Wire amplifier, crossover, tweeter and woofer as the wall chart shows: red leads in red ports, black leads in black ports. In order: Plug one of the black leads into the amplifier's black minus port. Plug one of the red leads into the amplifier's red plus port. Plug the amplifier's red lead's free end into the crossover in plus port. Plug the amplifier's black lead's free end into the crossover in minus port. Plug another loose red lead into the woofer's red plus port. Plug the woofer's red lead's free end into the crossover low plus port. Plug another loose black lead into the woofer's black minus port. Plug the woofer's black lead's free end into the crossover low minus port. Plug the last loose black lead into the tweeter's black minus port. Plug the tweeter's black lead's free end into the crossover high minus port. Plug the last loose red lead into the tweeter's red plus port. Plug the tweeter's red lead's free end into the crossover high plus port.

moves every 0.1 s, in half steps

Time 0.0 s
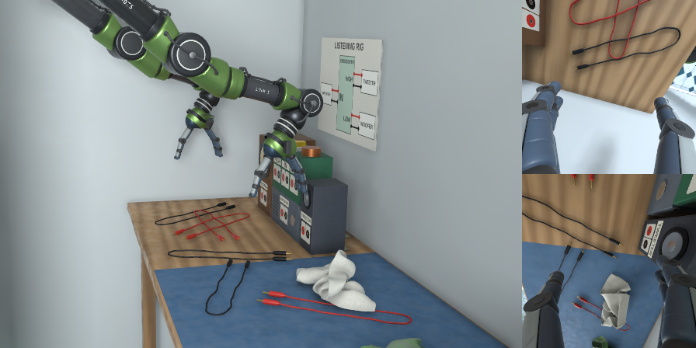C513 R514602653500600500588500548126t500425646i512574647m488574647e454516628 L451602770500600500412500452126t500575645i512426647m488426647e398512736

R496496499 L495496497
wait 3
R495498497
hold
hold
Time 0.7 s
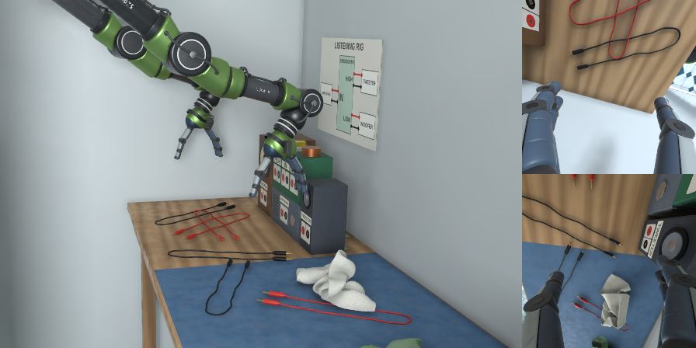C513 R514602653500600500588500548126t500425646i512574647m488574647e454515628 L451602770500600500412500452126t500575645i512426647m488426647e399512736

hold
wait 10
R494500499506498499500t500501500i500499500m500499500 L495498497500504498500t500499500i500501500m500501500
R491522504528486496500t500509500i500491500m500491500 L495506493497518486500t500491500i500509500m500509500
R485546507555472491500t500512500i500488500m500488500 L496514489495538473500t500488500i500512500m500512500
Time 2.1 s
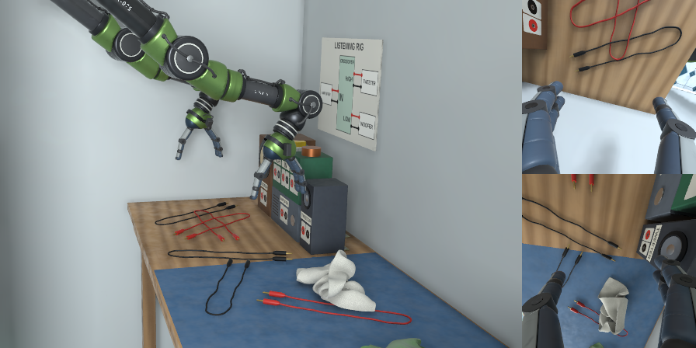C513 R513604654500600508586496551121t500430646i512568647m488568647e453518627 L451602770504600499410503457122t500570646i512431647m488431647e398513735

R480552510573460485500t500511500i500489500m500489500 L490512482492552461500t500489500i500511500m500511500
R477540509577454478500t500510499i500490499m500490499 L487500478491560457500t500489500i500511500m500511500
R475514507575450469500t500511500i500489500m500489500 L483484475493564455500t500489500i500511500m500511500
R474494501570446462500t500511500i500489500m500489500 L478470474495566454500t500489500i500511500m500511500
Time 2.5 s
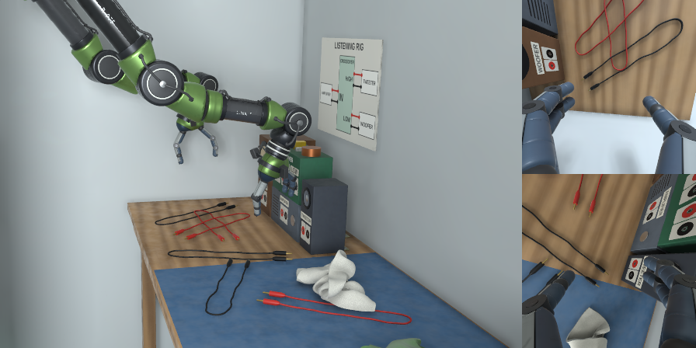C513 R510610656504586550567460563094t500444646i512555647m488555647e441531616 L450602766526596489404525489094t500556646i512445647m488445647e383530728

R469472498562442455500t500512500i500488500m500488500 L474456473499568453500t500489500i500511500m500511500
R466454493555440448500t500511498i500489497m500489497 L470442473501568453500t500489498i500511497m500511497
R461436487548438444500t500511493i500489492m500489492 L464430471505570454500t500489494i500511493m500511493
R458422484538438437500t500512487i500488486m500488486 L460418471509572453500t500488489i500512488m500512488
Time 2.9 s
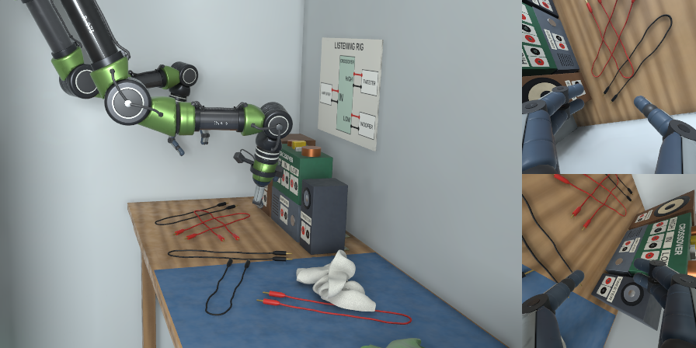C513 R505602656504565576527426561065t500458642i512540642m488540642e425542607 L446592762544586475417550526066t500543643i512459643m488459643e368540720

R455408478529436433500t500512486i500488487m500488487 L454408473515572454500t500488485i500512486m500512486
R452398475521436431500t500511490i500489491m500489491 L452400473522574455500t500489489i500511490m500511490
R452390473510436429500t500511495i500489496m500489496 L446396476528574456500t500489494i500511495m500511495
R453384471502436426500t500510498i500490498m500490498 L445392478533574459500t500490498i500510499m500510499
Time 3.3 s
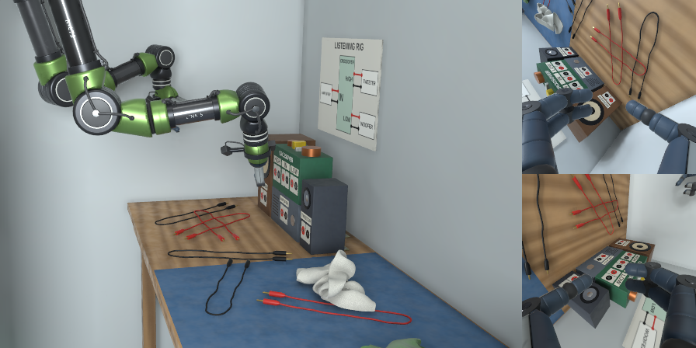C513 R497584652498555583473419553037t500472630i512526631m488526631e410547602 L438575757552578465451561562039t500529630i512473631m488473631e356546713

R453376469493438426500t500506499i500494499m500494499 L441390481539572460500t500494499i500505499m500505499
R453370467487440425500t500506500i500495500m500495500 L440388484544570463500t500494500i500505500m500505500
R454362464479442425500t500506498i500496499m500496499 L440388486550568464500t500497499i500502499m500502499
R454356462471446426500t500503500i500498500m500498500 L441386489556564466500t500491495i500507497m500507497
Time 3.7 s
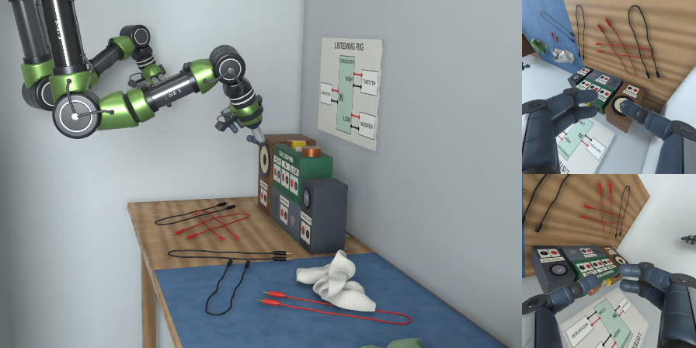C513 R490563646496564577426446541023t500479629i512520630m488520630e400549600 L429557754554576463494547588027t500522629i512479630m488479630e347548707

R453348460465452427500t500506497i500496498m500496498 L442386493561562469500t500496498i500503499m500503499
R456352462462458432500t500499501i500500501m500500501 L444392497562554473500t500492496i500506498m500506498
R468394472472472451500 L461424498545538481500t500503503i500498502m500498502
R483444485 L479460498524520489500
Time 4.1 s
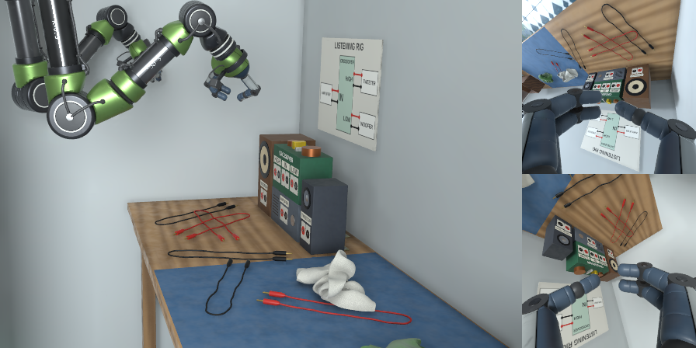C513 R483541640506578563406484529022t500480629i512519631m488519631e397549600 L420541754556578472526516595018t500517627i512482629m488482629e341549703

Ri500501500m500501500 Li500497502m500497502
hold
R500498500
hold
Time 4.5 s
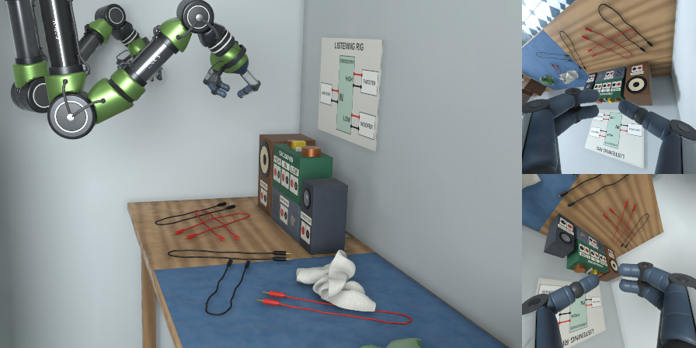C513 R484540640507578562405486528024t500479630i512520630m488520630e397549600 L420540754556578472527514595024t500521630i512480631m488480631e341549702

L496498499
R495498497
R493498497 L494496499
hold
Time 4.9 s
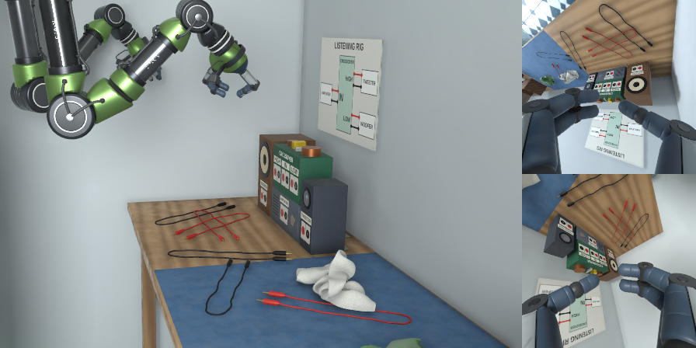C513 R483540640507578562405486528024t500479630i512520630m488520630e397549600 L420540754556578472527514595024t500521630i512480631m488480631e341549702

R496498499 L496498499
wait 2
R498498498 B501500499
B509498493
B520494483
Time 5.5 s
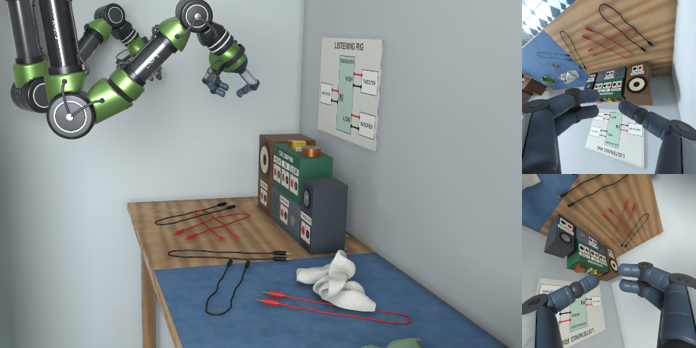C513 R483540639507578562405486529024t500479630i512520630m488520630e398549600 L421540754556578472528514595024t500521630i512480631m488480631e342549703

B532491473
B541488466
B548487462
B549486460
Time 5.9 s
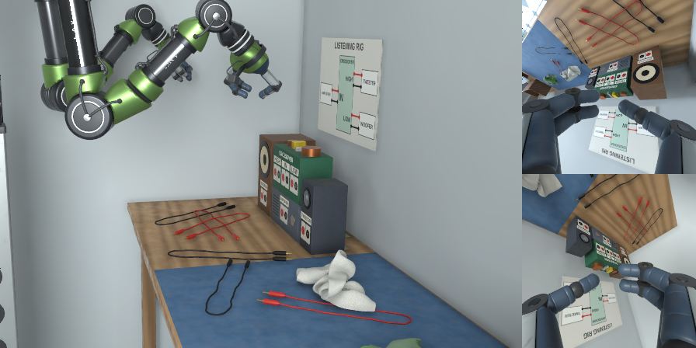C513 R500540629513578561408486538024t500479630i512520630m488520630e411549599 L449540750553578467537514592024t500521630i512480631m488480631e365549706

R500500498500498500500 B546487461
R491496496 B540488466
B532491474
B520494483
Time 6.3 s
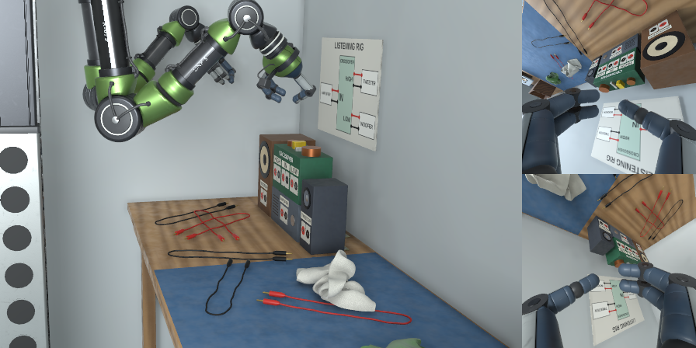C513 R518540617518578560412485546024t500479630i512520630m488520630e424549596 L479540742549578461546514588024t500521630i512480631m488480631e390549707

hold
hold
hold
hold
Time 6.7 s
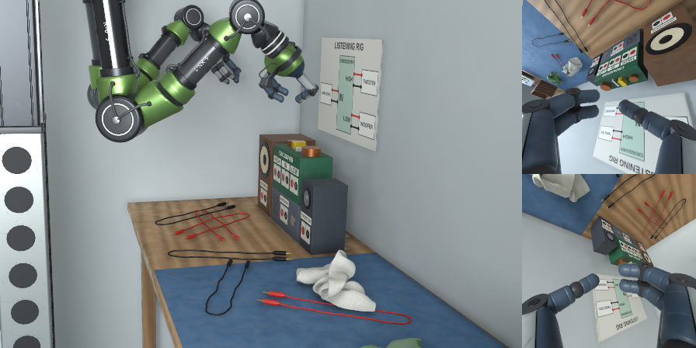C513 R517540615520578560413486547024t500479630i512520630m488520630e425549595 L480540740549578461547514587024t500521630i512480631m488480631e392549707

hold
hold
hold
hold
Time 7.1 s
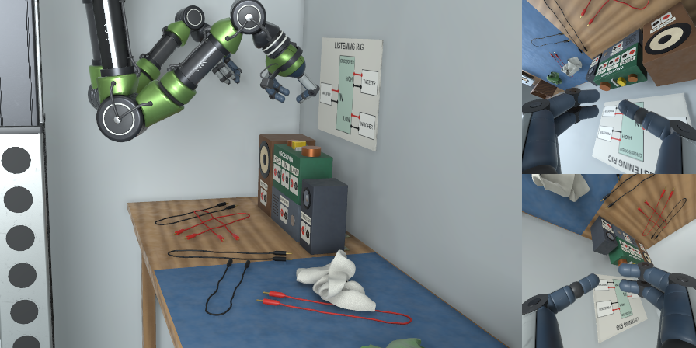C513 R519540616519578559413486547024t500479630i512520630m488520630e426549595 L482540741549578461547514587024t500521630i512480631m488480631e393549707

hold
hold
hold
hold
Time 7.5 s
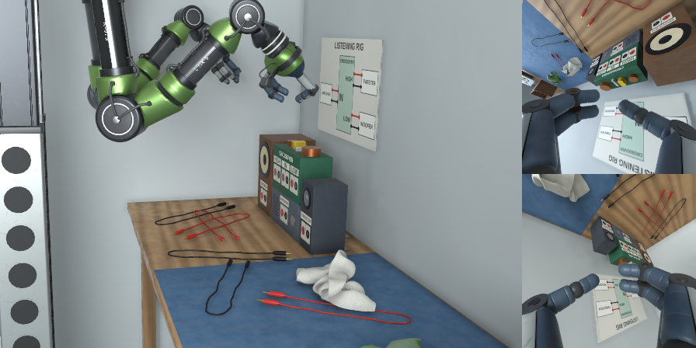C513 R518540616519578559413486547024t500479630i512520630m488520630e426549595 L481540741549578461547514587024t500521630i512480631m488480631e393549707

hold
R500502498 L500502498
R498510498e500512500 L498510498e500512500
R496528499e500528500 L496526499e500528500
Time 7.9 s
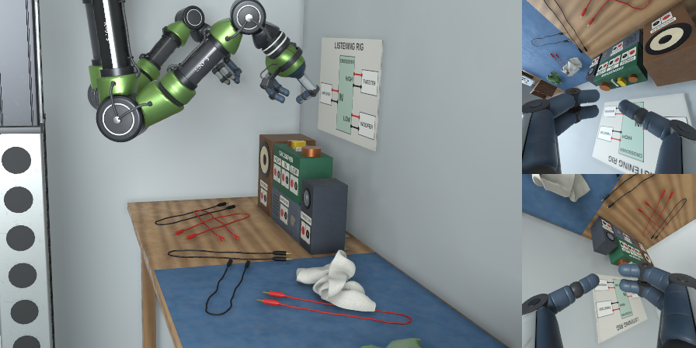C513 R518540616519578559413486547024t500479630i512520630m488520630e426549595 L481540741549578461547514587024t500521630i512480631m488480631e392549707

R496544499e500544500 L496544499e500544500
R498552500e500552500 L496554501e500552500
R498550500e504554499 L498552500e502554502
R498538500e504544499 L498538500e505544503
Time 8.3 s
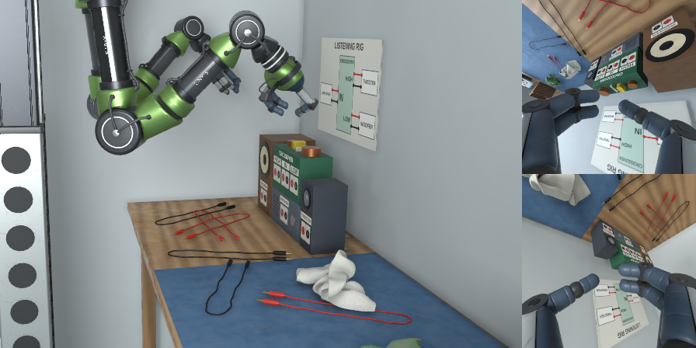C513 R518549616519578559413486547024t500479630i512520630m488520630e425557595 L481549741549578461547514587024t500521630i512480631m488480631e392557707

hold
R498506498
hold
hold
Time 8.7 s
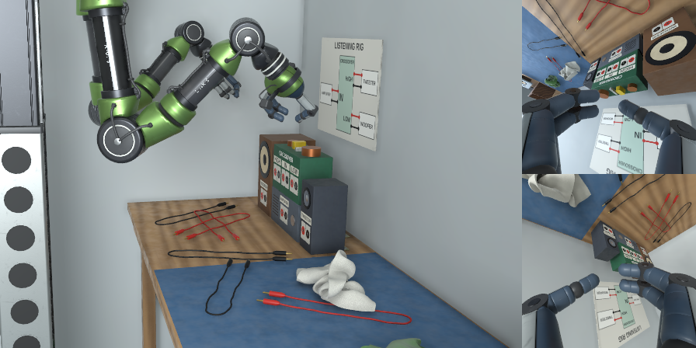C513 R518551616519578559413486547024t500479630i512520630m488520630e426561595 L481551741549578461547514587024t500521630i512480631m488480631e393561707

hold
hold
L498536513503490504500
L497572527505480507500
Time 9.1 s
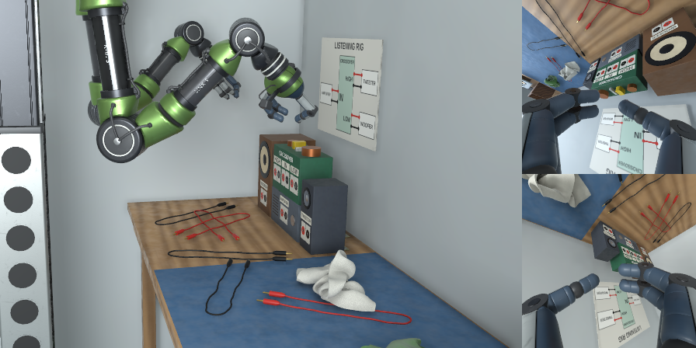C513 R518551616519578559413486547024t500479630i512520630m488520630e426560595 L481552741549578462546514588024t500521630i512480631m488480631e392561707

L496606540511462514500
L495620544514446520500
L495626548515436525500
L498630549514432528500
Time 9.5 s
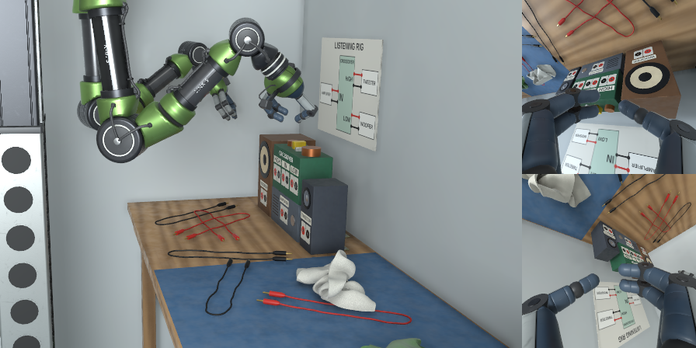C513 R518551615519578559413486547024t500479630i512520630m488520630e426560595 L480571749548585479520512597024t500521630i512480631m488480631e385561702

L498630549512432530500
L500630549510430531500
L500628551506430531500
L500626551502430532500
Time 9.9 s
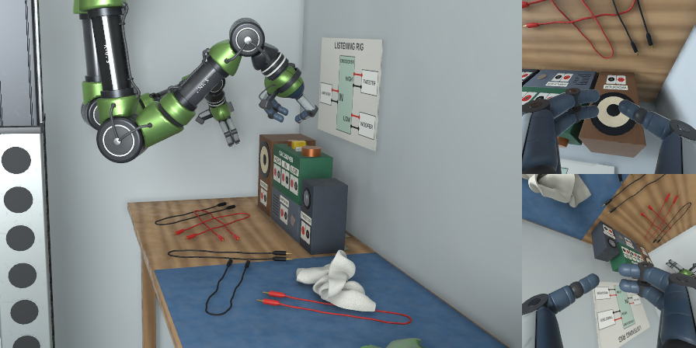C513 R518551615519578559413486547024t500479630i512520630m488520630e426560595 L480594758536593501478507597024t500521630i512480631m488480631e389561703

L500624551498430531500
L500624551496430531500
L500624551492432530500
L500622549491436528500
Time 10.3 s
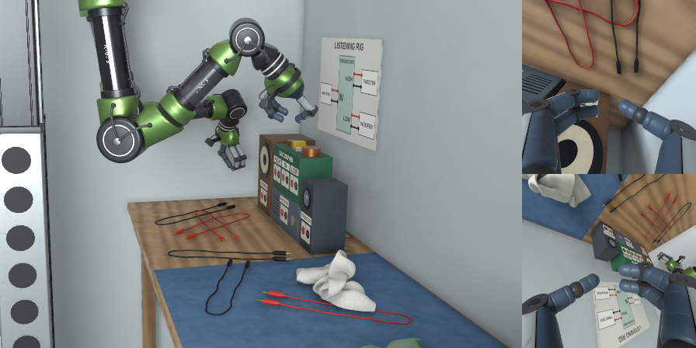C513 R518551615519578559413486547024t500479630i512520630m488520630e426560595 L480616767516598509441502581024t500521630i512480631m488480631e404559711

L495610538492448522500
L495594525493466514500
L495560513495482507500
L495530505
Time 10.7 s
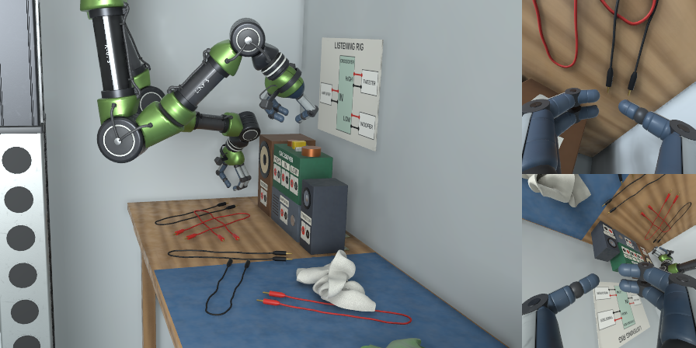C513 R518551616519578559413486547024t500479630i512520630m488520630e426561595 L480632772504600507423498564024t500521630i512480631m488480631e417554718

hold
hold
hold
hold
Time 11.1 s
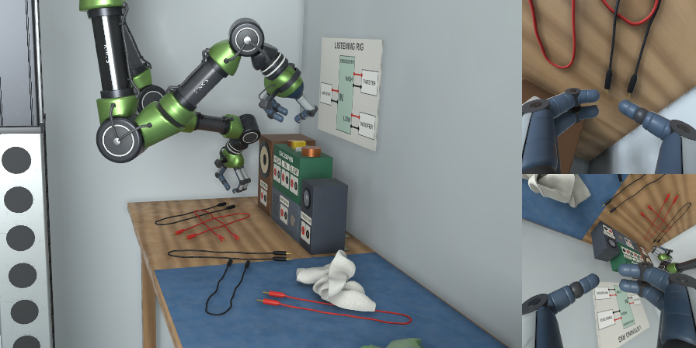C513 R518551615519578559413486547024t500479630i512520630m488520630e426561595 L480634772504600507423498563024t500521630i512480631m488480631e418554719

hold
hold
L502500500
hold
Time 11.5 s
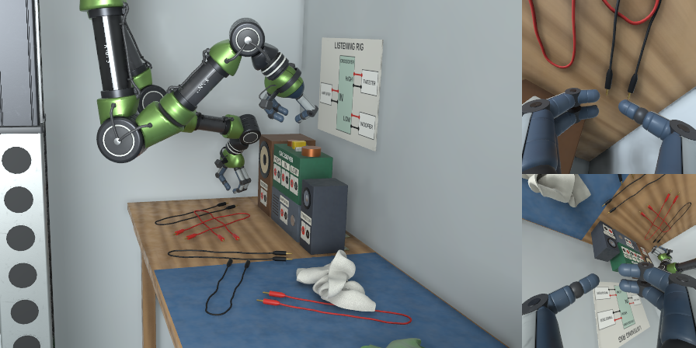C513 R518551616519578559413486547024t500479630i512520630m488520630e426561595 L480634773504600507423498564024t500521630i512480631m488480631e418554719

hold
hold
L500498498
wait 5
L490526492500502500500
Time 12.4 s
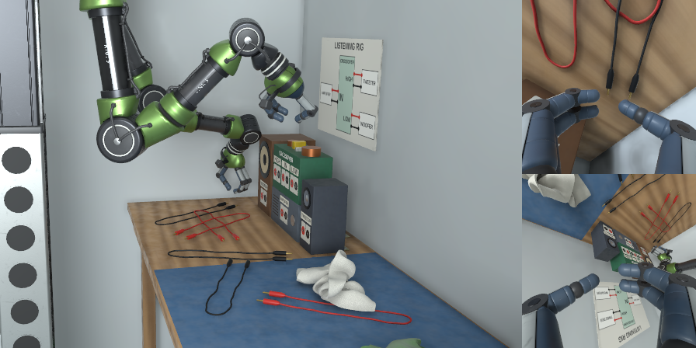C513 R518551616519578559413486547024t500479630i512520630m488520630e426561595 L480634772504600507423498564024t500521630i512480631m488480631e418553719

L485554485500504500500
L484568483
L489564488502504500500
L495552495
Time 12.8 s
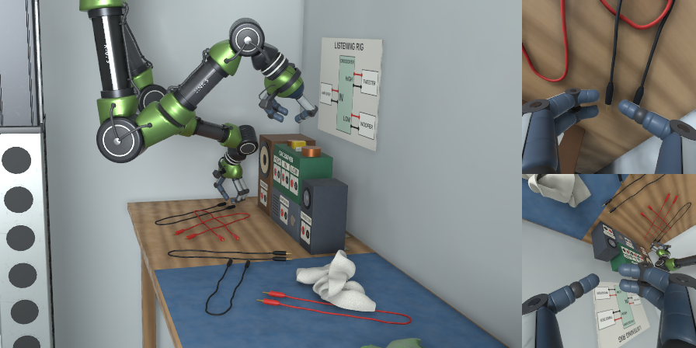C513 R518551616519578559413486547024t500479630i512520630m488520630e426561595 L479643770503600507424498565024t500521630i512480631m488480631e419553719

L496542499
L498526500
hold
L498504498
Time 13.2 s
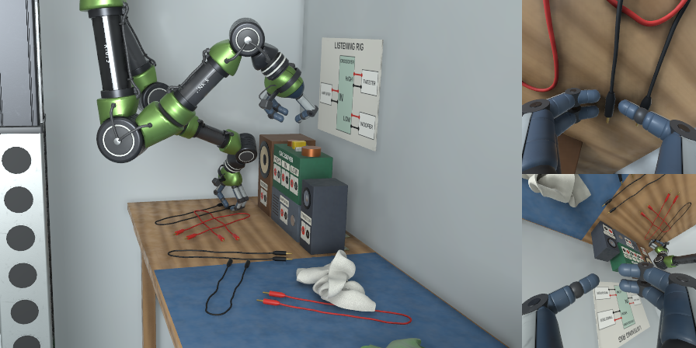C513 R518551615519578559413486547024t500479630i512520630m488520630e426560595 L479648770504600508425498566023t500521629i512481630m488480631e422552720

hold
hold
L498500498t500496501i500504501m500504500
L498496498m500505500
Lt500495500i500505500m500505500
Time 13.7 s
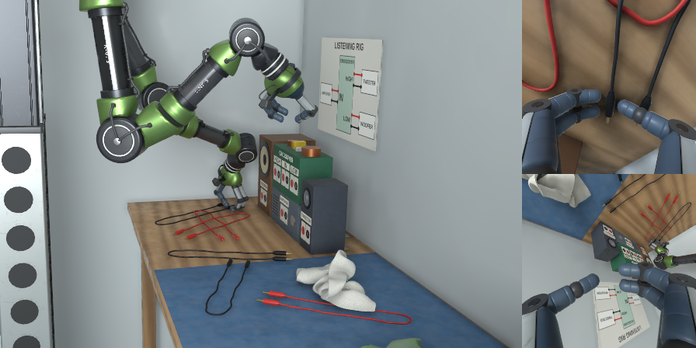C513 R518551615519578559413486547024t500479630i512520630m488520630e426561595 L479648770504600508425498566019t500518630i512483631m488483631e422552720

Lt500495500i500505500m500505500
Lt500495500i500505500m500505500
Lt500495500i500505500m500505500
Lt500495500i500505500m500505500
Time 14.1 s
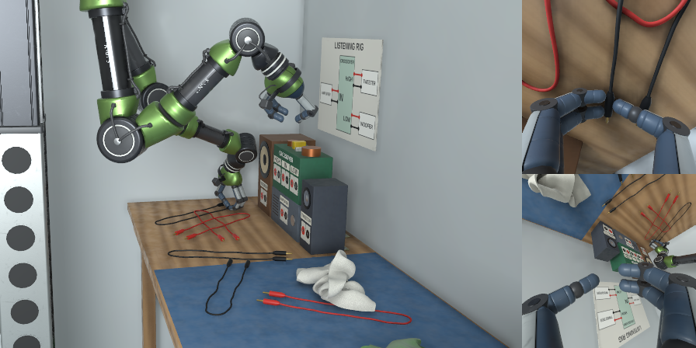C513 R518551616519578559413486547024t500479630i512520630m488520630e426561595 L478648770504600508425498566008t500513630i512488631m488488631e422552720

Lt500500499i500501500m500503500
Lt500492494i500506496m500506496
Lt500485488i500512492m500512492
Lt500480484i500516489m500515489
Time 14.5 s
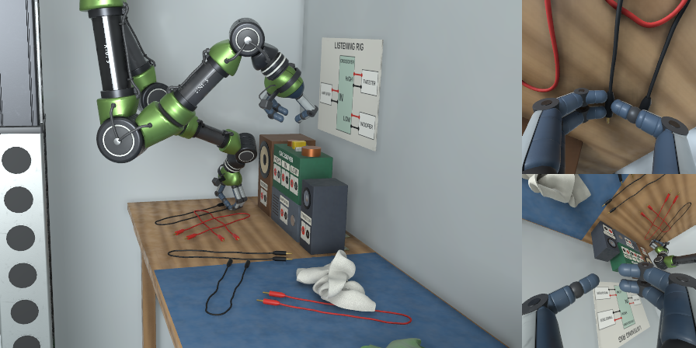C513 R518551616519578559413486547024t500479630i512520630m488520630e426561595 L478648770504600508425498566004t500511628i512489630m488490630e422552720

Lt500482486
Lt500484489i500516490m500515490
Lt500485490
hold
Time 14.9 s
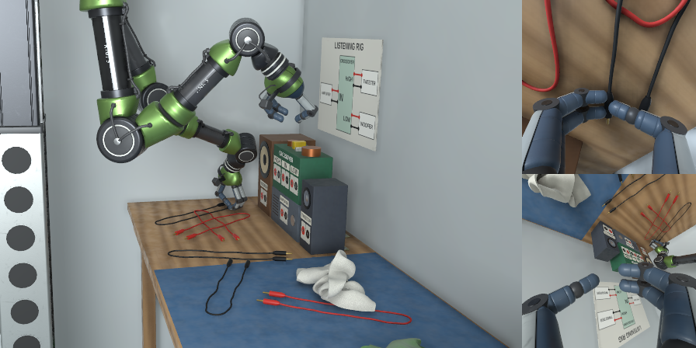C513 R518551616519578559413486547024t500479630i512520630m488520630e426561595 L478648770504600508425498566002t500508626i512490630m488490630e422552720

Lm500516490
L498496500
L498492500
L498482498
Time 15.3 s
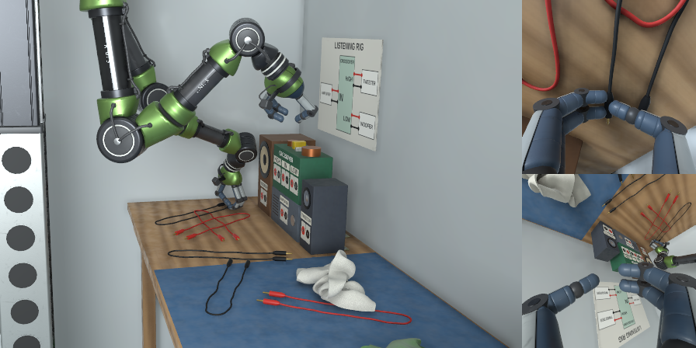C513 R518551616519578559413486547024t500479630i512520630m488520630e426561595 L478648770504600508425498566002t500509626i512490630m488490630e421552720

L498468498500502498500
L499452494498506498500t500485491i500516489m500516489
L501436485498512498500
L511432461497520496500
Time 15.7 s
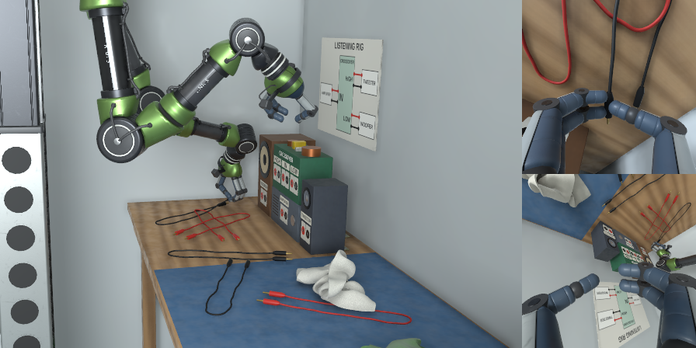C513 R518551616519578559413486547024t500479630i512520630m488520630e426561595 L479639769505600506427499569002t500509626i512490630m488490630e417554718

L523440422495526495500
L535458389495530495500
L541476369493534495500
L544488363493534495500
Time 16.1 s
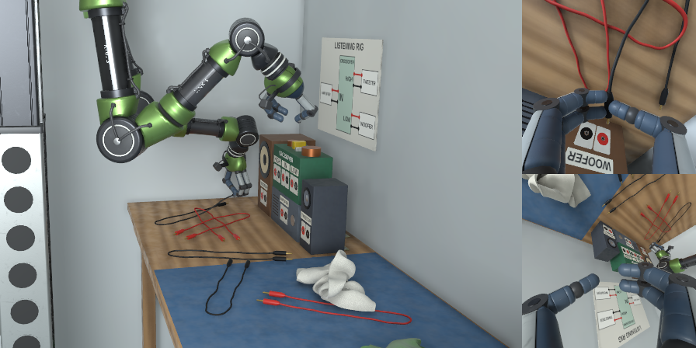C513 R518551615519578559413486547024t500479630i512520630m488520630e426561595 L485633751508600503441503580002t500509626i512490630m488490630e411557711

L543494359491534496500t500486492i500517489
L545496360491534496500
L544496361491534496500
L545498360491534496500
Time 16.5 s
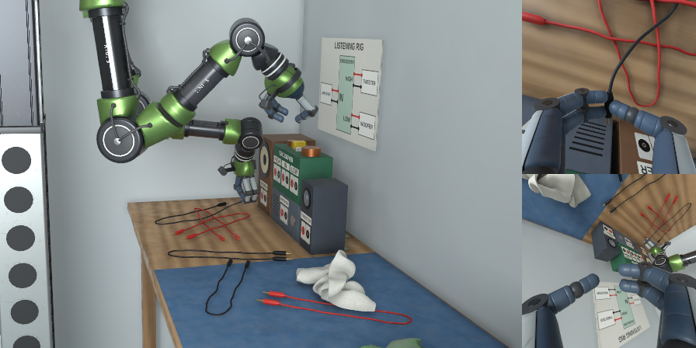C513 R518551615519578559413486547024t500479630i512520630m488520630e426560595 L493632727510599496458508590002t500509627i512490630m488490630e410558705

L546498364491534496500
L549506380491532498500
L553516406491528498500
L551524441493520497500
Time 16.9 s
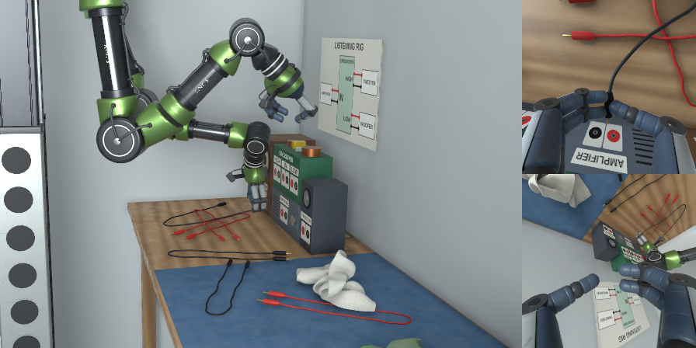C513 R518551615519578559413486547024t500479630i512520630m488520630e426560595 L501634708510599490474512596002t500509627i512490630m488490630e415556701

L548528474
L536522495t500486492i500517488m500517488
L521512504
hold
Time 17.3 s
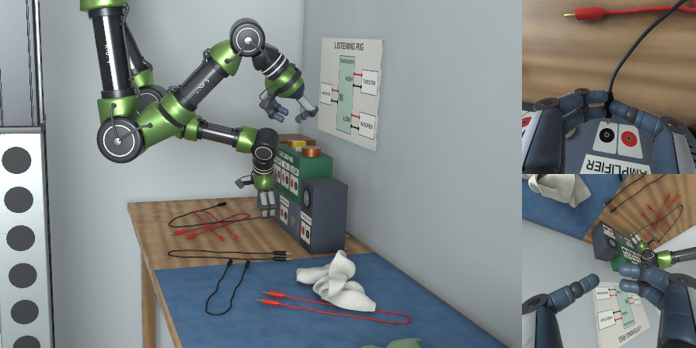C513 R518551615519578559413486547024t500479630i512520630m488520630e426561595 L508637706511599489478513597002t500509627i512490630m488490630e423553700

hold
hold
hold
hold
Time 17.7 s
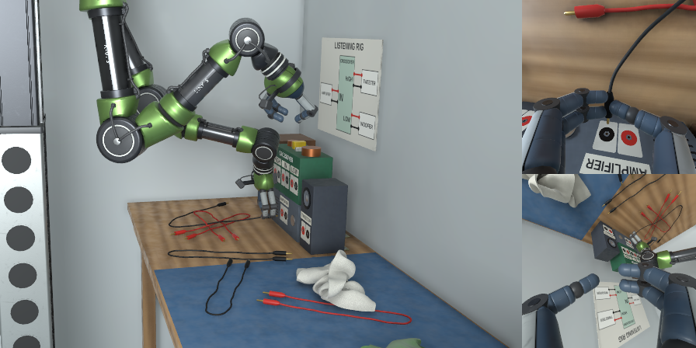C513 R518551615519578560413486547024t500479630i512520630m488520630e426561595 L508637706511599489478514596002t500509627i512490630m488490630e423553700

hold
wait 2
Lt500486493i500517487m500517487
hold
hold
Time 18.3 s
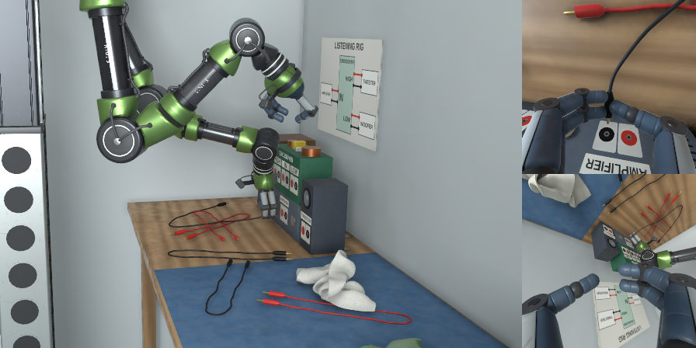C513 R518551615519578560413486547024t500479630i512520630m488520630e426561595 L508637706511599489478514596002t500509627i512490630m488490630e423553700

hold
hold
hold
hold
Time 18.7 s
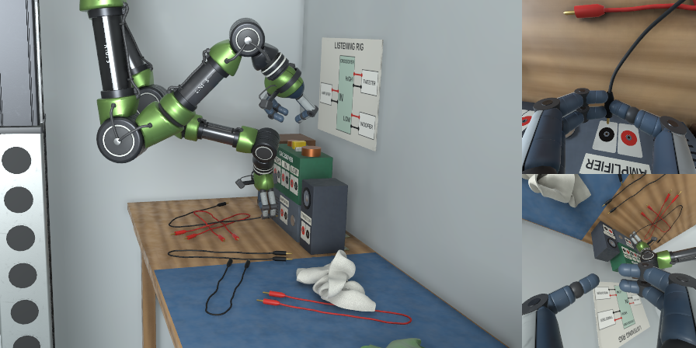C513 R518551615519578560413486547024t500479630i512520630m488520630e426561595 L508637706511599489477514596002t500509627i512490630m488490630e423553700

L506498501
L515498503
L521498504500498502500
L524498505
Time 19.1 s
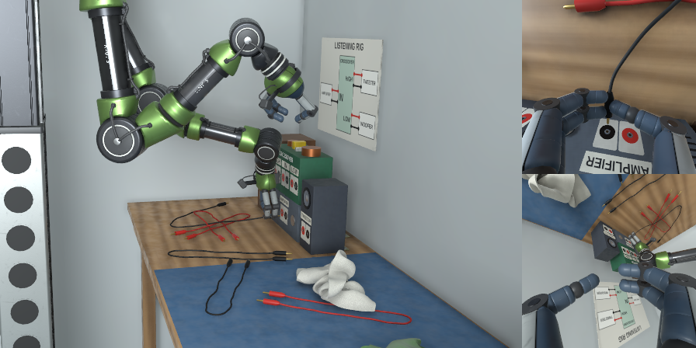C513 R518551615519578560413486547024t500479630i512520630m488520630e426561595 L510637707511599489477513596002t500509627i512490630m488490630e426552700

L520498506
L515498505
L511498504
L507498503t500487493m500517486
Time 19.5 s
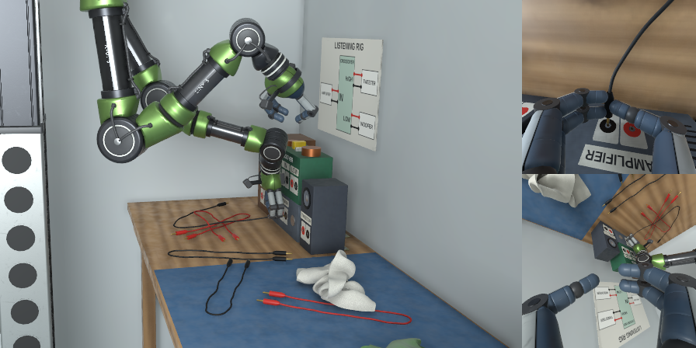C513 R518551615519578560413486547024t500479630i512520630m488520630e426561595 L513637707510599489477513596002t500509627i512490630m488490630e430550700

L507498503
L507498503
L505496503499500496500
L500496502501500494500
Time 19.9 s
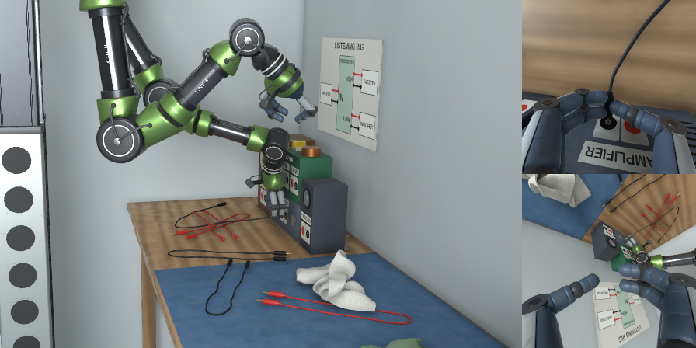C513 R518551615519578560413486547024t500479630i512520630m488520630e426561595 L514637708510599489477513596002t500509628i512490630m488490630e432549700

L498494500500498492500
hold
L498494500501498494500
hold
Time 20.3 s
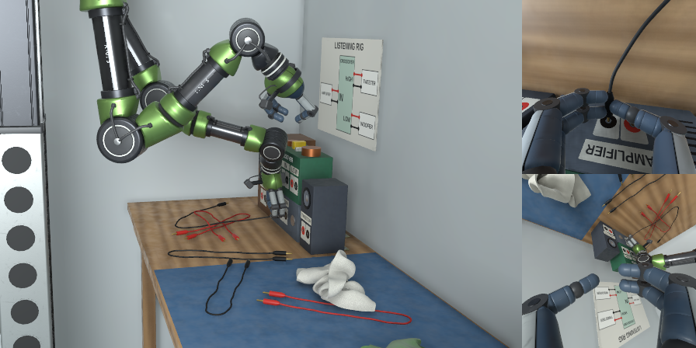C513 R518551615519578560413486547024t500479630i512520630m488520630e426561595 L514637708514598489476514596002t500510628i512490630m488490630e429550700

L498496500502500498500
hold
hold
L505498503
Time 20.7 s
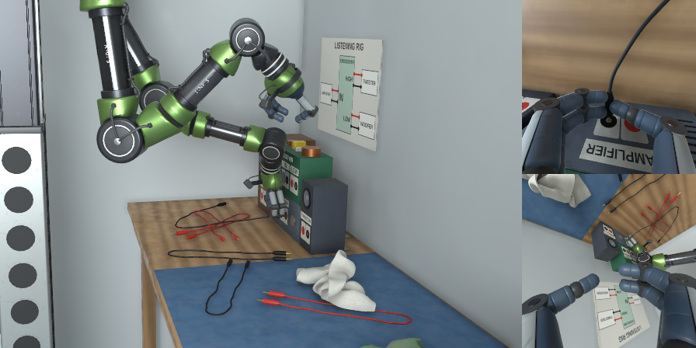C513 R518551615519578560413486547024t500479630i512520630m488520630e426561595 L515637708515598490476514596002t500510628i512490630m488490630e429550700

L509500504502502498500
L513500505
L516500507500500498500
L516498507493500497500
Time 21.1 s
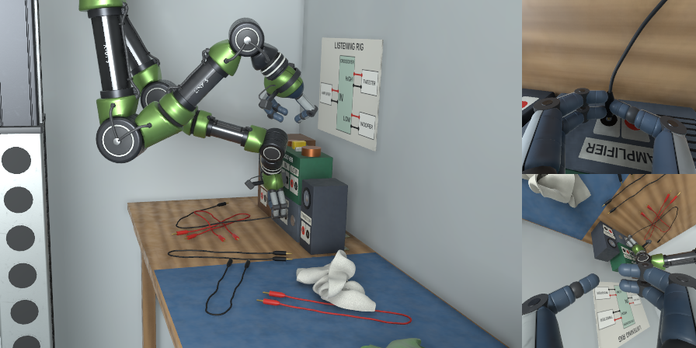C513 R518551615519578560413486547024t500479630i512520630m488520630e426560595 L516637708515598490477513596002t500510628i512490630m488490630e431549700

L513498505489500496500
L511496506484500493500t500487494i500518486m500518485
L513496505482500493500
L516496507482500493500
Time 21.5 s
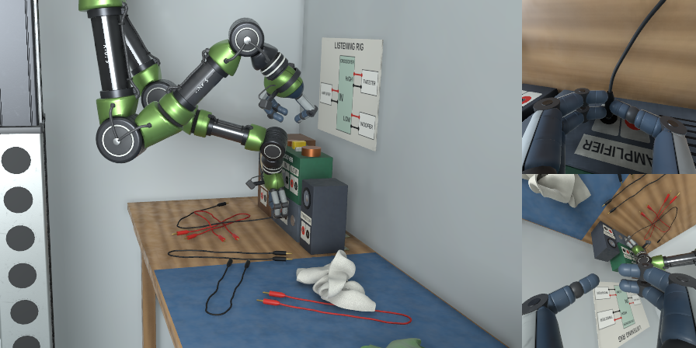C513 R518551615519578560413486547024t500479630i512520630m488520630e426560595 L517637708517597483478521595002t500510628i512490630m488490630e430550702

L518496507482500493500
L518496507482498493500
L516498507482498493500
hold
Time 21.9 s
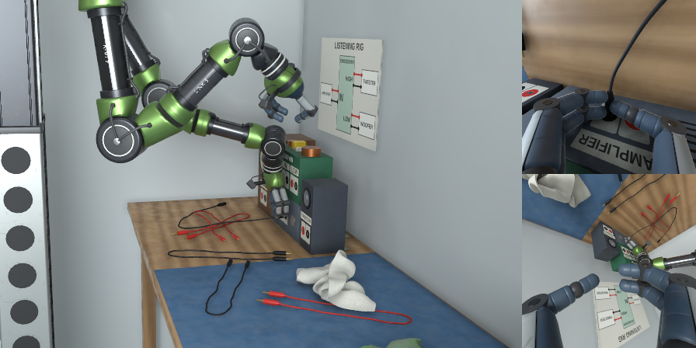C513 R518551615519578560413486547024t500479630i512520630m488520630e426560595 L518637709520594473478531593003t500510628i512490630m488490630e430550704

Lt500482485i500515490m500515490
hold
hold
L511496504500500498500t500484488
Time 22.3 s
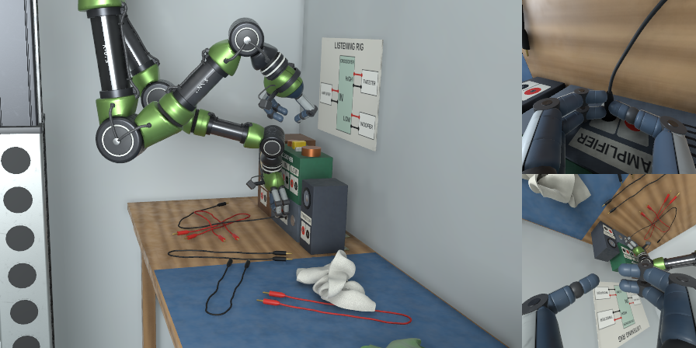C513 R518551615519578560413486547024t500479630i512520630m488520630e426560595 L518638709521593471478533592002t500508626i512489630m488490630e430550704

hold
hold
L504498501500500500500
L498500500
L496500499
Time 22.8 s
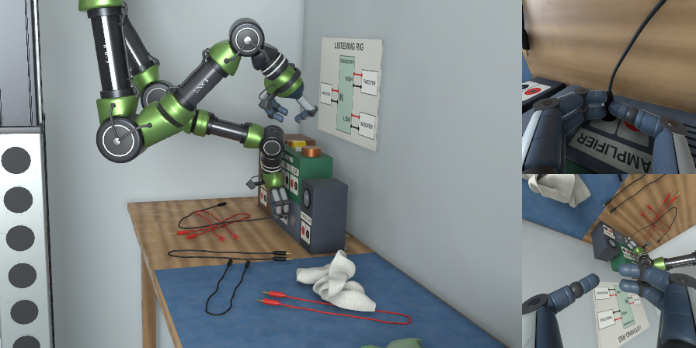C513 R518551615519578560413486547024t500479630i512520630m488520630e426560595 L518638709521593471478533592002t500508626i512490630m488490630e429550704

Lt500485489i500516490
L496500499
hold
L496500499
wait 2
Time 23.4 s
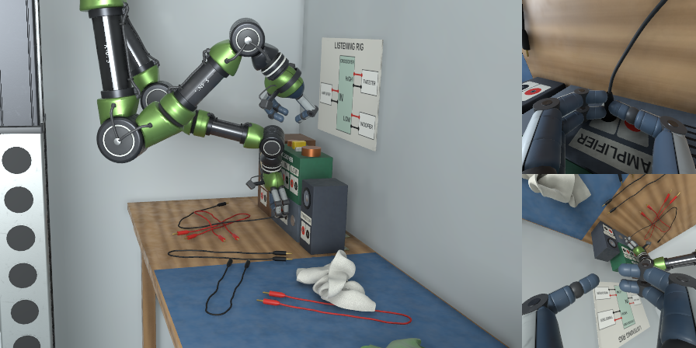C513 R518551615519578559413486547024t500479630i512520630m488520630e426561595 L518638709521593471478533592002t500509626i512490630m488490630e428551704

Lt500492495i500509495m500509495
L498500500t500501500i500501500m500501500
Lt500502500i500499500m500499500
L496500501502500498500t500502500i500497500m500497500
L496498501t500503500i500496500m500496500
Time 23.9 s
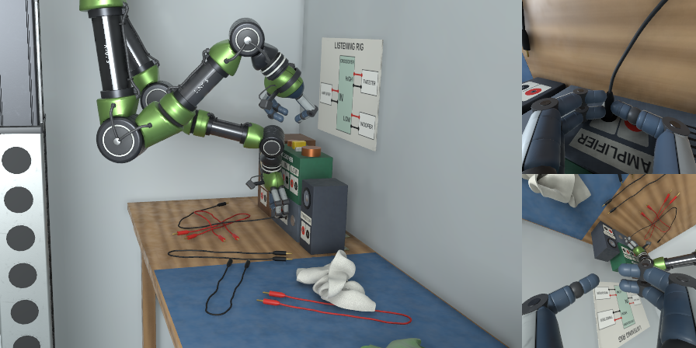C513 R518551615519578560413486547024t500479630i512520630m488520630e426561595 L518637709521593471478533592006t500511627i512488630m488489631e428551704

L494494501501498496500t500508501i500492500m500491500
L490482502t500510502m500491500
L480470504500500498500m500494500
L468456502502512500500t500504502
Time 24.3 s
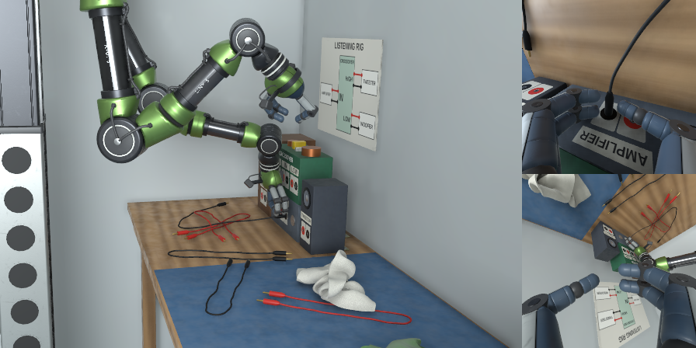C513 R518551615519578560413486547024t500479630i512520630m488520630e426561595 L516635709523593472478533592022t500520628i512481631m488480631e425552704

L457446498507524503500t500501501
L448452484511542504500
L441462469513556504500
L438476457515566503500
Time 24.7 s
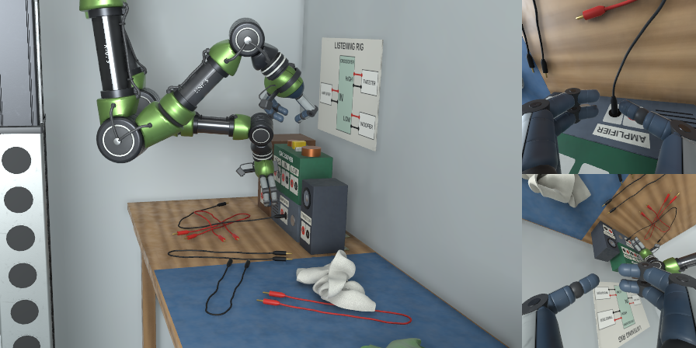C513 R518551615519578560413486547024t500479630i512520630m488520630e426561595 L509628707516595473497528596024t500521629i512480631m488480631e415556703

L436484454519570502500
L433492452518572500500
L431496451518572498500
L431498451518570496500
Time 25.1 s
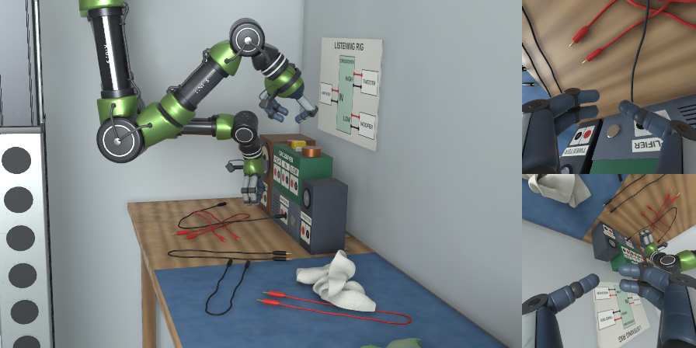C513 R518551615519578560413486547024t500479630i512520630m488520630e426561595 L498626699505598479536518591024t500521629i512480631m488480631e403559701

L431500451517570495500
L431504453517570493500
L431508453515570491500
L433516452514570489500
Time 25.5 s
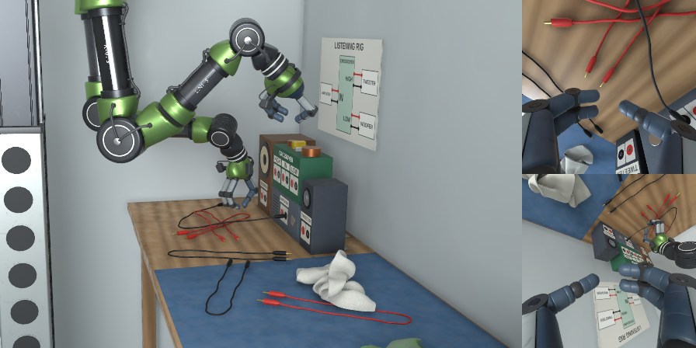C513 R518551615519578560413486547024t500479630i512520630m488520630e426560595 L486626691501599488571508571024t500521629i512480631m488480631e389561701

L438526455512568487500
L450544465508554490500
L463556477505538493500
L479546488501520496500
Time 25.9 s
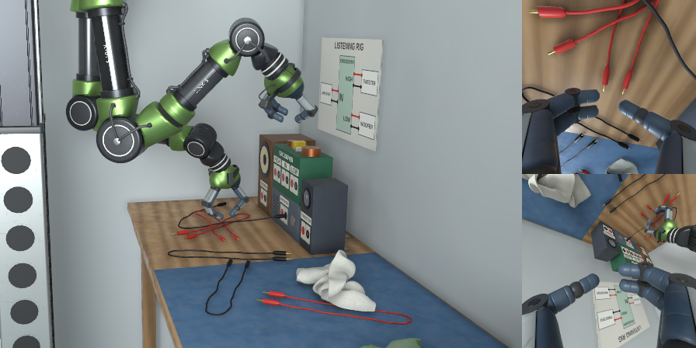C513 R518551615519578560413486547024t500479630i512520630m488520630e426560595 L478633685504600494590499543024t500521629i512480631m488480631e378561704

hold
L496508499
hold
hold
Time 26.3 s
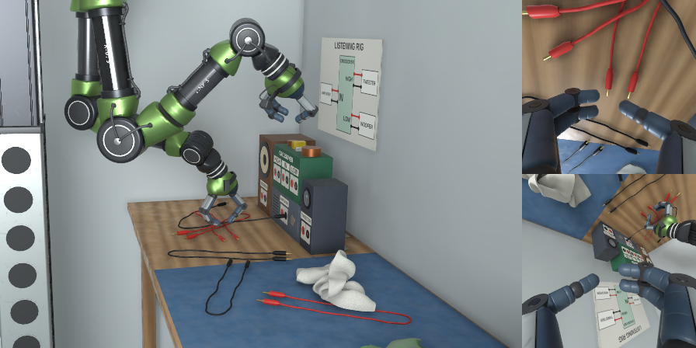C513 R518551615519578560413486547024t500479630i512520630m488520630e426560595 L477636684504600494592498540024t500521629i512480631m488480631e377561704

hold
hold
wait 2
L492522512
L486542523
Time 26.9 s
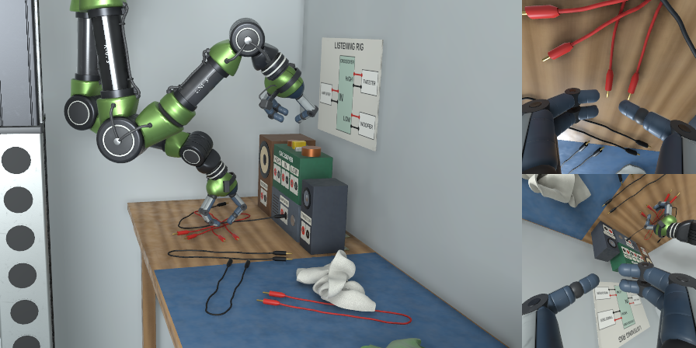C513 R518551615519578560413486547024t500479630i512520630m488520630e426560595 L476638685504600493592499540024t500521629i512480631m488480631e377561704

L484556524
L489556516
L495548507
L498538502
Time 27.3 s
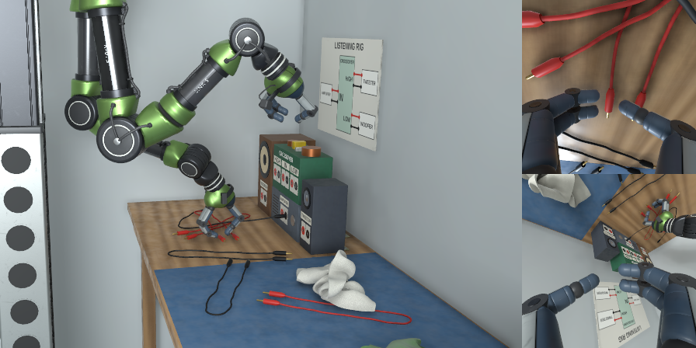C513 R518551615519578559413486547024t500479630i512520630m488520630e426560595 L475647687504600493592499540024t500521629i512480631m488480631e378561704

L498522500
hold
hold
hold
L496500503t500496501i500504501m500505500
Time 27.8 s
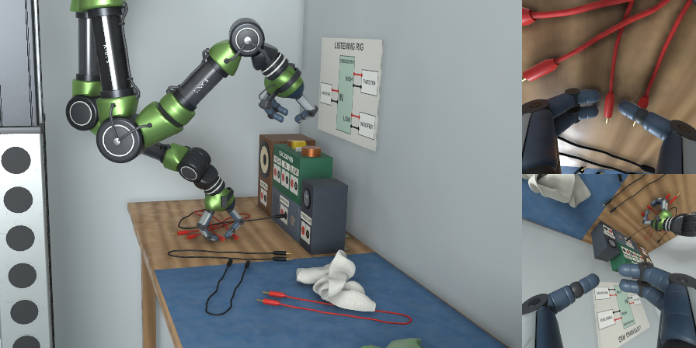C513 R518551615519578560413486547024t500479630i512520630m488520630e426560595 L475649687505600494592498540024t500521629i512480630m488480631e379561704

L496496503
Li500505500m500505500
L496498503t500495500i500505500m500505500
Lt500495500i500505500m500505500
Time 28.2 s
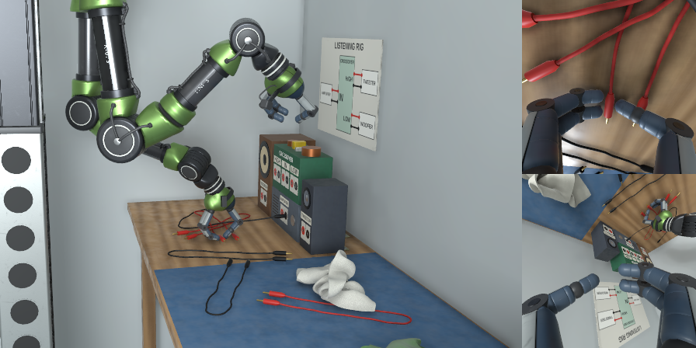C513 R518551615519578560413486547024t500479630i512520630m488520630e426561595 L475648688505600493592498540013t500516630i512486631m488486631e378561704

Lt500495500i500505500m500505500
Lt500495500i500505500m500505500
Lt500500499i500505500m500501500
Lt500496497i500503498m500503498
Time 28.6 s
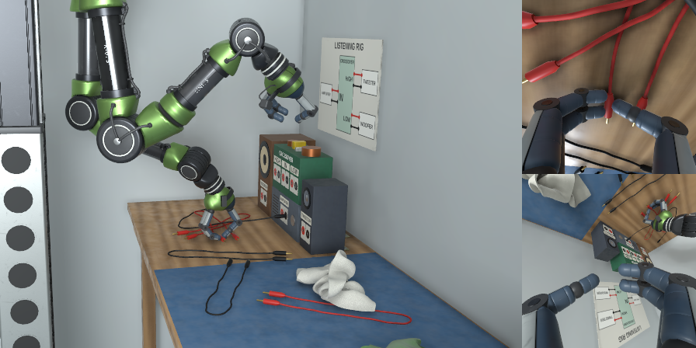C513 R518551615519578560413486547024t500479630i512520630m488520630e426560595 L475648688505600493592498540007t500513630i512490631m488489631e378561704

Lt500488491i500508494m500509494
Lt500481486i500513491m500514491
Lt500480484i500515490m500515490
Lt500484489m500516491
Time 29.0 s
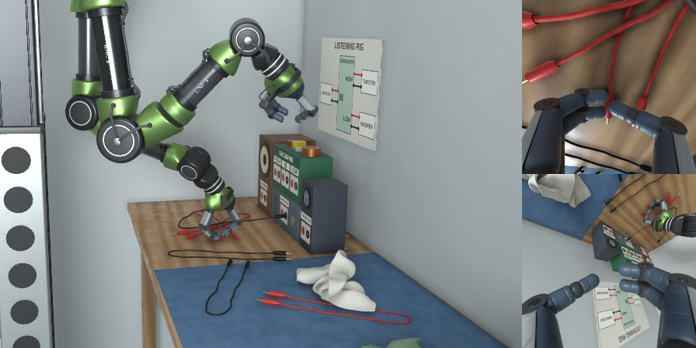C513 R518551615519578560413486547024t500479630i512520630m488520630e426560595 L475648688505600493592498540002t500509626i512490631m488489630e378561704

Li500516489m500516490
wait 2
L498494500
L498488500
L498472500500496500500
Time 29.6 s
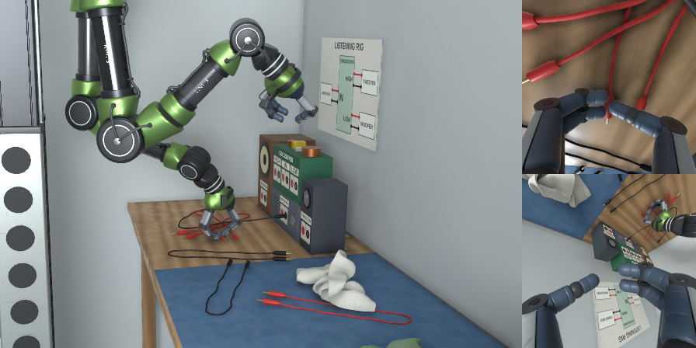C513 R518551615519578560413486547024t500479630i512520630m488520630e426560595 L475647688504600493592498540002t500509626i512490631m488489630e378561704

L500458500498488502500t500485490i500516488
L502436502497468505500
L505422505495448507500
L518414517494434509500
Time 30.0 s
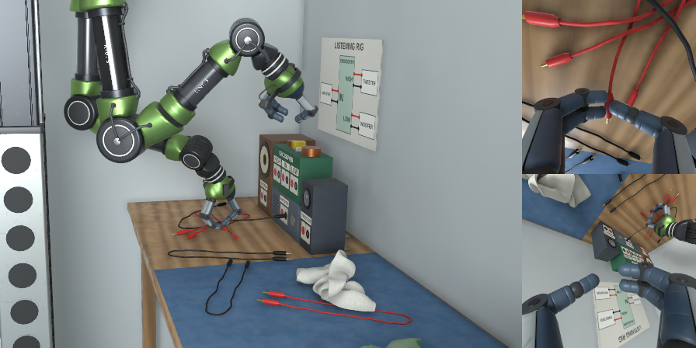C513 R518551615519578560413486547024t500479630i512520630m488520630e426560595 L475638688504600492585501553002t500509626i512490631m488489630e377561704

L531418533492426510500
L547434550490422510500
L559454562488422511500t500485491m500517489
L567476570487422509500
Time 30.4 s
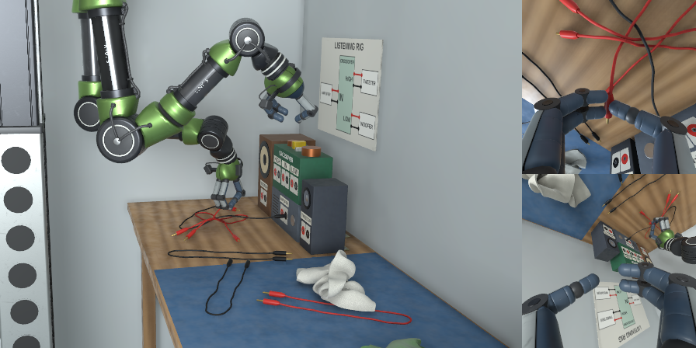C513 R518551615519578560413486547024t500479630i512520630m488520630e426560595 L482627695502599488554509584002t500509626i512490631m488490630e386561702

L570492574487422507500
L568508574487422505500
L565522571486422503500
L563538561488424500500t500486492i500517487
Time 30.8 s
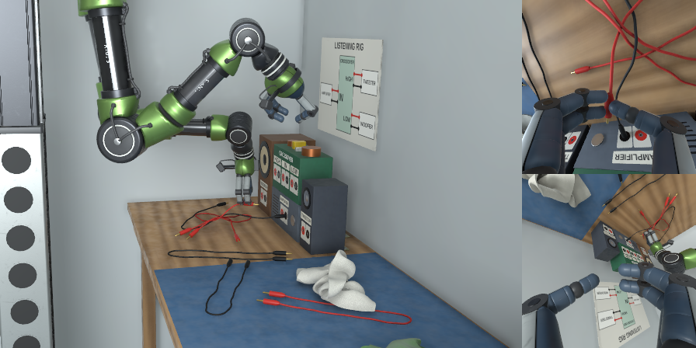C513 R518551615519578560413486547024t500479630i512520630m488520630e426560595 L494628707506598481512518598002t500509627i512490631m488490630e402559702

L560550547488428500500
L556548534492448500500
L547540523
L531524512
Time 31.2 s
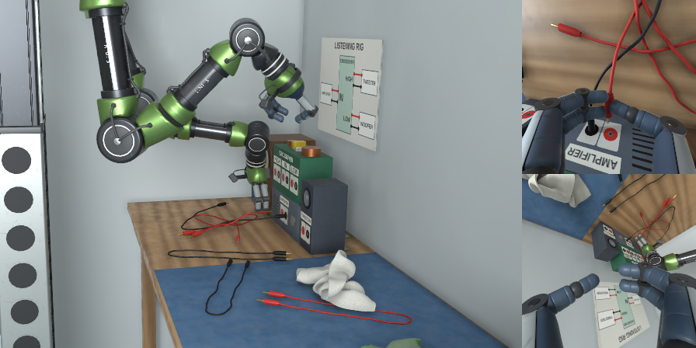C513 R518551615519578559413486547024t500479630i512520630m488520630e426561595 L504636714513597478479524595002t500509627i512490631m488490630e417556704

hold
hold
hold
hold
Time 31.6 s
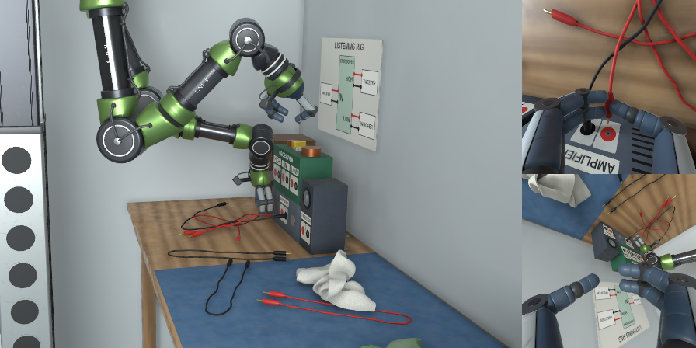C513 R518551615519578560413486547024t500479630i512520630m488520630e426561595 L506637714513597479478524595002t500509627i512490631m488490630e419555704

hold
hold
hold
hold
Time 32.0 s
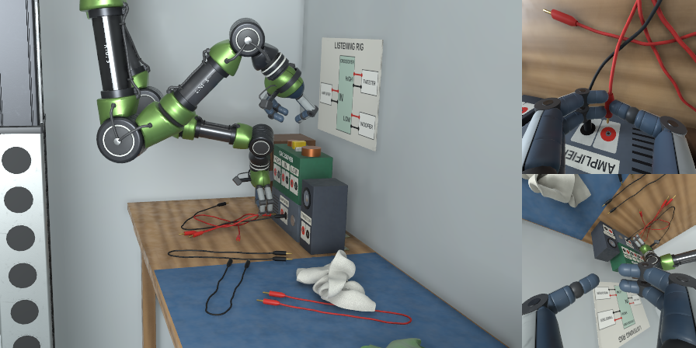C513 R518551615519578560413486547024t500479630i512520630m488520630e426561595 L506637714513597479479524595002t500509627i512490631m488490630e419555704

Lt500486493i500517486m500517488
hold
hold
L511498506501494496500
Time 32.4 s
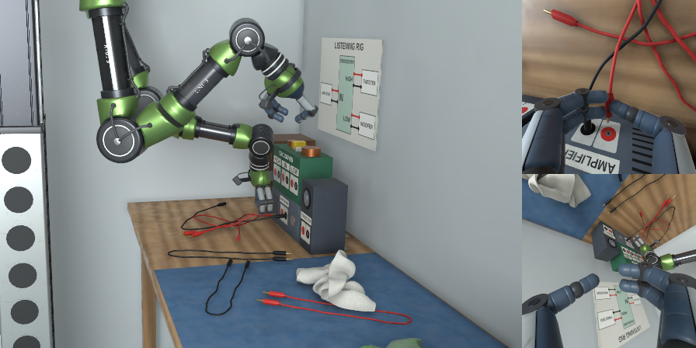C513 R518551615519578560413486547024t500479630i512520630m488520630e426561595 L506637714513597479479524595002t500509628i512490631m488490630e419555704

L524498509502490491500
L529496511
L522498508501496494500
L513498505
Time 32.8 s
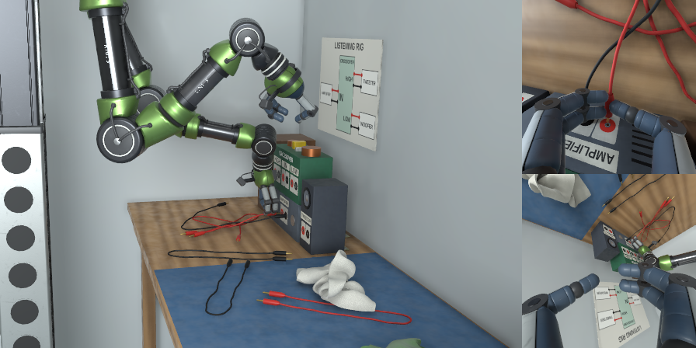C513 R518551615519578560413486547024t500479630i512520630m488520630e426561595 L510637716518596480476524594002t500509628i512490631m488490630e422554704

L507498505
L507498503
L509498502
hold
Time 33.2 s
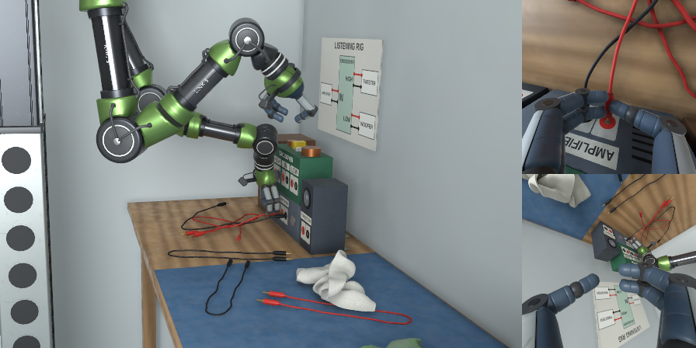C513 R518551615519578560413486547024t500479630i512520630m488520630e426560595 L511637716519596480476524594002t500509628i512490631m488490630e423553705

Li500518485
L500498502
hold
hold
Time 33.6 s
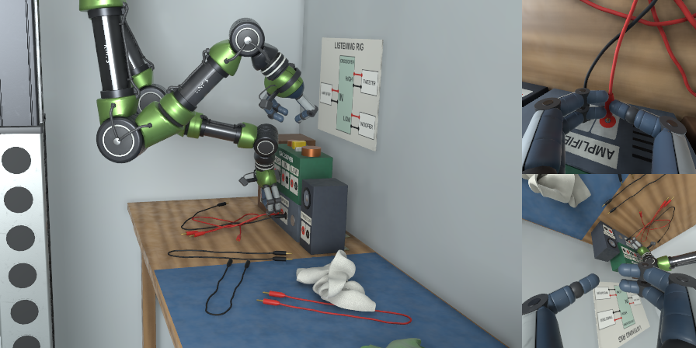C513 R518551615519578560413486547024t500479630i512520630m488520630e426561595 L512637716519596480476524594002t500509628i512490631m488490630e423553705

L505500503
L511498504
L515498505
L518498507
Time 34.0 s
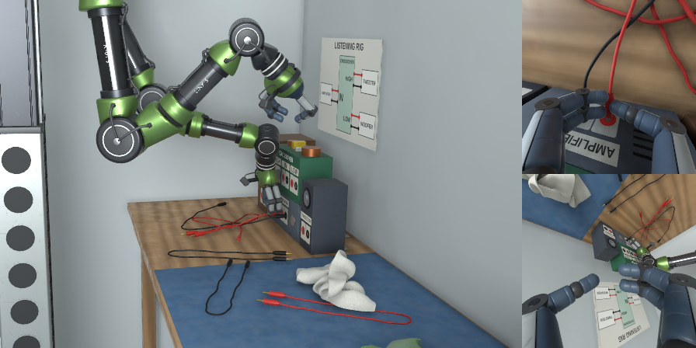C513 R518551615519578560413486547024t500479630i512520630m488520630e426560595 L513637717519596480476524594002t500509628i512490631m488490630e425552705

L515498505494498499500
L516496507489498496500t500487493i500518484m500517487
L518496507485500495500
L518498509482500493500
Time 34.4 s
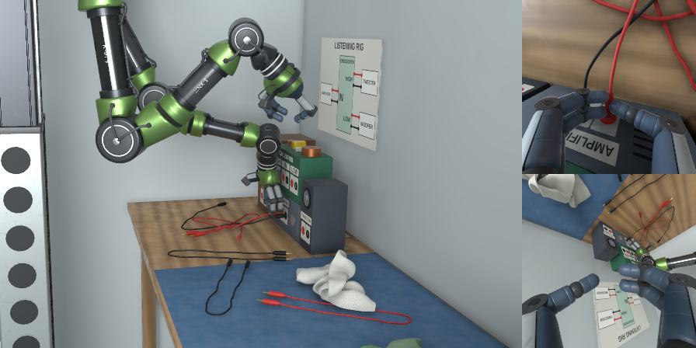C513 R518551615519578560413486547024t500479630i512520630m488520630e426560595 L514637717519595476476529593002t500509628i512490631m488490630e426552706

L520498508482500493500
L516498507482500493500
L516498507482500493500t500483486i500515490m500515491
L516498507484500493500
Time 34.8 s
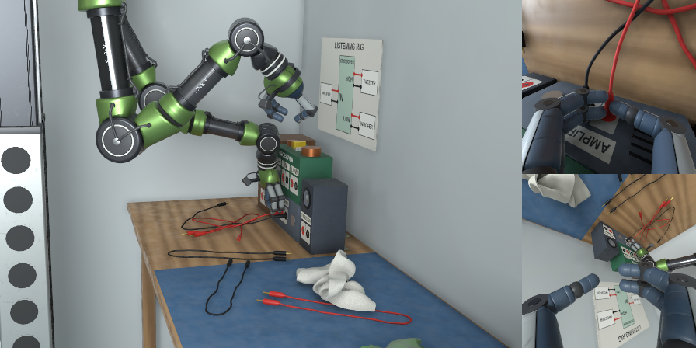C513 R518551615520578560413486547024t500479630i512520630m488520630e426560595 L515637717522592466477539589002t500509628i512490631m488490630e426551708

L518498507489500494500
hold
hold
hold
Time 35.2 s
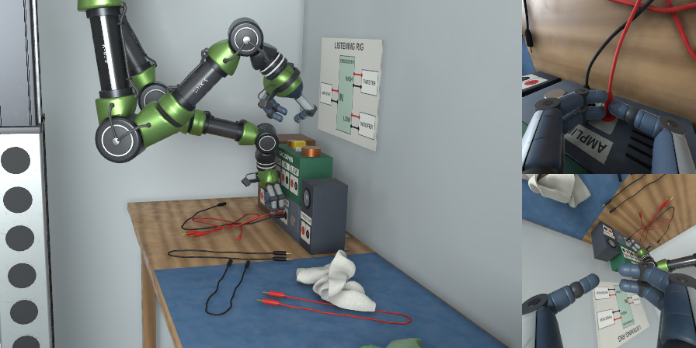C513 R518551615520578560413486547024t500479630i512520630m488520630e426560595 L515637717524589462478543587002t500508627i512490631m488489630e426552709

L507496503
L498498502
L496498501500500500500
L496498501
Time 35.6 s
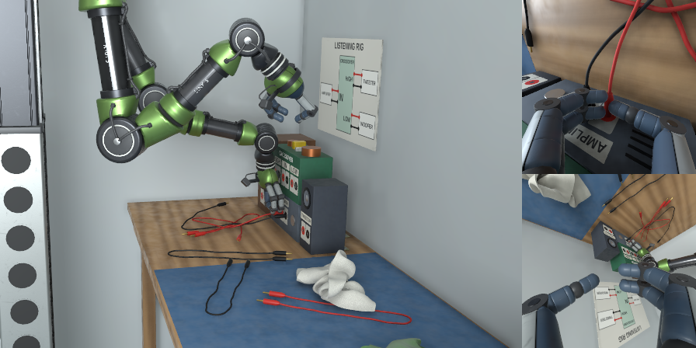C513 R518551615519578560413486547024t500479630i512520630m488520630e426560595 L515637717524589462478543587002t500508627i512490631m488489630e425552709

hold
hold
Lt500487491i500512492m500513493
Lt500496497i500504498m500505498
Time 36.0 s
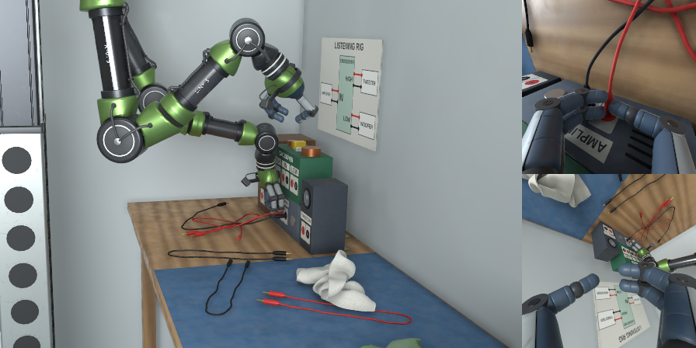C513 R518551615519578560413486547024t500479630i512520630m488520630e426561595 L515637717524589462478543587002t500508627i512490631m488489630e424552709

Lt500501500i500499500m500499500
L496500501500498498500t500502500i500498500m500498500
L496498501501498496500t500504500i500497500m500496500
L494494501t500505501i500496500m500495500
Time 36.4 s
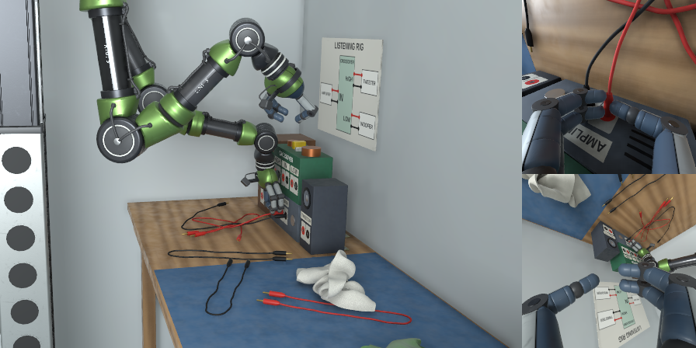C513 R518551615519578560413486547024t500479630i512520630m488520630e426561595 L515637717525589462477543587005t500510627i512488631m488487630e424553709

L487482505t500510501i500491499m500493500
L477470509500496500500t500508502
L470462514502484500500t500507502i500495499m500496500
L466460515502468502500
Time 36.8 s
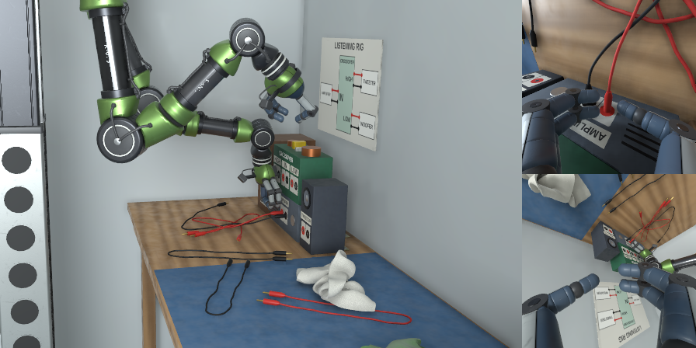C513 R518551615519578560413486547024t500479630i512520630m488520630e426561595 L512633719527589464475543587022t500519628i512480630m488481630e419555708

L466466513505448503500
L470472512505434505500
L473478509505424505500
L477478509505422507500
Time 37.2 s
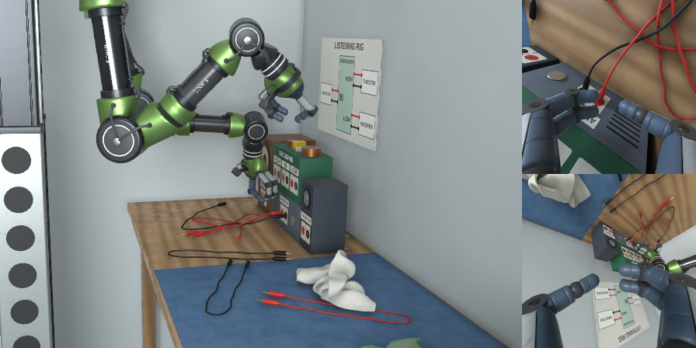C513 R518551615519578560413486547024t500479630i512520630m488520630e426561595 L507628721535591477446540574024t500521629i512480630m488480630e413557707

L477480509504422507500
L476480511504422507500
L476480511502422508500
L476480511502422508500
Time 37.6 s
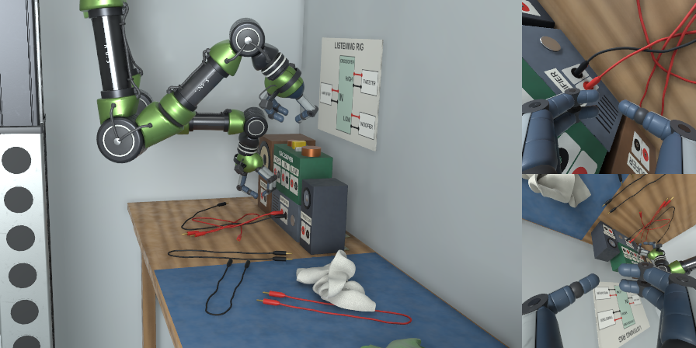C513 R518551615519578560413486547024t500479630i512520630m488520630e426561595 L504625723538592496417536543024t500521629i512480630m488480630e412557706

L476480511500422498500
L476482511498422488500
L474482511496424482500
L476482511494424481500
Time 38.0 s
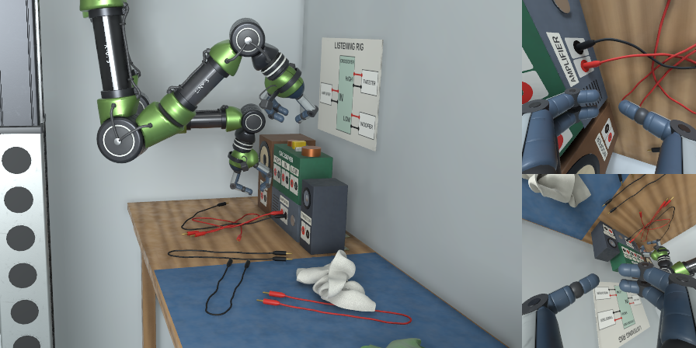C513 R518551615519578560413486547024t500479630i512520630m488520630e426561595 L500622725540591513408540502024t500521629i512480630m488480630e408558705

L476482511491424484500
L478484511487422486500
L478482513484422491500
L480482512482424493500
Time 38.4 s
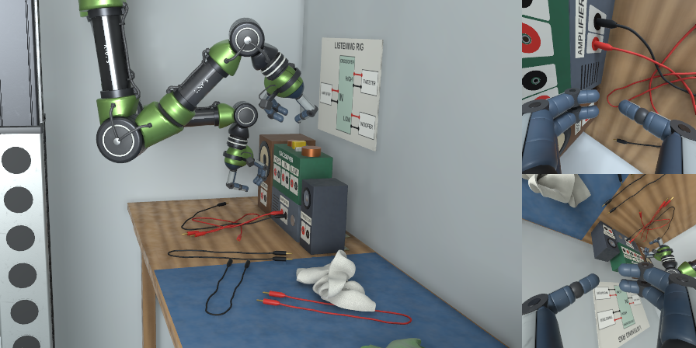C513 R518551615519578560413486547024t500479630i512520630m488520630e426561595 L496619727538589525420546460024t500521629i512480630m488480630e404559705

L478484513479424496500
L480484512477424498500
L480482512476424503500
L480482512477424507500
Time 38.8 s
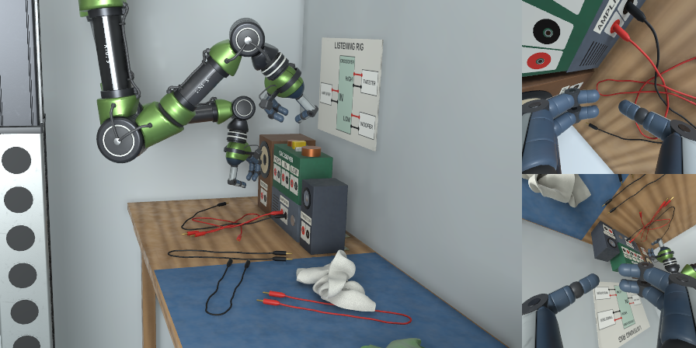C513 R518551615519578560413486547024t500479630i512520630m488520630e426561595 L493616729527592529447539425024t500521629i512480630m488480630e403559706

L480480514475426509500
L480482514476426511500
L479480516475426515500
L479480516475426517500
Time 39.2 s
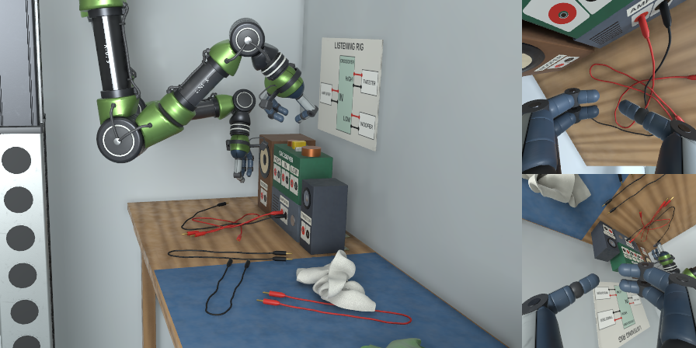C513 R518551615519578560413486547024t500479630i512520630m488520630e426561595 L489613732510597523483525405024t500521629i512480630m488480630e405559708

L477478517476428521500
L475478517478430521500
L464472524482436514500
L456466527489446506500
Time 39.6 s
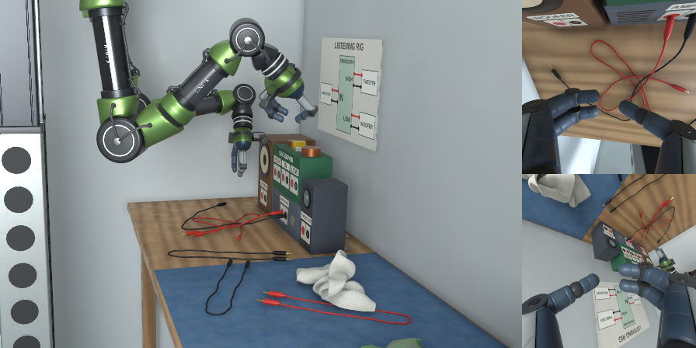C513 R518551616519578559413486547024t500479630i512520630m488520630e426561595 L485610735492599510521512403024t500521629i512480630m488480630e407558711

L464472522495464503500
L478484511
hold
hold
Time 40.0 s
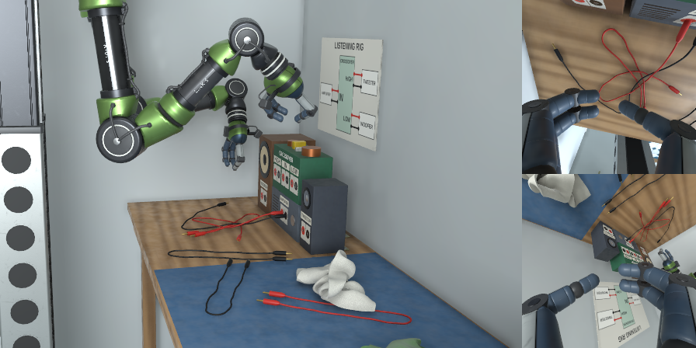C513 R518551615519578559413486547024t500479630i512520630m488520630e426561595 L480606737489599506536510407024t500521629i512480630m488480630e404559711

L500498500500500500500
hold
B500497500
B500489500
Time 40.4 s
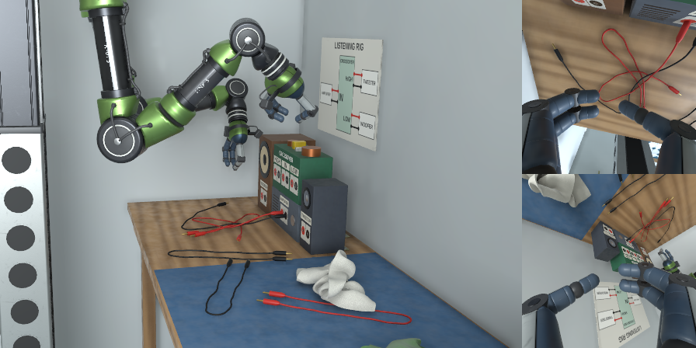C513 R518551615519578559413486547024t500479630i512520630m488520630e426561595 L481606737489599506536510407024t500521629i512480630m488480630e404559711

B500477500
B501465500
B501455500
B501447501
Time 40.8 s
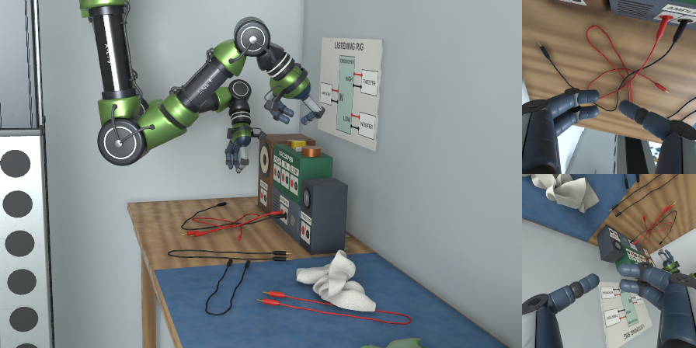C513 R522551603520578559413486547024t500479630i512520630m488520630e430560582 L485606725489599506536509407024t500521629i512480630m488480630e408559698

B501442501
B501439500
L496500503 B501440500
B501443500
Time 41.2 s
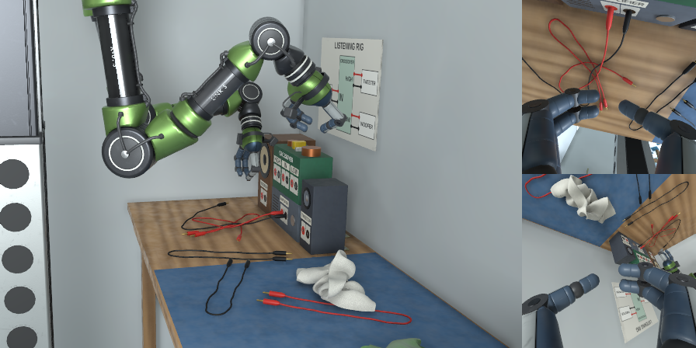C513 R530551578519578560413486547024t500479630i512520630m488520630e438561558 L493606699489599506536510407024t500521629i512480630m488480630e416559674

B500449500
B500457500
B501467501
B501478501
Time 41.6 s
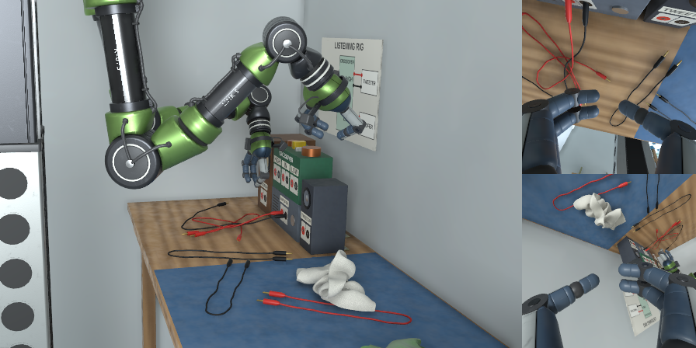C513 R536551559519578560413485547024t500479630i512520630m488520630e443561540 L498606681489599507536510407024t500521629i512480630m488480630e421559655

B500490500
hold
hold
hold
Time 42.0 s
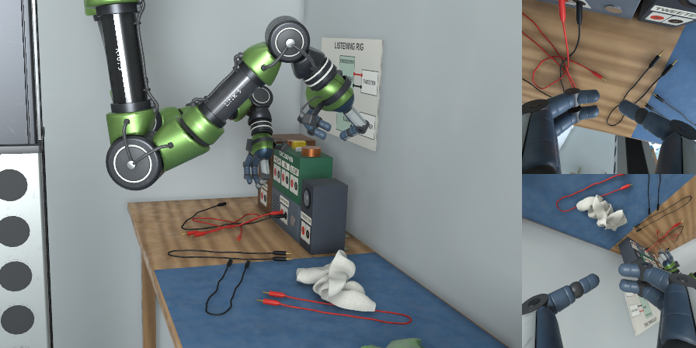C513 R536551558519578559413486547024t500479630i512520630m488520630e444561537 L499606680489599506536510407024t500521629i512480630m488480630e422559653

hold
hold
hold
hold
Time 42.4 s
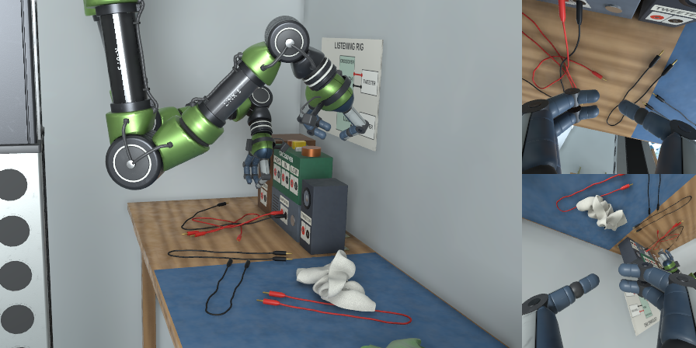C513 R537551557519578560413486547024t500479630i512520630m488520630e444560537 L499606679489599506536510407024t500521629i512480630m488480630e422559653

hold
hold
R496502501 L498502500
R498512498e502514500 L498512498e502514502
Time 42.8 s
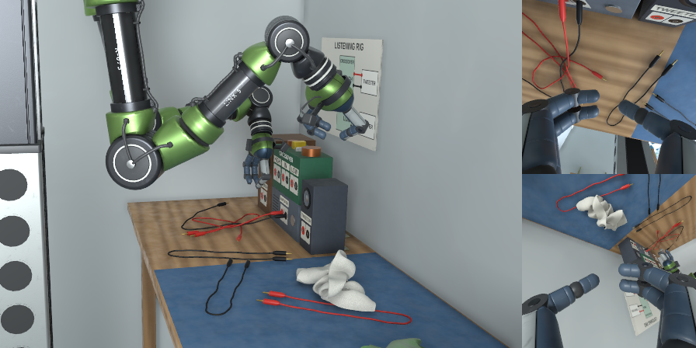C513 R536551558519578559413486547024t500479630i512520630m488520630e444561537 L499606679489599506536510407024t500521629i512480630m488480630e422559653

R498530498e502530500 L498528498e502530502
R498546498e500546500 L498546498e502546500
R498560500e494552501 L498560500e500552500
R498562500e494554501 L498564500e500554500
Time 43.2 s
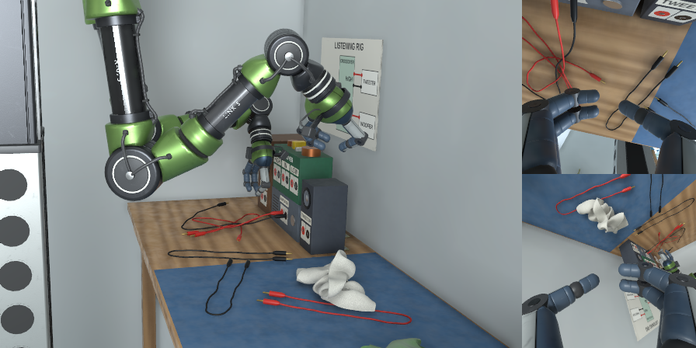C513 R536558558519578560413486547024t500479630i512520630m488520630e443567537 L499613679489599506536510407024t500521629i512480630m488480630e422565653

R498560500e496554501 L498560500e500554500
R498552500e502554500 L498554500e502554502
R498552498e502554500 L498552500e502554502
R498552498e502554500 L498552500e502554502
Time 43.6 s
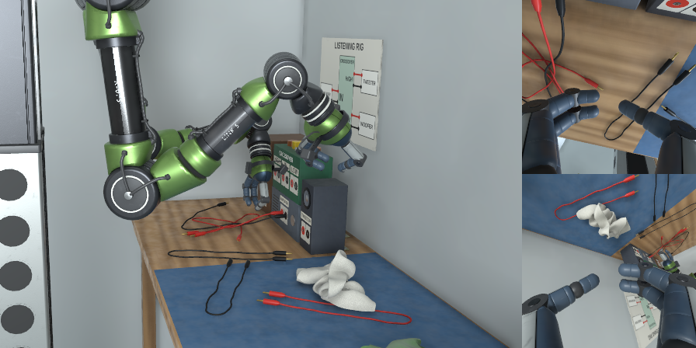C513 R536568558519578560413486547024t500479630i512520630m488520630e443576537 L499623679489599506536510407024t500521629i512480630m488480630e422574653

R498550498e504554499 L498550498e502554502
R498540500e512554500 L498540498e502554502
R498524500
L500508500
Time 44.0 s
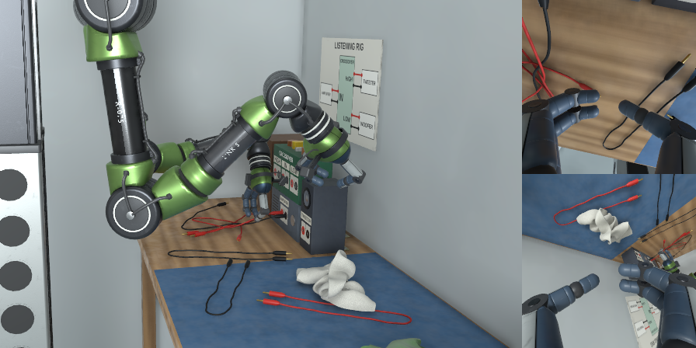C513 R536575558519578560413486547024t500479630i512520630m488520630e444584537 L498631679489599506536510407024t500521629i512480630m488480630e422583653

L500500500
hold
hold
hold
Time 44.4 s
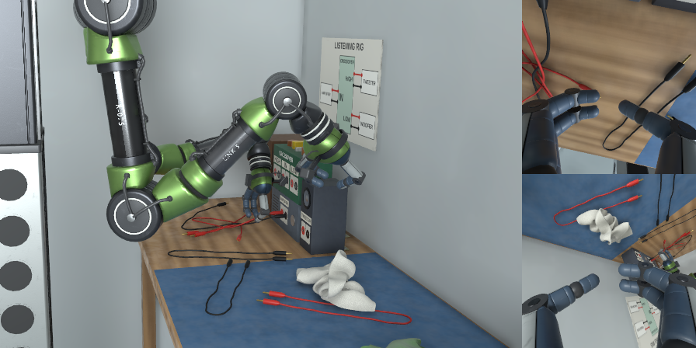C513 R536576558519578560413486547024t500479630i512520630m488520630e444585537 L499631679489599506536510407024t500521629i512480630m488480630e422583653

L480500512500488498500
L464500522498474498500
L460502524495454497500
L469502518495438495500
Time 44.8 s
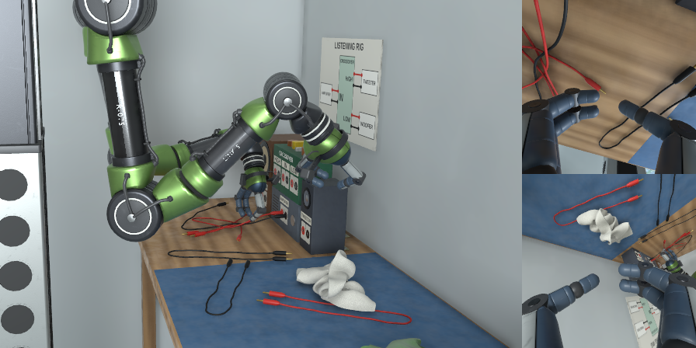C513 R536576558519578560413486547024t500479630i512520630m488520630e444585537 L494631682489599503552508415024t500521629i512480630m488480630e418584652

L480500512495430493500
L484500509496426493500
L484500509496424493500
L483502507498424492500
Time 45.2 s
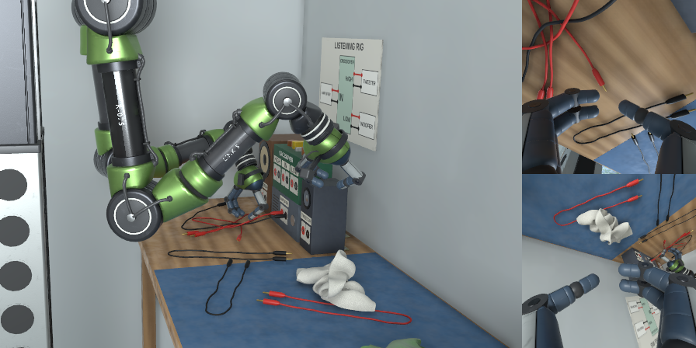C513 R536576558519578560413486547024t500479630i512520630m488520630e444585537 L491631684493600496583503444024t500521629i512480630m488480630e411585648

L483502507498424492500
R498498498 L483506507500426490500
L484518509500440492500
L484532509501458494500
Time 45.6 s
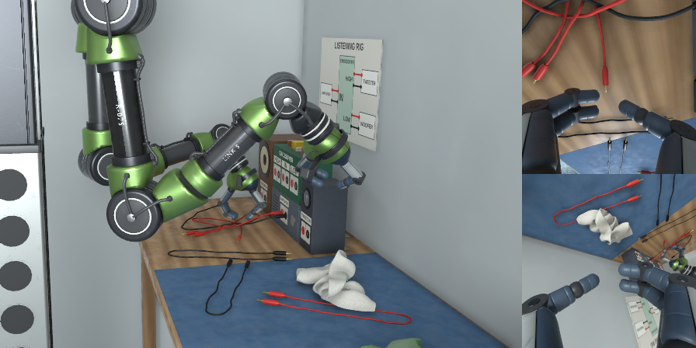C513 R536576558519578560413486547024t500479630i512520630m488520630e444585537 L489633685500600494598499481024t500521629i512480630m488480630e402585643

L487528507502476498500
hold
hold
hold
hold
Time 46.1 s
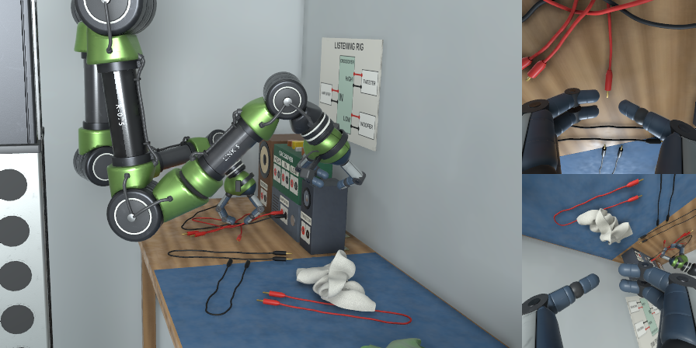C513 R536576558519578560413486547024t500479630i512520630m488520630e444585537 L488636686501600495599499488024t500521629i512480630m488480630e400585641

L498500500
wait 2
L498522513
L498544523500498498500
L499558525
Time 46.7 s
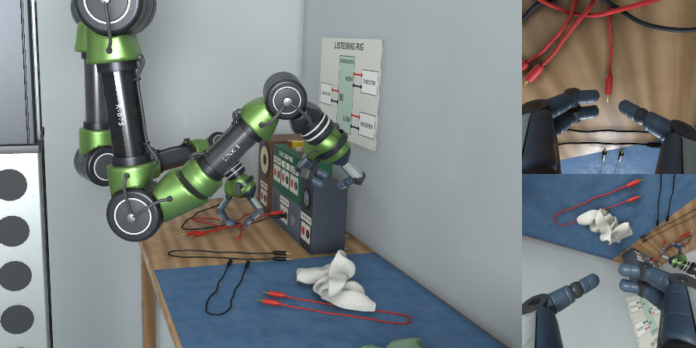C513 R536576557519578560413486547024t500479630i512520630m488520630e444585537 L488639688501600495599499488024t500521629i512480630m488480630e401585641

L499556516
L498546509
L496536503
L498522500
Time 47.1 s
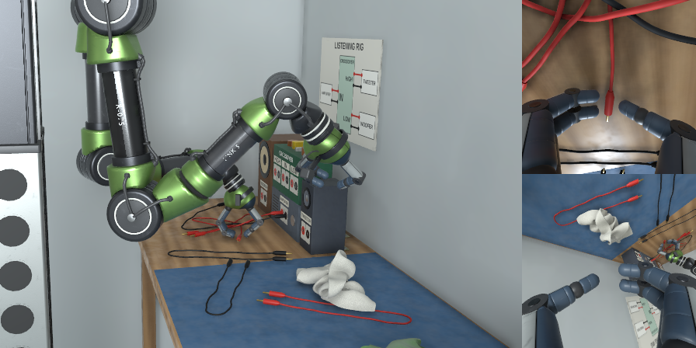C513 R536576558519578560413486547024t500479630i512520630m488520630e444585537 L488648690501600494599498489024t500521629i512480630m488480630e402585642

hold
hold
Lt500501501i500500501
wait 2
L498500498t500496501i500504501m500505500
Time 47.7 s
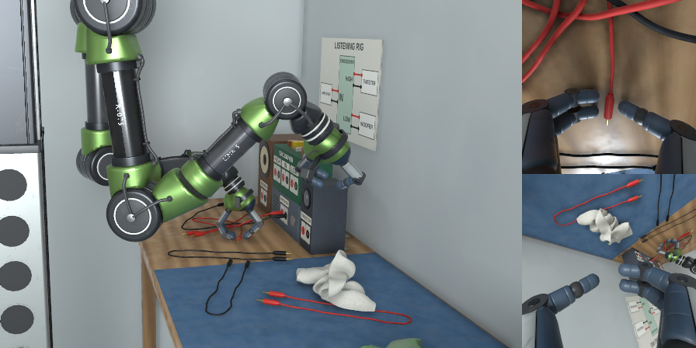C513 R536576557519578560413486547024t500479630i512520630m488520630e444585537 L488649690502600495599498489023t500520629i512480630m488480630e402585642

L498498498
L498498498i500505500
Lt500495500i500505500m500505500
Lt500495500i500505500m500505500
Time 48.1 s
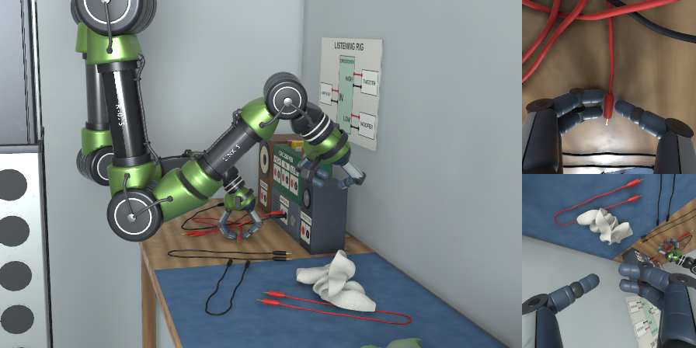C513 R536576558519578560413486547024t500479630i512520630m488520630e444585537 L488648690502600495599498489012t500515629i512485631m488486630e402585642

Lt500495500i500505500m500505500
Lt500495500i500505500m500505500
Lt500501500i500505500m500499500
Lt500493495i500505497m500505497
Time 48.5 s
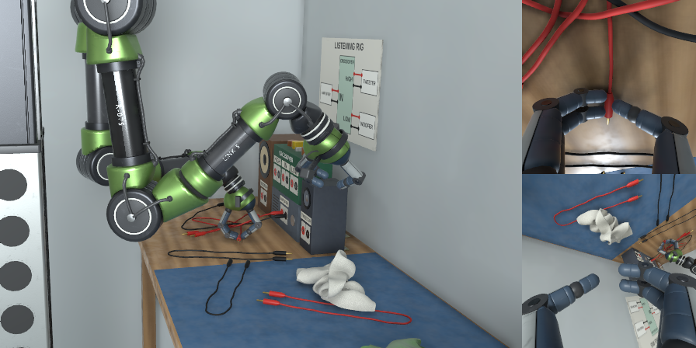C513 R536576558519578560413486547024t500479630i512520630m488520630e444585537 L488648690502600495599498489007t500513630i512489631m488489631e402585642

Lt500485489i500511493m500511493
Lt500479484i500514490m500516490
Lt500482486
Li500515490m500516490
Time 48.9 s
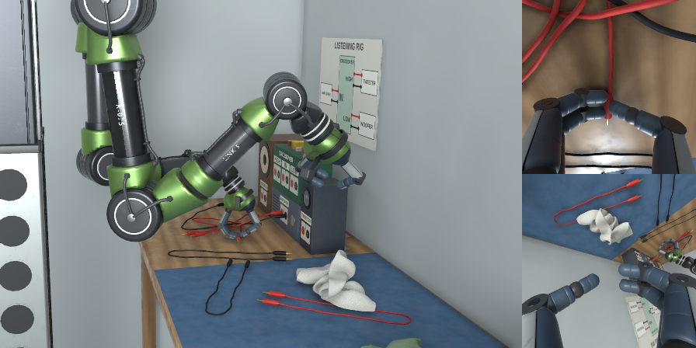C513 R536576558519578560413486547024t500479630i512520630m488520630e444585537 L488649690502600494599498489002t500508626i512490630m488490630e402585642

hold
Lm500516491
hold
L498496500
L498490500
L498482500500502500500
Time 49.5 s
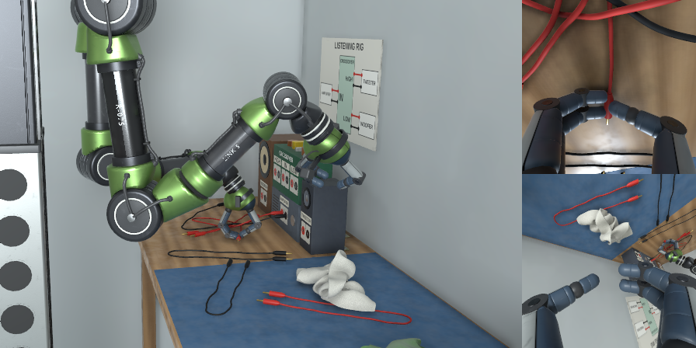C513 R536576558519578560413486547024t500479630i512520630m488520630e444585537 L488648690502600494599498489001t500508626i512490630m488490630e402585642

L498470498500510500500
L500464498500526500500
L500462500500550500500
L500464500500568500500
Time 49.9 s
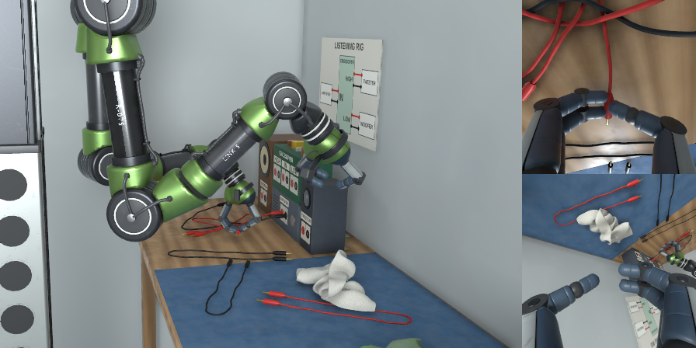C513 R536576558519578560413486547024t500479630i512520630m488520630e444585537 L488643690501600495597498476001t500508626i512490630m488490630e403585643

L500466502500578500500
L501466504500580500500
L501466506500580500500
L502468508500580500500
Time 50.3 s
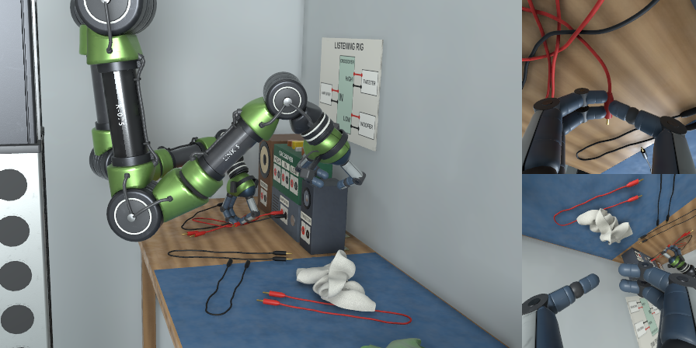C513 R536576558519578560413486547024t500479630i512520630m488520630e444585537 L488637690499600495577498436001t500508626i512490630m488490630e409585648

L504468509502580498500
L504466511510574490500
L502466512522566477500
L502466512534560467500
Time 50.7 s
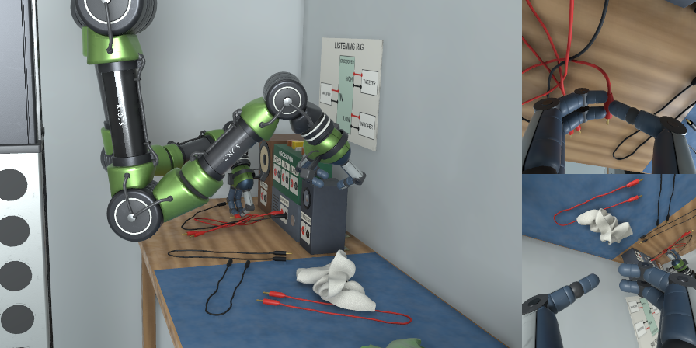C513 R537576558519578559413486547024t500479630i512520630m488520630e444585537 L489632692503600501542500409001t500508626i512490630m488490630e414584652

L500468512540558464500
L502470512544558467500
L502472512548558474500
L503476514549560480500
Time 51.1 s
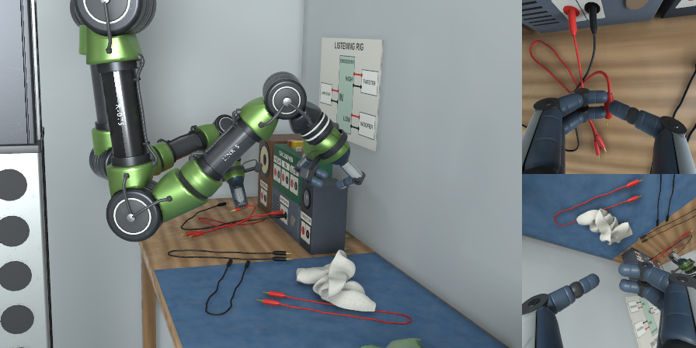C513 R536576557519578560413486547024t500479630i512520630m488520630e444585537 L490627695526594520511518402001t500508626i512490630m488490630e408585647

L503478514550562486500
L502480512549564492500
L502480510550564496500
L502482510549564500500
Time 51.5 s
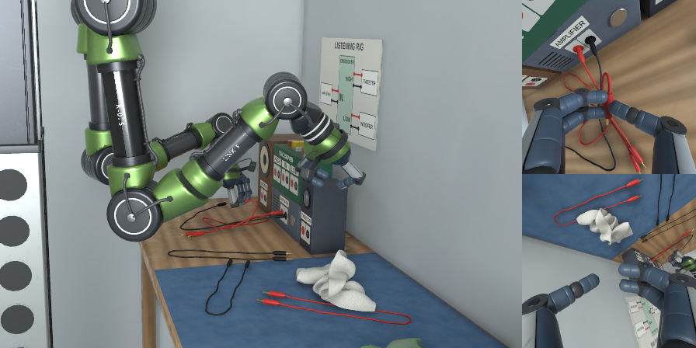C513 R536576558519578560413486547024t500479630i512520630m488520630e444585537 L491623698542584534479545413001t500508626i512490630m488490630e403585644

L502484510548564505500
L502484510547564511500
L502484510546564515500
L502484510545564520500
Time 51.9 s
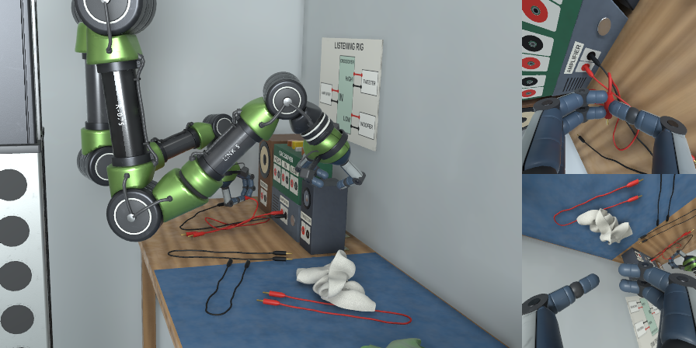C513 R536576558519578560413486547024t500479630i512520630m488520630e444585537 L492621699552576538448564443001t500508626i512490630m488490630e401585642

L504484509543564522500
L504484511542564526500
L504484511538564529500
L502484512537564533500
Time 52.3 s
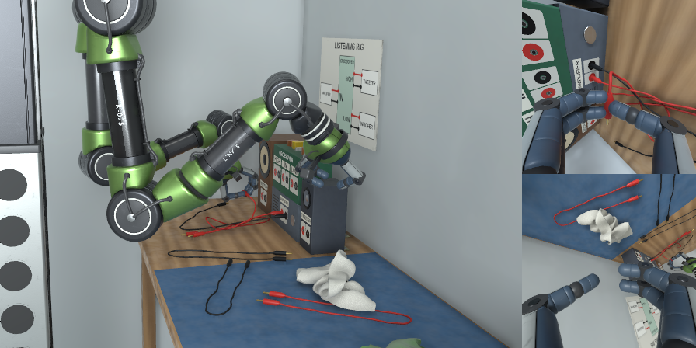C513 R536576558519578560413486547024t500479630i512520630m488520630e444585537 L493618701556575536425564483001t500508626i512490630m488490630e402585643

L504484511536562536500
L505482513533562540500
L507480513531562543500
L507480515526560546500
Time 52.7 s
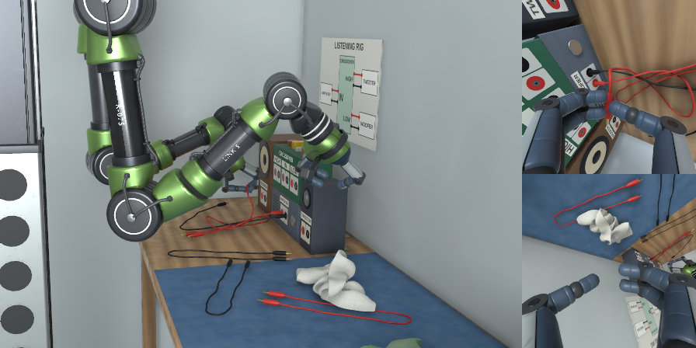C513 R536576558519578560413486547024t500479630i512520630m488520630e444585537 L494616703551580531414545524001t500508626i512490630m488490630e406585645

L509478515522560549500
L509476516516558552500
L510474520513558553500
L513472522505560554500
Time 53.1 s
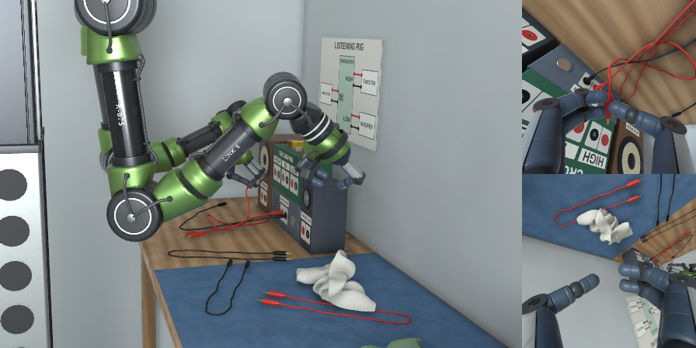C513 R536576558519578560413486547024t500479630i512520630m488520630e444585537 L496612706536590525419516557001t500508626i512490630m488490630e414585649

L515472525496560554500
L518472527488560551500
L520472531479560547500
L522480528479564537500
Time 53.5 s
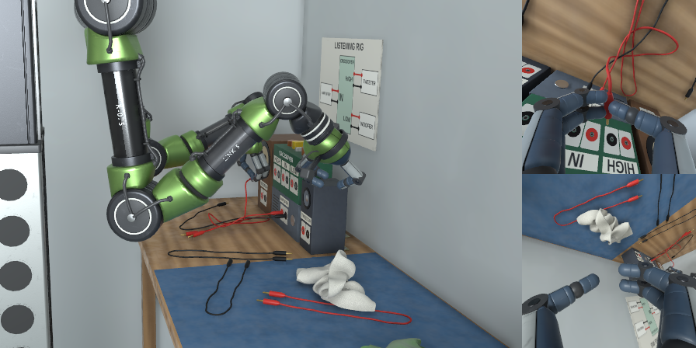C513 R536576558519578560413486547024t500479630i512520630m488520630e444585537 L498608710514598511442499582001t500508626i512490630m488490630e427582655

L521488524485570525500
L524502520492562512500
L532514516497542505500
L531518512500522500500
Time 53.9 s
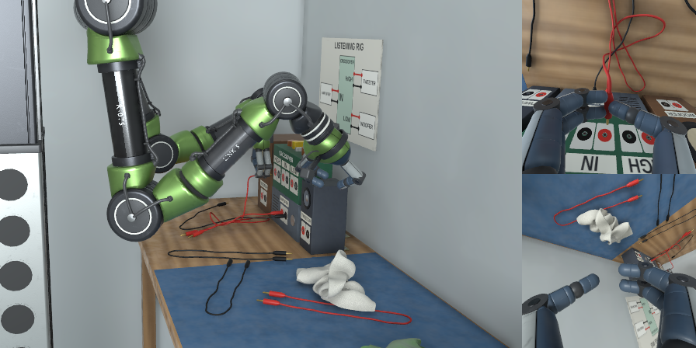C513 R536576558519578560413486547024t500479630i512520630m488520630e444585537 L503608714504600501474500597001t500508626i512490630m488490630e432580659

L522514506
hold
hold
hold
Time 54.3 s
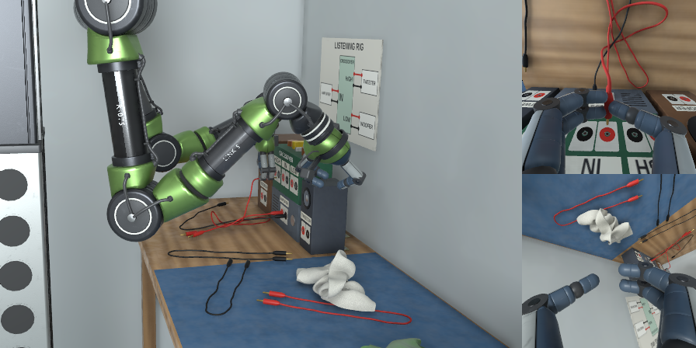C513 R537576558519578560413486547024t500479630i512520630m488520630e444585537 L506610715504600501478500598001t500508626i512490630m488490630e433579659

L498498498
hold
hold
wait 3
L511498504
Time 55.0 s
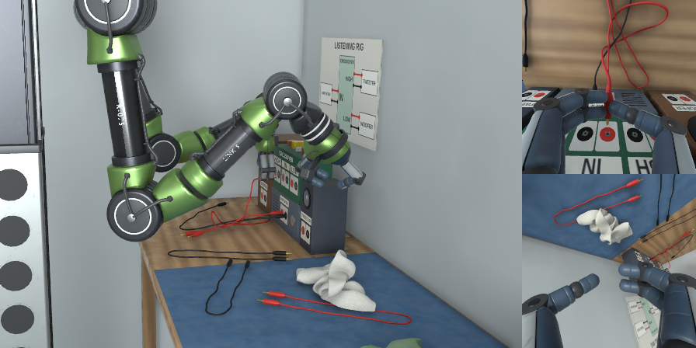C513 R536576558519578560413486547024t500479630i512520630m488520630e444585537 L506610715505600501478500597001t500508626i512490630m488490630e433579659

L524498507
L528498509
L524498507
L513498505
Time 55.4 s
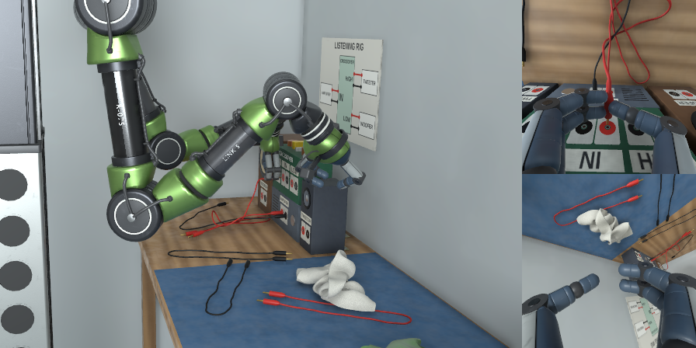C513 R536576558519578560413486547024t500479630i512520630m488520630e444585537 L510610716504600501478500597001t500508626i512490630m488490630e437578661

L509498502
L506498501
L504498501
L504498501
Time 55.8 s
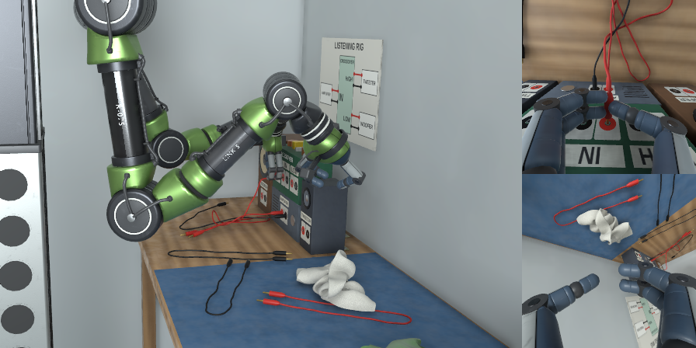C513 R536576558519578560413486547024t500479630i512520630m488520630e444585537 L511610717505600501478500597001t500508626i512490630m488490630e438577661

hold
L500498500
hold
hold
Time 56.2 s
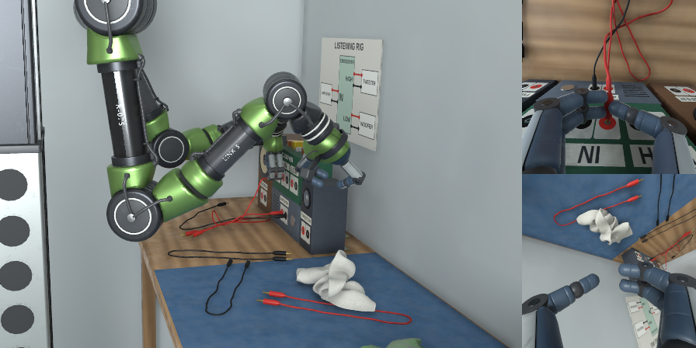C513 R536576558519578560413486547024t500479630i512520630m488520630e444585537 L512610717505600501478500597001t500508626i512490630m488490630e439577661

L504498501
L511498502
L515496503
L517496505
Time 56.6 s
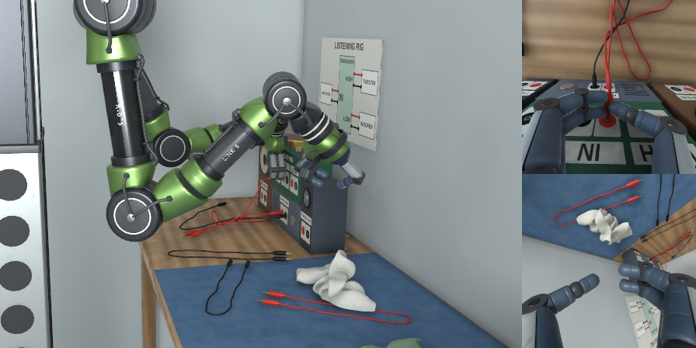C513 R536576558519578560413486547024t500479630i512520630m488520630e444585537 L513610717505600501478500597001t500508626i512490630m488490630e440576662

L515496505504500501500
L515496503511500502500
L515496503515500503500
L517496503517500505500
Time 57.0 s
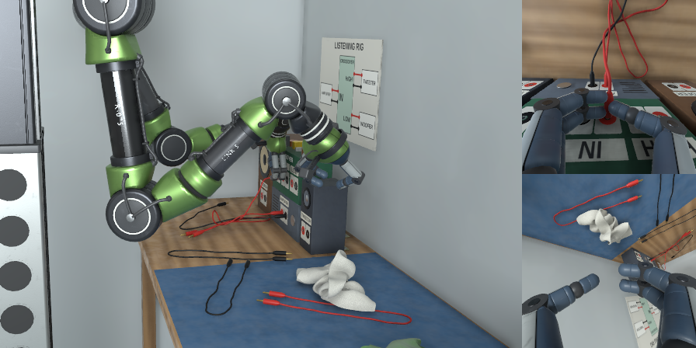C513 R536576557519578560413486547024t500479630i512520630m488520630e444585537 L514610717502600506477494597001t500508626i512490630m488490630e441576661

L517496505519500504500
L517496505519500504500
L515496503519500504500
L513496504517500505500
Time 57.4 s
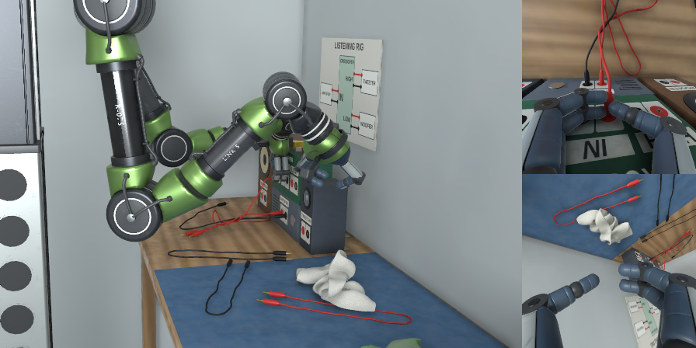C513 R536576557519578560413486547024t500479630i512520630m488520630e444585537 L515610718499599517478483596001t500508626i512490630m488490630e442576660

hold
hold
hold
hold
L504496501
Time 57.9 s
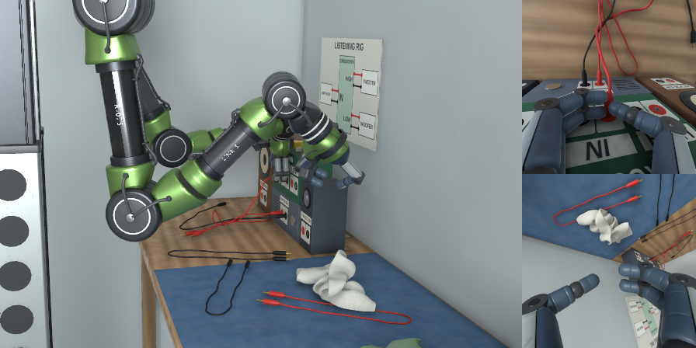C513 R536576557519578560413486547024t500479630i512520630m488520630e444585537 L515610718498598520478480595001t500508626i512490630m488490630e442576659

L498498500500500500500
L496498499
L496498499
hold
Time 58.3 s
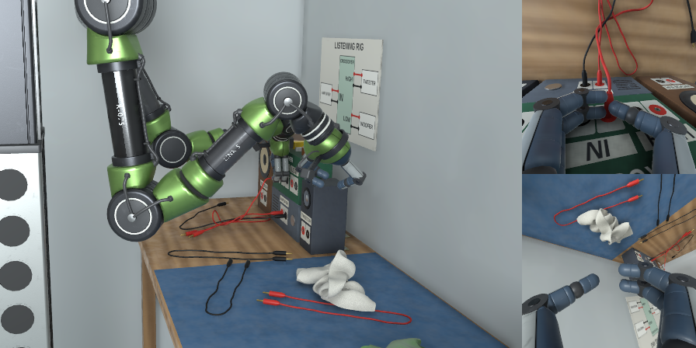C513 R537576558519578560413486547024t500479630i512520630m488520630e444585537 L515610718498598520478480595001t500508626i512490630m488490630e441576658

hold
Lt500488492i500512493m500512493
L498498500t500496498i500504498m500504498
L498498500500500498500t500501500i500499500m500499500
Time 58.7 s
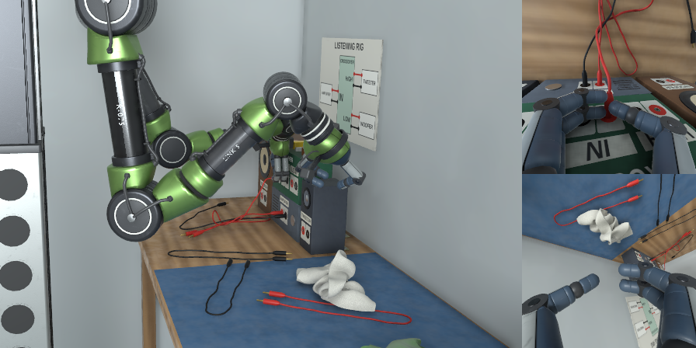C513 R536576558519578560413486547024t500479630i512520630m488520630e444585537 L515610718498598520478480595002t500509626i512489631m488490631e441576658

Lt500502500i500498500m500498500
L496498501499500496500t500503500i500497500m500497500
L496494499t500504500i500496500m500496500
L491480494502502498500t500510501i500492499m500491499
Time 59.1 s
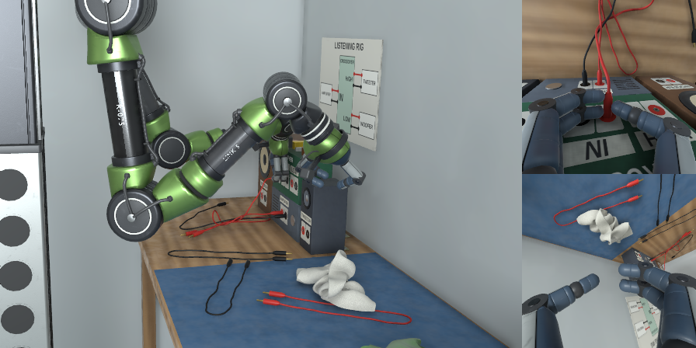C513 R536576558519578560413486547024t500479630i512520630m488520630e444585537 L514609718500598520478480595010t500513626i512485631m488486631e440577658

L486464491502500498500t500508502i500494499m500493499
L476444501500496498500t500506503i500496500m500495500
L463430520498492498500t500503502
L447436560496486499500
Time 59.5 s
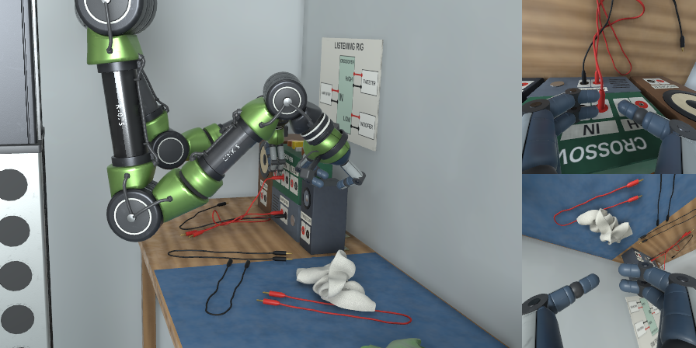C513 R536576557519578560413486547024t500479630i512520630m488520630e444585537 L510600719501598520475481595023t500520629i512480631m488480630e439577659

L431454595494480499500
L421474624492476500500
L417486635491474498500
L417494637491474498500
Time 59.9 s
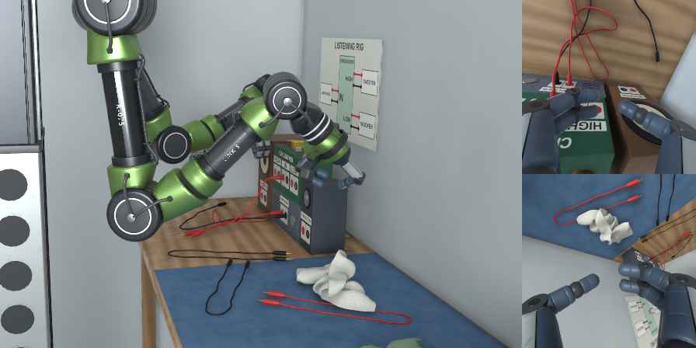C513 R536576558519578560413486547024t500479630i512520630m488520630e444585537 L498596739499599515462486592024t500521629i512480631m488480631e439575667

L417498635493474497500
L417500635495474497500
L416506633495474495500
L420528628495474495500
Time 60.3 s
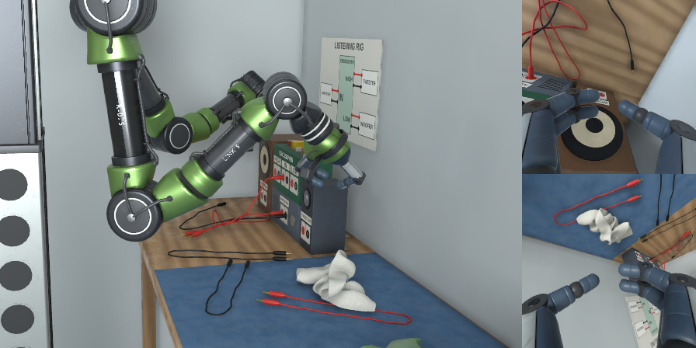C513 R536576558519578560413486547024t500479630i512520630m488520630e444585537 L484597762499599510449491585024t500521629i512480631m488480631e438571679

L426558617495474495500
L441592593495474495500
L456620568495474495500
L470638545495474495500
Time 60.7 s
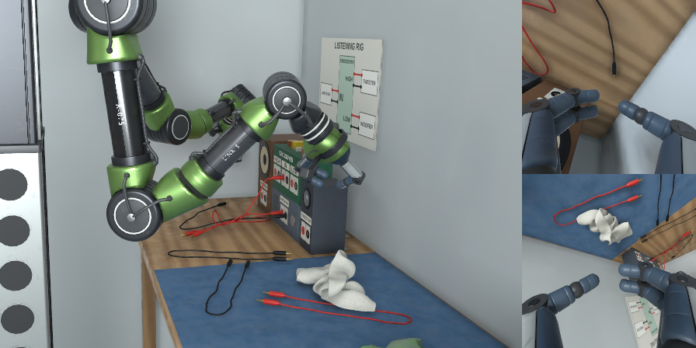C513 R536576558519578559413486547024t500479630i512520630m488520630e444585537 L475612778501600506436496577024t500521629i512480631m488480631e436567689

L477642529497476495500
L485630517497482496500
L489608508500488498500
L496568503
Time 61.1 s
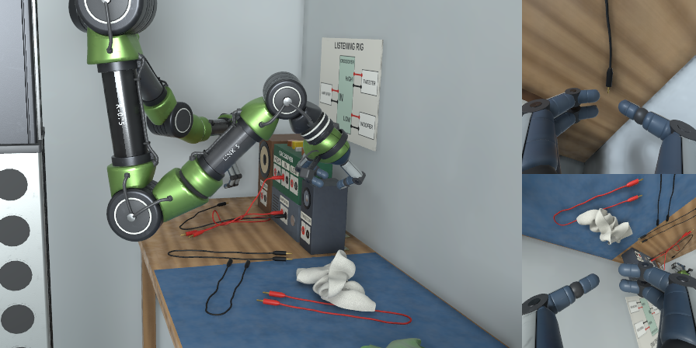C513 R536576558519578559413486547024t500479630i512520630m488520630e444585537 L472634781502600504428498570024t500521629i512480631m488480631e437563695

L498534498
L500508498502498498500
hold
hold
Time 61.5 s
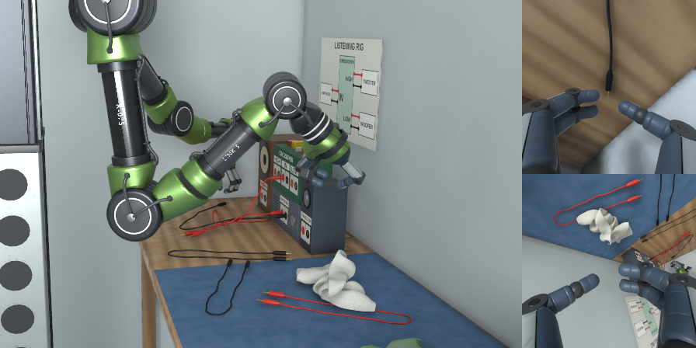C513 R536576558519578559413486547024t500479630i512520630m488520630e444585537 L472636781503600505428499569024t500521629i512480631m488480631e437562696

hold
hold
hold
L499496496
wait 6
L489520488
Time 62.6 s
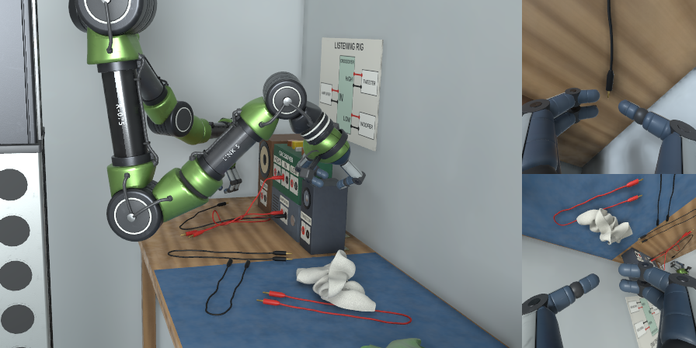C513 R536576558519578559413486547024t500479630i512520630m488520630e444585537 L472636781503600505428499569024t500521629i512480631m488480631e437562695

L484542481
L482556479500500502500
L487554486
L492546491
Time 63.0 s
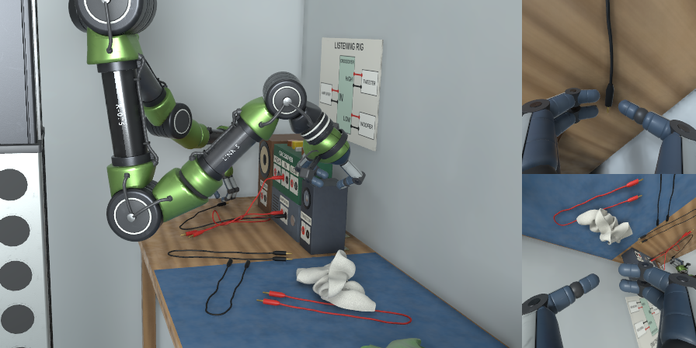C513 R536576558519578559413486547024t500479630i512520630m488520630e444585537 L470644778502600505428498569024t500521629i512480631m488480631e437563694

L497536495
hold
L500508498
hold
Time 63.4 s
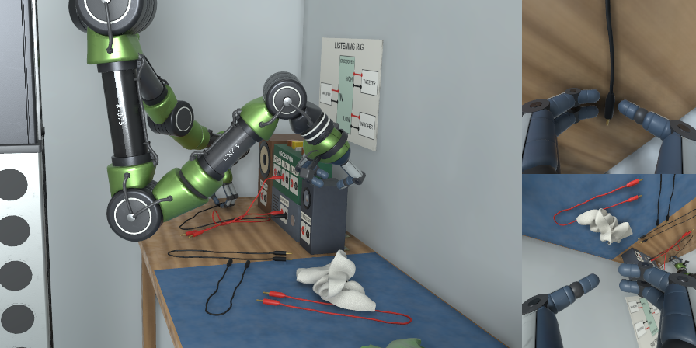C513 R536576558519578559413486547024t500479630i512520630m488520630e444585537 L470649778502600505428498569023t500520629i512480630m488480631e437562696

Lt500501501
hold
hold
L500498498t500496501i500505500m500505500
L500496498
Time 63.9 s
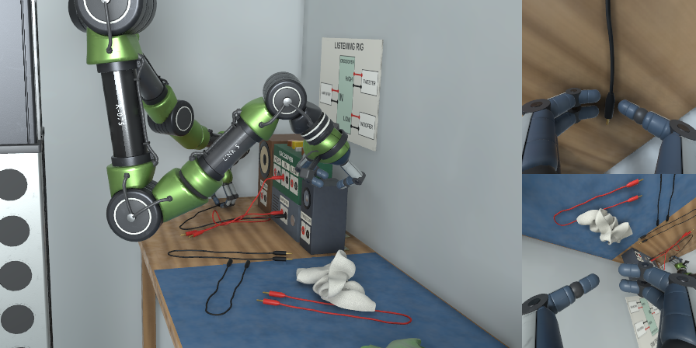C513 R536576558519578560413486547024t500479630i512520630m488520630e444585537 L470648778502600505428498569021t500519629i512482631m488481631e438562696

L500494498t500495500i500505500m500505500
Lt500495500i500505500m500505500
Lt500495500i500505500m500505500
Lt500495500i500505500m500505500
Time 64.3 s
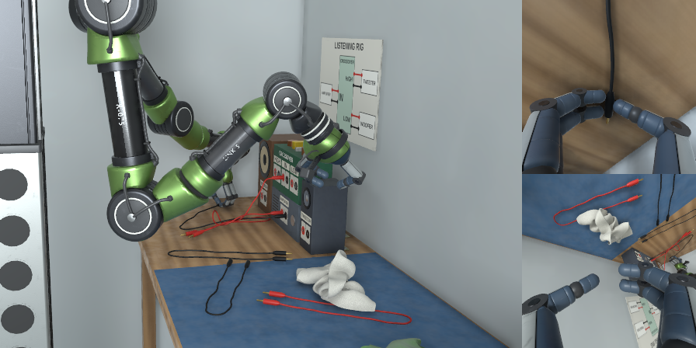C513 R536576558519578559413486547024t500479630i512520630m488520630e444585537 L470648778502600505428498569009t500513630i512488631m488487631e437562695

Lt500495500i500505500m500505500
Lt500500499i500502500m500505500
Lt500496497i500503498m500503498
Lt500488491i500509494m500508494
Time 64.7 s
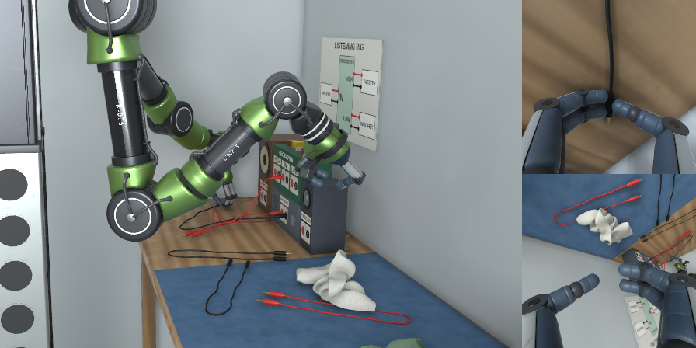C513 R536576558519578559413486547024t500479630i512520630m488520630e444585537 L470648778502600505428498569005t500512629i512490631m488490631e437562695

Lt500481486i500514491m500513491
Lt500480484i500515490m500514490
Lt500483487i500516490m500515490
Lt500484489
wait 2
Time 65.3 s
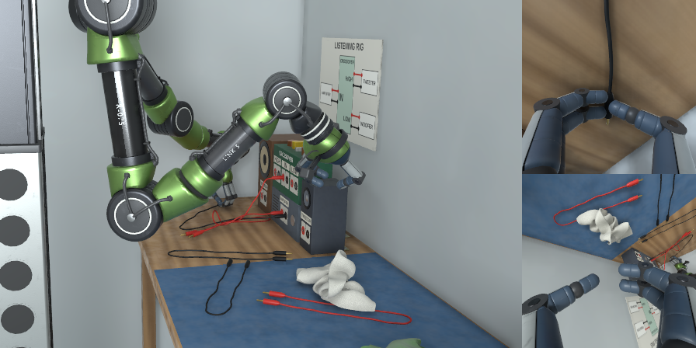C513 R536576558519578559413486547024t500479630i512520630m488520630e444585537 L470648778502600505428498569002t500509626i512490630m488490630e437562695

L498494498
L498486498
L498472498
L499458496500502500500t500485490i500517489
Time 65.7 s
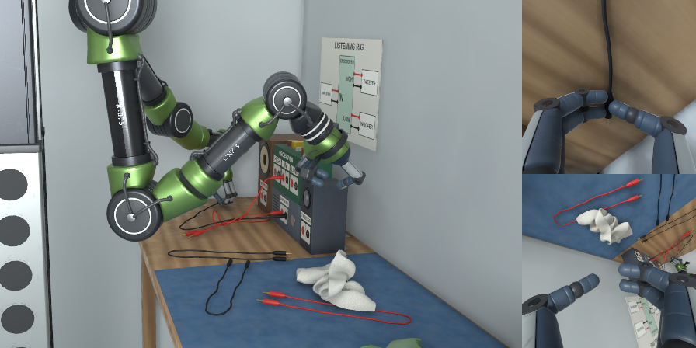C513 R536576558519578559413486547024t500479630i512520630m488520630e444585537 L470646778502600505428498569002t500509626i512490630m488490630e437563695

L499434494500506500500
L501412494500510500500
L504384489500516500500
L507364482500518500500
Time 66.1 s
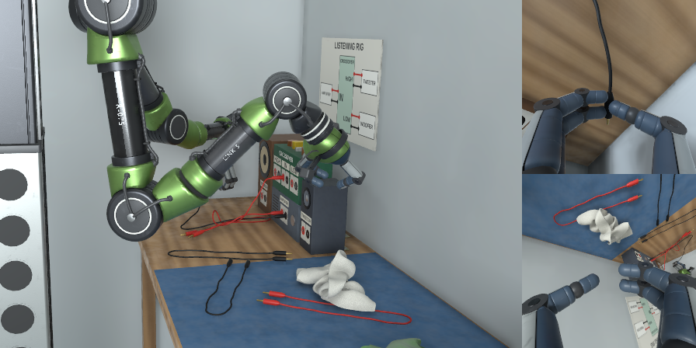C513 R536576558519578559413486547024t500479630i512520630m488520630e444585537 L471630777502600505432498573002t500509626i512490630m488490630e434567690

L509352474500520500500
L511348465498522500500t500485491m500516489
L518358447498522500500
L528372427498522500500
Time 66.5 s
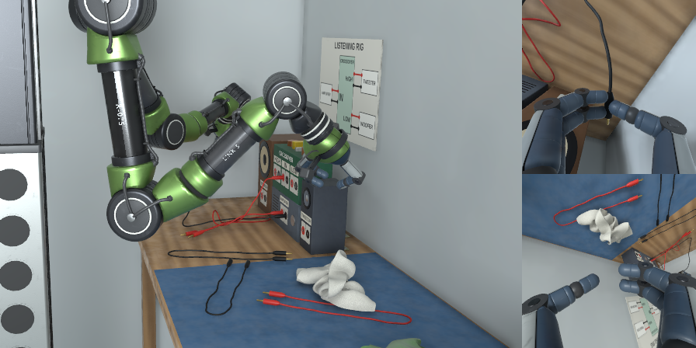C513 R536576558519578559413486547024t500479630i512520630m488520630e444585537 L473606771503600505442498581001t500509627i512490630m488490630e433570686

L539406398498522500500
L549436378498522500500
L556466362498522500500
L559484356498520500500t500486492i500517488
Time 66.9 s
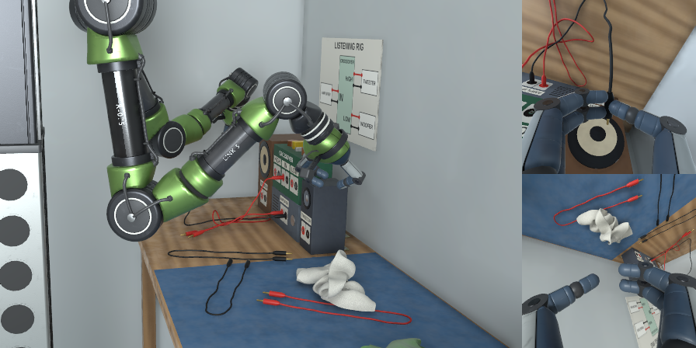C513 R536576558519578559413486547024t500479630i512520630m488520630e444585537 L481596751503600504452498588001t500509627i512490630m488490630e434574677

L558496354498520500500
L558500354496520501500
L558504354496522501500
L559506356498522500500
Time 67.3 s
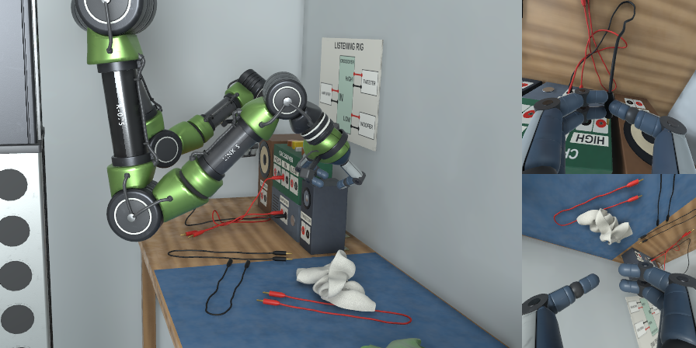C513 R536576558519578559413486547024t500479630i512520630m488520630e444585537 L492596727503600503463499593002t500509627i512490630m488490630e433578666

L556520360498522500500
L553536369498520498500
L552556402498518498500
L551566439498516498500t500486492i500518487m500516488
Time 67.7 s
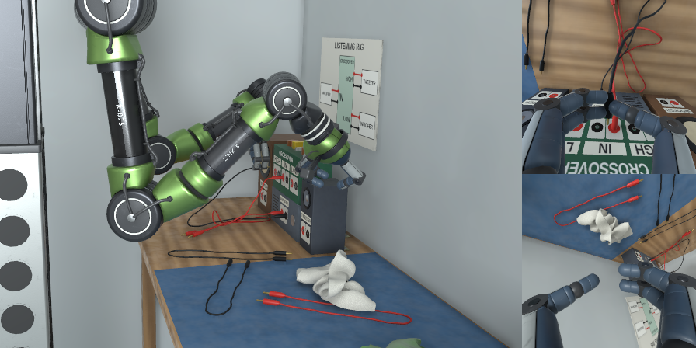C513 R536576557519578560413486547024t500479630i512520630m488520630e444585537 L501602707504600502474499597002t500509627i512490630m488490630e431580657

L550560476
L544546497498506500500
L531526504
hold
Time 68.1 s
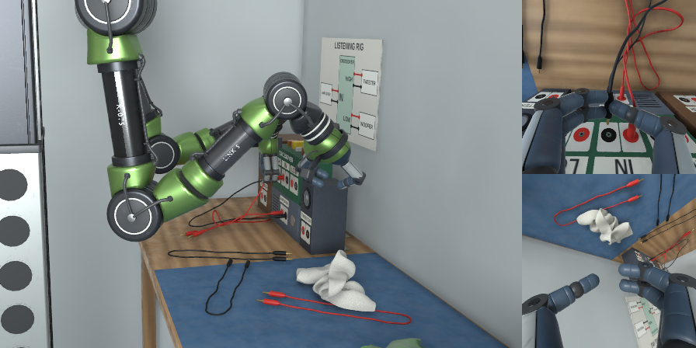C513 R537576558519578559413486547024t500479630i512520630m488520630e444585537 L508610706503600501478500598002t500509627i512490630m488490630e434580656

hold
hold
L496498501500500498500
Lt500486493i500518486m500517487
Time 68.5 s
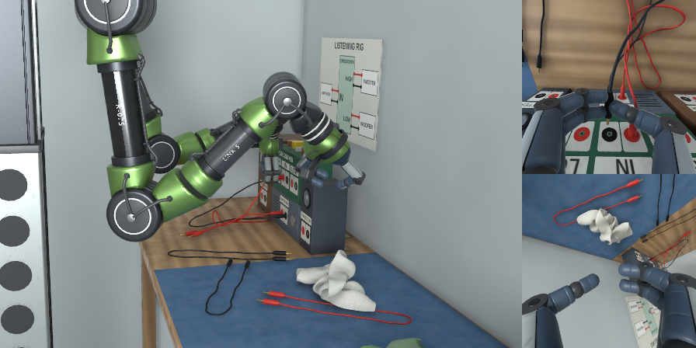C513 R536576557519578560413486547024t500479630i512520630m488520630e444585537 L508610706504600501478500598002t500509627i512490630m488490630e434579656

L498498500
hold
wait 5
L498500500
L496500501t500487494i500518485
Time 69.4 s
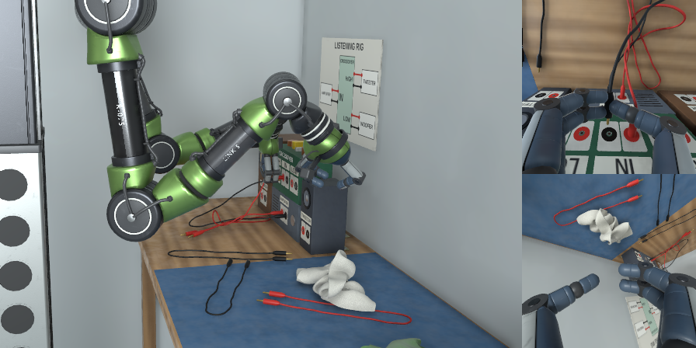C513 R536576558519578560413486547024t500479630i512520630m488520630e444585537 L508610706504600501478500598002t500509627i512490630m488490630e434579656

hold
hold
hold
L511498506500498500500
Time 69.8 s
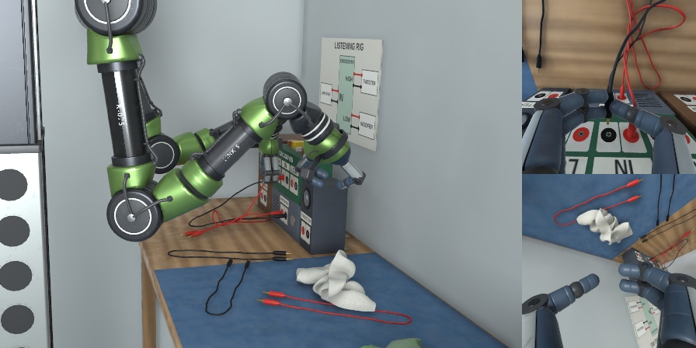C513 R536576558519578560413486547024t500479630i512520630m488520630e444585537 L508610706504600501478500598002t500509628i512490630m488490630e433580656

L524498509500494500500
L527498511
L522498508
L513498505
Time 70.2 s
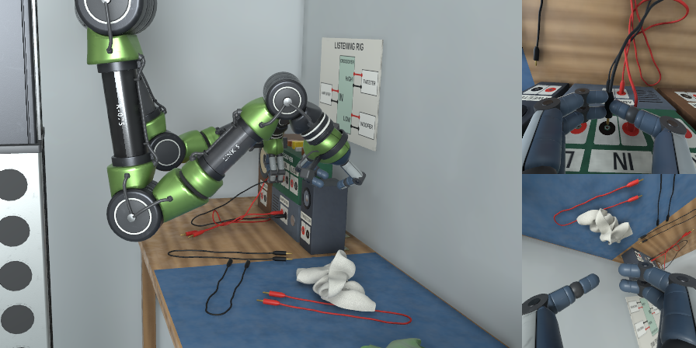C513 R537576558519578560413486547024t500479630i512520630m488520630e444585537 L512610708504600501475500597002t500509628i512490630m488490630e437578658

L509496502
L506498501
L504498501
hold
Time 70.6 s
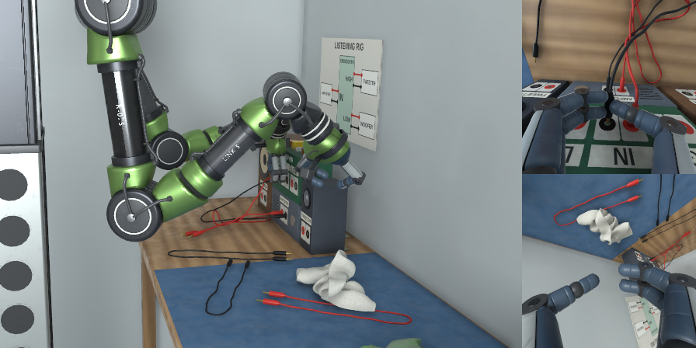C513 R536576558519578560413486547024t500479630i512520630m488520630e444585537 L514610708504600501475500597002t500509628i512490630m488490630e439577658

hold
L500498500
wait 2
L504498501
L509498504
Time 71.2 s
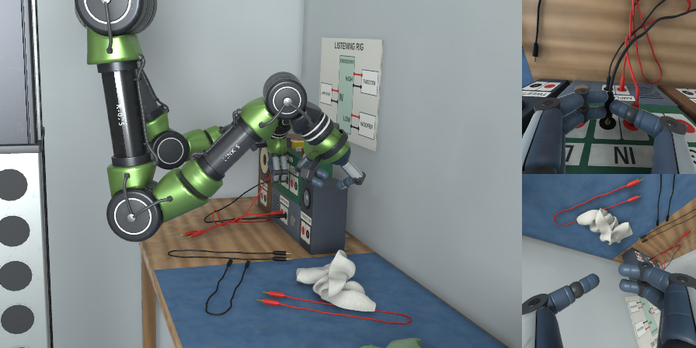C513 R536576558519578560413486547024t500479630i512520630m488520630e444585537 L514610708504600501475500597002t500509628i512490630m488490630e439577658

L513498505
L515498505
L515496505506500501500
L513496504511500504500t500487494i500519484m500517486
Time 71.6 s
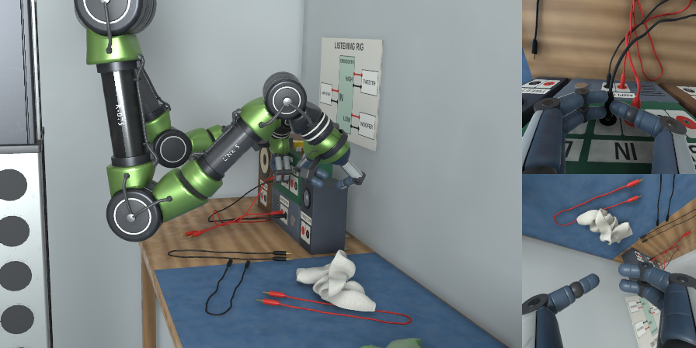C513 R536576557519578560413486547024t500479630i512520630m488520630e444585537 L516610709503600502476499597002t500509628i512490630m488490630e441576659

L513496504517500503500
L513498504517500503500
L515498505519500504500
L515498505517500505500
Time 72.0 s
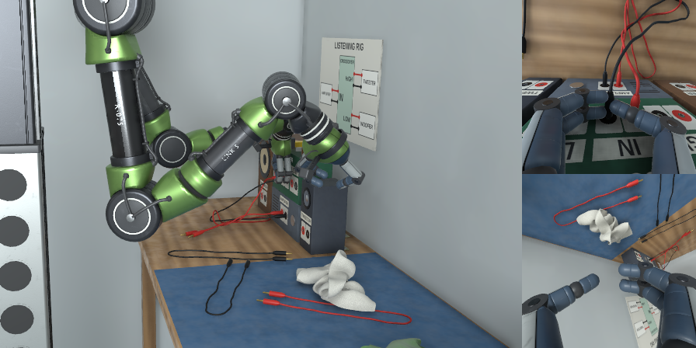C513 R536576557519578560413486547024t500479630i512520630m488520630e444585537 L517610709501599511476490596002t500510628i512490630m488490630e442576658

L515498505517500505500
L511498502517500505500
L511496504513500502500
hold
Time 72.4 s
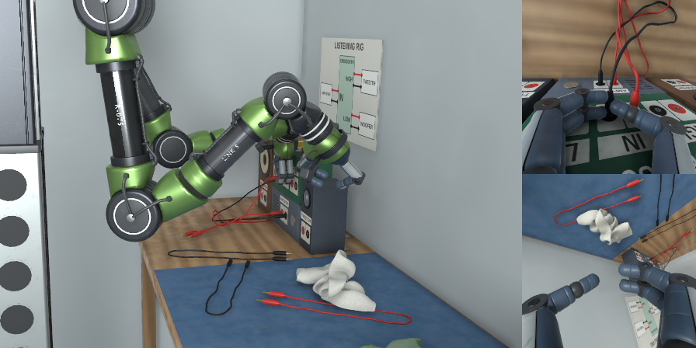C513 R536576557519578560413486547024t500479630i512520630m488520630e444585537 L518610709498598520476480595003t500510628i512490630m488490630e443576656

hold
Lt500482485i500516490m500515490
hold
hold
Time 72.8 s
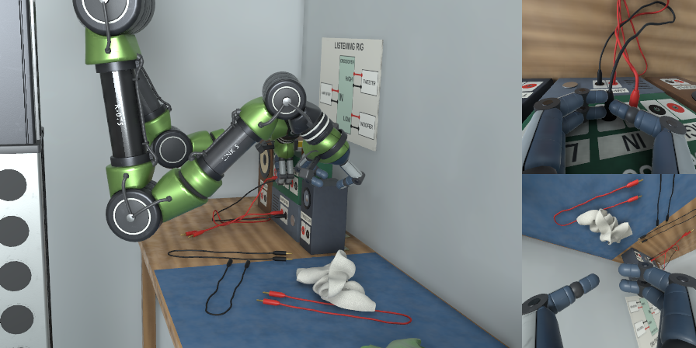C513 R536576557519578560413486547024t500479630i512520630m488520630e444585537 L518610709498598521476479595002t500508627i512490631m488490630e443576656

hold
L502498502
L498498498500500500500
L496498499
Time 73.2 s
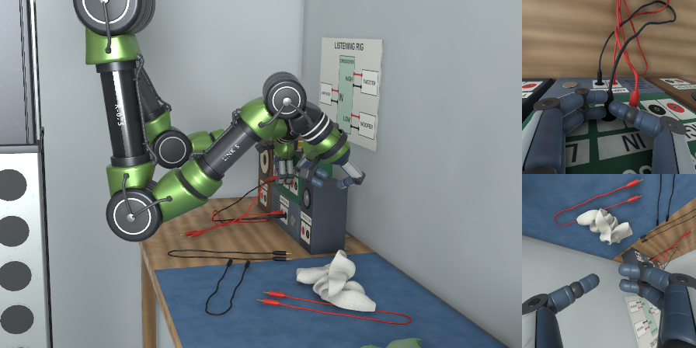C513 R536576557519578560413486547024t500479630i512520630m488520630e444585537 L518610709498598521476479595002t500508627i512490631m488490630e442576656

hold
L495498497
hold
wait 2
L498498498t500491494i500509495m500508495
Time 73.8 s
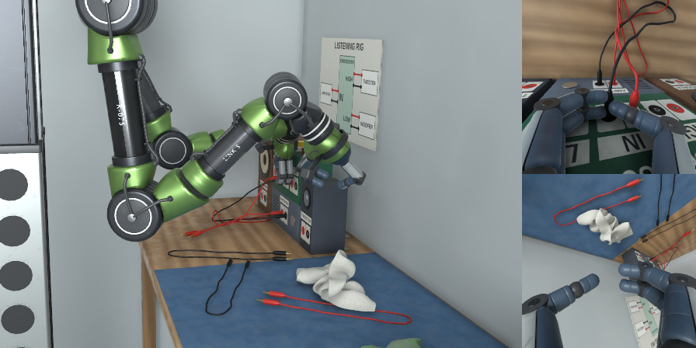C513 R537576558519578559413486547024t500479630i512520630m488520630e444585537 L517610709498598521476479595001t500508627i512490631m488490630e442576656

Lt500501500i500501500m500501500
Lt500502500i500499500m500499500
L498498498502500498500t500503500i500497500m500497500
Lt500503500i500496500m500496500
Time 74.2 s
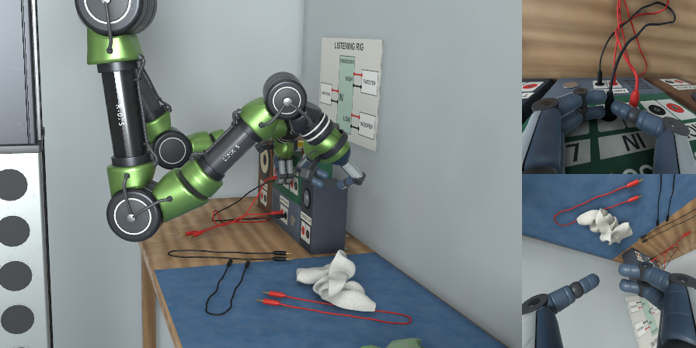C513 R536576557519578560413486547024t500479630i512520630m488520630e444585537 L517610709498598521476479595006t500511627i512488631m488488631e442576656

L496494499501500496500t500508501i500491500m500491500
L491480494t500510502
L485466489500498498500t500507502
L478452482500484498500m500498500
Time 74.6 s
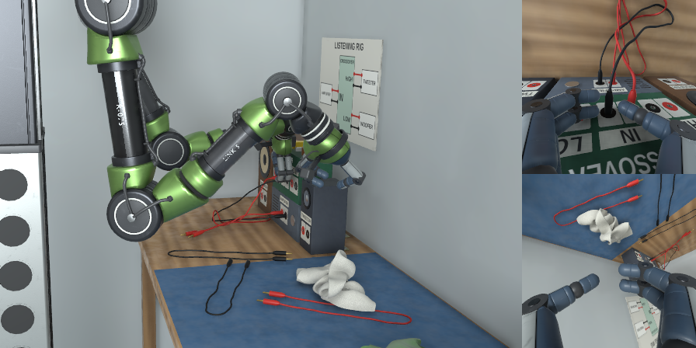C513 R536576558519578560413486547024t500479630i512520630m488520630e444585537 L516606708499598521475479595023t500520629i512480631m488480631e441577655

L471446475501468496500
L457446468509458484500
L445454462520456467500
L432468455527458452500
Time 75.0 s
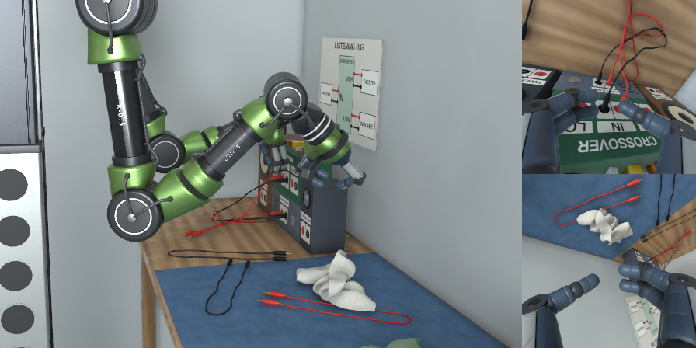C513 R537576558519578560413486547024t500479630i512520630m488520630e444585537 L509598703506596528452478585024t500521629i512480631m488480631e438578653

L425480450527462442500
L423490452520464435500
L428496457513466432500
L438498464500466431500
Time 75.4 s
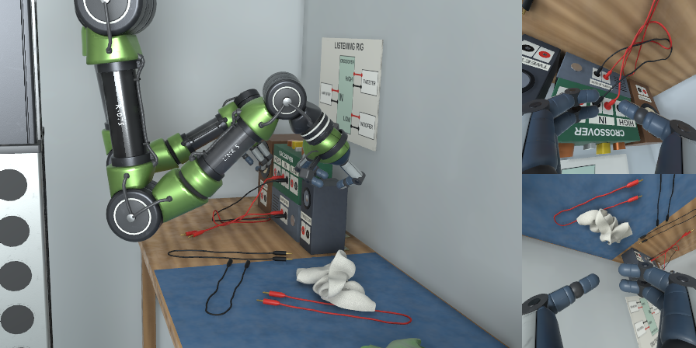C513 R536576557519578560413486547024t500479630i512520630m488520630e444585537 L498596695533584543429492570024t500521629i512479631m488480631e417584646

L447500468492464430500
L454500473480462433500
L460502475473460436500
L465502480466458442500
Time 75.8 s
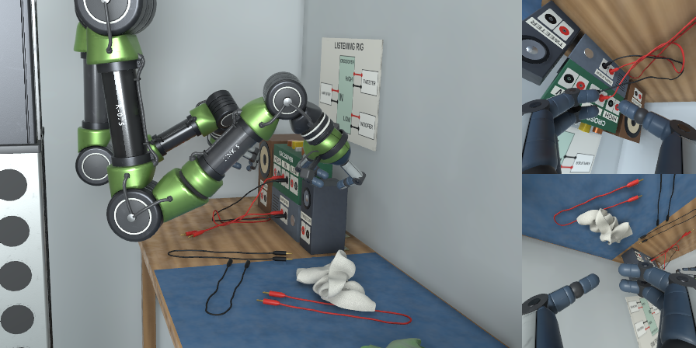C513 R536576558519578560413486547024t500479630i512520630m488520630e444585537 L491596690554572544419529552024t500521629i512479631m488480631e399585643

L470502484462458444500
L473502487457456449500
L477504486454454452500
L479504488451454457500
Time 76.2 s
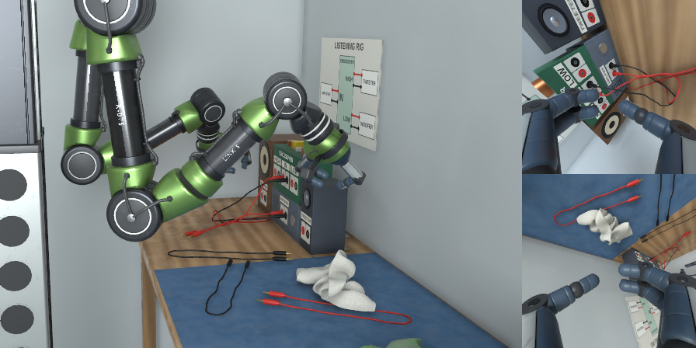C513 R536576558519578560413486547024t500479630i512520630m488520630e444585537 L487596688563565543424561520024t500521629i512479631m488480631e390584640

L479506488447454460500
L482504489445454462500
L482506491444452466500
L484504491443452469500
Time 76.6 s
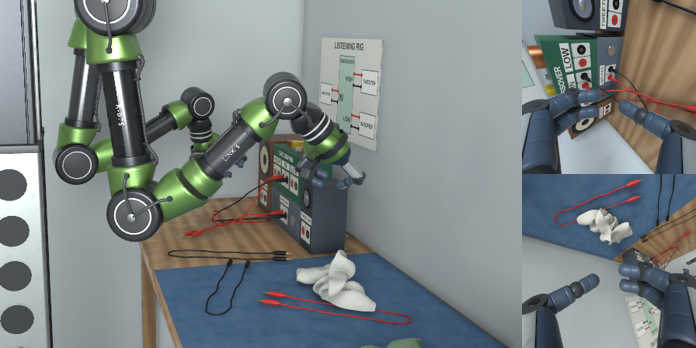C513 R536576558519578560413486547024t500479630i512520630m488520630e444585537 L484597686565564540439576478024t500521629i512479631m488480631e386583637

L484506491442452473500
L484508491442452475500
L482508489440452477500
L482510489439452482500
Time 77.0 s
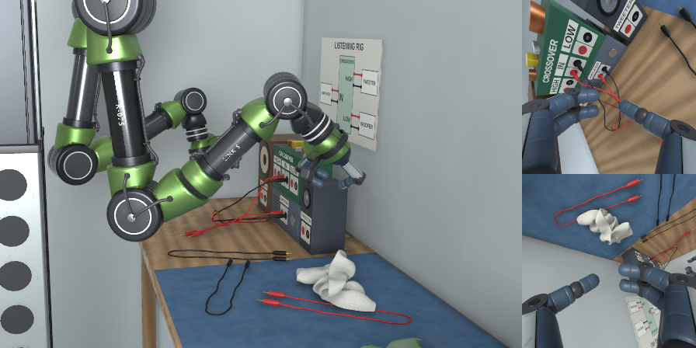C513 R536576558519578560413486547024t500479630i512520630m488520630e444585537 L482599684564568536462569438024t500521629i512479631m488480631e386583633

L482512489440450486500
L484516489439450490500
L482518489440450494500
L482524489439448500500
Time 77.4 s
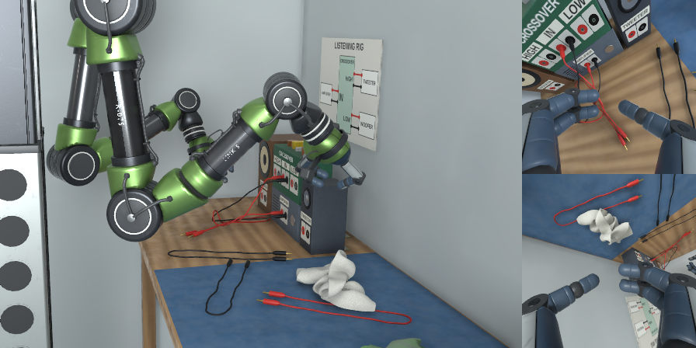C513 R536576558519578560413486547024t500479630i512520630m488520630e444585537 L479602683558576529488543411024t500521629i512479631m488480631e387583630

L479530488440448508500
L481538487444448517500
L482546489446448527500
L484556491452450536500
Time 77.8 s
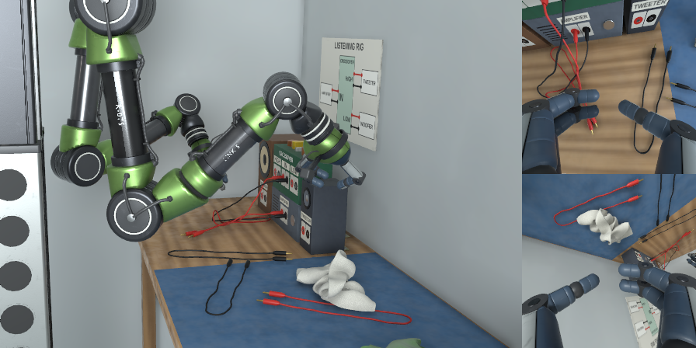C513 R536576557519578560413486547024t500479630i512520630m488520630e444585537 L476609680542589518515513402024t500521629i512479631m488480631e390583631

L486562493456450544500
L490566492461452549500
L490570492464454552500
L488580492470464553500
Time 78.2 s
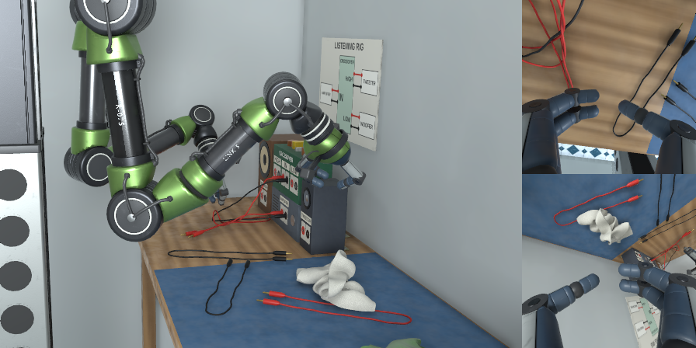C513 R536576558519578560413486547024t500479630i512520630m488520630e444585537 L474621679512599503540498408024t500521629i512479631m488480631e396585637

L486582491477476547500
L489562494486486533500
L493532495
hold
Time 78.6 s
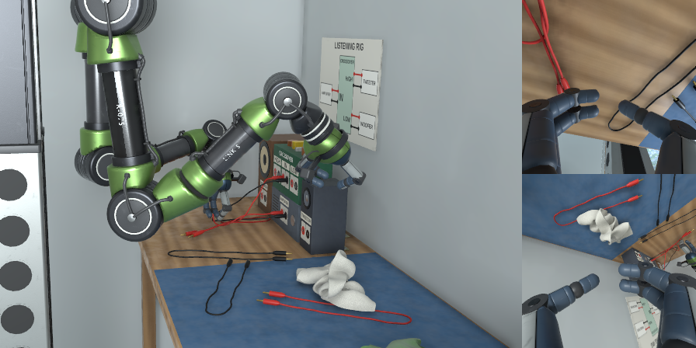C513 R536576558519578559413486547024t500479630i512520630m488520630e444585537 L472631678493600495548499412024t500521629i512479631m488480631e401585641

L498500498500500500500
hold
hold
R498496500 L498496500
R498484500e502486500 L498484500e502486502
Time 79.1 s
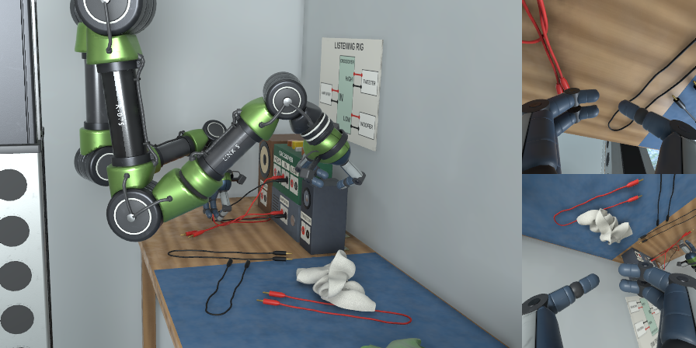C513 R536576558519578560413486547024t500479630i512520630m488520630e444585537 L472631678493600495548499412024t500521629i512479631m488480631e401585641

R498466500e502468500 L498468500e502468502
R498448500e504452499 L498450500e502452502
R498434498e508446500 L498436500e502446502
R498434498e508444500 L498434498e502446502
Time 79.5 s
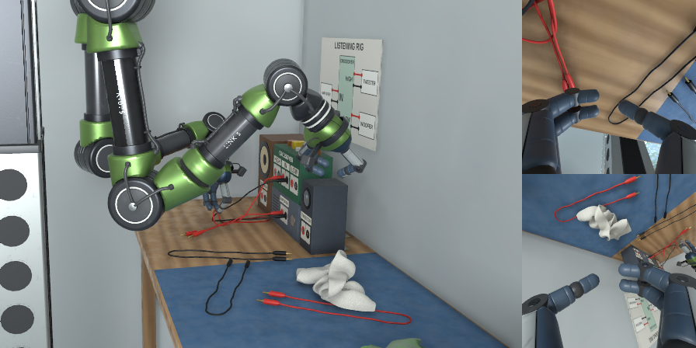C513 R536568558519578560413486547024t500479630i512520630m488520630e445578537 L472624678493600495548499412024t500521629i512479631m488480631e401579641

R498438498e506446499 L500436498e502446502
R498446500e502446500 L500444500e502446502
R498446500e502446500 L498446500e502446502
R498446500e500446500 L498448500e502446502
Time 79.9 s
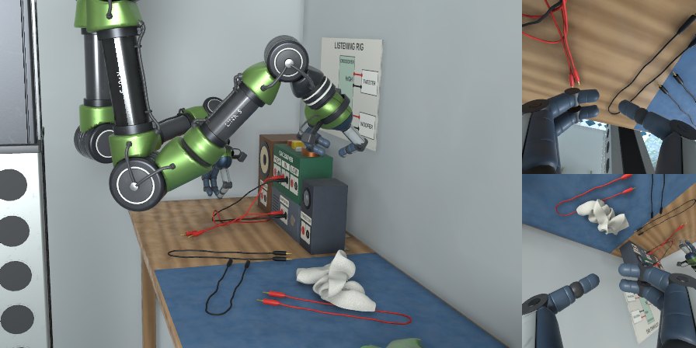C513 R536559558519578560413486547024t500479630i512520630m488520630e446569537 L472613678493600495548499412024t500521629i512479631m488480631e401570641

R498448498e498446500 L498450500e500446500
R498458498e490446500 L498458498e500446500
R498474498e490462500 L498472498e500462500
hold
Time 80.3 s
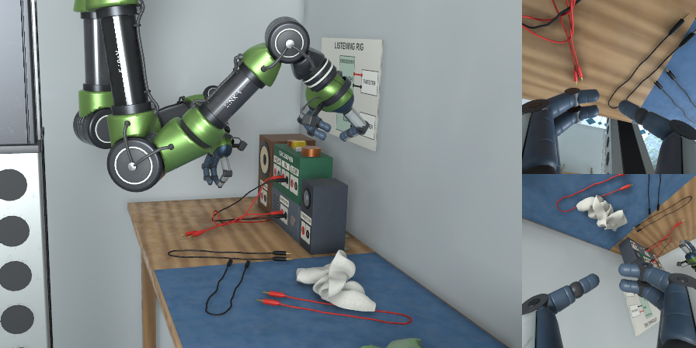C513 R536551558519578560413486547024t500479630i512520630m488520630e445561537 L472606678494600495548499412024t500521629i512479631m488480631e401561641

hold
L498498500
hold
hold
hold
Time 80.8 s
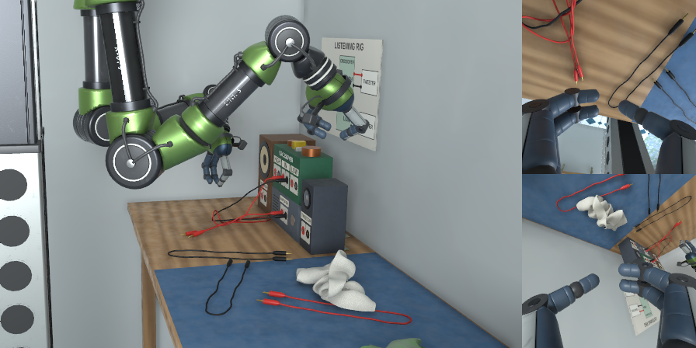C513 R537551558519578560413486547024t500479630i512520630m488520630e444560537 L472606678494600495548499412024t500521629i512479631m488480631e401560641

B500503500
B500513499
B499528499
B499540499
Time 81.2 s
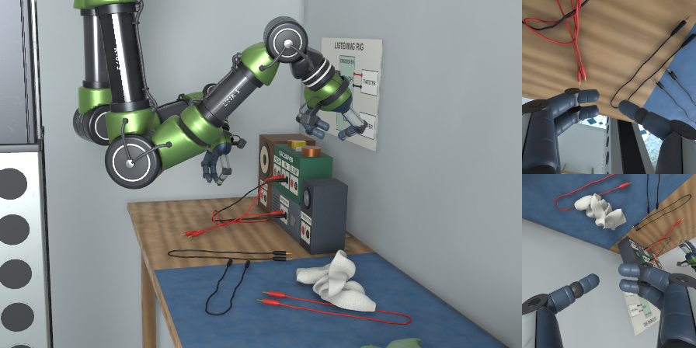C513 R535551560519578560413485547024t500479630i512520630m488520630e442560543 L471605681493600496548500412024t500521629i512479631m488480631e399560647

B499545499
R493494514 B499541499
B499529499
hold
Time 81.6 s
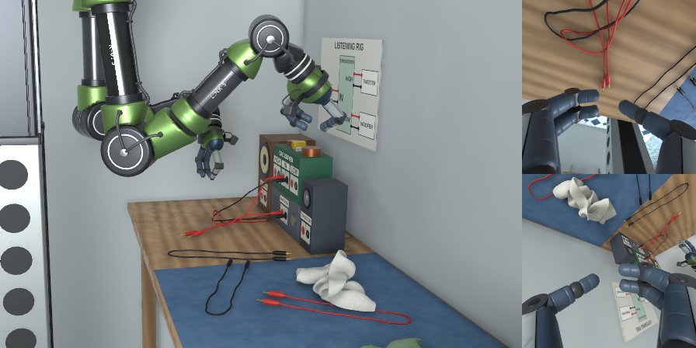C513 R528550581520579559413487547024t500479630i512520630m488520630e437560558 L465607701494600494548498412024t500521629i512479631m488480631e394560663

hold
hold
hold
hold
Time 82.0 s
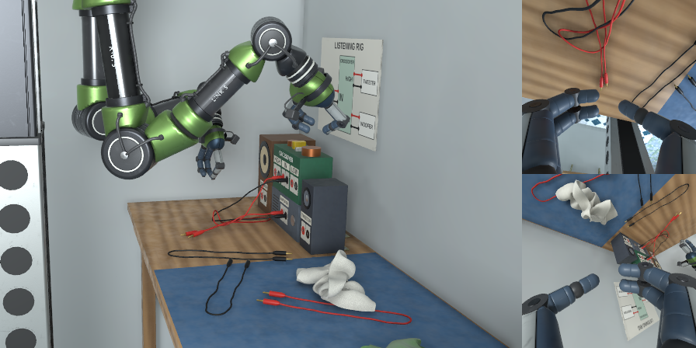C513 R530551576520578560413485547024t500479630i512520630m488520630e437560558 L466605697493600496547500412024t500521629i512479631m488480631e394560662

hold
hold
hold
hold
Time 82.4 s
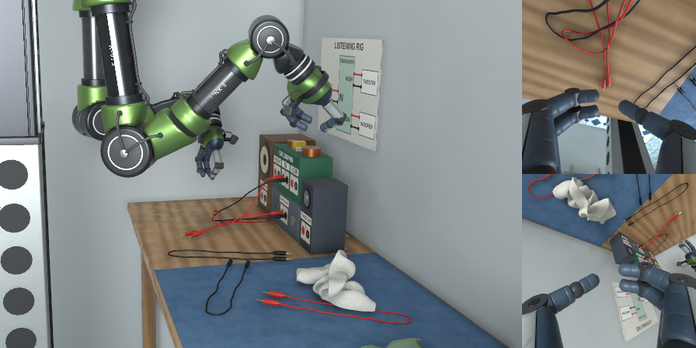C513 R529551579520578559413486547024t500479630i512520630m488520630e437560559 L465606700494600495548498412024t500521629i512479631m488480631e394560663

hold
hold
hold
hold
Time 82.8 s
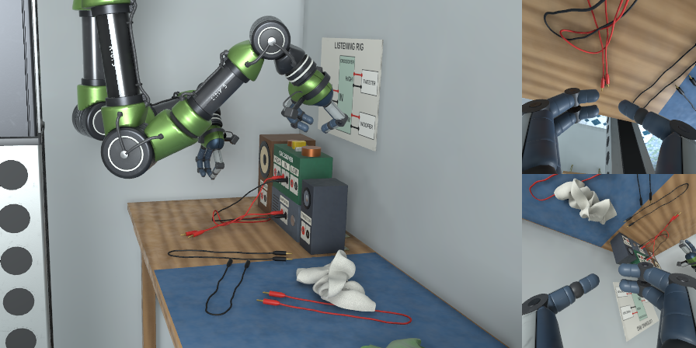C513 R529551578520578560413486547024t500479630i512520630m488520630e437560558 L466606698493600495547499412024t500521629i512479631m488480631e394560663

L479526496
L461552489
L443580481
L434594478
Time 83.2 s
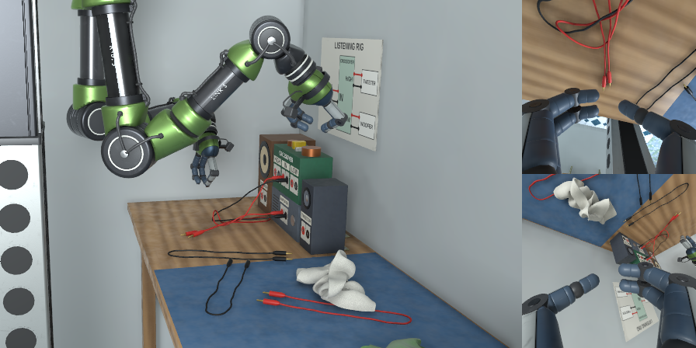C513 R529551578520578559413486547024t500479630i512520630m488520630e437560558 L461613697493600495548499412024t500521629i512479631m488480631e390560659

L430600477
L435600480500500498500
L450590485
L467576490
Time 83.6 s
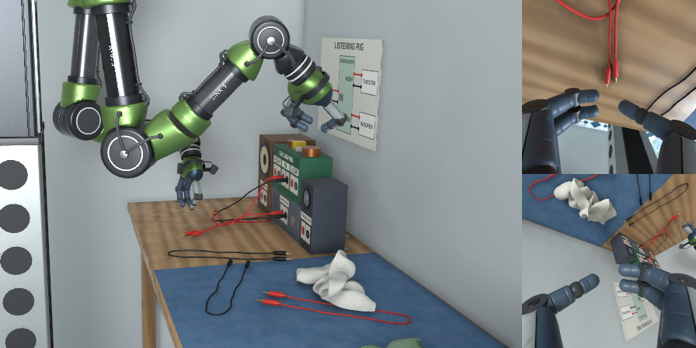C513 R529551578520578559413486547024t500479630i512520630m488520630e437560558 L450630694494600494548498412024t500521629i512479631m488480631e385559653

L483550495
hold
hold
L498500498
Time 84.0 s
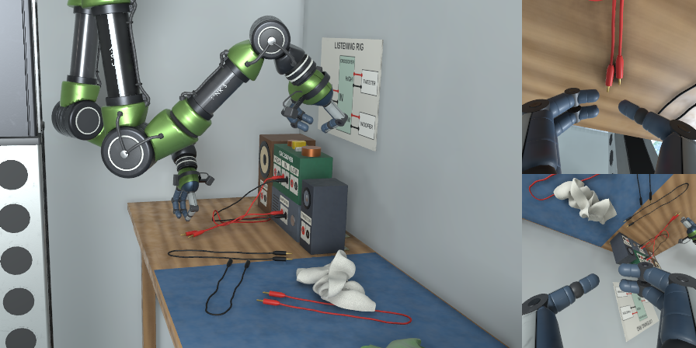C513 R529551578520578559413486547024t500479630i512520630m488520630e437560558 L448636693494600495548498412024t500521629i512479631m488480631e385559652

hold
hold
hold
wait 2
L488514511504502501500t500509501i500492500m500492500
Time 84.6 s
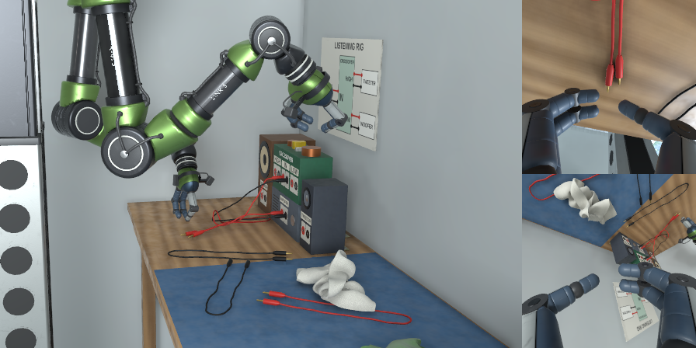C513 R529551578520578559413486547024t500479630i512520630m488520630e437560558 L448636693494600495547498412024t500521629i512479631m488480631e385559652

L477530519509504502500t500512501i500490500m500489500
L474542522511504502500t500510500i500491499
L477546519513504502500
L486542511
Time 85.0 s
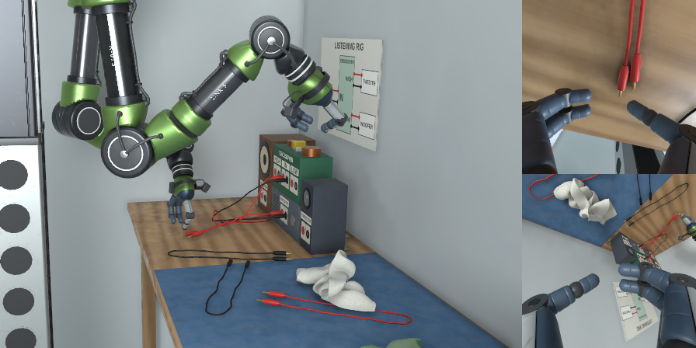C513 R529551578520578559413486547024t500479630i512520630m488520630e437560558 L445643697493600501545504411045t500532630i512470630m488470631e385559652

L493534505i500499500
L496522503502502500500
hold
hold
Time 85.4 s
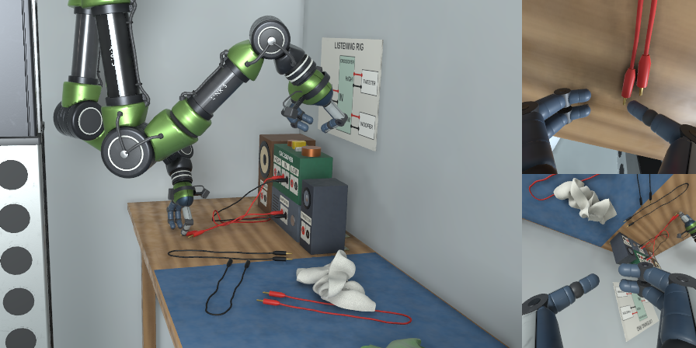C513 R529551578520578559413486547024t500479630i512520630m488520630e437560558 L444647697493600502545505411045t500532629i512470630m488469631e386559653

hold
hold
L500504498
L500508498
L502510500
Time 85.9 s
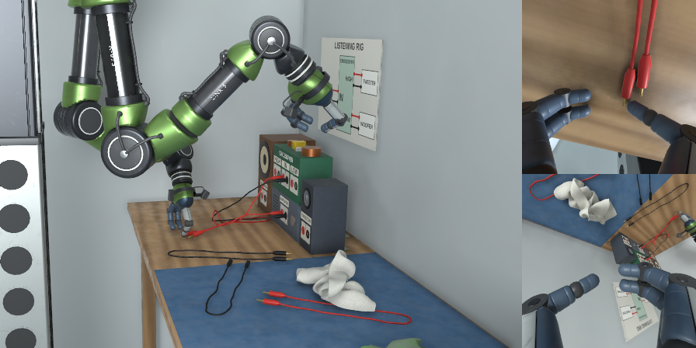C513 R529551578520578559413486547024t500479630i512520630m488520630e437560558 L444648697493600502544505411045t500532629i512469630m488469631e386559653

L506506501
L509504502
L511502504
L513502502t500501501
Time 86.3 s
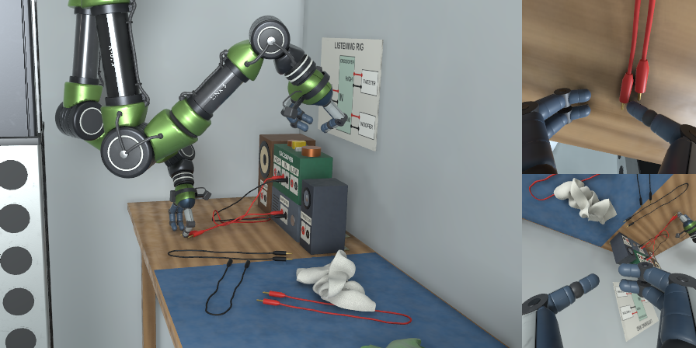C513 R529551578520578559413486547024t500479630i512520630m488520630e437560558 L446648697493600502544505411044t500531629i512469630m488469631e387559654

L514502499t500502501
L519502494
L522502489
L528502486t500503502
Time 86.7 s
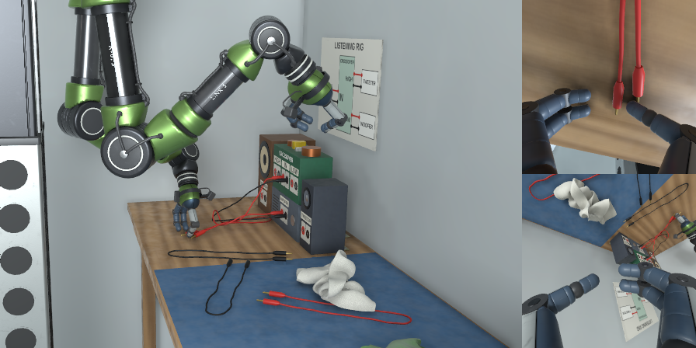C513 R529551578520578559413486547024t500479630i512520630m488520630e437560558 L449648696493600502544505411044t500530629i512469630m488469631e387560656

L529502484
L529502482t500504502
L527502482
L518502486t500504502
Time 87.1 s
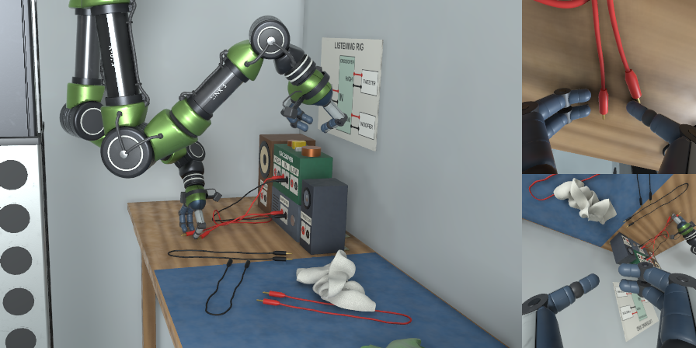C513 R529551578520578559413486547024t500479630i512520630m488520630e437560558 L454648694493600502544505411044t500531629i512469630m488469631e388560657

L509502494t500505502
L498500502496500501500
L494500511492500500500
L491498516489500498500
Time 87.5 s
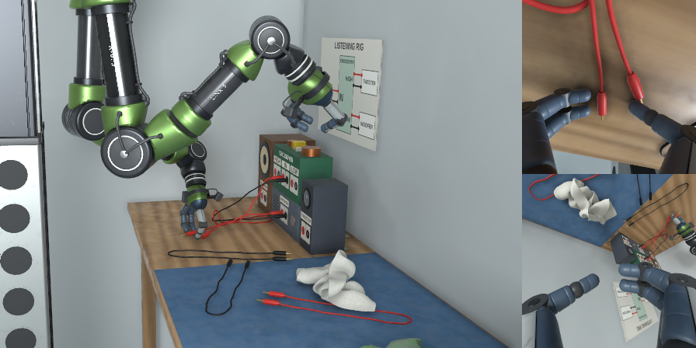C513 R529551578520578559413486547024t500479630i512520630m488520630e437560558 L454648694493600499544502410048t500534630i512469630m488469631e389560658

L491498518489500498500
L493498514
Lt500498499
Lt500497499
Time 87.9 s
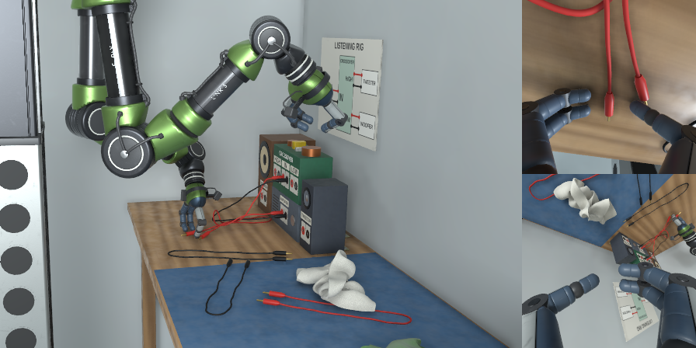C513 R529551578520578559413486547024t500479630i512520630m488520630e437560558 L454648696494600495544498410048t500535630i512469630m488469631e391560659

hold
hold
hold
hold
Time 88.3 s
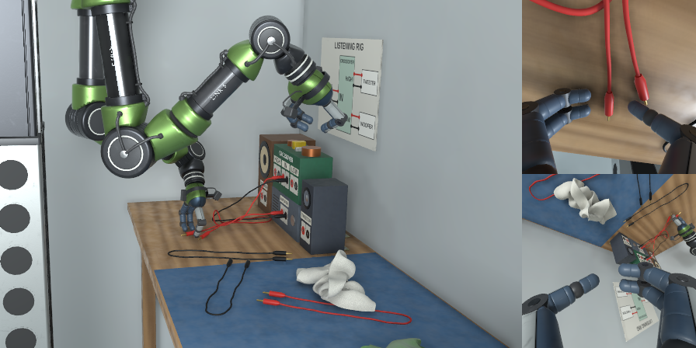C513 R529551578520578559413486547024t500479630i512520630m488520630e437560558 L453648696494600495544499410046t500533630i512469630m488469631e391560659

L498500500500492500500t500492500i500508500m500509500
L498502500498486500500t500489500i500510500m500511500
L498502500t500492500i500505500m500505500
Lt500494499i500505500m500505499
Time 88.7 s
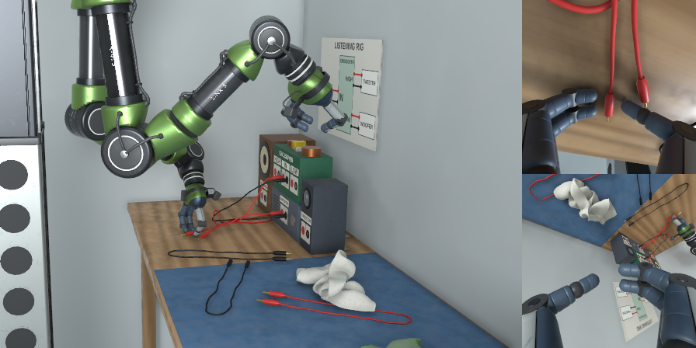C513 R529551578520578559413486547024t500479630i512520630m488520630e437560558 L453648696494600494549498413029t500524630i512477631m488477631e391560659

L500502500t500497498i500502499
L500504500t500493496i500506498m500507498
L498504500t500498500i500501500m500501500
L498504500t500494498i500504499m500504499
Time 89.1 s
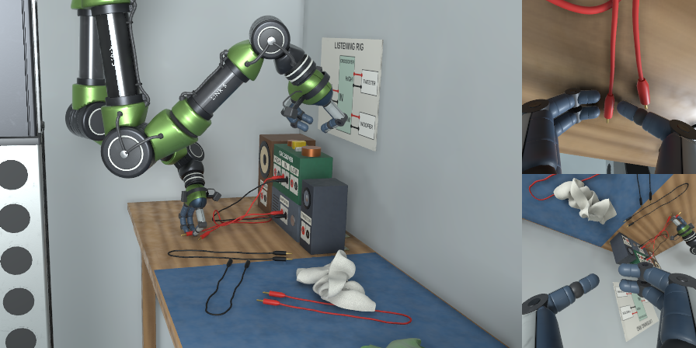C513 R529551578520578559413486547024t500479630i512520630m488520630e437560558 L454649696494600494550498413021t500519628i512481629m488481630e391560659

Lt500503502i500499501m500498501
Lm500499501
Lt500504502i500498502
hold
Lt500503502i500498502
L498502498
Lt500497501i500504501m500505500
L498498498t500496501
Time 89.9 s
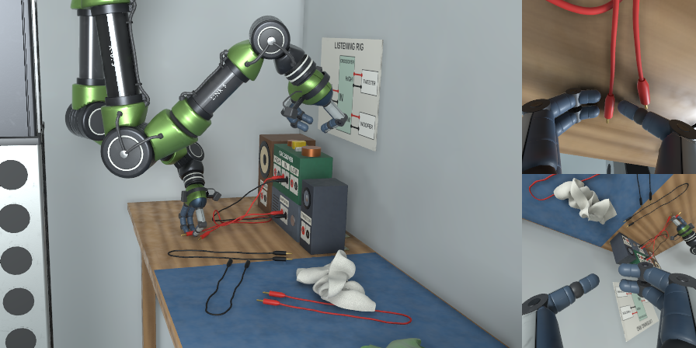C513 R529551578520578559413486547024t500479630i512520630m488520630e437560558 L454648696494600494550498413020t500519629i512482630m488482631e391560659

Lm500505500
L496498499t500495500i500505500m500505500
Lt500495500i500505500m500505500
Lt500495500i500505500m500505500
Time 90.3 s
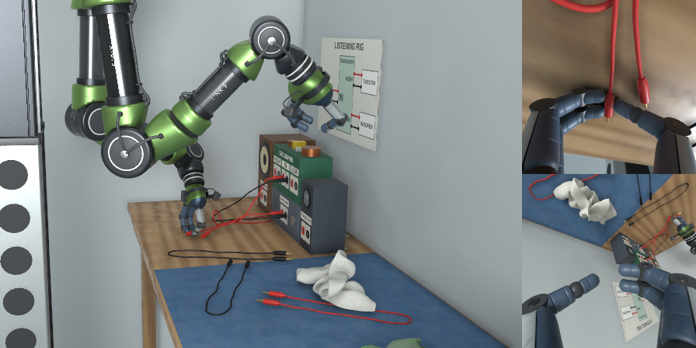C513 R529551578520578559413486547024t500479630i512520630m488520630e437560558 L453648696494600494550498413009t500514629i512487631m488488631e391560659

Lt500495500i500505500m500505500
Lt500497498i500503498m500503498
Lt500489491i500509494m500509494
Lt500482485i500514490m500514490
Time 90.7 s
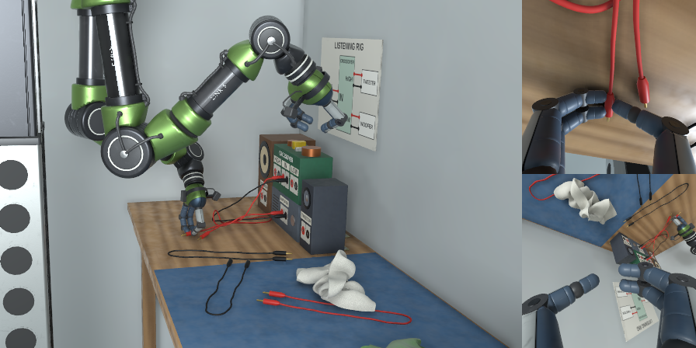C513 R529551578520578559413486547024t500479630i512520630m488520630e437560558 L453648696494600494550498413005t500511628i512489630m488490630e391560659

Lt500481484i500515490m500515490
Lt500482487i500516491m500515491
Lt500484489
Li500516490
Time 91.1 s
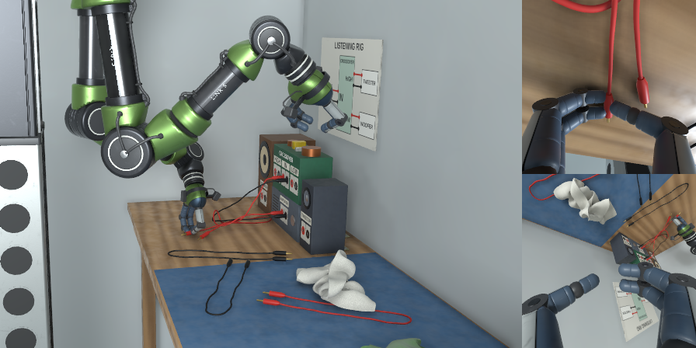C513 R529551578520578559413486547024t500479630i512520630m488520630e437560558 L453648696494600494550498413003t500509626i512489630m488490630e391560659

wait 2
L500494500
L498488500
L498474498502506500500
L498460498502516500500t500485491i500517489
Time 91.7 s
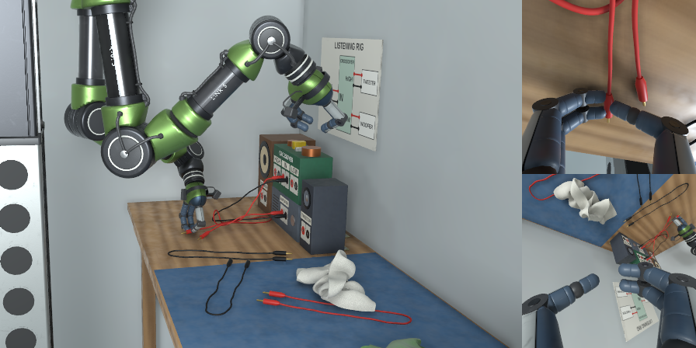C513 R529551578520578559413486547024t500479630i512520630m488520630e437560558 L453647696494600494549498413003t500510626i512489630m488490630e390560658

L500448502500538500500
L504442509502558500500
L511446526509568494500
L518454541520570486500
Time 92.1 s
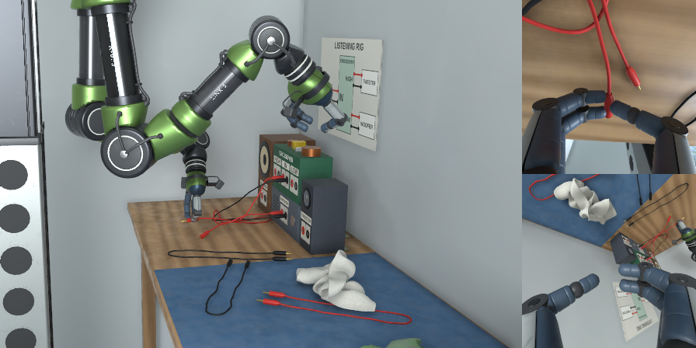C513 R529551578520578559413486547024t500479630i512520630m488520630e437560558 L454638698494600498524500403003t500510626i512489630m488490630e391560660

L520468551527570482500
L521478553531570482500
L521486555532570485500i500517488m500515490
L521492553530572488500
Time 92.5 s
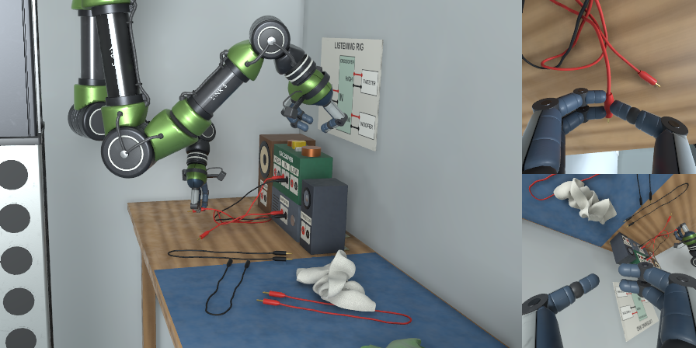C513 R529551578520578559413486547024t500479630i512520630m488520630e437560558 L458633707507599515484516403003t500510627i512489630m488490630e392560661

L523496553529574494500
L522498551526576499500
L520498551523576504500
L520496549522578508500
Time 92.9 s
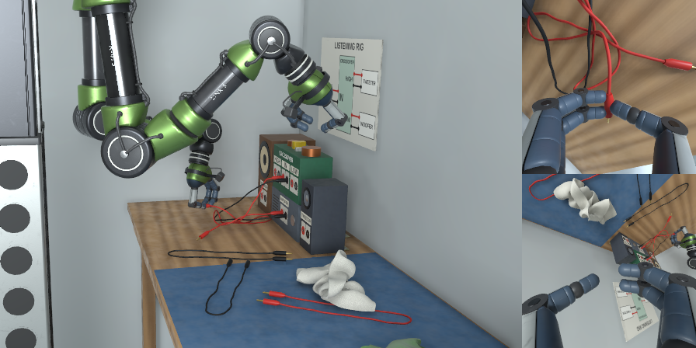C513 R529551578520578559413486547024t500479630i512520630m488520630e437560558 L462633716518595524445530422003t500510627i512489630m488490630e395561663

L520496549518578511500
L520496549513578516500t500485492
L520498551510576520500
L523496553507576525500
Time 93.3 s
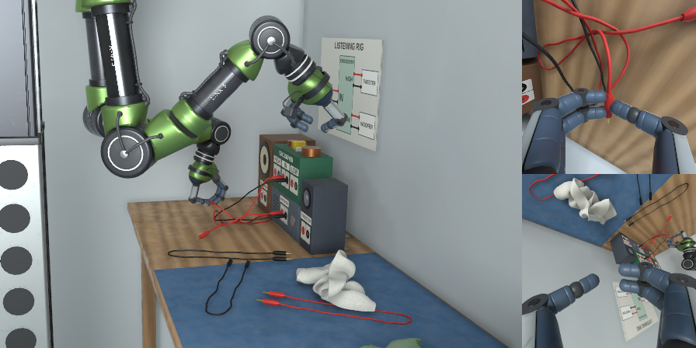C513 R529551578520578559413486547024t500479630i512520630m488520630e437560558 L466633725522595523415530457003t500510627i512489630m488490630e401560668

L525496554502574530500
L528496558496572533500
L529496562489568539500
L529496564485566540500
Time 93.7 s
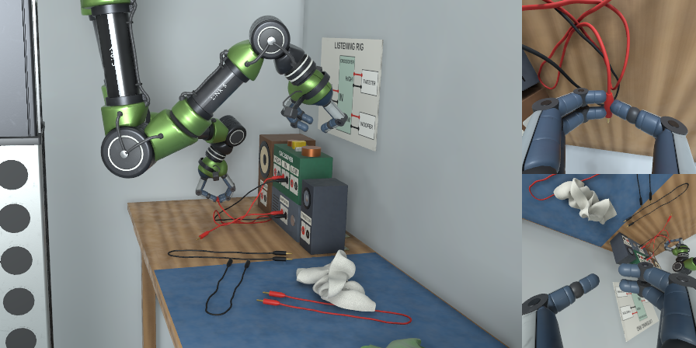C513 R529551578520578559413486547024t500479630i512520630m488520630e437560558 L470632734512598514401513497003t500510627i512489630m488490630e413559677

L529494564488568533500i500518487m500516489
L527494562494574520500
L524496560498578509500
L524496560500580502500
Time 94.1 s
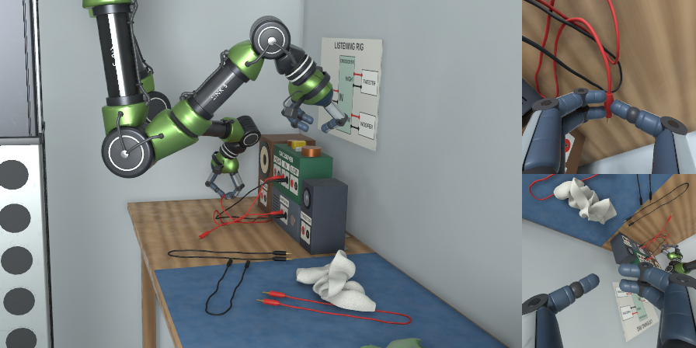C513 R530551578520578559413486547024t500479630i512520630m488520630e437560558 L475632745502600506407499538003t500510627i512489630m488490630e423555685

L524496560502580500500
L526498560502580498500
L528500560502580498500
L532504559500580498500
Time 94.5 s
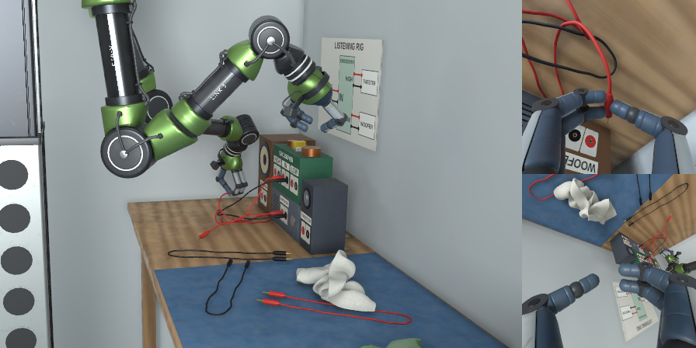C513 R529551578520578559413486547024t500479630i512520630m488520630e437560558 L480632755504600504434500575003t500510627i512489630m488490630e424554687

L535510554502580498500
L538518547502576498500
L542524535502556498500
L542526524502532498500
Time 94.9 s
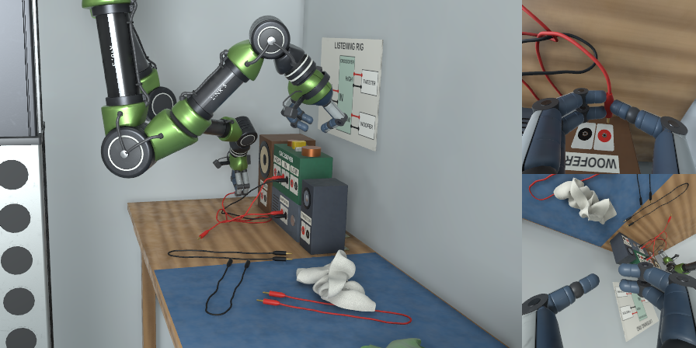C513 R529551578520578559413486547024t500479630i512520630m488520630e437560558 L486635764505600502472500596003t500510627i512489630m488490630e427552691

L531518512
hold
L504502499
hold
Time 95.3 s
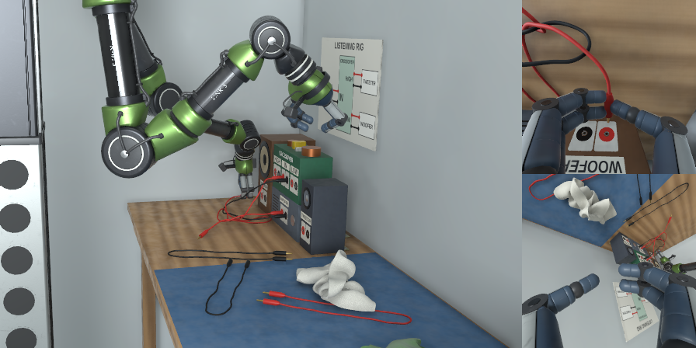C513 R529551578520578559413486547024t500479630i512520630m488520630e437560558 L491637765506600502477500597003t500510627i512489630m488490630e430550694

hold
hold
hold
Lt500486492i500518486
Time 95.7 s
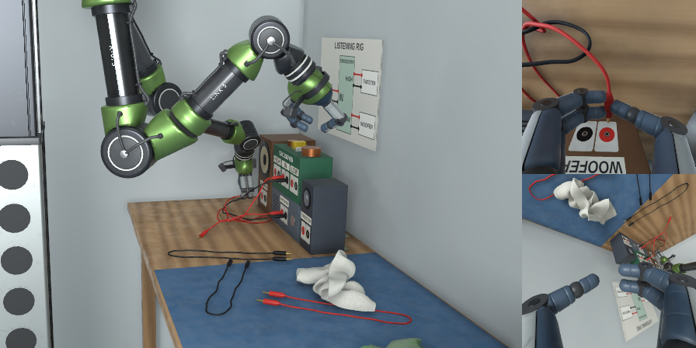C513 R529551578520578559413486547024t500479630i512520630m488520630e437560558 L490638765507600502477500597003t500510627i512489630m488490630e430550694

hold
hold
L506496501501502496500
L513496504502502489500
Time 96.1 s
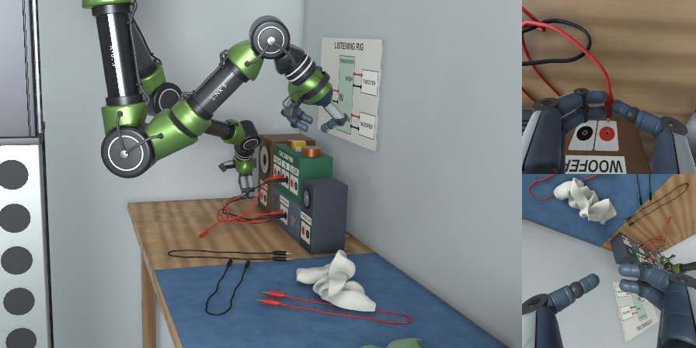C513 R529551578520578559413486547024t500479630i512520630m488520630e437560558 L491637765508600502478500597004t500510628i512489630m488490630e430550694

L519496504503502485500
L521498504503502485500
L519498502
L515498503
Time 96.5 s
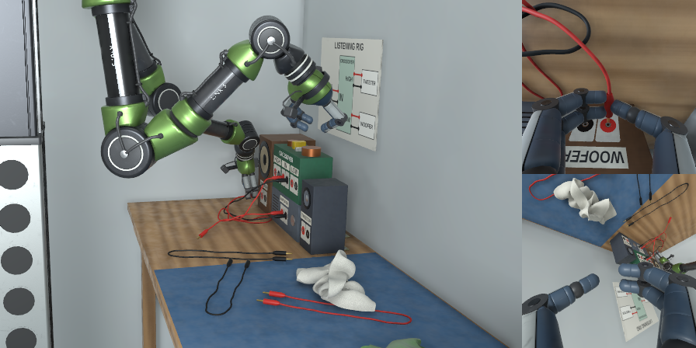C513 R529551578520578559413486547024t500479630i512520630m488520630e437560558 L495637766515599503479500598004t500510628i512489630m488490630e430550694

L511498502
L509498502
L507498503
L507498503
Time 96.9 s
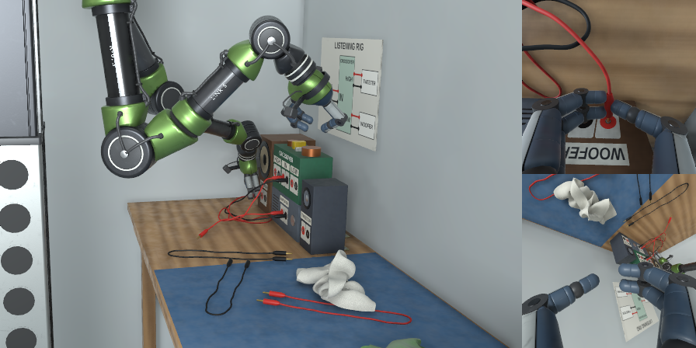C513 R529551578520578559413486547024t500479630i512520630m488520630e437560558 L497637767515599503479500598004t500510628i512489630m488490630e431549695

hold
L502498500
hold
hold
hold
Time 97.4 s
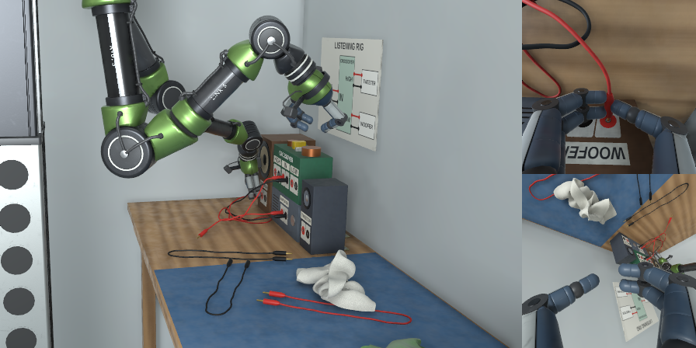C513 R529551578520578559413486547024t500479630i512520630m488520630e437560558 L497637767515599503479500598004t500510628i512489629m488490630e432548696

hold
L504496501
L511496502
L515496503
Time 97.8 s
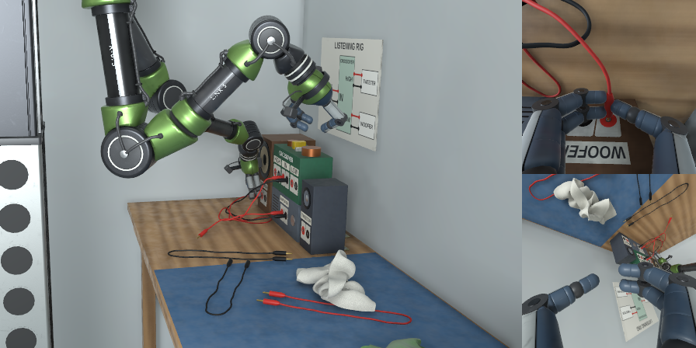C513 R529551578520578559413486547024t500479630i512520630m488520630e437560558 L498637767515599503479500598004t500510628i512489629m488490630e433548696

L515496505500500498500
L517496505495500497500
L513496504489500496500
L513496504487500495500
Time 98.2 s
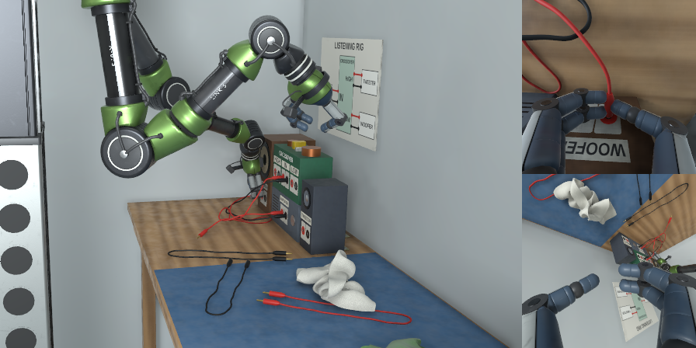C513 R529551578520578559413486547024t500479630i512520630m488520630e437560558 L499638767516599500478504598004t500511628i512489629m488490630e435546698

L513496505484500493500
L515496505482500493500m500516488
L518494507482500493500
L518494507482500493500
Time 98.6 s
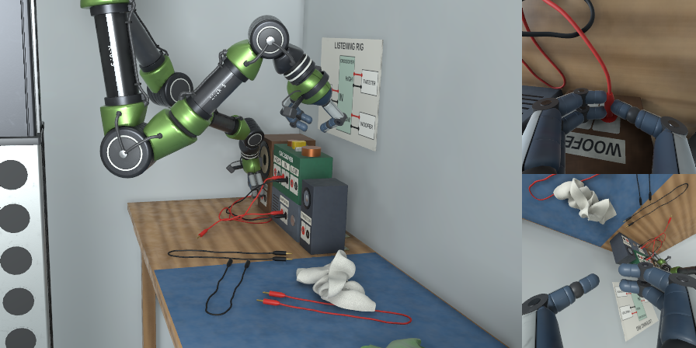C513 R529551578520578559413486547024t500479630i512520630m488520630e437560558 L501638768519598490479514597004t500511628i512489629m488490630e437543702

L515496505485500495500
L511494504489500496500
hold
hold
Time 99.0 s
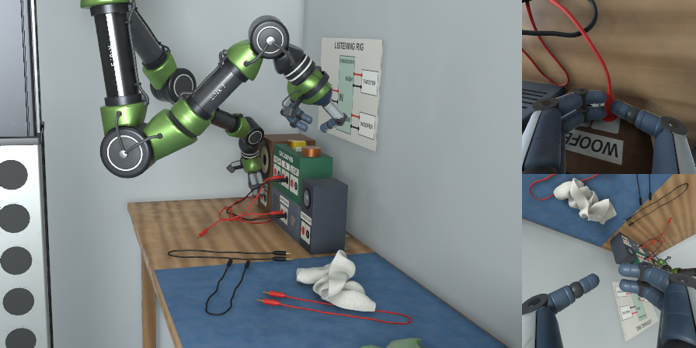C513 R529551578520578559413486547024t500479630i512520630m488520630e437560558 L501638768521597484479520596004t500510628i512489629m488490630e438541706

hold
L504496501
L498496498
hold
L496498499
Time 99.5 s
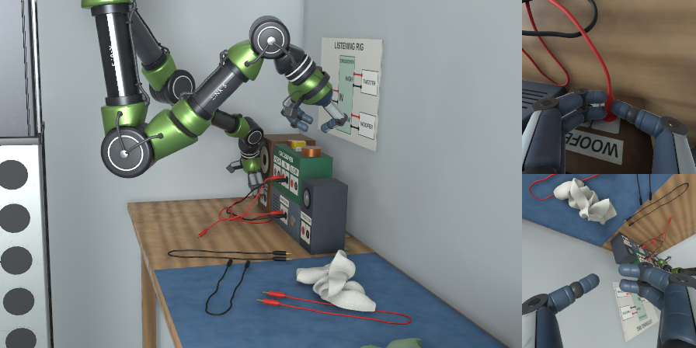C513 R529551578520578559413486547024t500479630i512520630m488520630e437560558 L501638768521596485479520596004t500511628i512489629m488491630e437542705

hold
hold
L500498498t500489494i500514491m500513491
Lt500496498i500505497m500505497
Lt500501500i500499500m500499500
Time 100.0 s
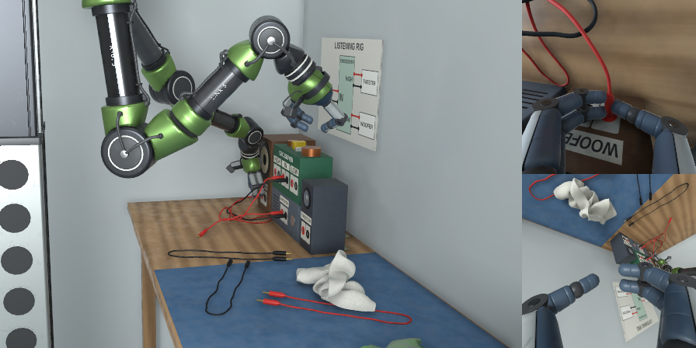C513 R529551578520578559413486547024t500479630i512520630m488520630e437560558 L501638768521596484479520596004t500511628i512489630m488490630e437542705

L498498498500500498500t500502500i500498500m500498500
L498496498t500503500i500497500m500497500
L494492499501500496500t500504500i500497500m500496500
L488480500t500509501i500493500m500491500
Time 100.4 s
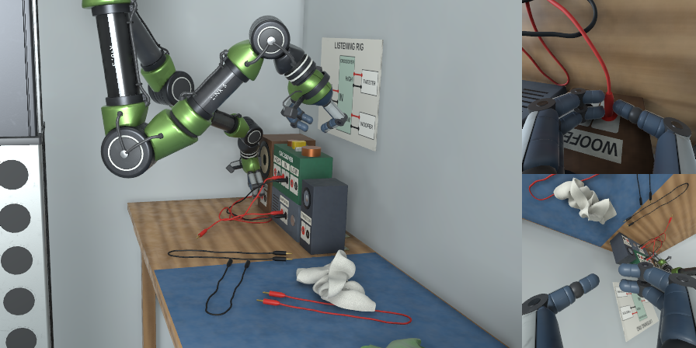C513 R529551578520578559413486547024t500479630i512520630m488520630e437560558 L501637768522596485479520596011t500514628i512486630m488487630e436543704

L480464500502496498500t500507501i500494500m500493500
L475442497500484500500i500496500
L472426491500468502500
L475416487501448504500
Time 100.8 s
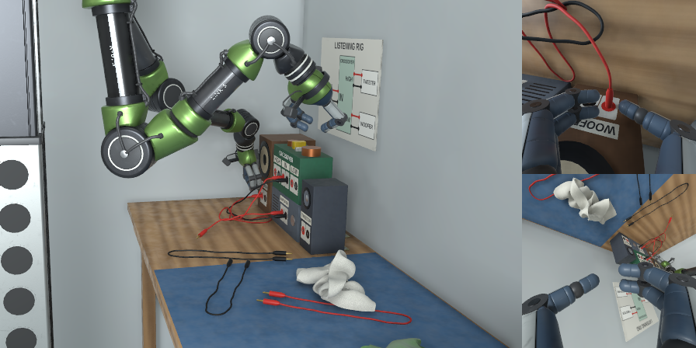C513 R529551578520578559413486547024t500479630i512520630m488520630e437560558 L497629768524596487472520594023t500521629i512480630m488481630e430548699

L480412482503432504500
L486410480503424505500
L487410478501420506500
L489412474499420506500
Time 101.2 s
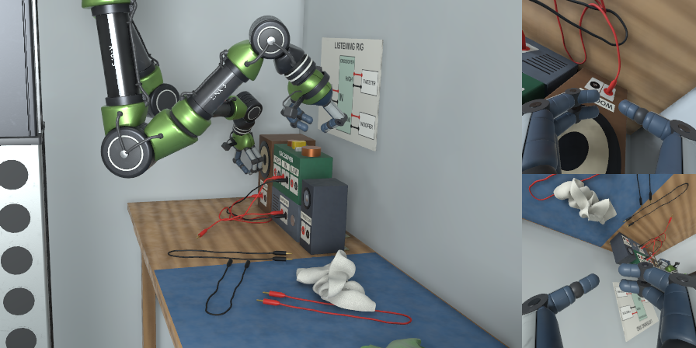C513 R529551578520578559413486547024t500479630i512520630m488520630e437560558 L494615765525597499437517575023t500521629i512480630m488481630e428550694

L485414468501420504500
L479420457505424497500
L473430444512432487500
L465446429519438472500
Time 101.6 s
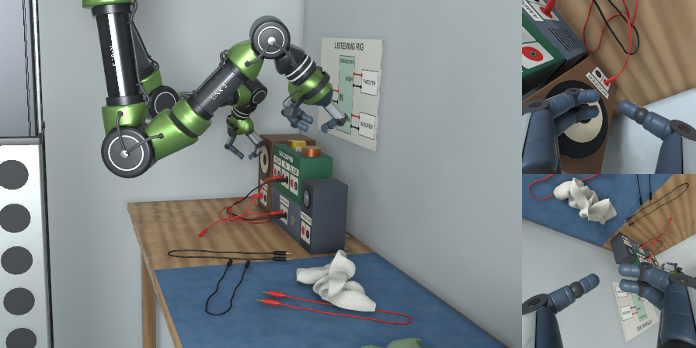C513 R529551578520578559413486547024t500479630i512520630m488520630e437560558 L491601759524596512411517541024t500521629i512480630m488481630e427552690

L459458418523444461500
L456474413519444453500
L456486415513442451500
L460496420500438451500
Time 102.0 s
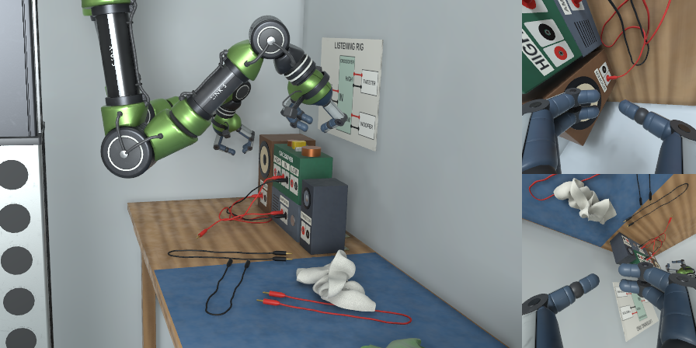C513 R529551578520578559413486547024t500479630i512520630m488520630e437560558 L485596746539586534408537514024t500521629i512480630m488481630e411559675

L463500428492436451500
L466500433483436455500
L469500437477436458500
L470500441472436461500
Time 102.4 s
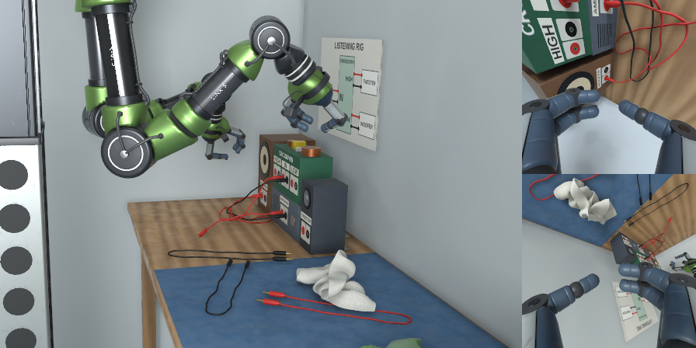C513 R529551578520578559413486547024t500479630i512520630m488520630e437560558 L480596734546577545423560478024t500521629i512480630m488481630e398561666

L473500444468436464500
L473500448465436466500
L474498450461436469500
L474498450458438474500
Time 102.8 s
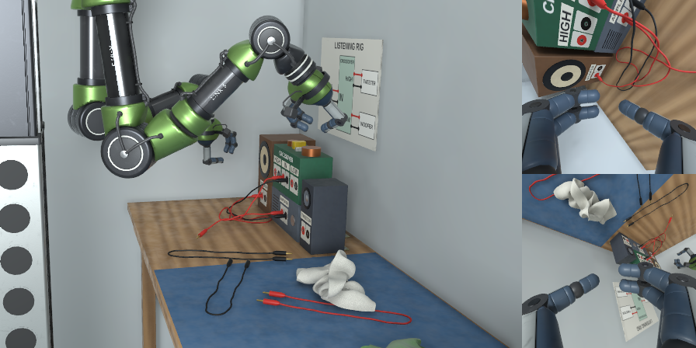C513 R529551578520578559413486547024t500479630i512520630m488520630e437560558 L476596725544576547451565441024t500521629i512480630m488481630e391560660

L474498450457438478500
L476498450454438483500
L475498448452438485500
L473500446449438490500
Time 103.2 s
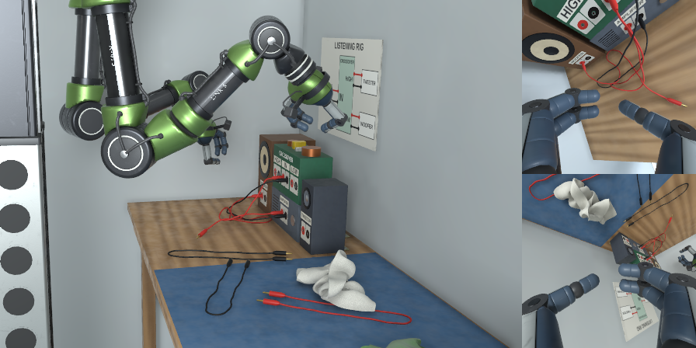C513 R529551578520578559413486547024t500479630i512520630m488520630e437560558 L471596717537583542485550414024t500521629i512480630m488481630e387560657

L471504445448440496500
L470514441446442505500
L469524437448444515500
L471540438448446525500
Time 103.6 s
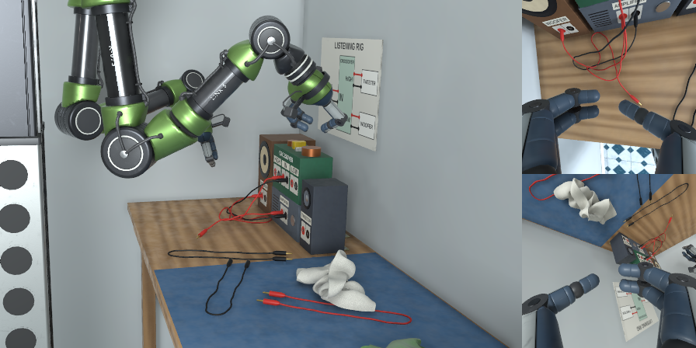C513 R529551578520578559413486547024t500479630i512520630m488520630e437560558 L467598707524594526517522404024t500521629i512480630m488480630e385559655

L474558442452448534500
L478574451457450539500
L482586463463448538500
L486590472472440524500
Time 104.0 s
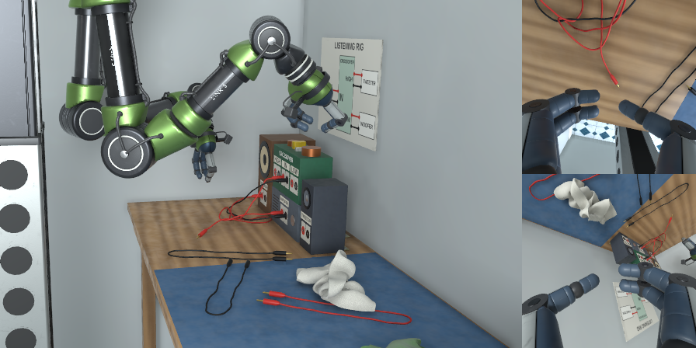C513 R529551578520578559413486547024t500479630i512520630m488520630e437560558 L462609697499600504543504410024t500521629i512480630m488480630e388560658

L487590478484430509500
L486590480494424499500
L486588482499424494500
L489588486501438494500
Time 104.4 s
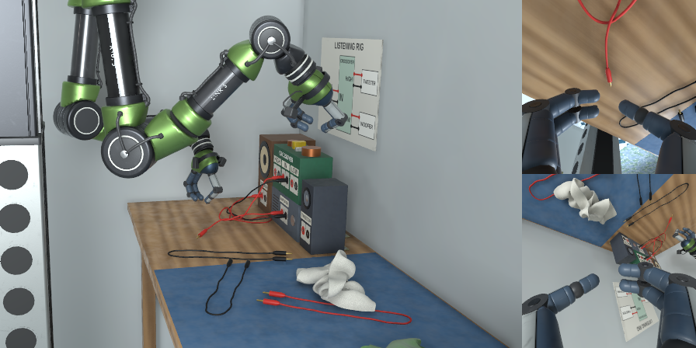C513 R529551578520578559413486547024t500479630i512520630m488520630e437560558 L461625694496600494576500435024t500521629i512480630m488480630e383559654

L492582491501454496500
L495558497
L498532498502488498500
L498510500
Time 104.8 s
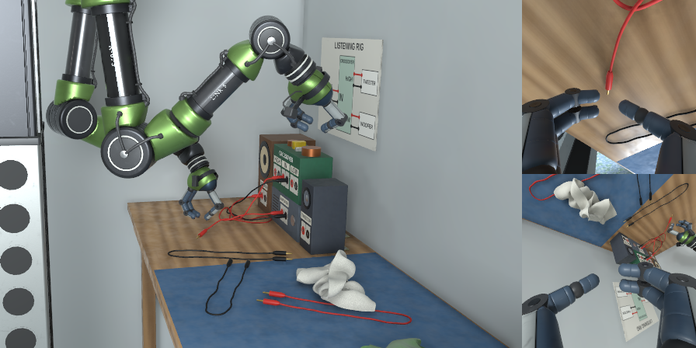C513 R529551578520578559413486547024t500479630i512520630m488520630e437560558 L460636692498600494588499452024t500521629i512480630m488480630e381558652

hold
hold
hold
hold
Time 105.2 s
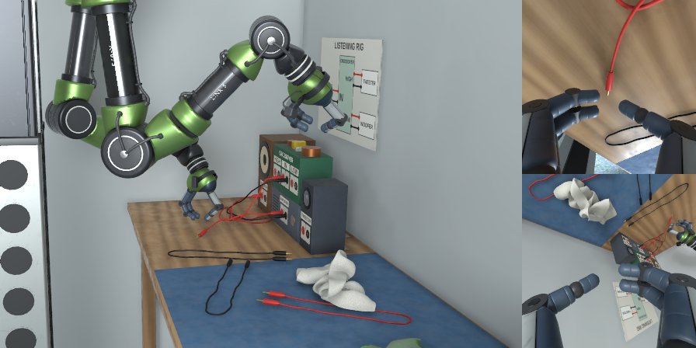C513 R529551578520578559413486547024t500479630i512520630m488520630e437560558 L460636692499600494588498452024t500521629i512480630m488480630e381558651

hold
L504522509
L508544519502500500500
L508558521
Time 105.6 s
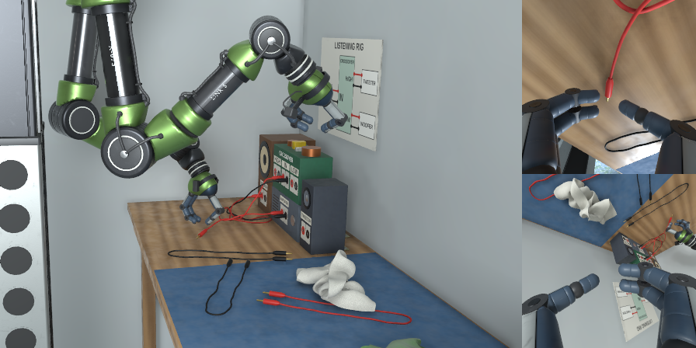C513 R529551578520578559413486547024t500479630i512520630m488520630e437560558 L461640694499600495588498452024t500521629i512480630m488480630e382559653

L505556513
L501548506
L498538502
L498522500
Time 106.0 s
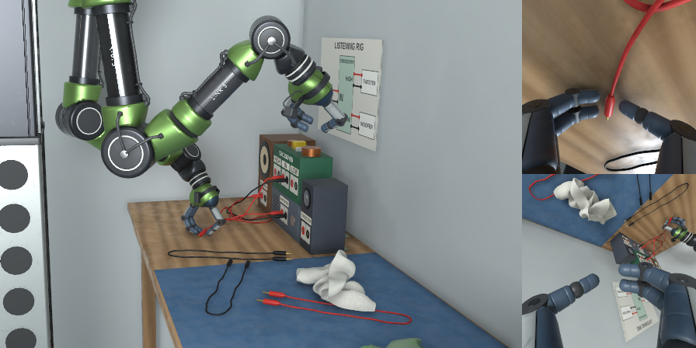C513 R529551578520578559413486547024t500479630i512520630m488520630e437560558 L461648696499600495588499452023t500521629i512480630m488480630e386559655

hold
L498504498
hold
Lt500501501
Li500500501
L498502500t500496501i500504500m500505500
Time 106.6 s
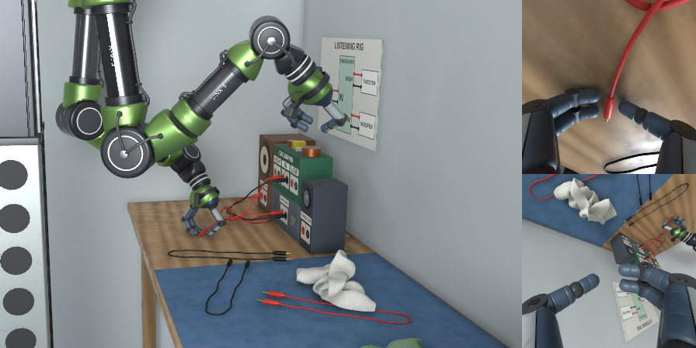C513 R529551578520578559413486547024t500479630i512520630m488520630e437560558 L462649696499600495588498452023t500520629i512480630m488481630e386559656

L498498500
L498496500i500505501
Lt500496500i500504500m500505500
Lt500495500i500505500m500505500
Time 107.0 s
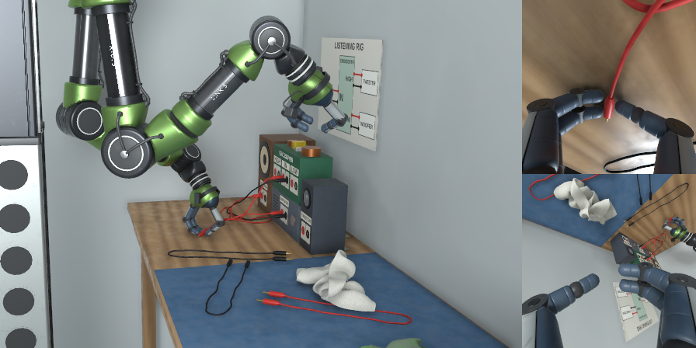C513 R529551578520578559413486547024t500479630i512520630m488520630e437560558 L462648696499600495588499452013t500516629i512485631m488486630e386559656

Lt500495500i500505500
Lt500495500i500505500m500505500
Lt500501500i500505500m500499500
Lt500493495i500505497m500506497
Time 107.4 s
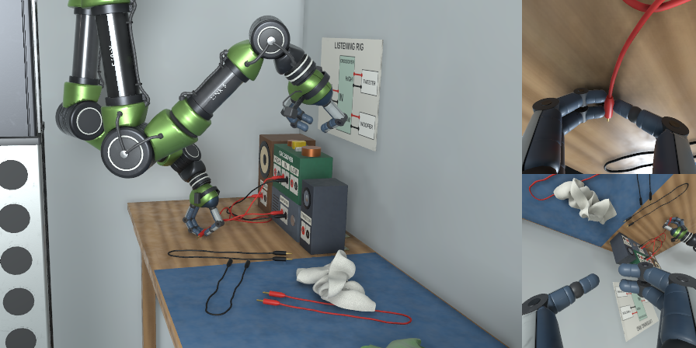C513 R529551578520578559413486547024t500479630i512520630m488520630e437560558 L462648696499600495588499452008t500514630i512489631m488488631e386559655

Lt500485489i500511493m500512493
Lt500479483i500514489m500516489
Lt500482486i500514491m500515490
Lt500483488m500517490
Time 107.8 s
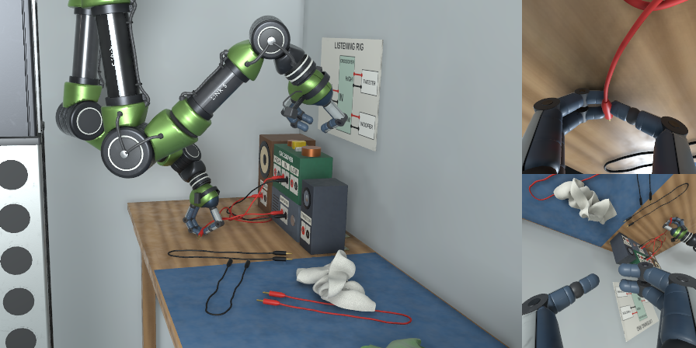C513 R529551578520578559413486547024t500479630i512520630m488520630e437560558 L462648696499600495588499452002t500509625i512490629m488489630e386559655

Lt500485490
Lt500485491i500514491
hold
hold
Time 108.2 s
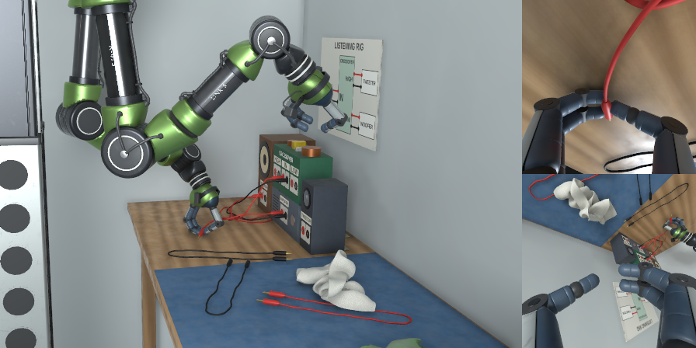C513 R529551578520578559413486547024t500479630i512520630m488520630e437560558 L462648696499600495588499452002t500509626i512490629m488489630e386559655

L498494500
L498488500500502498500
L498474498500508500500
L498460498500516500500
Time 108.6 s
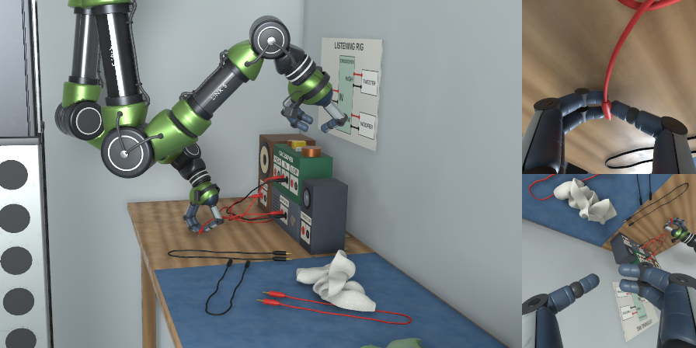C513 R529551578520578559413486547024t500479630i512520630m488520630e437560558 L462646696499600495587498450002t500509626i512490629m488489630e385559655

L500450498500538502500
L500442500502558502500t500486492i500515491m500518489
L502440502502572502500
L504438499502578502500
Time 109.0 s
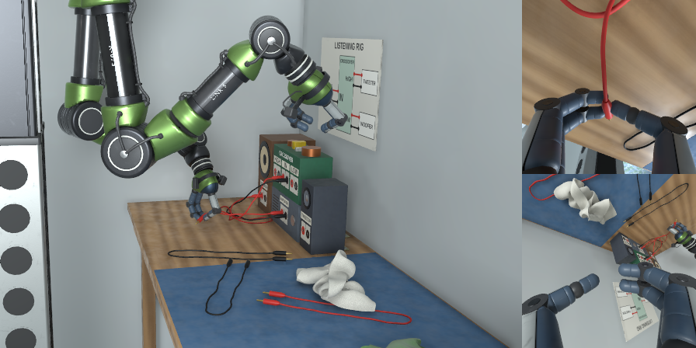C513 R529551578520578559413486547024t500479630i512520630m488520630e437560558 L462636696497600497566500425002t500509626i512491630m488489630e387560656

L504440499500580502500
L506438499502580502500
L505436497509576496500
L507434496518572486500
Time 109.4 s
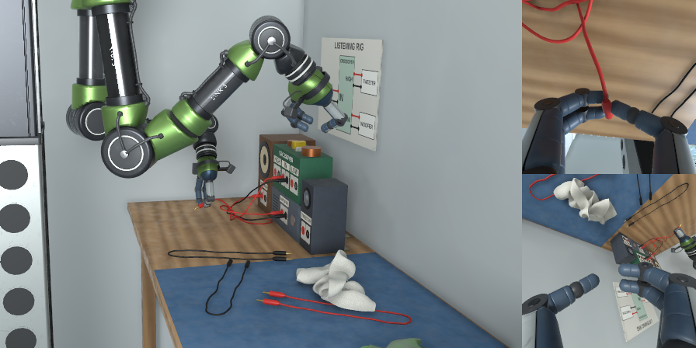C513 R529551578520578559413486547024t500479630i512520630m488520630e437560558 L463626696498600502526503404002t500509626i512491630m488489630e391560660

L507434495526566476500
L505434495533564471500
L505436495536562468500
L505440497537564470500i500515489m500517488
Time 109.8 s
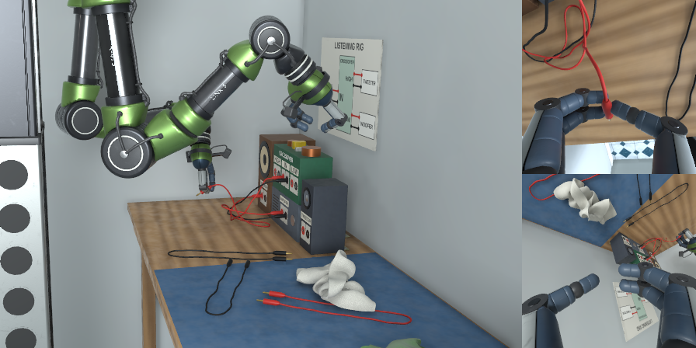C513 R529551578520578559413486547024t500479630i512520630m488520630e437560558 L465615695518597518491520402002t500509626i512491630m488490630e384559657

L507444496538566474500
L510448498538566478500
L514450497537568482500
L516454497538568486500
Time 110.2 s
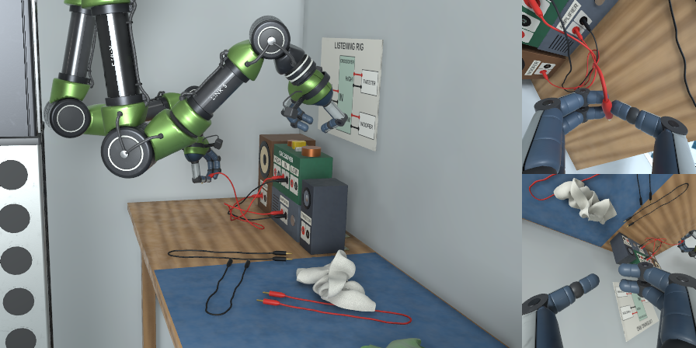C513 R529551578520578559413486547024t500479630i512520630m488520630e437560558 L468606695539588527459543419002t500509626i512491630m488490630e377558654

L518458496539570490500
L520462498540570494500
L524466499540570498500t500486492m500518487
L526470499539568502500
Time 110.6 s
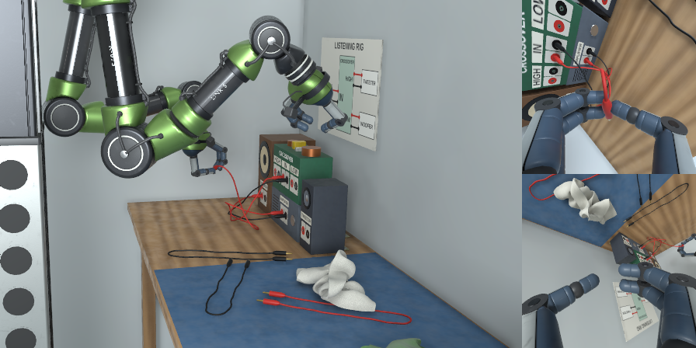C513 R529551578520578559413486547024t500479630i512520630m488520630e437560558 L472600695553580527435560454002t500509627i512491630m488490630e374557656

L530476498540568506500
L532478498539568511500
L536482499539570513500
L538486498538570517500
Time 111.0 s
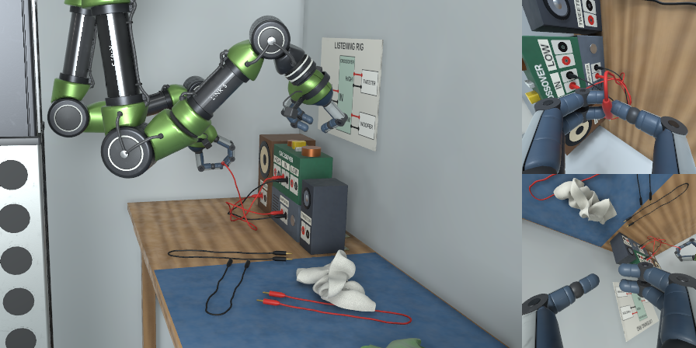C513 R529551578520578559413486547024t500479630i512520630m488520630e437560558 L478596695559578522421561497002t500510627i512491630m488490630e377558659

L542492498535570520500
L544494497533568524500
L547496499530568527500t500486493i500515489
L551500498528568529500
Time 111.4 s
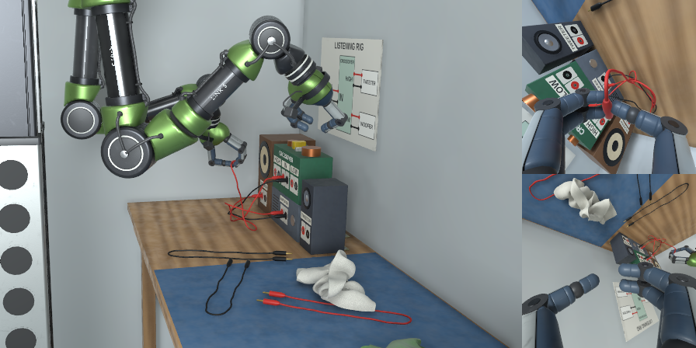C513 R529551578520578559413486547024t500479630i512520630m488520630e437560558 L486596694555582514421546540002t500510627i512491629m488490630e385560663

L553502500525568534500
L557504499522566536500
L561510498515566542500
L563518498507564545500
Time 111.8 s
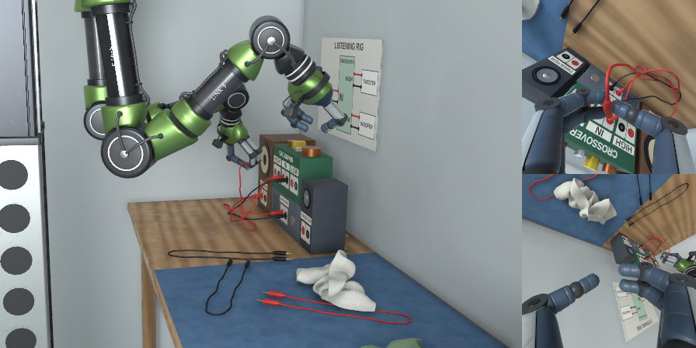C513 R529551578520578559413486547024t500479630i512520630m488520630e437560558 L495597694540592505436524573002t500510628i512491629m488490629e399561665

L561528500498560551500
L556536503494558552500
L550542506494562540500
L546542507495566525500
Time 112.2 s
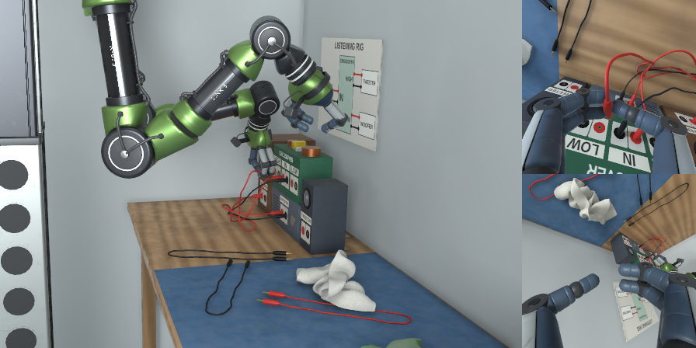C513 R530551578520578559413486547024t500479630i512520630m488520630e437560558 L505604694513599493461511591002t500510628i512491629m488490629e418558668

L543538510496550511500
L541532512499530504500
L528522509500512500500
hold
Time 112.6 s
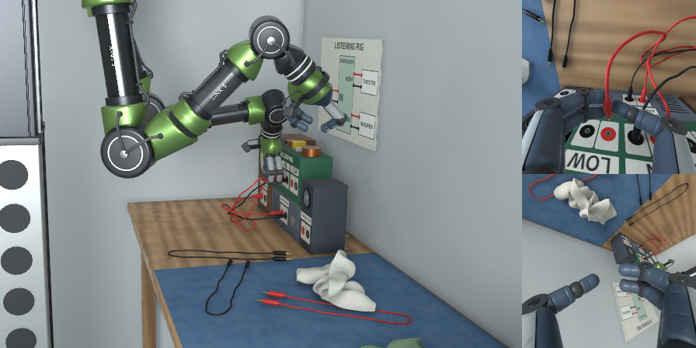C513 R529551578520578559413486547024t500479630i512520630m488520630e437560558 L511609696507599490478511597002t500510628i512491629m488490629e425556670

hold
hold
hold
hold
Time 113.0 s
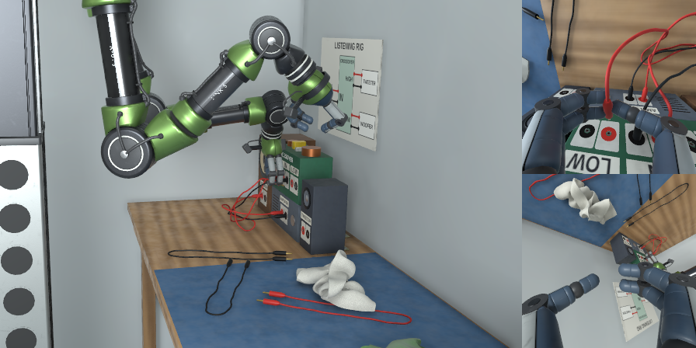C513 R529551578520578559413486547024t500479630i512520630m488520630e437560558 L511610696508599490478511597002t500510628i512491629m488490629e426556670

L498498500
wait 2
L467502488500508500500
L436510474502520500500
L416536456506538501500
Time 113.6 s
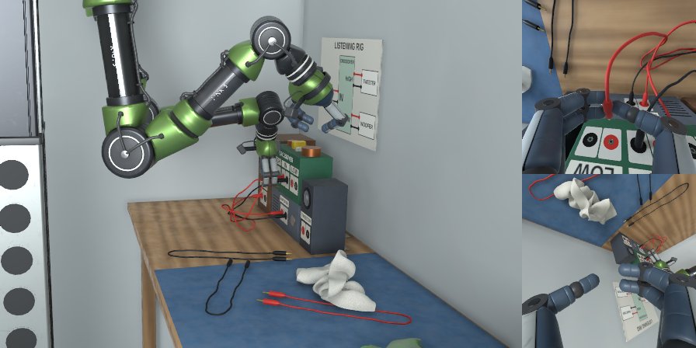C513 R530551578519578559413486547024t500479630i512520630m488520630e437560558 L506611693507599490484511598002t500510628i512491629m488490629e421557669

L417560443508554500500
L432582434510564500500
L444594432510568498500
L454600436512568498500
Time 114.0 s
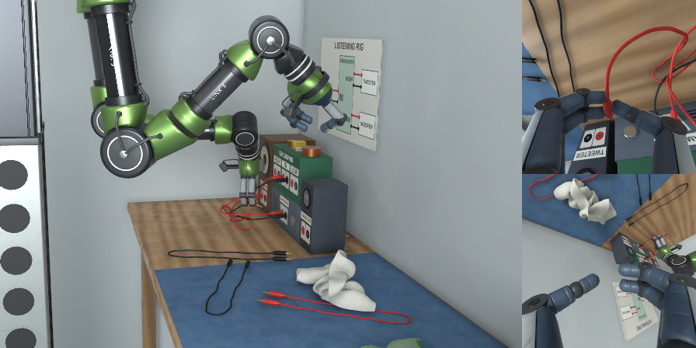C513 R529551578520578559413486547024t500479630i512520630m488520630e437560558 L495624682504600494520505598002t500510628i512491629m488490629e404560665

L460600441509566496500
L468592453507558496500
L475580468505548495500
L486566482503532495500
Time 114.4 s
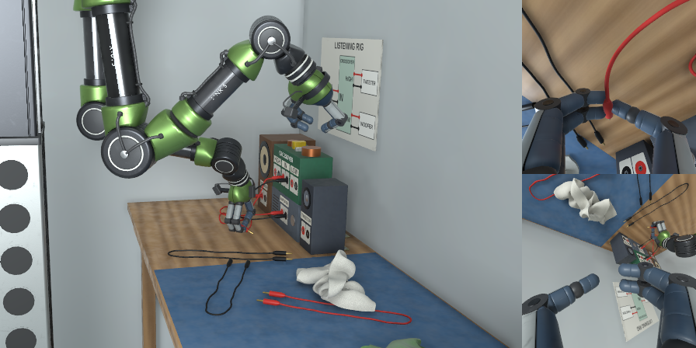C513 R529551578520578559413486547024t500479630i512520630m488520630e437560558 L490639675504600498551500586002t500510628i512491629m488490629e396561665

L492554491502520498500
L497542496
L498532498
L498520500500500498500
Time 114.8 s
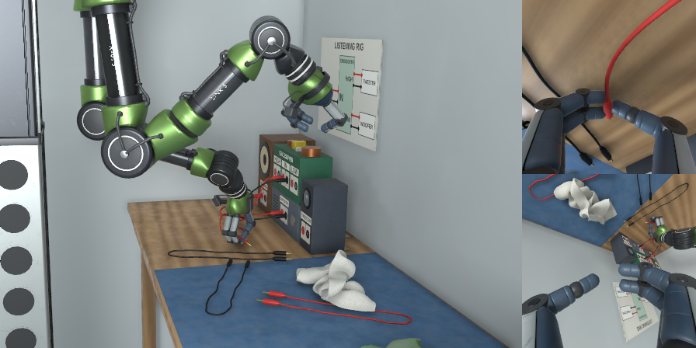C513 R529551578520578559413486547024t500479630i512520630m488520630e437560558 L489647674505600498556499583002t500510628i512491629m488490629e396561665

hold
hold
hold
hold
hold
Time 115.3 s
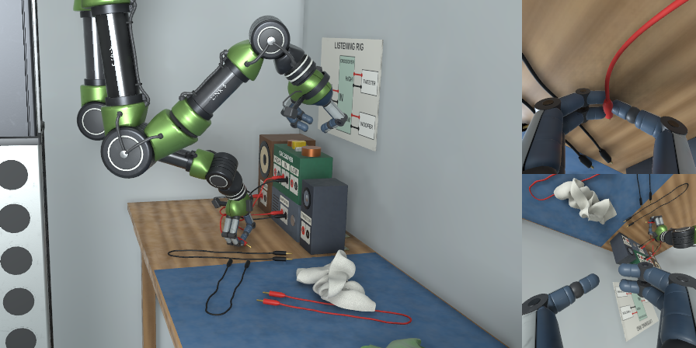C513 R529551578520578559413486547024t500479630i512520630m488520630e437560558 L489648674505600498555499583002t500510628i512491629m488490629e396561665

hold
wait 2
Lt500492496i500508495m500510494
Lt500501500i500501500m500501500
Lt500501500i500499500m500499500
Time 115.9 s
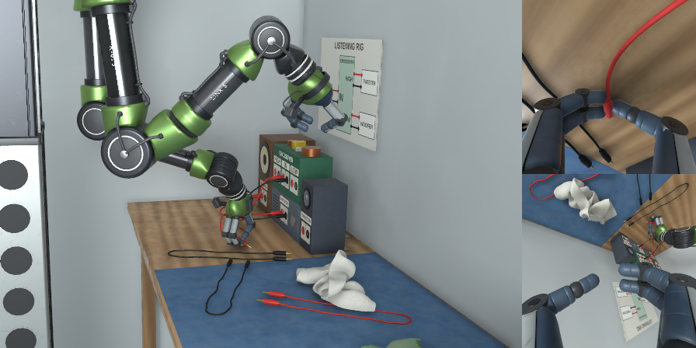C513 R529551578520578559413486547024t500479630i512520630m488520630e437560558 L489647674505600498555499583005t500512629i512491630m488489630e396561665

Lt500502500i500497500m500497500
Lt500503499i500496499m500497499
Lt500508500i500491500m500492500
Lt500508500
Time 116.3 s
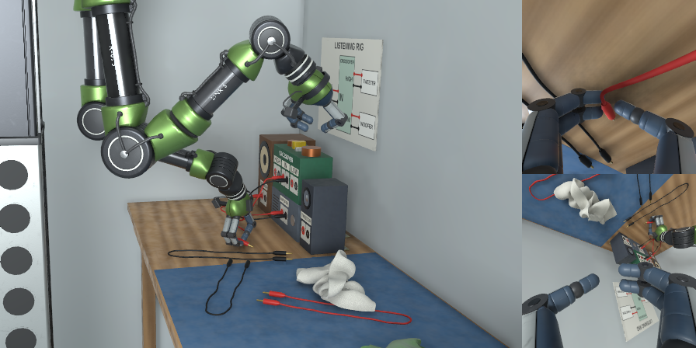C513 R529551578520578559413486547024t500479630i512520630m488520630e437560558 L489647674505600498555499583015t500517628i512485630m488484630e396561665

Lt500506501
hold
Lt500501501
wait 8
L500500498500488500500
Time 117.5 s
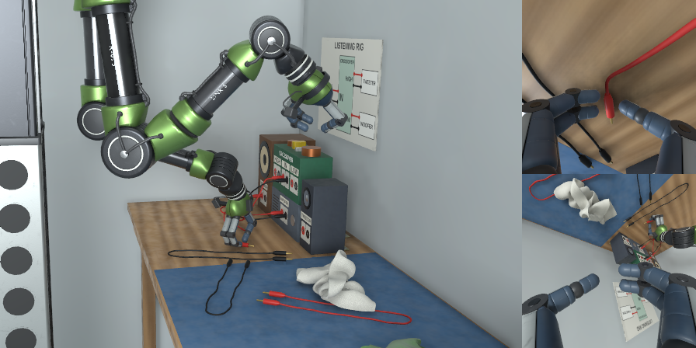C513 R529551578520578559413486547024t500479630i512520630m488520630e437560558 L489647674505600498555499583024t500521629i512481630m488480630e396561665

L502500498500478500500
L504502497500468500500
L504504497500468500500
L502506498500476500500
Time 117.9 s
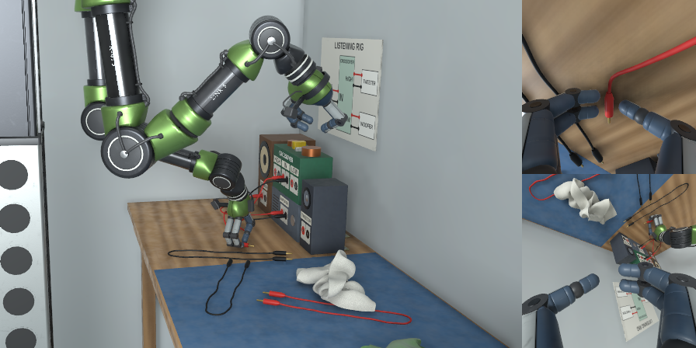C513 R529551578520578559413486547024t500479630i512520630m488520630e437560558 L490648674506600499543499590024t500521629i512481630m488480630e399561665

L500504498
L498504498
hold
hold
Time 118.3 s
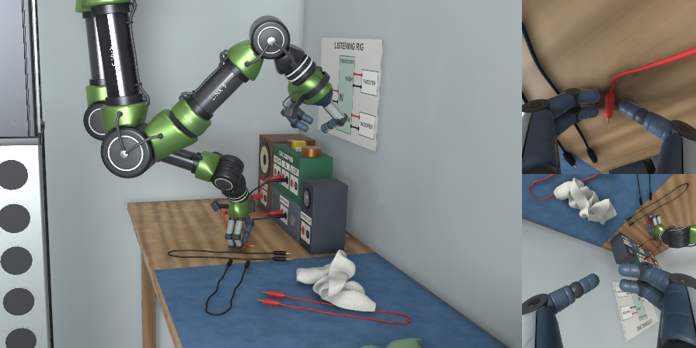C513 R529551578520578559413486547024t500479630i512520630m488520630e437560558 L490648674506600499537498593024t500521629i512481630m488480630e401560665

hold
L496500501t500496500i500504500m500504500
L496496501t500495500m500505500
Li500504500
Lt500495500i500504500m500505500
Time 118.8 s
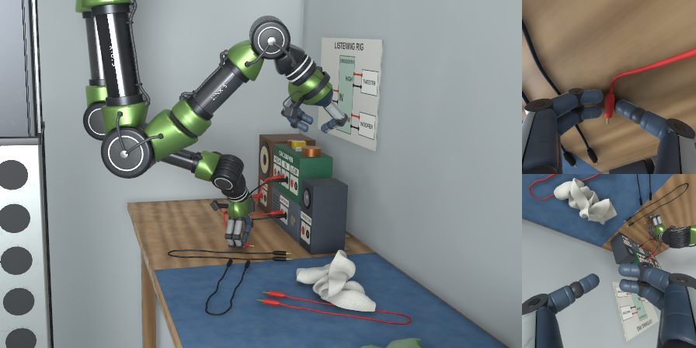C513 R529551578520578559413486547024t500479630i512520630m488520630e437560558 L490648674506600499537499593015t500517629i512484630m488484630e400561665

Lt500495500i500504500m500505500
Li500504500m500505500
Lt500495500i500504500m500505500
Lt500495500i500504500m500505500
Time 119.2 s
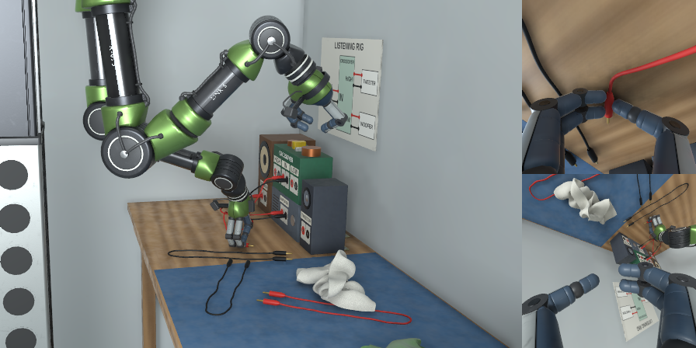C513 R529551578520578559413486547024t500479630i512520630m488520630e437560558 L490648674506600499537499593006t500512630i512488630m488489631e400561665

Lt500501500i500504500m500499500
Lt500497498i500502499m500503498
Lt500497497
Lt500495498i500502499m500504499
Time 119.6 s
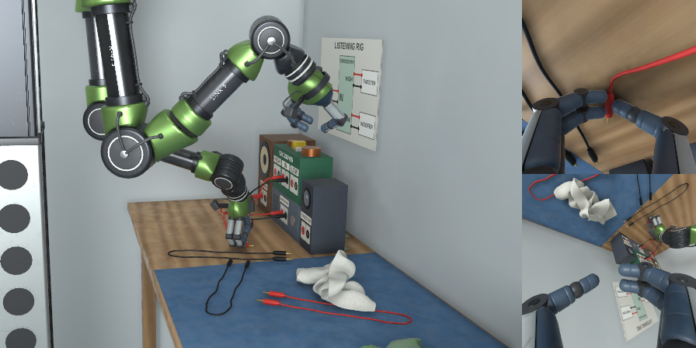C513 R529551578520578559413486547024t500479630i512520630m488520630e437560558 L490648674506600499537499593006t500512629i512489630m488490630e400561665

hold
L498498500
hold
Li500503498
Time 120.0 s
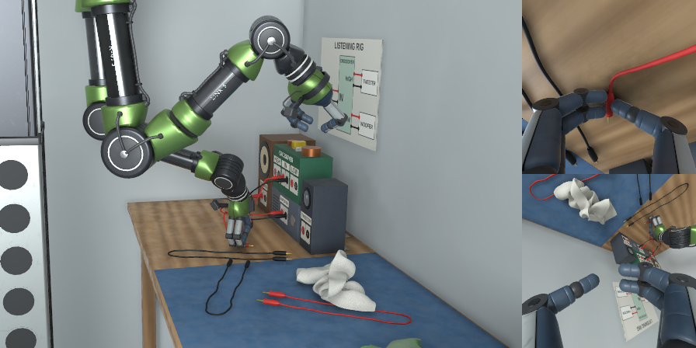C513 R529551578520578559413486547024t500479630i512520630m488520630e437560558 L490648674506600499538499593004t500511629i512489631m488490631e400561665

L498498500
L498492500
L498482500500498500500
L498466500500496500500
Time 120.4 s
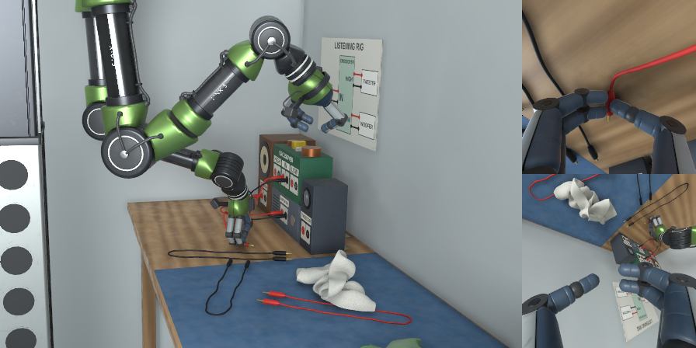C513 R529551578520578559413486547024t500479630i512520630m488520630e437560558 L490646674506600499537499593002t500510629i512490630m488491631e400561665

L503442504498488500500t500497499i500503499m500504498
L506418509495478503500t500497498
L517396525493464504500t500496498i500504499
L532378547491454504500t500495497i500504498m500505497
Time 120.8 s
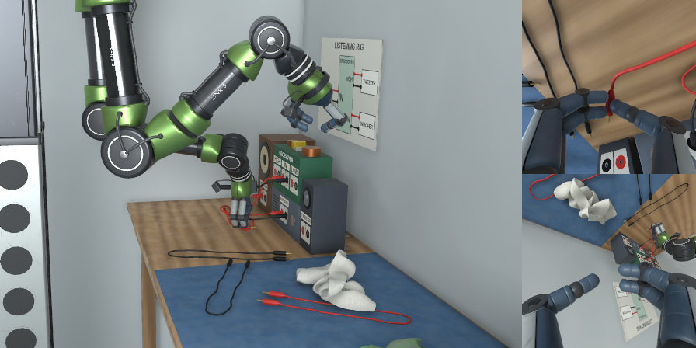C513 R529551578520578559413486547024t500479630i512520630m488520630e437560558 L492632676505600497524502597002t500510629i512491630m488491631e399561665

L548370566488446502500
L556370578486442503500t500494497i500505498m500506497
L563386579486444501500t500493496i500505497
L566412575488450500500
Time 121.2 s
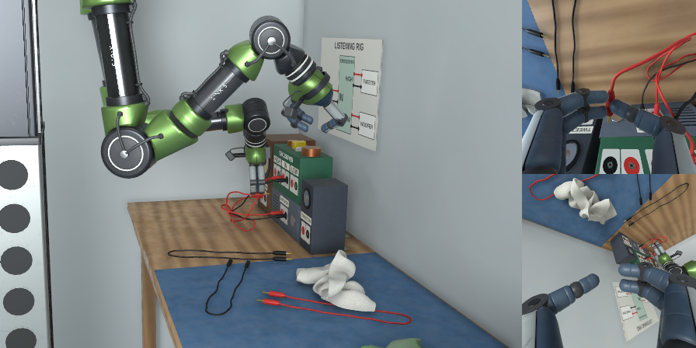C513 R529551578520578559413486547024t500479630i512520630m488520630e437560558 L502612688507599491492510599002t500510629i512491630m488491631e411559666

L563448561492462500500t500492495i500506496m500507496
L558486544496476501500
L544506524
L525510511t500491494i500507496m500508495
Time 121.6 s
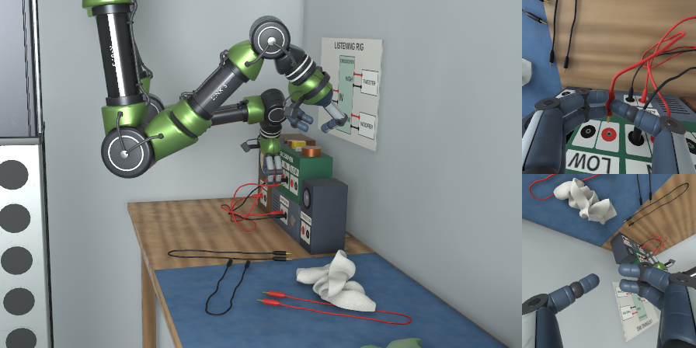C513 R529551578520578559413486547024t500479630i512520630m488520630e437560558 L511609695507599489478513597002t500510629i512491630m488491631e425556670

hold
Lt500490494i500508496m500509495
Lt500489493i500508495
hold
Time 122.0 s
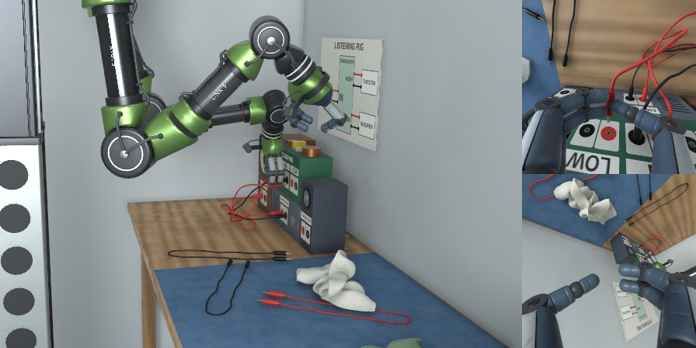C513 R529551578520578559413486547024t500479630i512520630m488520630e437560558 L512610696508599489478512597002t500510629i512491630m488491631e426556670

Lt500488492i500509495m500510494
hold
hold
Lt500487491i500510494m500511493
hold
Lt500486490i500511493m500512492
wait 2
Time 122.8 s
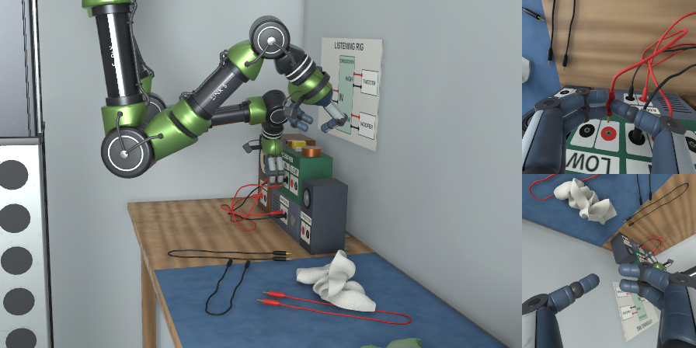C513 R529551578520578559413486547024t500479630i512520630m488520630e437560558 L512610696508599489478512597002t500510629i512491630m488491631e426556670

L511498504501496496500t500485489i500512493m500513492
L524496507502492491500
L526496509502492491500t500484488i500513492m500514491
L520496506
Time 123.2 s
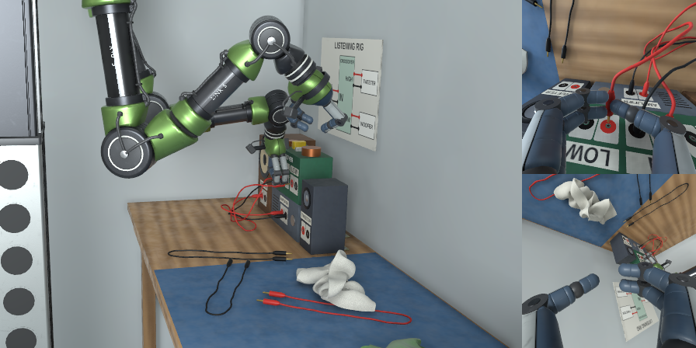C513 R529551578520578559413486547024t500479630i512520630m488520630e437560558 L515609697511599490475512596002t500510629i512491630m488491630e428555670

L513498504t500483487m500515491
L509498502
L507498503t500482486i500514491m500515490
L505498503
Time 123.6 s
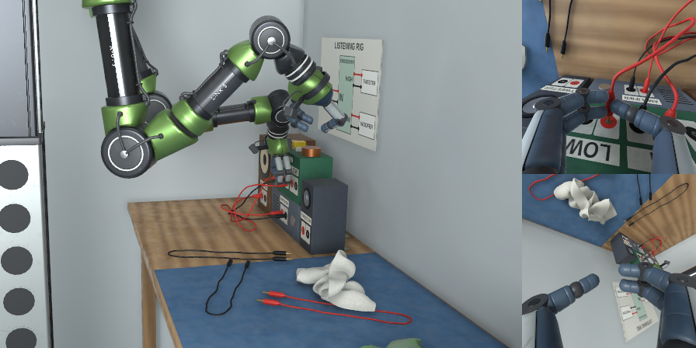C513 R529551578520578559413486547024t500479630i512520630m488520630e437560558 L517609697512599491475512596002t500510629i512491630m488491631e429555671

L504498501
Lt500481485i500515490m500516489
hold
hold
L507498503
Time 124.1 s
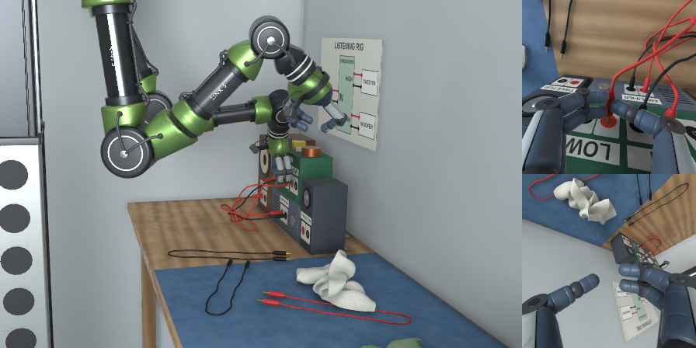C513 R529551578520578559413486547024t500479630i512520630m488520630e437560558 L517609697512599491474512596002t500510629i512491630m488491630e430554671

L513498504
L517498505
L520498506
L522496506506500499500
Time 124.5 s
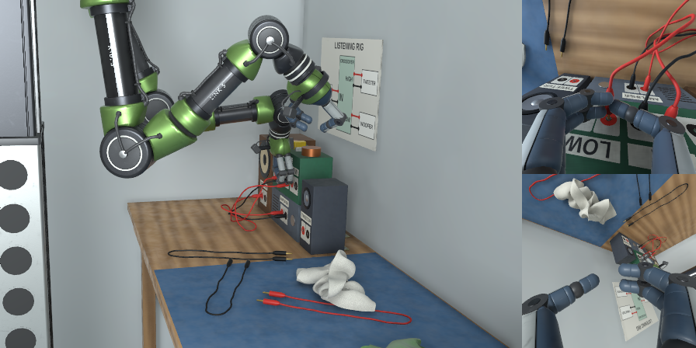C513 R529551578520578559413486547024t500479630i512520630m488520630e437560558 L519609698512599491474512596000t500508628i512499625m488489631e432554671

L520496506513500502500i500510494m500519488
L519496502517500503500t500484488i500506498m500521486
L516496501517500505500
L515498501517500505500t500487492m500524483
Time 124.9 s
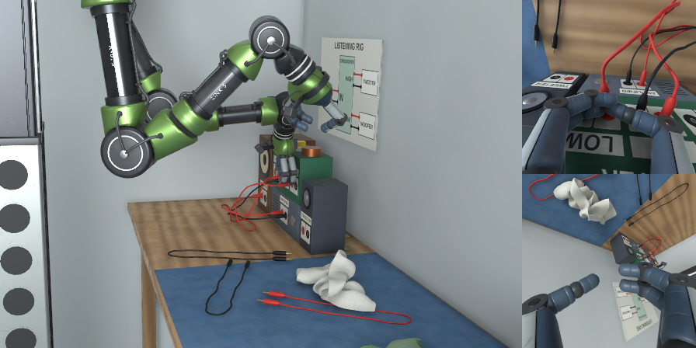C513 R529551578520578559413486547024t500479630i512520630m488520630e437560558 L521609699509600499474503597000t500505625i512501625m488488633e434553670

L513498502517500505500
L512498500517500503500
L512500500517500503500t500486492i500505497m500524481
Lt500485489i500507497m500515490
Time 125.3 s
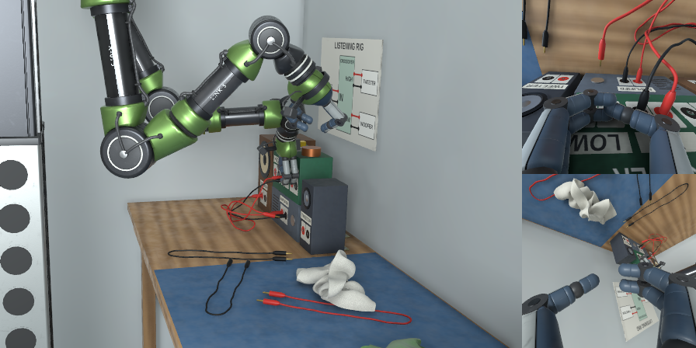C513 R529551578520578559413486547024t500479630i512520630m488520630e437560558 L522609698507599509475493597000t500502625i512500625m488500626e436552669

Lm500510495
Lt500486490m500510495
Li500509496
Lm500511493
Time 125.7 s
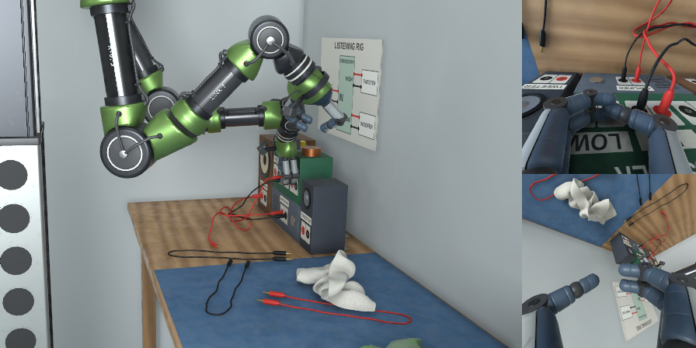C513 R529551578520578559413486547024t500479630i512520630m488520630e437560558 L522609698507599510475492596000t500500625i512500626m488499628e436552668

L500500500500500500500t500489492i500507497m500510494
Lt500491494i500506498m500508495
Lt500493494i500504499m500507496
L500500502t500494495i500503500m500505497
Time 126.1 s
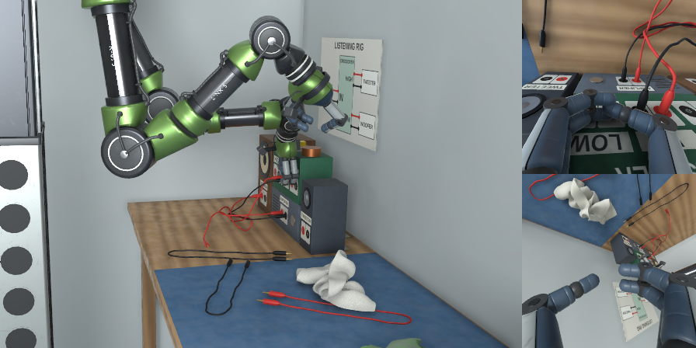C513 R529551578520578559413486547024t500479630i512520630m488520630e437560558 L521609698507599510475492596000t500501626i512499626m488499628e436552668

Lt500495496i500502500m500504498
Lt500493494i500503499m500505497
Lt500495495i500502500m500504498
Lt500497497i500500501m500502499
Lt500500498i500498502m500500499
Lt500502500i500496503m500498501
L498500500t500504501i500494504m500495502
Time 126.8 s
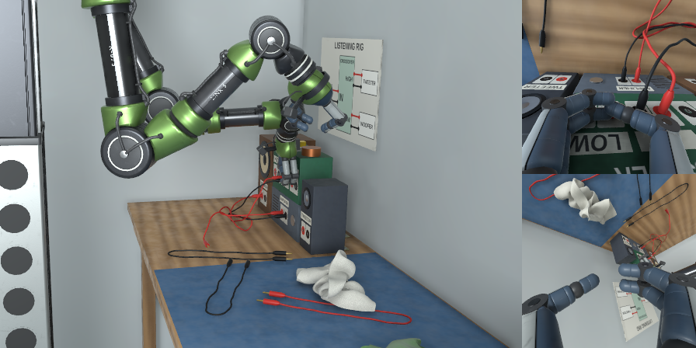C513 R529551578520578559413486547024t500479630i512520630m488520630e437560558 L521609698507599510475492596000t500504626i512498627m488498629e436552668

Lt500504501
hold
Li500499501
Lt500495497i500505498m500502499
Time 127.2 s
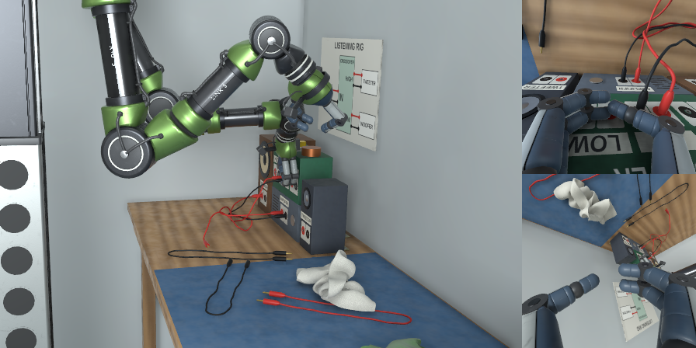C513 R529551578520578559413486547024t500479630i512520630m488520630e437560558 L521609699507599510475492596000t500507627i512493631m488496629e436552668

Lt500487491i500511493m500509495
Lt500482486i500515490m500514491
L496498501t500486489i500512492m500512492
L470492492500508500500t500494494i500505496m500505496
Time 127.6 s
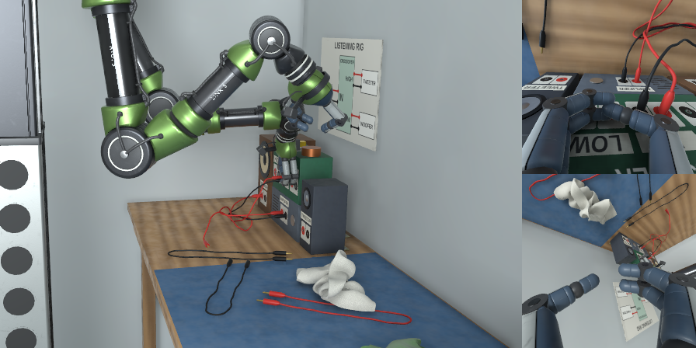C513 R529551578520578559413486547024t500479630i512520630m488520630e437560558 L521609698507599510475492596000t500501623i512499627m488498628e436552668

L433482481498520500500t500509501i500492501m500492501
L405458466498540500500t500521505i500482503m500482503
L398428457496558501500t500523506i500481504m500481504
L389424447496570503500t500516505i500485503m500485503
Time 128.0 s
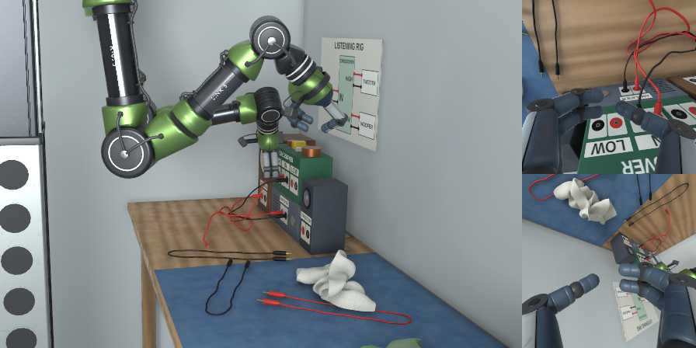C513 R529551578520578559413486547024t500479630i512520630m488520630e437560558 L507602693509599507499493600020t500520628i512483630m488483631e419558666

L380440438496576503500i500493501
L370468432499578504500m500497500
L367490429498578502500t500499500
L372522432499578504500
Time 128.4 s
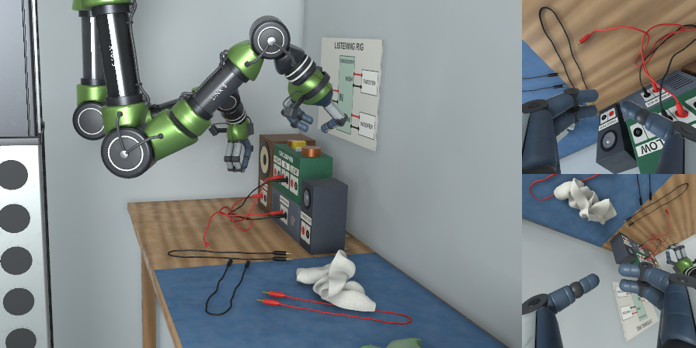C513 R529551578520578560413486547024t500479630i512520630m488520630e437560558 L486596681509600502542494591027t500523629i512479631m488478631e393560665

L379552436497578505500i500501500m500501500
L402588448497578505500
L425616462496578503500
L448634474498576502500t500499501m500501500
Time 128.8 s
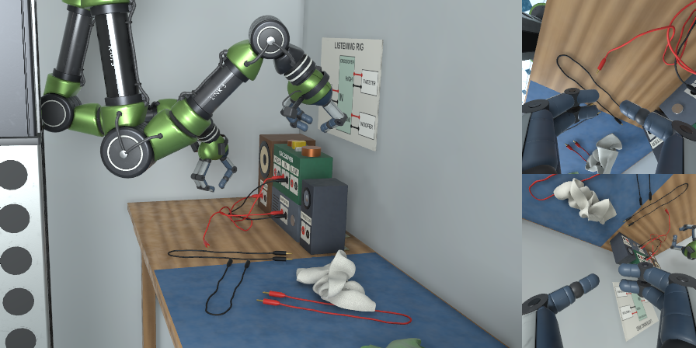C513 R529551578520578559413486547024t500479630i512520630m488520630e437560558 L470611673506600498578497563026t500522629i512479631m488479631e369556666

L464642481498574502500
L475632487498560502500
L484614491498542500500
L491576496
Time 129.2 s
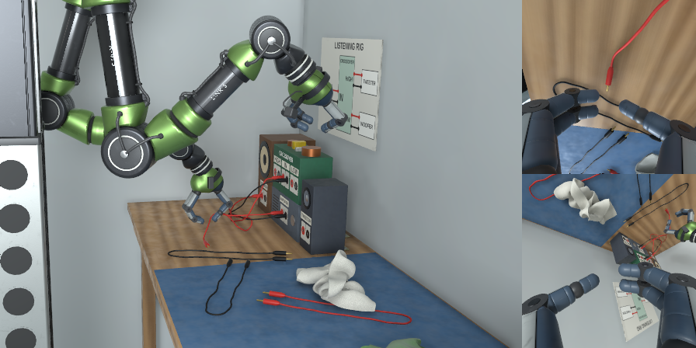C513 R529551578520578559413486547024t500479630i512520630m488520630e437560558 L466633670503600496594499534025t500521630i512480631m488480631e365555664

L496540499
hold
hold
hold
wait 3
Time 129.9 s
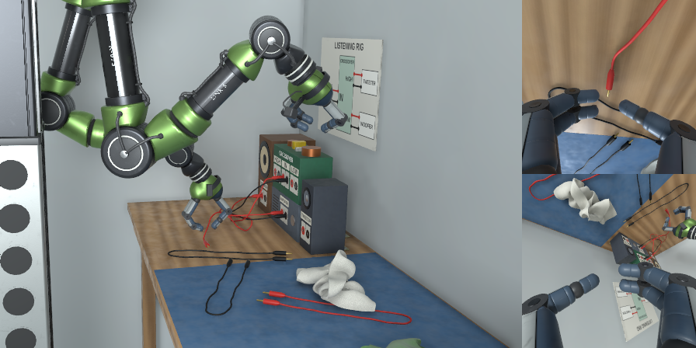C513 R529551578520578559413486547024t500479630i512520630m488520630e437560558 L466636670503600495595499532025t500521630i512480631m488480631e365555664

L494522511500504500500
L491544524502508500500
L491558524502510500500
L493558518
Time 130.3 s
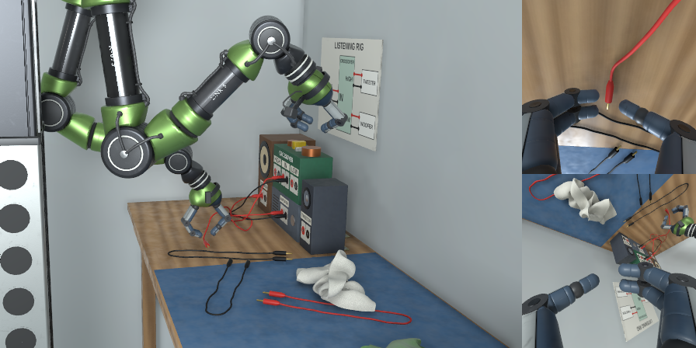C513 R529551578520578559413486547024t500479630i512520630m488520630e437560558 L465643673503600496596498528025t500521630i512480631m488480631e367555662

L496550509500504498500
L497538505
L498522500
hold
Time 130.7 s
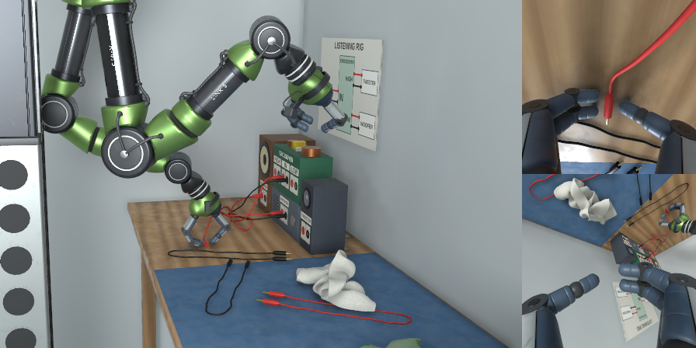C513 R529551578520578559413486547024t500479630i512520630m488520630e437560558 L465648674504600496596498527024t500521629i512480631m488480631e369556661

L496504499
hold
hold
L496500499t500496500i500504500m500505500
L496498499t500495500i500505500
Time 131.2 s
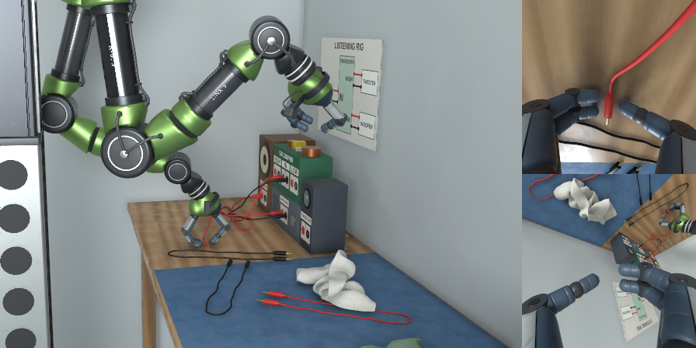C513 R529551578520578559413486547024t500479630i512520630m488520630e437560558 L465648674504600496596497527021t500520629i512481631m488482631e369556661

L496496499m500505500
Lt500495500i500505500m500506499
Lt500495500i500505500m500505500
Lt500495500i500505500m500505500
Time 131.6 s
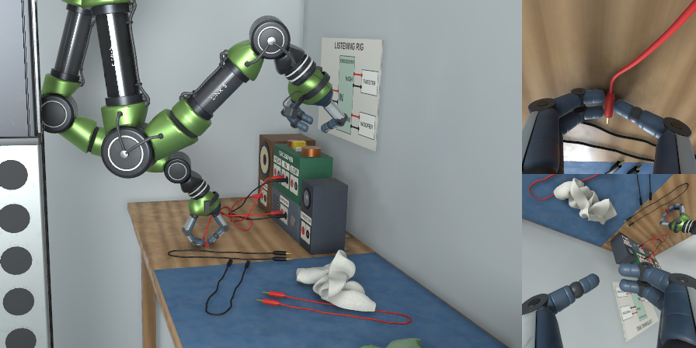C513 R529551578520578559413486547024t500479630i512520630m488520630e437560558 L465648674504600496596498527009t500513629i512487631m488488631e369556661

Lt500495500i500505500m500505500
Lt500498500i500505500m500505500
Lt500497498i500502499m500503498
Lt500489492i500508495m500508495
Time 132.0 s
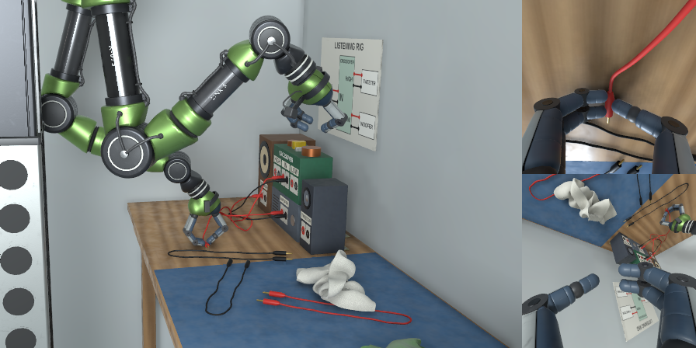C513 R529551578520578559413486547024t500479630i512520630m488520630e437560558 L465648674504600495596498527005t500512630i512490631m488490631e368556661

Lt500482485i500513491m500513490
Lt500480484i500515490m500515490
Lt500482487i500516490m500516490
Lt500484489
hold
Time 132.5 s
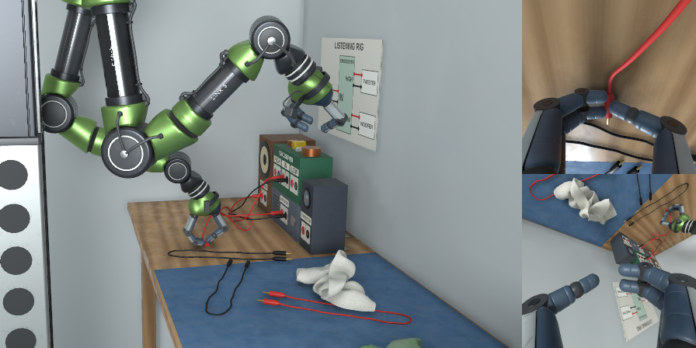C513 R529551578520578559413486547024t500479630i512520630m488520630e437560558 L465648674504600495596498527002t500509626i512490630m488490630e368556661

Lm500516489
L498496500
L498492500
L498482500500498500500
L498468500500496500500
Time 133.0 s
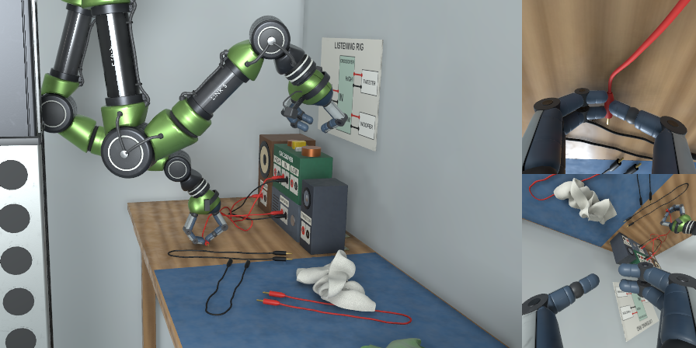C513 R529551578520578559413486547024t500479630i512520630m488520630e437560558 L465646674503600496596498528002t500509626i512490630m488490630e368556661

L500444500500486502500
L502418500498470502500
L507392503499450504500t500484490i500516489m500517489
L512368508497436505500
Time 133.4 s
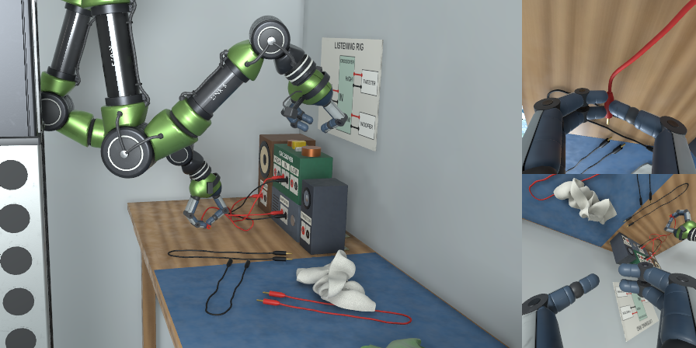C513 R529551578520578559413486547024t500479630i512520630m488520630e437560558 L465633674503600495589500545001t500509627i512490630m488490631e365555662

L521352512497426507500
L527344515495422505500
L543350520495418505500
L563362530495418505500
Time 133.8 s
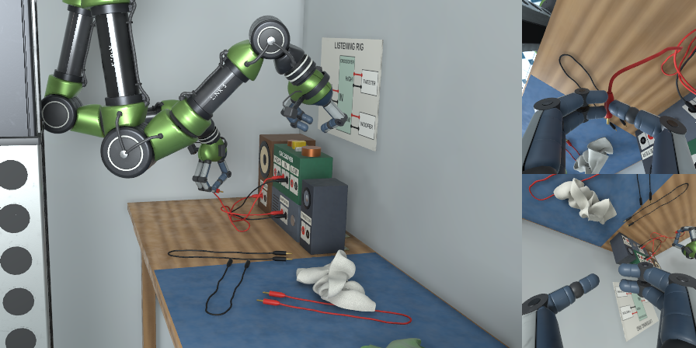C513 R529551578520578559413486547024t500479630i512520630m488520630e437560558 L471608677503600493561503579001t500509627i512490630m488490631e370557664

L588392544493420505500
L613430555493420505500
L629474564493420505500t500485491i500517488m500517488
L636508567493420504500
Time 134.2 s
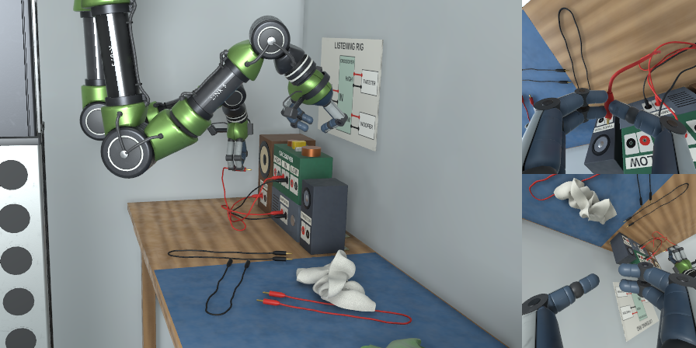C513 R529551578520578559413486547024t500479630i512520630m488520630e437560558 L490597686504599490518509598001t500509627i512490630m488490631e397561665

L622536561494424501500
L602556549496432501500
L576560534498450500500
L560552523498470498500
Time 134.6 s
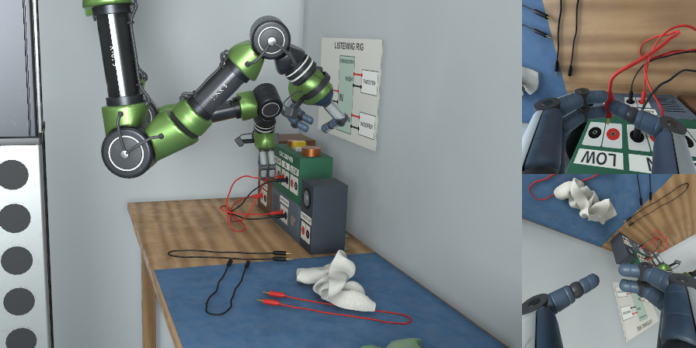C513 R529551578520578559413486547024t500479630i512520630m488520630e437560558 L507606694506599489482512598001t500509627i512490630m488490631e420558669

L542534514
L524518507
hold
hold
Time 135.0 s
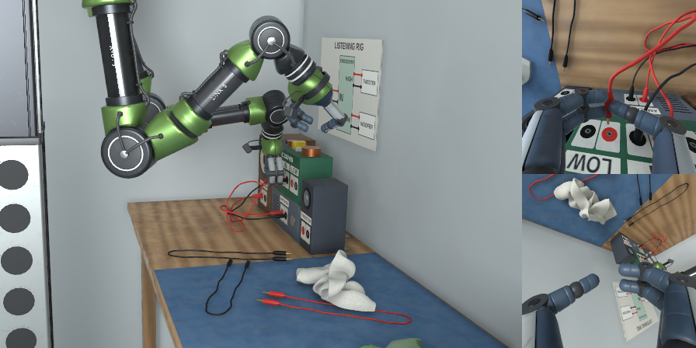C513 R529551578520578559413486547024t500479630i512520630m488520630e437560558 L512610695508599489478512597001t500509627i512490630m488490631e426556670

hold
Lt500486492i500517487m500517487
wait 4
L511498506502498500500
L523498512502496498500
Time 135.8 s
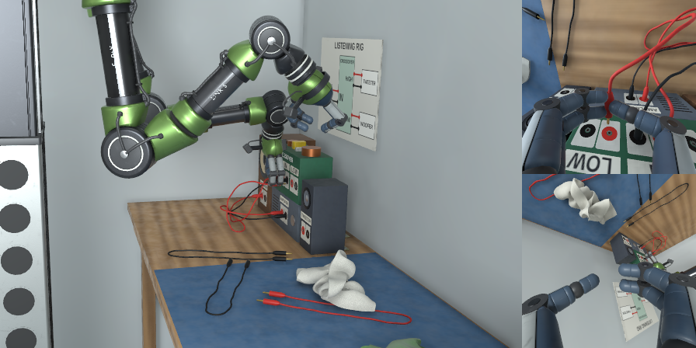C513 R529551578520578559413486547024t500479630i512520630m488520630e437560558 L513610696508599490478512597001t500509627i512490630m488490631e426556670

L525498513
L518500511
L513498505
L509498502
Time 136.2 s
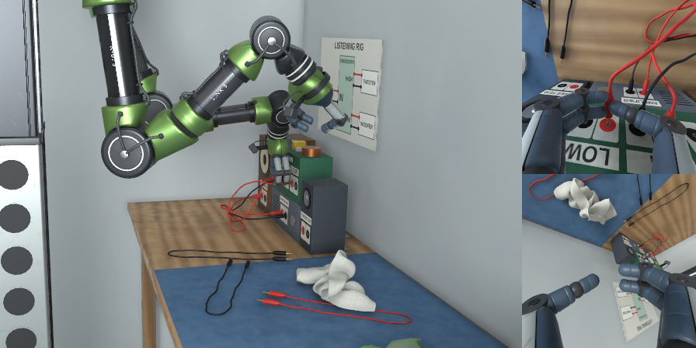C513 R529551578520578559413486547024t500479630i512520630m488520630e437560558 L516610697509599490477512597001t500509627i512490630m488490631e430555671

L507498503
L504498501t500486493i500518486m500518486
L502498502
hold
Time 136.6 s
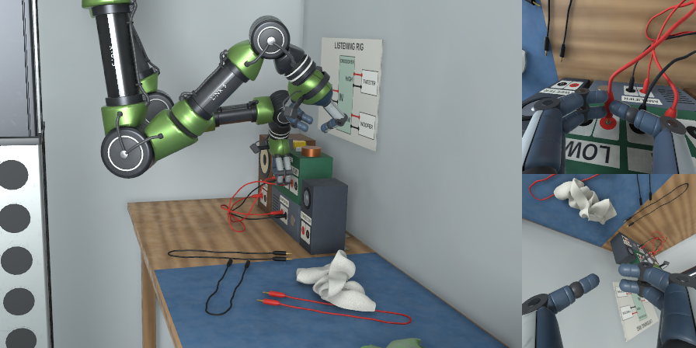C513 R529551578520578559413486547024t500479630i512520630m488520630e437560558 L517610698509599490477512597002t500509627i512490630m488490631e431554671

hold
hold
L505498503
L511498504
L513498505
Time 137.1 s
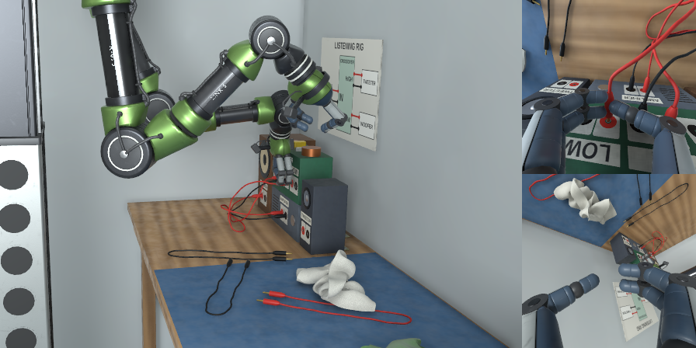C513 R529551578520578559413486547024t500479630i512520630m488520630e437560558 L518610698509599490477512597002t500509627i512490630m488490631e432554671

L515498505
hold
hold
Lt500487494i500518485
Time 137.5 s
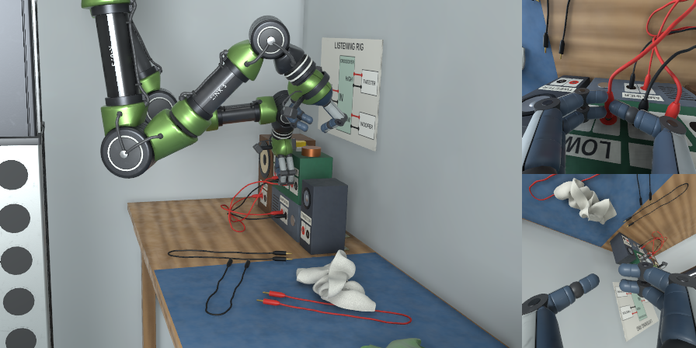C513 R529551578520578559413486547024t500479630i512520630m488520630e437560558 L519610698509599490477512597002t500509627i512490630m488490631e433553672

hold
hold
L500498502t500493497i500510493m500510493
L498498500t500500499i500501500m500501500
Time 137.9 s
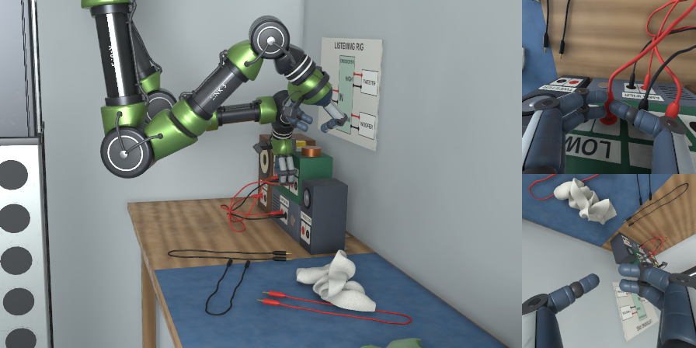C513 R529551578520578559413486547024t500479630i512520630m488520630e437560558 L519610698509599490477512597002t500509628i512490631m488490631e433553672

Lt500501500i500499500m500499500
Lt500503500i500497500m500497500
Lt500503500i500496500m500496500
L498500500t500506500i500494499m500493499
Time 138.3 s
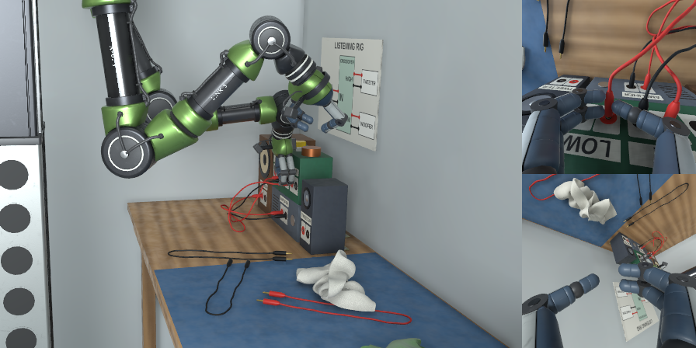C513 R529551578520578559413486547024t500479630i512520630m488520630e437560558 L519610698509599490477512597009t500513628i512487631m488487631e433553671

L498504498500498502500t500507501i500495500
L500506498500496502500t500505501m500496500
hold
L498502498t500501501
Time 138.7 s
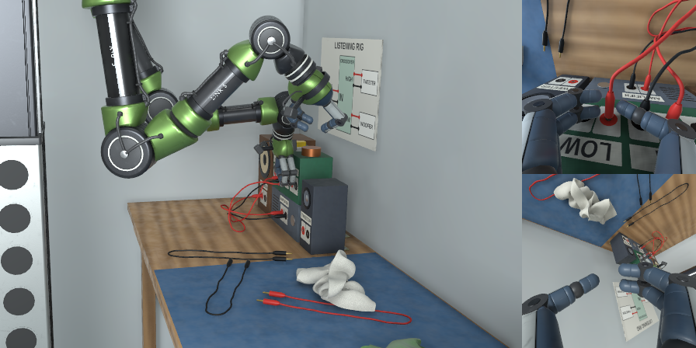C513 R529551578520578559413486547024t500479630i512520630m488520630e437560558 L520610698508599491475511596018t500518629i512483631m488482631e434553671

hold
L498500498498500500500t500501501
hold
L498500500t500501501
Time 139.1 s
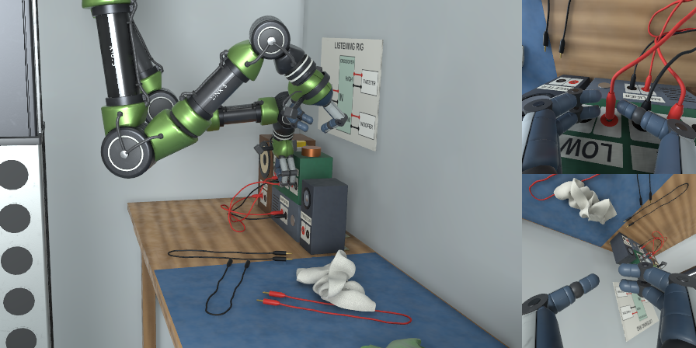C513 R529551578520578559413486547024t500479630i512520630m488520630e437560558 L520610698508599490475512596019t500518629i512483631m488482631e434553671

Lt500501501
hold
Lt500496501i500504500m500504500
Lt500495500i500505500m500505500
Lt500495500i500505500m500505500
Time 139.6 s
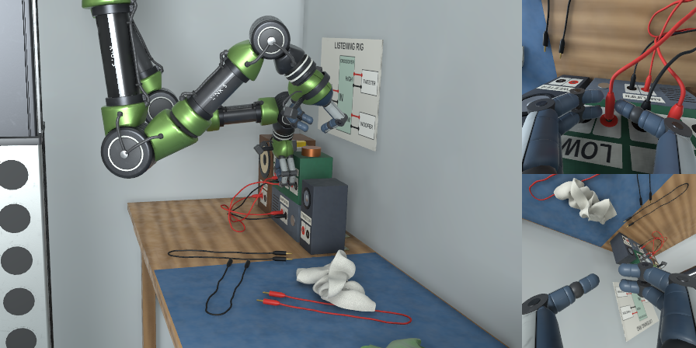C513 R529551578520578559413486547024t500479630i512520630m488520630e437560558 L520611698508599490475512596012t500515630i512486631m488486631e434553672

Lt500494500i500505500m500505500
Lt500500499i500505500m500505500
Li500500499m500505500
Lt500494497i500503498m500503498
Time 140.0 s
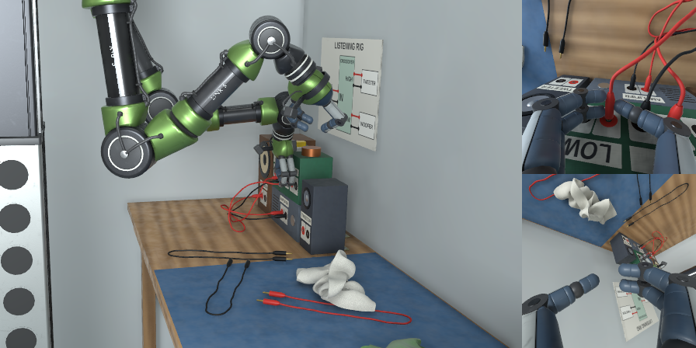C513 R529551578520578559413486547024t500479630i512520630m488520630e437560558 L520611698508599490475512596009t500515630i512488631m488489631e434553672

Lt500485491i500508495m500508495
Lt500479485i500514492m500513491
Lt500479484i500516490m500515490
Lt500481486i500517490m500516489
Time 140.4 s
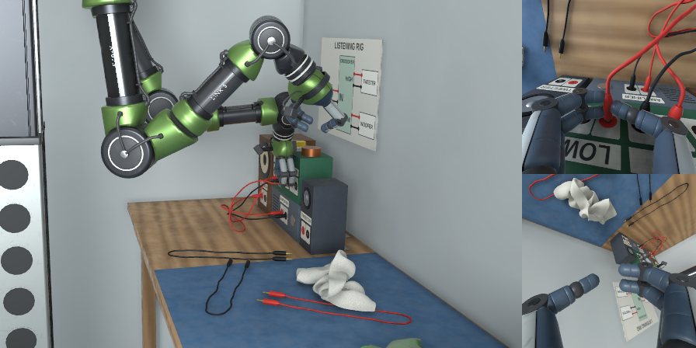C513 R529551578520578559413486547024t500479630i512520630m488520630e437560558 L519611698508599490475512596004t500510627i512488630m488489631e434553672

Lt500483488
hold
hold
L504496501506500501500
L511496502513500502500
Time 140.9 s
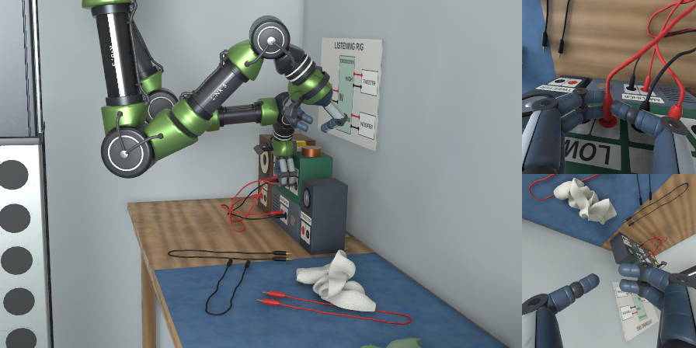C513 R529551578520578559413486547024t500479630i512520630m488520630e437560558 L519611698507599491475511596004t500510627i512488630m488489631e434553672

L515496503517500503500
L517494503517500503500
L517496503517500505500t500484489m500517488
L517496503517500505500
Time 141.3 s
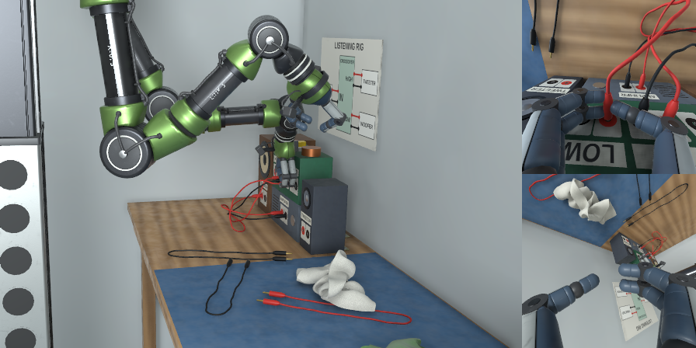C513 R529551578520578559413486547024t500479630i512520630m488520630e437560558 L520611698504600501475501597004t500510627i512488630m488489631e436552670

L517496503519500504500
L517494503517500503500t500482487m500515490
L517494503513500502500
hold
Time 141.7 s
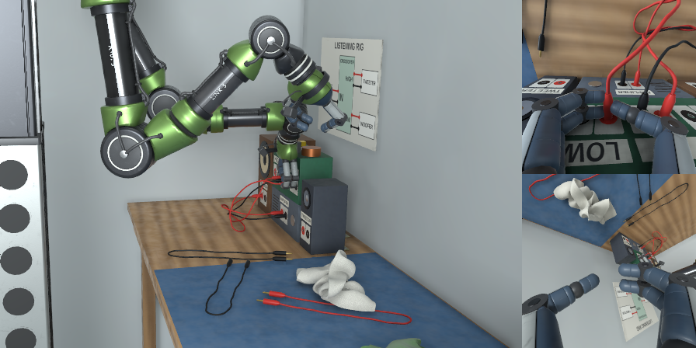C513 R529551578520578559413486547024t500479630i512520630m488520630e437560558 L521611699502600509475492596004t500510627i512488630m488489631e438551669

hold
hold
hold
L504496501
L498498500
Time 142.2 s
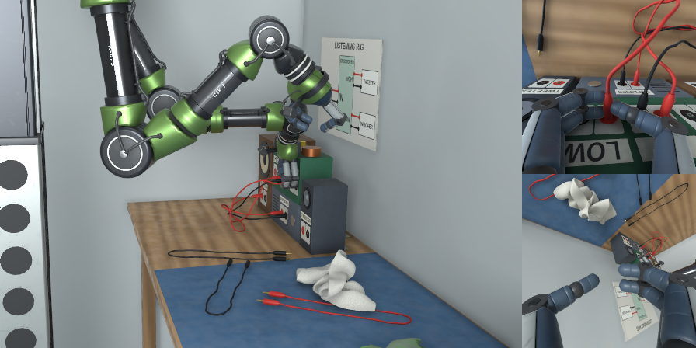C513 R529551578520578559413486547024t500479630i512520630m488520630e437560558 L521611699502600510475491596004t500510627i512488630m488489631e438551669

L496498501
L496498499
hold
hold
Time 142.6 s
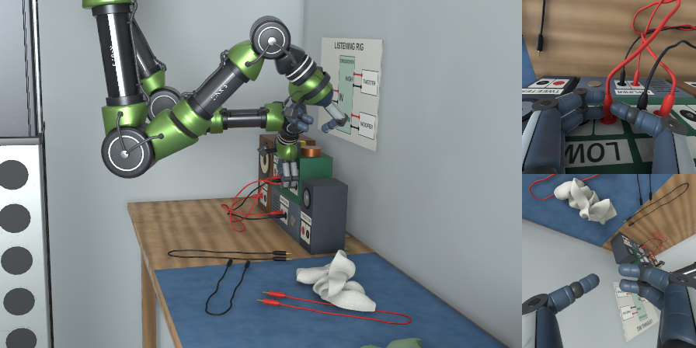C513 R530551578520578559413486547024t500479630i512520630m488520630e437560558 L521611699503599510475491596004t500510627i512488630m488489631e437551669

L498498498t500486491i500513493m500512493
Lt500495497i500505498m500505498
Lt500501500i500499500m500499500
L498498498500500498500t500502500i500498500m500498500
L496498499502500498500t500503500i500497500m500497500
L496494499501500496500t500503499i500496499m500496499
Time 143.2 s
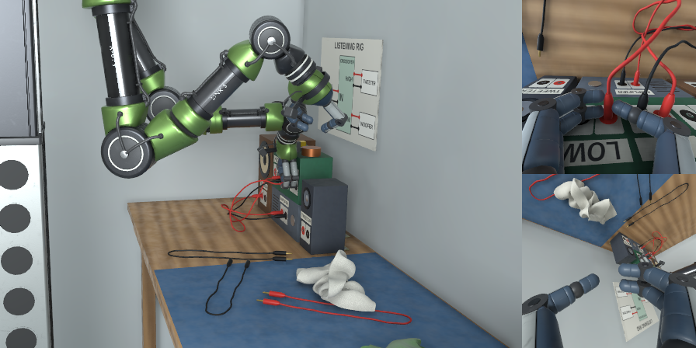C513 R529551578520578559413486547024t500479630i512520630m488520630e437560558 L521611699503599510475491596009t500513628i512486631m488487631e437552669

L491480496t500508501i500494500m500493500
L486462491t500509502i500495500m500494500
L481440475500502500500t500506502m500496500
L481428455498506500500
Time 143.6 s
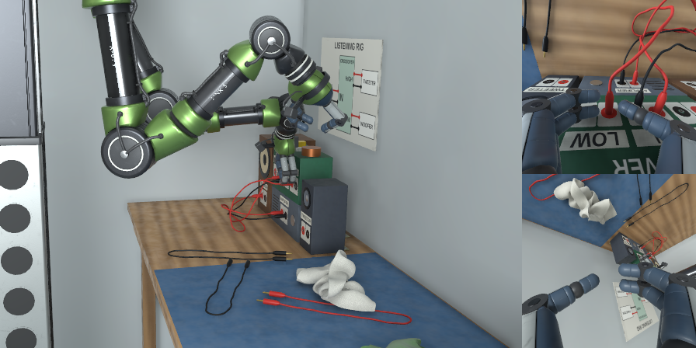C513 R529551578520578559413486547024t500479630i512520630m488520630e437560558 L519606697505599510475491596023t500521629i512481631m488480631e434553668

L487432417498510498500
L494448381498514498500
L499472353497516496500
L502492345495518497500
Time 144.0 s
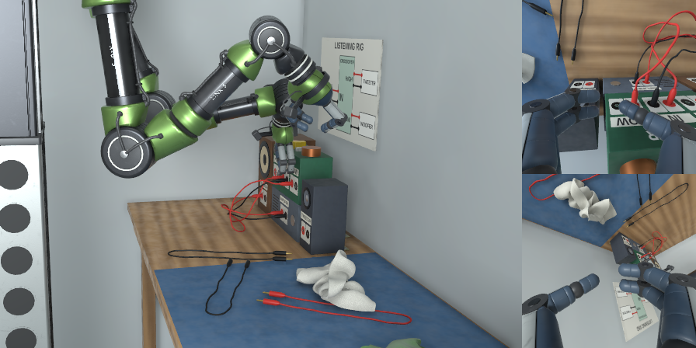C513 R529551578520578559413486547024t500479630i512520630m488520630e437560558 L518596680506599509482492598024t500521629i512480631m488480631e432554663

L502522347494516499500
L502552359494514501500
L502590385494514501500
L499620414494514501500
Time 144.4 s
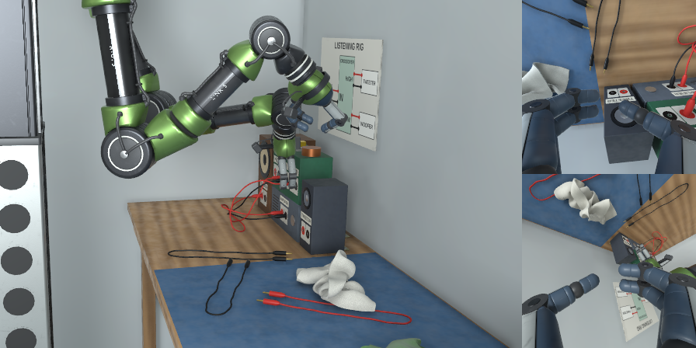C513 R529551578520578559413486547024t500479630i512520630m488520630e437560558 L519603656507600506491495599024t500521629i512480631m488480631e432553656

L499640443494516499500
L498644462494514499500
L497632476496512499500
L495610485
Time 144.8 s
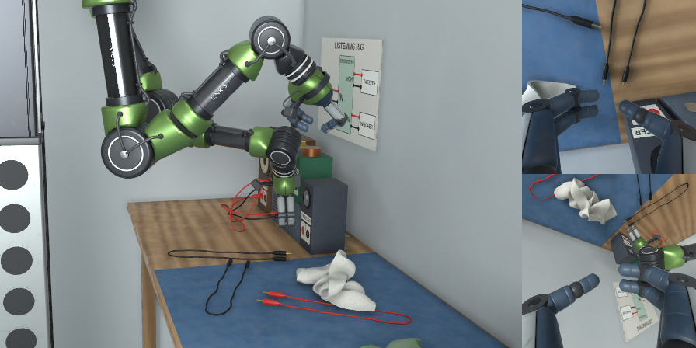C513 R529551578520578559413486547024t500479630i512520630m488520630e437560558 L519627647507600503499497600024t500521629i512480631m488480631e435552653

L496572493498504498500
hold
hold
hold
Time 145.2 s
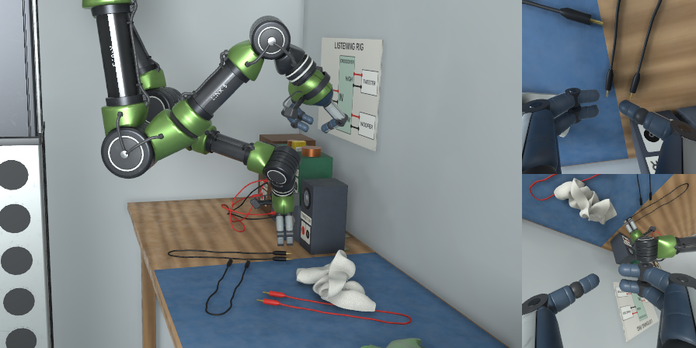C513 R529551578520578559413486547024t500479630i512520630m488520630e437560558 L519636646507600502501498600024t500521629i512480631m488480631e437551652

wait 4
L498500502
hold
hold
L498498502
hold
hold
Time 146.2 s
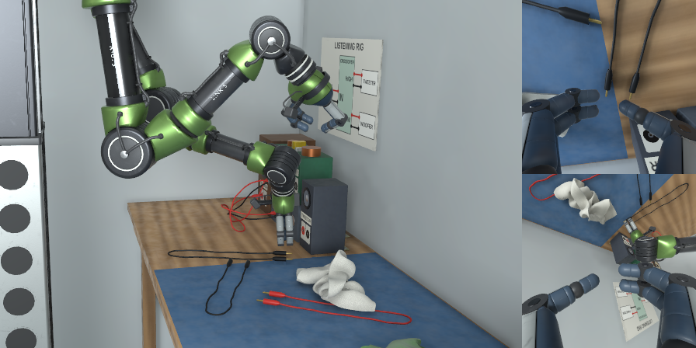C513 R529551578520578559413486547024t500479630i512520630m488520630e437560558 L519636647507600502501498600024t500521629i512480631m488480631e437551652

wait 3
L484520499500504498500
L473542497
L471556498500506500500
L481554498
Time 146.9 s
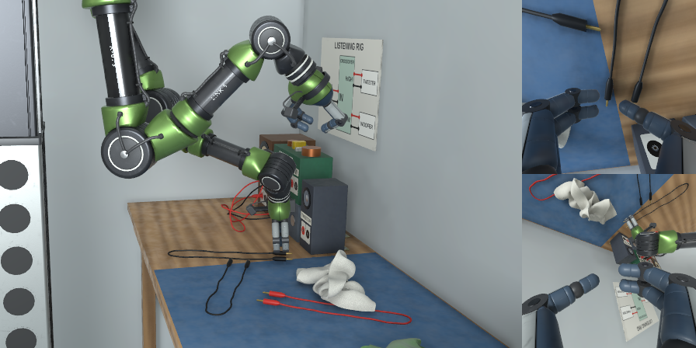C513 R529551578520578559413486547024t500479630i512520630m488520630e437560558 L516642646508600502503498600024t500521629i512480631m488480631e436551652

L492546500
L496536499498502498500
L498522500
hold
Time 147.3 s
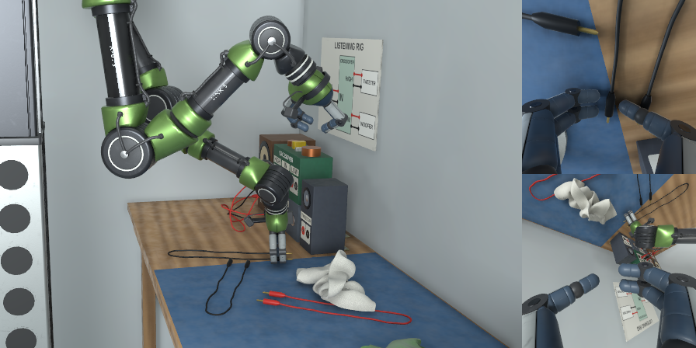C513 R530551578520578559413486547024t500479630i512520630m488520630e437560558 L515648646508600501504498600024t500521629i512480630m488480631e439550651

L496502501500500500500
hold
Lt500500501
hold
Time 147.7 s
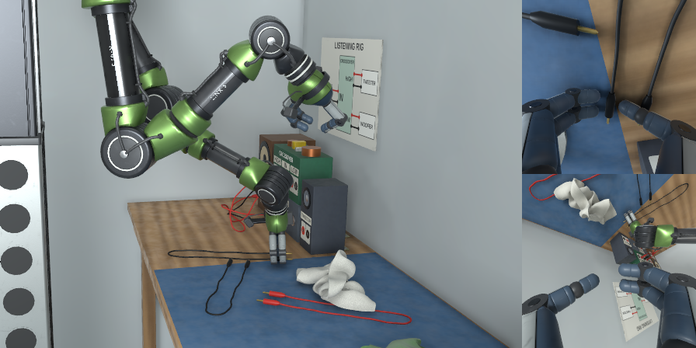C513 R529551578520578559413486547024t500479630i512520630m488520630e437560558 L515648646508600501504498600024t500521629i512480630m488480631e439549651

L496500501t500496501i500504501m500505500
L496498501
L496496501t500495500i500505500m500505500
Lt500495500i500505500m500505500
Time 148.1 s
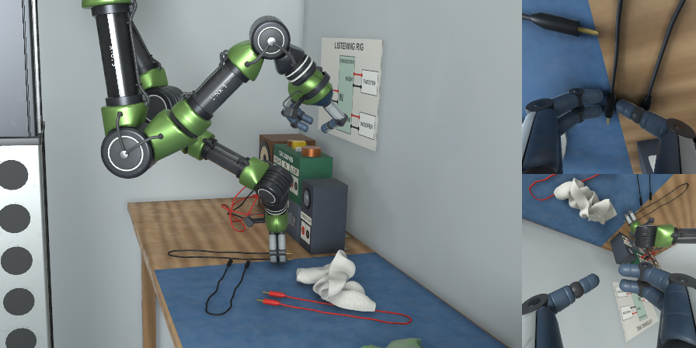C513 R529551578520578559413486547024t500479630i512520630m488520630e437560558 L515648646508600501504498600015t500517630i512484631m488485631e439550651

Lt500495500i500505500m500505500
Lt500495500i500505500m500505500
Lt500495500i500505500m500505500
Lt500500499i500505500m500505500
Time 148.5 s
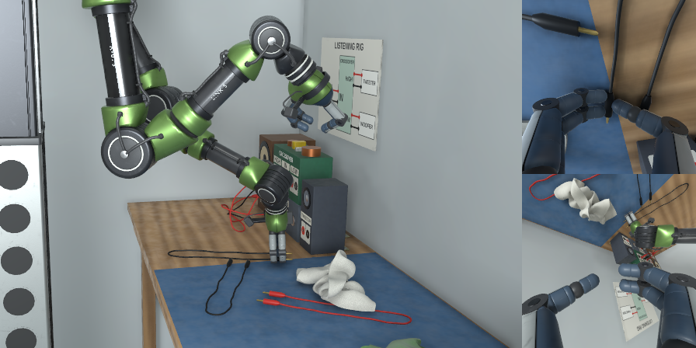C513 R529551578520578559413486547024t500479630i512520630m488520630e437560558 L515648646508600501504498600006t500512630i512489631m488489631e438550651

Lt500496497i500503498m500503498
Lt500488491i500508494m500509494
Lt500481486i500513491m500513491
Lt500480485i500515490m500515490
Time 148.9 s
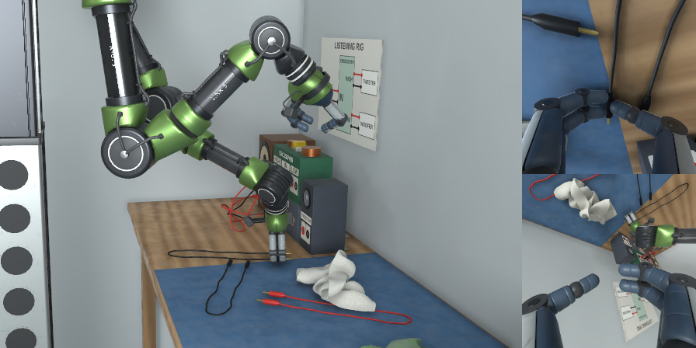C513 R529551578520578559413486547024t500479630i512520630m488520630e437560558 L515648646508600501504498600002t500509627i512490630m488491630e438550651

Lt500482487
Lt500484489i500516490
Lm500516489
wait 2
L498494500
L498488500
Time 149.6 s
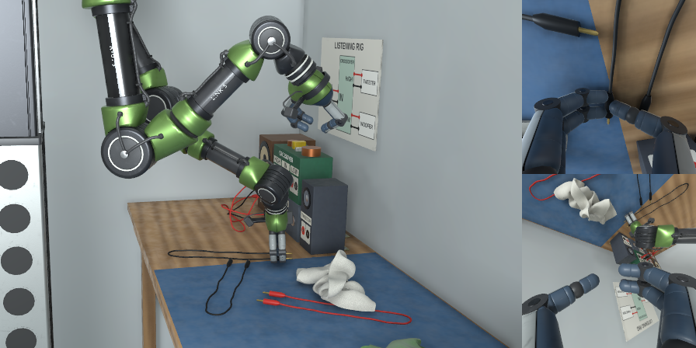C513 R529551578520578559413486547024t500479630i512520630m488520630e437560558 L515648646508600501504498600002t500509626i512490630m488491630e438550651

L498474500
L496458503
L496434503500498500500
L497412507500496500500
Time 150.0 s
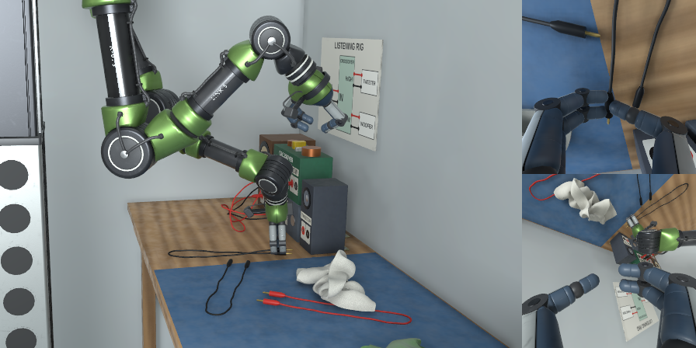C513 R529551578520578560413486547024t500479630i512520630m488520630e437560558 L515640646508600501504498600002t500509626i512490630m488491630e434552653

L496384511500494500500
L494364520500494500500t500485490i500516489
L491352526500494500500
L487350535500494500500
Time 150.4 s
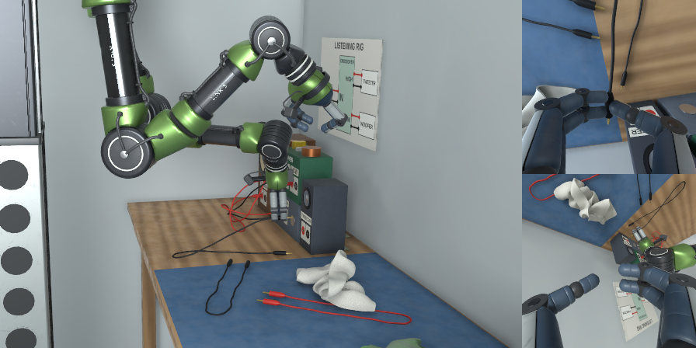C513 R529551578519578560413486547024t500479630i512520630m488520630e437560558 L514618649508600501500499600002t500509627i512490630m488491630e428555656

L482358553500494502500
L476372576500492502500
L470406606500492502500
L465438629500492500500
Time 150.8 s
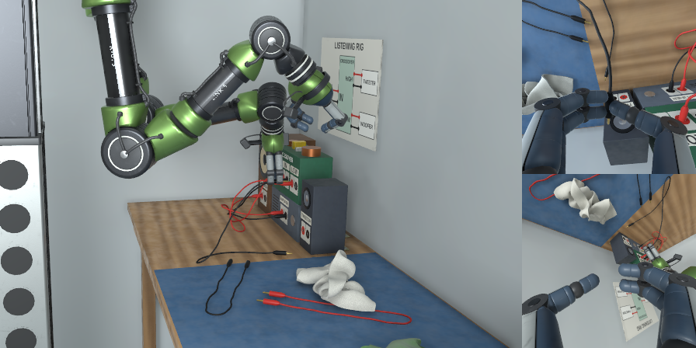C513 R529551578519578560413486547024t500479630i512520630m488520630e437560558 L511598662508600501496499600002t500509627i512490630m488491630e424557659

L460468645500494500500t500485491m500517488
L458486649500494500500
L457496651500494502500
L457498651500492502500
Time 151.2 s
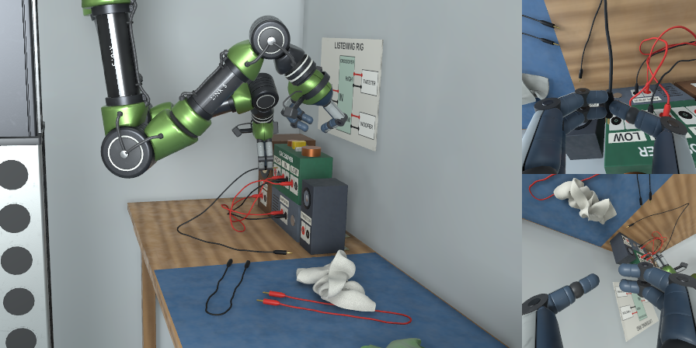C513 R529551578520578560413486547024t500479630i512520630m488520630e437560558 L504596687508600501493500600002t500509627i512490630m488491630e417558665

L457500651502492500500
L457500651502492500500
L457500651502494500500t500485492i500517488
L457500651502494500500
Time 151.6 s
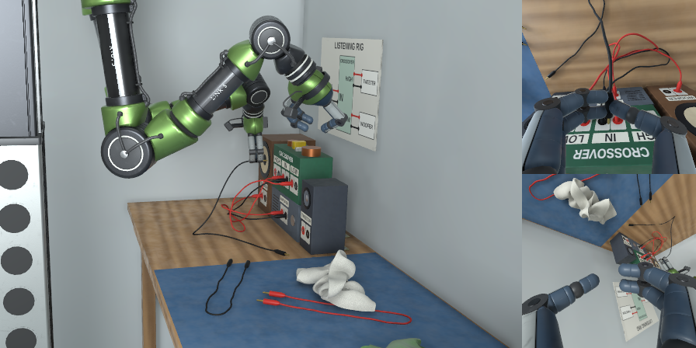C513 R529551578520578560413486547024t500479630i512520630m488520630e437560558 L497596712507600500489500599002t500509627i512490630m488491630e414559670

L459502651502494500500
L459506651502492500500
L460526645502492500500
L464550634502492500500
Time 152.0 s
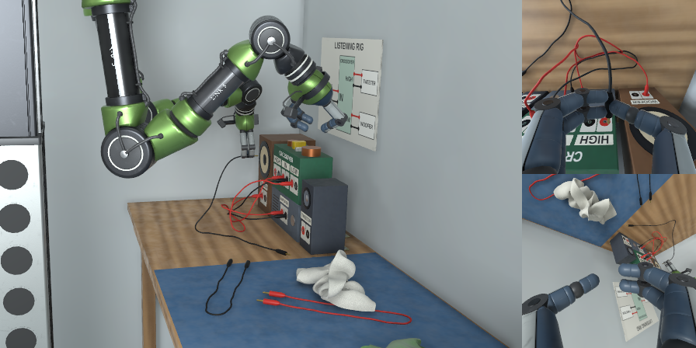C513 R529551578520578559413486547024t500479630i512520630m488520630e437560558 L491598737508600501484500599002t500509627i512490630m488491631e416558675

L469586610502494500500
L476614584502494500500
L485634558500494500500t500486492i500517487m500517486
L494642540500492500500
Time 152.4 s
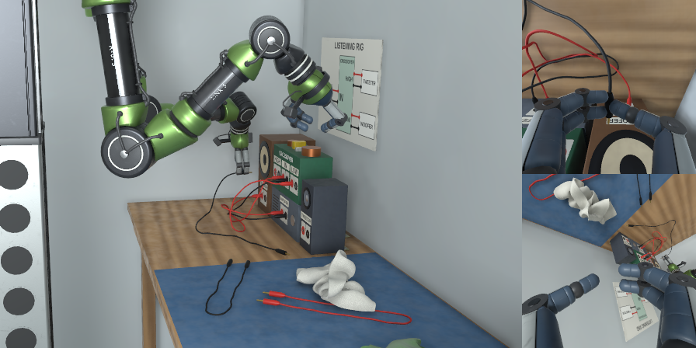C513 R529551578520578559413486547024t500479630i512520630m488520630e437560558 L487617752507600501481501598002t500509627i512490630m488491631e418557681

L508632529
L519612523502494500500
L532582518
L537554513
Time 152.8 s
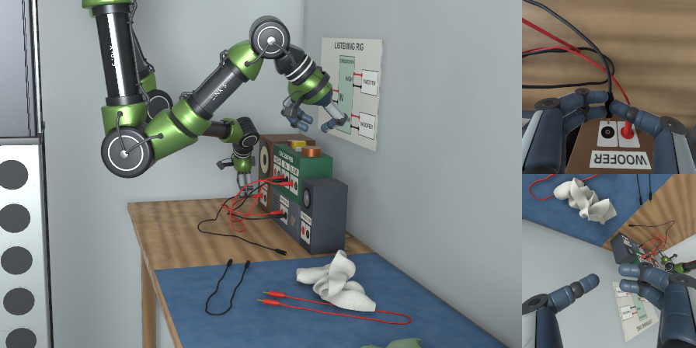C513 R529551578520578559413486547024t500479630i512520630m488520630e437560558 L490635756507600501478501597002t500509627i512490630m488491631e424554686

L528528507
hold
L504500499
hold
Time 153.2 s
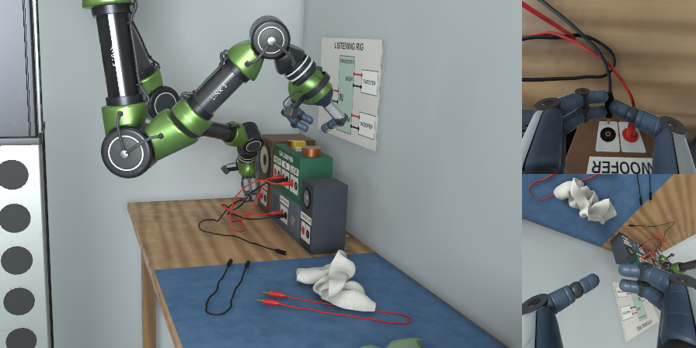C513 R529551578520578559413486547024t500479630i512520630m488520630e437560558 L493638757507600501478500597002t500509627i512490630m488491631e429552689

hold
hold
hold
hold
L498500498t500487493i500518486
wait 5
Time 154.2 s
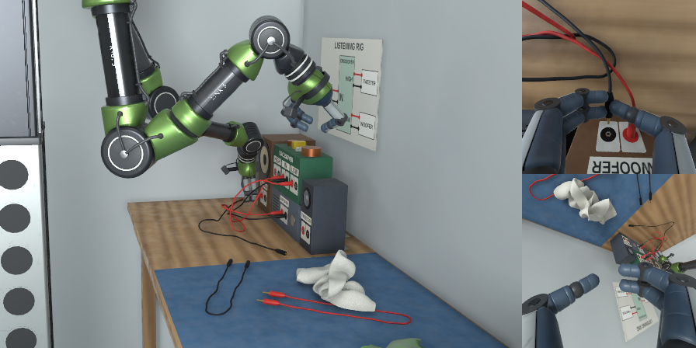C513 R529551578520578559413486547024t500479630i512520630m488520630e437560558 L493638756507600501478500597002t500509627i512490630m488491631e429552689

L513496504
L526494507
L528492509t500487494m500518485
L521496504
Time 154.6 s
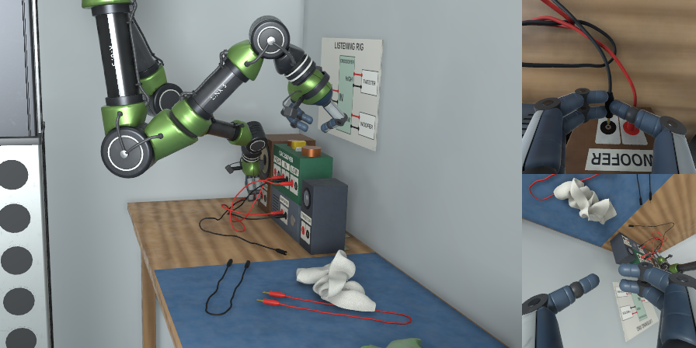C513 R529551578520578559413486547024t500479630i512520630m488520630e437560558 L497637758507600501478500597002t500509628i512490630m488491631e432550691

L513496504
L509498502
L506498501
L506498501502500500500
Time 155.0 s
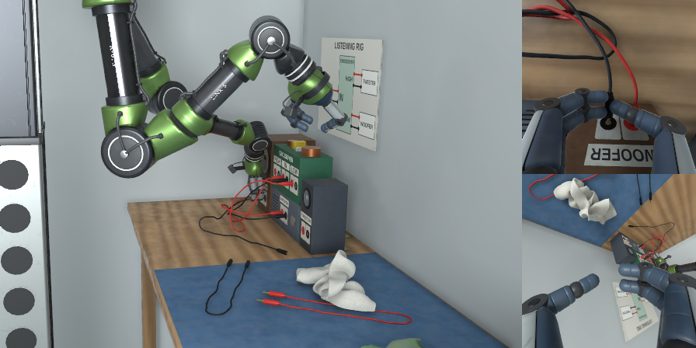C513 R529551578520578559413486547024t500479630i512520630m488520630e437560558 L499637758507600501478500597002t500510628i512490630m488491631e434548693

L504496499502500498500
L502494500503500495500
L500492500502500491500
L500492500502500491500
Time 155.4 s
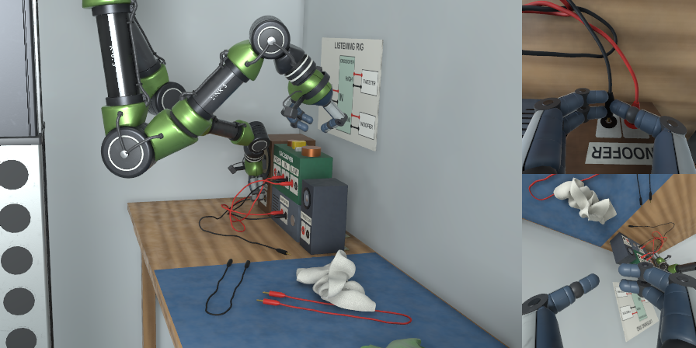C513 R529551578520578559413486547024t500479630i512520630m488520630e437560558 L499637758509600503478500597002t500510628i512490630m488491631e434549692

hold
L500492500501500496500
hold
L500494500
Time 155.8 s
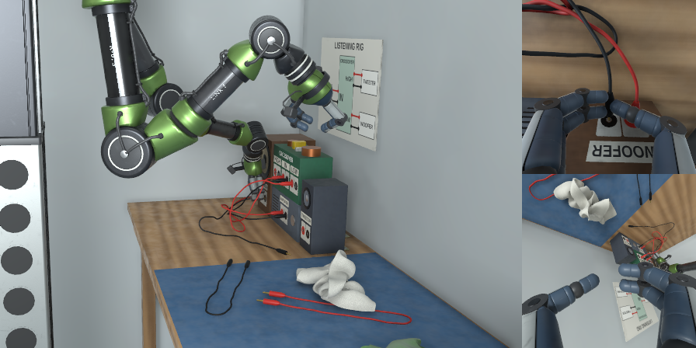C513 R529551578520578559413486547024t500479630i512520630m488520630e437560558 L499637758511599503478500597002t500510629i512490630m488491631e432550691

hold
hold
L507498503502500498500
L511500504501500496500
L515498505
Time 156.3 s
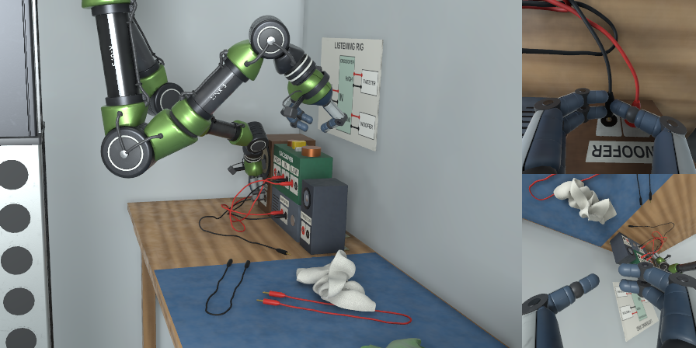C513 R529551578520578559413486547024t500479630i512520630m488520630e437560558 L500637758512599503478500598002t500510629i512490630m488491631e433549692

L515496505
L515496505506498499500
L513496504513498502500
L515496503517500503500
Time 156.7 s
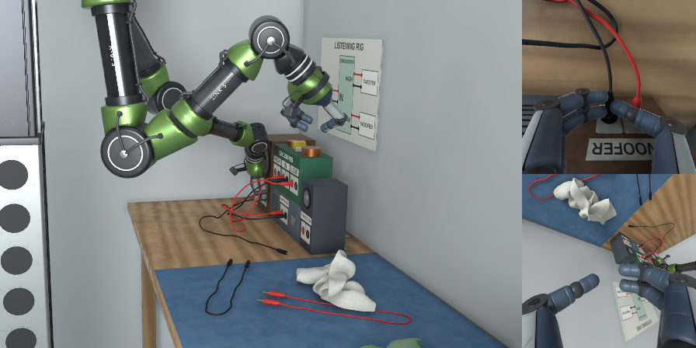C513 R529551578520578559413486547024t500479630i512520630m488520630e437560558 L502637759512599507477496597002t500510629i512490630m488491631e434549692

L515496503517500505500
L515496505517500505500
L517494505519500502500
L517494505519500502500
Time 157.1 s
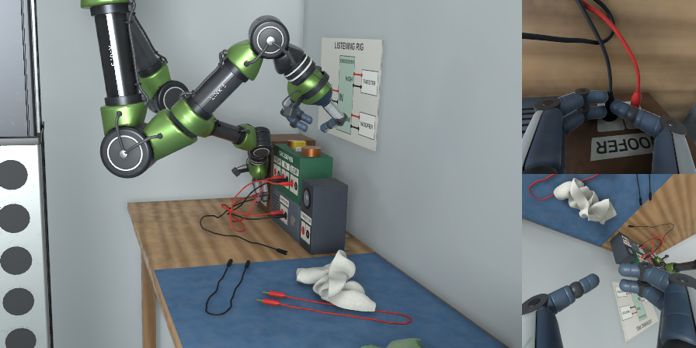C513 R529551578520578559413486547024t500479630i512520630m488520630e437560558 L503637759509598517478486596002t500510629i512490630m488491631e436548691

L515494503517500505500
L513494504513500502500
hold
hold
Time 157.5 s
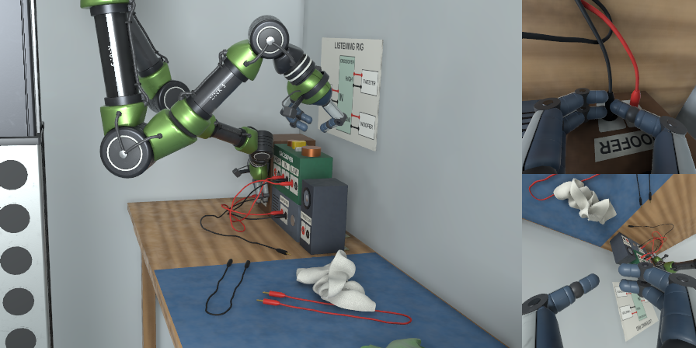C513 R529551578520578559413486547024t500479630i512520630m488520630e437560558 L503637759507597523478479595003t500510629i512490630m488491631e437548690

Lm500518484
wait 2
L506496501
L500496498500500500500
L498498498
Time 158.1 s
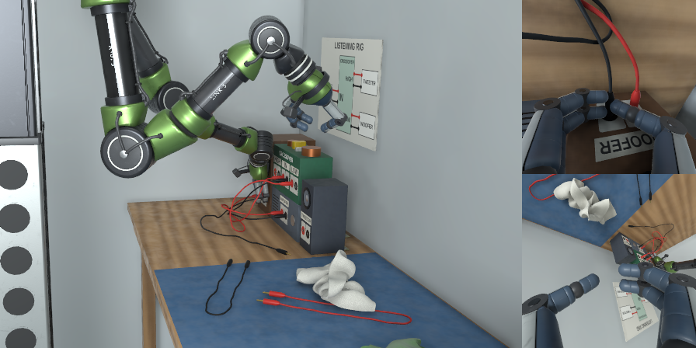C513 R529551578520578559413486547024t500479630i512520630m488520630e437560558 L503637759507597523478479595002t500510629i512490630m488491631e437548689

L496498499
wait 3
Lt500489495i500514490m500514489
L500498498t500496498i500505497m500505496
Lt500501500i500499500m500499500
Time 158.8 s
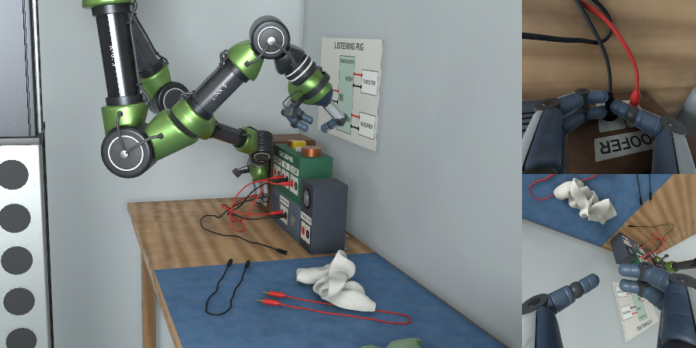C513 R529551578520578559413486547024t500479630i512520630m488520630e437560558 L503637759507597523478479595003t500510629i512490630m488491631e436549689

L498498498502500498500t500502500i500498500m500498500
L497496496501502496500t500503500i500497500m500496500
L495494497501502496500t500504500i500496500m500495500
L490480492t500510500i500492500m500491500
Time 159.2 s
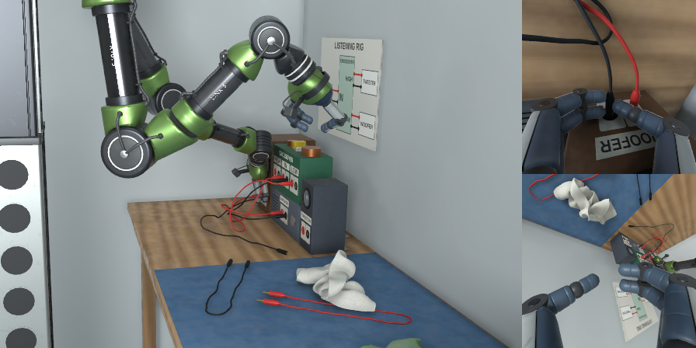C513 R529551578520578559413486547024t500479630i512520630m488520630e437560558 L503637759509597523478479595009t500514629i512487631m488487631e435550688

L484464489
L480436480500504500500t500505500
L483410475498510500500
L488380470496520501500
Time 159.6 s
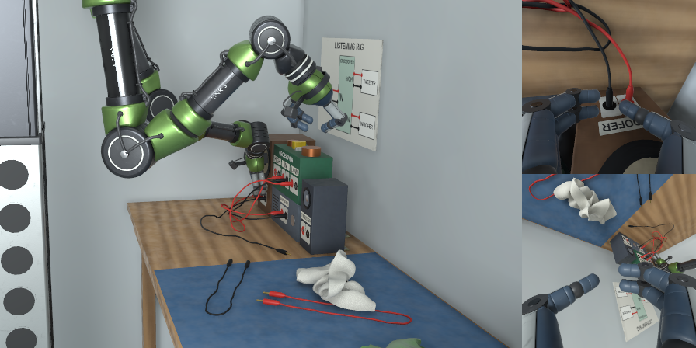C513 R529551578520578559413486547024t500479630i512520630m488520630e437560558 L500628757510597523480479596024t500521629i512481631m488480631e427554683

L495360462494526501500
L504354446494530501500
L512364426493532504500
L520394398493532504500
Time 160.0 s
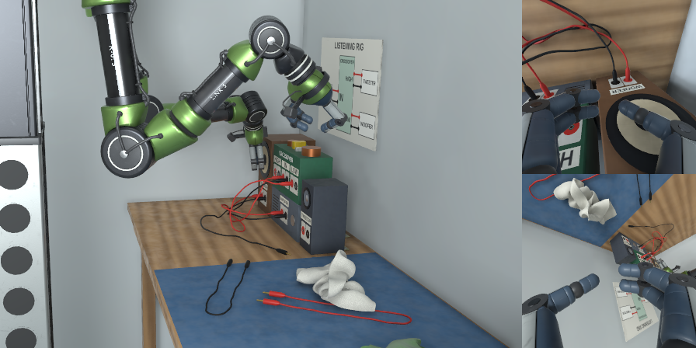C513 R529551578520578559413486547024t500479630i512520630m488520630e437560558 L501605748512598518496482598024t500521629i512480631m488480631e419557678

L525426373493532504500
L530460353493532504500
L530482345495532503500
L531494341493532505500
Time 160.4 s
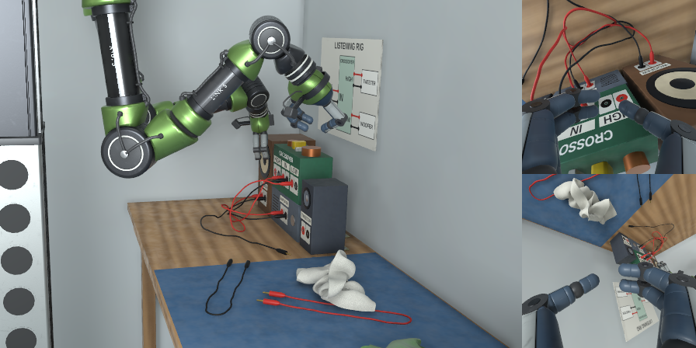C513 R529551578520578559413486547024t500479630i512520630m488520630e437560558 L505595726513598513514485598024t500521629i512480631m488480631e416558672

L531500341493532505500
L533500340493534505500
L533502338493534505500
L533502338493532505500
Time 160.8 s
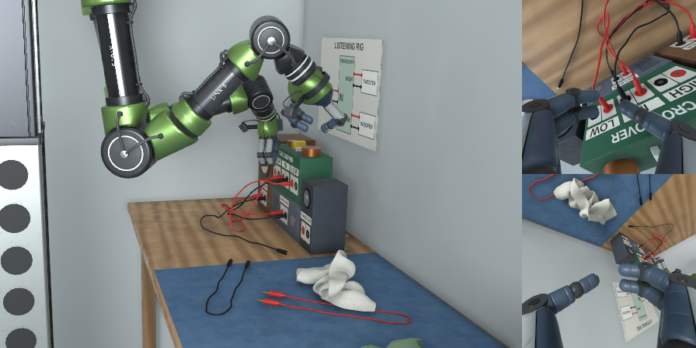C513 R529551578520578559413486547024t500479630i512520630m488520630e437560558 L511595699512599507533489594024t500521629i512480631m488480631e414559667

L531506341495532505500
L531528347495532505500
L527554360495532505500
L522592385493532505500
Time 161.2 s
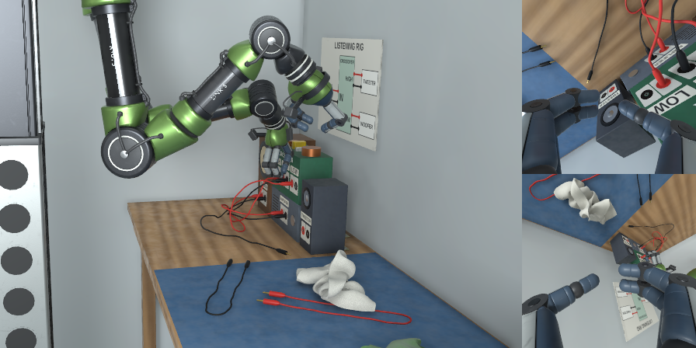C513 R529551578520578559413486547024t500479630i512520630m488520630e437560558 L516599673509600503550492586024t500521629i512480631m488480631e417558663

L518620415493532505500
L511642441495532505500
L506648460495530505500
L503636475496524503500
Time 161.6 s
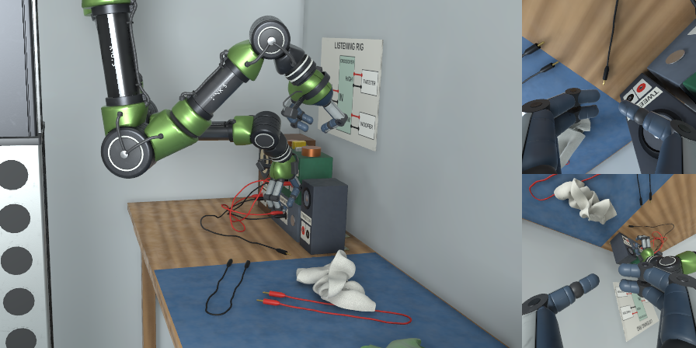C513 R529551578520578559413486547024t500479630i512520630m488520630e437560558 L519621661505600500565497576024t500521629i512480631m488480631e419558661

L501614485496516501500
L498574492
hold
L498510500500502498500
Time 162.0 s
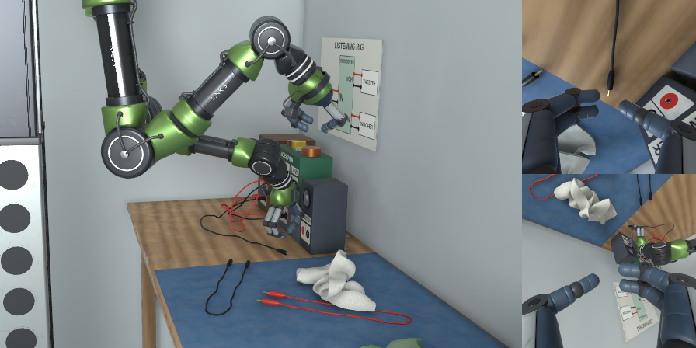C513 R529551578520578559413486547024t500479630i512520630m488520630e437560558 L519636659505600498570498571024t500521629i512480631m488480631e422557661

hold
hold
hold
L498500500
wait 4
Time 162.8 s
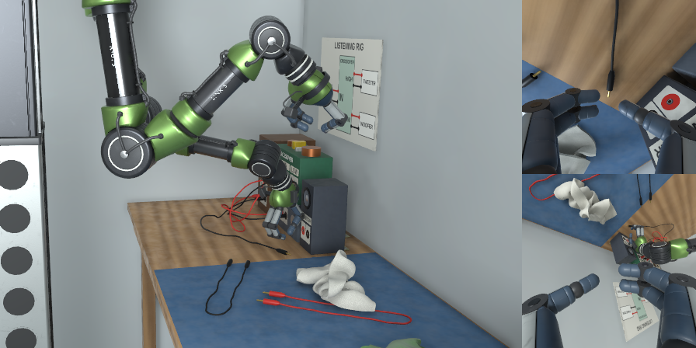C513 R529551578520578559413486547024t500479630i512520630m488520630e437560558 L519636659505600498571498571024t500521629i512480631m488480631e422557661

L490520510
L484542520500502500500
L482556520
L486556513
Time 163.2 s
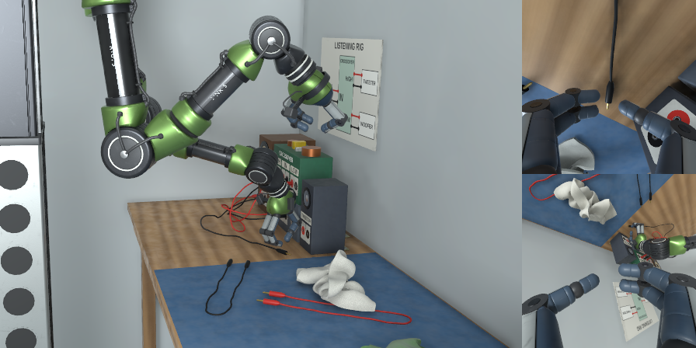C513 R529551578520578559413486547024t500479630i512520630m488520630e437560558 L517643661505600498571498570024t500521629i512480631m488480631e422557661

L491546506500502500500
L495536503
L496522501
L498510500
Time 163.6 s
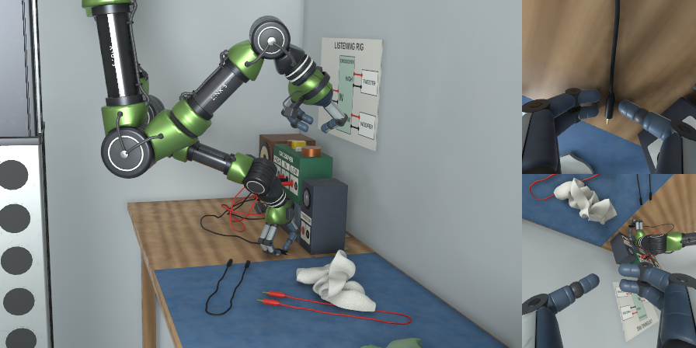C513 R529551578520578559413486547024t500479630i512520630m488520630e437560558 L517649662505600498572498570023t500521629i512480630m488480631e424557661

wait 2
Lt500501501
Li500499500
L498500500t500496501i500505501m500505500
L498498500
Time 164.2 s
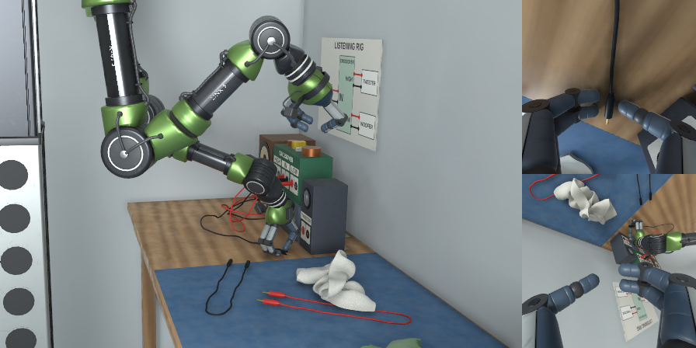C513 R529551578520578559413486547024t500479630i512520630m488520630e437560558 L517649662505600498572498570023t500520629i512481630m488480631e424557661

L498496500i500505500m500505499
Lt500495500i500505500m500506500
Lt500495500i500506500m500505500
Lt500495500i500505500m500505500
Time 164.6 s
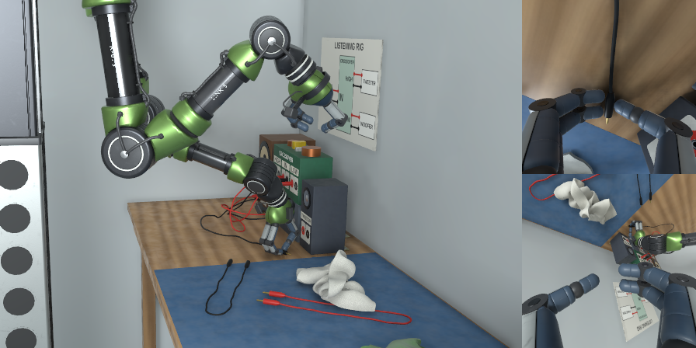C513 R529551578520578559413486547024t500479630i512520630m488520630e437560558 L517648662505600498572498570010t500515630i512487631m488487631e424557661

Lt500495500i500505500m500505500
Lt500499499i500501499m500501499
Lt500492494i500506496m500506496
Lt500485488i500512492m500512492
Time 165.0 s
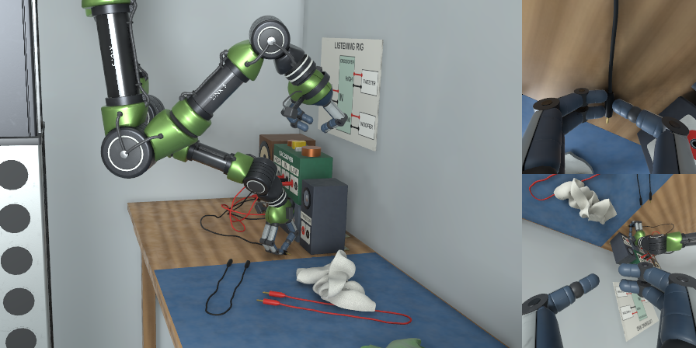C513 R529551578520578559413486547024t500479630i512520630m488520630e437560558 L517648662505600498572498570006t500513629i512489631m488489631e424557661

Lt500480484i500516490m500516490
L498498500t500483487
Lt500485489i500516490
Lt500485490m500516490
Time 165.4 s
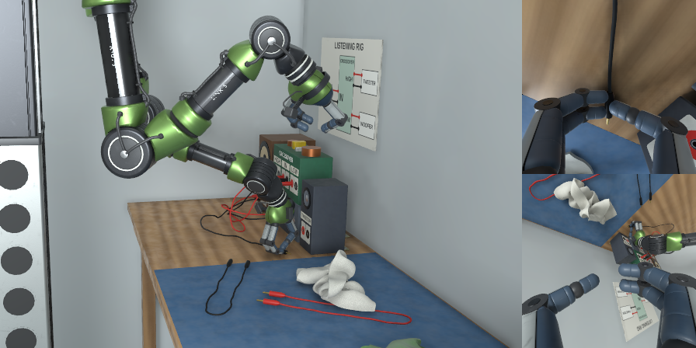C513 R529551578520578559413486547024t500479630i512520630m488520630e437560558 L517648662505600498572498570002t500509626i512490630m488490630e424557661

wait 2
L498494500
L498488500
L498474500500498500500
L498460500500492500500
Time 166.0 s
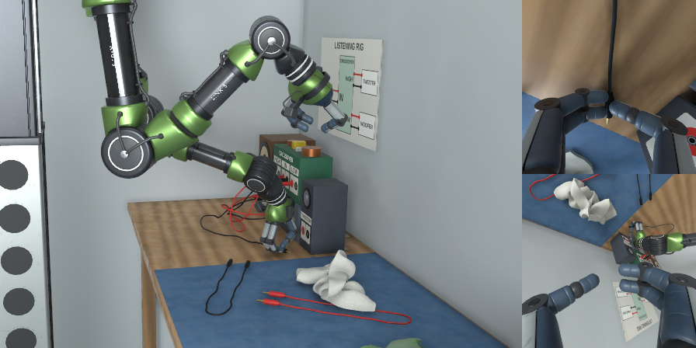C513 R529551578520578559413486547024t500479630i512520630m488520630e437560558 L517647662505600498572498570002t500509626i512490630m488490630e423557661

L497438505500476500500
L494420511498458500500
L487406527498442500500
L478398543498432500500t500485491i500516489m500516489
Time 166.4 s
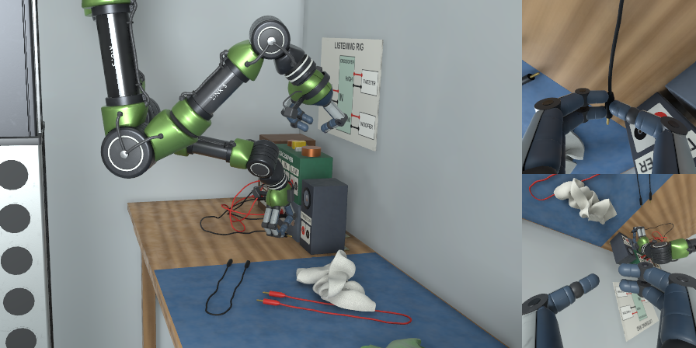C513 R529551578520578559413486547024t500479630i512520630m488520630e437560558 L516635663505600498556499583002t500509626i512491630m488490630e420558662

L473398558500428502500
L469400569500426502500
L468404574500424502500
L471408577498424502500
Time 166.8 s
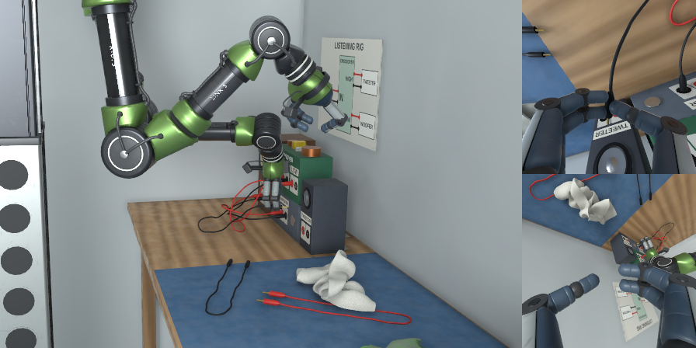C513 R529551578520578560413486547024t500479630i512520630m488520630e437560558 L512618674506600500518499598002t500509627i512491630m488490630e419558663

L482424575498428502500
L496446570498436502500
L515478554500456502500i500517488
L527502535
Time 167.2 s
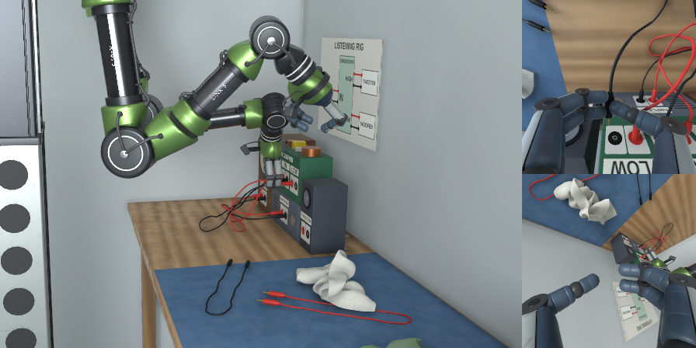C513 R529551578520578559413486547024t500479630i512520630m488520630e437560558 L510608685505600500481501598002t500509627i512491630m488490630e425556666

L526510517
Lt500486492
hold
hold
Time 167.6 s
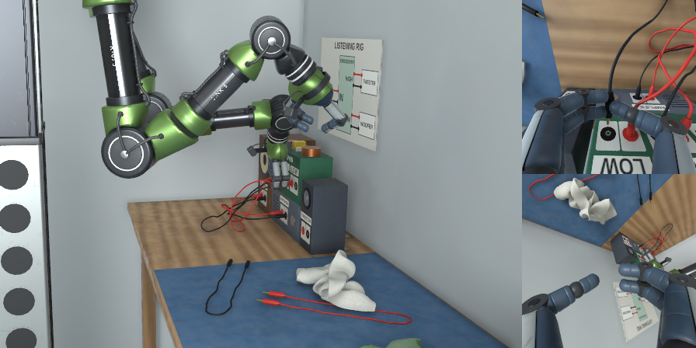C513 R530551578520578559413486547024t500479630i512520630m488520630e437560558 L514610687504600501477500597002t500509627i512491630m488490630e429555666

hold
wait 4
Li500517487m500517488
hold
hold
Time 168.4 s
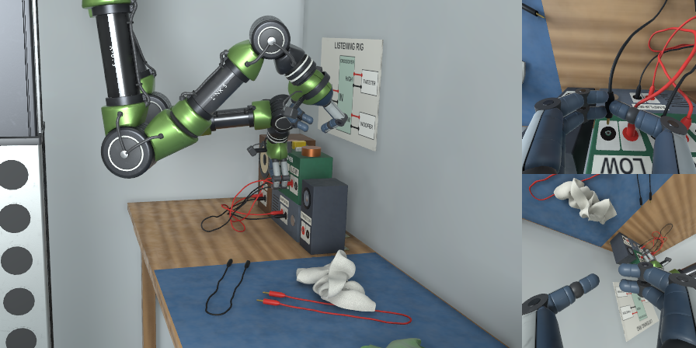C513 R529551578520578559413486547024t500479630i512520630m488520630e437560558 L514610687504600501477500597002t500509627i512491630m488490630e429555666

hold
L511500506500496500500
L524500509502494498500t500487493
L526500509
L520500506
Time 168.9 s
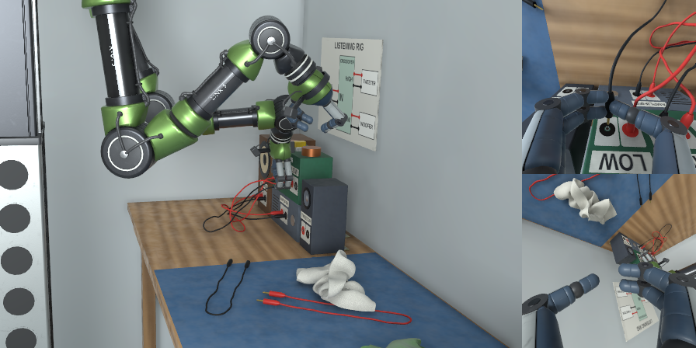C513 R529551578520578559413486547024t500479630i512520630m488520630e437560558 L517610689505600502475500597002t500509627i512491630m488491630e432554667

L511500504
L507498505
L507498503
L507498503
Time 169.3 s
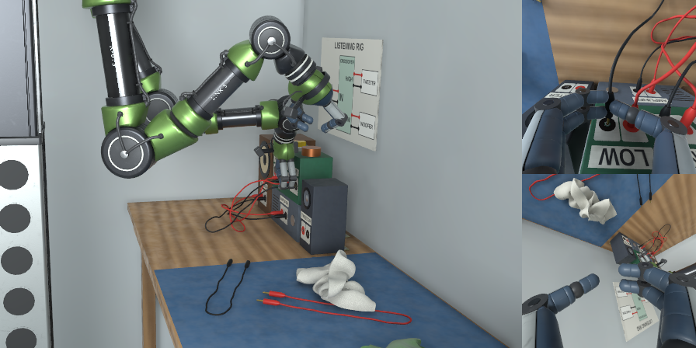C513 R529551578520578559413486547024t500479630i512520630m488520630e437560558 L519610689505600502475499597002t500509627i512491630m488491630e434553667

hold
hold
Lt500487494i500517486m500517487
hold
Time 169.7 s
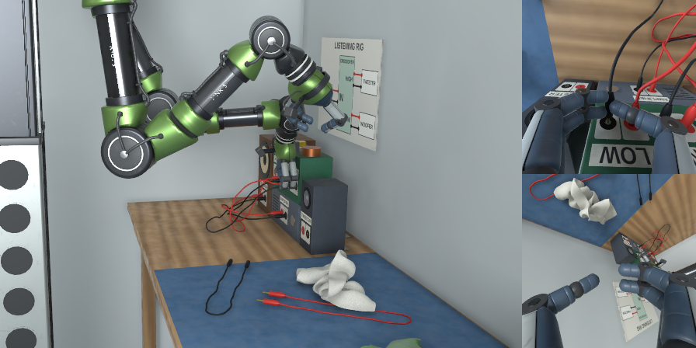C513 R529551578520578559413486547024t500479630i512520630m488520630e437560558 L520610689505600502475499597002t500509627i512491630m488491630e435553667

hold
L503498504
L509498504
L513498505
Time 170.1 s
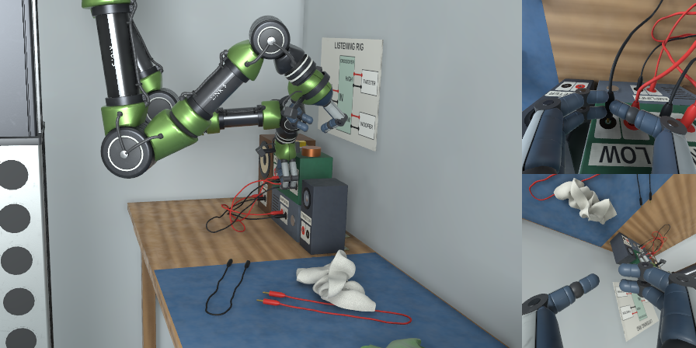C513 R529551578520578559413486547024t500479630i512520630m488520630e437560558 L520610689505600502475499597002t500509627i512491631m488490630e435552667

L516498507
L516498507504500501500
L513496505511500502500
L515496505515500503500
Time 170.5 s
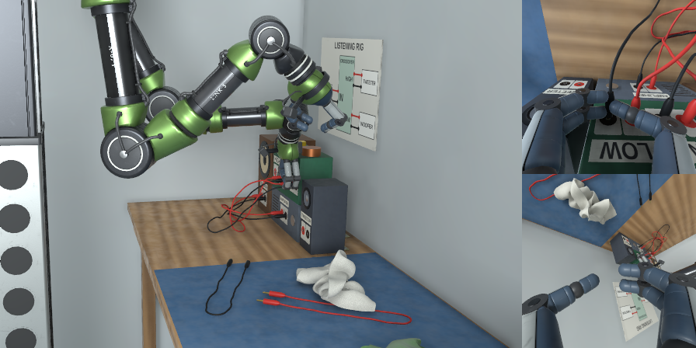C513 R529551578520578559413486547024t500479630i512520630m488520630e437560558 L522610690504600504475497597002t500509627i512491630m488490630e438551667

L515496505517500503500
L515498505517500505500
L517496505517500503500
L517496505517500503500t500484487i500515490m500515490
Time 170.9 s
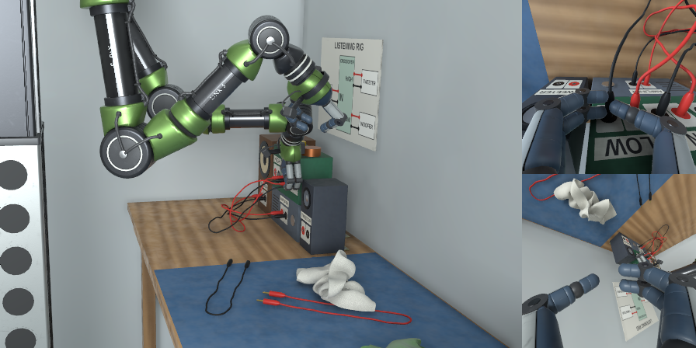C513 R529551578520578560413486547024t500479630i512520630m488520630e437560558 L523610690501599514475487596002t500509627i512491630m488490630e441550665

L513498504517500503500
L511498504513500502500
hold
hold
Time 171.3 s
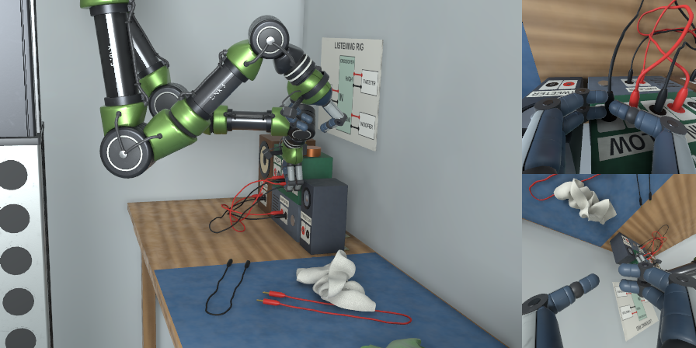C513 R529551578520578560413486547024t500479630i512520630m488520630e437560558 L523610691499598521476479595002t500509627i512490630m488490630e442549664

hold
L505498503
L498500500500500500500
L496500501
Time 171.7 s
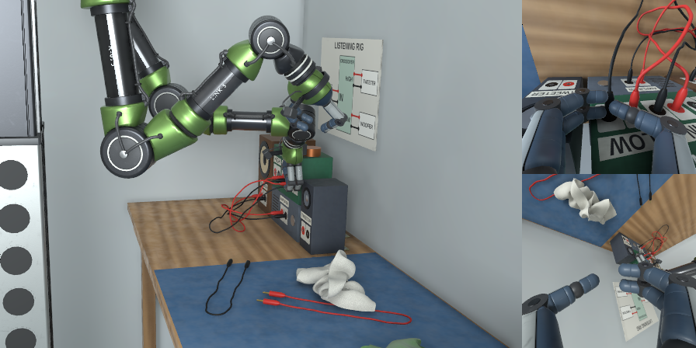C513 R529551578520578559413486547024t500479630i512520630m488520630e437560558 L523610691500598521476479595002t500509627i512490630m488490630e442549664

L494500501
hold
hold
hold
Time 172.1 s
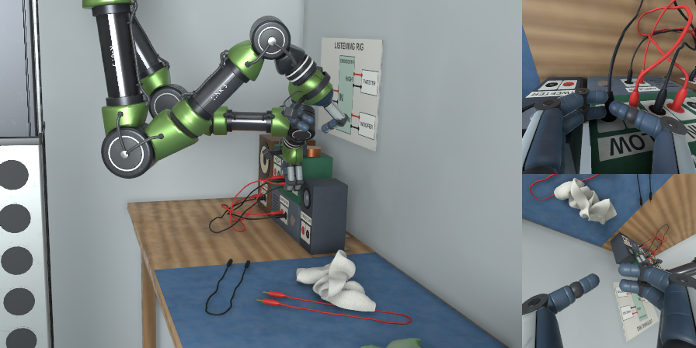C513 R530551578520578559413486547024t500479630i512520630m488520630e437560558 L523610691499598521476479595002t500509627i512490630m488490630e441550664

R482536504494496501500 L498500500t500492494i500509495m500508495
R469578506488490502500 Lt500501500i500501500m500501500
R453618509478482504500 L498500500500500498500t500502500i500499500m500499500
R447636513470476504500 L496500501t500503500i500497500m500497500
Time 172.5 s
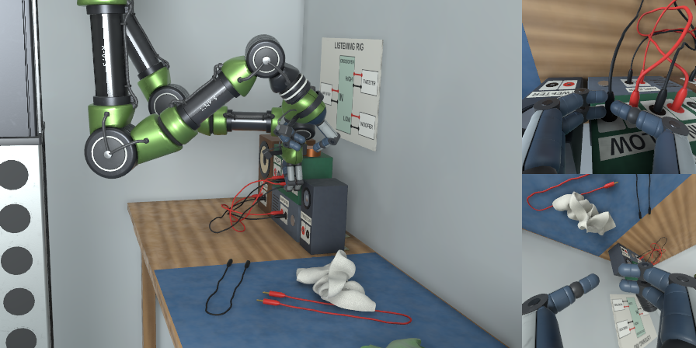C513 R524564579514583554410488542024t500479630i512520630m488520630e429561559 L523610690500598521476479595005t500511627i512489631m488489631e441549664

R444646513464474503500 L496500501501500496500t500503500i500496500m500496500
R444650513462472504500 L496496501t500508501i500491500m500491500
R442650514460472502500 L491482496t500510502m500491500
R441648512462474502500 L486464491500502498500t500507502m500494500
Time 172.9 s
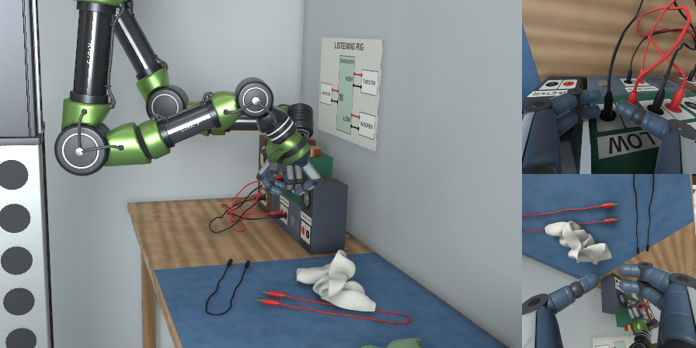C513 R515590581505593536405494530024t500479630i512520630m488520630e414559558 L522608690501598522475479595021t500519628i512482631m488481631e440550664

R441644512467478500500 L476444491498510492500
R447634509473482499500 L465426499495518485500t500501501
R460594506484488499500 L451410510489532476500
L441398522485544466500
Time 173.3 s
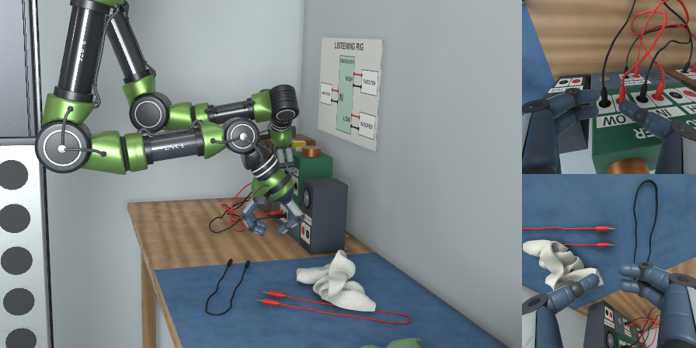C513 R507610582502597523402497521024t500479630i512520630m488520630e405558554 L517596690513598517485485598024t500521629i512480631m488480631e429555664

L435388533480554461500
L433382540475556458500
L431378542471556459500
L433380542469554459500
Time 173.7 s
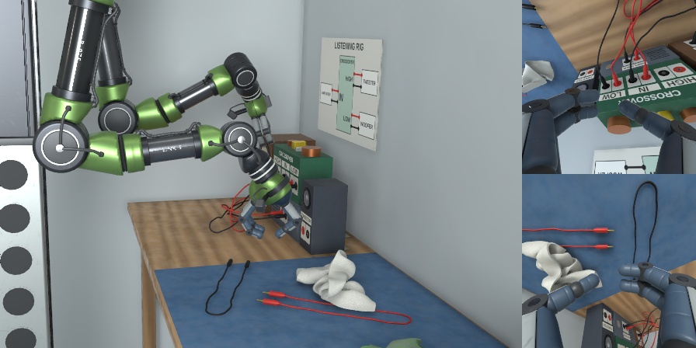C513 R507611582502597522402497520024t500479630i512520630m488520630e404557554 L507577696537593494515500599024t500521629i512480631m488480631e408560667

L436384539470552463500
L440390536471548467500
L442392536473540475500
L444398534478530480500
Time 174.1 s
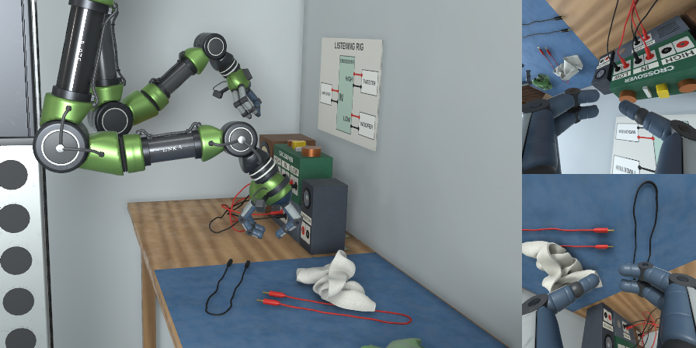C513 R507611582502597522402497520024t500479630i512520630m488520630e405557554 L497558702548582468541511590024t500521629i512480631m488480631e402560667

L460426522485520489500
hold
hold
hold
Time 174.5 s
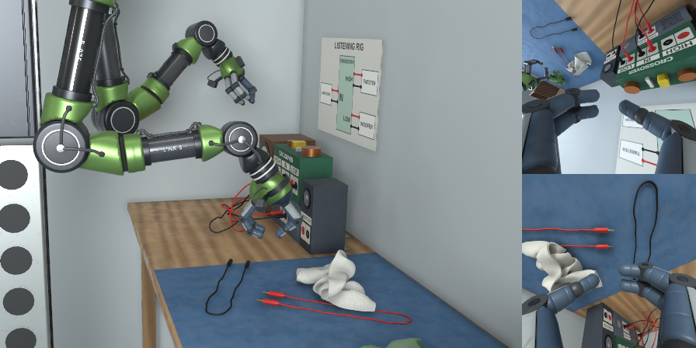C513 R507611582502597522402497520024t500479630i512520630m488520630e405557554 L493551704548578461548514587024t500521629i512480631m488480631e404560670

L498498498
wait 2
R498500500
R500500500
hold
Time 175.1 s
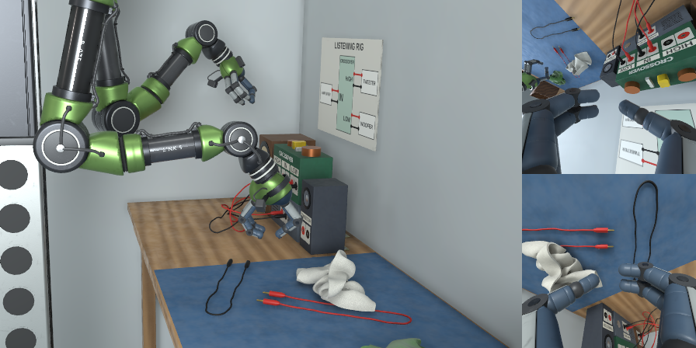C513 R507611582502597522402497520024t500479630i512520630m488520630e405557554 L493551704548578461548514587024t500521629i512480631m488480631e405560671

R500500500
hold
hold
B500503500
B500511500
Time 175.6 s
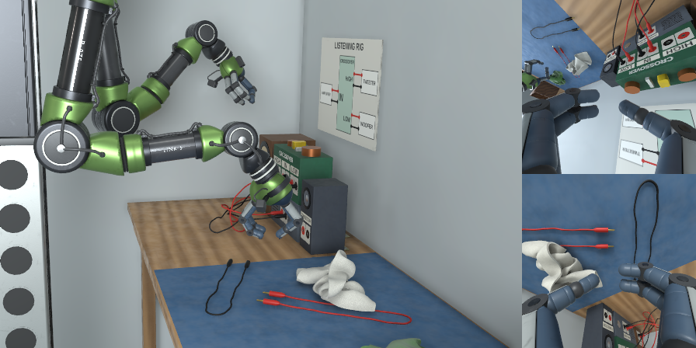C513 R507611582502597522402497520024t500479630i512520630m488520630e405557554 L493551704548578461548514587024t500521629i512480631m488480631e404560671

B500524500
B501536500
B501546500
B501554501
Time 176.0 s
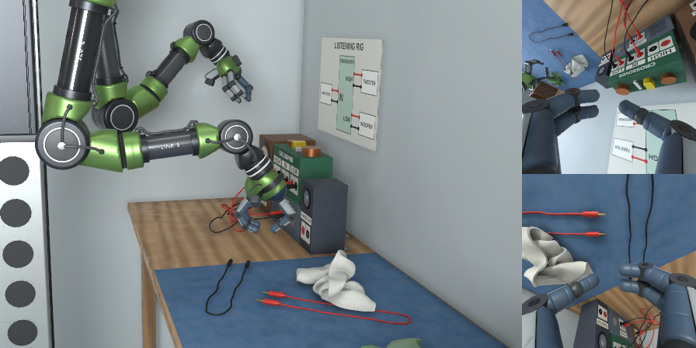C513 R504611595502597523402497520024t500479630i512520630m488520630e401557567 L490551717548579461547514587024t500521629i512480631m488480631e401560684

B500558501
B501559500
B501557500
R499500494 B501553500
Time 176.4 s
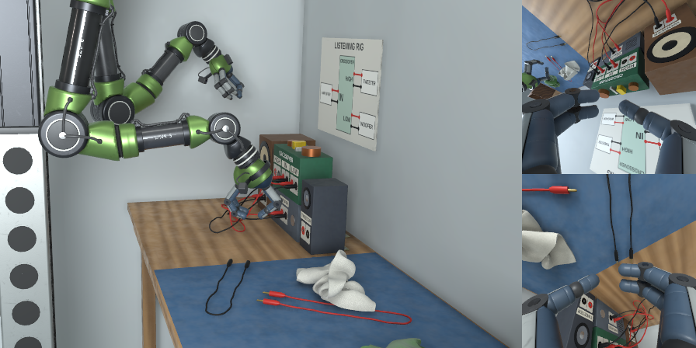C513 R497611621502598522402497520024t500479630i512520630m488520630e394557592 L482551742548578461547514587024t500521629i512480631m488480631e394560709

B500546500
B501536500
B501525500
B500513500
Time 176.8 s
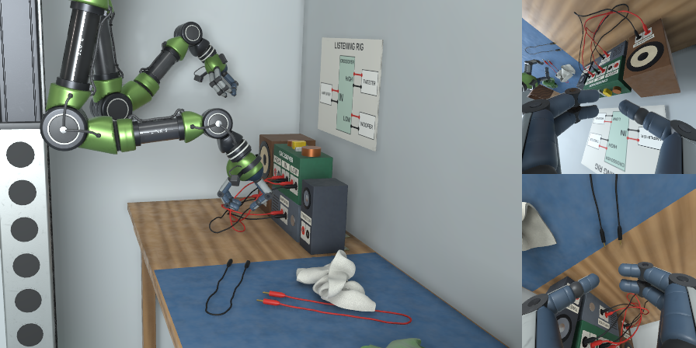C513 R492611637502598522402497520024t500479630i512520630m488520630e390557607 L478552759548578461547514587024t500521629i512480631m488480631e390560724

hold
hold
hold
hold
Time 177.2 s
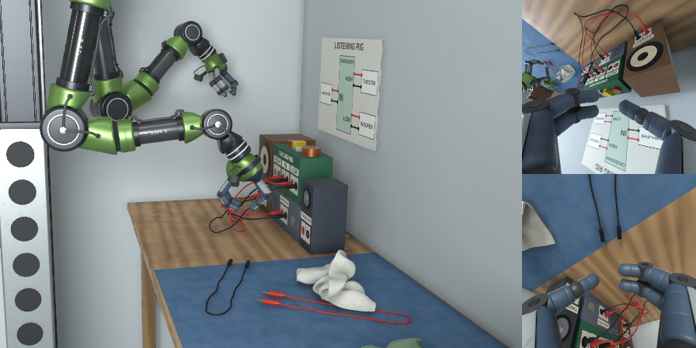C513 R492611636502597523402497520024t500479630i512520630m488520630e390557608 L478551757548579461547514587024t500521629i512480631m488480631e389560725

hold
hold
hold
hold
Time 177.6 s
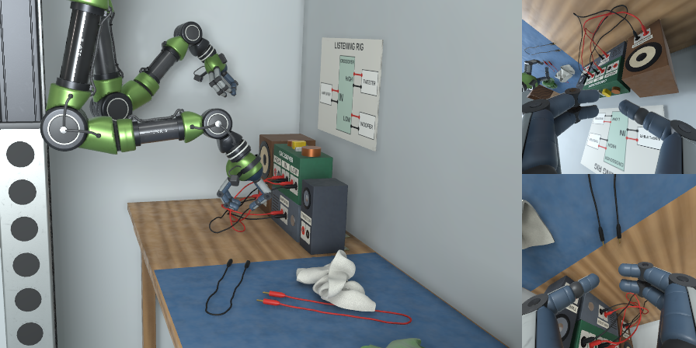C513 R492611637502598522402497520024t500479630i512520630m488520630e390557608 L478551759548578461547514587024t500521629i512480631m488480631e389560725

hold
R484530501496498499500
R469564506491494498500
R453594511483488497500
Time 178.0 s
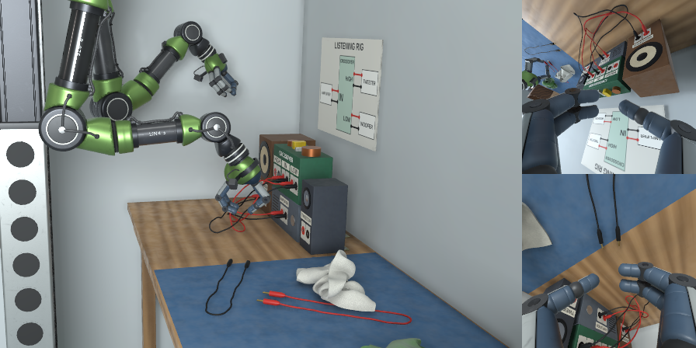C513 R490615637502598520402498519024t500479630i512520630m488520630e388557607 L478551758548578461547514587024t500521629i512480631m488480631e389560725

R449604512477484496500
R457600509479486496500
R471586506485490497500
R484558501
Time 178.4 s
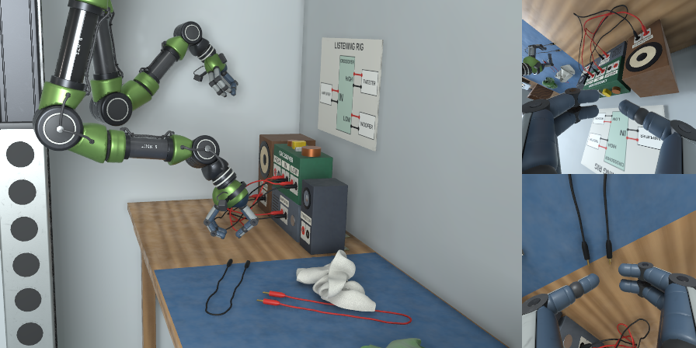C513 R483632638502600509401501512024t500479630i512520630m488520630e387556603 L478551758548578461547514587024t500521629i512480631m488480631e389560725

hold
hold
hold
hold
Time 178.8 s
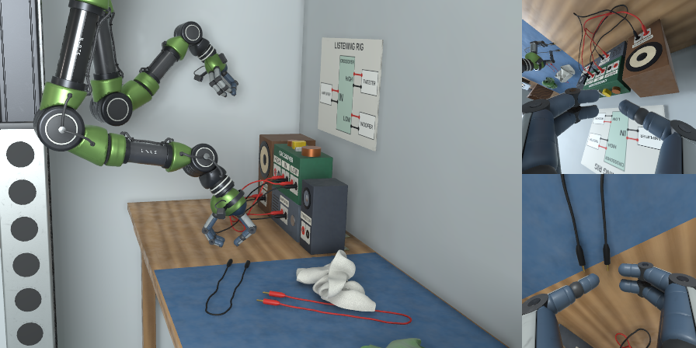C513 R483636638503600508401502511024t500479630i512520630m488520630e388556602 L478551758548578461547514587024t500521629i512480631m488480631e389560725

hold
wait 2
R500522488500504500500
R500544478500506500500
R500558478500508500500
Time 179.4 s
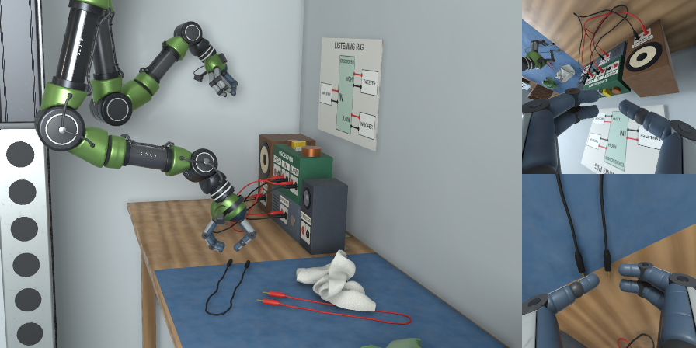C513 R483640636503600508401502513024t500479630i512520630m488520630e388557603 L478551758548578461547514587024t500521629i512480631m488480631e389560725

R499556486
R498546492
R499536496500502500500
R500522498
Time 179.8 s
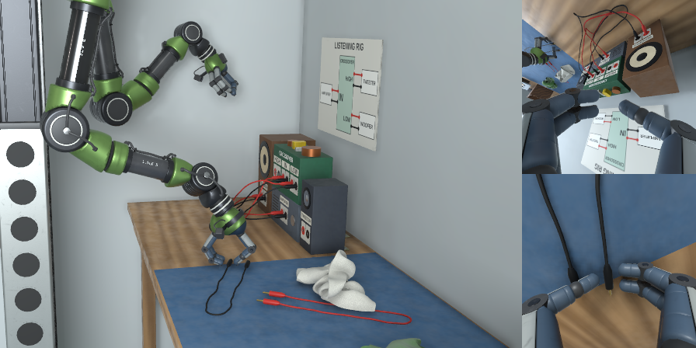C513 R483648635503600508401501515024t500479630i512520630m488520630e390557605 L478551758548578461547514587024t500521629i512480631m488480631e389560725

hold
hold
hold
hold
R498500498t500504500i500495500m500495500
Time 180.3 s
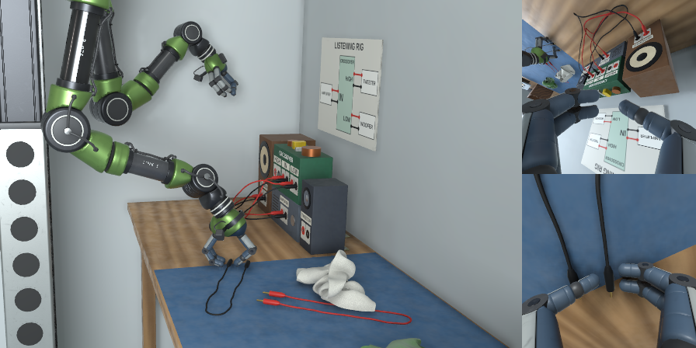C513 R483649635503600508401502515023t500480629i512520630m488520630e391558605 L478551758548578461547514587024t500521629i512480631m488480631e389560725

R498498498
R498496498t500504500m500495500
Rt500504500i500495500m500495500
Rt500504500i500496500m500495500
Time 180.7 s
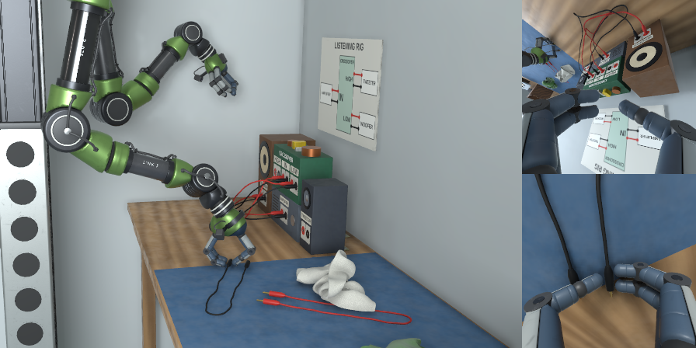C513 R483648635503600508401502515012t500484629i512514630m488514631e391557605 L478551758548578461547514587024t500521629i512480631m488480631e389560725

Rt500504500i500496500m500495500
Rt500504500i500495500m500495500
Rt500504500m500495500
Rt500499500i500498500m500500499
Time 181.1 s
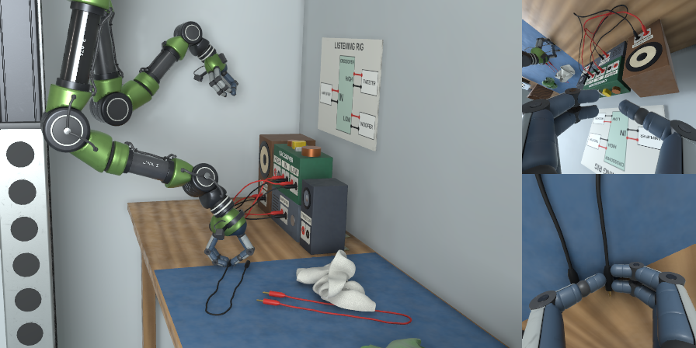C513 R483648635503600508401502515005t500488630i512511631m488510631e391557605 L478551758548578461547514587024t500521629i512480631m488480631e389560725

Rt500507495i500495497m500495496
Rt500515489i500489493m500489493
Rt500520484i500485490m500485490
Rt500517487
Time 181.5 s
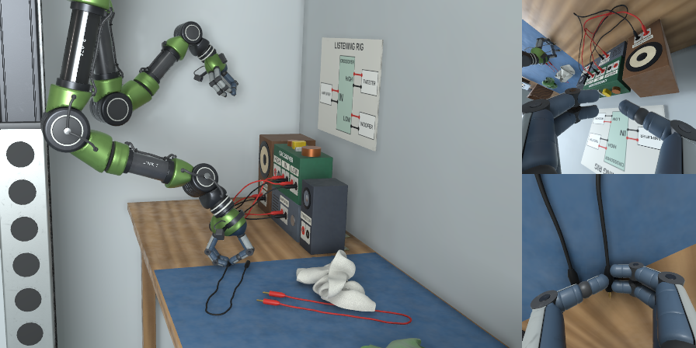C513 R483648635503600508401501515001t500491626i512510630m488510630e391557605 L478551758548578461547514587024t500521629i512480631m488480631e389560725

Rt500515489i500484490m500483490
Rt500515490
hold
R498496498
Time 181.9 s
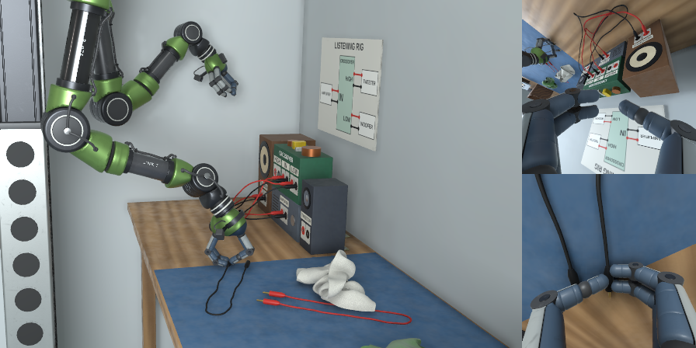C513 R483648635503600508401501515001t500491626i512510630m488509631e391557605 L478551758548578461547514587024t500521629i512480631m488480631e389560725

R498492498
R498482498500502500500
R498468500500504500500
R503450505500516502500
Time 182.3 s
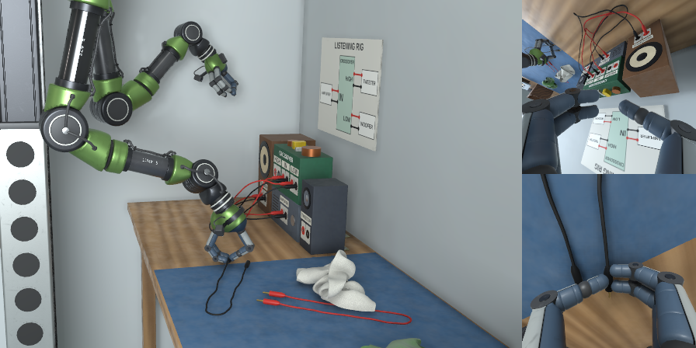C513 R483645635503600508401501517001t500491626i512510630m488509631e390557604 L478551758548578461547514587024t500521629i512480631m488480631e389560725

R513432512501534504500
R534430526502554508500
R558440547504566509500
R580460565504574509500
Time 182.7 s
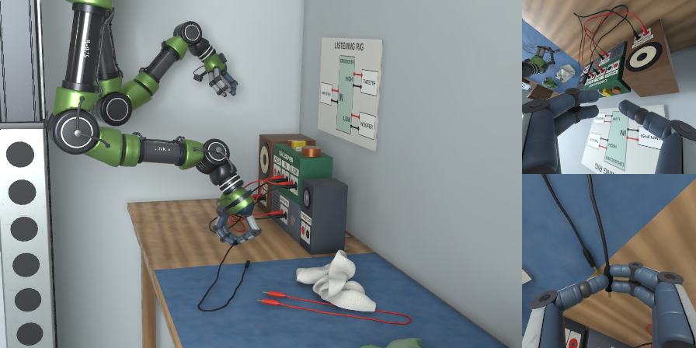C513 R489634640501600509411497545001t500491626i512510630m488509631e395558605 L478551758548578461547514587024t500521629i512480631m488480631e389560725

R593476575506576509500t500515491i500484489m500483489
R597486576506578509500
R597492576508576509500
R594498571507574507500
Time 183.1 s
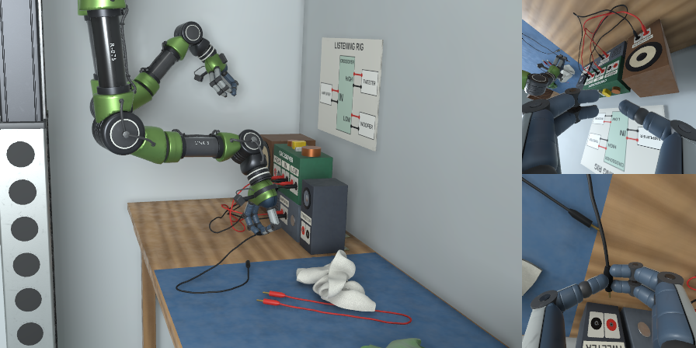C513 R506633653501599513440490579001t500491627i512510630m488509631e418560616 L478551758548578461547514587024t500521629i512480631m488480631e389560725

R590510564507570507500
R579520549507556505500
R566526532504534501500
R544522518i500484488m500483488
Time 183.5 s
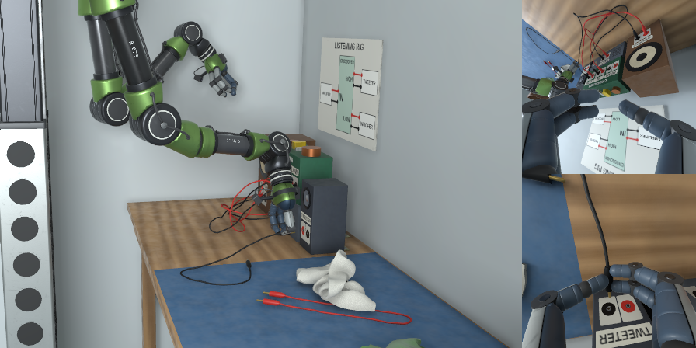C513 R519636661503599515466487593001t500491627i512510630m488509631e437556627 L478551758548578461547514587024t500521629i512480631m488480631e389560725

R524512507
hold
hold
R498500498500500500500t500514491m500483487
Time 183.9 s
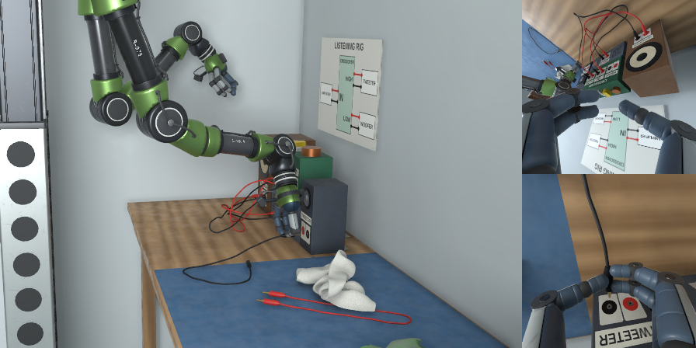C513 R521637662503599515466487593001t500491627i512510630m488509631e441555629 L478551758548578461547514587024t500521629i512480631m488480631e389560725

hold
hold
R500498498
hold
Rt500514492i500483487
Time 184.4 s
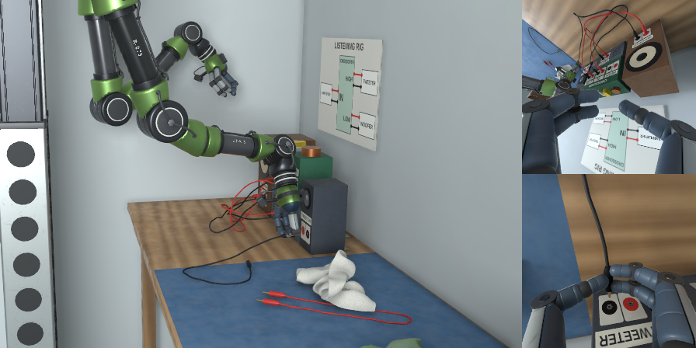C513 R521637662503599515467487593001t500491627i512510630m488509631e441555629 L478551758548578461547514587024t500521629i512480631m488480631e389560725

hold
hold
R506500501
R513500504502502500500
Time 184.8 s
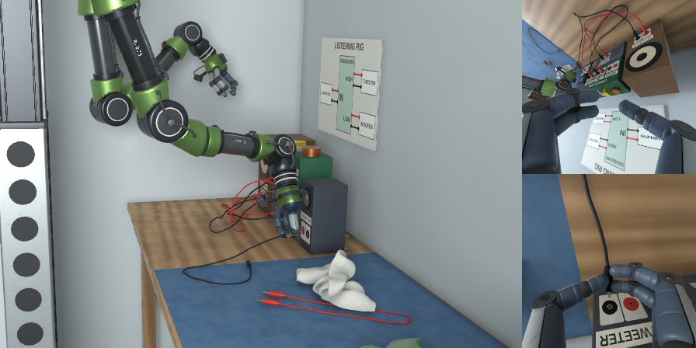C513 R522637662503599515467487593001t500491627i512509630m488509631e441555629 L478551758548578461547514587024t500521629i512480631m488480631e389560725

R521498504502502498500
R521498504
R519498504
R515498503t500513493m500483486
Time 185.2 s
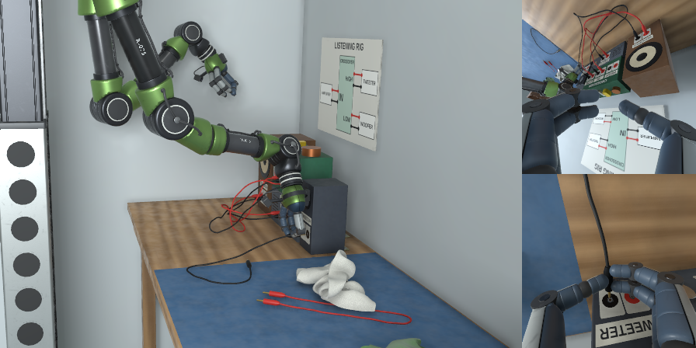C513 R525637663504599516467486593001t500491627i512509630m488509631e445553631 L478551758548578461547514587024t500521629i512480631m488480631e389560725

R511498504
R509498502
R507498503
R506498501
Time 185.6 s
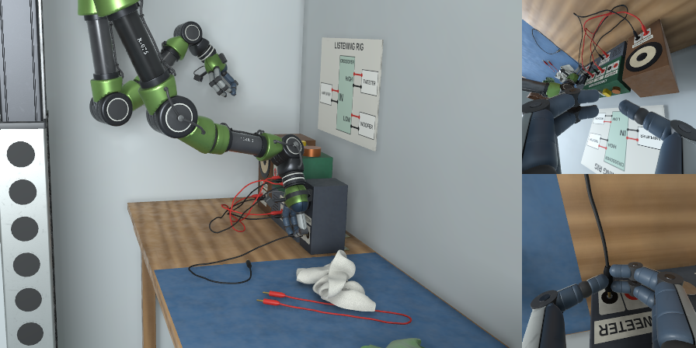C513 R527637664504599516467486593001t500491627i512509630m488509631e447552632 L478551758548578461547514587024t500521629i512480631m488480631e389560725

R504498501502500498500
R502496500501500496500
R502494500503502495500
R500494498503502495500
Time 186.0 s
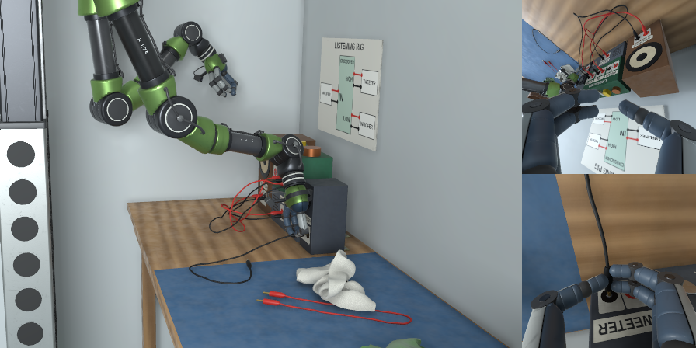C513 R527637664505598517467486593001t500491627i512509630m488509631e446553632 L478551758548578461547514587024t500521629i512480631m488480631e389560725

hold
hold
R502494498500500498500
Rt500513494i500483486m500482485
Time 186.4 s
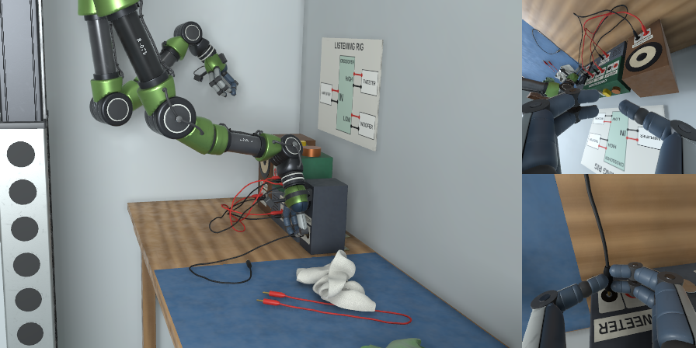C513 R527637664506598517467486593001t500491627i512509630m488509631e446553631 L478551758548578461547514587024t500521629i512480631m488480631e389560725

hold
hold
hold
R504498499
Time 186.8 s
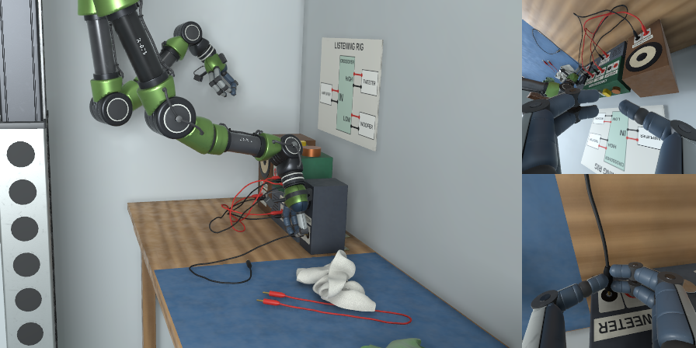C513 R527637664506598517467486593001t500491628i512510630m488509631e446553631 L478551758548578461547514587024t500521629i512480631m488480631e389560725

R508498500500500500500
R513498502
R513498502502500498500
R515498503503500495500
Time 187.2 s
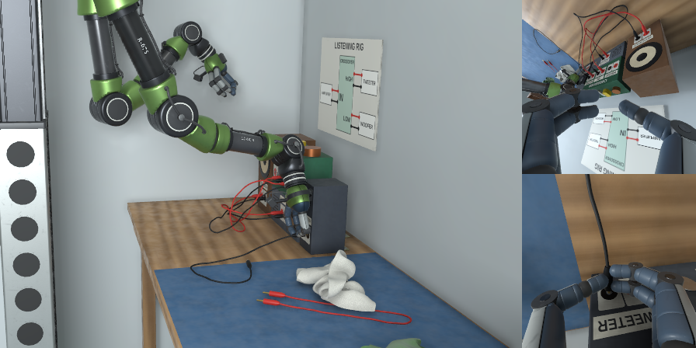C513 R529637664507598517467486593001t500491628i512510630m488509631e447552632 L478551758548578461547514587024t500521629i512480631m488480631e389560725

R513498502503502495500
R513496502506502499500
R515496501511500504500
R516496501515500505500
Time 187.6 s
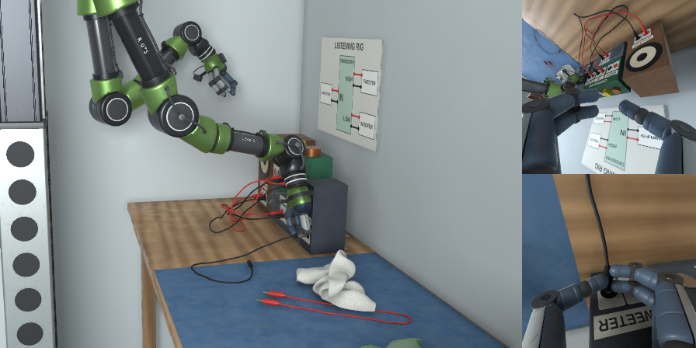C513 R529637665506598521467482593001t500491628i512510630m488509631e448552632 L477551758548578461547514587024t500521629i512480631m488480631e389560725

R519496502517500505500
R519496502517500505500
R519496502517500505500t500512495i500482485m500482484
R521496502519500502500t500517486i500485490m500484489
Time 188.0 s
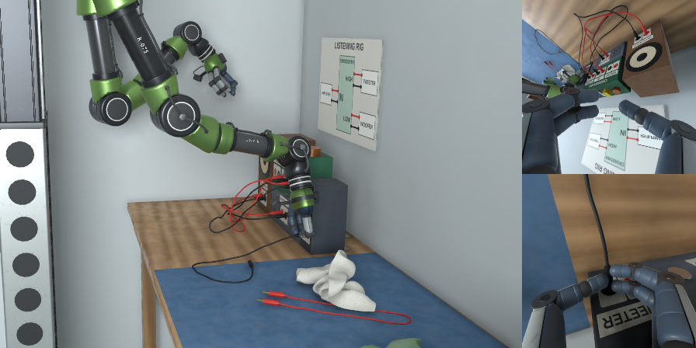C513 R531637665502595530468473591001t500491628i512510630m488509631e449552631 L478551758548578461547514587024t500521629i512480631m488480631e389560725

R517496503517500503500
R515496503515502501500
hold
hold
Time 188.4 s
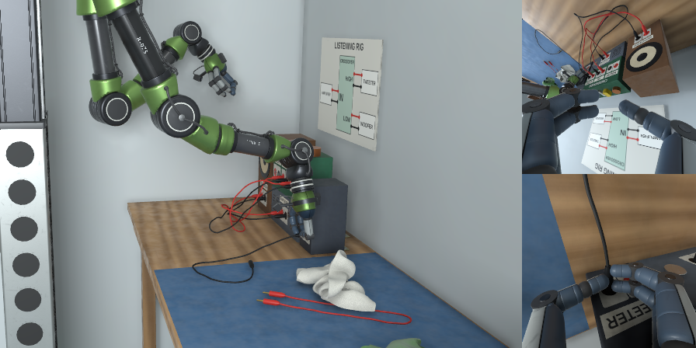C513 R531637665501593536469466589001t500491626i512510630m488510631e450552629 L478551758548578461547514587024t500521629i512480631m488480631e389560725

hold
hold
hold
R506496501
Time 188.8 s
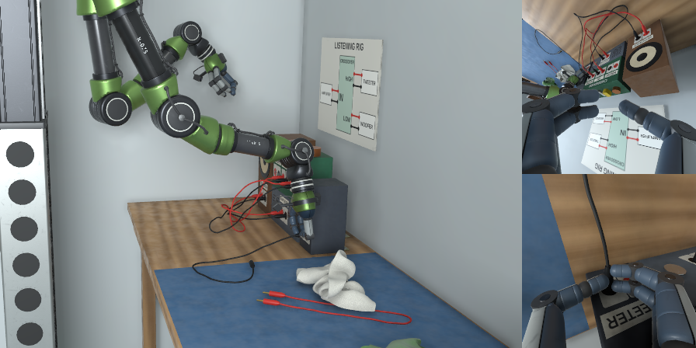C513 R531637665501593536469466589001t500491626i512510630m488510631e450552629 L478551758548578461547514587024t500521629i512480631m488480631e389560725

R498498498
R496500499500500500500
R496500499
R496500499
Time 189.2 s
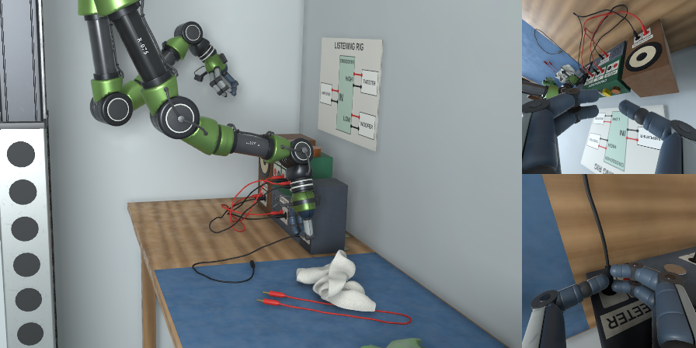C513 R531637665501593536469466589001t500491626i512510630m488510631e449552629 L478551758548578461547514587024t500521629i512480631m488480631e389560725

hold
hold
hold
hold
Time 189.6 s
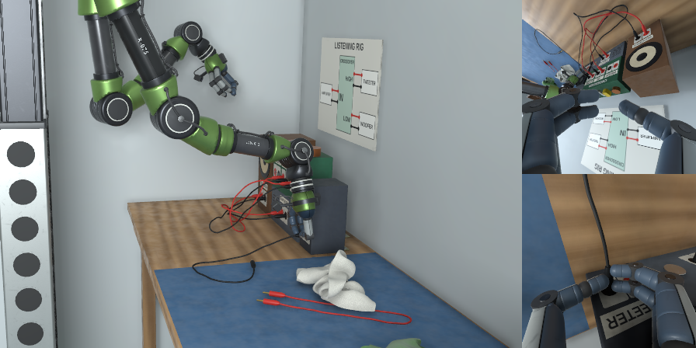C513 R531637665501593536469466589001t500491626i512510630m488510631e449552629 L478551758548578461547514587024t500521629i512480631m488480631e389560725

hold
hold
hold
hold
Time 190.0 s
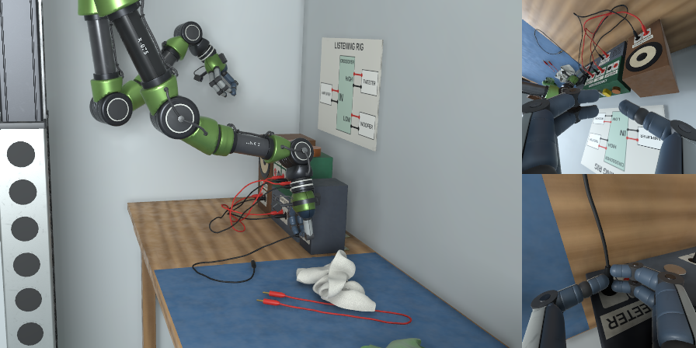C513 R531637665501593536469466589001t500491626i512510630m488510631e449552629 L478551758548578461547514587024t500521629i512480631m488480631e389560725

hold
hold
hold
Rt500511492i500490494m500489493
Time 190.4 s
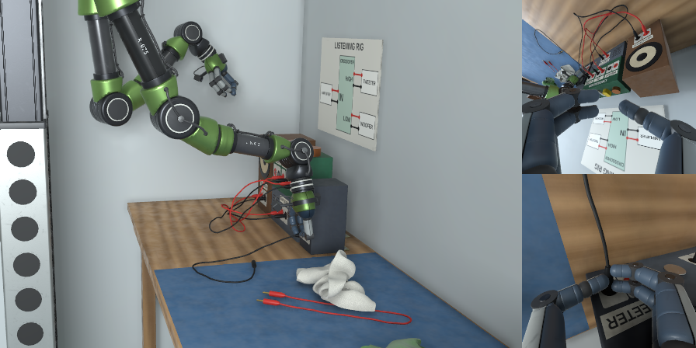C513 R531637665501593536469466589001t500491626i512510630m488510631e449552629 L478551758548578461547514587024t500521629i512480631m488480631e389560725

R498500498t500503499i500497499m500497499
Rt500499500i500501500m500501500
R498500498502502498500t500497500i500502500m500502500
R498498498501502496500t500496500i500503500m500504500
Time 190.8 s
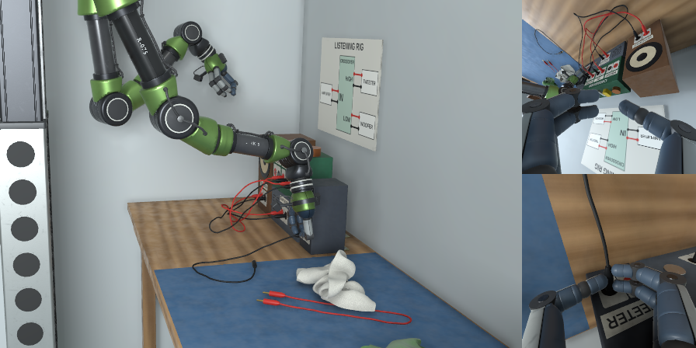C513 R531637665502593537469466589005t500489627i512512631m488512631e448552628 L478551758548578461547514587024t500521629i512480631m488480631e389560725

R495494497t500494501i500506500m500507500
R490482490502500498500t500489502i500509500m500510500
R486468482502498498500t500492502i500507500m500507500
R476454472498486498500i500504500
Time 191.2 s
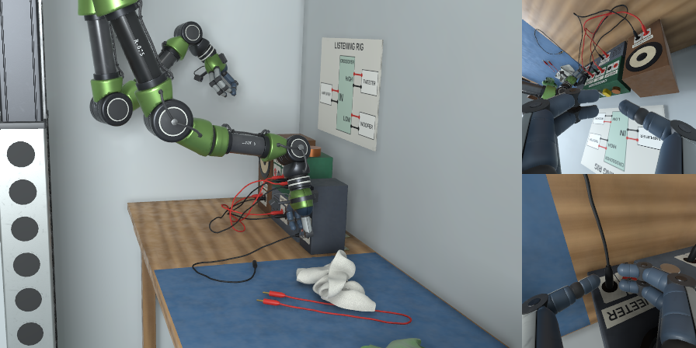C513 R529634663503593537468466588023t500480628i512520631m488520631e445554627 L478551758548578461547514587024t500521629i512480631m488480631e389560725

R467448466491470498500m500500499
R457452460485452497500
R451462457483438495500t500500501
R444476452480428492500
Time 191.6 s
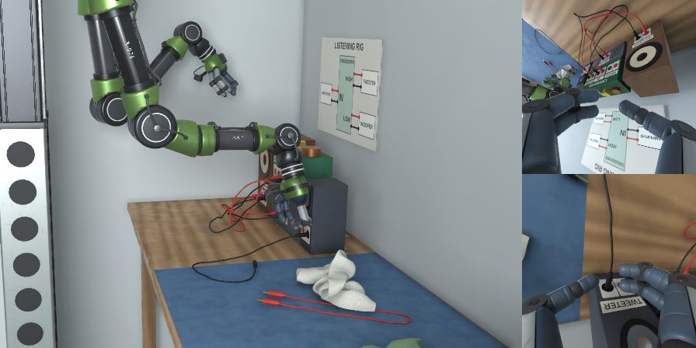C513 R522627656496596529444473578024t500479629i512520631m488520630e436557623 L478551758548578461547514587024t500521629i512480631m488480631e389560725

R439486451482424489500
R437494451481424487500
R437498451483426487500
R437502451485426485500
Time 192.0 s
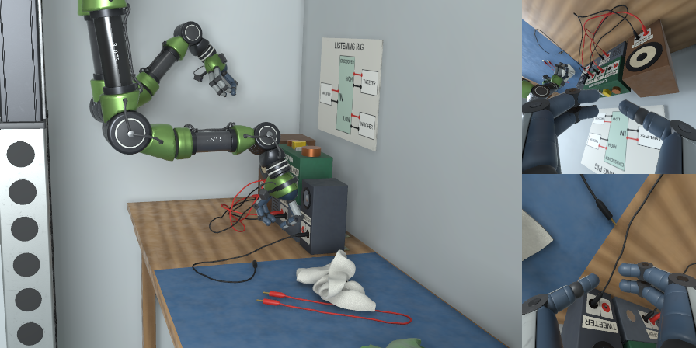C513 R512626648492598516414485549023t500479630i512520631m488520630e422560617 L478551758548578461547514587024t500521629i512480631m488480631e389560725

R437506449486426482500
R439516451488424480500
R442528455490428480500
R454546462493442483500
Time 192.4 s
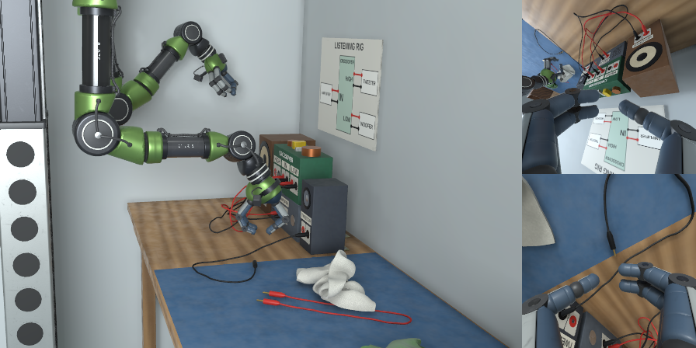C513 R502629640498600507400497508023t500479630i512520631m488520630e406560611 L478551758548578461547514587024t500521629i512480631m488480631e389560725

R466558472495460487500
R480546484498478492500
hold
hold
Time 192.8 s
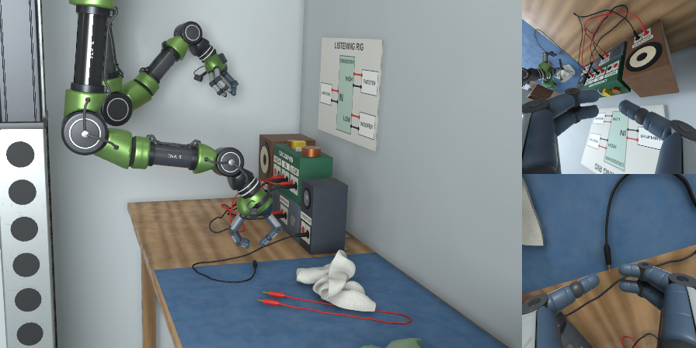C513 R499636637502600506400502495023t500479630i512520631m488520630e400560610 L478551758548578461547514587024t500521629i512480631m488480631e389560725

hold
hold
hold
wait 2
R502522487500498500500
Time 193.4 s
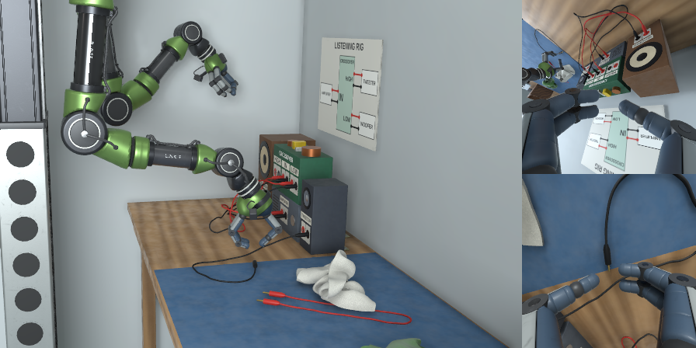C513 R499636637502600506400502495023t500479630i512520631m488520630e400560610 L478551758548578461547514587024t500521629i512480631m488480631e389560725

R504544477
R502558477498496500500
R501556484
R498546492
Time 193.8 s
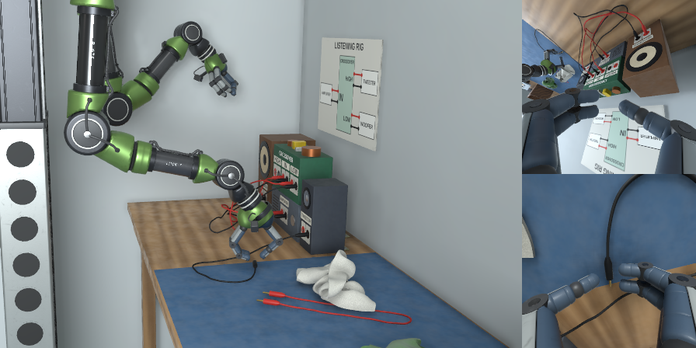C513 R499644634501600505400501493023t500479630i512520631m488520630e402560611 L478551758548578461547514587024t500521629i512480631m488480631e389560725

R499536496
R498522498
hold
hold
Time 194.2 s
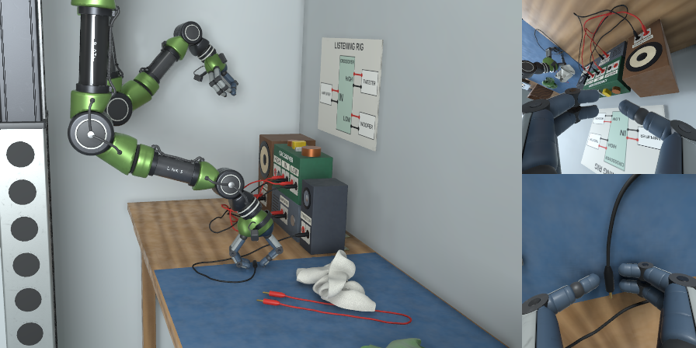C513 R500649634502600505400502493023t500480629i512520630m488520630e404560611 L478551758548578461547514587024t500521629i512480631m488480631e389560725

hold
Rt500499500
hold
R498502498t500504500i500495500m500495500
R498498498t500504501
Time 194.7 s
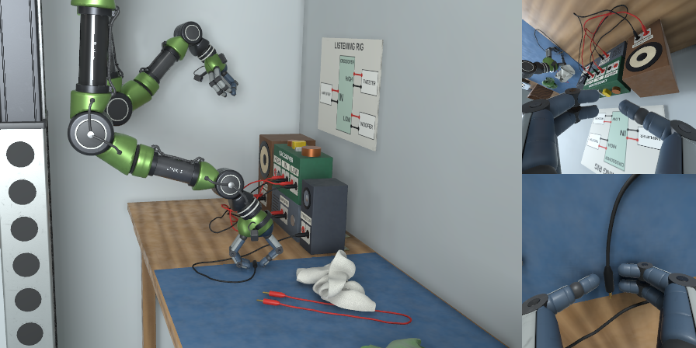C513 R500649634502600505400502493020t500481629i512518630m488518630e404560611 L478551758548578461547514587024t500521629i512480631m488480631e389560725

R498496498
Rt500504500i500495500m500495500
Rt500505500i500495500m500495500
Rt500505500m500495500
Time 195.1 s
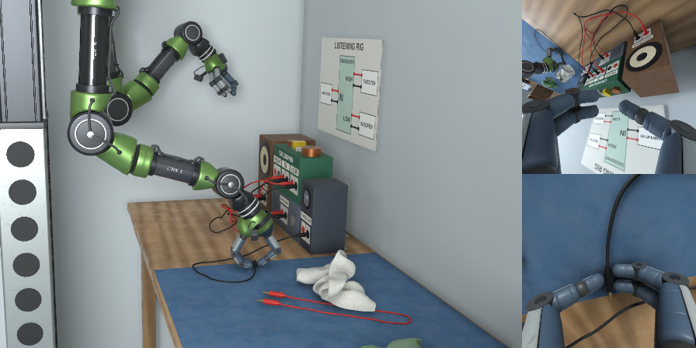C513 R499648634501600505400502493009t500486629i512513630m488512630e403560611 L478551758548578461547514587024t500521629i512480631m488480631e389560725

Rt500504500i500495500m500495500
Rt500499500i500495500m500498500
Rt500504497i500497498m500497498
Rt500512492i500492495m500492495
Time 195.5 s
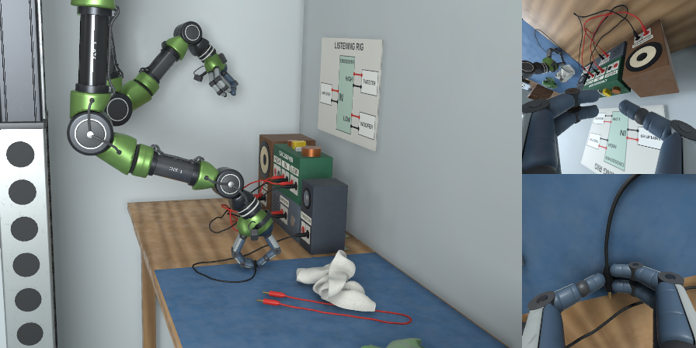C513 R499648634501600505400502493005t500487629i512510630m488510630e403560611 L478551758548578461547514587024t500521629i512480631m488480631e389560725

Rt500519485i500488491m500486491
Rt500519486i500486491m500486491
Rt500517488i500485490m500484490
Rt500515490
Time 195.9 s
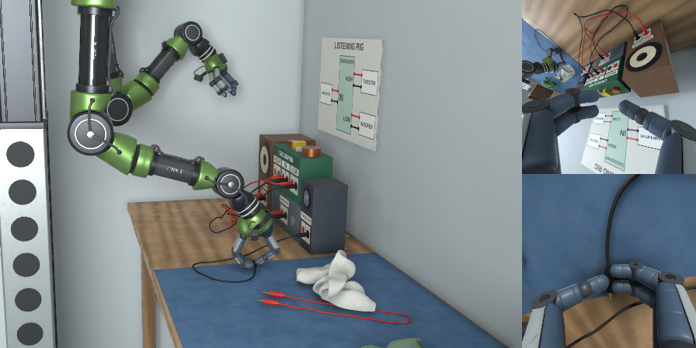C513 R499648634501600505400502493001t500491626i512510630m488510630e403560611 L478551758548578461547514587024t500521629i512480631m488480631e389560725

hold
hold
R500494500
R500488500
R498472500500502500500
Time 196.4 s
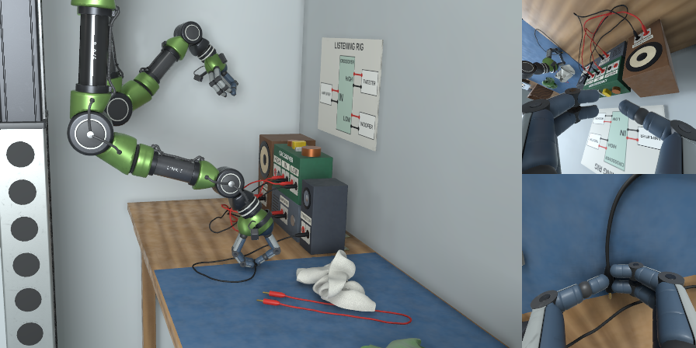C513 R500648634501600505400502493001t500491626i512510630m488510630e403560611 L478551758548578461547514587024t500521629i512480631m488480631e389560725

R498456500500506500500
R498428502500514502500t500515491i500484489m500484489
R499402504500524502500
R498374513501534504500
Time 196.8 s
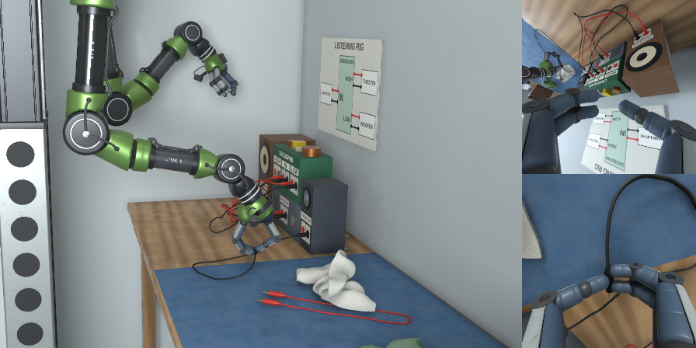C513 R500637634501600505400501500001t500491626i512510630m488510630e401560610 L478551758548578461547514587024t500521629i512480631m488480631e389560725

R498354521501540504500
R498344529501544506500
R496342542501546506500
R495358568501548506500t500514492
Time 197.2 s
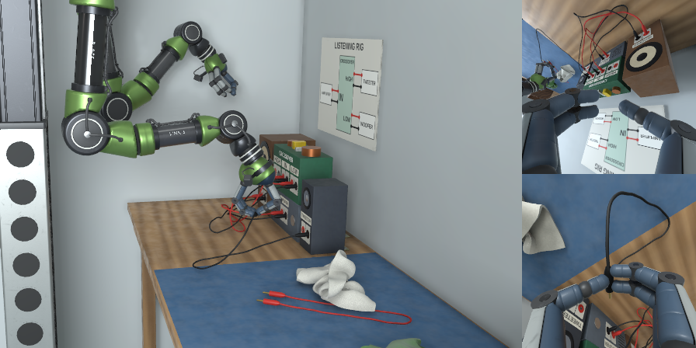C513 R499613639500600506403499524001t500491626i512510630m488510630e402560609 L478551758548578461547514587024t500521629i512480631m488480631e389560725

R495380597501548506500
R493418628501546506500
R491452649501546506500
R489480661503546505500
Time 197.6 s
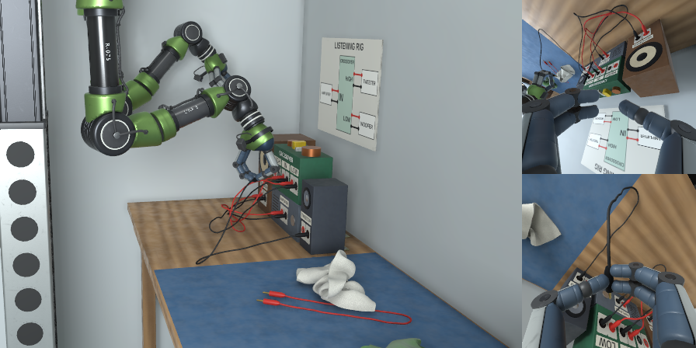C513 R499597657499600506413496549001t500491626i512510630m488510630e415561615 L478551758548578461547514587024t500521629i512480631m488480631e389560725

R490492665503546505500
R491496667503546505500
R490496665505546505500
R490498663510542500500
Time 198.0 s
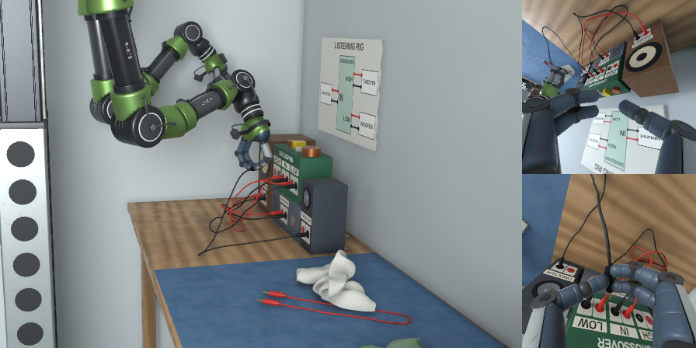C513 R497596685499600508429493570001t500491626i512510630m488510630e429558631 L478551758548578461547514587024t500521629i512480631m488480631e389560725

R487502662515536495500t500513493i500483488m500483488
R489516657517536495500
R491530649516538499500
R504550622505544507500
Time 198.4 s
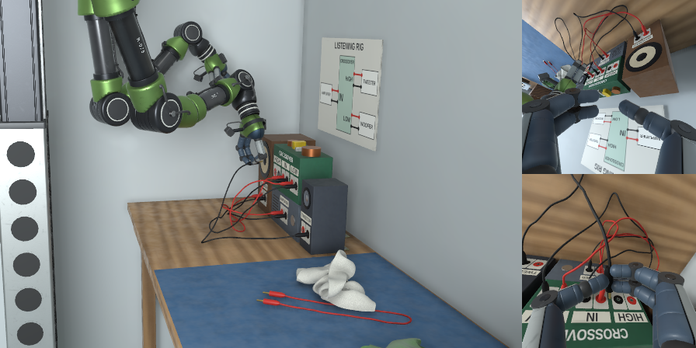C513 R496598713504599516446489584001t500491627i512510630m488510630e436551648 L478551758548578461547514587024t500521629i512480631m488480631e389560725

R520564588496544513500
R535560550492532512500
R540546525495518507500
R530524508
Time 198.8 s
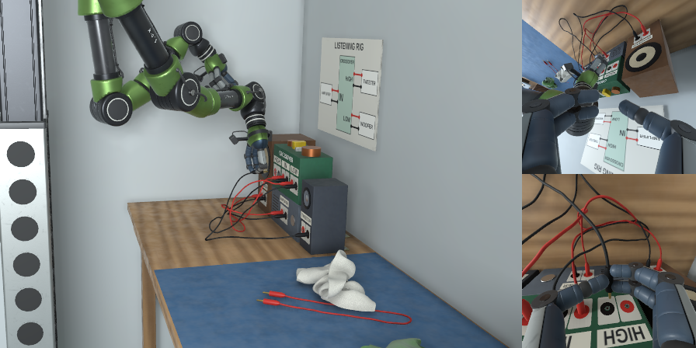C513 R500608725501599512465489593001t500491627i512510630m488510630e446540663 L478552759548578461547514587024t500521629i512480631m488480631e389560725

hold
hold
hold
R498500498
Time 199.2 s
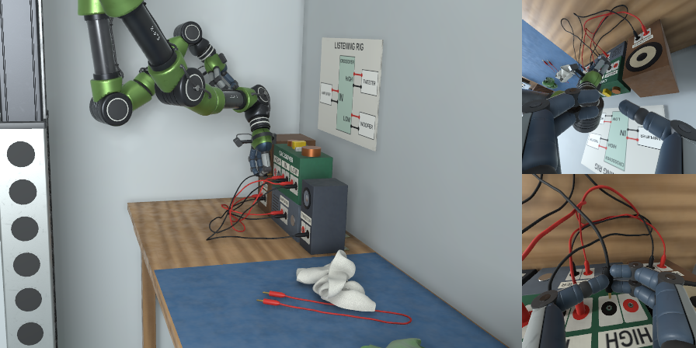C513 R503610725500599513466488593001t500491627i512510630m488510630e448538664 L478551758548578461547514587024t500521629i512480631m488480631e389560725

hold
Rt500513494i500483487m500483487
hold
hold
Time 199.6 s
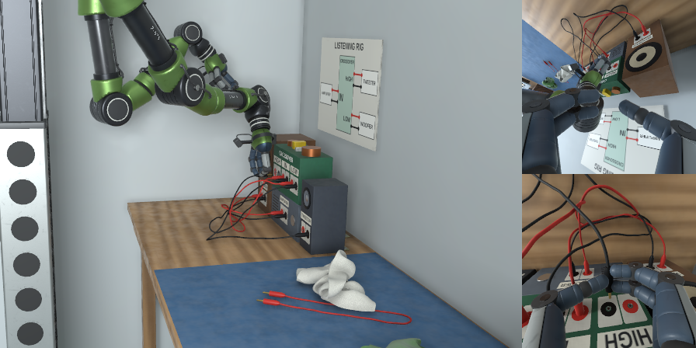C513 R503610726500599513466488593001t500491627i512510630m488510630e448538664 L478551759548578461547514587024t500521629i512480631m488480631e389560725

hold
hold
R512498500502502498500
R527496501503504495500
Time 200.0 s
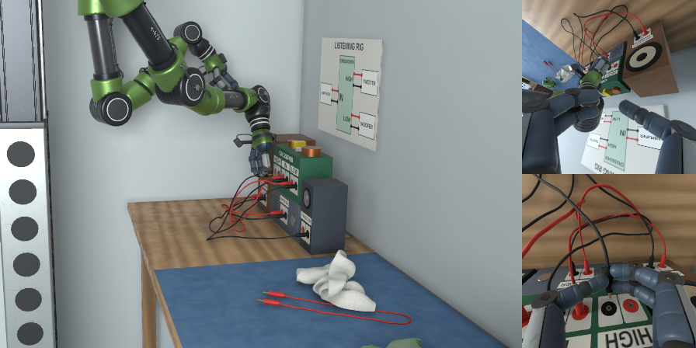C513 R503610726501599513466488593001t500491627i512510630m488510630e448537665 L478551758548578461547514587024t500521629i512480631m488480631e389560725

R529496502
R523496502
R514498499
R510498500
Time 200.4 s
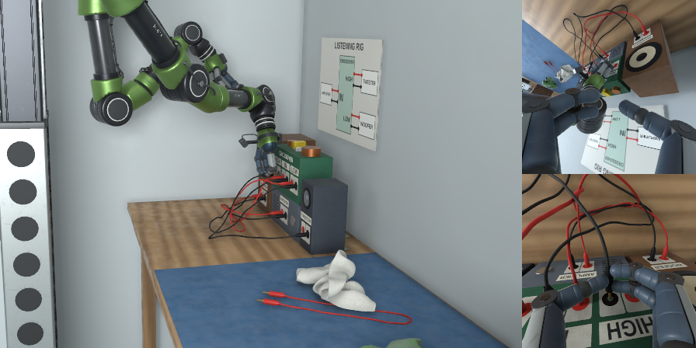C513 R508610726503599514467488594001t500491627i512510630m488510630e450535666 L478551758548578461547514587024t500521629i512480631m488480631e389560725

R506498501
R506498501t500512494i500483485m500482486
hold
hold
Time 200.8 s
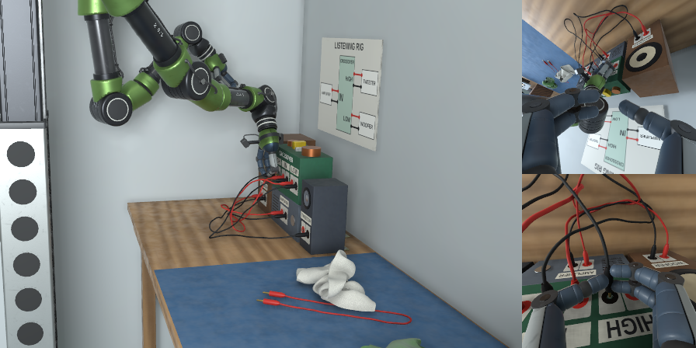C513 R509610727502599514467488594002t500491627i512510630m488510630e452534667 L478551758548578461547514587024t500521629i512480631m488480631e389560725

hold
R506496499
R510496500
R515496501
R517496503
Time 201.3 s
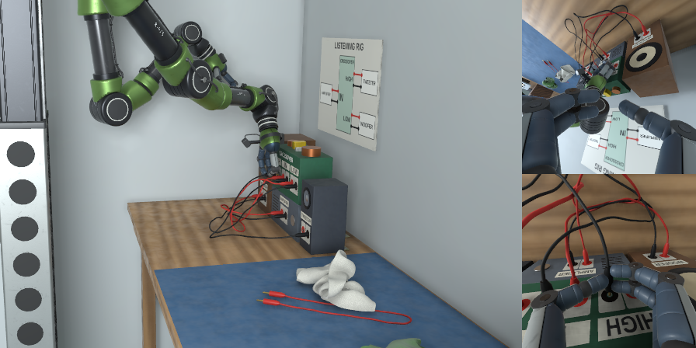C513 R510610727502599514467488594002t500491627i512510630m488510630e453532668 L478551758548578461547514587024t500521629i512480631m488480631e389560725

R517496503
R515496501502502500500
R515496501504502499500
R515496501t500512495i500482485m500482485
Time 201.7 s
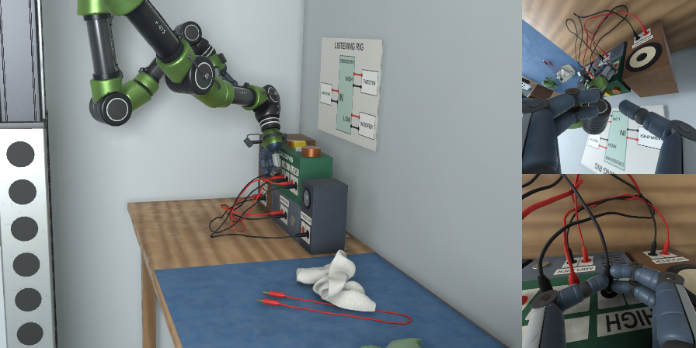C513 R511610728502599514467487594002t500491627i512510630m488510630e454530669 L477551758548578461547514587024t500521629i512480631m488480631e389560725

R515496501504500499500
R516496501504500499500
R515498501504500501500
hold
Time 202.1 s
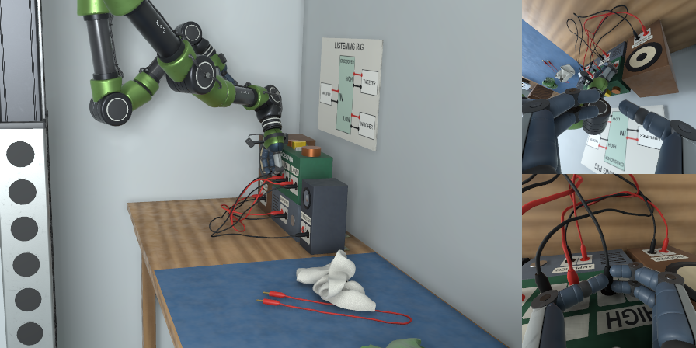C513 R512610728502599516467486593002t500490628i512510630m488510630e455530669 L478551758548578461547514587024t500521629i512480631m488480631e389560725

R512496500504500499500
hold
hold
hold
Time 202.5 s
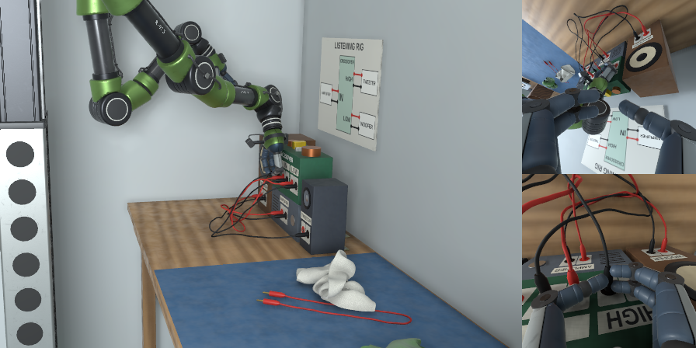C513 R512610728502599517467485593002t500490628i512510630m488509630e455530668 L477551758548578461547514587024t500521629i512480631m488480631e389560725

hold
R504496499t500517486i500485491m500485490
R499498496
R495498497500500500500
hold
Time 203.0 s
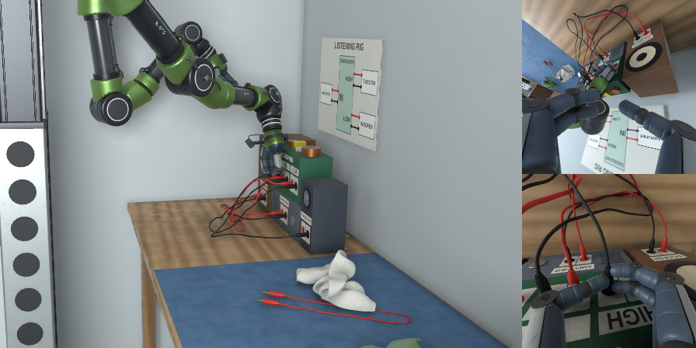C513 R512610728502598517467484593001t500491626i512510630m488510630e454532668 L478551759548578461547514587024t500521629i512480631m488480631e389560725

hold
Rt500516489i500485490
hold
hold
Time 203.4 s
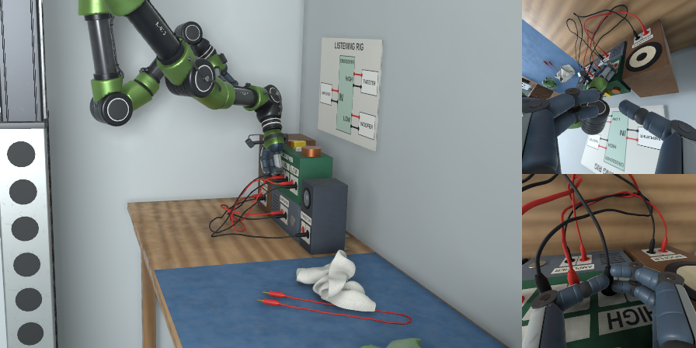C513 R512610728502599517467485593001t500491626i512510630m488510630e454532668 L478551758548578461547514587024t500521629i512480631m488480631e389560725

hold
Rt500512492i500488492m500488492
Rt500504498i500496498m500495498
Rt500499500i500501500m500501500
R497498496502500498500t500498500i500502500m500502500
R497496496501500496500t500497500i500503500m500504500
R495492495t500496500i500504500m500504500
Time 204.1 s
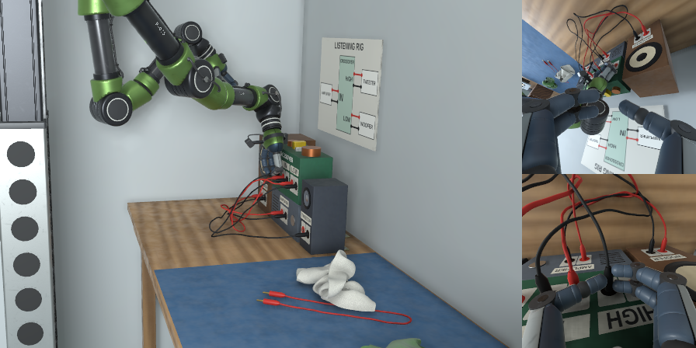C513 R512610728503598517467484593006t500489627i512512631m488512631e453533667 L478551758548578461547514587024t500521629i512480631m488480631e389560725

R490480492t500490501i500508500m500509500
R487466486502502498500t500492502m500507500
R483448475505508495500
R480440459511516492500
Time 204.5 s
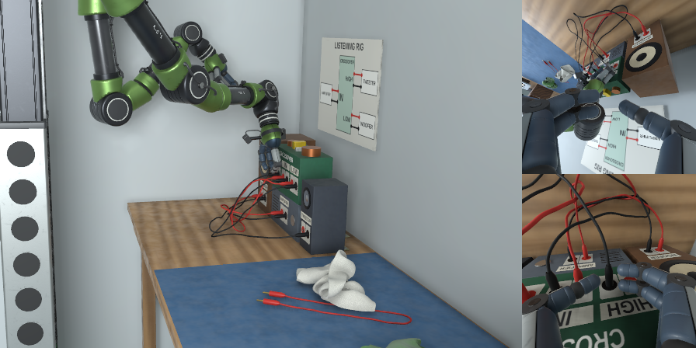C513 R510605726505598518468484593022t500480629i512519631m488519631e450537664 L478551759548578461547514587024t500521629i512480631m488480631e389560725

R483444434521526484500t500499501
R486454409532534475500
R489470384537546472500
R490482369540556476500
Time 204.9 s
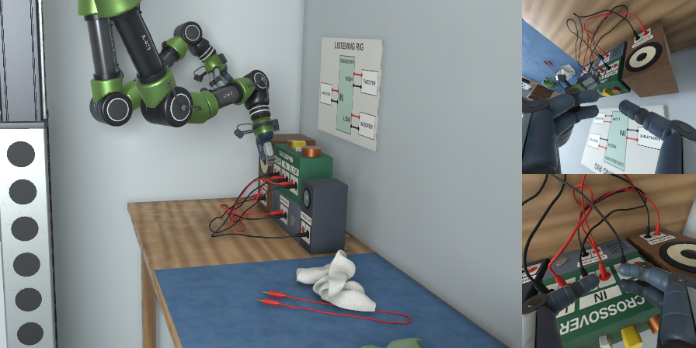C513 R508597714521593531482473595023t500479629i512520631m488520631e439551647 L478551758548578461547514587024t500521629i512480631m488480631e389560725

R493492365539564482500
R494498367538570488500
R493500373535572493500
R494500379534572497500
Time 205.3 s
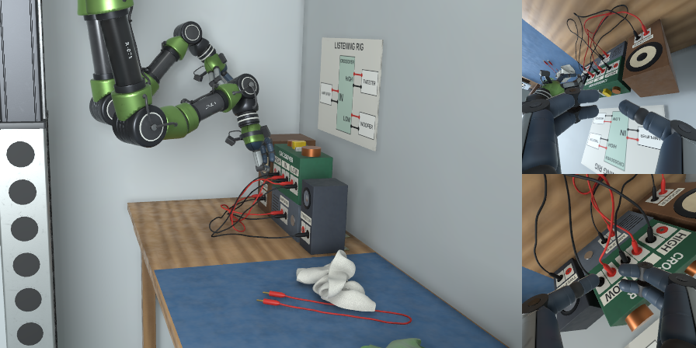C513 R508596692542582538515452587023t500479630i512520631m488520631e427559627 L478551758548578461547514587024t500521629i512480631m488480631e389560725

R493500383533572502500
R494500387533572504500
R494502391532574506500
R495500393530574508500
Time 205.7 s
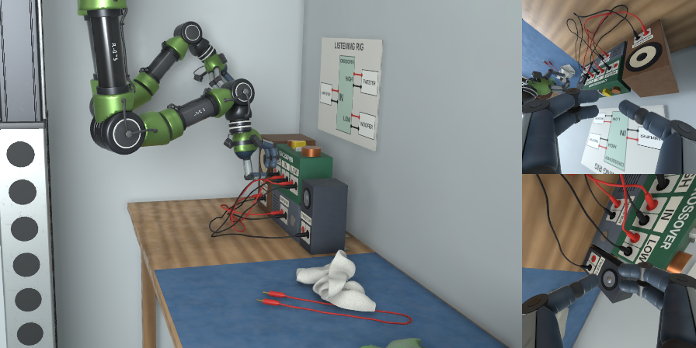C513 R507596673556576533548438562023t500479630i512520631m488520631e416560616 L478551758548578461547514587024t500521629i512480631m488480631e389560725

R495500395531574510500
R496500397529572511500
R496500399529572513500
R496500399529572513500
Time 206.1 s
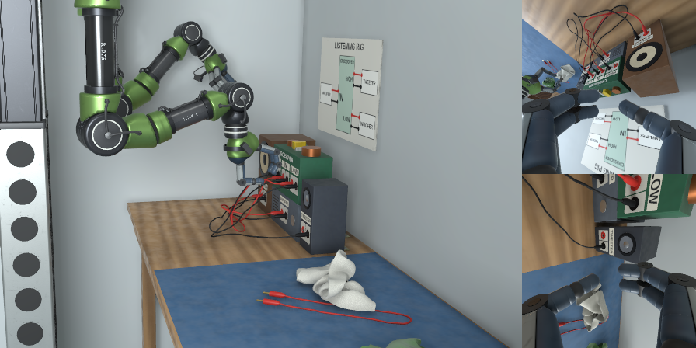C513 R507596655563575520571434525023t500479630i512520631m488520631e409560611 L478551758548578461547514587024t500521629i512480631m488480631e389560725

R496498399529574513500
R496500399527574513500
R498498398527574513500
R498500396527572513500
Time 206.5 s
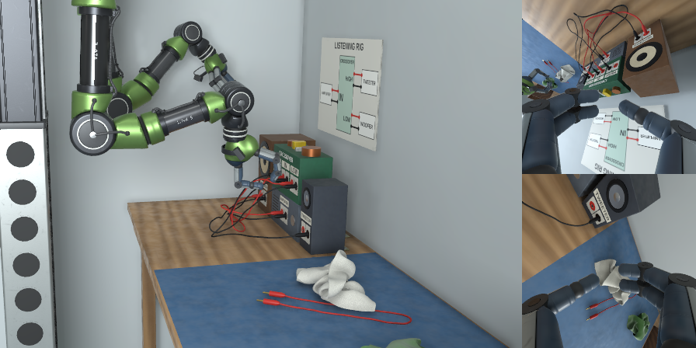C513 R507596638562578506577439482023t500479630i512520631m488520631e404560611 L478551758548578461547514587024t500521629i512480631m488480631e389560725

R497498394527574513500
R497498394527574513500
R497498393527574513500
R498498390527574513500
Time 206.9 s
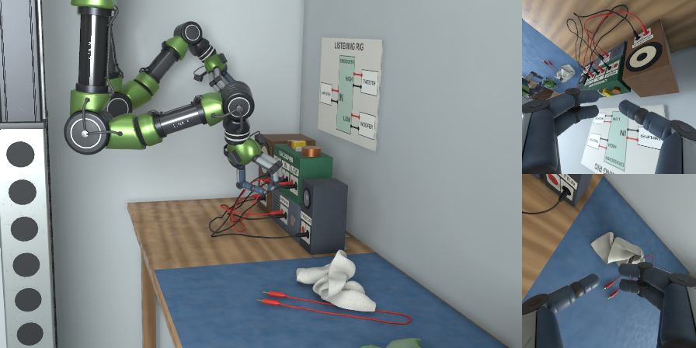C513 R507596620556583493565452441023t500479630i512520631m488520631e403560614 L478551758548578461547514587024t500521629i512480631m488480631e389560725

R498498388527574513500
R500500386525574513500
R499508382525574515500
R498522380524572520500
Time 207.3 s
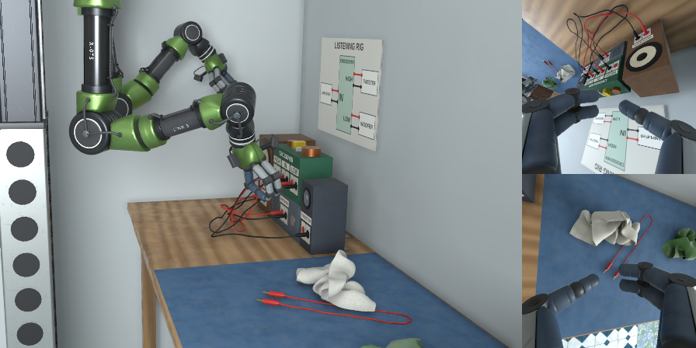C513 R507596601544589485536468413023t500479630i512520631m488520631e407560615 L478551758548578461547514587024t500521629i512480631m488480631e389560725

R500546388526568527500
R502572400526562536500
R504598420527554545500
R504612440531548551500
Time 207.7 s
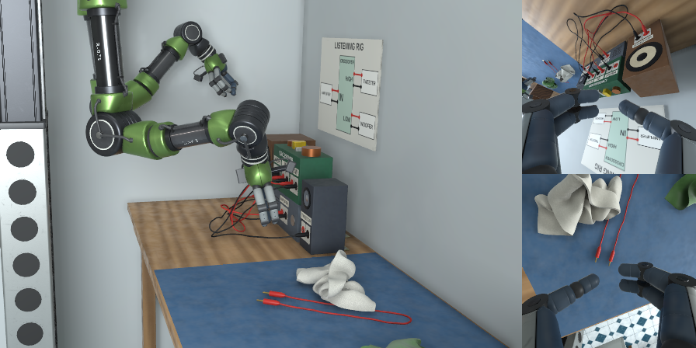C513 R507607583520597488505486401023t500479630i512520631m488520631e419560610 L478551758548578461547514587024t500521629i512480631m488480631e389560725

R502620459530546549500
R500620469526546540500
R498614478517540525500
R497598484510532510500
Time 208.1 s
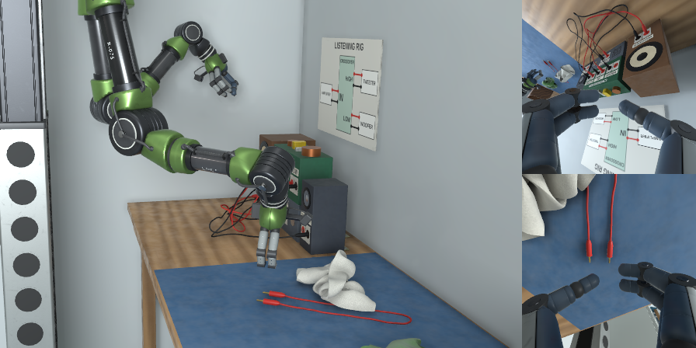C513 R507628577494600502481501402023t500479630i512520631m488520631e433558602 L478551758548578461547514587024t500521629i512480631m488480631e389560725

R496566493
hold
hold
hold
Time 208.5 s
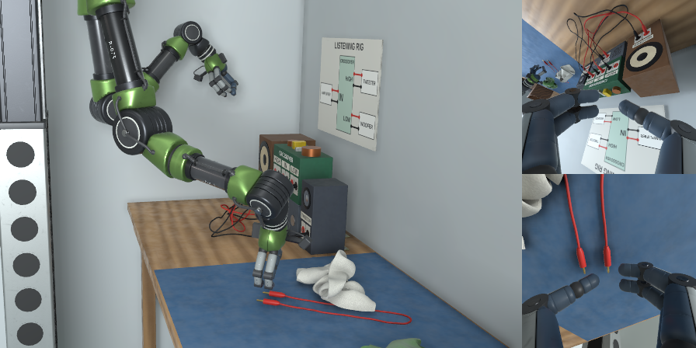C513 R507636576493600505473503404023t500479630i512520631m488520631e435557600 L478551758548578461547514587024t500521629i512480631m488480631e389560725

hold
hold
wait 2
R506522499498504500500
R514544499498506500500
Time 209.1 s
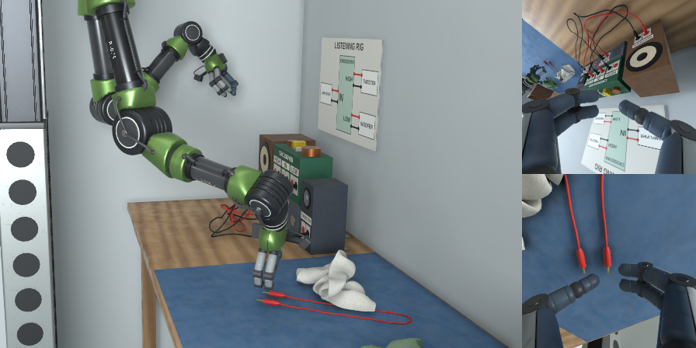C513 R507637576493600504472502404023t500479630i512520631m488520631e435557600 L478551758548578461547514587024t500521629i512480631m488480631e389560725

R516556499498506500500
R510554500500504500500
R504544499500504500500
R498534500
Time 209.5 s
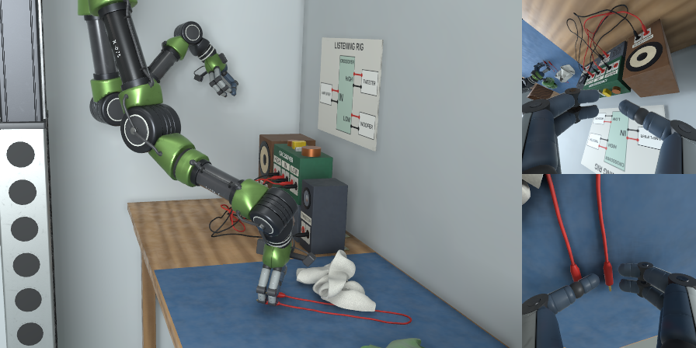C513 R509646576493600504470502405023t500479630i512520631m488520631e440555597 L478551758548578461547514587024t500521629i512480631m488480631e389560725

R498520500
hold
hold
hold
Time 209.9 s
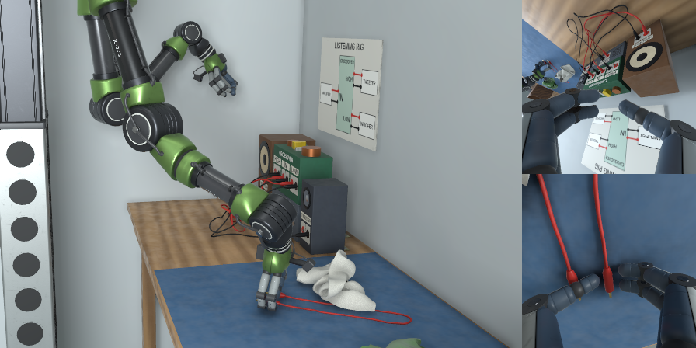C513 R509648576493600504469502405023t500480629i512520630m488520631e441555597 L478551758548578461547514587024t500521629i512480631m488480631e389560725

hold
R498500500t500503501i500496501m500495500
R498496500t500504501
Rt500504500i500495500
Rt500505500i500495500m500495500
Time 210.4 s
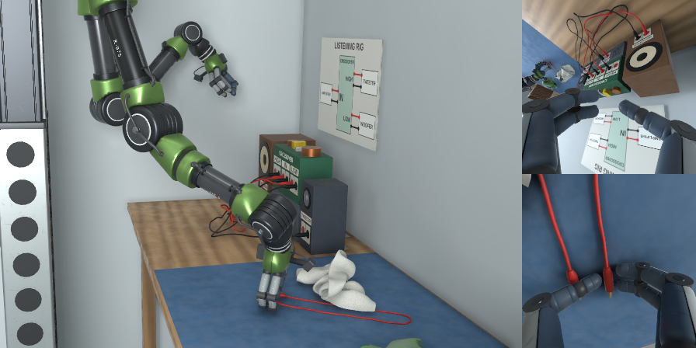C513 R509648576493600504469502405016t500483630i512517631m488516631e441555597 L478551758548578461547514587024t500521629i512480631m488480631e389560725

Rt500505500i500494500m500495500
Rt500505500i500495500m500495500
Rt500505500i500495500m500495500
Rt500501500i500494500m500497500
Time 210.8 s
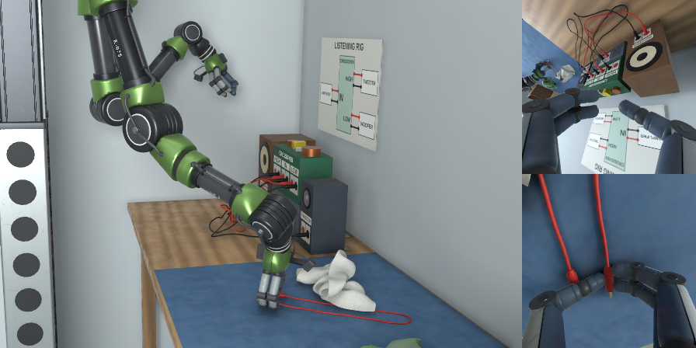C513 R509648576493600504469502405006t500487630i512511631m488511631e441555597 L478551758548578461547514587024t500521629i512480631m488480631e389560725

Rt500504497i500497498m500497498
Rt500506496i500496497m500495497
Rt500508496i500495497m500494497
R498498500
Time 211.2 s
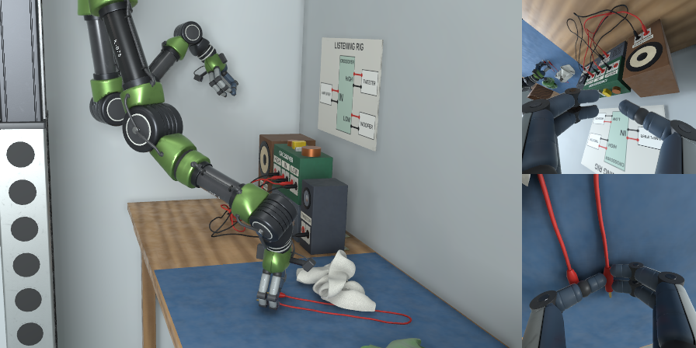C513 R509648576493600504469502405004t500488629i512510631m488510631e441555597 L478551758548578461547514587024t500521629i512480631m488480631e389560725

hold
Ri500495497
hold
hold
R498494500
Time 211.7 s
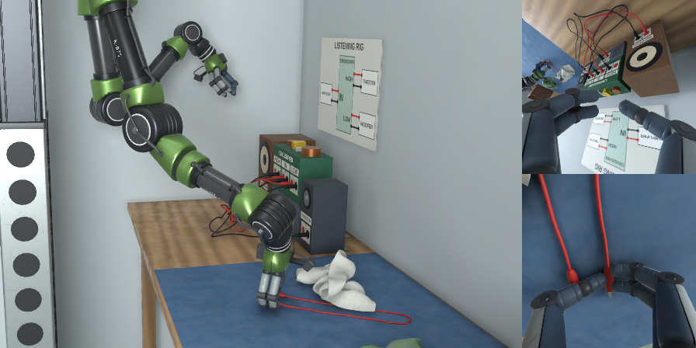C513 R509648576493600504469502405004t500489629i512510631m488510631e441555597 L478551758548578461547514587024t500521629i512480631m488480631e389560725

R498486500
R496472501
R489462504
R464454511
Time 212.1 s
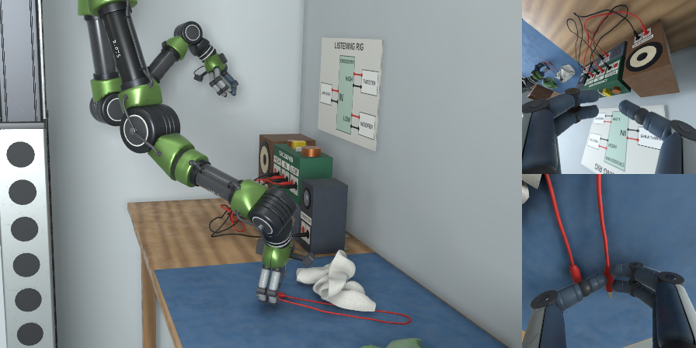C513 R509645576493600504469502405004t500489629i512510631m488510631e439556598 L478551758548578461547514587024t500521629i512480631m488480631e389560725

R433452524
R403456536
R387462547500496500500
R393470558500478500500
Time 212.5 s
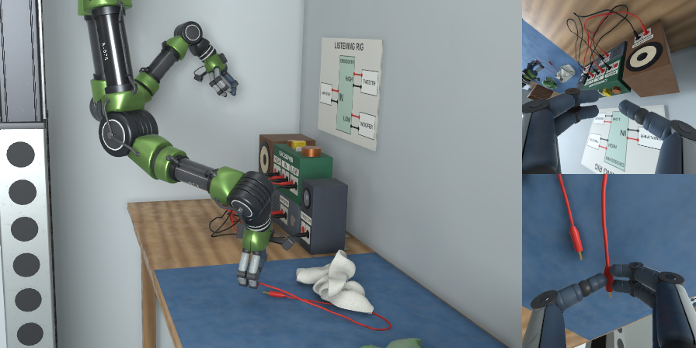C513 R496637581493600504469502405004t500489629i512510631m488510631e423560607 L478551758548578461547514587024t500521629i512480631m488480631e389560725

R411478567500456500500
R433484573498436500500
R446488578498426498500
R458492584495424493500
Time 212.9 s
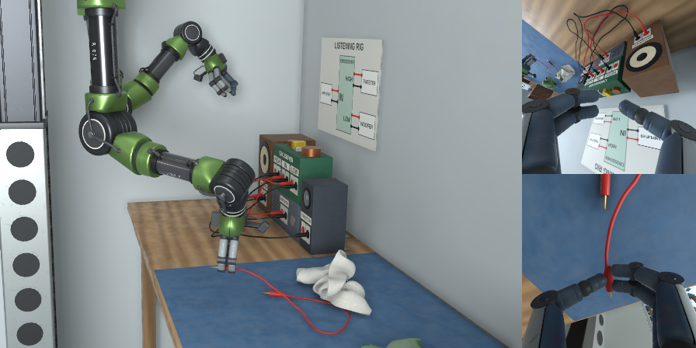C513 R483634593493600500500500400004t500489629i512510631m488510631e412561614 L478551758548578461547514587024t500521629i512480631m488480631e389560725

R463494591491424487500
R467494592491424484500
R470494594491424484500
R473494591493424485500
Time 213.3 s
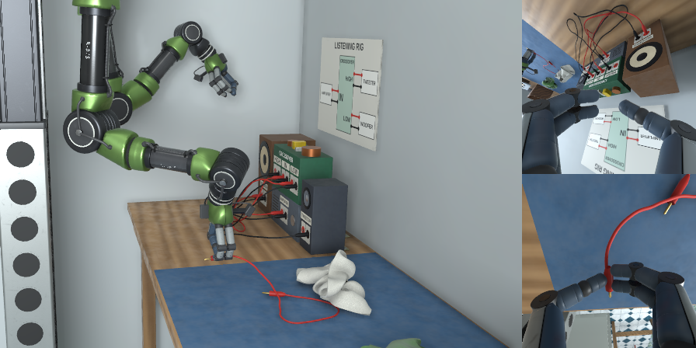C513 R478633608503600493543493410004t500489629i512510631m488510631e402560616 L478551758548578461547514587024t500521629i512480631m488480631e389560725

R475496589493424487500
R476496586495422487500
R474498585495422487500
R474496585497422486500
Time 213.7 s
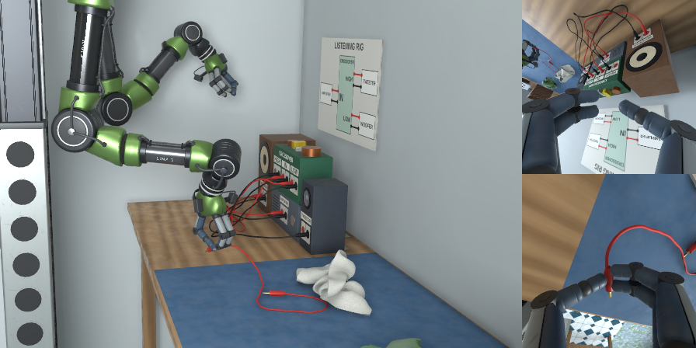C513 R474633623514599493577485438004t500489629i512510631m488510631e395559613 L478551758548578461547514587024t500521629i512480631m488480631e389560725

R474496583498422488500
R478494582498422488500
R477496580496422489500
R477496580496422489500
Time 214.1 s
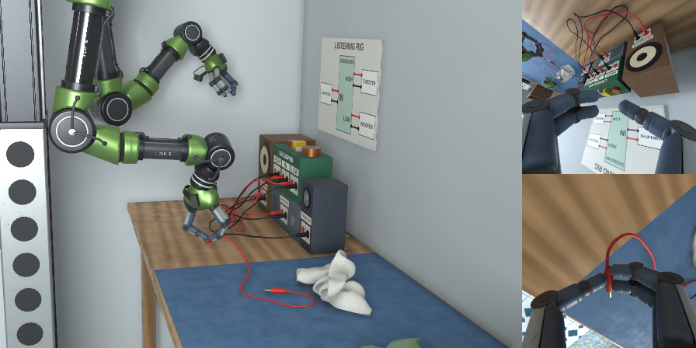C513 R471632637523597499595477478004t500489629i512510631m488510631e394558607 L478551758548578461547514587024t500521629i512480631m488480631e389560725

R477496580498422490500
R477496578498422490500
R479496578498422490500
R478496576496422489500
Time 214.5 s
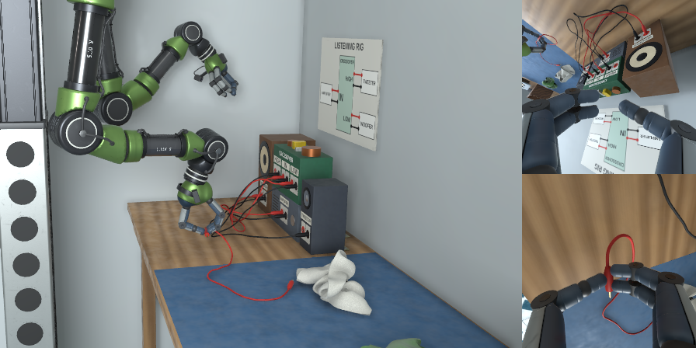C513 R467632651528596508593471523004t500489629i512510631m488510631e397559603 L478551758548578461547514587024t500521629i512480631m488480631e389560725

R483496577496424489500
R491496575496424489500
R502496571494424489500
R523494553489422488500
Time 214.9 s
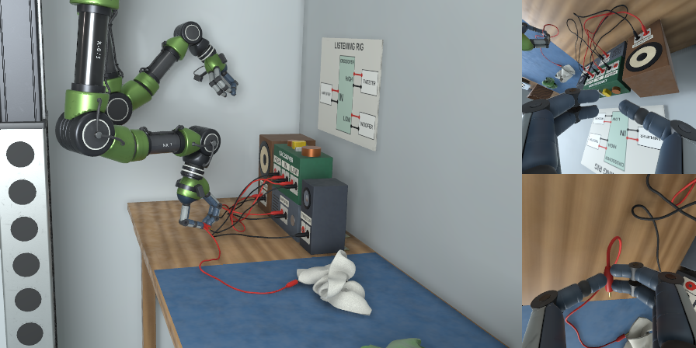C513 R466631664528594518572467561004t500489629i512510631m488510631e403559603 L478551758548578461547514587024t500521629i512480631m488480631e389560725

R543494530484424489500
R558492507478426492500
R565494487473428497500
R571494476468430502500
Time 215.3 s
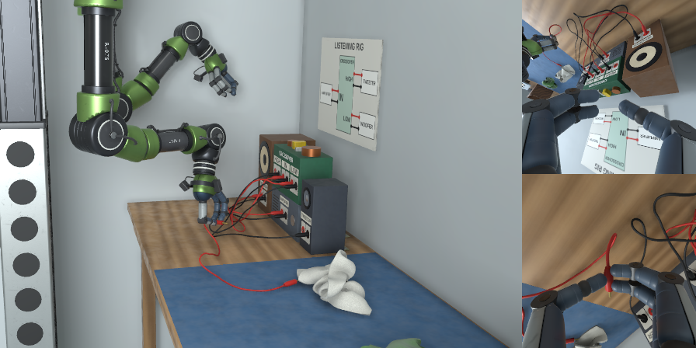C513 R474630667524595519536473589004t500489629i512510631m488510631e409560609 L478551758548578461547514587024t500521629i512480631m488480631e389560725

R580496472463432509500
R601498476460440516500
R622500486464446522500
R634502506473446516500
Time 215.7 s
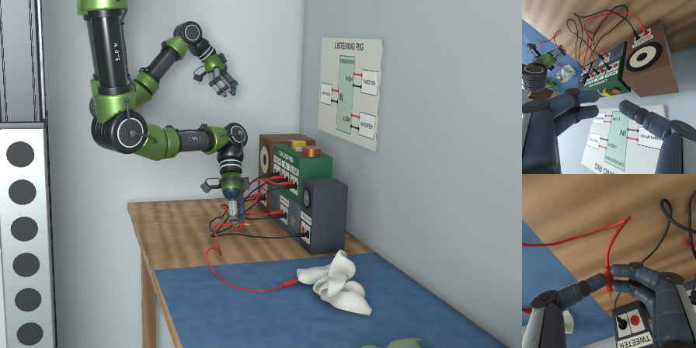C513 R490630663511599506502494600004t500489629i512510631m488510631e421560620 L478551758548578461547514587024t500521629i512480631m488480631e389560725

R633508524485442509500
R621518533494446501500
R605528534498456498500
R581532529500472498500
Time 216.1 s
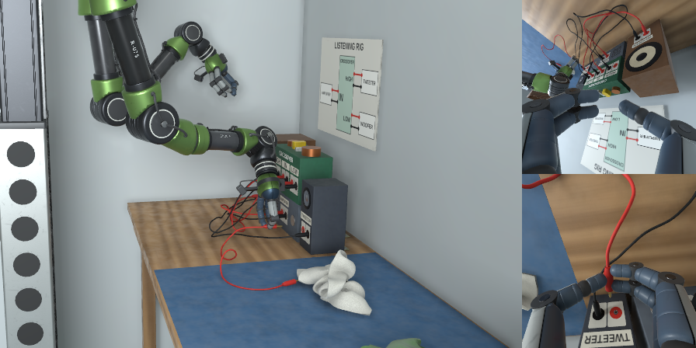C513 R511633667506600501472501596004t500489629i512510631m488510631e437556632 L478551758548578461547514587024t500521629i512480631m488480631e389560725

R561530520
R537520511
R517510505
hold
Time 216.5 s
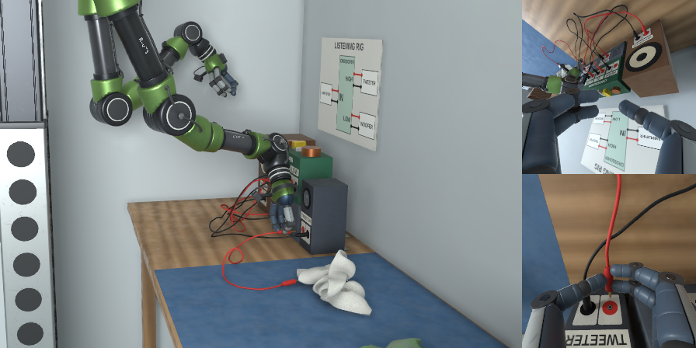C513 R519637670506600501466501594004t500489629i512510631m488510631e445552637 L478551758548578461547514587024t500521629i512480631m488480631e389560725

hold
hold
hold
hold
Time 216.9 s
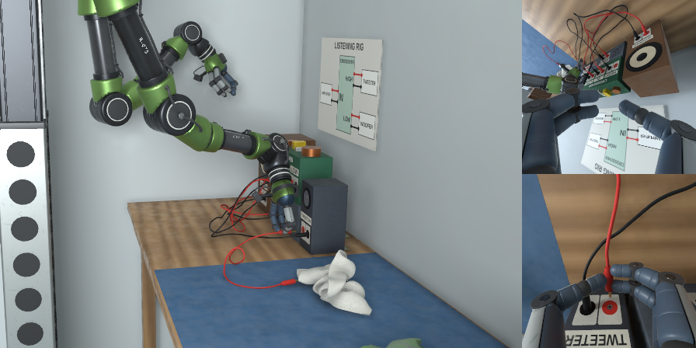C513 R519637670506600502466500594004t500489629i512510631m488510631e445552637 L478551758548578461547514587024t500521629i512480631m488480631e389560725

hold
hold
hold
hold
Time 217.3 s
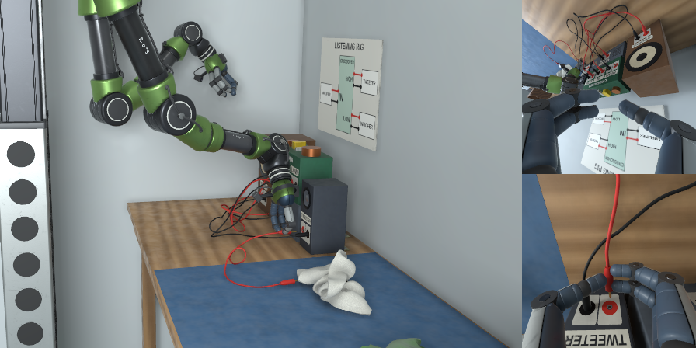C513 R519638670506600502466500594004t500489629i512510631m488510631e445552637 L478551758548578461547514587024t500521629i512480631m488480631e389560725

hold
hold
hold
hold
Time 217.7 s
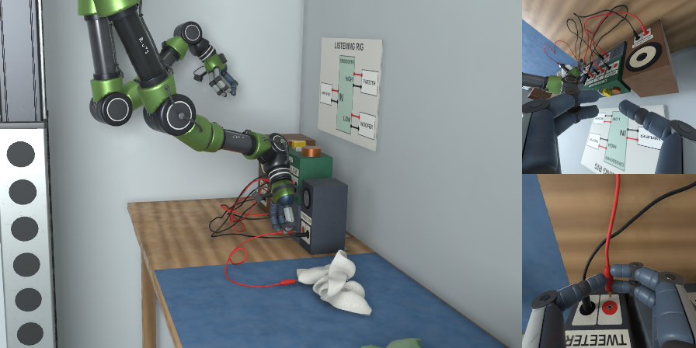C513 R519638670506600502466500594004t500489629i512510631m488510631e445552637 L478551758548578461547514587024t500521629i512480631m488480631e389560725

hold
hold
hold
R500498500
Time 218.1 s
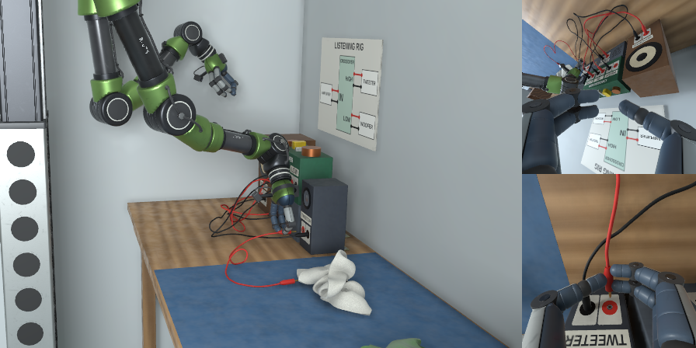C513 R519638670506600502466500594004t500489629i512510631m488510631e445552637 L478551758548578461547514587024t500521629i512480631m488480631e389560725

R513496502502504498500
R524496505503506495500
R525496505
R519498504
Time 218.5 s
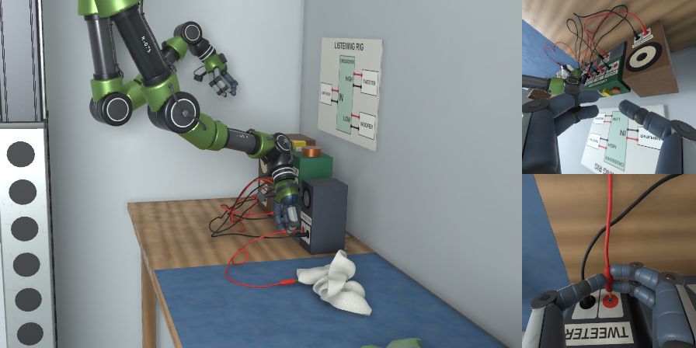C513 R523637671508600503469500595004t500489629i512510631m488510631e447551639 L478551758548578461547514587024t500521629i512480631m488480631e389560725

R513498504
R509498502
R506498501
R506496501500500498500
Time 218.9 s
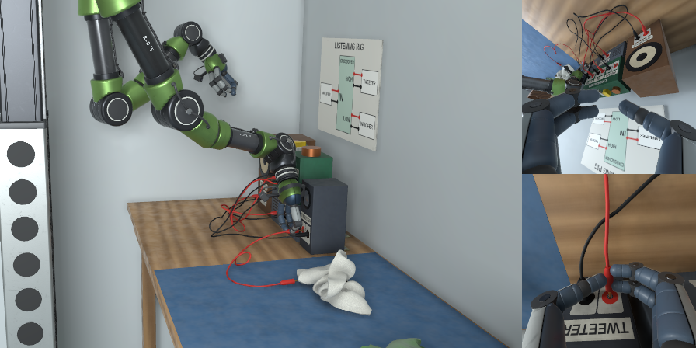C513 R524637672508600503469500595004t500489629i512510631m488510631e449549640 L478551758548578461547514587024t500521629i512480631m488480631e389560725

hold
R502496500501500496500
Ri500494497m500494496
R500496500501500496500
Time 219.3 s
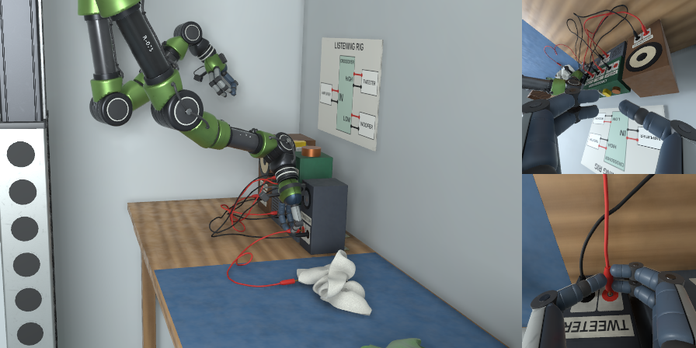C513 R525637672510599503469500595004t500489629i512510631m488510631e449549640 L478551758548578461547514587024t500521629i512480631m488480631e389560725

Rt500507496m500493495
R500496498502500498500
Rt500508495i500493496m500492494
hold
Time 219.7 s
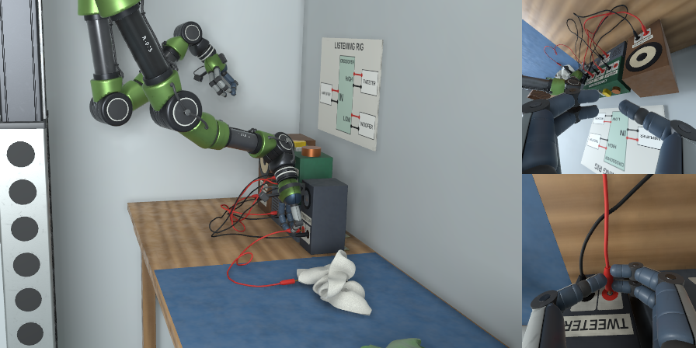C513 R525637672511599504469500595004t500489629i512510630m488510631e448550639 L478551758548578461547514587024t500521629i512480631m488480631e389560725

Rt500509494i500492496m500491494
hold
R502498500500500498500
R506500501501500496500t500510494i500491496m500489493
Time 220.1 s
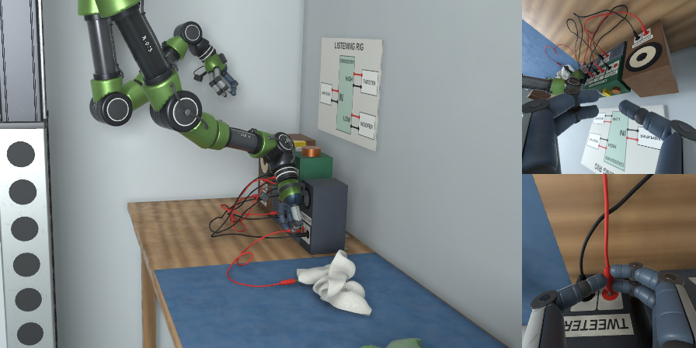C513 R525637672511599503469500595003t500489629i512510630m488510631e448550639 L478551758548578461547514587024t500521629i512480631m488480631e389560725

R511500504503500493500
R515500503
R517498503499500496500t500511493i500490495m500489492
R515496503495500497500
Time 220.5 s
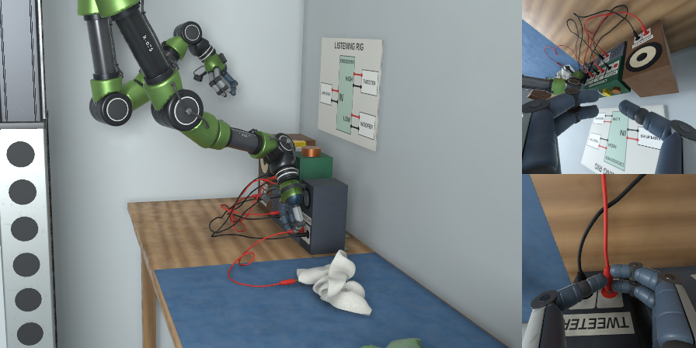C513 R527637673513599504469501595003t500490629i512510631m488510631e449549640 L478551758548578461547514587024t500521629i512480631m488480631e389560725

R513496504491500496500t500512492i500490494m500488491
R515494505489500496500
R515494505489502496500t500513492i500489494m500487491
R517494505489502494500
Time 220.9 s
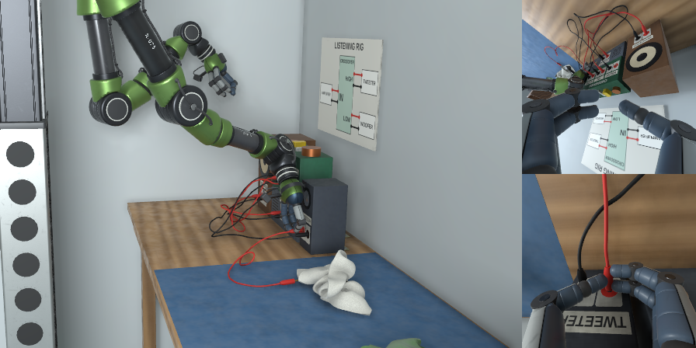C513 R528637673515599497469507595003t500490628i512510630m488510631e452547643 L478551758548578461547514587024t500521629i512480631m488480631e389560725

R517494505491500494500t500513492i500488493m500486490
R515494503489500494500
R513494504491500496500t500514491m500485489
Ri500487493
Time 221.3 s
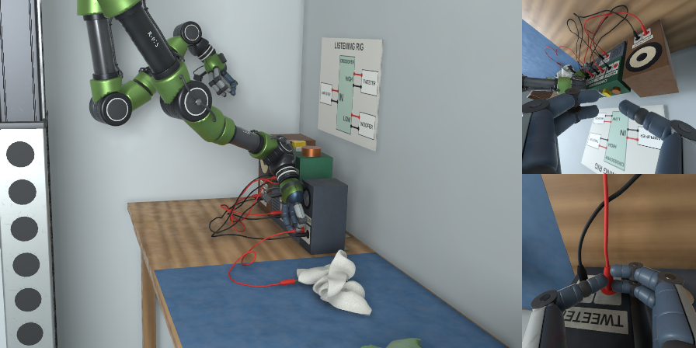C513 R528637673517598491469514594002t500490628i512510630m488510631e454545646 L478551758548578461547514587024t500521629i512480631m488480631e389560725

hold
Rt500515490i500486492m500484488
Rt500517488m500485491
hold
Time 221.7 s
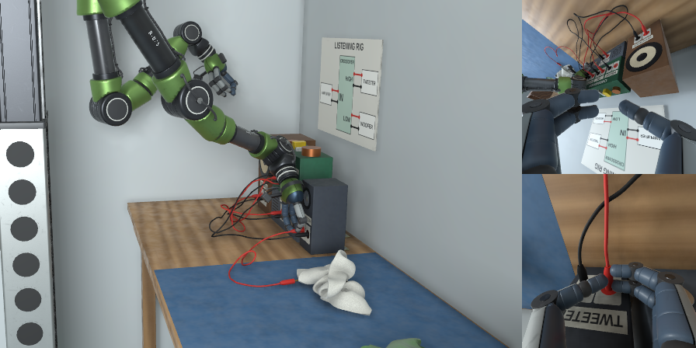C513 R528637673517598491469514594002t500490628i512510630m488510631e455544647 L478551758548578461547514587024t500521629i512480631m488480631e389560725

Rt500517487i500485491m500484490
R506496501
R500498498500500500500t500517487i500484490m500484489
R498498498
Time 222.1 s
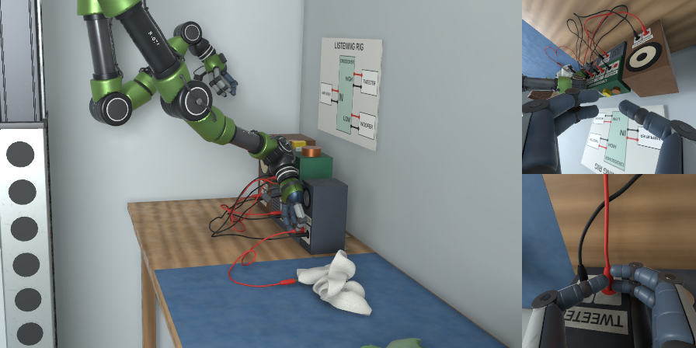C513 R528637673517598491469514594001t500491627i512510630m488510631e454544647 L478551758548578461547514587024t500521629i512480631m488480631e389560725

R496498499
hold
hold
hold
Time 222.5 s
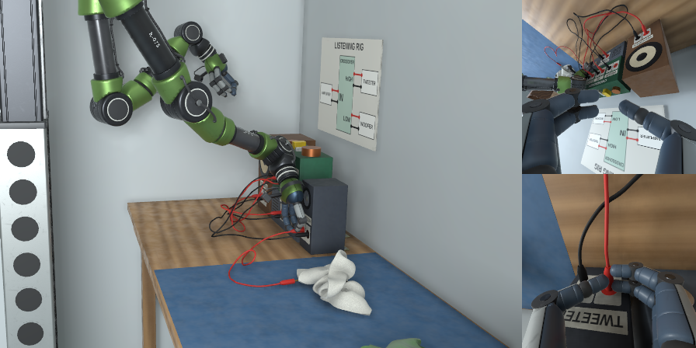C513 R528637673517598491469514594001t500491627i512510630m488510631e454545646 L478551758548578461547514587024t500521629i512480631m488480631e389560725

R498498498t500509494i500491495m500491495 L507526476503494504500
R500498498t500500499i500499500m500499500 L519554451507486507500
R498498498500500498500t500498500i500501500m500501500 L528580427511474514500
R498498498502500498500t500498500i500503500m500503500 L532590414516464521500
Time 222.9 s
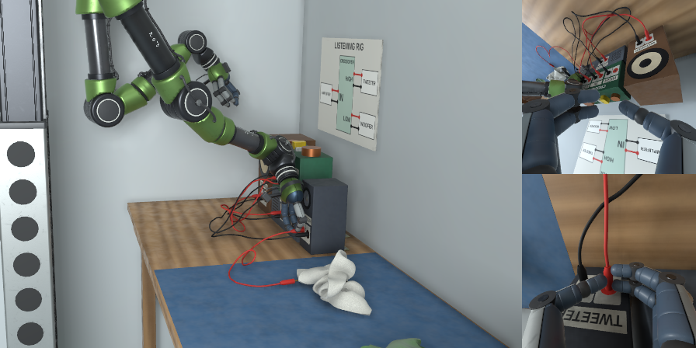C513 R528637673517598491469515594005t500489627i512511631m488511632e454545646 L481561751547582468538513591024t500521629i512480631m488480631e385560721

R497498496501500496500t500497500i500504500m500504500 L536598407518456527500
R495494497t500492500i500508499m500509499 L540604404518452531500
R489482498t500490501 L538606407516456527500
R483468497502498498500t500493502i500506500 L536596415513464522500
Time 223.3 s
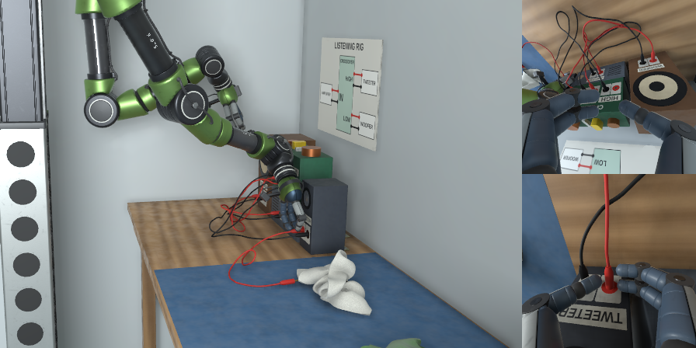C513 R527636673519598491469515594020t500481628i512518630m488518631e451546645 L488579736538592488511508599024t500521629i512480631m488480631e385561720

R478448492504496497500 L523566440509478515500
R472432483505490495500 L510534467
R471414469511482492500
R473400456514474489500
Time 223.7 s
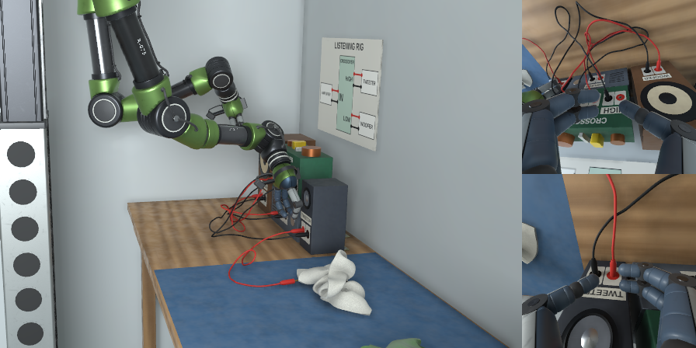C513 R524624670522597497463512592024t500479629i512520631m488520631e441553637 L490585730534594494504505600024t500521629i512480631m488480631e389560719

R476386444520468486500
R481376435521462484500
R482370428525460485500
R483366426525460485500
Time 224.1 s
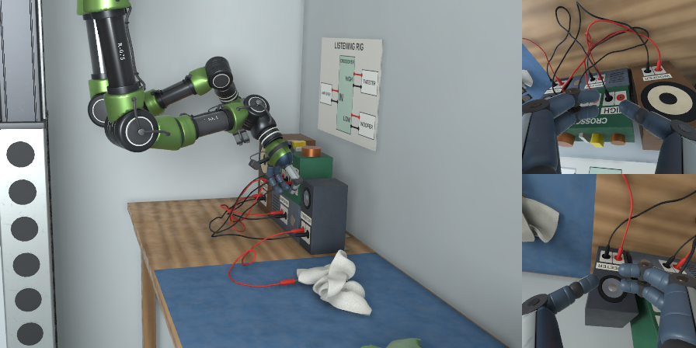C513 R521604660529595515445504583024t500479629i512520631m488520631e424560621 L490585730534594493504506600024t500521629i512480631m488480631e389560719

R483364424528460486500
R483364426528462486500
R483364426528462488500
R484366428529462490500
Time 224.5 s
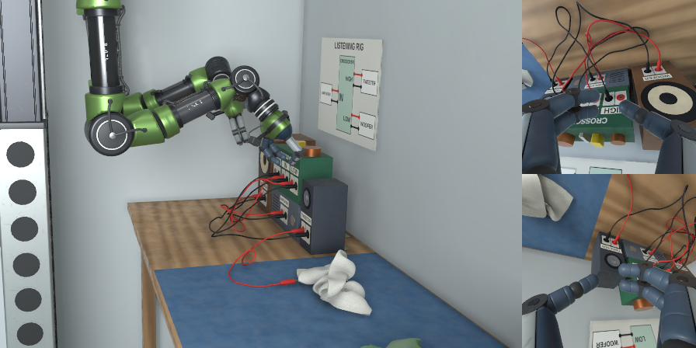C513 R518581648529588537428495569024t500479629i512520631m488520631e413561614 L490585730534594493504506600024t500521629i512480631m488480631e389560719

R484366428529462492500
R486366429527464495500
R486370431524470497500
R485380438520476498500
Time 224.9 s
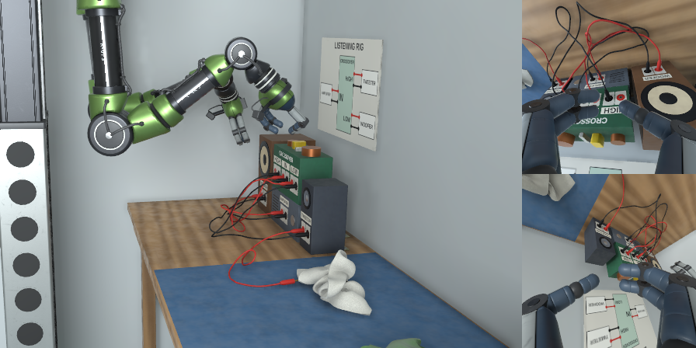C513 R516559637523580555416488552024t500479629i512520631m488520631e416561614 L490585730534594493504506600024t500521629i512480631m488480631e389560719

R487416456512484500500
hold
hold
hold
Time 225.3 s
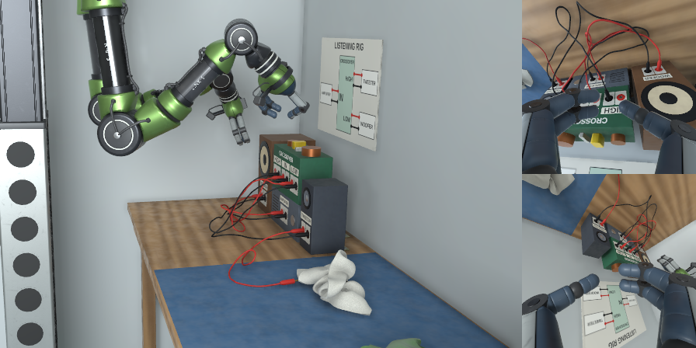C513 R515551633520578559413486547024t500479629i512520631m488520631e422560613 L490585730534594493504506600024t500521629i512480631m488480631e389560719

hold
hold
hold
hold
B500496500
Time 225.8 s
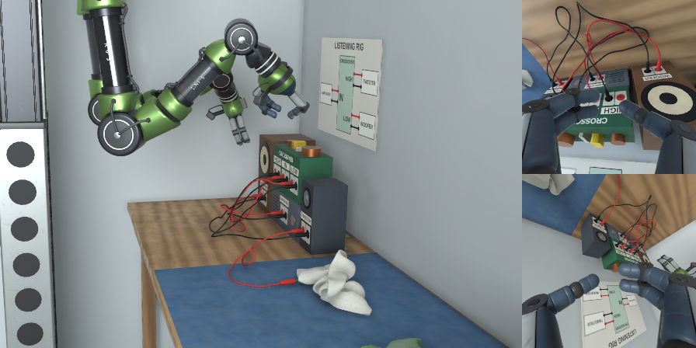C513 R515551633520578559413486547024t500479629i512520631m488520631e422560613 L490585730534594493504506600024t500521629i512480631m488480631e389560719

B499488500
B498478500
B497469500
B496461500
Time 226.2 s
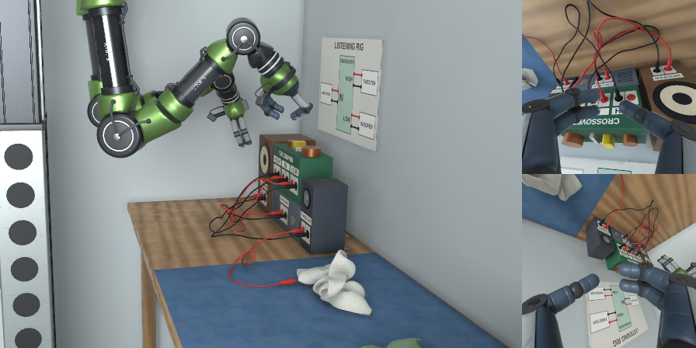C513 R517551624520578559413486547024t500479629i512520631m488520631e424560605 L492585721534594493504506600024t500521629i512480631m488480631e390560711

B495455500
B495449500
B495444500
B494440500
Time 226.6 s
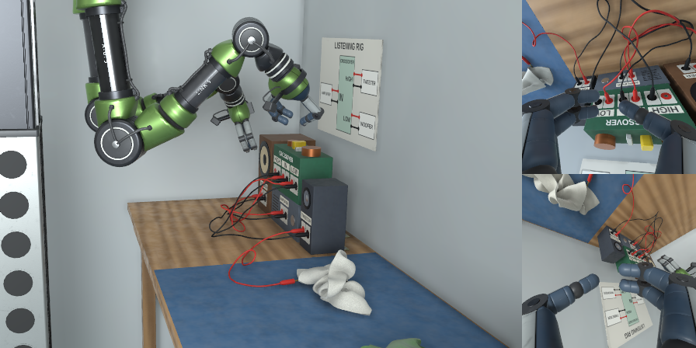C513 R521551601520578559413486547024t500479629i512520631m488520631e428560584 L496585698534594493504506600024t500521629i512480631m488480631e394560690

B494437500
B494436500
B494436500
B493437499
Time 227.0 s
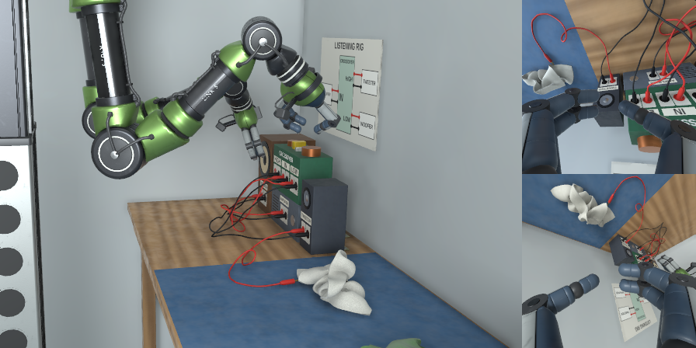C513 R526551573520578559413486547024t500479629i512520631m488520631e433560557 L502585670534594493504505600024t500521629i512480631m488480631e400560663

B494439500
B494444500
B495449500
B496455500
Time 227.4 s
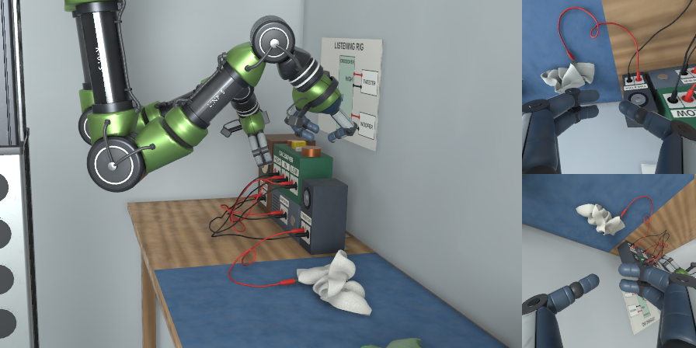C513 R531551549520578559413486547024t500479629i512520631m488520631e437560532 L506585646534594494504505600024t500521629i512480631m488480631e404560639

B497461500
B497469500
B497478500
B498487500
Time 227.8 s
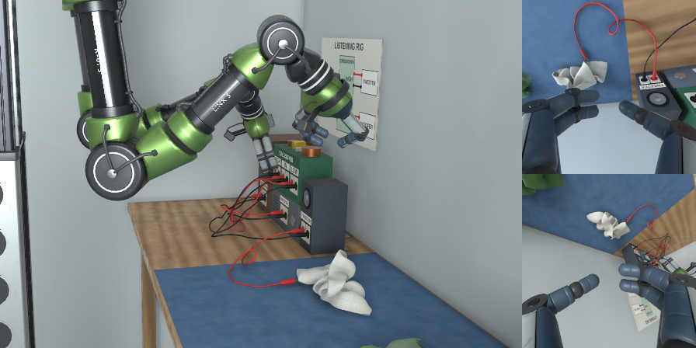C513 R533551537520578560413486547024t500479629i512520631m488520631e440560519 L509585634534594494504505600024t500521629i512480631m488480631e407560625

hold
hold
hold
hold
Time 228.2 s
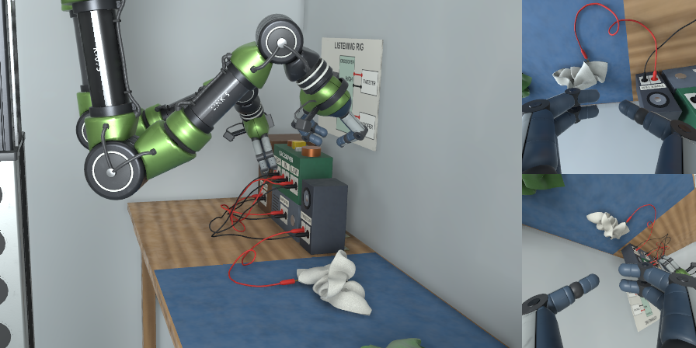C513 R533551538520578559413486547024t500479629i512520631m488520631e440560517 L508585635534594493504506600024t500521629i512480631m488480631e407560624

hold
hold
hold
hold
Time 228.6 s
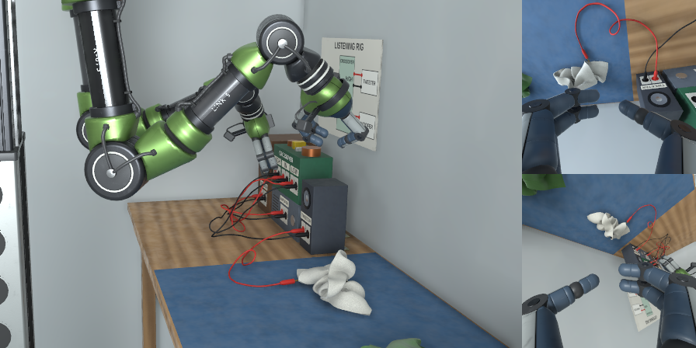C513 R533551537520578559413486547024t500479629i512520631m488520631e440560517 L508585634534594493504505600024t500521629i512480631m488480631e407560624

hold
hold
R498506500e502506500 L498506500e502506500
R498520500e502522500 L498520500e502522500
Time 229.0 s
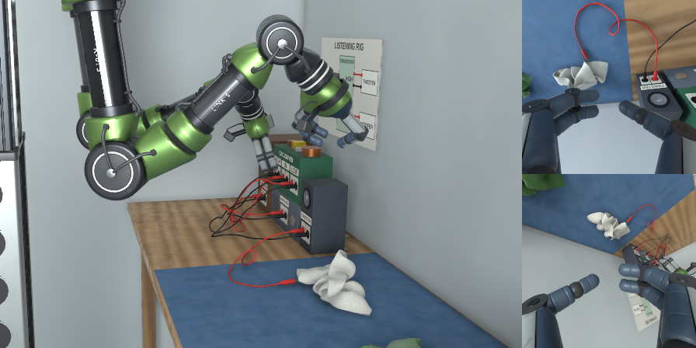C513 R533552537520578559413486547024t500479629i512520631m488520631e440560517 L508586635534594493504506600024t500521629i512480631m488480631e407560624

R498538498e500540500 L498538498e500538500
R498552500e498550500 L498552500e500550500
R498556500e498554500 L498556500e500554500
R498550500e504554499 L498550500e502554500
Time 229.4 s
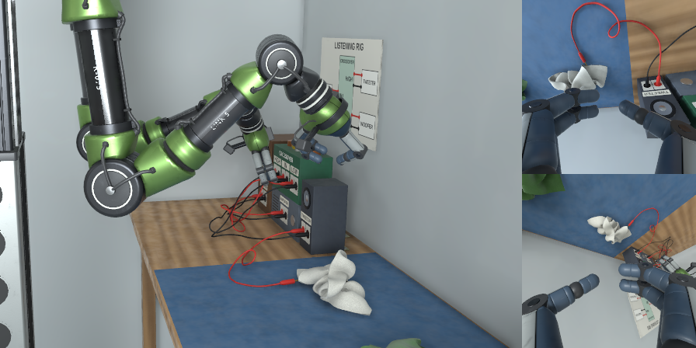C513 R533561537520578559413486548024t500479629i512520631m488520631e440567517 L508594634534594493504506600024t500521629i512480631m488480631e407568624

R496532501e506540499 L498534500e502540500
hold
hold
hold
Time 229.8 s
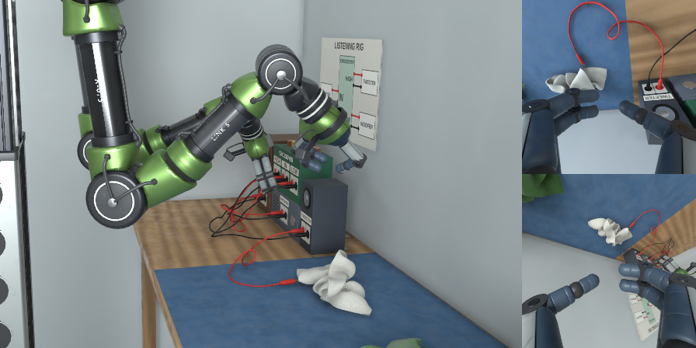C513 R533563537520578559413486548024t500479629i512520631m488520631e440573517 L509597634534594493504506600024t500521629i512480631m488480631e407573624

L497504496
R498500500 L506526478501496504500
L514552456502488508500
L525576434503476516500
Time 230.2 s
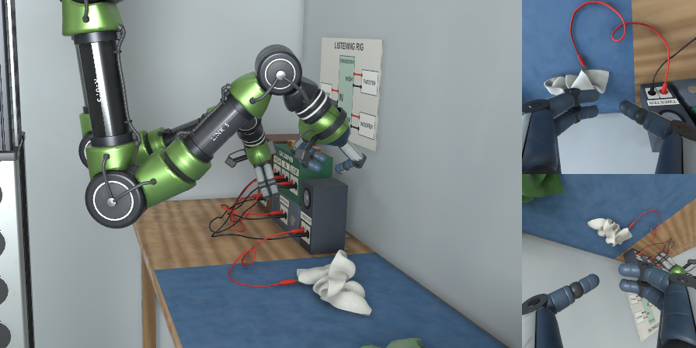C513 R533563537520578559413486548024t500479629i512520631m488520631e440572517 L510603630532595495500505600024t500521629i512480631m488480631e408573623

L531590420504466522500
L534598414503460526500
L533602412502458528500
L530600416499460525500
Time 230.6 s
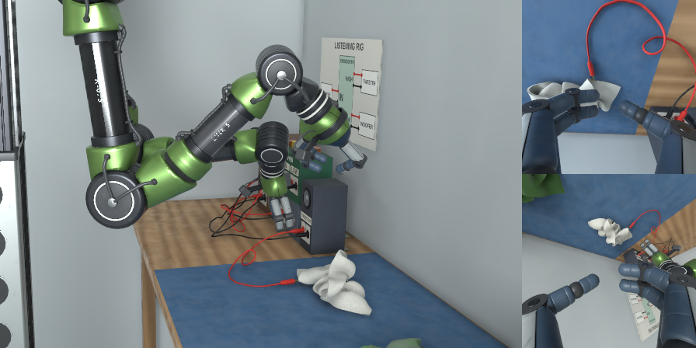C513 R533564537520578559413486548024t500479629i512520631m488520631e440572517 L516620616518598503477502597024t500521629i512480631m488480631e423570619

L527596423496464521500
L519588441498470519500
L513578461499478516500
L506552480500486512500
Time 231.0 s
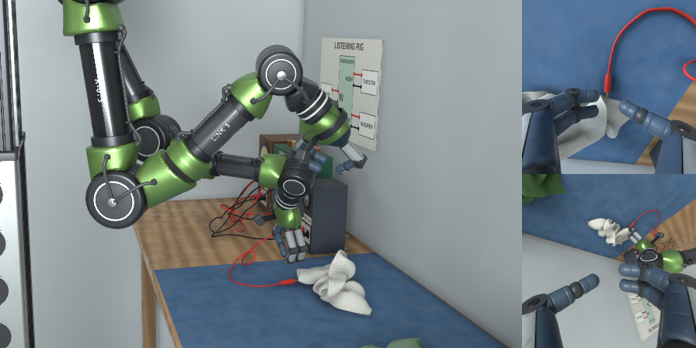C513 R533564537520578559413486548024t500479629i512520631m488520631e440572517 L519635606506600504461499592024t500521629i512480631m488480631e440563612

hold
L498506498498498502500
L496500501
hold
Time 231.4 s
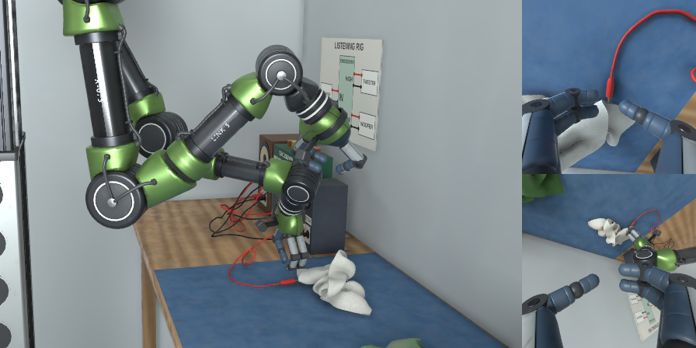C513 R533564537520578559413486547024t500479629i512520631m488520631e440572517 L519637606504600504459498591024t500521629i512480631m488480631e443561611

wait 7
L496498503
hold
hold
hold
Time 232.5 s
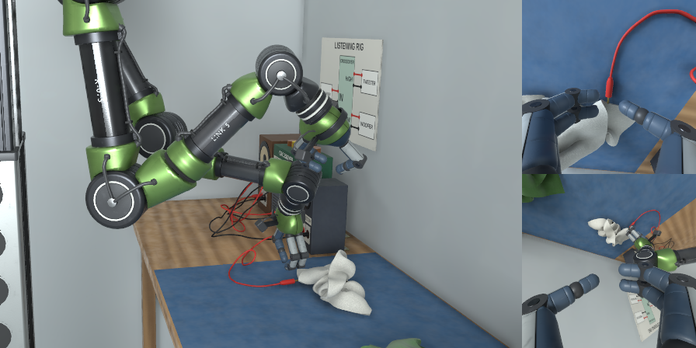C513 R533564537520578559413486547024t500479629i512520631m488520631e440572517 L519637606504600504460498591024t500521629i512480631m488480631e443562611

L496522501500498500500
L494546501500496500500
L496558501
L496554503500496500500
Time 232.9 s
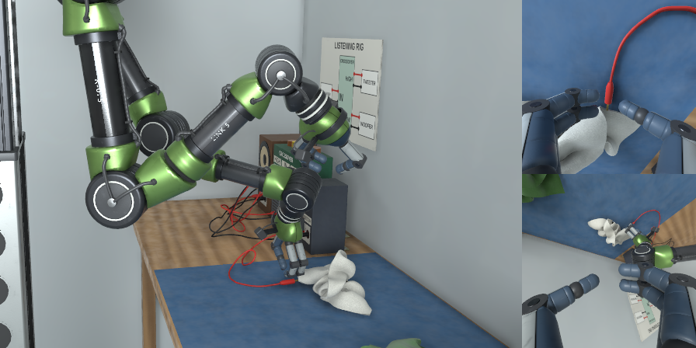C513 R533564537520578559413486548024t500479629i512520631m488520631e440572517 L519642606504600504458498591024t500521629i512480631m488480631e445560611

L498544502
L498534500
L496520501
hold
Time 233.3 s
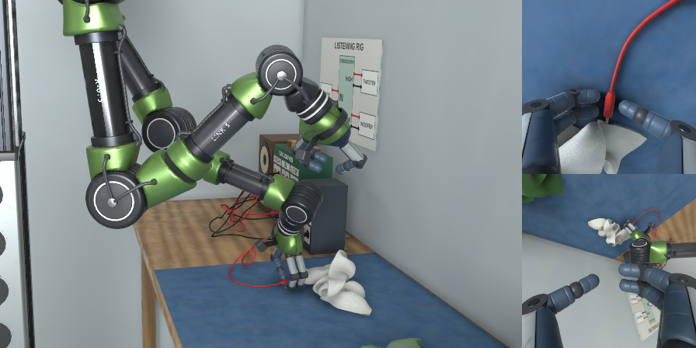C513 R533564537520578559413486548024t500479629i512520631m488520631e440572517 L519649606504600504457498590024t500521629i512480630m488480631e448558610

L496506501t500500501
hold
hold
hold
L496500501t500496501i500504501m500505500
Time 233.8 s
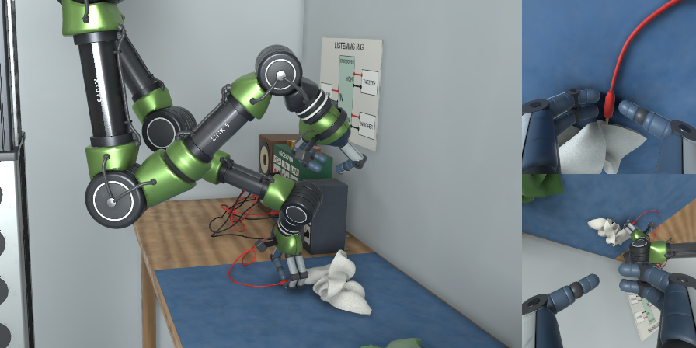C513 R533564537520578559413486547024t500479629i512520631m488520631e440572517 L519649606504600504457498590024t500521629i512480630m488480631e449558610

L496496501
Li500505500m500505500
Lt500495500i500505500m500505500
L498498498t500495500i500505500m500505500
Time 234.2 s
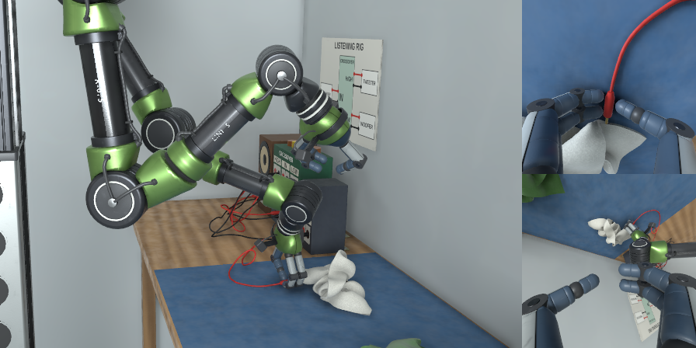C513 R533564537520578559413486547024t500479629i512520631m488520631e440573517 L519648606504600504457498590013t500516629i512486631m488486631e448559610

Lt500495500i500505500m500505500
Lt500495500i500505500m500505500
Lt500501500i500505500m500501500
L498498502t500496497i500503498m500503498
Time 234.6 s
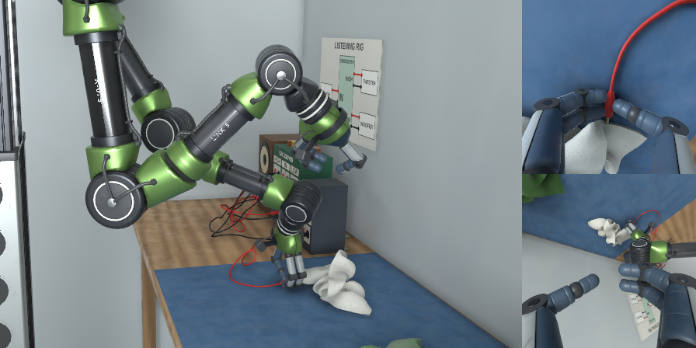C513 R533564537520578559413486548024t500479629i512520631m488520631e440572517 L519648606504600504457498590007t500514630i512490631m488489631e448559610

Lt500496497
Lm500503498
Li500502499
hold
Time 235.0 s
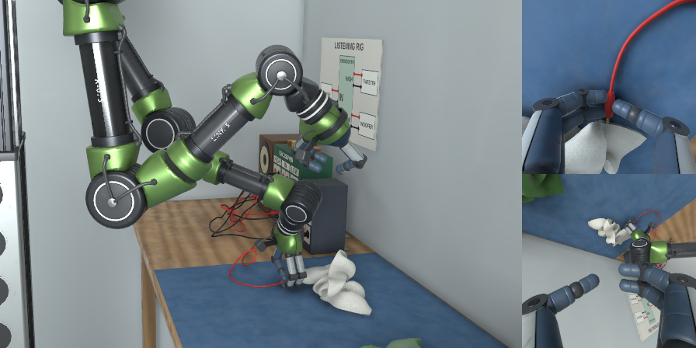C513 R533564537520578559413486547024t500479629i512520631m488520631e440572517 L519648606504600504457498590006t500513629i512490630m488490630e448559610

hold
L498494500
L496488499
L485482495
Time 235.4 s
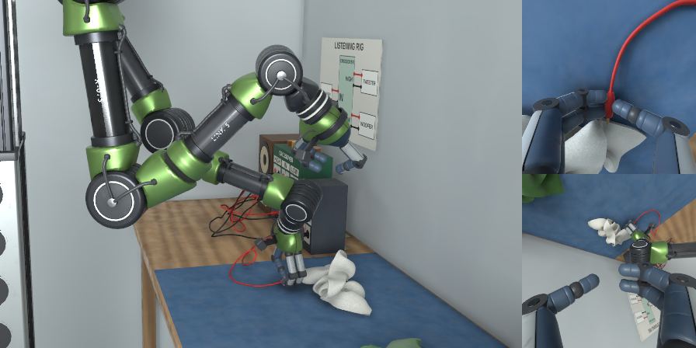C513 R533564537520578559413486547024t500479629i512520631m488520631e440572517 L519647606504600504457498590006t500513629i512489631m488490630e447559610

L473476489
L465458487497504496500
L467432488494508491500
L471406496490516480500
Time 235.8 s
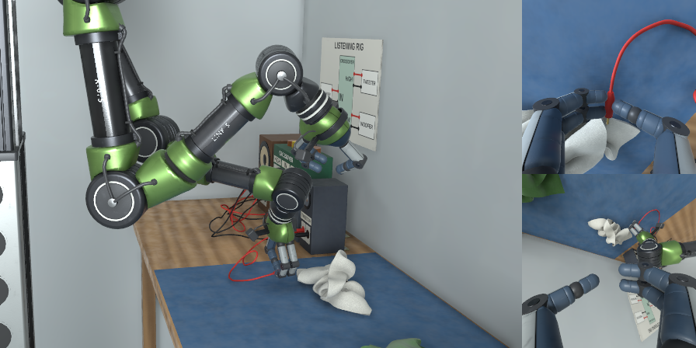C513 R533564537520578559413486547024t500479629i512520631m488520631e440572517 L514639604507600502460501591006t500513629i512489631m488490630e439564612

L476384505488522472500
L481366516491528467500
L485354525495528466500
L485350540500526469500
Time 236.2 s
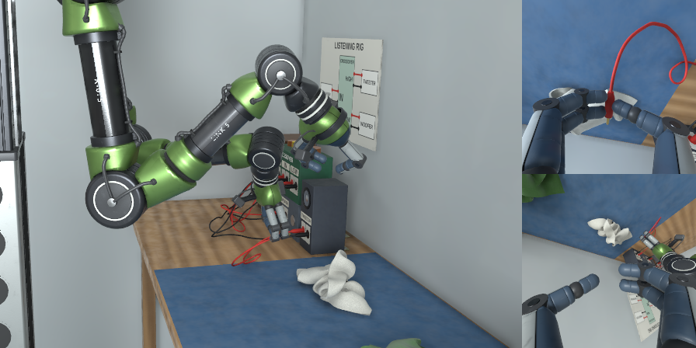C513 R533564537520578559413486547024t500479629i512520631m488520631e440572517 L512617606525597495475512596006t500513629i512489631m488490630e422570617

L485358558505522475500
L483380587509516484500
L480410614509508496500
L478444635507500507500
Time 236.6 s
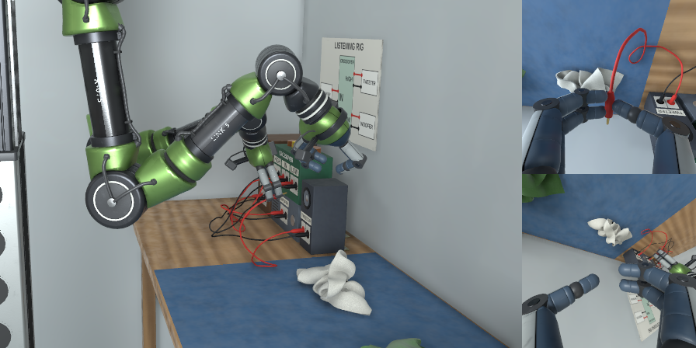C513 R533564537520578559413486547024t500479629i512520631m488520631e440572517 L509598621532595496484510598006t500512629i512489631m488490630e414572621

L479470649503494514500
L478488655500490518500
L478494657496488521500
L478498657492488522500
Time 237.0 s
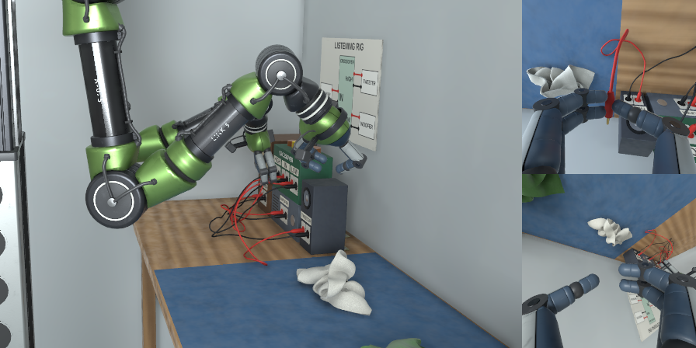C513 R533564537520578559413486547024t500479629i512520631m488520631e440572517 L506596646522597496478509597006t500512629i512489631m488490630e416572625

L477500658490488520500
L477500658487490519500
L475498658485492517500
L475498658488496513500
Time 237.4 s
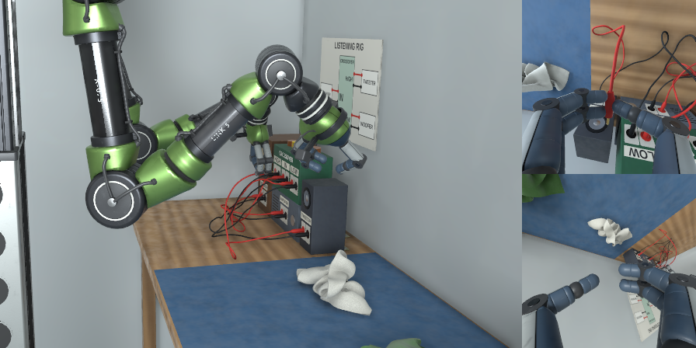C513 R533564537520578559413486547024t500479629i512520631m488520631e440572517 L502596672512599488472515595006t500512629i512489631m488490630e424570632

L475498658491500506500
L474498656494502501500
L474498656496504499500
L474500656495506497500t500497499i500503498
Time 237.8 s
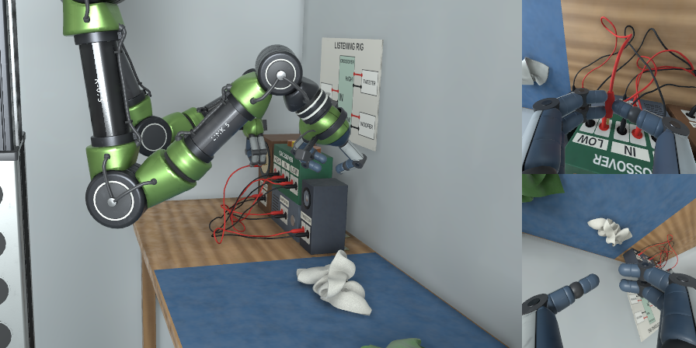C513 R533564537520578559413486547024t500479629i512520631m488520631e440572517 L498596699510598483473519594006t500512629i512489631m488490630e429566643

L474504654495506497500
L475516652495506497500
L479532641495504497500
L494550613497504496500
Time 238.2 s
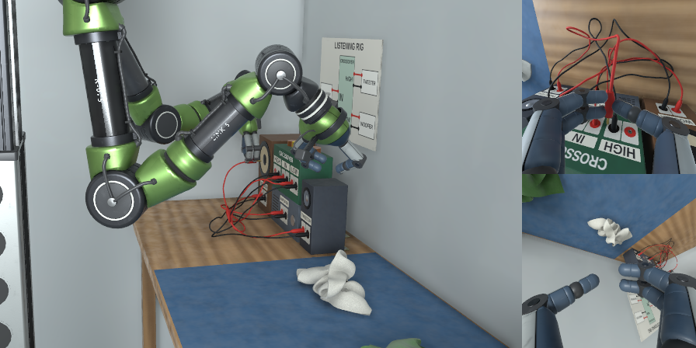C513 R533563538520578559413486548024t500479629i512520631m488520631e440572517 L494600724510597479477523594006t500513629i512490630m488490630e433561657

L512564581498504498500
L530558547
L538544525
L530524508
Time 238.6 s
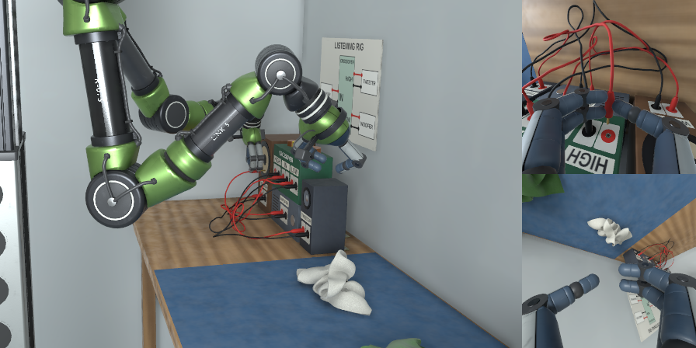C513 R533563538520578559413486548024t500479629i512520631m488520631e440572517 L498609733510597477478525594006t500513629i512490630m488490630e437555665

L516512501
hold
hold
hold
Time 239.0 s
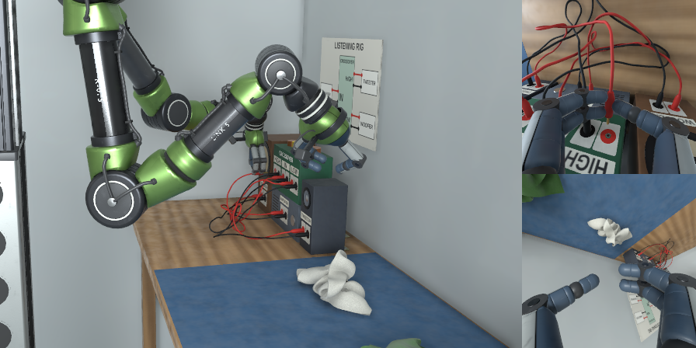C513 R533563538520578559413486548024t500479629i512520631m488520631e440572517 L500610733511597478478524595006t500513629i512490630m488490630e439554665

hold
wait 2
L501496496
hold
hold
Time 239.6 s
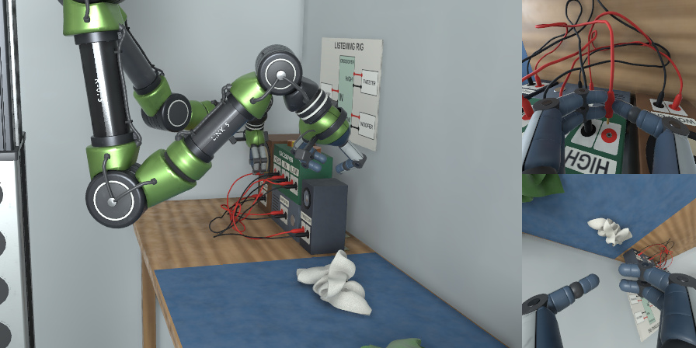C513 R533563538520578559413486548024t500479629i512520631m488520631e440572517 L500610732511597478478524595006t500513629i512490630m488490630e439554665

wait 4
L506498501500498498500
L513498505500494498500
L520498508501492496500
L520498508
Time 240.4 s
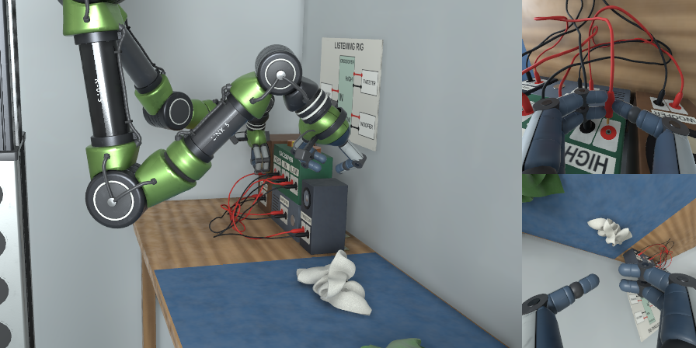C513 R533563538520578559413486548024t500479629i512520631m488520631e440572517 L502610733512597478476524594006t500513629i512490630m488490630e440553666

L518498507502496498500
L515498503
L511496502
L508496500
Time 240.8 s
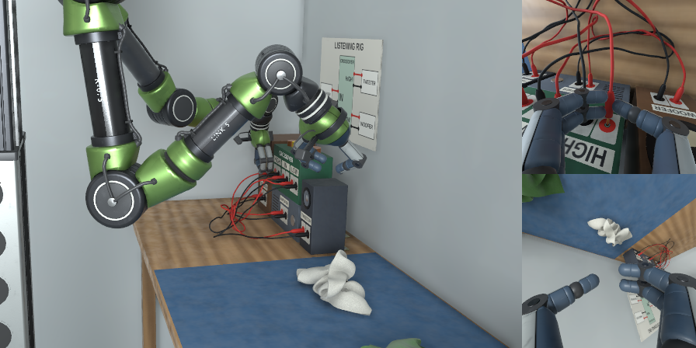C513 R533563538520578559413486548024t500479629i512520631m488520631e440572517 L505610734513597479475524594006t500513629i512490630m488490630e442551667

L506498501
L506498501
hold
hold
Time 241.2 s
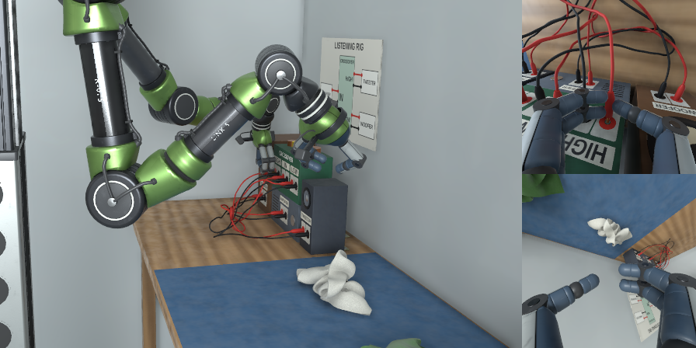C513 R533563538520578559413486548024t500479629i512520631m488520631e440572517 L507610735513597479475524594006t500513629i512490630m488490630e443550668

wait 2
L506498499
L511496502
L515496503
L517496503
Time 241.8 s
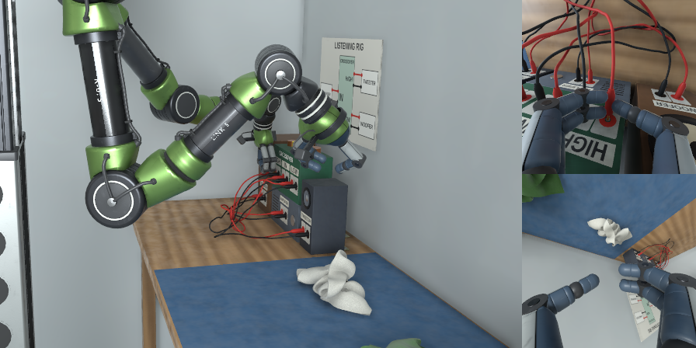C513 R533563538520578559413486548024t500479629i512520631m488520631e440572517 L508610735513597479475524594005t500512629i512490630m488490630e444549669

L513498502494500499500t500496498
L511498502489500496500
L509498502485500495500
L509498502483500495500t500496498i500504498m500504499
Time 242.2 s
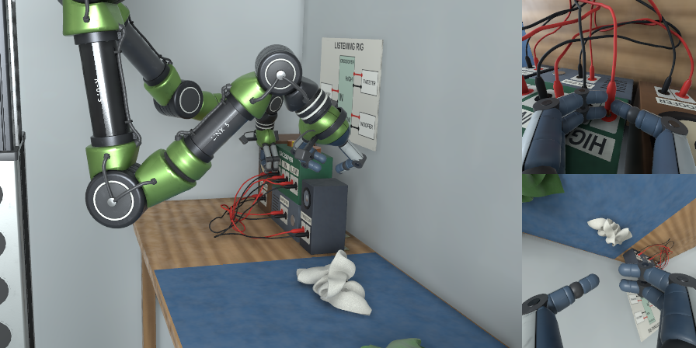C513 R533563538520578559413486547024t500479629i512520631m488520631e440572517 L510610736515595474475529592004t500511628i512490630m488490630e446546672

L509498502483500495500
L508498500482500493500t500496498i500506497m500503499
L510498500482500493500t500495498i500507497m500504498
L510496500483500495500i500507496
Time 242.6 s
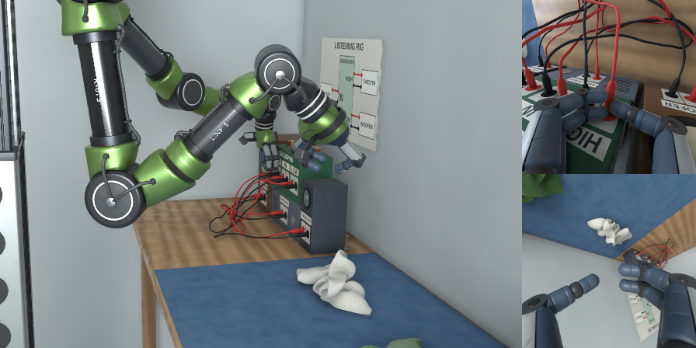C513 R532563538520578559413486547024t500479629i512520631m488520631e440572517 L510610736517592465476539589002t500510627i512490631m488492630e447541676

L511496502489498496500t500495498i500508496m500504498
hold
Lt500494498i500509495m500505498
L510494500498500500500
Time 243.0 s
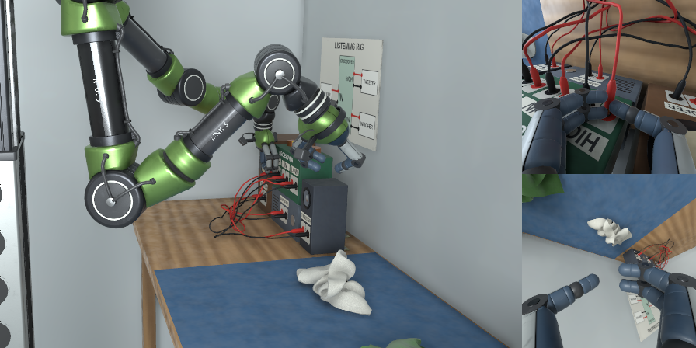C513 R532563538520578559413486547024t500479629i512520631m488520631e440572517 L510610736519590461476543587001t500509627i512490631m488492630e448539678

Lt500493497i500510494m500506497
hold
Lt500492495m500507496
hold
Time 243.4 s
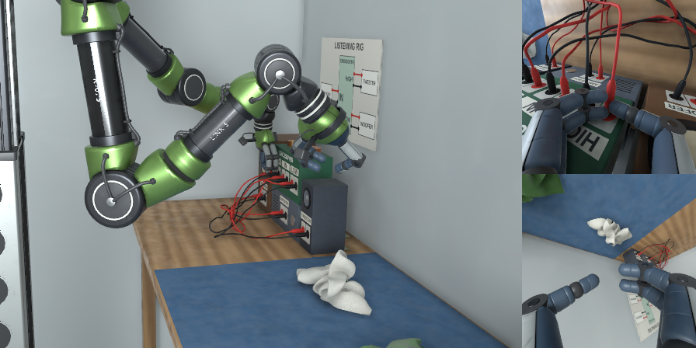C513 R532563538520578559413486547024t500479629i512520631m488520631e440572517 L510610736519590460477544587001t500509627i512490631m488493630e448539679

L506496499t500491494m500507496
L500498498500500500500
L496498499t500490493i500511493m500508495
hold
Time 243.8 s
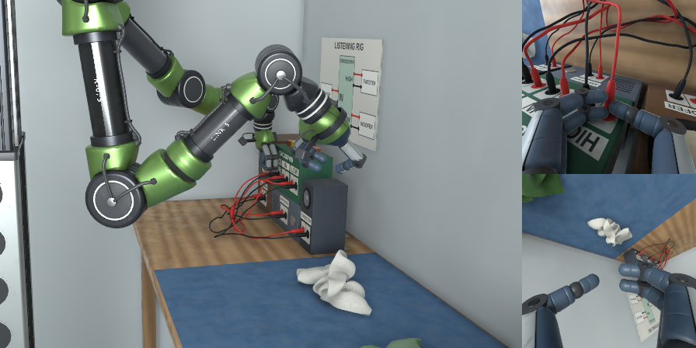C513 R533563538520578559413486548024t500479629i512520631m488520631e440572517 L510610736520590461477543587000t500509627i512490631m488493630e447540678

L495498497
L497498496t500489493i500513492m500509494
hold
Lt500488492m500510494
hold
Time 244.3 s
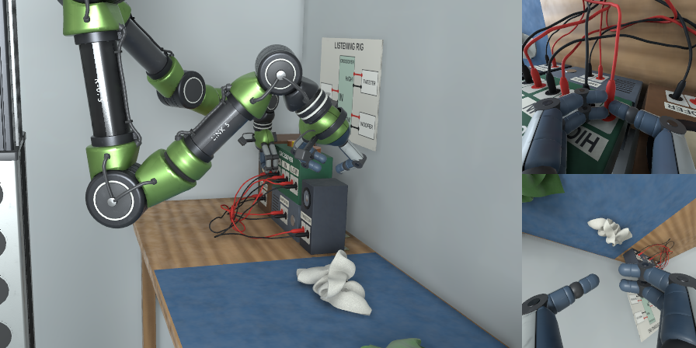C513 R533563538520578559413486548024t500479629i512520631m488520631e440572517 L510610736519590460477544587000t500508627i512489631m488493630e447540678

Lt500487491i500514491m500511493
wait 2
Lt500486490i500515490m500512492
L495498497
hold
Lt500485489i500516490m500513491
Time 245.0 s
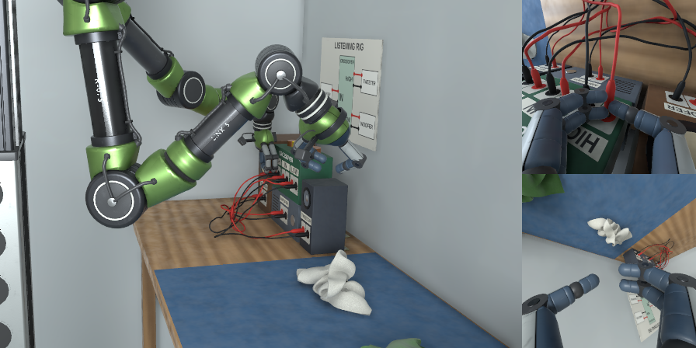C513 R533563538520578559413486548024t500479629i512520631m488520631e440572517 L510610736519590460477544587000t500508627i512489631m488493630e447541678

hold
Lt500484488i500517489m500514490
hold
L497498496
L491498496
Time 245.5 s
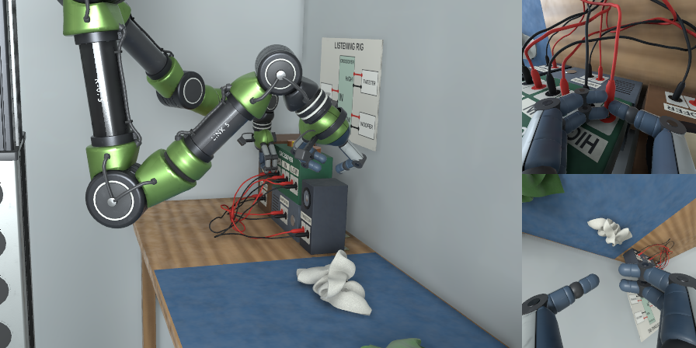C513 R533563538520578559413486548024t500479629i512520631m488520631e440572517 L509610736519590460477544587000t500508627i512489631m488493630e446541678

L480498492
L465496489
L452494483502498500500
L432492477506492501500
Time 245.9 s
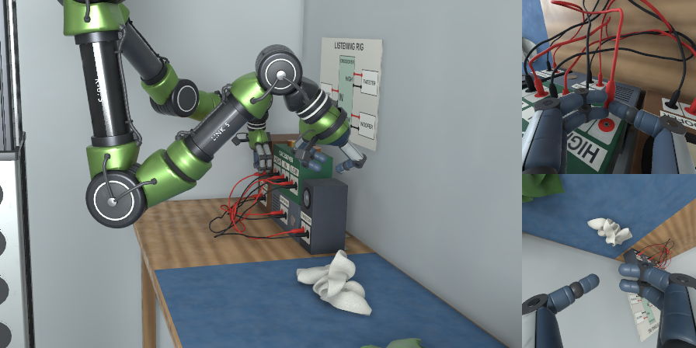C513 R533563538520578559413486548024t500479629i512520631m488520631e440572517 L504610734519590461476543587000t500508627i512489631m488493630e443546675

L413488473511484504500
L400486467515478505500
L393484464516474507500
L389490463518472509500
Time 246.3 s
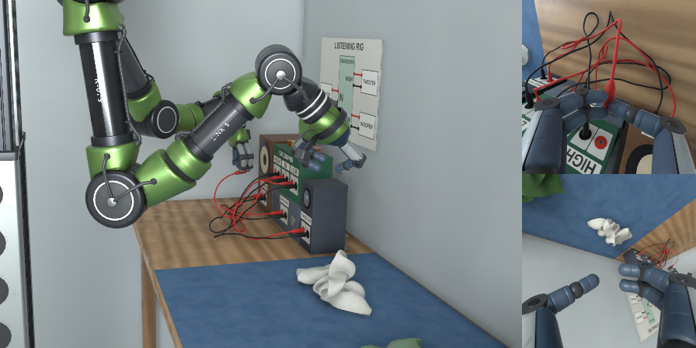C513 R533563538520578559413486548024t500479629i512520631m488520631e440572517 L488608729521594472464534587000t500508627i512489631m488493630e431558664

L387498466518472509500
L390516471516472511500
L395532476516472511500
L403550483516472511500
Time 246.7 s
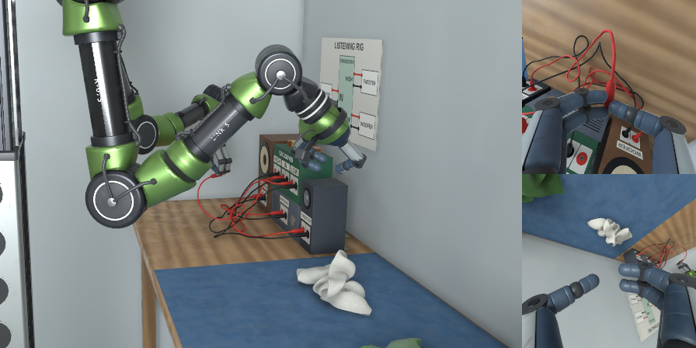C513 R533563538520578559413486548024t500479629i512520631m488520631e440572517 L469611725519597485448523582000t500508627i512489631m488493630e419567651

L410564487516474511500
L417576492515474513500
L424584495515472515500
L430590496515472515500
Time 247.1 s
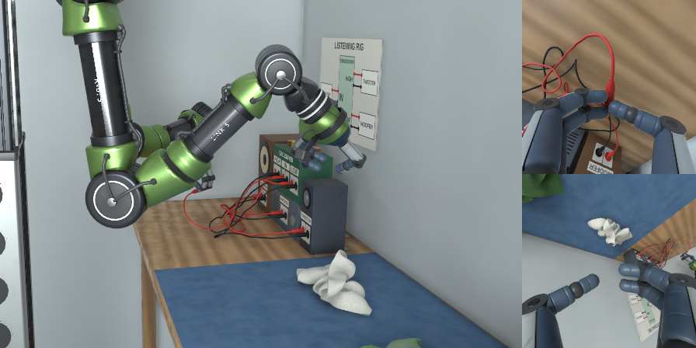C513 R533563538520578559413486548024t500479629i512520631m488520631e440572517 L456624724514599496434512574000t500508627i512489631m488493630e412570642

L438592496515472515500
L453590497515476513500
L467584496513478512500
L481574498510484508500
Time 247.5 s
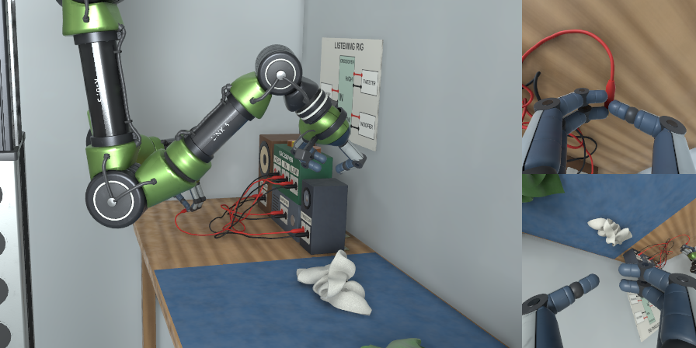C513 R533563538520578559413486548024t500479629i512520631m488520631e440572517 L448639724506600505424501565000t500508627i512489631m488493630e410571639

L491560498505490507500
L498544498
L498532498
L498518498
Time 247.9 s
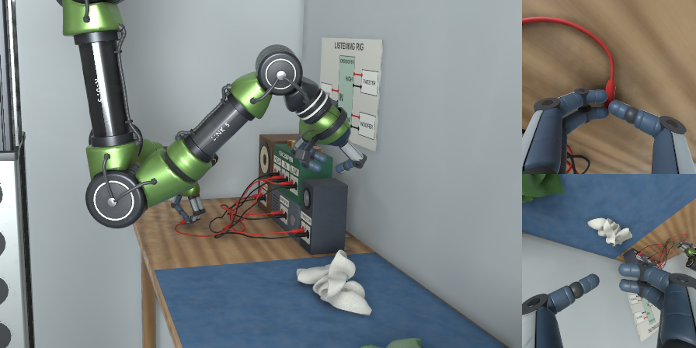C513 R533564538520578559413486548024t500479629i512520631m488520631e440572517 L447647724503600507422498562000t500508627i512489631m488493630e411571640

L498508498t500484489i500518488m500515489
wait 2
Lt500488492i500514492m500511492
Lt500496498i500505498m500504498
Lt500501500i500499500m500499500
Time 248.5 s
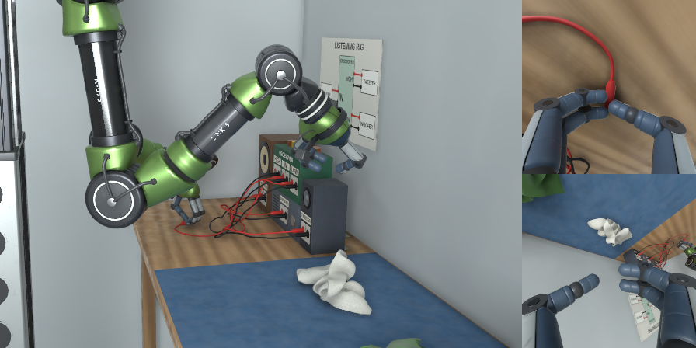C513 R533564538520578559413486548024t500479629i512520631m488520631e440572517 L447647724503600507422498562000t500508627i512490631m488493630e411571640

Lt500502500i500498500m500498500
Lt500504500i500496500m500496500
Lt500505500i500495500m500495500
Lt500511501i500491499m500489500
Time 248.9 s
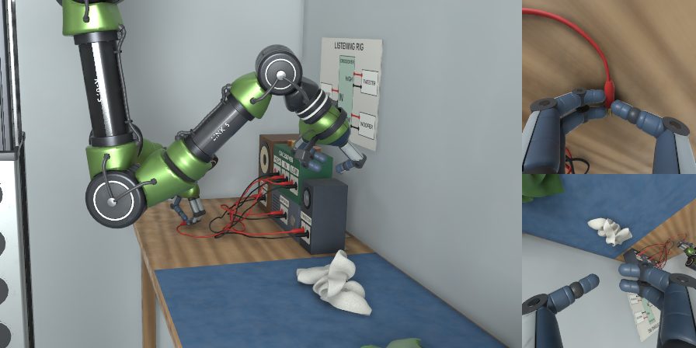C513 R533564538520578559413486548024t500479629i512520631m488520631e440572517 L447648724503600507422498562007t500512627i512486631m488490630e411571640

Lt500509502i500493499
Lt500507502
Li500499500
Lt500501501
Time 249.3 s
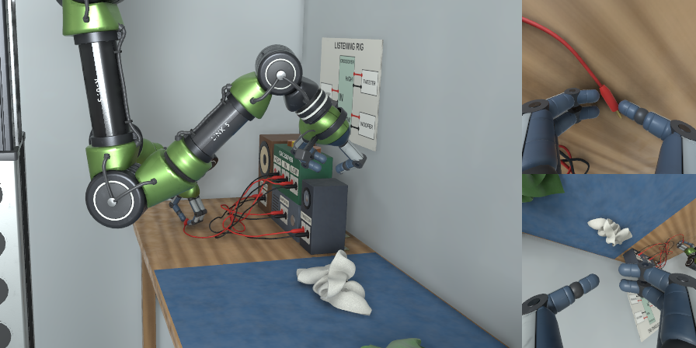C513 R533563538520578559413486548024t500479629i512520631m488520631e440572517 L447648724503600507422498562024t500521629i512480630m488481630e411571640

hold
hold
hold
hold
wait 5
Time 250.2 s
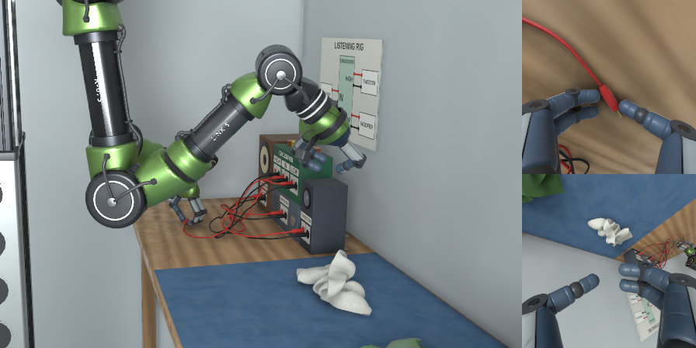C513 R533563538520578559413486548024t500479629i512520631m488520631e440572517 L447648724503600507422498562024t500521629i512480630m488480630e411571640

L500500502
hold
hold
hold
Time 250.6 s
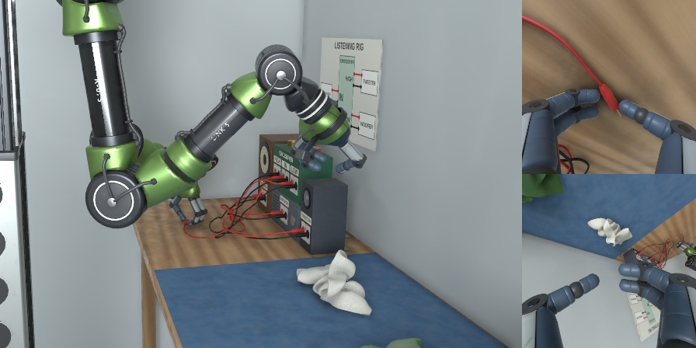C513 R533564538520578559413486548024t500479629i512520631m488520631e440572517 L447648724503600507422498562024t500521629i512480630m488480630e412571641

hold
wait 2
L497498496500484500500
L497498495500466500500
L498498492498454500500
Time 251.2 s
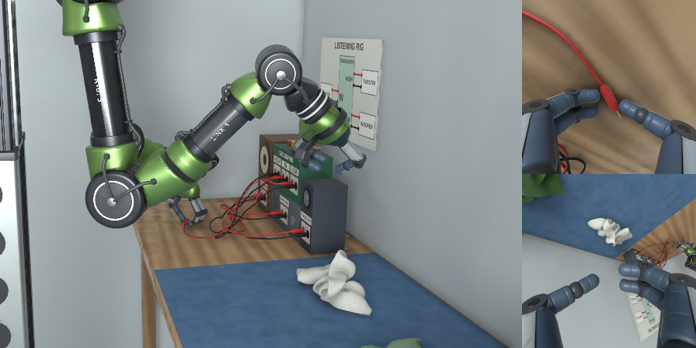C513 R533563538520578559413486548024t500479629i512520631m488520631e440572517 L447648724503600507417498556024t500521629i512480630m488480630e412570642

L498500492498450500500
L498500492496450501500
L498498492496450501500
L496498493496450501500
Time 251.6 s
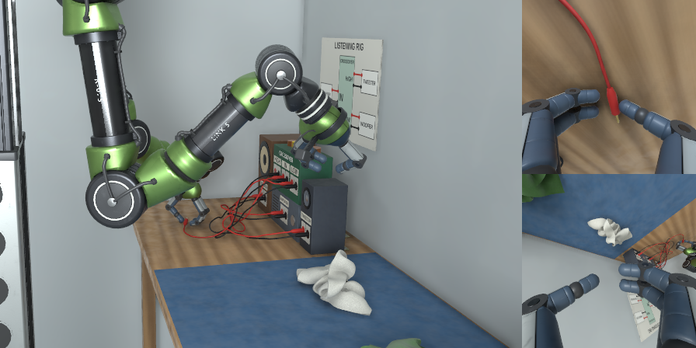C513 R533564538520578559413486548024t500479629i512520631m488520631e440572517 L447648723501600507405499530024t500521629i512480630m488480630e415569646

L497498495498452500500
L497498495498466500500
hold
hold
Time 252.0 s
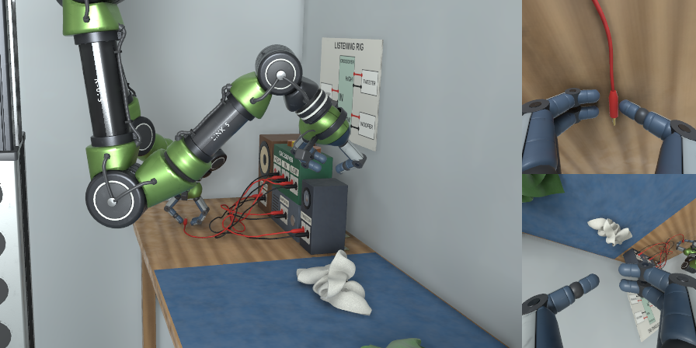C513 R533563538520578559413486548024t500479629i512520631m488520631e440572517 L447648722499600506400499509024t500521629i512480630m488480630e418568649

hold
hold
L496500501500494500500
L494500501500486500500
L492502502500480500500
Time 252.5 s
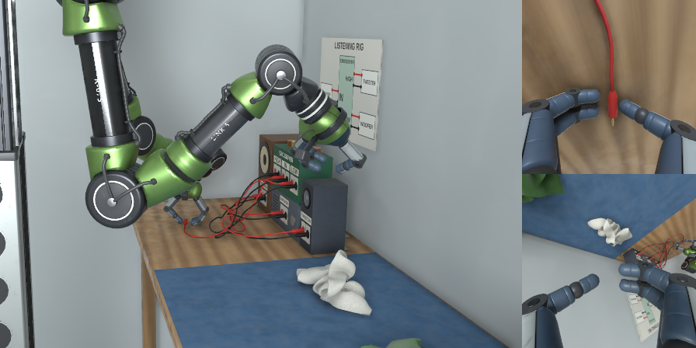C513 R533563538520578559413486548024t500479629i512520631m488520631e440572517 L447648722499600505400499505024t500521629i512480630m488480630e418567650

L492502502500478500500
L494504499
L496504499
hold
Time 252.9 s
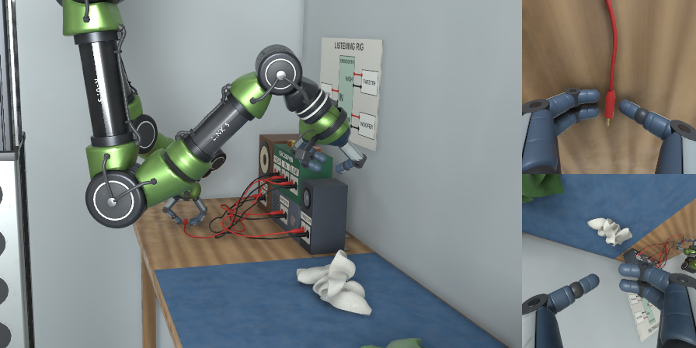C513 R533563538520578559413486548024t500479629i512520631m488520631e440572517 L446648723498600505400498496023t500521629i512480630m488480630e419567652

L500504498
hold
hold
Lt500501501
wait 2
L500500498t500496501i500505500m500505500
L502498500
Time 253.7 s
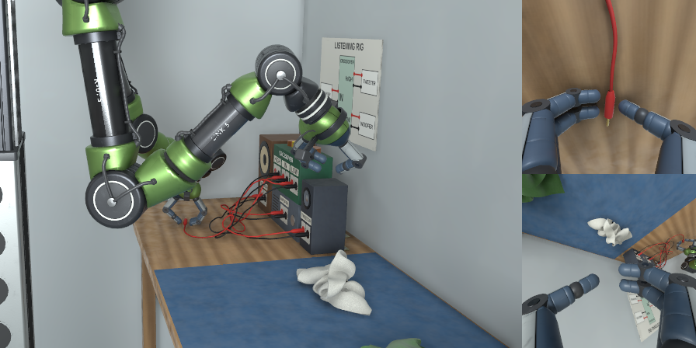C513 R533564537520578559413486548024t500479629i512520631m488520631e440572517 L446648723498600505400498496021t500520629i512482630m488482630e419567652

hold
L502498500t500495500i500505500m500505500
Lt500495500i500505500m500505500
Lt500495500
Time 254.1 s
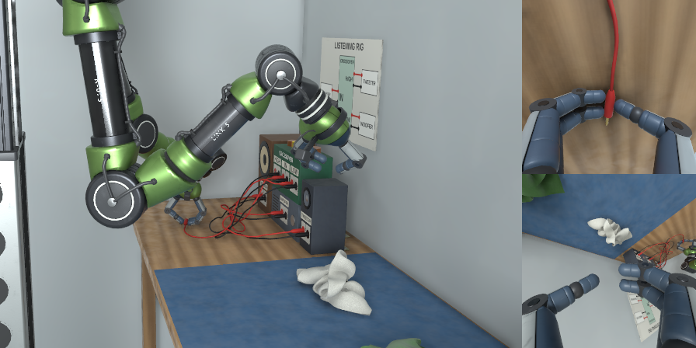C513 R533564538520578559413486548024t500479629i512520631m488520631e440572517 L446648723498600505400498496009t500514629i512488630m488488630e419567652

Lt500495500i500505500m500505500
Lt500499500i500501500m500501500
Lt500492495i500506497m500506497
Lt500485488i500511492m500512492
Lt500480483i500516489m500516489
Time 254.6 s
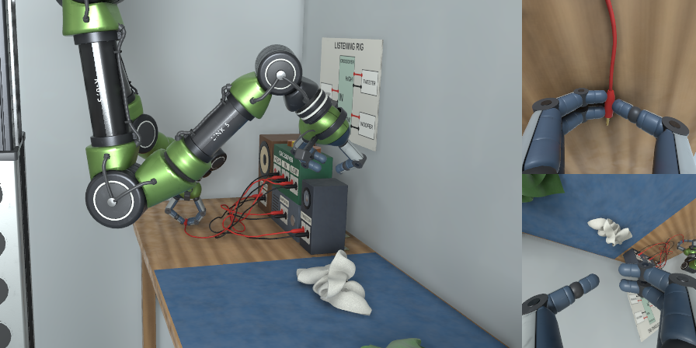C513 R533563538520578559413486548024t500479629i512520631m488520631e440572517 L446648723498600505400498496006t500512628i512489630m488489630e419567652

Lt500482485i500515490
Lt500484489i500516491m500516490
Lt500486492m500517489
Lt500487493i500516490
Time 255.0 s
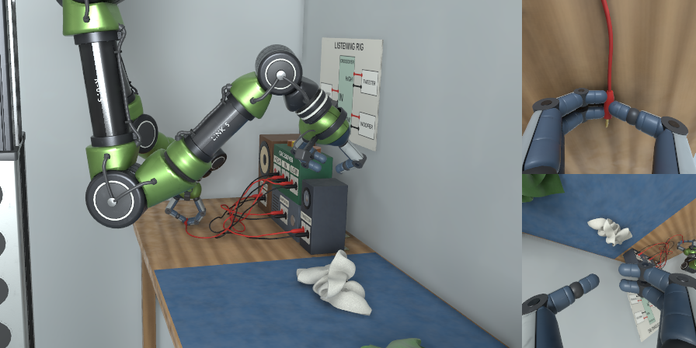C513 R533563538520578559413486548024t500479629i512520631m488520631e440572517 L446648723498600505400499496002t500508625i512489630m488489630e419567652

Li500517489
L498496498
L498492498
L498480498
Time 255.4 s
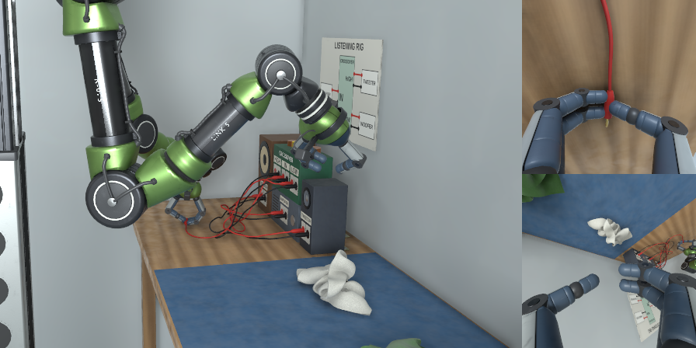C513 R533563538520578559413486548024t500479629i512520631m488520631e440572517 L446648723498600505400499496002t500509625i512490630m488489630e419567652

L498468498500502500500
L500448500500512498500
L506428499499530494500
L518408500496546491500t500487494m500517488
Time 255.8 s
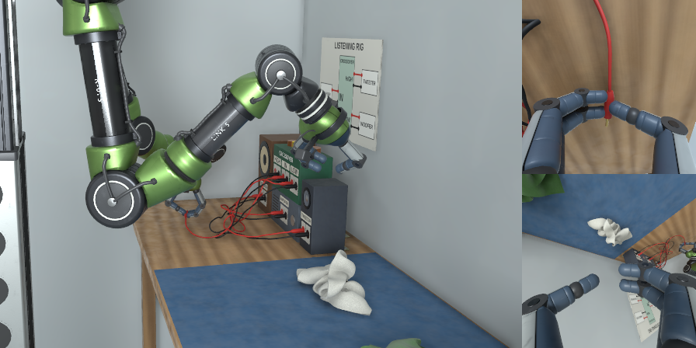C513 R533563538520578559413486548024t500479629i512520631m488520631e440572517 L446641723500600505400500502002t500509625i512490630m488489630e417568649

L539394502494560489500
L558388505494566489500
L571390506492570489500
L581394506490572490500
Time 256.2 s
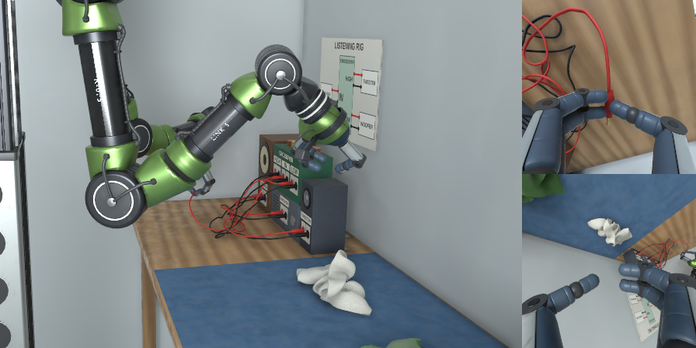C513 R533563537520578559413486548024t500479629i512520631m488520631e440572517 L455623724507600500407507537002t500509627i512490630m488490630e417569647

L587398507488574490500
L596408511488574492500t500486492i500517488
L606422518488572492500
L615448524487572495500
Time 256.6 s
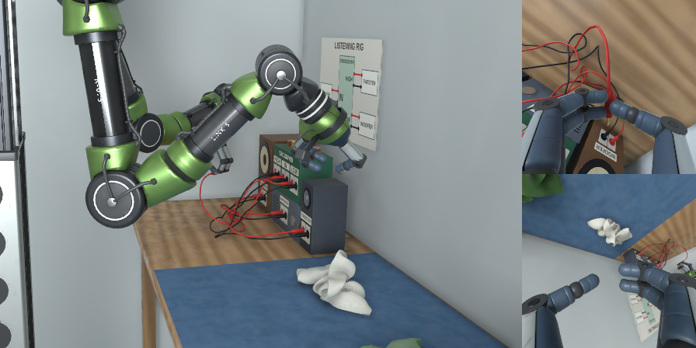C513 R533563538520578559413486548024t500479629i512520631m488520631e440572517 L471607725509599489432514572002t500509627i512490630m488490630e424565653

L622476531487572495500
L618502531487568496500
L608520529489562496500
L589530525491548498500
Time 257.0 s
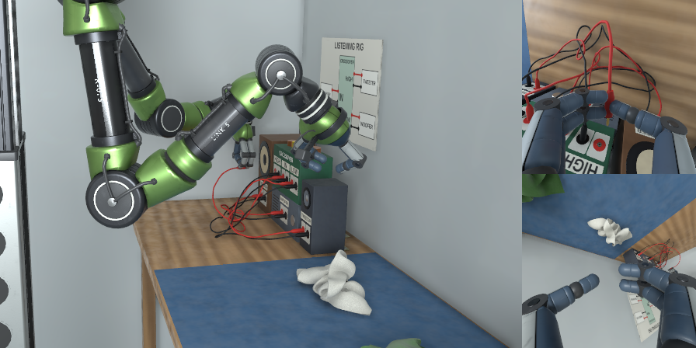C513 R533564538520578559413486548024t500479629i512520631m488520631e440572517 L491606730504597478465522591002t500509627i512490630m488490630e436556663

L569530519
L547522513500512498500t500487493i500517487m500516488
L524512505
L508504500
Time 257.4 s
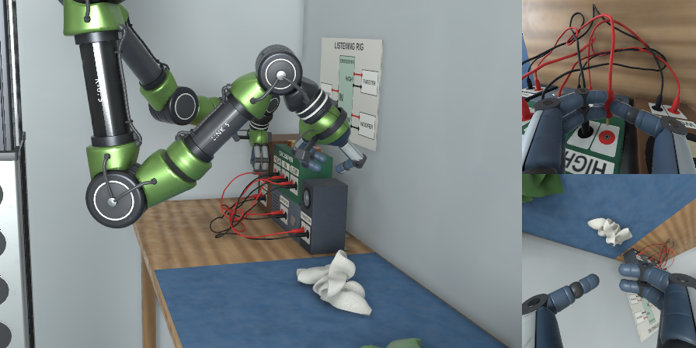C513 R533564538520578559413486548024t500479629i512520631m488520631e440572517 L501610733502597475477524594002t500509627i512490630m488490630e443550668

hold
hold
hold
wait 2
L513496502498498502500
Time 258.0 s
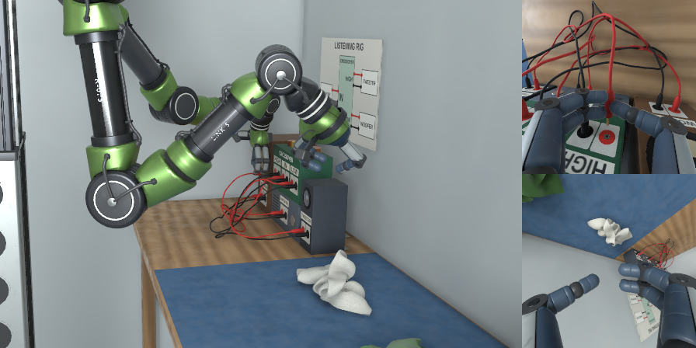C513 R533563538520578559413486548024t500479629i512520631m488520631e440572517 L501610733502597476477524594002t500510627i512490630m488490630e443550668

L524494505499496504500
L528494507i500517486
L521498504498498502500
L513498504
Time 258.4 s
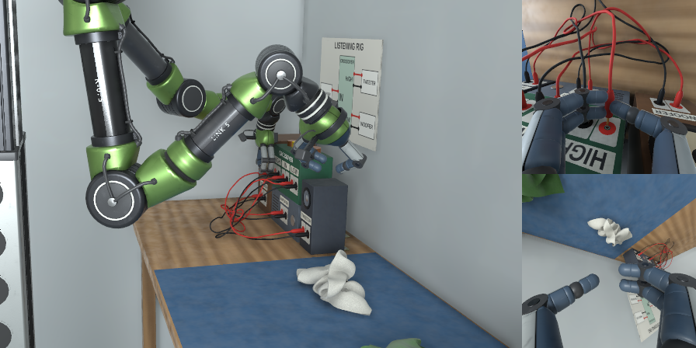C513 R533564538520578559413486548024t500479629i512520631m488520631e440572517 L505610734501597475475525594002t500510627i512490630m488490630e447545671

L509496502
L506498501
L506496501t500487494
L506498501
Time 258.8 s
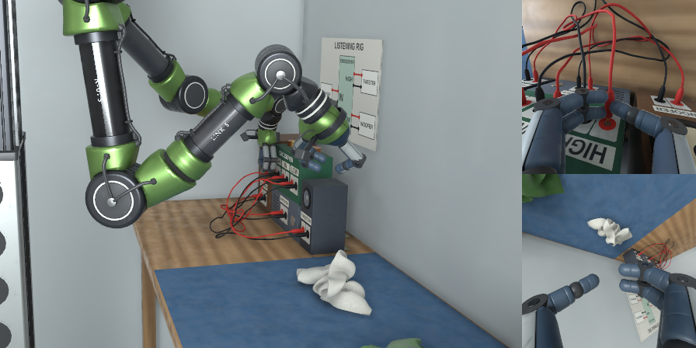C513 R533563538520578559413486548024t500479629i512520631m488520631e440572517 L507610735501597474475525594002t500510627i512490630m488490630e449543672

L506498501
hold
hold
hold
L506498501i500518485
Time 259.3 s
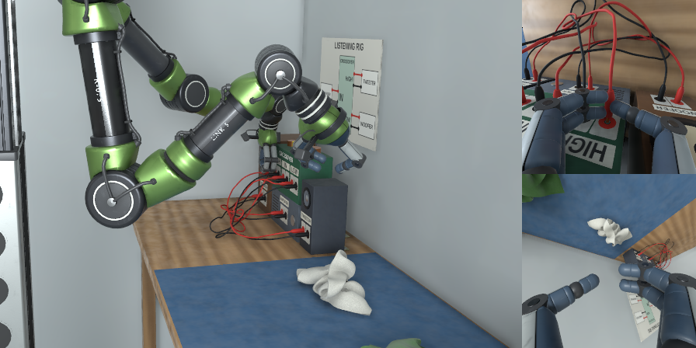C513 R533563538520578559413486547024t500479629i512520631m488520631e440572517 L507610735501597475475525594003t500510628i512490630m488490630e450542673

L511498502
L513498504
L515498503
hold
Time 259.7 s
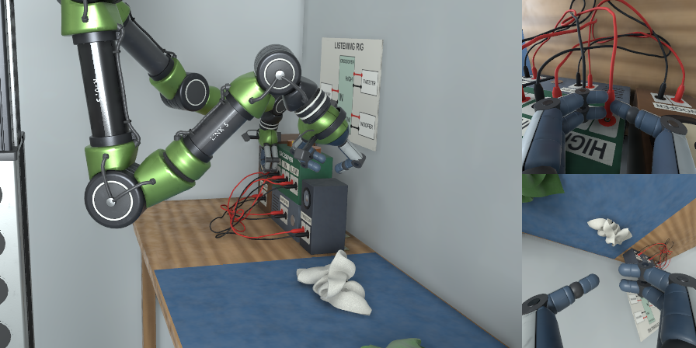C513 R532563537520578559413486547024t500479629i512520631m488520631e440572517 L508610736502597475475525594003t500510628i512490630m488490630e450542673

hold
hold
hold
L504498501498500502500t500493497i500510493m500509494
L500498500t500501500i500501500m500501500
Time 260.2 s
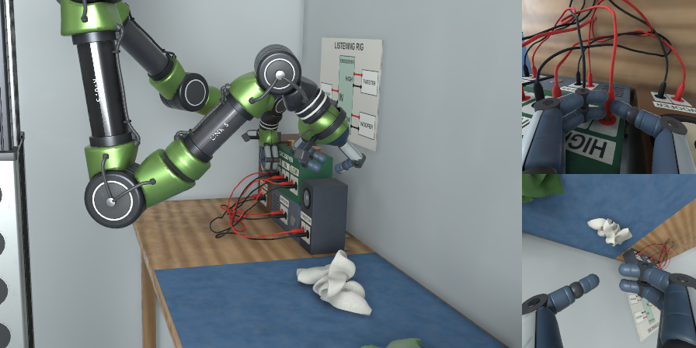C513 R532563537520578559413486547024t500479629i512520631m488520631e440572517 L508610736503597476475525594003t500510628i512490630m488490630e450542673

L498498500498500502500t500502500i500499500m500499500
L498500498498500502500t500503500i500497500m500497500
Lt500503500i500496500m500496500
L500500498500500500500t500506500i500493500m500494500
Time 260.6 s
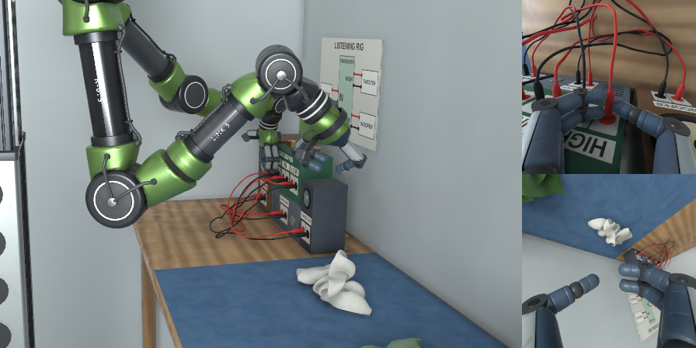C513 R533564537520578559413486548024t500479629i512520631m488520631e440572517 L509610736504597476475525594009t500513628i512488631m488487630e449543672

L497502495503500493500t500505501
L495504493503500485500i500496500
L494504491503498485500i500499500
hold
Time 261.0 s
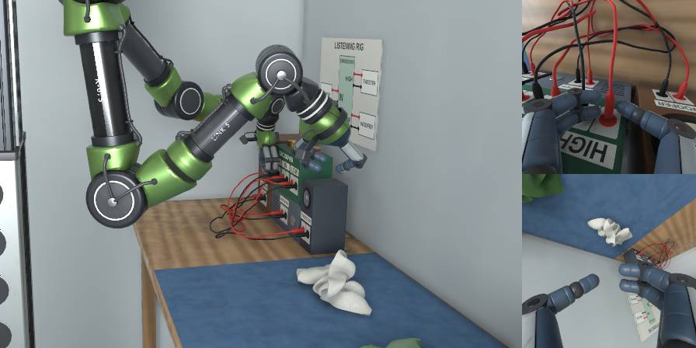C513 R533564538520578559413486548024t500479629i512520631m488520631e440572517 L508611735511597478476524594018t500518629i512482631m488483630e446547670

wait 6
Lm500499501
L497498496
hold
hold
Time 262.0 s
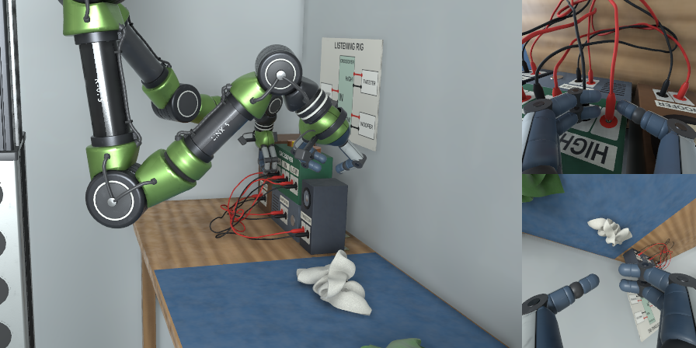C513 R533563538520578559413486548024t500479629i512520631m488520631e440572517 L508611735512597478475525594018t500518629i512483631m488483631e445548669

hold
Lt500495500i500505500m500505500
hold
Li500505500m500505500
Lt500501500i500505500m500505500
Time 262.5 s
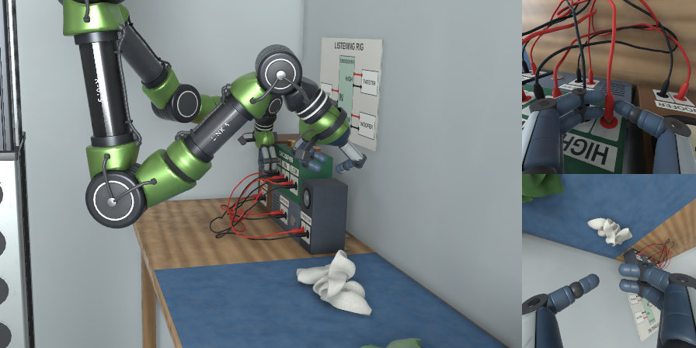C513 R533563538520578559413486548024t500479629i512520631m488520631e440572517 L508611735512597478475525594010t500514629i512487631m488487631e444548669

Li500505500m500505500
Lt500501500i500501500m500505500
Li500501500m500501500
Lt500491495i500505497m500505497
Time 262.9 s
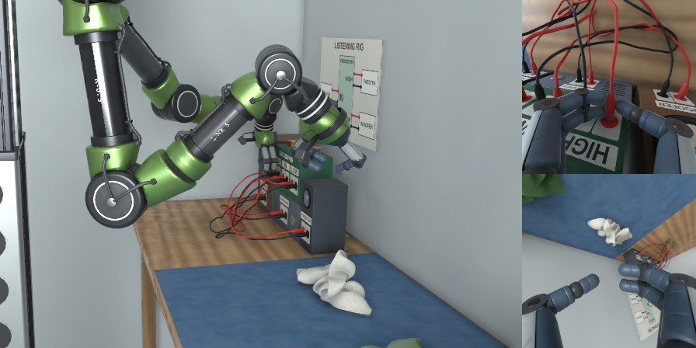C513 R533563538520578559413486548024t500479629i512520631m488520631e440572517 L508610735512597478475525594009t500516630i512489631m488490631e445548669

Lt500483489i500512493m500510493
Lt500479484i500516490m500515490
Lt500482486i500516490m500515490
Lt500482487
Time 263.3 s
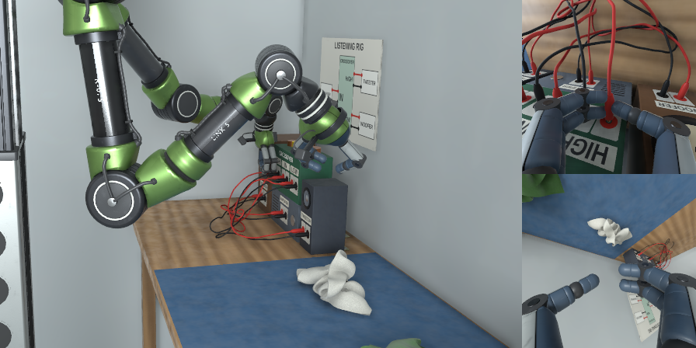C513 R533563538520578559413486548024t500479629i512520631m488520631e440572517 L508611735512597478475525594003t500511626i512490630m488491630e445548669

Lt500483488
Lt500484489m500515490
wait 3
L500498498
L504498499
L508498500
L511498502496502499500
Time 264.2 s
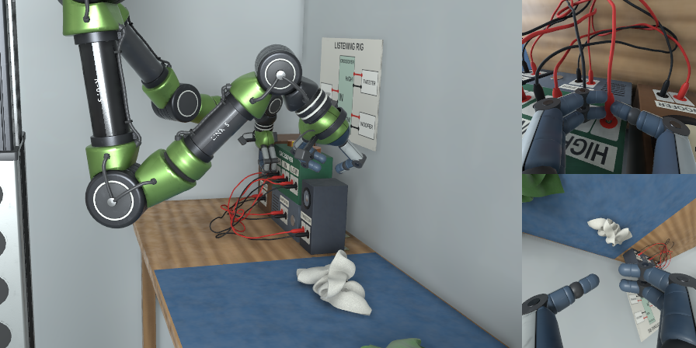C513 R533563538520578559413486547024t500479629i512520631m488520631e440572517 L508611735512597478475525594003t500510626i512490630m488491630e445548669

L515498503489502496500
L515498503485500495500
L515496503485500495500
L517496505485500495500
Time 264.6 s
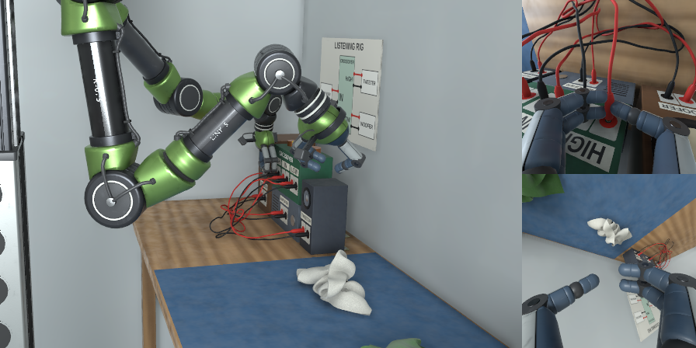C513 R532563538520578559413486547024t500479629i512520631m488520631e440572517 L509611735514595470476532592003t500510625i512490630m488490630e446545673

L517496505484500493500
L517496505484500493500
L517496505484500493500
L515496503489500496500
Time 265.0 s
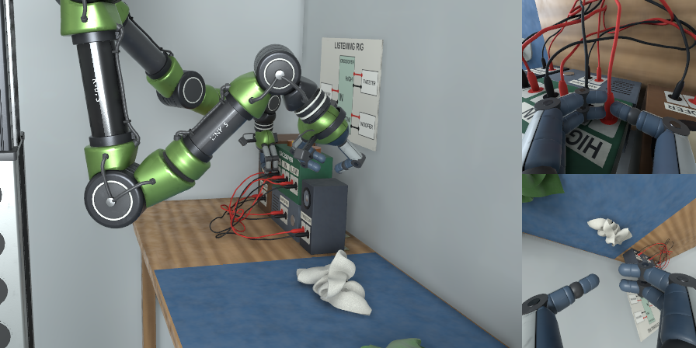C513 R532563537520578559413486548024t500479629i512520631m488520631e440572517 L510611735517591462477541588003t500510625i512490630m488490630e448540677

hold
hold
hold
hold
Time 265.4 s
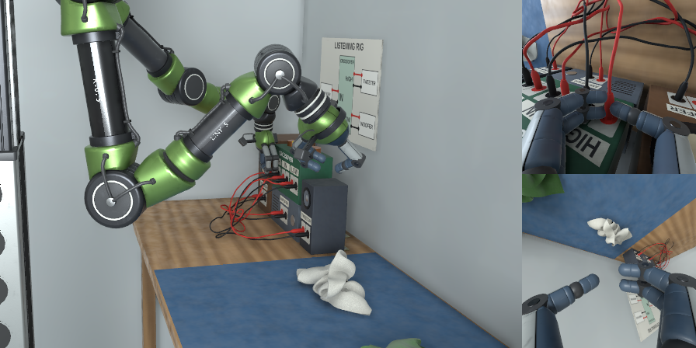C513 R532563538520578559413486548024t500479629i512520631m488520631e440572517 L510611735517590459478544587003t500510625i512490630m488490630e448539679

L504498499
L497498496500500500500
L495498497
hold
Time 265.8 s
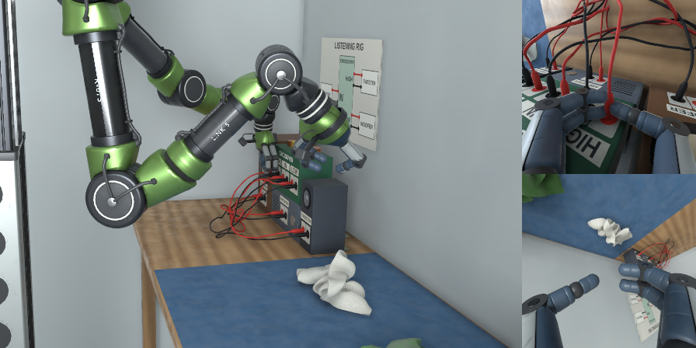C513 R533564538520578559413486548024t500479629i512520631m488520631e440572517 L510611735517590459478544587002t500510625i512490630m488490630e447540678

L497498496
hold
hold
hold
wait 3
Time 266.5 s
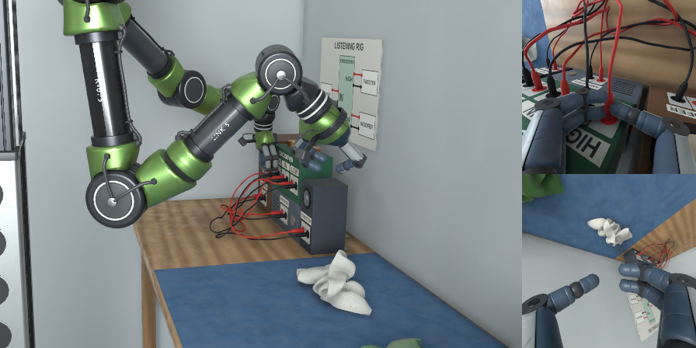C513 R533563538520578559413486548024t500479629i512520631m488520631e440572517 L510610735517590459478544587002t500510625i512490630m488490630e447540678

L495498497
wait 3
Lt500487492i500514491m500513491
L497498496t500496498i500505496m500504496
L497500496500498498500t500507503i500494499m500494499
L495498497t500511504i500490500m500490500
L495498497501498496500t500512505i500490500m500489501
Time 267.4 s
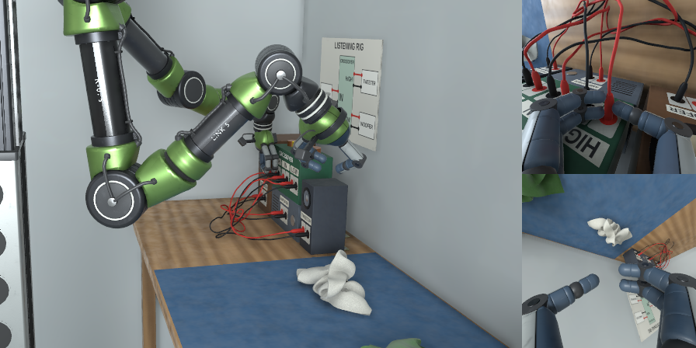C513 R533563538520578559413486548024t500479629i512520631m488520631e440572517 L509611735518589459477544587011t500515627i512486630m488486629e447540678

L494492499t500509504m500493501
L489480504t500503501i500497500
L482466504m500500501
L475450489503504495500t500499499m500501500
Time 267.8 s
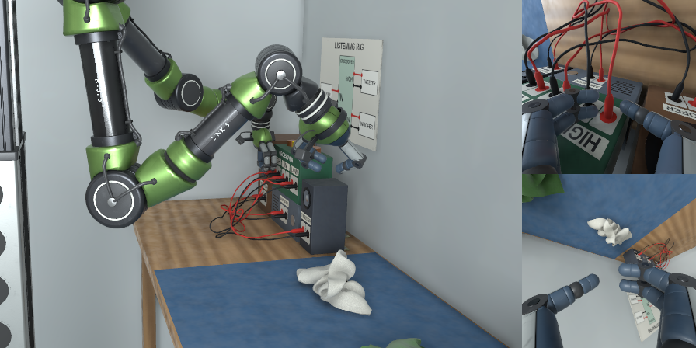C513 R533563538520578559413486548024t500479629i512520631m488520631e440572517 L508608736519590460478544587026t500522630i512479630m488479631e445542677

L471436465507508493500
L471428428511516485500t500499500
L473424397516522480500
L476424372517528474500
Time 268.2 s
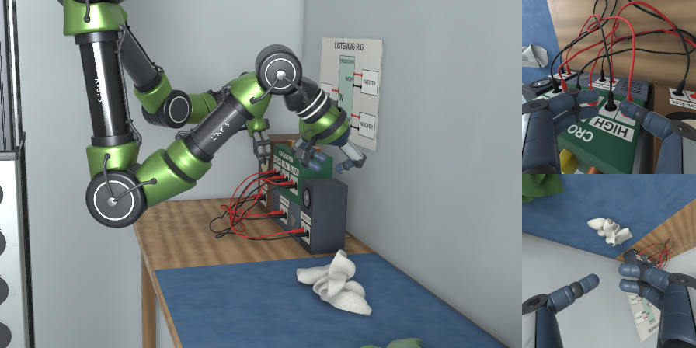C513 R533563538520578559413486548024t500479629i512520631m488520631e440572517 L504598727523590464487540591024t500521629i512479630m488480631e437554666

L478424360517530472500
L479424355516534468500
L479424353514534467500
L479424355511536465500
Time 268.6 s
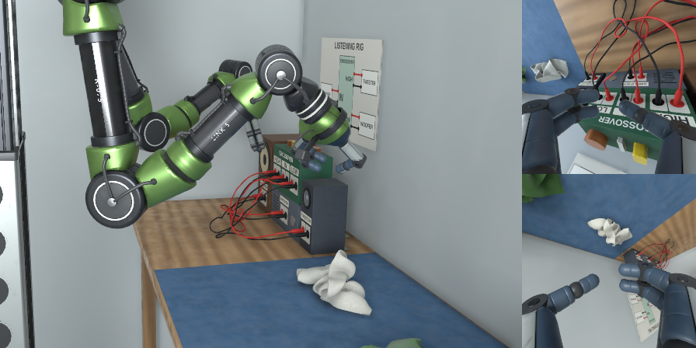C513 R533564537520578559413486548024t500479629i512520631m488520631e440572517 L501585704533589469509530595024t500521630i512479630m488480631e425566649

L479424355509536465500
L480426357507538464500
L480426357505538464500
L480428361502534467500
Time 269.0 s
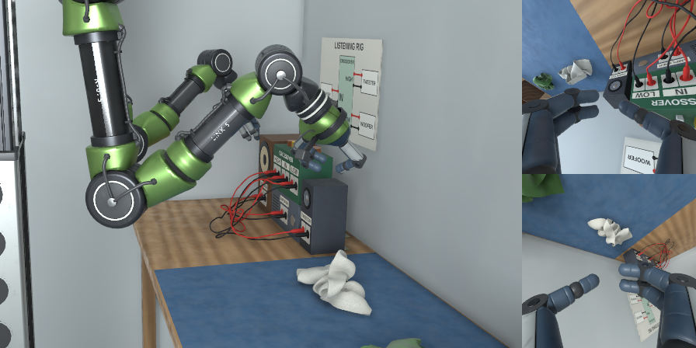C513 R533563537520578559413486548024t500479629i512520631m488520631e440572517 L498573680543584466534520592024t500521630i512479630m488480631e414571636

L482432371501528473500
L488452409498518482500
hold
hold
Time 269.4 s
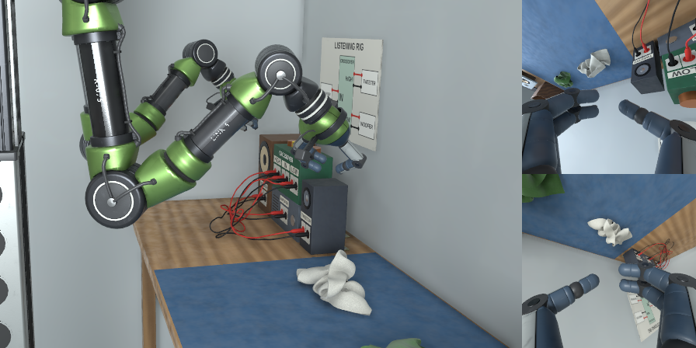C513 R533563537520578559413486548024t500479629i512520631m488520631e440572517 L496564663549578461547514587024t500521630i512479630m488480631e407572630

hold
hold
L498498498500500500500
hold
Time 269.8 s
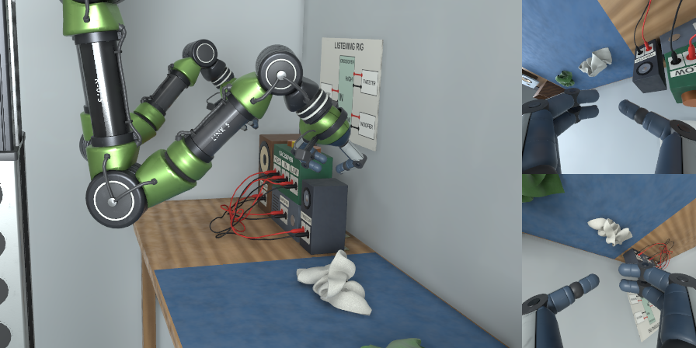C513 R533564538520578559413486548024t500479629i512520631m488520631e440572517 L496564663549578460547514587024t500521630i512479630m488480631e407572629

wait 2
L498500500
hold
L498500502
L498500502
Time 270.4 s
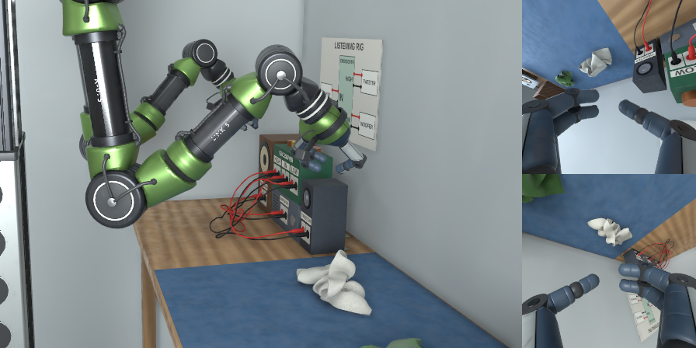C513 R533564537520578559413486548024t500479629i512520631m488520631e440572517 L496564663549578461547514587024t500521630i512479630m488480631e407572629

hold
hold
hold
hold
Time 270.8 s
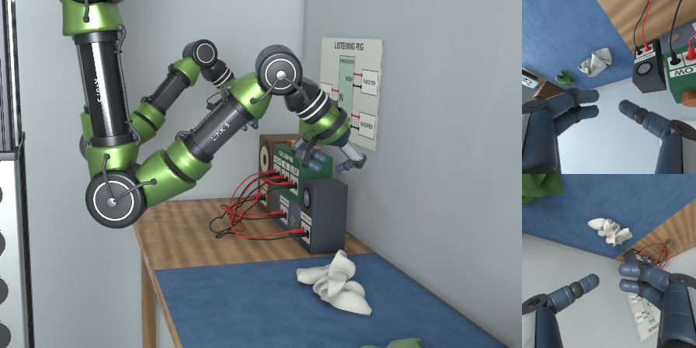C513 R533564537520578559413486548024t500479629i512520631m488520631e440572517 L496564663549578461547514587024t500521630i512479630m488480631e407572630

hold
hold
hold
hold
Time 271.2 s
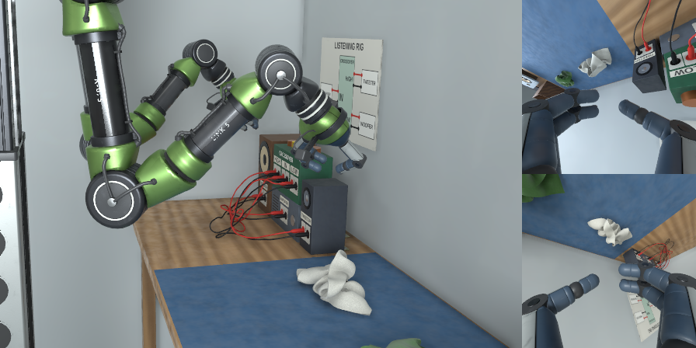C513 R533564537520578559413486548024t500479629i512520631m488520631e440572517 L496564663549578461547514587024t500521630i512479630m488480631e407572630

hold
L498498498
hold
hold
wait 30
done
